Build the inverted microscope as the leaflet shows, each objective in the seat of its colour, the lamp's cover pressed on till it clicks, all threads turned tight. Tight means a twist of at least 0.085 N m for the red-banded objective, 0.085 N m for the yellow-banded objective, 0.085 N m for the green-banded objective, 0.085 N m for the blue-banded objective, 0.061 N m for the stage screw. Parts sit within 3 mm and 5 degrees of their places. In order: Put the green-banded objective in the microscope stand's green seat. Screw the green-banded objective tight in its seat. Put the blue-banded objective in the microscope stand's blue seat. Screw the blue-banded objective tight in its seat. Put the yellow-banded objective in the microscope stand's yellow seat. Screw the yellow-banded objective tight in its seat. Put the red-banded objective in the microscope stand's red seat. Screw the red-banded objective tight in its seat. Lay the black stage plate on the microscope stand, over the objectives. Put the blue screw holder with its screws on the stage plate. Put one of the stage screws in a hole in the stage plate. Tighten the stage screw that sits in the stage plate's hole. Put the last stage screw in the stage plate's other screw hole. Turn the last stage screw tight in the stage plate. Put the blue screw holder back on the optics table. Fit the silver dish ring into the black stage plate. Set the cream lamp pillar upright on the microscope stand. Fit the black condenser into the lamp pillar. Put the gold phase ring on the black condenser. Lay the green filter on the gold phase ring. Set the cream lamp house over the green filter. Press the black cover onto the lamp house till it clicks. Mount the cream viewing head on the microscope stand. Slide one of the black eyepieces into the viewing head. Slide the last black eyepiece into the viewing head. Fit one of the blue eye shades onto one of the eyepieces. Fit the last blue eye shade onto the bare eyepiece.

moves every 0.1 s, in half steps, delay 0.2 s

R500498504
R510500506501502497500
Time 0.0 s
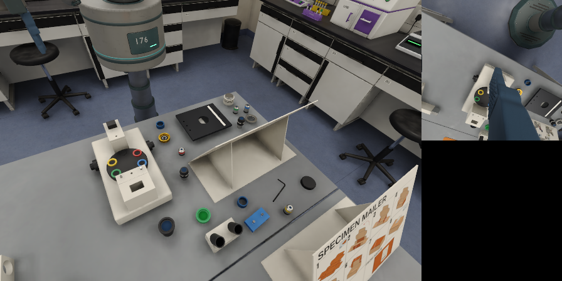C549 R383578395500600499574501567090e400441454

R527502509502508495500
R555506515504516487500
R584512520507526478500
R609516525511534472500
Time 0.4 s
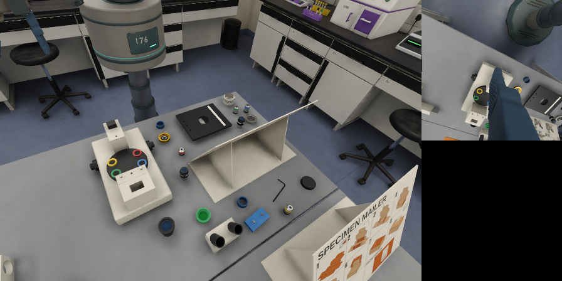C549 R389579396504600501578496562090e402441454

R625518530513538469500
R634516533515540468500
R634518535515542468500
R633518536518544469500
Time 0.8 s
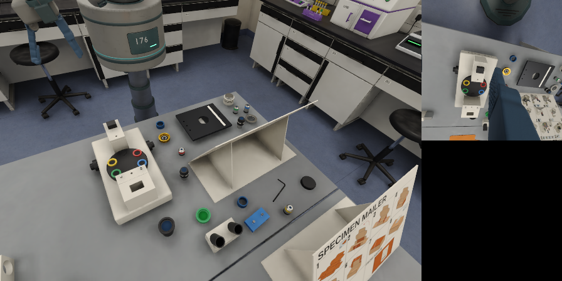C549 R413583401525597506588475540090e406442451

R629518537520548469500
R629518537522550473500
R629518537525552474500
R629518537527554477500
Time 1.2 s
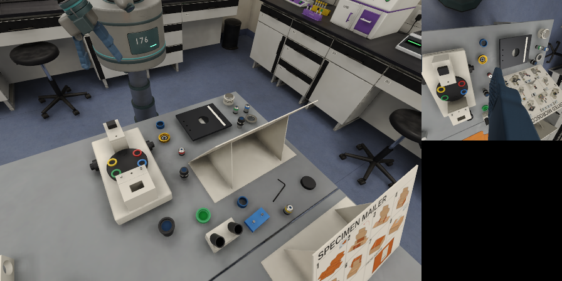C549 R440587408545589508589455505090e413445446

R626518535528556479500
R619518531525554483500
R611518529523550488500
R588514523521540492500
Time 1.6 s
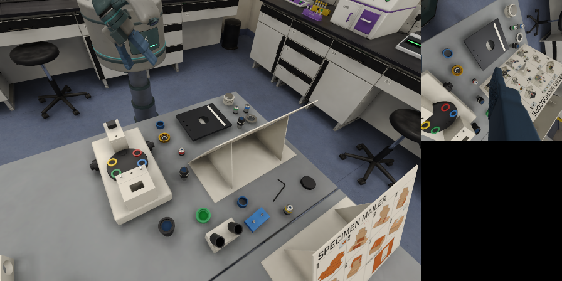C549 R466592414559581504576446463090e424449441

R560508517512528494500
R532502510506516495500
hold
hold
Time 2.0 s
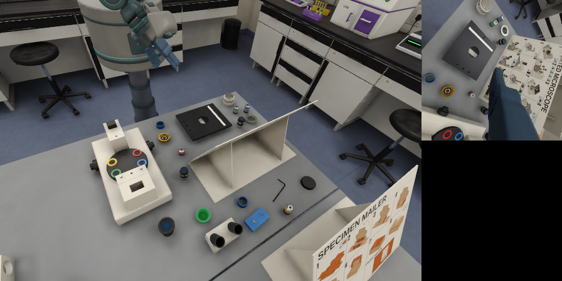C549 R479594418563578499563448442090e433452440

hold
hold
hold
hold
R500496504
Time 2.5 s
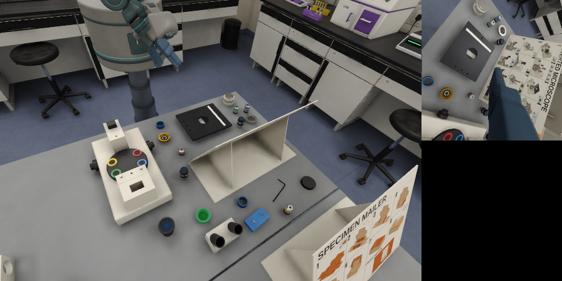C549 R480594418563577499563448442090e433452440

R501496506
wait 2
R501498502
R502500504498498501500
R510506511496488502500
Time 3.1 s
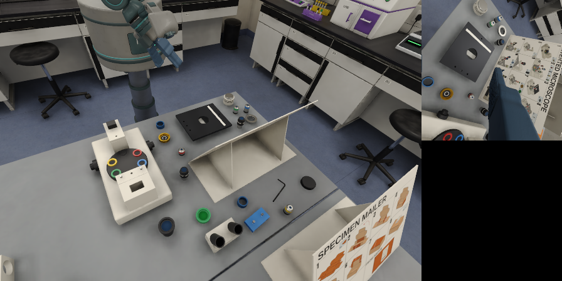C549 R480594418563577499563448442090e433452440

R523516518494474505460
R541532531488450508460
R555546542484428508460
R563556549480414510472
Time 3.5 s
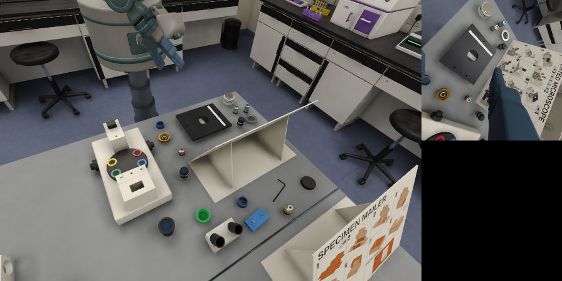C549 R484598421560580507574448457066e438454439

R564560550476408510500
R562562551475404508500
R561564550474404506500
R559564542473404505500
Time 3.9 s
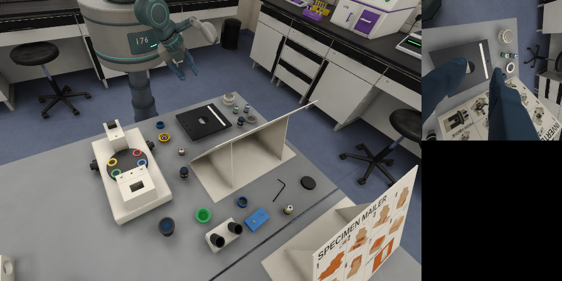C549 R497610431542586528586452519038e456464438

R560564539472404503500
R562564533471404501500
R566564527471406501500
R570562523472406498500
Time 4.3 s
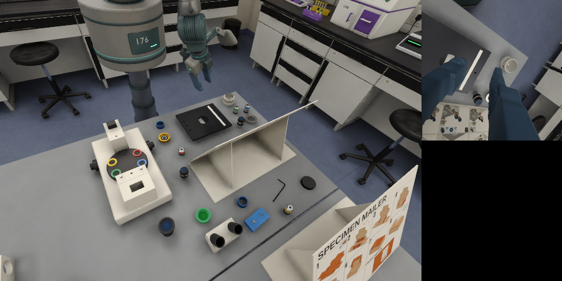C549 R510624438518593531552465578038e476475443

R573560519471404497500
R574560518472404494500
R577558515472406494500
R573554512475412495500
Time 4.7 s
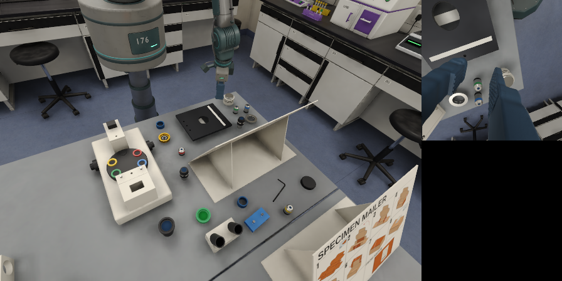C549 R526637442502598518488483598038e492487454

R568544510477424494500
R548530507484446495500
R530516505491466496500
R512506501496486497500
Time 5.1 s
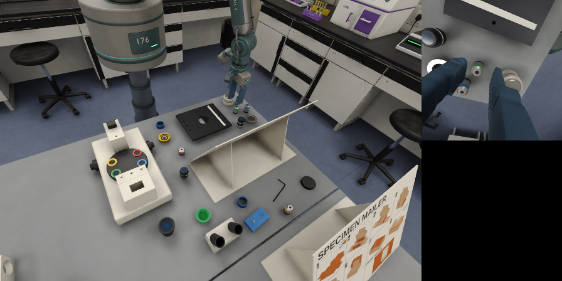C549 R540647445499600502438498579038e502498463

R500500500497496499500
R497496499
hold
R498500501
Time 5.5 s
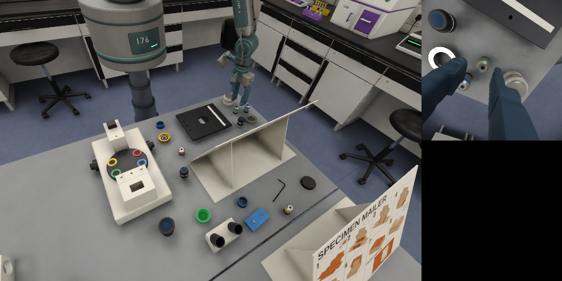C549 R542648445500600500433500574038e503499464

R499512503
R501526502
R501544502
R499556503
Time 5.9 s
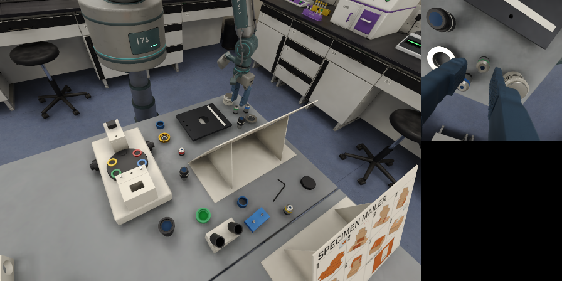C549 R542651445500600500433500574038e504501464

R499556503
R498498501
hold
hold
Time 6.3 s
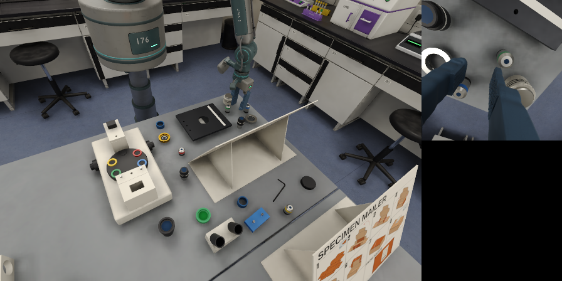C549 R543656445500600500433500574038e505506464

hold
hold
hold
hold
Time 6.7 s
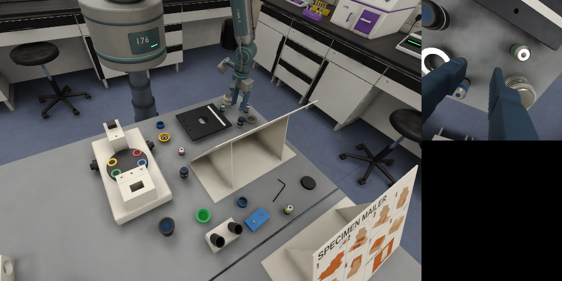C549 R543656445500600500433500574038e505506464

hold
R497488499500500500480
R497476499500502500500
R497460499500510500500
R495448498500524500510
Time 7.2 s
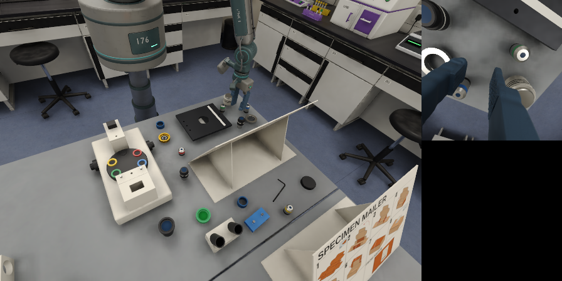C549 R543655445500600500433500574038e505504464

R492446497500548500516
R489454497500570500500
R487468496500588500500
R486480494500598500500
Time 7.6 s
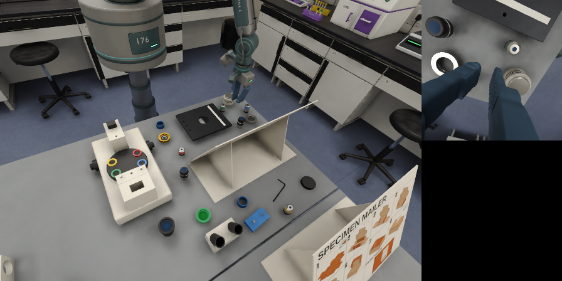C549 R542645445500600500453500588023e502495464

R484490495501604502500
R484494495500606500500
R485496497498604501500
R485498497498604501500
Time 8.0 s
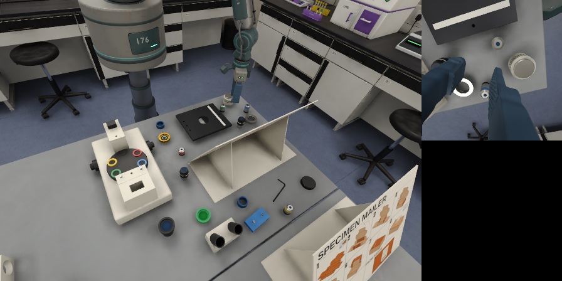C549 R539642444500600500522500598038e501493463

R487502496500604500500
R484504495499604498500
R483506493498604501500
R483506493498604501500
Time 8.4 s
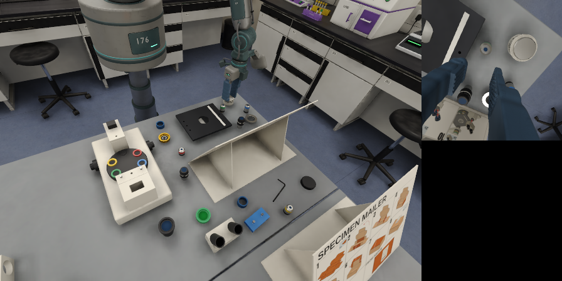C549 R537643443500600501582500557038e500493462

R484508495498604501500
R485510497499604498500
R485510497497604499500
R485512497498602501500
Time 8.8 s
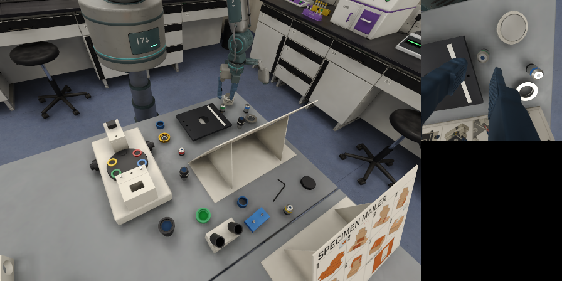C549 R534645441500600500599500486038e499494460

R487512497498594501500
R490510498500584500500
R491506500500562500500
R494502501500540500500
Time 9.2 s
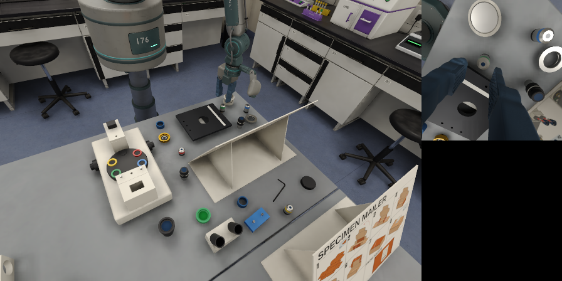C549 R532648441500600500566500425038e499496459

R496500500500518500500
hold
hold
hold
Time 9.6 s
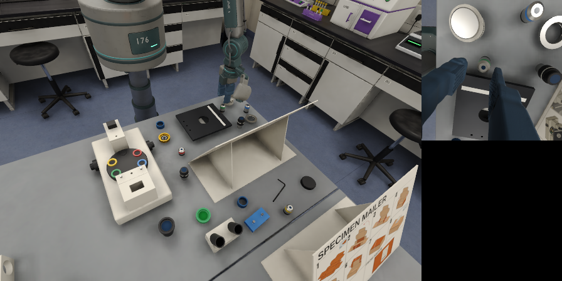C549 R531649441500600500545500411038e499496459

hold
hold
R495496498
hold
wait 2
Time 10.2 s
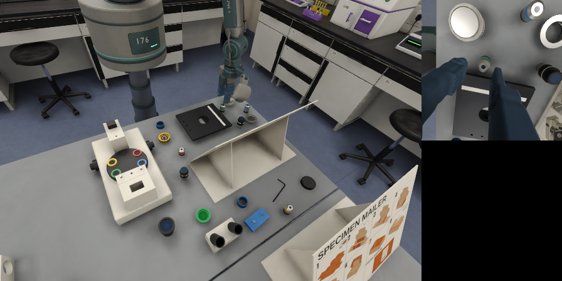C549 R531649440500600500546500411038e499496458

hold
hold
R497498499498500501500
R496500497
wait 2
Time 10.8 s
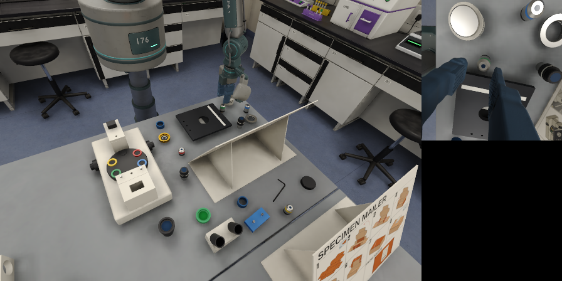C549 R531649440500600500546500411038e499496459

hold
R496510500
R495526498
R495546498
R497554499501502497500
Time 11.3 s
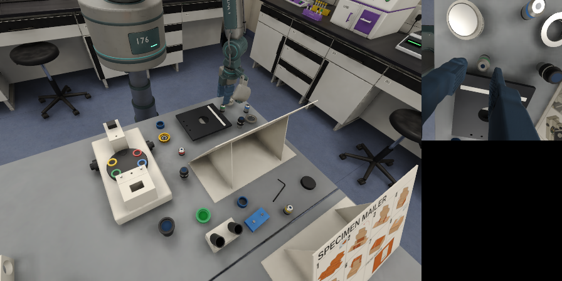C549 R530652440499600500546500411038e500499458

R498556501
R498548501
R496530505
R495512507
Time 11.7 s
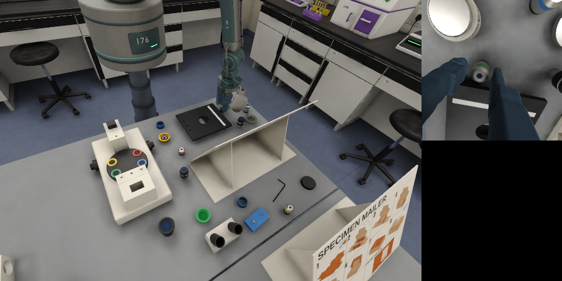C549 R530663440500600500545500411038e502509456

hold
R495498503
hold
R498498501500500500480
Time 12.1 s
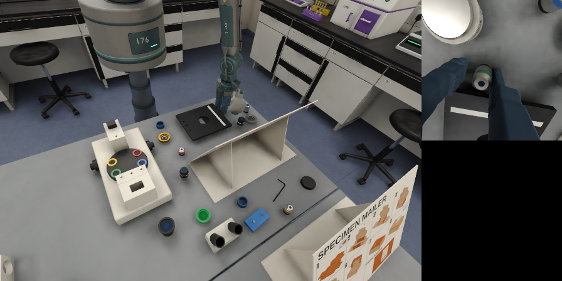C549 R530665441501600500545500411038e502511457

hold
hold
hold
R497496499
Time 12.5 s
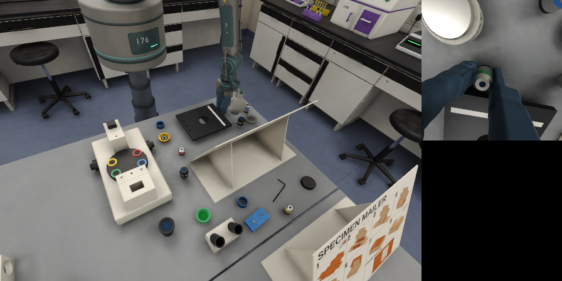C549 R530665441500600500545500411024e502511457

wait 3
R497488499
R495478498500498500500
R491460491500492500500
R484446481500484500500
R469440462500472500500
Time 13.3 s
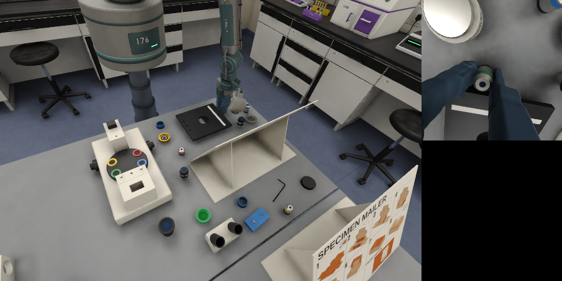C549 R529663440500600500546500411024e501507456

R452444446500458500500
R437452429502446499500
R427460418502436499500
R421468412500432500500
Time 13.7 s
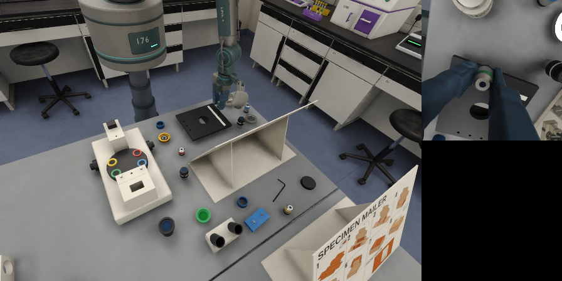C549 R522651432501600500566499425024e494497449

R422474409500430500500
R420478409500430500500
R420480409500432500500
R416484410498432501500
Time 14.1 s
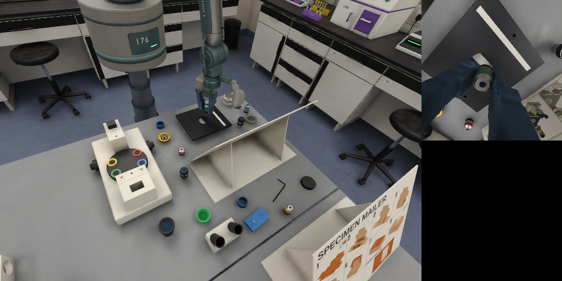C549 R507646413501600501593499464024e480492436

R415486413498432501500
R413486414500434500500
R413486414500436500500
R413488417500436500500
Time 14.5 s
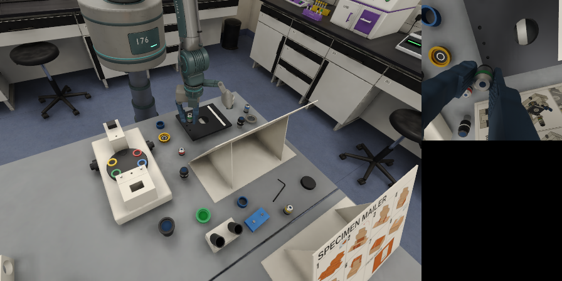C549 R490643395501600500599499512024e466491426

R413488417498436501500
R413488417498438501500
R413486417498438501500
R411484418500438500500
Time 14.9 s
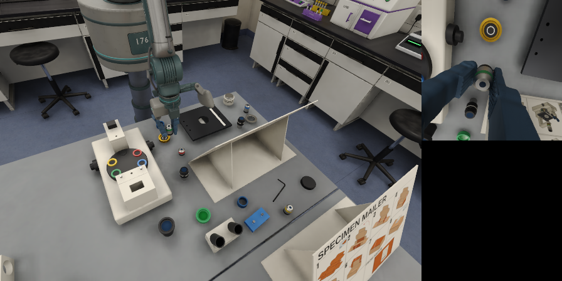C549 R471641377501600501584499554024e451493418

R411484418500440500500
R409484418498442501500
R410482420498442501500
R416480428498448501500
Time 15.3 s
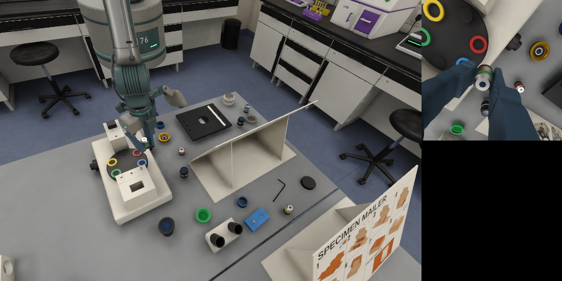C549 R453638359501600501553498585024e437497412

R424484440498454501500
R444486457498466501500
R464490473498478501500
R486492489
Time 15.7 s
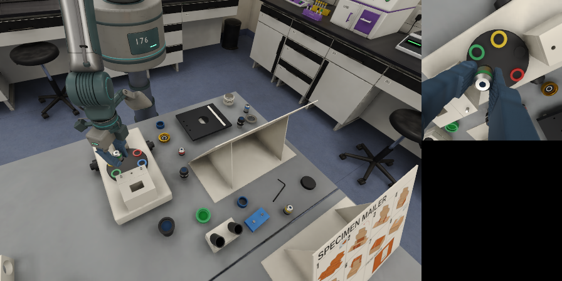C549 R436635345501600501520499598024e427501409

hold
hold
hold
hold
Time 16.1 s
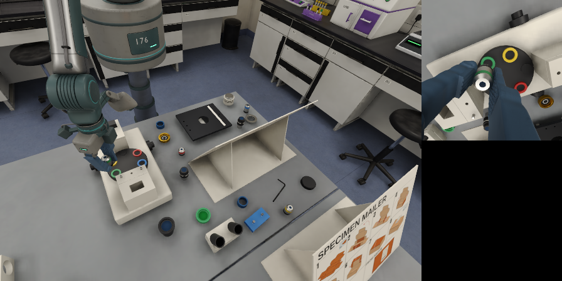C549 R433635342500600500514500599024e426502408

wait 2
R503496505
hold
R502496504
hold
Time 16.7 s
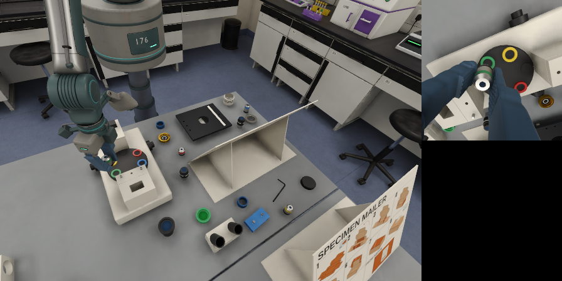C549 R433635342500600500514500599024e426502408

hold
R503508505
R504520507
R504538507498500501500
R503546505
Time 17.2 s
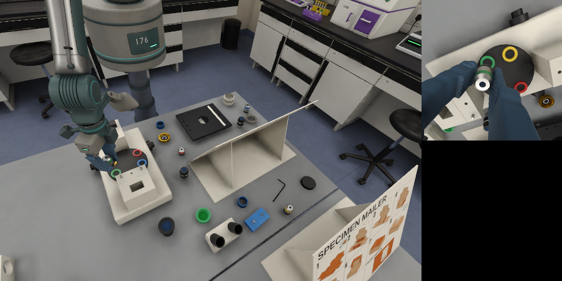C549 R434637343500600500514500599024e427503408

R503546505
R501534502
R501522502
R499514503
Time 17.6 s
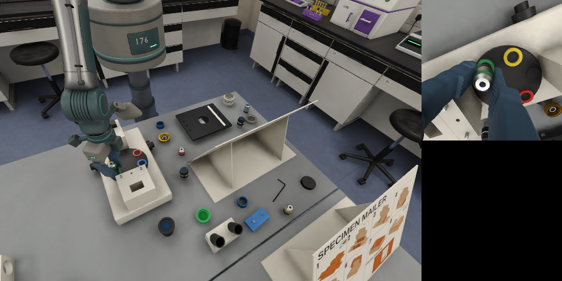C549 R434646343500600500514500599024e427511406

hold
hold
R504502500500546500500
R508502498499592498500
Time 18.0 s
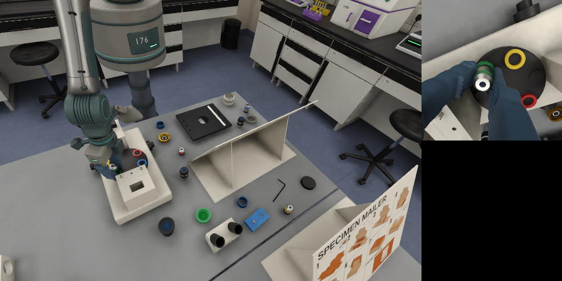C549 R434648343500600500514501599024e427512406

R509502495499616498500
R509502495499616498500
R506502495499618498500
R504502494499618498500
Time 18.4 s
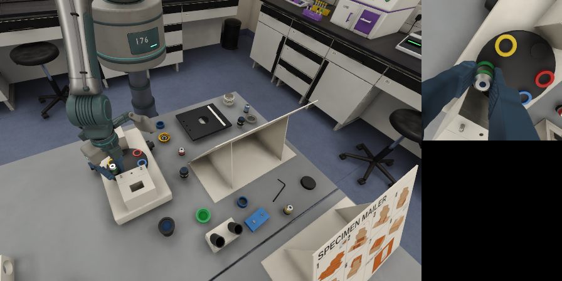C549 R436648342500600499576501565024e428514406

R502502495499618498500
R499502494499618498500
R497502495499618498500
R495502496499618498500
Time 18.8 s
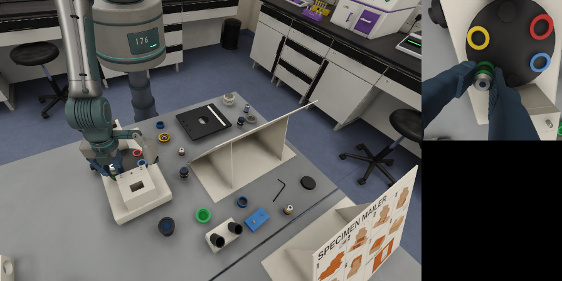C549 R436648339500600500599500488024e428515406

R495502498499618498500
R493502499500618500500
R494502501500618500500
R493500504500618500500
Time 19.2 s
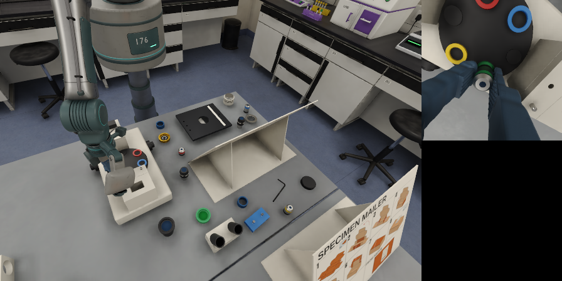C549 R434648337501600500557499418024e427517406

R494500505500618500500
R493500508500618500500
R494500510500618500500
R497500511500620500500
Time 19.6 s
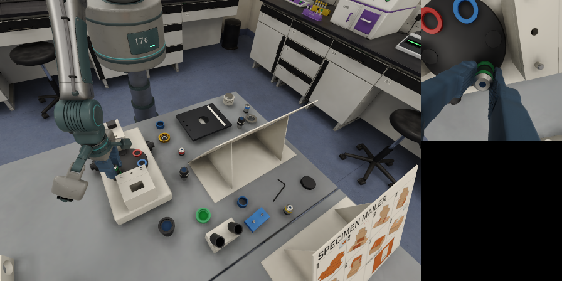C549 R432648337501600499478499402024e425516406

R497500513502620499500
R499500512502610499500
R502500508503570501500
R505500504501530502500
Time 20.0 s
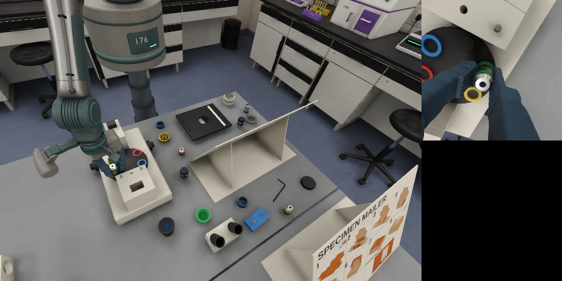C549 R430648339501600498414500450024e424515406

R505500502500506500500
R505500502
hold
R505500502500500500510
R505500502500500500509
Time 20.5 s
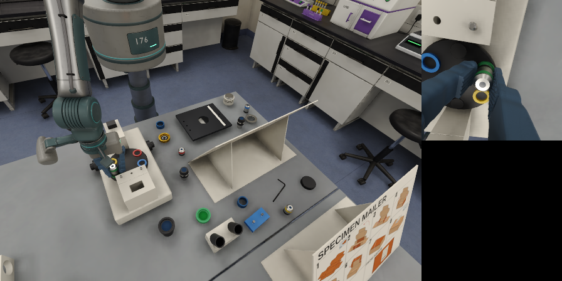C549 R430648339500600499408500461024e424515406

hold
hold
R505498504499492498500
R502498499499452498500
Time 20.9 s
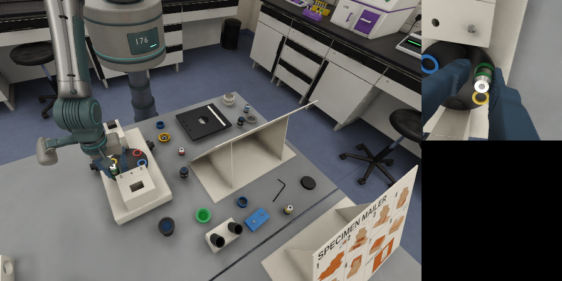C549 R430649339500600499408500461033e425515406

R502498495500408500500
R504498491500382500500
R510496493500378500500
R514496497499378498500
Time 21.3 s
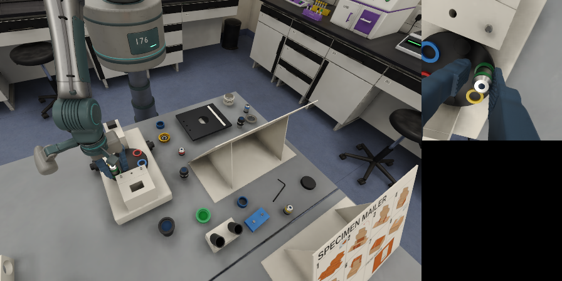C549 R431649338500600499433500426033e425517405

R515496499497378499500
R515498503497378499500
R514496506499378498500
R514496511499378498500
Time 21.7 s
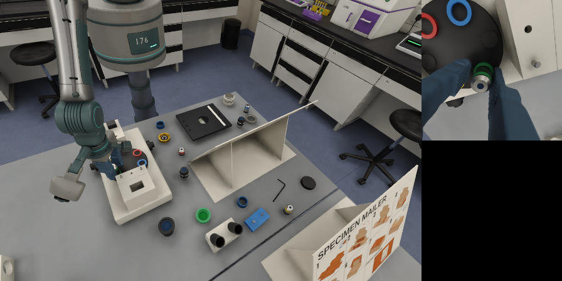C549 R433649337500600499514499401033e426518405

R511496512499378498500
R510496515498378501500
R507496514498378501500
R505498518500378500500
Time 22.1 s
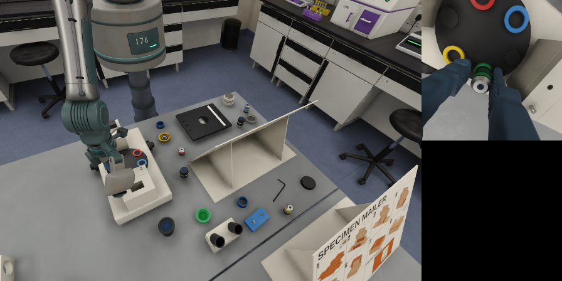C549 R436649338501600500585499447033e428516406

R501498520502378499500
R497496520500378500500
R493496517500378500500
R490496516500378500500
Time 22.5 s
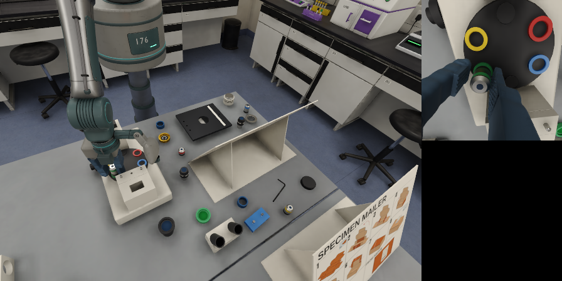C549 R437649341500600500595500531033e428514406

R490498512500386500500
R492496506500426500500
R496496500500472500482
R496496497
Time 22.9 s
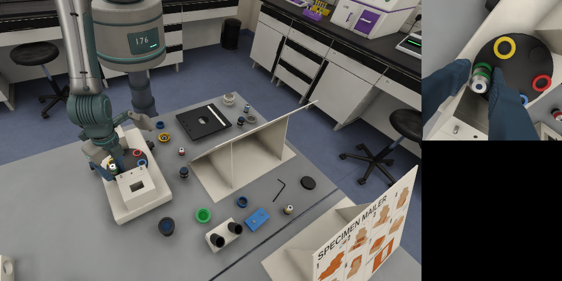C549 R435649344500600499542501591033e427512406

hold
hold
R499498503500508500500
R503498501500548500500
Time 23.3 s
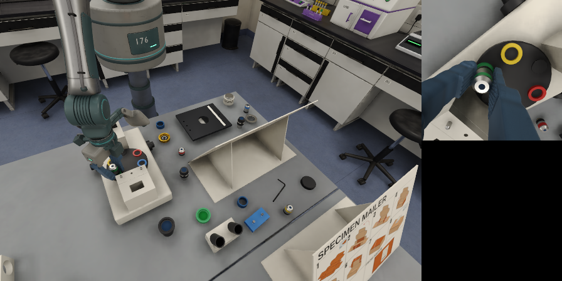C549 R434649343500600499537501593024e427513406

R507498496500594500500
R506498495500618500500
R505498493502622499500
R503498492502622499500
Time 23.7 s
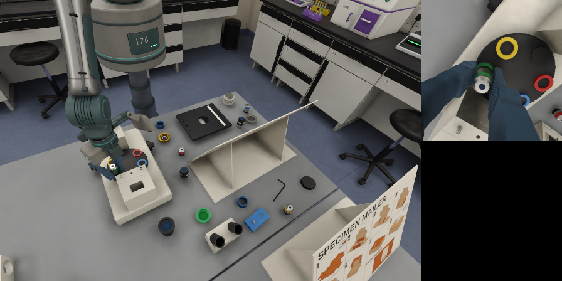C549 R435649342500600499573500568024e428514406

R500498491500622500500
R496498493500622500500
R494498492500622500500
R491498496500622500500
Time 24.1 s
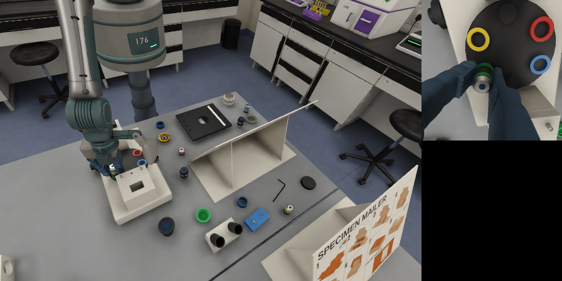C549 R436649340500600500599500488024e428516406

R489498497500622500500
R488496499500622500500
R487496500500622500500
R487496505500622500500
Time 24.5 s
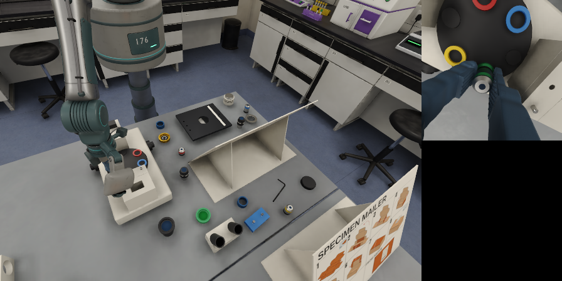C549 R435649338501600500554499416024e426517406

R486496507500622500500
R487496509500622500500
R488496513500620500500
R489496514502620499500
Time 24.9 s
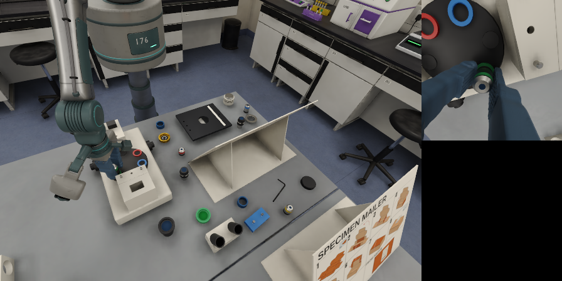C549 R432649337501600499470499405024e425516406

R492496515502614499500
R496496513503574501500
R498496510503528501500
hold
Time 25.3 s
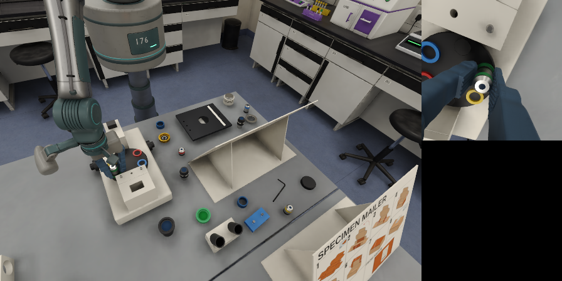C549 R430649339501600498410500457024e424515406

hold
R501496506500500500510
R501496506500500500509
hold
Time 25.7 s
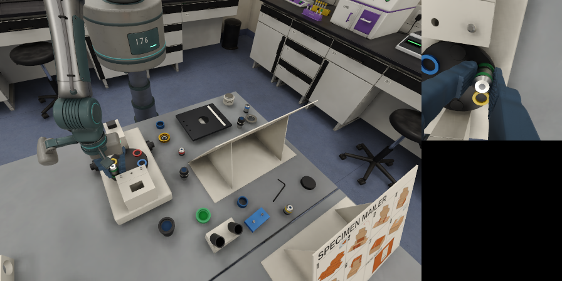C549 R430649339501600498408500462024e424515406

R500496504
R501496502500490500500
R502496495500450500500
R503496489500406500500
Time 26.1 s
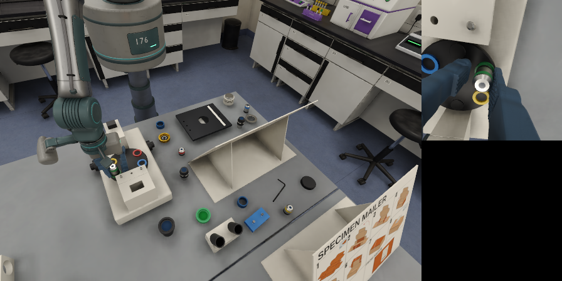C549 R430649339500600499408500460033e424515406

R505496488500382500500
R510498493500376500500
R514498497497376499500
R515496499497378499500
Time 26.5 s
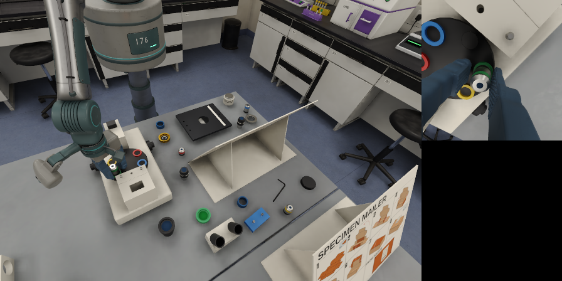C549 R431649337501600500460500408033e425518405

R515496503497378499500
R514496506500378500500
R514496511500378500500
R513496512500378500500
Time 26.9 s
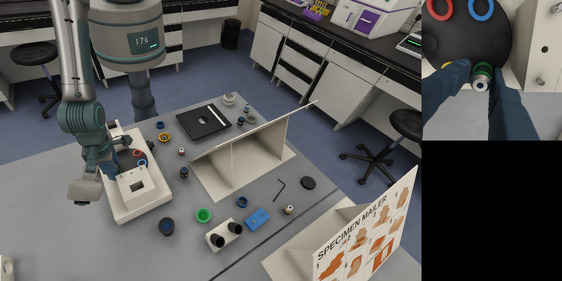C549 R434649337501600499545499411033e427518406

R510496515499378498500
R506496517499380498500
R503496519499380498500
R500498518500378500500
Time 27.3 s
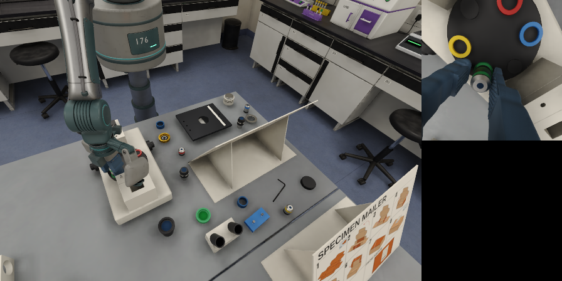C549 R436649339501600499597499477033e428516406

R497498517500378500500
R495496516500378500500
R490496516500378500500
R489496514500386500500
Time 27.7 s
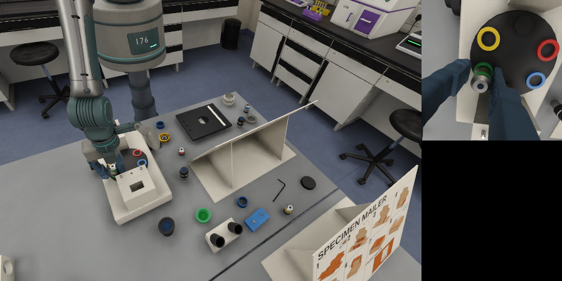C549 R436649342500600499580500560033e428513406

R492498506500426500500
R495496498500472500482
hold
hold
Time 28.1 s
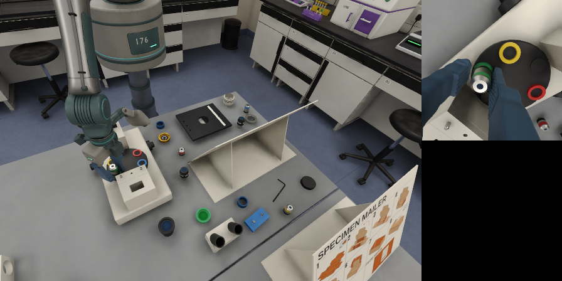C549 R434649343501600499537500593033e427513406

hold
R501498502500508500500
R502498499500548500500
R507498496500592500500
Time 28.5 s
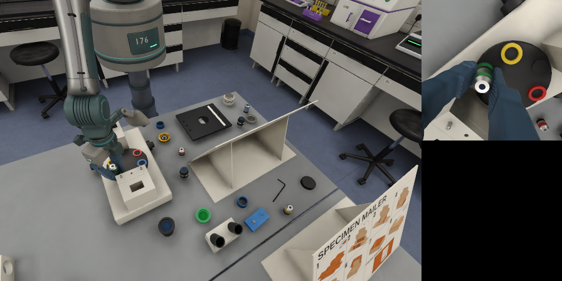C549 R434649343501600499539500592024e427513406

R505498493500618500500
R504498491500622500500
R502498490500622500500
R500498491500622500500
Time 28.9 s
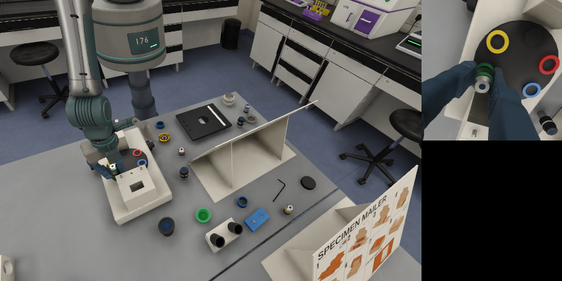C549 R436649341500600499591500541024e428514406

R495498491500622500500
R494498492500622500500
R492496493500622500500
R488496495500622500500
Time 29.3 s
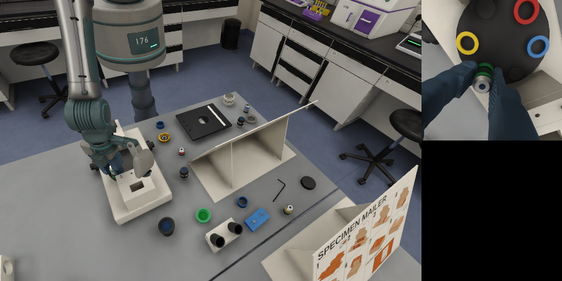C549 R436649339500600500590500457024e428516406

R487496497500622500500
R487496500500622500500
R486496503500622500500
R487496505500622500500
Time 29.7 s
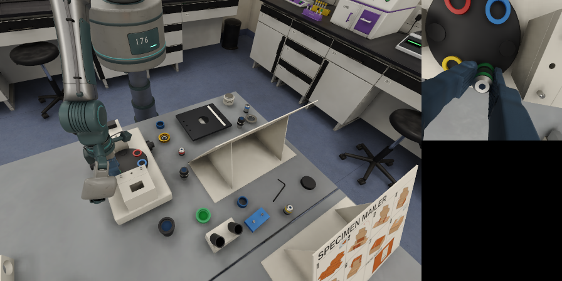C549 R434649337501600499524499403024e426517406

R487496509500622500500
R488496511500622500500
R491496513502620499500
R493496513502612499500
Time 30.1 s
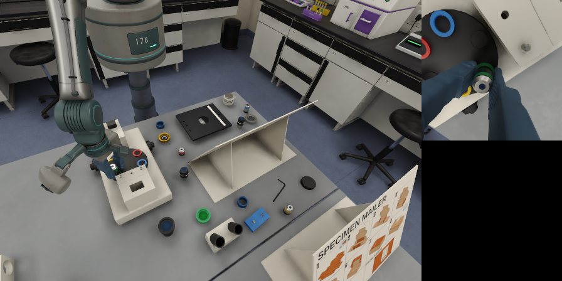C549 R431649338501600499441499419024e425516405

R497496511502574499500
hold
hold
R500496504500500500500
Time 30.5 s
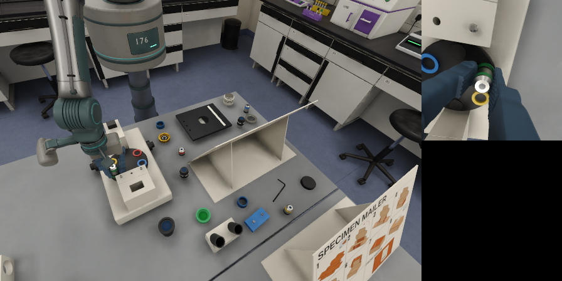C549 R430649339501600499408500461024e424515406

hold
hold
R500496504500500500510
R500496504500500500509
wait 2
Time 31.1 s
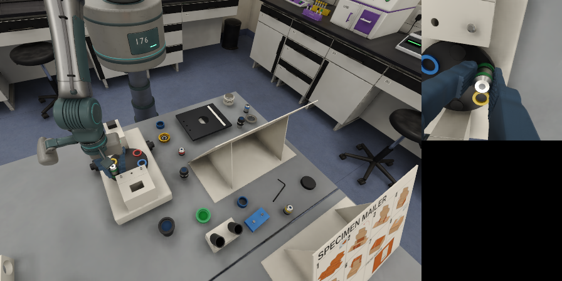C549 R430649339500600499408500462024e424515406

R501496502500490500500
R500496496500450500500
R502496490500408500500
R505498488500384500500
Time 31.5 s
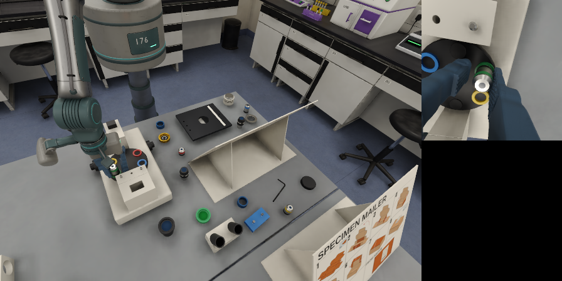C549 R430649339500600499414500449033e424515406

R510498493500378500500
R514498497497376499500
R516496501497378499500
R515496503499378498500
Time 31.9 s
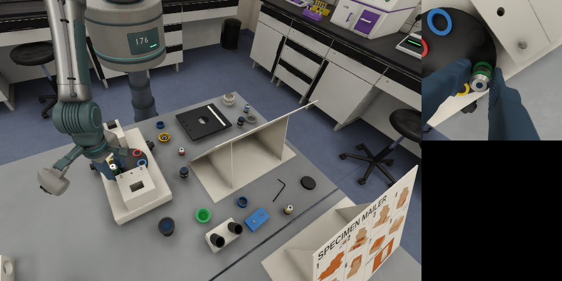C549 R432649337500600499481500402033e425518405

R514496506500378500500
R513496509499378498500
R513496512499378498500
R510496515499378498500
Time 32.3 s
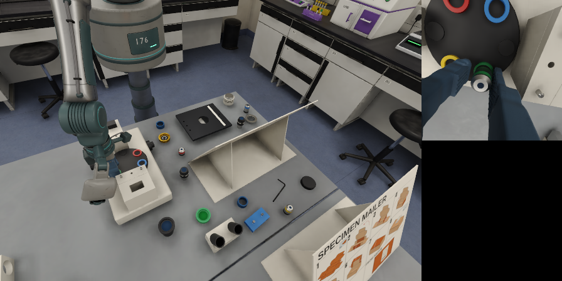C549 R435649337500600500563499423033e427518406

R506496517498378501500
R505496518498378501500
R501498520500378500500
R497496517502378499500
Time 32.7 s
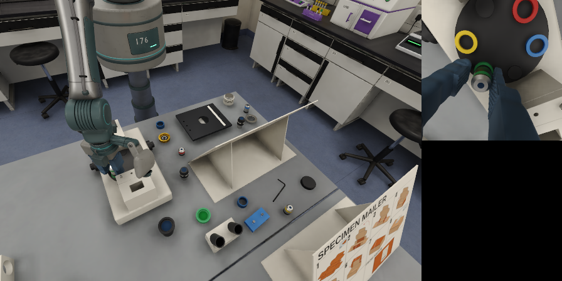C549 R437649340500600499600500499033e428515406

R492496515500378500500
R490496516500378500500
R489498514500388500500
R492496506500428500500
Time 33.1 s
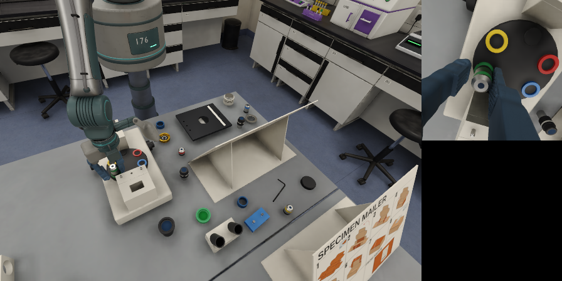C549 R435649343500600499565501576033e428513406

R496496500500472500482
R499496498
R498498501
R498498501500500500500
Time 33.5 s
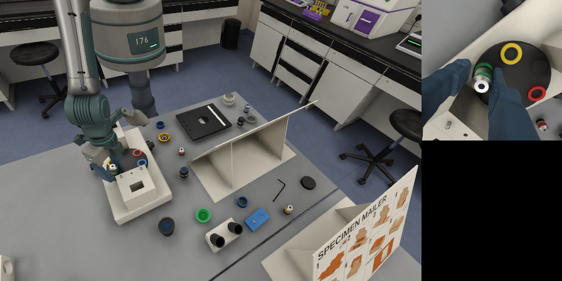C549 R434649343501600499537501593028e427512406

hold
hold
R499498503500508500500
R502498499500550500500
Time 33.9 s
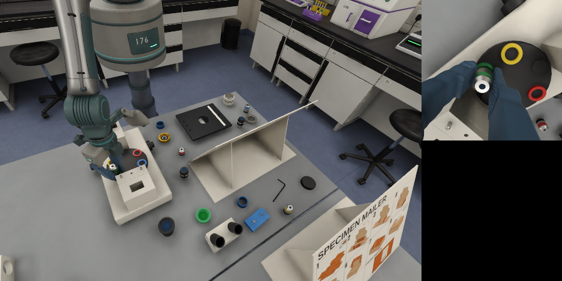C549 R434649343501600499537500593024e427513406

R507498496500594500500
R505498493500618500500
R504498491500622500500
R502498490500622500500
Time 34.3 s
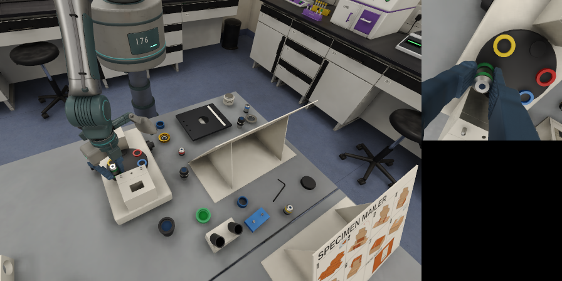C549 R436649342500600499580500560024e428514406

R499498489500622500500
R495498491500622500500
R494498492500622500500
R490498494500622500500
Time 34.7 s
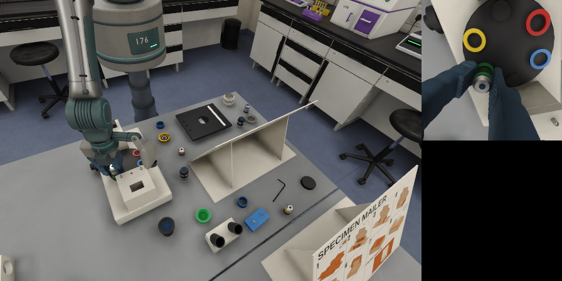C549 R436649339500600499597500477024e428516406

R488498495500622500500
R487498497500622500500
R487498500500622500500
R486498503500622500500
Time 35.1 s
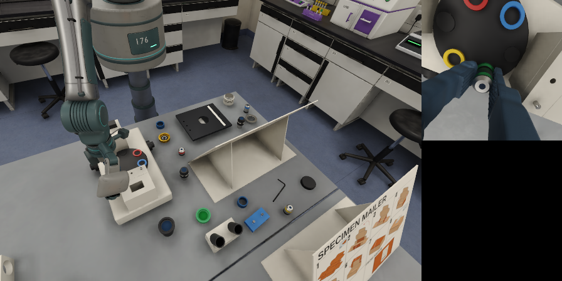C549 R434649337501600499545499411024e427517406

R485496505500622500500
R486496507500622500500
R488496511500622500500
R488496513500622500500
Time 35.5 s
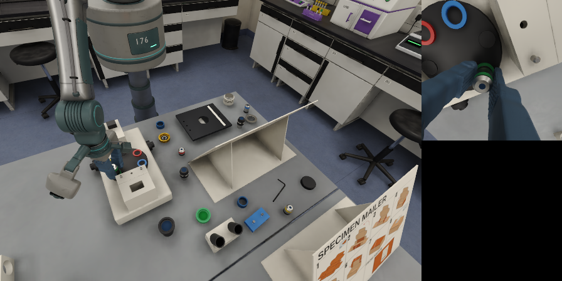C549 R432649337501600499461499408024e425517405

R491496513502614499500
R495496512502574499500
R497496508500530500500
hold
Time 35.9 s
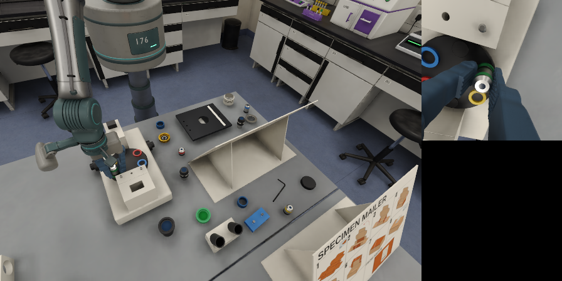C549 R430649339501600499409500459024e424515406

hold
R500496504500500500510
R500496504500500500509
hold
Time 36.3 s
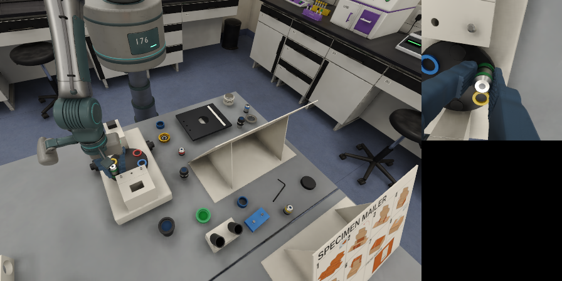C549 R430649339500600499408500462024e424515406

hold
R501496502500490500500
R500496496500450500500
R502496490500406500500
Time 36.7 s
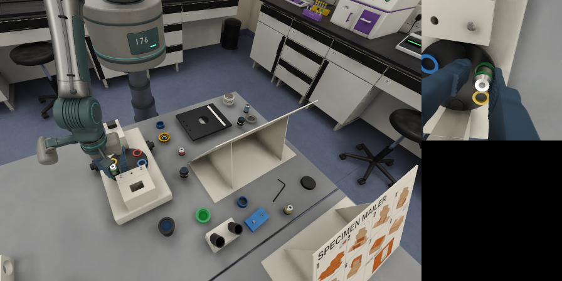C549 R430649339500600499409500460033e424515406

R505498488500382500500
R510498493500378500500
R514498497497378499500
R516496501497378499500
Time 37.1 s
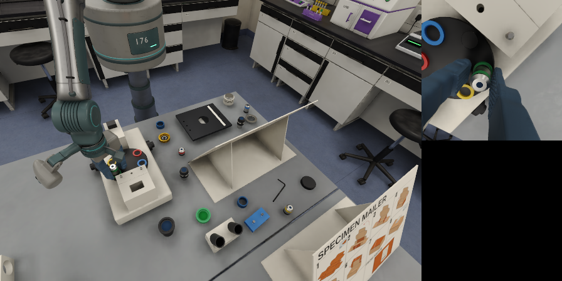C549 R431649337500600500460500408033e425518405

R515496503499378498500
R514496506500378500500
R513496509499378498500
R513496512499378498500
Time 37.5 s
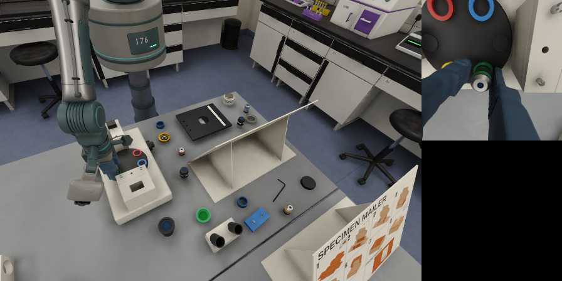C549 R434649337500600500545500411033e427518405

R510496515499378498500
R506496517498378501500
R503496519498380501500
R501498520500380500500
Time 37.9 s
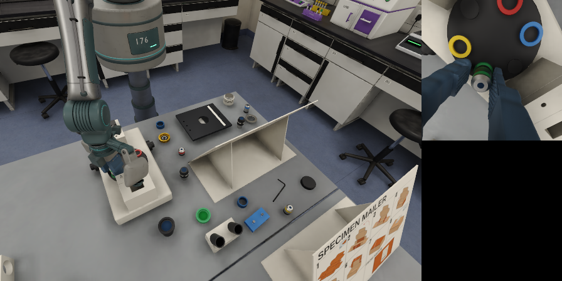C549 R436649339500600499597499477033e428516406

R497498517502378499500
R495496516500378500500
R490496516500378500500
R489496514500386500500
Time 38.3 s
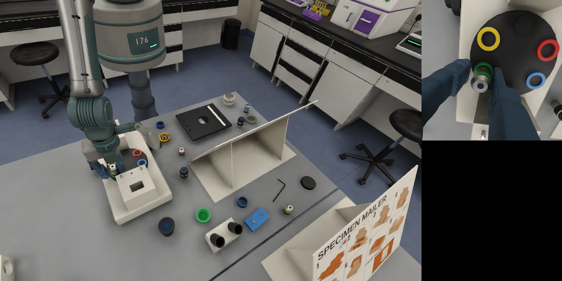C549 R436649342500600499580500560033e428513406

R492498506500426500500
R495498498500472500482
hold
R498496501
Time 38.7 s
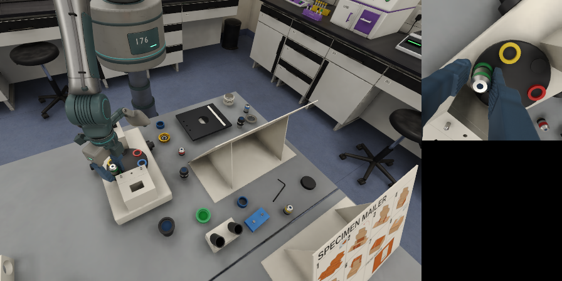C549 R434649343500600499537501593033e427513406

R498496501500500500500
R499496503500508500500
R504496498500548500500
R507496496500594500500
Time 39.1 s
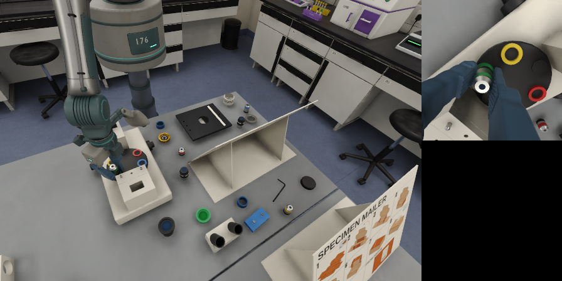C549 R434649343501600499539500592024e427513406

R505496493500618500500
R504496491500622500500
R502496490500622500500
R499496489500622500500
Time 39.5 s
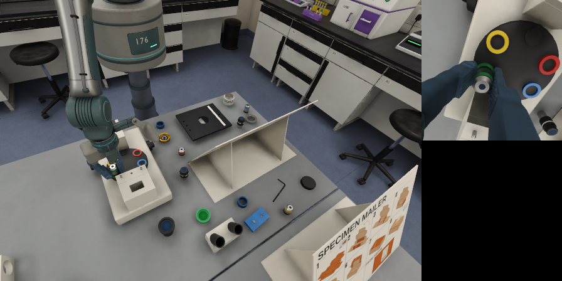C549 R436649341500600499591500541024e428514406

R495496491500622500500
R493496490500622500500
R490496494500622500500
R488496495500622500500
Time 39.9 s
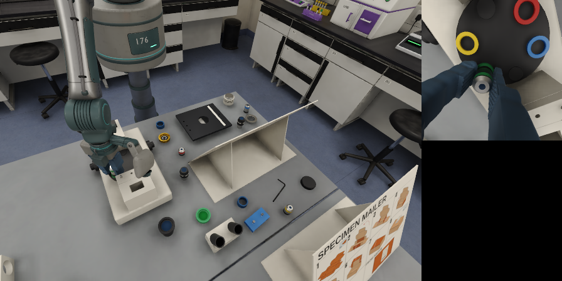C549 R436649339500600500590499457024e427516406

R487496497500622500500
R487496500500622500500
R486496503500622500500
R485496505500622500500
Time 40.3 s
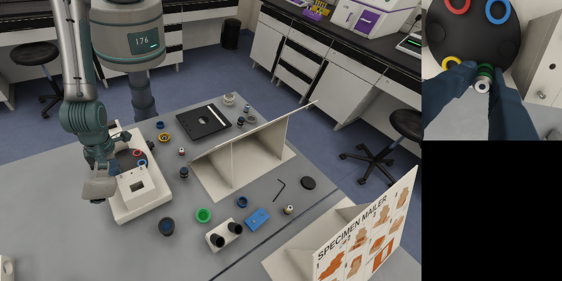C549 R434649337501600499525499403024e426517406

R486496507500622500500
R488496511500624500500
R491496513503624501500
R492496515503616501500
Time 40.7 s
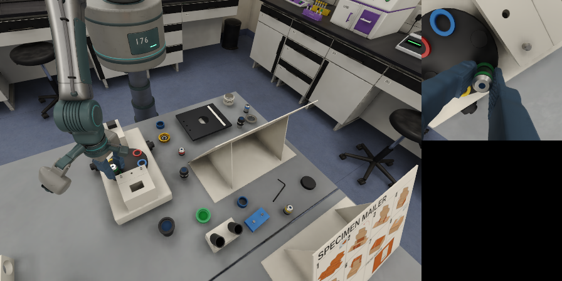C549 R431649338501600498442499418025e424516405

R497496511503574501500
R499496507502532499500
hold
hold
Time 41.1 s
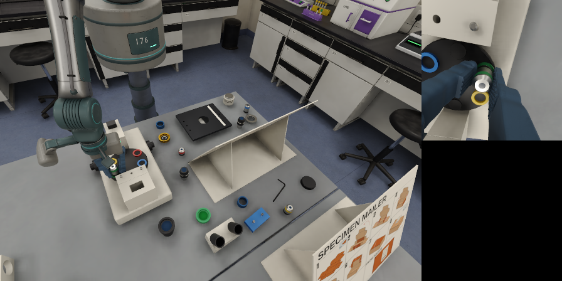C549 R430649339500600499408500461024e424515406

R499496503500500500511
hold
hold
hold
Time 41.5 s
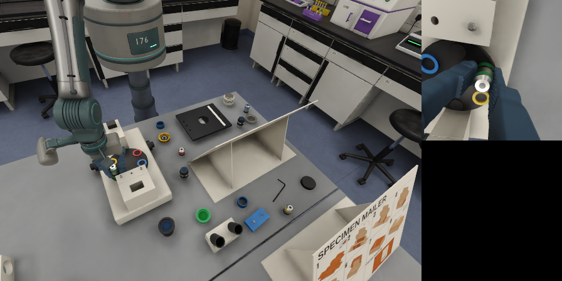C549 R430649339500600499408500461035e424515406

hold
R498496501
R496496500
hold
hold
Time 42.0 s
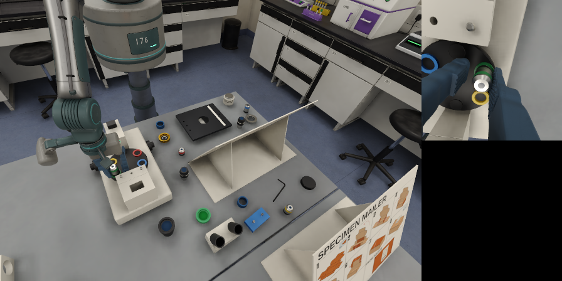C549 R430649339501600499408500461035e424515406

hold
R499488503
R499476503
R499456503
R500442504
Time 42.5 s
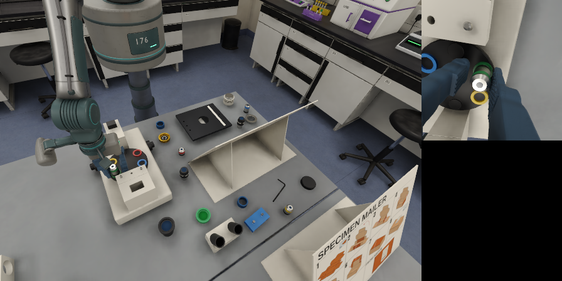C549 R429648339501600499408500461035e424514406

R509432509500494500500
R521434519500488500503
R541448533500476500500
R561466550500464500500
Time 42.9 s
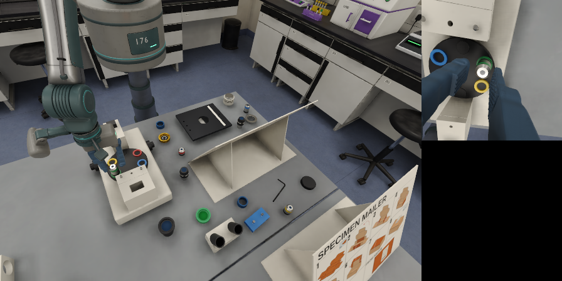C549 R430637340501600499409500459035e425502408

R579484567500452500500
R589496578501444502500
R595506584501440502500
R597510585502438499500
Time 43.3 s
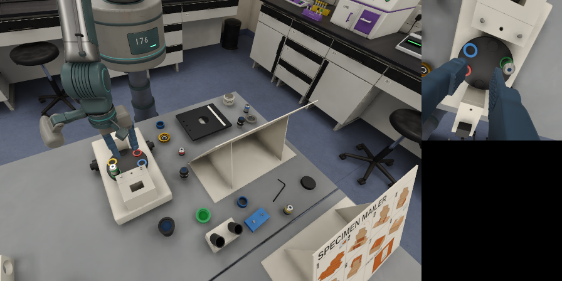C549 R444631350501600498424500435038e434493412

R599512584502436499500
R600510581502436499500
R602508581501436497500
R603508582501436497500
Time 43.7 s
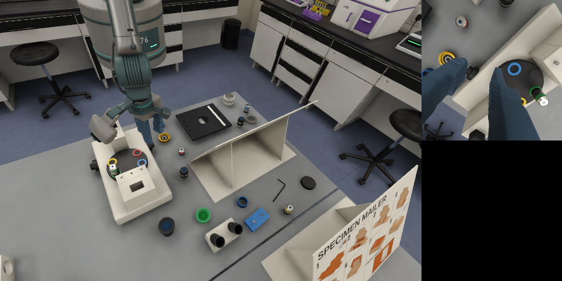C549 R464634367500600499460499408038e449489418

R601510583500436500500
R601510583500436500500
R599510584502436499500
R597508585501436497500
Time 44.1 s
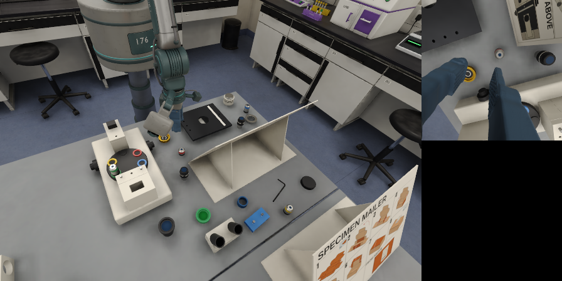C549 R485636383500600499505499400038e464489426

R596510586501436497500
R596510586502436499500
R597512585502434499500
R599512584502434499500
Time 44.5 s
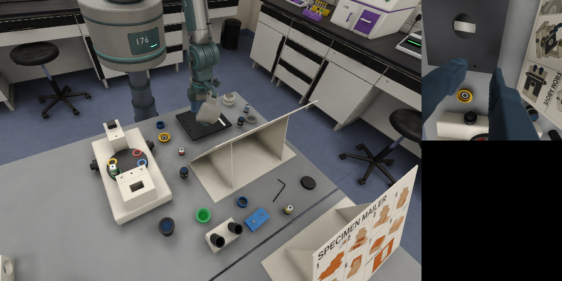C549 R505639401500600499549499413038e479490436

R596512583501436497500
R597512581501436497500
R597514581501436497500
R599514580502436499500
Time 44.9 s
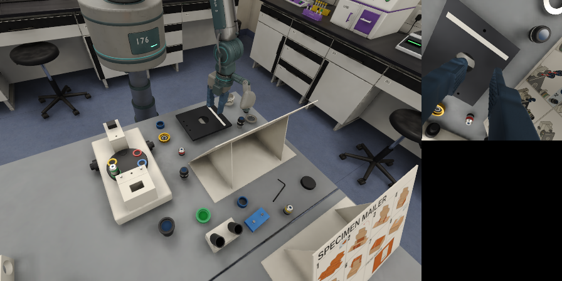C549 R526642418500600500583500445038e492494448

R599514580502438499500
R598512578501440497500
R590512575501444497500
R579510567501452497500
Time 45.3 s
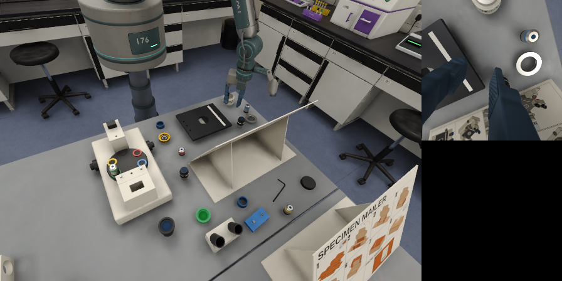C549 R547645434499600500599501487038e503502461

R557506550502466499500
R533502530502478499500
R514498513
R504496503501498497500
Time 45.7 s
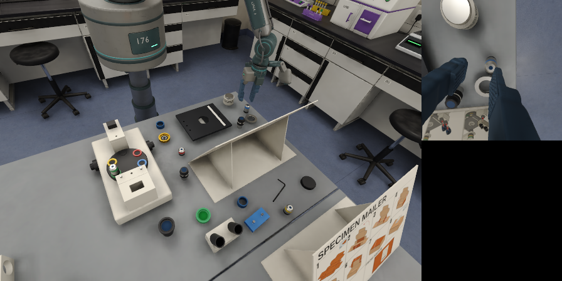C549 R562647447499600500598501518038e508508470

hold
R497498499
hold
hold
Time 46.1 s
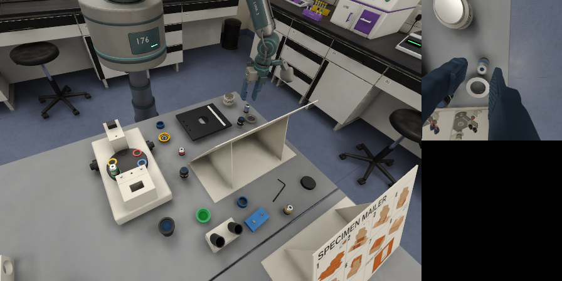C549 R563647447500600500598500521038e508508470

R496496500
R495496498
R495498498
hold
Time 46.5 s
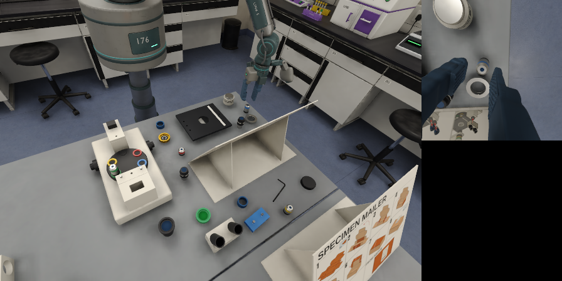C549 R563647447500600500598500521038e508508470

hold
hold
R498508496
R500524491
R500546491
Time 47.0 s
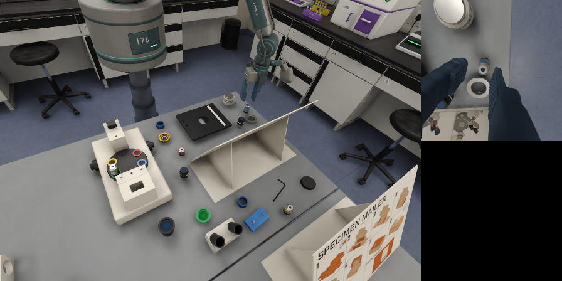C549 R563648447500600500598500521038e508509469

R501558493
R498560496499500498500
R496552497
R491534500
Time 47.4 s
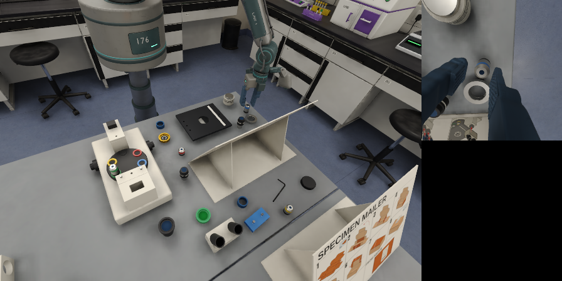C549 R563658446499600500598500521038e509520468

R490514498
R490502498
hold
hold
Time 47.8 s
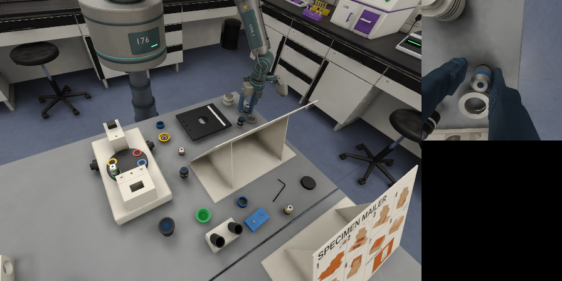C549 R562665445500600500598500521038e509524468

R498496501500500500480
hold
hold
hold
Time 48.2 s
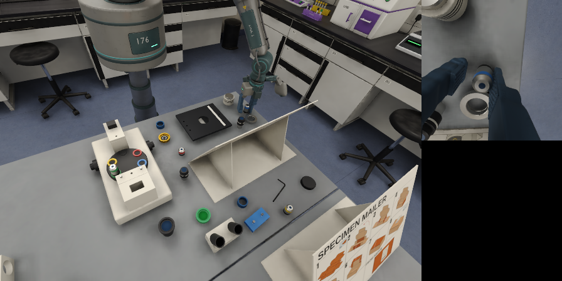C549 R562665445500600500598500521032e509524468

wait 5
R498496501
hold
hold
hold
R497486499
R495476498
R487460491500496500500
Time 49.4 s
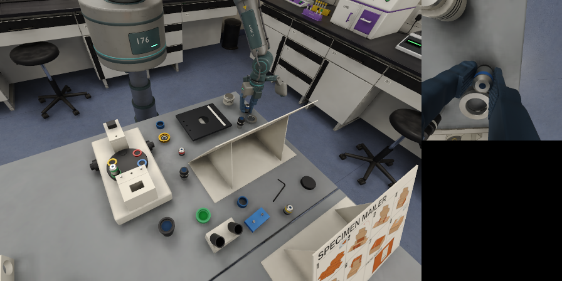C549 R562665445500600500598500521024e509523468

R474450484500494500500
R453444470500488500500
R432448459500484500500
R412456446501478502500
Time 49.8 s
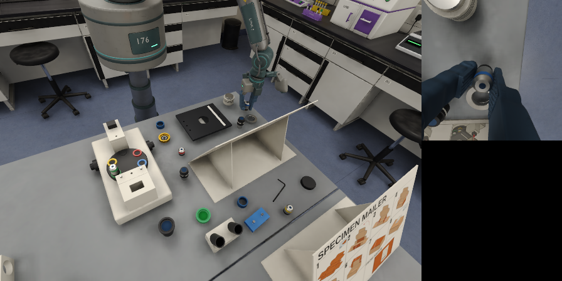C549 R559657443501600500597499524024e507513465

R401464438501476502500
R396472432501474502500
R397476425500474500500
R401476420500472500500
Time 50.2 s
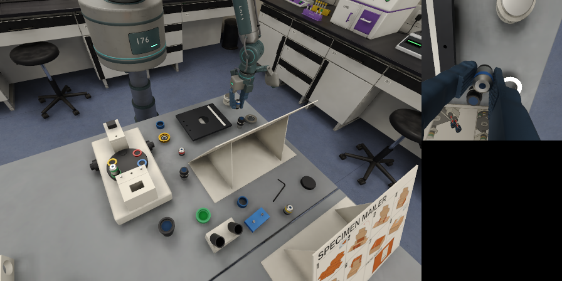C549 R541649431501600500592499539024e498501454

R404476417501472502500
R405478416499474503500
R406480413498474501500
R405482416498474501500
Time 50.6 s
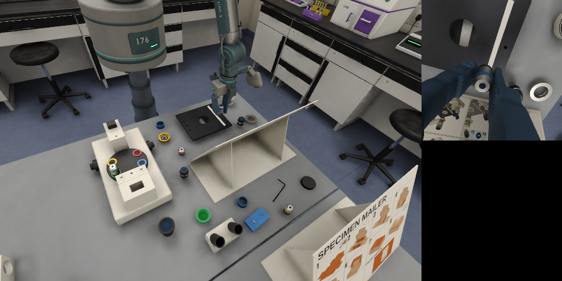C549 R521645415501600501582499557024e487495442

R404482417500472500500
R404482417501472502500
R404484417499470503500
R406484418498470501500
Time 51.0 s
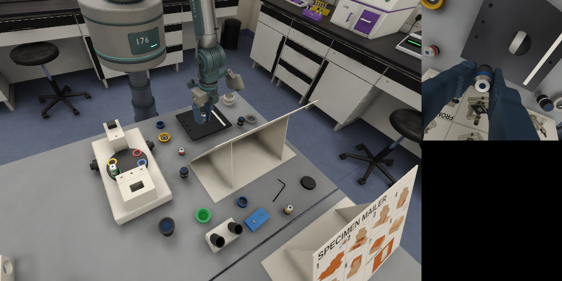C549 R502641397501600500570499572024e472492430

R405484418498468501500
R405484418498466501500
R405486418498464501500
R405486418498464501500
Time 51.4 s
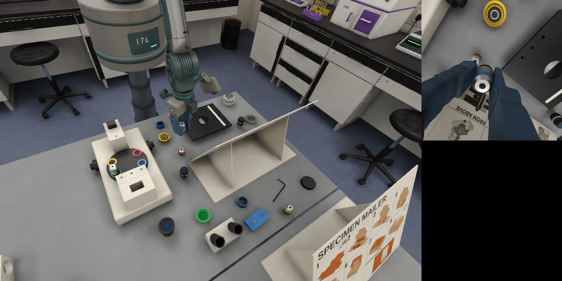C549 R482639380501600500552499585024e458492421

R404486421500464500500
R412486428498464501500
R421486437498468501500
R443488455499476503500
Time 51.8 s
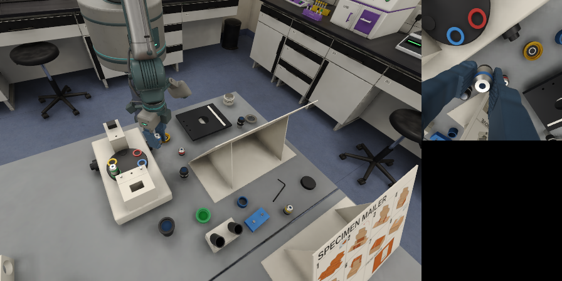C549 R462636363501600501528499596024e443494414

R464492473499486503500
R486494489
R496496500498498501500
hold
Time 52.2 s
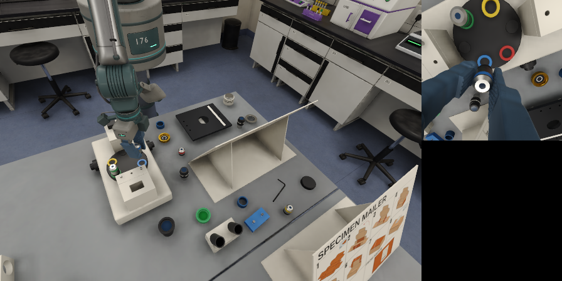C549 R451635354500600500513500599024e438496412

hold
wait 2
R502496504
R503496505
hold
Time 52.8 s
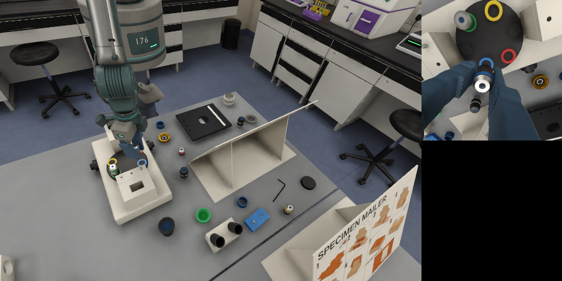C549 R451635354500600500513500599024e438496412

hold
hold
R505508502
R508520503
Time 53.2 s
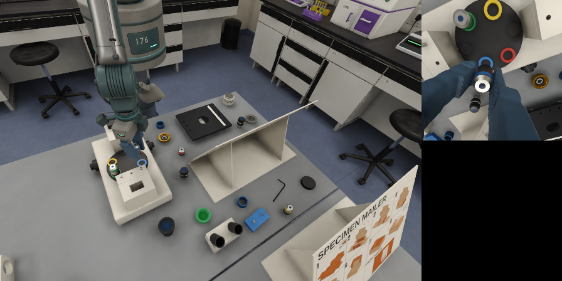C549 R451635354500600500513500599024e438496412

R508536503
R505544502498500501500
R502544504
R502534504
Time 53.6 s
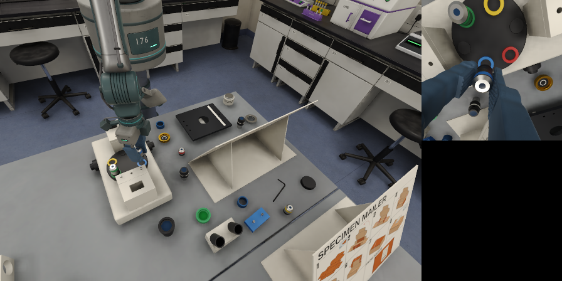C549 R453642354500600500513500599024e439502411

R501522502
R499514503
hold
hold
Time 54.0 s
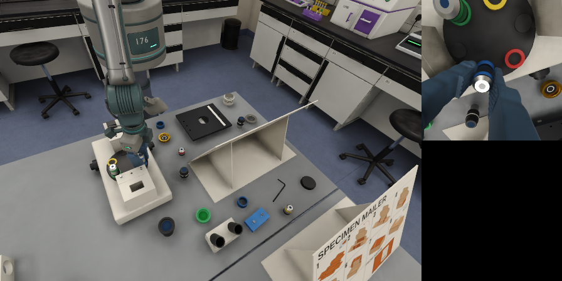C549 R453648354500600499513501599024e440507410

R504502500500544500500
R508502498499590498500
R509502495499612498500
R508502494499614498500
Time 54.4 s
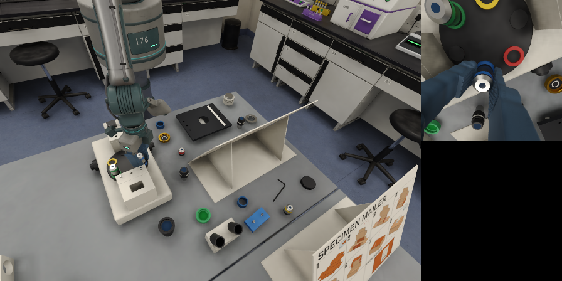C549 R454648354500600499542501591024e440507410

R506502495499614498500
R504502494499614498500
R504502494499614498500
R501502493500614500500
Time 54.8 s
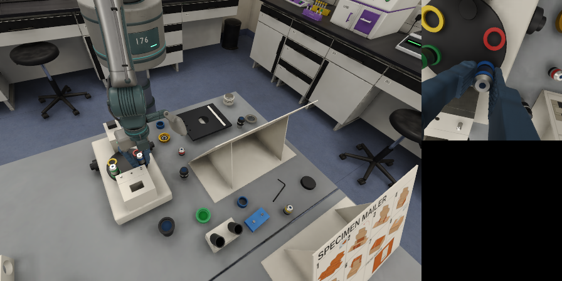C549 R455648351500600500594500533024e440509409

R499502494500614500500
R497502495498614501500
R495502496498614501500
R495502498498616501500
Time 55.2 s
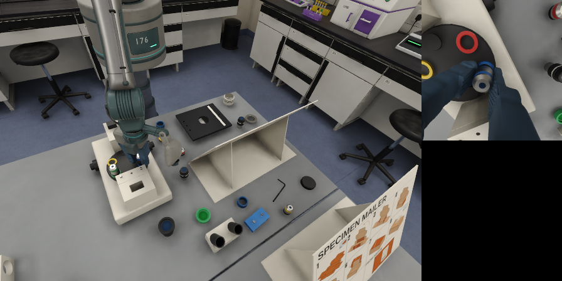C549 R454648349500600500589500455024e440510409

R493502499498616501500
R494502501498614501500
R493502504500614500500
R494502505500616500500
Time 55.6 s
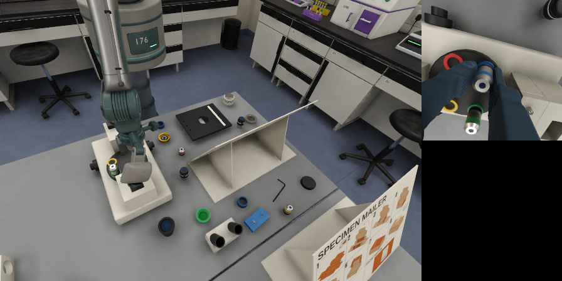C549 R452648348500600500529500404024e438511408

R495502507500616500500
R496502509501614502500
R498502510501614502500
R498502510501608502500
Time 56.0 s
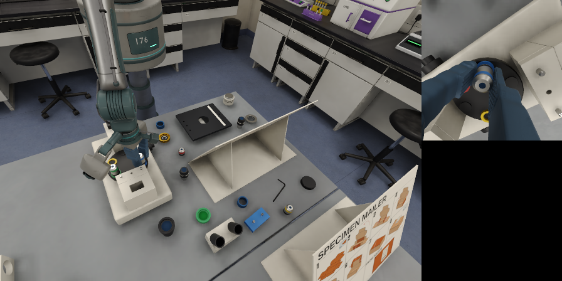C549 R450648349501600499450500413024e437510408

R502502508500570500500
R505502504500528500500
R505502502500506500500
hold
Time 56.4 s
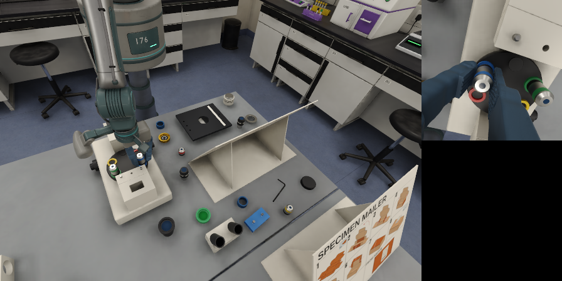C549 R449648350500600499414500448024e437509408

hold
R505502502500500500510
R505502502500500500509
hold
R505500504
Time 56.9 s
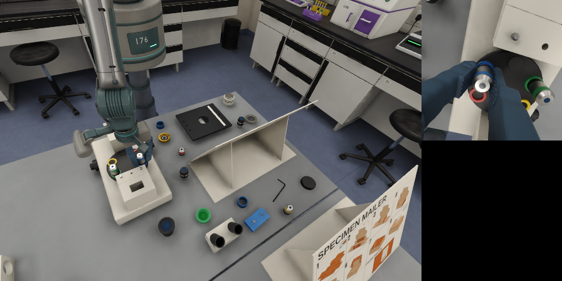C549 R449648350500600499414500449028e437509408

R505498504502492499500
R503498501502452499500
R504498494500408500500
R507498492499382498500
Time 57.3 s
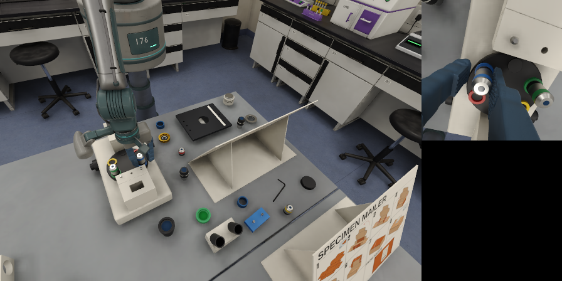C549 R449648349500600500417500444033e437510408

R511498495499376498500
R513496498499376498500
R514496502499376498500
R516496505499376498500
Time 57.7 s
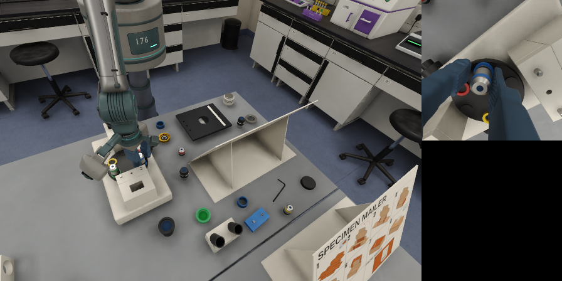C549 R451649348500600500484500401033e438512408

R515496508497378499500
R513496512497378499500
R510496515500378500500
R507498514500376500500
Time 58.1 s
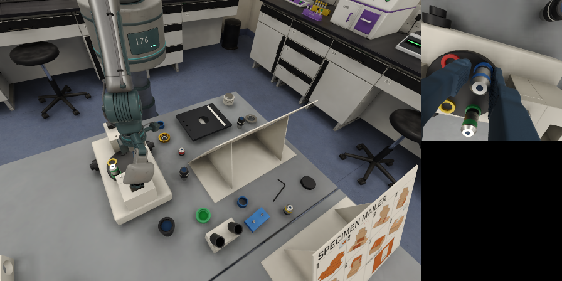C549 R454649348500600499566499425033e440511409

R505498515500376500500
R501498520500378500500
R498496519502378499500
R494496519502378499500
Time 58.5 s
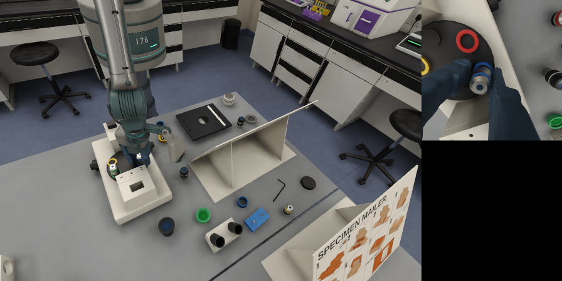C549 R455649351500600499600500504033e441509409

R492496515500376500500
R489496514500376500500
R488496511500386500500
R491498505500426500500
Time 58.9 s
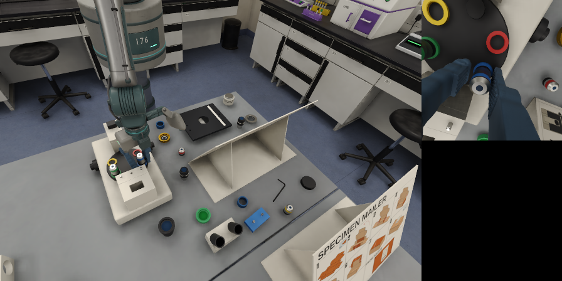C549 R454649354500600499561501579033e440507410

R496498500500470500482
R499498498
hold
hold
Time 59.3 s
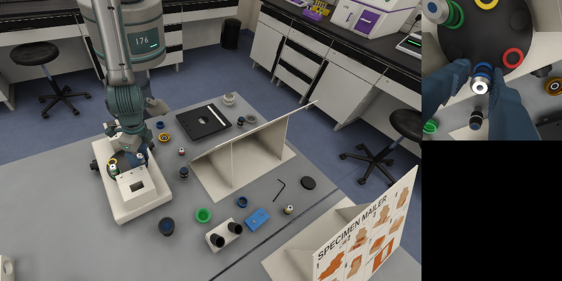C549 R453649354501600499520501598025e439507409

R499498503500510500500
R503498501500550500500
R508498498500594500500
R509498495500618500500
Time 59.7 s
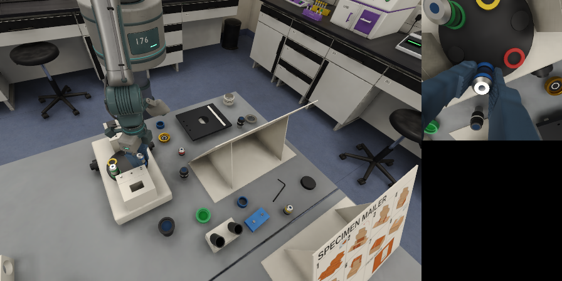C549 R453649354501600499526501597024e439507409

R506498495500622500500
R503498492500624500500
R500496491500624500500
R498496492500624500500
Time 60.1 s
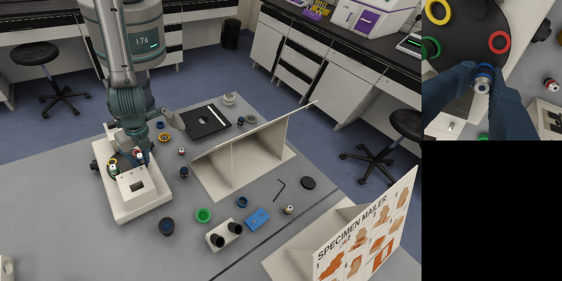C549 R455649352500600499589500546024e440509409

R496496493500622500500
R493496495500622500500
R491496496500624500500
R489496497500624500500
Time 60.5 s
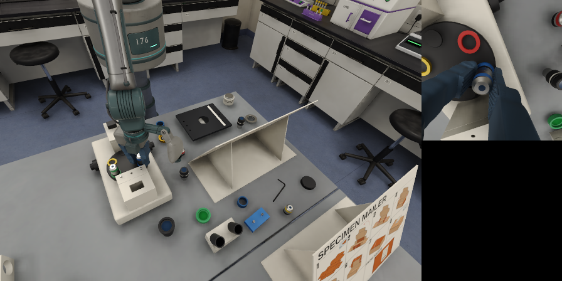C549 R454649350500600499592500461024e440510409

R488496499500624500500
R487496502500622500500
R487496505501622502500
R488496508501622502500
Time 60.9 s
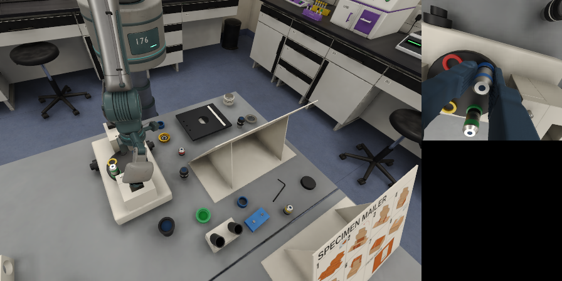C549 R452649348500600499528499404024e438511408

R489496510500624500500
R490496512500624500500
R493496513503614501500
R497496511502574499500
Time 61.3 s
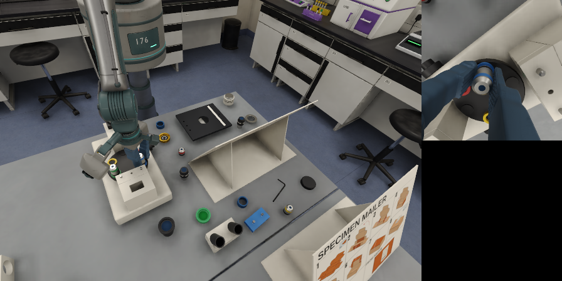C549 R450649349501600499444499417024e437510408

hold
hold
R500496504
R500496504500500500510
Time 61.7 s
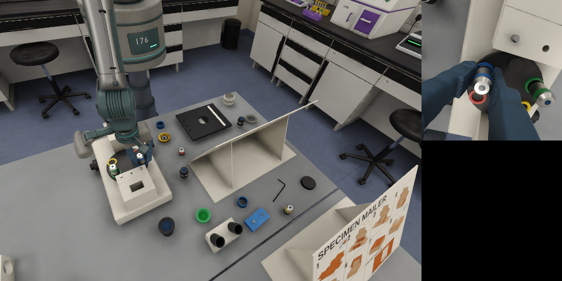C549 R449649350500600499414500449024e437509408

R500496504500500500509
hold
hold
R502496504500490500500
R503496496500450500500
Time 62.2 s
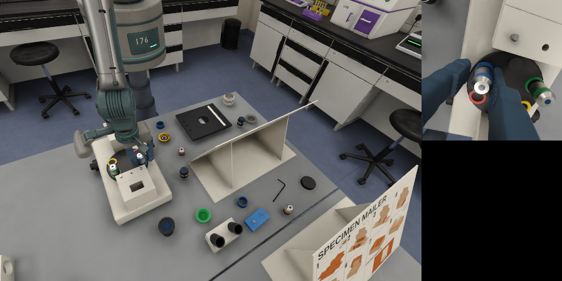C549 R449649350500600499414500449033e437509408

R503496489500406500500
R510498488500380500500
R512498494500376500500
R514496497500376500500
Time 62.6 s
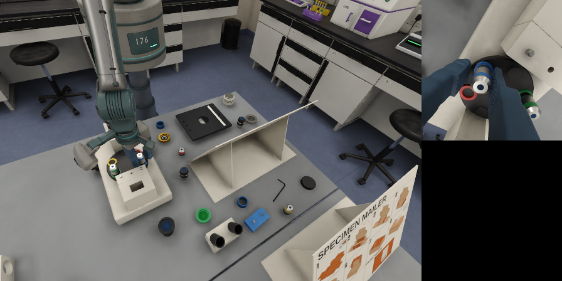C549 R450649348500600500453500412033e437511408

R516494501499376498500
R516496505499376498500
R515498508499378498500
R512496510499378498500
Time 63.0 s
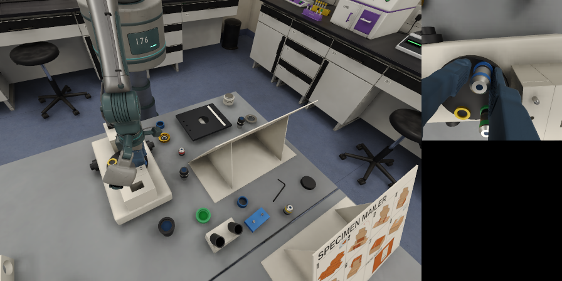C549 R453649348500600500539500408033e439512409

R509496513499378498500
R508496516500378500500
R505498518500376500500
R503498519500376500500
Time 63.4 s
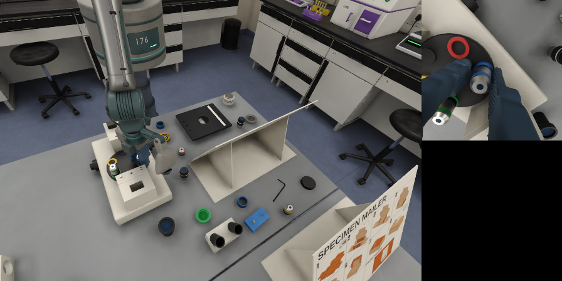C549 R455648350500600499596500471033e440510409

R498496519500378500500
R496496518500378500500
R490496516502378499500
R487498514502376499500
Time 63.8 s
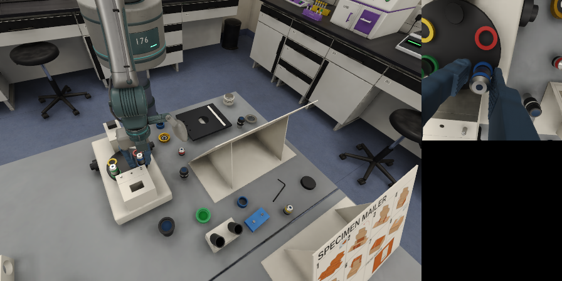C549 R455649353500600499583501555033e441508410

R488496511500384500500
R491496505500426500500
R497496499500472500482
R499498498
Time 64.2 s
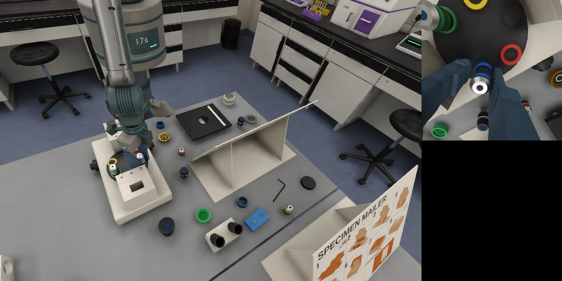C549 R453648354501600499523501597033e439507410

hold
hold
hold
hold
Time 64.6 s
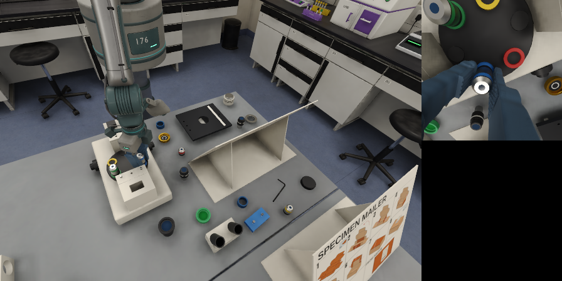C549 R453648354501600499521501598024e439507409

R501498502500508500500
R504498498500548500500
R507498496500594500500
R508498494500618500500
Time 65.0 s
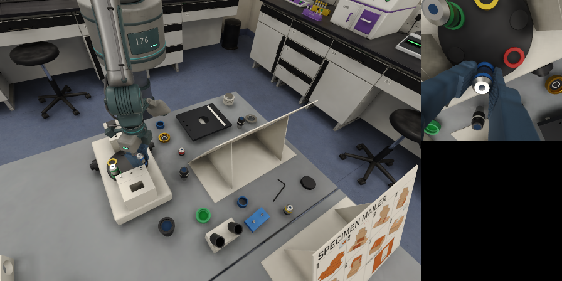C549 R453648354501600499534500594024e439507409

R507498492500622500500
R504498491500622500500
R502498490500624500500
R497498490500624500500
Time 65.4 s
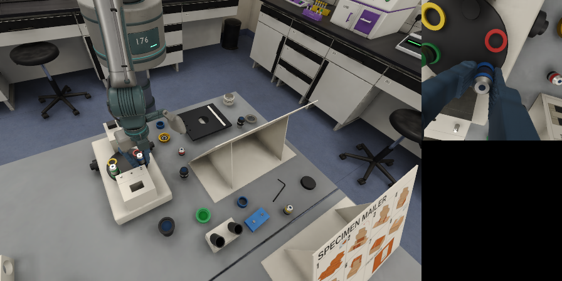C549 R455649352500600499593500536024e440509409

R495498491500624500500
R494498492500622500500
R492498493500622500500
R489498497500622500500
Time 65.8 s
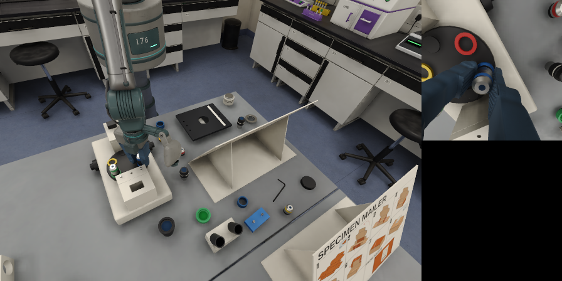C549 R454649349500600499587500451024e440510409

R487498497500624500500
R487498500500624500500
R488498504500622500500
R488498506501622502500
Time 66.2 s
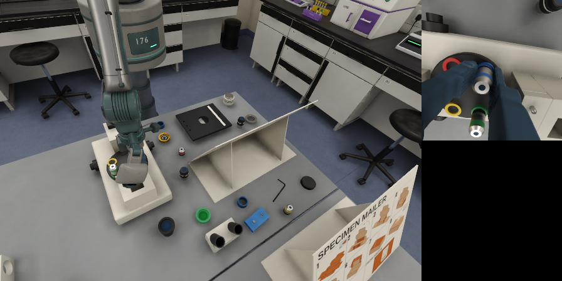C549 R452649348500600499517499401024e438511408

R488498508501622502500
R490496512501624502500
R493496513501616502500
R496496509502574499500
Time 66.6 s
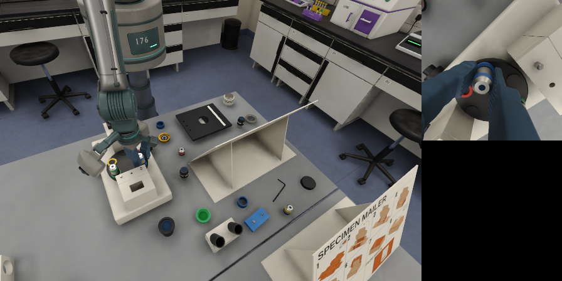C549 R450649349500600499435500424024e437510408

R498496505502528499500
hold
hold
R501496502500500500510
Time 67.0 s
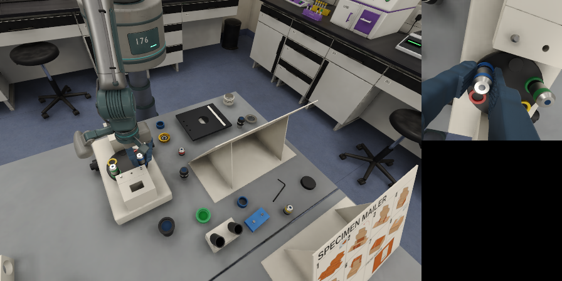C549 R449649350501600499414500449024e437509408

R501496502500500500509
hold
hold
R502498504500492500500
R501498497500452500500
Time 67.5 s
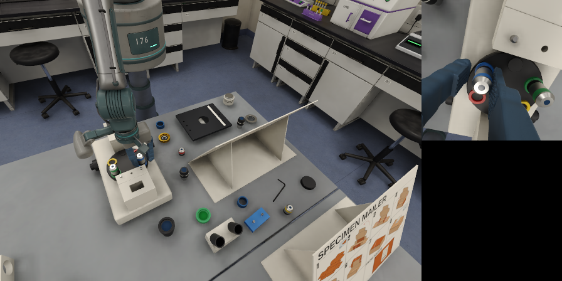C549 R449649350500600499414500449033e437509408

R503498492500406500500
R508498489500382500500
R512496494500376500500
R514496497499376498500
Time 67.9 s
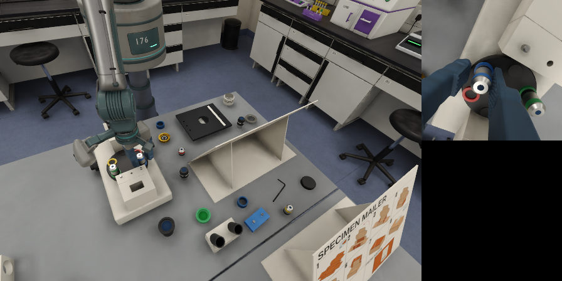C549 R450649348500600500444500417033e437511408

R516496501499376498500
R516496505499378498500
R515496508499378498500
R513496512499378498500
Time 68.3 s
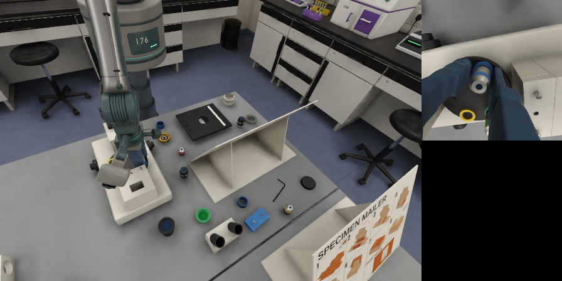C549 R453649347500600500528500404033e439512408

R509496513499376498500
R506496517500376500500
R505498518500378500500
R503498519500378500500
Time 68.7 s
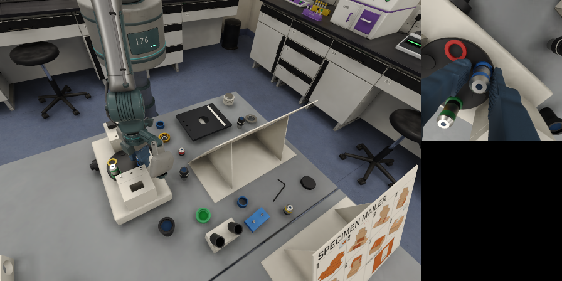C549 R455648349500600500592500461033e440510409

R498498519499378498500
R496496518500376500500
R490496516500376500500
R489496514502376499500
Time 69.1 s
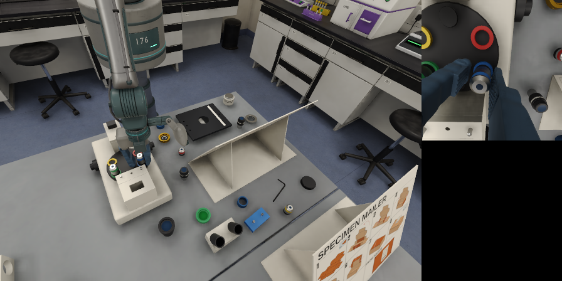C549 R455649353500600499589500546033e441508410

R488498511502386499500
R491498505500426500500
R495496498500472500482
hold
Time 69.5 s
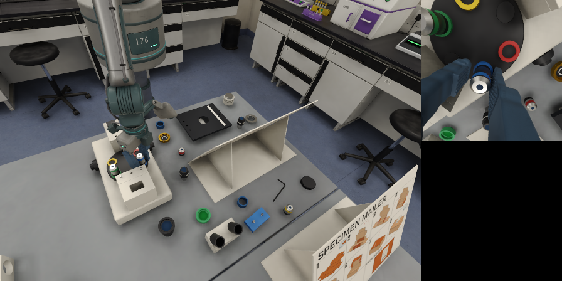C549 R453649354501600499526500597033e439507409

hold
hold
R500498500500508500500
R504498498500548500500
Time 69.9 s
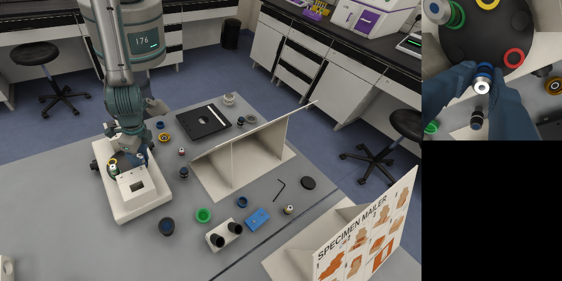C549 R453649354501600499521500598024e439507409

R507498496501594502500
R508498494501620502500
R507498492500624500500
R504498491500624500500
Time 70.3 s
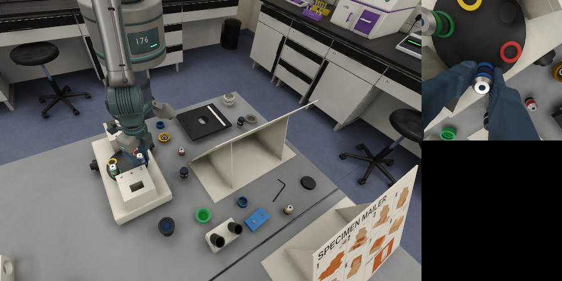C549 R454649353500600500560500580024e440508409

R502498490500624500500
R499498489500624500500
R495498491498624501500
R494498492498624501500
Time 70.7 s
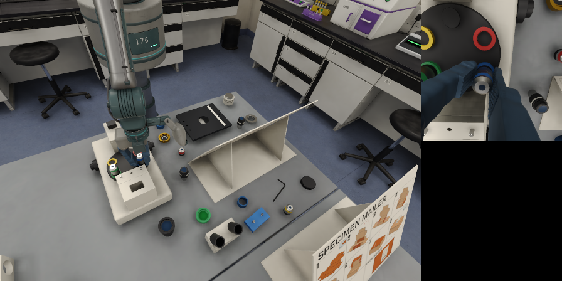C549 R455649351500600500600500504024e440510409

R492498493498624501500
R488498495498624501500
R487498497501624502500
R487496500501624502500
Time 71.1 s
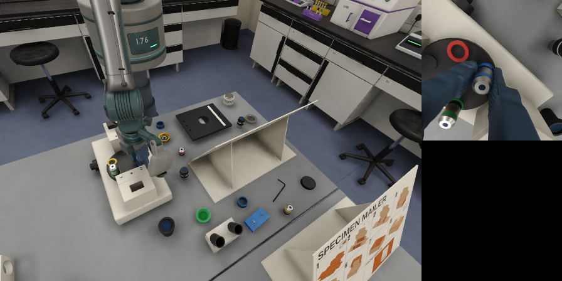C549 R454649349501600500567499425024e439511409

R487496502501622502500
R488496506501622502500
R488496508501622502500
R490496512501624502500
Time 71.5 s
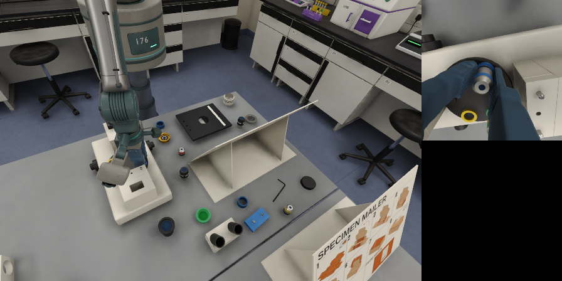C549 R451649348501600500485500401024e437510408

R493496513501616502500
R496496509503574501500
R498496505503528501500
hold
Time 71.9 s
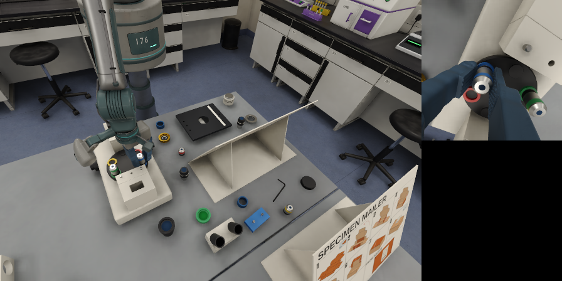C549 R449649350501600499416500445024e437509408

hold
R501496502500500500510
R501496502500500500509
hold
hold
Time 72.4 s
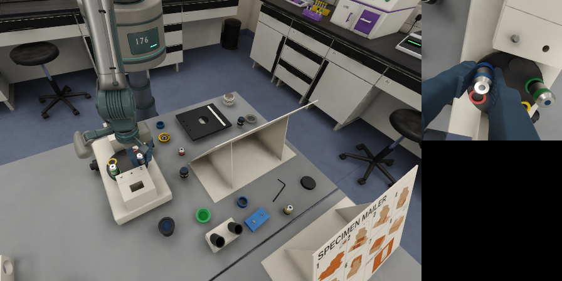C549 R449649350501600499414500449024e437509408

R502498504500492500500
R501498497500452500500
R503498492500406500500
R508496489500382500500
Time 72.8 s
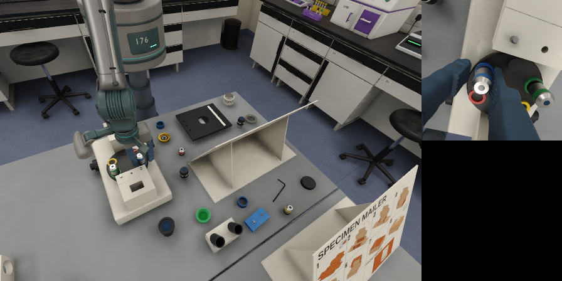C549 R449649350500600500417500445033e437510408

R512496494500376500500
R515496499499376498500
R515498503499376498500
R515496503499378498500
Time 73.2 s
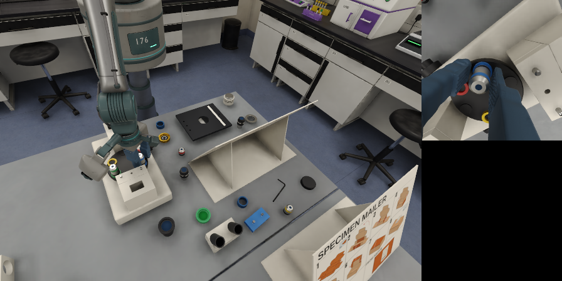C549 R451649347500600500485500401033e438512408

R514496506499378498500
R513496512499378498500
R510496515499376498500
R508496516500376500500
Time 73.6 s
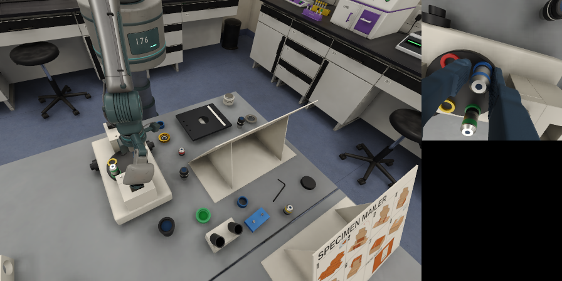C549 R454649348500600500566500425033e440511409

R506498517500378500500
R503498519500378500500
R497498520499378498500
R493496517502376499500
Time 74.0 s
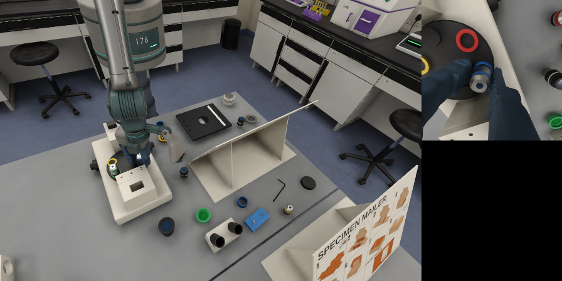C549 R456649351500600499600500503033e441509409

R490496516502376499500
R491496513500378500500
R488496511500386500500
R491496505500426500500
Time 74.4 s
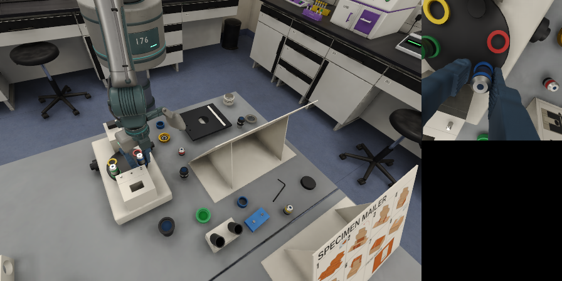C549 R454649354500600499561500579033e440507410

R495498498500470500482
hold
hold
hold
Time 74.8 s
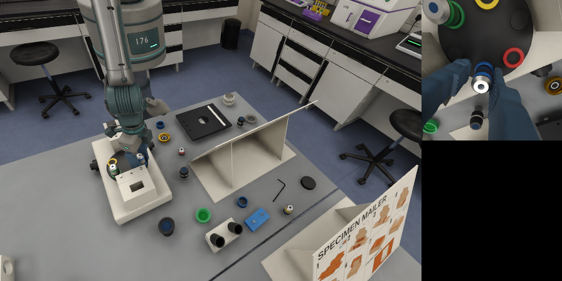C549 R453649354501600499520501598032e439507409

R500496500500510500500
R504496498500550500500
R507496496500594500500
R508496494500618500500
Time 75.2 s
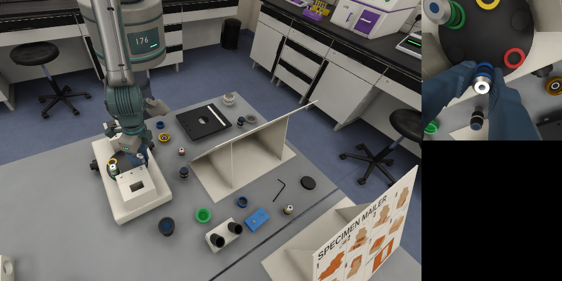C549 R453649354501600499526500597024e439507409

R507496492500624500500
R504496491500624500500
R502496490500624500500
R499496489500624500500
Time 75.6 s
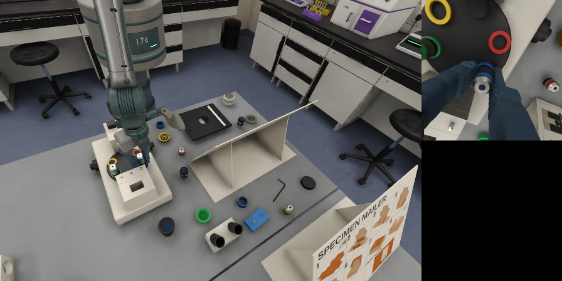C549 R455649352500600499589500546024e440509409

R495496491500624500500
R494496492500624500500
R492496493500624500500
R491496496500624500500
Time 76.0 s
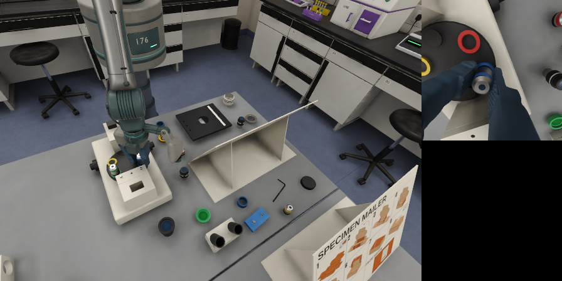C549 R454649350500600500592500461024e440511409

R489496497500622500500
R488496499501622502500
R488496504501622502500
R489496505501624502500
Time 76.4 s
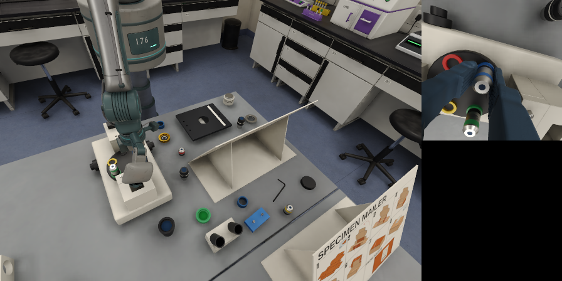C549 R452649348501600500528500404024e438511408

R490496507501624502500
R490496512501624502500
R491496513503616501500
R493496513503576501500
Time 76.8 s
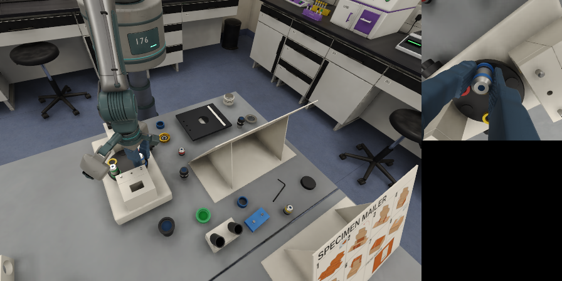C549 R450649348501600499445500417024e437510408

R498496510503532501500
hold
hold
R500496504500500500511
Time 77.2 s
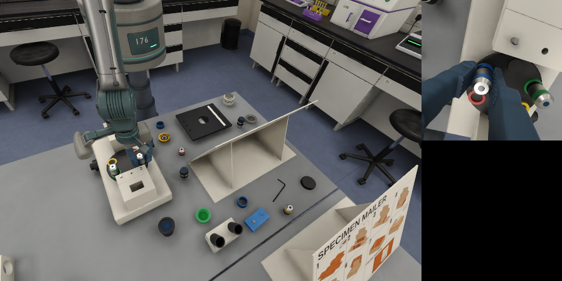C549 R449649349500600500414500449024e437509408

hold
hold
hold
R500498504
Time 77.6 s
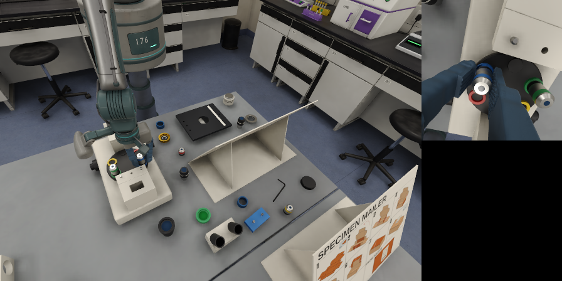C549 R449649350500600500414500449035e437509408

R499498503
R496498502
R496498500
hold
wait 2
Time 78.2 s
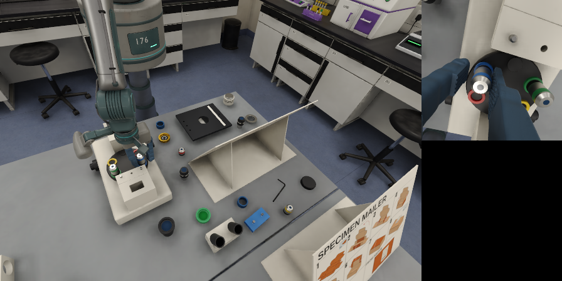C549 R449649349500600500414500449035e436510408

R499488503
R499476503
R499458503
R502444504
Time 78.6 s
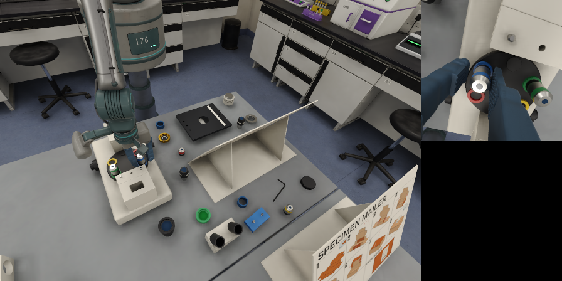C549 R448647349500600500414500449035e436508408

R503430501
R505424497500496500503
R512420489500486500500
R524420481500474500500
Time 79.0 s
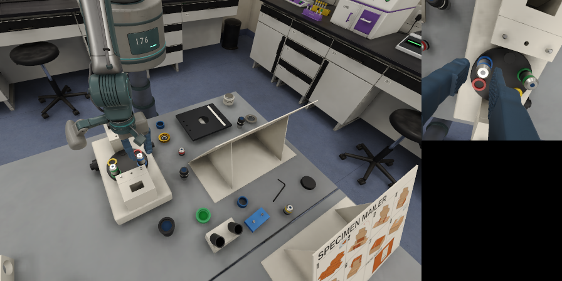C549 R449634349500600499415500448035e436498411

R543420465497462499500
R556420451497452499500
R563420439498446501500
R563422434498446501500
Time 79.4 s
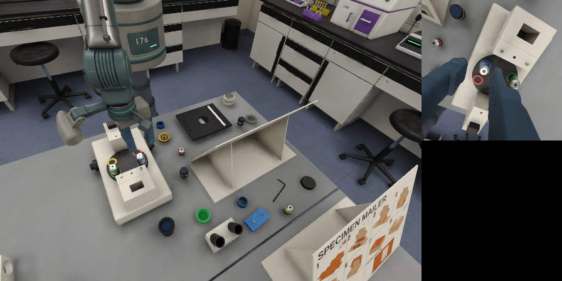C549 R457618342501600498430499428038e439492414

R562430437496446500500
R555436445496450500500
R542454463496460500500
R527470477497474499500
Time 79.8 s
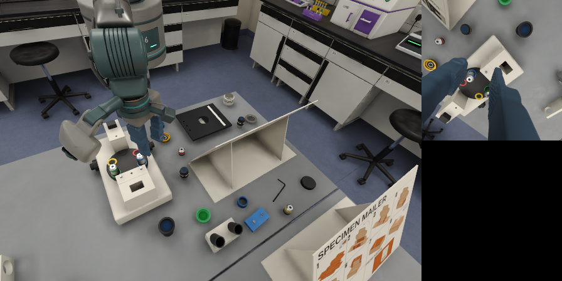C549 R469604329501600497462497408038e444497413

R512486492497488499500
hold
R500498504500500500500
hold
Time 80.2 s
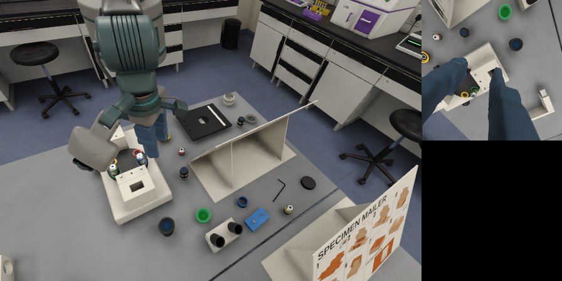C549 R473600325501600496474496404038e445500413

hold
hold
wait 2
R498496505
hold
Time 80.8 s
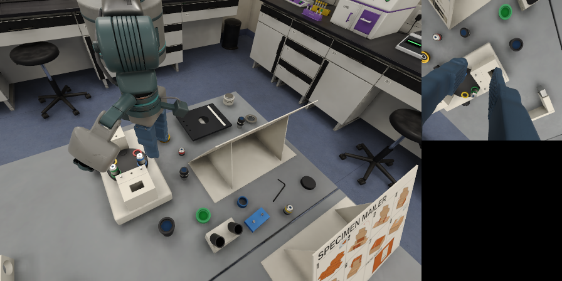C549 R473600325501600496474496404038e445501413

hold
hold
B502501500
B509503500
B519506500
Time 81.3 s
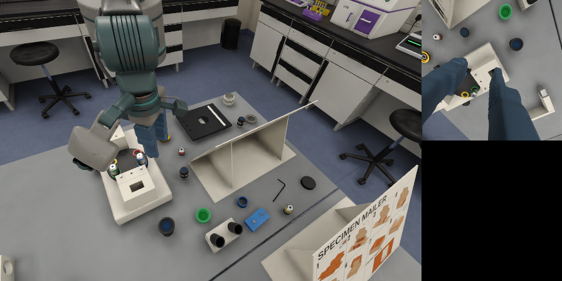C549 R472600325501600496474496404038e445500413

B530510500
B539513500
B547516500
B553517500
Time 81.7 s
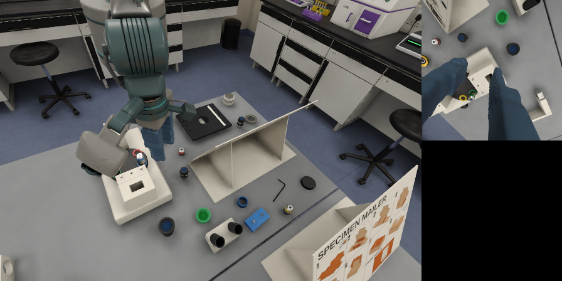C549 R480600321501600496474496404038e456501407

B558519499
B560519499
B560520500
B558519500
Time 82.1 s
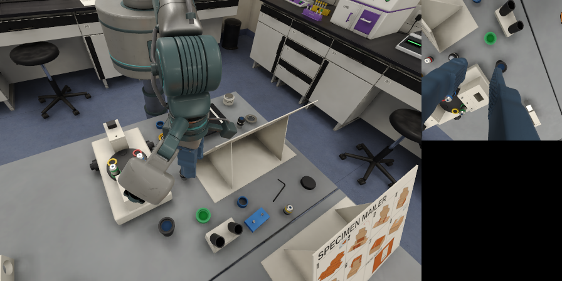C549 R500600309501600496473496404038e476500395

B554518500
B548516500
B541514500
B532510500
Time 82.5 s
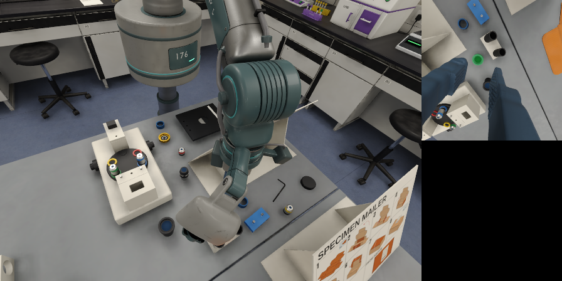C549 R522601297501600496473496404038e496500383

B522507500
B511504500
hold
hold
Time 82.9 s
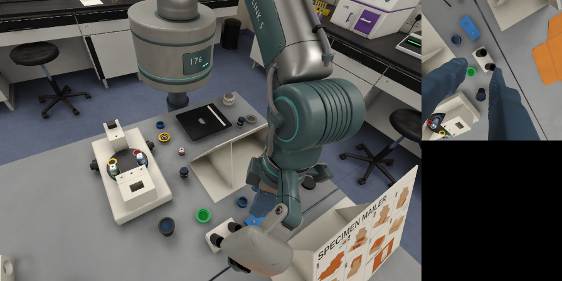C549 R532601291501600496473497404038e505499378

hold
hold
hold
hold
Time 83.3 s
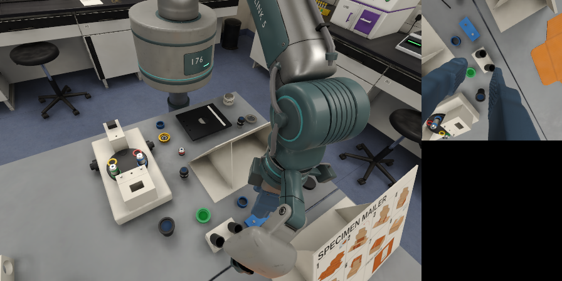C549 R532600291501600496473496404038e505500378

hold
R507504514500492500500
R519512524498480501500
R536526540496458502500
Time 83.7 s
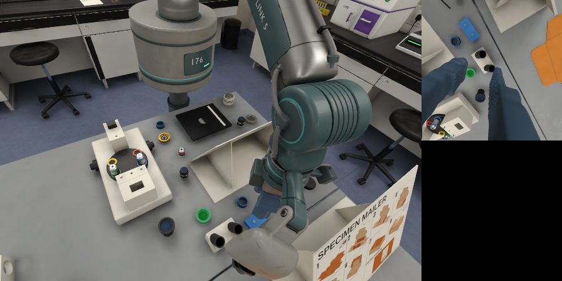C549 R533600291501600496474496404038e506500378

R551534552495440503500
R559544562495422503500
R563546567493412504500
R561546567493408504500
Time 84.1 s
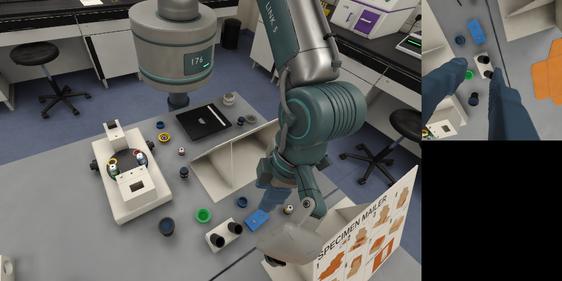C549 R541607299501600494507494400038e512496382

R560544566494406505500
R559546562494404505500
R560550557494404505500
R562556547494406505500
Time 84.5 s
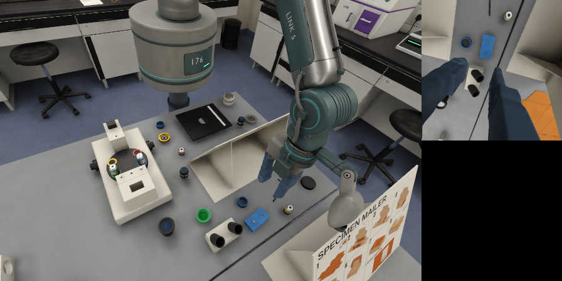C549 R554617312502599490567491427038e520494386

R566564536492406506500
R568572519492408506500
R569578507492414506500
R565578496492424506500
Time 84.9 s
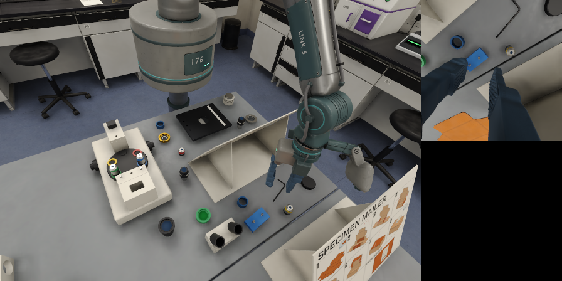C549 R567630320505599487599494486038e528503388

R556572491493434504500
R541552493495454503500
R524532494496472502500
R512512496497488499500
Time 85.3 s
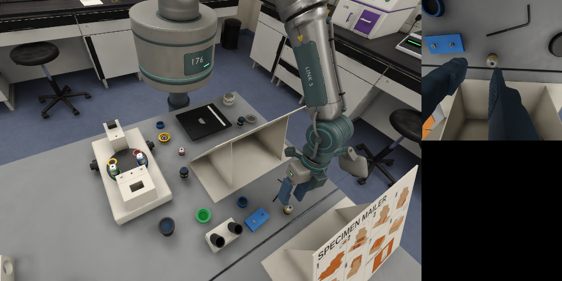C549 R580646319507599485593499537038e534522389

hold
hold
hold
hold
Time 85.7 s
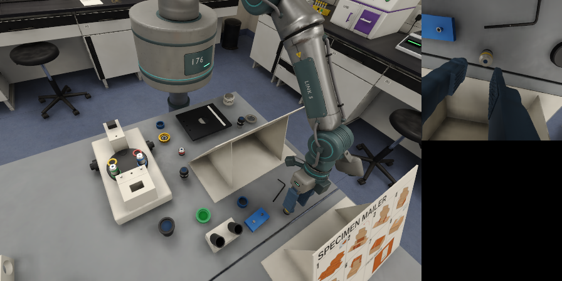C549 R582649318508599485589500545038e535525389

hold
R498496501
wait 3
R501510502
R503524501
R503542501
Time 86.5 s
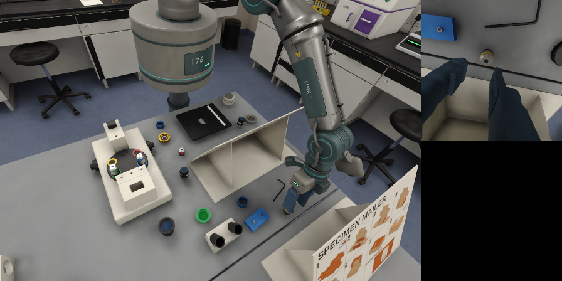C549 R582649318508599485589500545038e534526389

R503550501
R499554503
R498544501
R496526500
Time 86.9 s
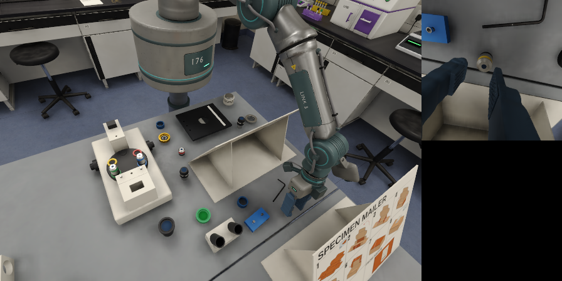C549 R583658317508599485589500545038e534538389

R493510499
R493500499
hold
hold
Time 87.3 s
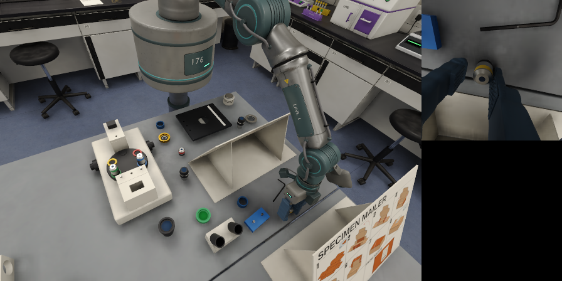C549 R582664317508599485589500545038e533543389

R499498503498500501480
hold
hold
R497494504
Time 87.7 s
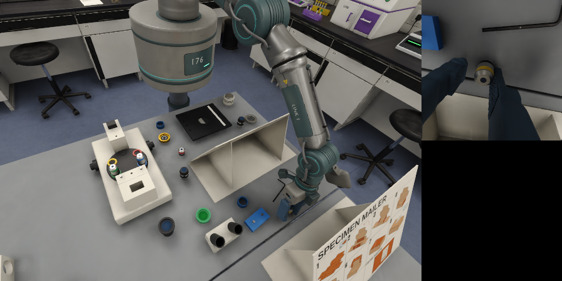C549 R582664317507598484589500545030e534543390

hold
hold
hold
R499488503
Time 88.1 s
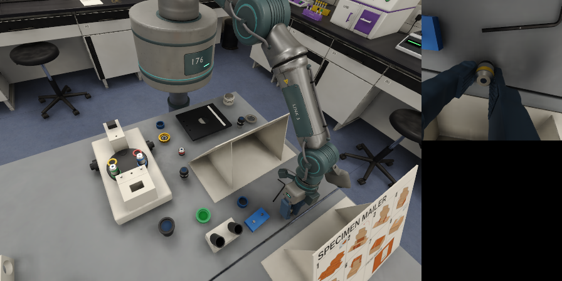C549 R582664317507598484589500545024e534542389

R496474502
R490452498500502500500
R479434495502508499500
R462418488503516501500
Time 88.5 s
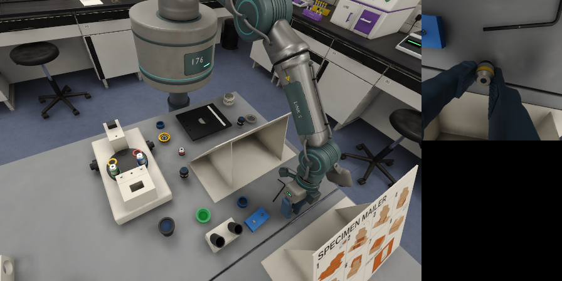C549 R581660316508598484590500544024e534537389

R442410483503524501500
R419408478503530501500
R401412478504536500500
R390420482505542502500
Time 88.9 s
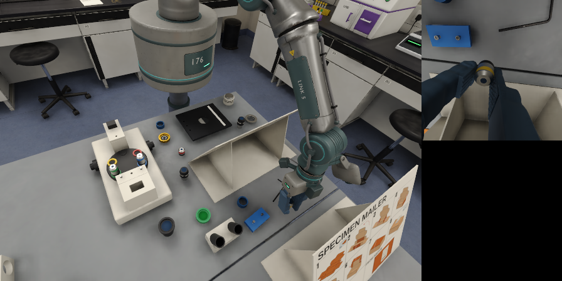C549 R570643313506599484595499530024e529517385

R383426486505544502500
R379434492504546503500
R376438498503548501500
R373446506504552503500
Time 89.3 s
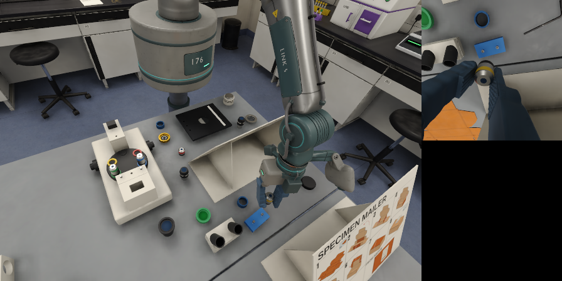C549 R547628309502599486600498500024e517500383

R371452512504556503500
R370460519504560503500
R369468524504564503500
R368476531504568503500
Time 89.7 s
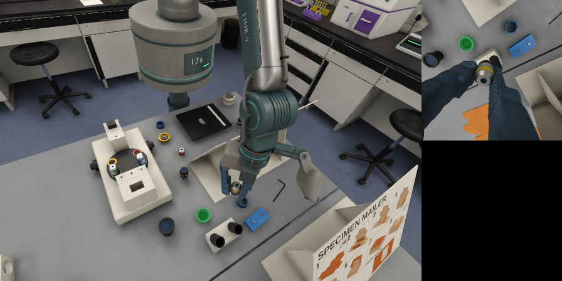C549 R521619311496599488593499462024e503487383

R368484536504572503500
R370492544504574503500
R372500548504578503500
R374508553502580504500
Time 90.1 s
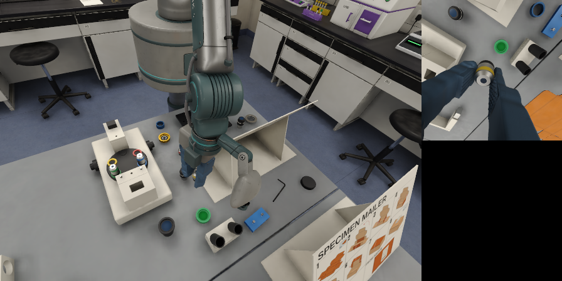C549 R494615317492599493563500422024e490479383

R378512556501582506500
R382516558501582506500
R382520560501582506500
R383526562501580506500
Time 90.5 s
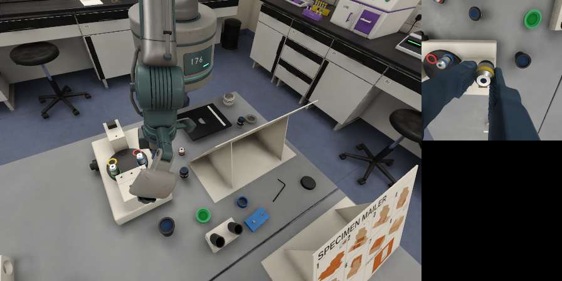C549 R469618328488599500510501401024e476477383

R384530564501576506500
R386536563501568506500
R387540560501562506500
R395542554501552506500
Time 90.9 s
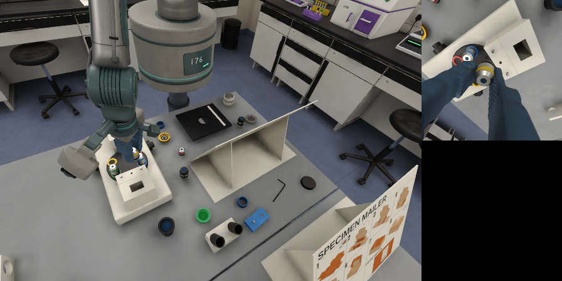C549 R445625340488599507458501409024e461479383

R408542545501542506500
R433532532500528504500
R459520521501516502500
R480508510501506502500
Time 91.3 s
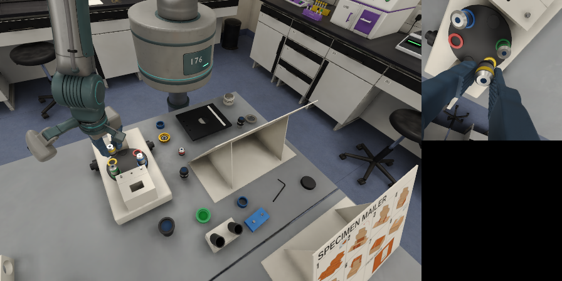C549 R426633349488599512432500427024e448485383

hold
hold
hold
R497506504498500501500
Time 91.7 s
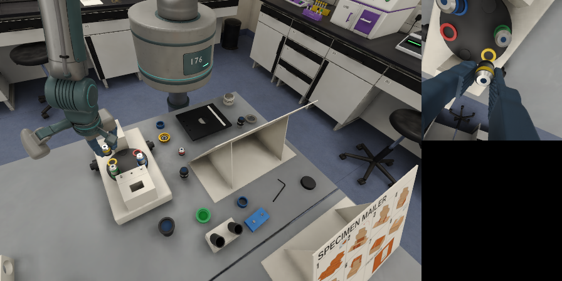C549 R424635350488598512430500429024e446487383

R495520507
R496536509
R498546505
R499544503
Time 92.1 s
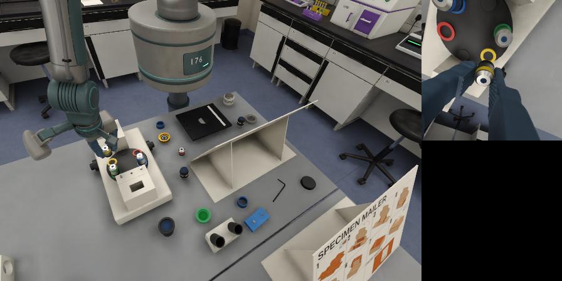C549 R423639350487598512430500429024e445490382

R499536503
R499522503
R502514504497500499500
R501504502
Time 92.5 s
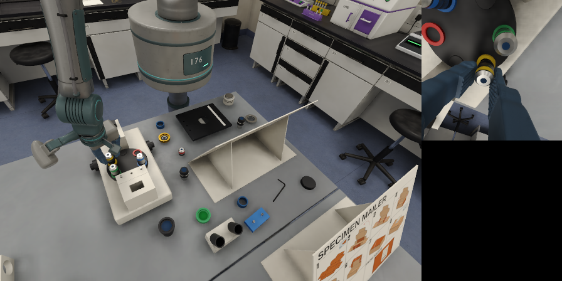C549 R423647351487598512430500429024e444497380

hold
hold
R501502502500500500510
hold
hold
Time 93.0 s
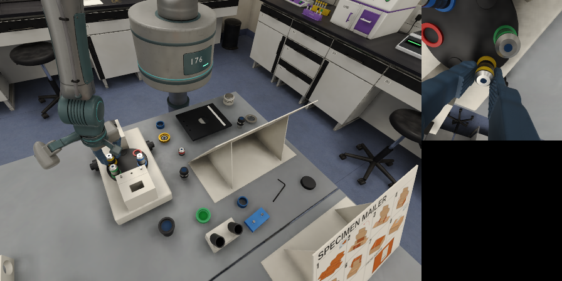C549 R423648351487599511430499429024e444497380

hold
R501496502496500497500
R501494497492500493500
R501494493486500487500
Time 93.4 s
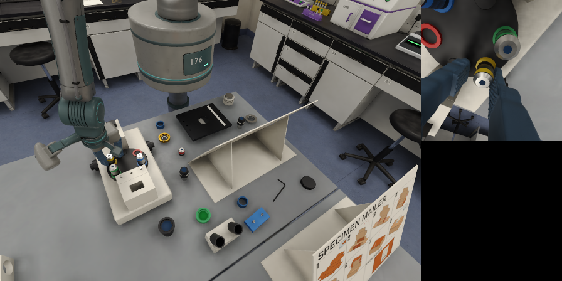C549 R423648350488599511430499429034e444498380

R503494492482500482500
R505494493485476483500
R510494493492430488500
R514496493498396496500
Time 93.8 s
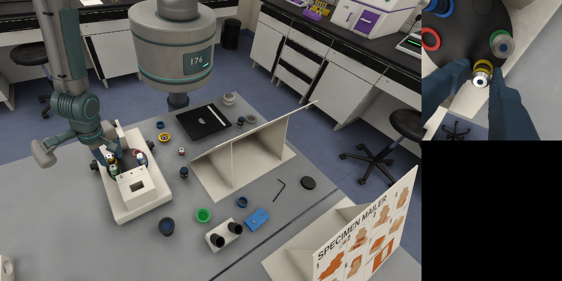C549 R423648348498600501434499425034e439496382

R516498496499382498500
R516498501499380498500
R516496505499382498500
R515496508500382500500
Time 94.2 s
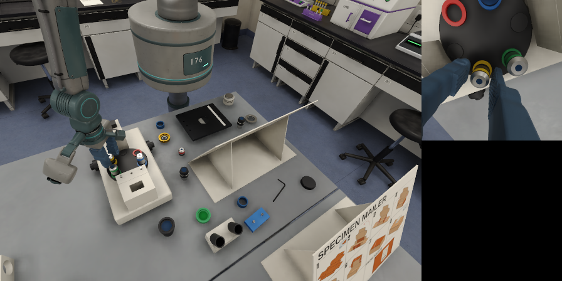C549 R426648347500600499507499400034e440495382

R514496511500382500500
R512498514500382500500
R508498516499382498500
R506498520501382497500
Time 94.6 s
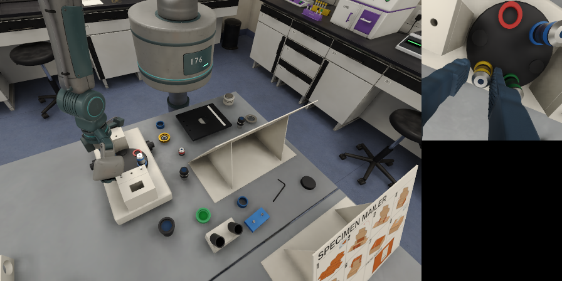C549 R429648349499600499579500439034e442494381

R503496519502384499500
R500498518500384500500
R497498517500382500500
R493498517500382500500
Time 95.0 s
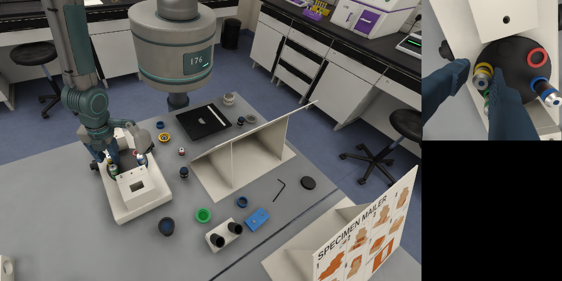C549 R430648352500600500598500518034e442493382

R490496516502382499500
R488496513502382499500
R487496509500382500500
R488498508500408500500
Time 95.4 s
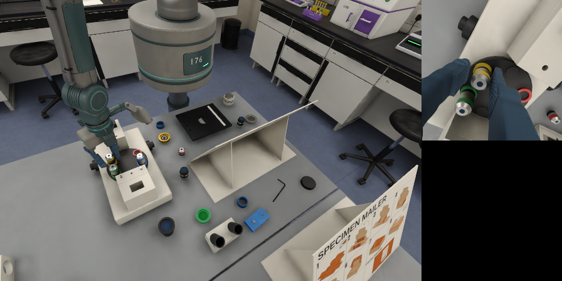C549 R428648355500600500552500585034e440493383

R494498505501452502500
hold
hold
hold
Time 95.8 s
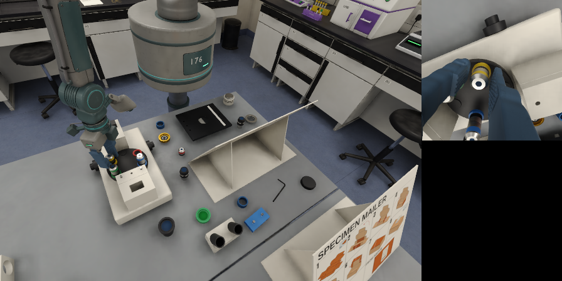C549 R426648355499600500512500599034e439493383

R504498498499502498500
R505498493497502499481
hold
hold
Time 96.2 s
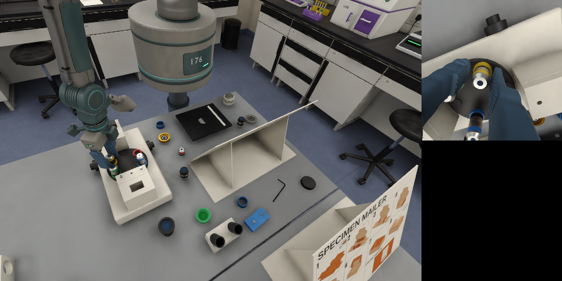C549 R427648354500600500513501599033e439493383

R501498502
hold
R501500502
R501504502500508500500
R504504500500548500500
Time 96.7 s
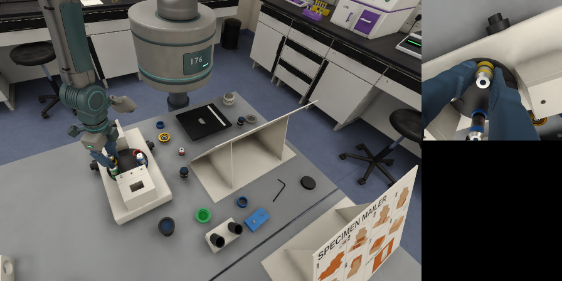C549 R427648354499600500513501599024e439493383

R508504498500592500500
R512504496500614500500
R511504495497618499500
R508504494497620499500
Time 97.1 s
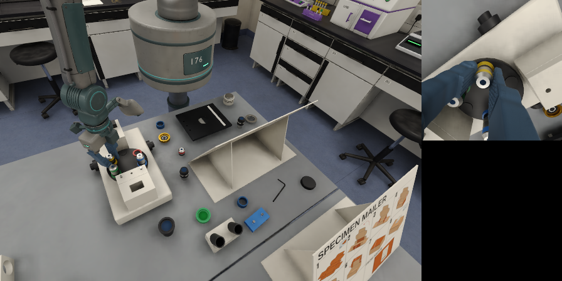C549 R428648353499600500553501585024e441494382

R505504493497620499500
R504504494497620499500
R503504492498620501500
R499504494498620501500
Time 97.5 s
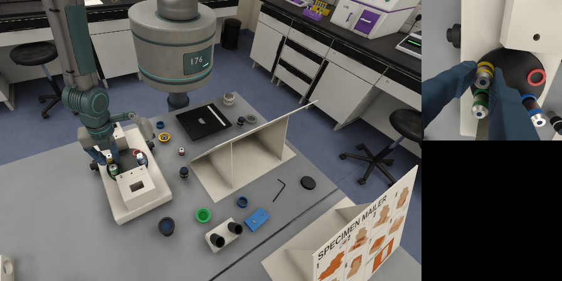C549 R429648351499600500599501517024e442494381

R499504494498620501500
R495504496498622501500
R495504498498622501500
R496504500498620501500
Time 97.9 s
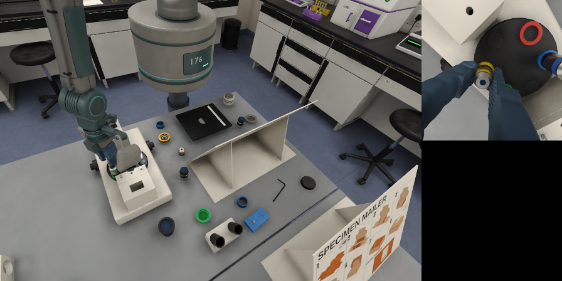C549 R429648349499600500578501437024e441495381

R494504501498620501500
R493504504499620503500
R494504505499620503500
R495504507501620502500
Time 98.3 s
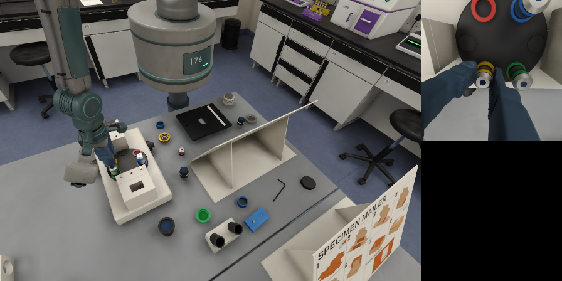C549 R426648348500600500504500400024e440495382

R496502509500622500500
R498502510500622500500
R499502512500620500500
R502502513501620502500
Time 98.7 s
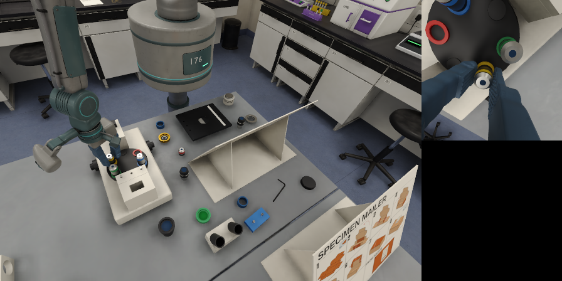C549 R424648349500600500427500431024e438495382

R504502512501614502500
R505502506500574500500
R505502502500530500500
hold
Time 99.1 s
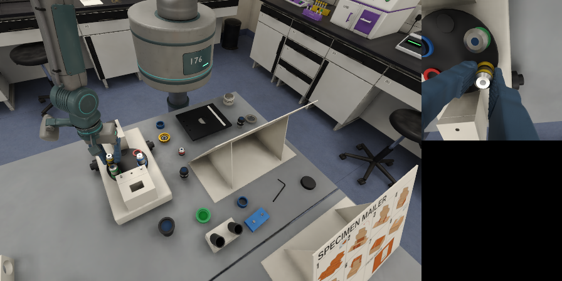C549 R423648352500600499400500505023e438495383

hold
R504502500500500500510
R504502500500500500509
hold
hold
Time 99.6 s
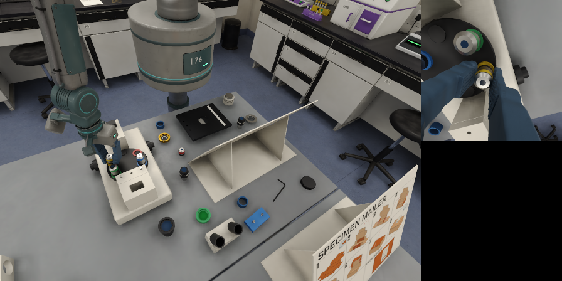C549 R423648352500600499400500510027e437495383

R505500502500492500500
R502500499500454500500
R499500494500410500500
R501500488500386500500
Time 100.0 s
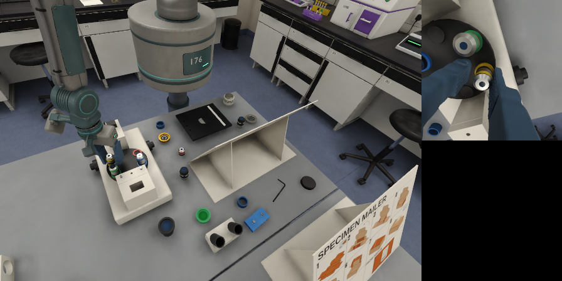C549 R423648351499600500400499505033e438495383

R503498489500382500500
R507496492500382500500
R511496495500382500500
R513498495499382498500
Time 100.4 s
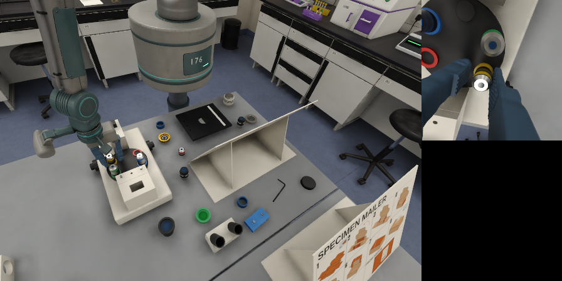C549 R424649349499600500426499433033e439496382

R515498499499382498500
R515498503500382500500
R516496505500382500500
R514496506499382498500
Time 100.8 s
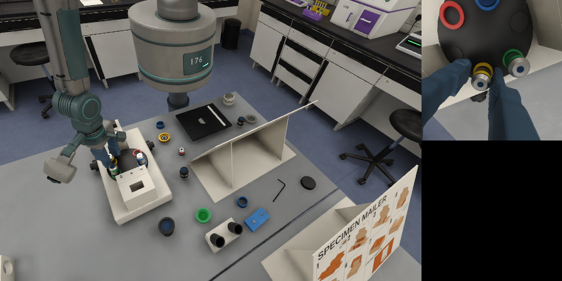C549 R427649348499600500502500400033e441496381

R512496510499382498500
R510498515500382500500
R508498516502382499500
R504498516502382499500
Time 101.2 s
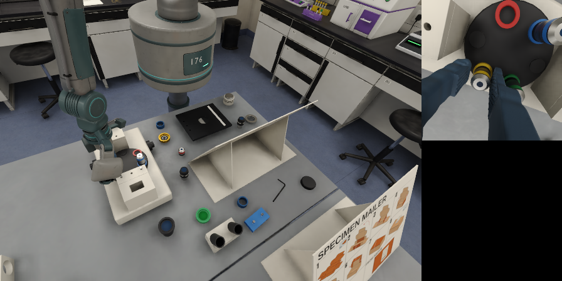C549 R429649349499600499576500435033e442495381

R502498517502382499500
R498498519500382500500
R497496517500390500500
R494496510500430500500
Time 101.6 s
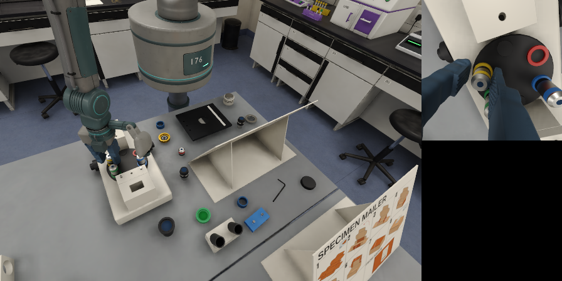C549 R430649352499600499599501514033e442494381

R495498503502472499482
R496498500
hold
hold
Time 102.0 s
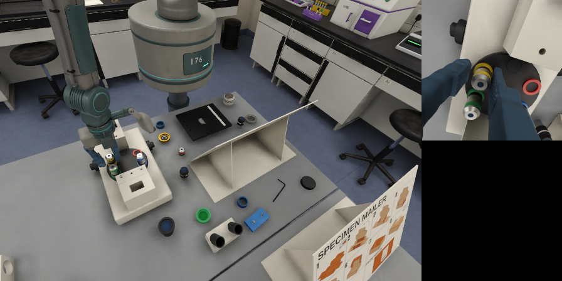C549 R429649353499600499584501554031e441494382

R501496502498508501500
R502496499498548501500
R504496494498590501500
R503496492498614501500
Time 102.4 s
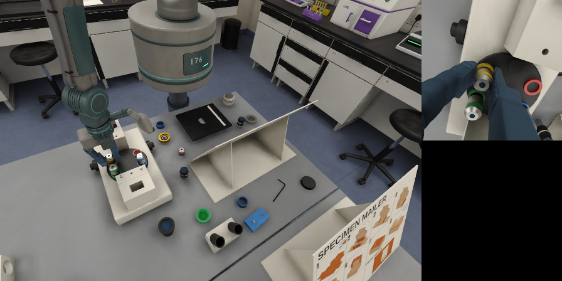C549 R429649353500600499587501549024e441494382

R500496491498618501500
R496496493498618501500
R495496494498618501500
R493496495499618503500
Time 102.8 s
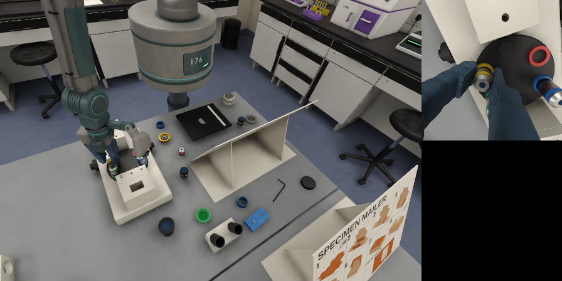C549 R429649350500600500596500472024e441495381

R491496496501618502500
R488496499499618503500
R487496502499618503500
R488496504501618502500
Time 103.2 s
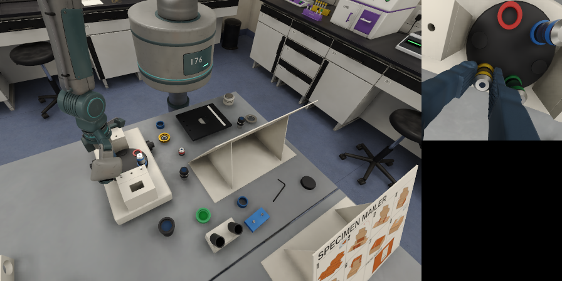C549 R428649348500600500543500410023e441496381

R488496506501618502500
R489496510501618502500
R490496512501618502500
R491496513501618502500
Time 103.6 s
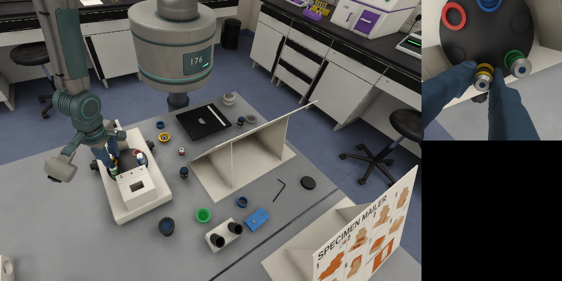C549 R425649348500600499460499408023e439496382

R495496516501618502500
R497496517501616502500
R499496516503608501500
R502496513503570501500
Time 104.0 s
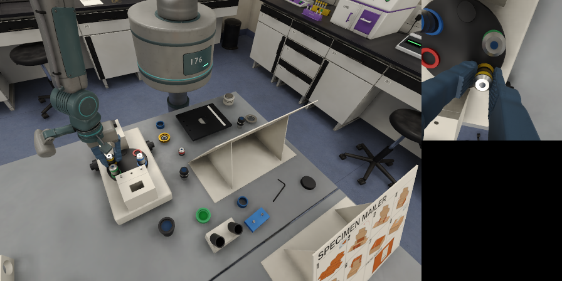C549 R424649350500600499405500469023e438495383

R502496508503528501500
hold
hold
R503496505500498500510
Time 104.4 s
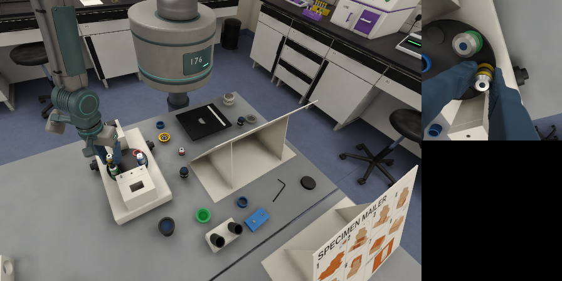C549 R423649351500600500401500511023e437495383

R503496505500498500509
hold
hold
R501498502500492500500
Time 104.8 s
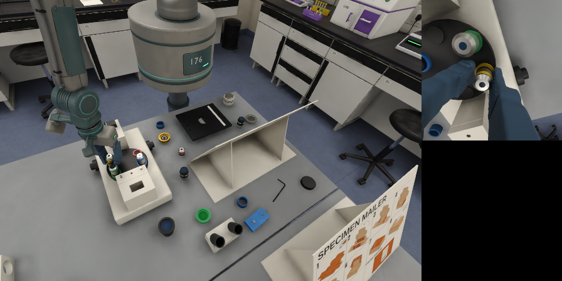C549 R423649352500600499401500511034e437495383

R498498496500452500500
R497496490500408500500
R500496487500384500500
R504496487500382500500
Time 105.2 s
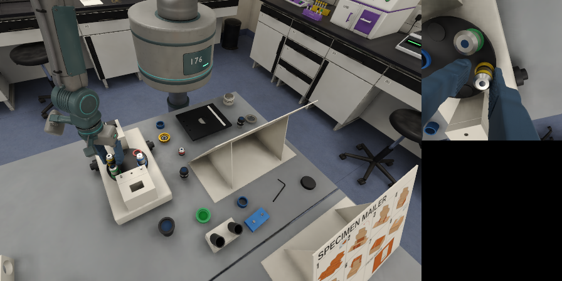C549 R423649351500600500401499489033e437496383

R508498489500382500500
R512498494500382500500
R514498497499382498500
R515496499499382498500
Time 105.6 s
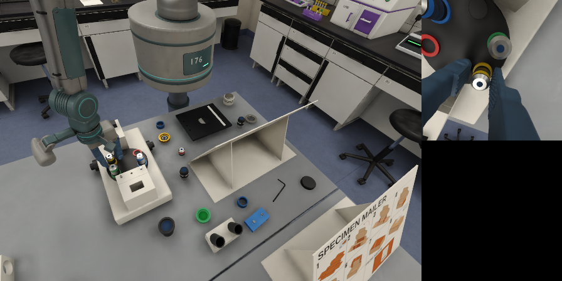C549 R424649348499600500442500418033e439496382

R514496502500382500500
R514496506500382500500
R513498509499382498500
R512498510499382498500
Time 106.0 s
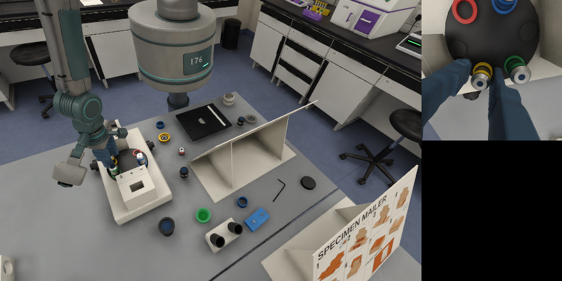C549 R427649347499600500523500403033e441496381

R509496513500382500500
R508496516502382499500
R506498517502382499500
R502498517502382499500
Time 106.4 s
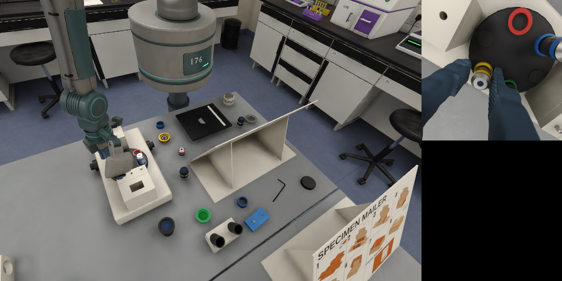C549 R430649349499600499588501453033e442495381

R498498519499382498500
R495496516499390498500
R494498510500430500500
R495498503501472502482
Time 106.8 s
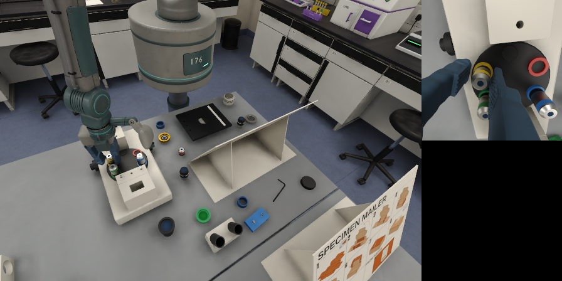C549 R430649352500600499594501534033e441494382

R497498499
hold
hold
R500496500500508500500
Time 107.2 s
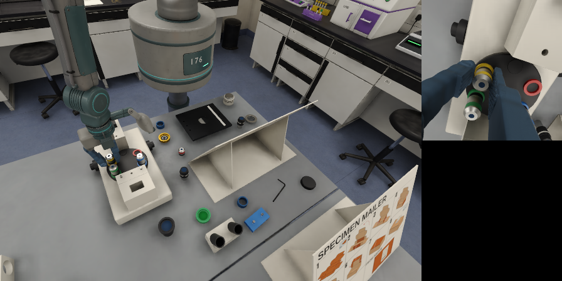C549 R429649353499600499584501554024e441494382

R501496497500548500500
R503496492498590501500
R502496490498614501500
R499496489498618501500
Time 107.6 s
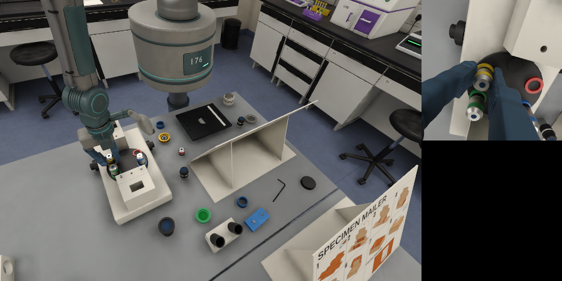C549 R429649352499600500594501534024e441495382

R495496491498618501500
R494496492498618501500
R492496493499618503500
R488496495499618503500
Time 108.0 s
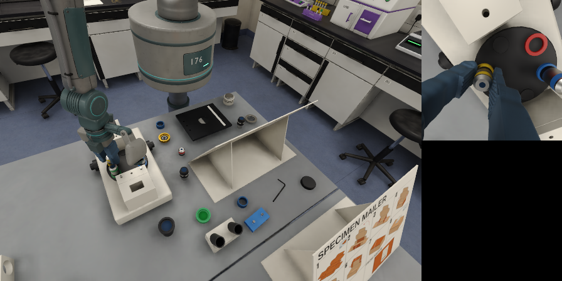C549 R429649350500600500588500452024e441495381

R487496497499618503500
R487496500499618503500
R486496503499616503500
R487496505501616502500
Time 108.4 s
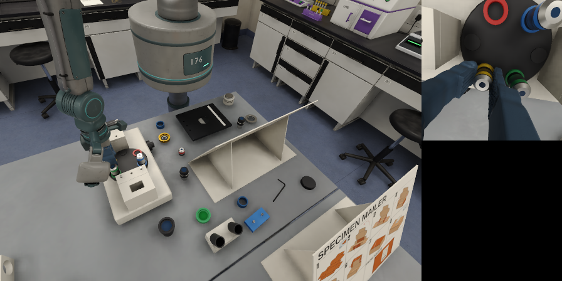C549 R427649348500600500522500403024e440496381

R488496508501618502500
R489496510501618502500
R490496512501618502500
R494496514501616502500
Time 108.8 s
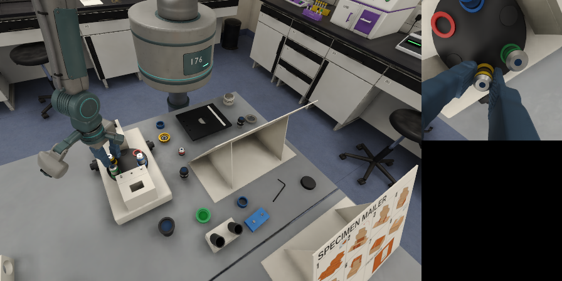C549 R425649349500600499442499419024e438496382

R497496515503616501500
R498496514503610501500
R499496512503572501500
hold
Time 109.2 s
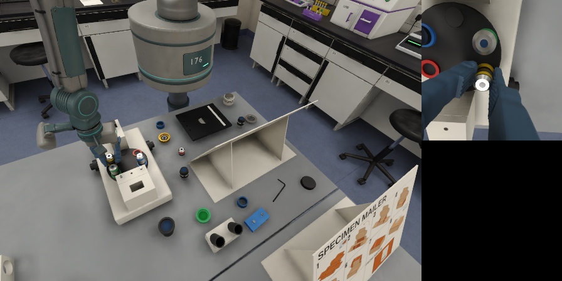C549 R423649351500600499401500488024e437495383

hold
R500496504500500500500
hold
hold
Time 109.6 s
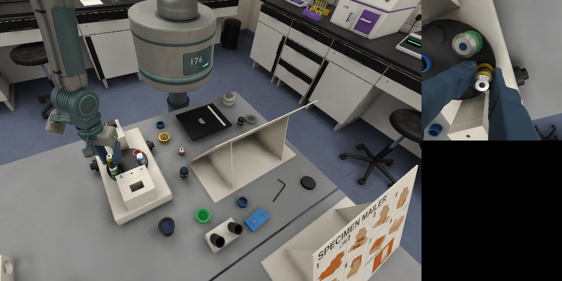C549 R423649351500600499401500510024e437495383

R502496504500500500510
R502496504500500500509
hold
hold
R501496502500492500500
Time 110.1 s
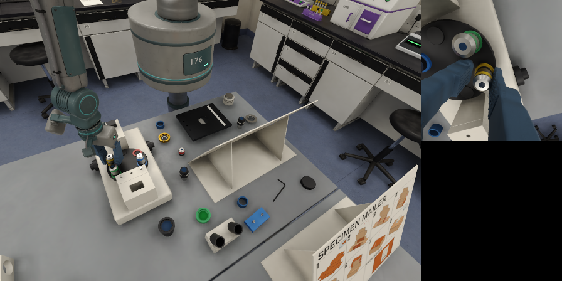C549 R423649351500600499401500511033e437495383

R498496496500452500500
R497498490500410500500
R499498489500386500500
R503498489500382500500
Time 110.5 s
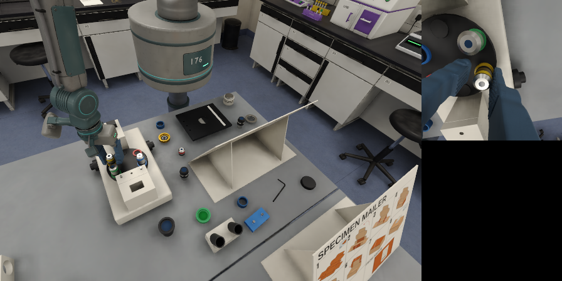C549 R423649350500600500402500479033e437496383

R509496491500382500500
R512496492500382500500
R513496495499382498500
R515498499499382498500
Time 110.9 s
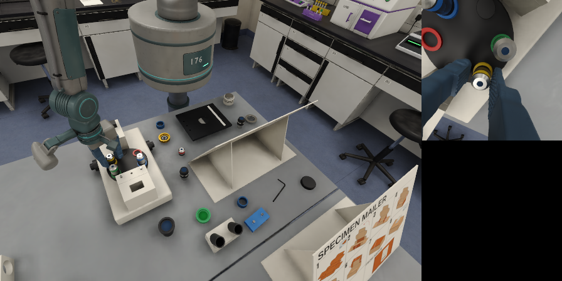C549 R425649348499600500451500413033e439496382

R515498503499382498500
R516498505500382500500
R513496509500382500500
R512496510499382498500
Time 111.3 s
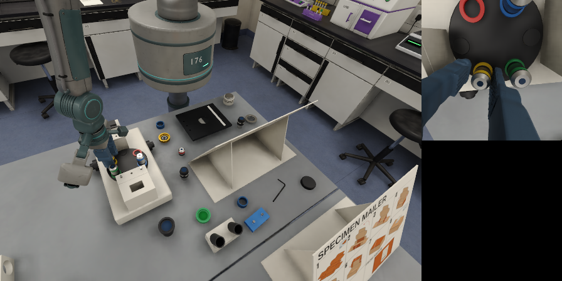C549 R428649348499600500533500406033e441496381

R509496513499382498500
R508498516502382499500
R505498518502382499500
R502498517500382500500
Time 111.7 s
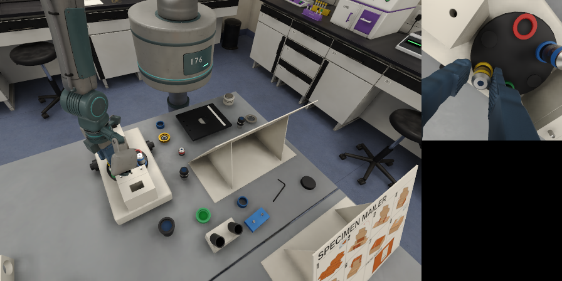C549 R430649350499600499593501462033e442495381

R497498517499382498500
R497498517502390499500
R494496510502430499500
R495496503500472500482
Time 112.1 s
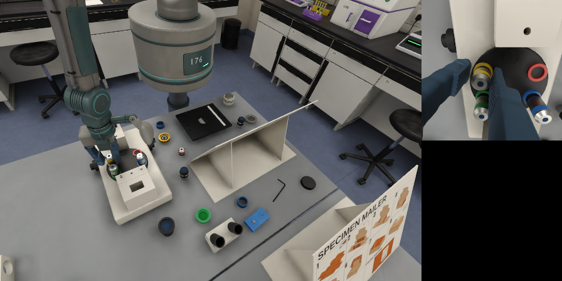C549 R430649353499600499591501542033e441494382

hold
R498498501
hold
hold
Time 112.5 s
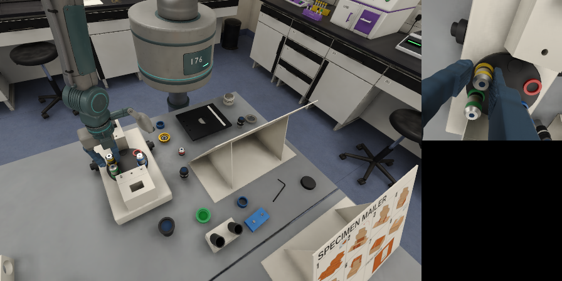C549 R429649353500600499584501554024e441494382

hold
R500498500500508500500
R501498497500548500500
R501498493499590503500
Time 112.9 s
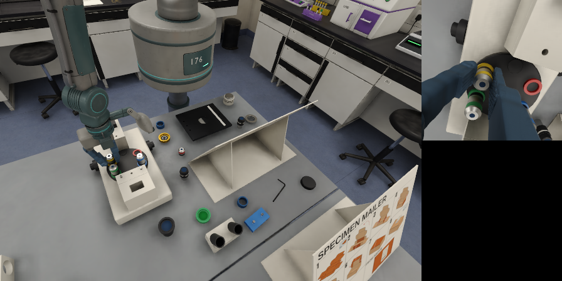C549 R429649353500600499586500552024e441494382

R500498491499614503500
R499498489498618501500
R495498489498618501500
R493498490498618501500
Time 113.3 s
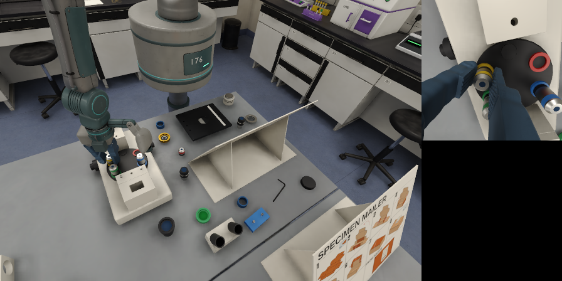C549 R429649351499600500598501483024e441495381

R492498493498620501500
R488498495499620503500
R487498497499618503500
R487498500499618503500
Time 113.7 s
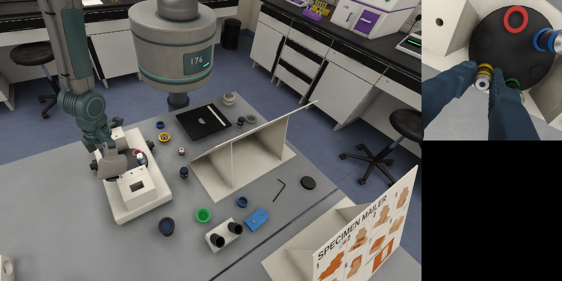C549 R428649349500600500552500415024e441496381

R486498503499618503500
R487498505499618503500
R488498506502618504500
R489498510502620504500
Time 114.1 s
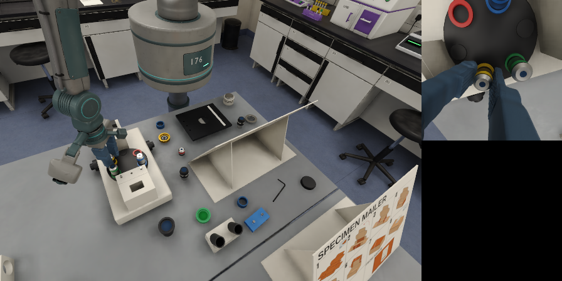C549 R426649348501600499471500404024e439496382

R490498512501620502500
R493498513501618502500
R496498513501616502500
R498498514501610502500
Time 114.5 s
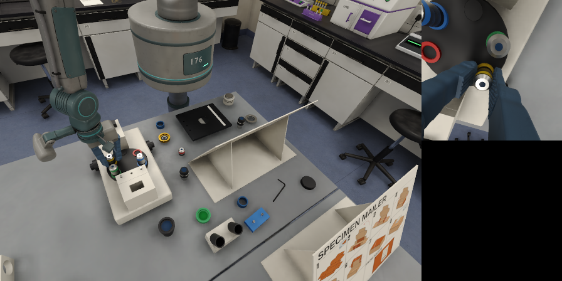C549 R424649350500600499409500459024e438496382

R499498512501572502500
hold
hold
hold
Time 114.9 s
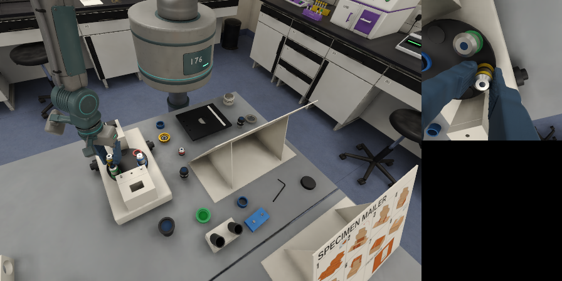C549 R423649351500600499401500510024e437495383

R500498504500500500510
R500498504500500500509
hold
R501496502
R501496497501474502500
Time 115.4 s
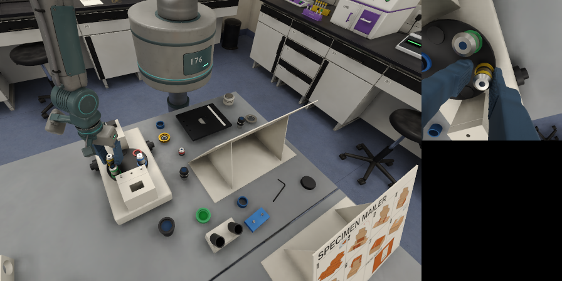C549 R423649352500600499401500510033e437495383

R498496492500430500500
R498498487500396500500
R501498488500382500500
R506496490500382500500
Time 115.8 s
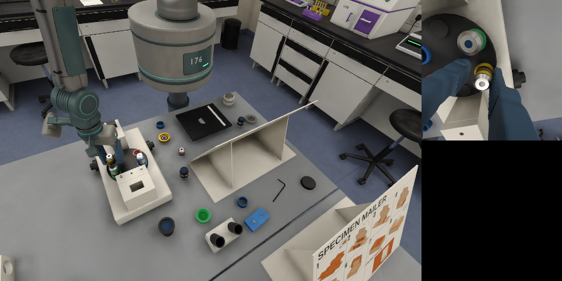C549 R423649350500600500402500479033e437496383

R510496493500382500500
R513496495500382500500
R514498497499382498500
R516498501499382498500
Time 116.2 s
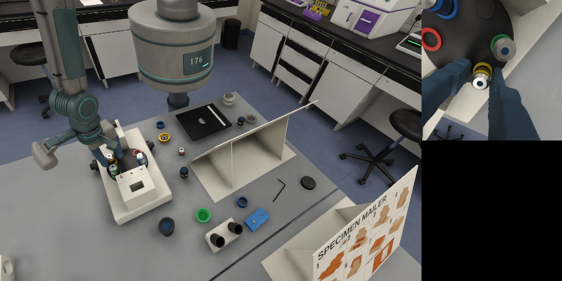C549 R424649348499600500451500413033e440496382

R515498503499382498500
R514496506500382500500
R512496510500382500500
R511496512500382500500
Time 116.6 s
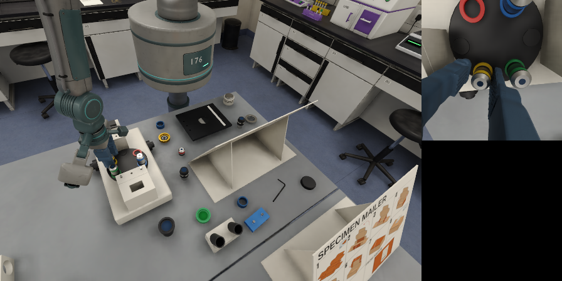C549 R428649348499600500533500406033e441496381

R510498515499382498500
R506498517501382497500
R502498517502384499500
R500498518500382500500
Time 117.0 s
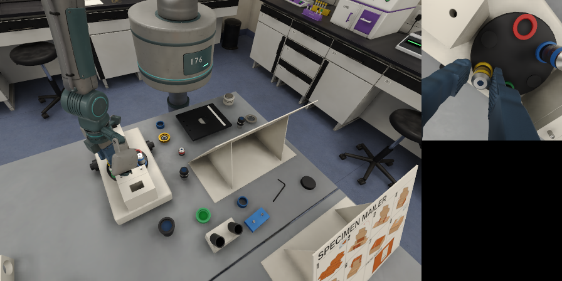C549 R430649350499600499593500462033e442495381

R498498519500382500500
R496496513500408500500
R493496504502452499500
R494498501502486499482
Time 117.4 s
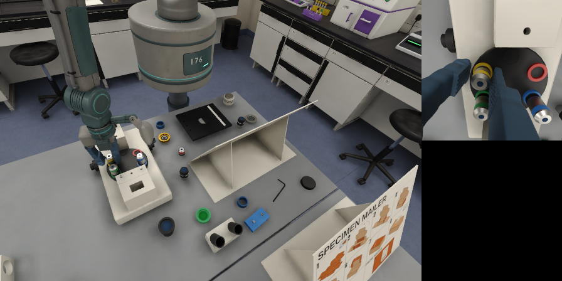C549 R430649353499600499590501543033e441494382

hold
R498498501
hold
R499498498498526501500
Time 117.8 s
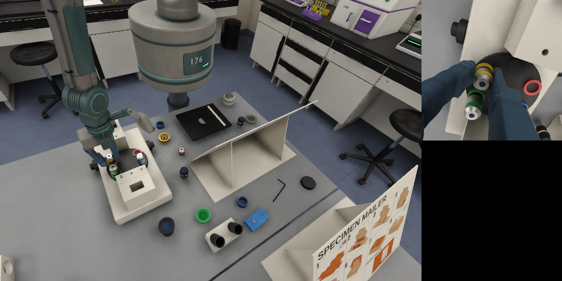C549 R429649353500600500584500554024e441494382

R502498495498572501500
R502498490499606503500
R499498489498618501500
R497498490498618501500
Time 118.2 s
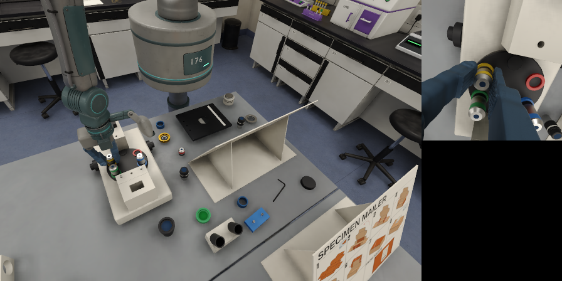C549 R429649352500600500597500525024e441495381

R495498491498620501500
R492498493498620501500
R490498494499618503500
R489498497499618503500
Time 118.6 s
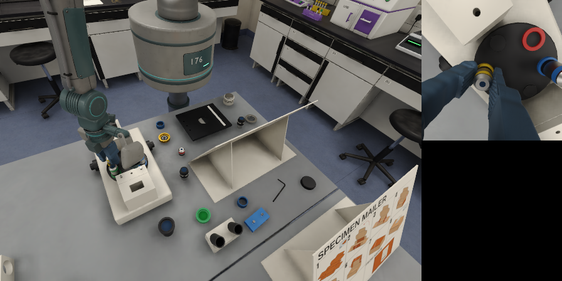C549 R429649350500600500582500443023e441495381

R487498497499618503500
R487498500499618503500
R487498505499618503500
R488498506502618504500
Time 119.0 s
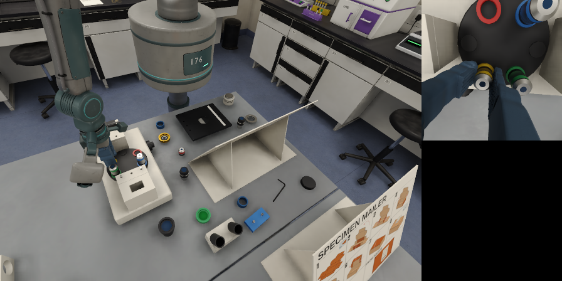C549 R427649348501600500512500401023e440496382

R488496508502618504500
R490496512501618502500
R493496513501618502500
R494496514501618502500
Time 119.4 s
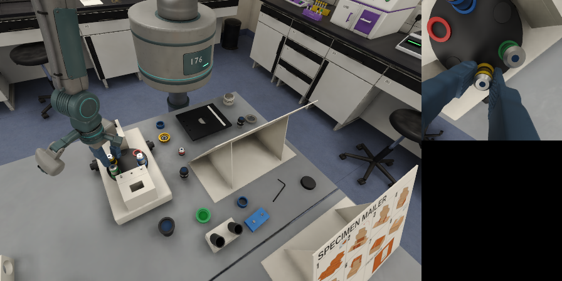C549 R425649349500600499434500425023e438496382

R498498514502620499500
R500498513500596500500
R501498511500550500500
hold
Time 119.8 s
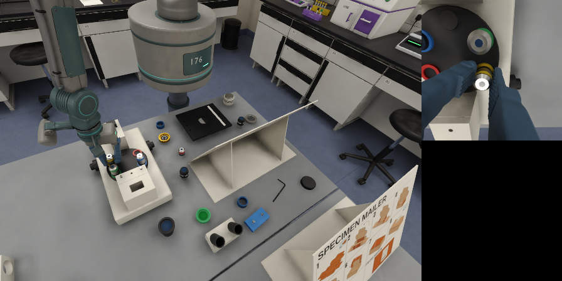C549 R423649351500600499400500498024e437495383

hold
hold
R502496504502502499511
hold
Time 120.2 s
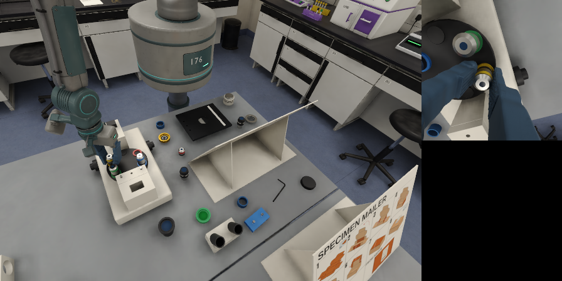C549 R423649351499600499400500510024e437495383

hold
R501498502
R499498503
R496498502
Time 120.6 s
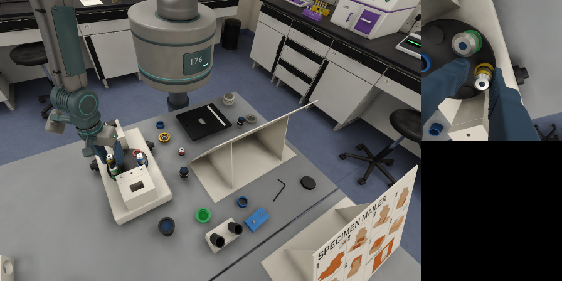C549 R423649351500600500401500511035e437495383

R495498503
hold
hold
hold
hold
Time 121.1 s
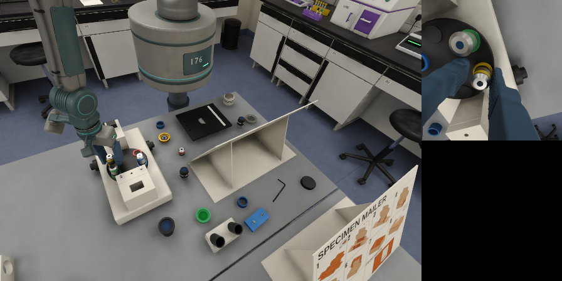C549 R423649352500600500401500510035e437496383

R501488502
R501478502
R501460502
R500448504
R503436501500496500500
R509434504500490500503
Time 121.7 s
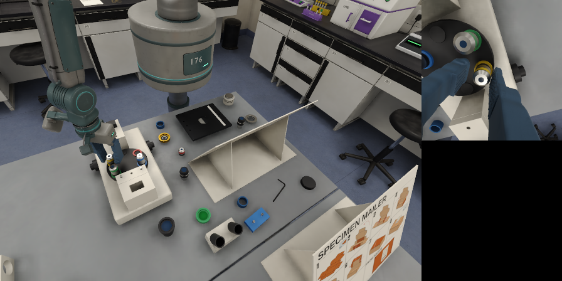C549 R423644351500600500401500510035e438490385

R523438502500476500500
R540446504500458500500
R559462506500438500500
R573476507500422500500
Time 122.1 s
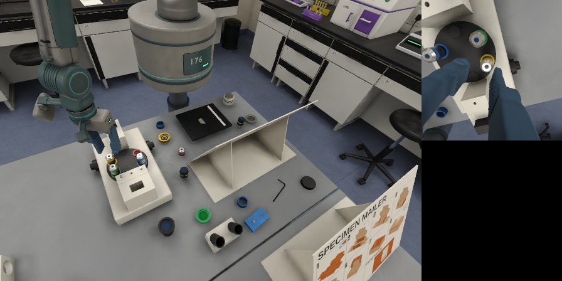C549 R426631352500600500400500499035e442479388

R583488505502412499500
R587490503501410497500
R582490503499418498500
R572488506499428498500
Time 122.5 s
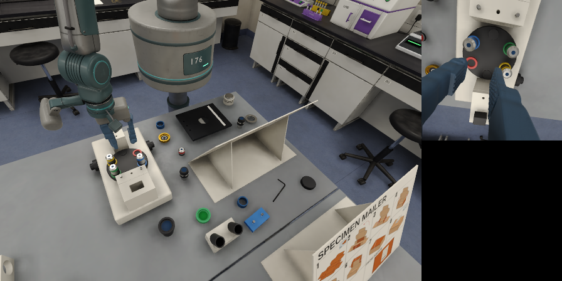C549 R441627352499600500416499445038e454475387

R552488505499446498500
R533490503499466498500
R515492503499484498500
hold
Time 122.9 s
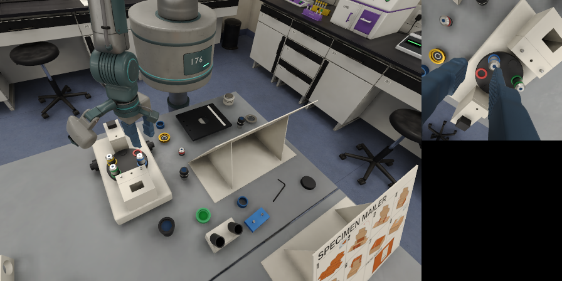C549 R455625352499600500450499413038e461472387

hold
hold
hold
hold
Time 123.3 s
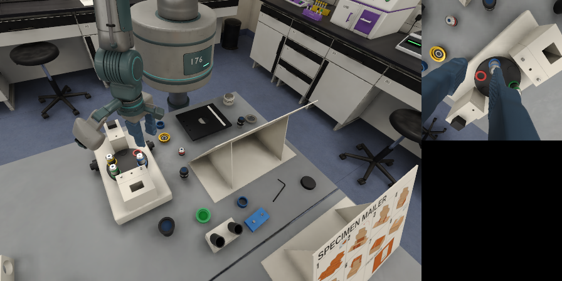C549 R456625352500600499454499411038e462472387

R501498502
hold
hold
R500498504
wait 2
B495498500
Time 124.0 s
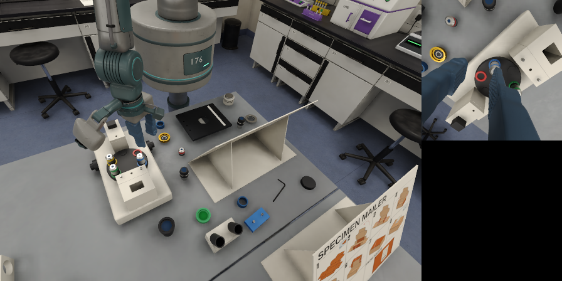C549 R456625352500600499454500411038e462472387

B487496500
B477492500
B467489500
B458486501
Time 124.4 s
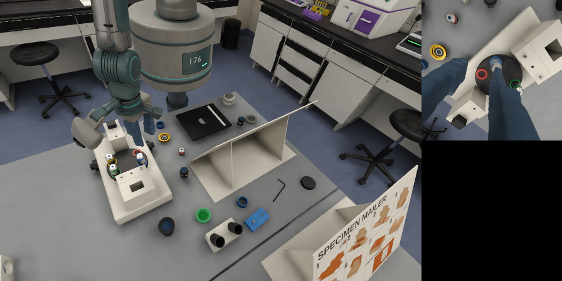C549 R452625355500600500454500411038e457472390

B450484501
B444481501
B439479500
B435478500
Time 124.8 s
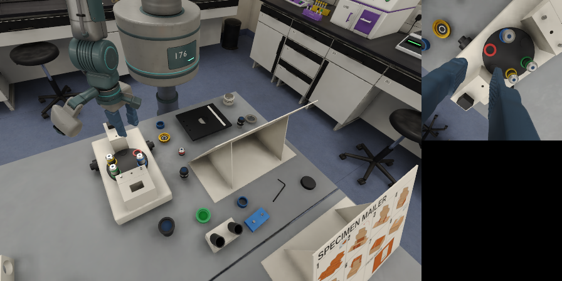C549 R434625365500600499454500411038e440472400

R501498502 B432477501
B430477501
B431477501
B433478500
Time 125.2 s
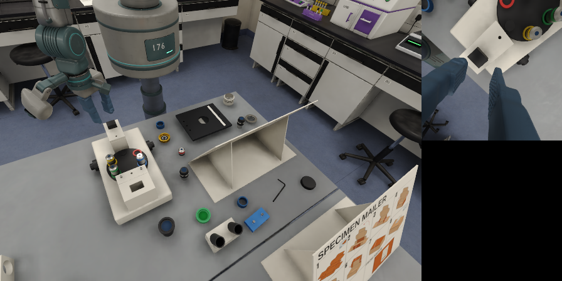C549 R409625379500600499454500411038e415472414

B437479500
B442480501
B449482501
B456485500
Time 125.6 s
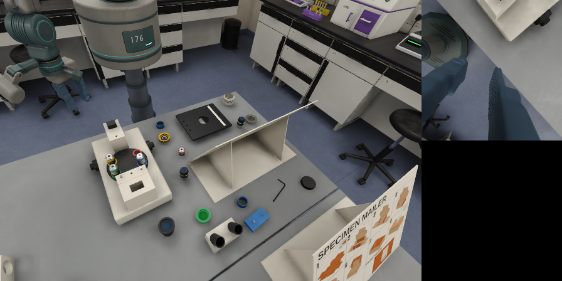C549 R385625393500600499454500411038e391472427

B465488500
B474491500
B484495500
hold
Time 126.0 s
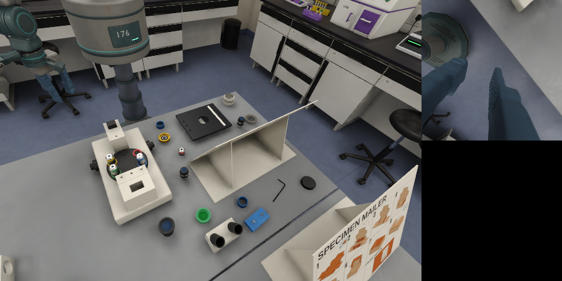C549 R371625401500600499454500411038e377472435

hold
hold
hold
hold
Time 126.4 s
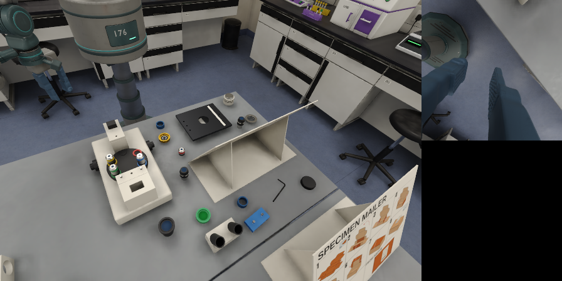C549 R370625401500600499454500411038e376472436

R512496501500488500500
R531496495500474500500
R559496488500450500500
R579496484500430500500
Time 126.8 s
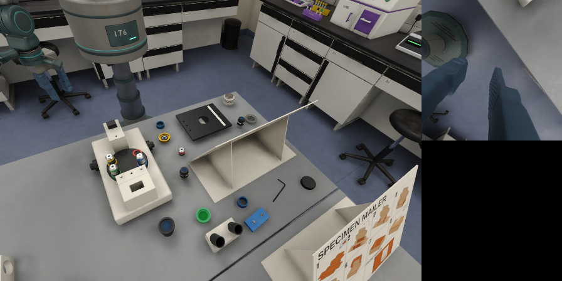C549 R373625401500600500462500407038e378472436

R597494484499414498500
R608494487499406498500
R612494490499402498500
R614496491499402498500
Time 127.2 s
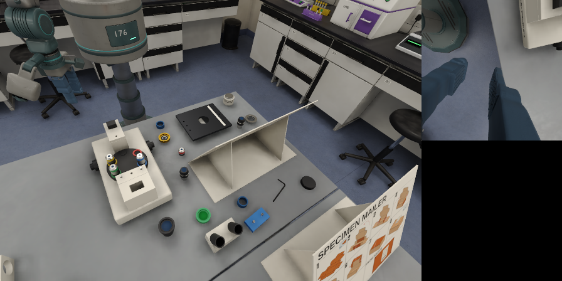C549 R392624397500600500519500402038e391472435

R614498489499404498500
R616502490501406497500
R617506487501406497500
R617512487501406497500
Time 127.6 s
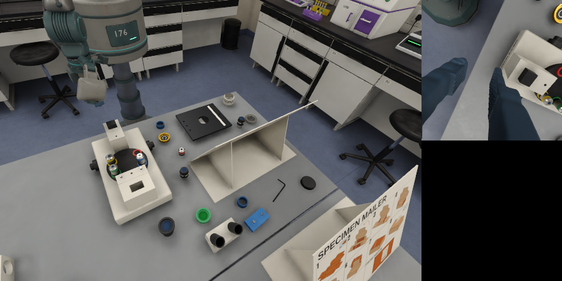C549 R415624394500600500577500436038e407474436

R613516485499406498500
R612522481501406497500
R608530474501406497500
R604538471501406497500
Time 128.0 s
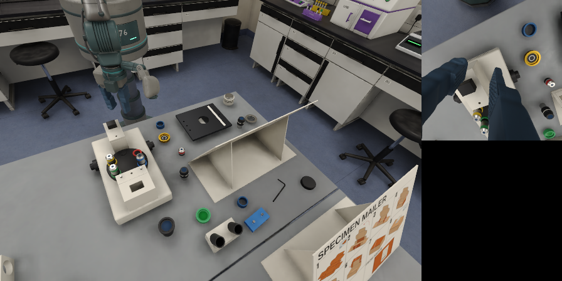C549 R439628391499600500600501499038e422482436

R600544471501404497500
R597548471498402496500
R595552474498402496500
R592554478499404498500
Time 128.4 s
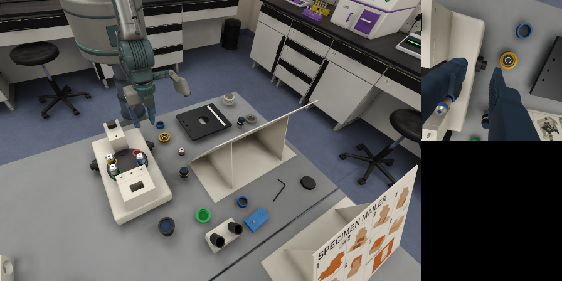C549 R460637384499600501578500563038e434496435

R583552482501410497500
R570546487501420497500
R550534492499440498500
R530520498499462498500
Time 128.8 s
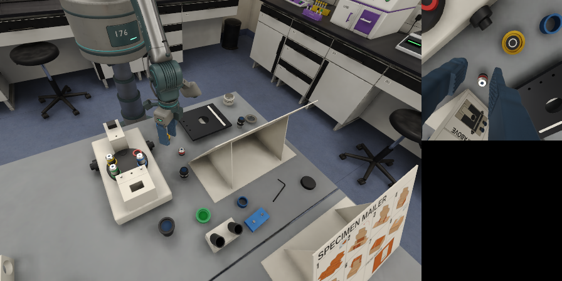C549 R478648380499600501524499597038e443514435

R513508500499482498500
hold
hold
hold
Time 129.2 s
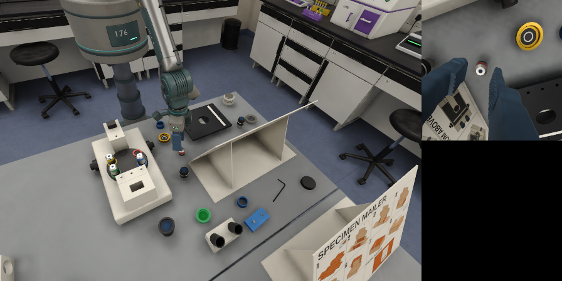C549 R482651380499600501506499600038e445520436

hold
hold
R497496504
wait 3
R505508502
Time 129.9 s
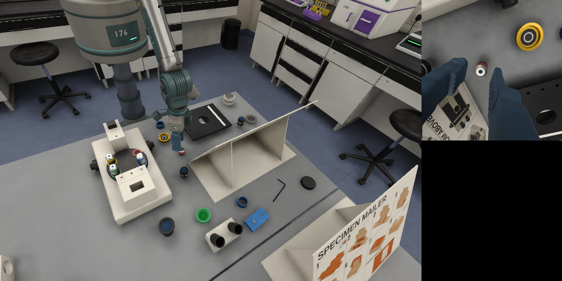C549 R481651380500600501506499600038e445519436

R512520501497500499500
R513536500
R513542500
R507546501
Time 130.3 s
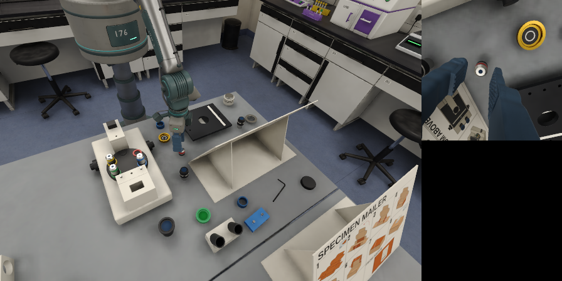C549 R483654379500600500506500600038e446524436

R504540500
R500526496
R499510494
R498500496
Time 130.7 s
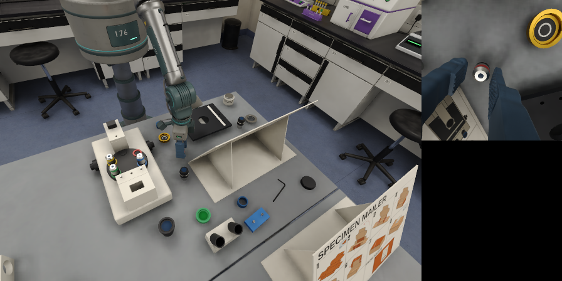C549 R485664379500600500506500600038e446534437

R498498501
R499498503500500500480
hold
hold
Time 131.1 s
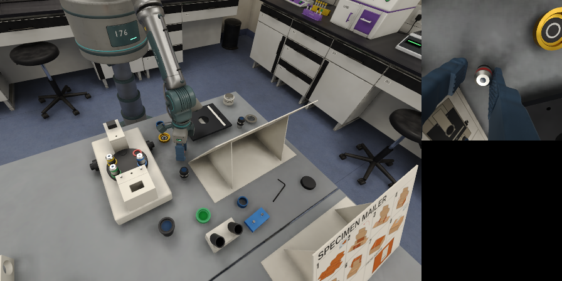C549 R485665378500600500506500600038e446535437

hold
hold
hold
hold
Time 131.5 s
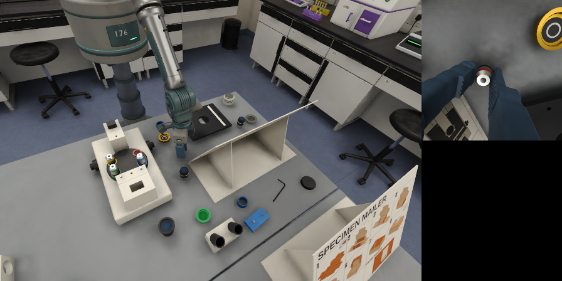C549 R485665378500600500506500600024e446535437

hold
R499488503
R496478502
R491458500
R483444497
R465430493
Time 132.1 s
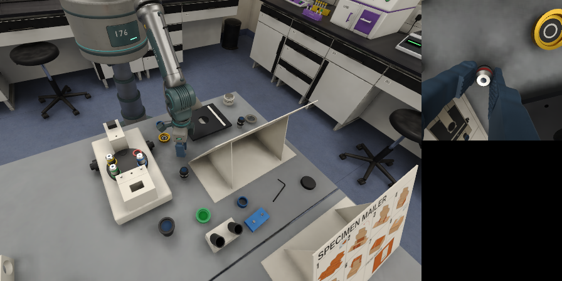C549 R484661378500600500506500600024e445531436

R445428490500502500500
R423428485
R409432484501504502500
R401440478501504502500
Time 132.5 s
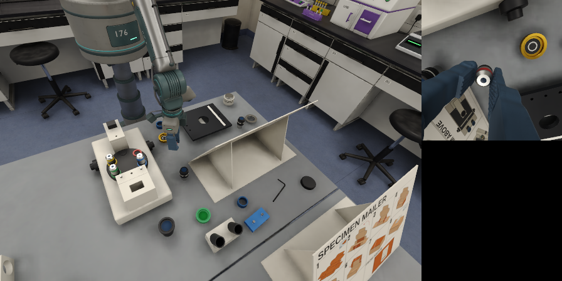C549 R474647375501600499507501600024e440514434

R399448473501506502500
R402462467501506502500
R413472466499506503500
R435484475
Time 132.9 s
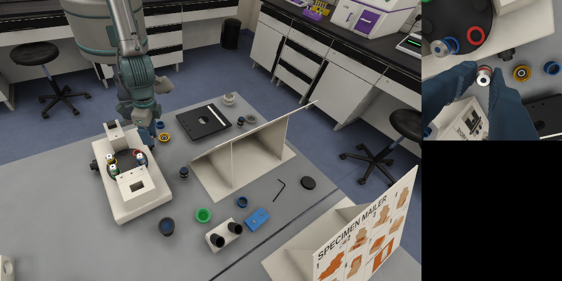C549 R453637369500600499511500599024e428503430

R461490486498502501500
R482494496
hold
hold
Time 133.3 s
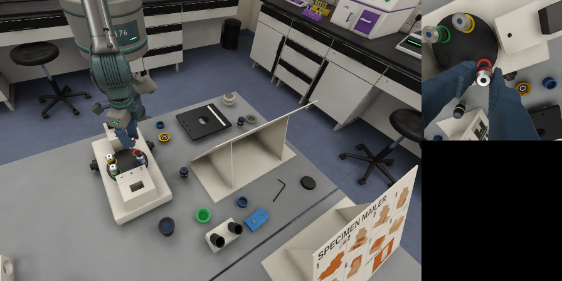C549 R444635365500600499513501599024e422501428

hold
R507506501
R513516500503500501500
R515532499
R511542499
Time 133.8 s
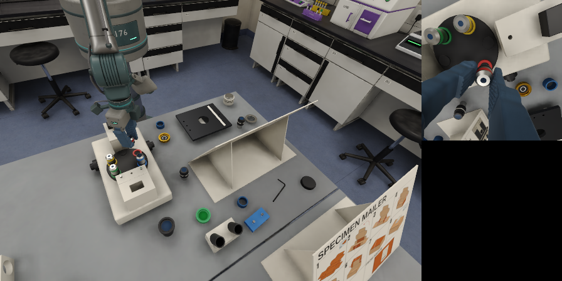C549 R444637365500600499513501599024e423504428

R505544502
R502536504
R499524503
R499514503
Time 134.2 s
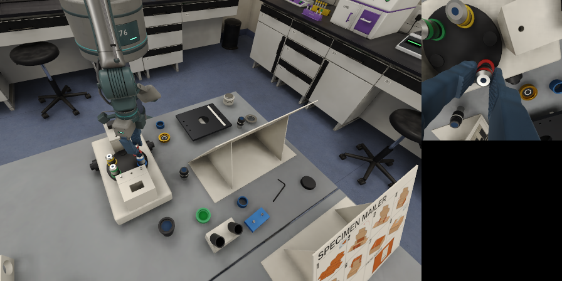C549 R446645364499600501513499599024e424513426

hold
hold
R504502500497550499500
R508502498497598499500
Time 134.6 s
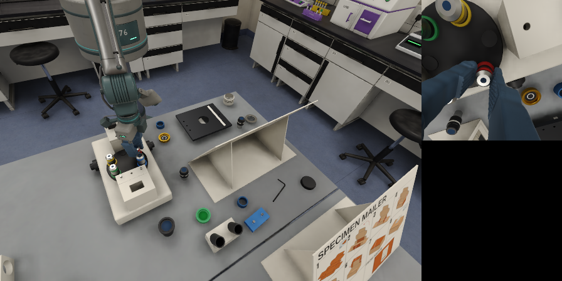C549 R446648365499600500513500599024e424514426

R510502497497622499500
R509502495497622499500
R506502495497624499500
R504502494499624498500
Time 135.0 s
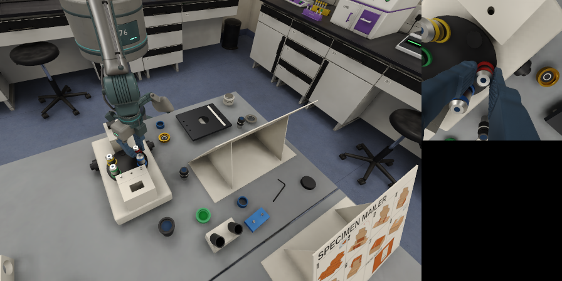C549 R448648364499600500570501571024e425515426

R501500493499624498500
R499500494497624499500
R497500495498624501500
R495500496498624501500
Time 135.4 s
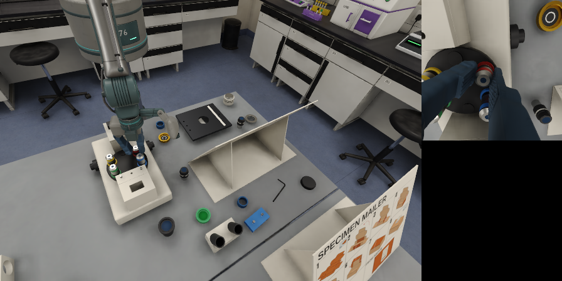C549 R448648361500600500600500491024e425517426

R494500496498624501500
R493500499498624501500
R494500501498624501500
R492500502500624500500
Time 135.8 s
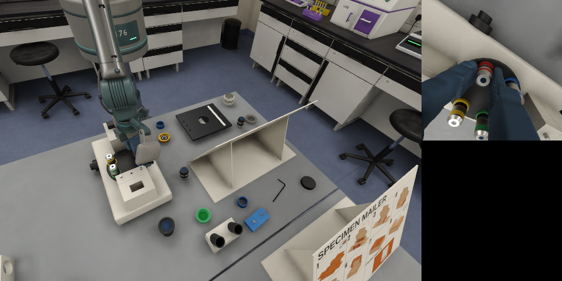C549 R447648359500600500557500418024e423518425

R493500504500624500500
R492500506498626501500
R494500510498626501500
R497500511500616500500
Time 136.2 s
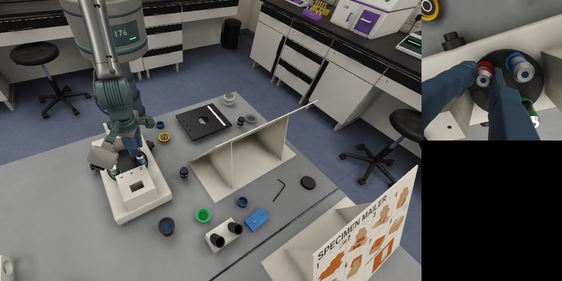C549 R444648359501600499474499403024e422517425

R499500507500574500500
R502500504500530500500
hold
R505500502500502500500
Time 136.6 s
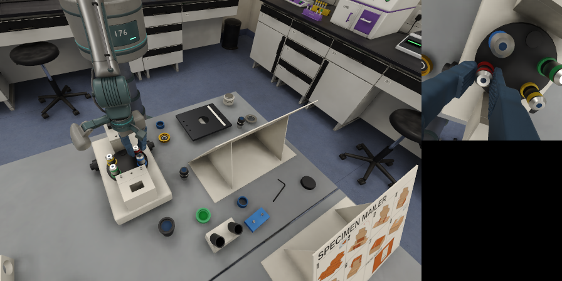C549 R443648360500600499420499439024e422516425

hold
hold
R505500502500500500510
R505500502500500500509
hold
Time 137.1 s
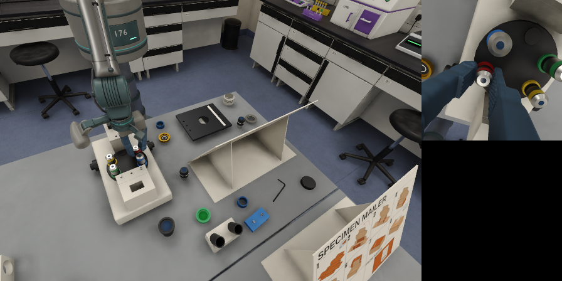C549 R443648360500600499420499440024e422516425

R503500505
R503498505500494500500
R503498501500456500500
R503498496500416500500
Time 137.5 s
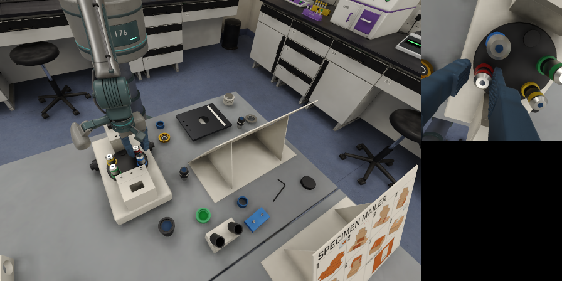C549 R443648360500600499420499440033e422517425

R506498495500392500500
R509496495500388500500
R512496501500388500500
R513496503500388500500
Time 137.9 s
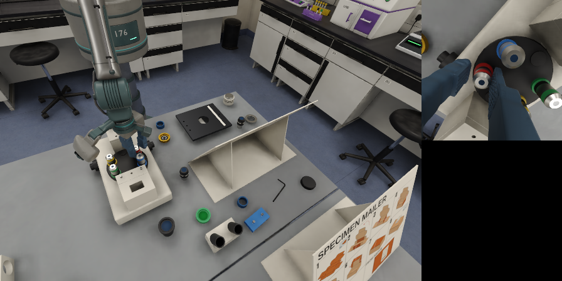C549 R444649359500600499467499406033e422519425

R513498507500388500500
R513498507501388497500
R513496512501388497500
R511496512500388500500
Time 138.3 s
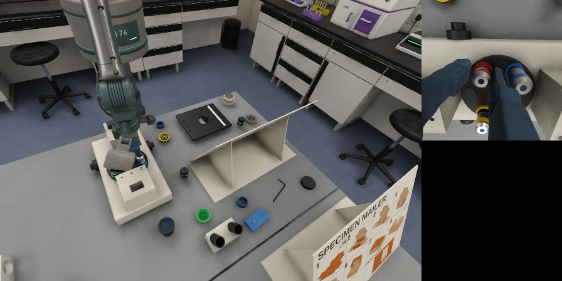C549 R447649359500600499545500411033e424519425

R508496516500388500500
R505498518500388500500
R501496515499388498500
R499496516500388500500
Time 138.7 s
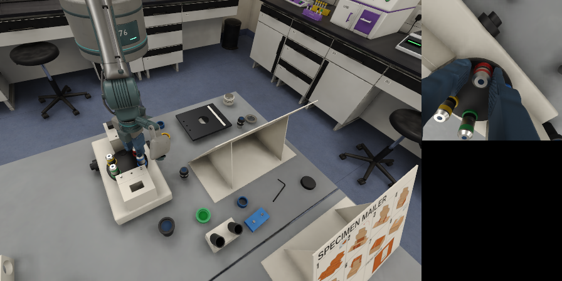C549 R449649361500600500595500470033e425518426

R497496515502390499500
R495498516503396501500
R491496509500434500500
R493496504500474500482
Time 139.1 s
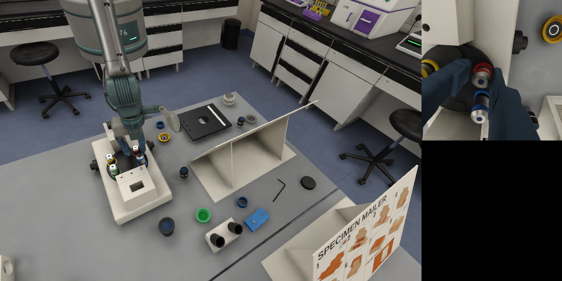C549 R449649364500600499588500547033e425515426

R496496500
hold
hold
hold
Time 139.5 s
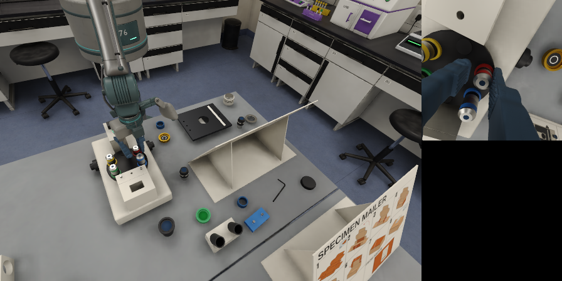C549 R448648364500600500576500565025e425515426

hold
R500496500498508501500
R501496497498544501500
R504496494498584501500
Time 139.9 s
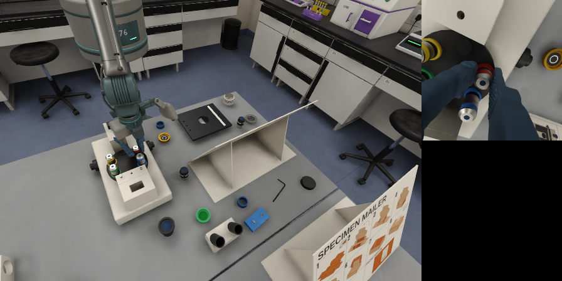C549 R448648364500600500578500563023e425515426

R502496490498608501500
R500496491498614501500
R497496490498614501500
R495496491498612501500
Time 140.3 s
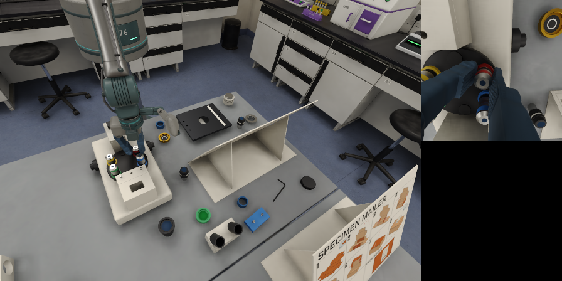C549 R448648362500600500600500500023e425517426

R491496491499612503500
R490496494499612503500
R488496495499612503500
R487496497501612502500
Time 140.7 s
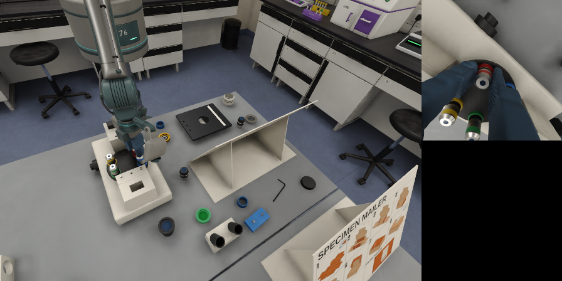C549 R448648360501600500570499428023e424518425

R485496501501614502500
R486496503499614503500
R485496505501612502500
R486496507501612502500
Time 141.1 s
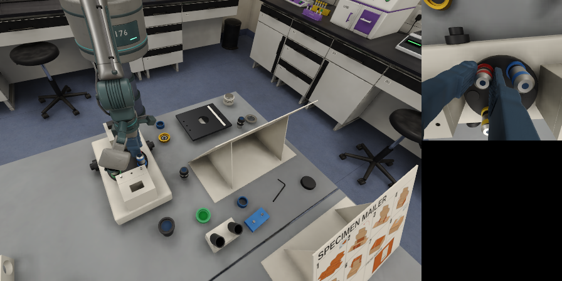C549 R446649359501600499496499400023e423518425

R486496512501612502500
R488496513501606502500
R492496511501568502500
hold
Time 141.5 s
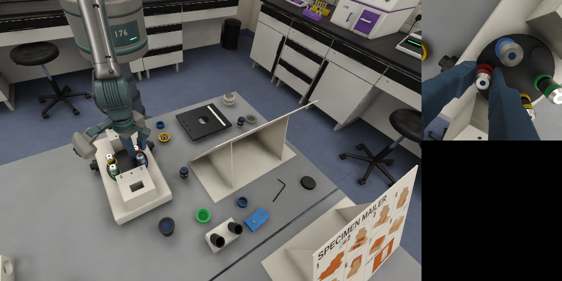C549 R444649360501600498427499432023e422516425

R496496506501504502500
hold
hold
R496496506501500502510
R496496506501500502509
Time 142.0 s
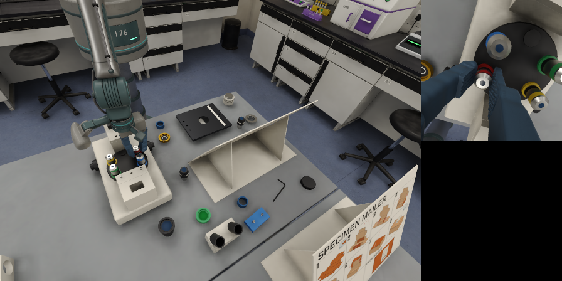C549 R443649360500600498419500441023e422516425

hold
hold
R504498503500492500500
R504498495500454500500
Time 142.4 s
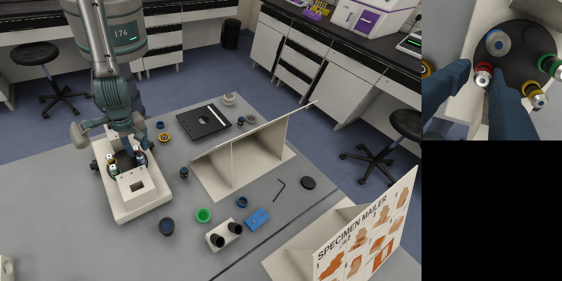C549 R443648360500600499419499441033e421516425

R504498491500414500500
R509498491500392500500
R512496496500388500500
R515494499500388500500
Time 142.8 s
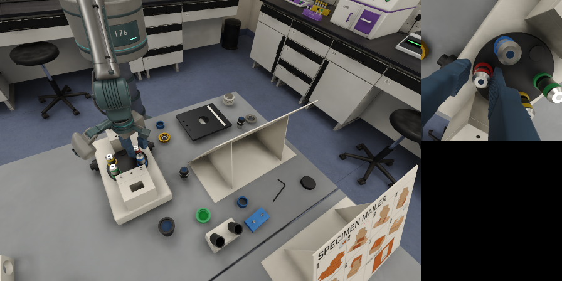C549 R444649358500600499458499409033e422518425

R513496503500388500500
R512498505499388498500
R513498507499388498500
R513496512500390500500
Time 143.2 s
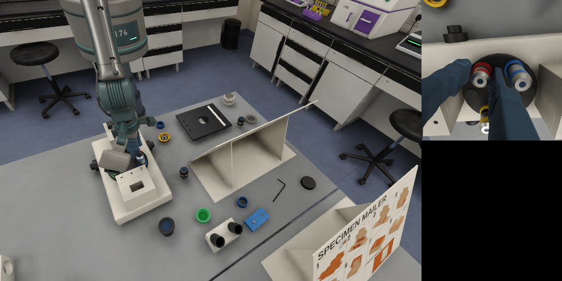C549 R447649358500600499536500407033e423520425

R512496514500390500500
R508496516502388499500
R504496516502388499500
R501496515500388500500
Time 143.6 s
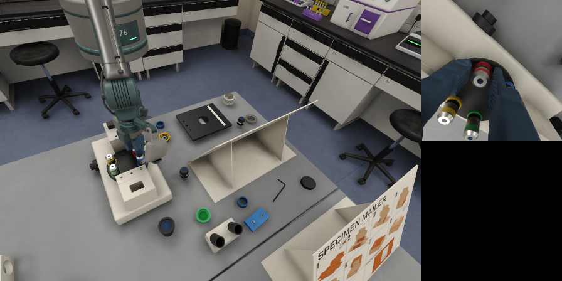C549 R449649360500600499592500461033e425518426

R499496516499388498500
R496496518502388499500
R494496514502396499500
R493498508500434500500
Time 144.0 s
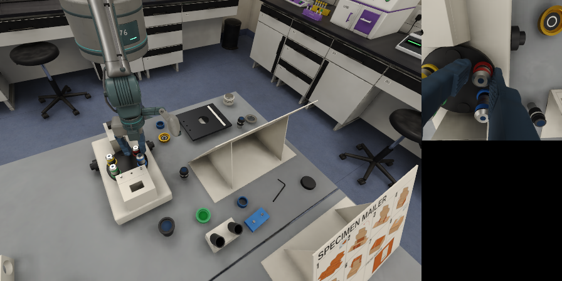C549 R449648363500600499592500539033e425516426

R494498501500474500482
hold
R498496501
hold
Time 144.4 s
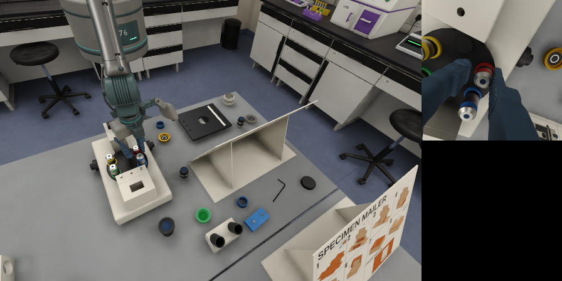C549 R448649364500600500576500565032e425515426

hold
hold
R498496501498508501500
R499496498498546501500
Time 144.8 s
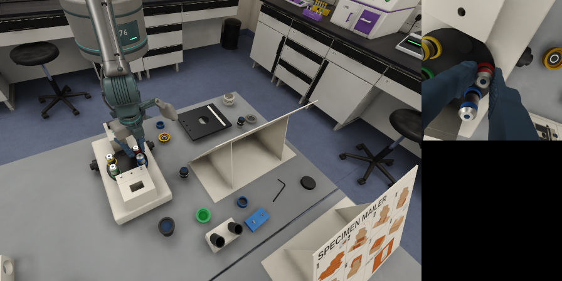C549 R448649364500600500576500565023e425515426

R502496495499586503500
R501496493499608503500
R500496491498612501500
R498496492498612501500
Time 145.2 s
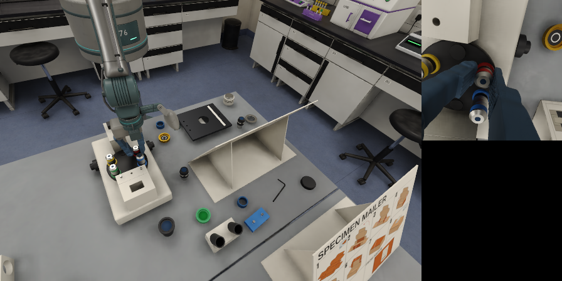C549 R448649362500600500598500520023e425517426

R495496491498614501500
R494496492498614501500
R493496495499612503500
R491496496499612503500
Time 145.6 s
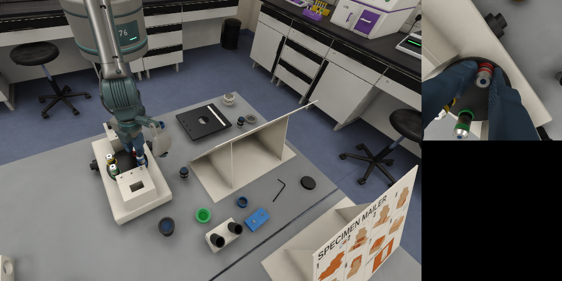C549 R448649360501600500582499443023e424518425

R490496498499612503500
R488496499499610503500
R489496501499610503500
R490496503501612502500
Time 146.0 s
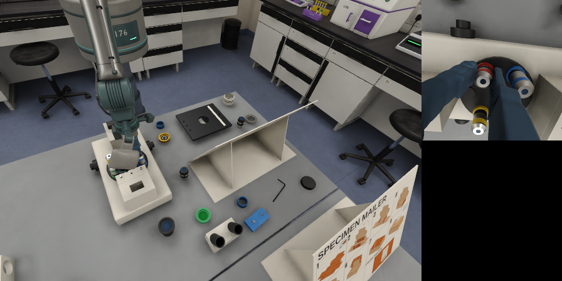C549 R446649359501600499516499401023e423518425

R489496505501612502500
R490496507501612502500
R493496508501604502500
R496496506501568502500
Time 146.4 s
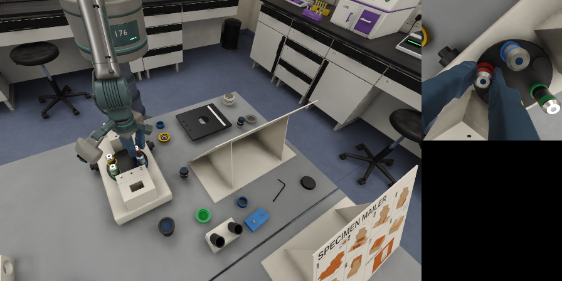C549 R444649360501600499441499419023e422517425

hold
hold
R501496502500500500500
hold
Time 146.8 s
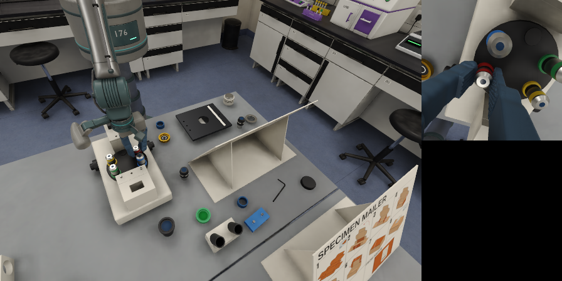C549 R443649360500600499419500441023e422517425

hold
R501496502500498500510
R501496502500498500509
hold
hold
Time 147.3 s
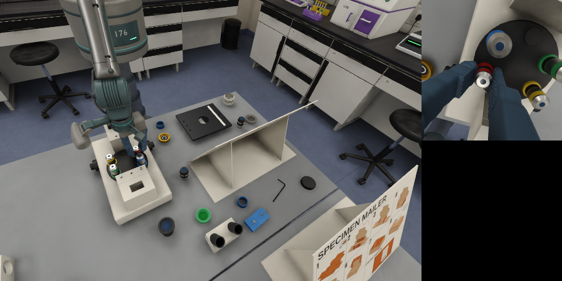C549 R443648360500600499419500441034e422517425

R501496502500492500500
R501496497500456500500
R504496494500416500500
R508498494500392500500
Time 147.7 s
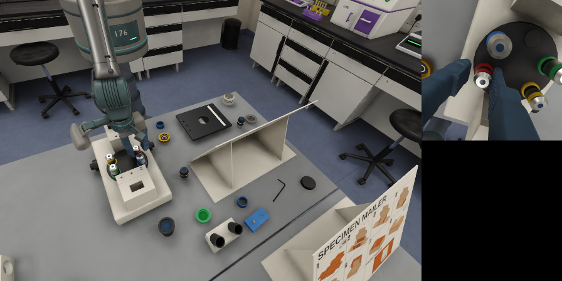C549 R443648359500600499427500432033e422517425

R512498496500388500500
R513496500499388498500
R513496504499388498500
R513496507499388498500
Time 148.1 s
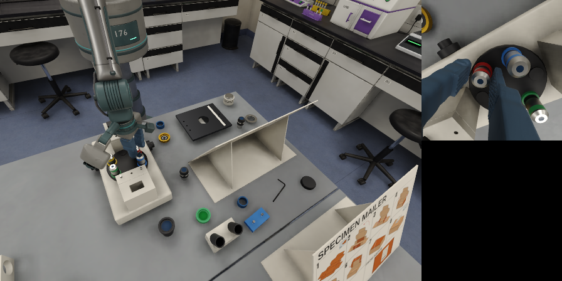C549 R445649358500600500496500400033e422519425

R513496509500388500500
R512496510500388500500
R511498512500388500500
R507498514500388500500
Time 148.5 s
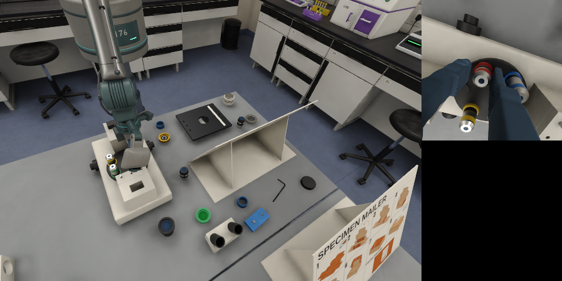C549 R448648359500600500569500428033e424519426

R505496518500388500500
R502496517501388497500
R497496517502390499500
R495496516502390499500
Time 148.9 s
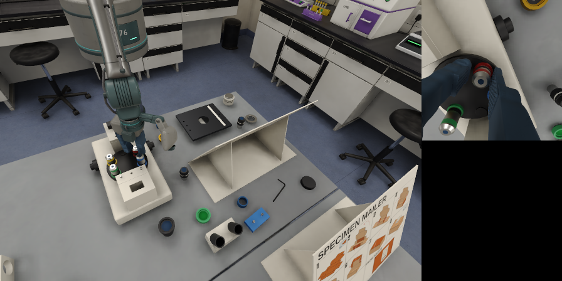C549 R449648362500600499600500500033e425517426

R494496514500396500500
R493498508500432500500
R495496503500474500483
R496496500
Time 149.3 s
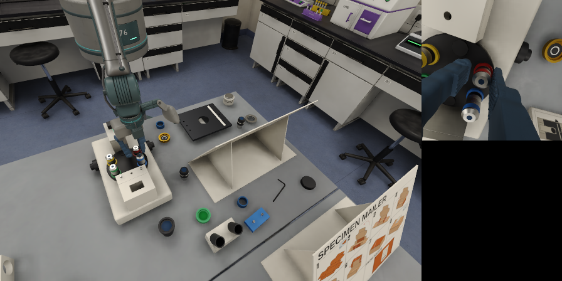C549 R448649364500600499578501563033e425515426

R498496501
hold
R498496501500508500500
R501496497500544500500
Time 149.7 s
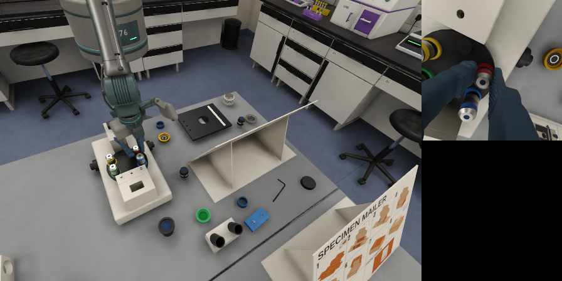C549 R448649364500600500577500564024e425515426

R502496495499586503500
R503496492499608503500
R500496491498612501500
R497496490498614501500
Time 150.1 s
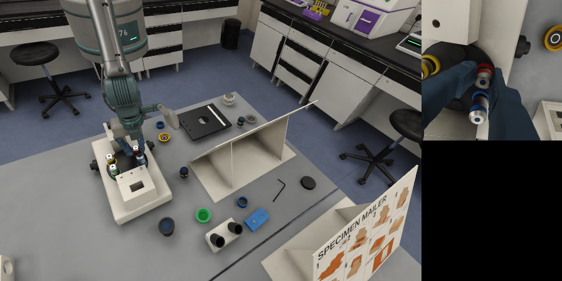C549 R448649363500600500598500520024e425517426

R495496491498614501500
R492496493498612501500
R490496494498612501500
R488496495499614503500
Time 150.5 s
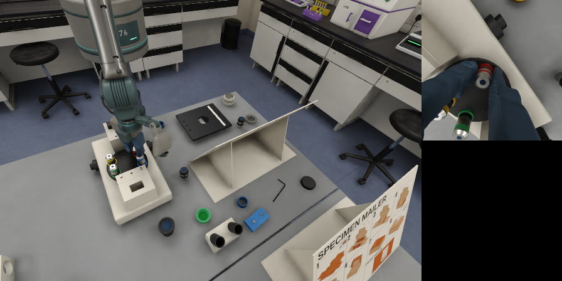C549 R448649360501600500583499444024e424518425

R487496497499614503500
R487496500499612503500
R486496503499612503500
R487496505499612503500
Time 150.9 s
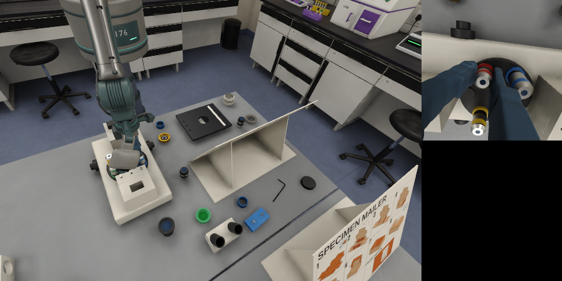C549 R446649359501600500517499401024e423518425

R486496507501612502500
R488496511501612502500
R490496512501606502500
R494496510501568502500
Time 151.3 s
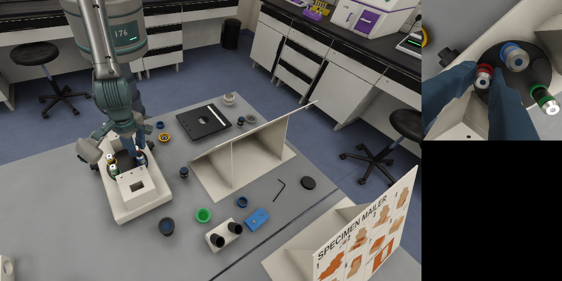C549 R444649359501600499441499419024e422517425

R496496506501526502500
hold
hold
R498496505501500502510
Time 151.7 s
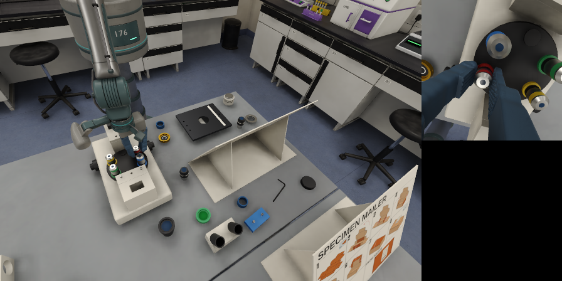C549 R443649360500600499419500441024e421516425

R498496505501500502509
hold
R502496504500498500500
R503496501500490500500
R503498496500454500500
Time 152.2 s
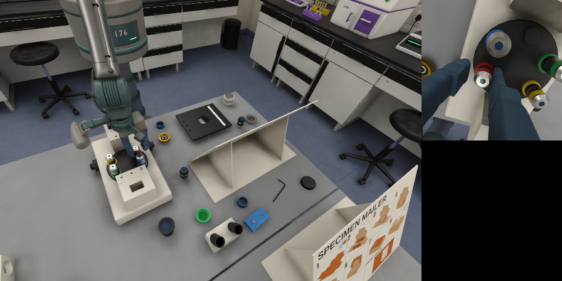C549 R443648360500600499419499441033e422516425

R504498491500414500500
R509496491500392500500
R511496495500388500500
R513496500499388498500
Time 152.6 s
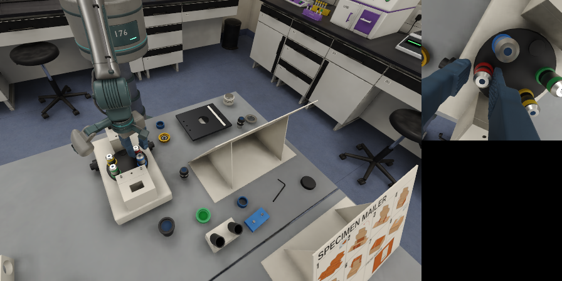C549 R444649359500600500449499414033e422518425

R513498504499388498500
R514496506499388498500
R513496509500390500500
R512496510500390500500
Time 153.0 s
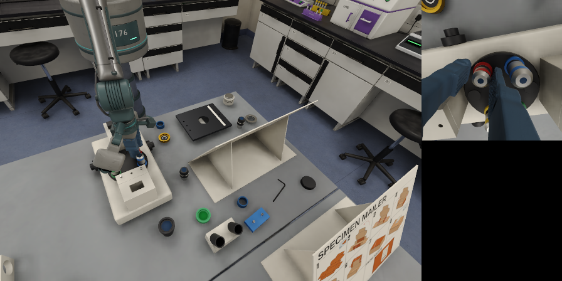C549 R446649358500600499527499404033e423519425

R509496513500388500500
R507496514500388500500
R505496518502388499500
R502496517502388499500
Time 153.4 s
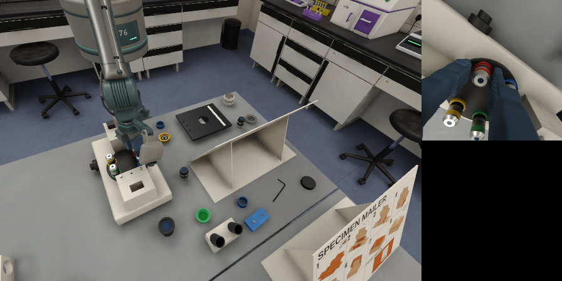C549 R449648360500600499588500452033e425518426

R499496516502388499500
R497498515500388500500
R494498514500396500500
R492498511500434500500
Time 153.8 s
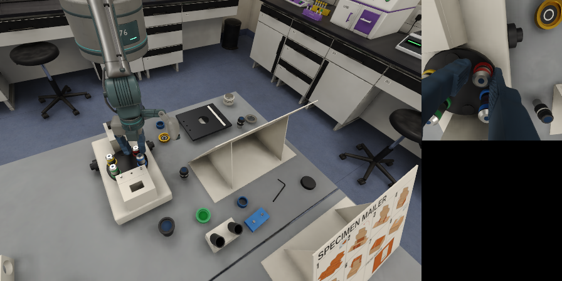C549 R449648363500600500596500530033e425516426

R492496502502474499482
hold
hold
hold
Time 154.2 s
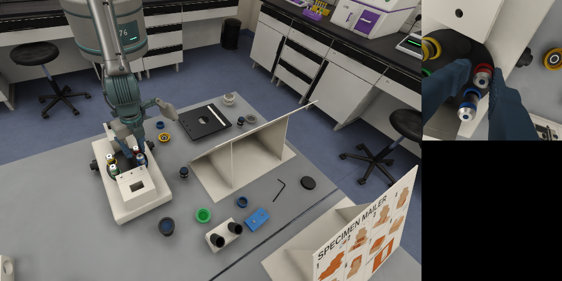C549 R448649364500600500576500565032e425515426

R500496500498508501500
R501496497498546501500
R504496494498586501500
R502496490498610501500
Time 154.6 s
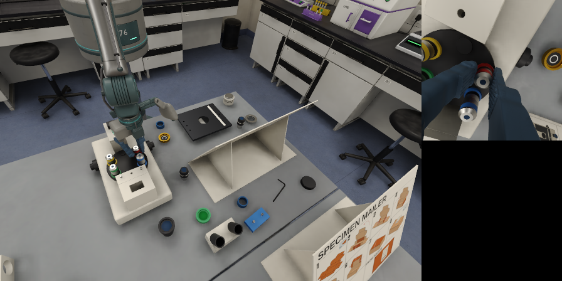C549 R448649364500600500579500561024e425516426

R499496489498614501500
R497496490498612501500
R495496491498612501500
R494496492498612501500
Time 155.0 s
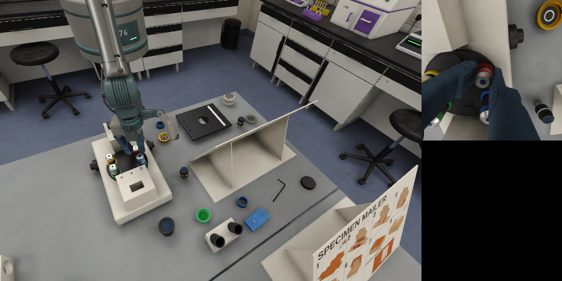C549 R448649362501600500599499490024e424517426

R492496493499612503500
R488496495499612503500
R487496497499614503500
R487496500499614503500
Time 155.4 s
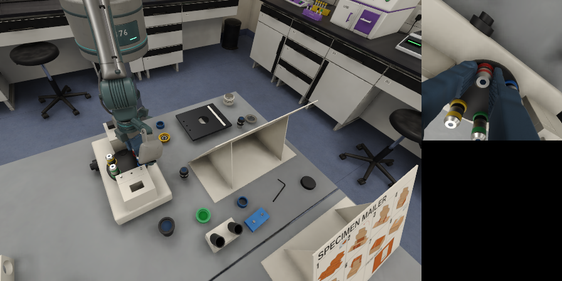C549 R447649360501600500562499422024e423518425

R487496502501612502500
R487496505501612502500
R488496506501612502500
R488496508501612502500
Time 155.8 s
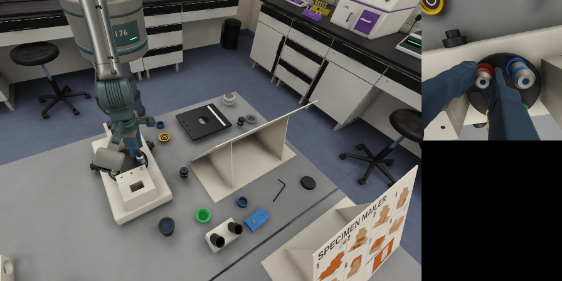C549 R445649359501600499486499401024e422518425

R491496509501604502500
R495496507501566502500
R498496505501526502500
hold
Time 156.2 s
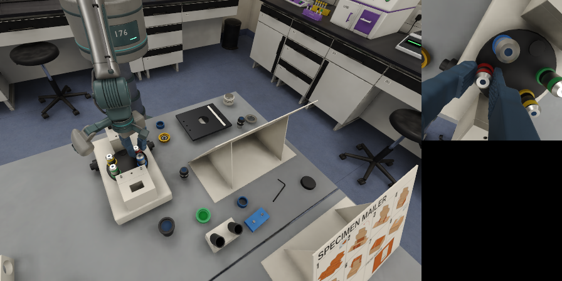C549 R443649360501600499422500437024e421516425

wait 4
R500494504
hold
hold
R500494504500500500510
R500494504500500500509
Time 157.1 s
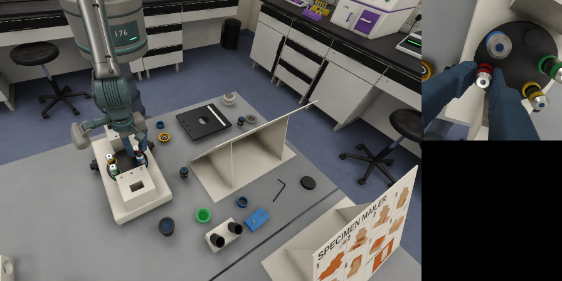C549 R443649360500600499419499441024e422516425

hold
hold
R502496504500492500500
R504498498500456500500
R505498493500414500500
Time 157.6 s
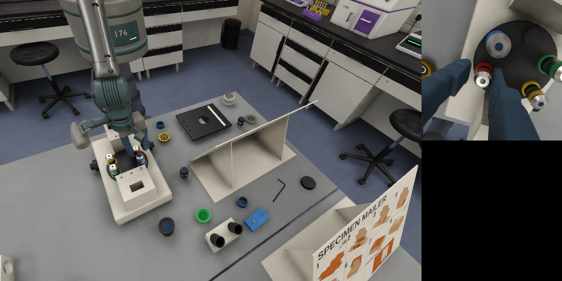C549 R443648360500600499420499441033e422516425

R510498493500392500500
R511496495500388500500
R513496500500388500500
R513496503499388498500
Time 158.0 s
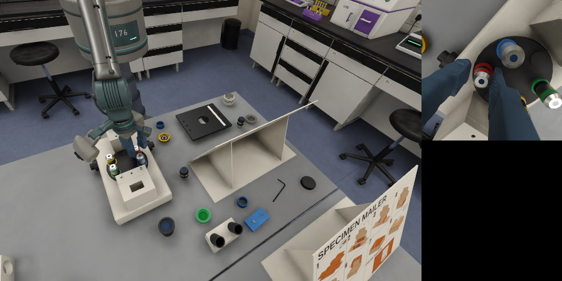C549 R444648359500600500467500406033e422519425

R514498506499388498500
R513496507500388500500
R513496512500388500500
R509496513500388500500
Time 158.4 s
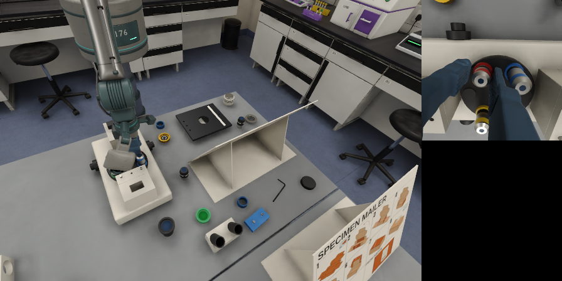C549 R447648358500600499545499411033e424519425

R508496516500388500500
R504496516502388499500
R502496517502388499500
R497496517502390499500
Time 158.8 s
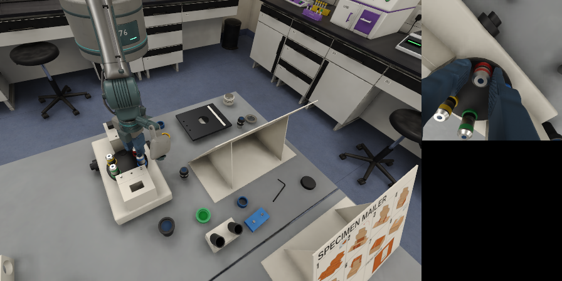C549 R449648361499600499596500470033e425518426

R497496517500390500500
R494498514500396500500
R493498508500432500500
R492496502502474499482
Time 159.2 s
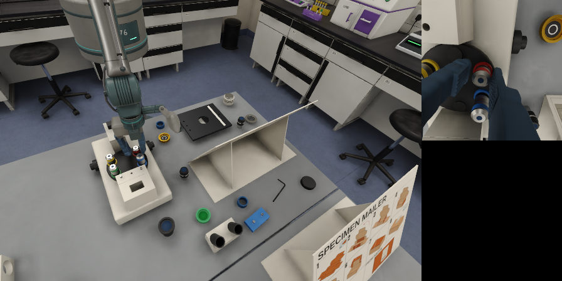C549 R449648364500600499588501547033e426515426

hold
hold
hold
hold
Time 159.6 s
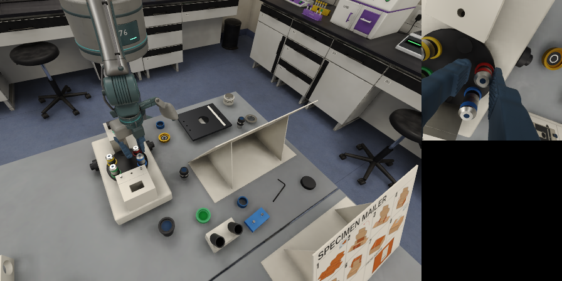C549 R448648364500600500577500564027e425515426

hold
R501498502498506501500
R502498499498544501500
R504498494498586501500
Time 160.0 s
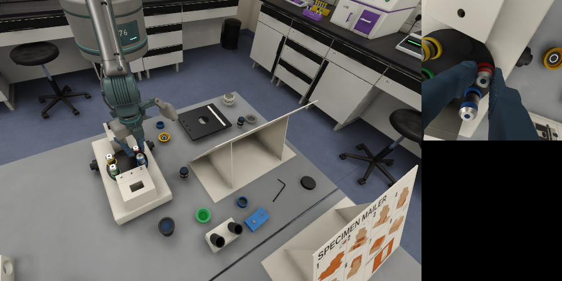C549 R448648364500600500577500564024e425515426

R503498492498608501500
R501498493498610501500
R498498492498610501500
R496498493498612501500
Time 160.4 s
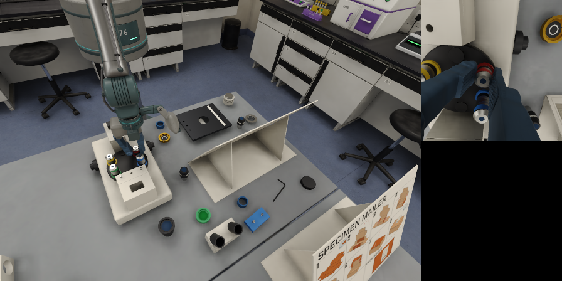C549 R449648362500600500600500510024e425517426

R495498494499612503500
R493498495499612503500
R492498497499612503500
R490496498499612503500
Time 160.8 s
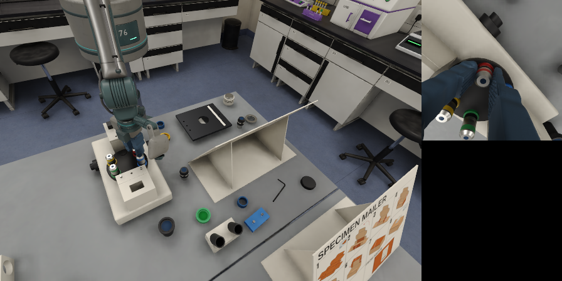C549 R448648360501600500576499435024e424518425

R489496501501612502500
R490496503501612502500
R489496505501612502500
R490496507501612502500
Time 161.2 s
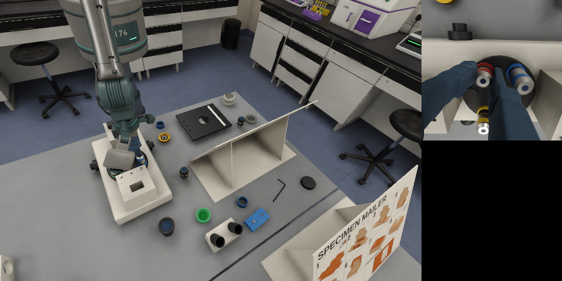C549 R446648359501600499507499400024e422518425

R489498510500614500500
R488498513500608500500
R495498512500570500500
R499496507501528502500
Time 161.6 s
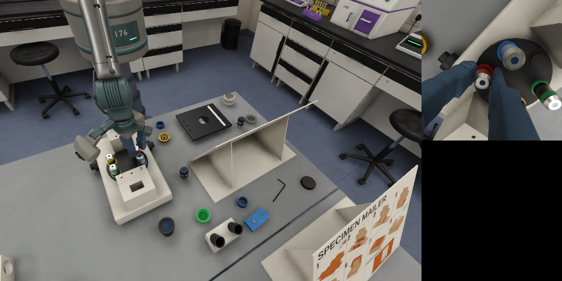C549 R444648359501600499434500425024e422516425

hold
hold
R500496504500500500512
hold
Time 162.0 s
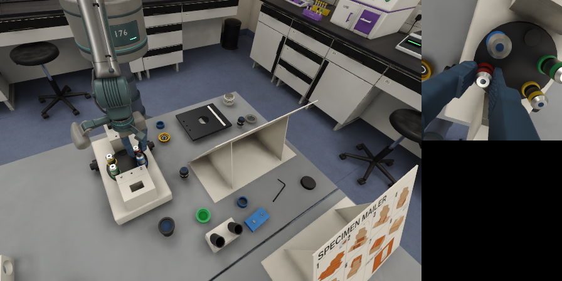C549 R443648360500600499420499440023e422516425

hold
hold
hold
hold
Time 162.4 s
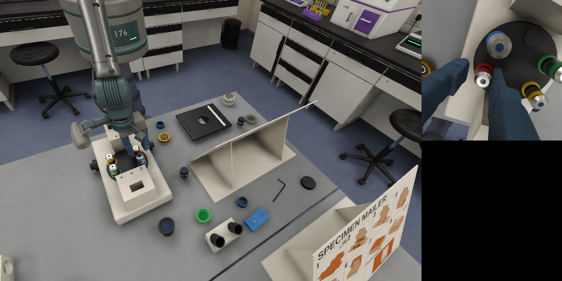C549 R443648360500600499420499441036e422516425

hold
R499498503
R496498500
hold
R498496501
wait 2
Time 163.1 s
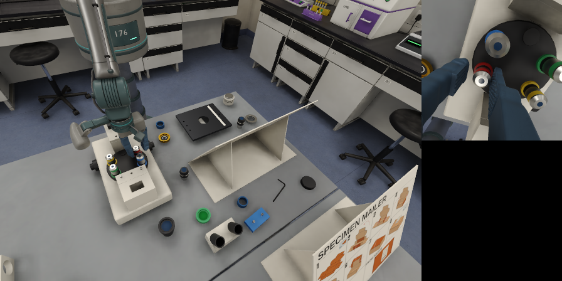C549 R443648360500600499420499440036e421517425

R499488503
R499476503
R499456503
R502442504
R509432509500496500500
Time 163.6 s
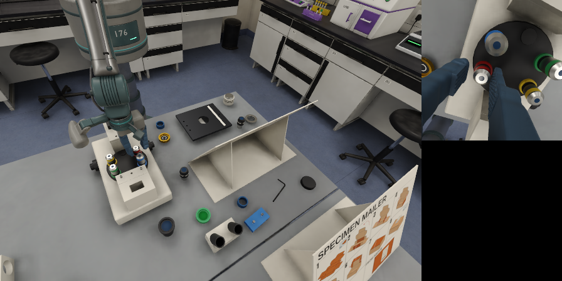C549 R442644360500600499420499440036e421513425

R516434519502490499540
R533448535502476499540
R551468552500464500540
R570490572500452500540
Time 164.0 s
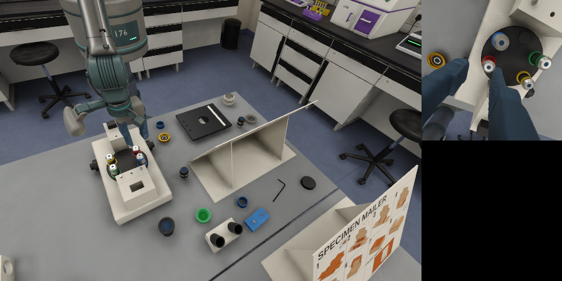C549 R446632363500600499425500434037e423501428

R581508584500444500533
R586522589503440501500
R587526591502442499500
R588530590502446499500
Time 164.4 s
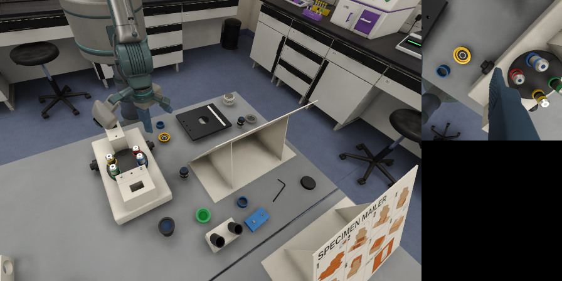C549 R462633378500600499455499411090e434497435

R587532591500448500500
R588534590500448500500
R588534590501448497500
R587534588501446497500
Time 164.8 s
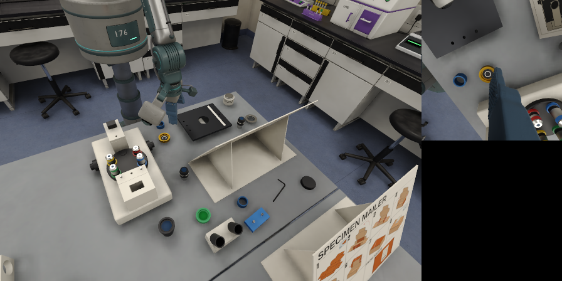C549 R480640396499600499492499400090e447499442

R587534586502444499500
R581534580502444499500
R571528569501446497500
R550520551501460497500
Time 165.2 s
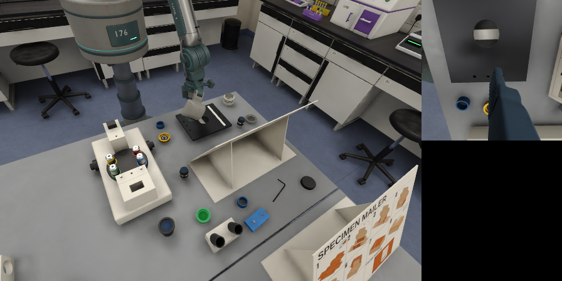C549 R498648414499600500531500405090e460505452

R532510531501474497500
R512504514
hold
R497496499500500500500
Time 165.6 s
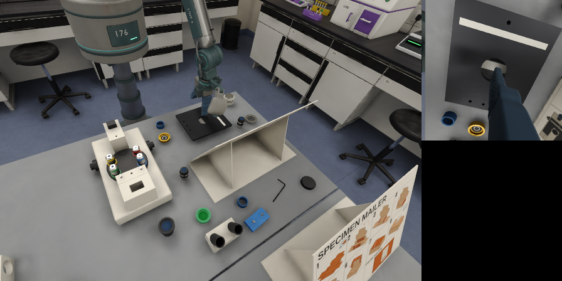C549 R506652421500600500551500414090e465508456

hold
hold
R498498501
hold
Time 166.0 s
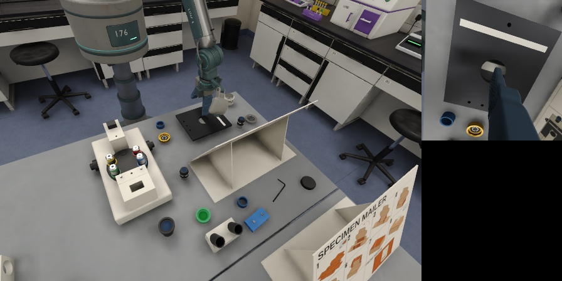C549 R506651421500600500551500414090e465508456

R497498499
hold
R497498499
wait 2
R492508502
R487520502
R486532503
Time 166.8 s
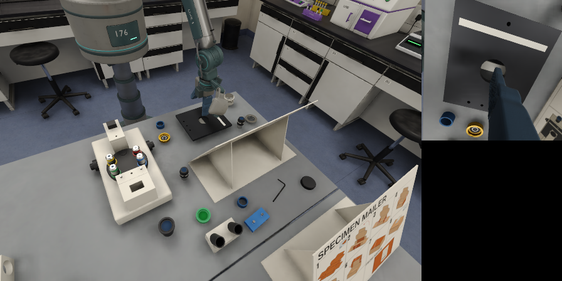C549 R506652421500600500551500414090e465509456

R489538501499500498500
R492542502
R495538503499500498484
R495524507
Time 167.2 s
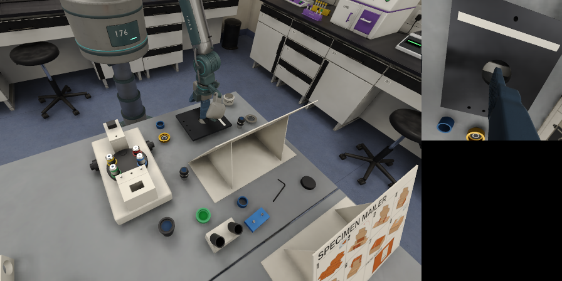C549 R504659421500600500551500414090e465515455

R491510513500500500500
R491500513
R492498511
R495496507
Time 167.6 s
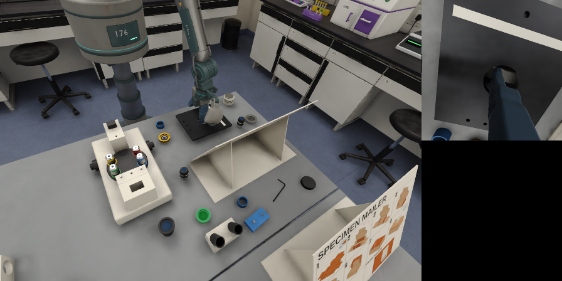C549 R503664423500600500551500414090e466517455

hold
hold
R498498501500500500460
R498498501500500500460
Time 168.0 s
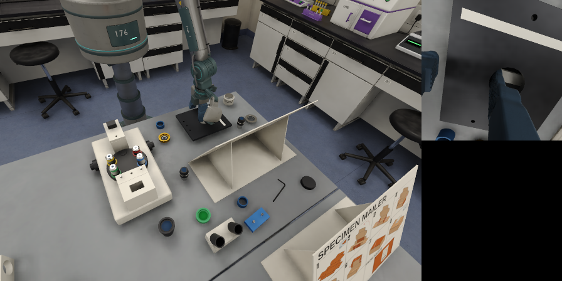C549 R502664424500600500551500414074e466517455

R497498499500500500460
R497498499500500500490
R497498499500500500490
R498498501500500500490
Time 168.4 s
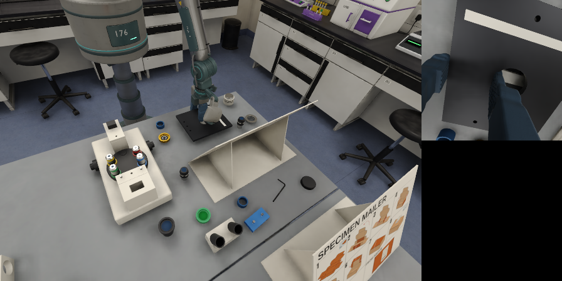C549 R502664424500600500551500414060e466517455

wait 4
R497490499
R496478497500498500500
R494458492499494498500
R486440485499486498500
R473434469499474498500
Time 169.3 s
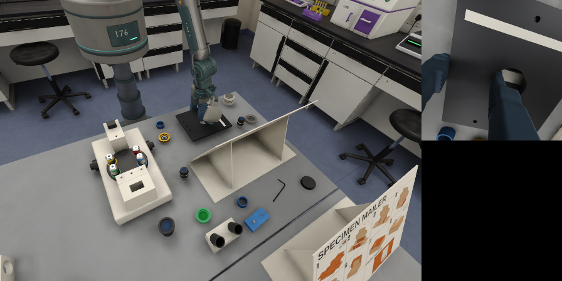C549 R502661423500600501553501415059e465514455

R460432457499462498500
R448440446499454498500
R440448441499448498500
R435460439500446500500
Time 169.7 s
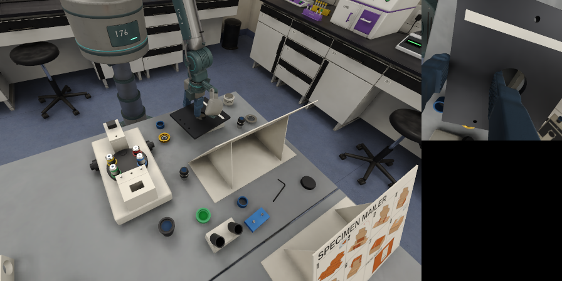C549 R495649415501600500572500431060e459503451

R439460437497446499500
R439460437497448499500
R438458435499448498500
R439458433499448498500
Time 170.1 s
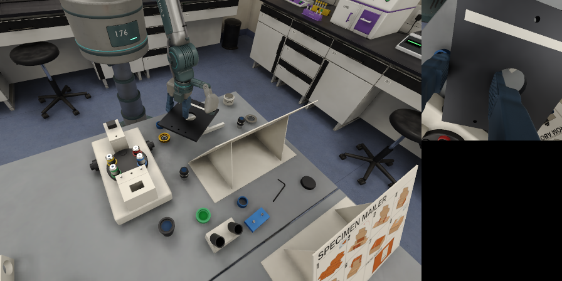C549 R482642402500600500594500465060e449498444

R438462431499448498500
R439466428499450498500
R439470425500450500500
R441474424500450500500
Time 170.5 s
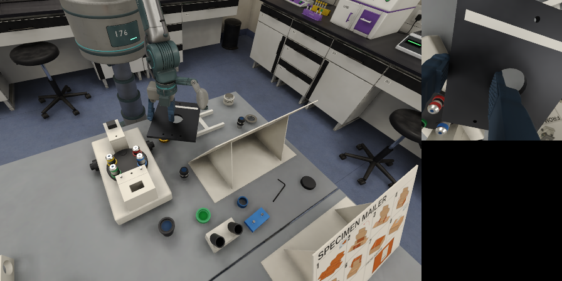C549 R469636388500600500600500502060e439496438

R440478427499450498500
R443480432499456498500
R446482442499462498500
R461484459499472498500
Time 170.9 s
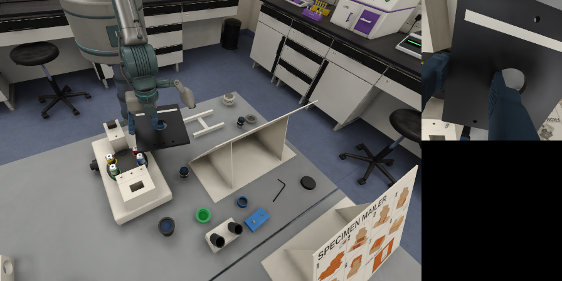C549 R456633372500600501593500537060e430499432

R477486476499482498500
R489490492500492500500
hold
hold
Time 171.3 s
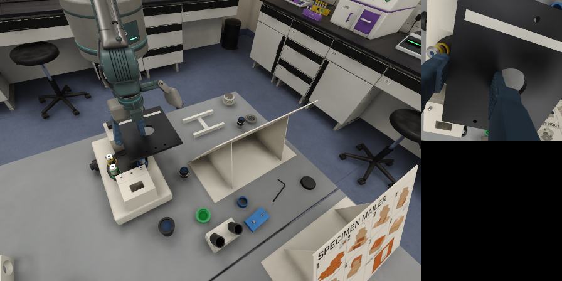C549 R450631365500600500586500551060e425500430

hold
hold
hold
R503490505
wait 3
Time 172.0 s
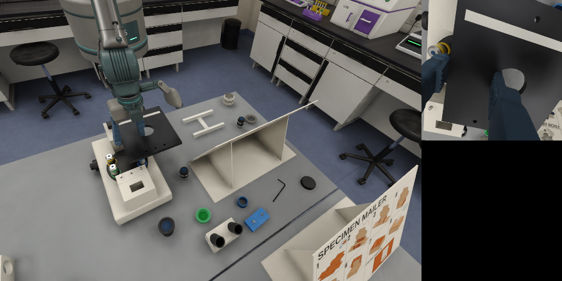C549 R451631366499600500586500551060e426500430

R488490490501500497500
R476490474
R461490459
R456492453
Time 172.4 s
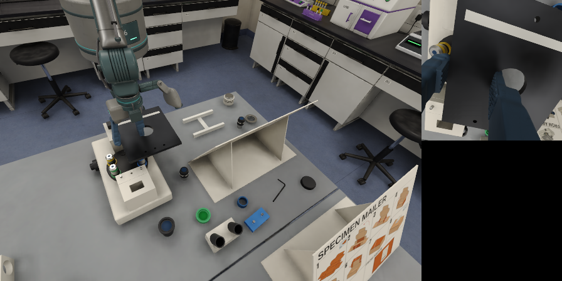C549 R449631363500600500586500551060e424501429

R454490449499500498500
R456492453
R463498463
R473508473499500498500
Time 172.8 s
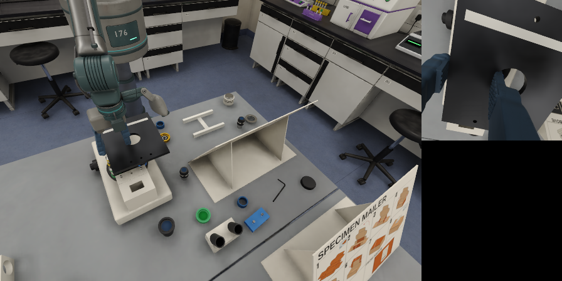C549 R439631352500600501586499551060e418508425

R483512484
R488508490
R494500496
R498494501
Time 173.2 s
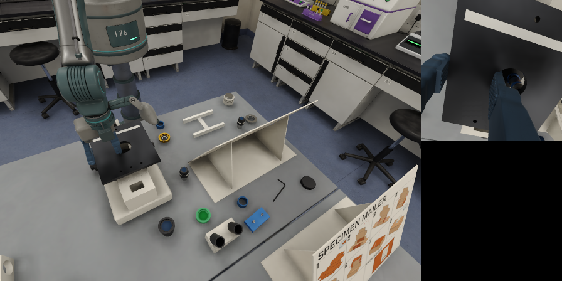C549 R435634348501600500586499551060e415514423

hold
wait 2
R500494504
R500496504
R500502504
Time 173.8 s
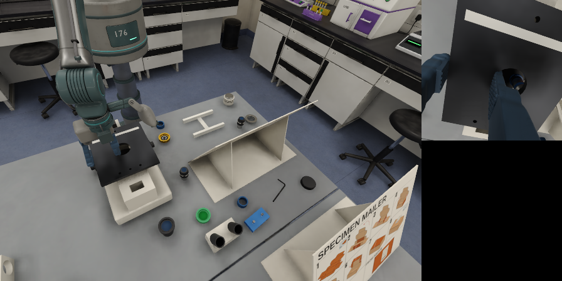C549 R435635347501600500586499551060e415515423

R499504503
R497508504
R500506504
R500502504503500501500
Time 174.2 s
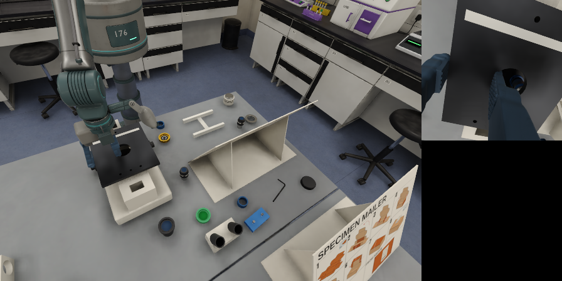C549 R434637347501600500586499551060e415516423

hold
hold
hold
R500494504502500499500
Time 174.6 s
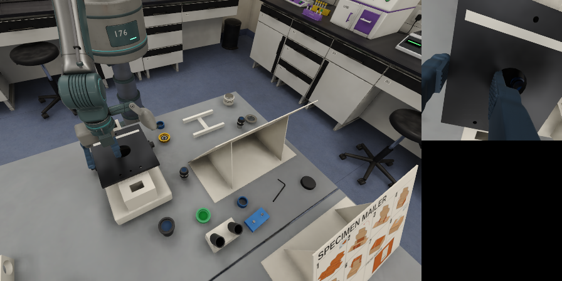C549 R434638347500600502586499551060e415519423

R499494503504500500500
R496494502
R496494500
R496494497503500501500
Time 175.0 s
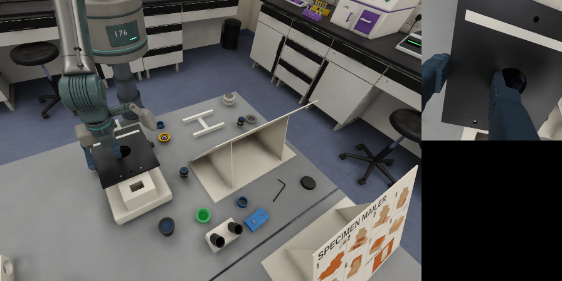C549 R434638347500600502586499551060e415520422

R503494496
R506494499
R509494500
R509494504
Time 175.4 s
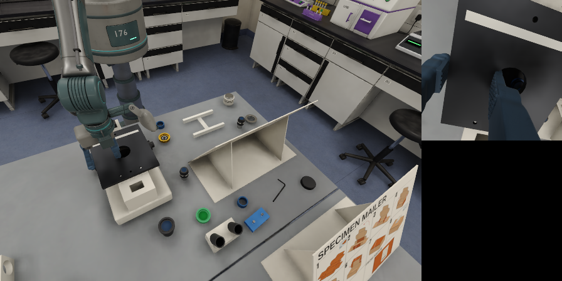C549 R434638347499600504586499552060e415522422

R508494507
R503494510
R500494509
R496494509
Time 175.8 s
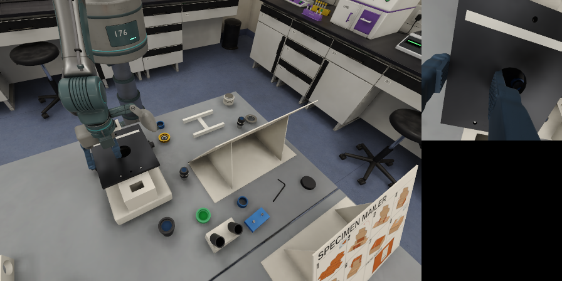C549 R434638347499600504586499551060e415521422

R494494505
R494494501
R495496498
R500496500
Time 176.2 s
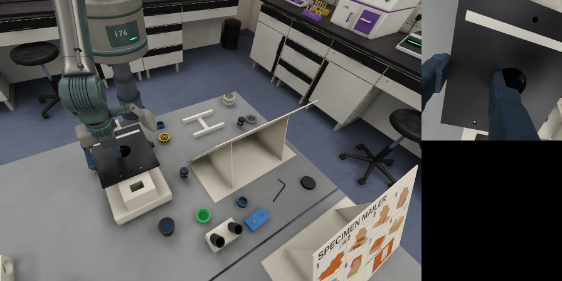C549 R434638348499600503586499551060e415520422

R504496503
R505498504
R503500505
hold
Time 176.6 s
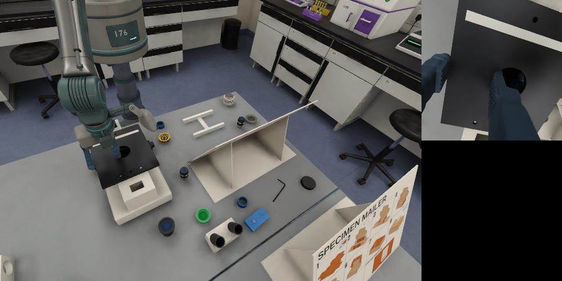C549 R434638347499600504586499552060e415521422

R502500504
hold
hold
R502506504500500500512
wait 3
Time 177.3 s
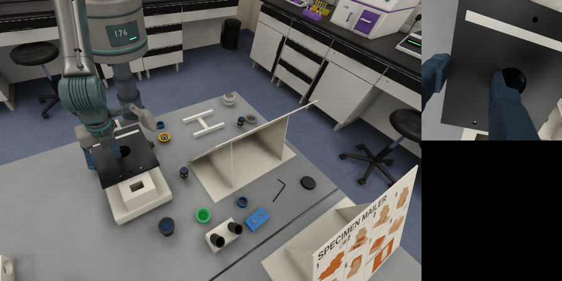C549 R434638347499600503586499551060e415522422

R501496506499500498514
R507494510
R514494513
R513496512
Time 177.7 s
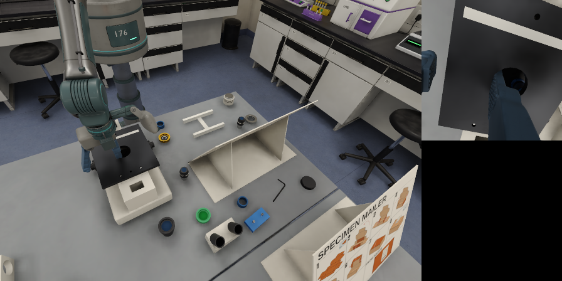C549 R435639347499600504586499551086e415522422

hold
hold
hold
hold
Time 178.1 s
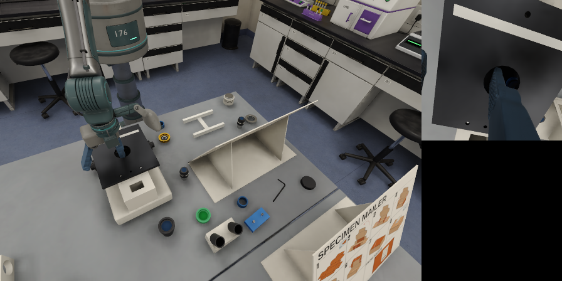C549 R437639349500600503586499551086e416521423

R500488504
R500476504
R499456503
R498444505500500500467
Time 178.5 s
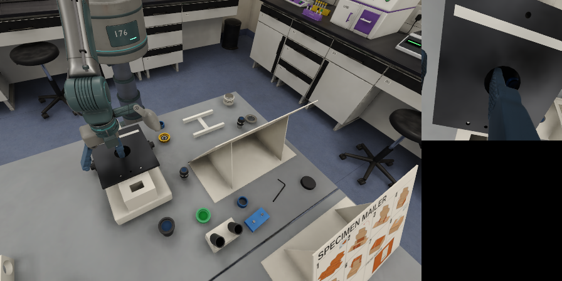C549 R436638349500600503586499551086e416519423

R499434503
R500436504
R499450503501500502500
R499466503
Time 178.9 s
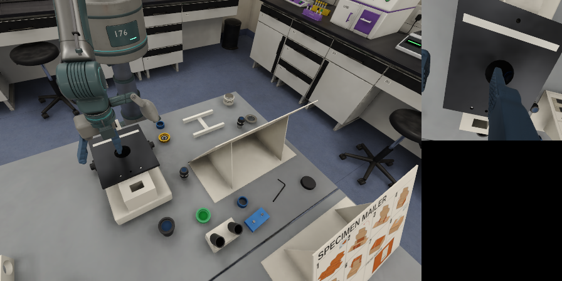C549 R436627349500600503586499551062e416509424

hold
R500492504
hold
hold
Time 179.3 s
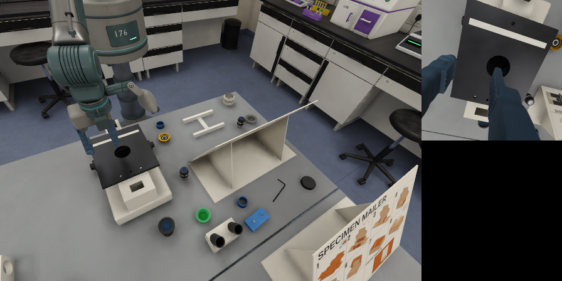C549 R436622349499600503586499551053e416506425

hold
B504500500
B511500500
B521500500
B530499500
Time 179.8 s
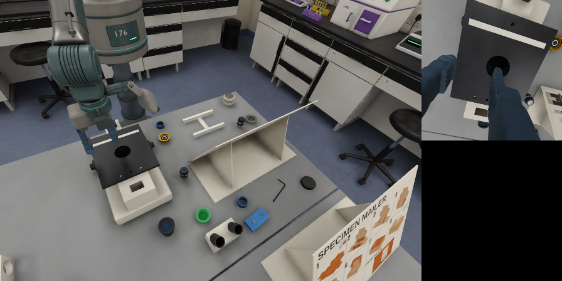C549 R437621348499600503586499551053e417506423

B538499500
R501498502 B544499500
B550499500
B556499500
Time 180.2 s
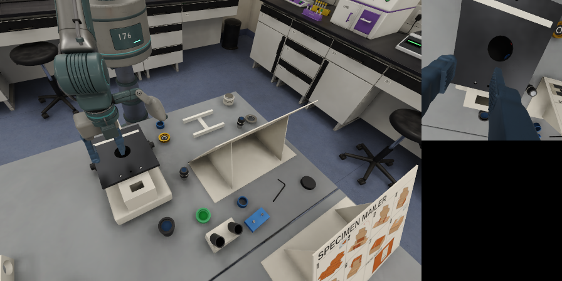C549 R445622338499600504586499551053e426507412

B560499499
B562499499
B564499500
B564499500
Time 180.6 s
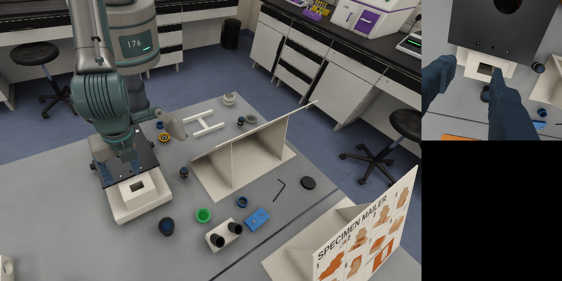C549 R460622321499600504586499551053e442507394

B563499500
B560499500
B557499500
B552499500
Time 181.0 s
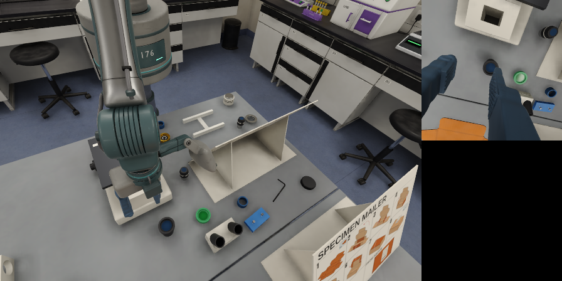C549 R477622301499600504586499551053e459506375

B546500500
B538500500
B531499500
B522499500
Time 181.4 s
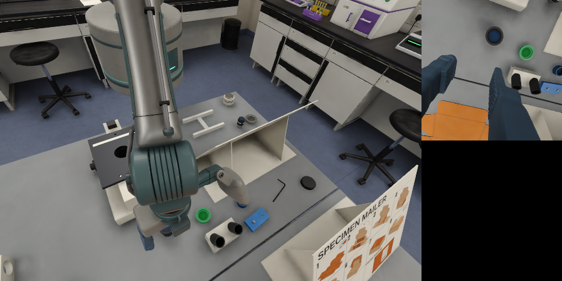C549 R491622286499600504586499551053e472506361

B514500500
hold
hold
hold
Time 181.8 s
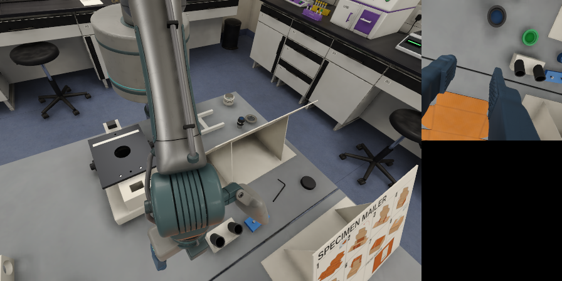C549 R496622280499600504586499551053e476506356

hold
hold
hold
hold
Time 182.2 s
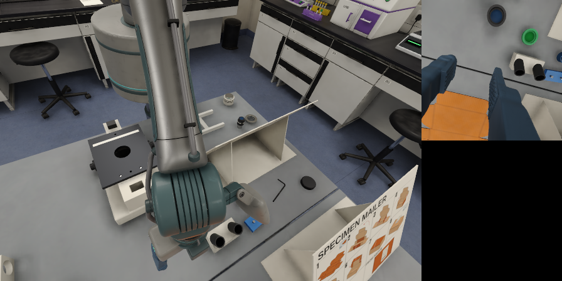C549 R496622280499600504586499551053e476506356

R513500504502492499500
R530506505504480498500
R557516507504462495500
R577520510505446493500
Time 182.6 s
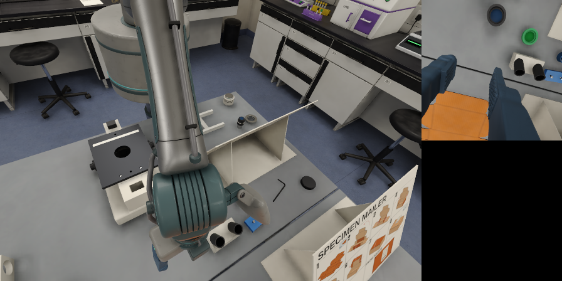C549 R498622280499600505584498554053e477509356

R595526519509432491500
R601528527510426488500
R602530538510424488500
R598530547509426487500
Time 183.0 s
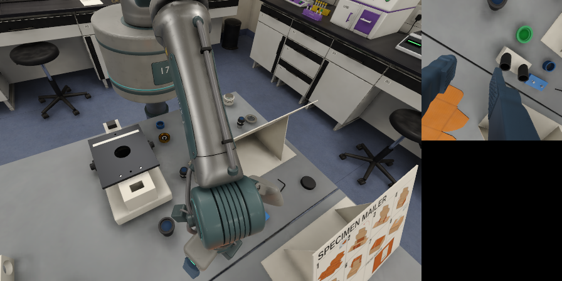C549 R515627282501599510555491583053e486524357

R590536557505426484500
R578544566502426481500
R563552571499426480500
R547562575496430479500
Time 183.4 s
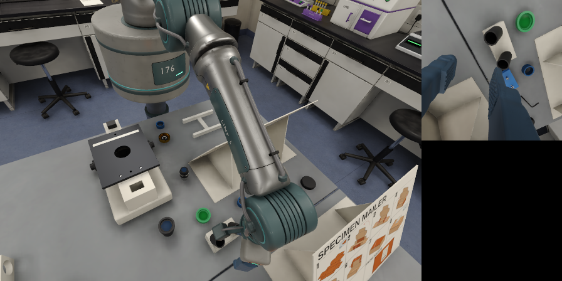C549 R534635291503599517504483599053e495536361

R532562576494436480500
R520552570494442483500
R512536554494458488500
R505520536496474493500
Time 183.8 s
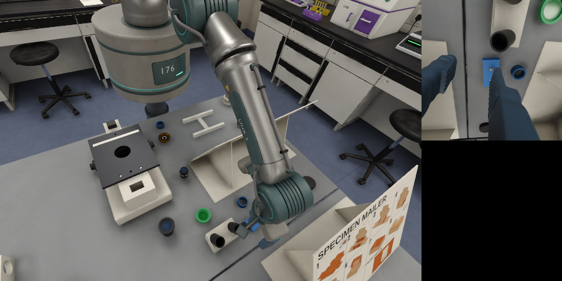C549 R544648305508598517455489589053e500530364

R500508518498488496500
hold
R499496503
hold
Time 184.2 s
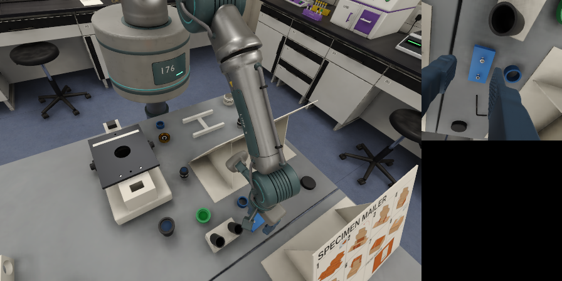C549 R545653311510598516440494579053e501528364

R499498503
R500508509
R502520513
R504534516501500502500
R503542514
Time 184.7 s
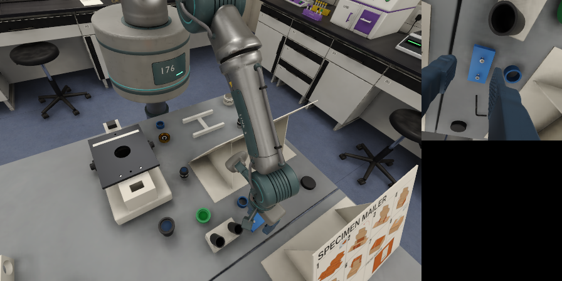C549 R545654312510598516440493580053e502529365

R501544511
R500538504
R502524499
R504510495
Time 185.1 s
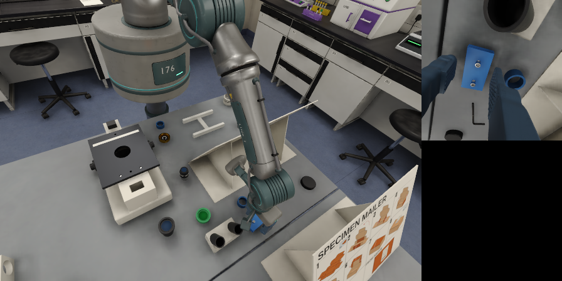C549 R546663314509598516440492580053e502538366

hold
hold
hold
R499498503500498500480
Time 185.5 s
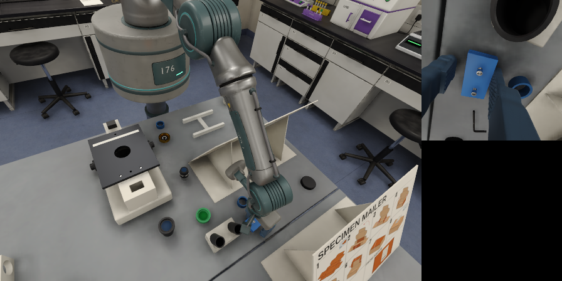C549 R546665313509598516440492580053e502542366

hold
hold
hold
hold
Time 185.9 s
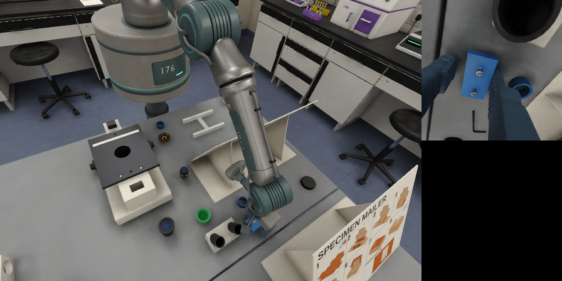C549 R546666313509598517439492579039e502543366

hold
hold
R499496503500500500504
hold
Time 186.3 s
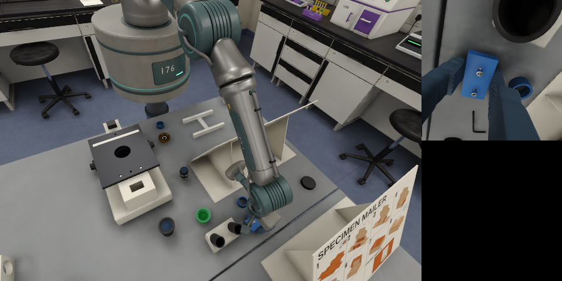C549 R546666313509598517439492579040e502543366

hold
hold
hold
hold
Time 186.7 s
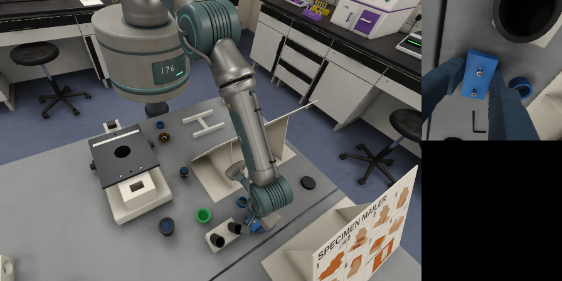C549 R546666313509598517439492579040e502543366

R499486503
R499474503
R502452495
R503434487502500499500
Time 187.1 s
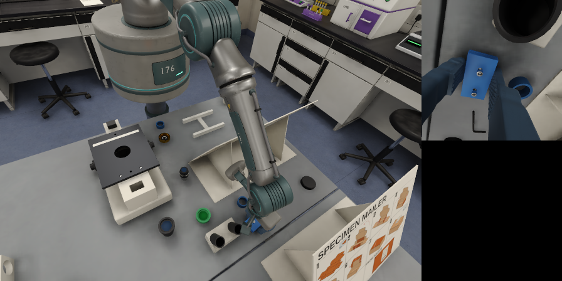C549 R546664313509598517439492579040e502540366

R501416470505500502500
R492410457506502504500
R468414447505502502500
R441422445504502500500
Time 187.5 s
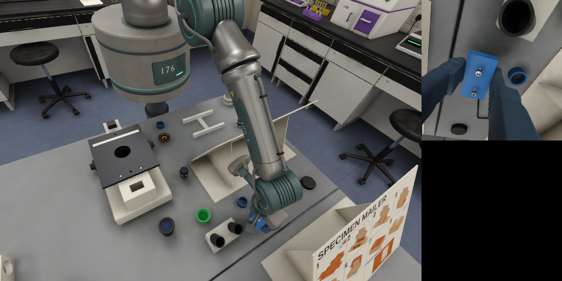C549 R547651308508598519439490579040e501534364

R411434449503504501500
R392444456500504500500
R381452469
R376456482497504499500
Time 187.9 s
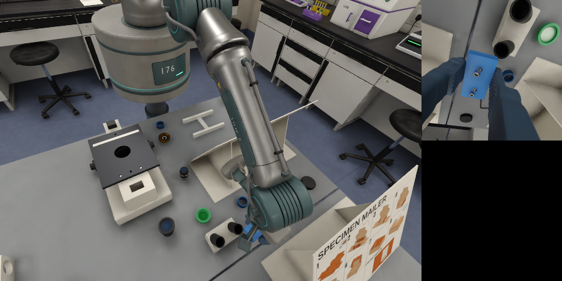C549 R533637297508597521441488580040e491527359

R375460497
R373462506498504501500
R374464517498504501500
R375466528497504499500
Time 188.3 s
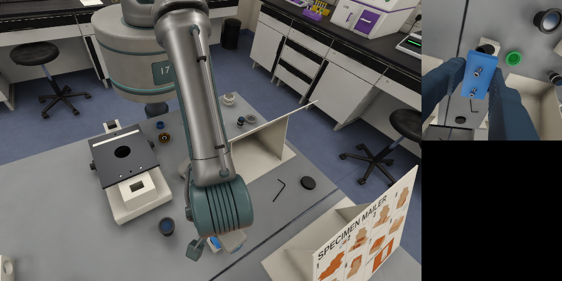C549 R508629293510598519443490582040e477509356

R378470542
R380474550498502501500
R382480560498504501500
R386484567
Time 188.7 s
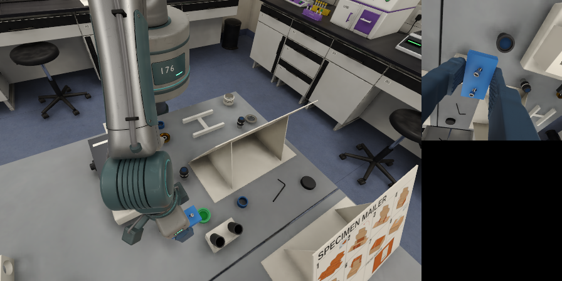C549 R482623299512598517445492583040e462492357

R390488574501502502500
R394492579499502503500
R399500588
R401504593498502501500
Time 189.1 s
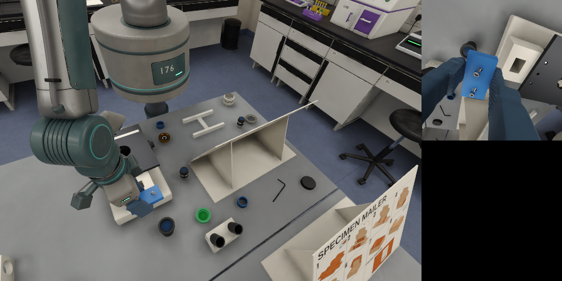C549 R459621312512598515447493585040e449481361

R408510596
R413514598
R424518597
R436520586
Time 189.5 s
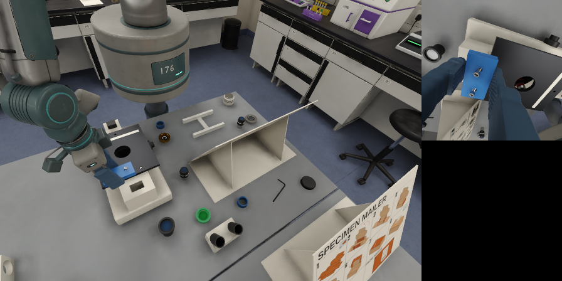C549 R439622331512598514448495585040e435474366

R455516566
R473510543
R489504522501502502500
hold
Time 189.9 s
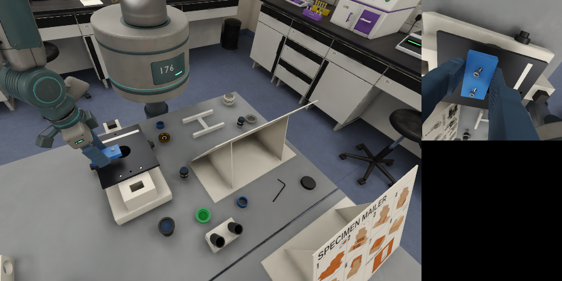C549 R427626346512598514448494585040e427474368

hold
hold
hold
hold
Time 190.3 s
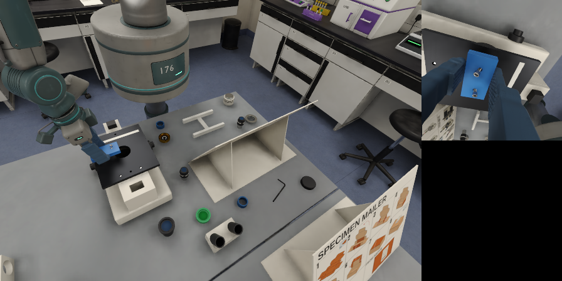C549 R426627348511598514449493586040e427474368

R500498500
hold
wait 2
R500506509500498500500
R500516513
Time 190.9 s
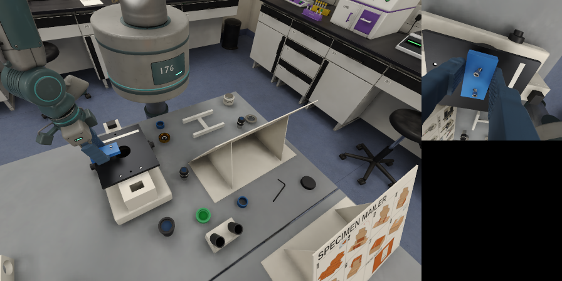C549 R426627347511598514449493586040e427474368

R499524512
R499522507
R500518504
R500512504
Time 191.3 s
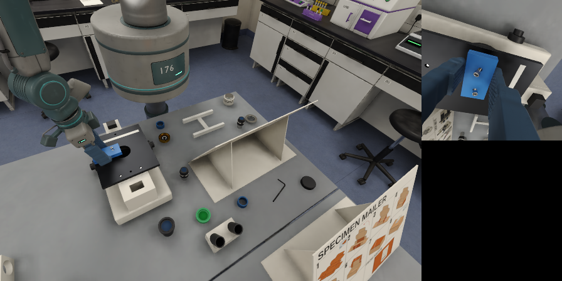C549 R426632349511598515448493585040e426478366

R501504502
R501500502
hold
hold
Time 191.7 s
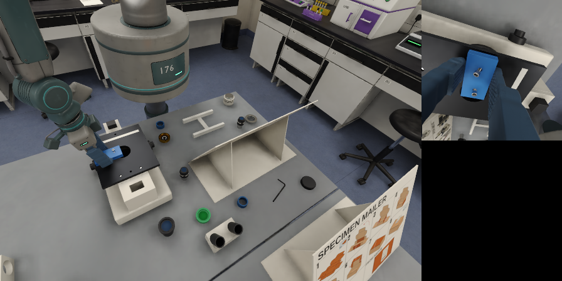C549 R426634349511598515448493585040e426479365

R499500503500500500511
hold
hold
hold
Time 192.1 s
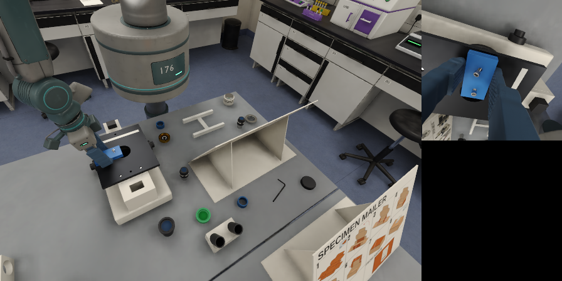C549 R426634349511598515448493585049e426479365

R500500504
R499500507
R497500508
hold
hold
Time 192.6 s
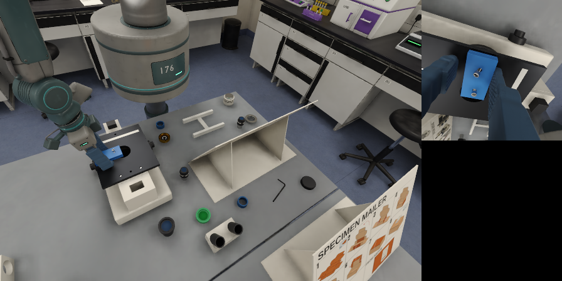C549 R426634349511598515448493585051e425479365

hold
R500490504
R500478504
R499458503
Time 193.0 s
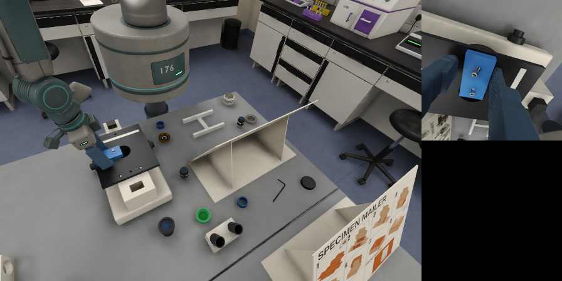C549 R425633350511598515448493585051e425479366

R504440503503506501500
R512430505509520500500
R523432506517538498469
R536444509530560498500
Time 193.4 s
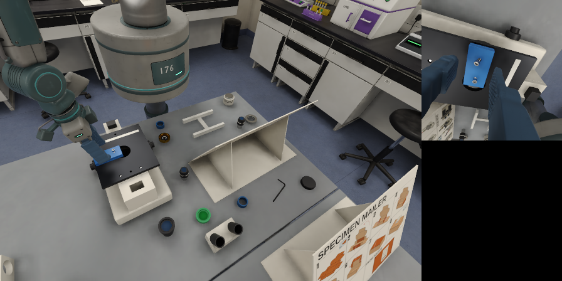C549 R426623350512598516453491588051e427470370

R547458509542578499500
R556472514552588500500
R562484516555590503500
R563492522561590505500
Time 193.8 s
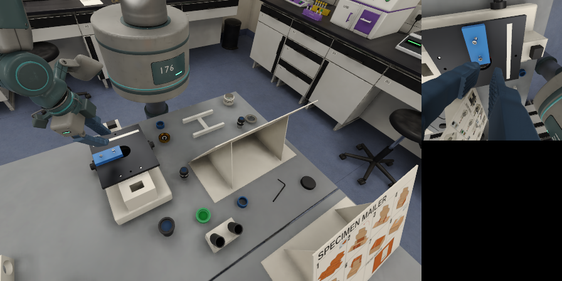C549 R435614351524591532501466594020e429469371

R564496524564588506500
R566498527567584508500
R566500529572580513500
R571500529577574515500
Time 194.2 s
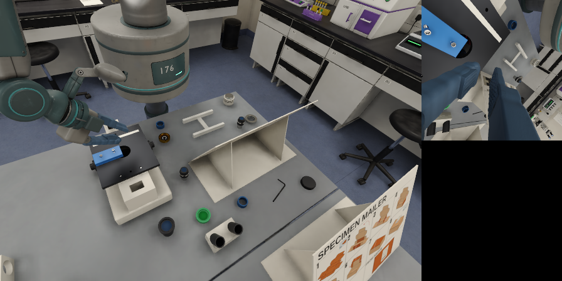C549 R448613355545575548552434554020e428479365

R575500529579570514500
R574500527576562513500
R569498525569552512500
R553498520551536508500
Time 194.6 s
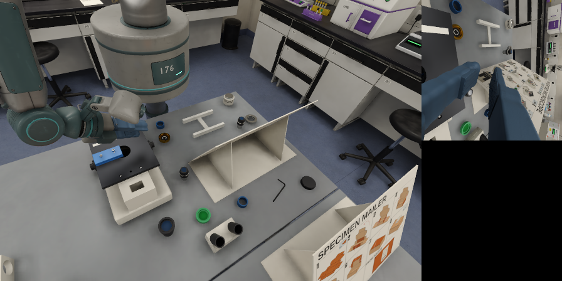C549 R462613361565552556570431483020e428492359

R534496514534522505500
R515498508516512501500
R506498504504504500500
hold
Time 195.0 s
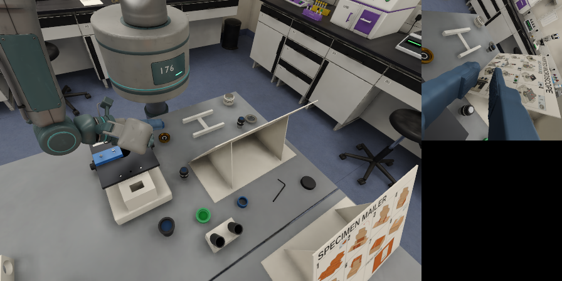C549 R470613363573540556567443453020e429498356

hold
B500499500
B497493500
B492482500
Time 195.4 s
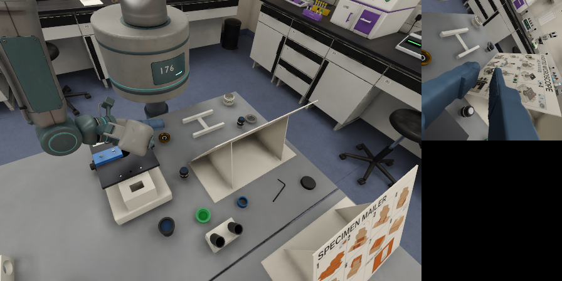C549 R471613363573540556567443453020e429498356

B485469500
B480457500
B476448500
B473443499
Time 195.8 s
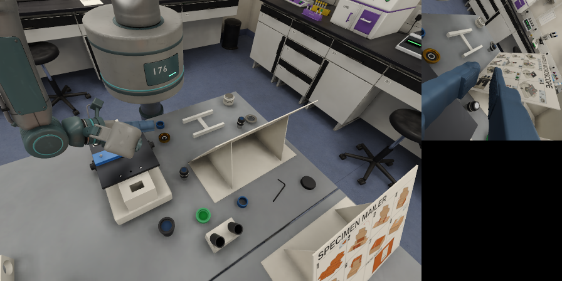C549 R459613360573540556567443453020e417498353

R501498502 B472442499
B474444500
B477450500
B481459499
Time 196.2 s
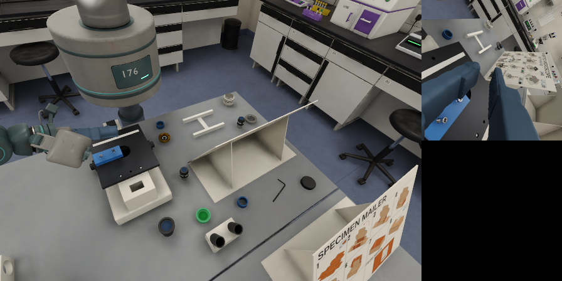C549 R433613352573539556567443453020e393498345

B486470499
B493484500
hold
hold
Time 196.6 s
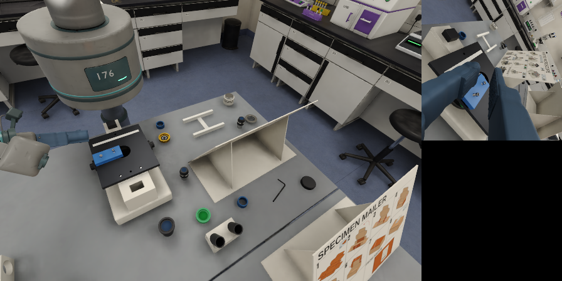C549 R420613348573539556567443453020e379498341

hold
hold
hold
hold
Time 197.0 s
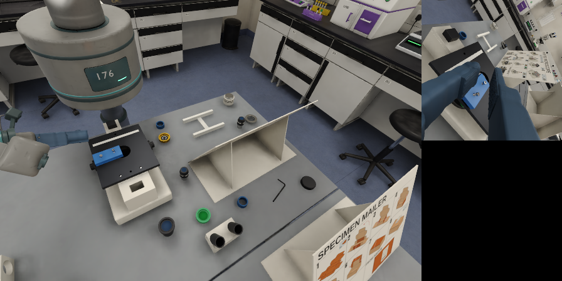C549 R420613348573540556567443453020e379498341

hold
R507502501510504502500
R513508498524512503500
R521520494544520507500
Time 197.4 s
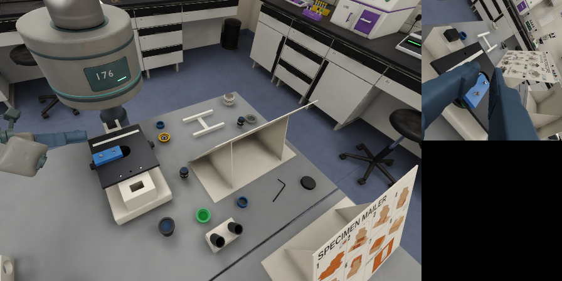C549 R421613348573539556567444451020e379499341

R531528491564526510500
R535532489573528510500
R533532490570526509500
R524524494553520507500
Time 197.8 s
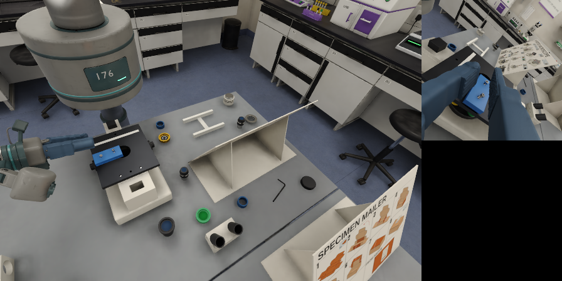C549 R426619345581521555559474424020e380515337

R517514498534512505500
R509504500517506503500
hold
hold
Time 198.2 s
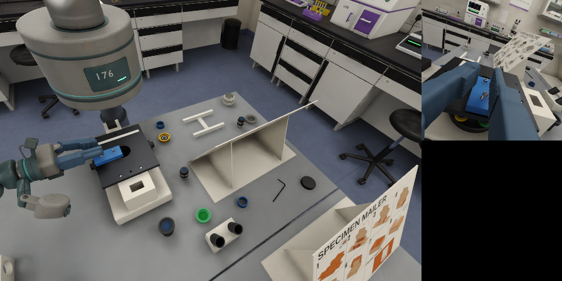C549 R430623344585509552552500414020e380526336

hold
R505504502
R509510500498502501500
R508516503
R504514503
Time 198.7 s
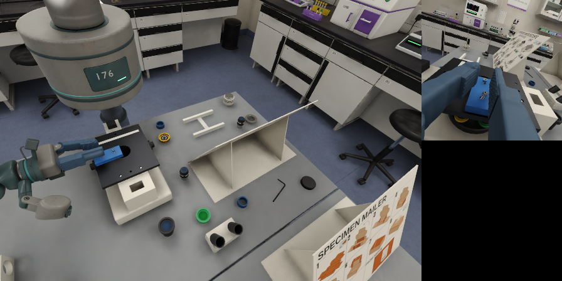C549 R431624344585509551551500414020e380527336

R499508507
R496502509
hold
R498498505
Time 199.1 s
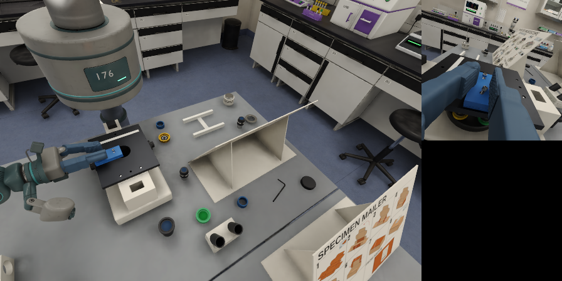C549 R431626344586509551551500414020e380529336

hold
R502498504498500501480
hold
R499498503500500500500
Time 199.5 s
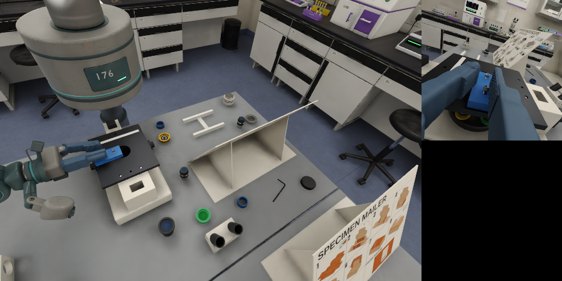C549 R431626345586509550551500414020e380529336

hold
hold
hold
hold
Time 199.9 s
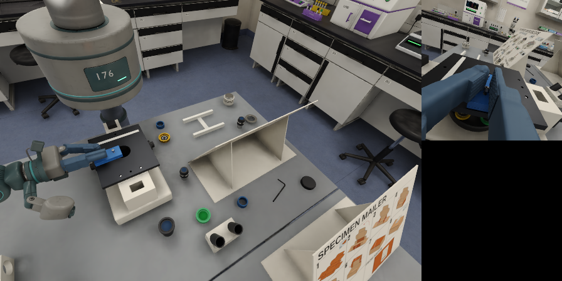C549 R431627345586509550551500414006e380529336

hold
R501492502
R501486502
R498482505
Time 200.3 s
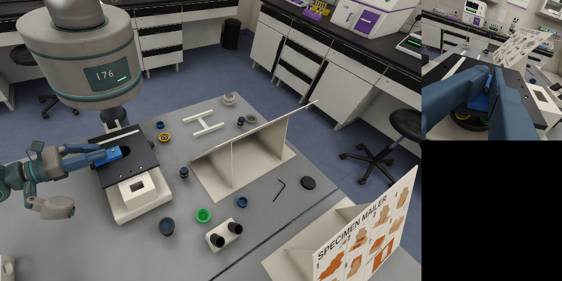C549 R431626345586509550551500414006e380529336

R497482508
R495484512
R494488514
hold
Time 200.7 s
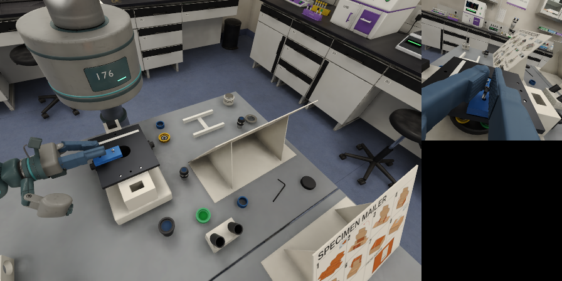C549 R430623346586510550551499414006e379526336

hold
hold
hold
R501498515
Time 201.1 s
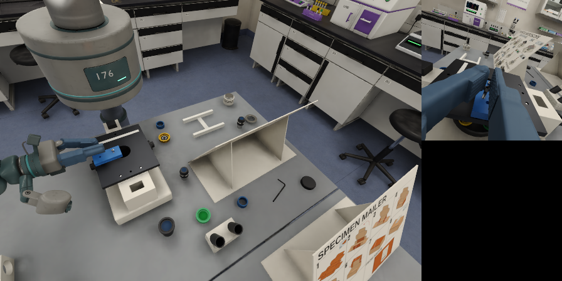C549 R430623347586509550551500414006e379525337

R504498529501502497500
R507498548503502496500
R508498559503502496500
R509498565503502496500
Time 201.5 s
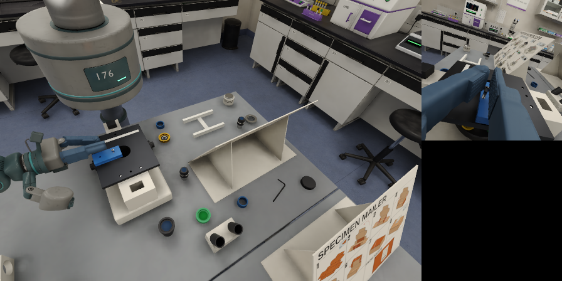C549 R430623352586508550550499413006e378525337

R509498565502504495500
R509498565502504495500
R509500561503502496500
R505502545
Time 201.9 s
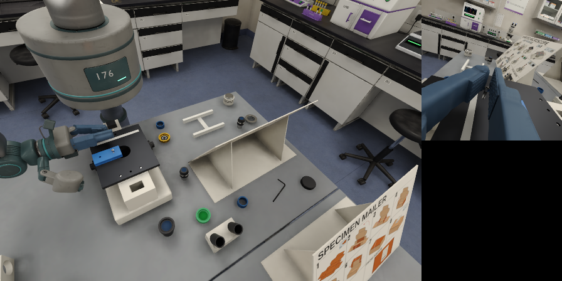C549 R432623365588504547547499412006e376526337

R503502528502500499500
hold
R501500506
hold
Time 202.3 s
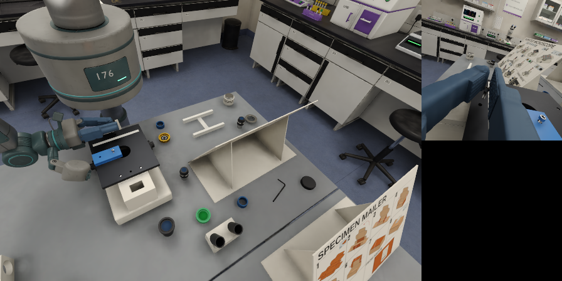C549 R433624371588502547547500412006e375528337

hold
R496506502
R494514501
R498516501
R505512504
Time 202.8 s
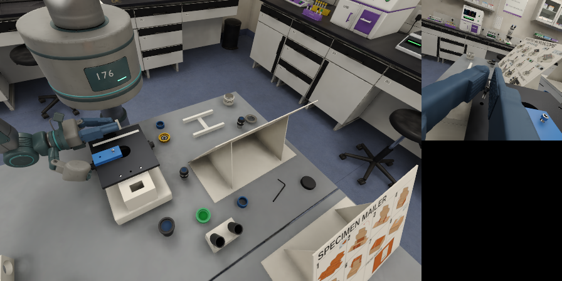C549 R432625371588502547547500412006e375530338

R505510504
R502508504
hold
hold
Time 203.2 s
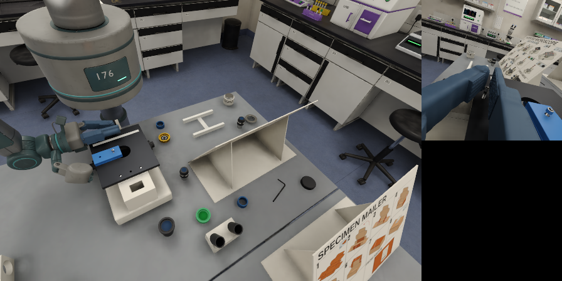C549 R433628371588502547547500412006e375532338

hold
R499504503
R501508502497502499500
R501508502497506499500
R501504502500514500500
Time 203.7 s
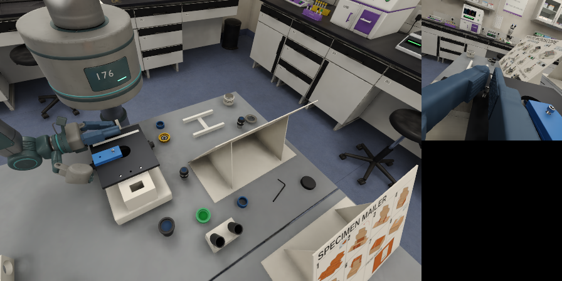C549 R433629371588502547547500412006e375534338

R502502499500522500500
R502500499500526500500
R502496499500520500500
R501492502501510502500
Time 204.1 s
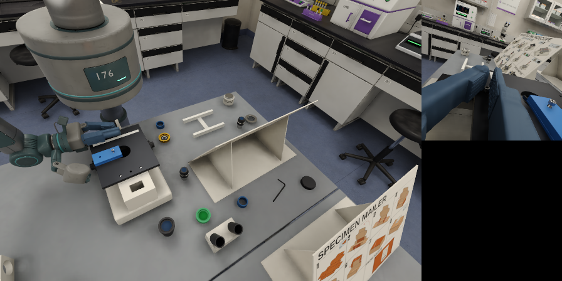C549 R433630370593502536536499407006e370535339

R501492502
R501492502500502500500
hold
hold
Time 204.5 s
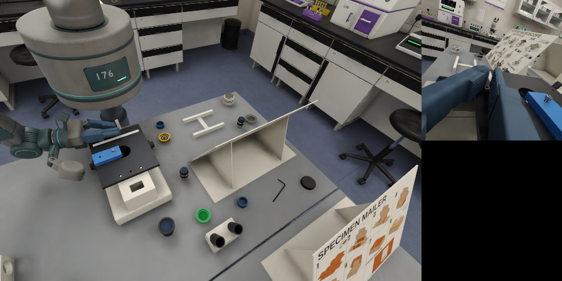C549 R433630370595503530530499405006e368535340

R501494502
R501496502502500499511
hold
hold
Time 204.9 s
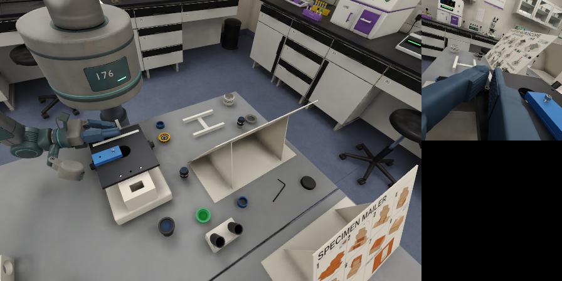C549 R433630370596503529529499404007e367535340

hold
R500498509500498500500
R502498508500490500500
R504500507501480502500
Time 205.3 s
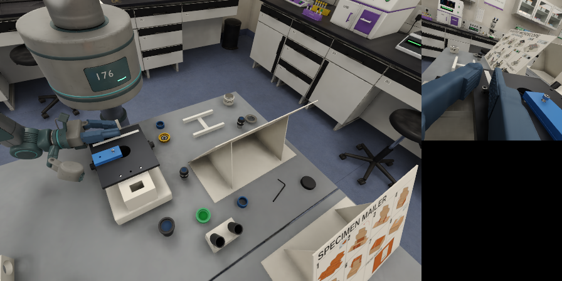C549 R433630369596503530530499404016e368535340

R505500504499474503500
R504502500499476503500
R503504501499484503500
R501506502
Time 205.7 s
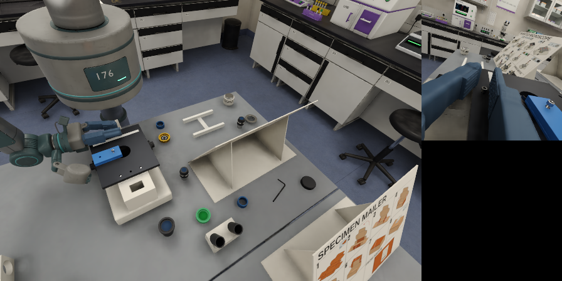C549 R434630370590504544544499410017e375534338

R499506503
hold
hold
R503502505496500502500
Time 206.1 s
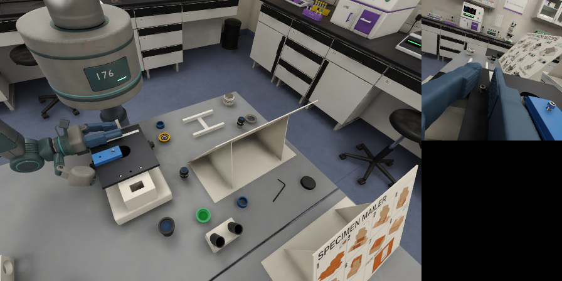C549 R434630370588504547547501412017e377534337

R505502511495500503508
R501500520
R494500523
R483500515
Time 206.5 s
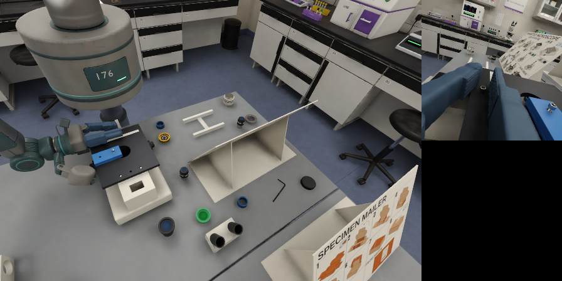C549 R434631371588506547547500412023e377533337

R475500508
R467498501500500500500
R468498498
R479498495
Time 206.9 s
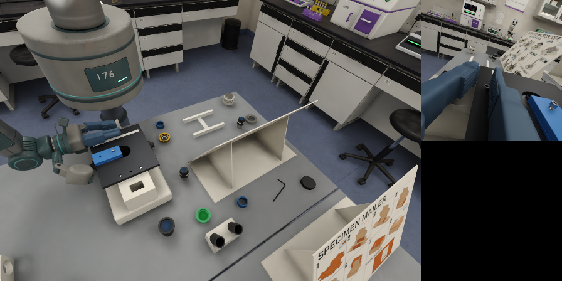C549 R432631370588506546547499411022e373533338

R498498492
R522498504
R539498518
R527500527
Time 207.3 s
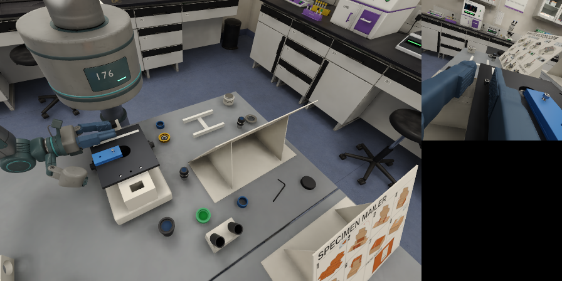C549 R431631369588506547547499412025e374533338

R502498526
R484498517
R475498508
R465498502
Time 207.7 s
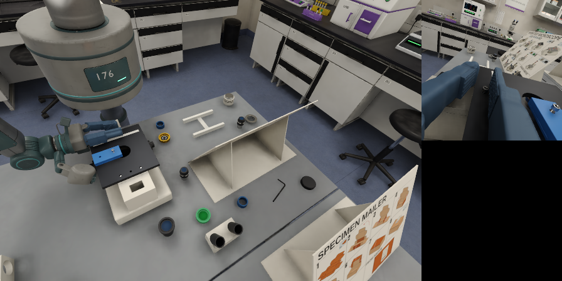C549 R434631371588506547547499412020e376533337

R465498498
R478498493
R496498493
R522498504
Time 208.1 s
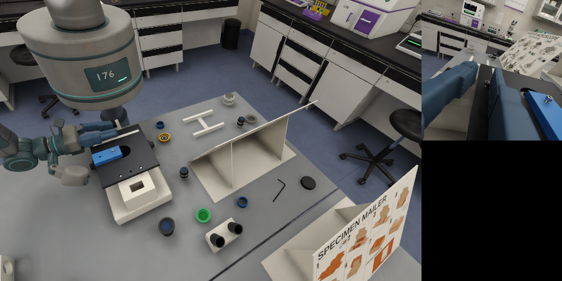C549 R430631369588506546546499411024e372533338

R538498517
R527498527
R501498524
R483498515
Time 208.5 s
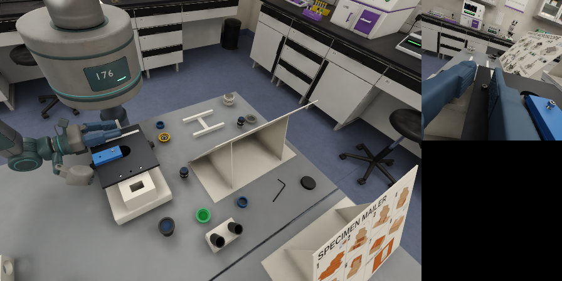C549 R435631371588506547547499412023e377533337

R473498509
R465498502
R465496498
R477496494
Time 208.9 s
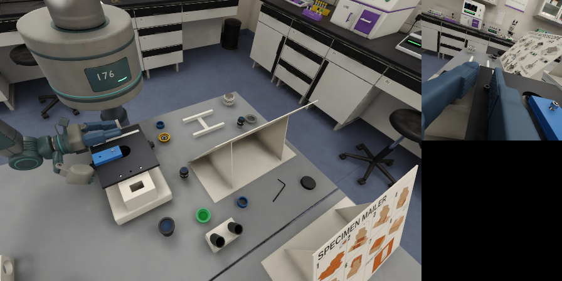C549 R432631370588506546547499411021e374533338

R496496493
R522498504
R538500517
R526500525
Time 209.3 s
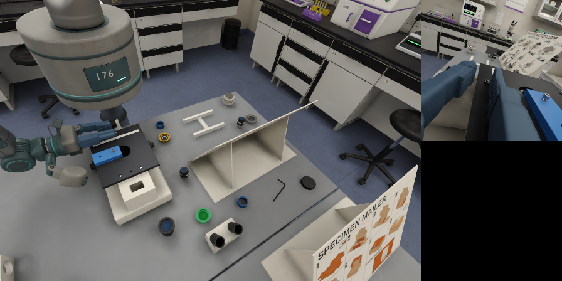C549 R431631369588506547547499412025e374533338

R502498526
R493496522
hold
R496496518
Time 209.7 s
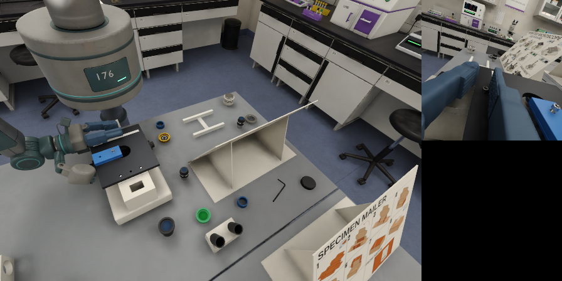C549 R434631371588506547547499412020e376533337

hold
R495496516
R485496510
R476498506
R464498500
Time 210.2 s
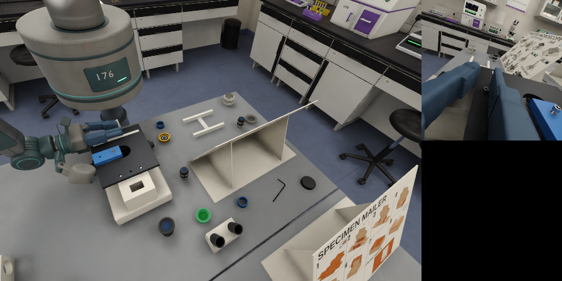C549 R434631371588506547548498412020e376532337

R464498496
R476496492
R496496493
R522498504
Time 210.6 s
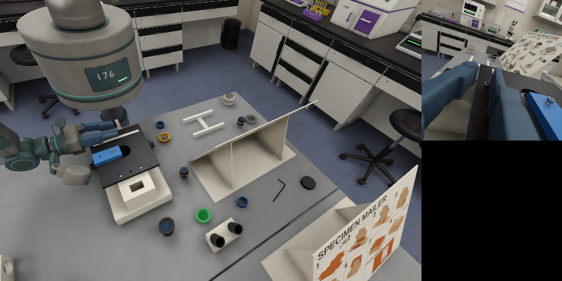C549 R430631369588506546546499411023e372533338

R538500517
R526500525
R501498524
R482496518
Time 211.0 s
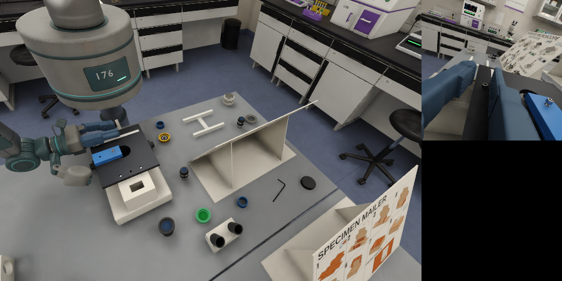C549 R434631371588506547547499412024e377533337

R473496509
R465496502
R463496499
R477496494
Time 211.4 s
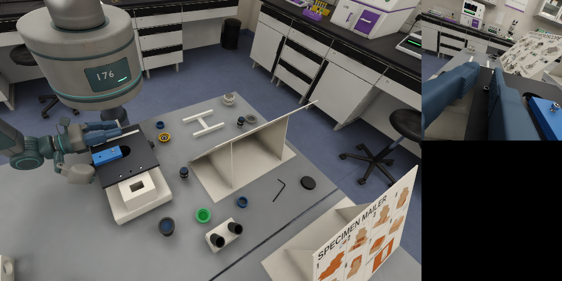C549 R433631371588506547547499412021e373533338

R496498493
R522498504
R538500517
R526498525
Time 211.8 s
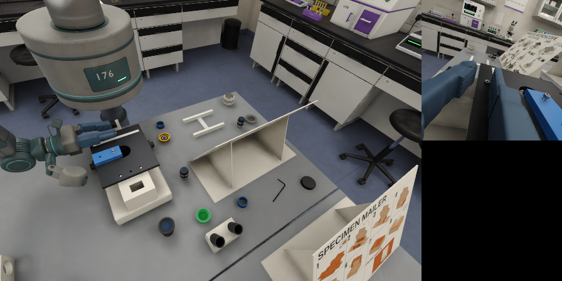C549 R430631369588506547547499412025e374533338

R501498524
R482496518
R473496509
R465496502
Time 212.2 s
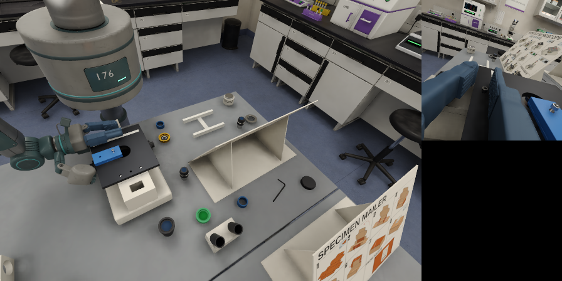C549 R434631371588506547547499412020e376533337

R462496497
R477496494
R496498493
R522498504
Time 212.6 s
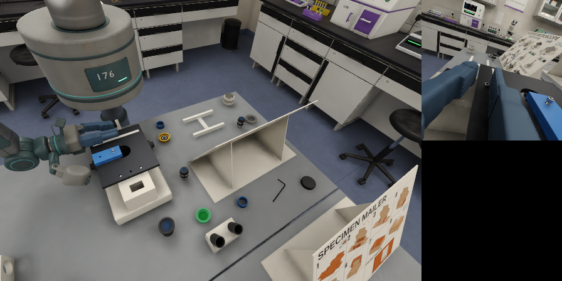C549 R430631369589506546546499411024e372533338

R538498517
R527498527
R502498526
R484498517
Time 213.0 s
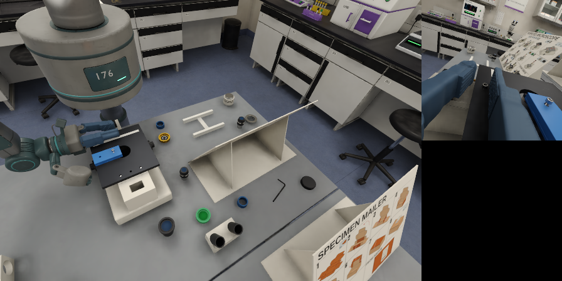C549 R434631371588506547547499412024e377533337

R476498510
R469498505
R467496501
hold
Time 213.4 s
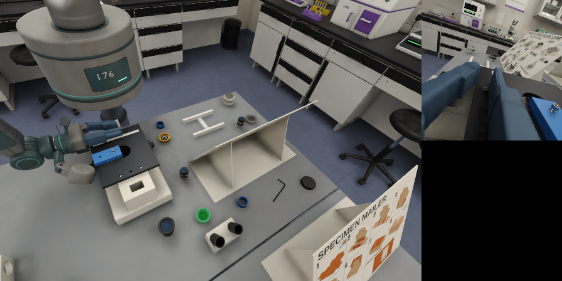C549 R433631371588506547547499412020e374533338

hold
R491498513
hold
R493498513
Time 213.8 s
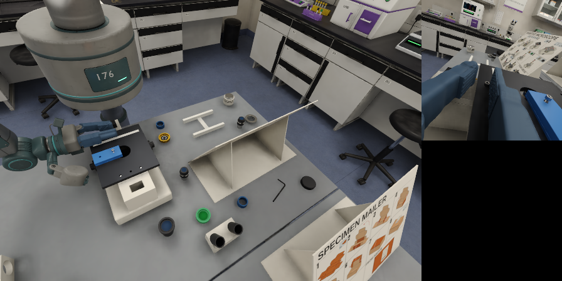C549 R430631370589506546546498411023e372533338

R498498505
R506498499
R520498503
R530498514
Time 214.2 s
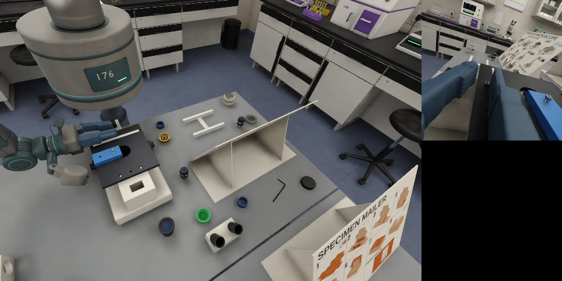C549 R430631369589506546546499411023e373533338

R520498521
R499498525
R484498517
R475498508
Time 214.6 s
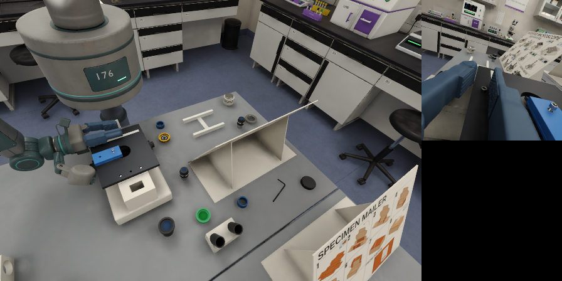C549 R434631371588506547547499412022e376533337

R465498502
R462496497
R477496494
R496496493
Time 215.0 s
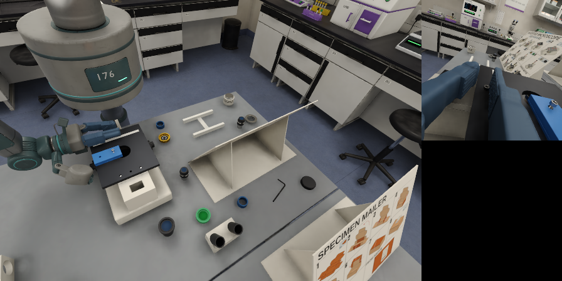C549 R431631370588506546547499411022e372533338

R522498504
R538498517
R526500525
R501498524
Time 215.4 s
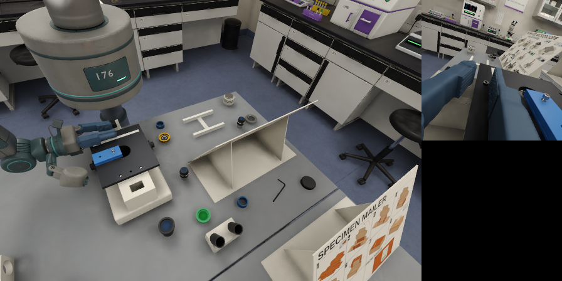C549 R432631370588506547547499412025e376533337

R484498517
R476498510
R469498505
R468496503
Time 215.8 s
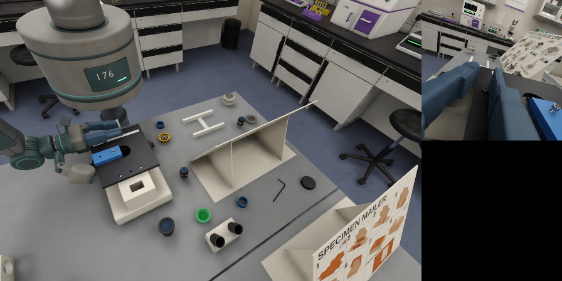C549 R434631371588506547547499412020e375533338

R473496505
hold
hold
hold
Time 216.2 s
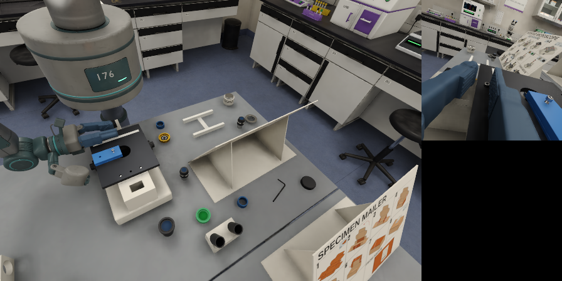C549 R430631369589506546546499411023e372533338

R497496504
R502494495503496501494
R508494498503494501500
R514498506502492499500
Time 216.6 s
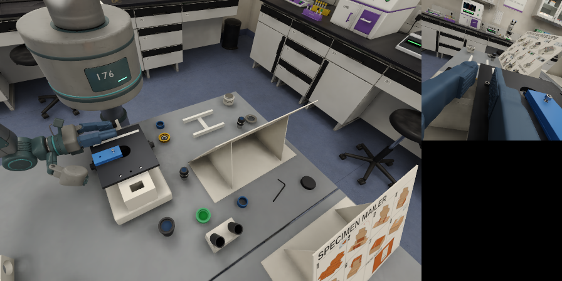C549 R430631369589506546546499411024e373533338

R514500513501492497500
R506502512501494497500
R502500508
hold
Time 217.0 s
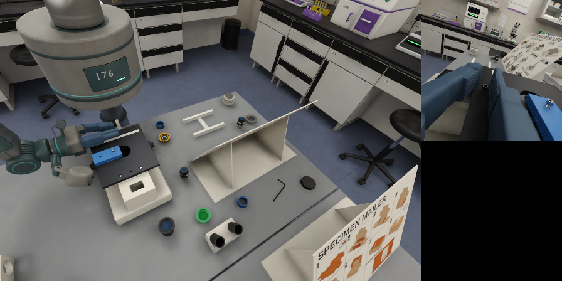C549 R432630370586504551551499414016e377534337

R502498504500500500483
hold
hold
hold
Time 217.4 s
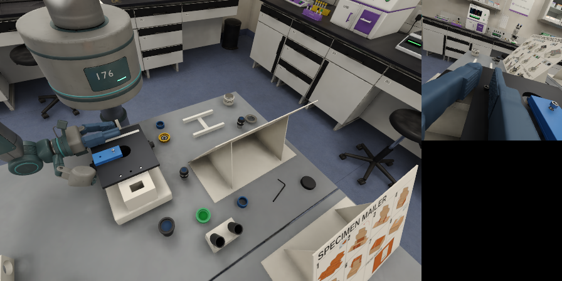C549 R432631371586504551552500414015e377534337

R500502500
R500502500498500501500
hold
hold
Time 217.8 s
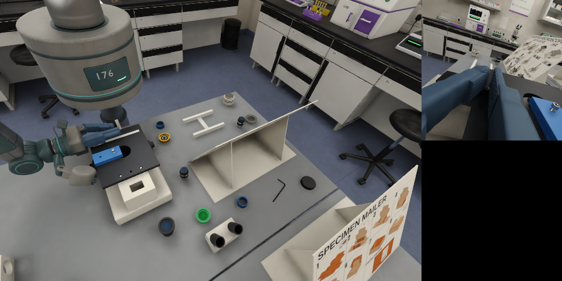C549 R432630371586504552552500414006e377534337

R496502506
R494502510498504501500
R493502513498514501500
R495502512500524500500
R495502512500532500500
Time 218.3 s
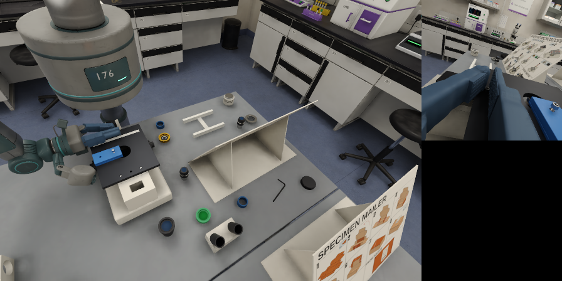C549 R433630371588504547548499412005e375533338

R497502511501536502500
R497502511501536502500
R497502511501532502500
R496502513503518501500
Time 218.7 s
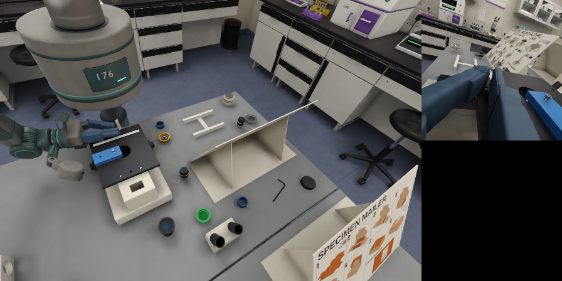C549 R433630370597504523523498403005e364535341

hold
R497502515503504501500
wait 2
R497502508
R498502501503504501510
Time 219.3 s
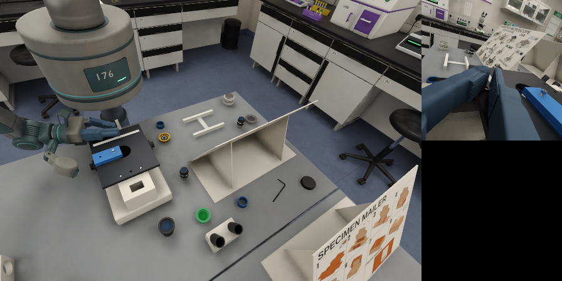C549 R433630370598504517517498402005e362535342

R500502500
hold
hold
hold
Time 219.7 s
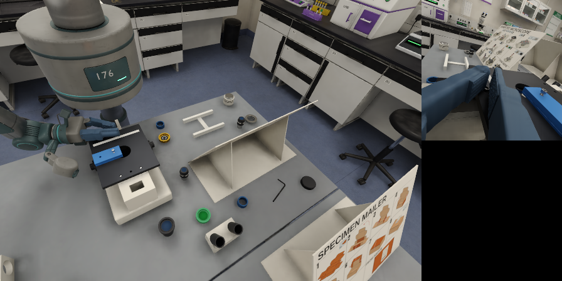C549 R432630369599504516516499401011e362535342

hold
R501502511500500500500
R503500510500490500500
R503498510501478502500
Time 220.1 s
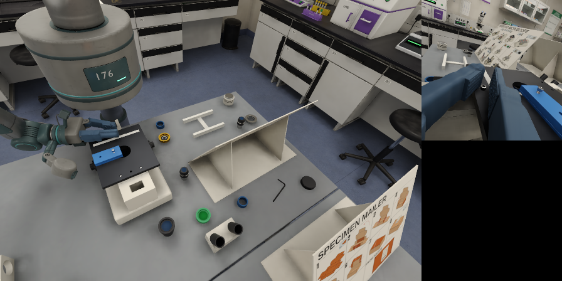C549 R432630368599504516517499401013e362535342

R503498510501458502500
R501498511500446500500
R498500510500456500500
R497502511500476500484
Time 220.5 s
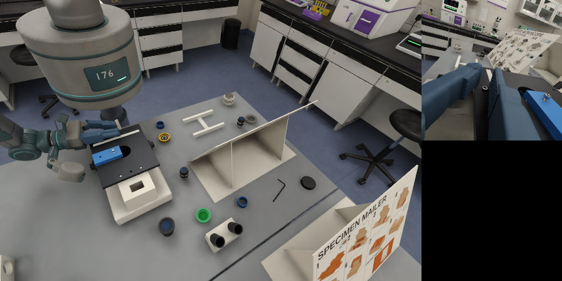C549 R433630370591504542542500409016e373534338

hold
hold
R499500503498500501500
hold
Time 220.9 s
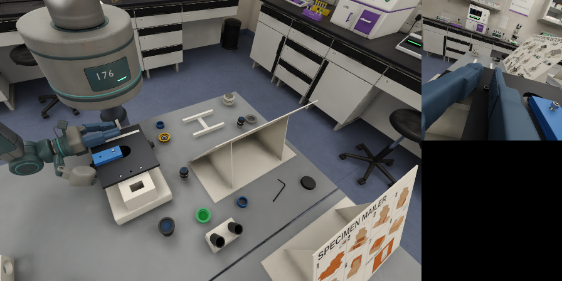C549 R433630371586504551551500414007e377534337

R500502500
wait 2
R496502506
R494502510498504501500
R493502513498514501500
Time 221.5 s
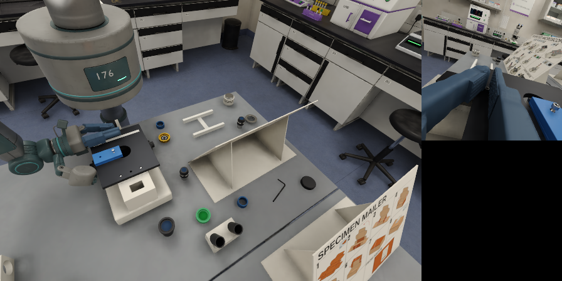C549 R433630371585504552552500414006e377534337

R495502512500524500500
R495502512500534500500
R497502511501536502500
R497502511501536502500
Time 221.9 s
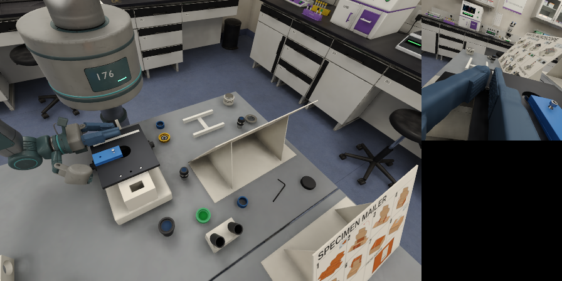C549 R433630371591504540541499409005e370534339

R497502511501532502500
R497502513501520502500
hold
hold
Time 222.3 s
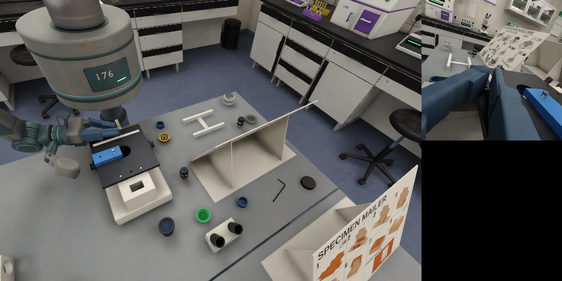C549 R433630370598504517517498401005e362535342

R499502507
R500502500503504501510
hold
R500502500
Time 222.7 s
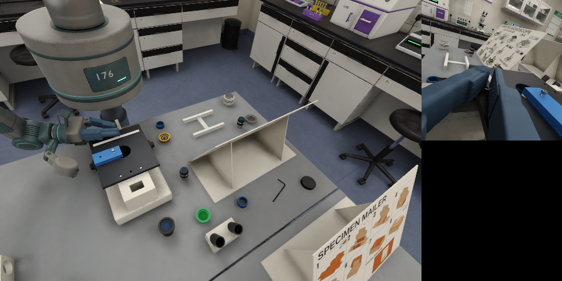C549 R433630370598504517518498402005e362535342

hold
hold
R502500508
R503498505
hold
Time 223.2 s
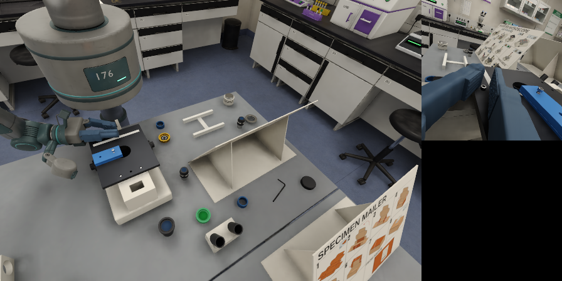C549 R432630368599504517517499401013e362535342

R503498505
hold
hold
R505500509500494500511
R508500512501484502500
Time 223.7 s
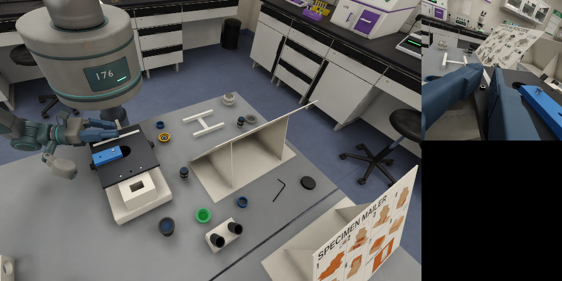C549 R432630368599504517517499401015e363535342

R513500516501470502500
R513502525501462502500
R510502524501466502500
R508502521501476502500
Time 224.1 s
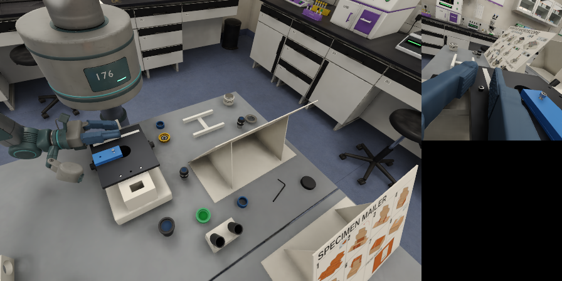C549 R434630369593505536536500407024e372533338

R500500522500488500500
R491498527
R482498518
R472498512
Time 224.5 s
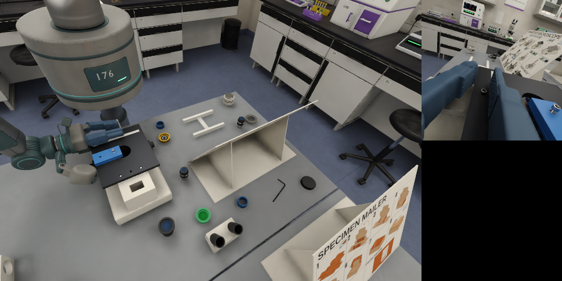C549 R435631371588507547547500412020e377532337

R464498505
R464498500
R478498496
R495498494
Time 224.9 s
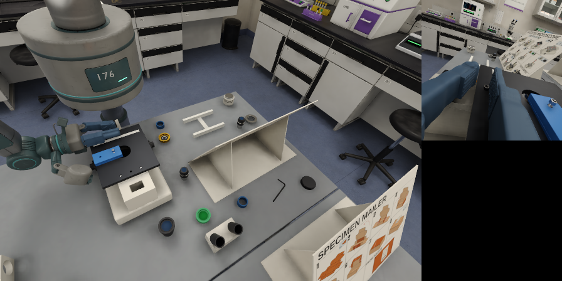C549 R431631370589506546546499411022e372533338

R518498504
R535498520
R528498528
R507498530
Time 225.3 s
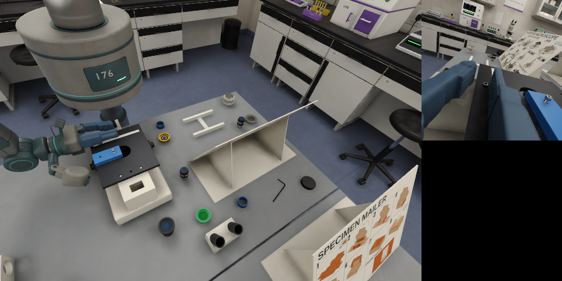C549 R433631370589506546546500411024e375533338

R489498523
R480498514
R475498508
R469498505
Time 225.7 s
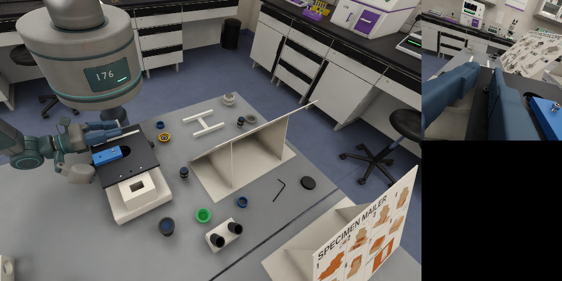C549 R434631371588507546547500411019e375532338

hold
R478498509
hold
hold
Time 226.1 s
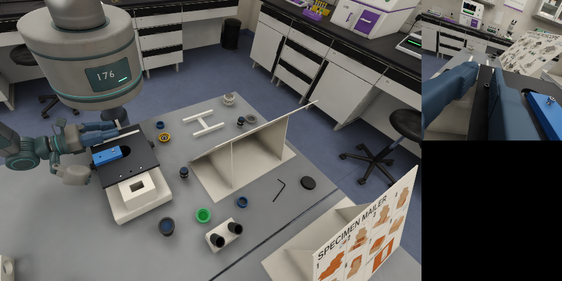C549 R431631370589506545545499411022e372533338

R499498507
R507498501
R522498507
R531498518
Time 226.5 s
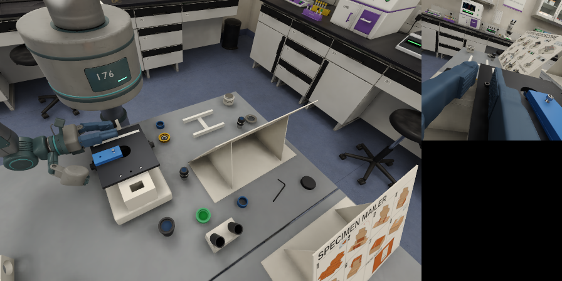C549 R431631369589506546546499411024e373533338

R522498525
R503498528
R489498523
R481498516
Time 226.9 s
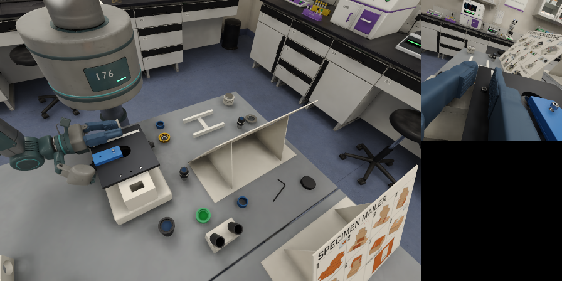C549 R434631371588506547547500412021e376533337

R475498508
R469498505
R471498506
hold
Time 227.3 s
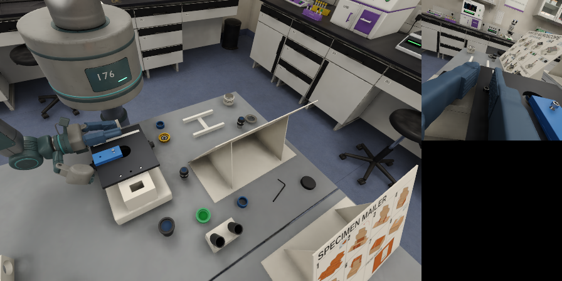C549 R432631371588506546546499411021e373533338

hold
hold
R496496505
R501494497503498501494
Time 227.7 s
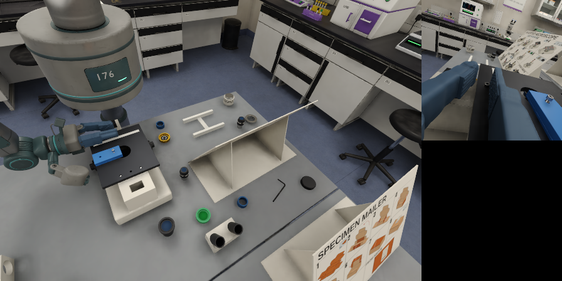C549 R431631370589506545545499411022e372533338

R507494501503494501500
R515498508502492499500
R515502512502492499500
R509502513502494499500
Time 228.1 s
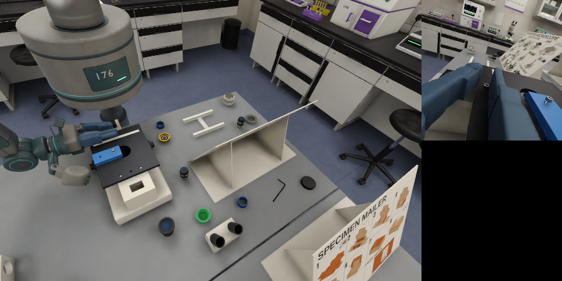C549 R432630370587505548548500412016e375533338

hold
hold
hold
R503500505500500500492
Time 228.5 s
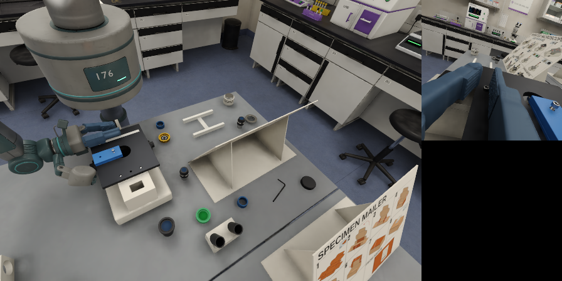C549 R433631371586505551551500414016e377533337

R503500505500500500492
R503498505500500500492
hold
R500500504499500498486
R500502504
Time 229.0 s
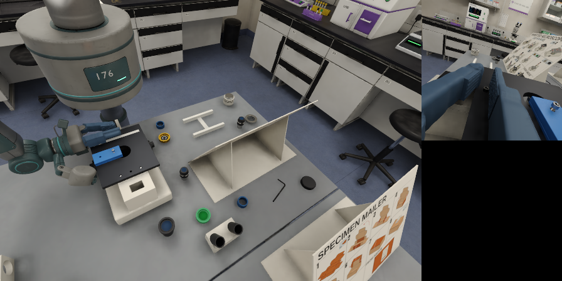C549 R433630371586505551551501414007e377533337

hold
hold
hold
hold
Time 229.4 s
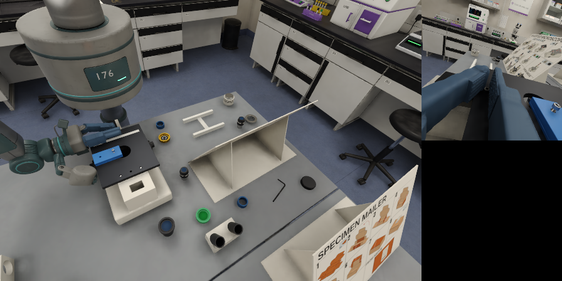C549 R433630371586504551551501414006e377534337

R497502508
R494502514500502500500
R494502514500514500500
R494502514500524500500
R496502513500534500500
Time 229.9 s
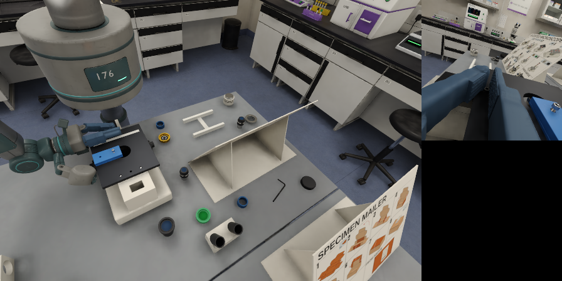C549 R433630371588504547547500412006e375534338

R496502513501536502500
R496504513501536502500
R497504515503532501500
R496504518503520501500
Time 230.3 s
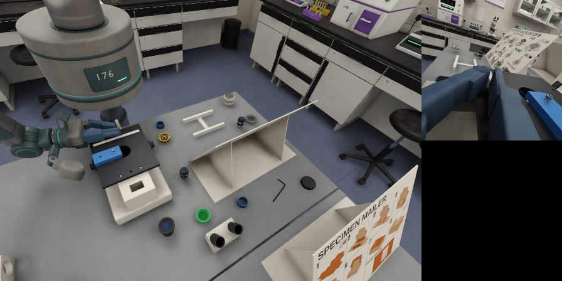C549 R433630370597504523523499403005e365535341

hold
hold
R498504510
R499502503504510503510
hold
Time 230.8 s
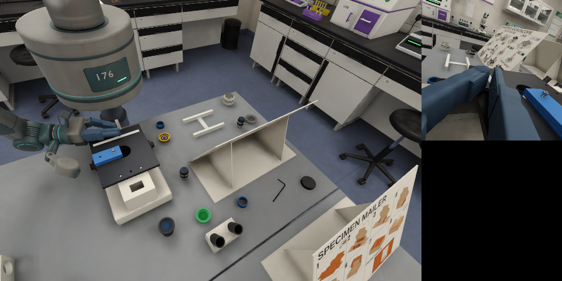C549 R433630370598504519519498402005e363535341

R499502503
hold
hold
hold
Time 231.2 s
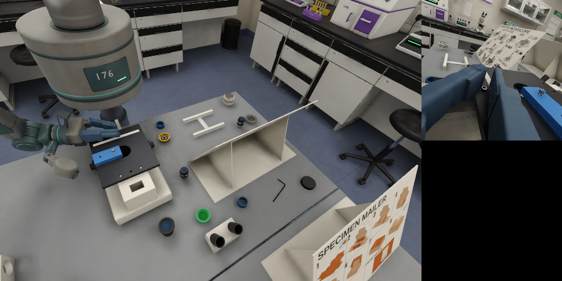C549 R433630368599504517517499401012e363535342

hold
hold
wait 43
R502500513500494500500
R502498513500480500500
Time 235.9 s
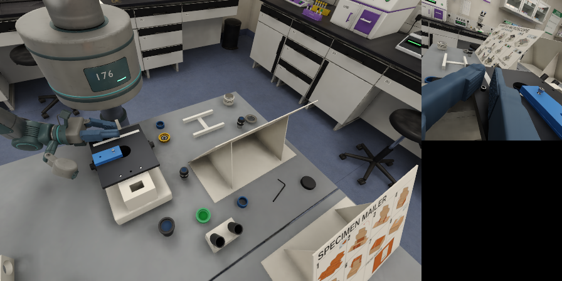C549 R433630368599504516516500401012e363535342

R500500513503460501500
R498500514503448501500
R497502511501456502500
R496502506500476500484
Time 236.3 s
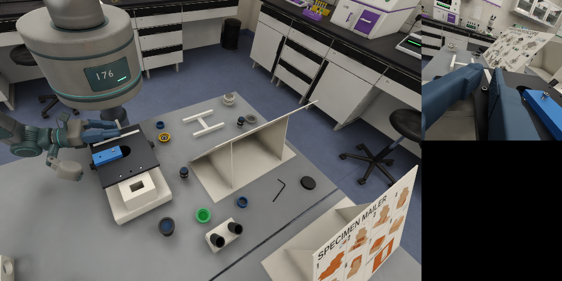C549 R433630370593504536536500407016e373534338

R496500506
hold
R497500504500500500500
hold
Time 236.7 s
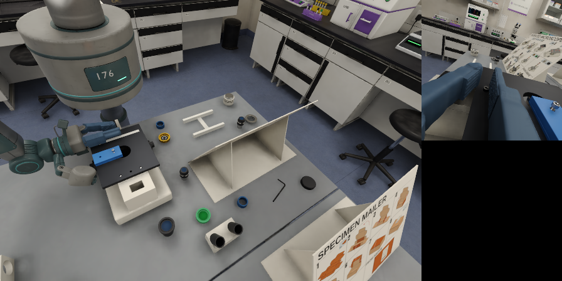C549 R433631371586504550550501414015e377534337

hold
R499502503498500501500
hold
hold
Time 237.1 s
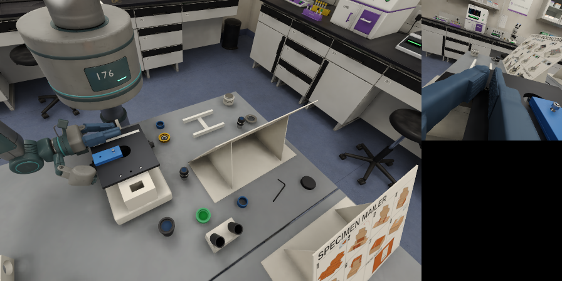C549 R433630371586504551551501414006e377534337

R495502507
R493502513500502500500
R491502513500512500500
R491502513500524500500
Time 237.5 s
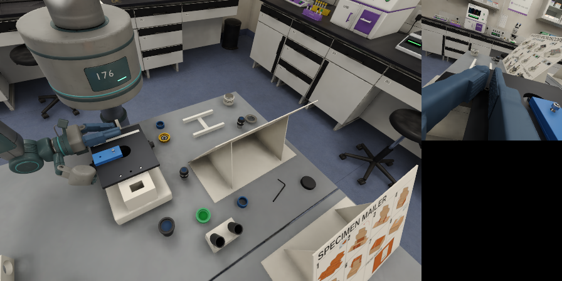C549 R433630371587504550550500413006e376533337

R493502513501534502500
R493504513501536502500
R494504514501536502500
R494504514501532502500
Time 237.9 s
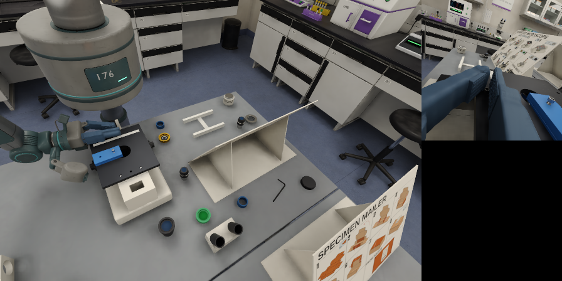C549 R433630370596504529529499404005e367535340

R493504517504520503500
R494504519
hold
hold
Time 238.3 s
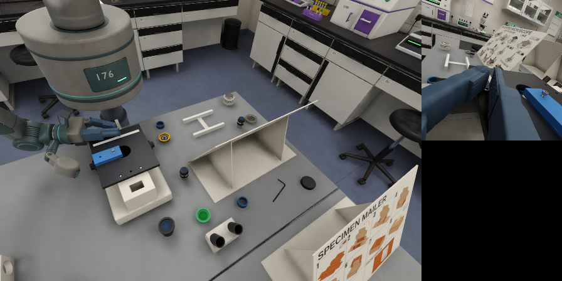C549 R433630370598504518519498402005e363535342

R497504511
R497502504504510503510
R496502502
hold
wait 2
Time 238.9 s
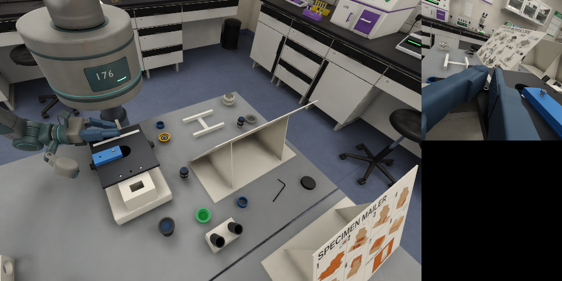C549 R433630368599504517517499401011e362535342

hold
hold
hold
hold
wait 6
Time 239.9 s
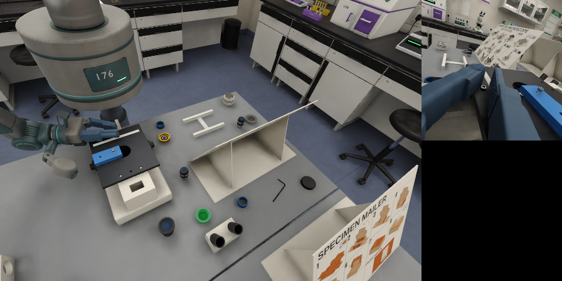C549 R433630368599504516516499401012e362535342

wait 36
R501500511
R502500508
hold
hold
R501492511
R502482508501502502507
R505466504501498502500
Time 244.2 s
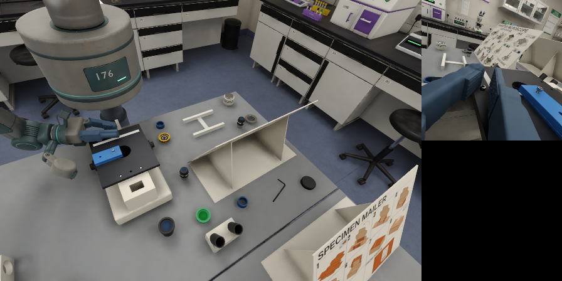C549 R433630368599504515515499401013e362535342

R507462492501492502500
R513470464501480502500
R520482443500470504500
R526492433498462505500
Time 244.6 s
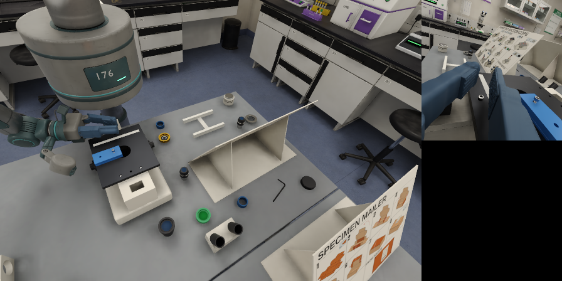C549 R434625367598505520520500402020e367527340

R525496435498460505500
R519498450497468504500
R512498467499480503500
R506498486500490500500
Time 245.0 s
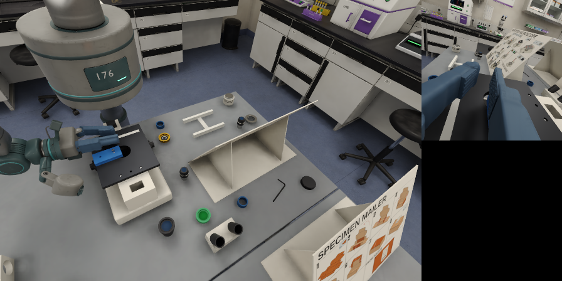C549 R439623353589509545545501411020e384524336

R501498497500498500500
hold
hold
R499502498497502499500
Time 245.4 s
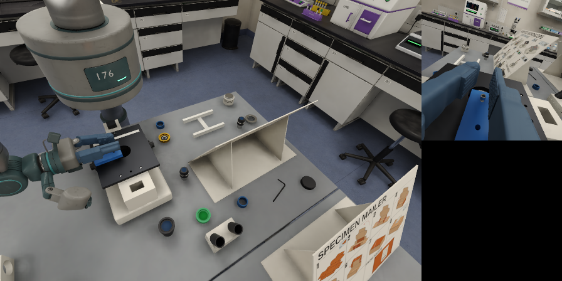C549 R440623350585510551551501414020e387524335

R497508495
R497512495
R497514499498500501500
R497510504
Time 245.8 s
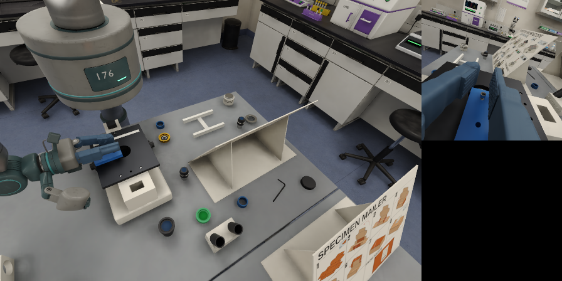C549 R439625349586510550550500414020e386526335

R497504508
hold
hold
hold
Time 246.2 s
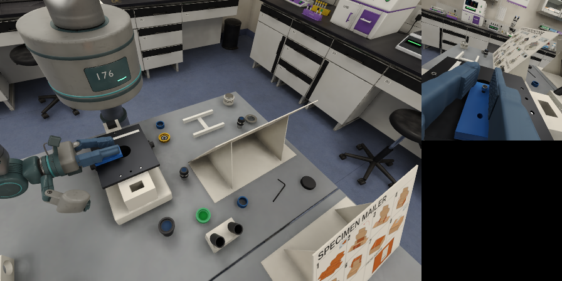C549 R439627349586510550550500414020e386527335

R501496502500500500480
hold
R499498503
hold
hold
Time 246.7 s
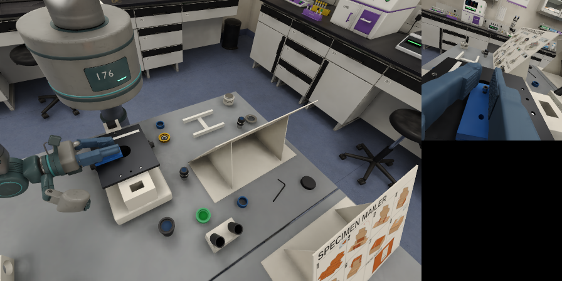C549 R439626349586510550550500414007e386527335

hold
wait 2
R499494503
R501488502
R500482500
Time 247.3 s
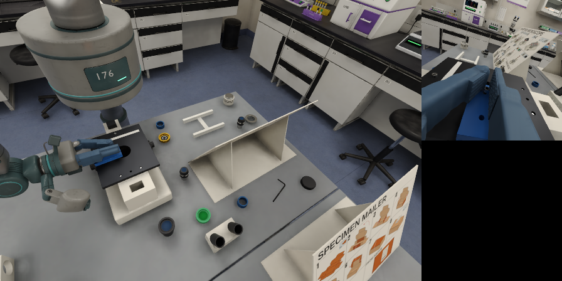C549 R439626349586510550550500414006e386527335

R499480498
R499484494
R500490491
R501494493
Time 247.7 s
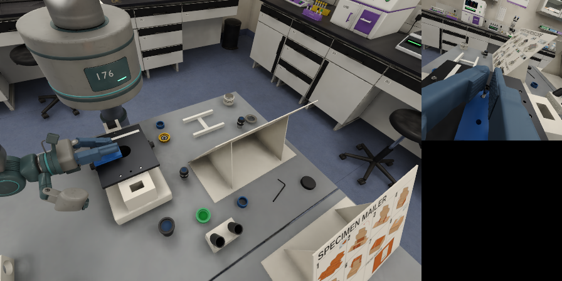C549 R439623349586510550550500414006e386524336

hold
hold
hold
R511498495500496500500
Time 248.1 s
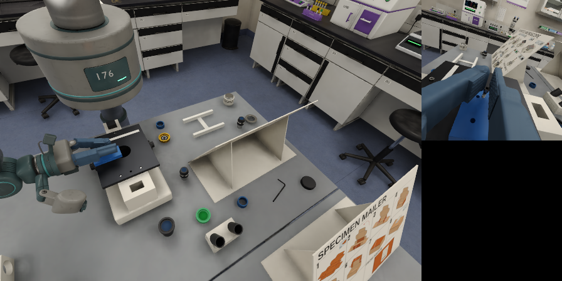C549 R439623347586510550550500414006e386524336

R524498485500490500500
R541500475498482501500
R551500467498478501500
R554500466498476501500
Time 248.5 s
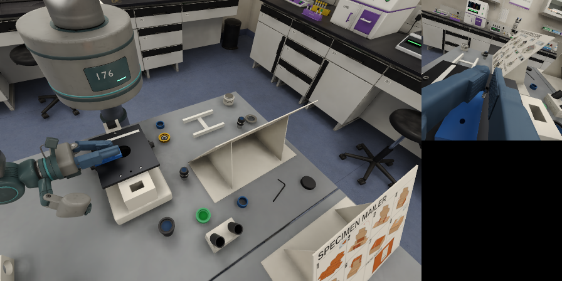C549 R443623344582511556556500417006e392525335

R553502466498478501500
R539502476498486501500
R522504486500492500500
R507500496
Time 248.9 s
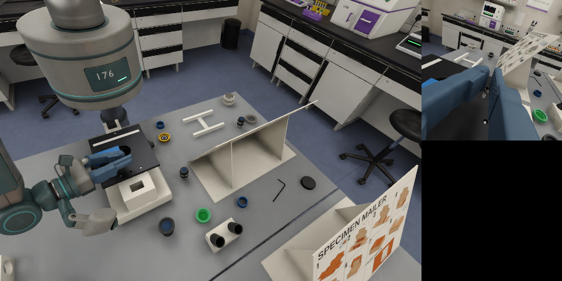C549 R453624337572512568569500427006e405531335

hold
hold
R501498502
hold
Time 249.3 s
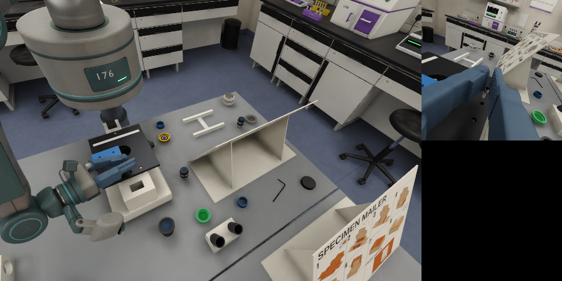C549 R454624336572512569569500428006e406532335

R501500502
R499508503500498500500
R498514501
R501516502500498500500
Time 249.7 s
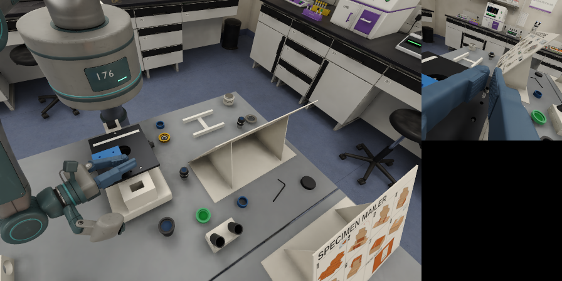C549 R454625336571512569570500428006e406533335

R505512504
R505510506
R502508504498500501500
hold
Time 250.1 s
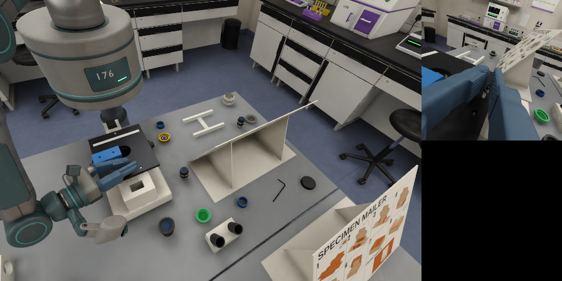C549 R455628336570511570571500429006e406537335

R499500503
hold
hold
R501502502
R501506502
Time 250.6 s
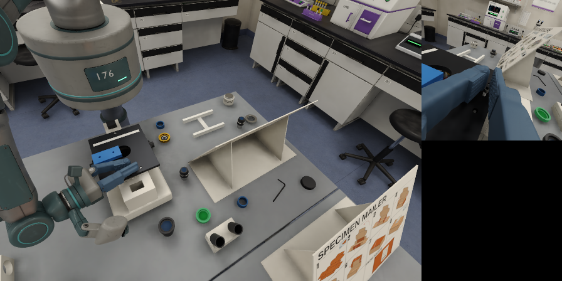C549 R455629336570512570571500429006e406538335

R501508502500506500500
R502506499500516500500
R503504496498522501500
R503502496498526501500
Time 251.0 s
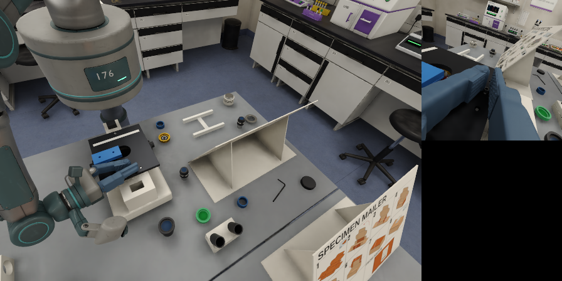C549 R455630336574512567567500426006e405538335

R503500496498520501500
R502496499500512500500
hold
hold
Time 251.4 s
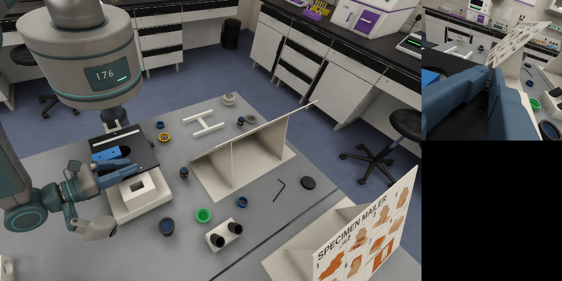C549 R455630335582512556556500417006e402535335

hold
R501500502500500500511
hold
hold
R501498502
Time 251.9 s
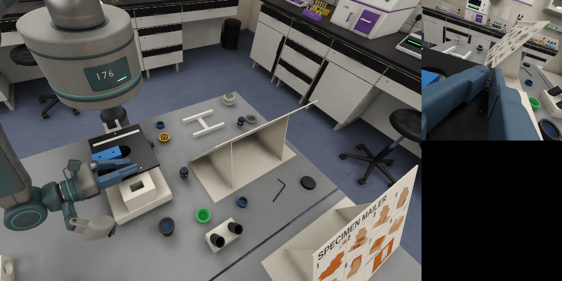C549 R455630335582512556556500417014e401535335

hold
R504496498504500494500
R506498495507500487500
R505502497506500490500
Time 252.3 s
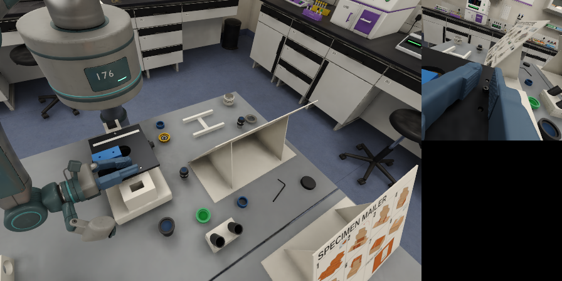C549 R456630335582510556556500417017e402536335

R503506501
hold
hold
R506504504503502505500
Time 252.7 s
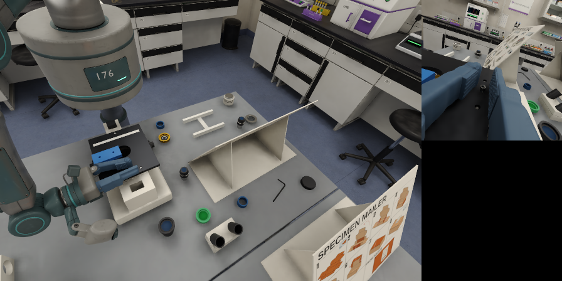C549 R456630334582504556556501417018e402541336

R508502507506502508507
R502500517504502507500
R493498522
R482498514
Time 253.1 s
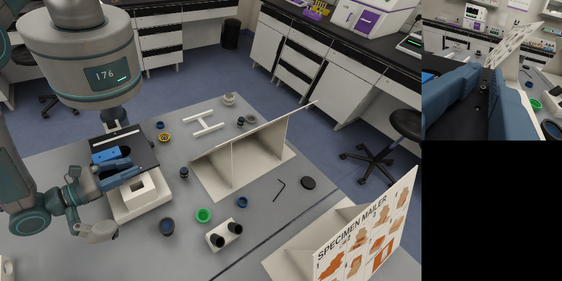C549 R456631335583506556556506417025e402539335

R475498499
R468498494
R467498492
R481498489
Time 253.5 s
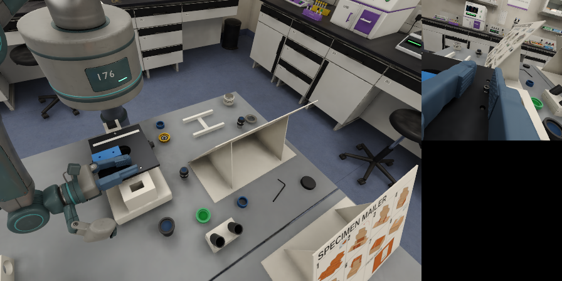C549 R454631334583506555555505417025e400539335

R499500489
R522500504
R537500519
R526498529
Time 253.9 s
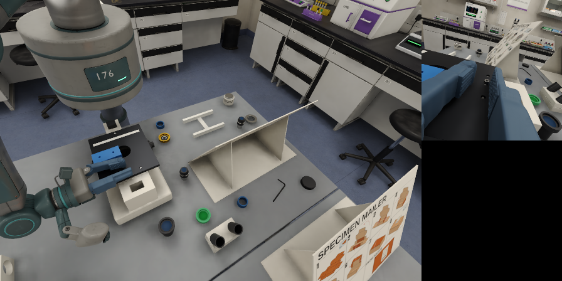C549 R453631332583506555555505417025e399540335

R505498527
R484498513
R475498499
R468498494
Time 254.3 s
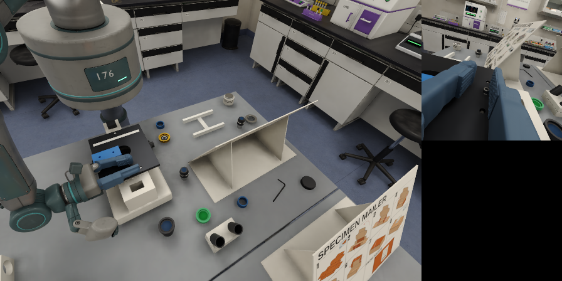C549 R456631335583506555555505417025e401538335

R467498492
R478498489
R497500490
R522500504
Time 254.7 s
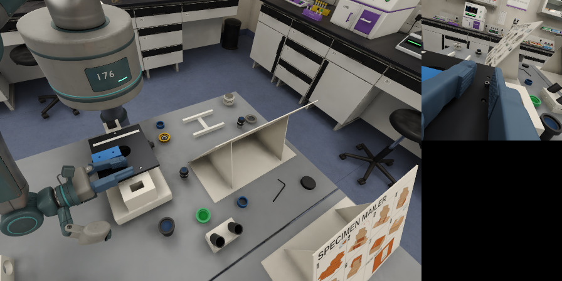C549 R452631333583506555555505417025e398540335

R539500518
R528500528
R505498527
R484498513
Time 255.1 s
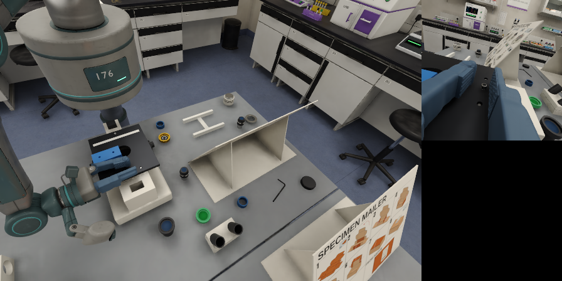C549 R456631335583506556555505417025e402539335

R475498499
R466498495
R464498491
R478498489
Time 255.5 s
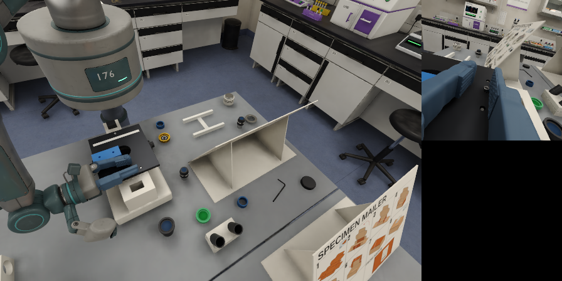C549 R454631334583506555555505417025e400539335

R497500490
R522500504
R539500518
R526500529
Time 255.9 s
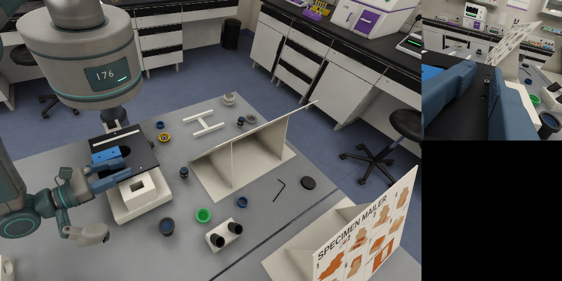C549 R453631332583506555555505417025e399540335

R503498528
R484498513
R475498499
R466498495
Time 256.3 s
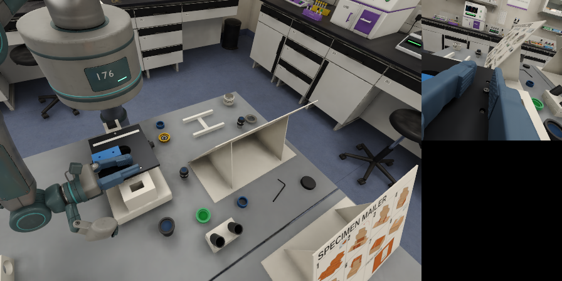C549 R456631335583506555555505417025e401539335

R466498490
R478500489
R497500490
R522500504
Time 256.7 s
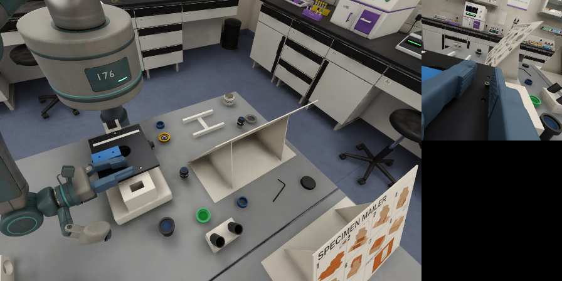C549 R452631333583506555555505417025e398540335

R536500518
R526500529
R503498528
R494498519
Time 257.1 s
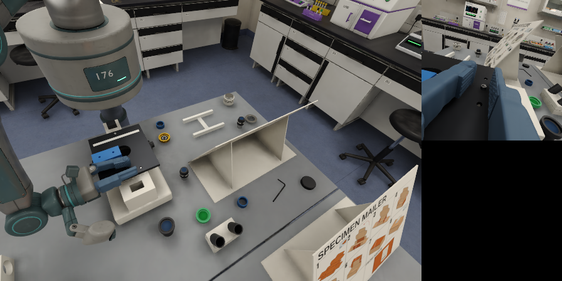C549 R456631335583506555555505417025e402539335

R493498513
hold
hold
R485498505
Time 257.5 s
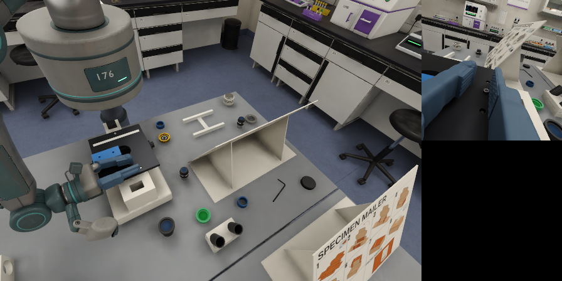C549 R456631336583507555555505417025e401538335

R475498499
R468498494
R466498490
R478500489
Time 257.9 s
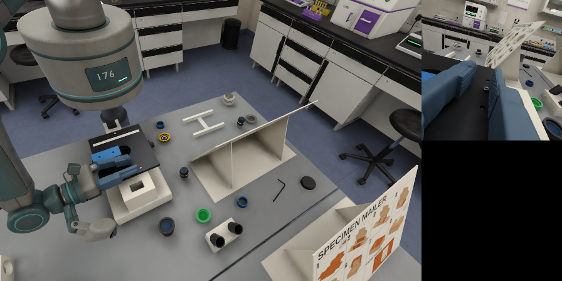C549 R454631334583507555555505417025e400539335

R497500490
R522500504
R536500518
R526500529
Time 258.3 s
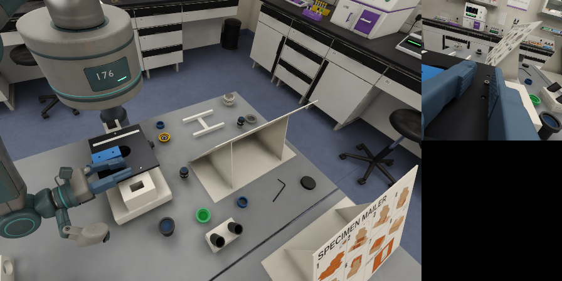C549 R453631332583506555555505417025e399540335

R503498528
R484498513
R473498500
R466498495
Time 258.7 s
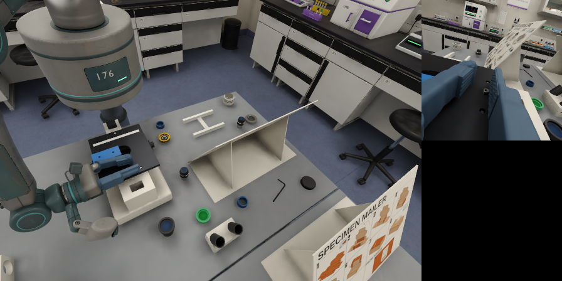C549 R456631335583506555555505417025e401538335

R464498491
R478500489
R497500490
R519500502
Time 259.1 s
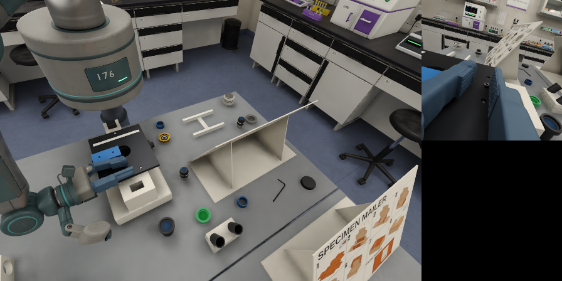C549 R452631333583506555555505417025e398540335

R533500517
R523500528
R506500529
R485500514
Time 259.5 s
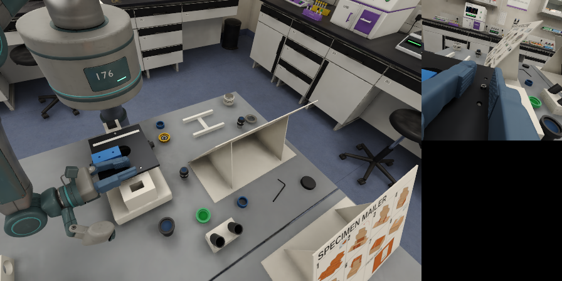C549 R456631334583506556555505417025e402539335

R476500501
R466500495
R463500490
R475500486
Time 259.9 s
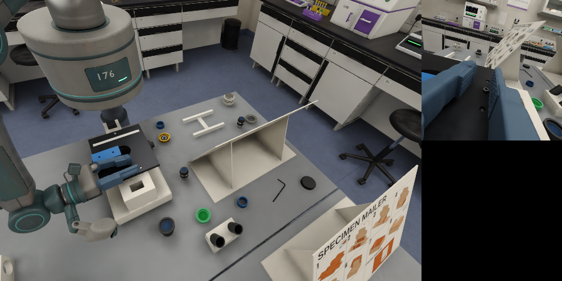C549 R454631334583506555555505417025e400539335

R493500486
R515500499
R534500519
R527500531
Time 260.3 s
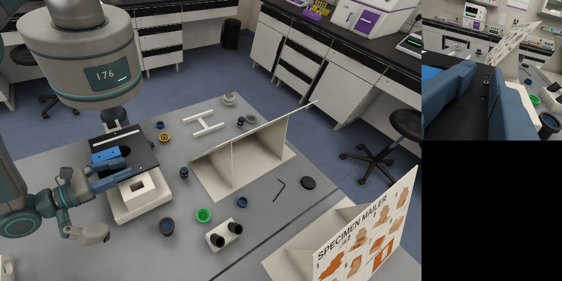C549 R453631332583506555555506417025e399541336

R503500528
R482500514
R473500500
R465500493
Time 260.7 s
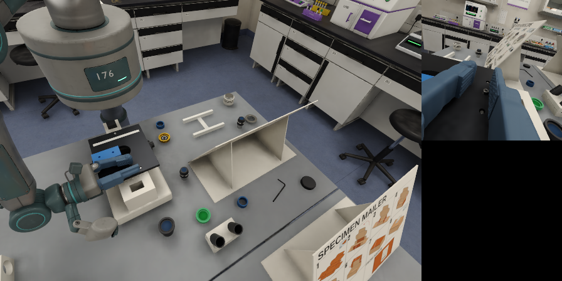C549 R456631335583507555555505417025e401538335

R463500490
R475500486
R490500485
R513502498
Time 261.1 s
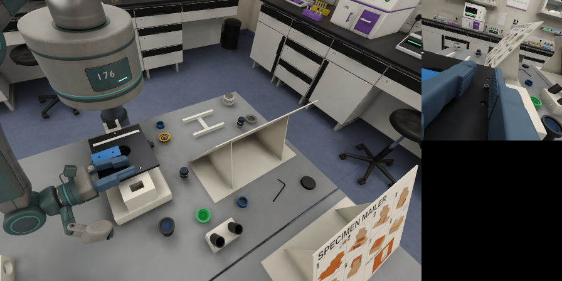C549 R453631333583505555555505417025e399540335

R531502518
R527500531
R509500531
R488500515
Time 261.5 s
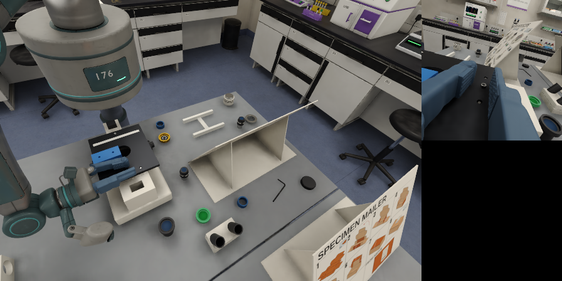C549 R455631334583506556555505417025e401539335

R479500504
R472500498
R468500494
R472500498
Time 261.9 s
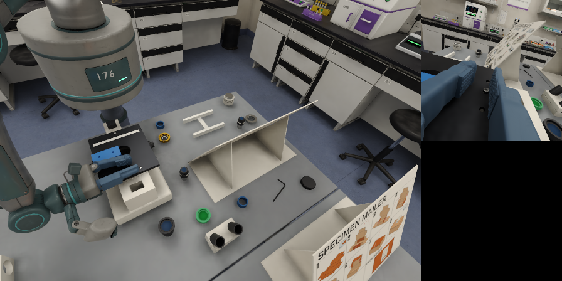C549 R455631335583506555555505417025e400539335

hold
R482500505
hold
R488500506
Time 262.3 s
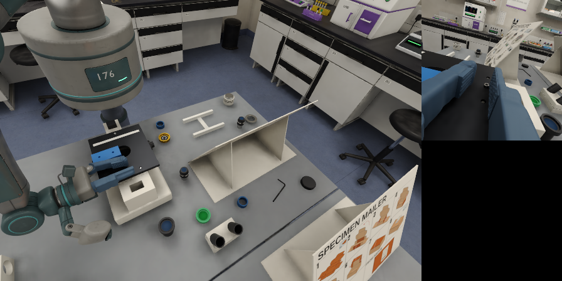C549 R453631333584506555554505416025e399540335

R493498499
R498498492501494502491
R503498496499482498500
R510498506495468496500
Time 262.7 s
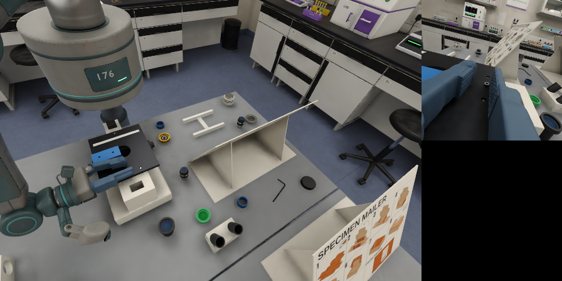C549 R452631332583506556556506417025e399540335

R514498518495458494500
R513500520495456494500
R508502521497470495500
R504504516498486496484
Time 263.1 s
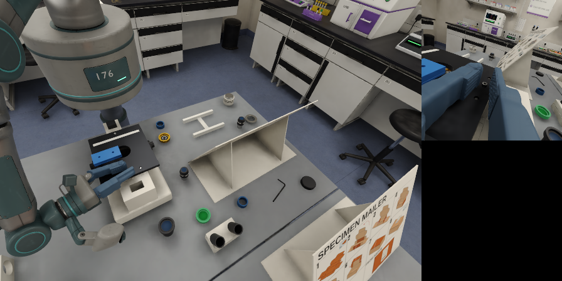C549 R453630334565505576576501435016e407548337

hold
hold
hold
hold
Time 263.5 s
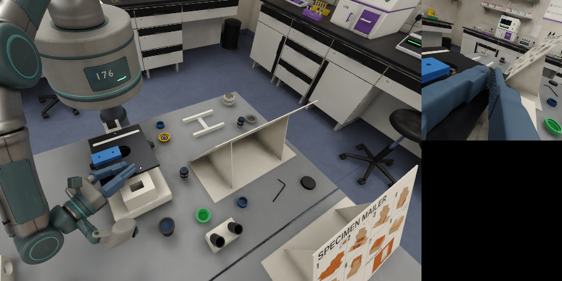C549 R453630335560504580580501440005e409550338

hold
R498504505
R494504510
R494504510498512501500
R495504512500526500500
R497504511500536500500
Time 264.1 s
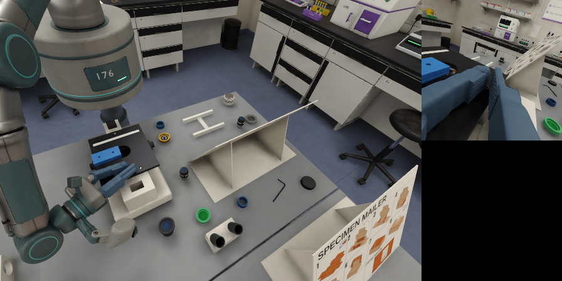C549 R453630335561505579579500439005e408548337

R498504510501538502500
R499504512501536502500
R499506512503532501500
R498506514503518501500
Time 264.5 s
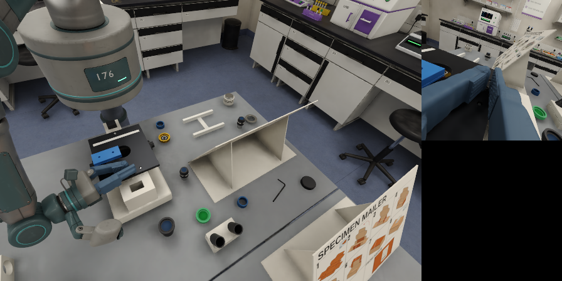C549 R453630334579505561561499421005e401540335

hold
hold
R503504510
R506504504501500502510
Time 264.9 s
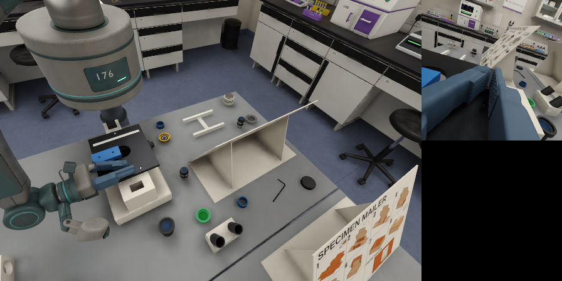C549 R453630334586504551551499414005e398539335

hold
R506504504
R506504504
hold
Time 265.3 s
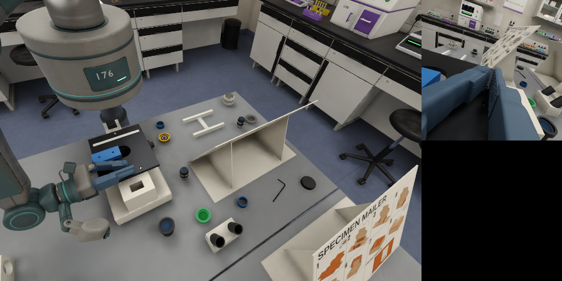C549 R454630334586505551551499414009e399539335

hold
R504504507500500500500
R503502505500490500500
R505500506500476500500
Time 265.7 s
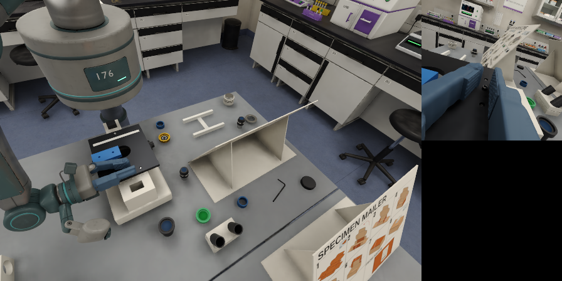C549 R454630334585505552552500414015e399539335

R505500509499456498500
R502502513497446499500
R497504513498456501500
R495504512498478501484
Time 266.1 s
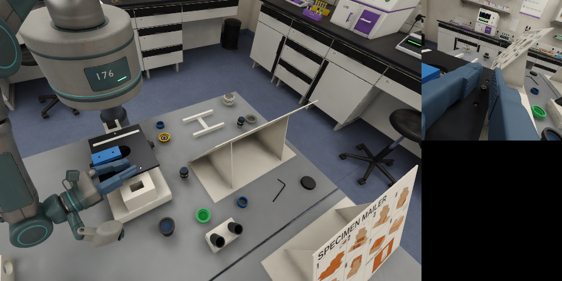C549 R455630335568504573573500432016e407547337

hold
R496504505497498499500
hold
hold
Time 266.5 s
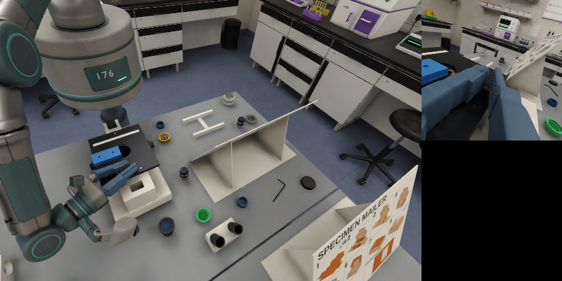C549 R454630336560504580580501440006e410549338

R501504497497502499500
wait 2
R496504502
R491504505497504499500
R492504506497514499500
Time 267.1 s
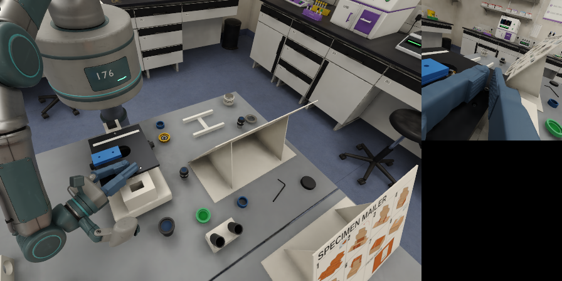C549 R454630336560504580580501440006e410549338

R492506506498526501500
R494506505498534501500
R494506505501538502500
R494506505501538502500
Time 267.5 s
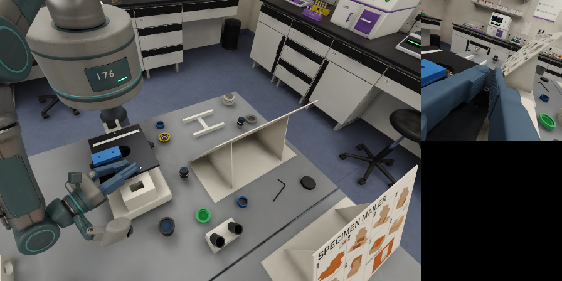C549 R454630336572505569569499428006e405544336

R492506506501534502500
R491506509499520503500
hold
hold
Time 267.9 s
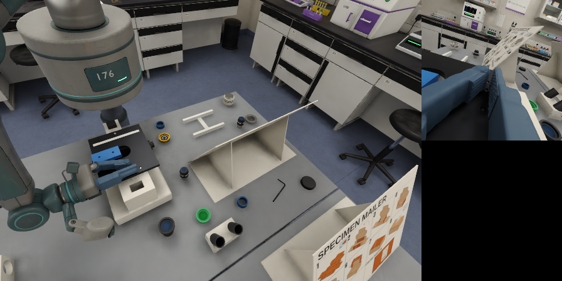C549 R455630335586504551551499414006e399538335

R494506505
R497506499501498502510
R499506498
hold
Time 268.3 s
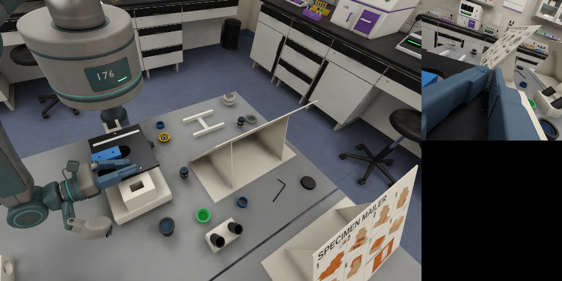C549 R455630335586505551551499414006e399539335

R498506505
hold
R498502505500490500500
R500502504500476500500
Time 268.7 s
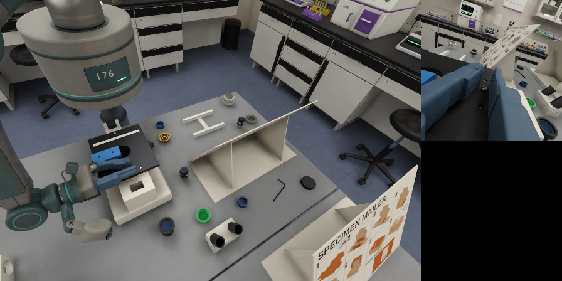C549 R455630334586505551551500414014e400539335

R499502507498456501500
R497502511498444501500
R494504510498456501500
R491504509497476499484
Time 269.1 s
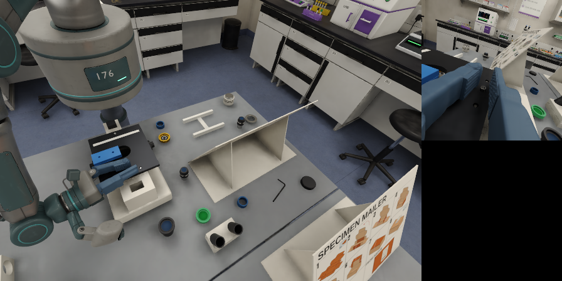C549 R455630335569504572572501431016e407546337

R492506506497492499500
hold
hold
hold
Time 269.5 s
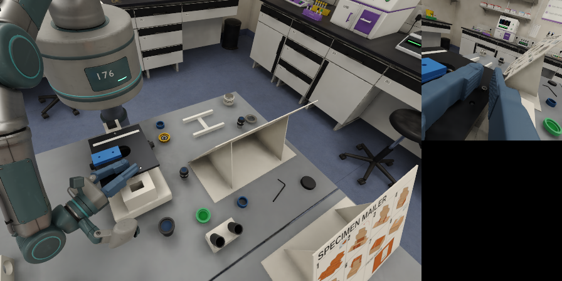C549 R454630336560504580580501440007e410550338

R501506497
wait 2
R496506502
R491506505
R490506507497512499500
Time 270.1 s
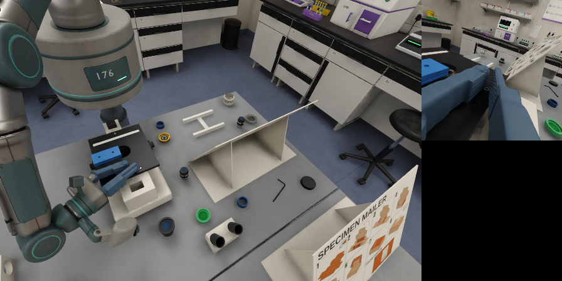C549 R454630336560504580580501440006e409550338

R492506506498526501500
R494506505498536501500
R494506505498538501500
R495506507499538503500
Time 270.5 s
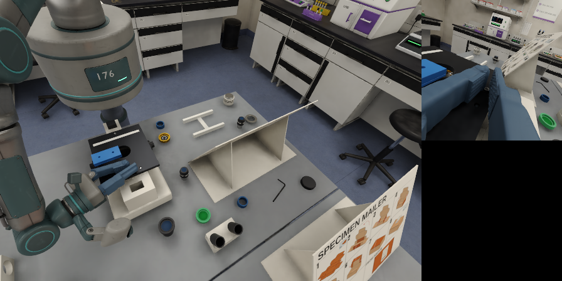C549 R454630336572504569569499428006e405544336

R495506507501534502500
R493506508501520502500
hold
R490506512
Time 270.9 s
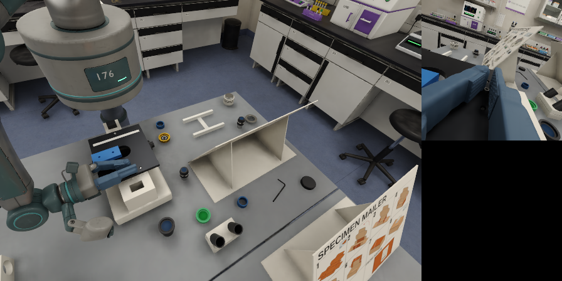C549 R455630335586504551551499414006e399539335

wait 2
R494506505
R499506498501500502510
R499506498501500502500
hold
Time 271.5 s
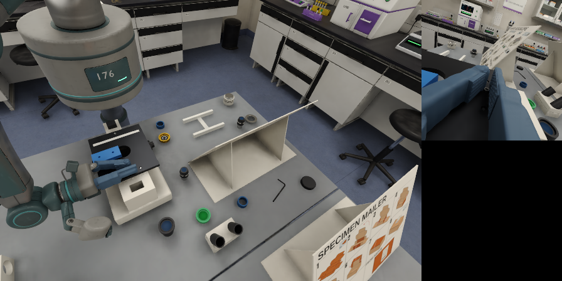C549 R455630335586504551551499414006e399539335

hold
hold
R500504504
R503502501
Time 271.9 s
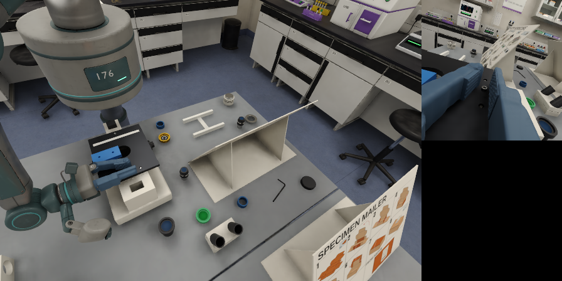C549 R455630334586504551551500414015e399539335

hold
hold
hold
R502492504
R501480502
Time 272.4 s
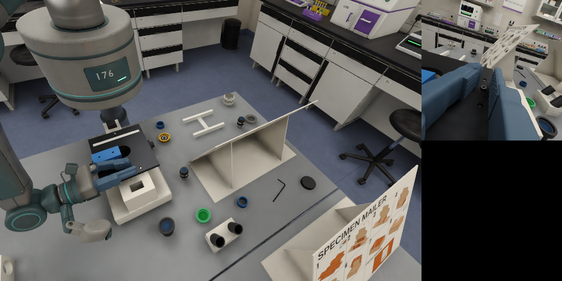C549 R455630333586504551551500414016e399539335

R496458502490498498500
R489444501479496497537
R477438498460490496500
R462442497441482494500
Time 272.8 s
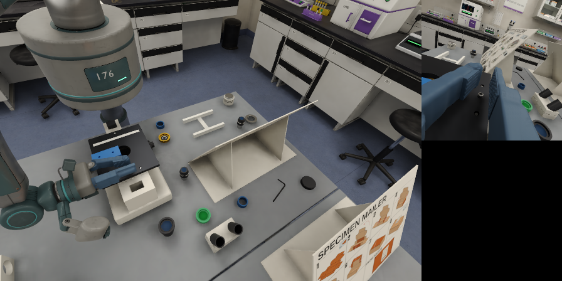C549 R454623333585507552552494415016e399531335

R449452492421474491500
R439464491411468489500
R431476493409460488500
R427482493409454488500
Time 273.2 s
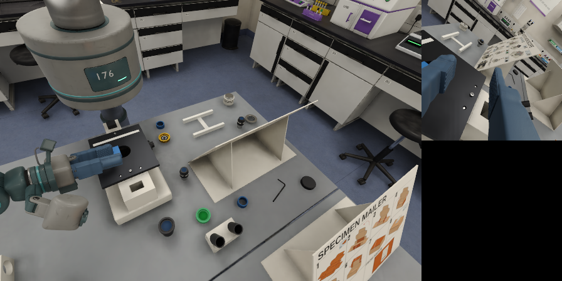C549 R445614331578530555562452438053e396509336

R421490495412446486500
R417494500415440487500
R412500504420436489500
R410504508423432490500
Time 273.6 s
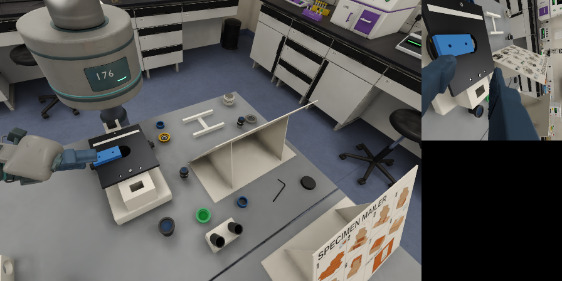C549 R429612330563558552567426503053e392491342

R406512510428426492500
R403518512432422494500
R400522511436418494500
R399522513442416496500
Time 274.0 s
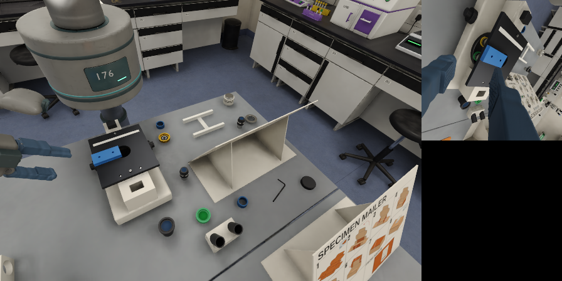C549 R410614331543580542543441568053e388479348

R397520514445412499500
R401518512449410501500
R410516512455414505500
R424512510462424506500
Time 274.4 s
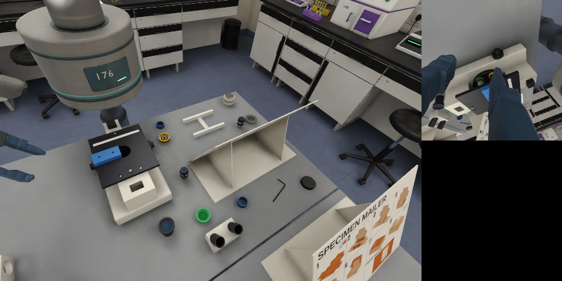C549 R389619333524593528488475596053e382472353

R445506508473444505500
R464502505485464505500
R484502504493482504500
R495500503
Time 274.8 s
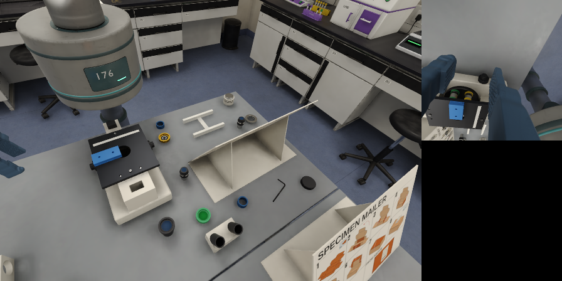C549 R377621334513598515450493586053e378468356

hold
hold
B501503500
B505512500
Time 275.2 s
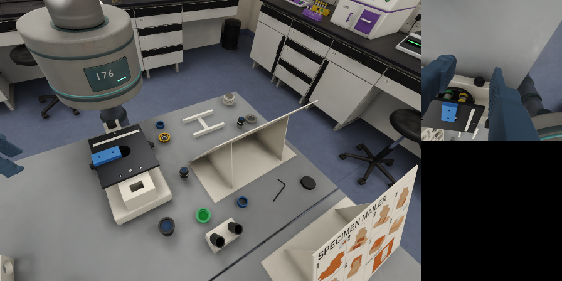C549 R377621334511598515447493585053e378468356

B511525499
B517538499
B522549499
B525555499
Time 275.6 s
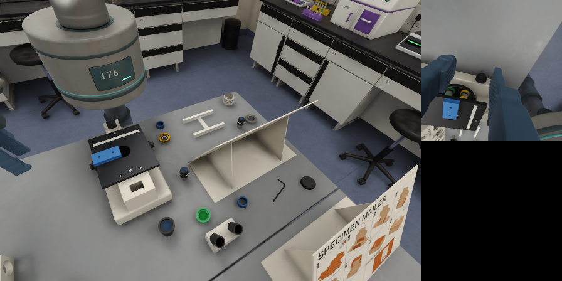C549 R385621337512598515448493585053e387468359

R499498503 B526558498
B525557498
B523553499
B520544499
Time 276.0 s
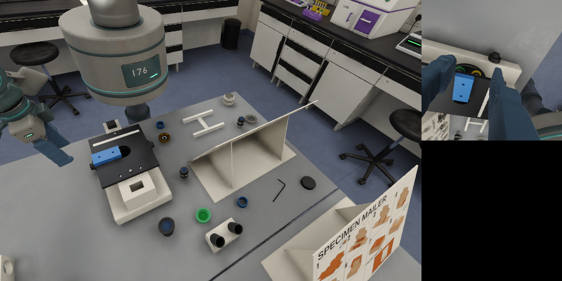C549 R410621345511598515448493585053e411468367

B515533499
B509519499
hold
hold
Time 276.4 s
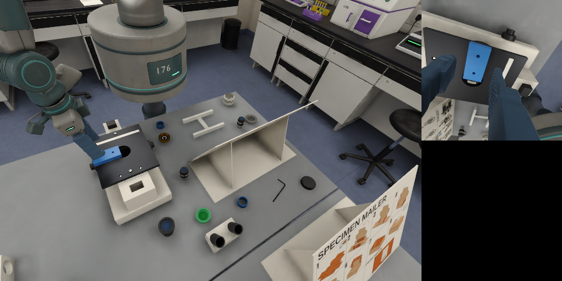C549 R424621350511598515448493585053e425468372

hold
hold
hold
hold
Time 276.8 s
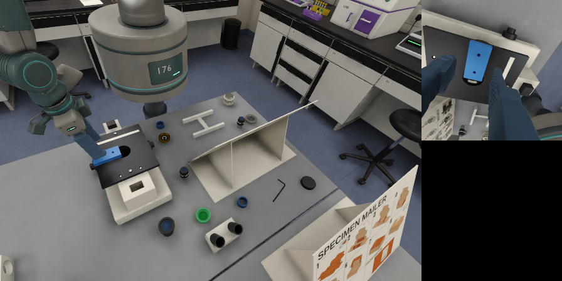C549 R424621350512598515448493585053e425468372

hold
hold
R502498504
R504496503
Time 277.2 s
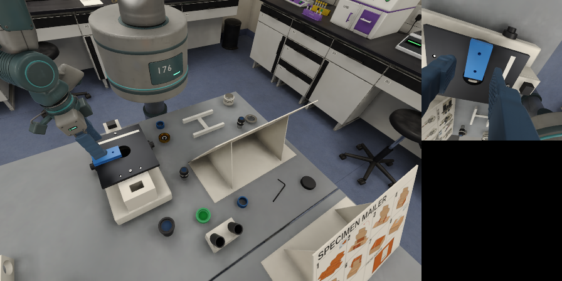C549 R424621350512598515448493585053e425468372

R505496502
R507496501498500501500
R505496502
R504496503
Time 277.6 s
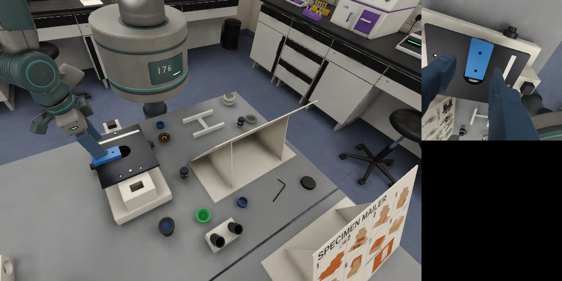C549 R425621350511598515448493585053e426468372

R502496504
hold
hold
R498508501
R496522502
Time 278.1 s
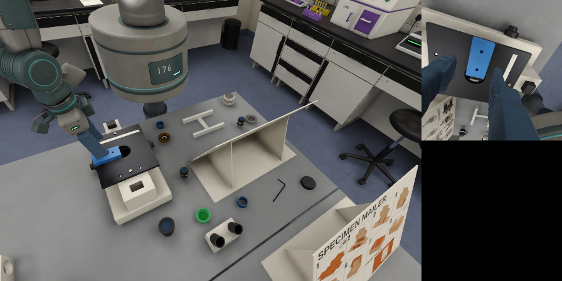C549 R425621350511598514448493585053e427468372

R495538503
R495544503
R496544502
R500536500
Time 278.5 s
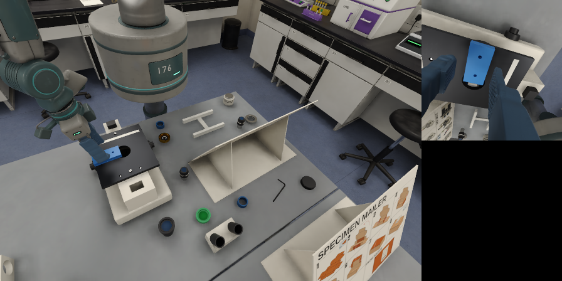C549 R424628350511598515448493585053e425474368

R502522499
R505508497
R504500498
hold
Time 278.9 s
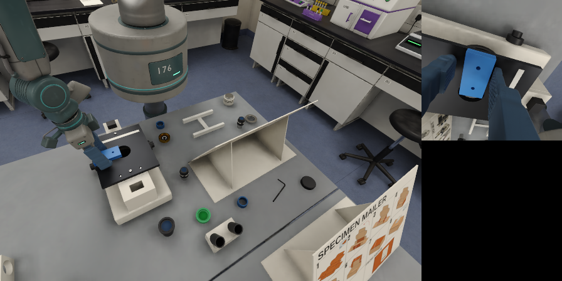C549 R425633349511598514448493585053e424479365

hold
R501498502500500500480
hold
hold
R499496503
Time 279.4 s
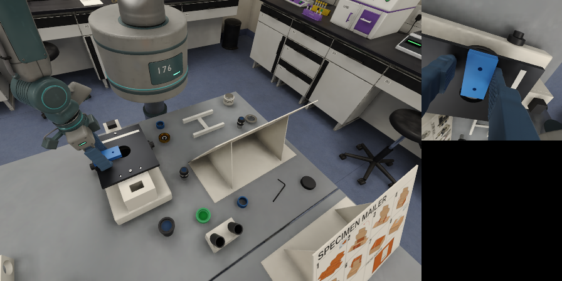C549 R425633349511598514448493585053e425479365

hold
hold
R501498502498500501493
R501498502498500501504
R502496504500500500500
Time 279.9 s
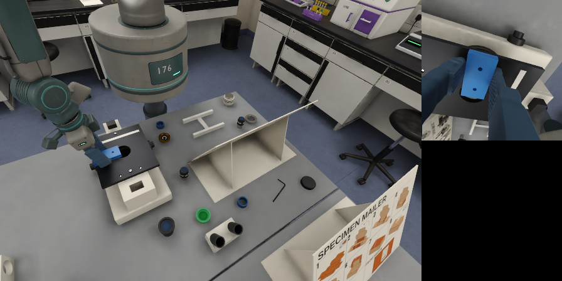C549 R425633349511598514448493585040e425479365

hold
R499496503
hold
hold
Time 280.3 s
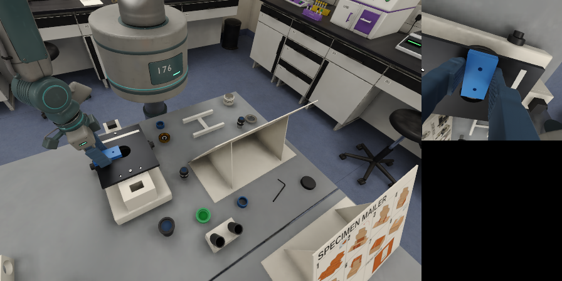C549 R425633349511598514448493585040e425479365

hold
R501488502
R504478498
R512466487
R522458473
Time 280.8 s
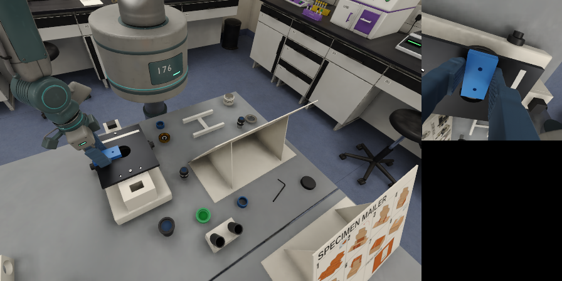C549 R425632349511598514448493585040e425477366

R542458450
R559466432
R578478420500498500500
R588486417
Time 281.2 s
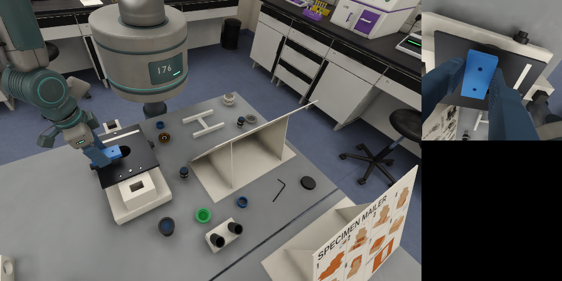C549 R431625341510598514449493585040e433473366

R598492419497498499500
R602494423
R607496428
R610498430499498498500
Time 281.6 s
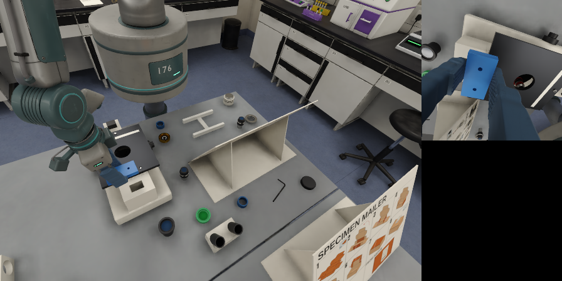C549 R450622323510598515447492585040e447478363

R613498436
R615498439499498498500
R618500444501498497500
R620502450501498497500
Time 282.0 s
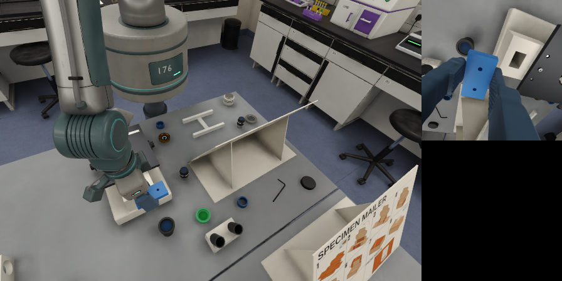C549 R472622309509598515446492584040e461487359

R621504456501496497500
R623504464501496497500
R625506472502496499500
R627508480502496499500
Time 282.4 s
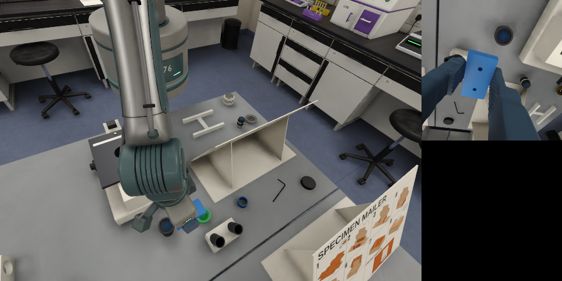C549 R497623299509598517444490583040e474500358

R627514494502496499500
R623522507502496499500
R615540522499496498500
R600558534499496498500
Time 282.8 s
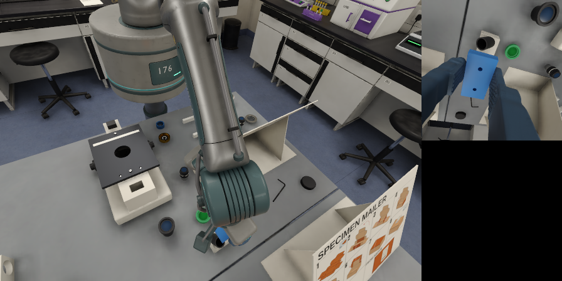C549 R523626295508598520442488581040e488517359

R578578543496496497500
R553594547
R525598545494498496500
R506594542494500496500
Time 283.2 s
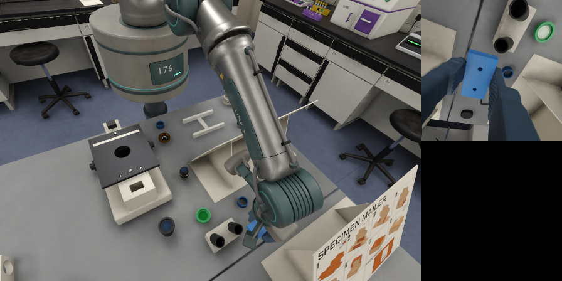C549 R543639301507598520440489579040e498533364

R494568532494500496500
R490542521
R493514508
R496504506
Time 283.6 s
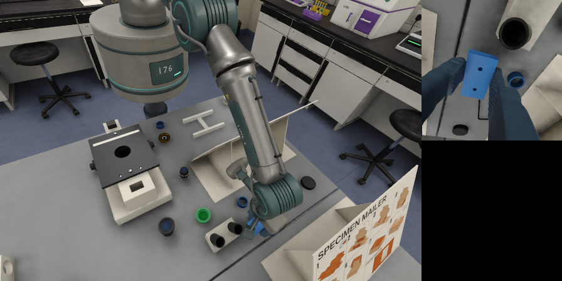C549 R545657308509598516439492579040e499537365

hold
hold
hold
hold
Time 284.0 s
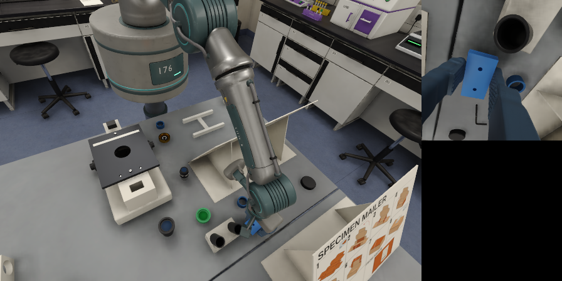C549 R544658309509598516439493579040e499538365

hold
R497494504
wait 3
R499508503
R500522504497502499500
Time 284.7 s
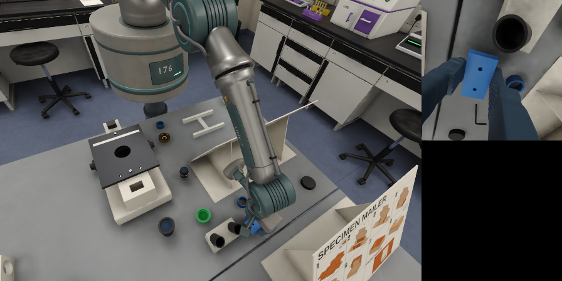C549 R544658309509598516439493579040e499538365

R498530505
R499528503
R499522503
R497516504
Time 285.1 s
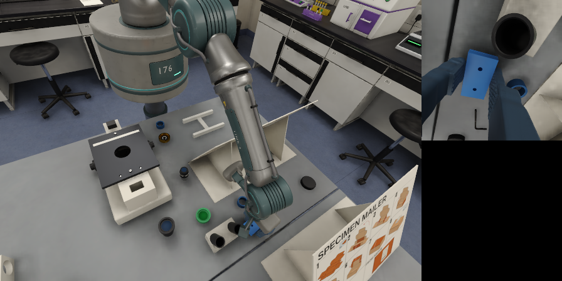C549 R544663309509598515440493580040e499544366

R499504503
hold
hold
R498502505500500500511
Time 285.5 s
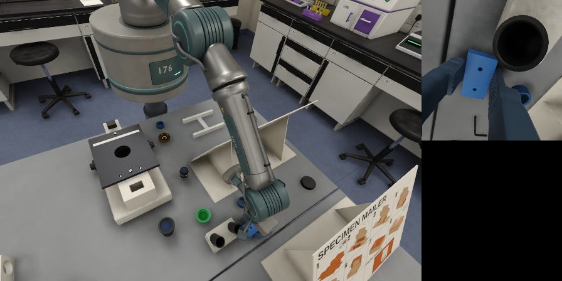C549 R544666309510598515440494580040e499546366

hold
hold
hold
hold
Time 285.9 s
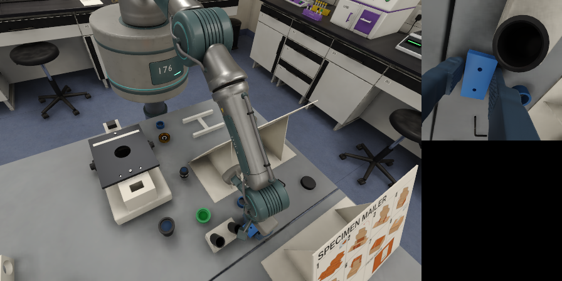C549 R544666309510598515440494580051e499547366

R496500506
R496500509
hold
R496500509
hold
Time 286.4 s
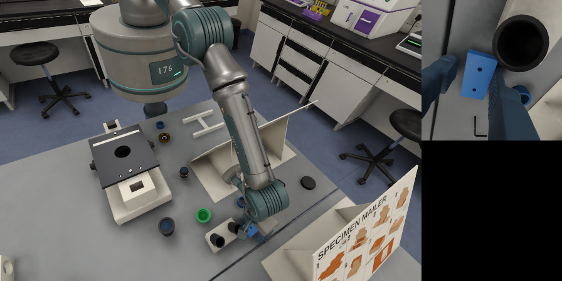C549 R544666309510598515440494580051e499545366

hold
R496492506
R496480506
R499456503
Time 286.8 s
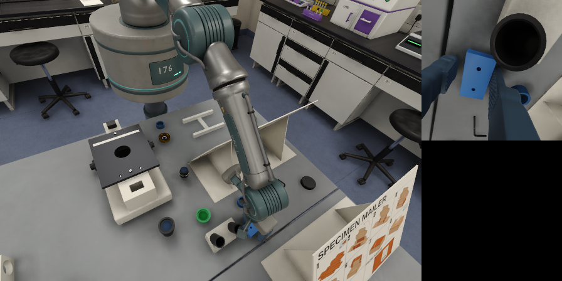C549 R544666310510598515440494580051e499545366

R501438502
R508424494501500502500
R513418486505500504520
R520406474507500505500
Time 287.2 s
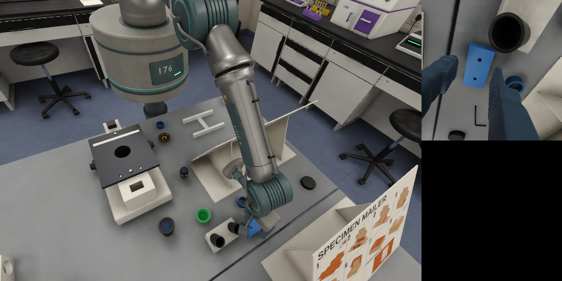C549 R544655309509598515440493580051e500533365

R521398471508502507500
R520386474504506507500
R512376485502508508500
R499368498499510507500
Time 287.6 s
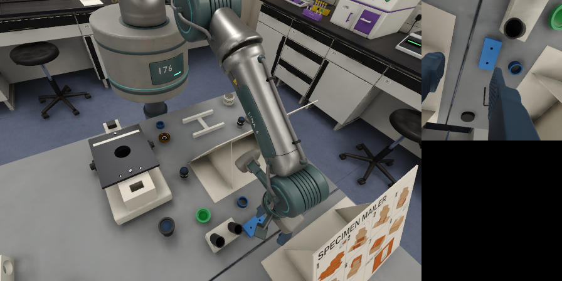C549 R548635303505598519442487580071e500531365

R484372513496510506500
R464384534496508506500
R445398555496508506500
R429418572499508507500
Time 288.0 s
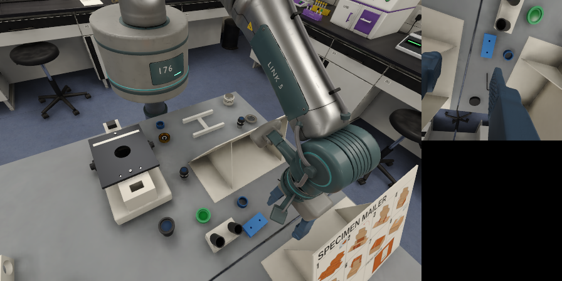C549 R546610305502599517448487584071e500505367

R420436586501506506500
R416454595501504506500
R415464602500504504500
R419472606502504504500
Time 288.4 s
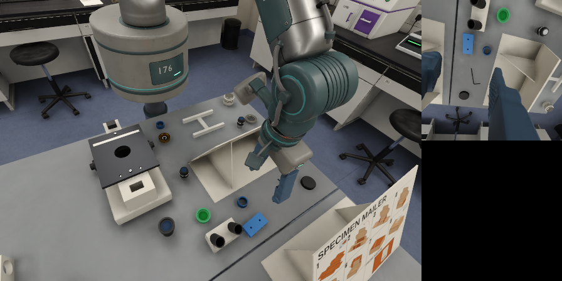C549 R531597321500599515453487587071e492475377

R426476610503504505500
R448480614502504508500
R473480619502506508500
R501484625501508511500
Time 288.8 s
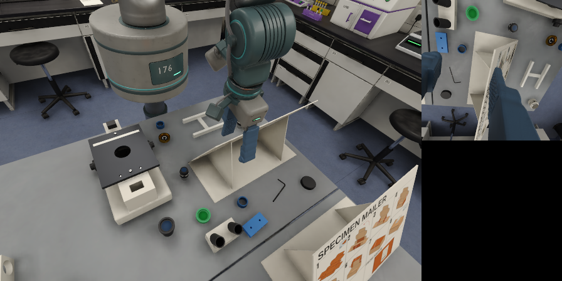C549 R516592342498599515456486589071e485457388

R517490626499510512500
R528508625499510512500
R532526620500510509500
R534548615499508507500
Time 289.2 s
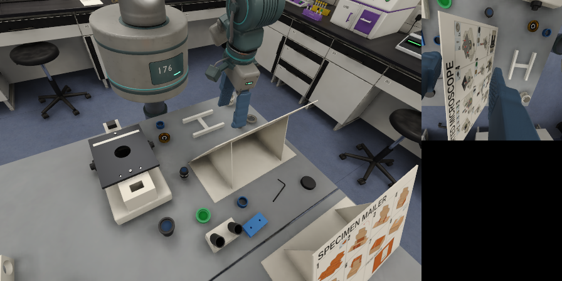C549 R518590367492599514463484592071e489449401

R533562609499508507500
R533574604498508505500
R537578600497508504500
R543582593497506504500
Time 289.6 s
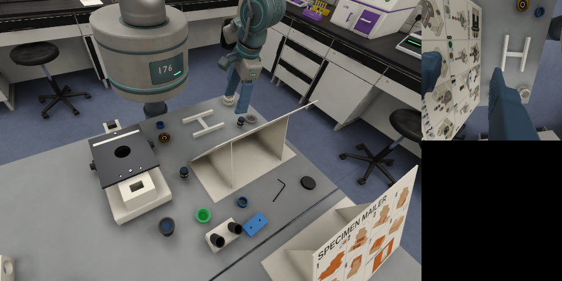C549 R526602389487598513469484594071e502453408

R549584587497506504500
R556588579497506504500
R561588576495506503500
R566588572496506502500
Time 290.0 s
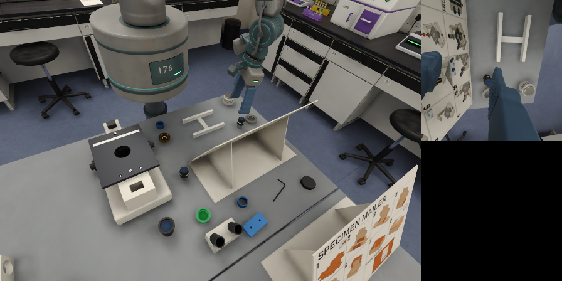C549 R536620407484598511474486596071e520466415

R568588571496506502500
R565590570496506500500
R563588571496506500500
R555584568497504499500
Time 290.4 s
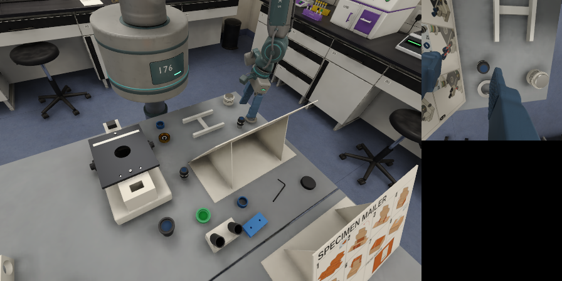C549 R549638422481598508479488597071e535484426

R550574562497504499500
R534554545
R522534529499502498500
R507516514
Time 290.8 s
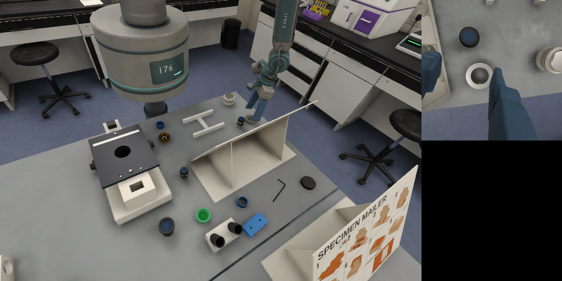C549 R560653435480598506482491598071e544499436

hold
hold
hold
hold
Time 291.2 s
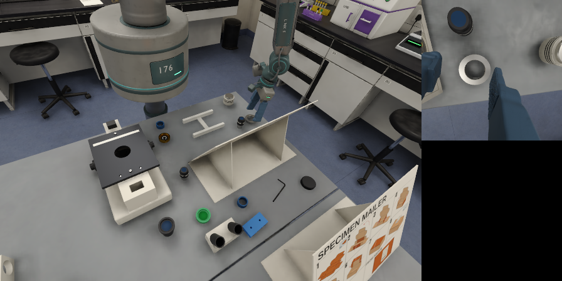C549 R561655436481598506482491598071e545501437

hold
R498498496
hold
hold
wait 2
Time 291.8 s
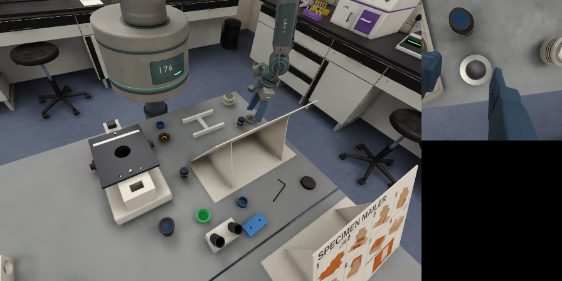C549 R561655436481598506482491598071e545501437

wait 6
R496510506
R495524512499500498500
R496540513
R497542508
R498532501
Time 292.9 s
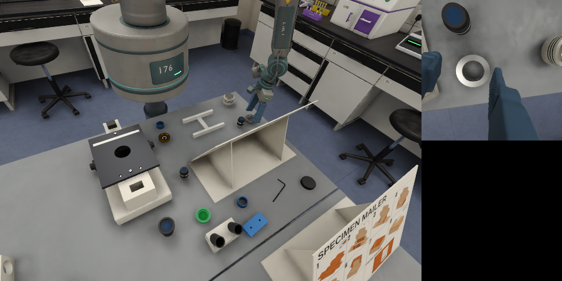C549 R561660438481598505482491598071e546506438

R499516494
hold
hold
hold
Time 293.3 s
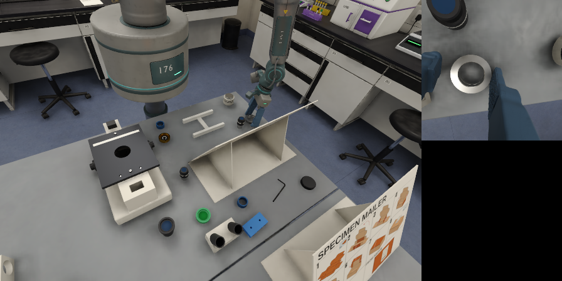C549 R561665437481598506482491598071e547510438

R498498501500500500479
hold
hold
hold
hold
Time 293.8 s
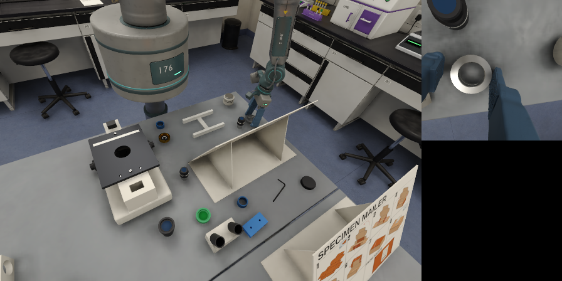C549 R561665437481598506482491598056e547510438

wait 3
R497488499
R497478499
R498460501
R500444500
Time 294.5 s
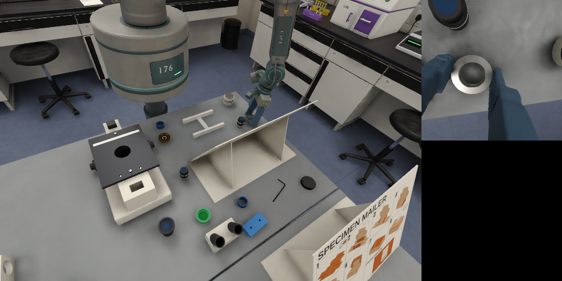C549 R561663437481598506482491598056e546509438

R500424500
R500412500
R498400501
R497394499
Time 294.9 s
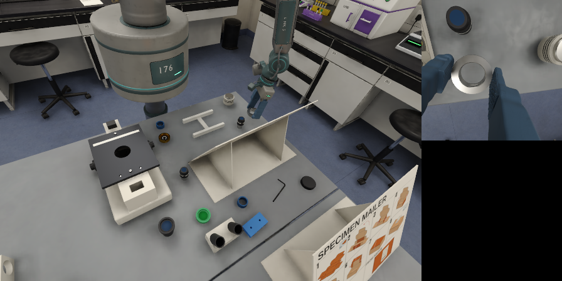C549 R561649437482598505482491598056e543496438

R497396499
R496408500
R496432502
R496456502
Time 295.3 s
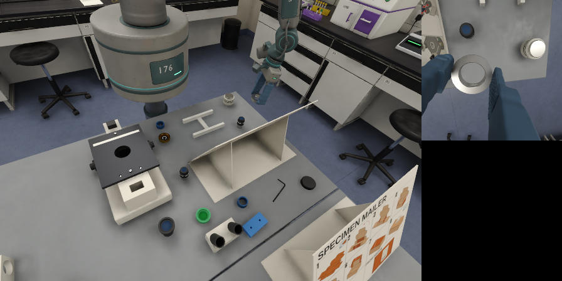C549 R561629437482598505482491598056e536478439

R496478502
hold
hold
R497498499
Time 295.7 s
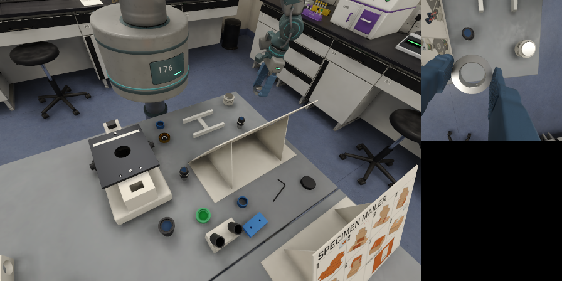C549 R561624437481598506482491598056e533474440

hold
B499496500
B498490500
B496481500
R495496498499500498500 B495473500
B493466500
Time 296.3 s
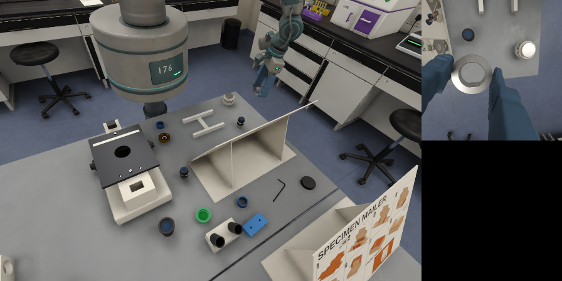C549 R559624436481598505482491598056e530474438

B492459500
B490452500
B489446500
B488441500
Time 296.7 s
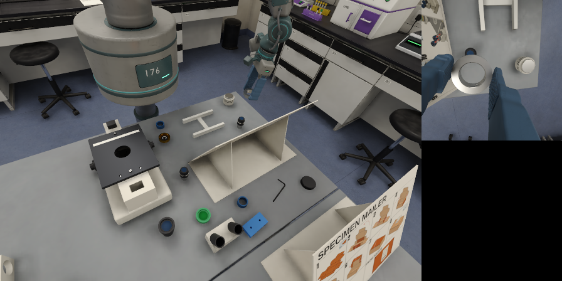C549 R546624428481598505482492598056e516474430

B487436500
B486432500
B486429500
B485427500
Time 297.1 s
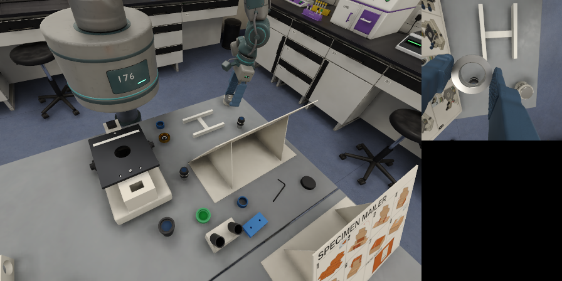C549 R524624416481598505482492598056e493474417

B485426500
B485426499
B485426499
B485427500
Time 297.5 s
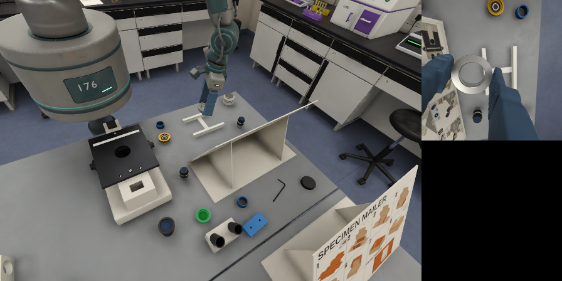C549 R497624401482598505482492598056e466474401

B485429500
B486433500
B487437500
B488441500
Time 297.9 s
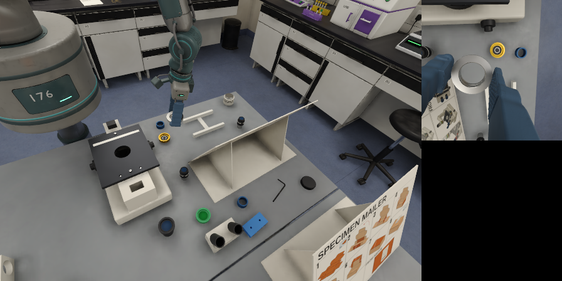C549 R471624385482598505482492598056e441474387

B489447500
B491453500
B492460500
B493467500
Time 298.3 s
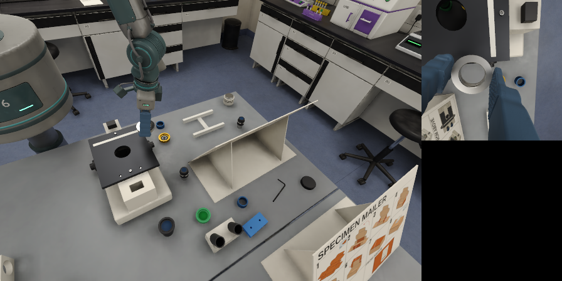C549 R450624374482598505482491598056e421474375

B495474500
B497482500
B498490500
hold
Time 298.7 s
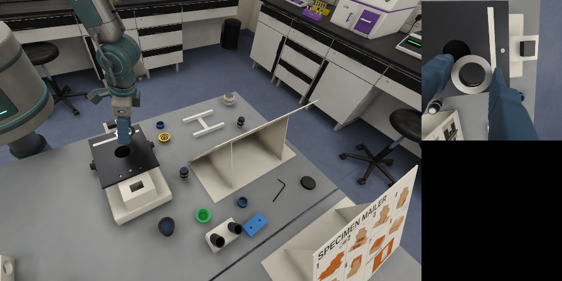C549 R439624367482598505482492598056e411474369

hold
hold
hold
hold
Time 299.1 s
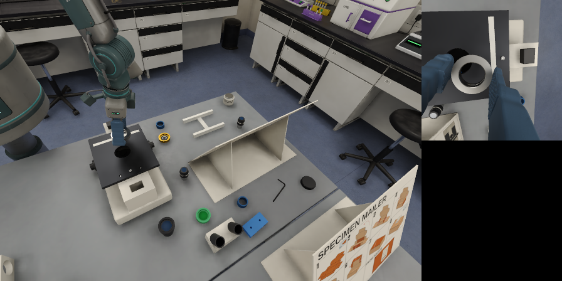C549 R438624366481598505482492598056e410474369

R494502492500498500500
R492506479500496500500
R486514464500494500500
R484518456498492501500
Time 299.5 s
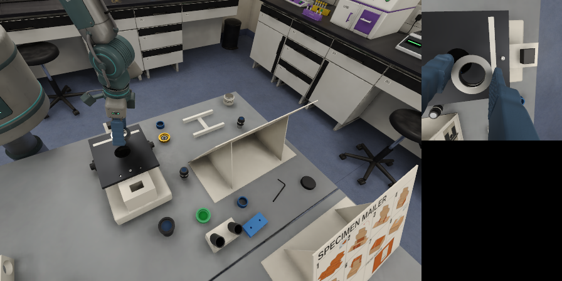C549 R437624365481598505481491598056e411475368

R485516463498492501500
R492510475497494499500
R495504489
hold
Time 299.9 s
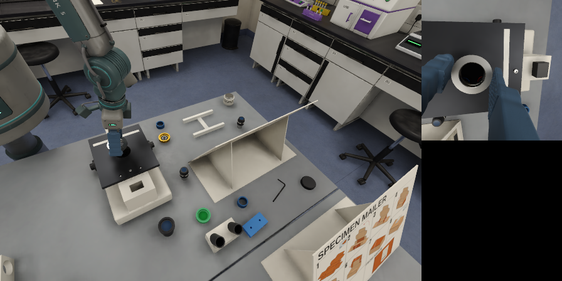C549 R435628357481598504476492597056e411477363

hold
R505506502495500503500
R511516503489500505500
R512522505489500505500
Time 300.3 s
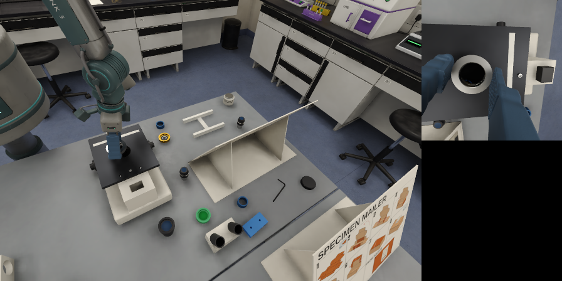C549 R435629357481598503476493597056e412478363

R506520504
R501510502497498499500
R497502504
R497500508
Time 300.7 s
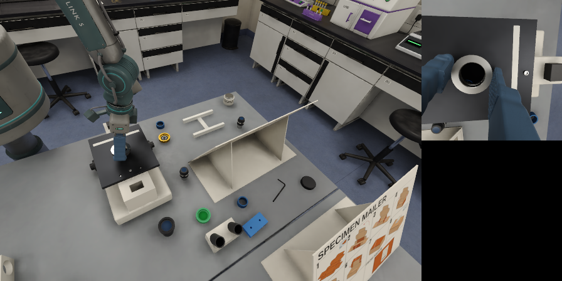C549 R438633357478597497476497597056e415483366

R501500511
R499500507502500499500
R499502503506500499500
R498504501510500497500
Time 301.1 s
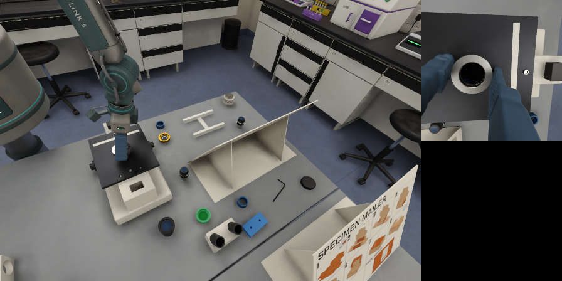C549 R438633358478597496475498597056e415483367

R497504499512500496500
R496504497508500498500
R495504496
hold
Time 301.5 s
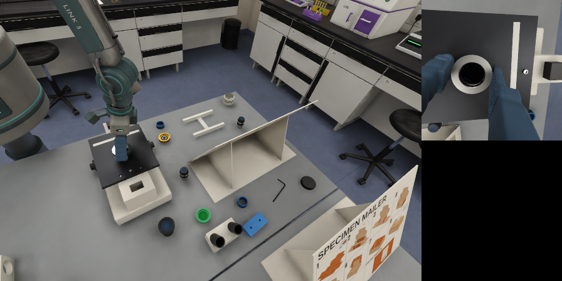C549 R438634358480598503475492596056e414483364

hold
R496504497500502500511
hold
hold
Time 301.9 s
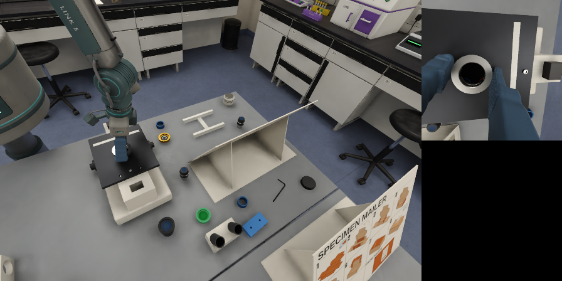C549 R438634358480598503475491596056e414483363

hold
R496504500498500501500
R495504503
hold
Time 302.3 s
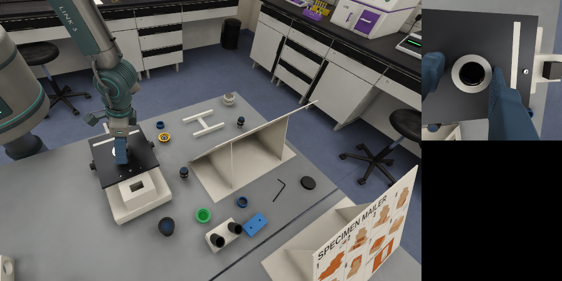C549 R438634358480598504475491597067e414483363

hold
R495494503
R495482503
R494462496500504500500
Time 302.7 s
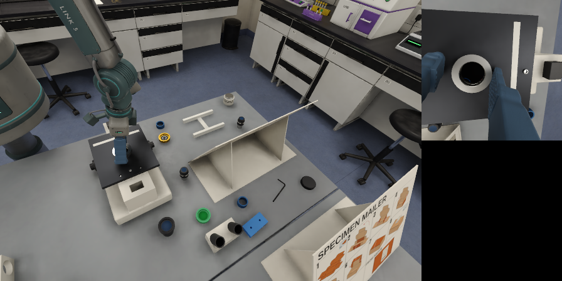C549 R438633358480598503476492597067e414483364

R491448487500510500500
R486446464501524502500
R480456443503538505487
R473476420505554506500
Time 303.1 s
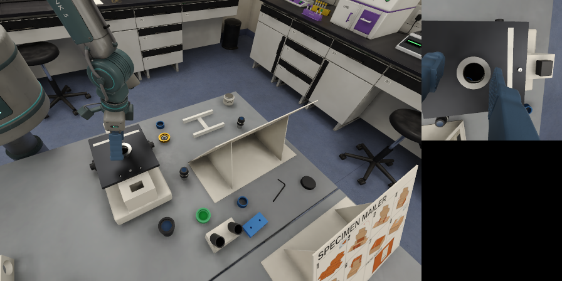C549 R436625356480598505483492598067e410476362

R466492407506566508500
R458506400507572510500
R460512399507574510500
R463518400506574508500
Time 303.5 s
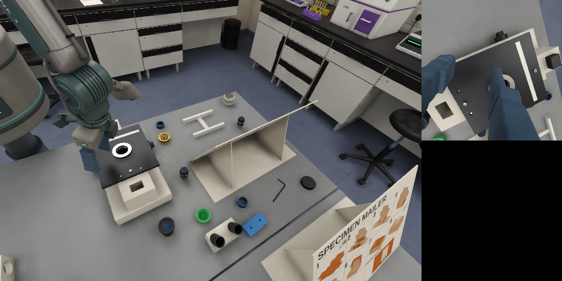C549 R430623337479596519527487595054e404476344

R465522401509576509500
R465526401511576508500
R467528400511574508500
R468528402513572507500
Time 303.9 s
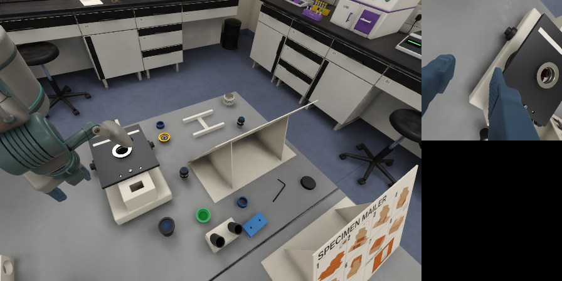C549 R423627316488593535574485566054e396484323

R470528401514572506500
R470530401516572505500
R470532401516570505500
R470532401518570504500
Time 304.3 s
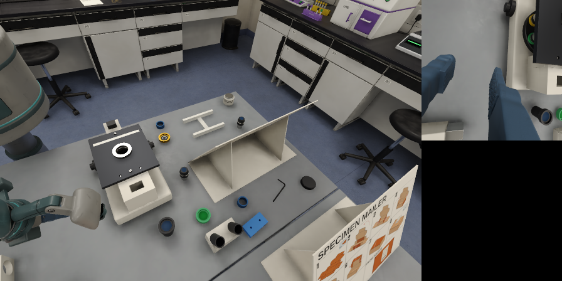C549 R417634295505588547597484518054e383496304

R471530398519570502500
R471530396520570499500
R472530393521570498500
R471530394524570494500
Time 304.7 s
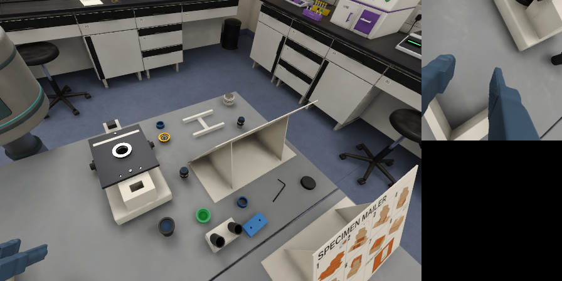C549 R411640274529581551594488467054e368510291

R471526394524568494500
R472522402523562493500
R475518412522556491500
R482512438516542492500
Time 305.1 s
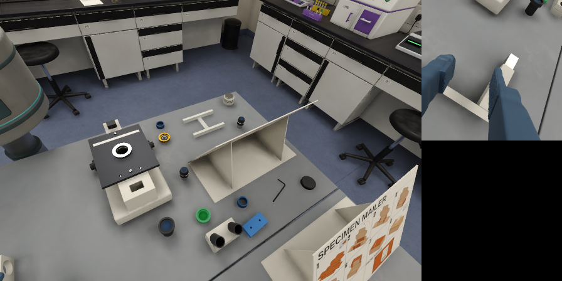C549 R404646252554570545568495426054e352529283

R487506462509526495500
R496500484504512498500
hold
hold
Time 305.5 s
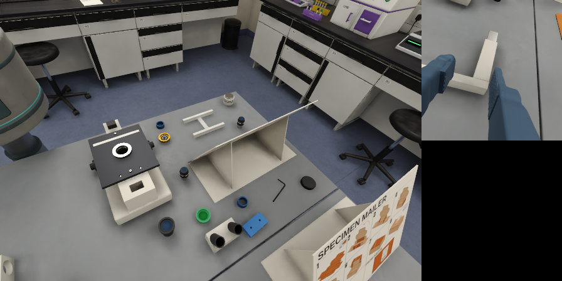C549 R401648242566564539550501413054e345538282

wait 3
R503498505
hold
R501496506
hold
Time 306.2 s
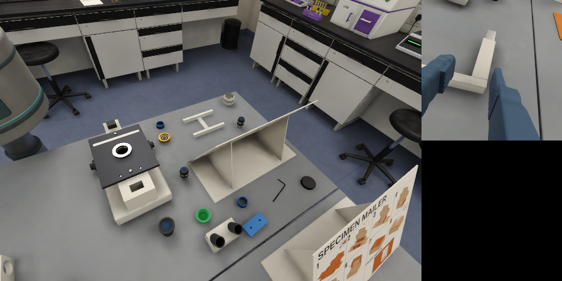C549 R402648242566564538550500413054e345538282

hold
R510502506
R521508510
R532516515499498498500
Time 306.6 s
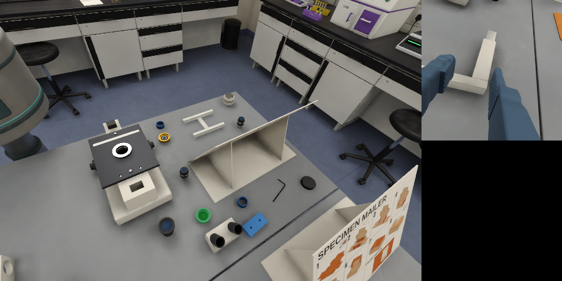C549 R402648242566564538550500413054e346538282

R538522517
R540530522
R542534526
R540536527
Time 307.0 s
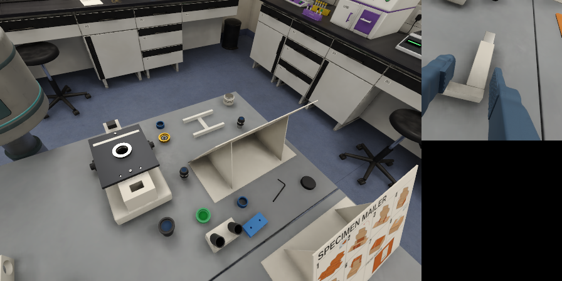C549 R408653245566564539551500414054e350543284

R538534526
R527526522498500501500
R517518520
R505506515
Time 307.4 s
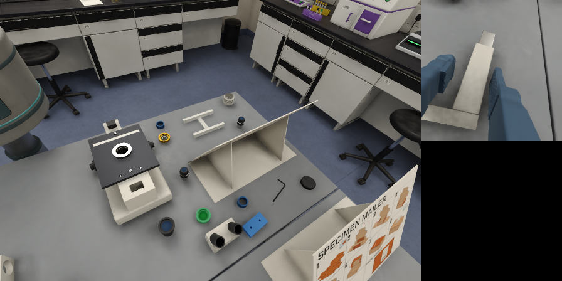C549 R417660249566564539551500414054e355550286

R498500514
R496496509
hold
hold
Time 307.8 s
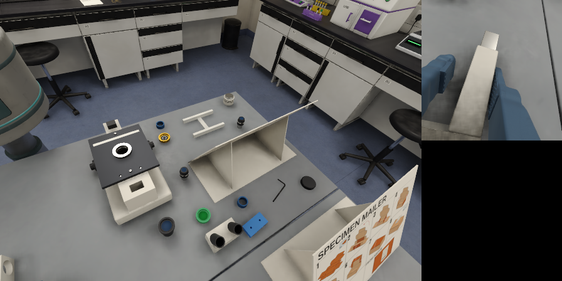C549 R418662252566564539551500414054e355549286

R500498504500500500469
hold
hold
hold
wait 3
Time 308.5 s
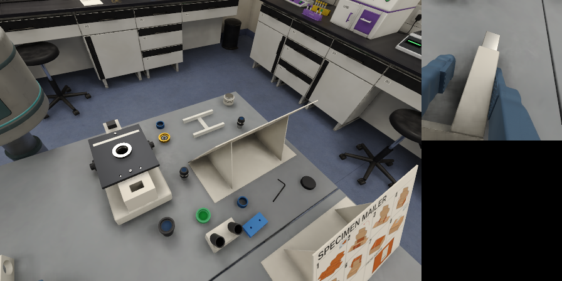C549 R418662252566564539551500414050e355549286

hold
hold
R499496503500500500493
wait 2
R499496503500500500504
R499494503
R500488504
R501476506501500502500
R504454512503496505500
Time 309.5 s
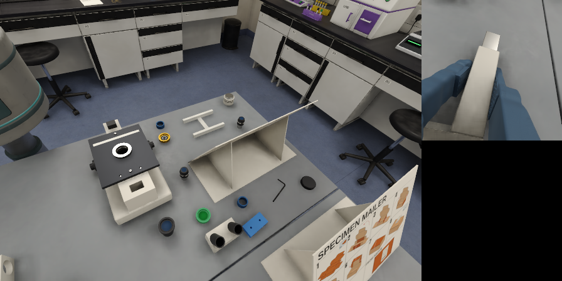C549 R417662252566564539551499414030e355548286

R508438521505492511500
R512426537509486518500
R516426553513482525500
R517430561514480531500
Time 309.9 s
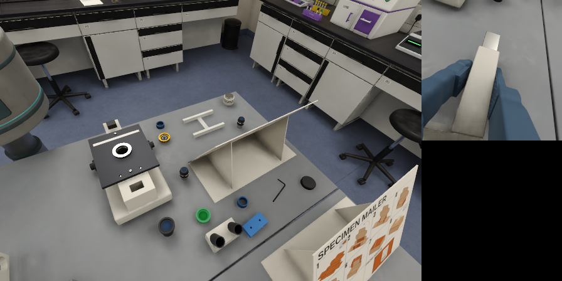C549 R419654255562566542553503416030e359536286

R515438564514478536500
R511442562511478539500
R508446559508478543500
R509448556504480543500
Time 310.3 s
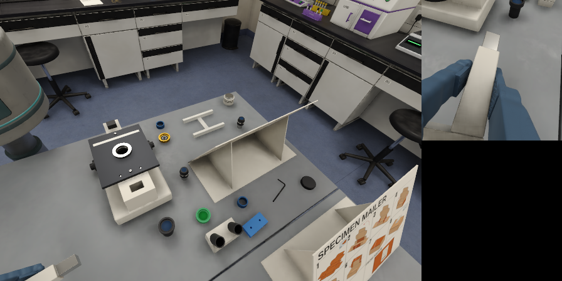C549 R422641267541573555561523425030e370522290

R509450554499482543500
R513450552495484543500
R515452551491484545500
R520454548488486542500
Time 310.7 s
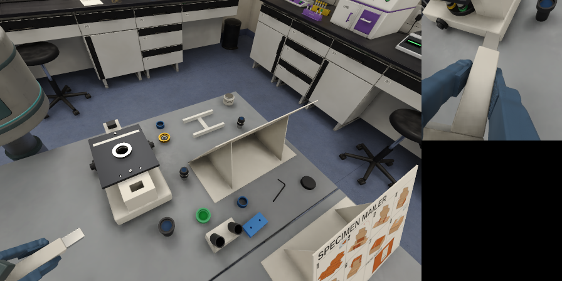C549 R424632277511579560561542433030e381513298

R525456548484486539500
R529458548481488537500
R531462547478488536500
R531468547474490533500
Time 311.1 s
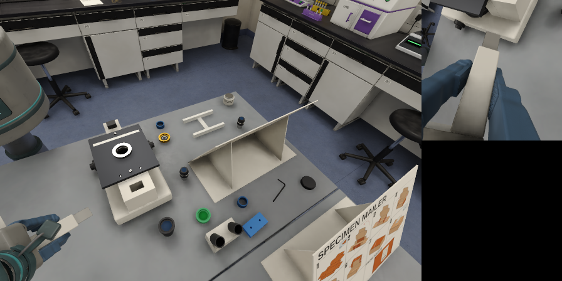C549 R428624287483584552554552433030e393506309

R533474546473490530500
R534478545469490527500
R536482544468490525500
R538486544464492523500
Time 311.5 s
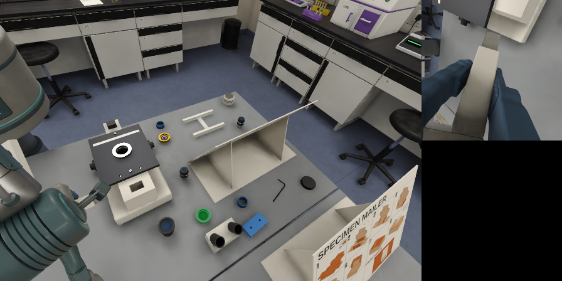C549 R435618296461586534547550427030e404502322

R538490544463492519500
R540492543461492516500
R541492542461490511500
R544494543460490509500
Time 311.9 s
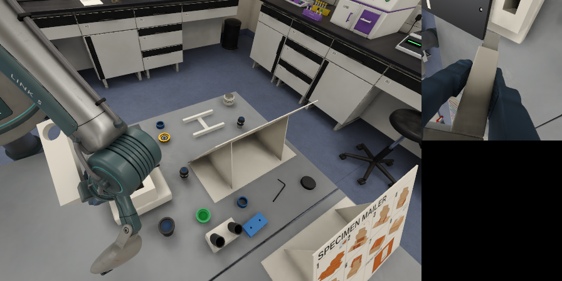C549 R444617305447584509545536418030e413503337

R545494544460490505500
R542494543462492501500
R541494540466492499500
R528494528477494498500
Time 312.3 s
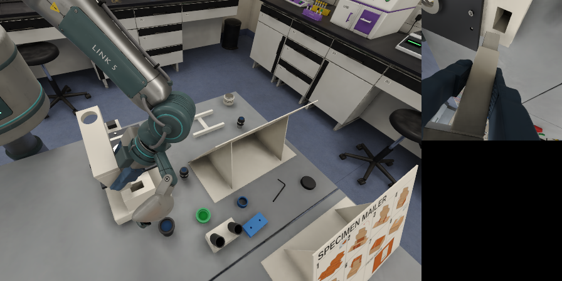C549 R454617314443580481549513414030e420506352

R516496519486496498500
R505494506
hold
hold
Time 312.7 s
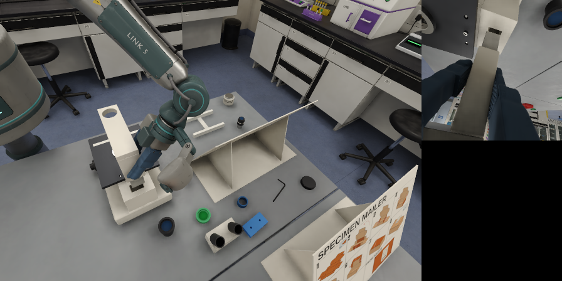C549 R459616319445577466551499414030e422508359

R496494502
R496496502501500502500
R493502499
R488512495
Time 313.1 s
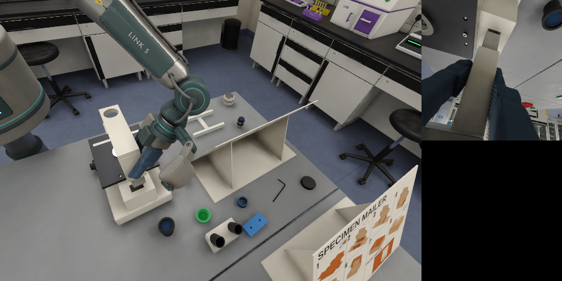C549 R460616320445576466551499414030e422508359

R487518493501502502500
R488520495
R493516499
R496510500
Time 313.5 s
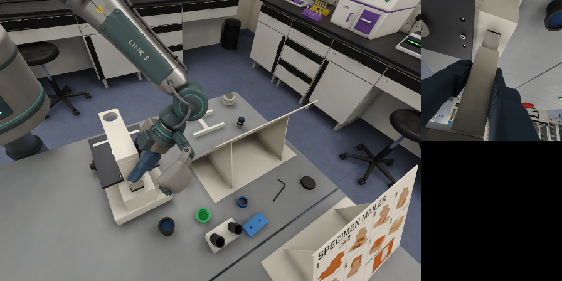C549 R458621318444576467551500414030e422511358

R496502502
hold
hold
hold
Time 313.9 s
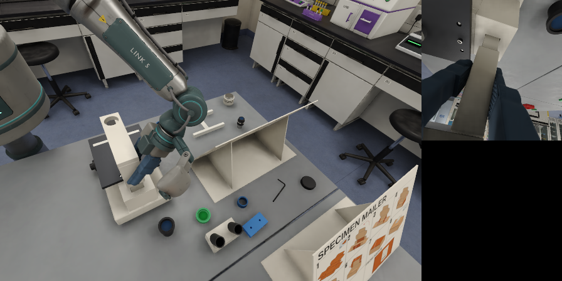C549 R458623318444576467551499414030e422513358

hold
R496494500
R493494499
hold
R493494499
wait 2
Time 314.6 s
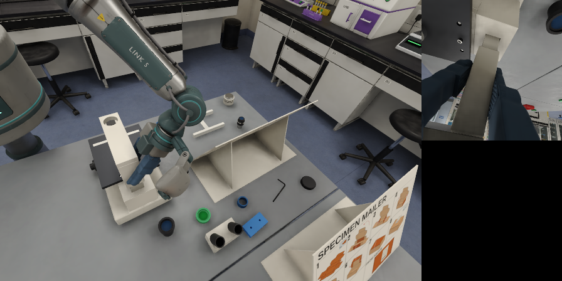C549 R458623318445576467551499414030e422512358

R495504498
R496516500
R496528500
R496532500
R496526500
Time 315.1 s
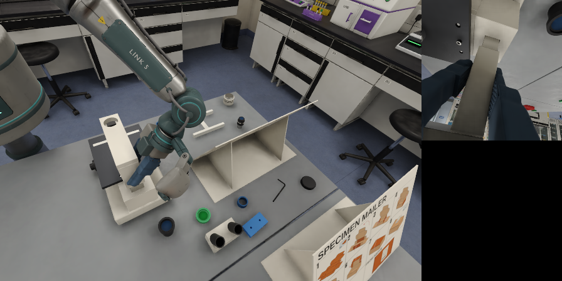C549 R458625318444576467551499414030e423515357

R496516500
R496504500
hold
hold
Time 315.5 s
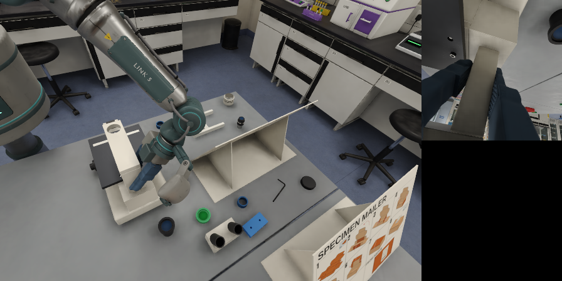C549 R458630318444576467551500414030e423520357

R493502499500500500516
hold
hold
R496500500
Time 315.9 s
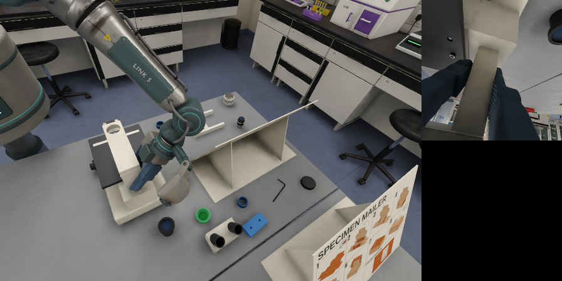C549 R458631318445576467551499414030e423519357

hold
hold
R497498499
R499498494
R501496493
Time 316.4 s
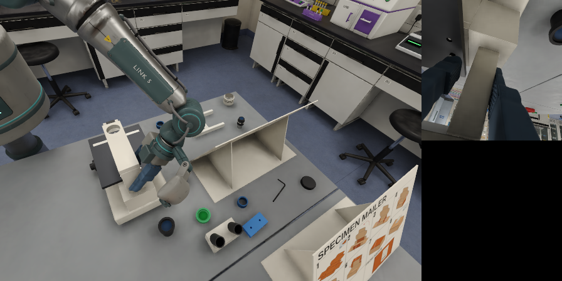C549 R457631318444576467551500414046e423520357

R500496496
hold
hold
hold
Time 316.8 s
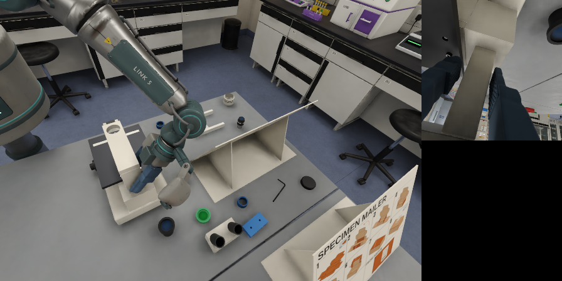C549 R458631317444576467551500414046e423521357

R502490504
R508482507
R518468513
R525456519
R533448521
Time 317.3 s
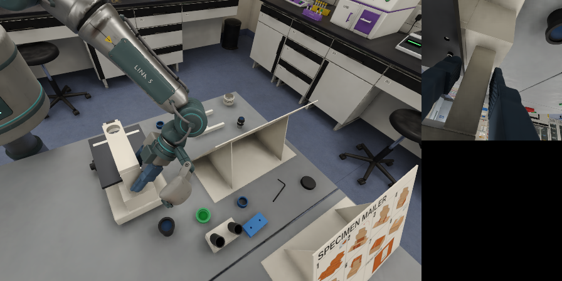C549 R459629318444576467551500414046e423520358

R536444522
R538444521500498500500
R541442515504496498515
R547442501512492496500
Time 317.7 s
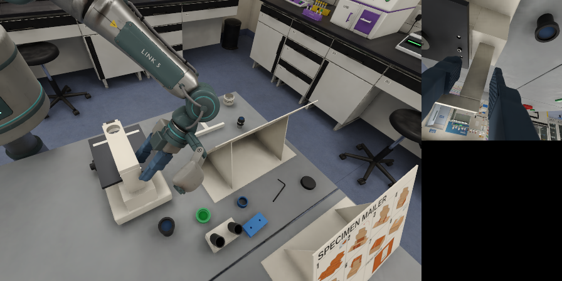C549 R467619322444576467551500414046e424519361

R554446482520488494500
R552460453526482489500
R547478429529476483500
R535506410527474477500
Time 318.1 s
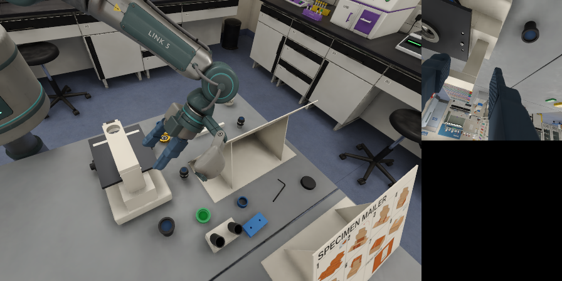C549 R478608321449581471557506418061e423523358

R524534407523474475500
R514566417516478474500
R507588431511480472500
R497604450506482472500
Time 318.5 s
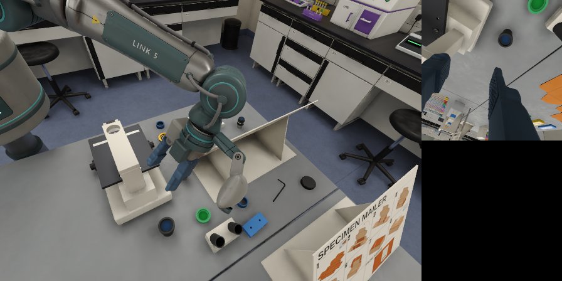C549 R486611303466592479572511431061e420528347

R491610464503482471500
R483606480502484472500
R479594490503488476500
R481566498502492481500
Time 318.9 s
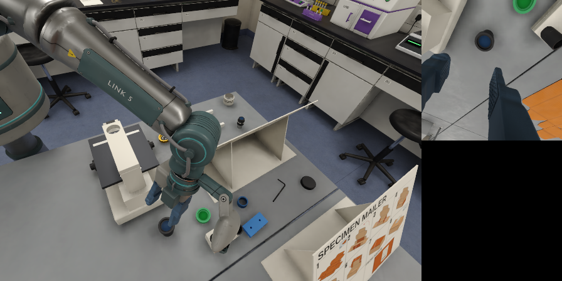C549 R486633294485597480581500441061e418525340

R485540501501494488500
R492516502501496493500
R494504501
hold
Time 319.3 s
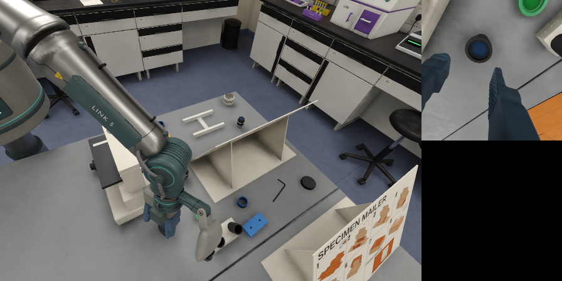C549 R483645293497598480584492446061e417524338

hold
R500506504500502500500
R505516509
R508530512
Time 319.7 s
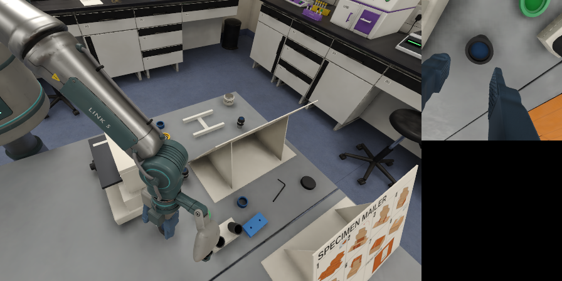C549 R483646293498598481584491446061e417524338

R507536510
R502536508
R497530504
R493518504
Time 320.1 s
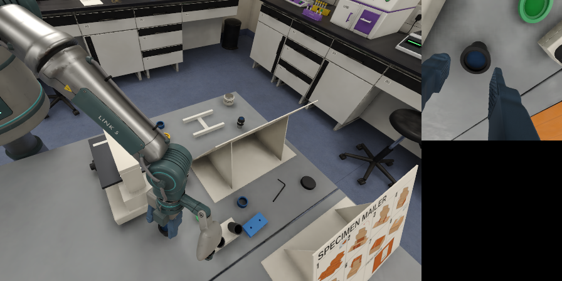C549 R485653295497598481583492445061e417533340

R491506505
R491498505
hold
hold
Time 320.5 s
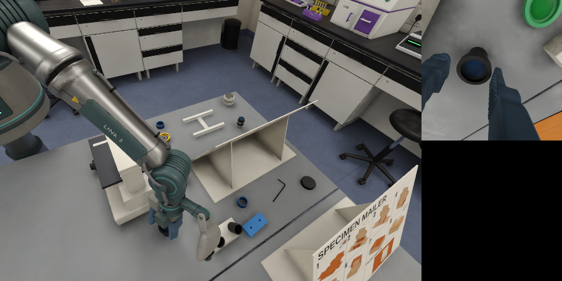C549 R484656296497598481583491446061e417535340

R498498501500500500478
hold
R496496502
R496496500
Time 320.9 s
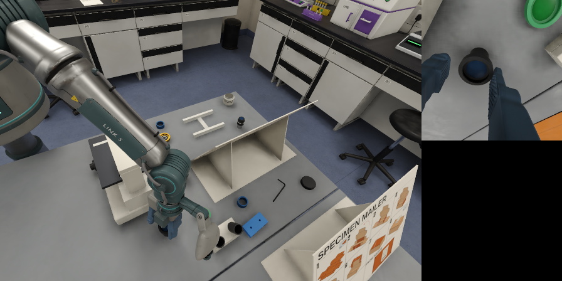C549 R484657296497598481583492446049e417535340

hold
hold
R496486500
R496474502
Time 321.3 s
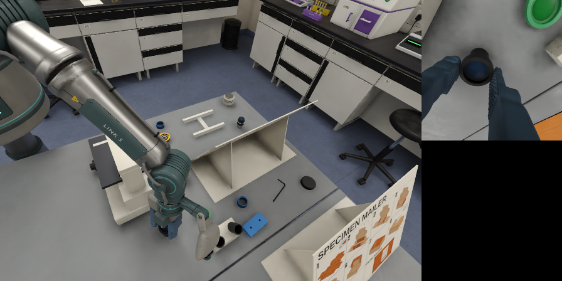C549 R484657296497598481583491446047e417535340

R499450503
R502428504
R502404508
R501390515
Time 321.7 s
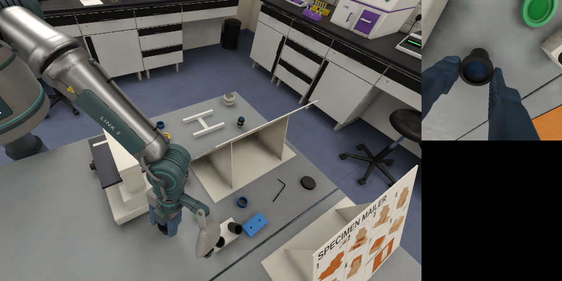C549 R485648296498598480583491446047e417526340

R499378525
R498372535
R494372546
R489376553499498503500
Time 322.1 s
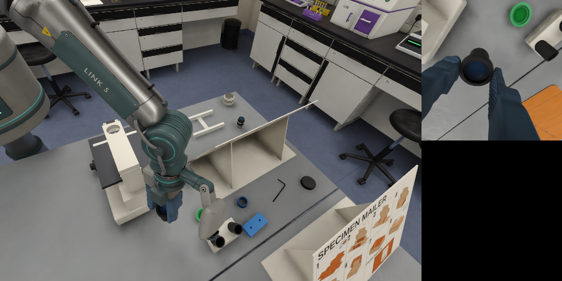C549 R485625301498598480583491446047e416504343

R481382564
R473390570498498501500
R459402577498498501500
R443418581498496501500
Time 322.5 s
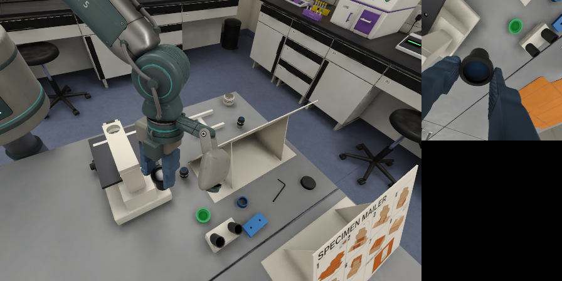C549 R482602313498598479584490447047e411482352

R424442584498496501500
R411468586498496501500
R400492582499496503500
R397508580501496502500
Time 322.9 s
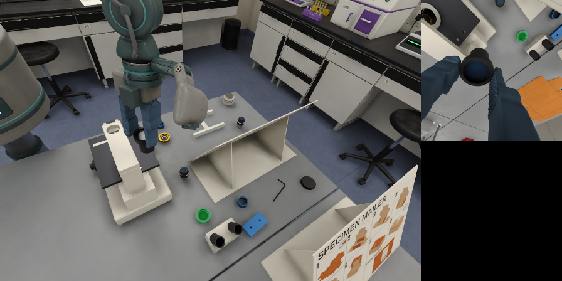C549 R469590330500597477586488450047e401462362

R400518571501496502500
R408518562
R433514545503498501500
R455510527
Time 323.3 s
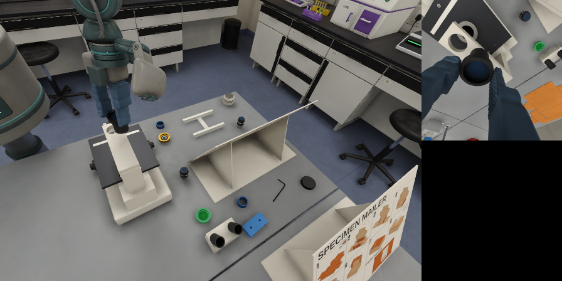C549 R449593344501597476587488452047e394453370

R479504511
hold
R496496502501500502500
hold
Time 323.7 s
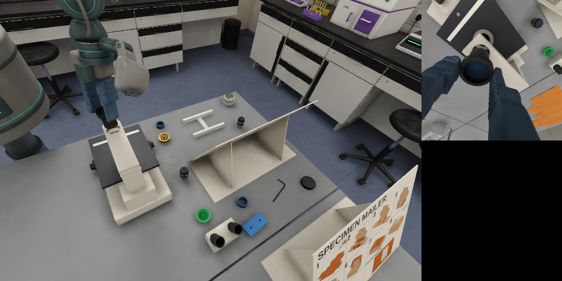C549 R444595348500597477587489452047e392452371

hold
R497506499
R498516496501500497500
R498520496
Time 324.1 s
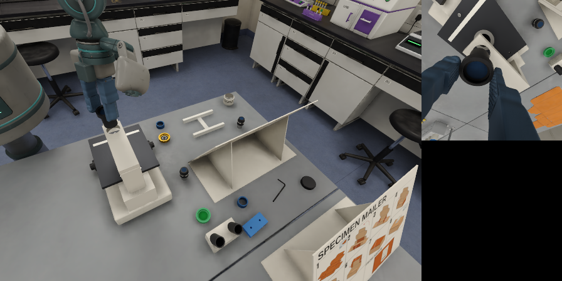C549 R444595348500597478587489452047e393452371

R497518499
R497516499
R498512501
hold
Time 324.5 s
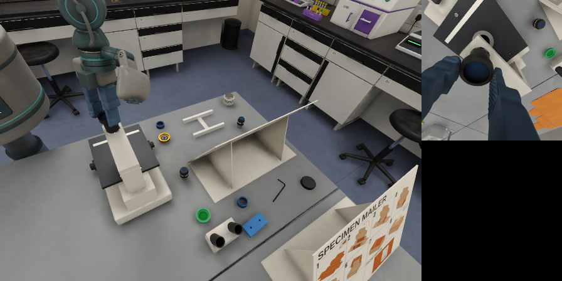C549 R444600348501598478587489452047e395455370

R496498500
hold
hold
hold
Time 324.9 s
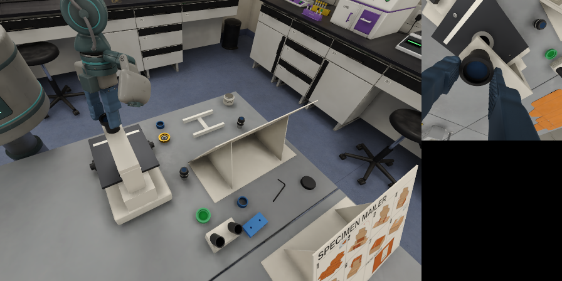C549 R444601348501598478587488452047e396456370

hold
R498506501
R497516499
R497526499
R497528499
R497524499
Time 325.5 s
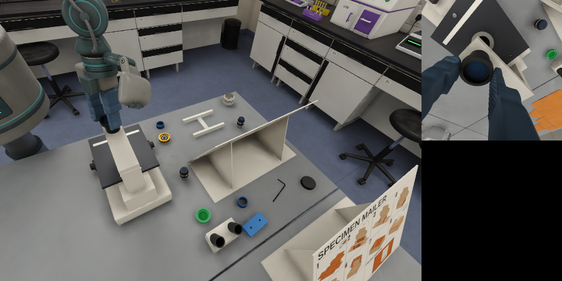C549 R444603347501598478587489452047e398458369

R497516499
hold
hold
R496500500499500498511
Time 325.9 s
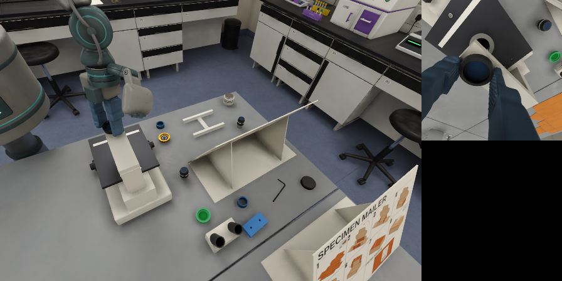C549 R444608347501598478587489452047e400461369

hold
R496500500500500500500
hold
R497500499
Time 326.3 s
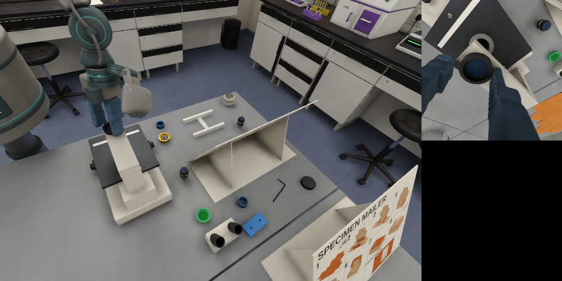C549 R444608347502598478587488452058e400461369

R499500498
R503500496
hold
hold
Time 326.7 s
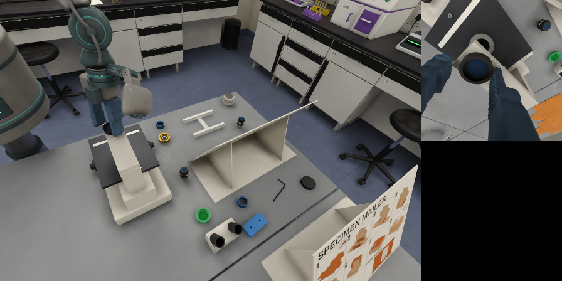C549 R444608347501598478587488452058e401461369

hold
R497492499
R498480501
R499460503
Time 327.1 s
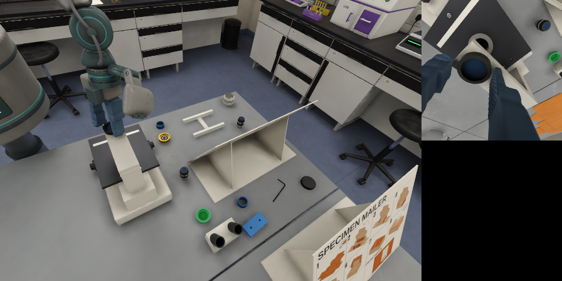C549 R445608347501598478587489452058e400461369

R502446508500500500503
R512450519
R525464532500502500500
R543492550
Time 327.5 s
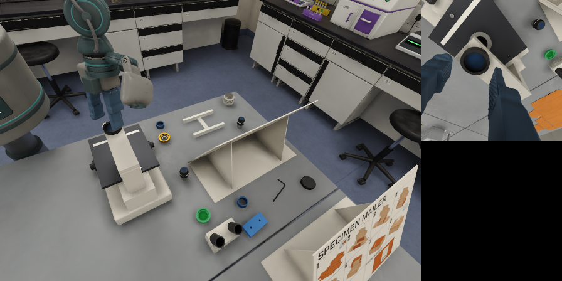C549 R446599349501598478587488452061e396456371

R556520566502504499500
R560548573503504501500
R558564574503504501500
R552580568503504501500
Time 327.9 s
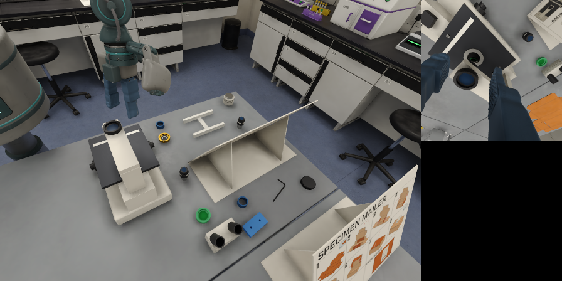C549 R457602361500598479586489450061e402462378

R545592562502504499500
R536602553
R526606547501502497500
R517610543
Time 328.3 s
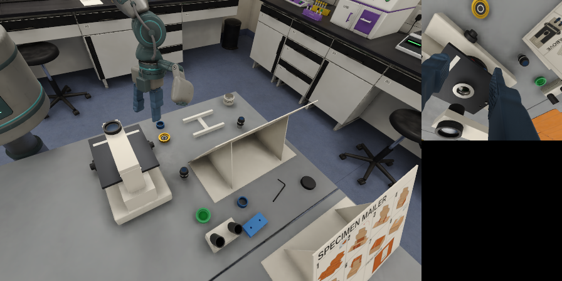C549 R468621374498598480585491448061e414480385

R512612541502502499500
R507606537
R502594530
R497568521501500497500
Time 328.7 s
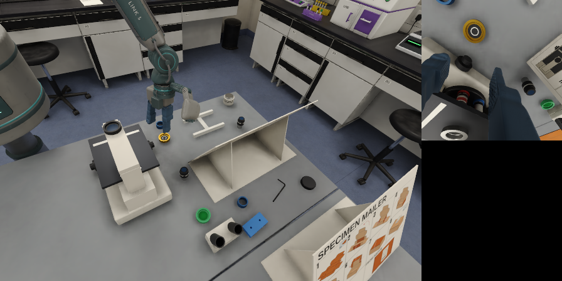C549 R471644382497598480584492446061e422500391

R495542512
R496518506
hold
hold
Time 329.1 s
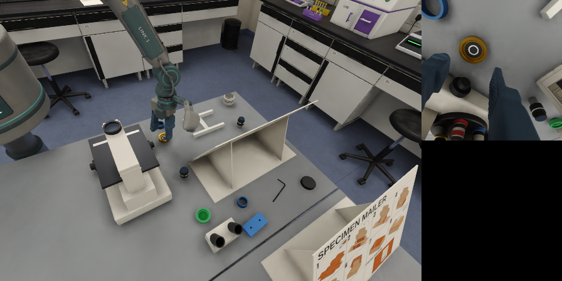C549 R471655386498598480584491446061e424509393

hold
R497506504500502500500
R497516511
R496530513
R496534513
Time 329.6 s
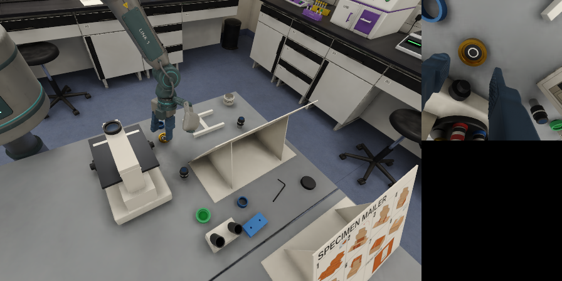C549 R471657387498598481583491445061e424511394

R495536507
R496530505
R495518503
R493506504
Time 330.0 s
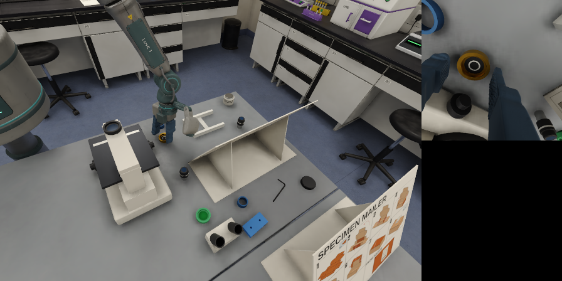C549 R470664389497598480583491445061e425518395

hold
R494498501
hold
R498498501500500500478
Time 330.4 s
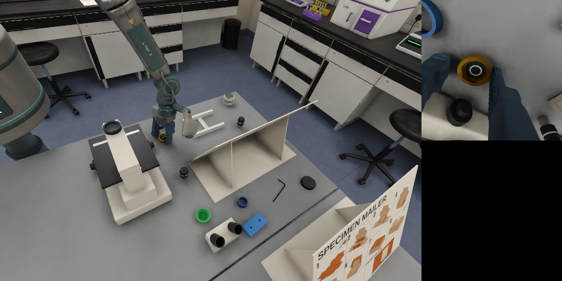C549 R470665389498598481583491445061e425519396

R498496501
hold
hold
hold
hold
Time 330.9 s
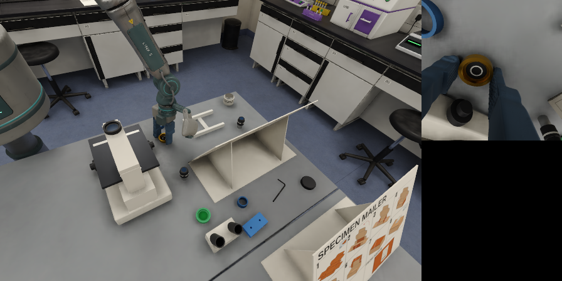C549 R470665389498598481583491445047e425519396

R497498499500500500492
hold
hold
hold
hold
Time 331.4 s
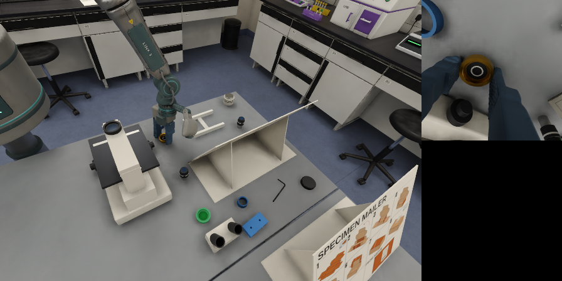C549 R470665389497598481583492445046e425519396

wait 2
R499488498
R499474498
R500450496
R498430492
R498406483500502500500
R497390472500504500500
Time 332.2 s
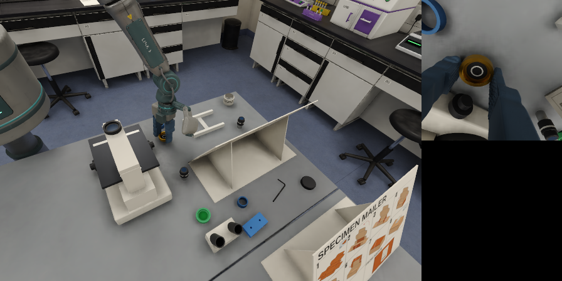C549 R470659388498598481583491446046e424511395

R495378460500506500500
R491376451498506501500
R483374444498506501500
R474378439498508501500
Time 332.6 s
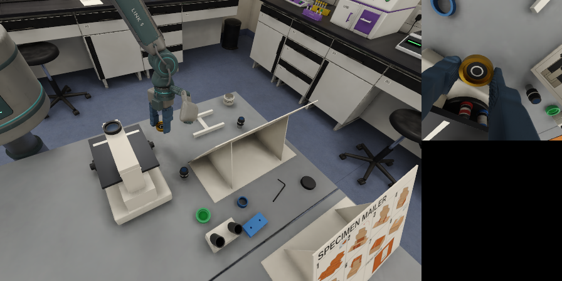C549 R470637382498598481582490443046e419490389

R464382433498508501500
R455390429498510501500
R440406423498510501500
R430426419498512501500
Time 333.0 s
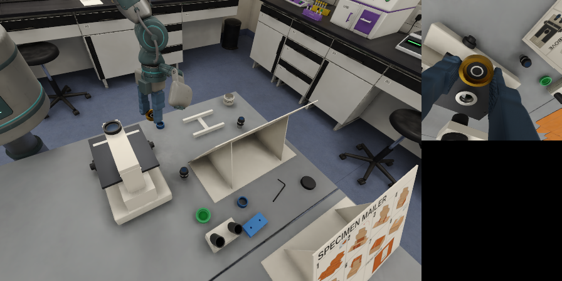C549 R464613369498598480579490439046e408470381

R423454420498510501500
R425476428498510501500
R440494448498508501500
R459502469498506501500
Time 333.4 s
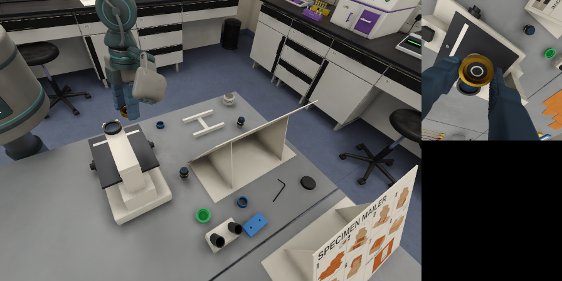C549 R450600353497598480574489434046e398458372

R479502486
hold
R496498500
hold
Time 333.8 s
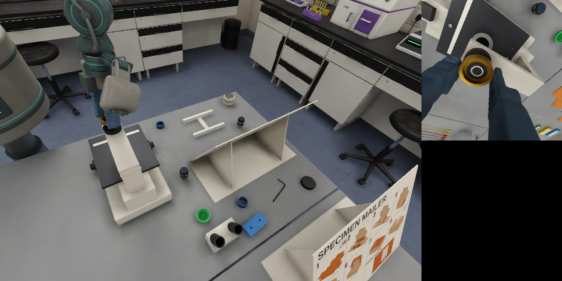C549 R443601347496598480572489431046e397457369

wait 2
R496504500
R495514498
R495520498
R497518499
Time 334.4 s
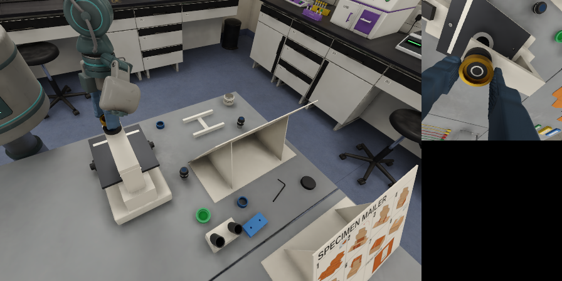C549 R443602347495598479572489431046e398458369

R496514500
R496512500
hold
hold
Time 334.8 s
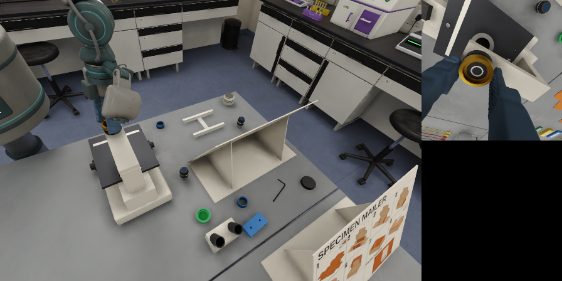C549 R443606347495598479572489431046e400460368

R497500499499500498511
hold
hold
hold
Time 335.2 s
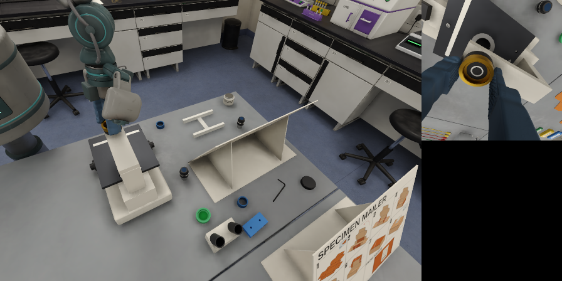C549 R443606347495598480572489431048e400460368

hold
R500496500
R503496496
hold
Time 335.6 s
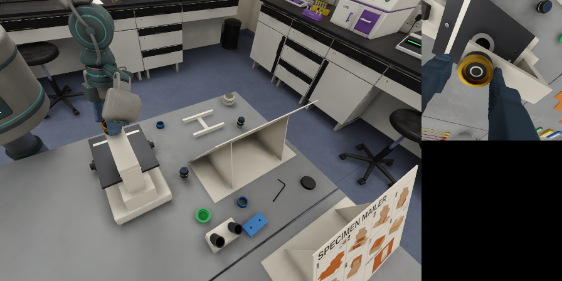C549 R443607346496598479572489431058e400460368

hold
hold
R496488500
R496476500
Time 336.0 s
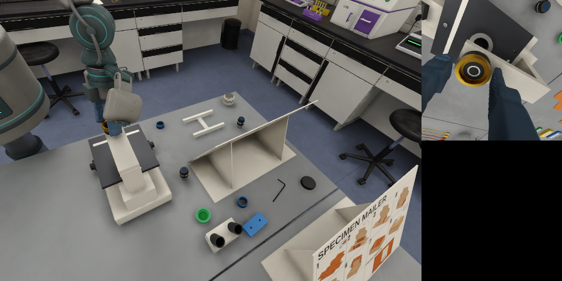C549 R444606346496598479572489431058e400461368

R496456497
R496442493500500500503
R495442473503502501500
R493454447504502503500
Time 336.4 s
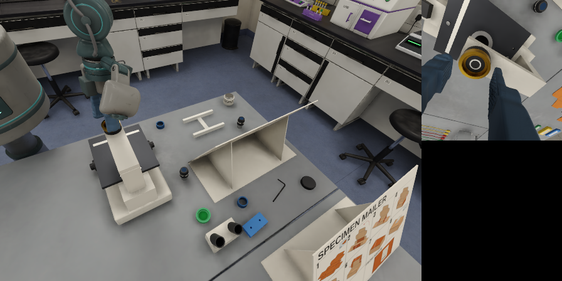C549 R443599345496598479572488431058e396456368

R493478416507502505500
R493498398509504504500
R492510392511504503500
R491510399510504502500
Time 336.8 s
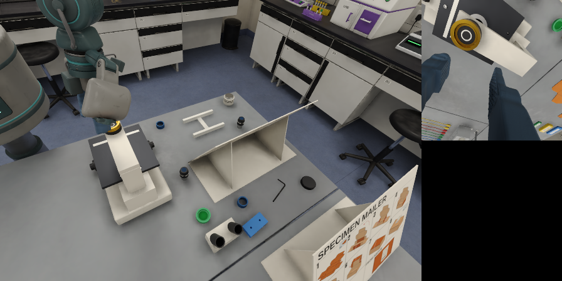C549 R442594330493598484571494430061e392455359

R493506425507502501500
R494500454
R494498480500500500500
hold
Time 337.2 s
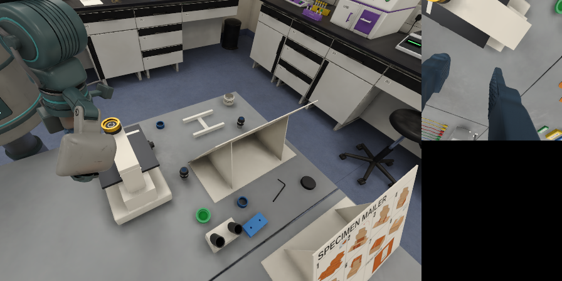C549 R442596314491599490570499428061e392459348

R497498499
hold
hold
B501503500
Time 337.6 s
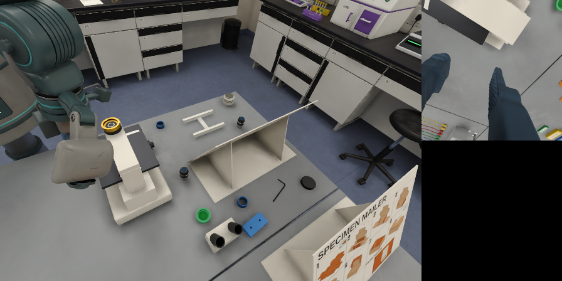C549 R441596313491599490570499428061e392459347

B502509500
B504517500
B505525500
B507532500
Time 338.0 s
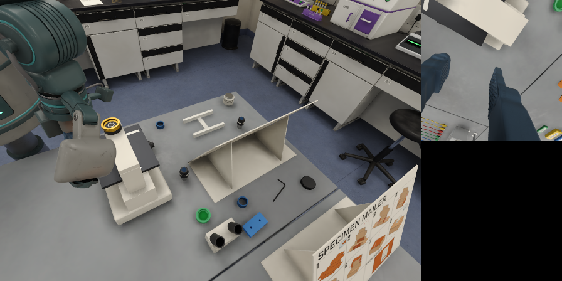C549 R444596314491599490570499428061e395459349

B508538500
B510544500
B511550500
B513555500
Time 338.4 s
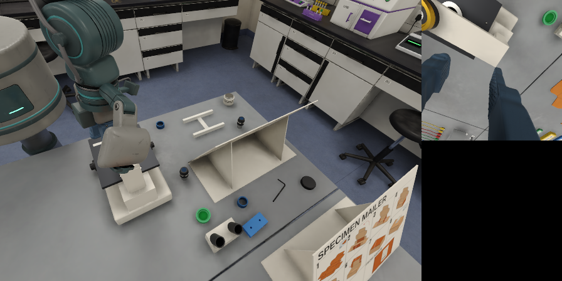C549 R458596322491599490569499428061e408459356

B513560500
B514565500
B515568500
B516571500
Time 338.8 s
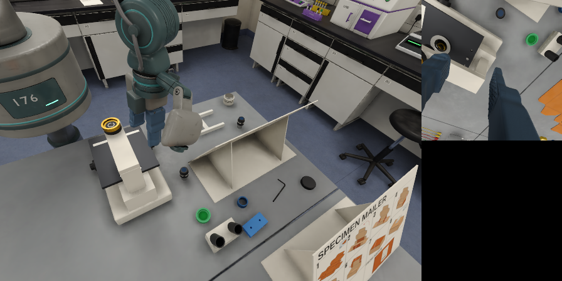C549 R479596334491599490569499428061e430459368

B516573500
B517575500
B517575500
B517575499
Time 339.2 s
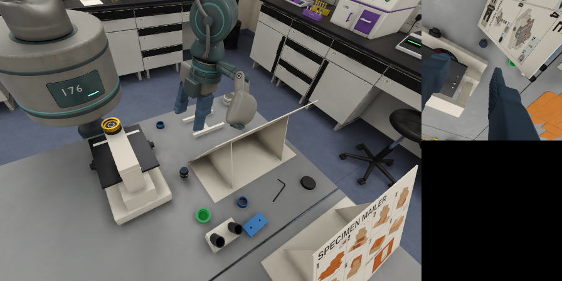C549 R506596349491599490569499428061e457459383

B517574499
B516573500
B515571500
B515568500
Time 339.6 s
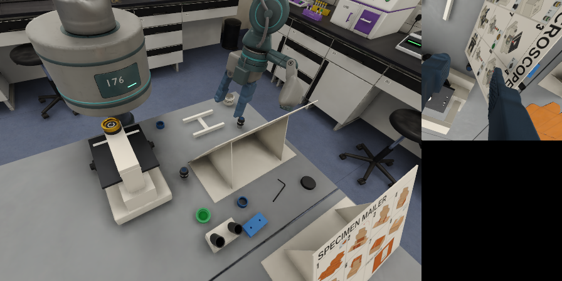C549 R533596363491599490569499428061e484459398

B515564500
B514560500
B512555500
B511550500
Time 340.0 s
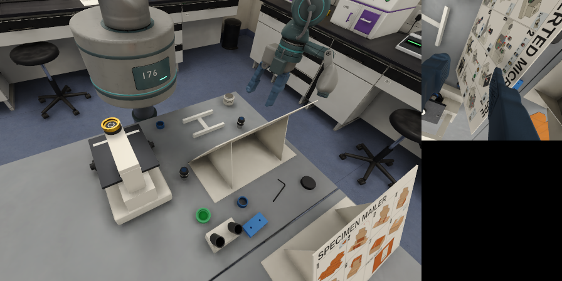C549 R557596376491599490569499428061e508459411

B510544500
B508538500
B507531500
B505524500
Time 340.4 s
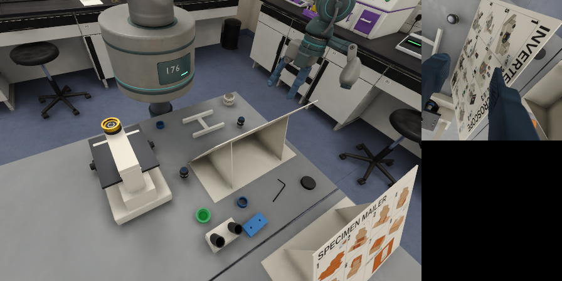C549 R574596386491599490569499428061e524459420

B504517500
B502510500
hold
hold
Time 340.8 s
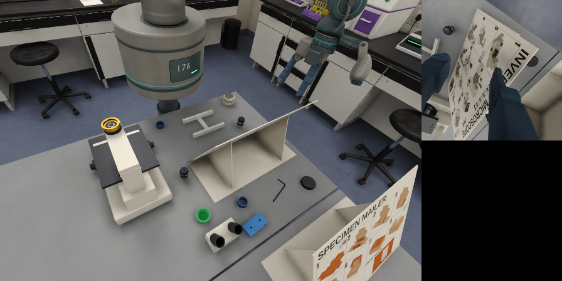C549 R581596389491599490569499428061e531459424

hold
hold
hold
R492492488
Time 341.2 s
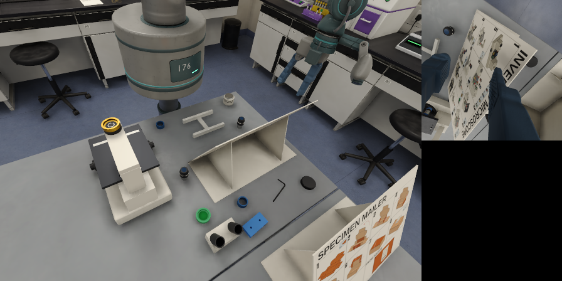C549 R581596389491599490569499428061e532459424

R483484471502500499500
R470474441505502497500
R464466420510502497500
R460460399511504495500
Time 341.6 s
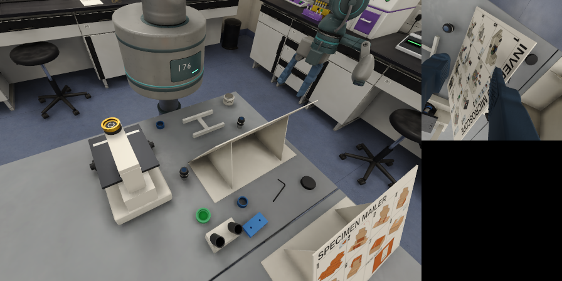C549 R578593384492599491569500428061e529458421

R460460390512504492500
R460464386511504490500
R462472385510504488500
R460486386509504487500
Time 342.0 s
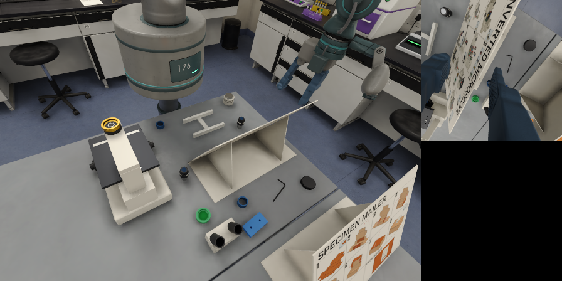C549 R570586362497600500567502426061e520458409

R457504389508502485500
R451528395504500487500
R446548402503500487500
R441566411501502488500
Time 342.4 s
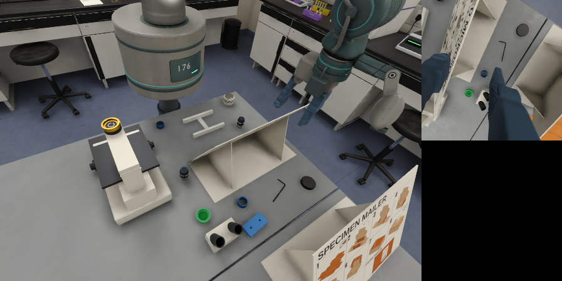C549 R562587338506600506567501425061e512464394

R439578419499502489500
R437586429498500492500
R436592436499500494500
R432596447499502494500
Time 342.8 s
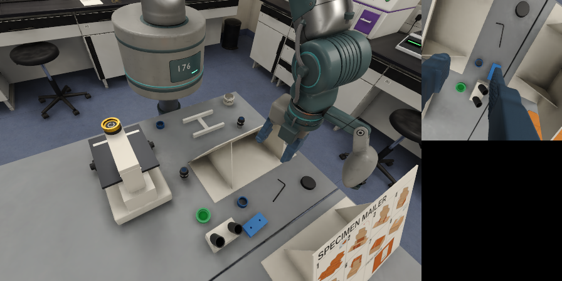C549 R549602321513599508566497425061e506477380

R430600455497502495500
R427602463495502496500
R428604469
R427606476496502497500
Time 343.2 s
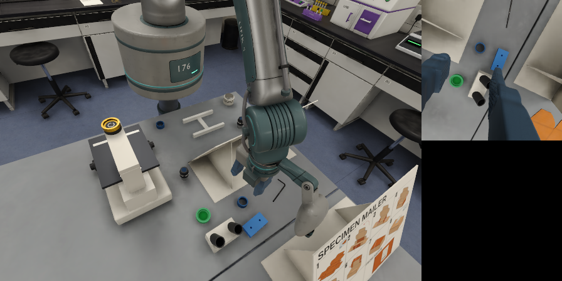C549 R535623310517598507565494425061e499492369

R427604484
R428598492496502497500
R437586496
R455562500
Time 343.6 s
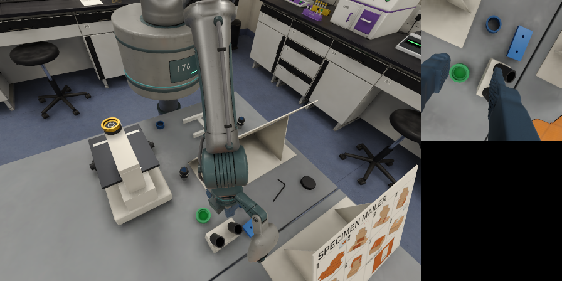C549 R520645305519598506565492424061e491509361

R471538501
R487516502
hold
R499496503498500501500
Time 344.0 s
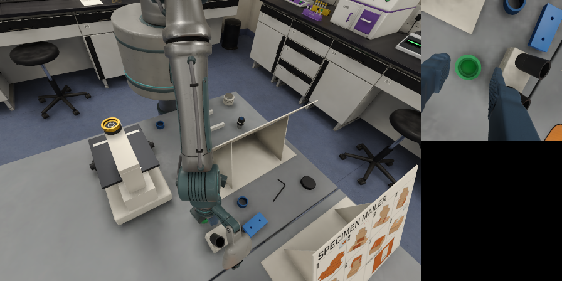C549 R513655305519598506564492424061e487516359

R500496504
hold
hold
hold
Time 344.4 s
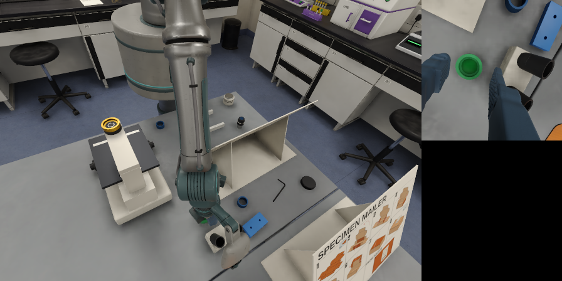C549 R513655305519598505564491424061e488516359

R502496504
R504496507
hold
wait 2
R498506505
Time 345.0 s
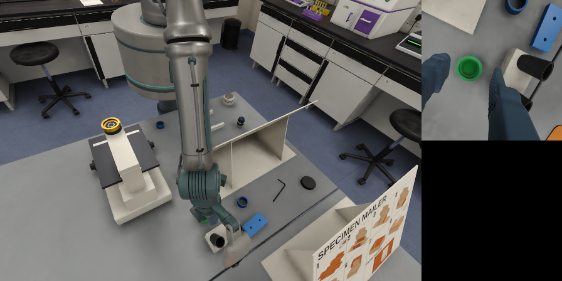C549 R514654306519598505564492424061e488516359

R495518507
R492530511
R493536508
R495534507
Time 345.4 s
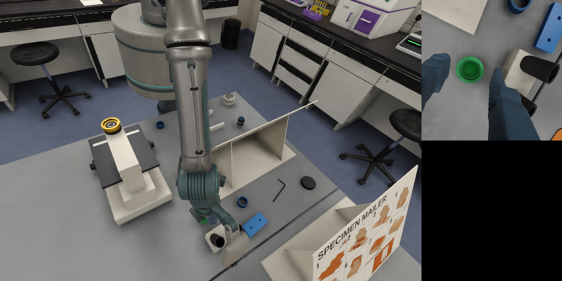C549 R513658307519598505565492424061e488519359

R496530506
R496516506
R496508509
hold
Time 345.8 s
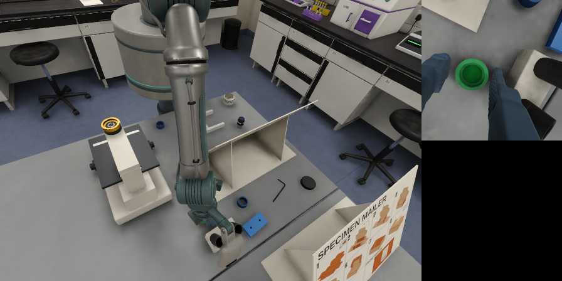C549 R512665308519598505565492424061e487524359

hold
R499496503
R499496503498500501478
hold
hold
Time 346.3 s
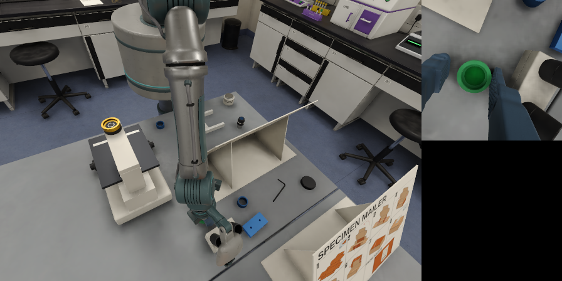C549 R511665308519598505564491424061e487524359

hold
hold
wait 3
R499488503
R498474501
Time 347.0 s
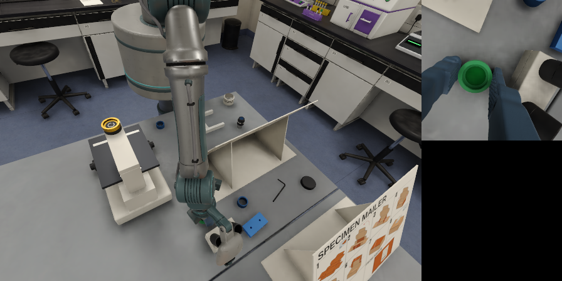C549 R511665308518598504564491424047e487524359

R496452497500502500500
R492432493
R479412481501502497500
R467398474501502497500
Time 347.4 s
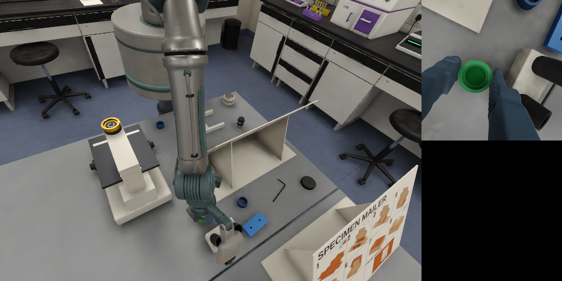C549 R511657307519598504564491423047e486516359

R454390467502504499500
R443388464500506500500
R432388467500506500500
R424390478500506500500
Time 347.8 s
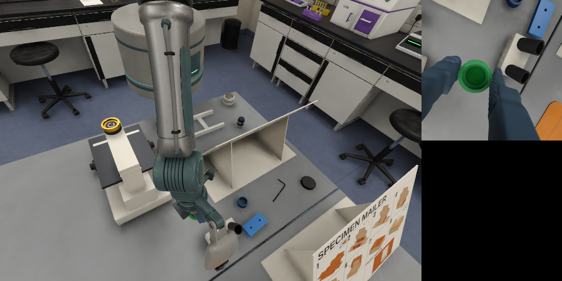C549 R502636300520598503562490422047e479501361

R417394495500506500500
R412398509500506500500
R408404527500506500500
R409412542500506500500
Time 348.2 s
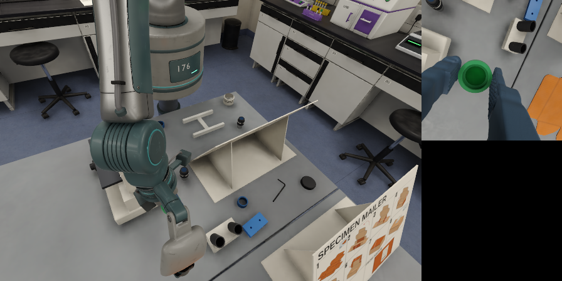C549 R485614298521598502558489419047e468485365

R410426562500506500500
R414440578500506500500
R418458594502504499500
R424474606502504499500
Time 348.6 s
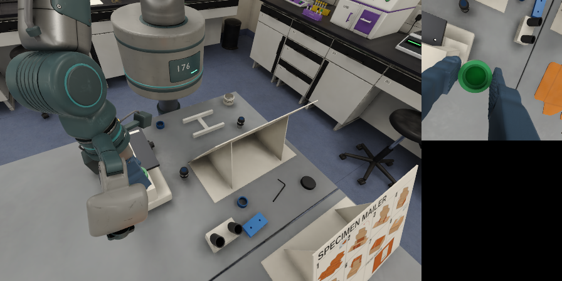C549 R466599309521598500554488417047e458468375

R431488616502506499500
R440498620
R452504617501504502500
R462506607501504502500
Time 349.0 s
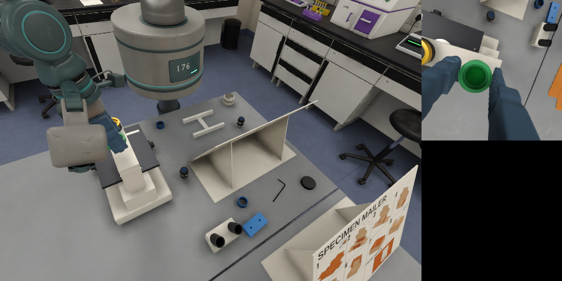C549 R451596331522597499551487415046e449456386

R476506580
R486504552503502501500
R493502526
R499500512501500502500
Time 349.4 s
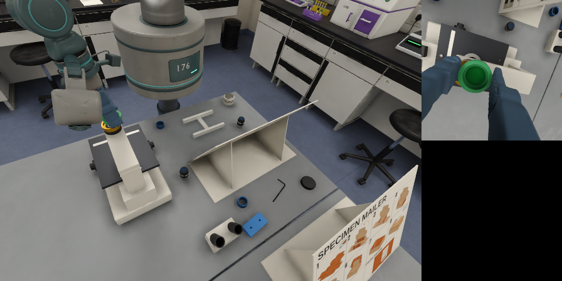C549 R445597347522598498549488414046e445451393

hold
hold
R491504500
R485512497501500502500
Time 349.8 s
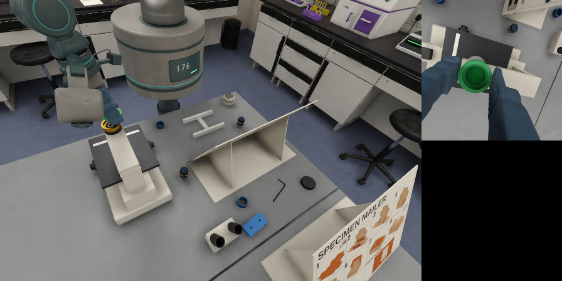C549 R445598349521598499549488414046e445451393

R485518497
R488520499
R494518501
R497514504
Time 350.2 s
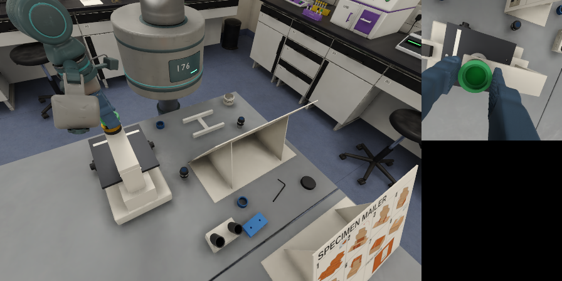C549 R443601347520598500549489414046e443454390

hold
R501500502
R501500502
hold
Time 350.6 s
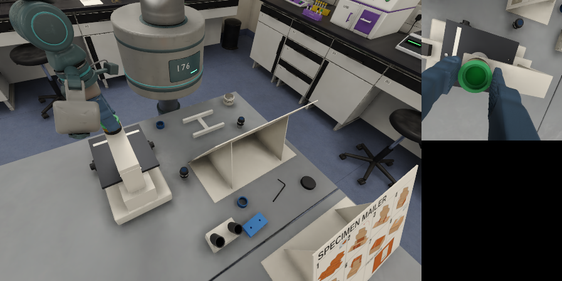C549 R442603347520598500549490413046e442455389

R501500502498500501511
hold
hold
hold
hold
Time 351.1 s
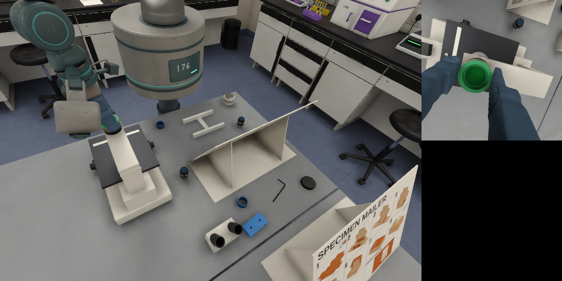C549 R442603347520598500549490414056e443456389

R501496502
R504496498
hold
hold
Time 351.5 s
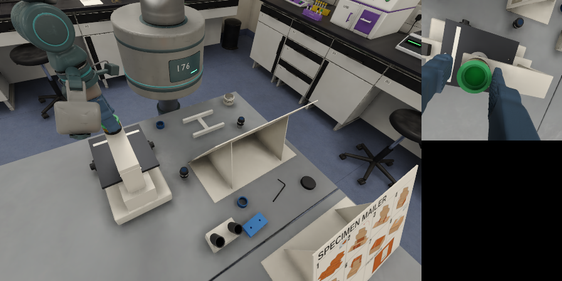C549 R442604347520598499549490414058e443456389

hold
R499488503
R499476503
R503460505500496500500
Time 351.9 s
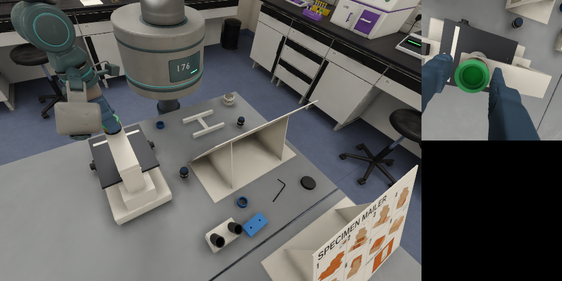C549 R443603347520598499549490414058e443455389

R510450511500488500500
R521448519501468502500
R534456527503448505509
R546474537504426507500
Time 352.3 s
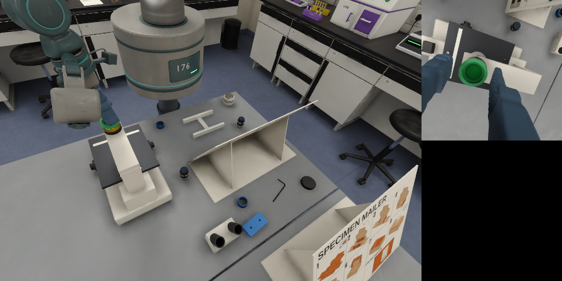C549 R444594348519598501558490419058e446449395

R554490544504410507500
R556504548504400507500
R554512549506398508500
R553516547508398507500
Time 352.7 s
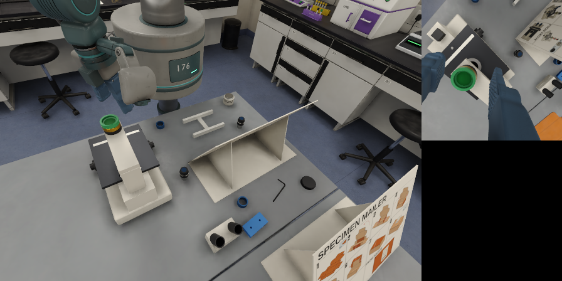C549 R455592356509599512594496466067e456446397

R552518545510400506500
R551520543512400505500
R550522542513402504500
R551522539513402504500
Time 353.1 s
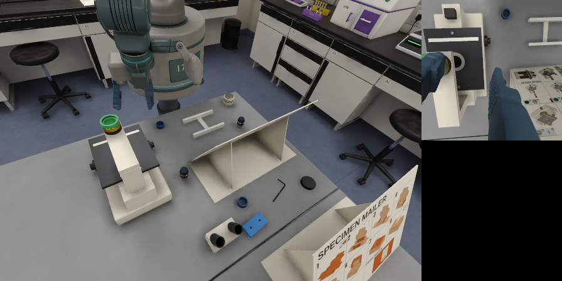C549 R466596365491598519592501538067e469447395

R551522539513402504500
R553522538516402505500
R553522538517402507500
R553524538517402507500
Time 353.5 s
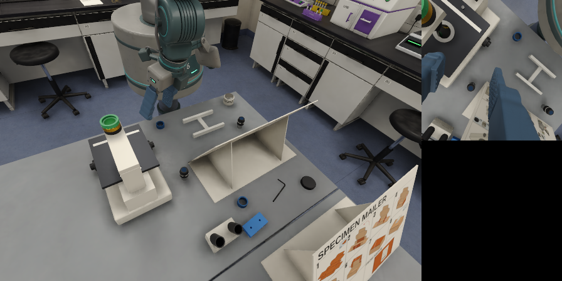C549 R477601372474595516545497589067e484451394

R555522537519402506500
R556524539519402506500
R556524539519402506500
R556524543520404508500
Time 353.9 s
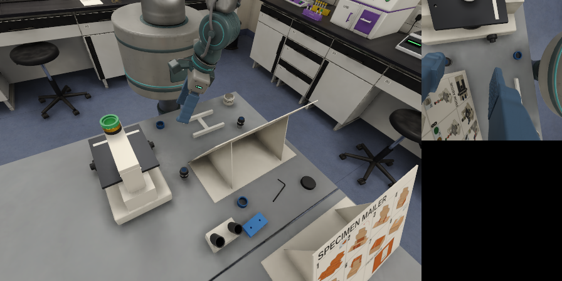C549 R488606379461592504476485596067e502455397

R557524545520404508500
R558524547521404510500
R557526550523404511500
R555526551523404511500
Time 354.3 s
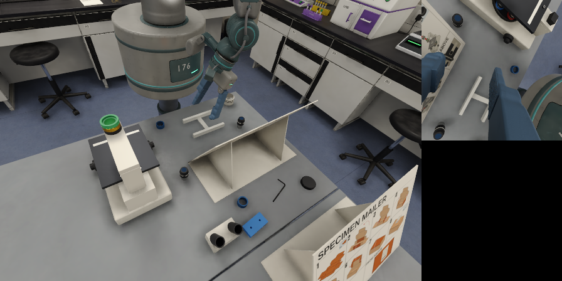C549 R500612388458590488422470555067e519460405

R556526552522402511500
R555526555522402513500
R555528559523404515500
R553530560523406515500
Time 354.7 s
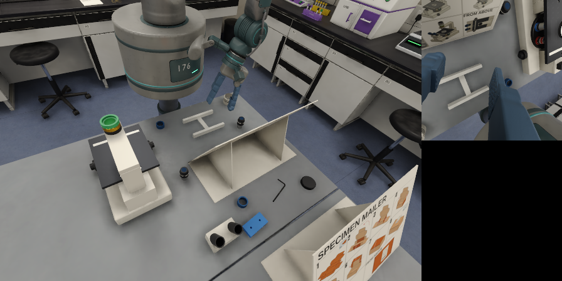C549 R513617399462589474410458487067e534465418

R550530562523404515500
R546530564523404518500
R545530567521404519500
R543530568519404520500
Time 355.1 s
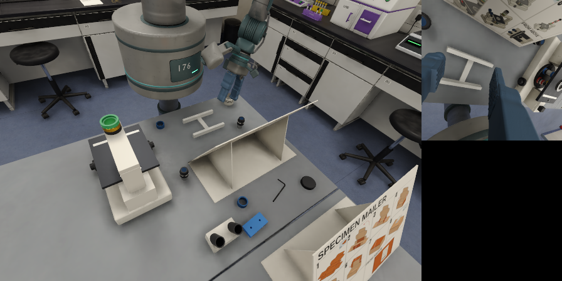C549 R523624412472590465447456428067e546472434

R543530570519404520500
R539532572518404522500
R537534573518404522500
R535534572516404523500
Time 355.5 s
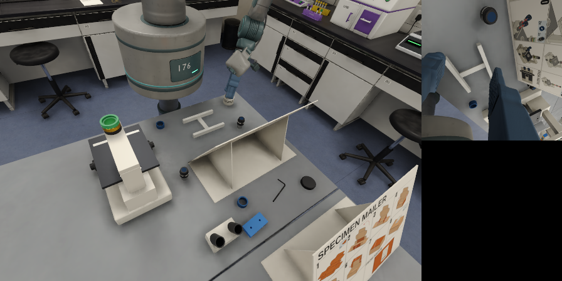C549 R533631426483591461514463408067e553478451

R535534572514404522500
R534534575512402523500
R529536575511404521500
R529534570508412521500
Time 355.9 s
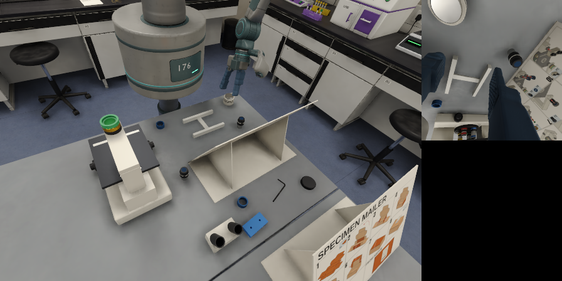C549 R540638442494592462576479438067e556485468

R525530562507422519500
R516520545505442513500
R508510529504464507500
R505504513504482503500
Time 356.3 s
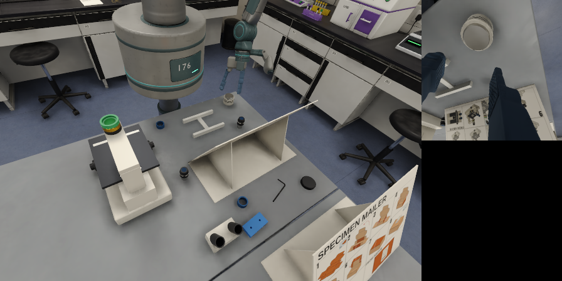C549 R545645454501593464599494487067e556491481

hold
hold
hold
hold
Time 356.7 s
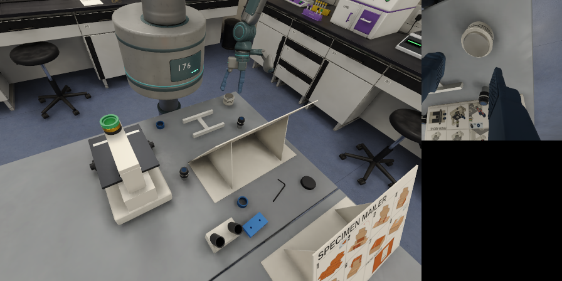C549 R546646456503594466600495496067e556491482

hold
R496498500
R495498498
R495498498
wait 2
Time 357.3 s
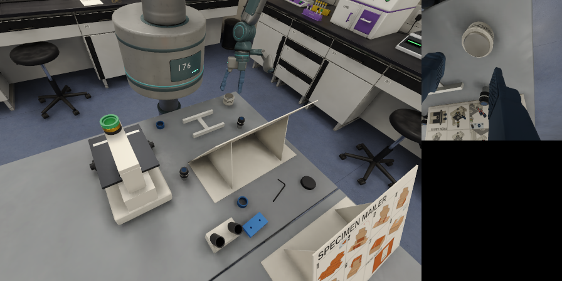C549 R546646456503594466600495495067e556491482

R496510505
R496526509
R495544512
R496552509
R496554506499500498500
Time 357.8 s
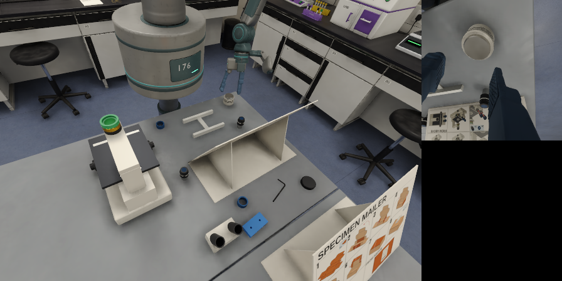C549 R546649457503594466600495495067e558497484

R496548502
R492532502
R491516500500500500500
R491504500
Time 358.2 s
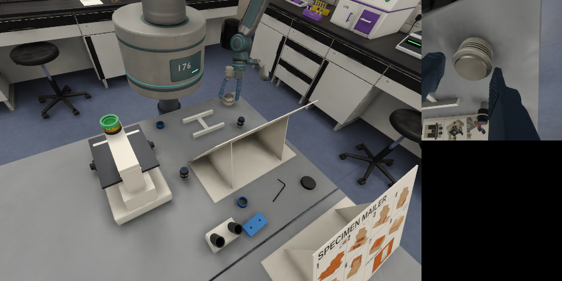C549 R545660458503594465600495495067e560508486

hold
hold
R497498499500500500477
hold
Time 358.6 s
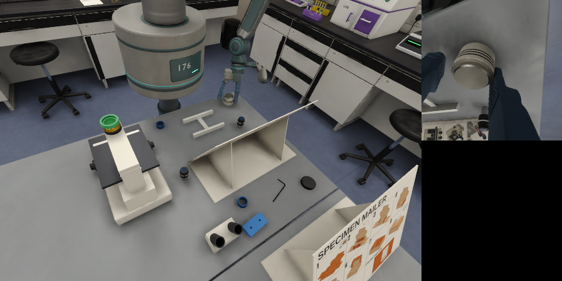C549 R544662458503594465600495495067e560509487

hold
hold
hold
hold
hold
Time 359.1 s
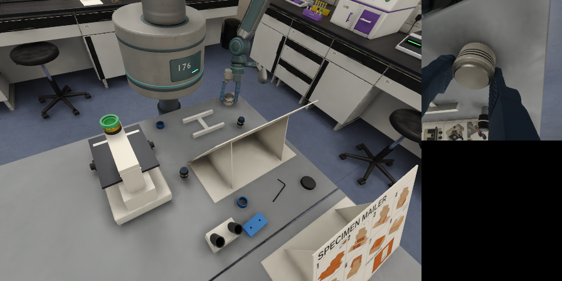C549 R544662458503594465600495495053e560509486

hold
R497488499
R496476497500504500500
R489458488499512498500
R480444474498526496500
R467434454495546494500
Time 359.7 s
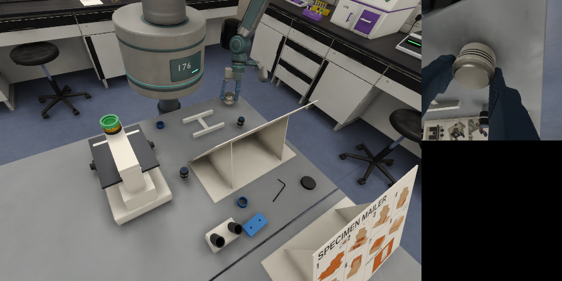C549 R544658457502594465599495491053e559505485

R454432436490564494500
R438436426487580493500
R428440425487590491500
R422444425484596490500
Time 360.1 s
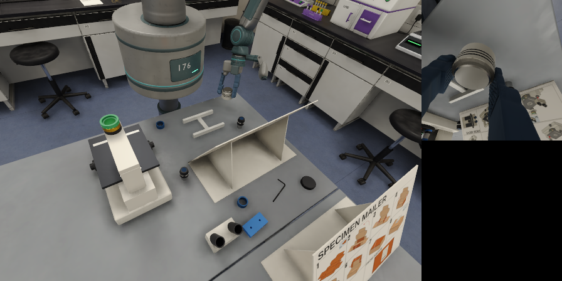C549 R536645445491592462587489452053e558492473

R418446427482596491500
R419446429483596493500
R422446430483598493500
R425446433483598493500
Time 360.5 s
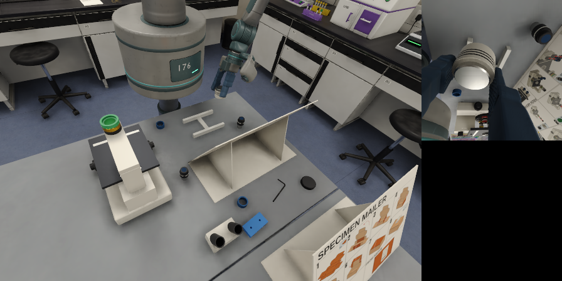C549 R520634430472590466536477410053e555483452

R426446434484596495500
R428444438486596494500
R429446440487596493500
R432448442489592492500
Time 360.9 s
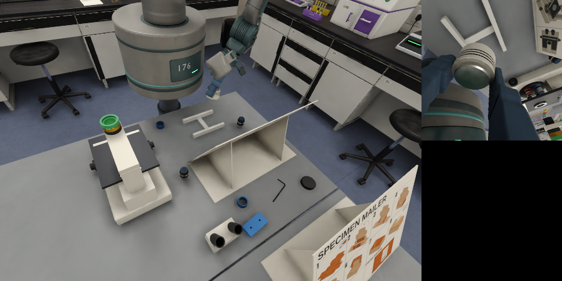C549 R506623417458589482469467411053e542471425

R433448444491590491500
R433448444492588488500
R432450445491588487500
R430452446491586487500
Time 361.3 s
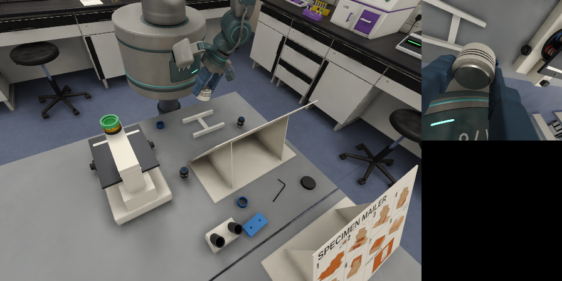C549 R492612404461592504419467451053e516458404

R430454446490586489500
R428458447490586489500
R427460445490586489500
R425464446492586488500
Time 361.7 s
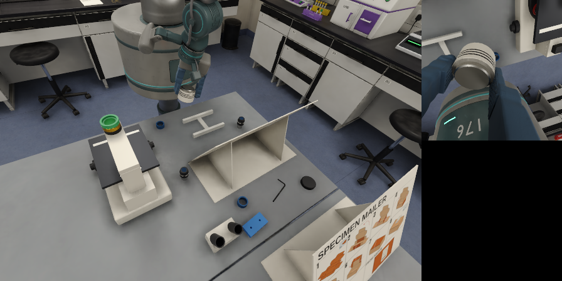C549 R478603393477596518404475510053e487448397

R424466447494586488500
R424470444495586487500
R424472440495586485500
R426478434495586482500
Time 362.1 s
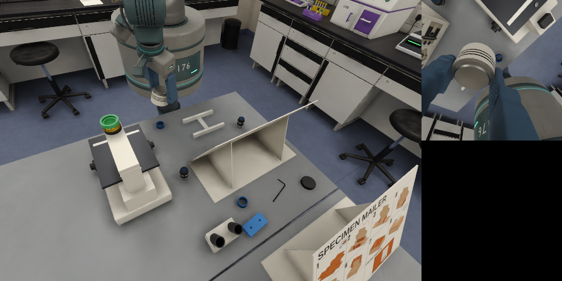C549 R462597381500598521426485566053e463444399

R429480431496582479500
R434484428497574477500
R443486432495564478500
R458492449495546482500
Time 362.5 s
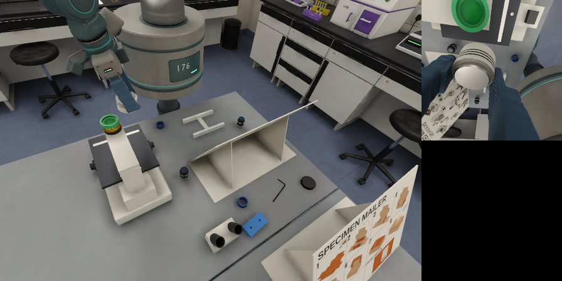C549 R447593366524596512474494596053e445446399

R475494468496528488500
R489496488499514494500
hold
hold
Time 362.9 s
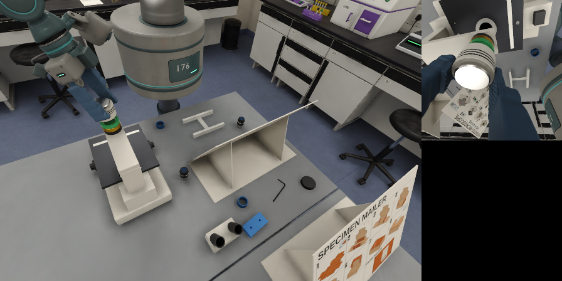C549 R440592358536593504497497600053e437449398

hold
R499496503
R500496504
R503496505
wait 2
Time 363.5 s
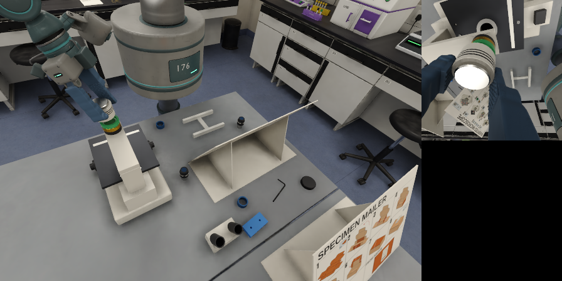C549 R440592358536593504497497600053e437449399

hold
R503504505498500501500
R506512508496500502500
R506518508
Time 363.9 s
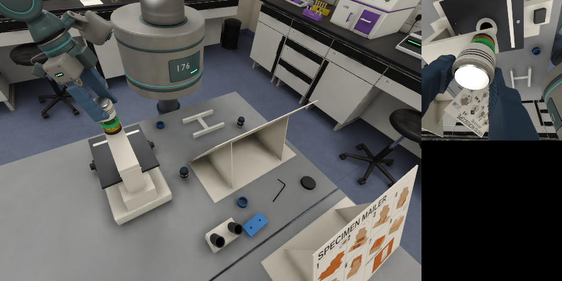C549 R440592359535593503497497600053e437449398

R505518504
R502516504
R501510502497500499500
R499504503
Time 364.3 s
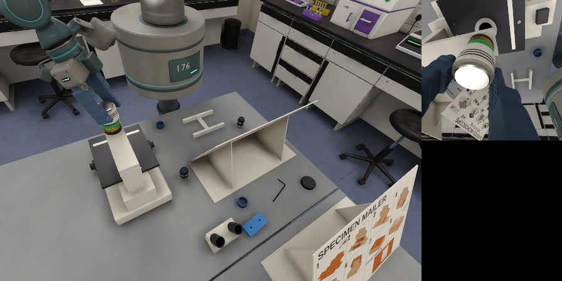C549 R442596359535594503497498600053e436451396

hold
hold
R502500504501500502512
hold
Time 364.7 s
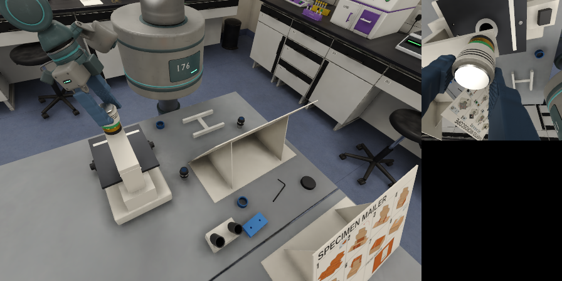C549 R441597359535594501497500600053e436451396

hold
hold
R500498504
R499498507
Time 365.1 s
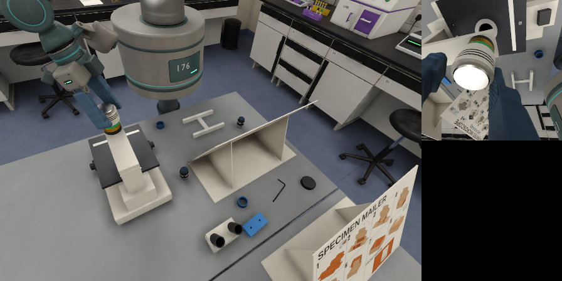C549 R442597359535594502497499600065e436451396

R500498509
hold
hold
hold
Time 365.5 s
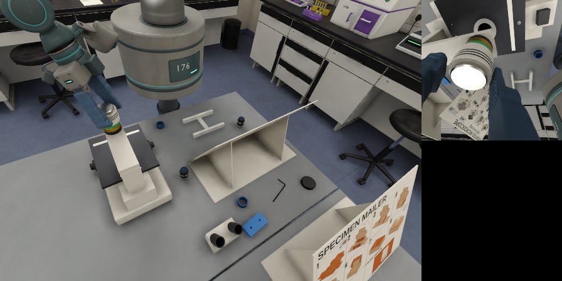C549 R442597360535594502497499600065e436451396

R499488503
R500476504
R498458505
R500442504
R504430500
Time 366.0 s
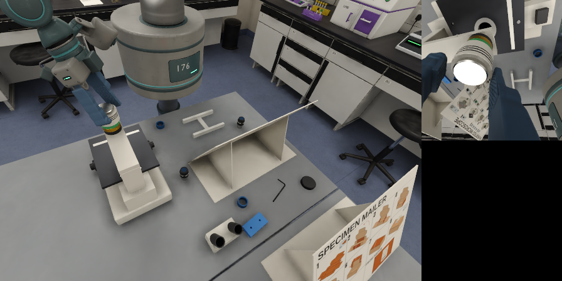C549 R441593360535594502497499600065e437448399

R514426497503502501503
R534430487506504504500
R555436476508506507500
R578446464510508511500
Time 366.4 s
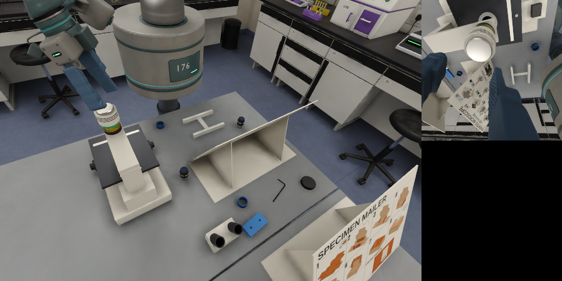C549 R444579359533594503499497600068e444441408

R594452459510512511500
R602454457507512510500
R604452458505512509500
R607450459502510508500
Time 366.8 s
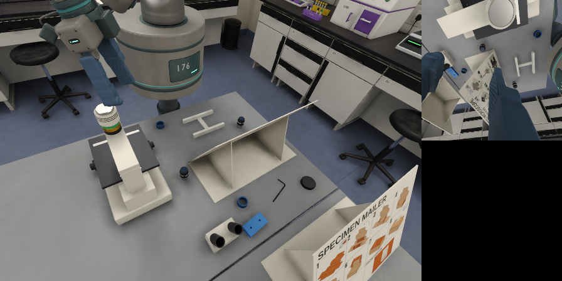C549 R463569350526596507507491599068e456438410

R609454458501508506500
R611466454500508504500
R612484452501508502500
R613506449501506502500
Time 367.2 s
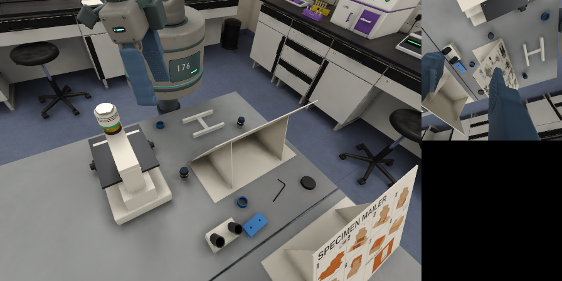C549 R485560341520598507514490599068e467437410

R613524449498506501500
R613538453498506501500
R613546458
R612554463497504499500
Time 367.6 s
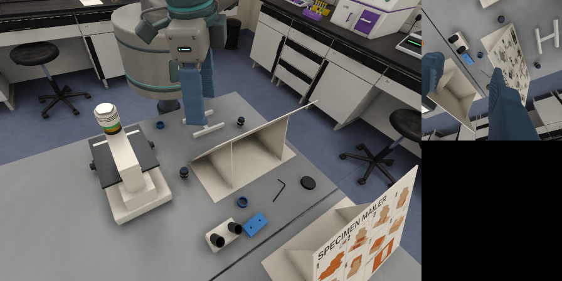C549 R508564330518598507519490598068e478444400

R610560469497504499500
R610564478497504499500
R611568484497504499500
R608572492497504499500
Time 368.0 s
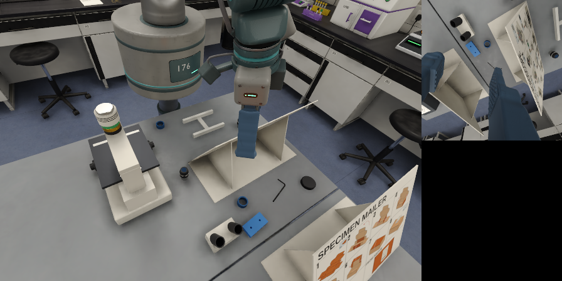C549 R531576323517598506521490597068e491456391

R606576497497504499500
R603578504498504496500
R601580509498504496500
R598584515
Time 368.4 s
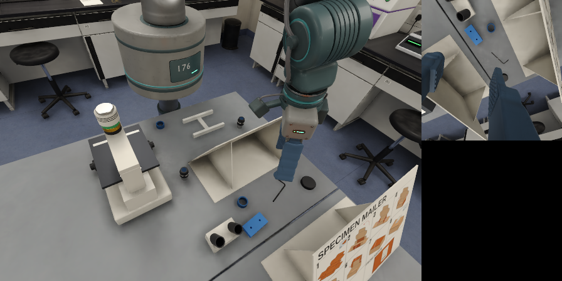C549 R554591322517598505524491597068e506470385

R597586522497504499500
R593588529
R592588534
R585590540498502496500
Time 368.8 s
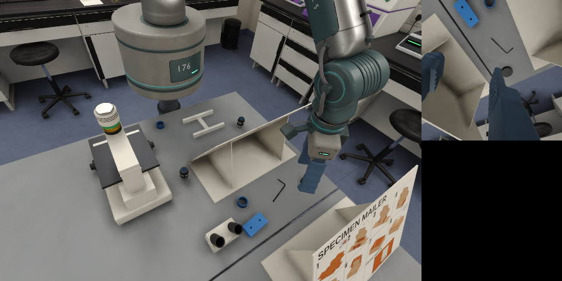C549 R574608326517599504527491596068e519485383

R583592543498504496500
R576594549
R572594553498502496500
R568594558498502496500
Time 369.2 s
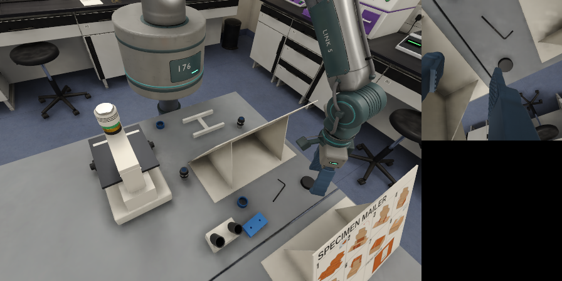C549 R592627334517598503528492596068e531502386

R562594560498504496500
R555588559
R544578556
R531558543
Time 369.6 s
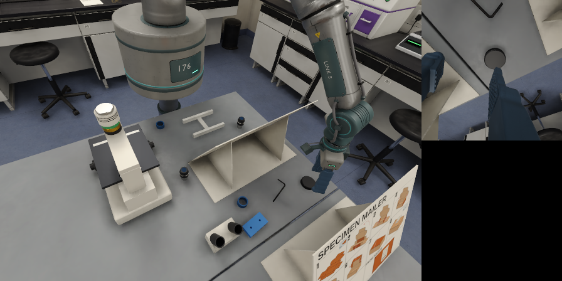C549 R606646346518598503530492595068e541518391

R516536528501502497500
R505516511
hold
hold
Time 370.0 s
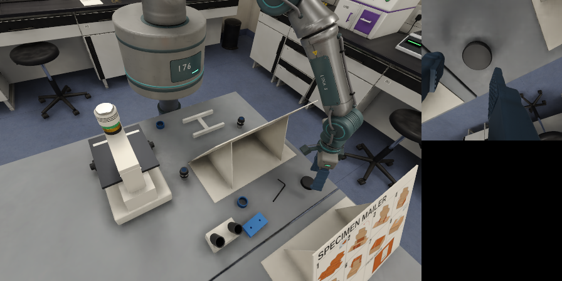C549 R611655352519598503531491595068e544526395

hold
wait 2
R496496500
R495496498
hold
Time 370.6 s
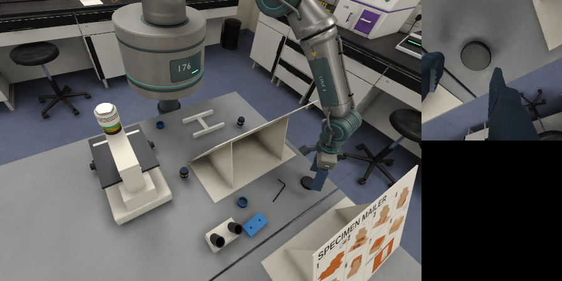C549 R611655352519598503531491595068e544527394

hold
hold
R497512504
R499526507
R499540507
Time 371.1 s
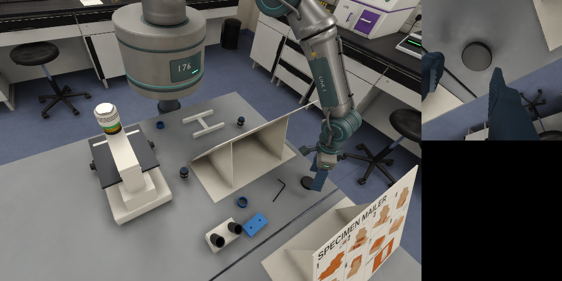C549 R610656352519598503531491595068e544527394

R499542503
R496532497
R496516493
hold
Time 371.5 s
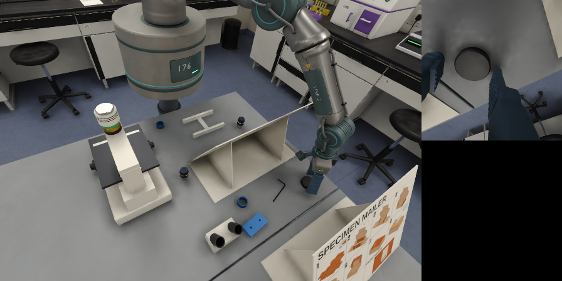C549 R611664353519598503531491595068e543536395

hold
hold
R496496502500498500476
hold
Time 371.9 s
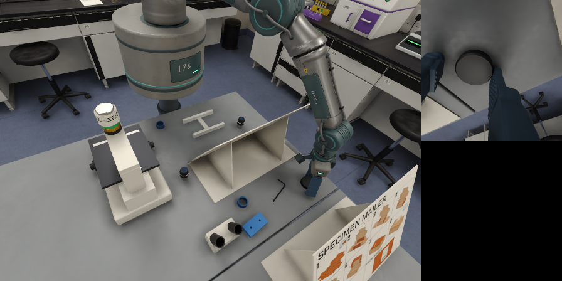C549 R611665352519598503531491595068e543537395

hold
R497498499
hold
hold
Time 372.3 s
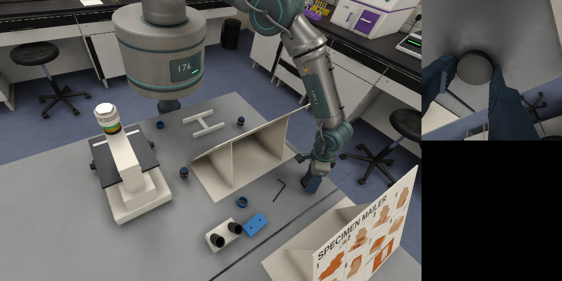C549 R610665352519598503530491595052e543538395

hold
R498488501
R497476499
R494454492
R488436481500502500500
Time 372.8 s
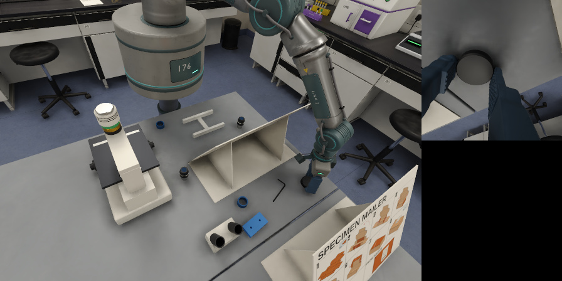C549 R611663351519598503530491595052e543536394

R480420461
R469414444
R456410431500502500500
R444410425
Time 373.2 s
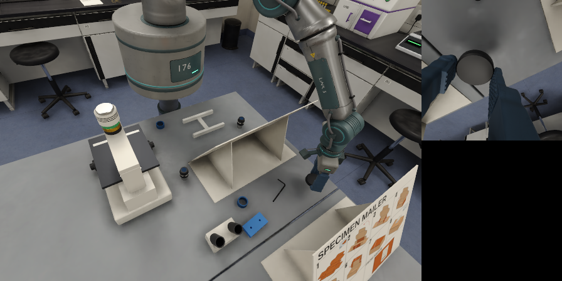C549 R607649344520598502531491595052e540523391

R431408430500504500500
R420410440
R411410453500504500500
R403412464500504500500
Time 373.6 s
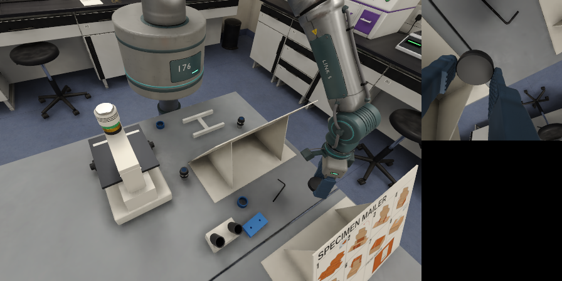C549 R594631330520598502533491594052e531507384

R398412476500504500500
R394414487501504502500
R394418498501506502500
R392422508500506500500
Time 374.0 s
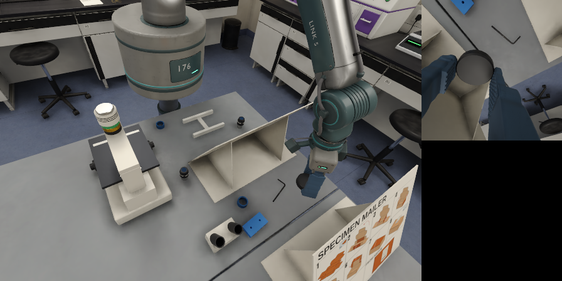C549 R573614324521598501536492593052e518487382

R388426519500506500500
R385430525
R382438529501504502500
R380444532501504502500
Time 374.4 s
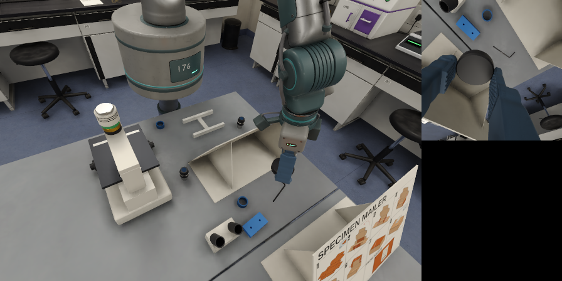C549 R551599326522598499539492592052e504468386

R378452533499504503500
R375460532499504503500
R373468533501504502500
R371472534501504502500
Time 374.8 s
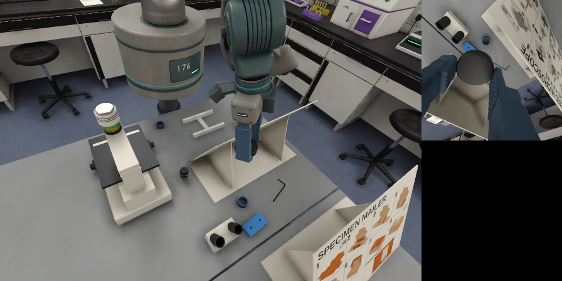C549 R526589332522598497542493590052e489454392

R371476537502504504500
R370482540500504504500
R370488540
R371490541
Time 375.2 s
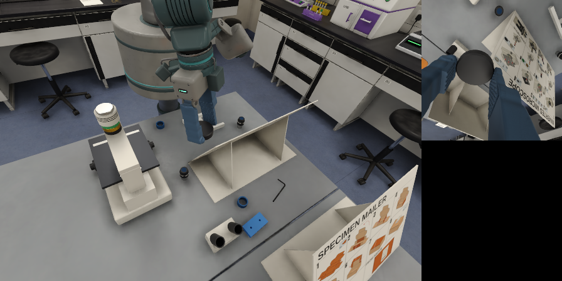C549 R499584339521598497545493589052e475446398

R371494541501502502500
R372498543
R373502547501502502500
R376502548
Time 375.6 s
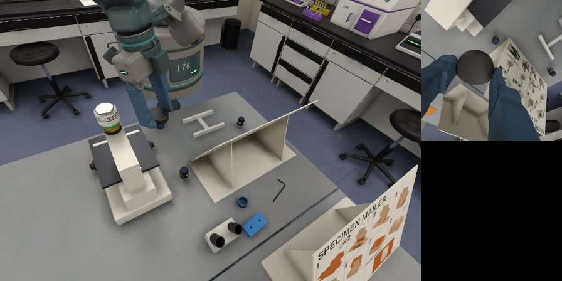C549 R473583347521598496546493589052e461442403

R384504546
R398506543501502502500
R425506534
R454504524501500502500
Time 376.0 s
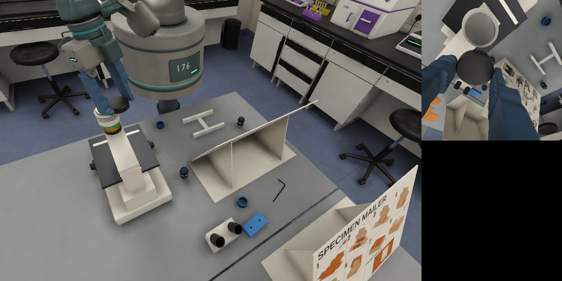C549 R449584355522598496547493588052e449440406

R480502513
R494500505
hold
hold
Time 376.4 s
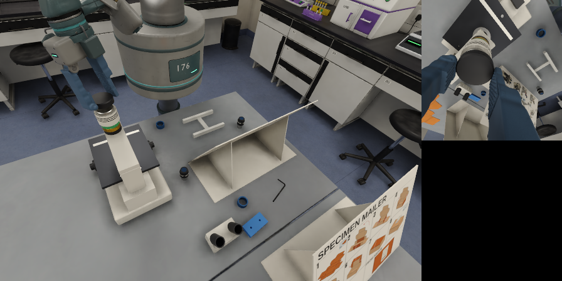C549 R443585358521598497547493588052e446441407

hold
hold
R500498504
R503498505
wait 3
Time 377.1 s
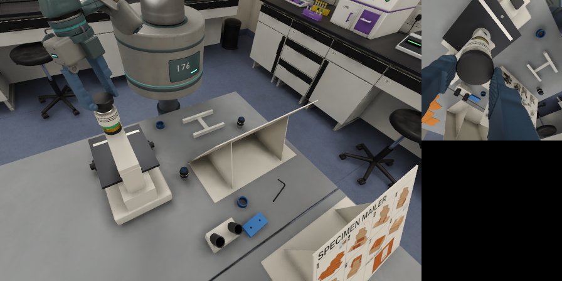C549 R443585358521598497547493588052e446441407

R500504500
R499512498
R499516498
R499516498
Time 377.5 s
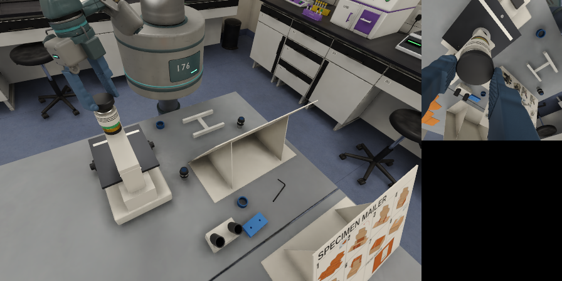C549 R443586358521598497547493588052e446442406

R501514502
R502510504
hold
hold
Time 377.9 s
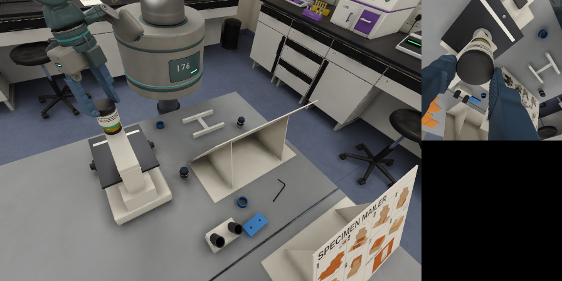C549 R443590357521598497547493588052e445443403

hold
R499502503
R499508503
R499512503501500502500
R501516502
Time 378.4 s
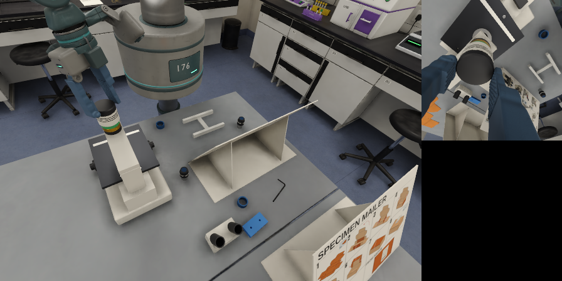C549 R443590357521598496547493588052e445444403

R501516502
hold
R501506502
R501500502
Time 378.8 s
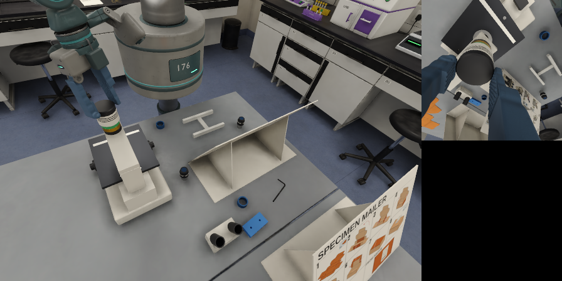C549 R443591357519598496547495588052e445444402

R502498504
R502500504
hold
hold
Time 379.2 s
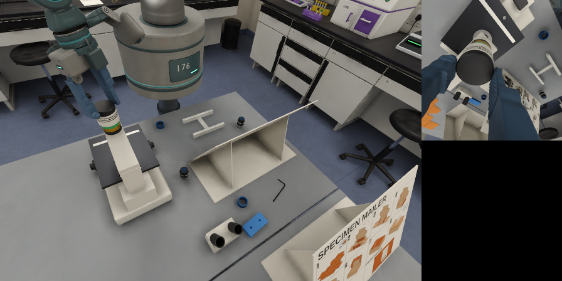C549 R443590357520598497547494588052e445444402

R502500504502500499511
hold
hold
hold
hold
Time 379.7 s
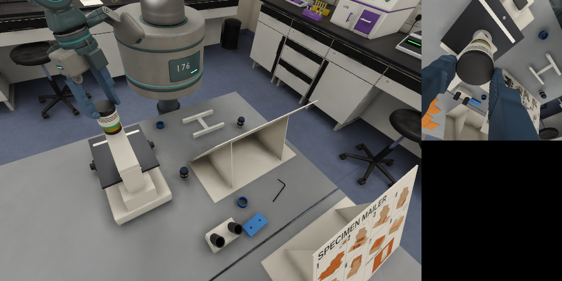C549 R443590357520598497547493588052e445444402

hold
R501498506
R502498508
R502496508
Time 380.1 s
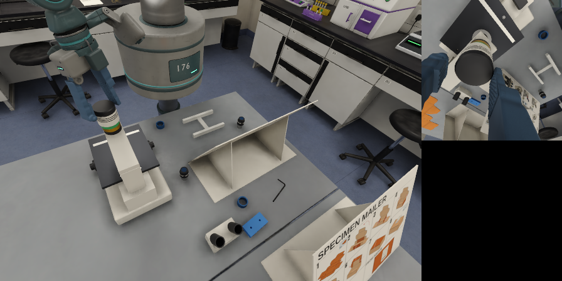C549 R443591357520598497547493588063e445444402

hold
hold
R502498504
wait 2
R499488503
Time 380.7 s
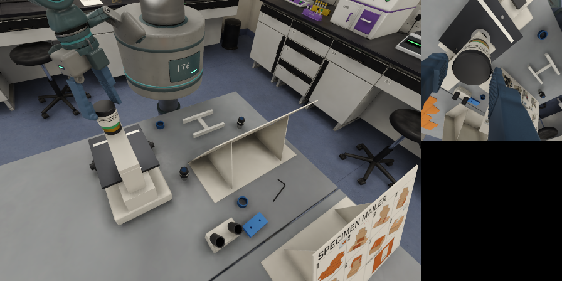C549 R443591358520598498547493588063e445444402

R499478503
R503460501500502500500
R507448496502508499513
R523450484505522502500
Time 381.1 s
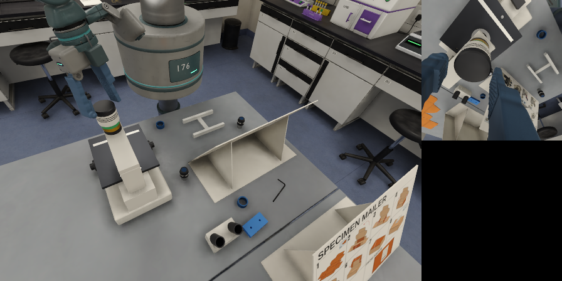C549 R443587358520598497547493588063e446442405

R540462468510538502500
R562486450515556503500
R577508440518570504500
R588528435517576507500
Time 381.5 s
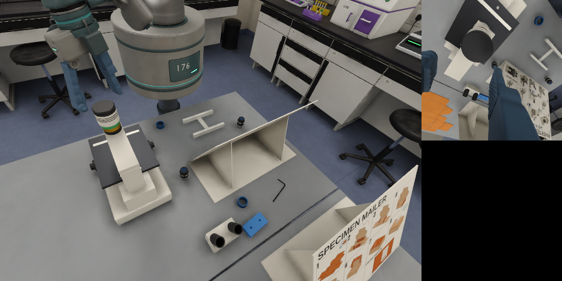C549 R451579351518598499568488572076e452440407

R590540434515578508500
R588548435513578507500
R585554434511576508500
R582560431507574510500
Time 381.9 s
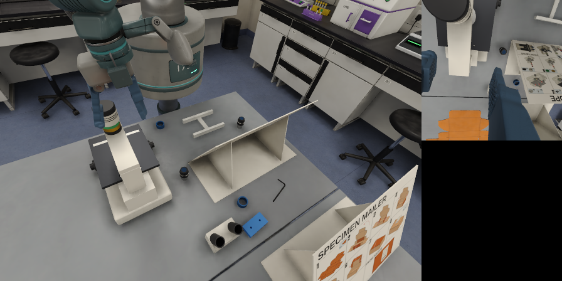C549 R469587337513599503596487525076e462448394

R580566432505574509500
R578570433502572508500
R576572434502566508500
R577574431500560509500
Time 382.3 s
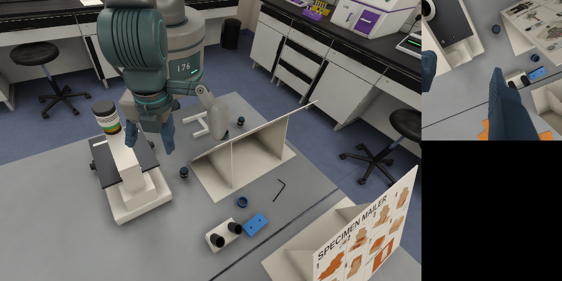C549 R486600323508600503596494472076e474462380

R576574430499556507500
R576576430498550505500
R575576431496542505500
R575578431496536505500
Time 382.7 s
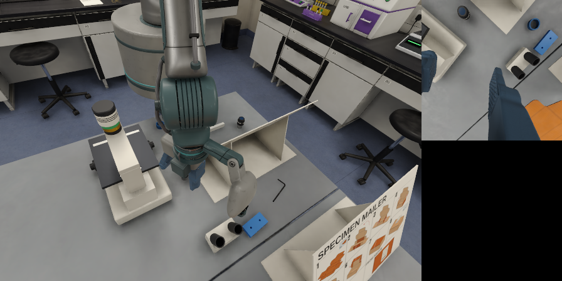C549 R501616308503600503578500437076e485481369

R574578433495532503500
R568576440495528503500
R560568449495522503500
R544550464496514500500
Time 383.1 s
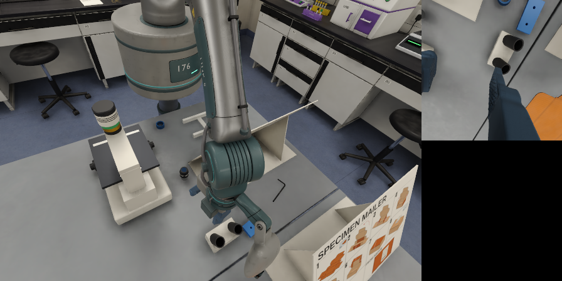C549 R517632294500600502561501420076e495506363

R528532479497508499500
R512514492497504499500
hold
hold
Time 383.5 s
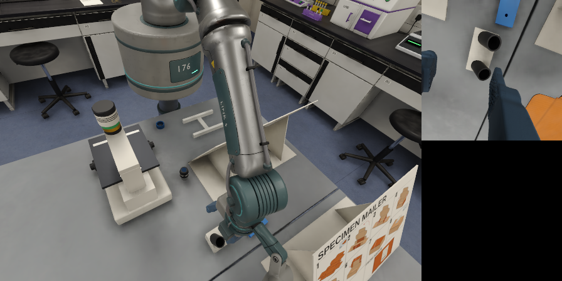C549 R523640289499600501554501416076e498520362

hold
R505506504
R509518504499502498500
R513534507
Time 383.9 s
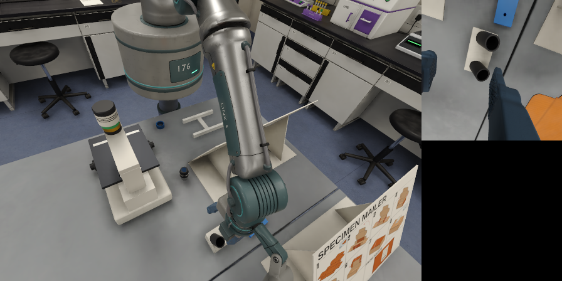C549 R524640289499600500554500416076e498520362

R510544506
R505554506
R500556504497500499500
R497556504
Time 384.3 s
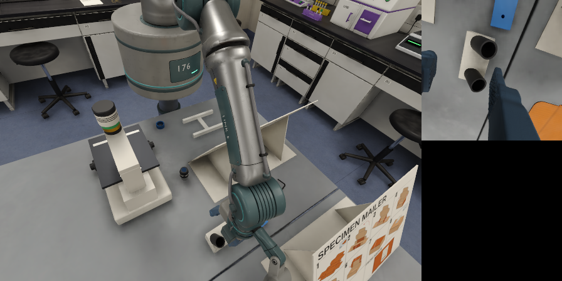C549 R526650289500600500554500416076e499530362

R499552503
R498542505
R497528508
R495510512
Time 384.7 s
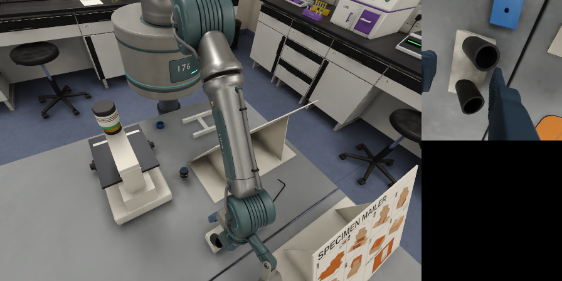C549 R526661289500600500554500416076e499541363

R493500513
R496496509
hold
R500496504
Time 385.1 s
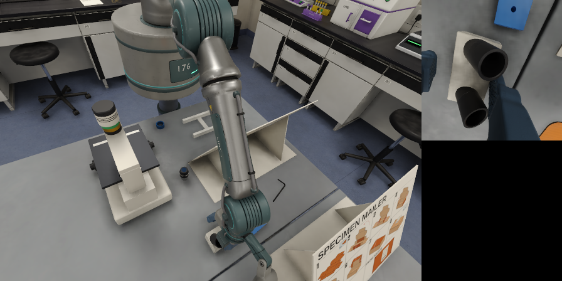C549 R525663291500600499554499416076e499540363

R500496504500500500465
hold
hold
hold
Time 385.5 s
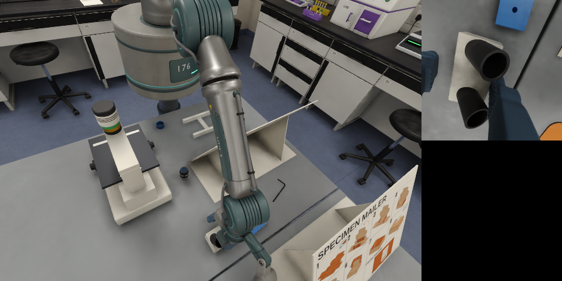C549 R525663291500600499554499416055e499540363

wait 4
R501494502
hold
hold
hold
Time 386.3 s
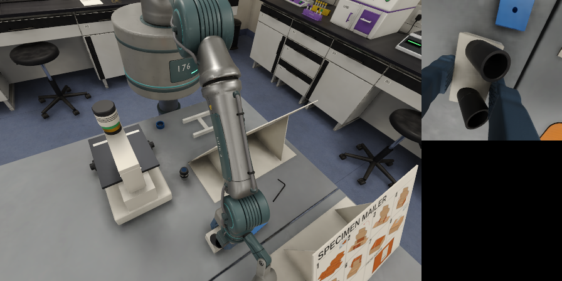C549 R525663291500600499553499416052e499541363

R499484503
R497474504
R493452504
R486436507
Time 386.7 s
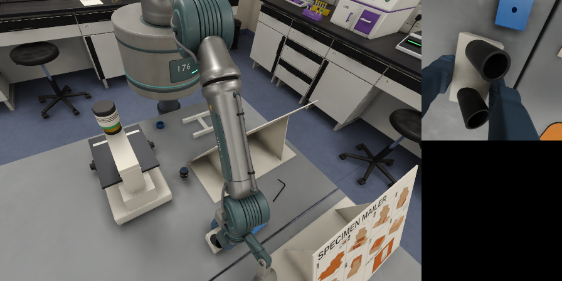C549 R525662291501600499554499416052e499538363

R473416509
R458412515501498502500
R443408520503492501500
R433408527503484501500
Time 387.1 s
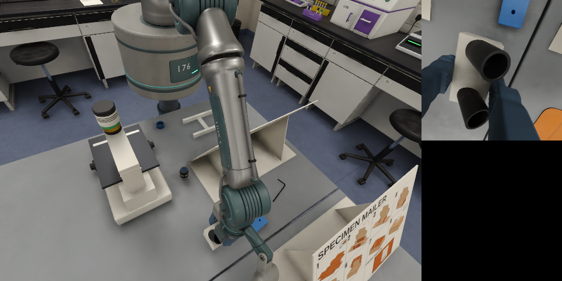C549 R521650292501600498554498416052e496520362

R433404532503474501500
R435404535503464501500
R440404537503456501500
R441404539503450501500
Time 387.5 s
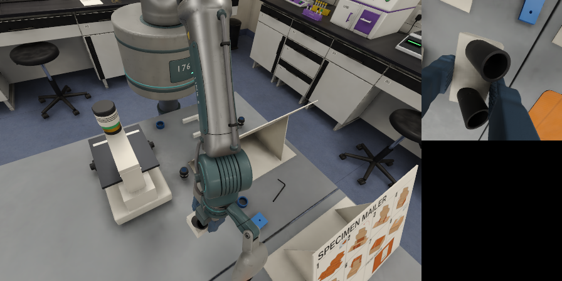C549 R508632297501600498565498424052e489497364

R443404542503448501500
R443406542502448499500
R448412540502452499500
R455420534503458501500
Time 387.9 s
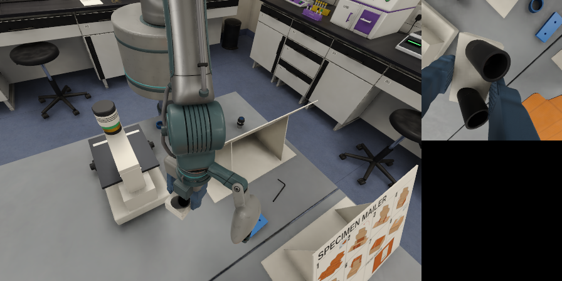C549 R496613304501600499587498451052e481477371

R468440525501470502500
R480460514501482502500
R490478507
hold
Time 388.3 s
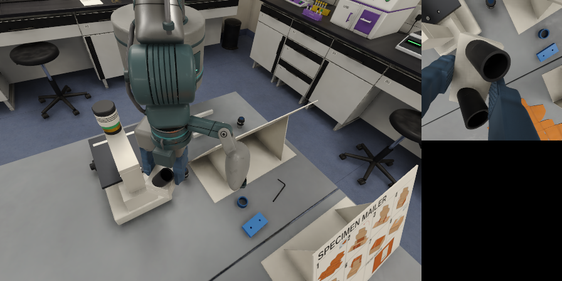C549 R487600310502600499597498475052e476466377

hold
hold
B500501500
B496506500
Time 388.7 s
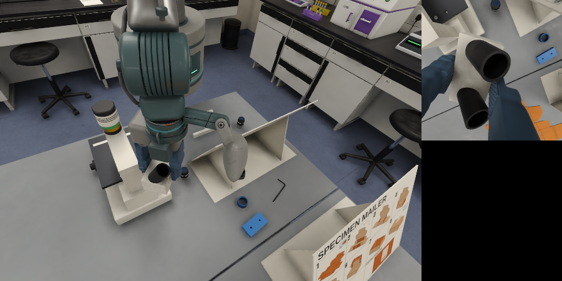C549 R487598310501600500597499477052e476466377

B488517500
B479529500
B472539500
B467546501
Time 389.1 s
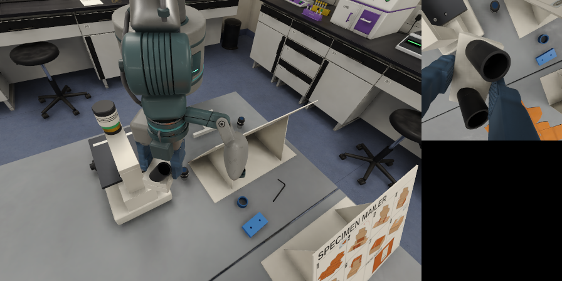C549 R488599315501600500597499477052e478466385

B464551501
B463552500
R500496500 B464550500
B468545500
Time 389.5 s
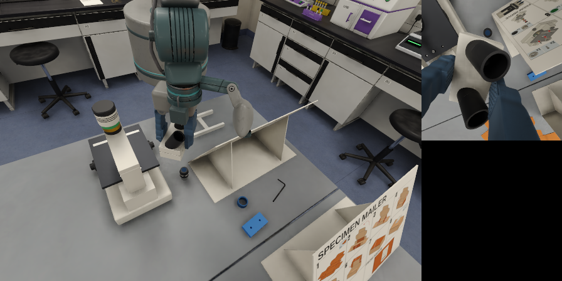C549 R494598339501600500597499477052e484466409

B474537500
B482526500
B490513501
hold
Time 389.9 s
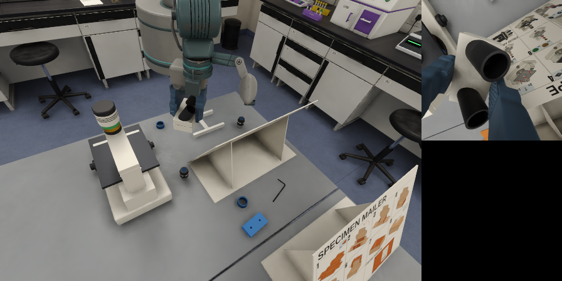C549 R498598359501600499597499477052e488466427

R497496499503498501500
hold
hold
R500492509498500501500
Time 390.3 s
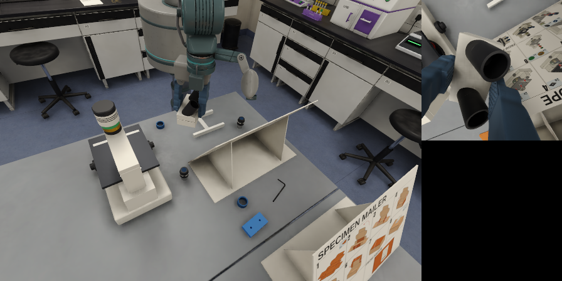C549 R499599361501600501597499478052e488467428

hold
hold
R501494502
hold
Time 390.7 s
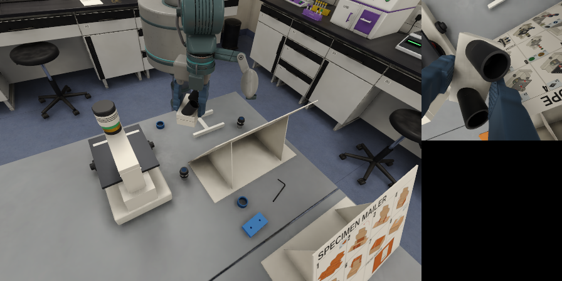C549 R499598361501600500598499478052e488466428

hold
R488500508500490500500
R474506515500478500500
R453516526500460500500
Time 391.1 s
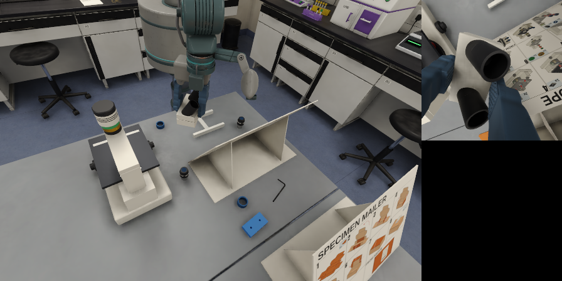C549 R499598361501600500598499478052e488466428

R438522536500446500500
R423528548500432500500
R416526552498426501500
R411524554498422501500
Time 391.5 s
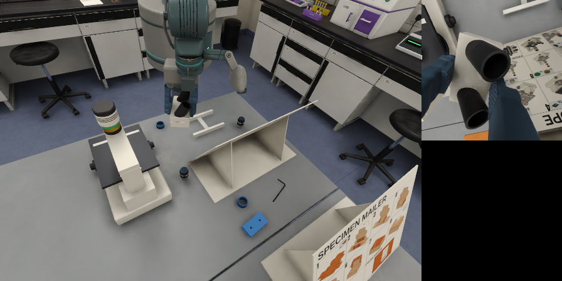C549 R489603366502600500599498510052e481465428

R411520554500422500500
R409516555501422502500
R407514552499422503500
R406514545498420501500
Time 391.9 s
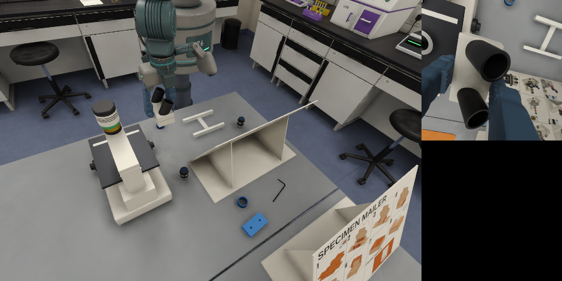C549 R470609377502600500579498561052e470464429

R405516537498420501500
R403520525499420503500
R403522516499420503500
R403526509499420503500
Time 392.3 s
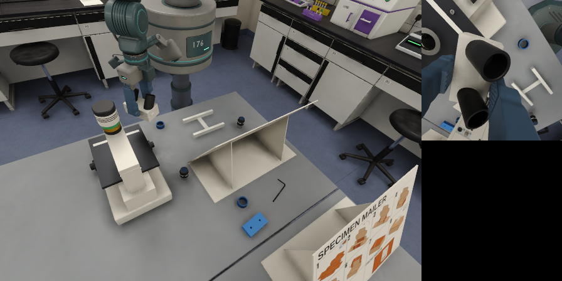C549 R451614385502600499533500594052e457466429

R403528507498422501500
R406530505496428502500
R417526504496438502500
R439518504497454504500
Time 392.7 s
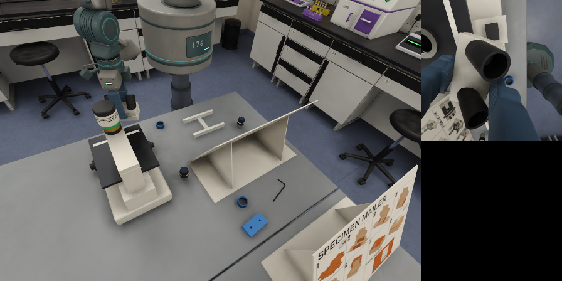C549 R431620387502600501477500597052e444473429

R462508501499470503500
R483500502498486501500
hold
hold
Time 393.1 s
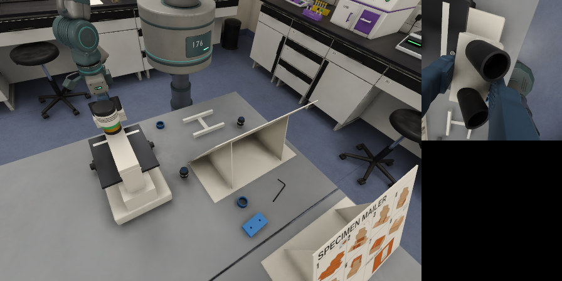C549 R419624387501600500450500586052e438477428

hold
R501506502497500499500
R501516502496500500500
R499524503496500500500
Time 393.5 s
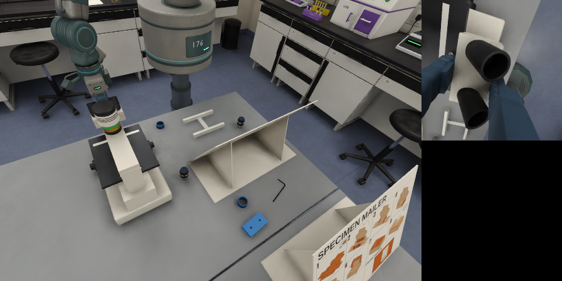C549 R419625387501600500449501586052e438477428

R499522503
R499516503
R501512502
hold
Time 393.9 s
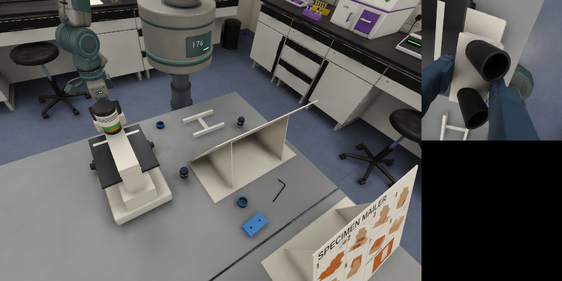C549 R418630387501600498450502586052e437481427

hold
R503494501497500499500
hold
hold
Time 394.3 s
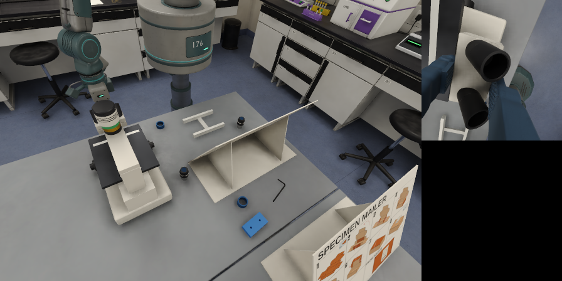C549 R418632387501600498449502586052e437482426

R503498501
R503502501
R503506501
R503506501
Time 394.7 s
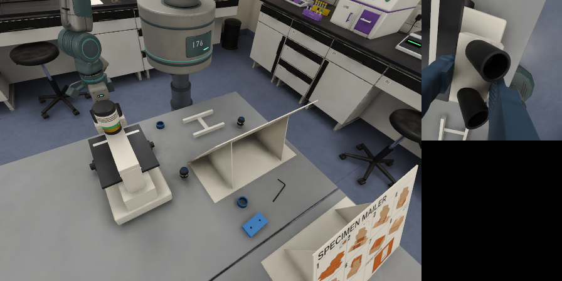C549 R418632387501600498449502586052e436482426

hold
hold
R504504500499498498518
hold
hold
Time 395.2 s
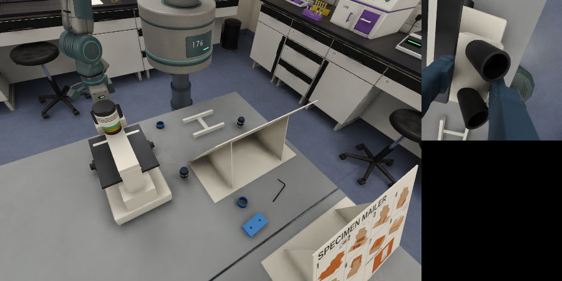C549 R418633387500600498449502586052e436483425

hold
hold
hold
R499498503
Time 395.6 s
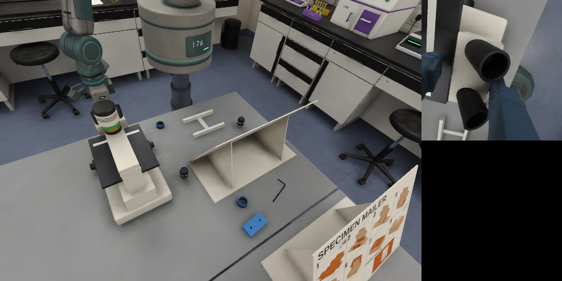C549 R419634387501600498449502586070e436484425

R497498508
R495498512
hold
hold
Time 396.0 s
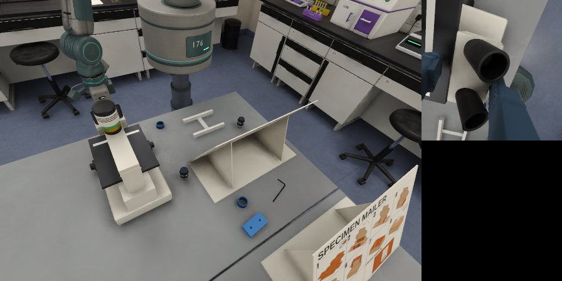C549 R418634388501600498449503586070e436484426

hold
hold
R502488504
R500476504
R499458503
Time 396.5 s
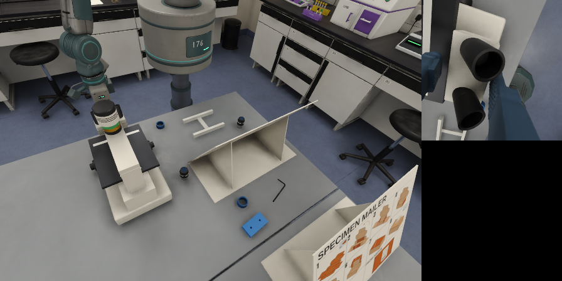C549 R418634388501600497449503586070e435483426

R499444503
R498432501
R502426504500502500500
R505424504500506500500
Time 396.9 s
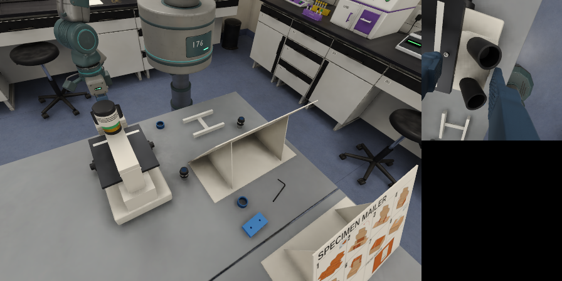C549 R418623388501600497449503586070e437475430

R513422503502512499475
R530424505504528498500
R547428505503546496500
R569438503504566495500
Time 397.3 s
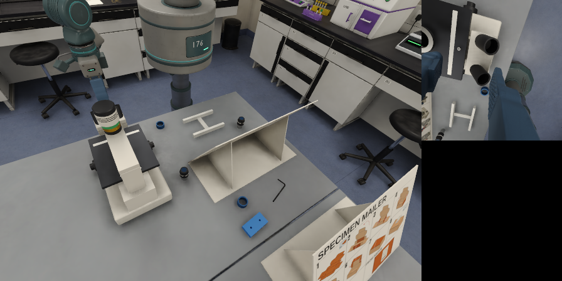C549 R421608389501600498458502591068e442464436

R581446497506582495500
R587456485509592495500
R586464474509596495500
R583470464509598495500
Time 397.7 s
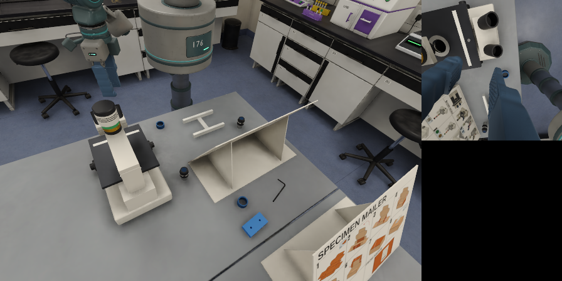C549 R436597387503600500511500599045e452456440

R585474459509598495500
R584478453510598497500
R585484450510596497500
R582496445511594499500
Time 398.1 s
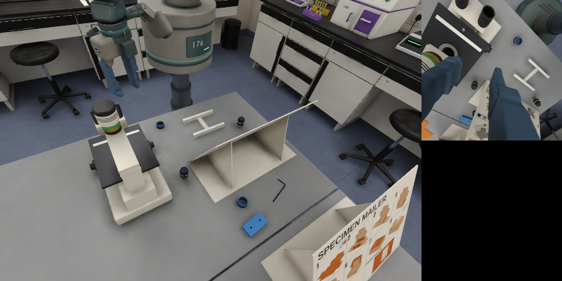C549 R454592379506600503573493568045e462456437

R579512439511592499500
R575534432512588501500
R569552429512582501500
R561570431510574502500
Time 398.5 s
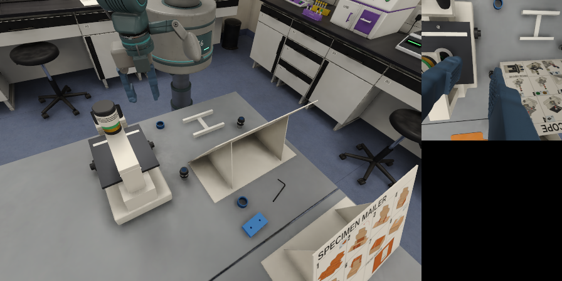C549 R470594366509599507599490509045e470464429

R555582436508568503500
R550594443508560503500
R543602449506554504500
R537610459505550502500
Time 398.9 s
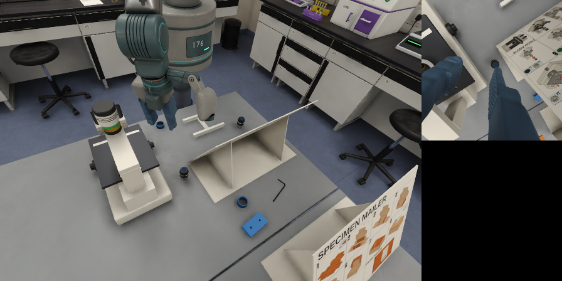C549 R482611352512599510591493460045e475483417

R533614468504546503500
R527610477504538503500
R523598484504532503500
R515572490501522502500
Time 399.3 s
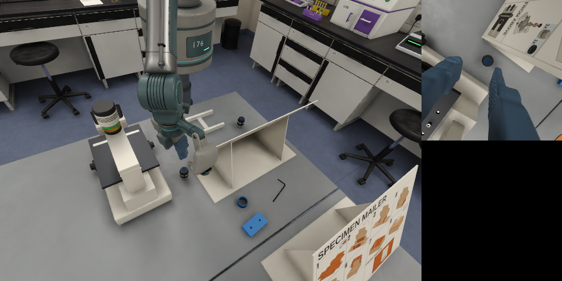C549 R489634344513598512574498433045e479507409

R507546496498514501500
R502518499
R499504503
hold
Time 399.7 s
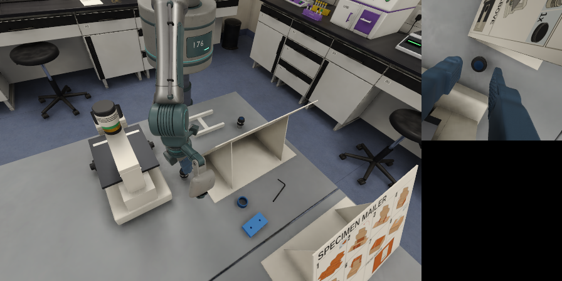C549 R492645342514598512565500424045e480519407

R499498503500500500500
hold
hold
R500508509
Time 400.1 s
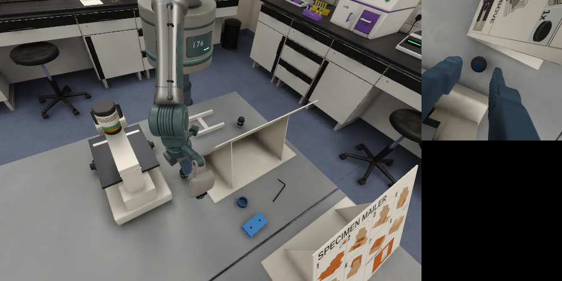C549 R491645342514598511565500424045e480519407

R503522514
R504540516
R505550513
R503552510
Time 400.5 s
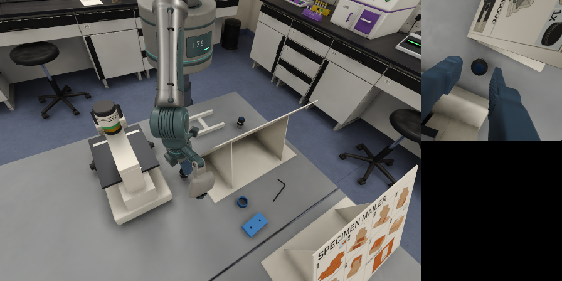C549 R492649344514598512565500424045e480522407

R501546506498500501500
R496528506
R495512507
R495500507
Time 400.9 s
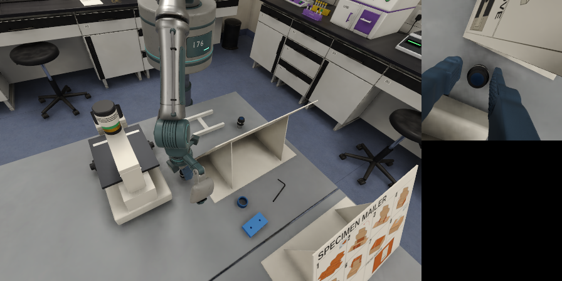C549 R492659345513598511565500424045e481530407

hold
hold
R501498502500500500478
hold
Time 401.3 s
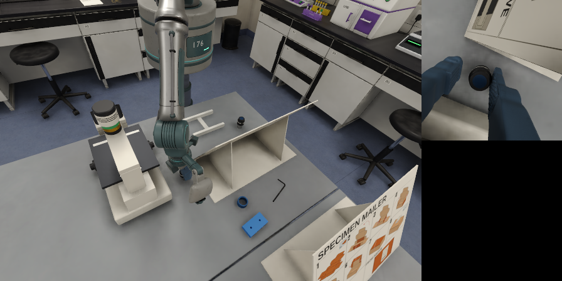C549 R491660345513599511565500424045e480530407

R500496504
hold
hold
hold
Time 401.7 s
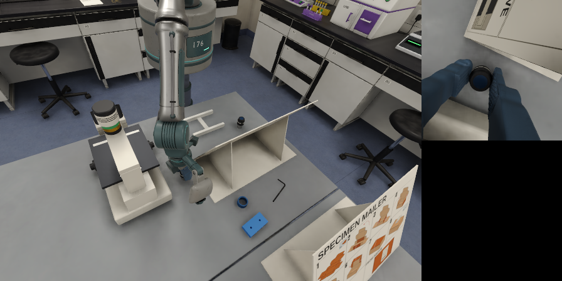C549 R491660346513598511565500424030e480530407

R499496503500500500492
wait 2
R501488502
R501476502
R499454498
R497432495
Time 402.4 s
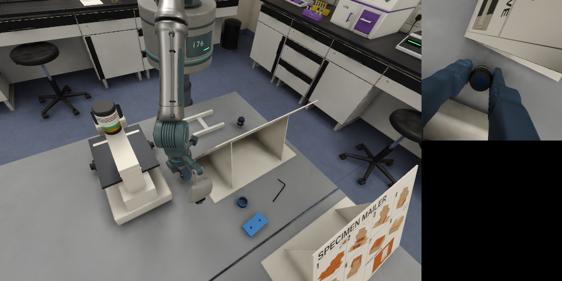C549 R491659345513598511565500424030e480528407

R493410486502502499500
R489398479
R481388467503504496500
R475384459504506494500
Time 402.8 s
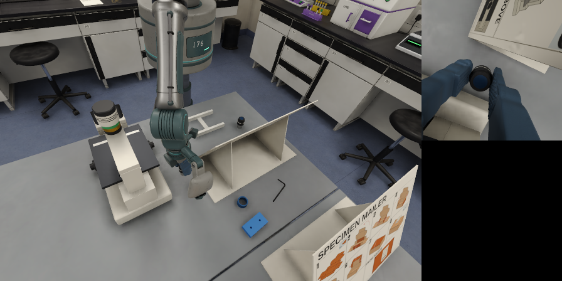C549 R490645343514598511565500424030e479516407

R468384456504506494500
R462386456504506494500
R457386459504506494500
R451388465505506493500
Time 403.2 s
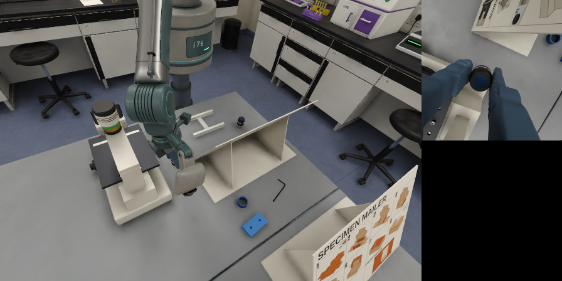C549 R485622334517598513562499422030e474509408

R443390471504506491500
R435394479502508490500
R425402489498510487500
R416412498497512486500
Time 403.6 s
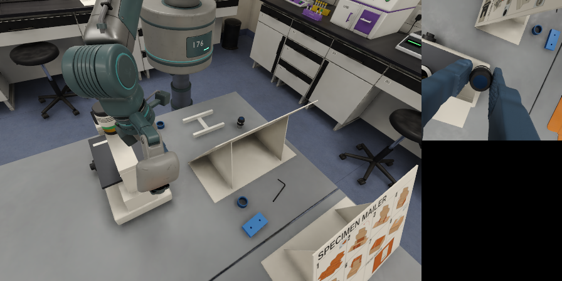C549 R474599327523596514558498419030e466509409

R407426507495514485500
R402440514492516484500
R398458521487520484500
R397476528486522482500
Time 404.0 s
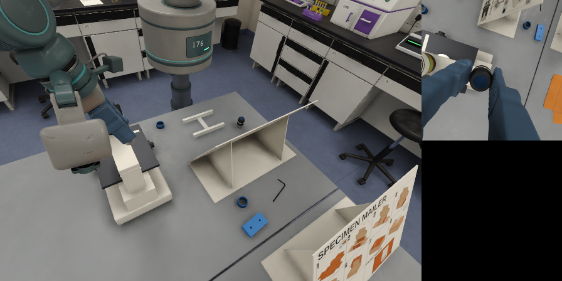C549 R456583325534594509550490414030e453503412

R401494539485524483500
R406508548483524484500
R416520559484524486500
R425532568485524488500
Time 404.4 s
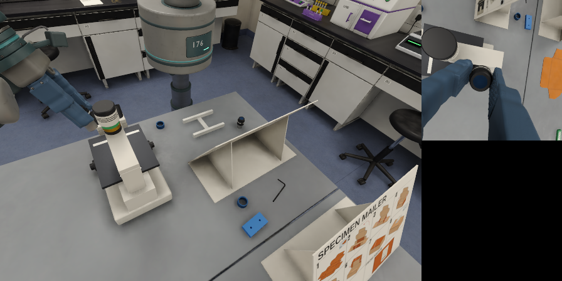C549 R435580331546589493534476409030e438491421

R434542577486522489500
R442546584485522492500
R452550592488520495500
R461552599492520497500
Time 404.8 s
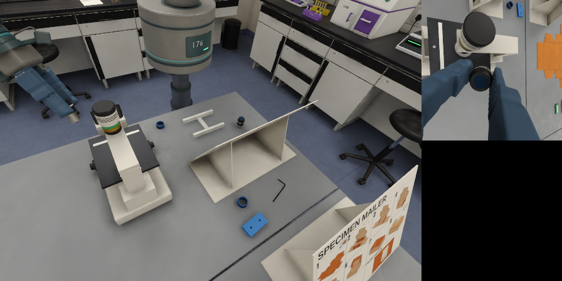C549 R420587345551582475516463409030e427482431

R470554603496520500500
R476554607497518504500
R486548604500516504500
R492542594502512504500
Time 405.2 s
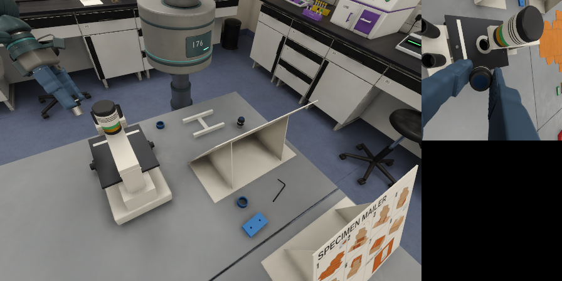C549 R412599364547579462501456410030e420476440

R498530571504508503500
R499518546504504503500
R500506522
hold
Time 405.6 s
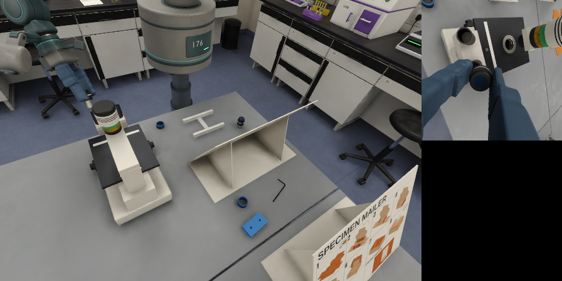C549 R410607381542581459495457410030e417474445

R502498504500500500500
hold
hold
R502504499
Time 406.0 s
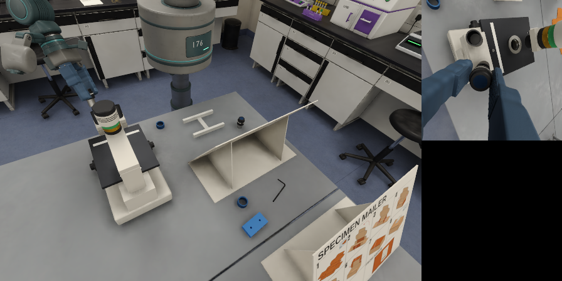C549 R410608383542581459495457410030e417474445

R502512495498502501500
R504518491
R504518491
R506514495
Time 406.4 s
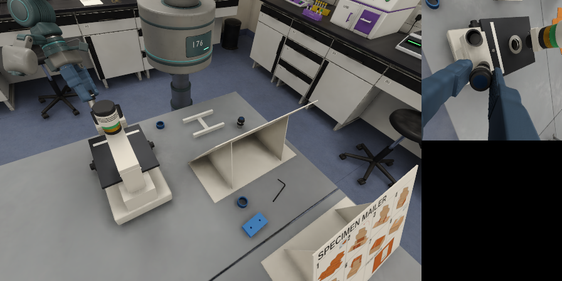C549 R410610382541581459495457410030e416476443

R505510497
hold
hold
R499496503
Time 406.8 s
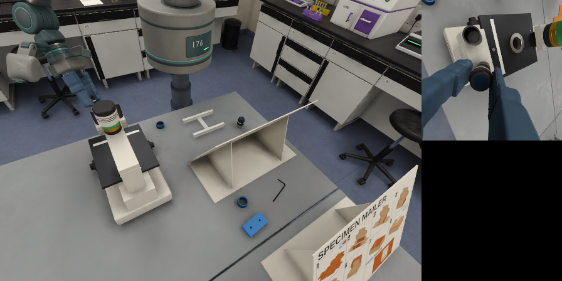C549 R411613380541581458494457410030e416478442

hold
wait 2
R502504499
R504512494
R505516493
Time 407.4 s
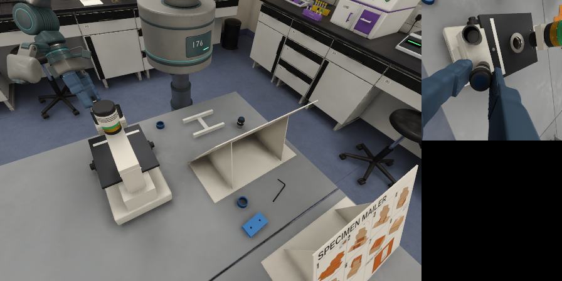C549 R411614380541581458494457410030e416479442

R504512494
hold
R499498503
hold
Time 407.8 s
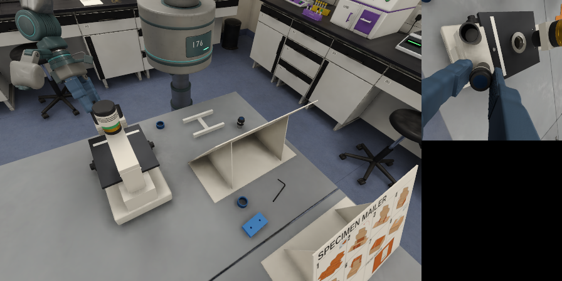C549 R412617378541581459495457410030e416481440

hold
hold
R499498503500500500511
hold
hold
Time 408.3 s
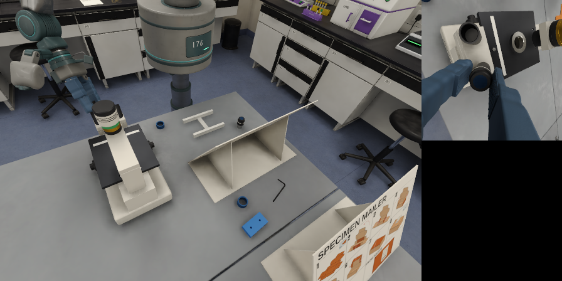C549 R412617378541581458494457410031e416481440

hold
hold
R502496499
R501494497
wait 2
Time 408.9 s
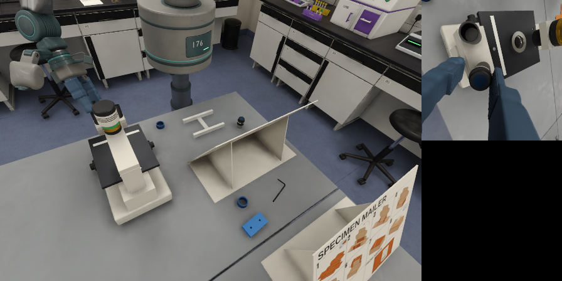C549 R412617378541581458494457410042e416481440

hold
R498488505
R495478512
R490462521
R489452528
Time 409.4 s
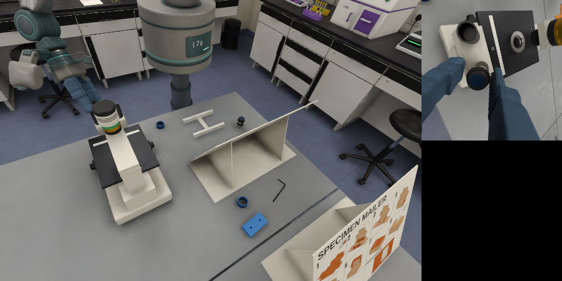C549 R412615378541581458494457410042e416480441

R499444534500494500500
R516450539504488503504
R544466543505476506500
R572486544509464509500
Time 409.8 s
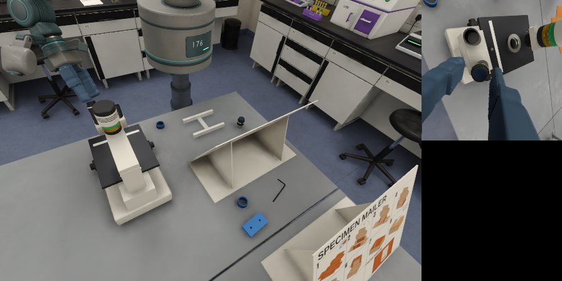C549 R411606383542581459497457410042e418471446

R598506542510454511500
R613520541511448512500
R621532539511444512500
R619534536511444512500
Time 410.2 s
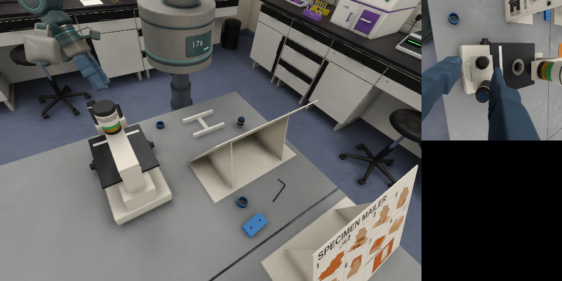C549 R426604392544586476523463410046e428466443

R617536532508444512500
R617534530506446512500
R616536533506446512500
R611534533505446513500
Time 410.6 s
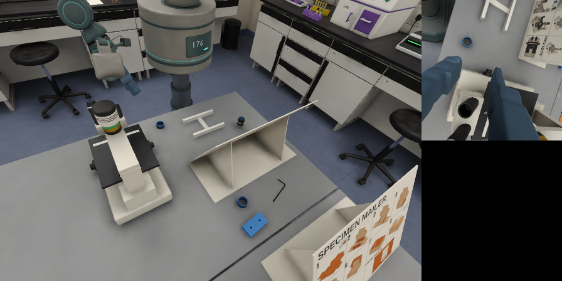C549 R451612398541591499560472425046e443467433

R609534534502446513500
R608534535499446512500
R608534535498446510500
R608534535498446510500
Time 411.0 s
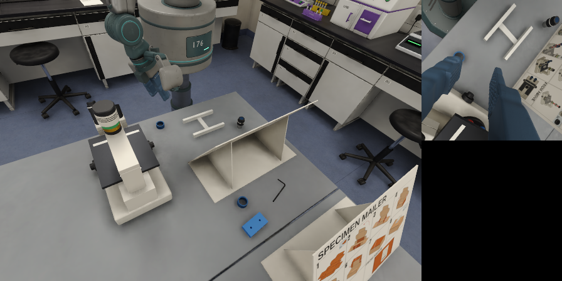C549 R474620404528595515586481453046e464470425

R608534532497446508500
R609534530496446509500
R608532523495446507500
R610534522496446505500
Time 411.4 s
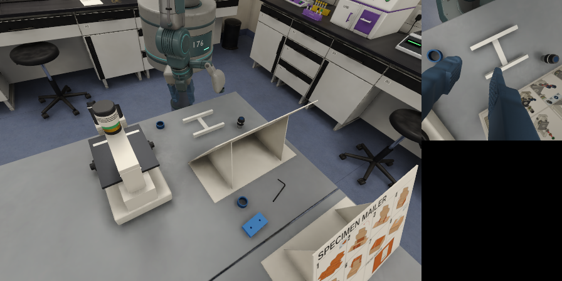C549 R496628410514597522599488490046e488475422

R611534520495448503500
R611534520495450503500
R614532521495452503500
R614532521495454503500
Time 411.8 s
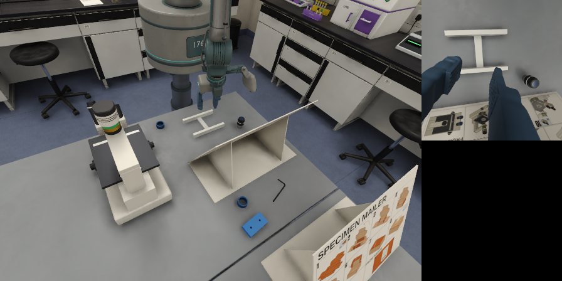C549 R519635414500598522596493528046e513482425

R606532518493458504500
R593528515494464501500
R567518513496474500500
R540510509497484499500
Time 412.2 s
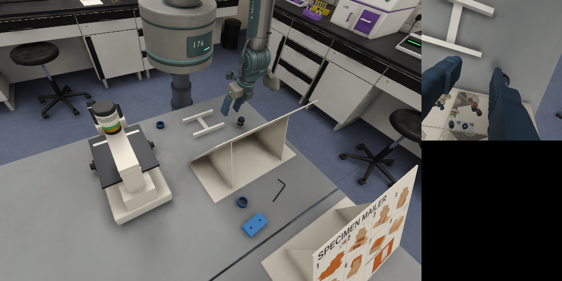C549 R542642418491598516582498558046e533490433

R518502504
hold
hold
hold
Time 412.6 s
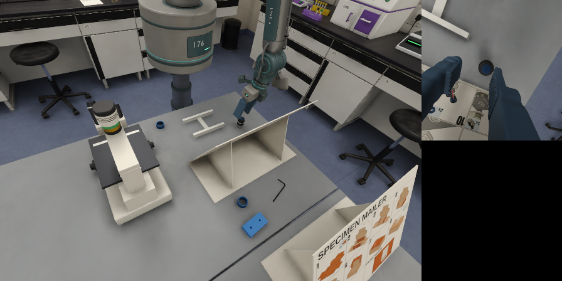C549 R550645419489598514576499566046e537492435

hold
hold
R497500499
hold
hold
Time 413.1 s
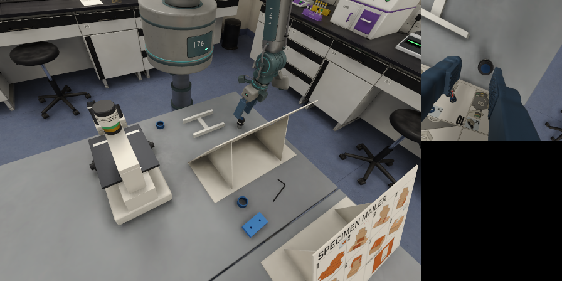C549 R550645419489598514576499565046e537492435

hold
R500508509498500501500
R502522517
R503540519
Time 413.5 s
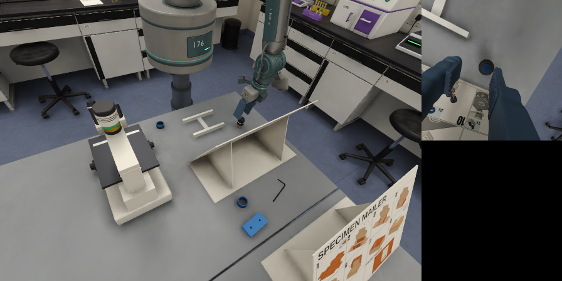C549 R550645419489598514576499565046e537492435

R505550513498500501500
R500554509
R499546503
R495530498
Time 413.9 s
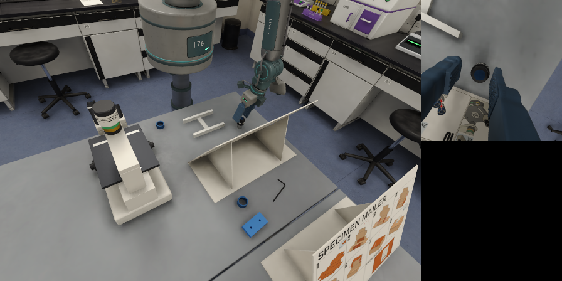C549 R551655422488598513576501565046e541501435

R494514496
R495502498
R497498499
hold
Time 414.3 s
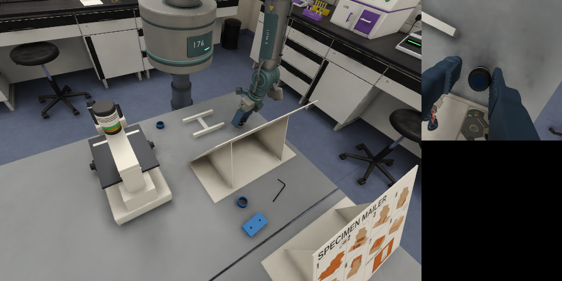C549 R550660421488598513576500565046e541505433

R498498501500500500477
hold
hold
hold
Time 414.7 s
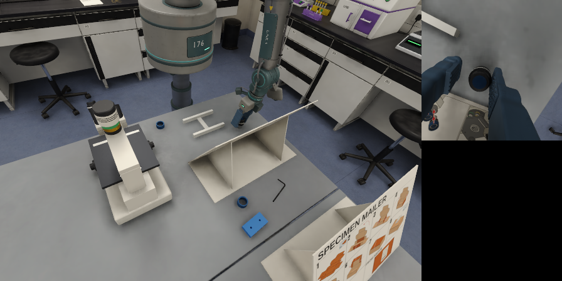C549 R550660421488598513576500565034e541505433

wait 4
R498488501
R496478502
R488460499502504499500
R477448498504510498500
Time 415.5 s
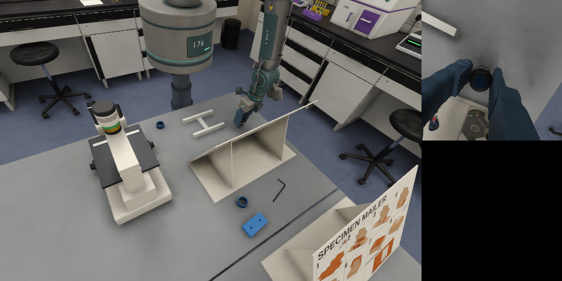C549 R550659421488598513576500565030e540503433

R457438495504518495500
R436438492505528493500
R416444489507536492500
R403452486507540492500
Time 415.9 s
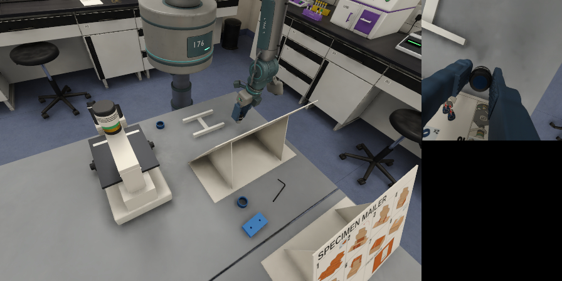C549 R544649421492598516581497558030e531492431

R398458485506542490500
R395462484504542491500
R394464482503540489500
R395464484502540490500
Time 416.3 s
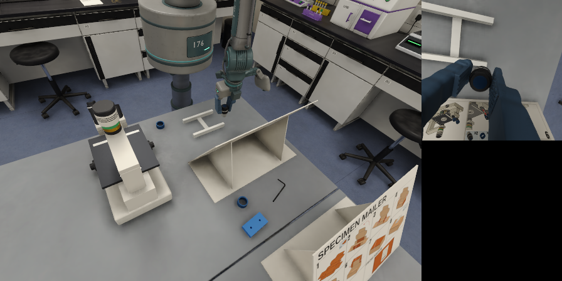C549 R524639417505598521594489532030e509483423

R393464485501538488500
R394464487499538489500
R395466484496538488500
R395466479495538489500
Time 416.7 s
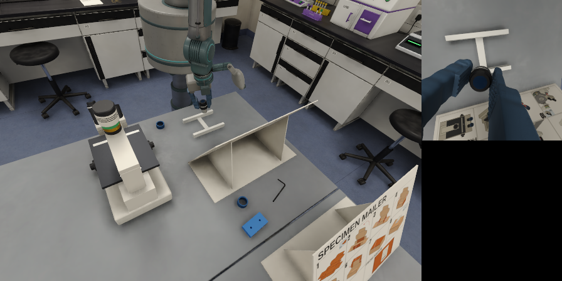C549 R502632413519596519598480505030e484476421

R392466474493538490500
R392466470491540491500
R392464468491538491500
R390464464489538492500
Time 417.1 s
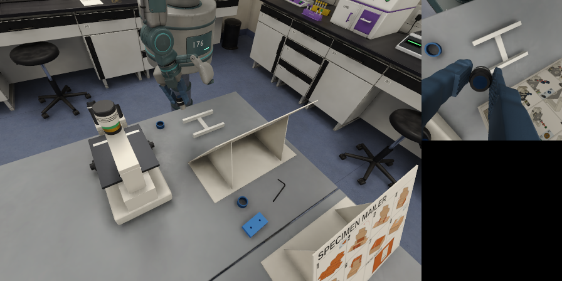C549 R479625408531595508593471479030e460471425

R389464462487536493500
R388464465487534493500
R387462468487532493500
R385460469487532496500
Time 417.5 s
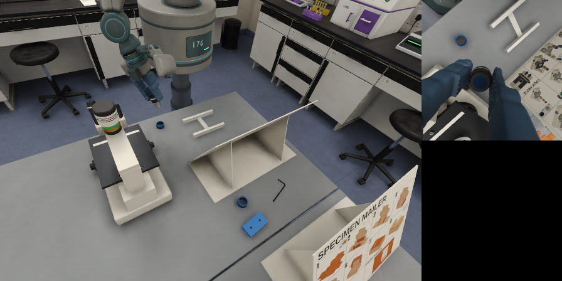C549 R456618400537592491583463458030e442468433

R393462476487530497500
R405466481489526497500
R431476488492518497500
R456484493496510500500
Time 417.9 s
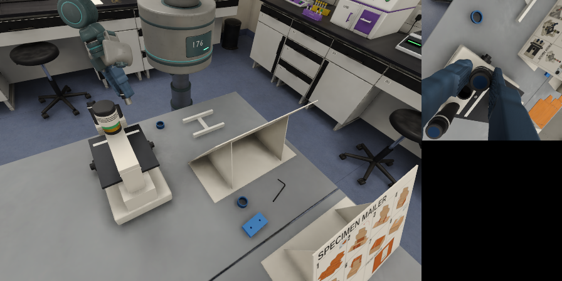C549 R434611394537589475570455445030e429466442

R481492498498504501500
hold
hold
hold
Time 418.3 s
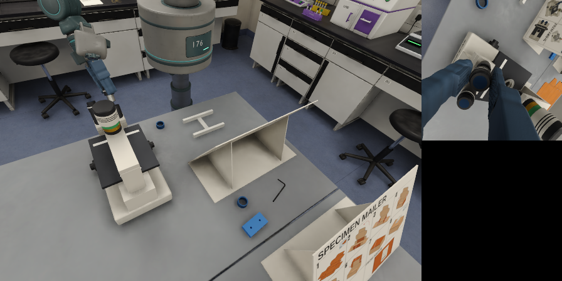C549 R425608392536588470566453441030e427465444

hold
R502496504
R503496505
hold
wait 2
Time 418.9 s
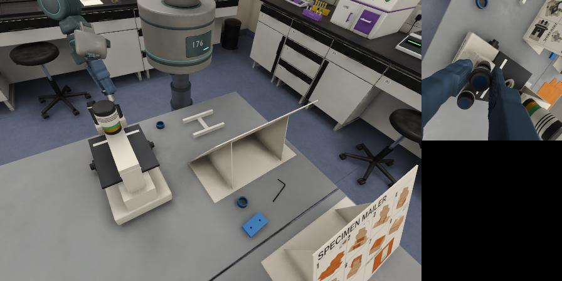C549 R426608393536588470566453441030e427465444

R504504500
R507512496497500499500
R509516495
R508516494
R506512495
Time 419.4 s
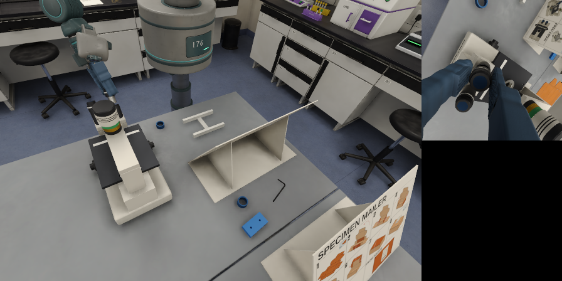C549 R427611392536588470566453442030e427467443

R505508497
R503504501
hold
hold
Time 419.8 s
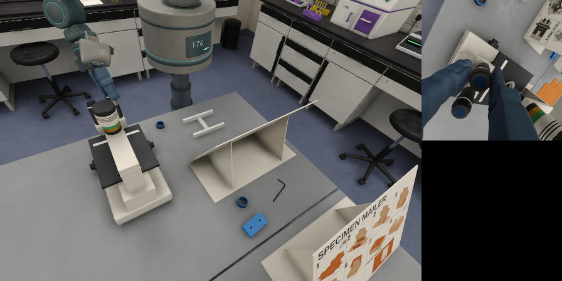C549 R428613390536588469566452442030e426469441

hold
R502504499
R504512495
R505516493
R504512494
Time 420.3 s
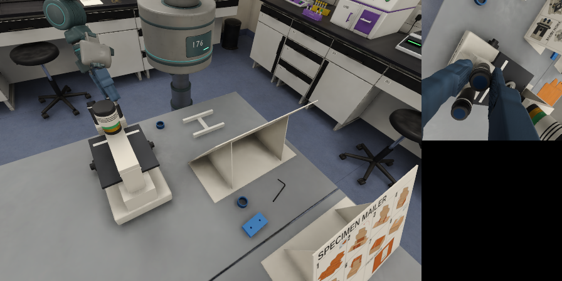C549 R428615390537588469566452442030e426471440

hold
hold
hold
R499498503500500500511
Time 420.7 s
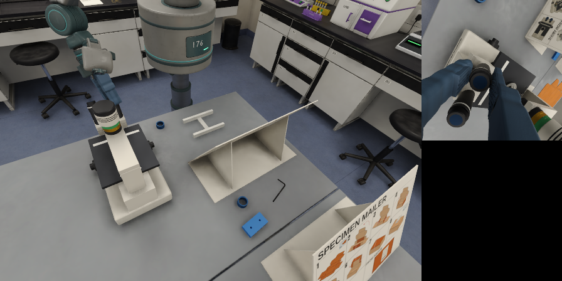C549 R429617389537588470566452442030e426472438

hold
hold
hold
hold
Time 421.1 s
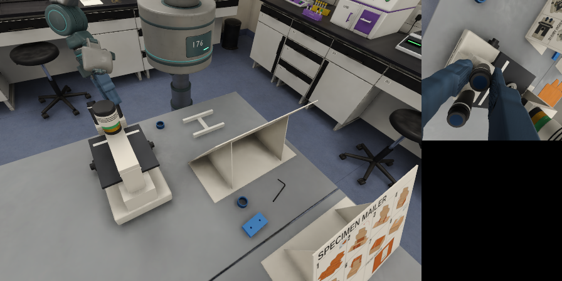C549 R428617389537588470566452442041e426472438

hold
R502498504
R504496500
R504494500
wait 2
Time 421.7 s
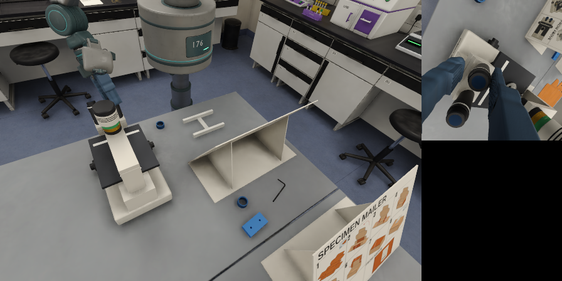C549 R429616388537588470566452442042e427472438

hold
R499490507
R496480513
R490462521
R489450528
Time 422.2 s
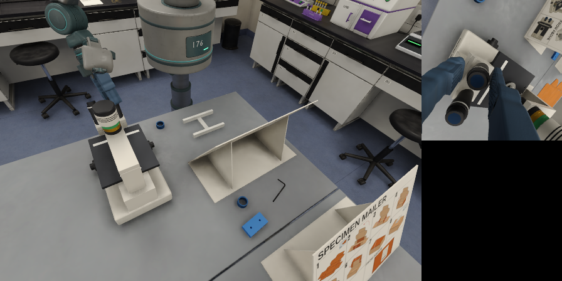C549 R429615389537588470566453442042e427471439

R497448538504496500500
R511460544511490499507
R535492547521484501500
R558524551529478503500
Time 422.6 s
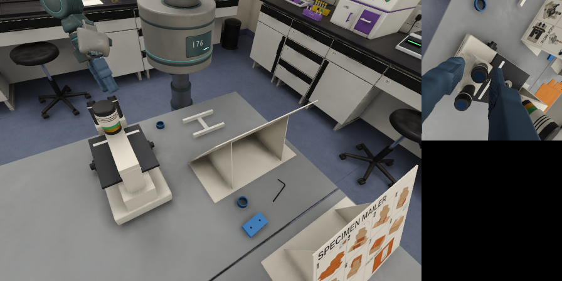C549 R428606396537589473568454442042e429462446

R574558552535472507500
R576580549536470509500
R571596542535470511500
R566602536531472513500
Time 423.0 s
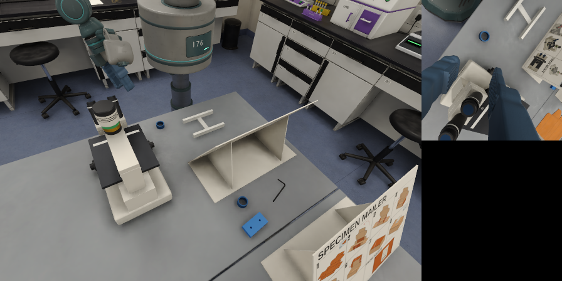C549 R441616405536593500579470447049e436468436

R561606527523474515500
R561606518519478515500
R556598509514482513500
R550586506508484512500
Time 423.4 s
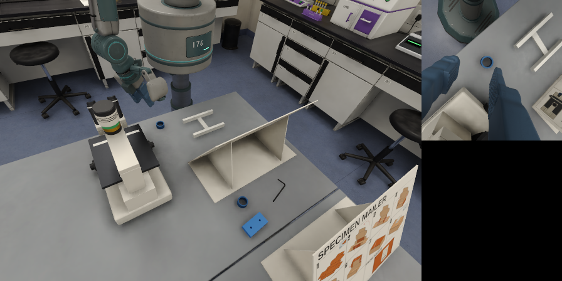C549 R454638411524594524590487458049e447486420

R537562506504490507500
R523540506502494504500
R511516503
hold
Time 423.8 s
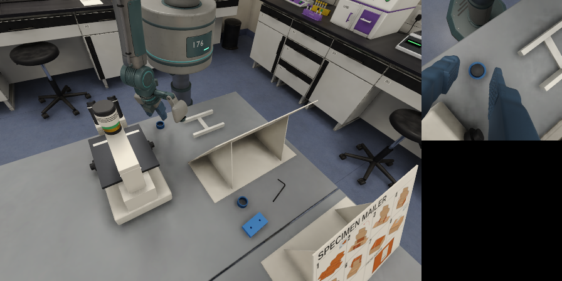C549 R463652411516594531594495465049e456500412

hold
hold
R499508507
R498520510
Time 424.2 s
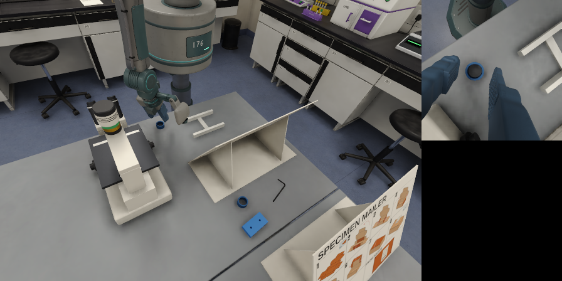C549 R463653411516594531594495466049e457500412

R497534513
R498540510
R497540508
R498534505498500501500
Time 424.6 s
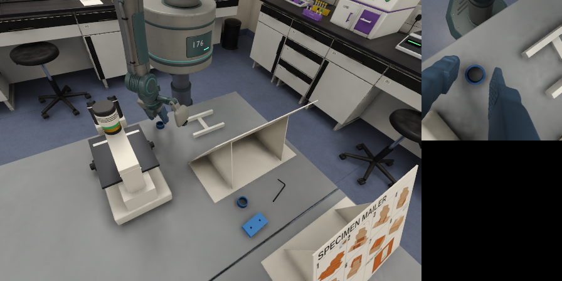C549 R463660413517594531594495466049e456506411

R496520505
R494508505
hold
R497498504
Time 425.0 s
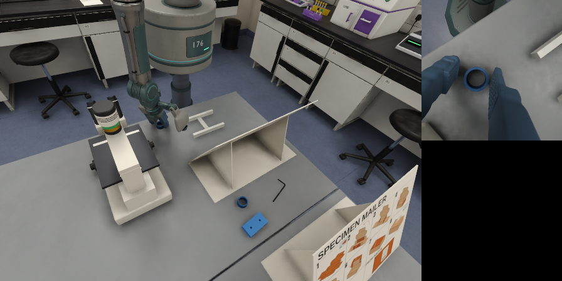C549 R462665413516594530594495466049e455511410

hold
R501498502500500500479
hold
hold
hold
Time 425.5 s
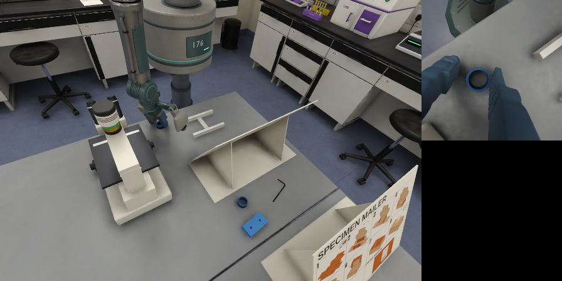C549 R462665414516594530594495466041e455511410

hold
hold
R499498503500500500504
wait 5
R501488502
R499476503
R496454502500502500500
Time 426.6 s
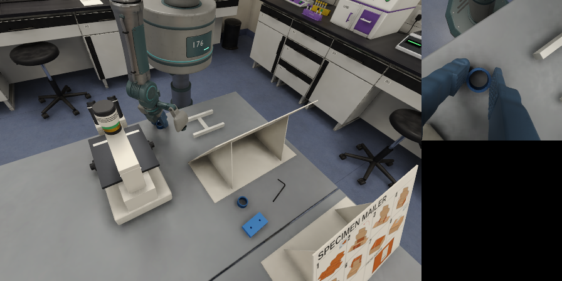C549 R462665414516594531594495466035e455511410

R491436505499504498500
R481416507500508496500
R471402515502514495500
R463392521503520492500
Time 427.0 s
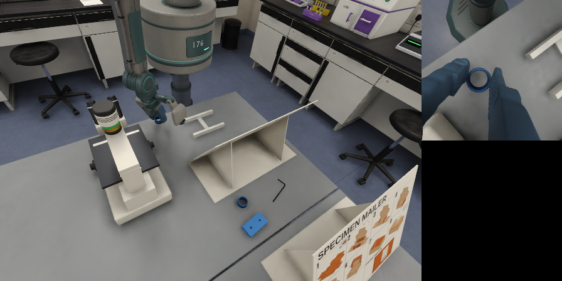C549 R460653414518594529593494463035e453499413

R459386525503522489500
R460384527503526487500
R464382525502530486500
R467380524501530484500
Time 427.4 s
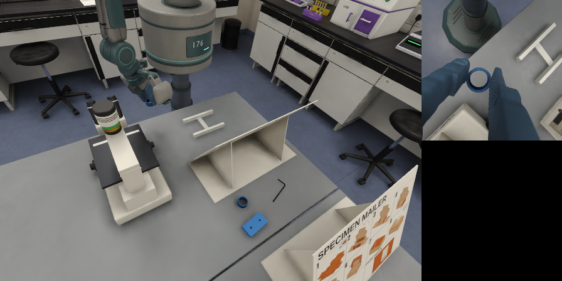C549 R451630418529592526585488449035e443479425

R469378523498530483500
R472386523498526483500
R475400522497522486500
R481428516499516489500
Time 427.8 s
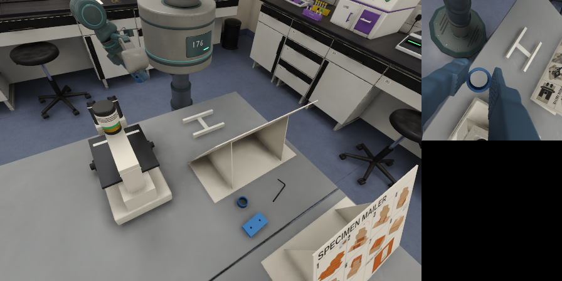C549 R445606423543589517571478433035e436461442

R488454511498510492500
R494478505
R499490503
hold
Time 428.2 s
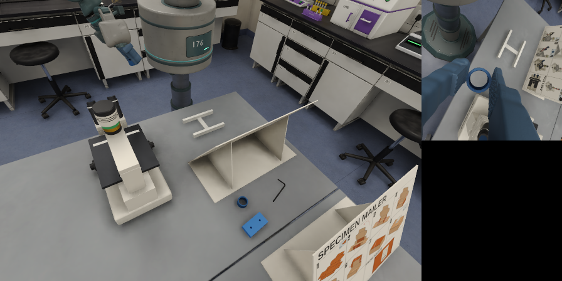C549 R442596425549586512564474428035e434455451

hold
hold
B504494500
B512483500
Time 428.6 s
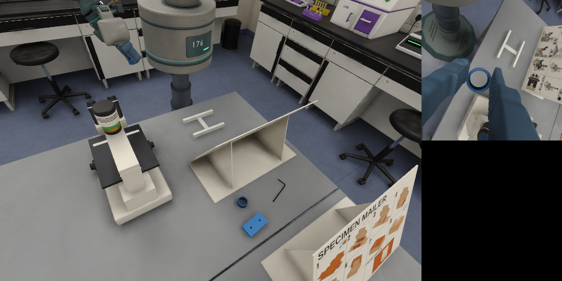C549 R442596425549586512564474428035e434454451

B520471500
B527461500
B532453500
B536448500
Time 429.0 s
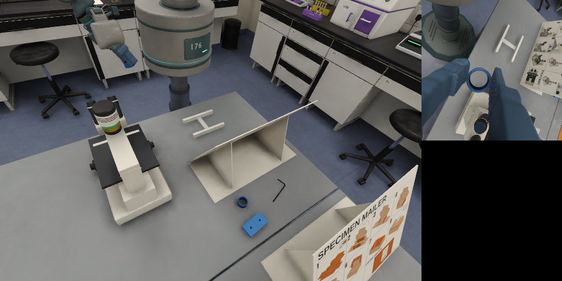C549 R439596413549586512564473428035e431455438

B537447500
B535450500
B530456500
B524464500
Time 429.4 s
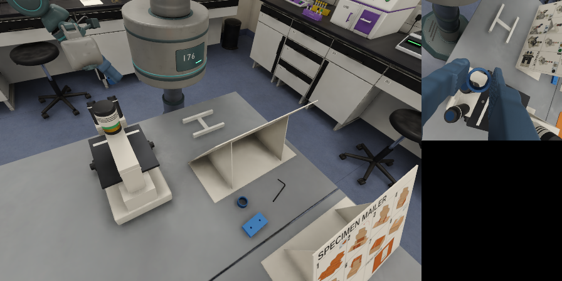C549 R433596387549586512564474428035e425455414

B517475500
B509488500
hold
hold
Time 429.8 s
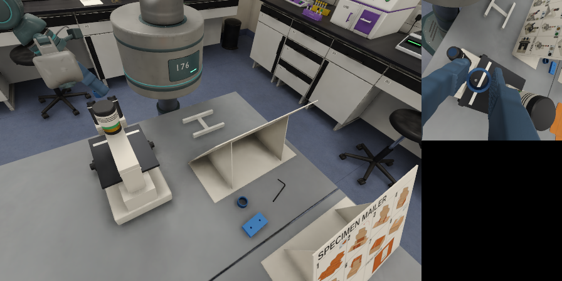C549 R429596375549586512564474428035e422454401

hold
hold
hold
hold
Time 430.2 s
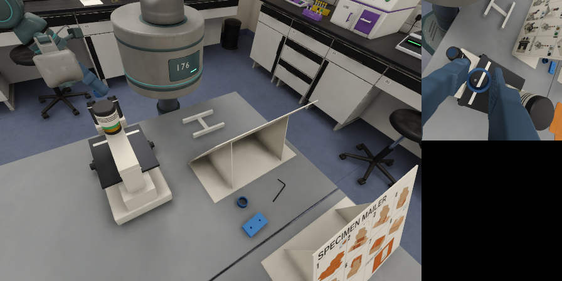C549 R430596375549586512564474428035e422454401

hold
R495500507496504497500
R489506510495512494500
R477512516490522489500
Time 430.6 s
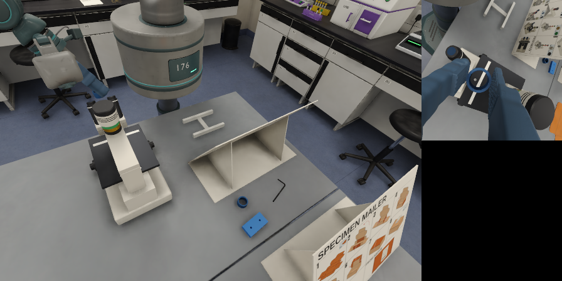C549 R429596375550586511563473427035e421455401

R466518522486530485500
R454520528481538485500
R447522529479542486500
R447522527481540489500
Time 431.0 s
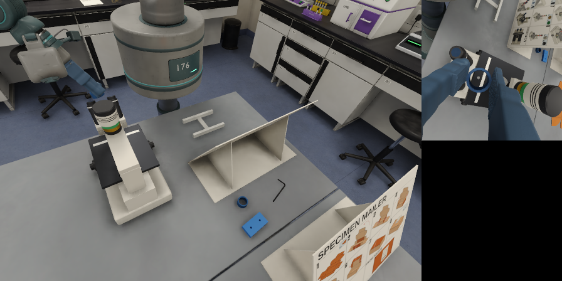C549 R423600379558581492545460420035e409459407

R452520525483536493500
R464514518487528497500
R477508512493518499500
R492502506498508501500
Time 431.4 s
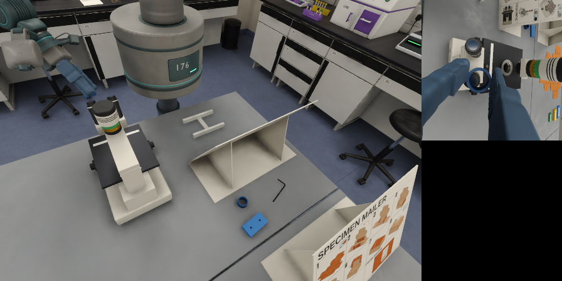C549 R413604384558575467521448417035e395464417

R498500501
hold
hold
hold
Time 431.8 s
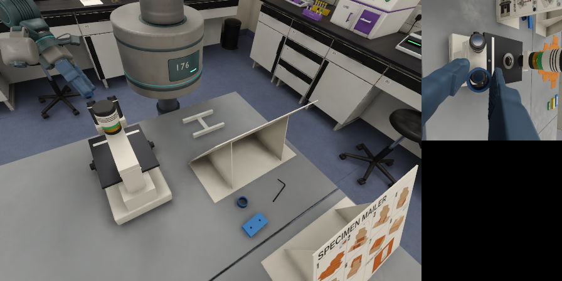C549 R411604384557575465518447417035e394464419

hold
R503498501
R504498500
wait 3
R503508496
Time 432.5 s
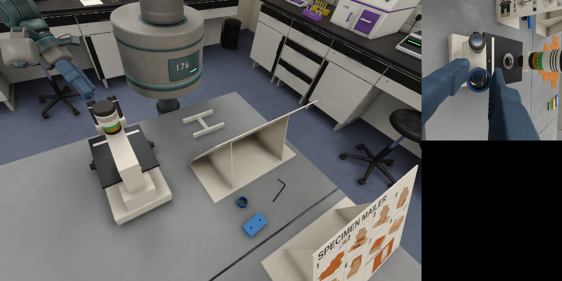C549 R411605384557575465518447417035e394464418

R505518493
R506524490
R507522492
R507518492
R506512495
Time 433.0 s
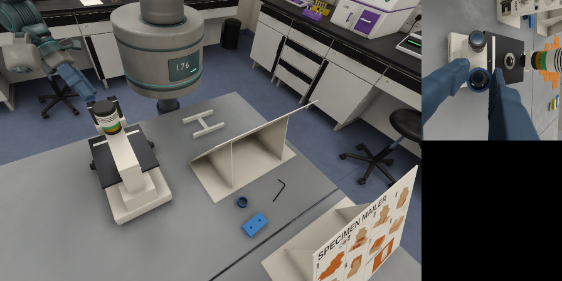C549 R412608383557575465518447417035e393468415

R504506498
hold
hold
R502502499499500498512
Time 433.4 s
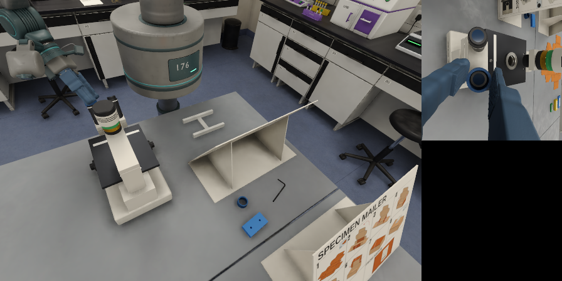C549 R413611382557575465518447417034e392470414

hold
hold
hold
R503496501
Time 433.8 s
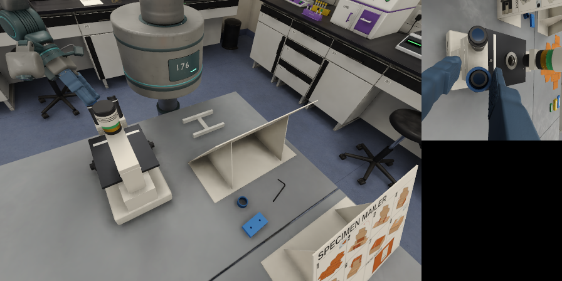C549 R413611381557574465517447417047e392471414

R504494498
R503494496
hold
hold
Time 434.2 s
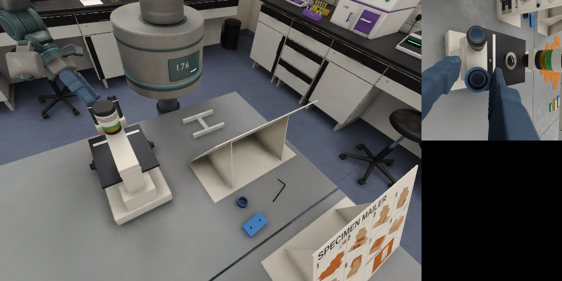C549 R413611381557574465517447417047e392470414

hold
R499490507
R497480511
R492464515
R487452514502500499500
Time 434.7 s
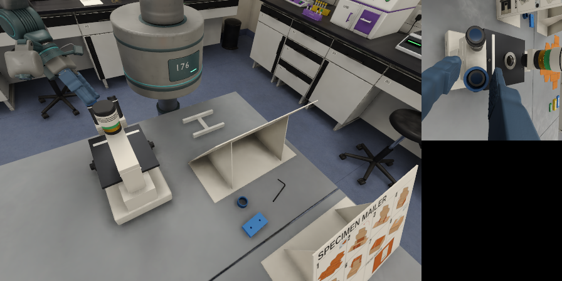C549 R413609381557574465517447417047e393469415

R482446496505498497500
R481448472511496495503
R484460438517496494500
R489470413521496494500
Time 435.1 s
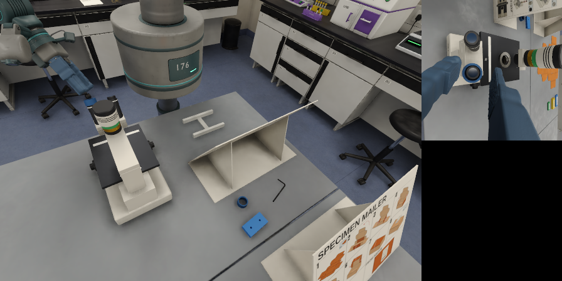C549 R409599381559574468517450415047e397462417

R504480397524494494500
R513484393527494495500
R526488392528496497500
R535490397527496500500
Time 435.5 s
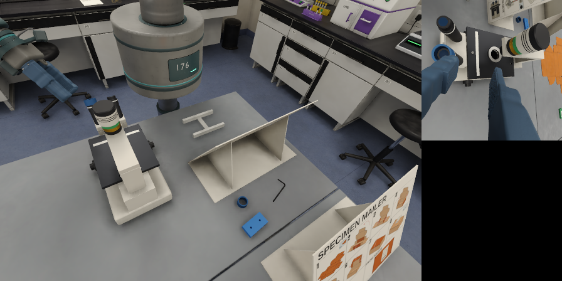C549 R409594361563576484519465408050e405464405

R547492402527496504500
R554494407529498508500
R562498415529500512500
R570502422530500514500
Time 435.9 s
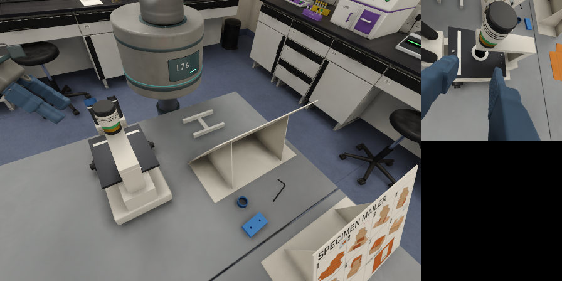C549 R417593340561579502522486404050e415471390

R577506431530500519500
R582510440528502524500
R588512448525504528500
R591518458523504528500
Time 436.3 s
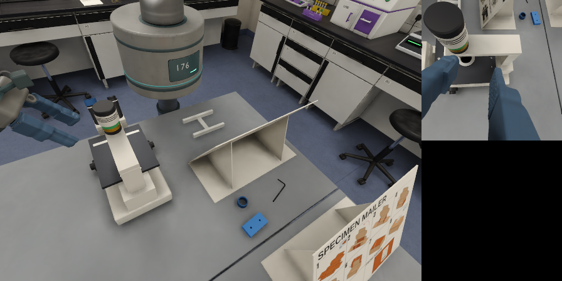C549 R433594324550584520522510403050e429478377

R593522466521504532500
R594528472518506536500
R595530479513506538500
R596536485510508537500
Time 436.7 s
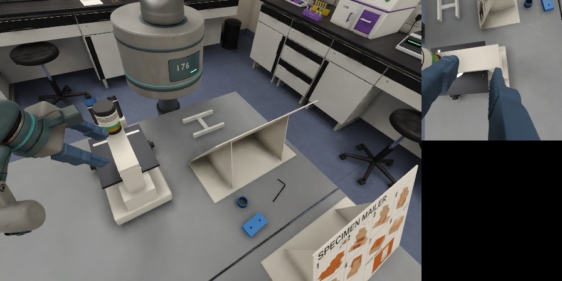C549 R452599316532589533514530406050e446484368

R595542488506508538500
R595548488503508537500
R594552490498508535500
R595556492495508534500
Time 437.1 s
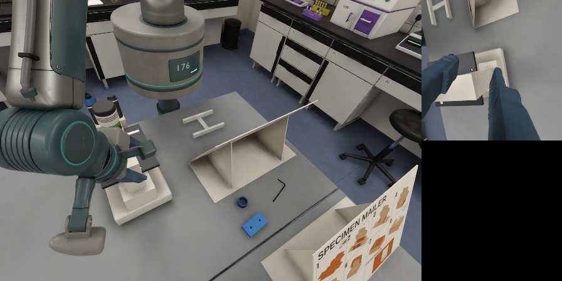C549 R471608312509592537500538407050e465491364

R594560495492508533500
R596564498489508531500
R595564501485508528500
R595564505481508525500
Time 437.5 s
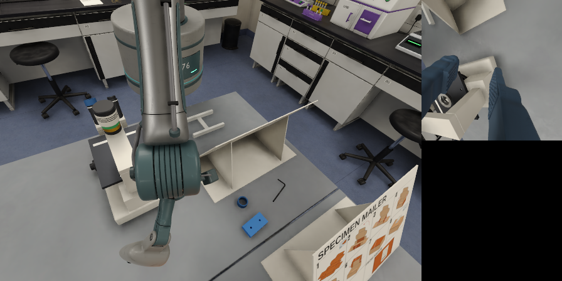C549 R491621310490594533486532406050e483502362

R594566508481508523500
R594570513480508522500
R594572517478508518500
R593570520478508514500
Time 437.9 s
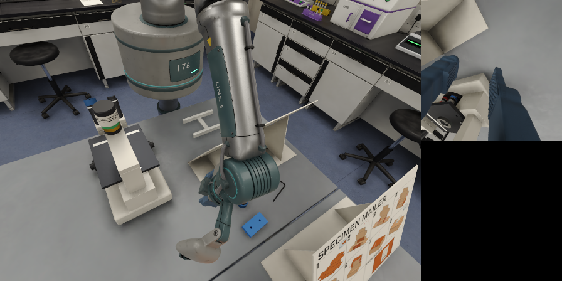C549 R511635311475594523476517404050e501514365

R586564523479506511500
R574558523480504510500
R555542519485504505500
R534526514490502503500
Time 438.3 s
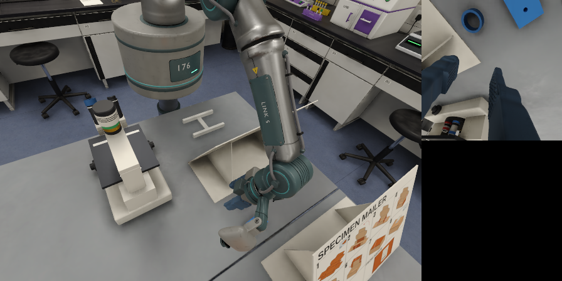C549 R529649315467594511470500405050e515526371

R513508507
R503502505497500499500
hold
hold
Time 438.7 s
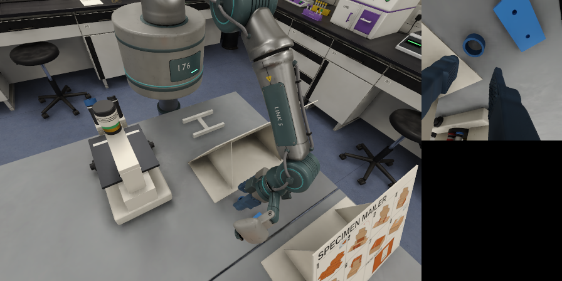C549 R533653316465594507469495405050e518529373

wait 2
R497496504
hold
R497496504
hold
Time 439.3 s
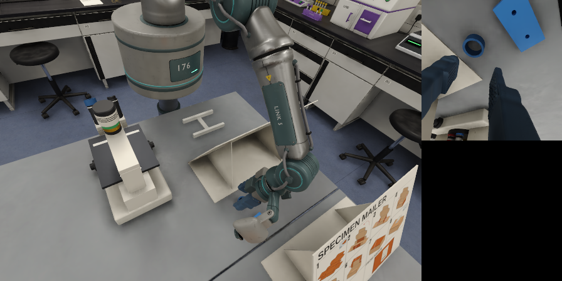C549 R533653317466594506469495405050e518529373

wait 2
R504506507
R507516514
R510528520
R510536520
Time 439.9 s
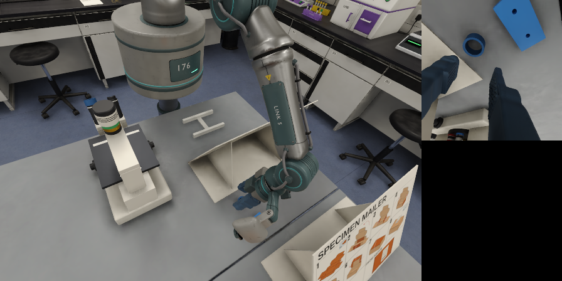C549 R534654317466594507469495405050e519530373

R507538514
R502536508
R501522506
R500510509
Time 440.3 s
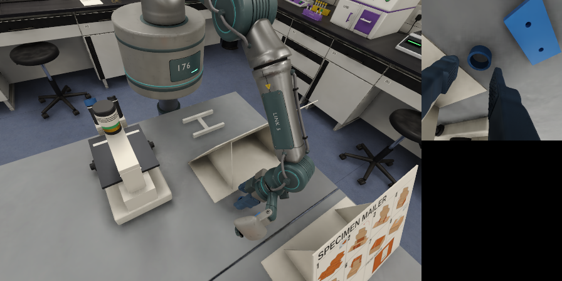C549 R535662320465594507469495405050e520537374

R502500508
hold
hold
R499496503499500498478
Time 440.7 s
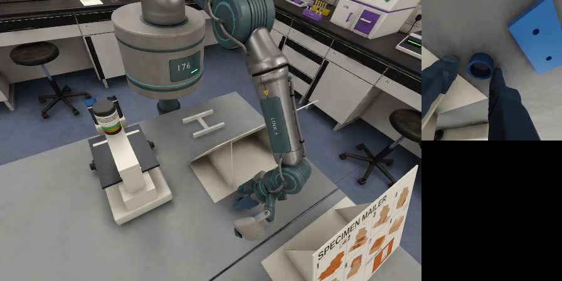C549 R536665321466594506469495405050e520538375

hold
hold
hold
hold
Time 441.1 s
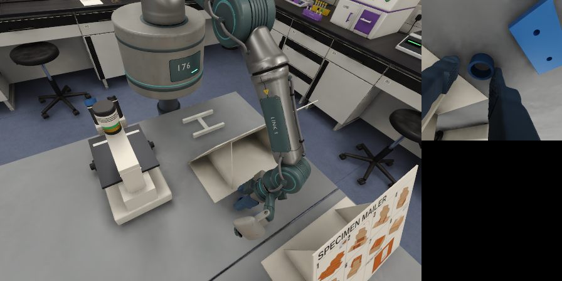C549 R536664321466594506469495405035e520538375

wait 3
R499488503
R498476501
R499452498
R496432497501502502500
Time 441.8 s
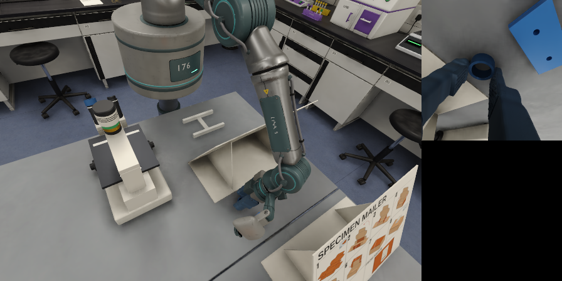C549 R536663321466594506469495405035e520535374

R493408495501504502500
R487394493503506501500
R479382490504508498500
R469376489504512498500
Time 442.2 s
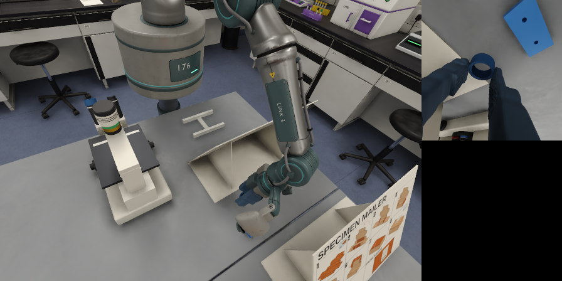C549 R535649320466594506468495406035e519520374

R463374490505514497500
R457376491506514499500
R452378493508516498500
R448380495507518496500
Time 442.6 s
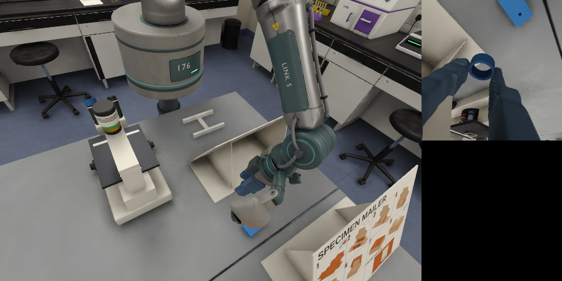C549 R529624317469594511460498408035e512499373

R444382500507518496500
R439386504509518495500
R433392514510520493500
R427400519511524490500
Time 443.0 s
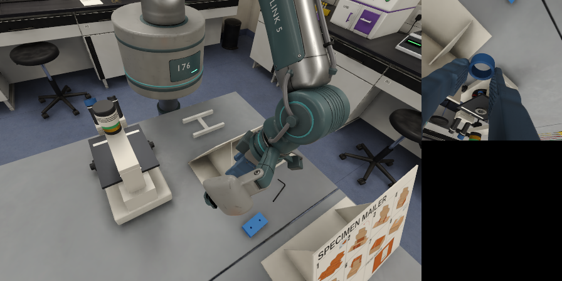C549 R518601316474595519450503414035e501483375

R420416532511526486500
R415432541511530483500
R414454551512532480500
R416470559513536478500
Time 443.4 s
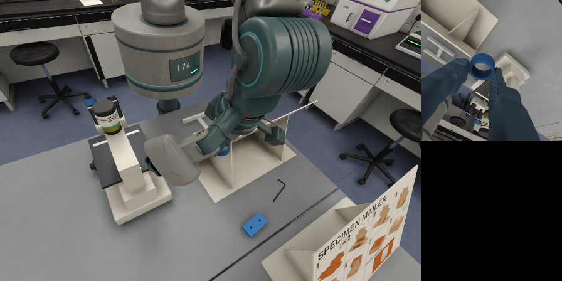C549 R502582321486595528436514424035e486467380

R419490566511538477500
R425500568508542476500
R431512571506544477500
R434520574505546479500
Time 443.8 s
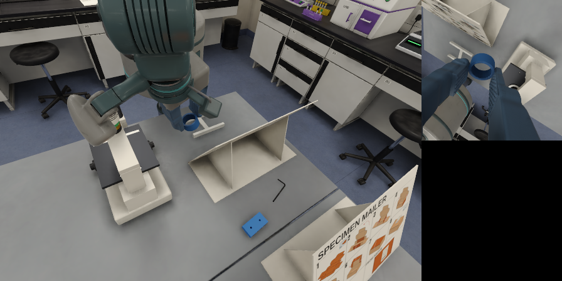C549 R485578332510593536423530444035e469458384

R438528577504546482500
R441532577503548485500
R442534579503552487500
R441536582503554492500
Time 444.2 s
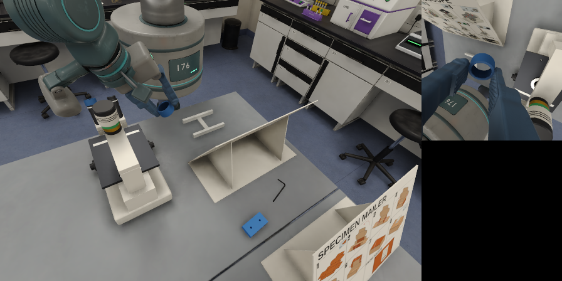C549 R472583347536588531415544473035e454454389

R438534581504554495500
R436534582505554497500
R434534581506554499500
R430534583507554501500
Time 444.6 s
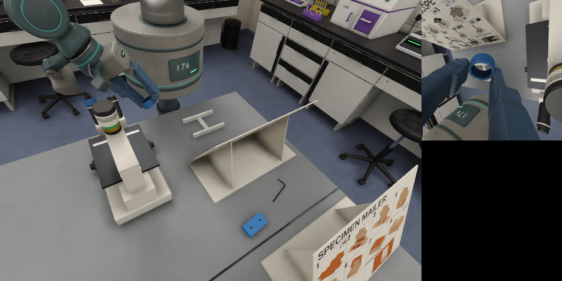C549 R459591363551585516414550508035e439452395

R426534585508554503500
R425536586510554502500
R421538583510554502500
R419538579510550502500
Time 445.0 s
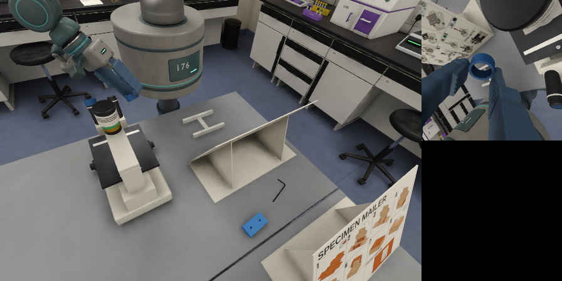C549 R444598379555584499425550543035e421454402

R421538574508544503500
R429534563507538501500
R448526547504528500500
R467516528503516501500
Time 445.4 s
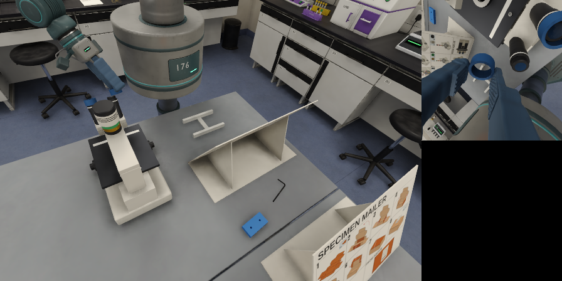C549 R428606395552584485445547569035e402459414

R486508512
hold
hold
R500498500500500500500
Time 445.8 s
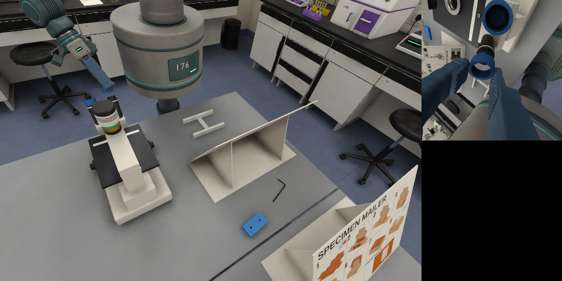C549 R422610400550584481452546575035e398461418

hold
R503500501
R506506499
R510514497
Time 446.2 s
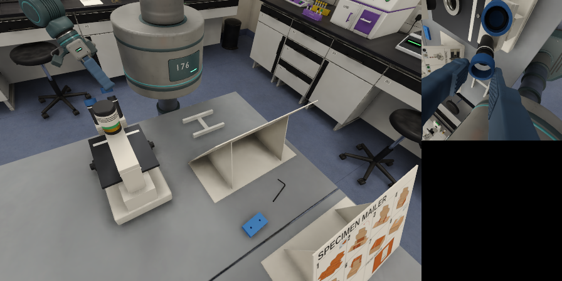C549 R422610400550584481452546575035e398461418

R511520495
R510520493
R508516494
R506512495
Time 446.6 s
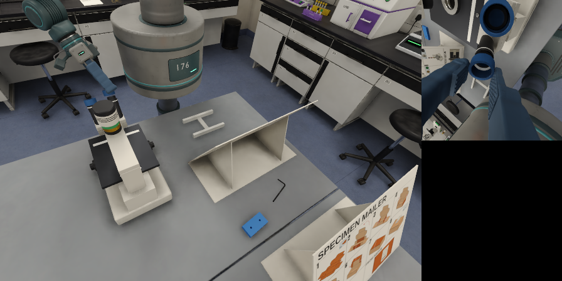C549 R423613399551584481452546575035e396465415

hold
hold
hold
R501500502499500498511
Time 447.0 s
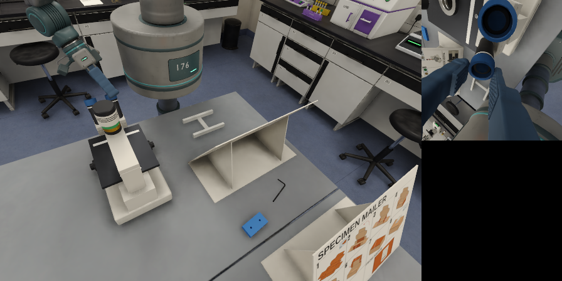C549 R424615398550584481452546575035e396466413

hold
hold
R503498501
hold
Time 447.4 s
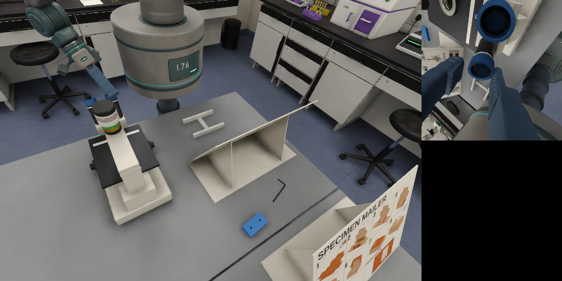C549 R424616398551584480453546575046e395467413

R500500504
R498502505
R498500505
hold
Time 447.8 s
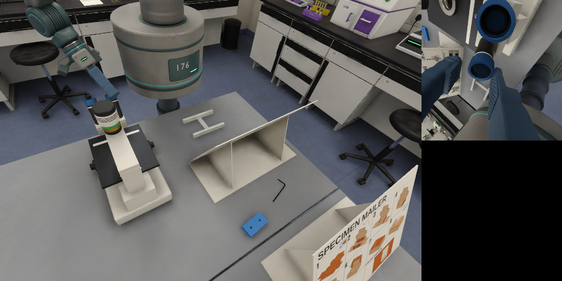C549 R424616398551584481453546575046e395467413

hold
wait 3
R504500500
hold
hold
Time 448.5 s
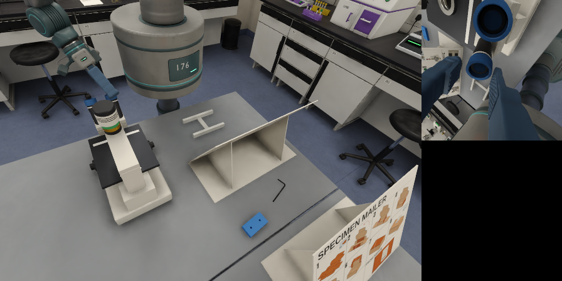C549 R424616398551584480453546575046e395467414

hold
R498492505
R496482509
R492468515
R492458520
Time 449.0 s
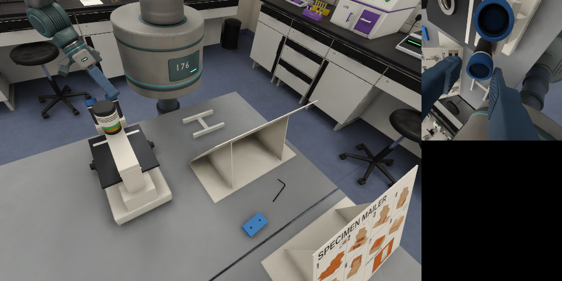C549 R424615399551584481453546575046e395466415

R491448522
R490440521
R491434518
R492430515
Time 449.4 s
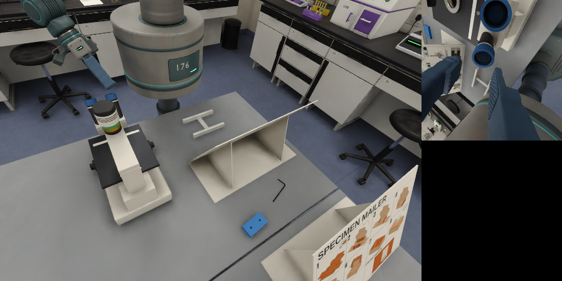C549 R422606403551584480453546575046e400457422

R494430514
R494434514
R497450511
R497468508
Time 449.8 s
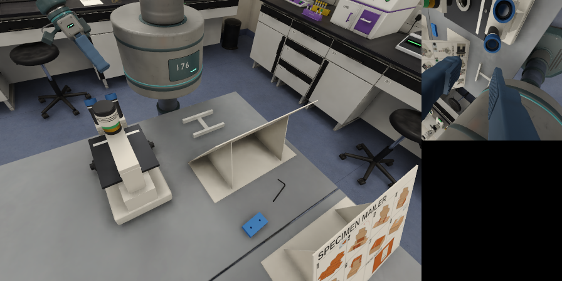C549 R420592406550584480453546575046e410445431

R500484504
hold
hold
hold
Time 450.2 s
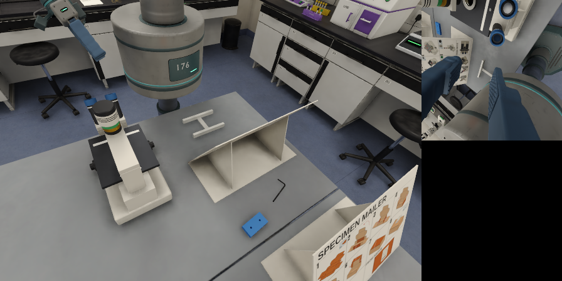C549 R419587407551584480453546575046e413443433

hold
hold
hold
hold
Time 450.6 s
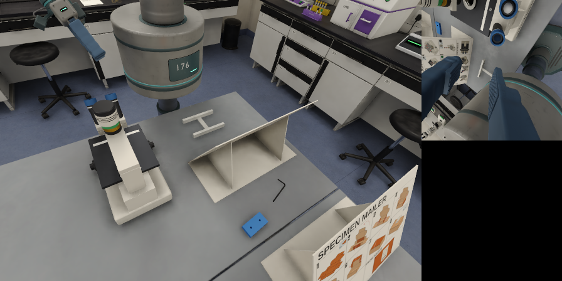C549 R419587407551584481453546575046e413443433

hold
hold
hold
hold
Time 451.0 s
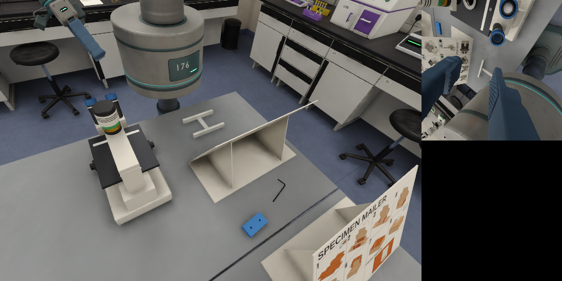C549 R419587407551584481453546575046e413443433

done
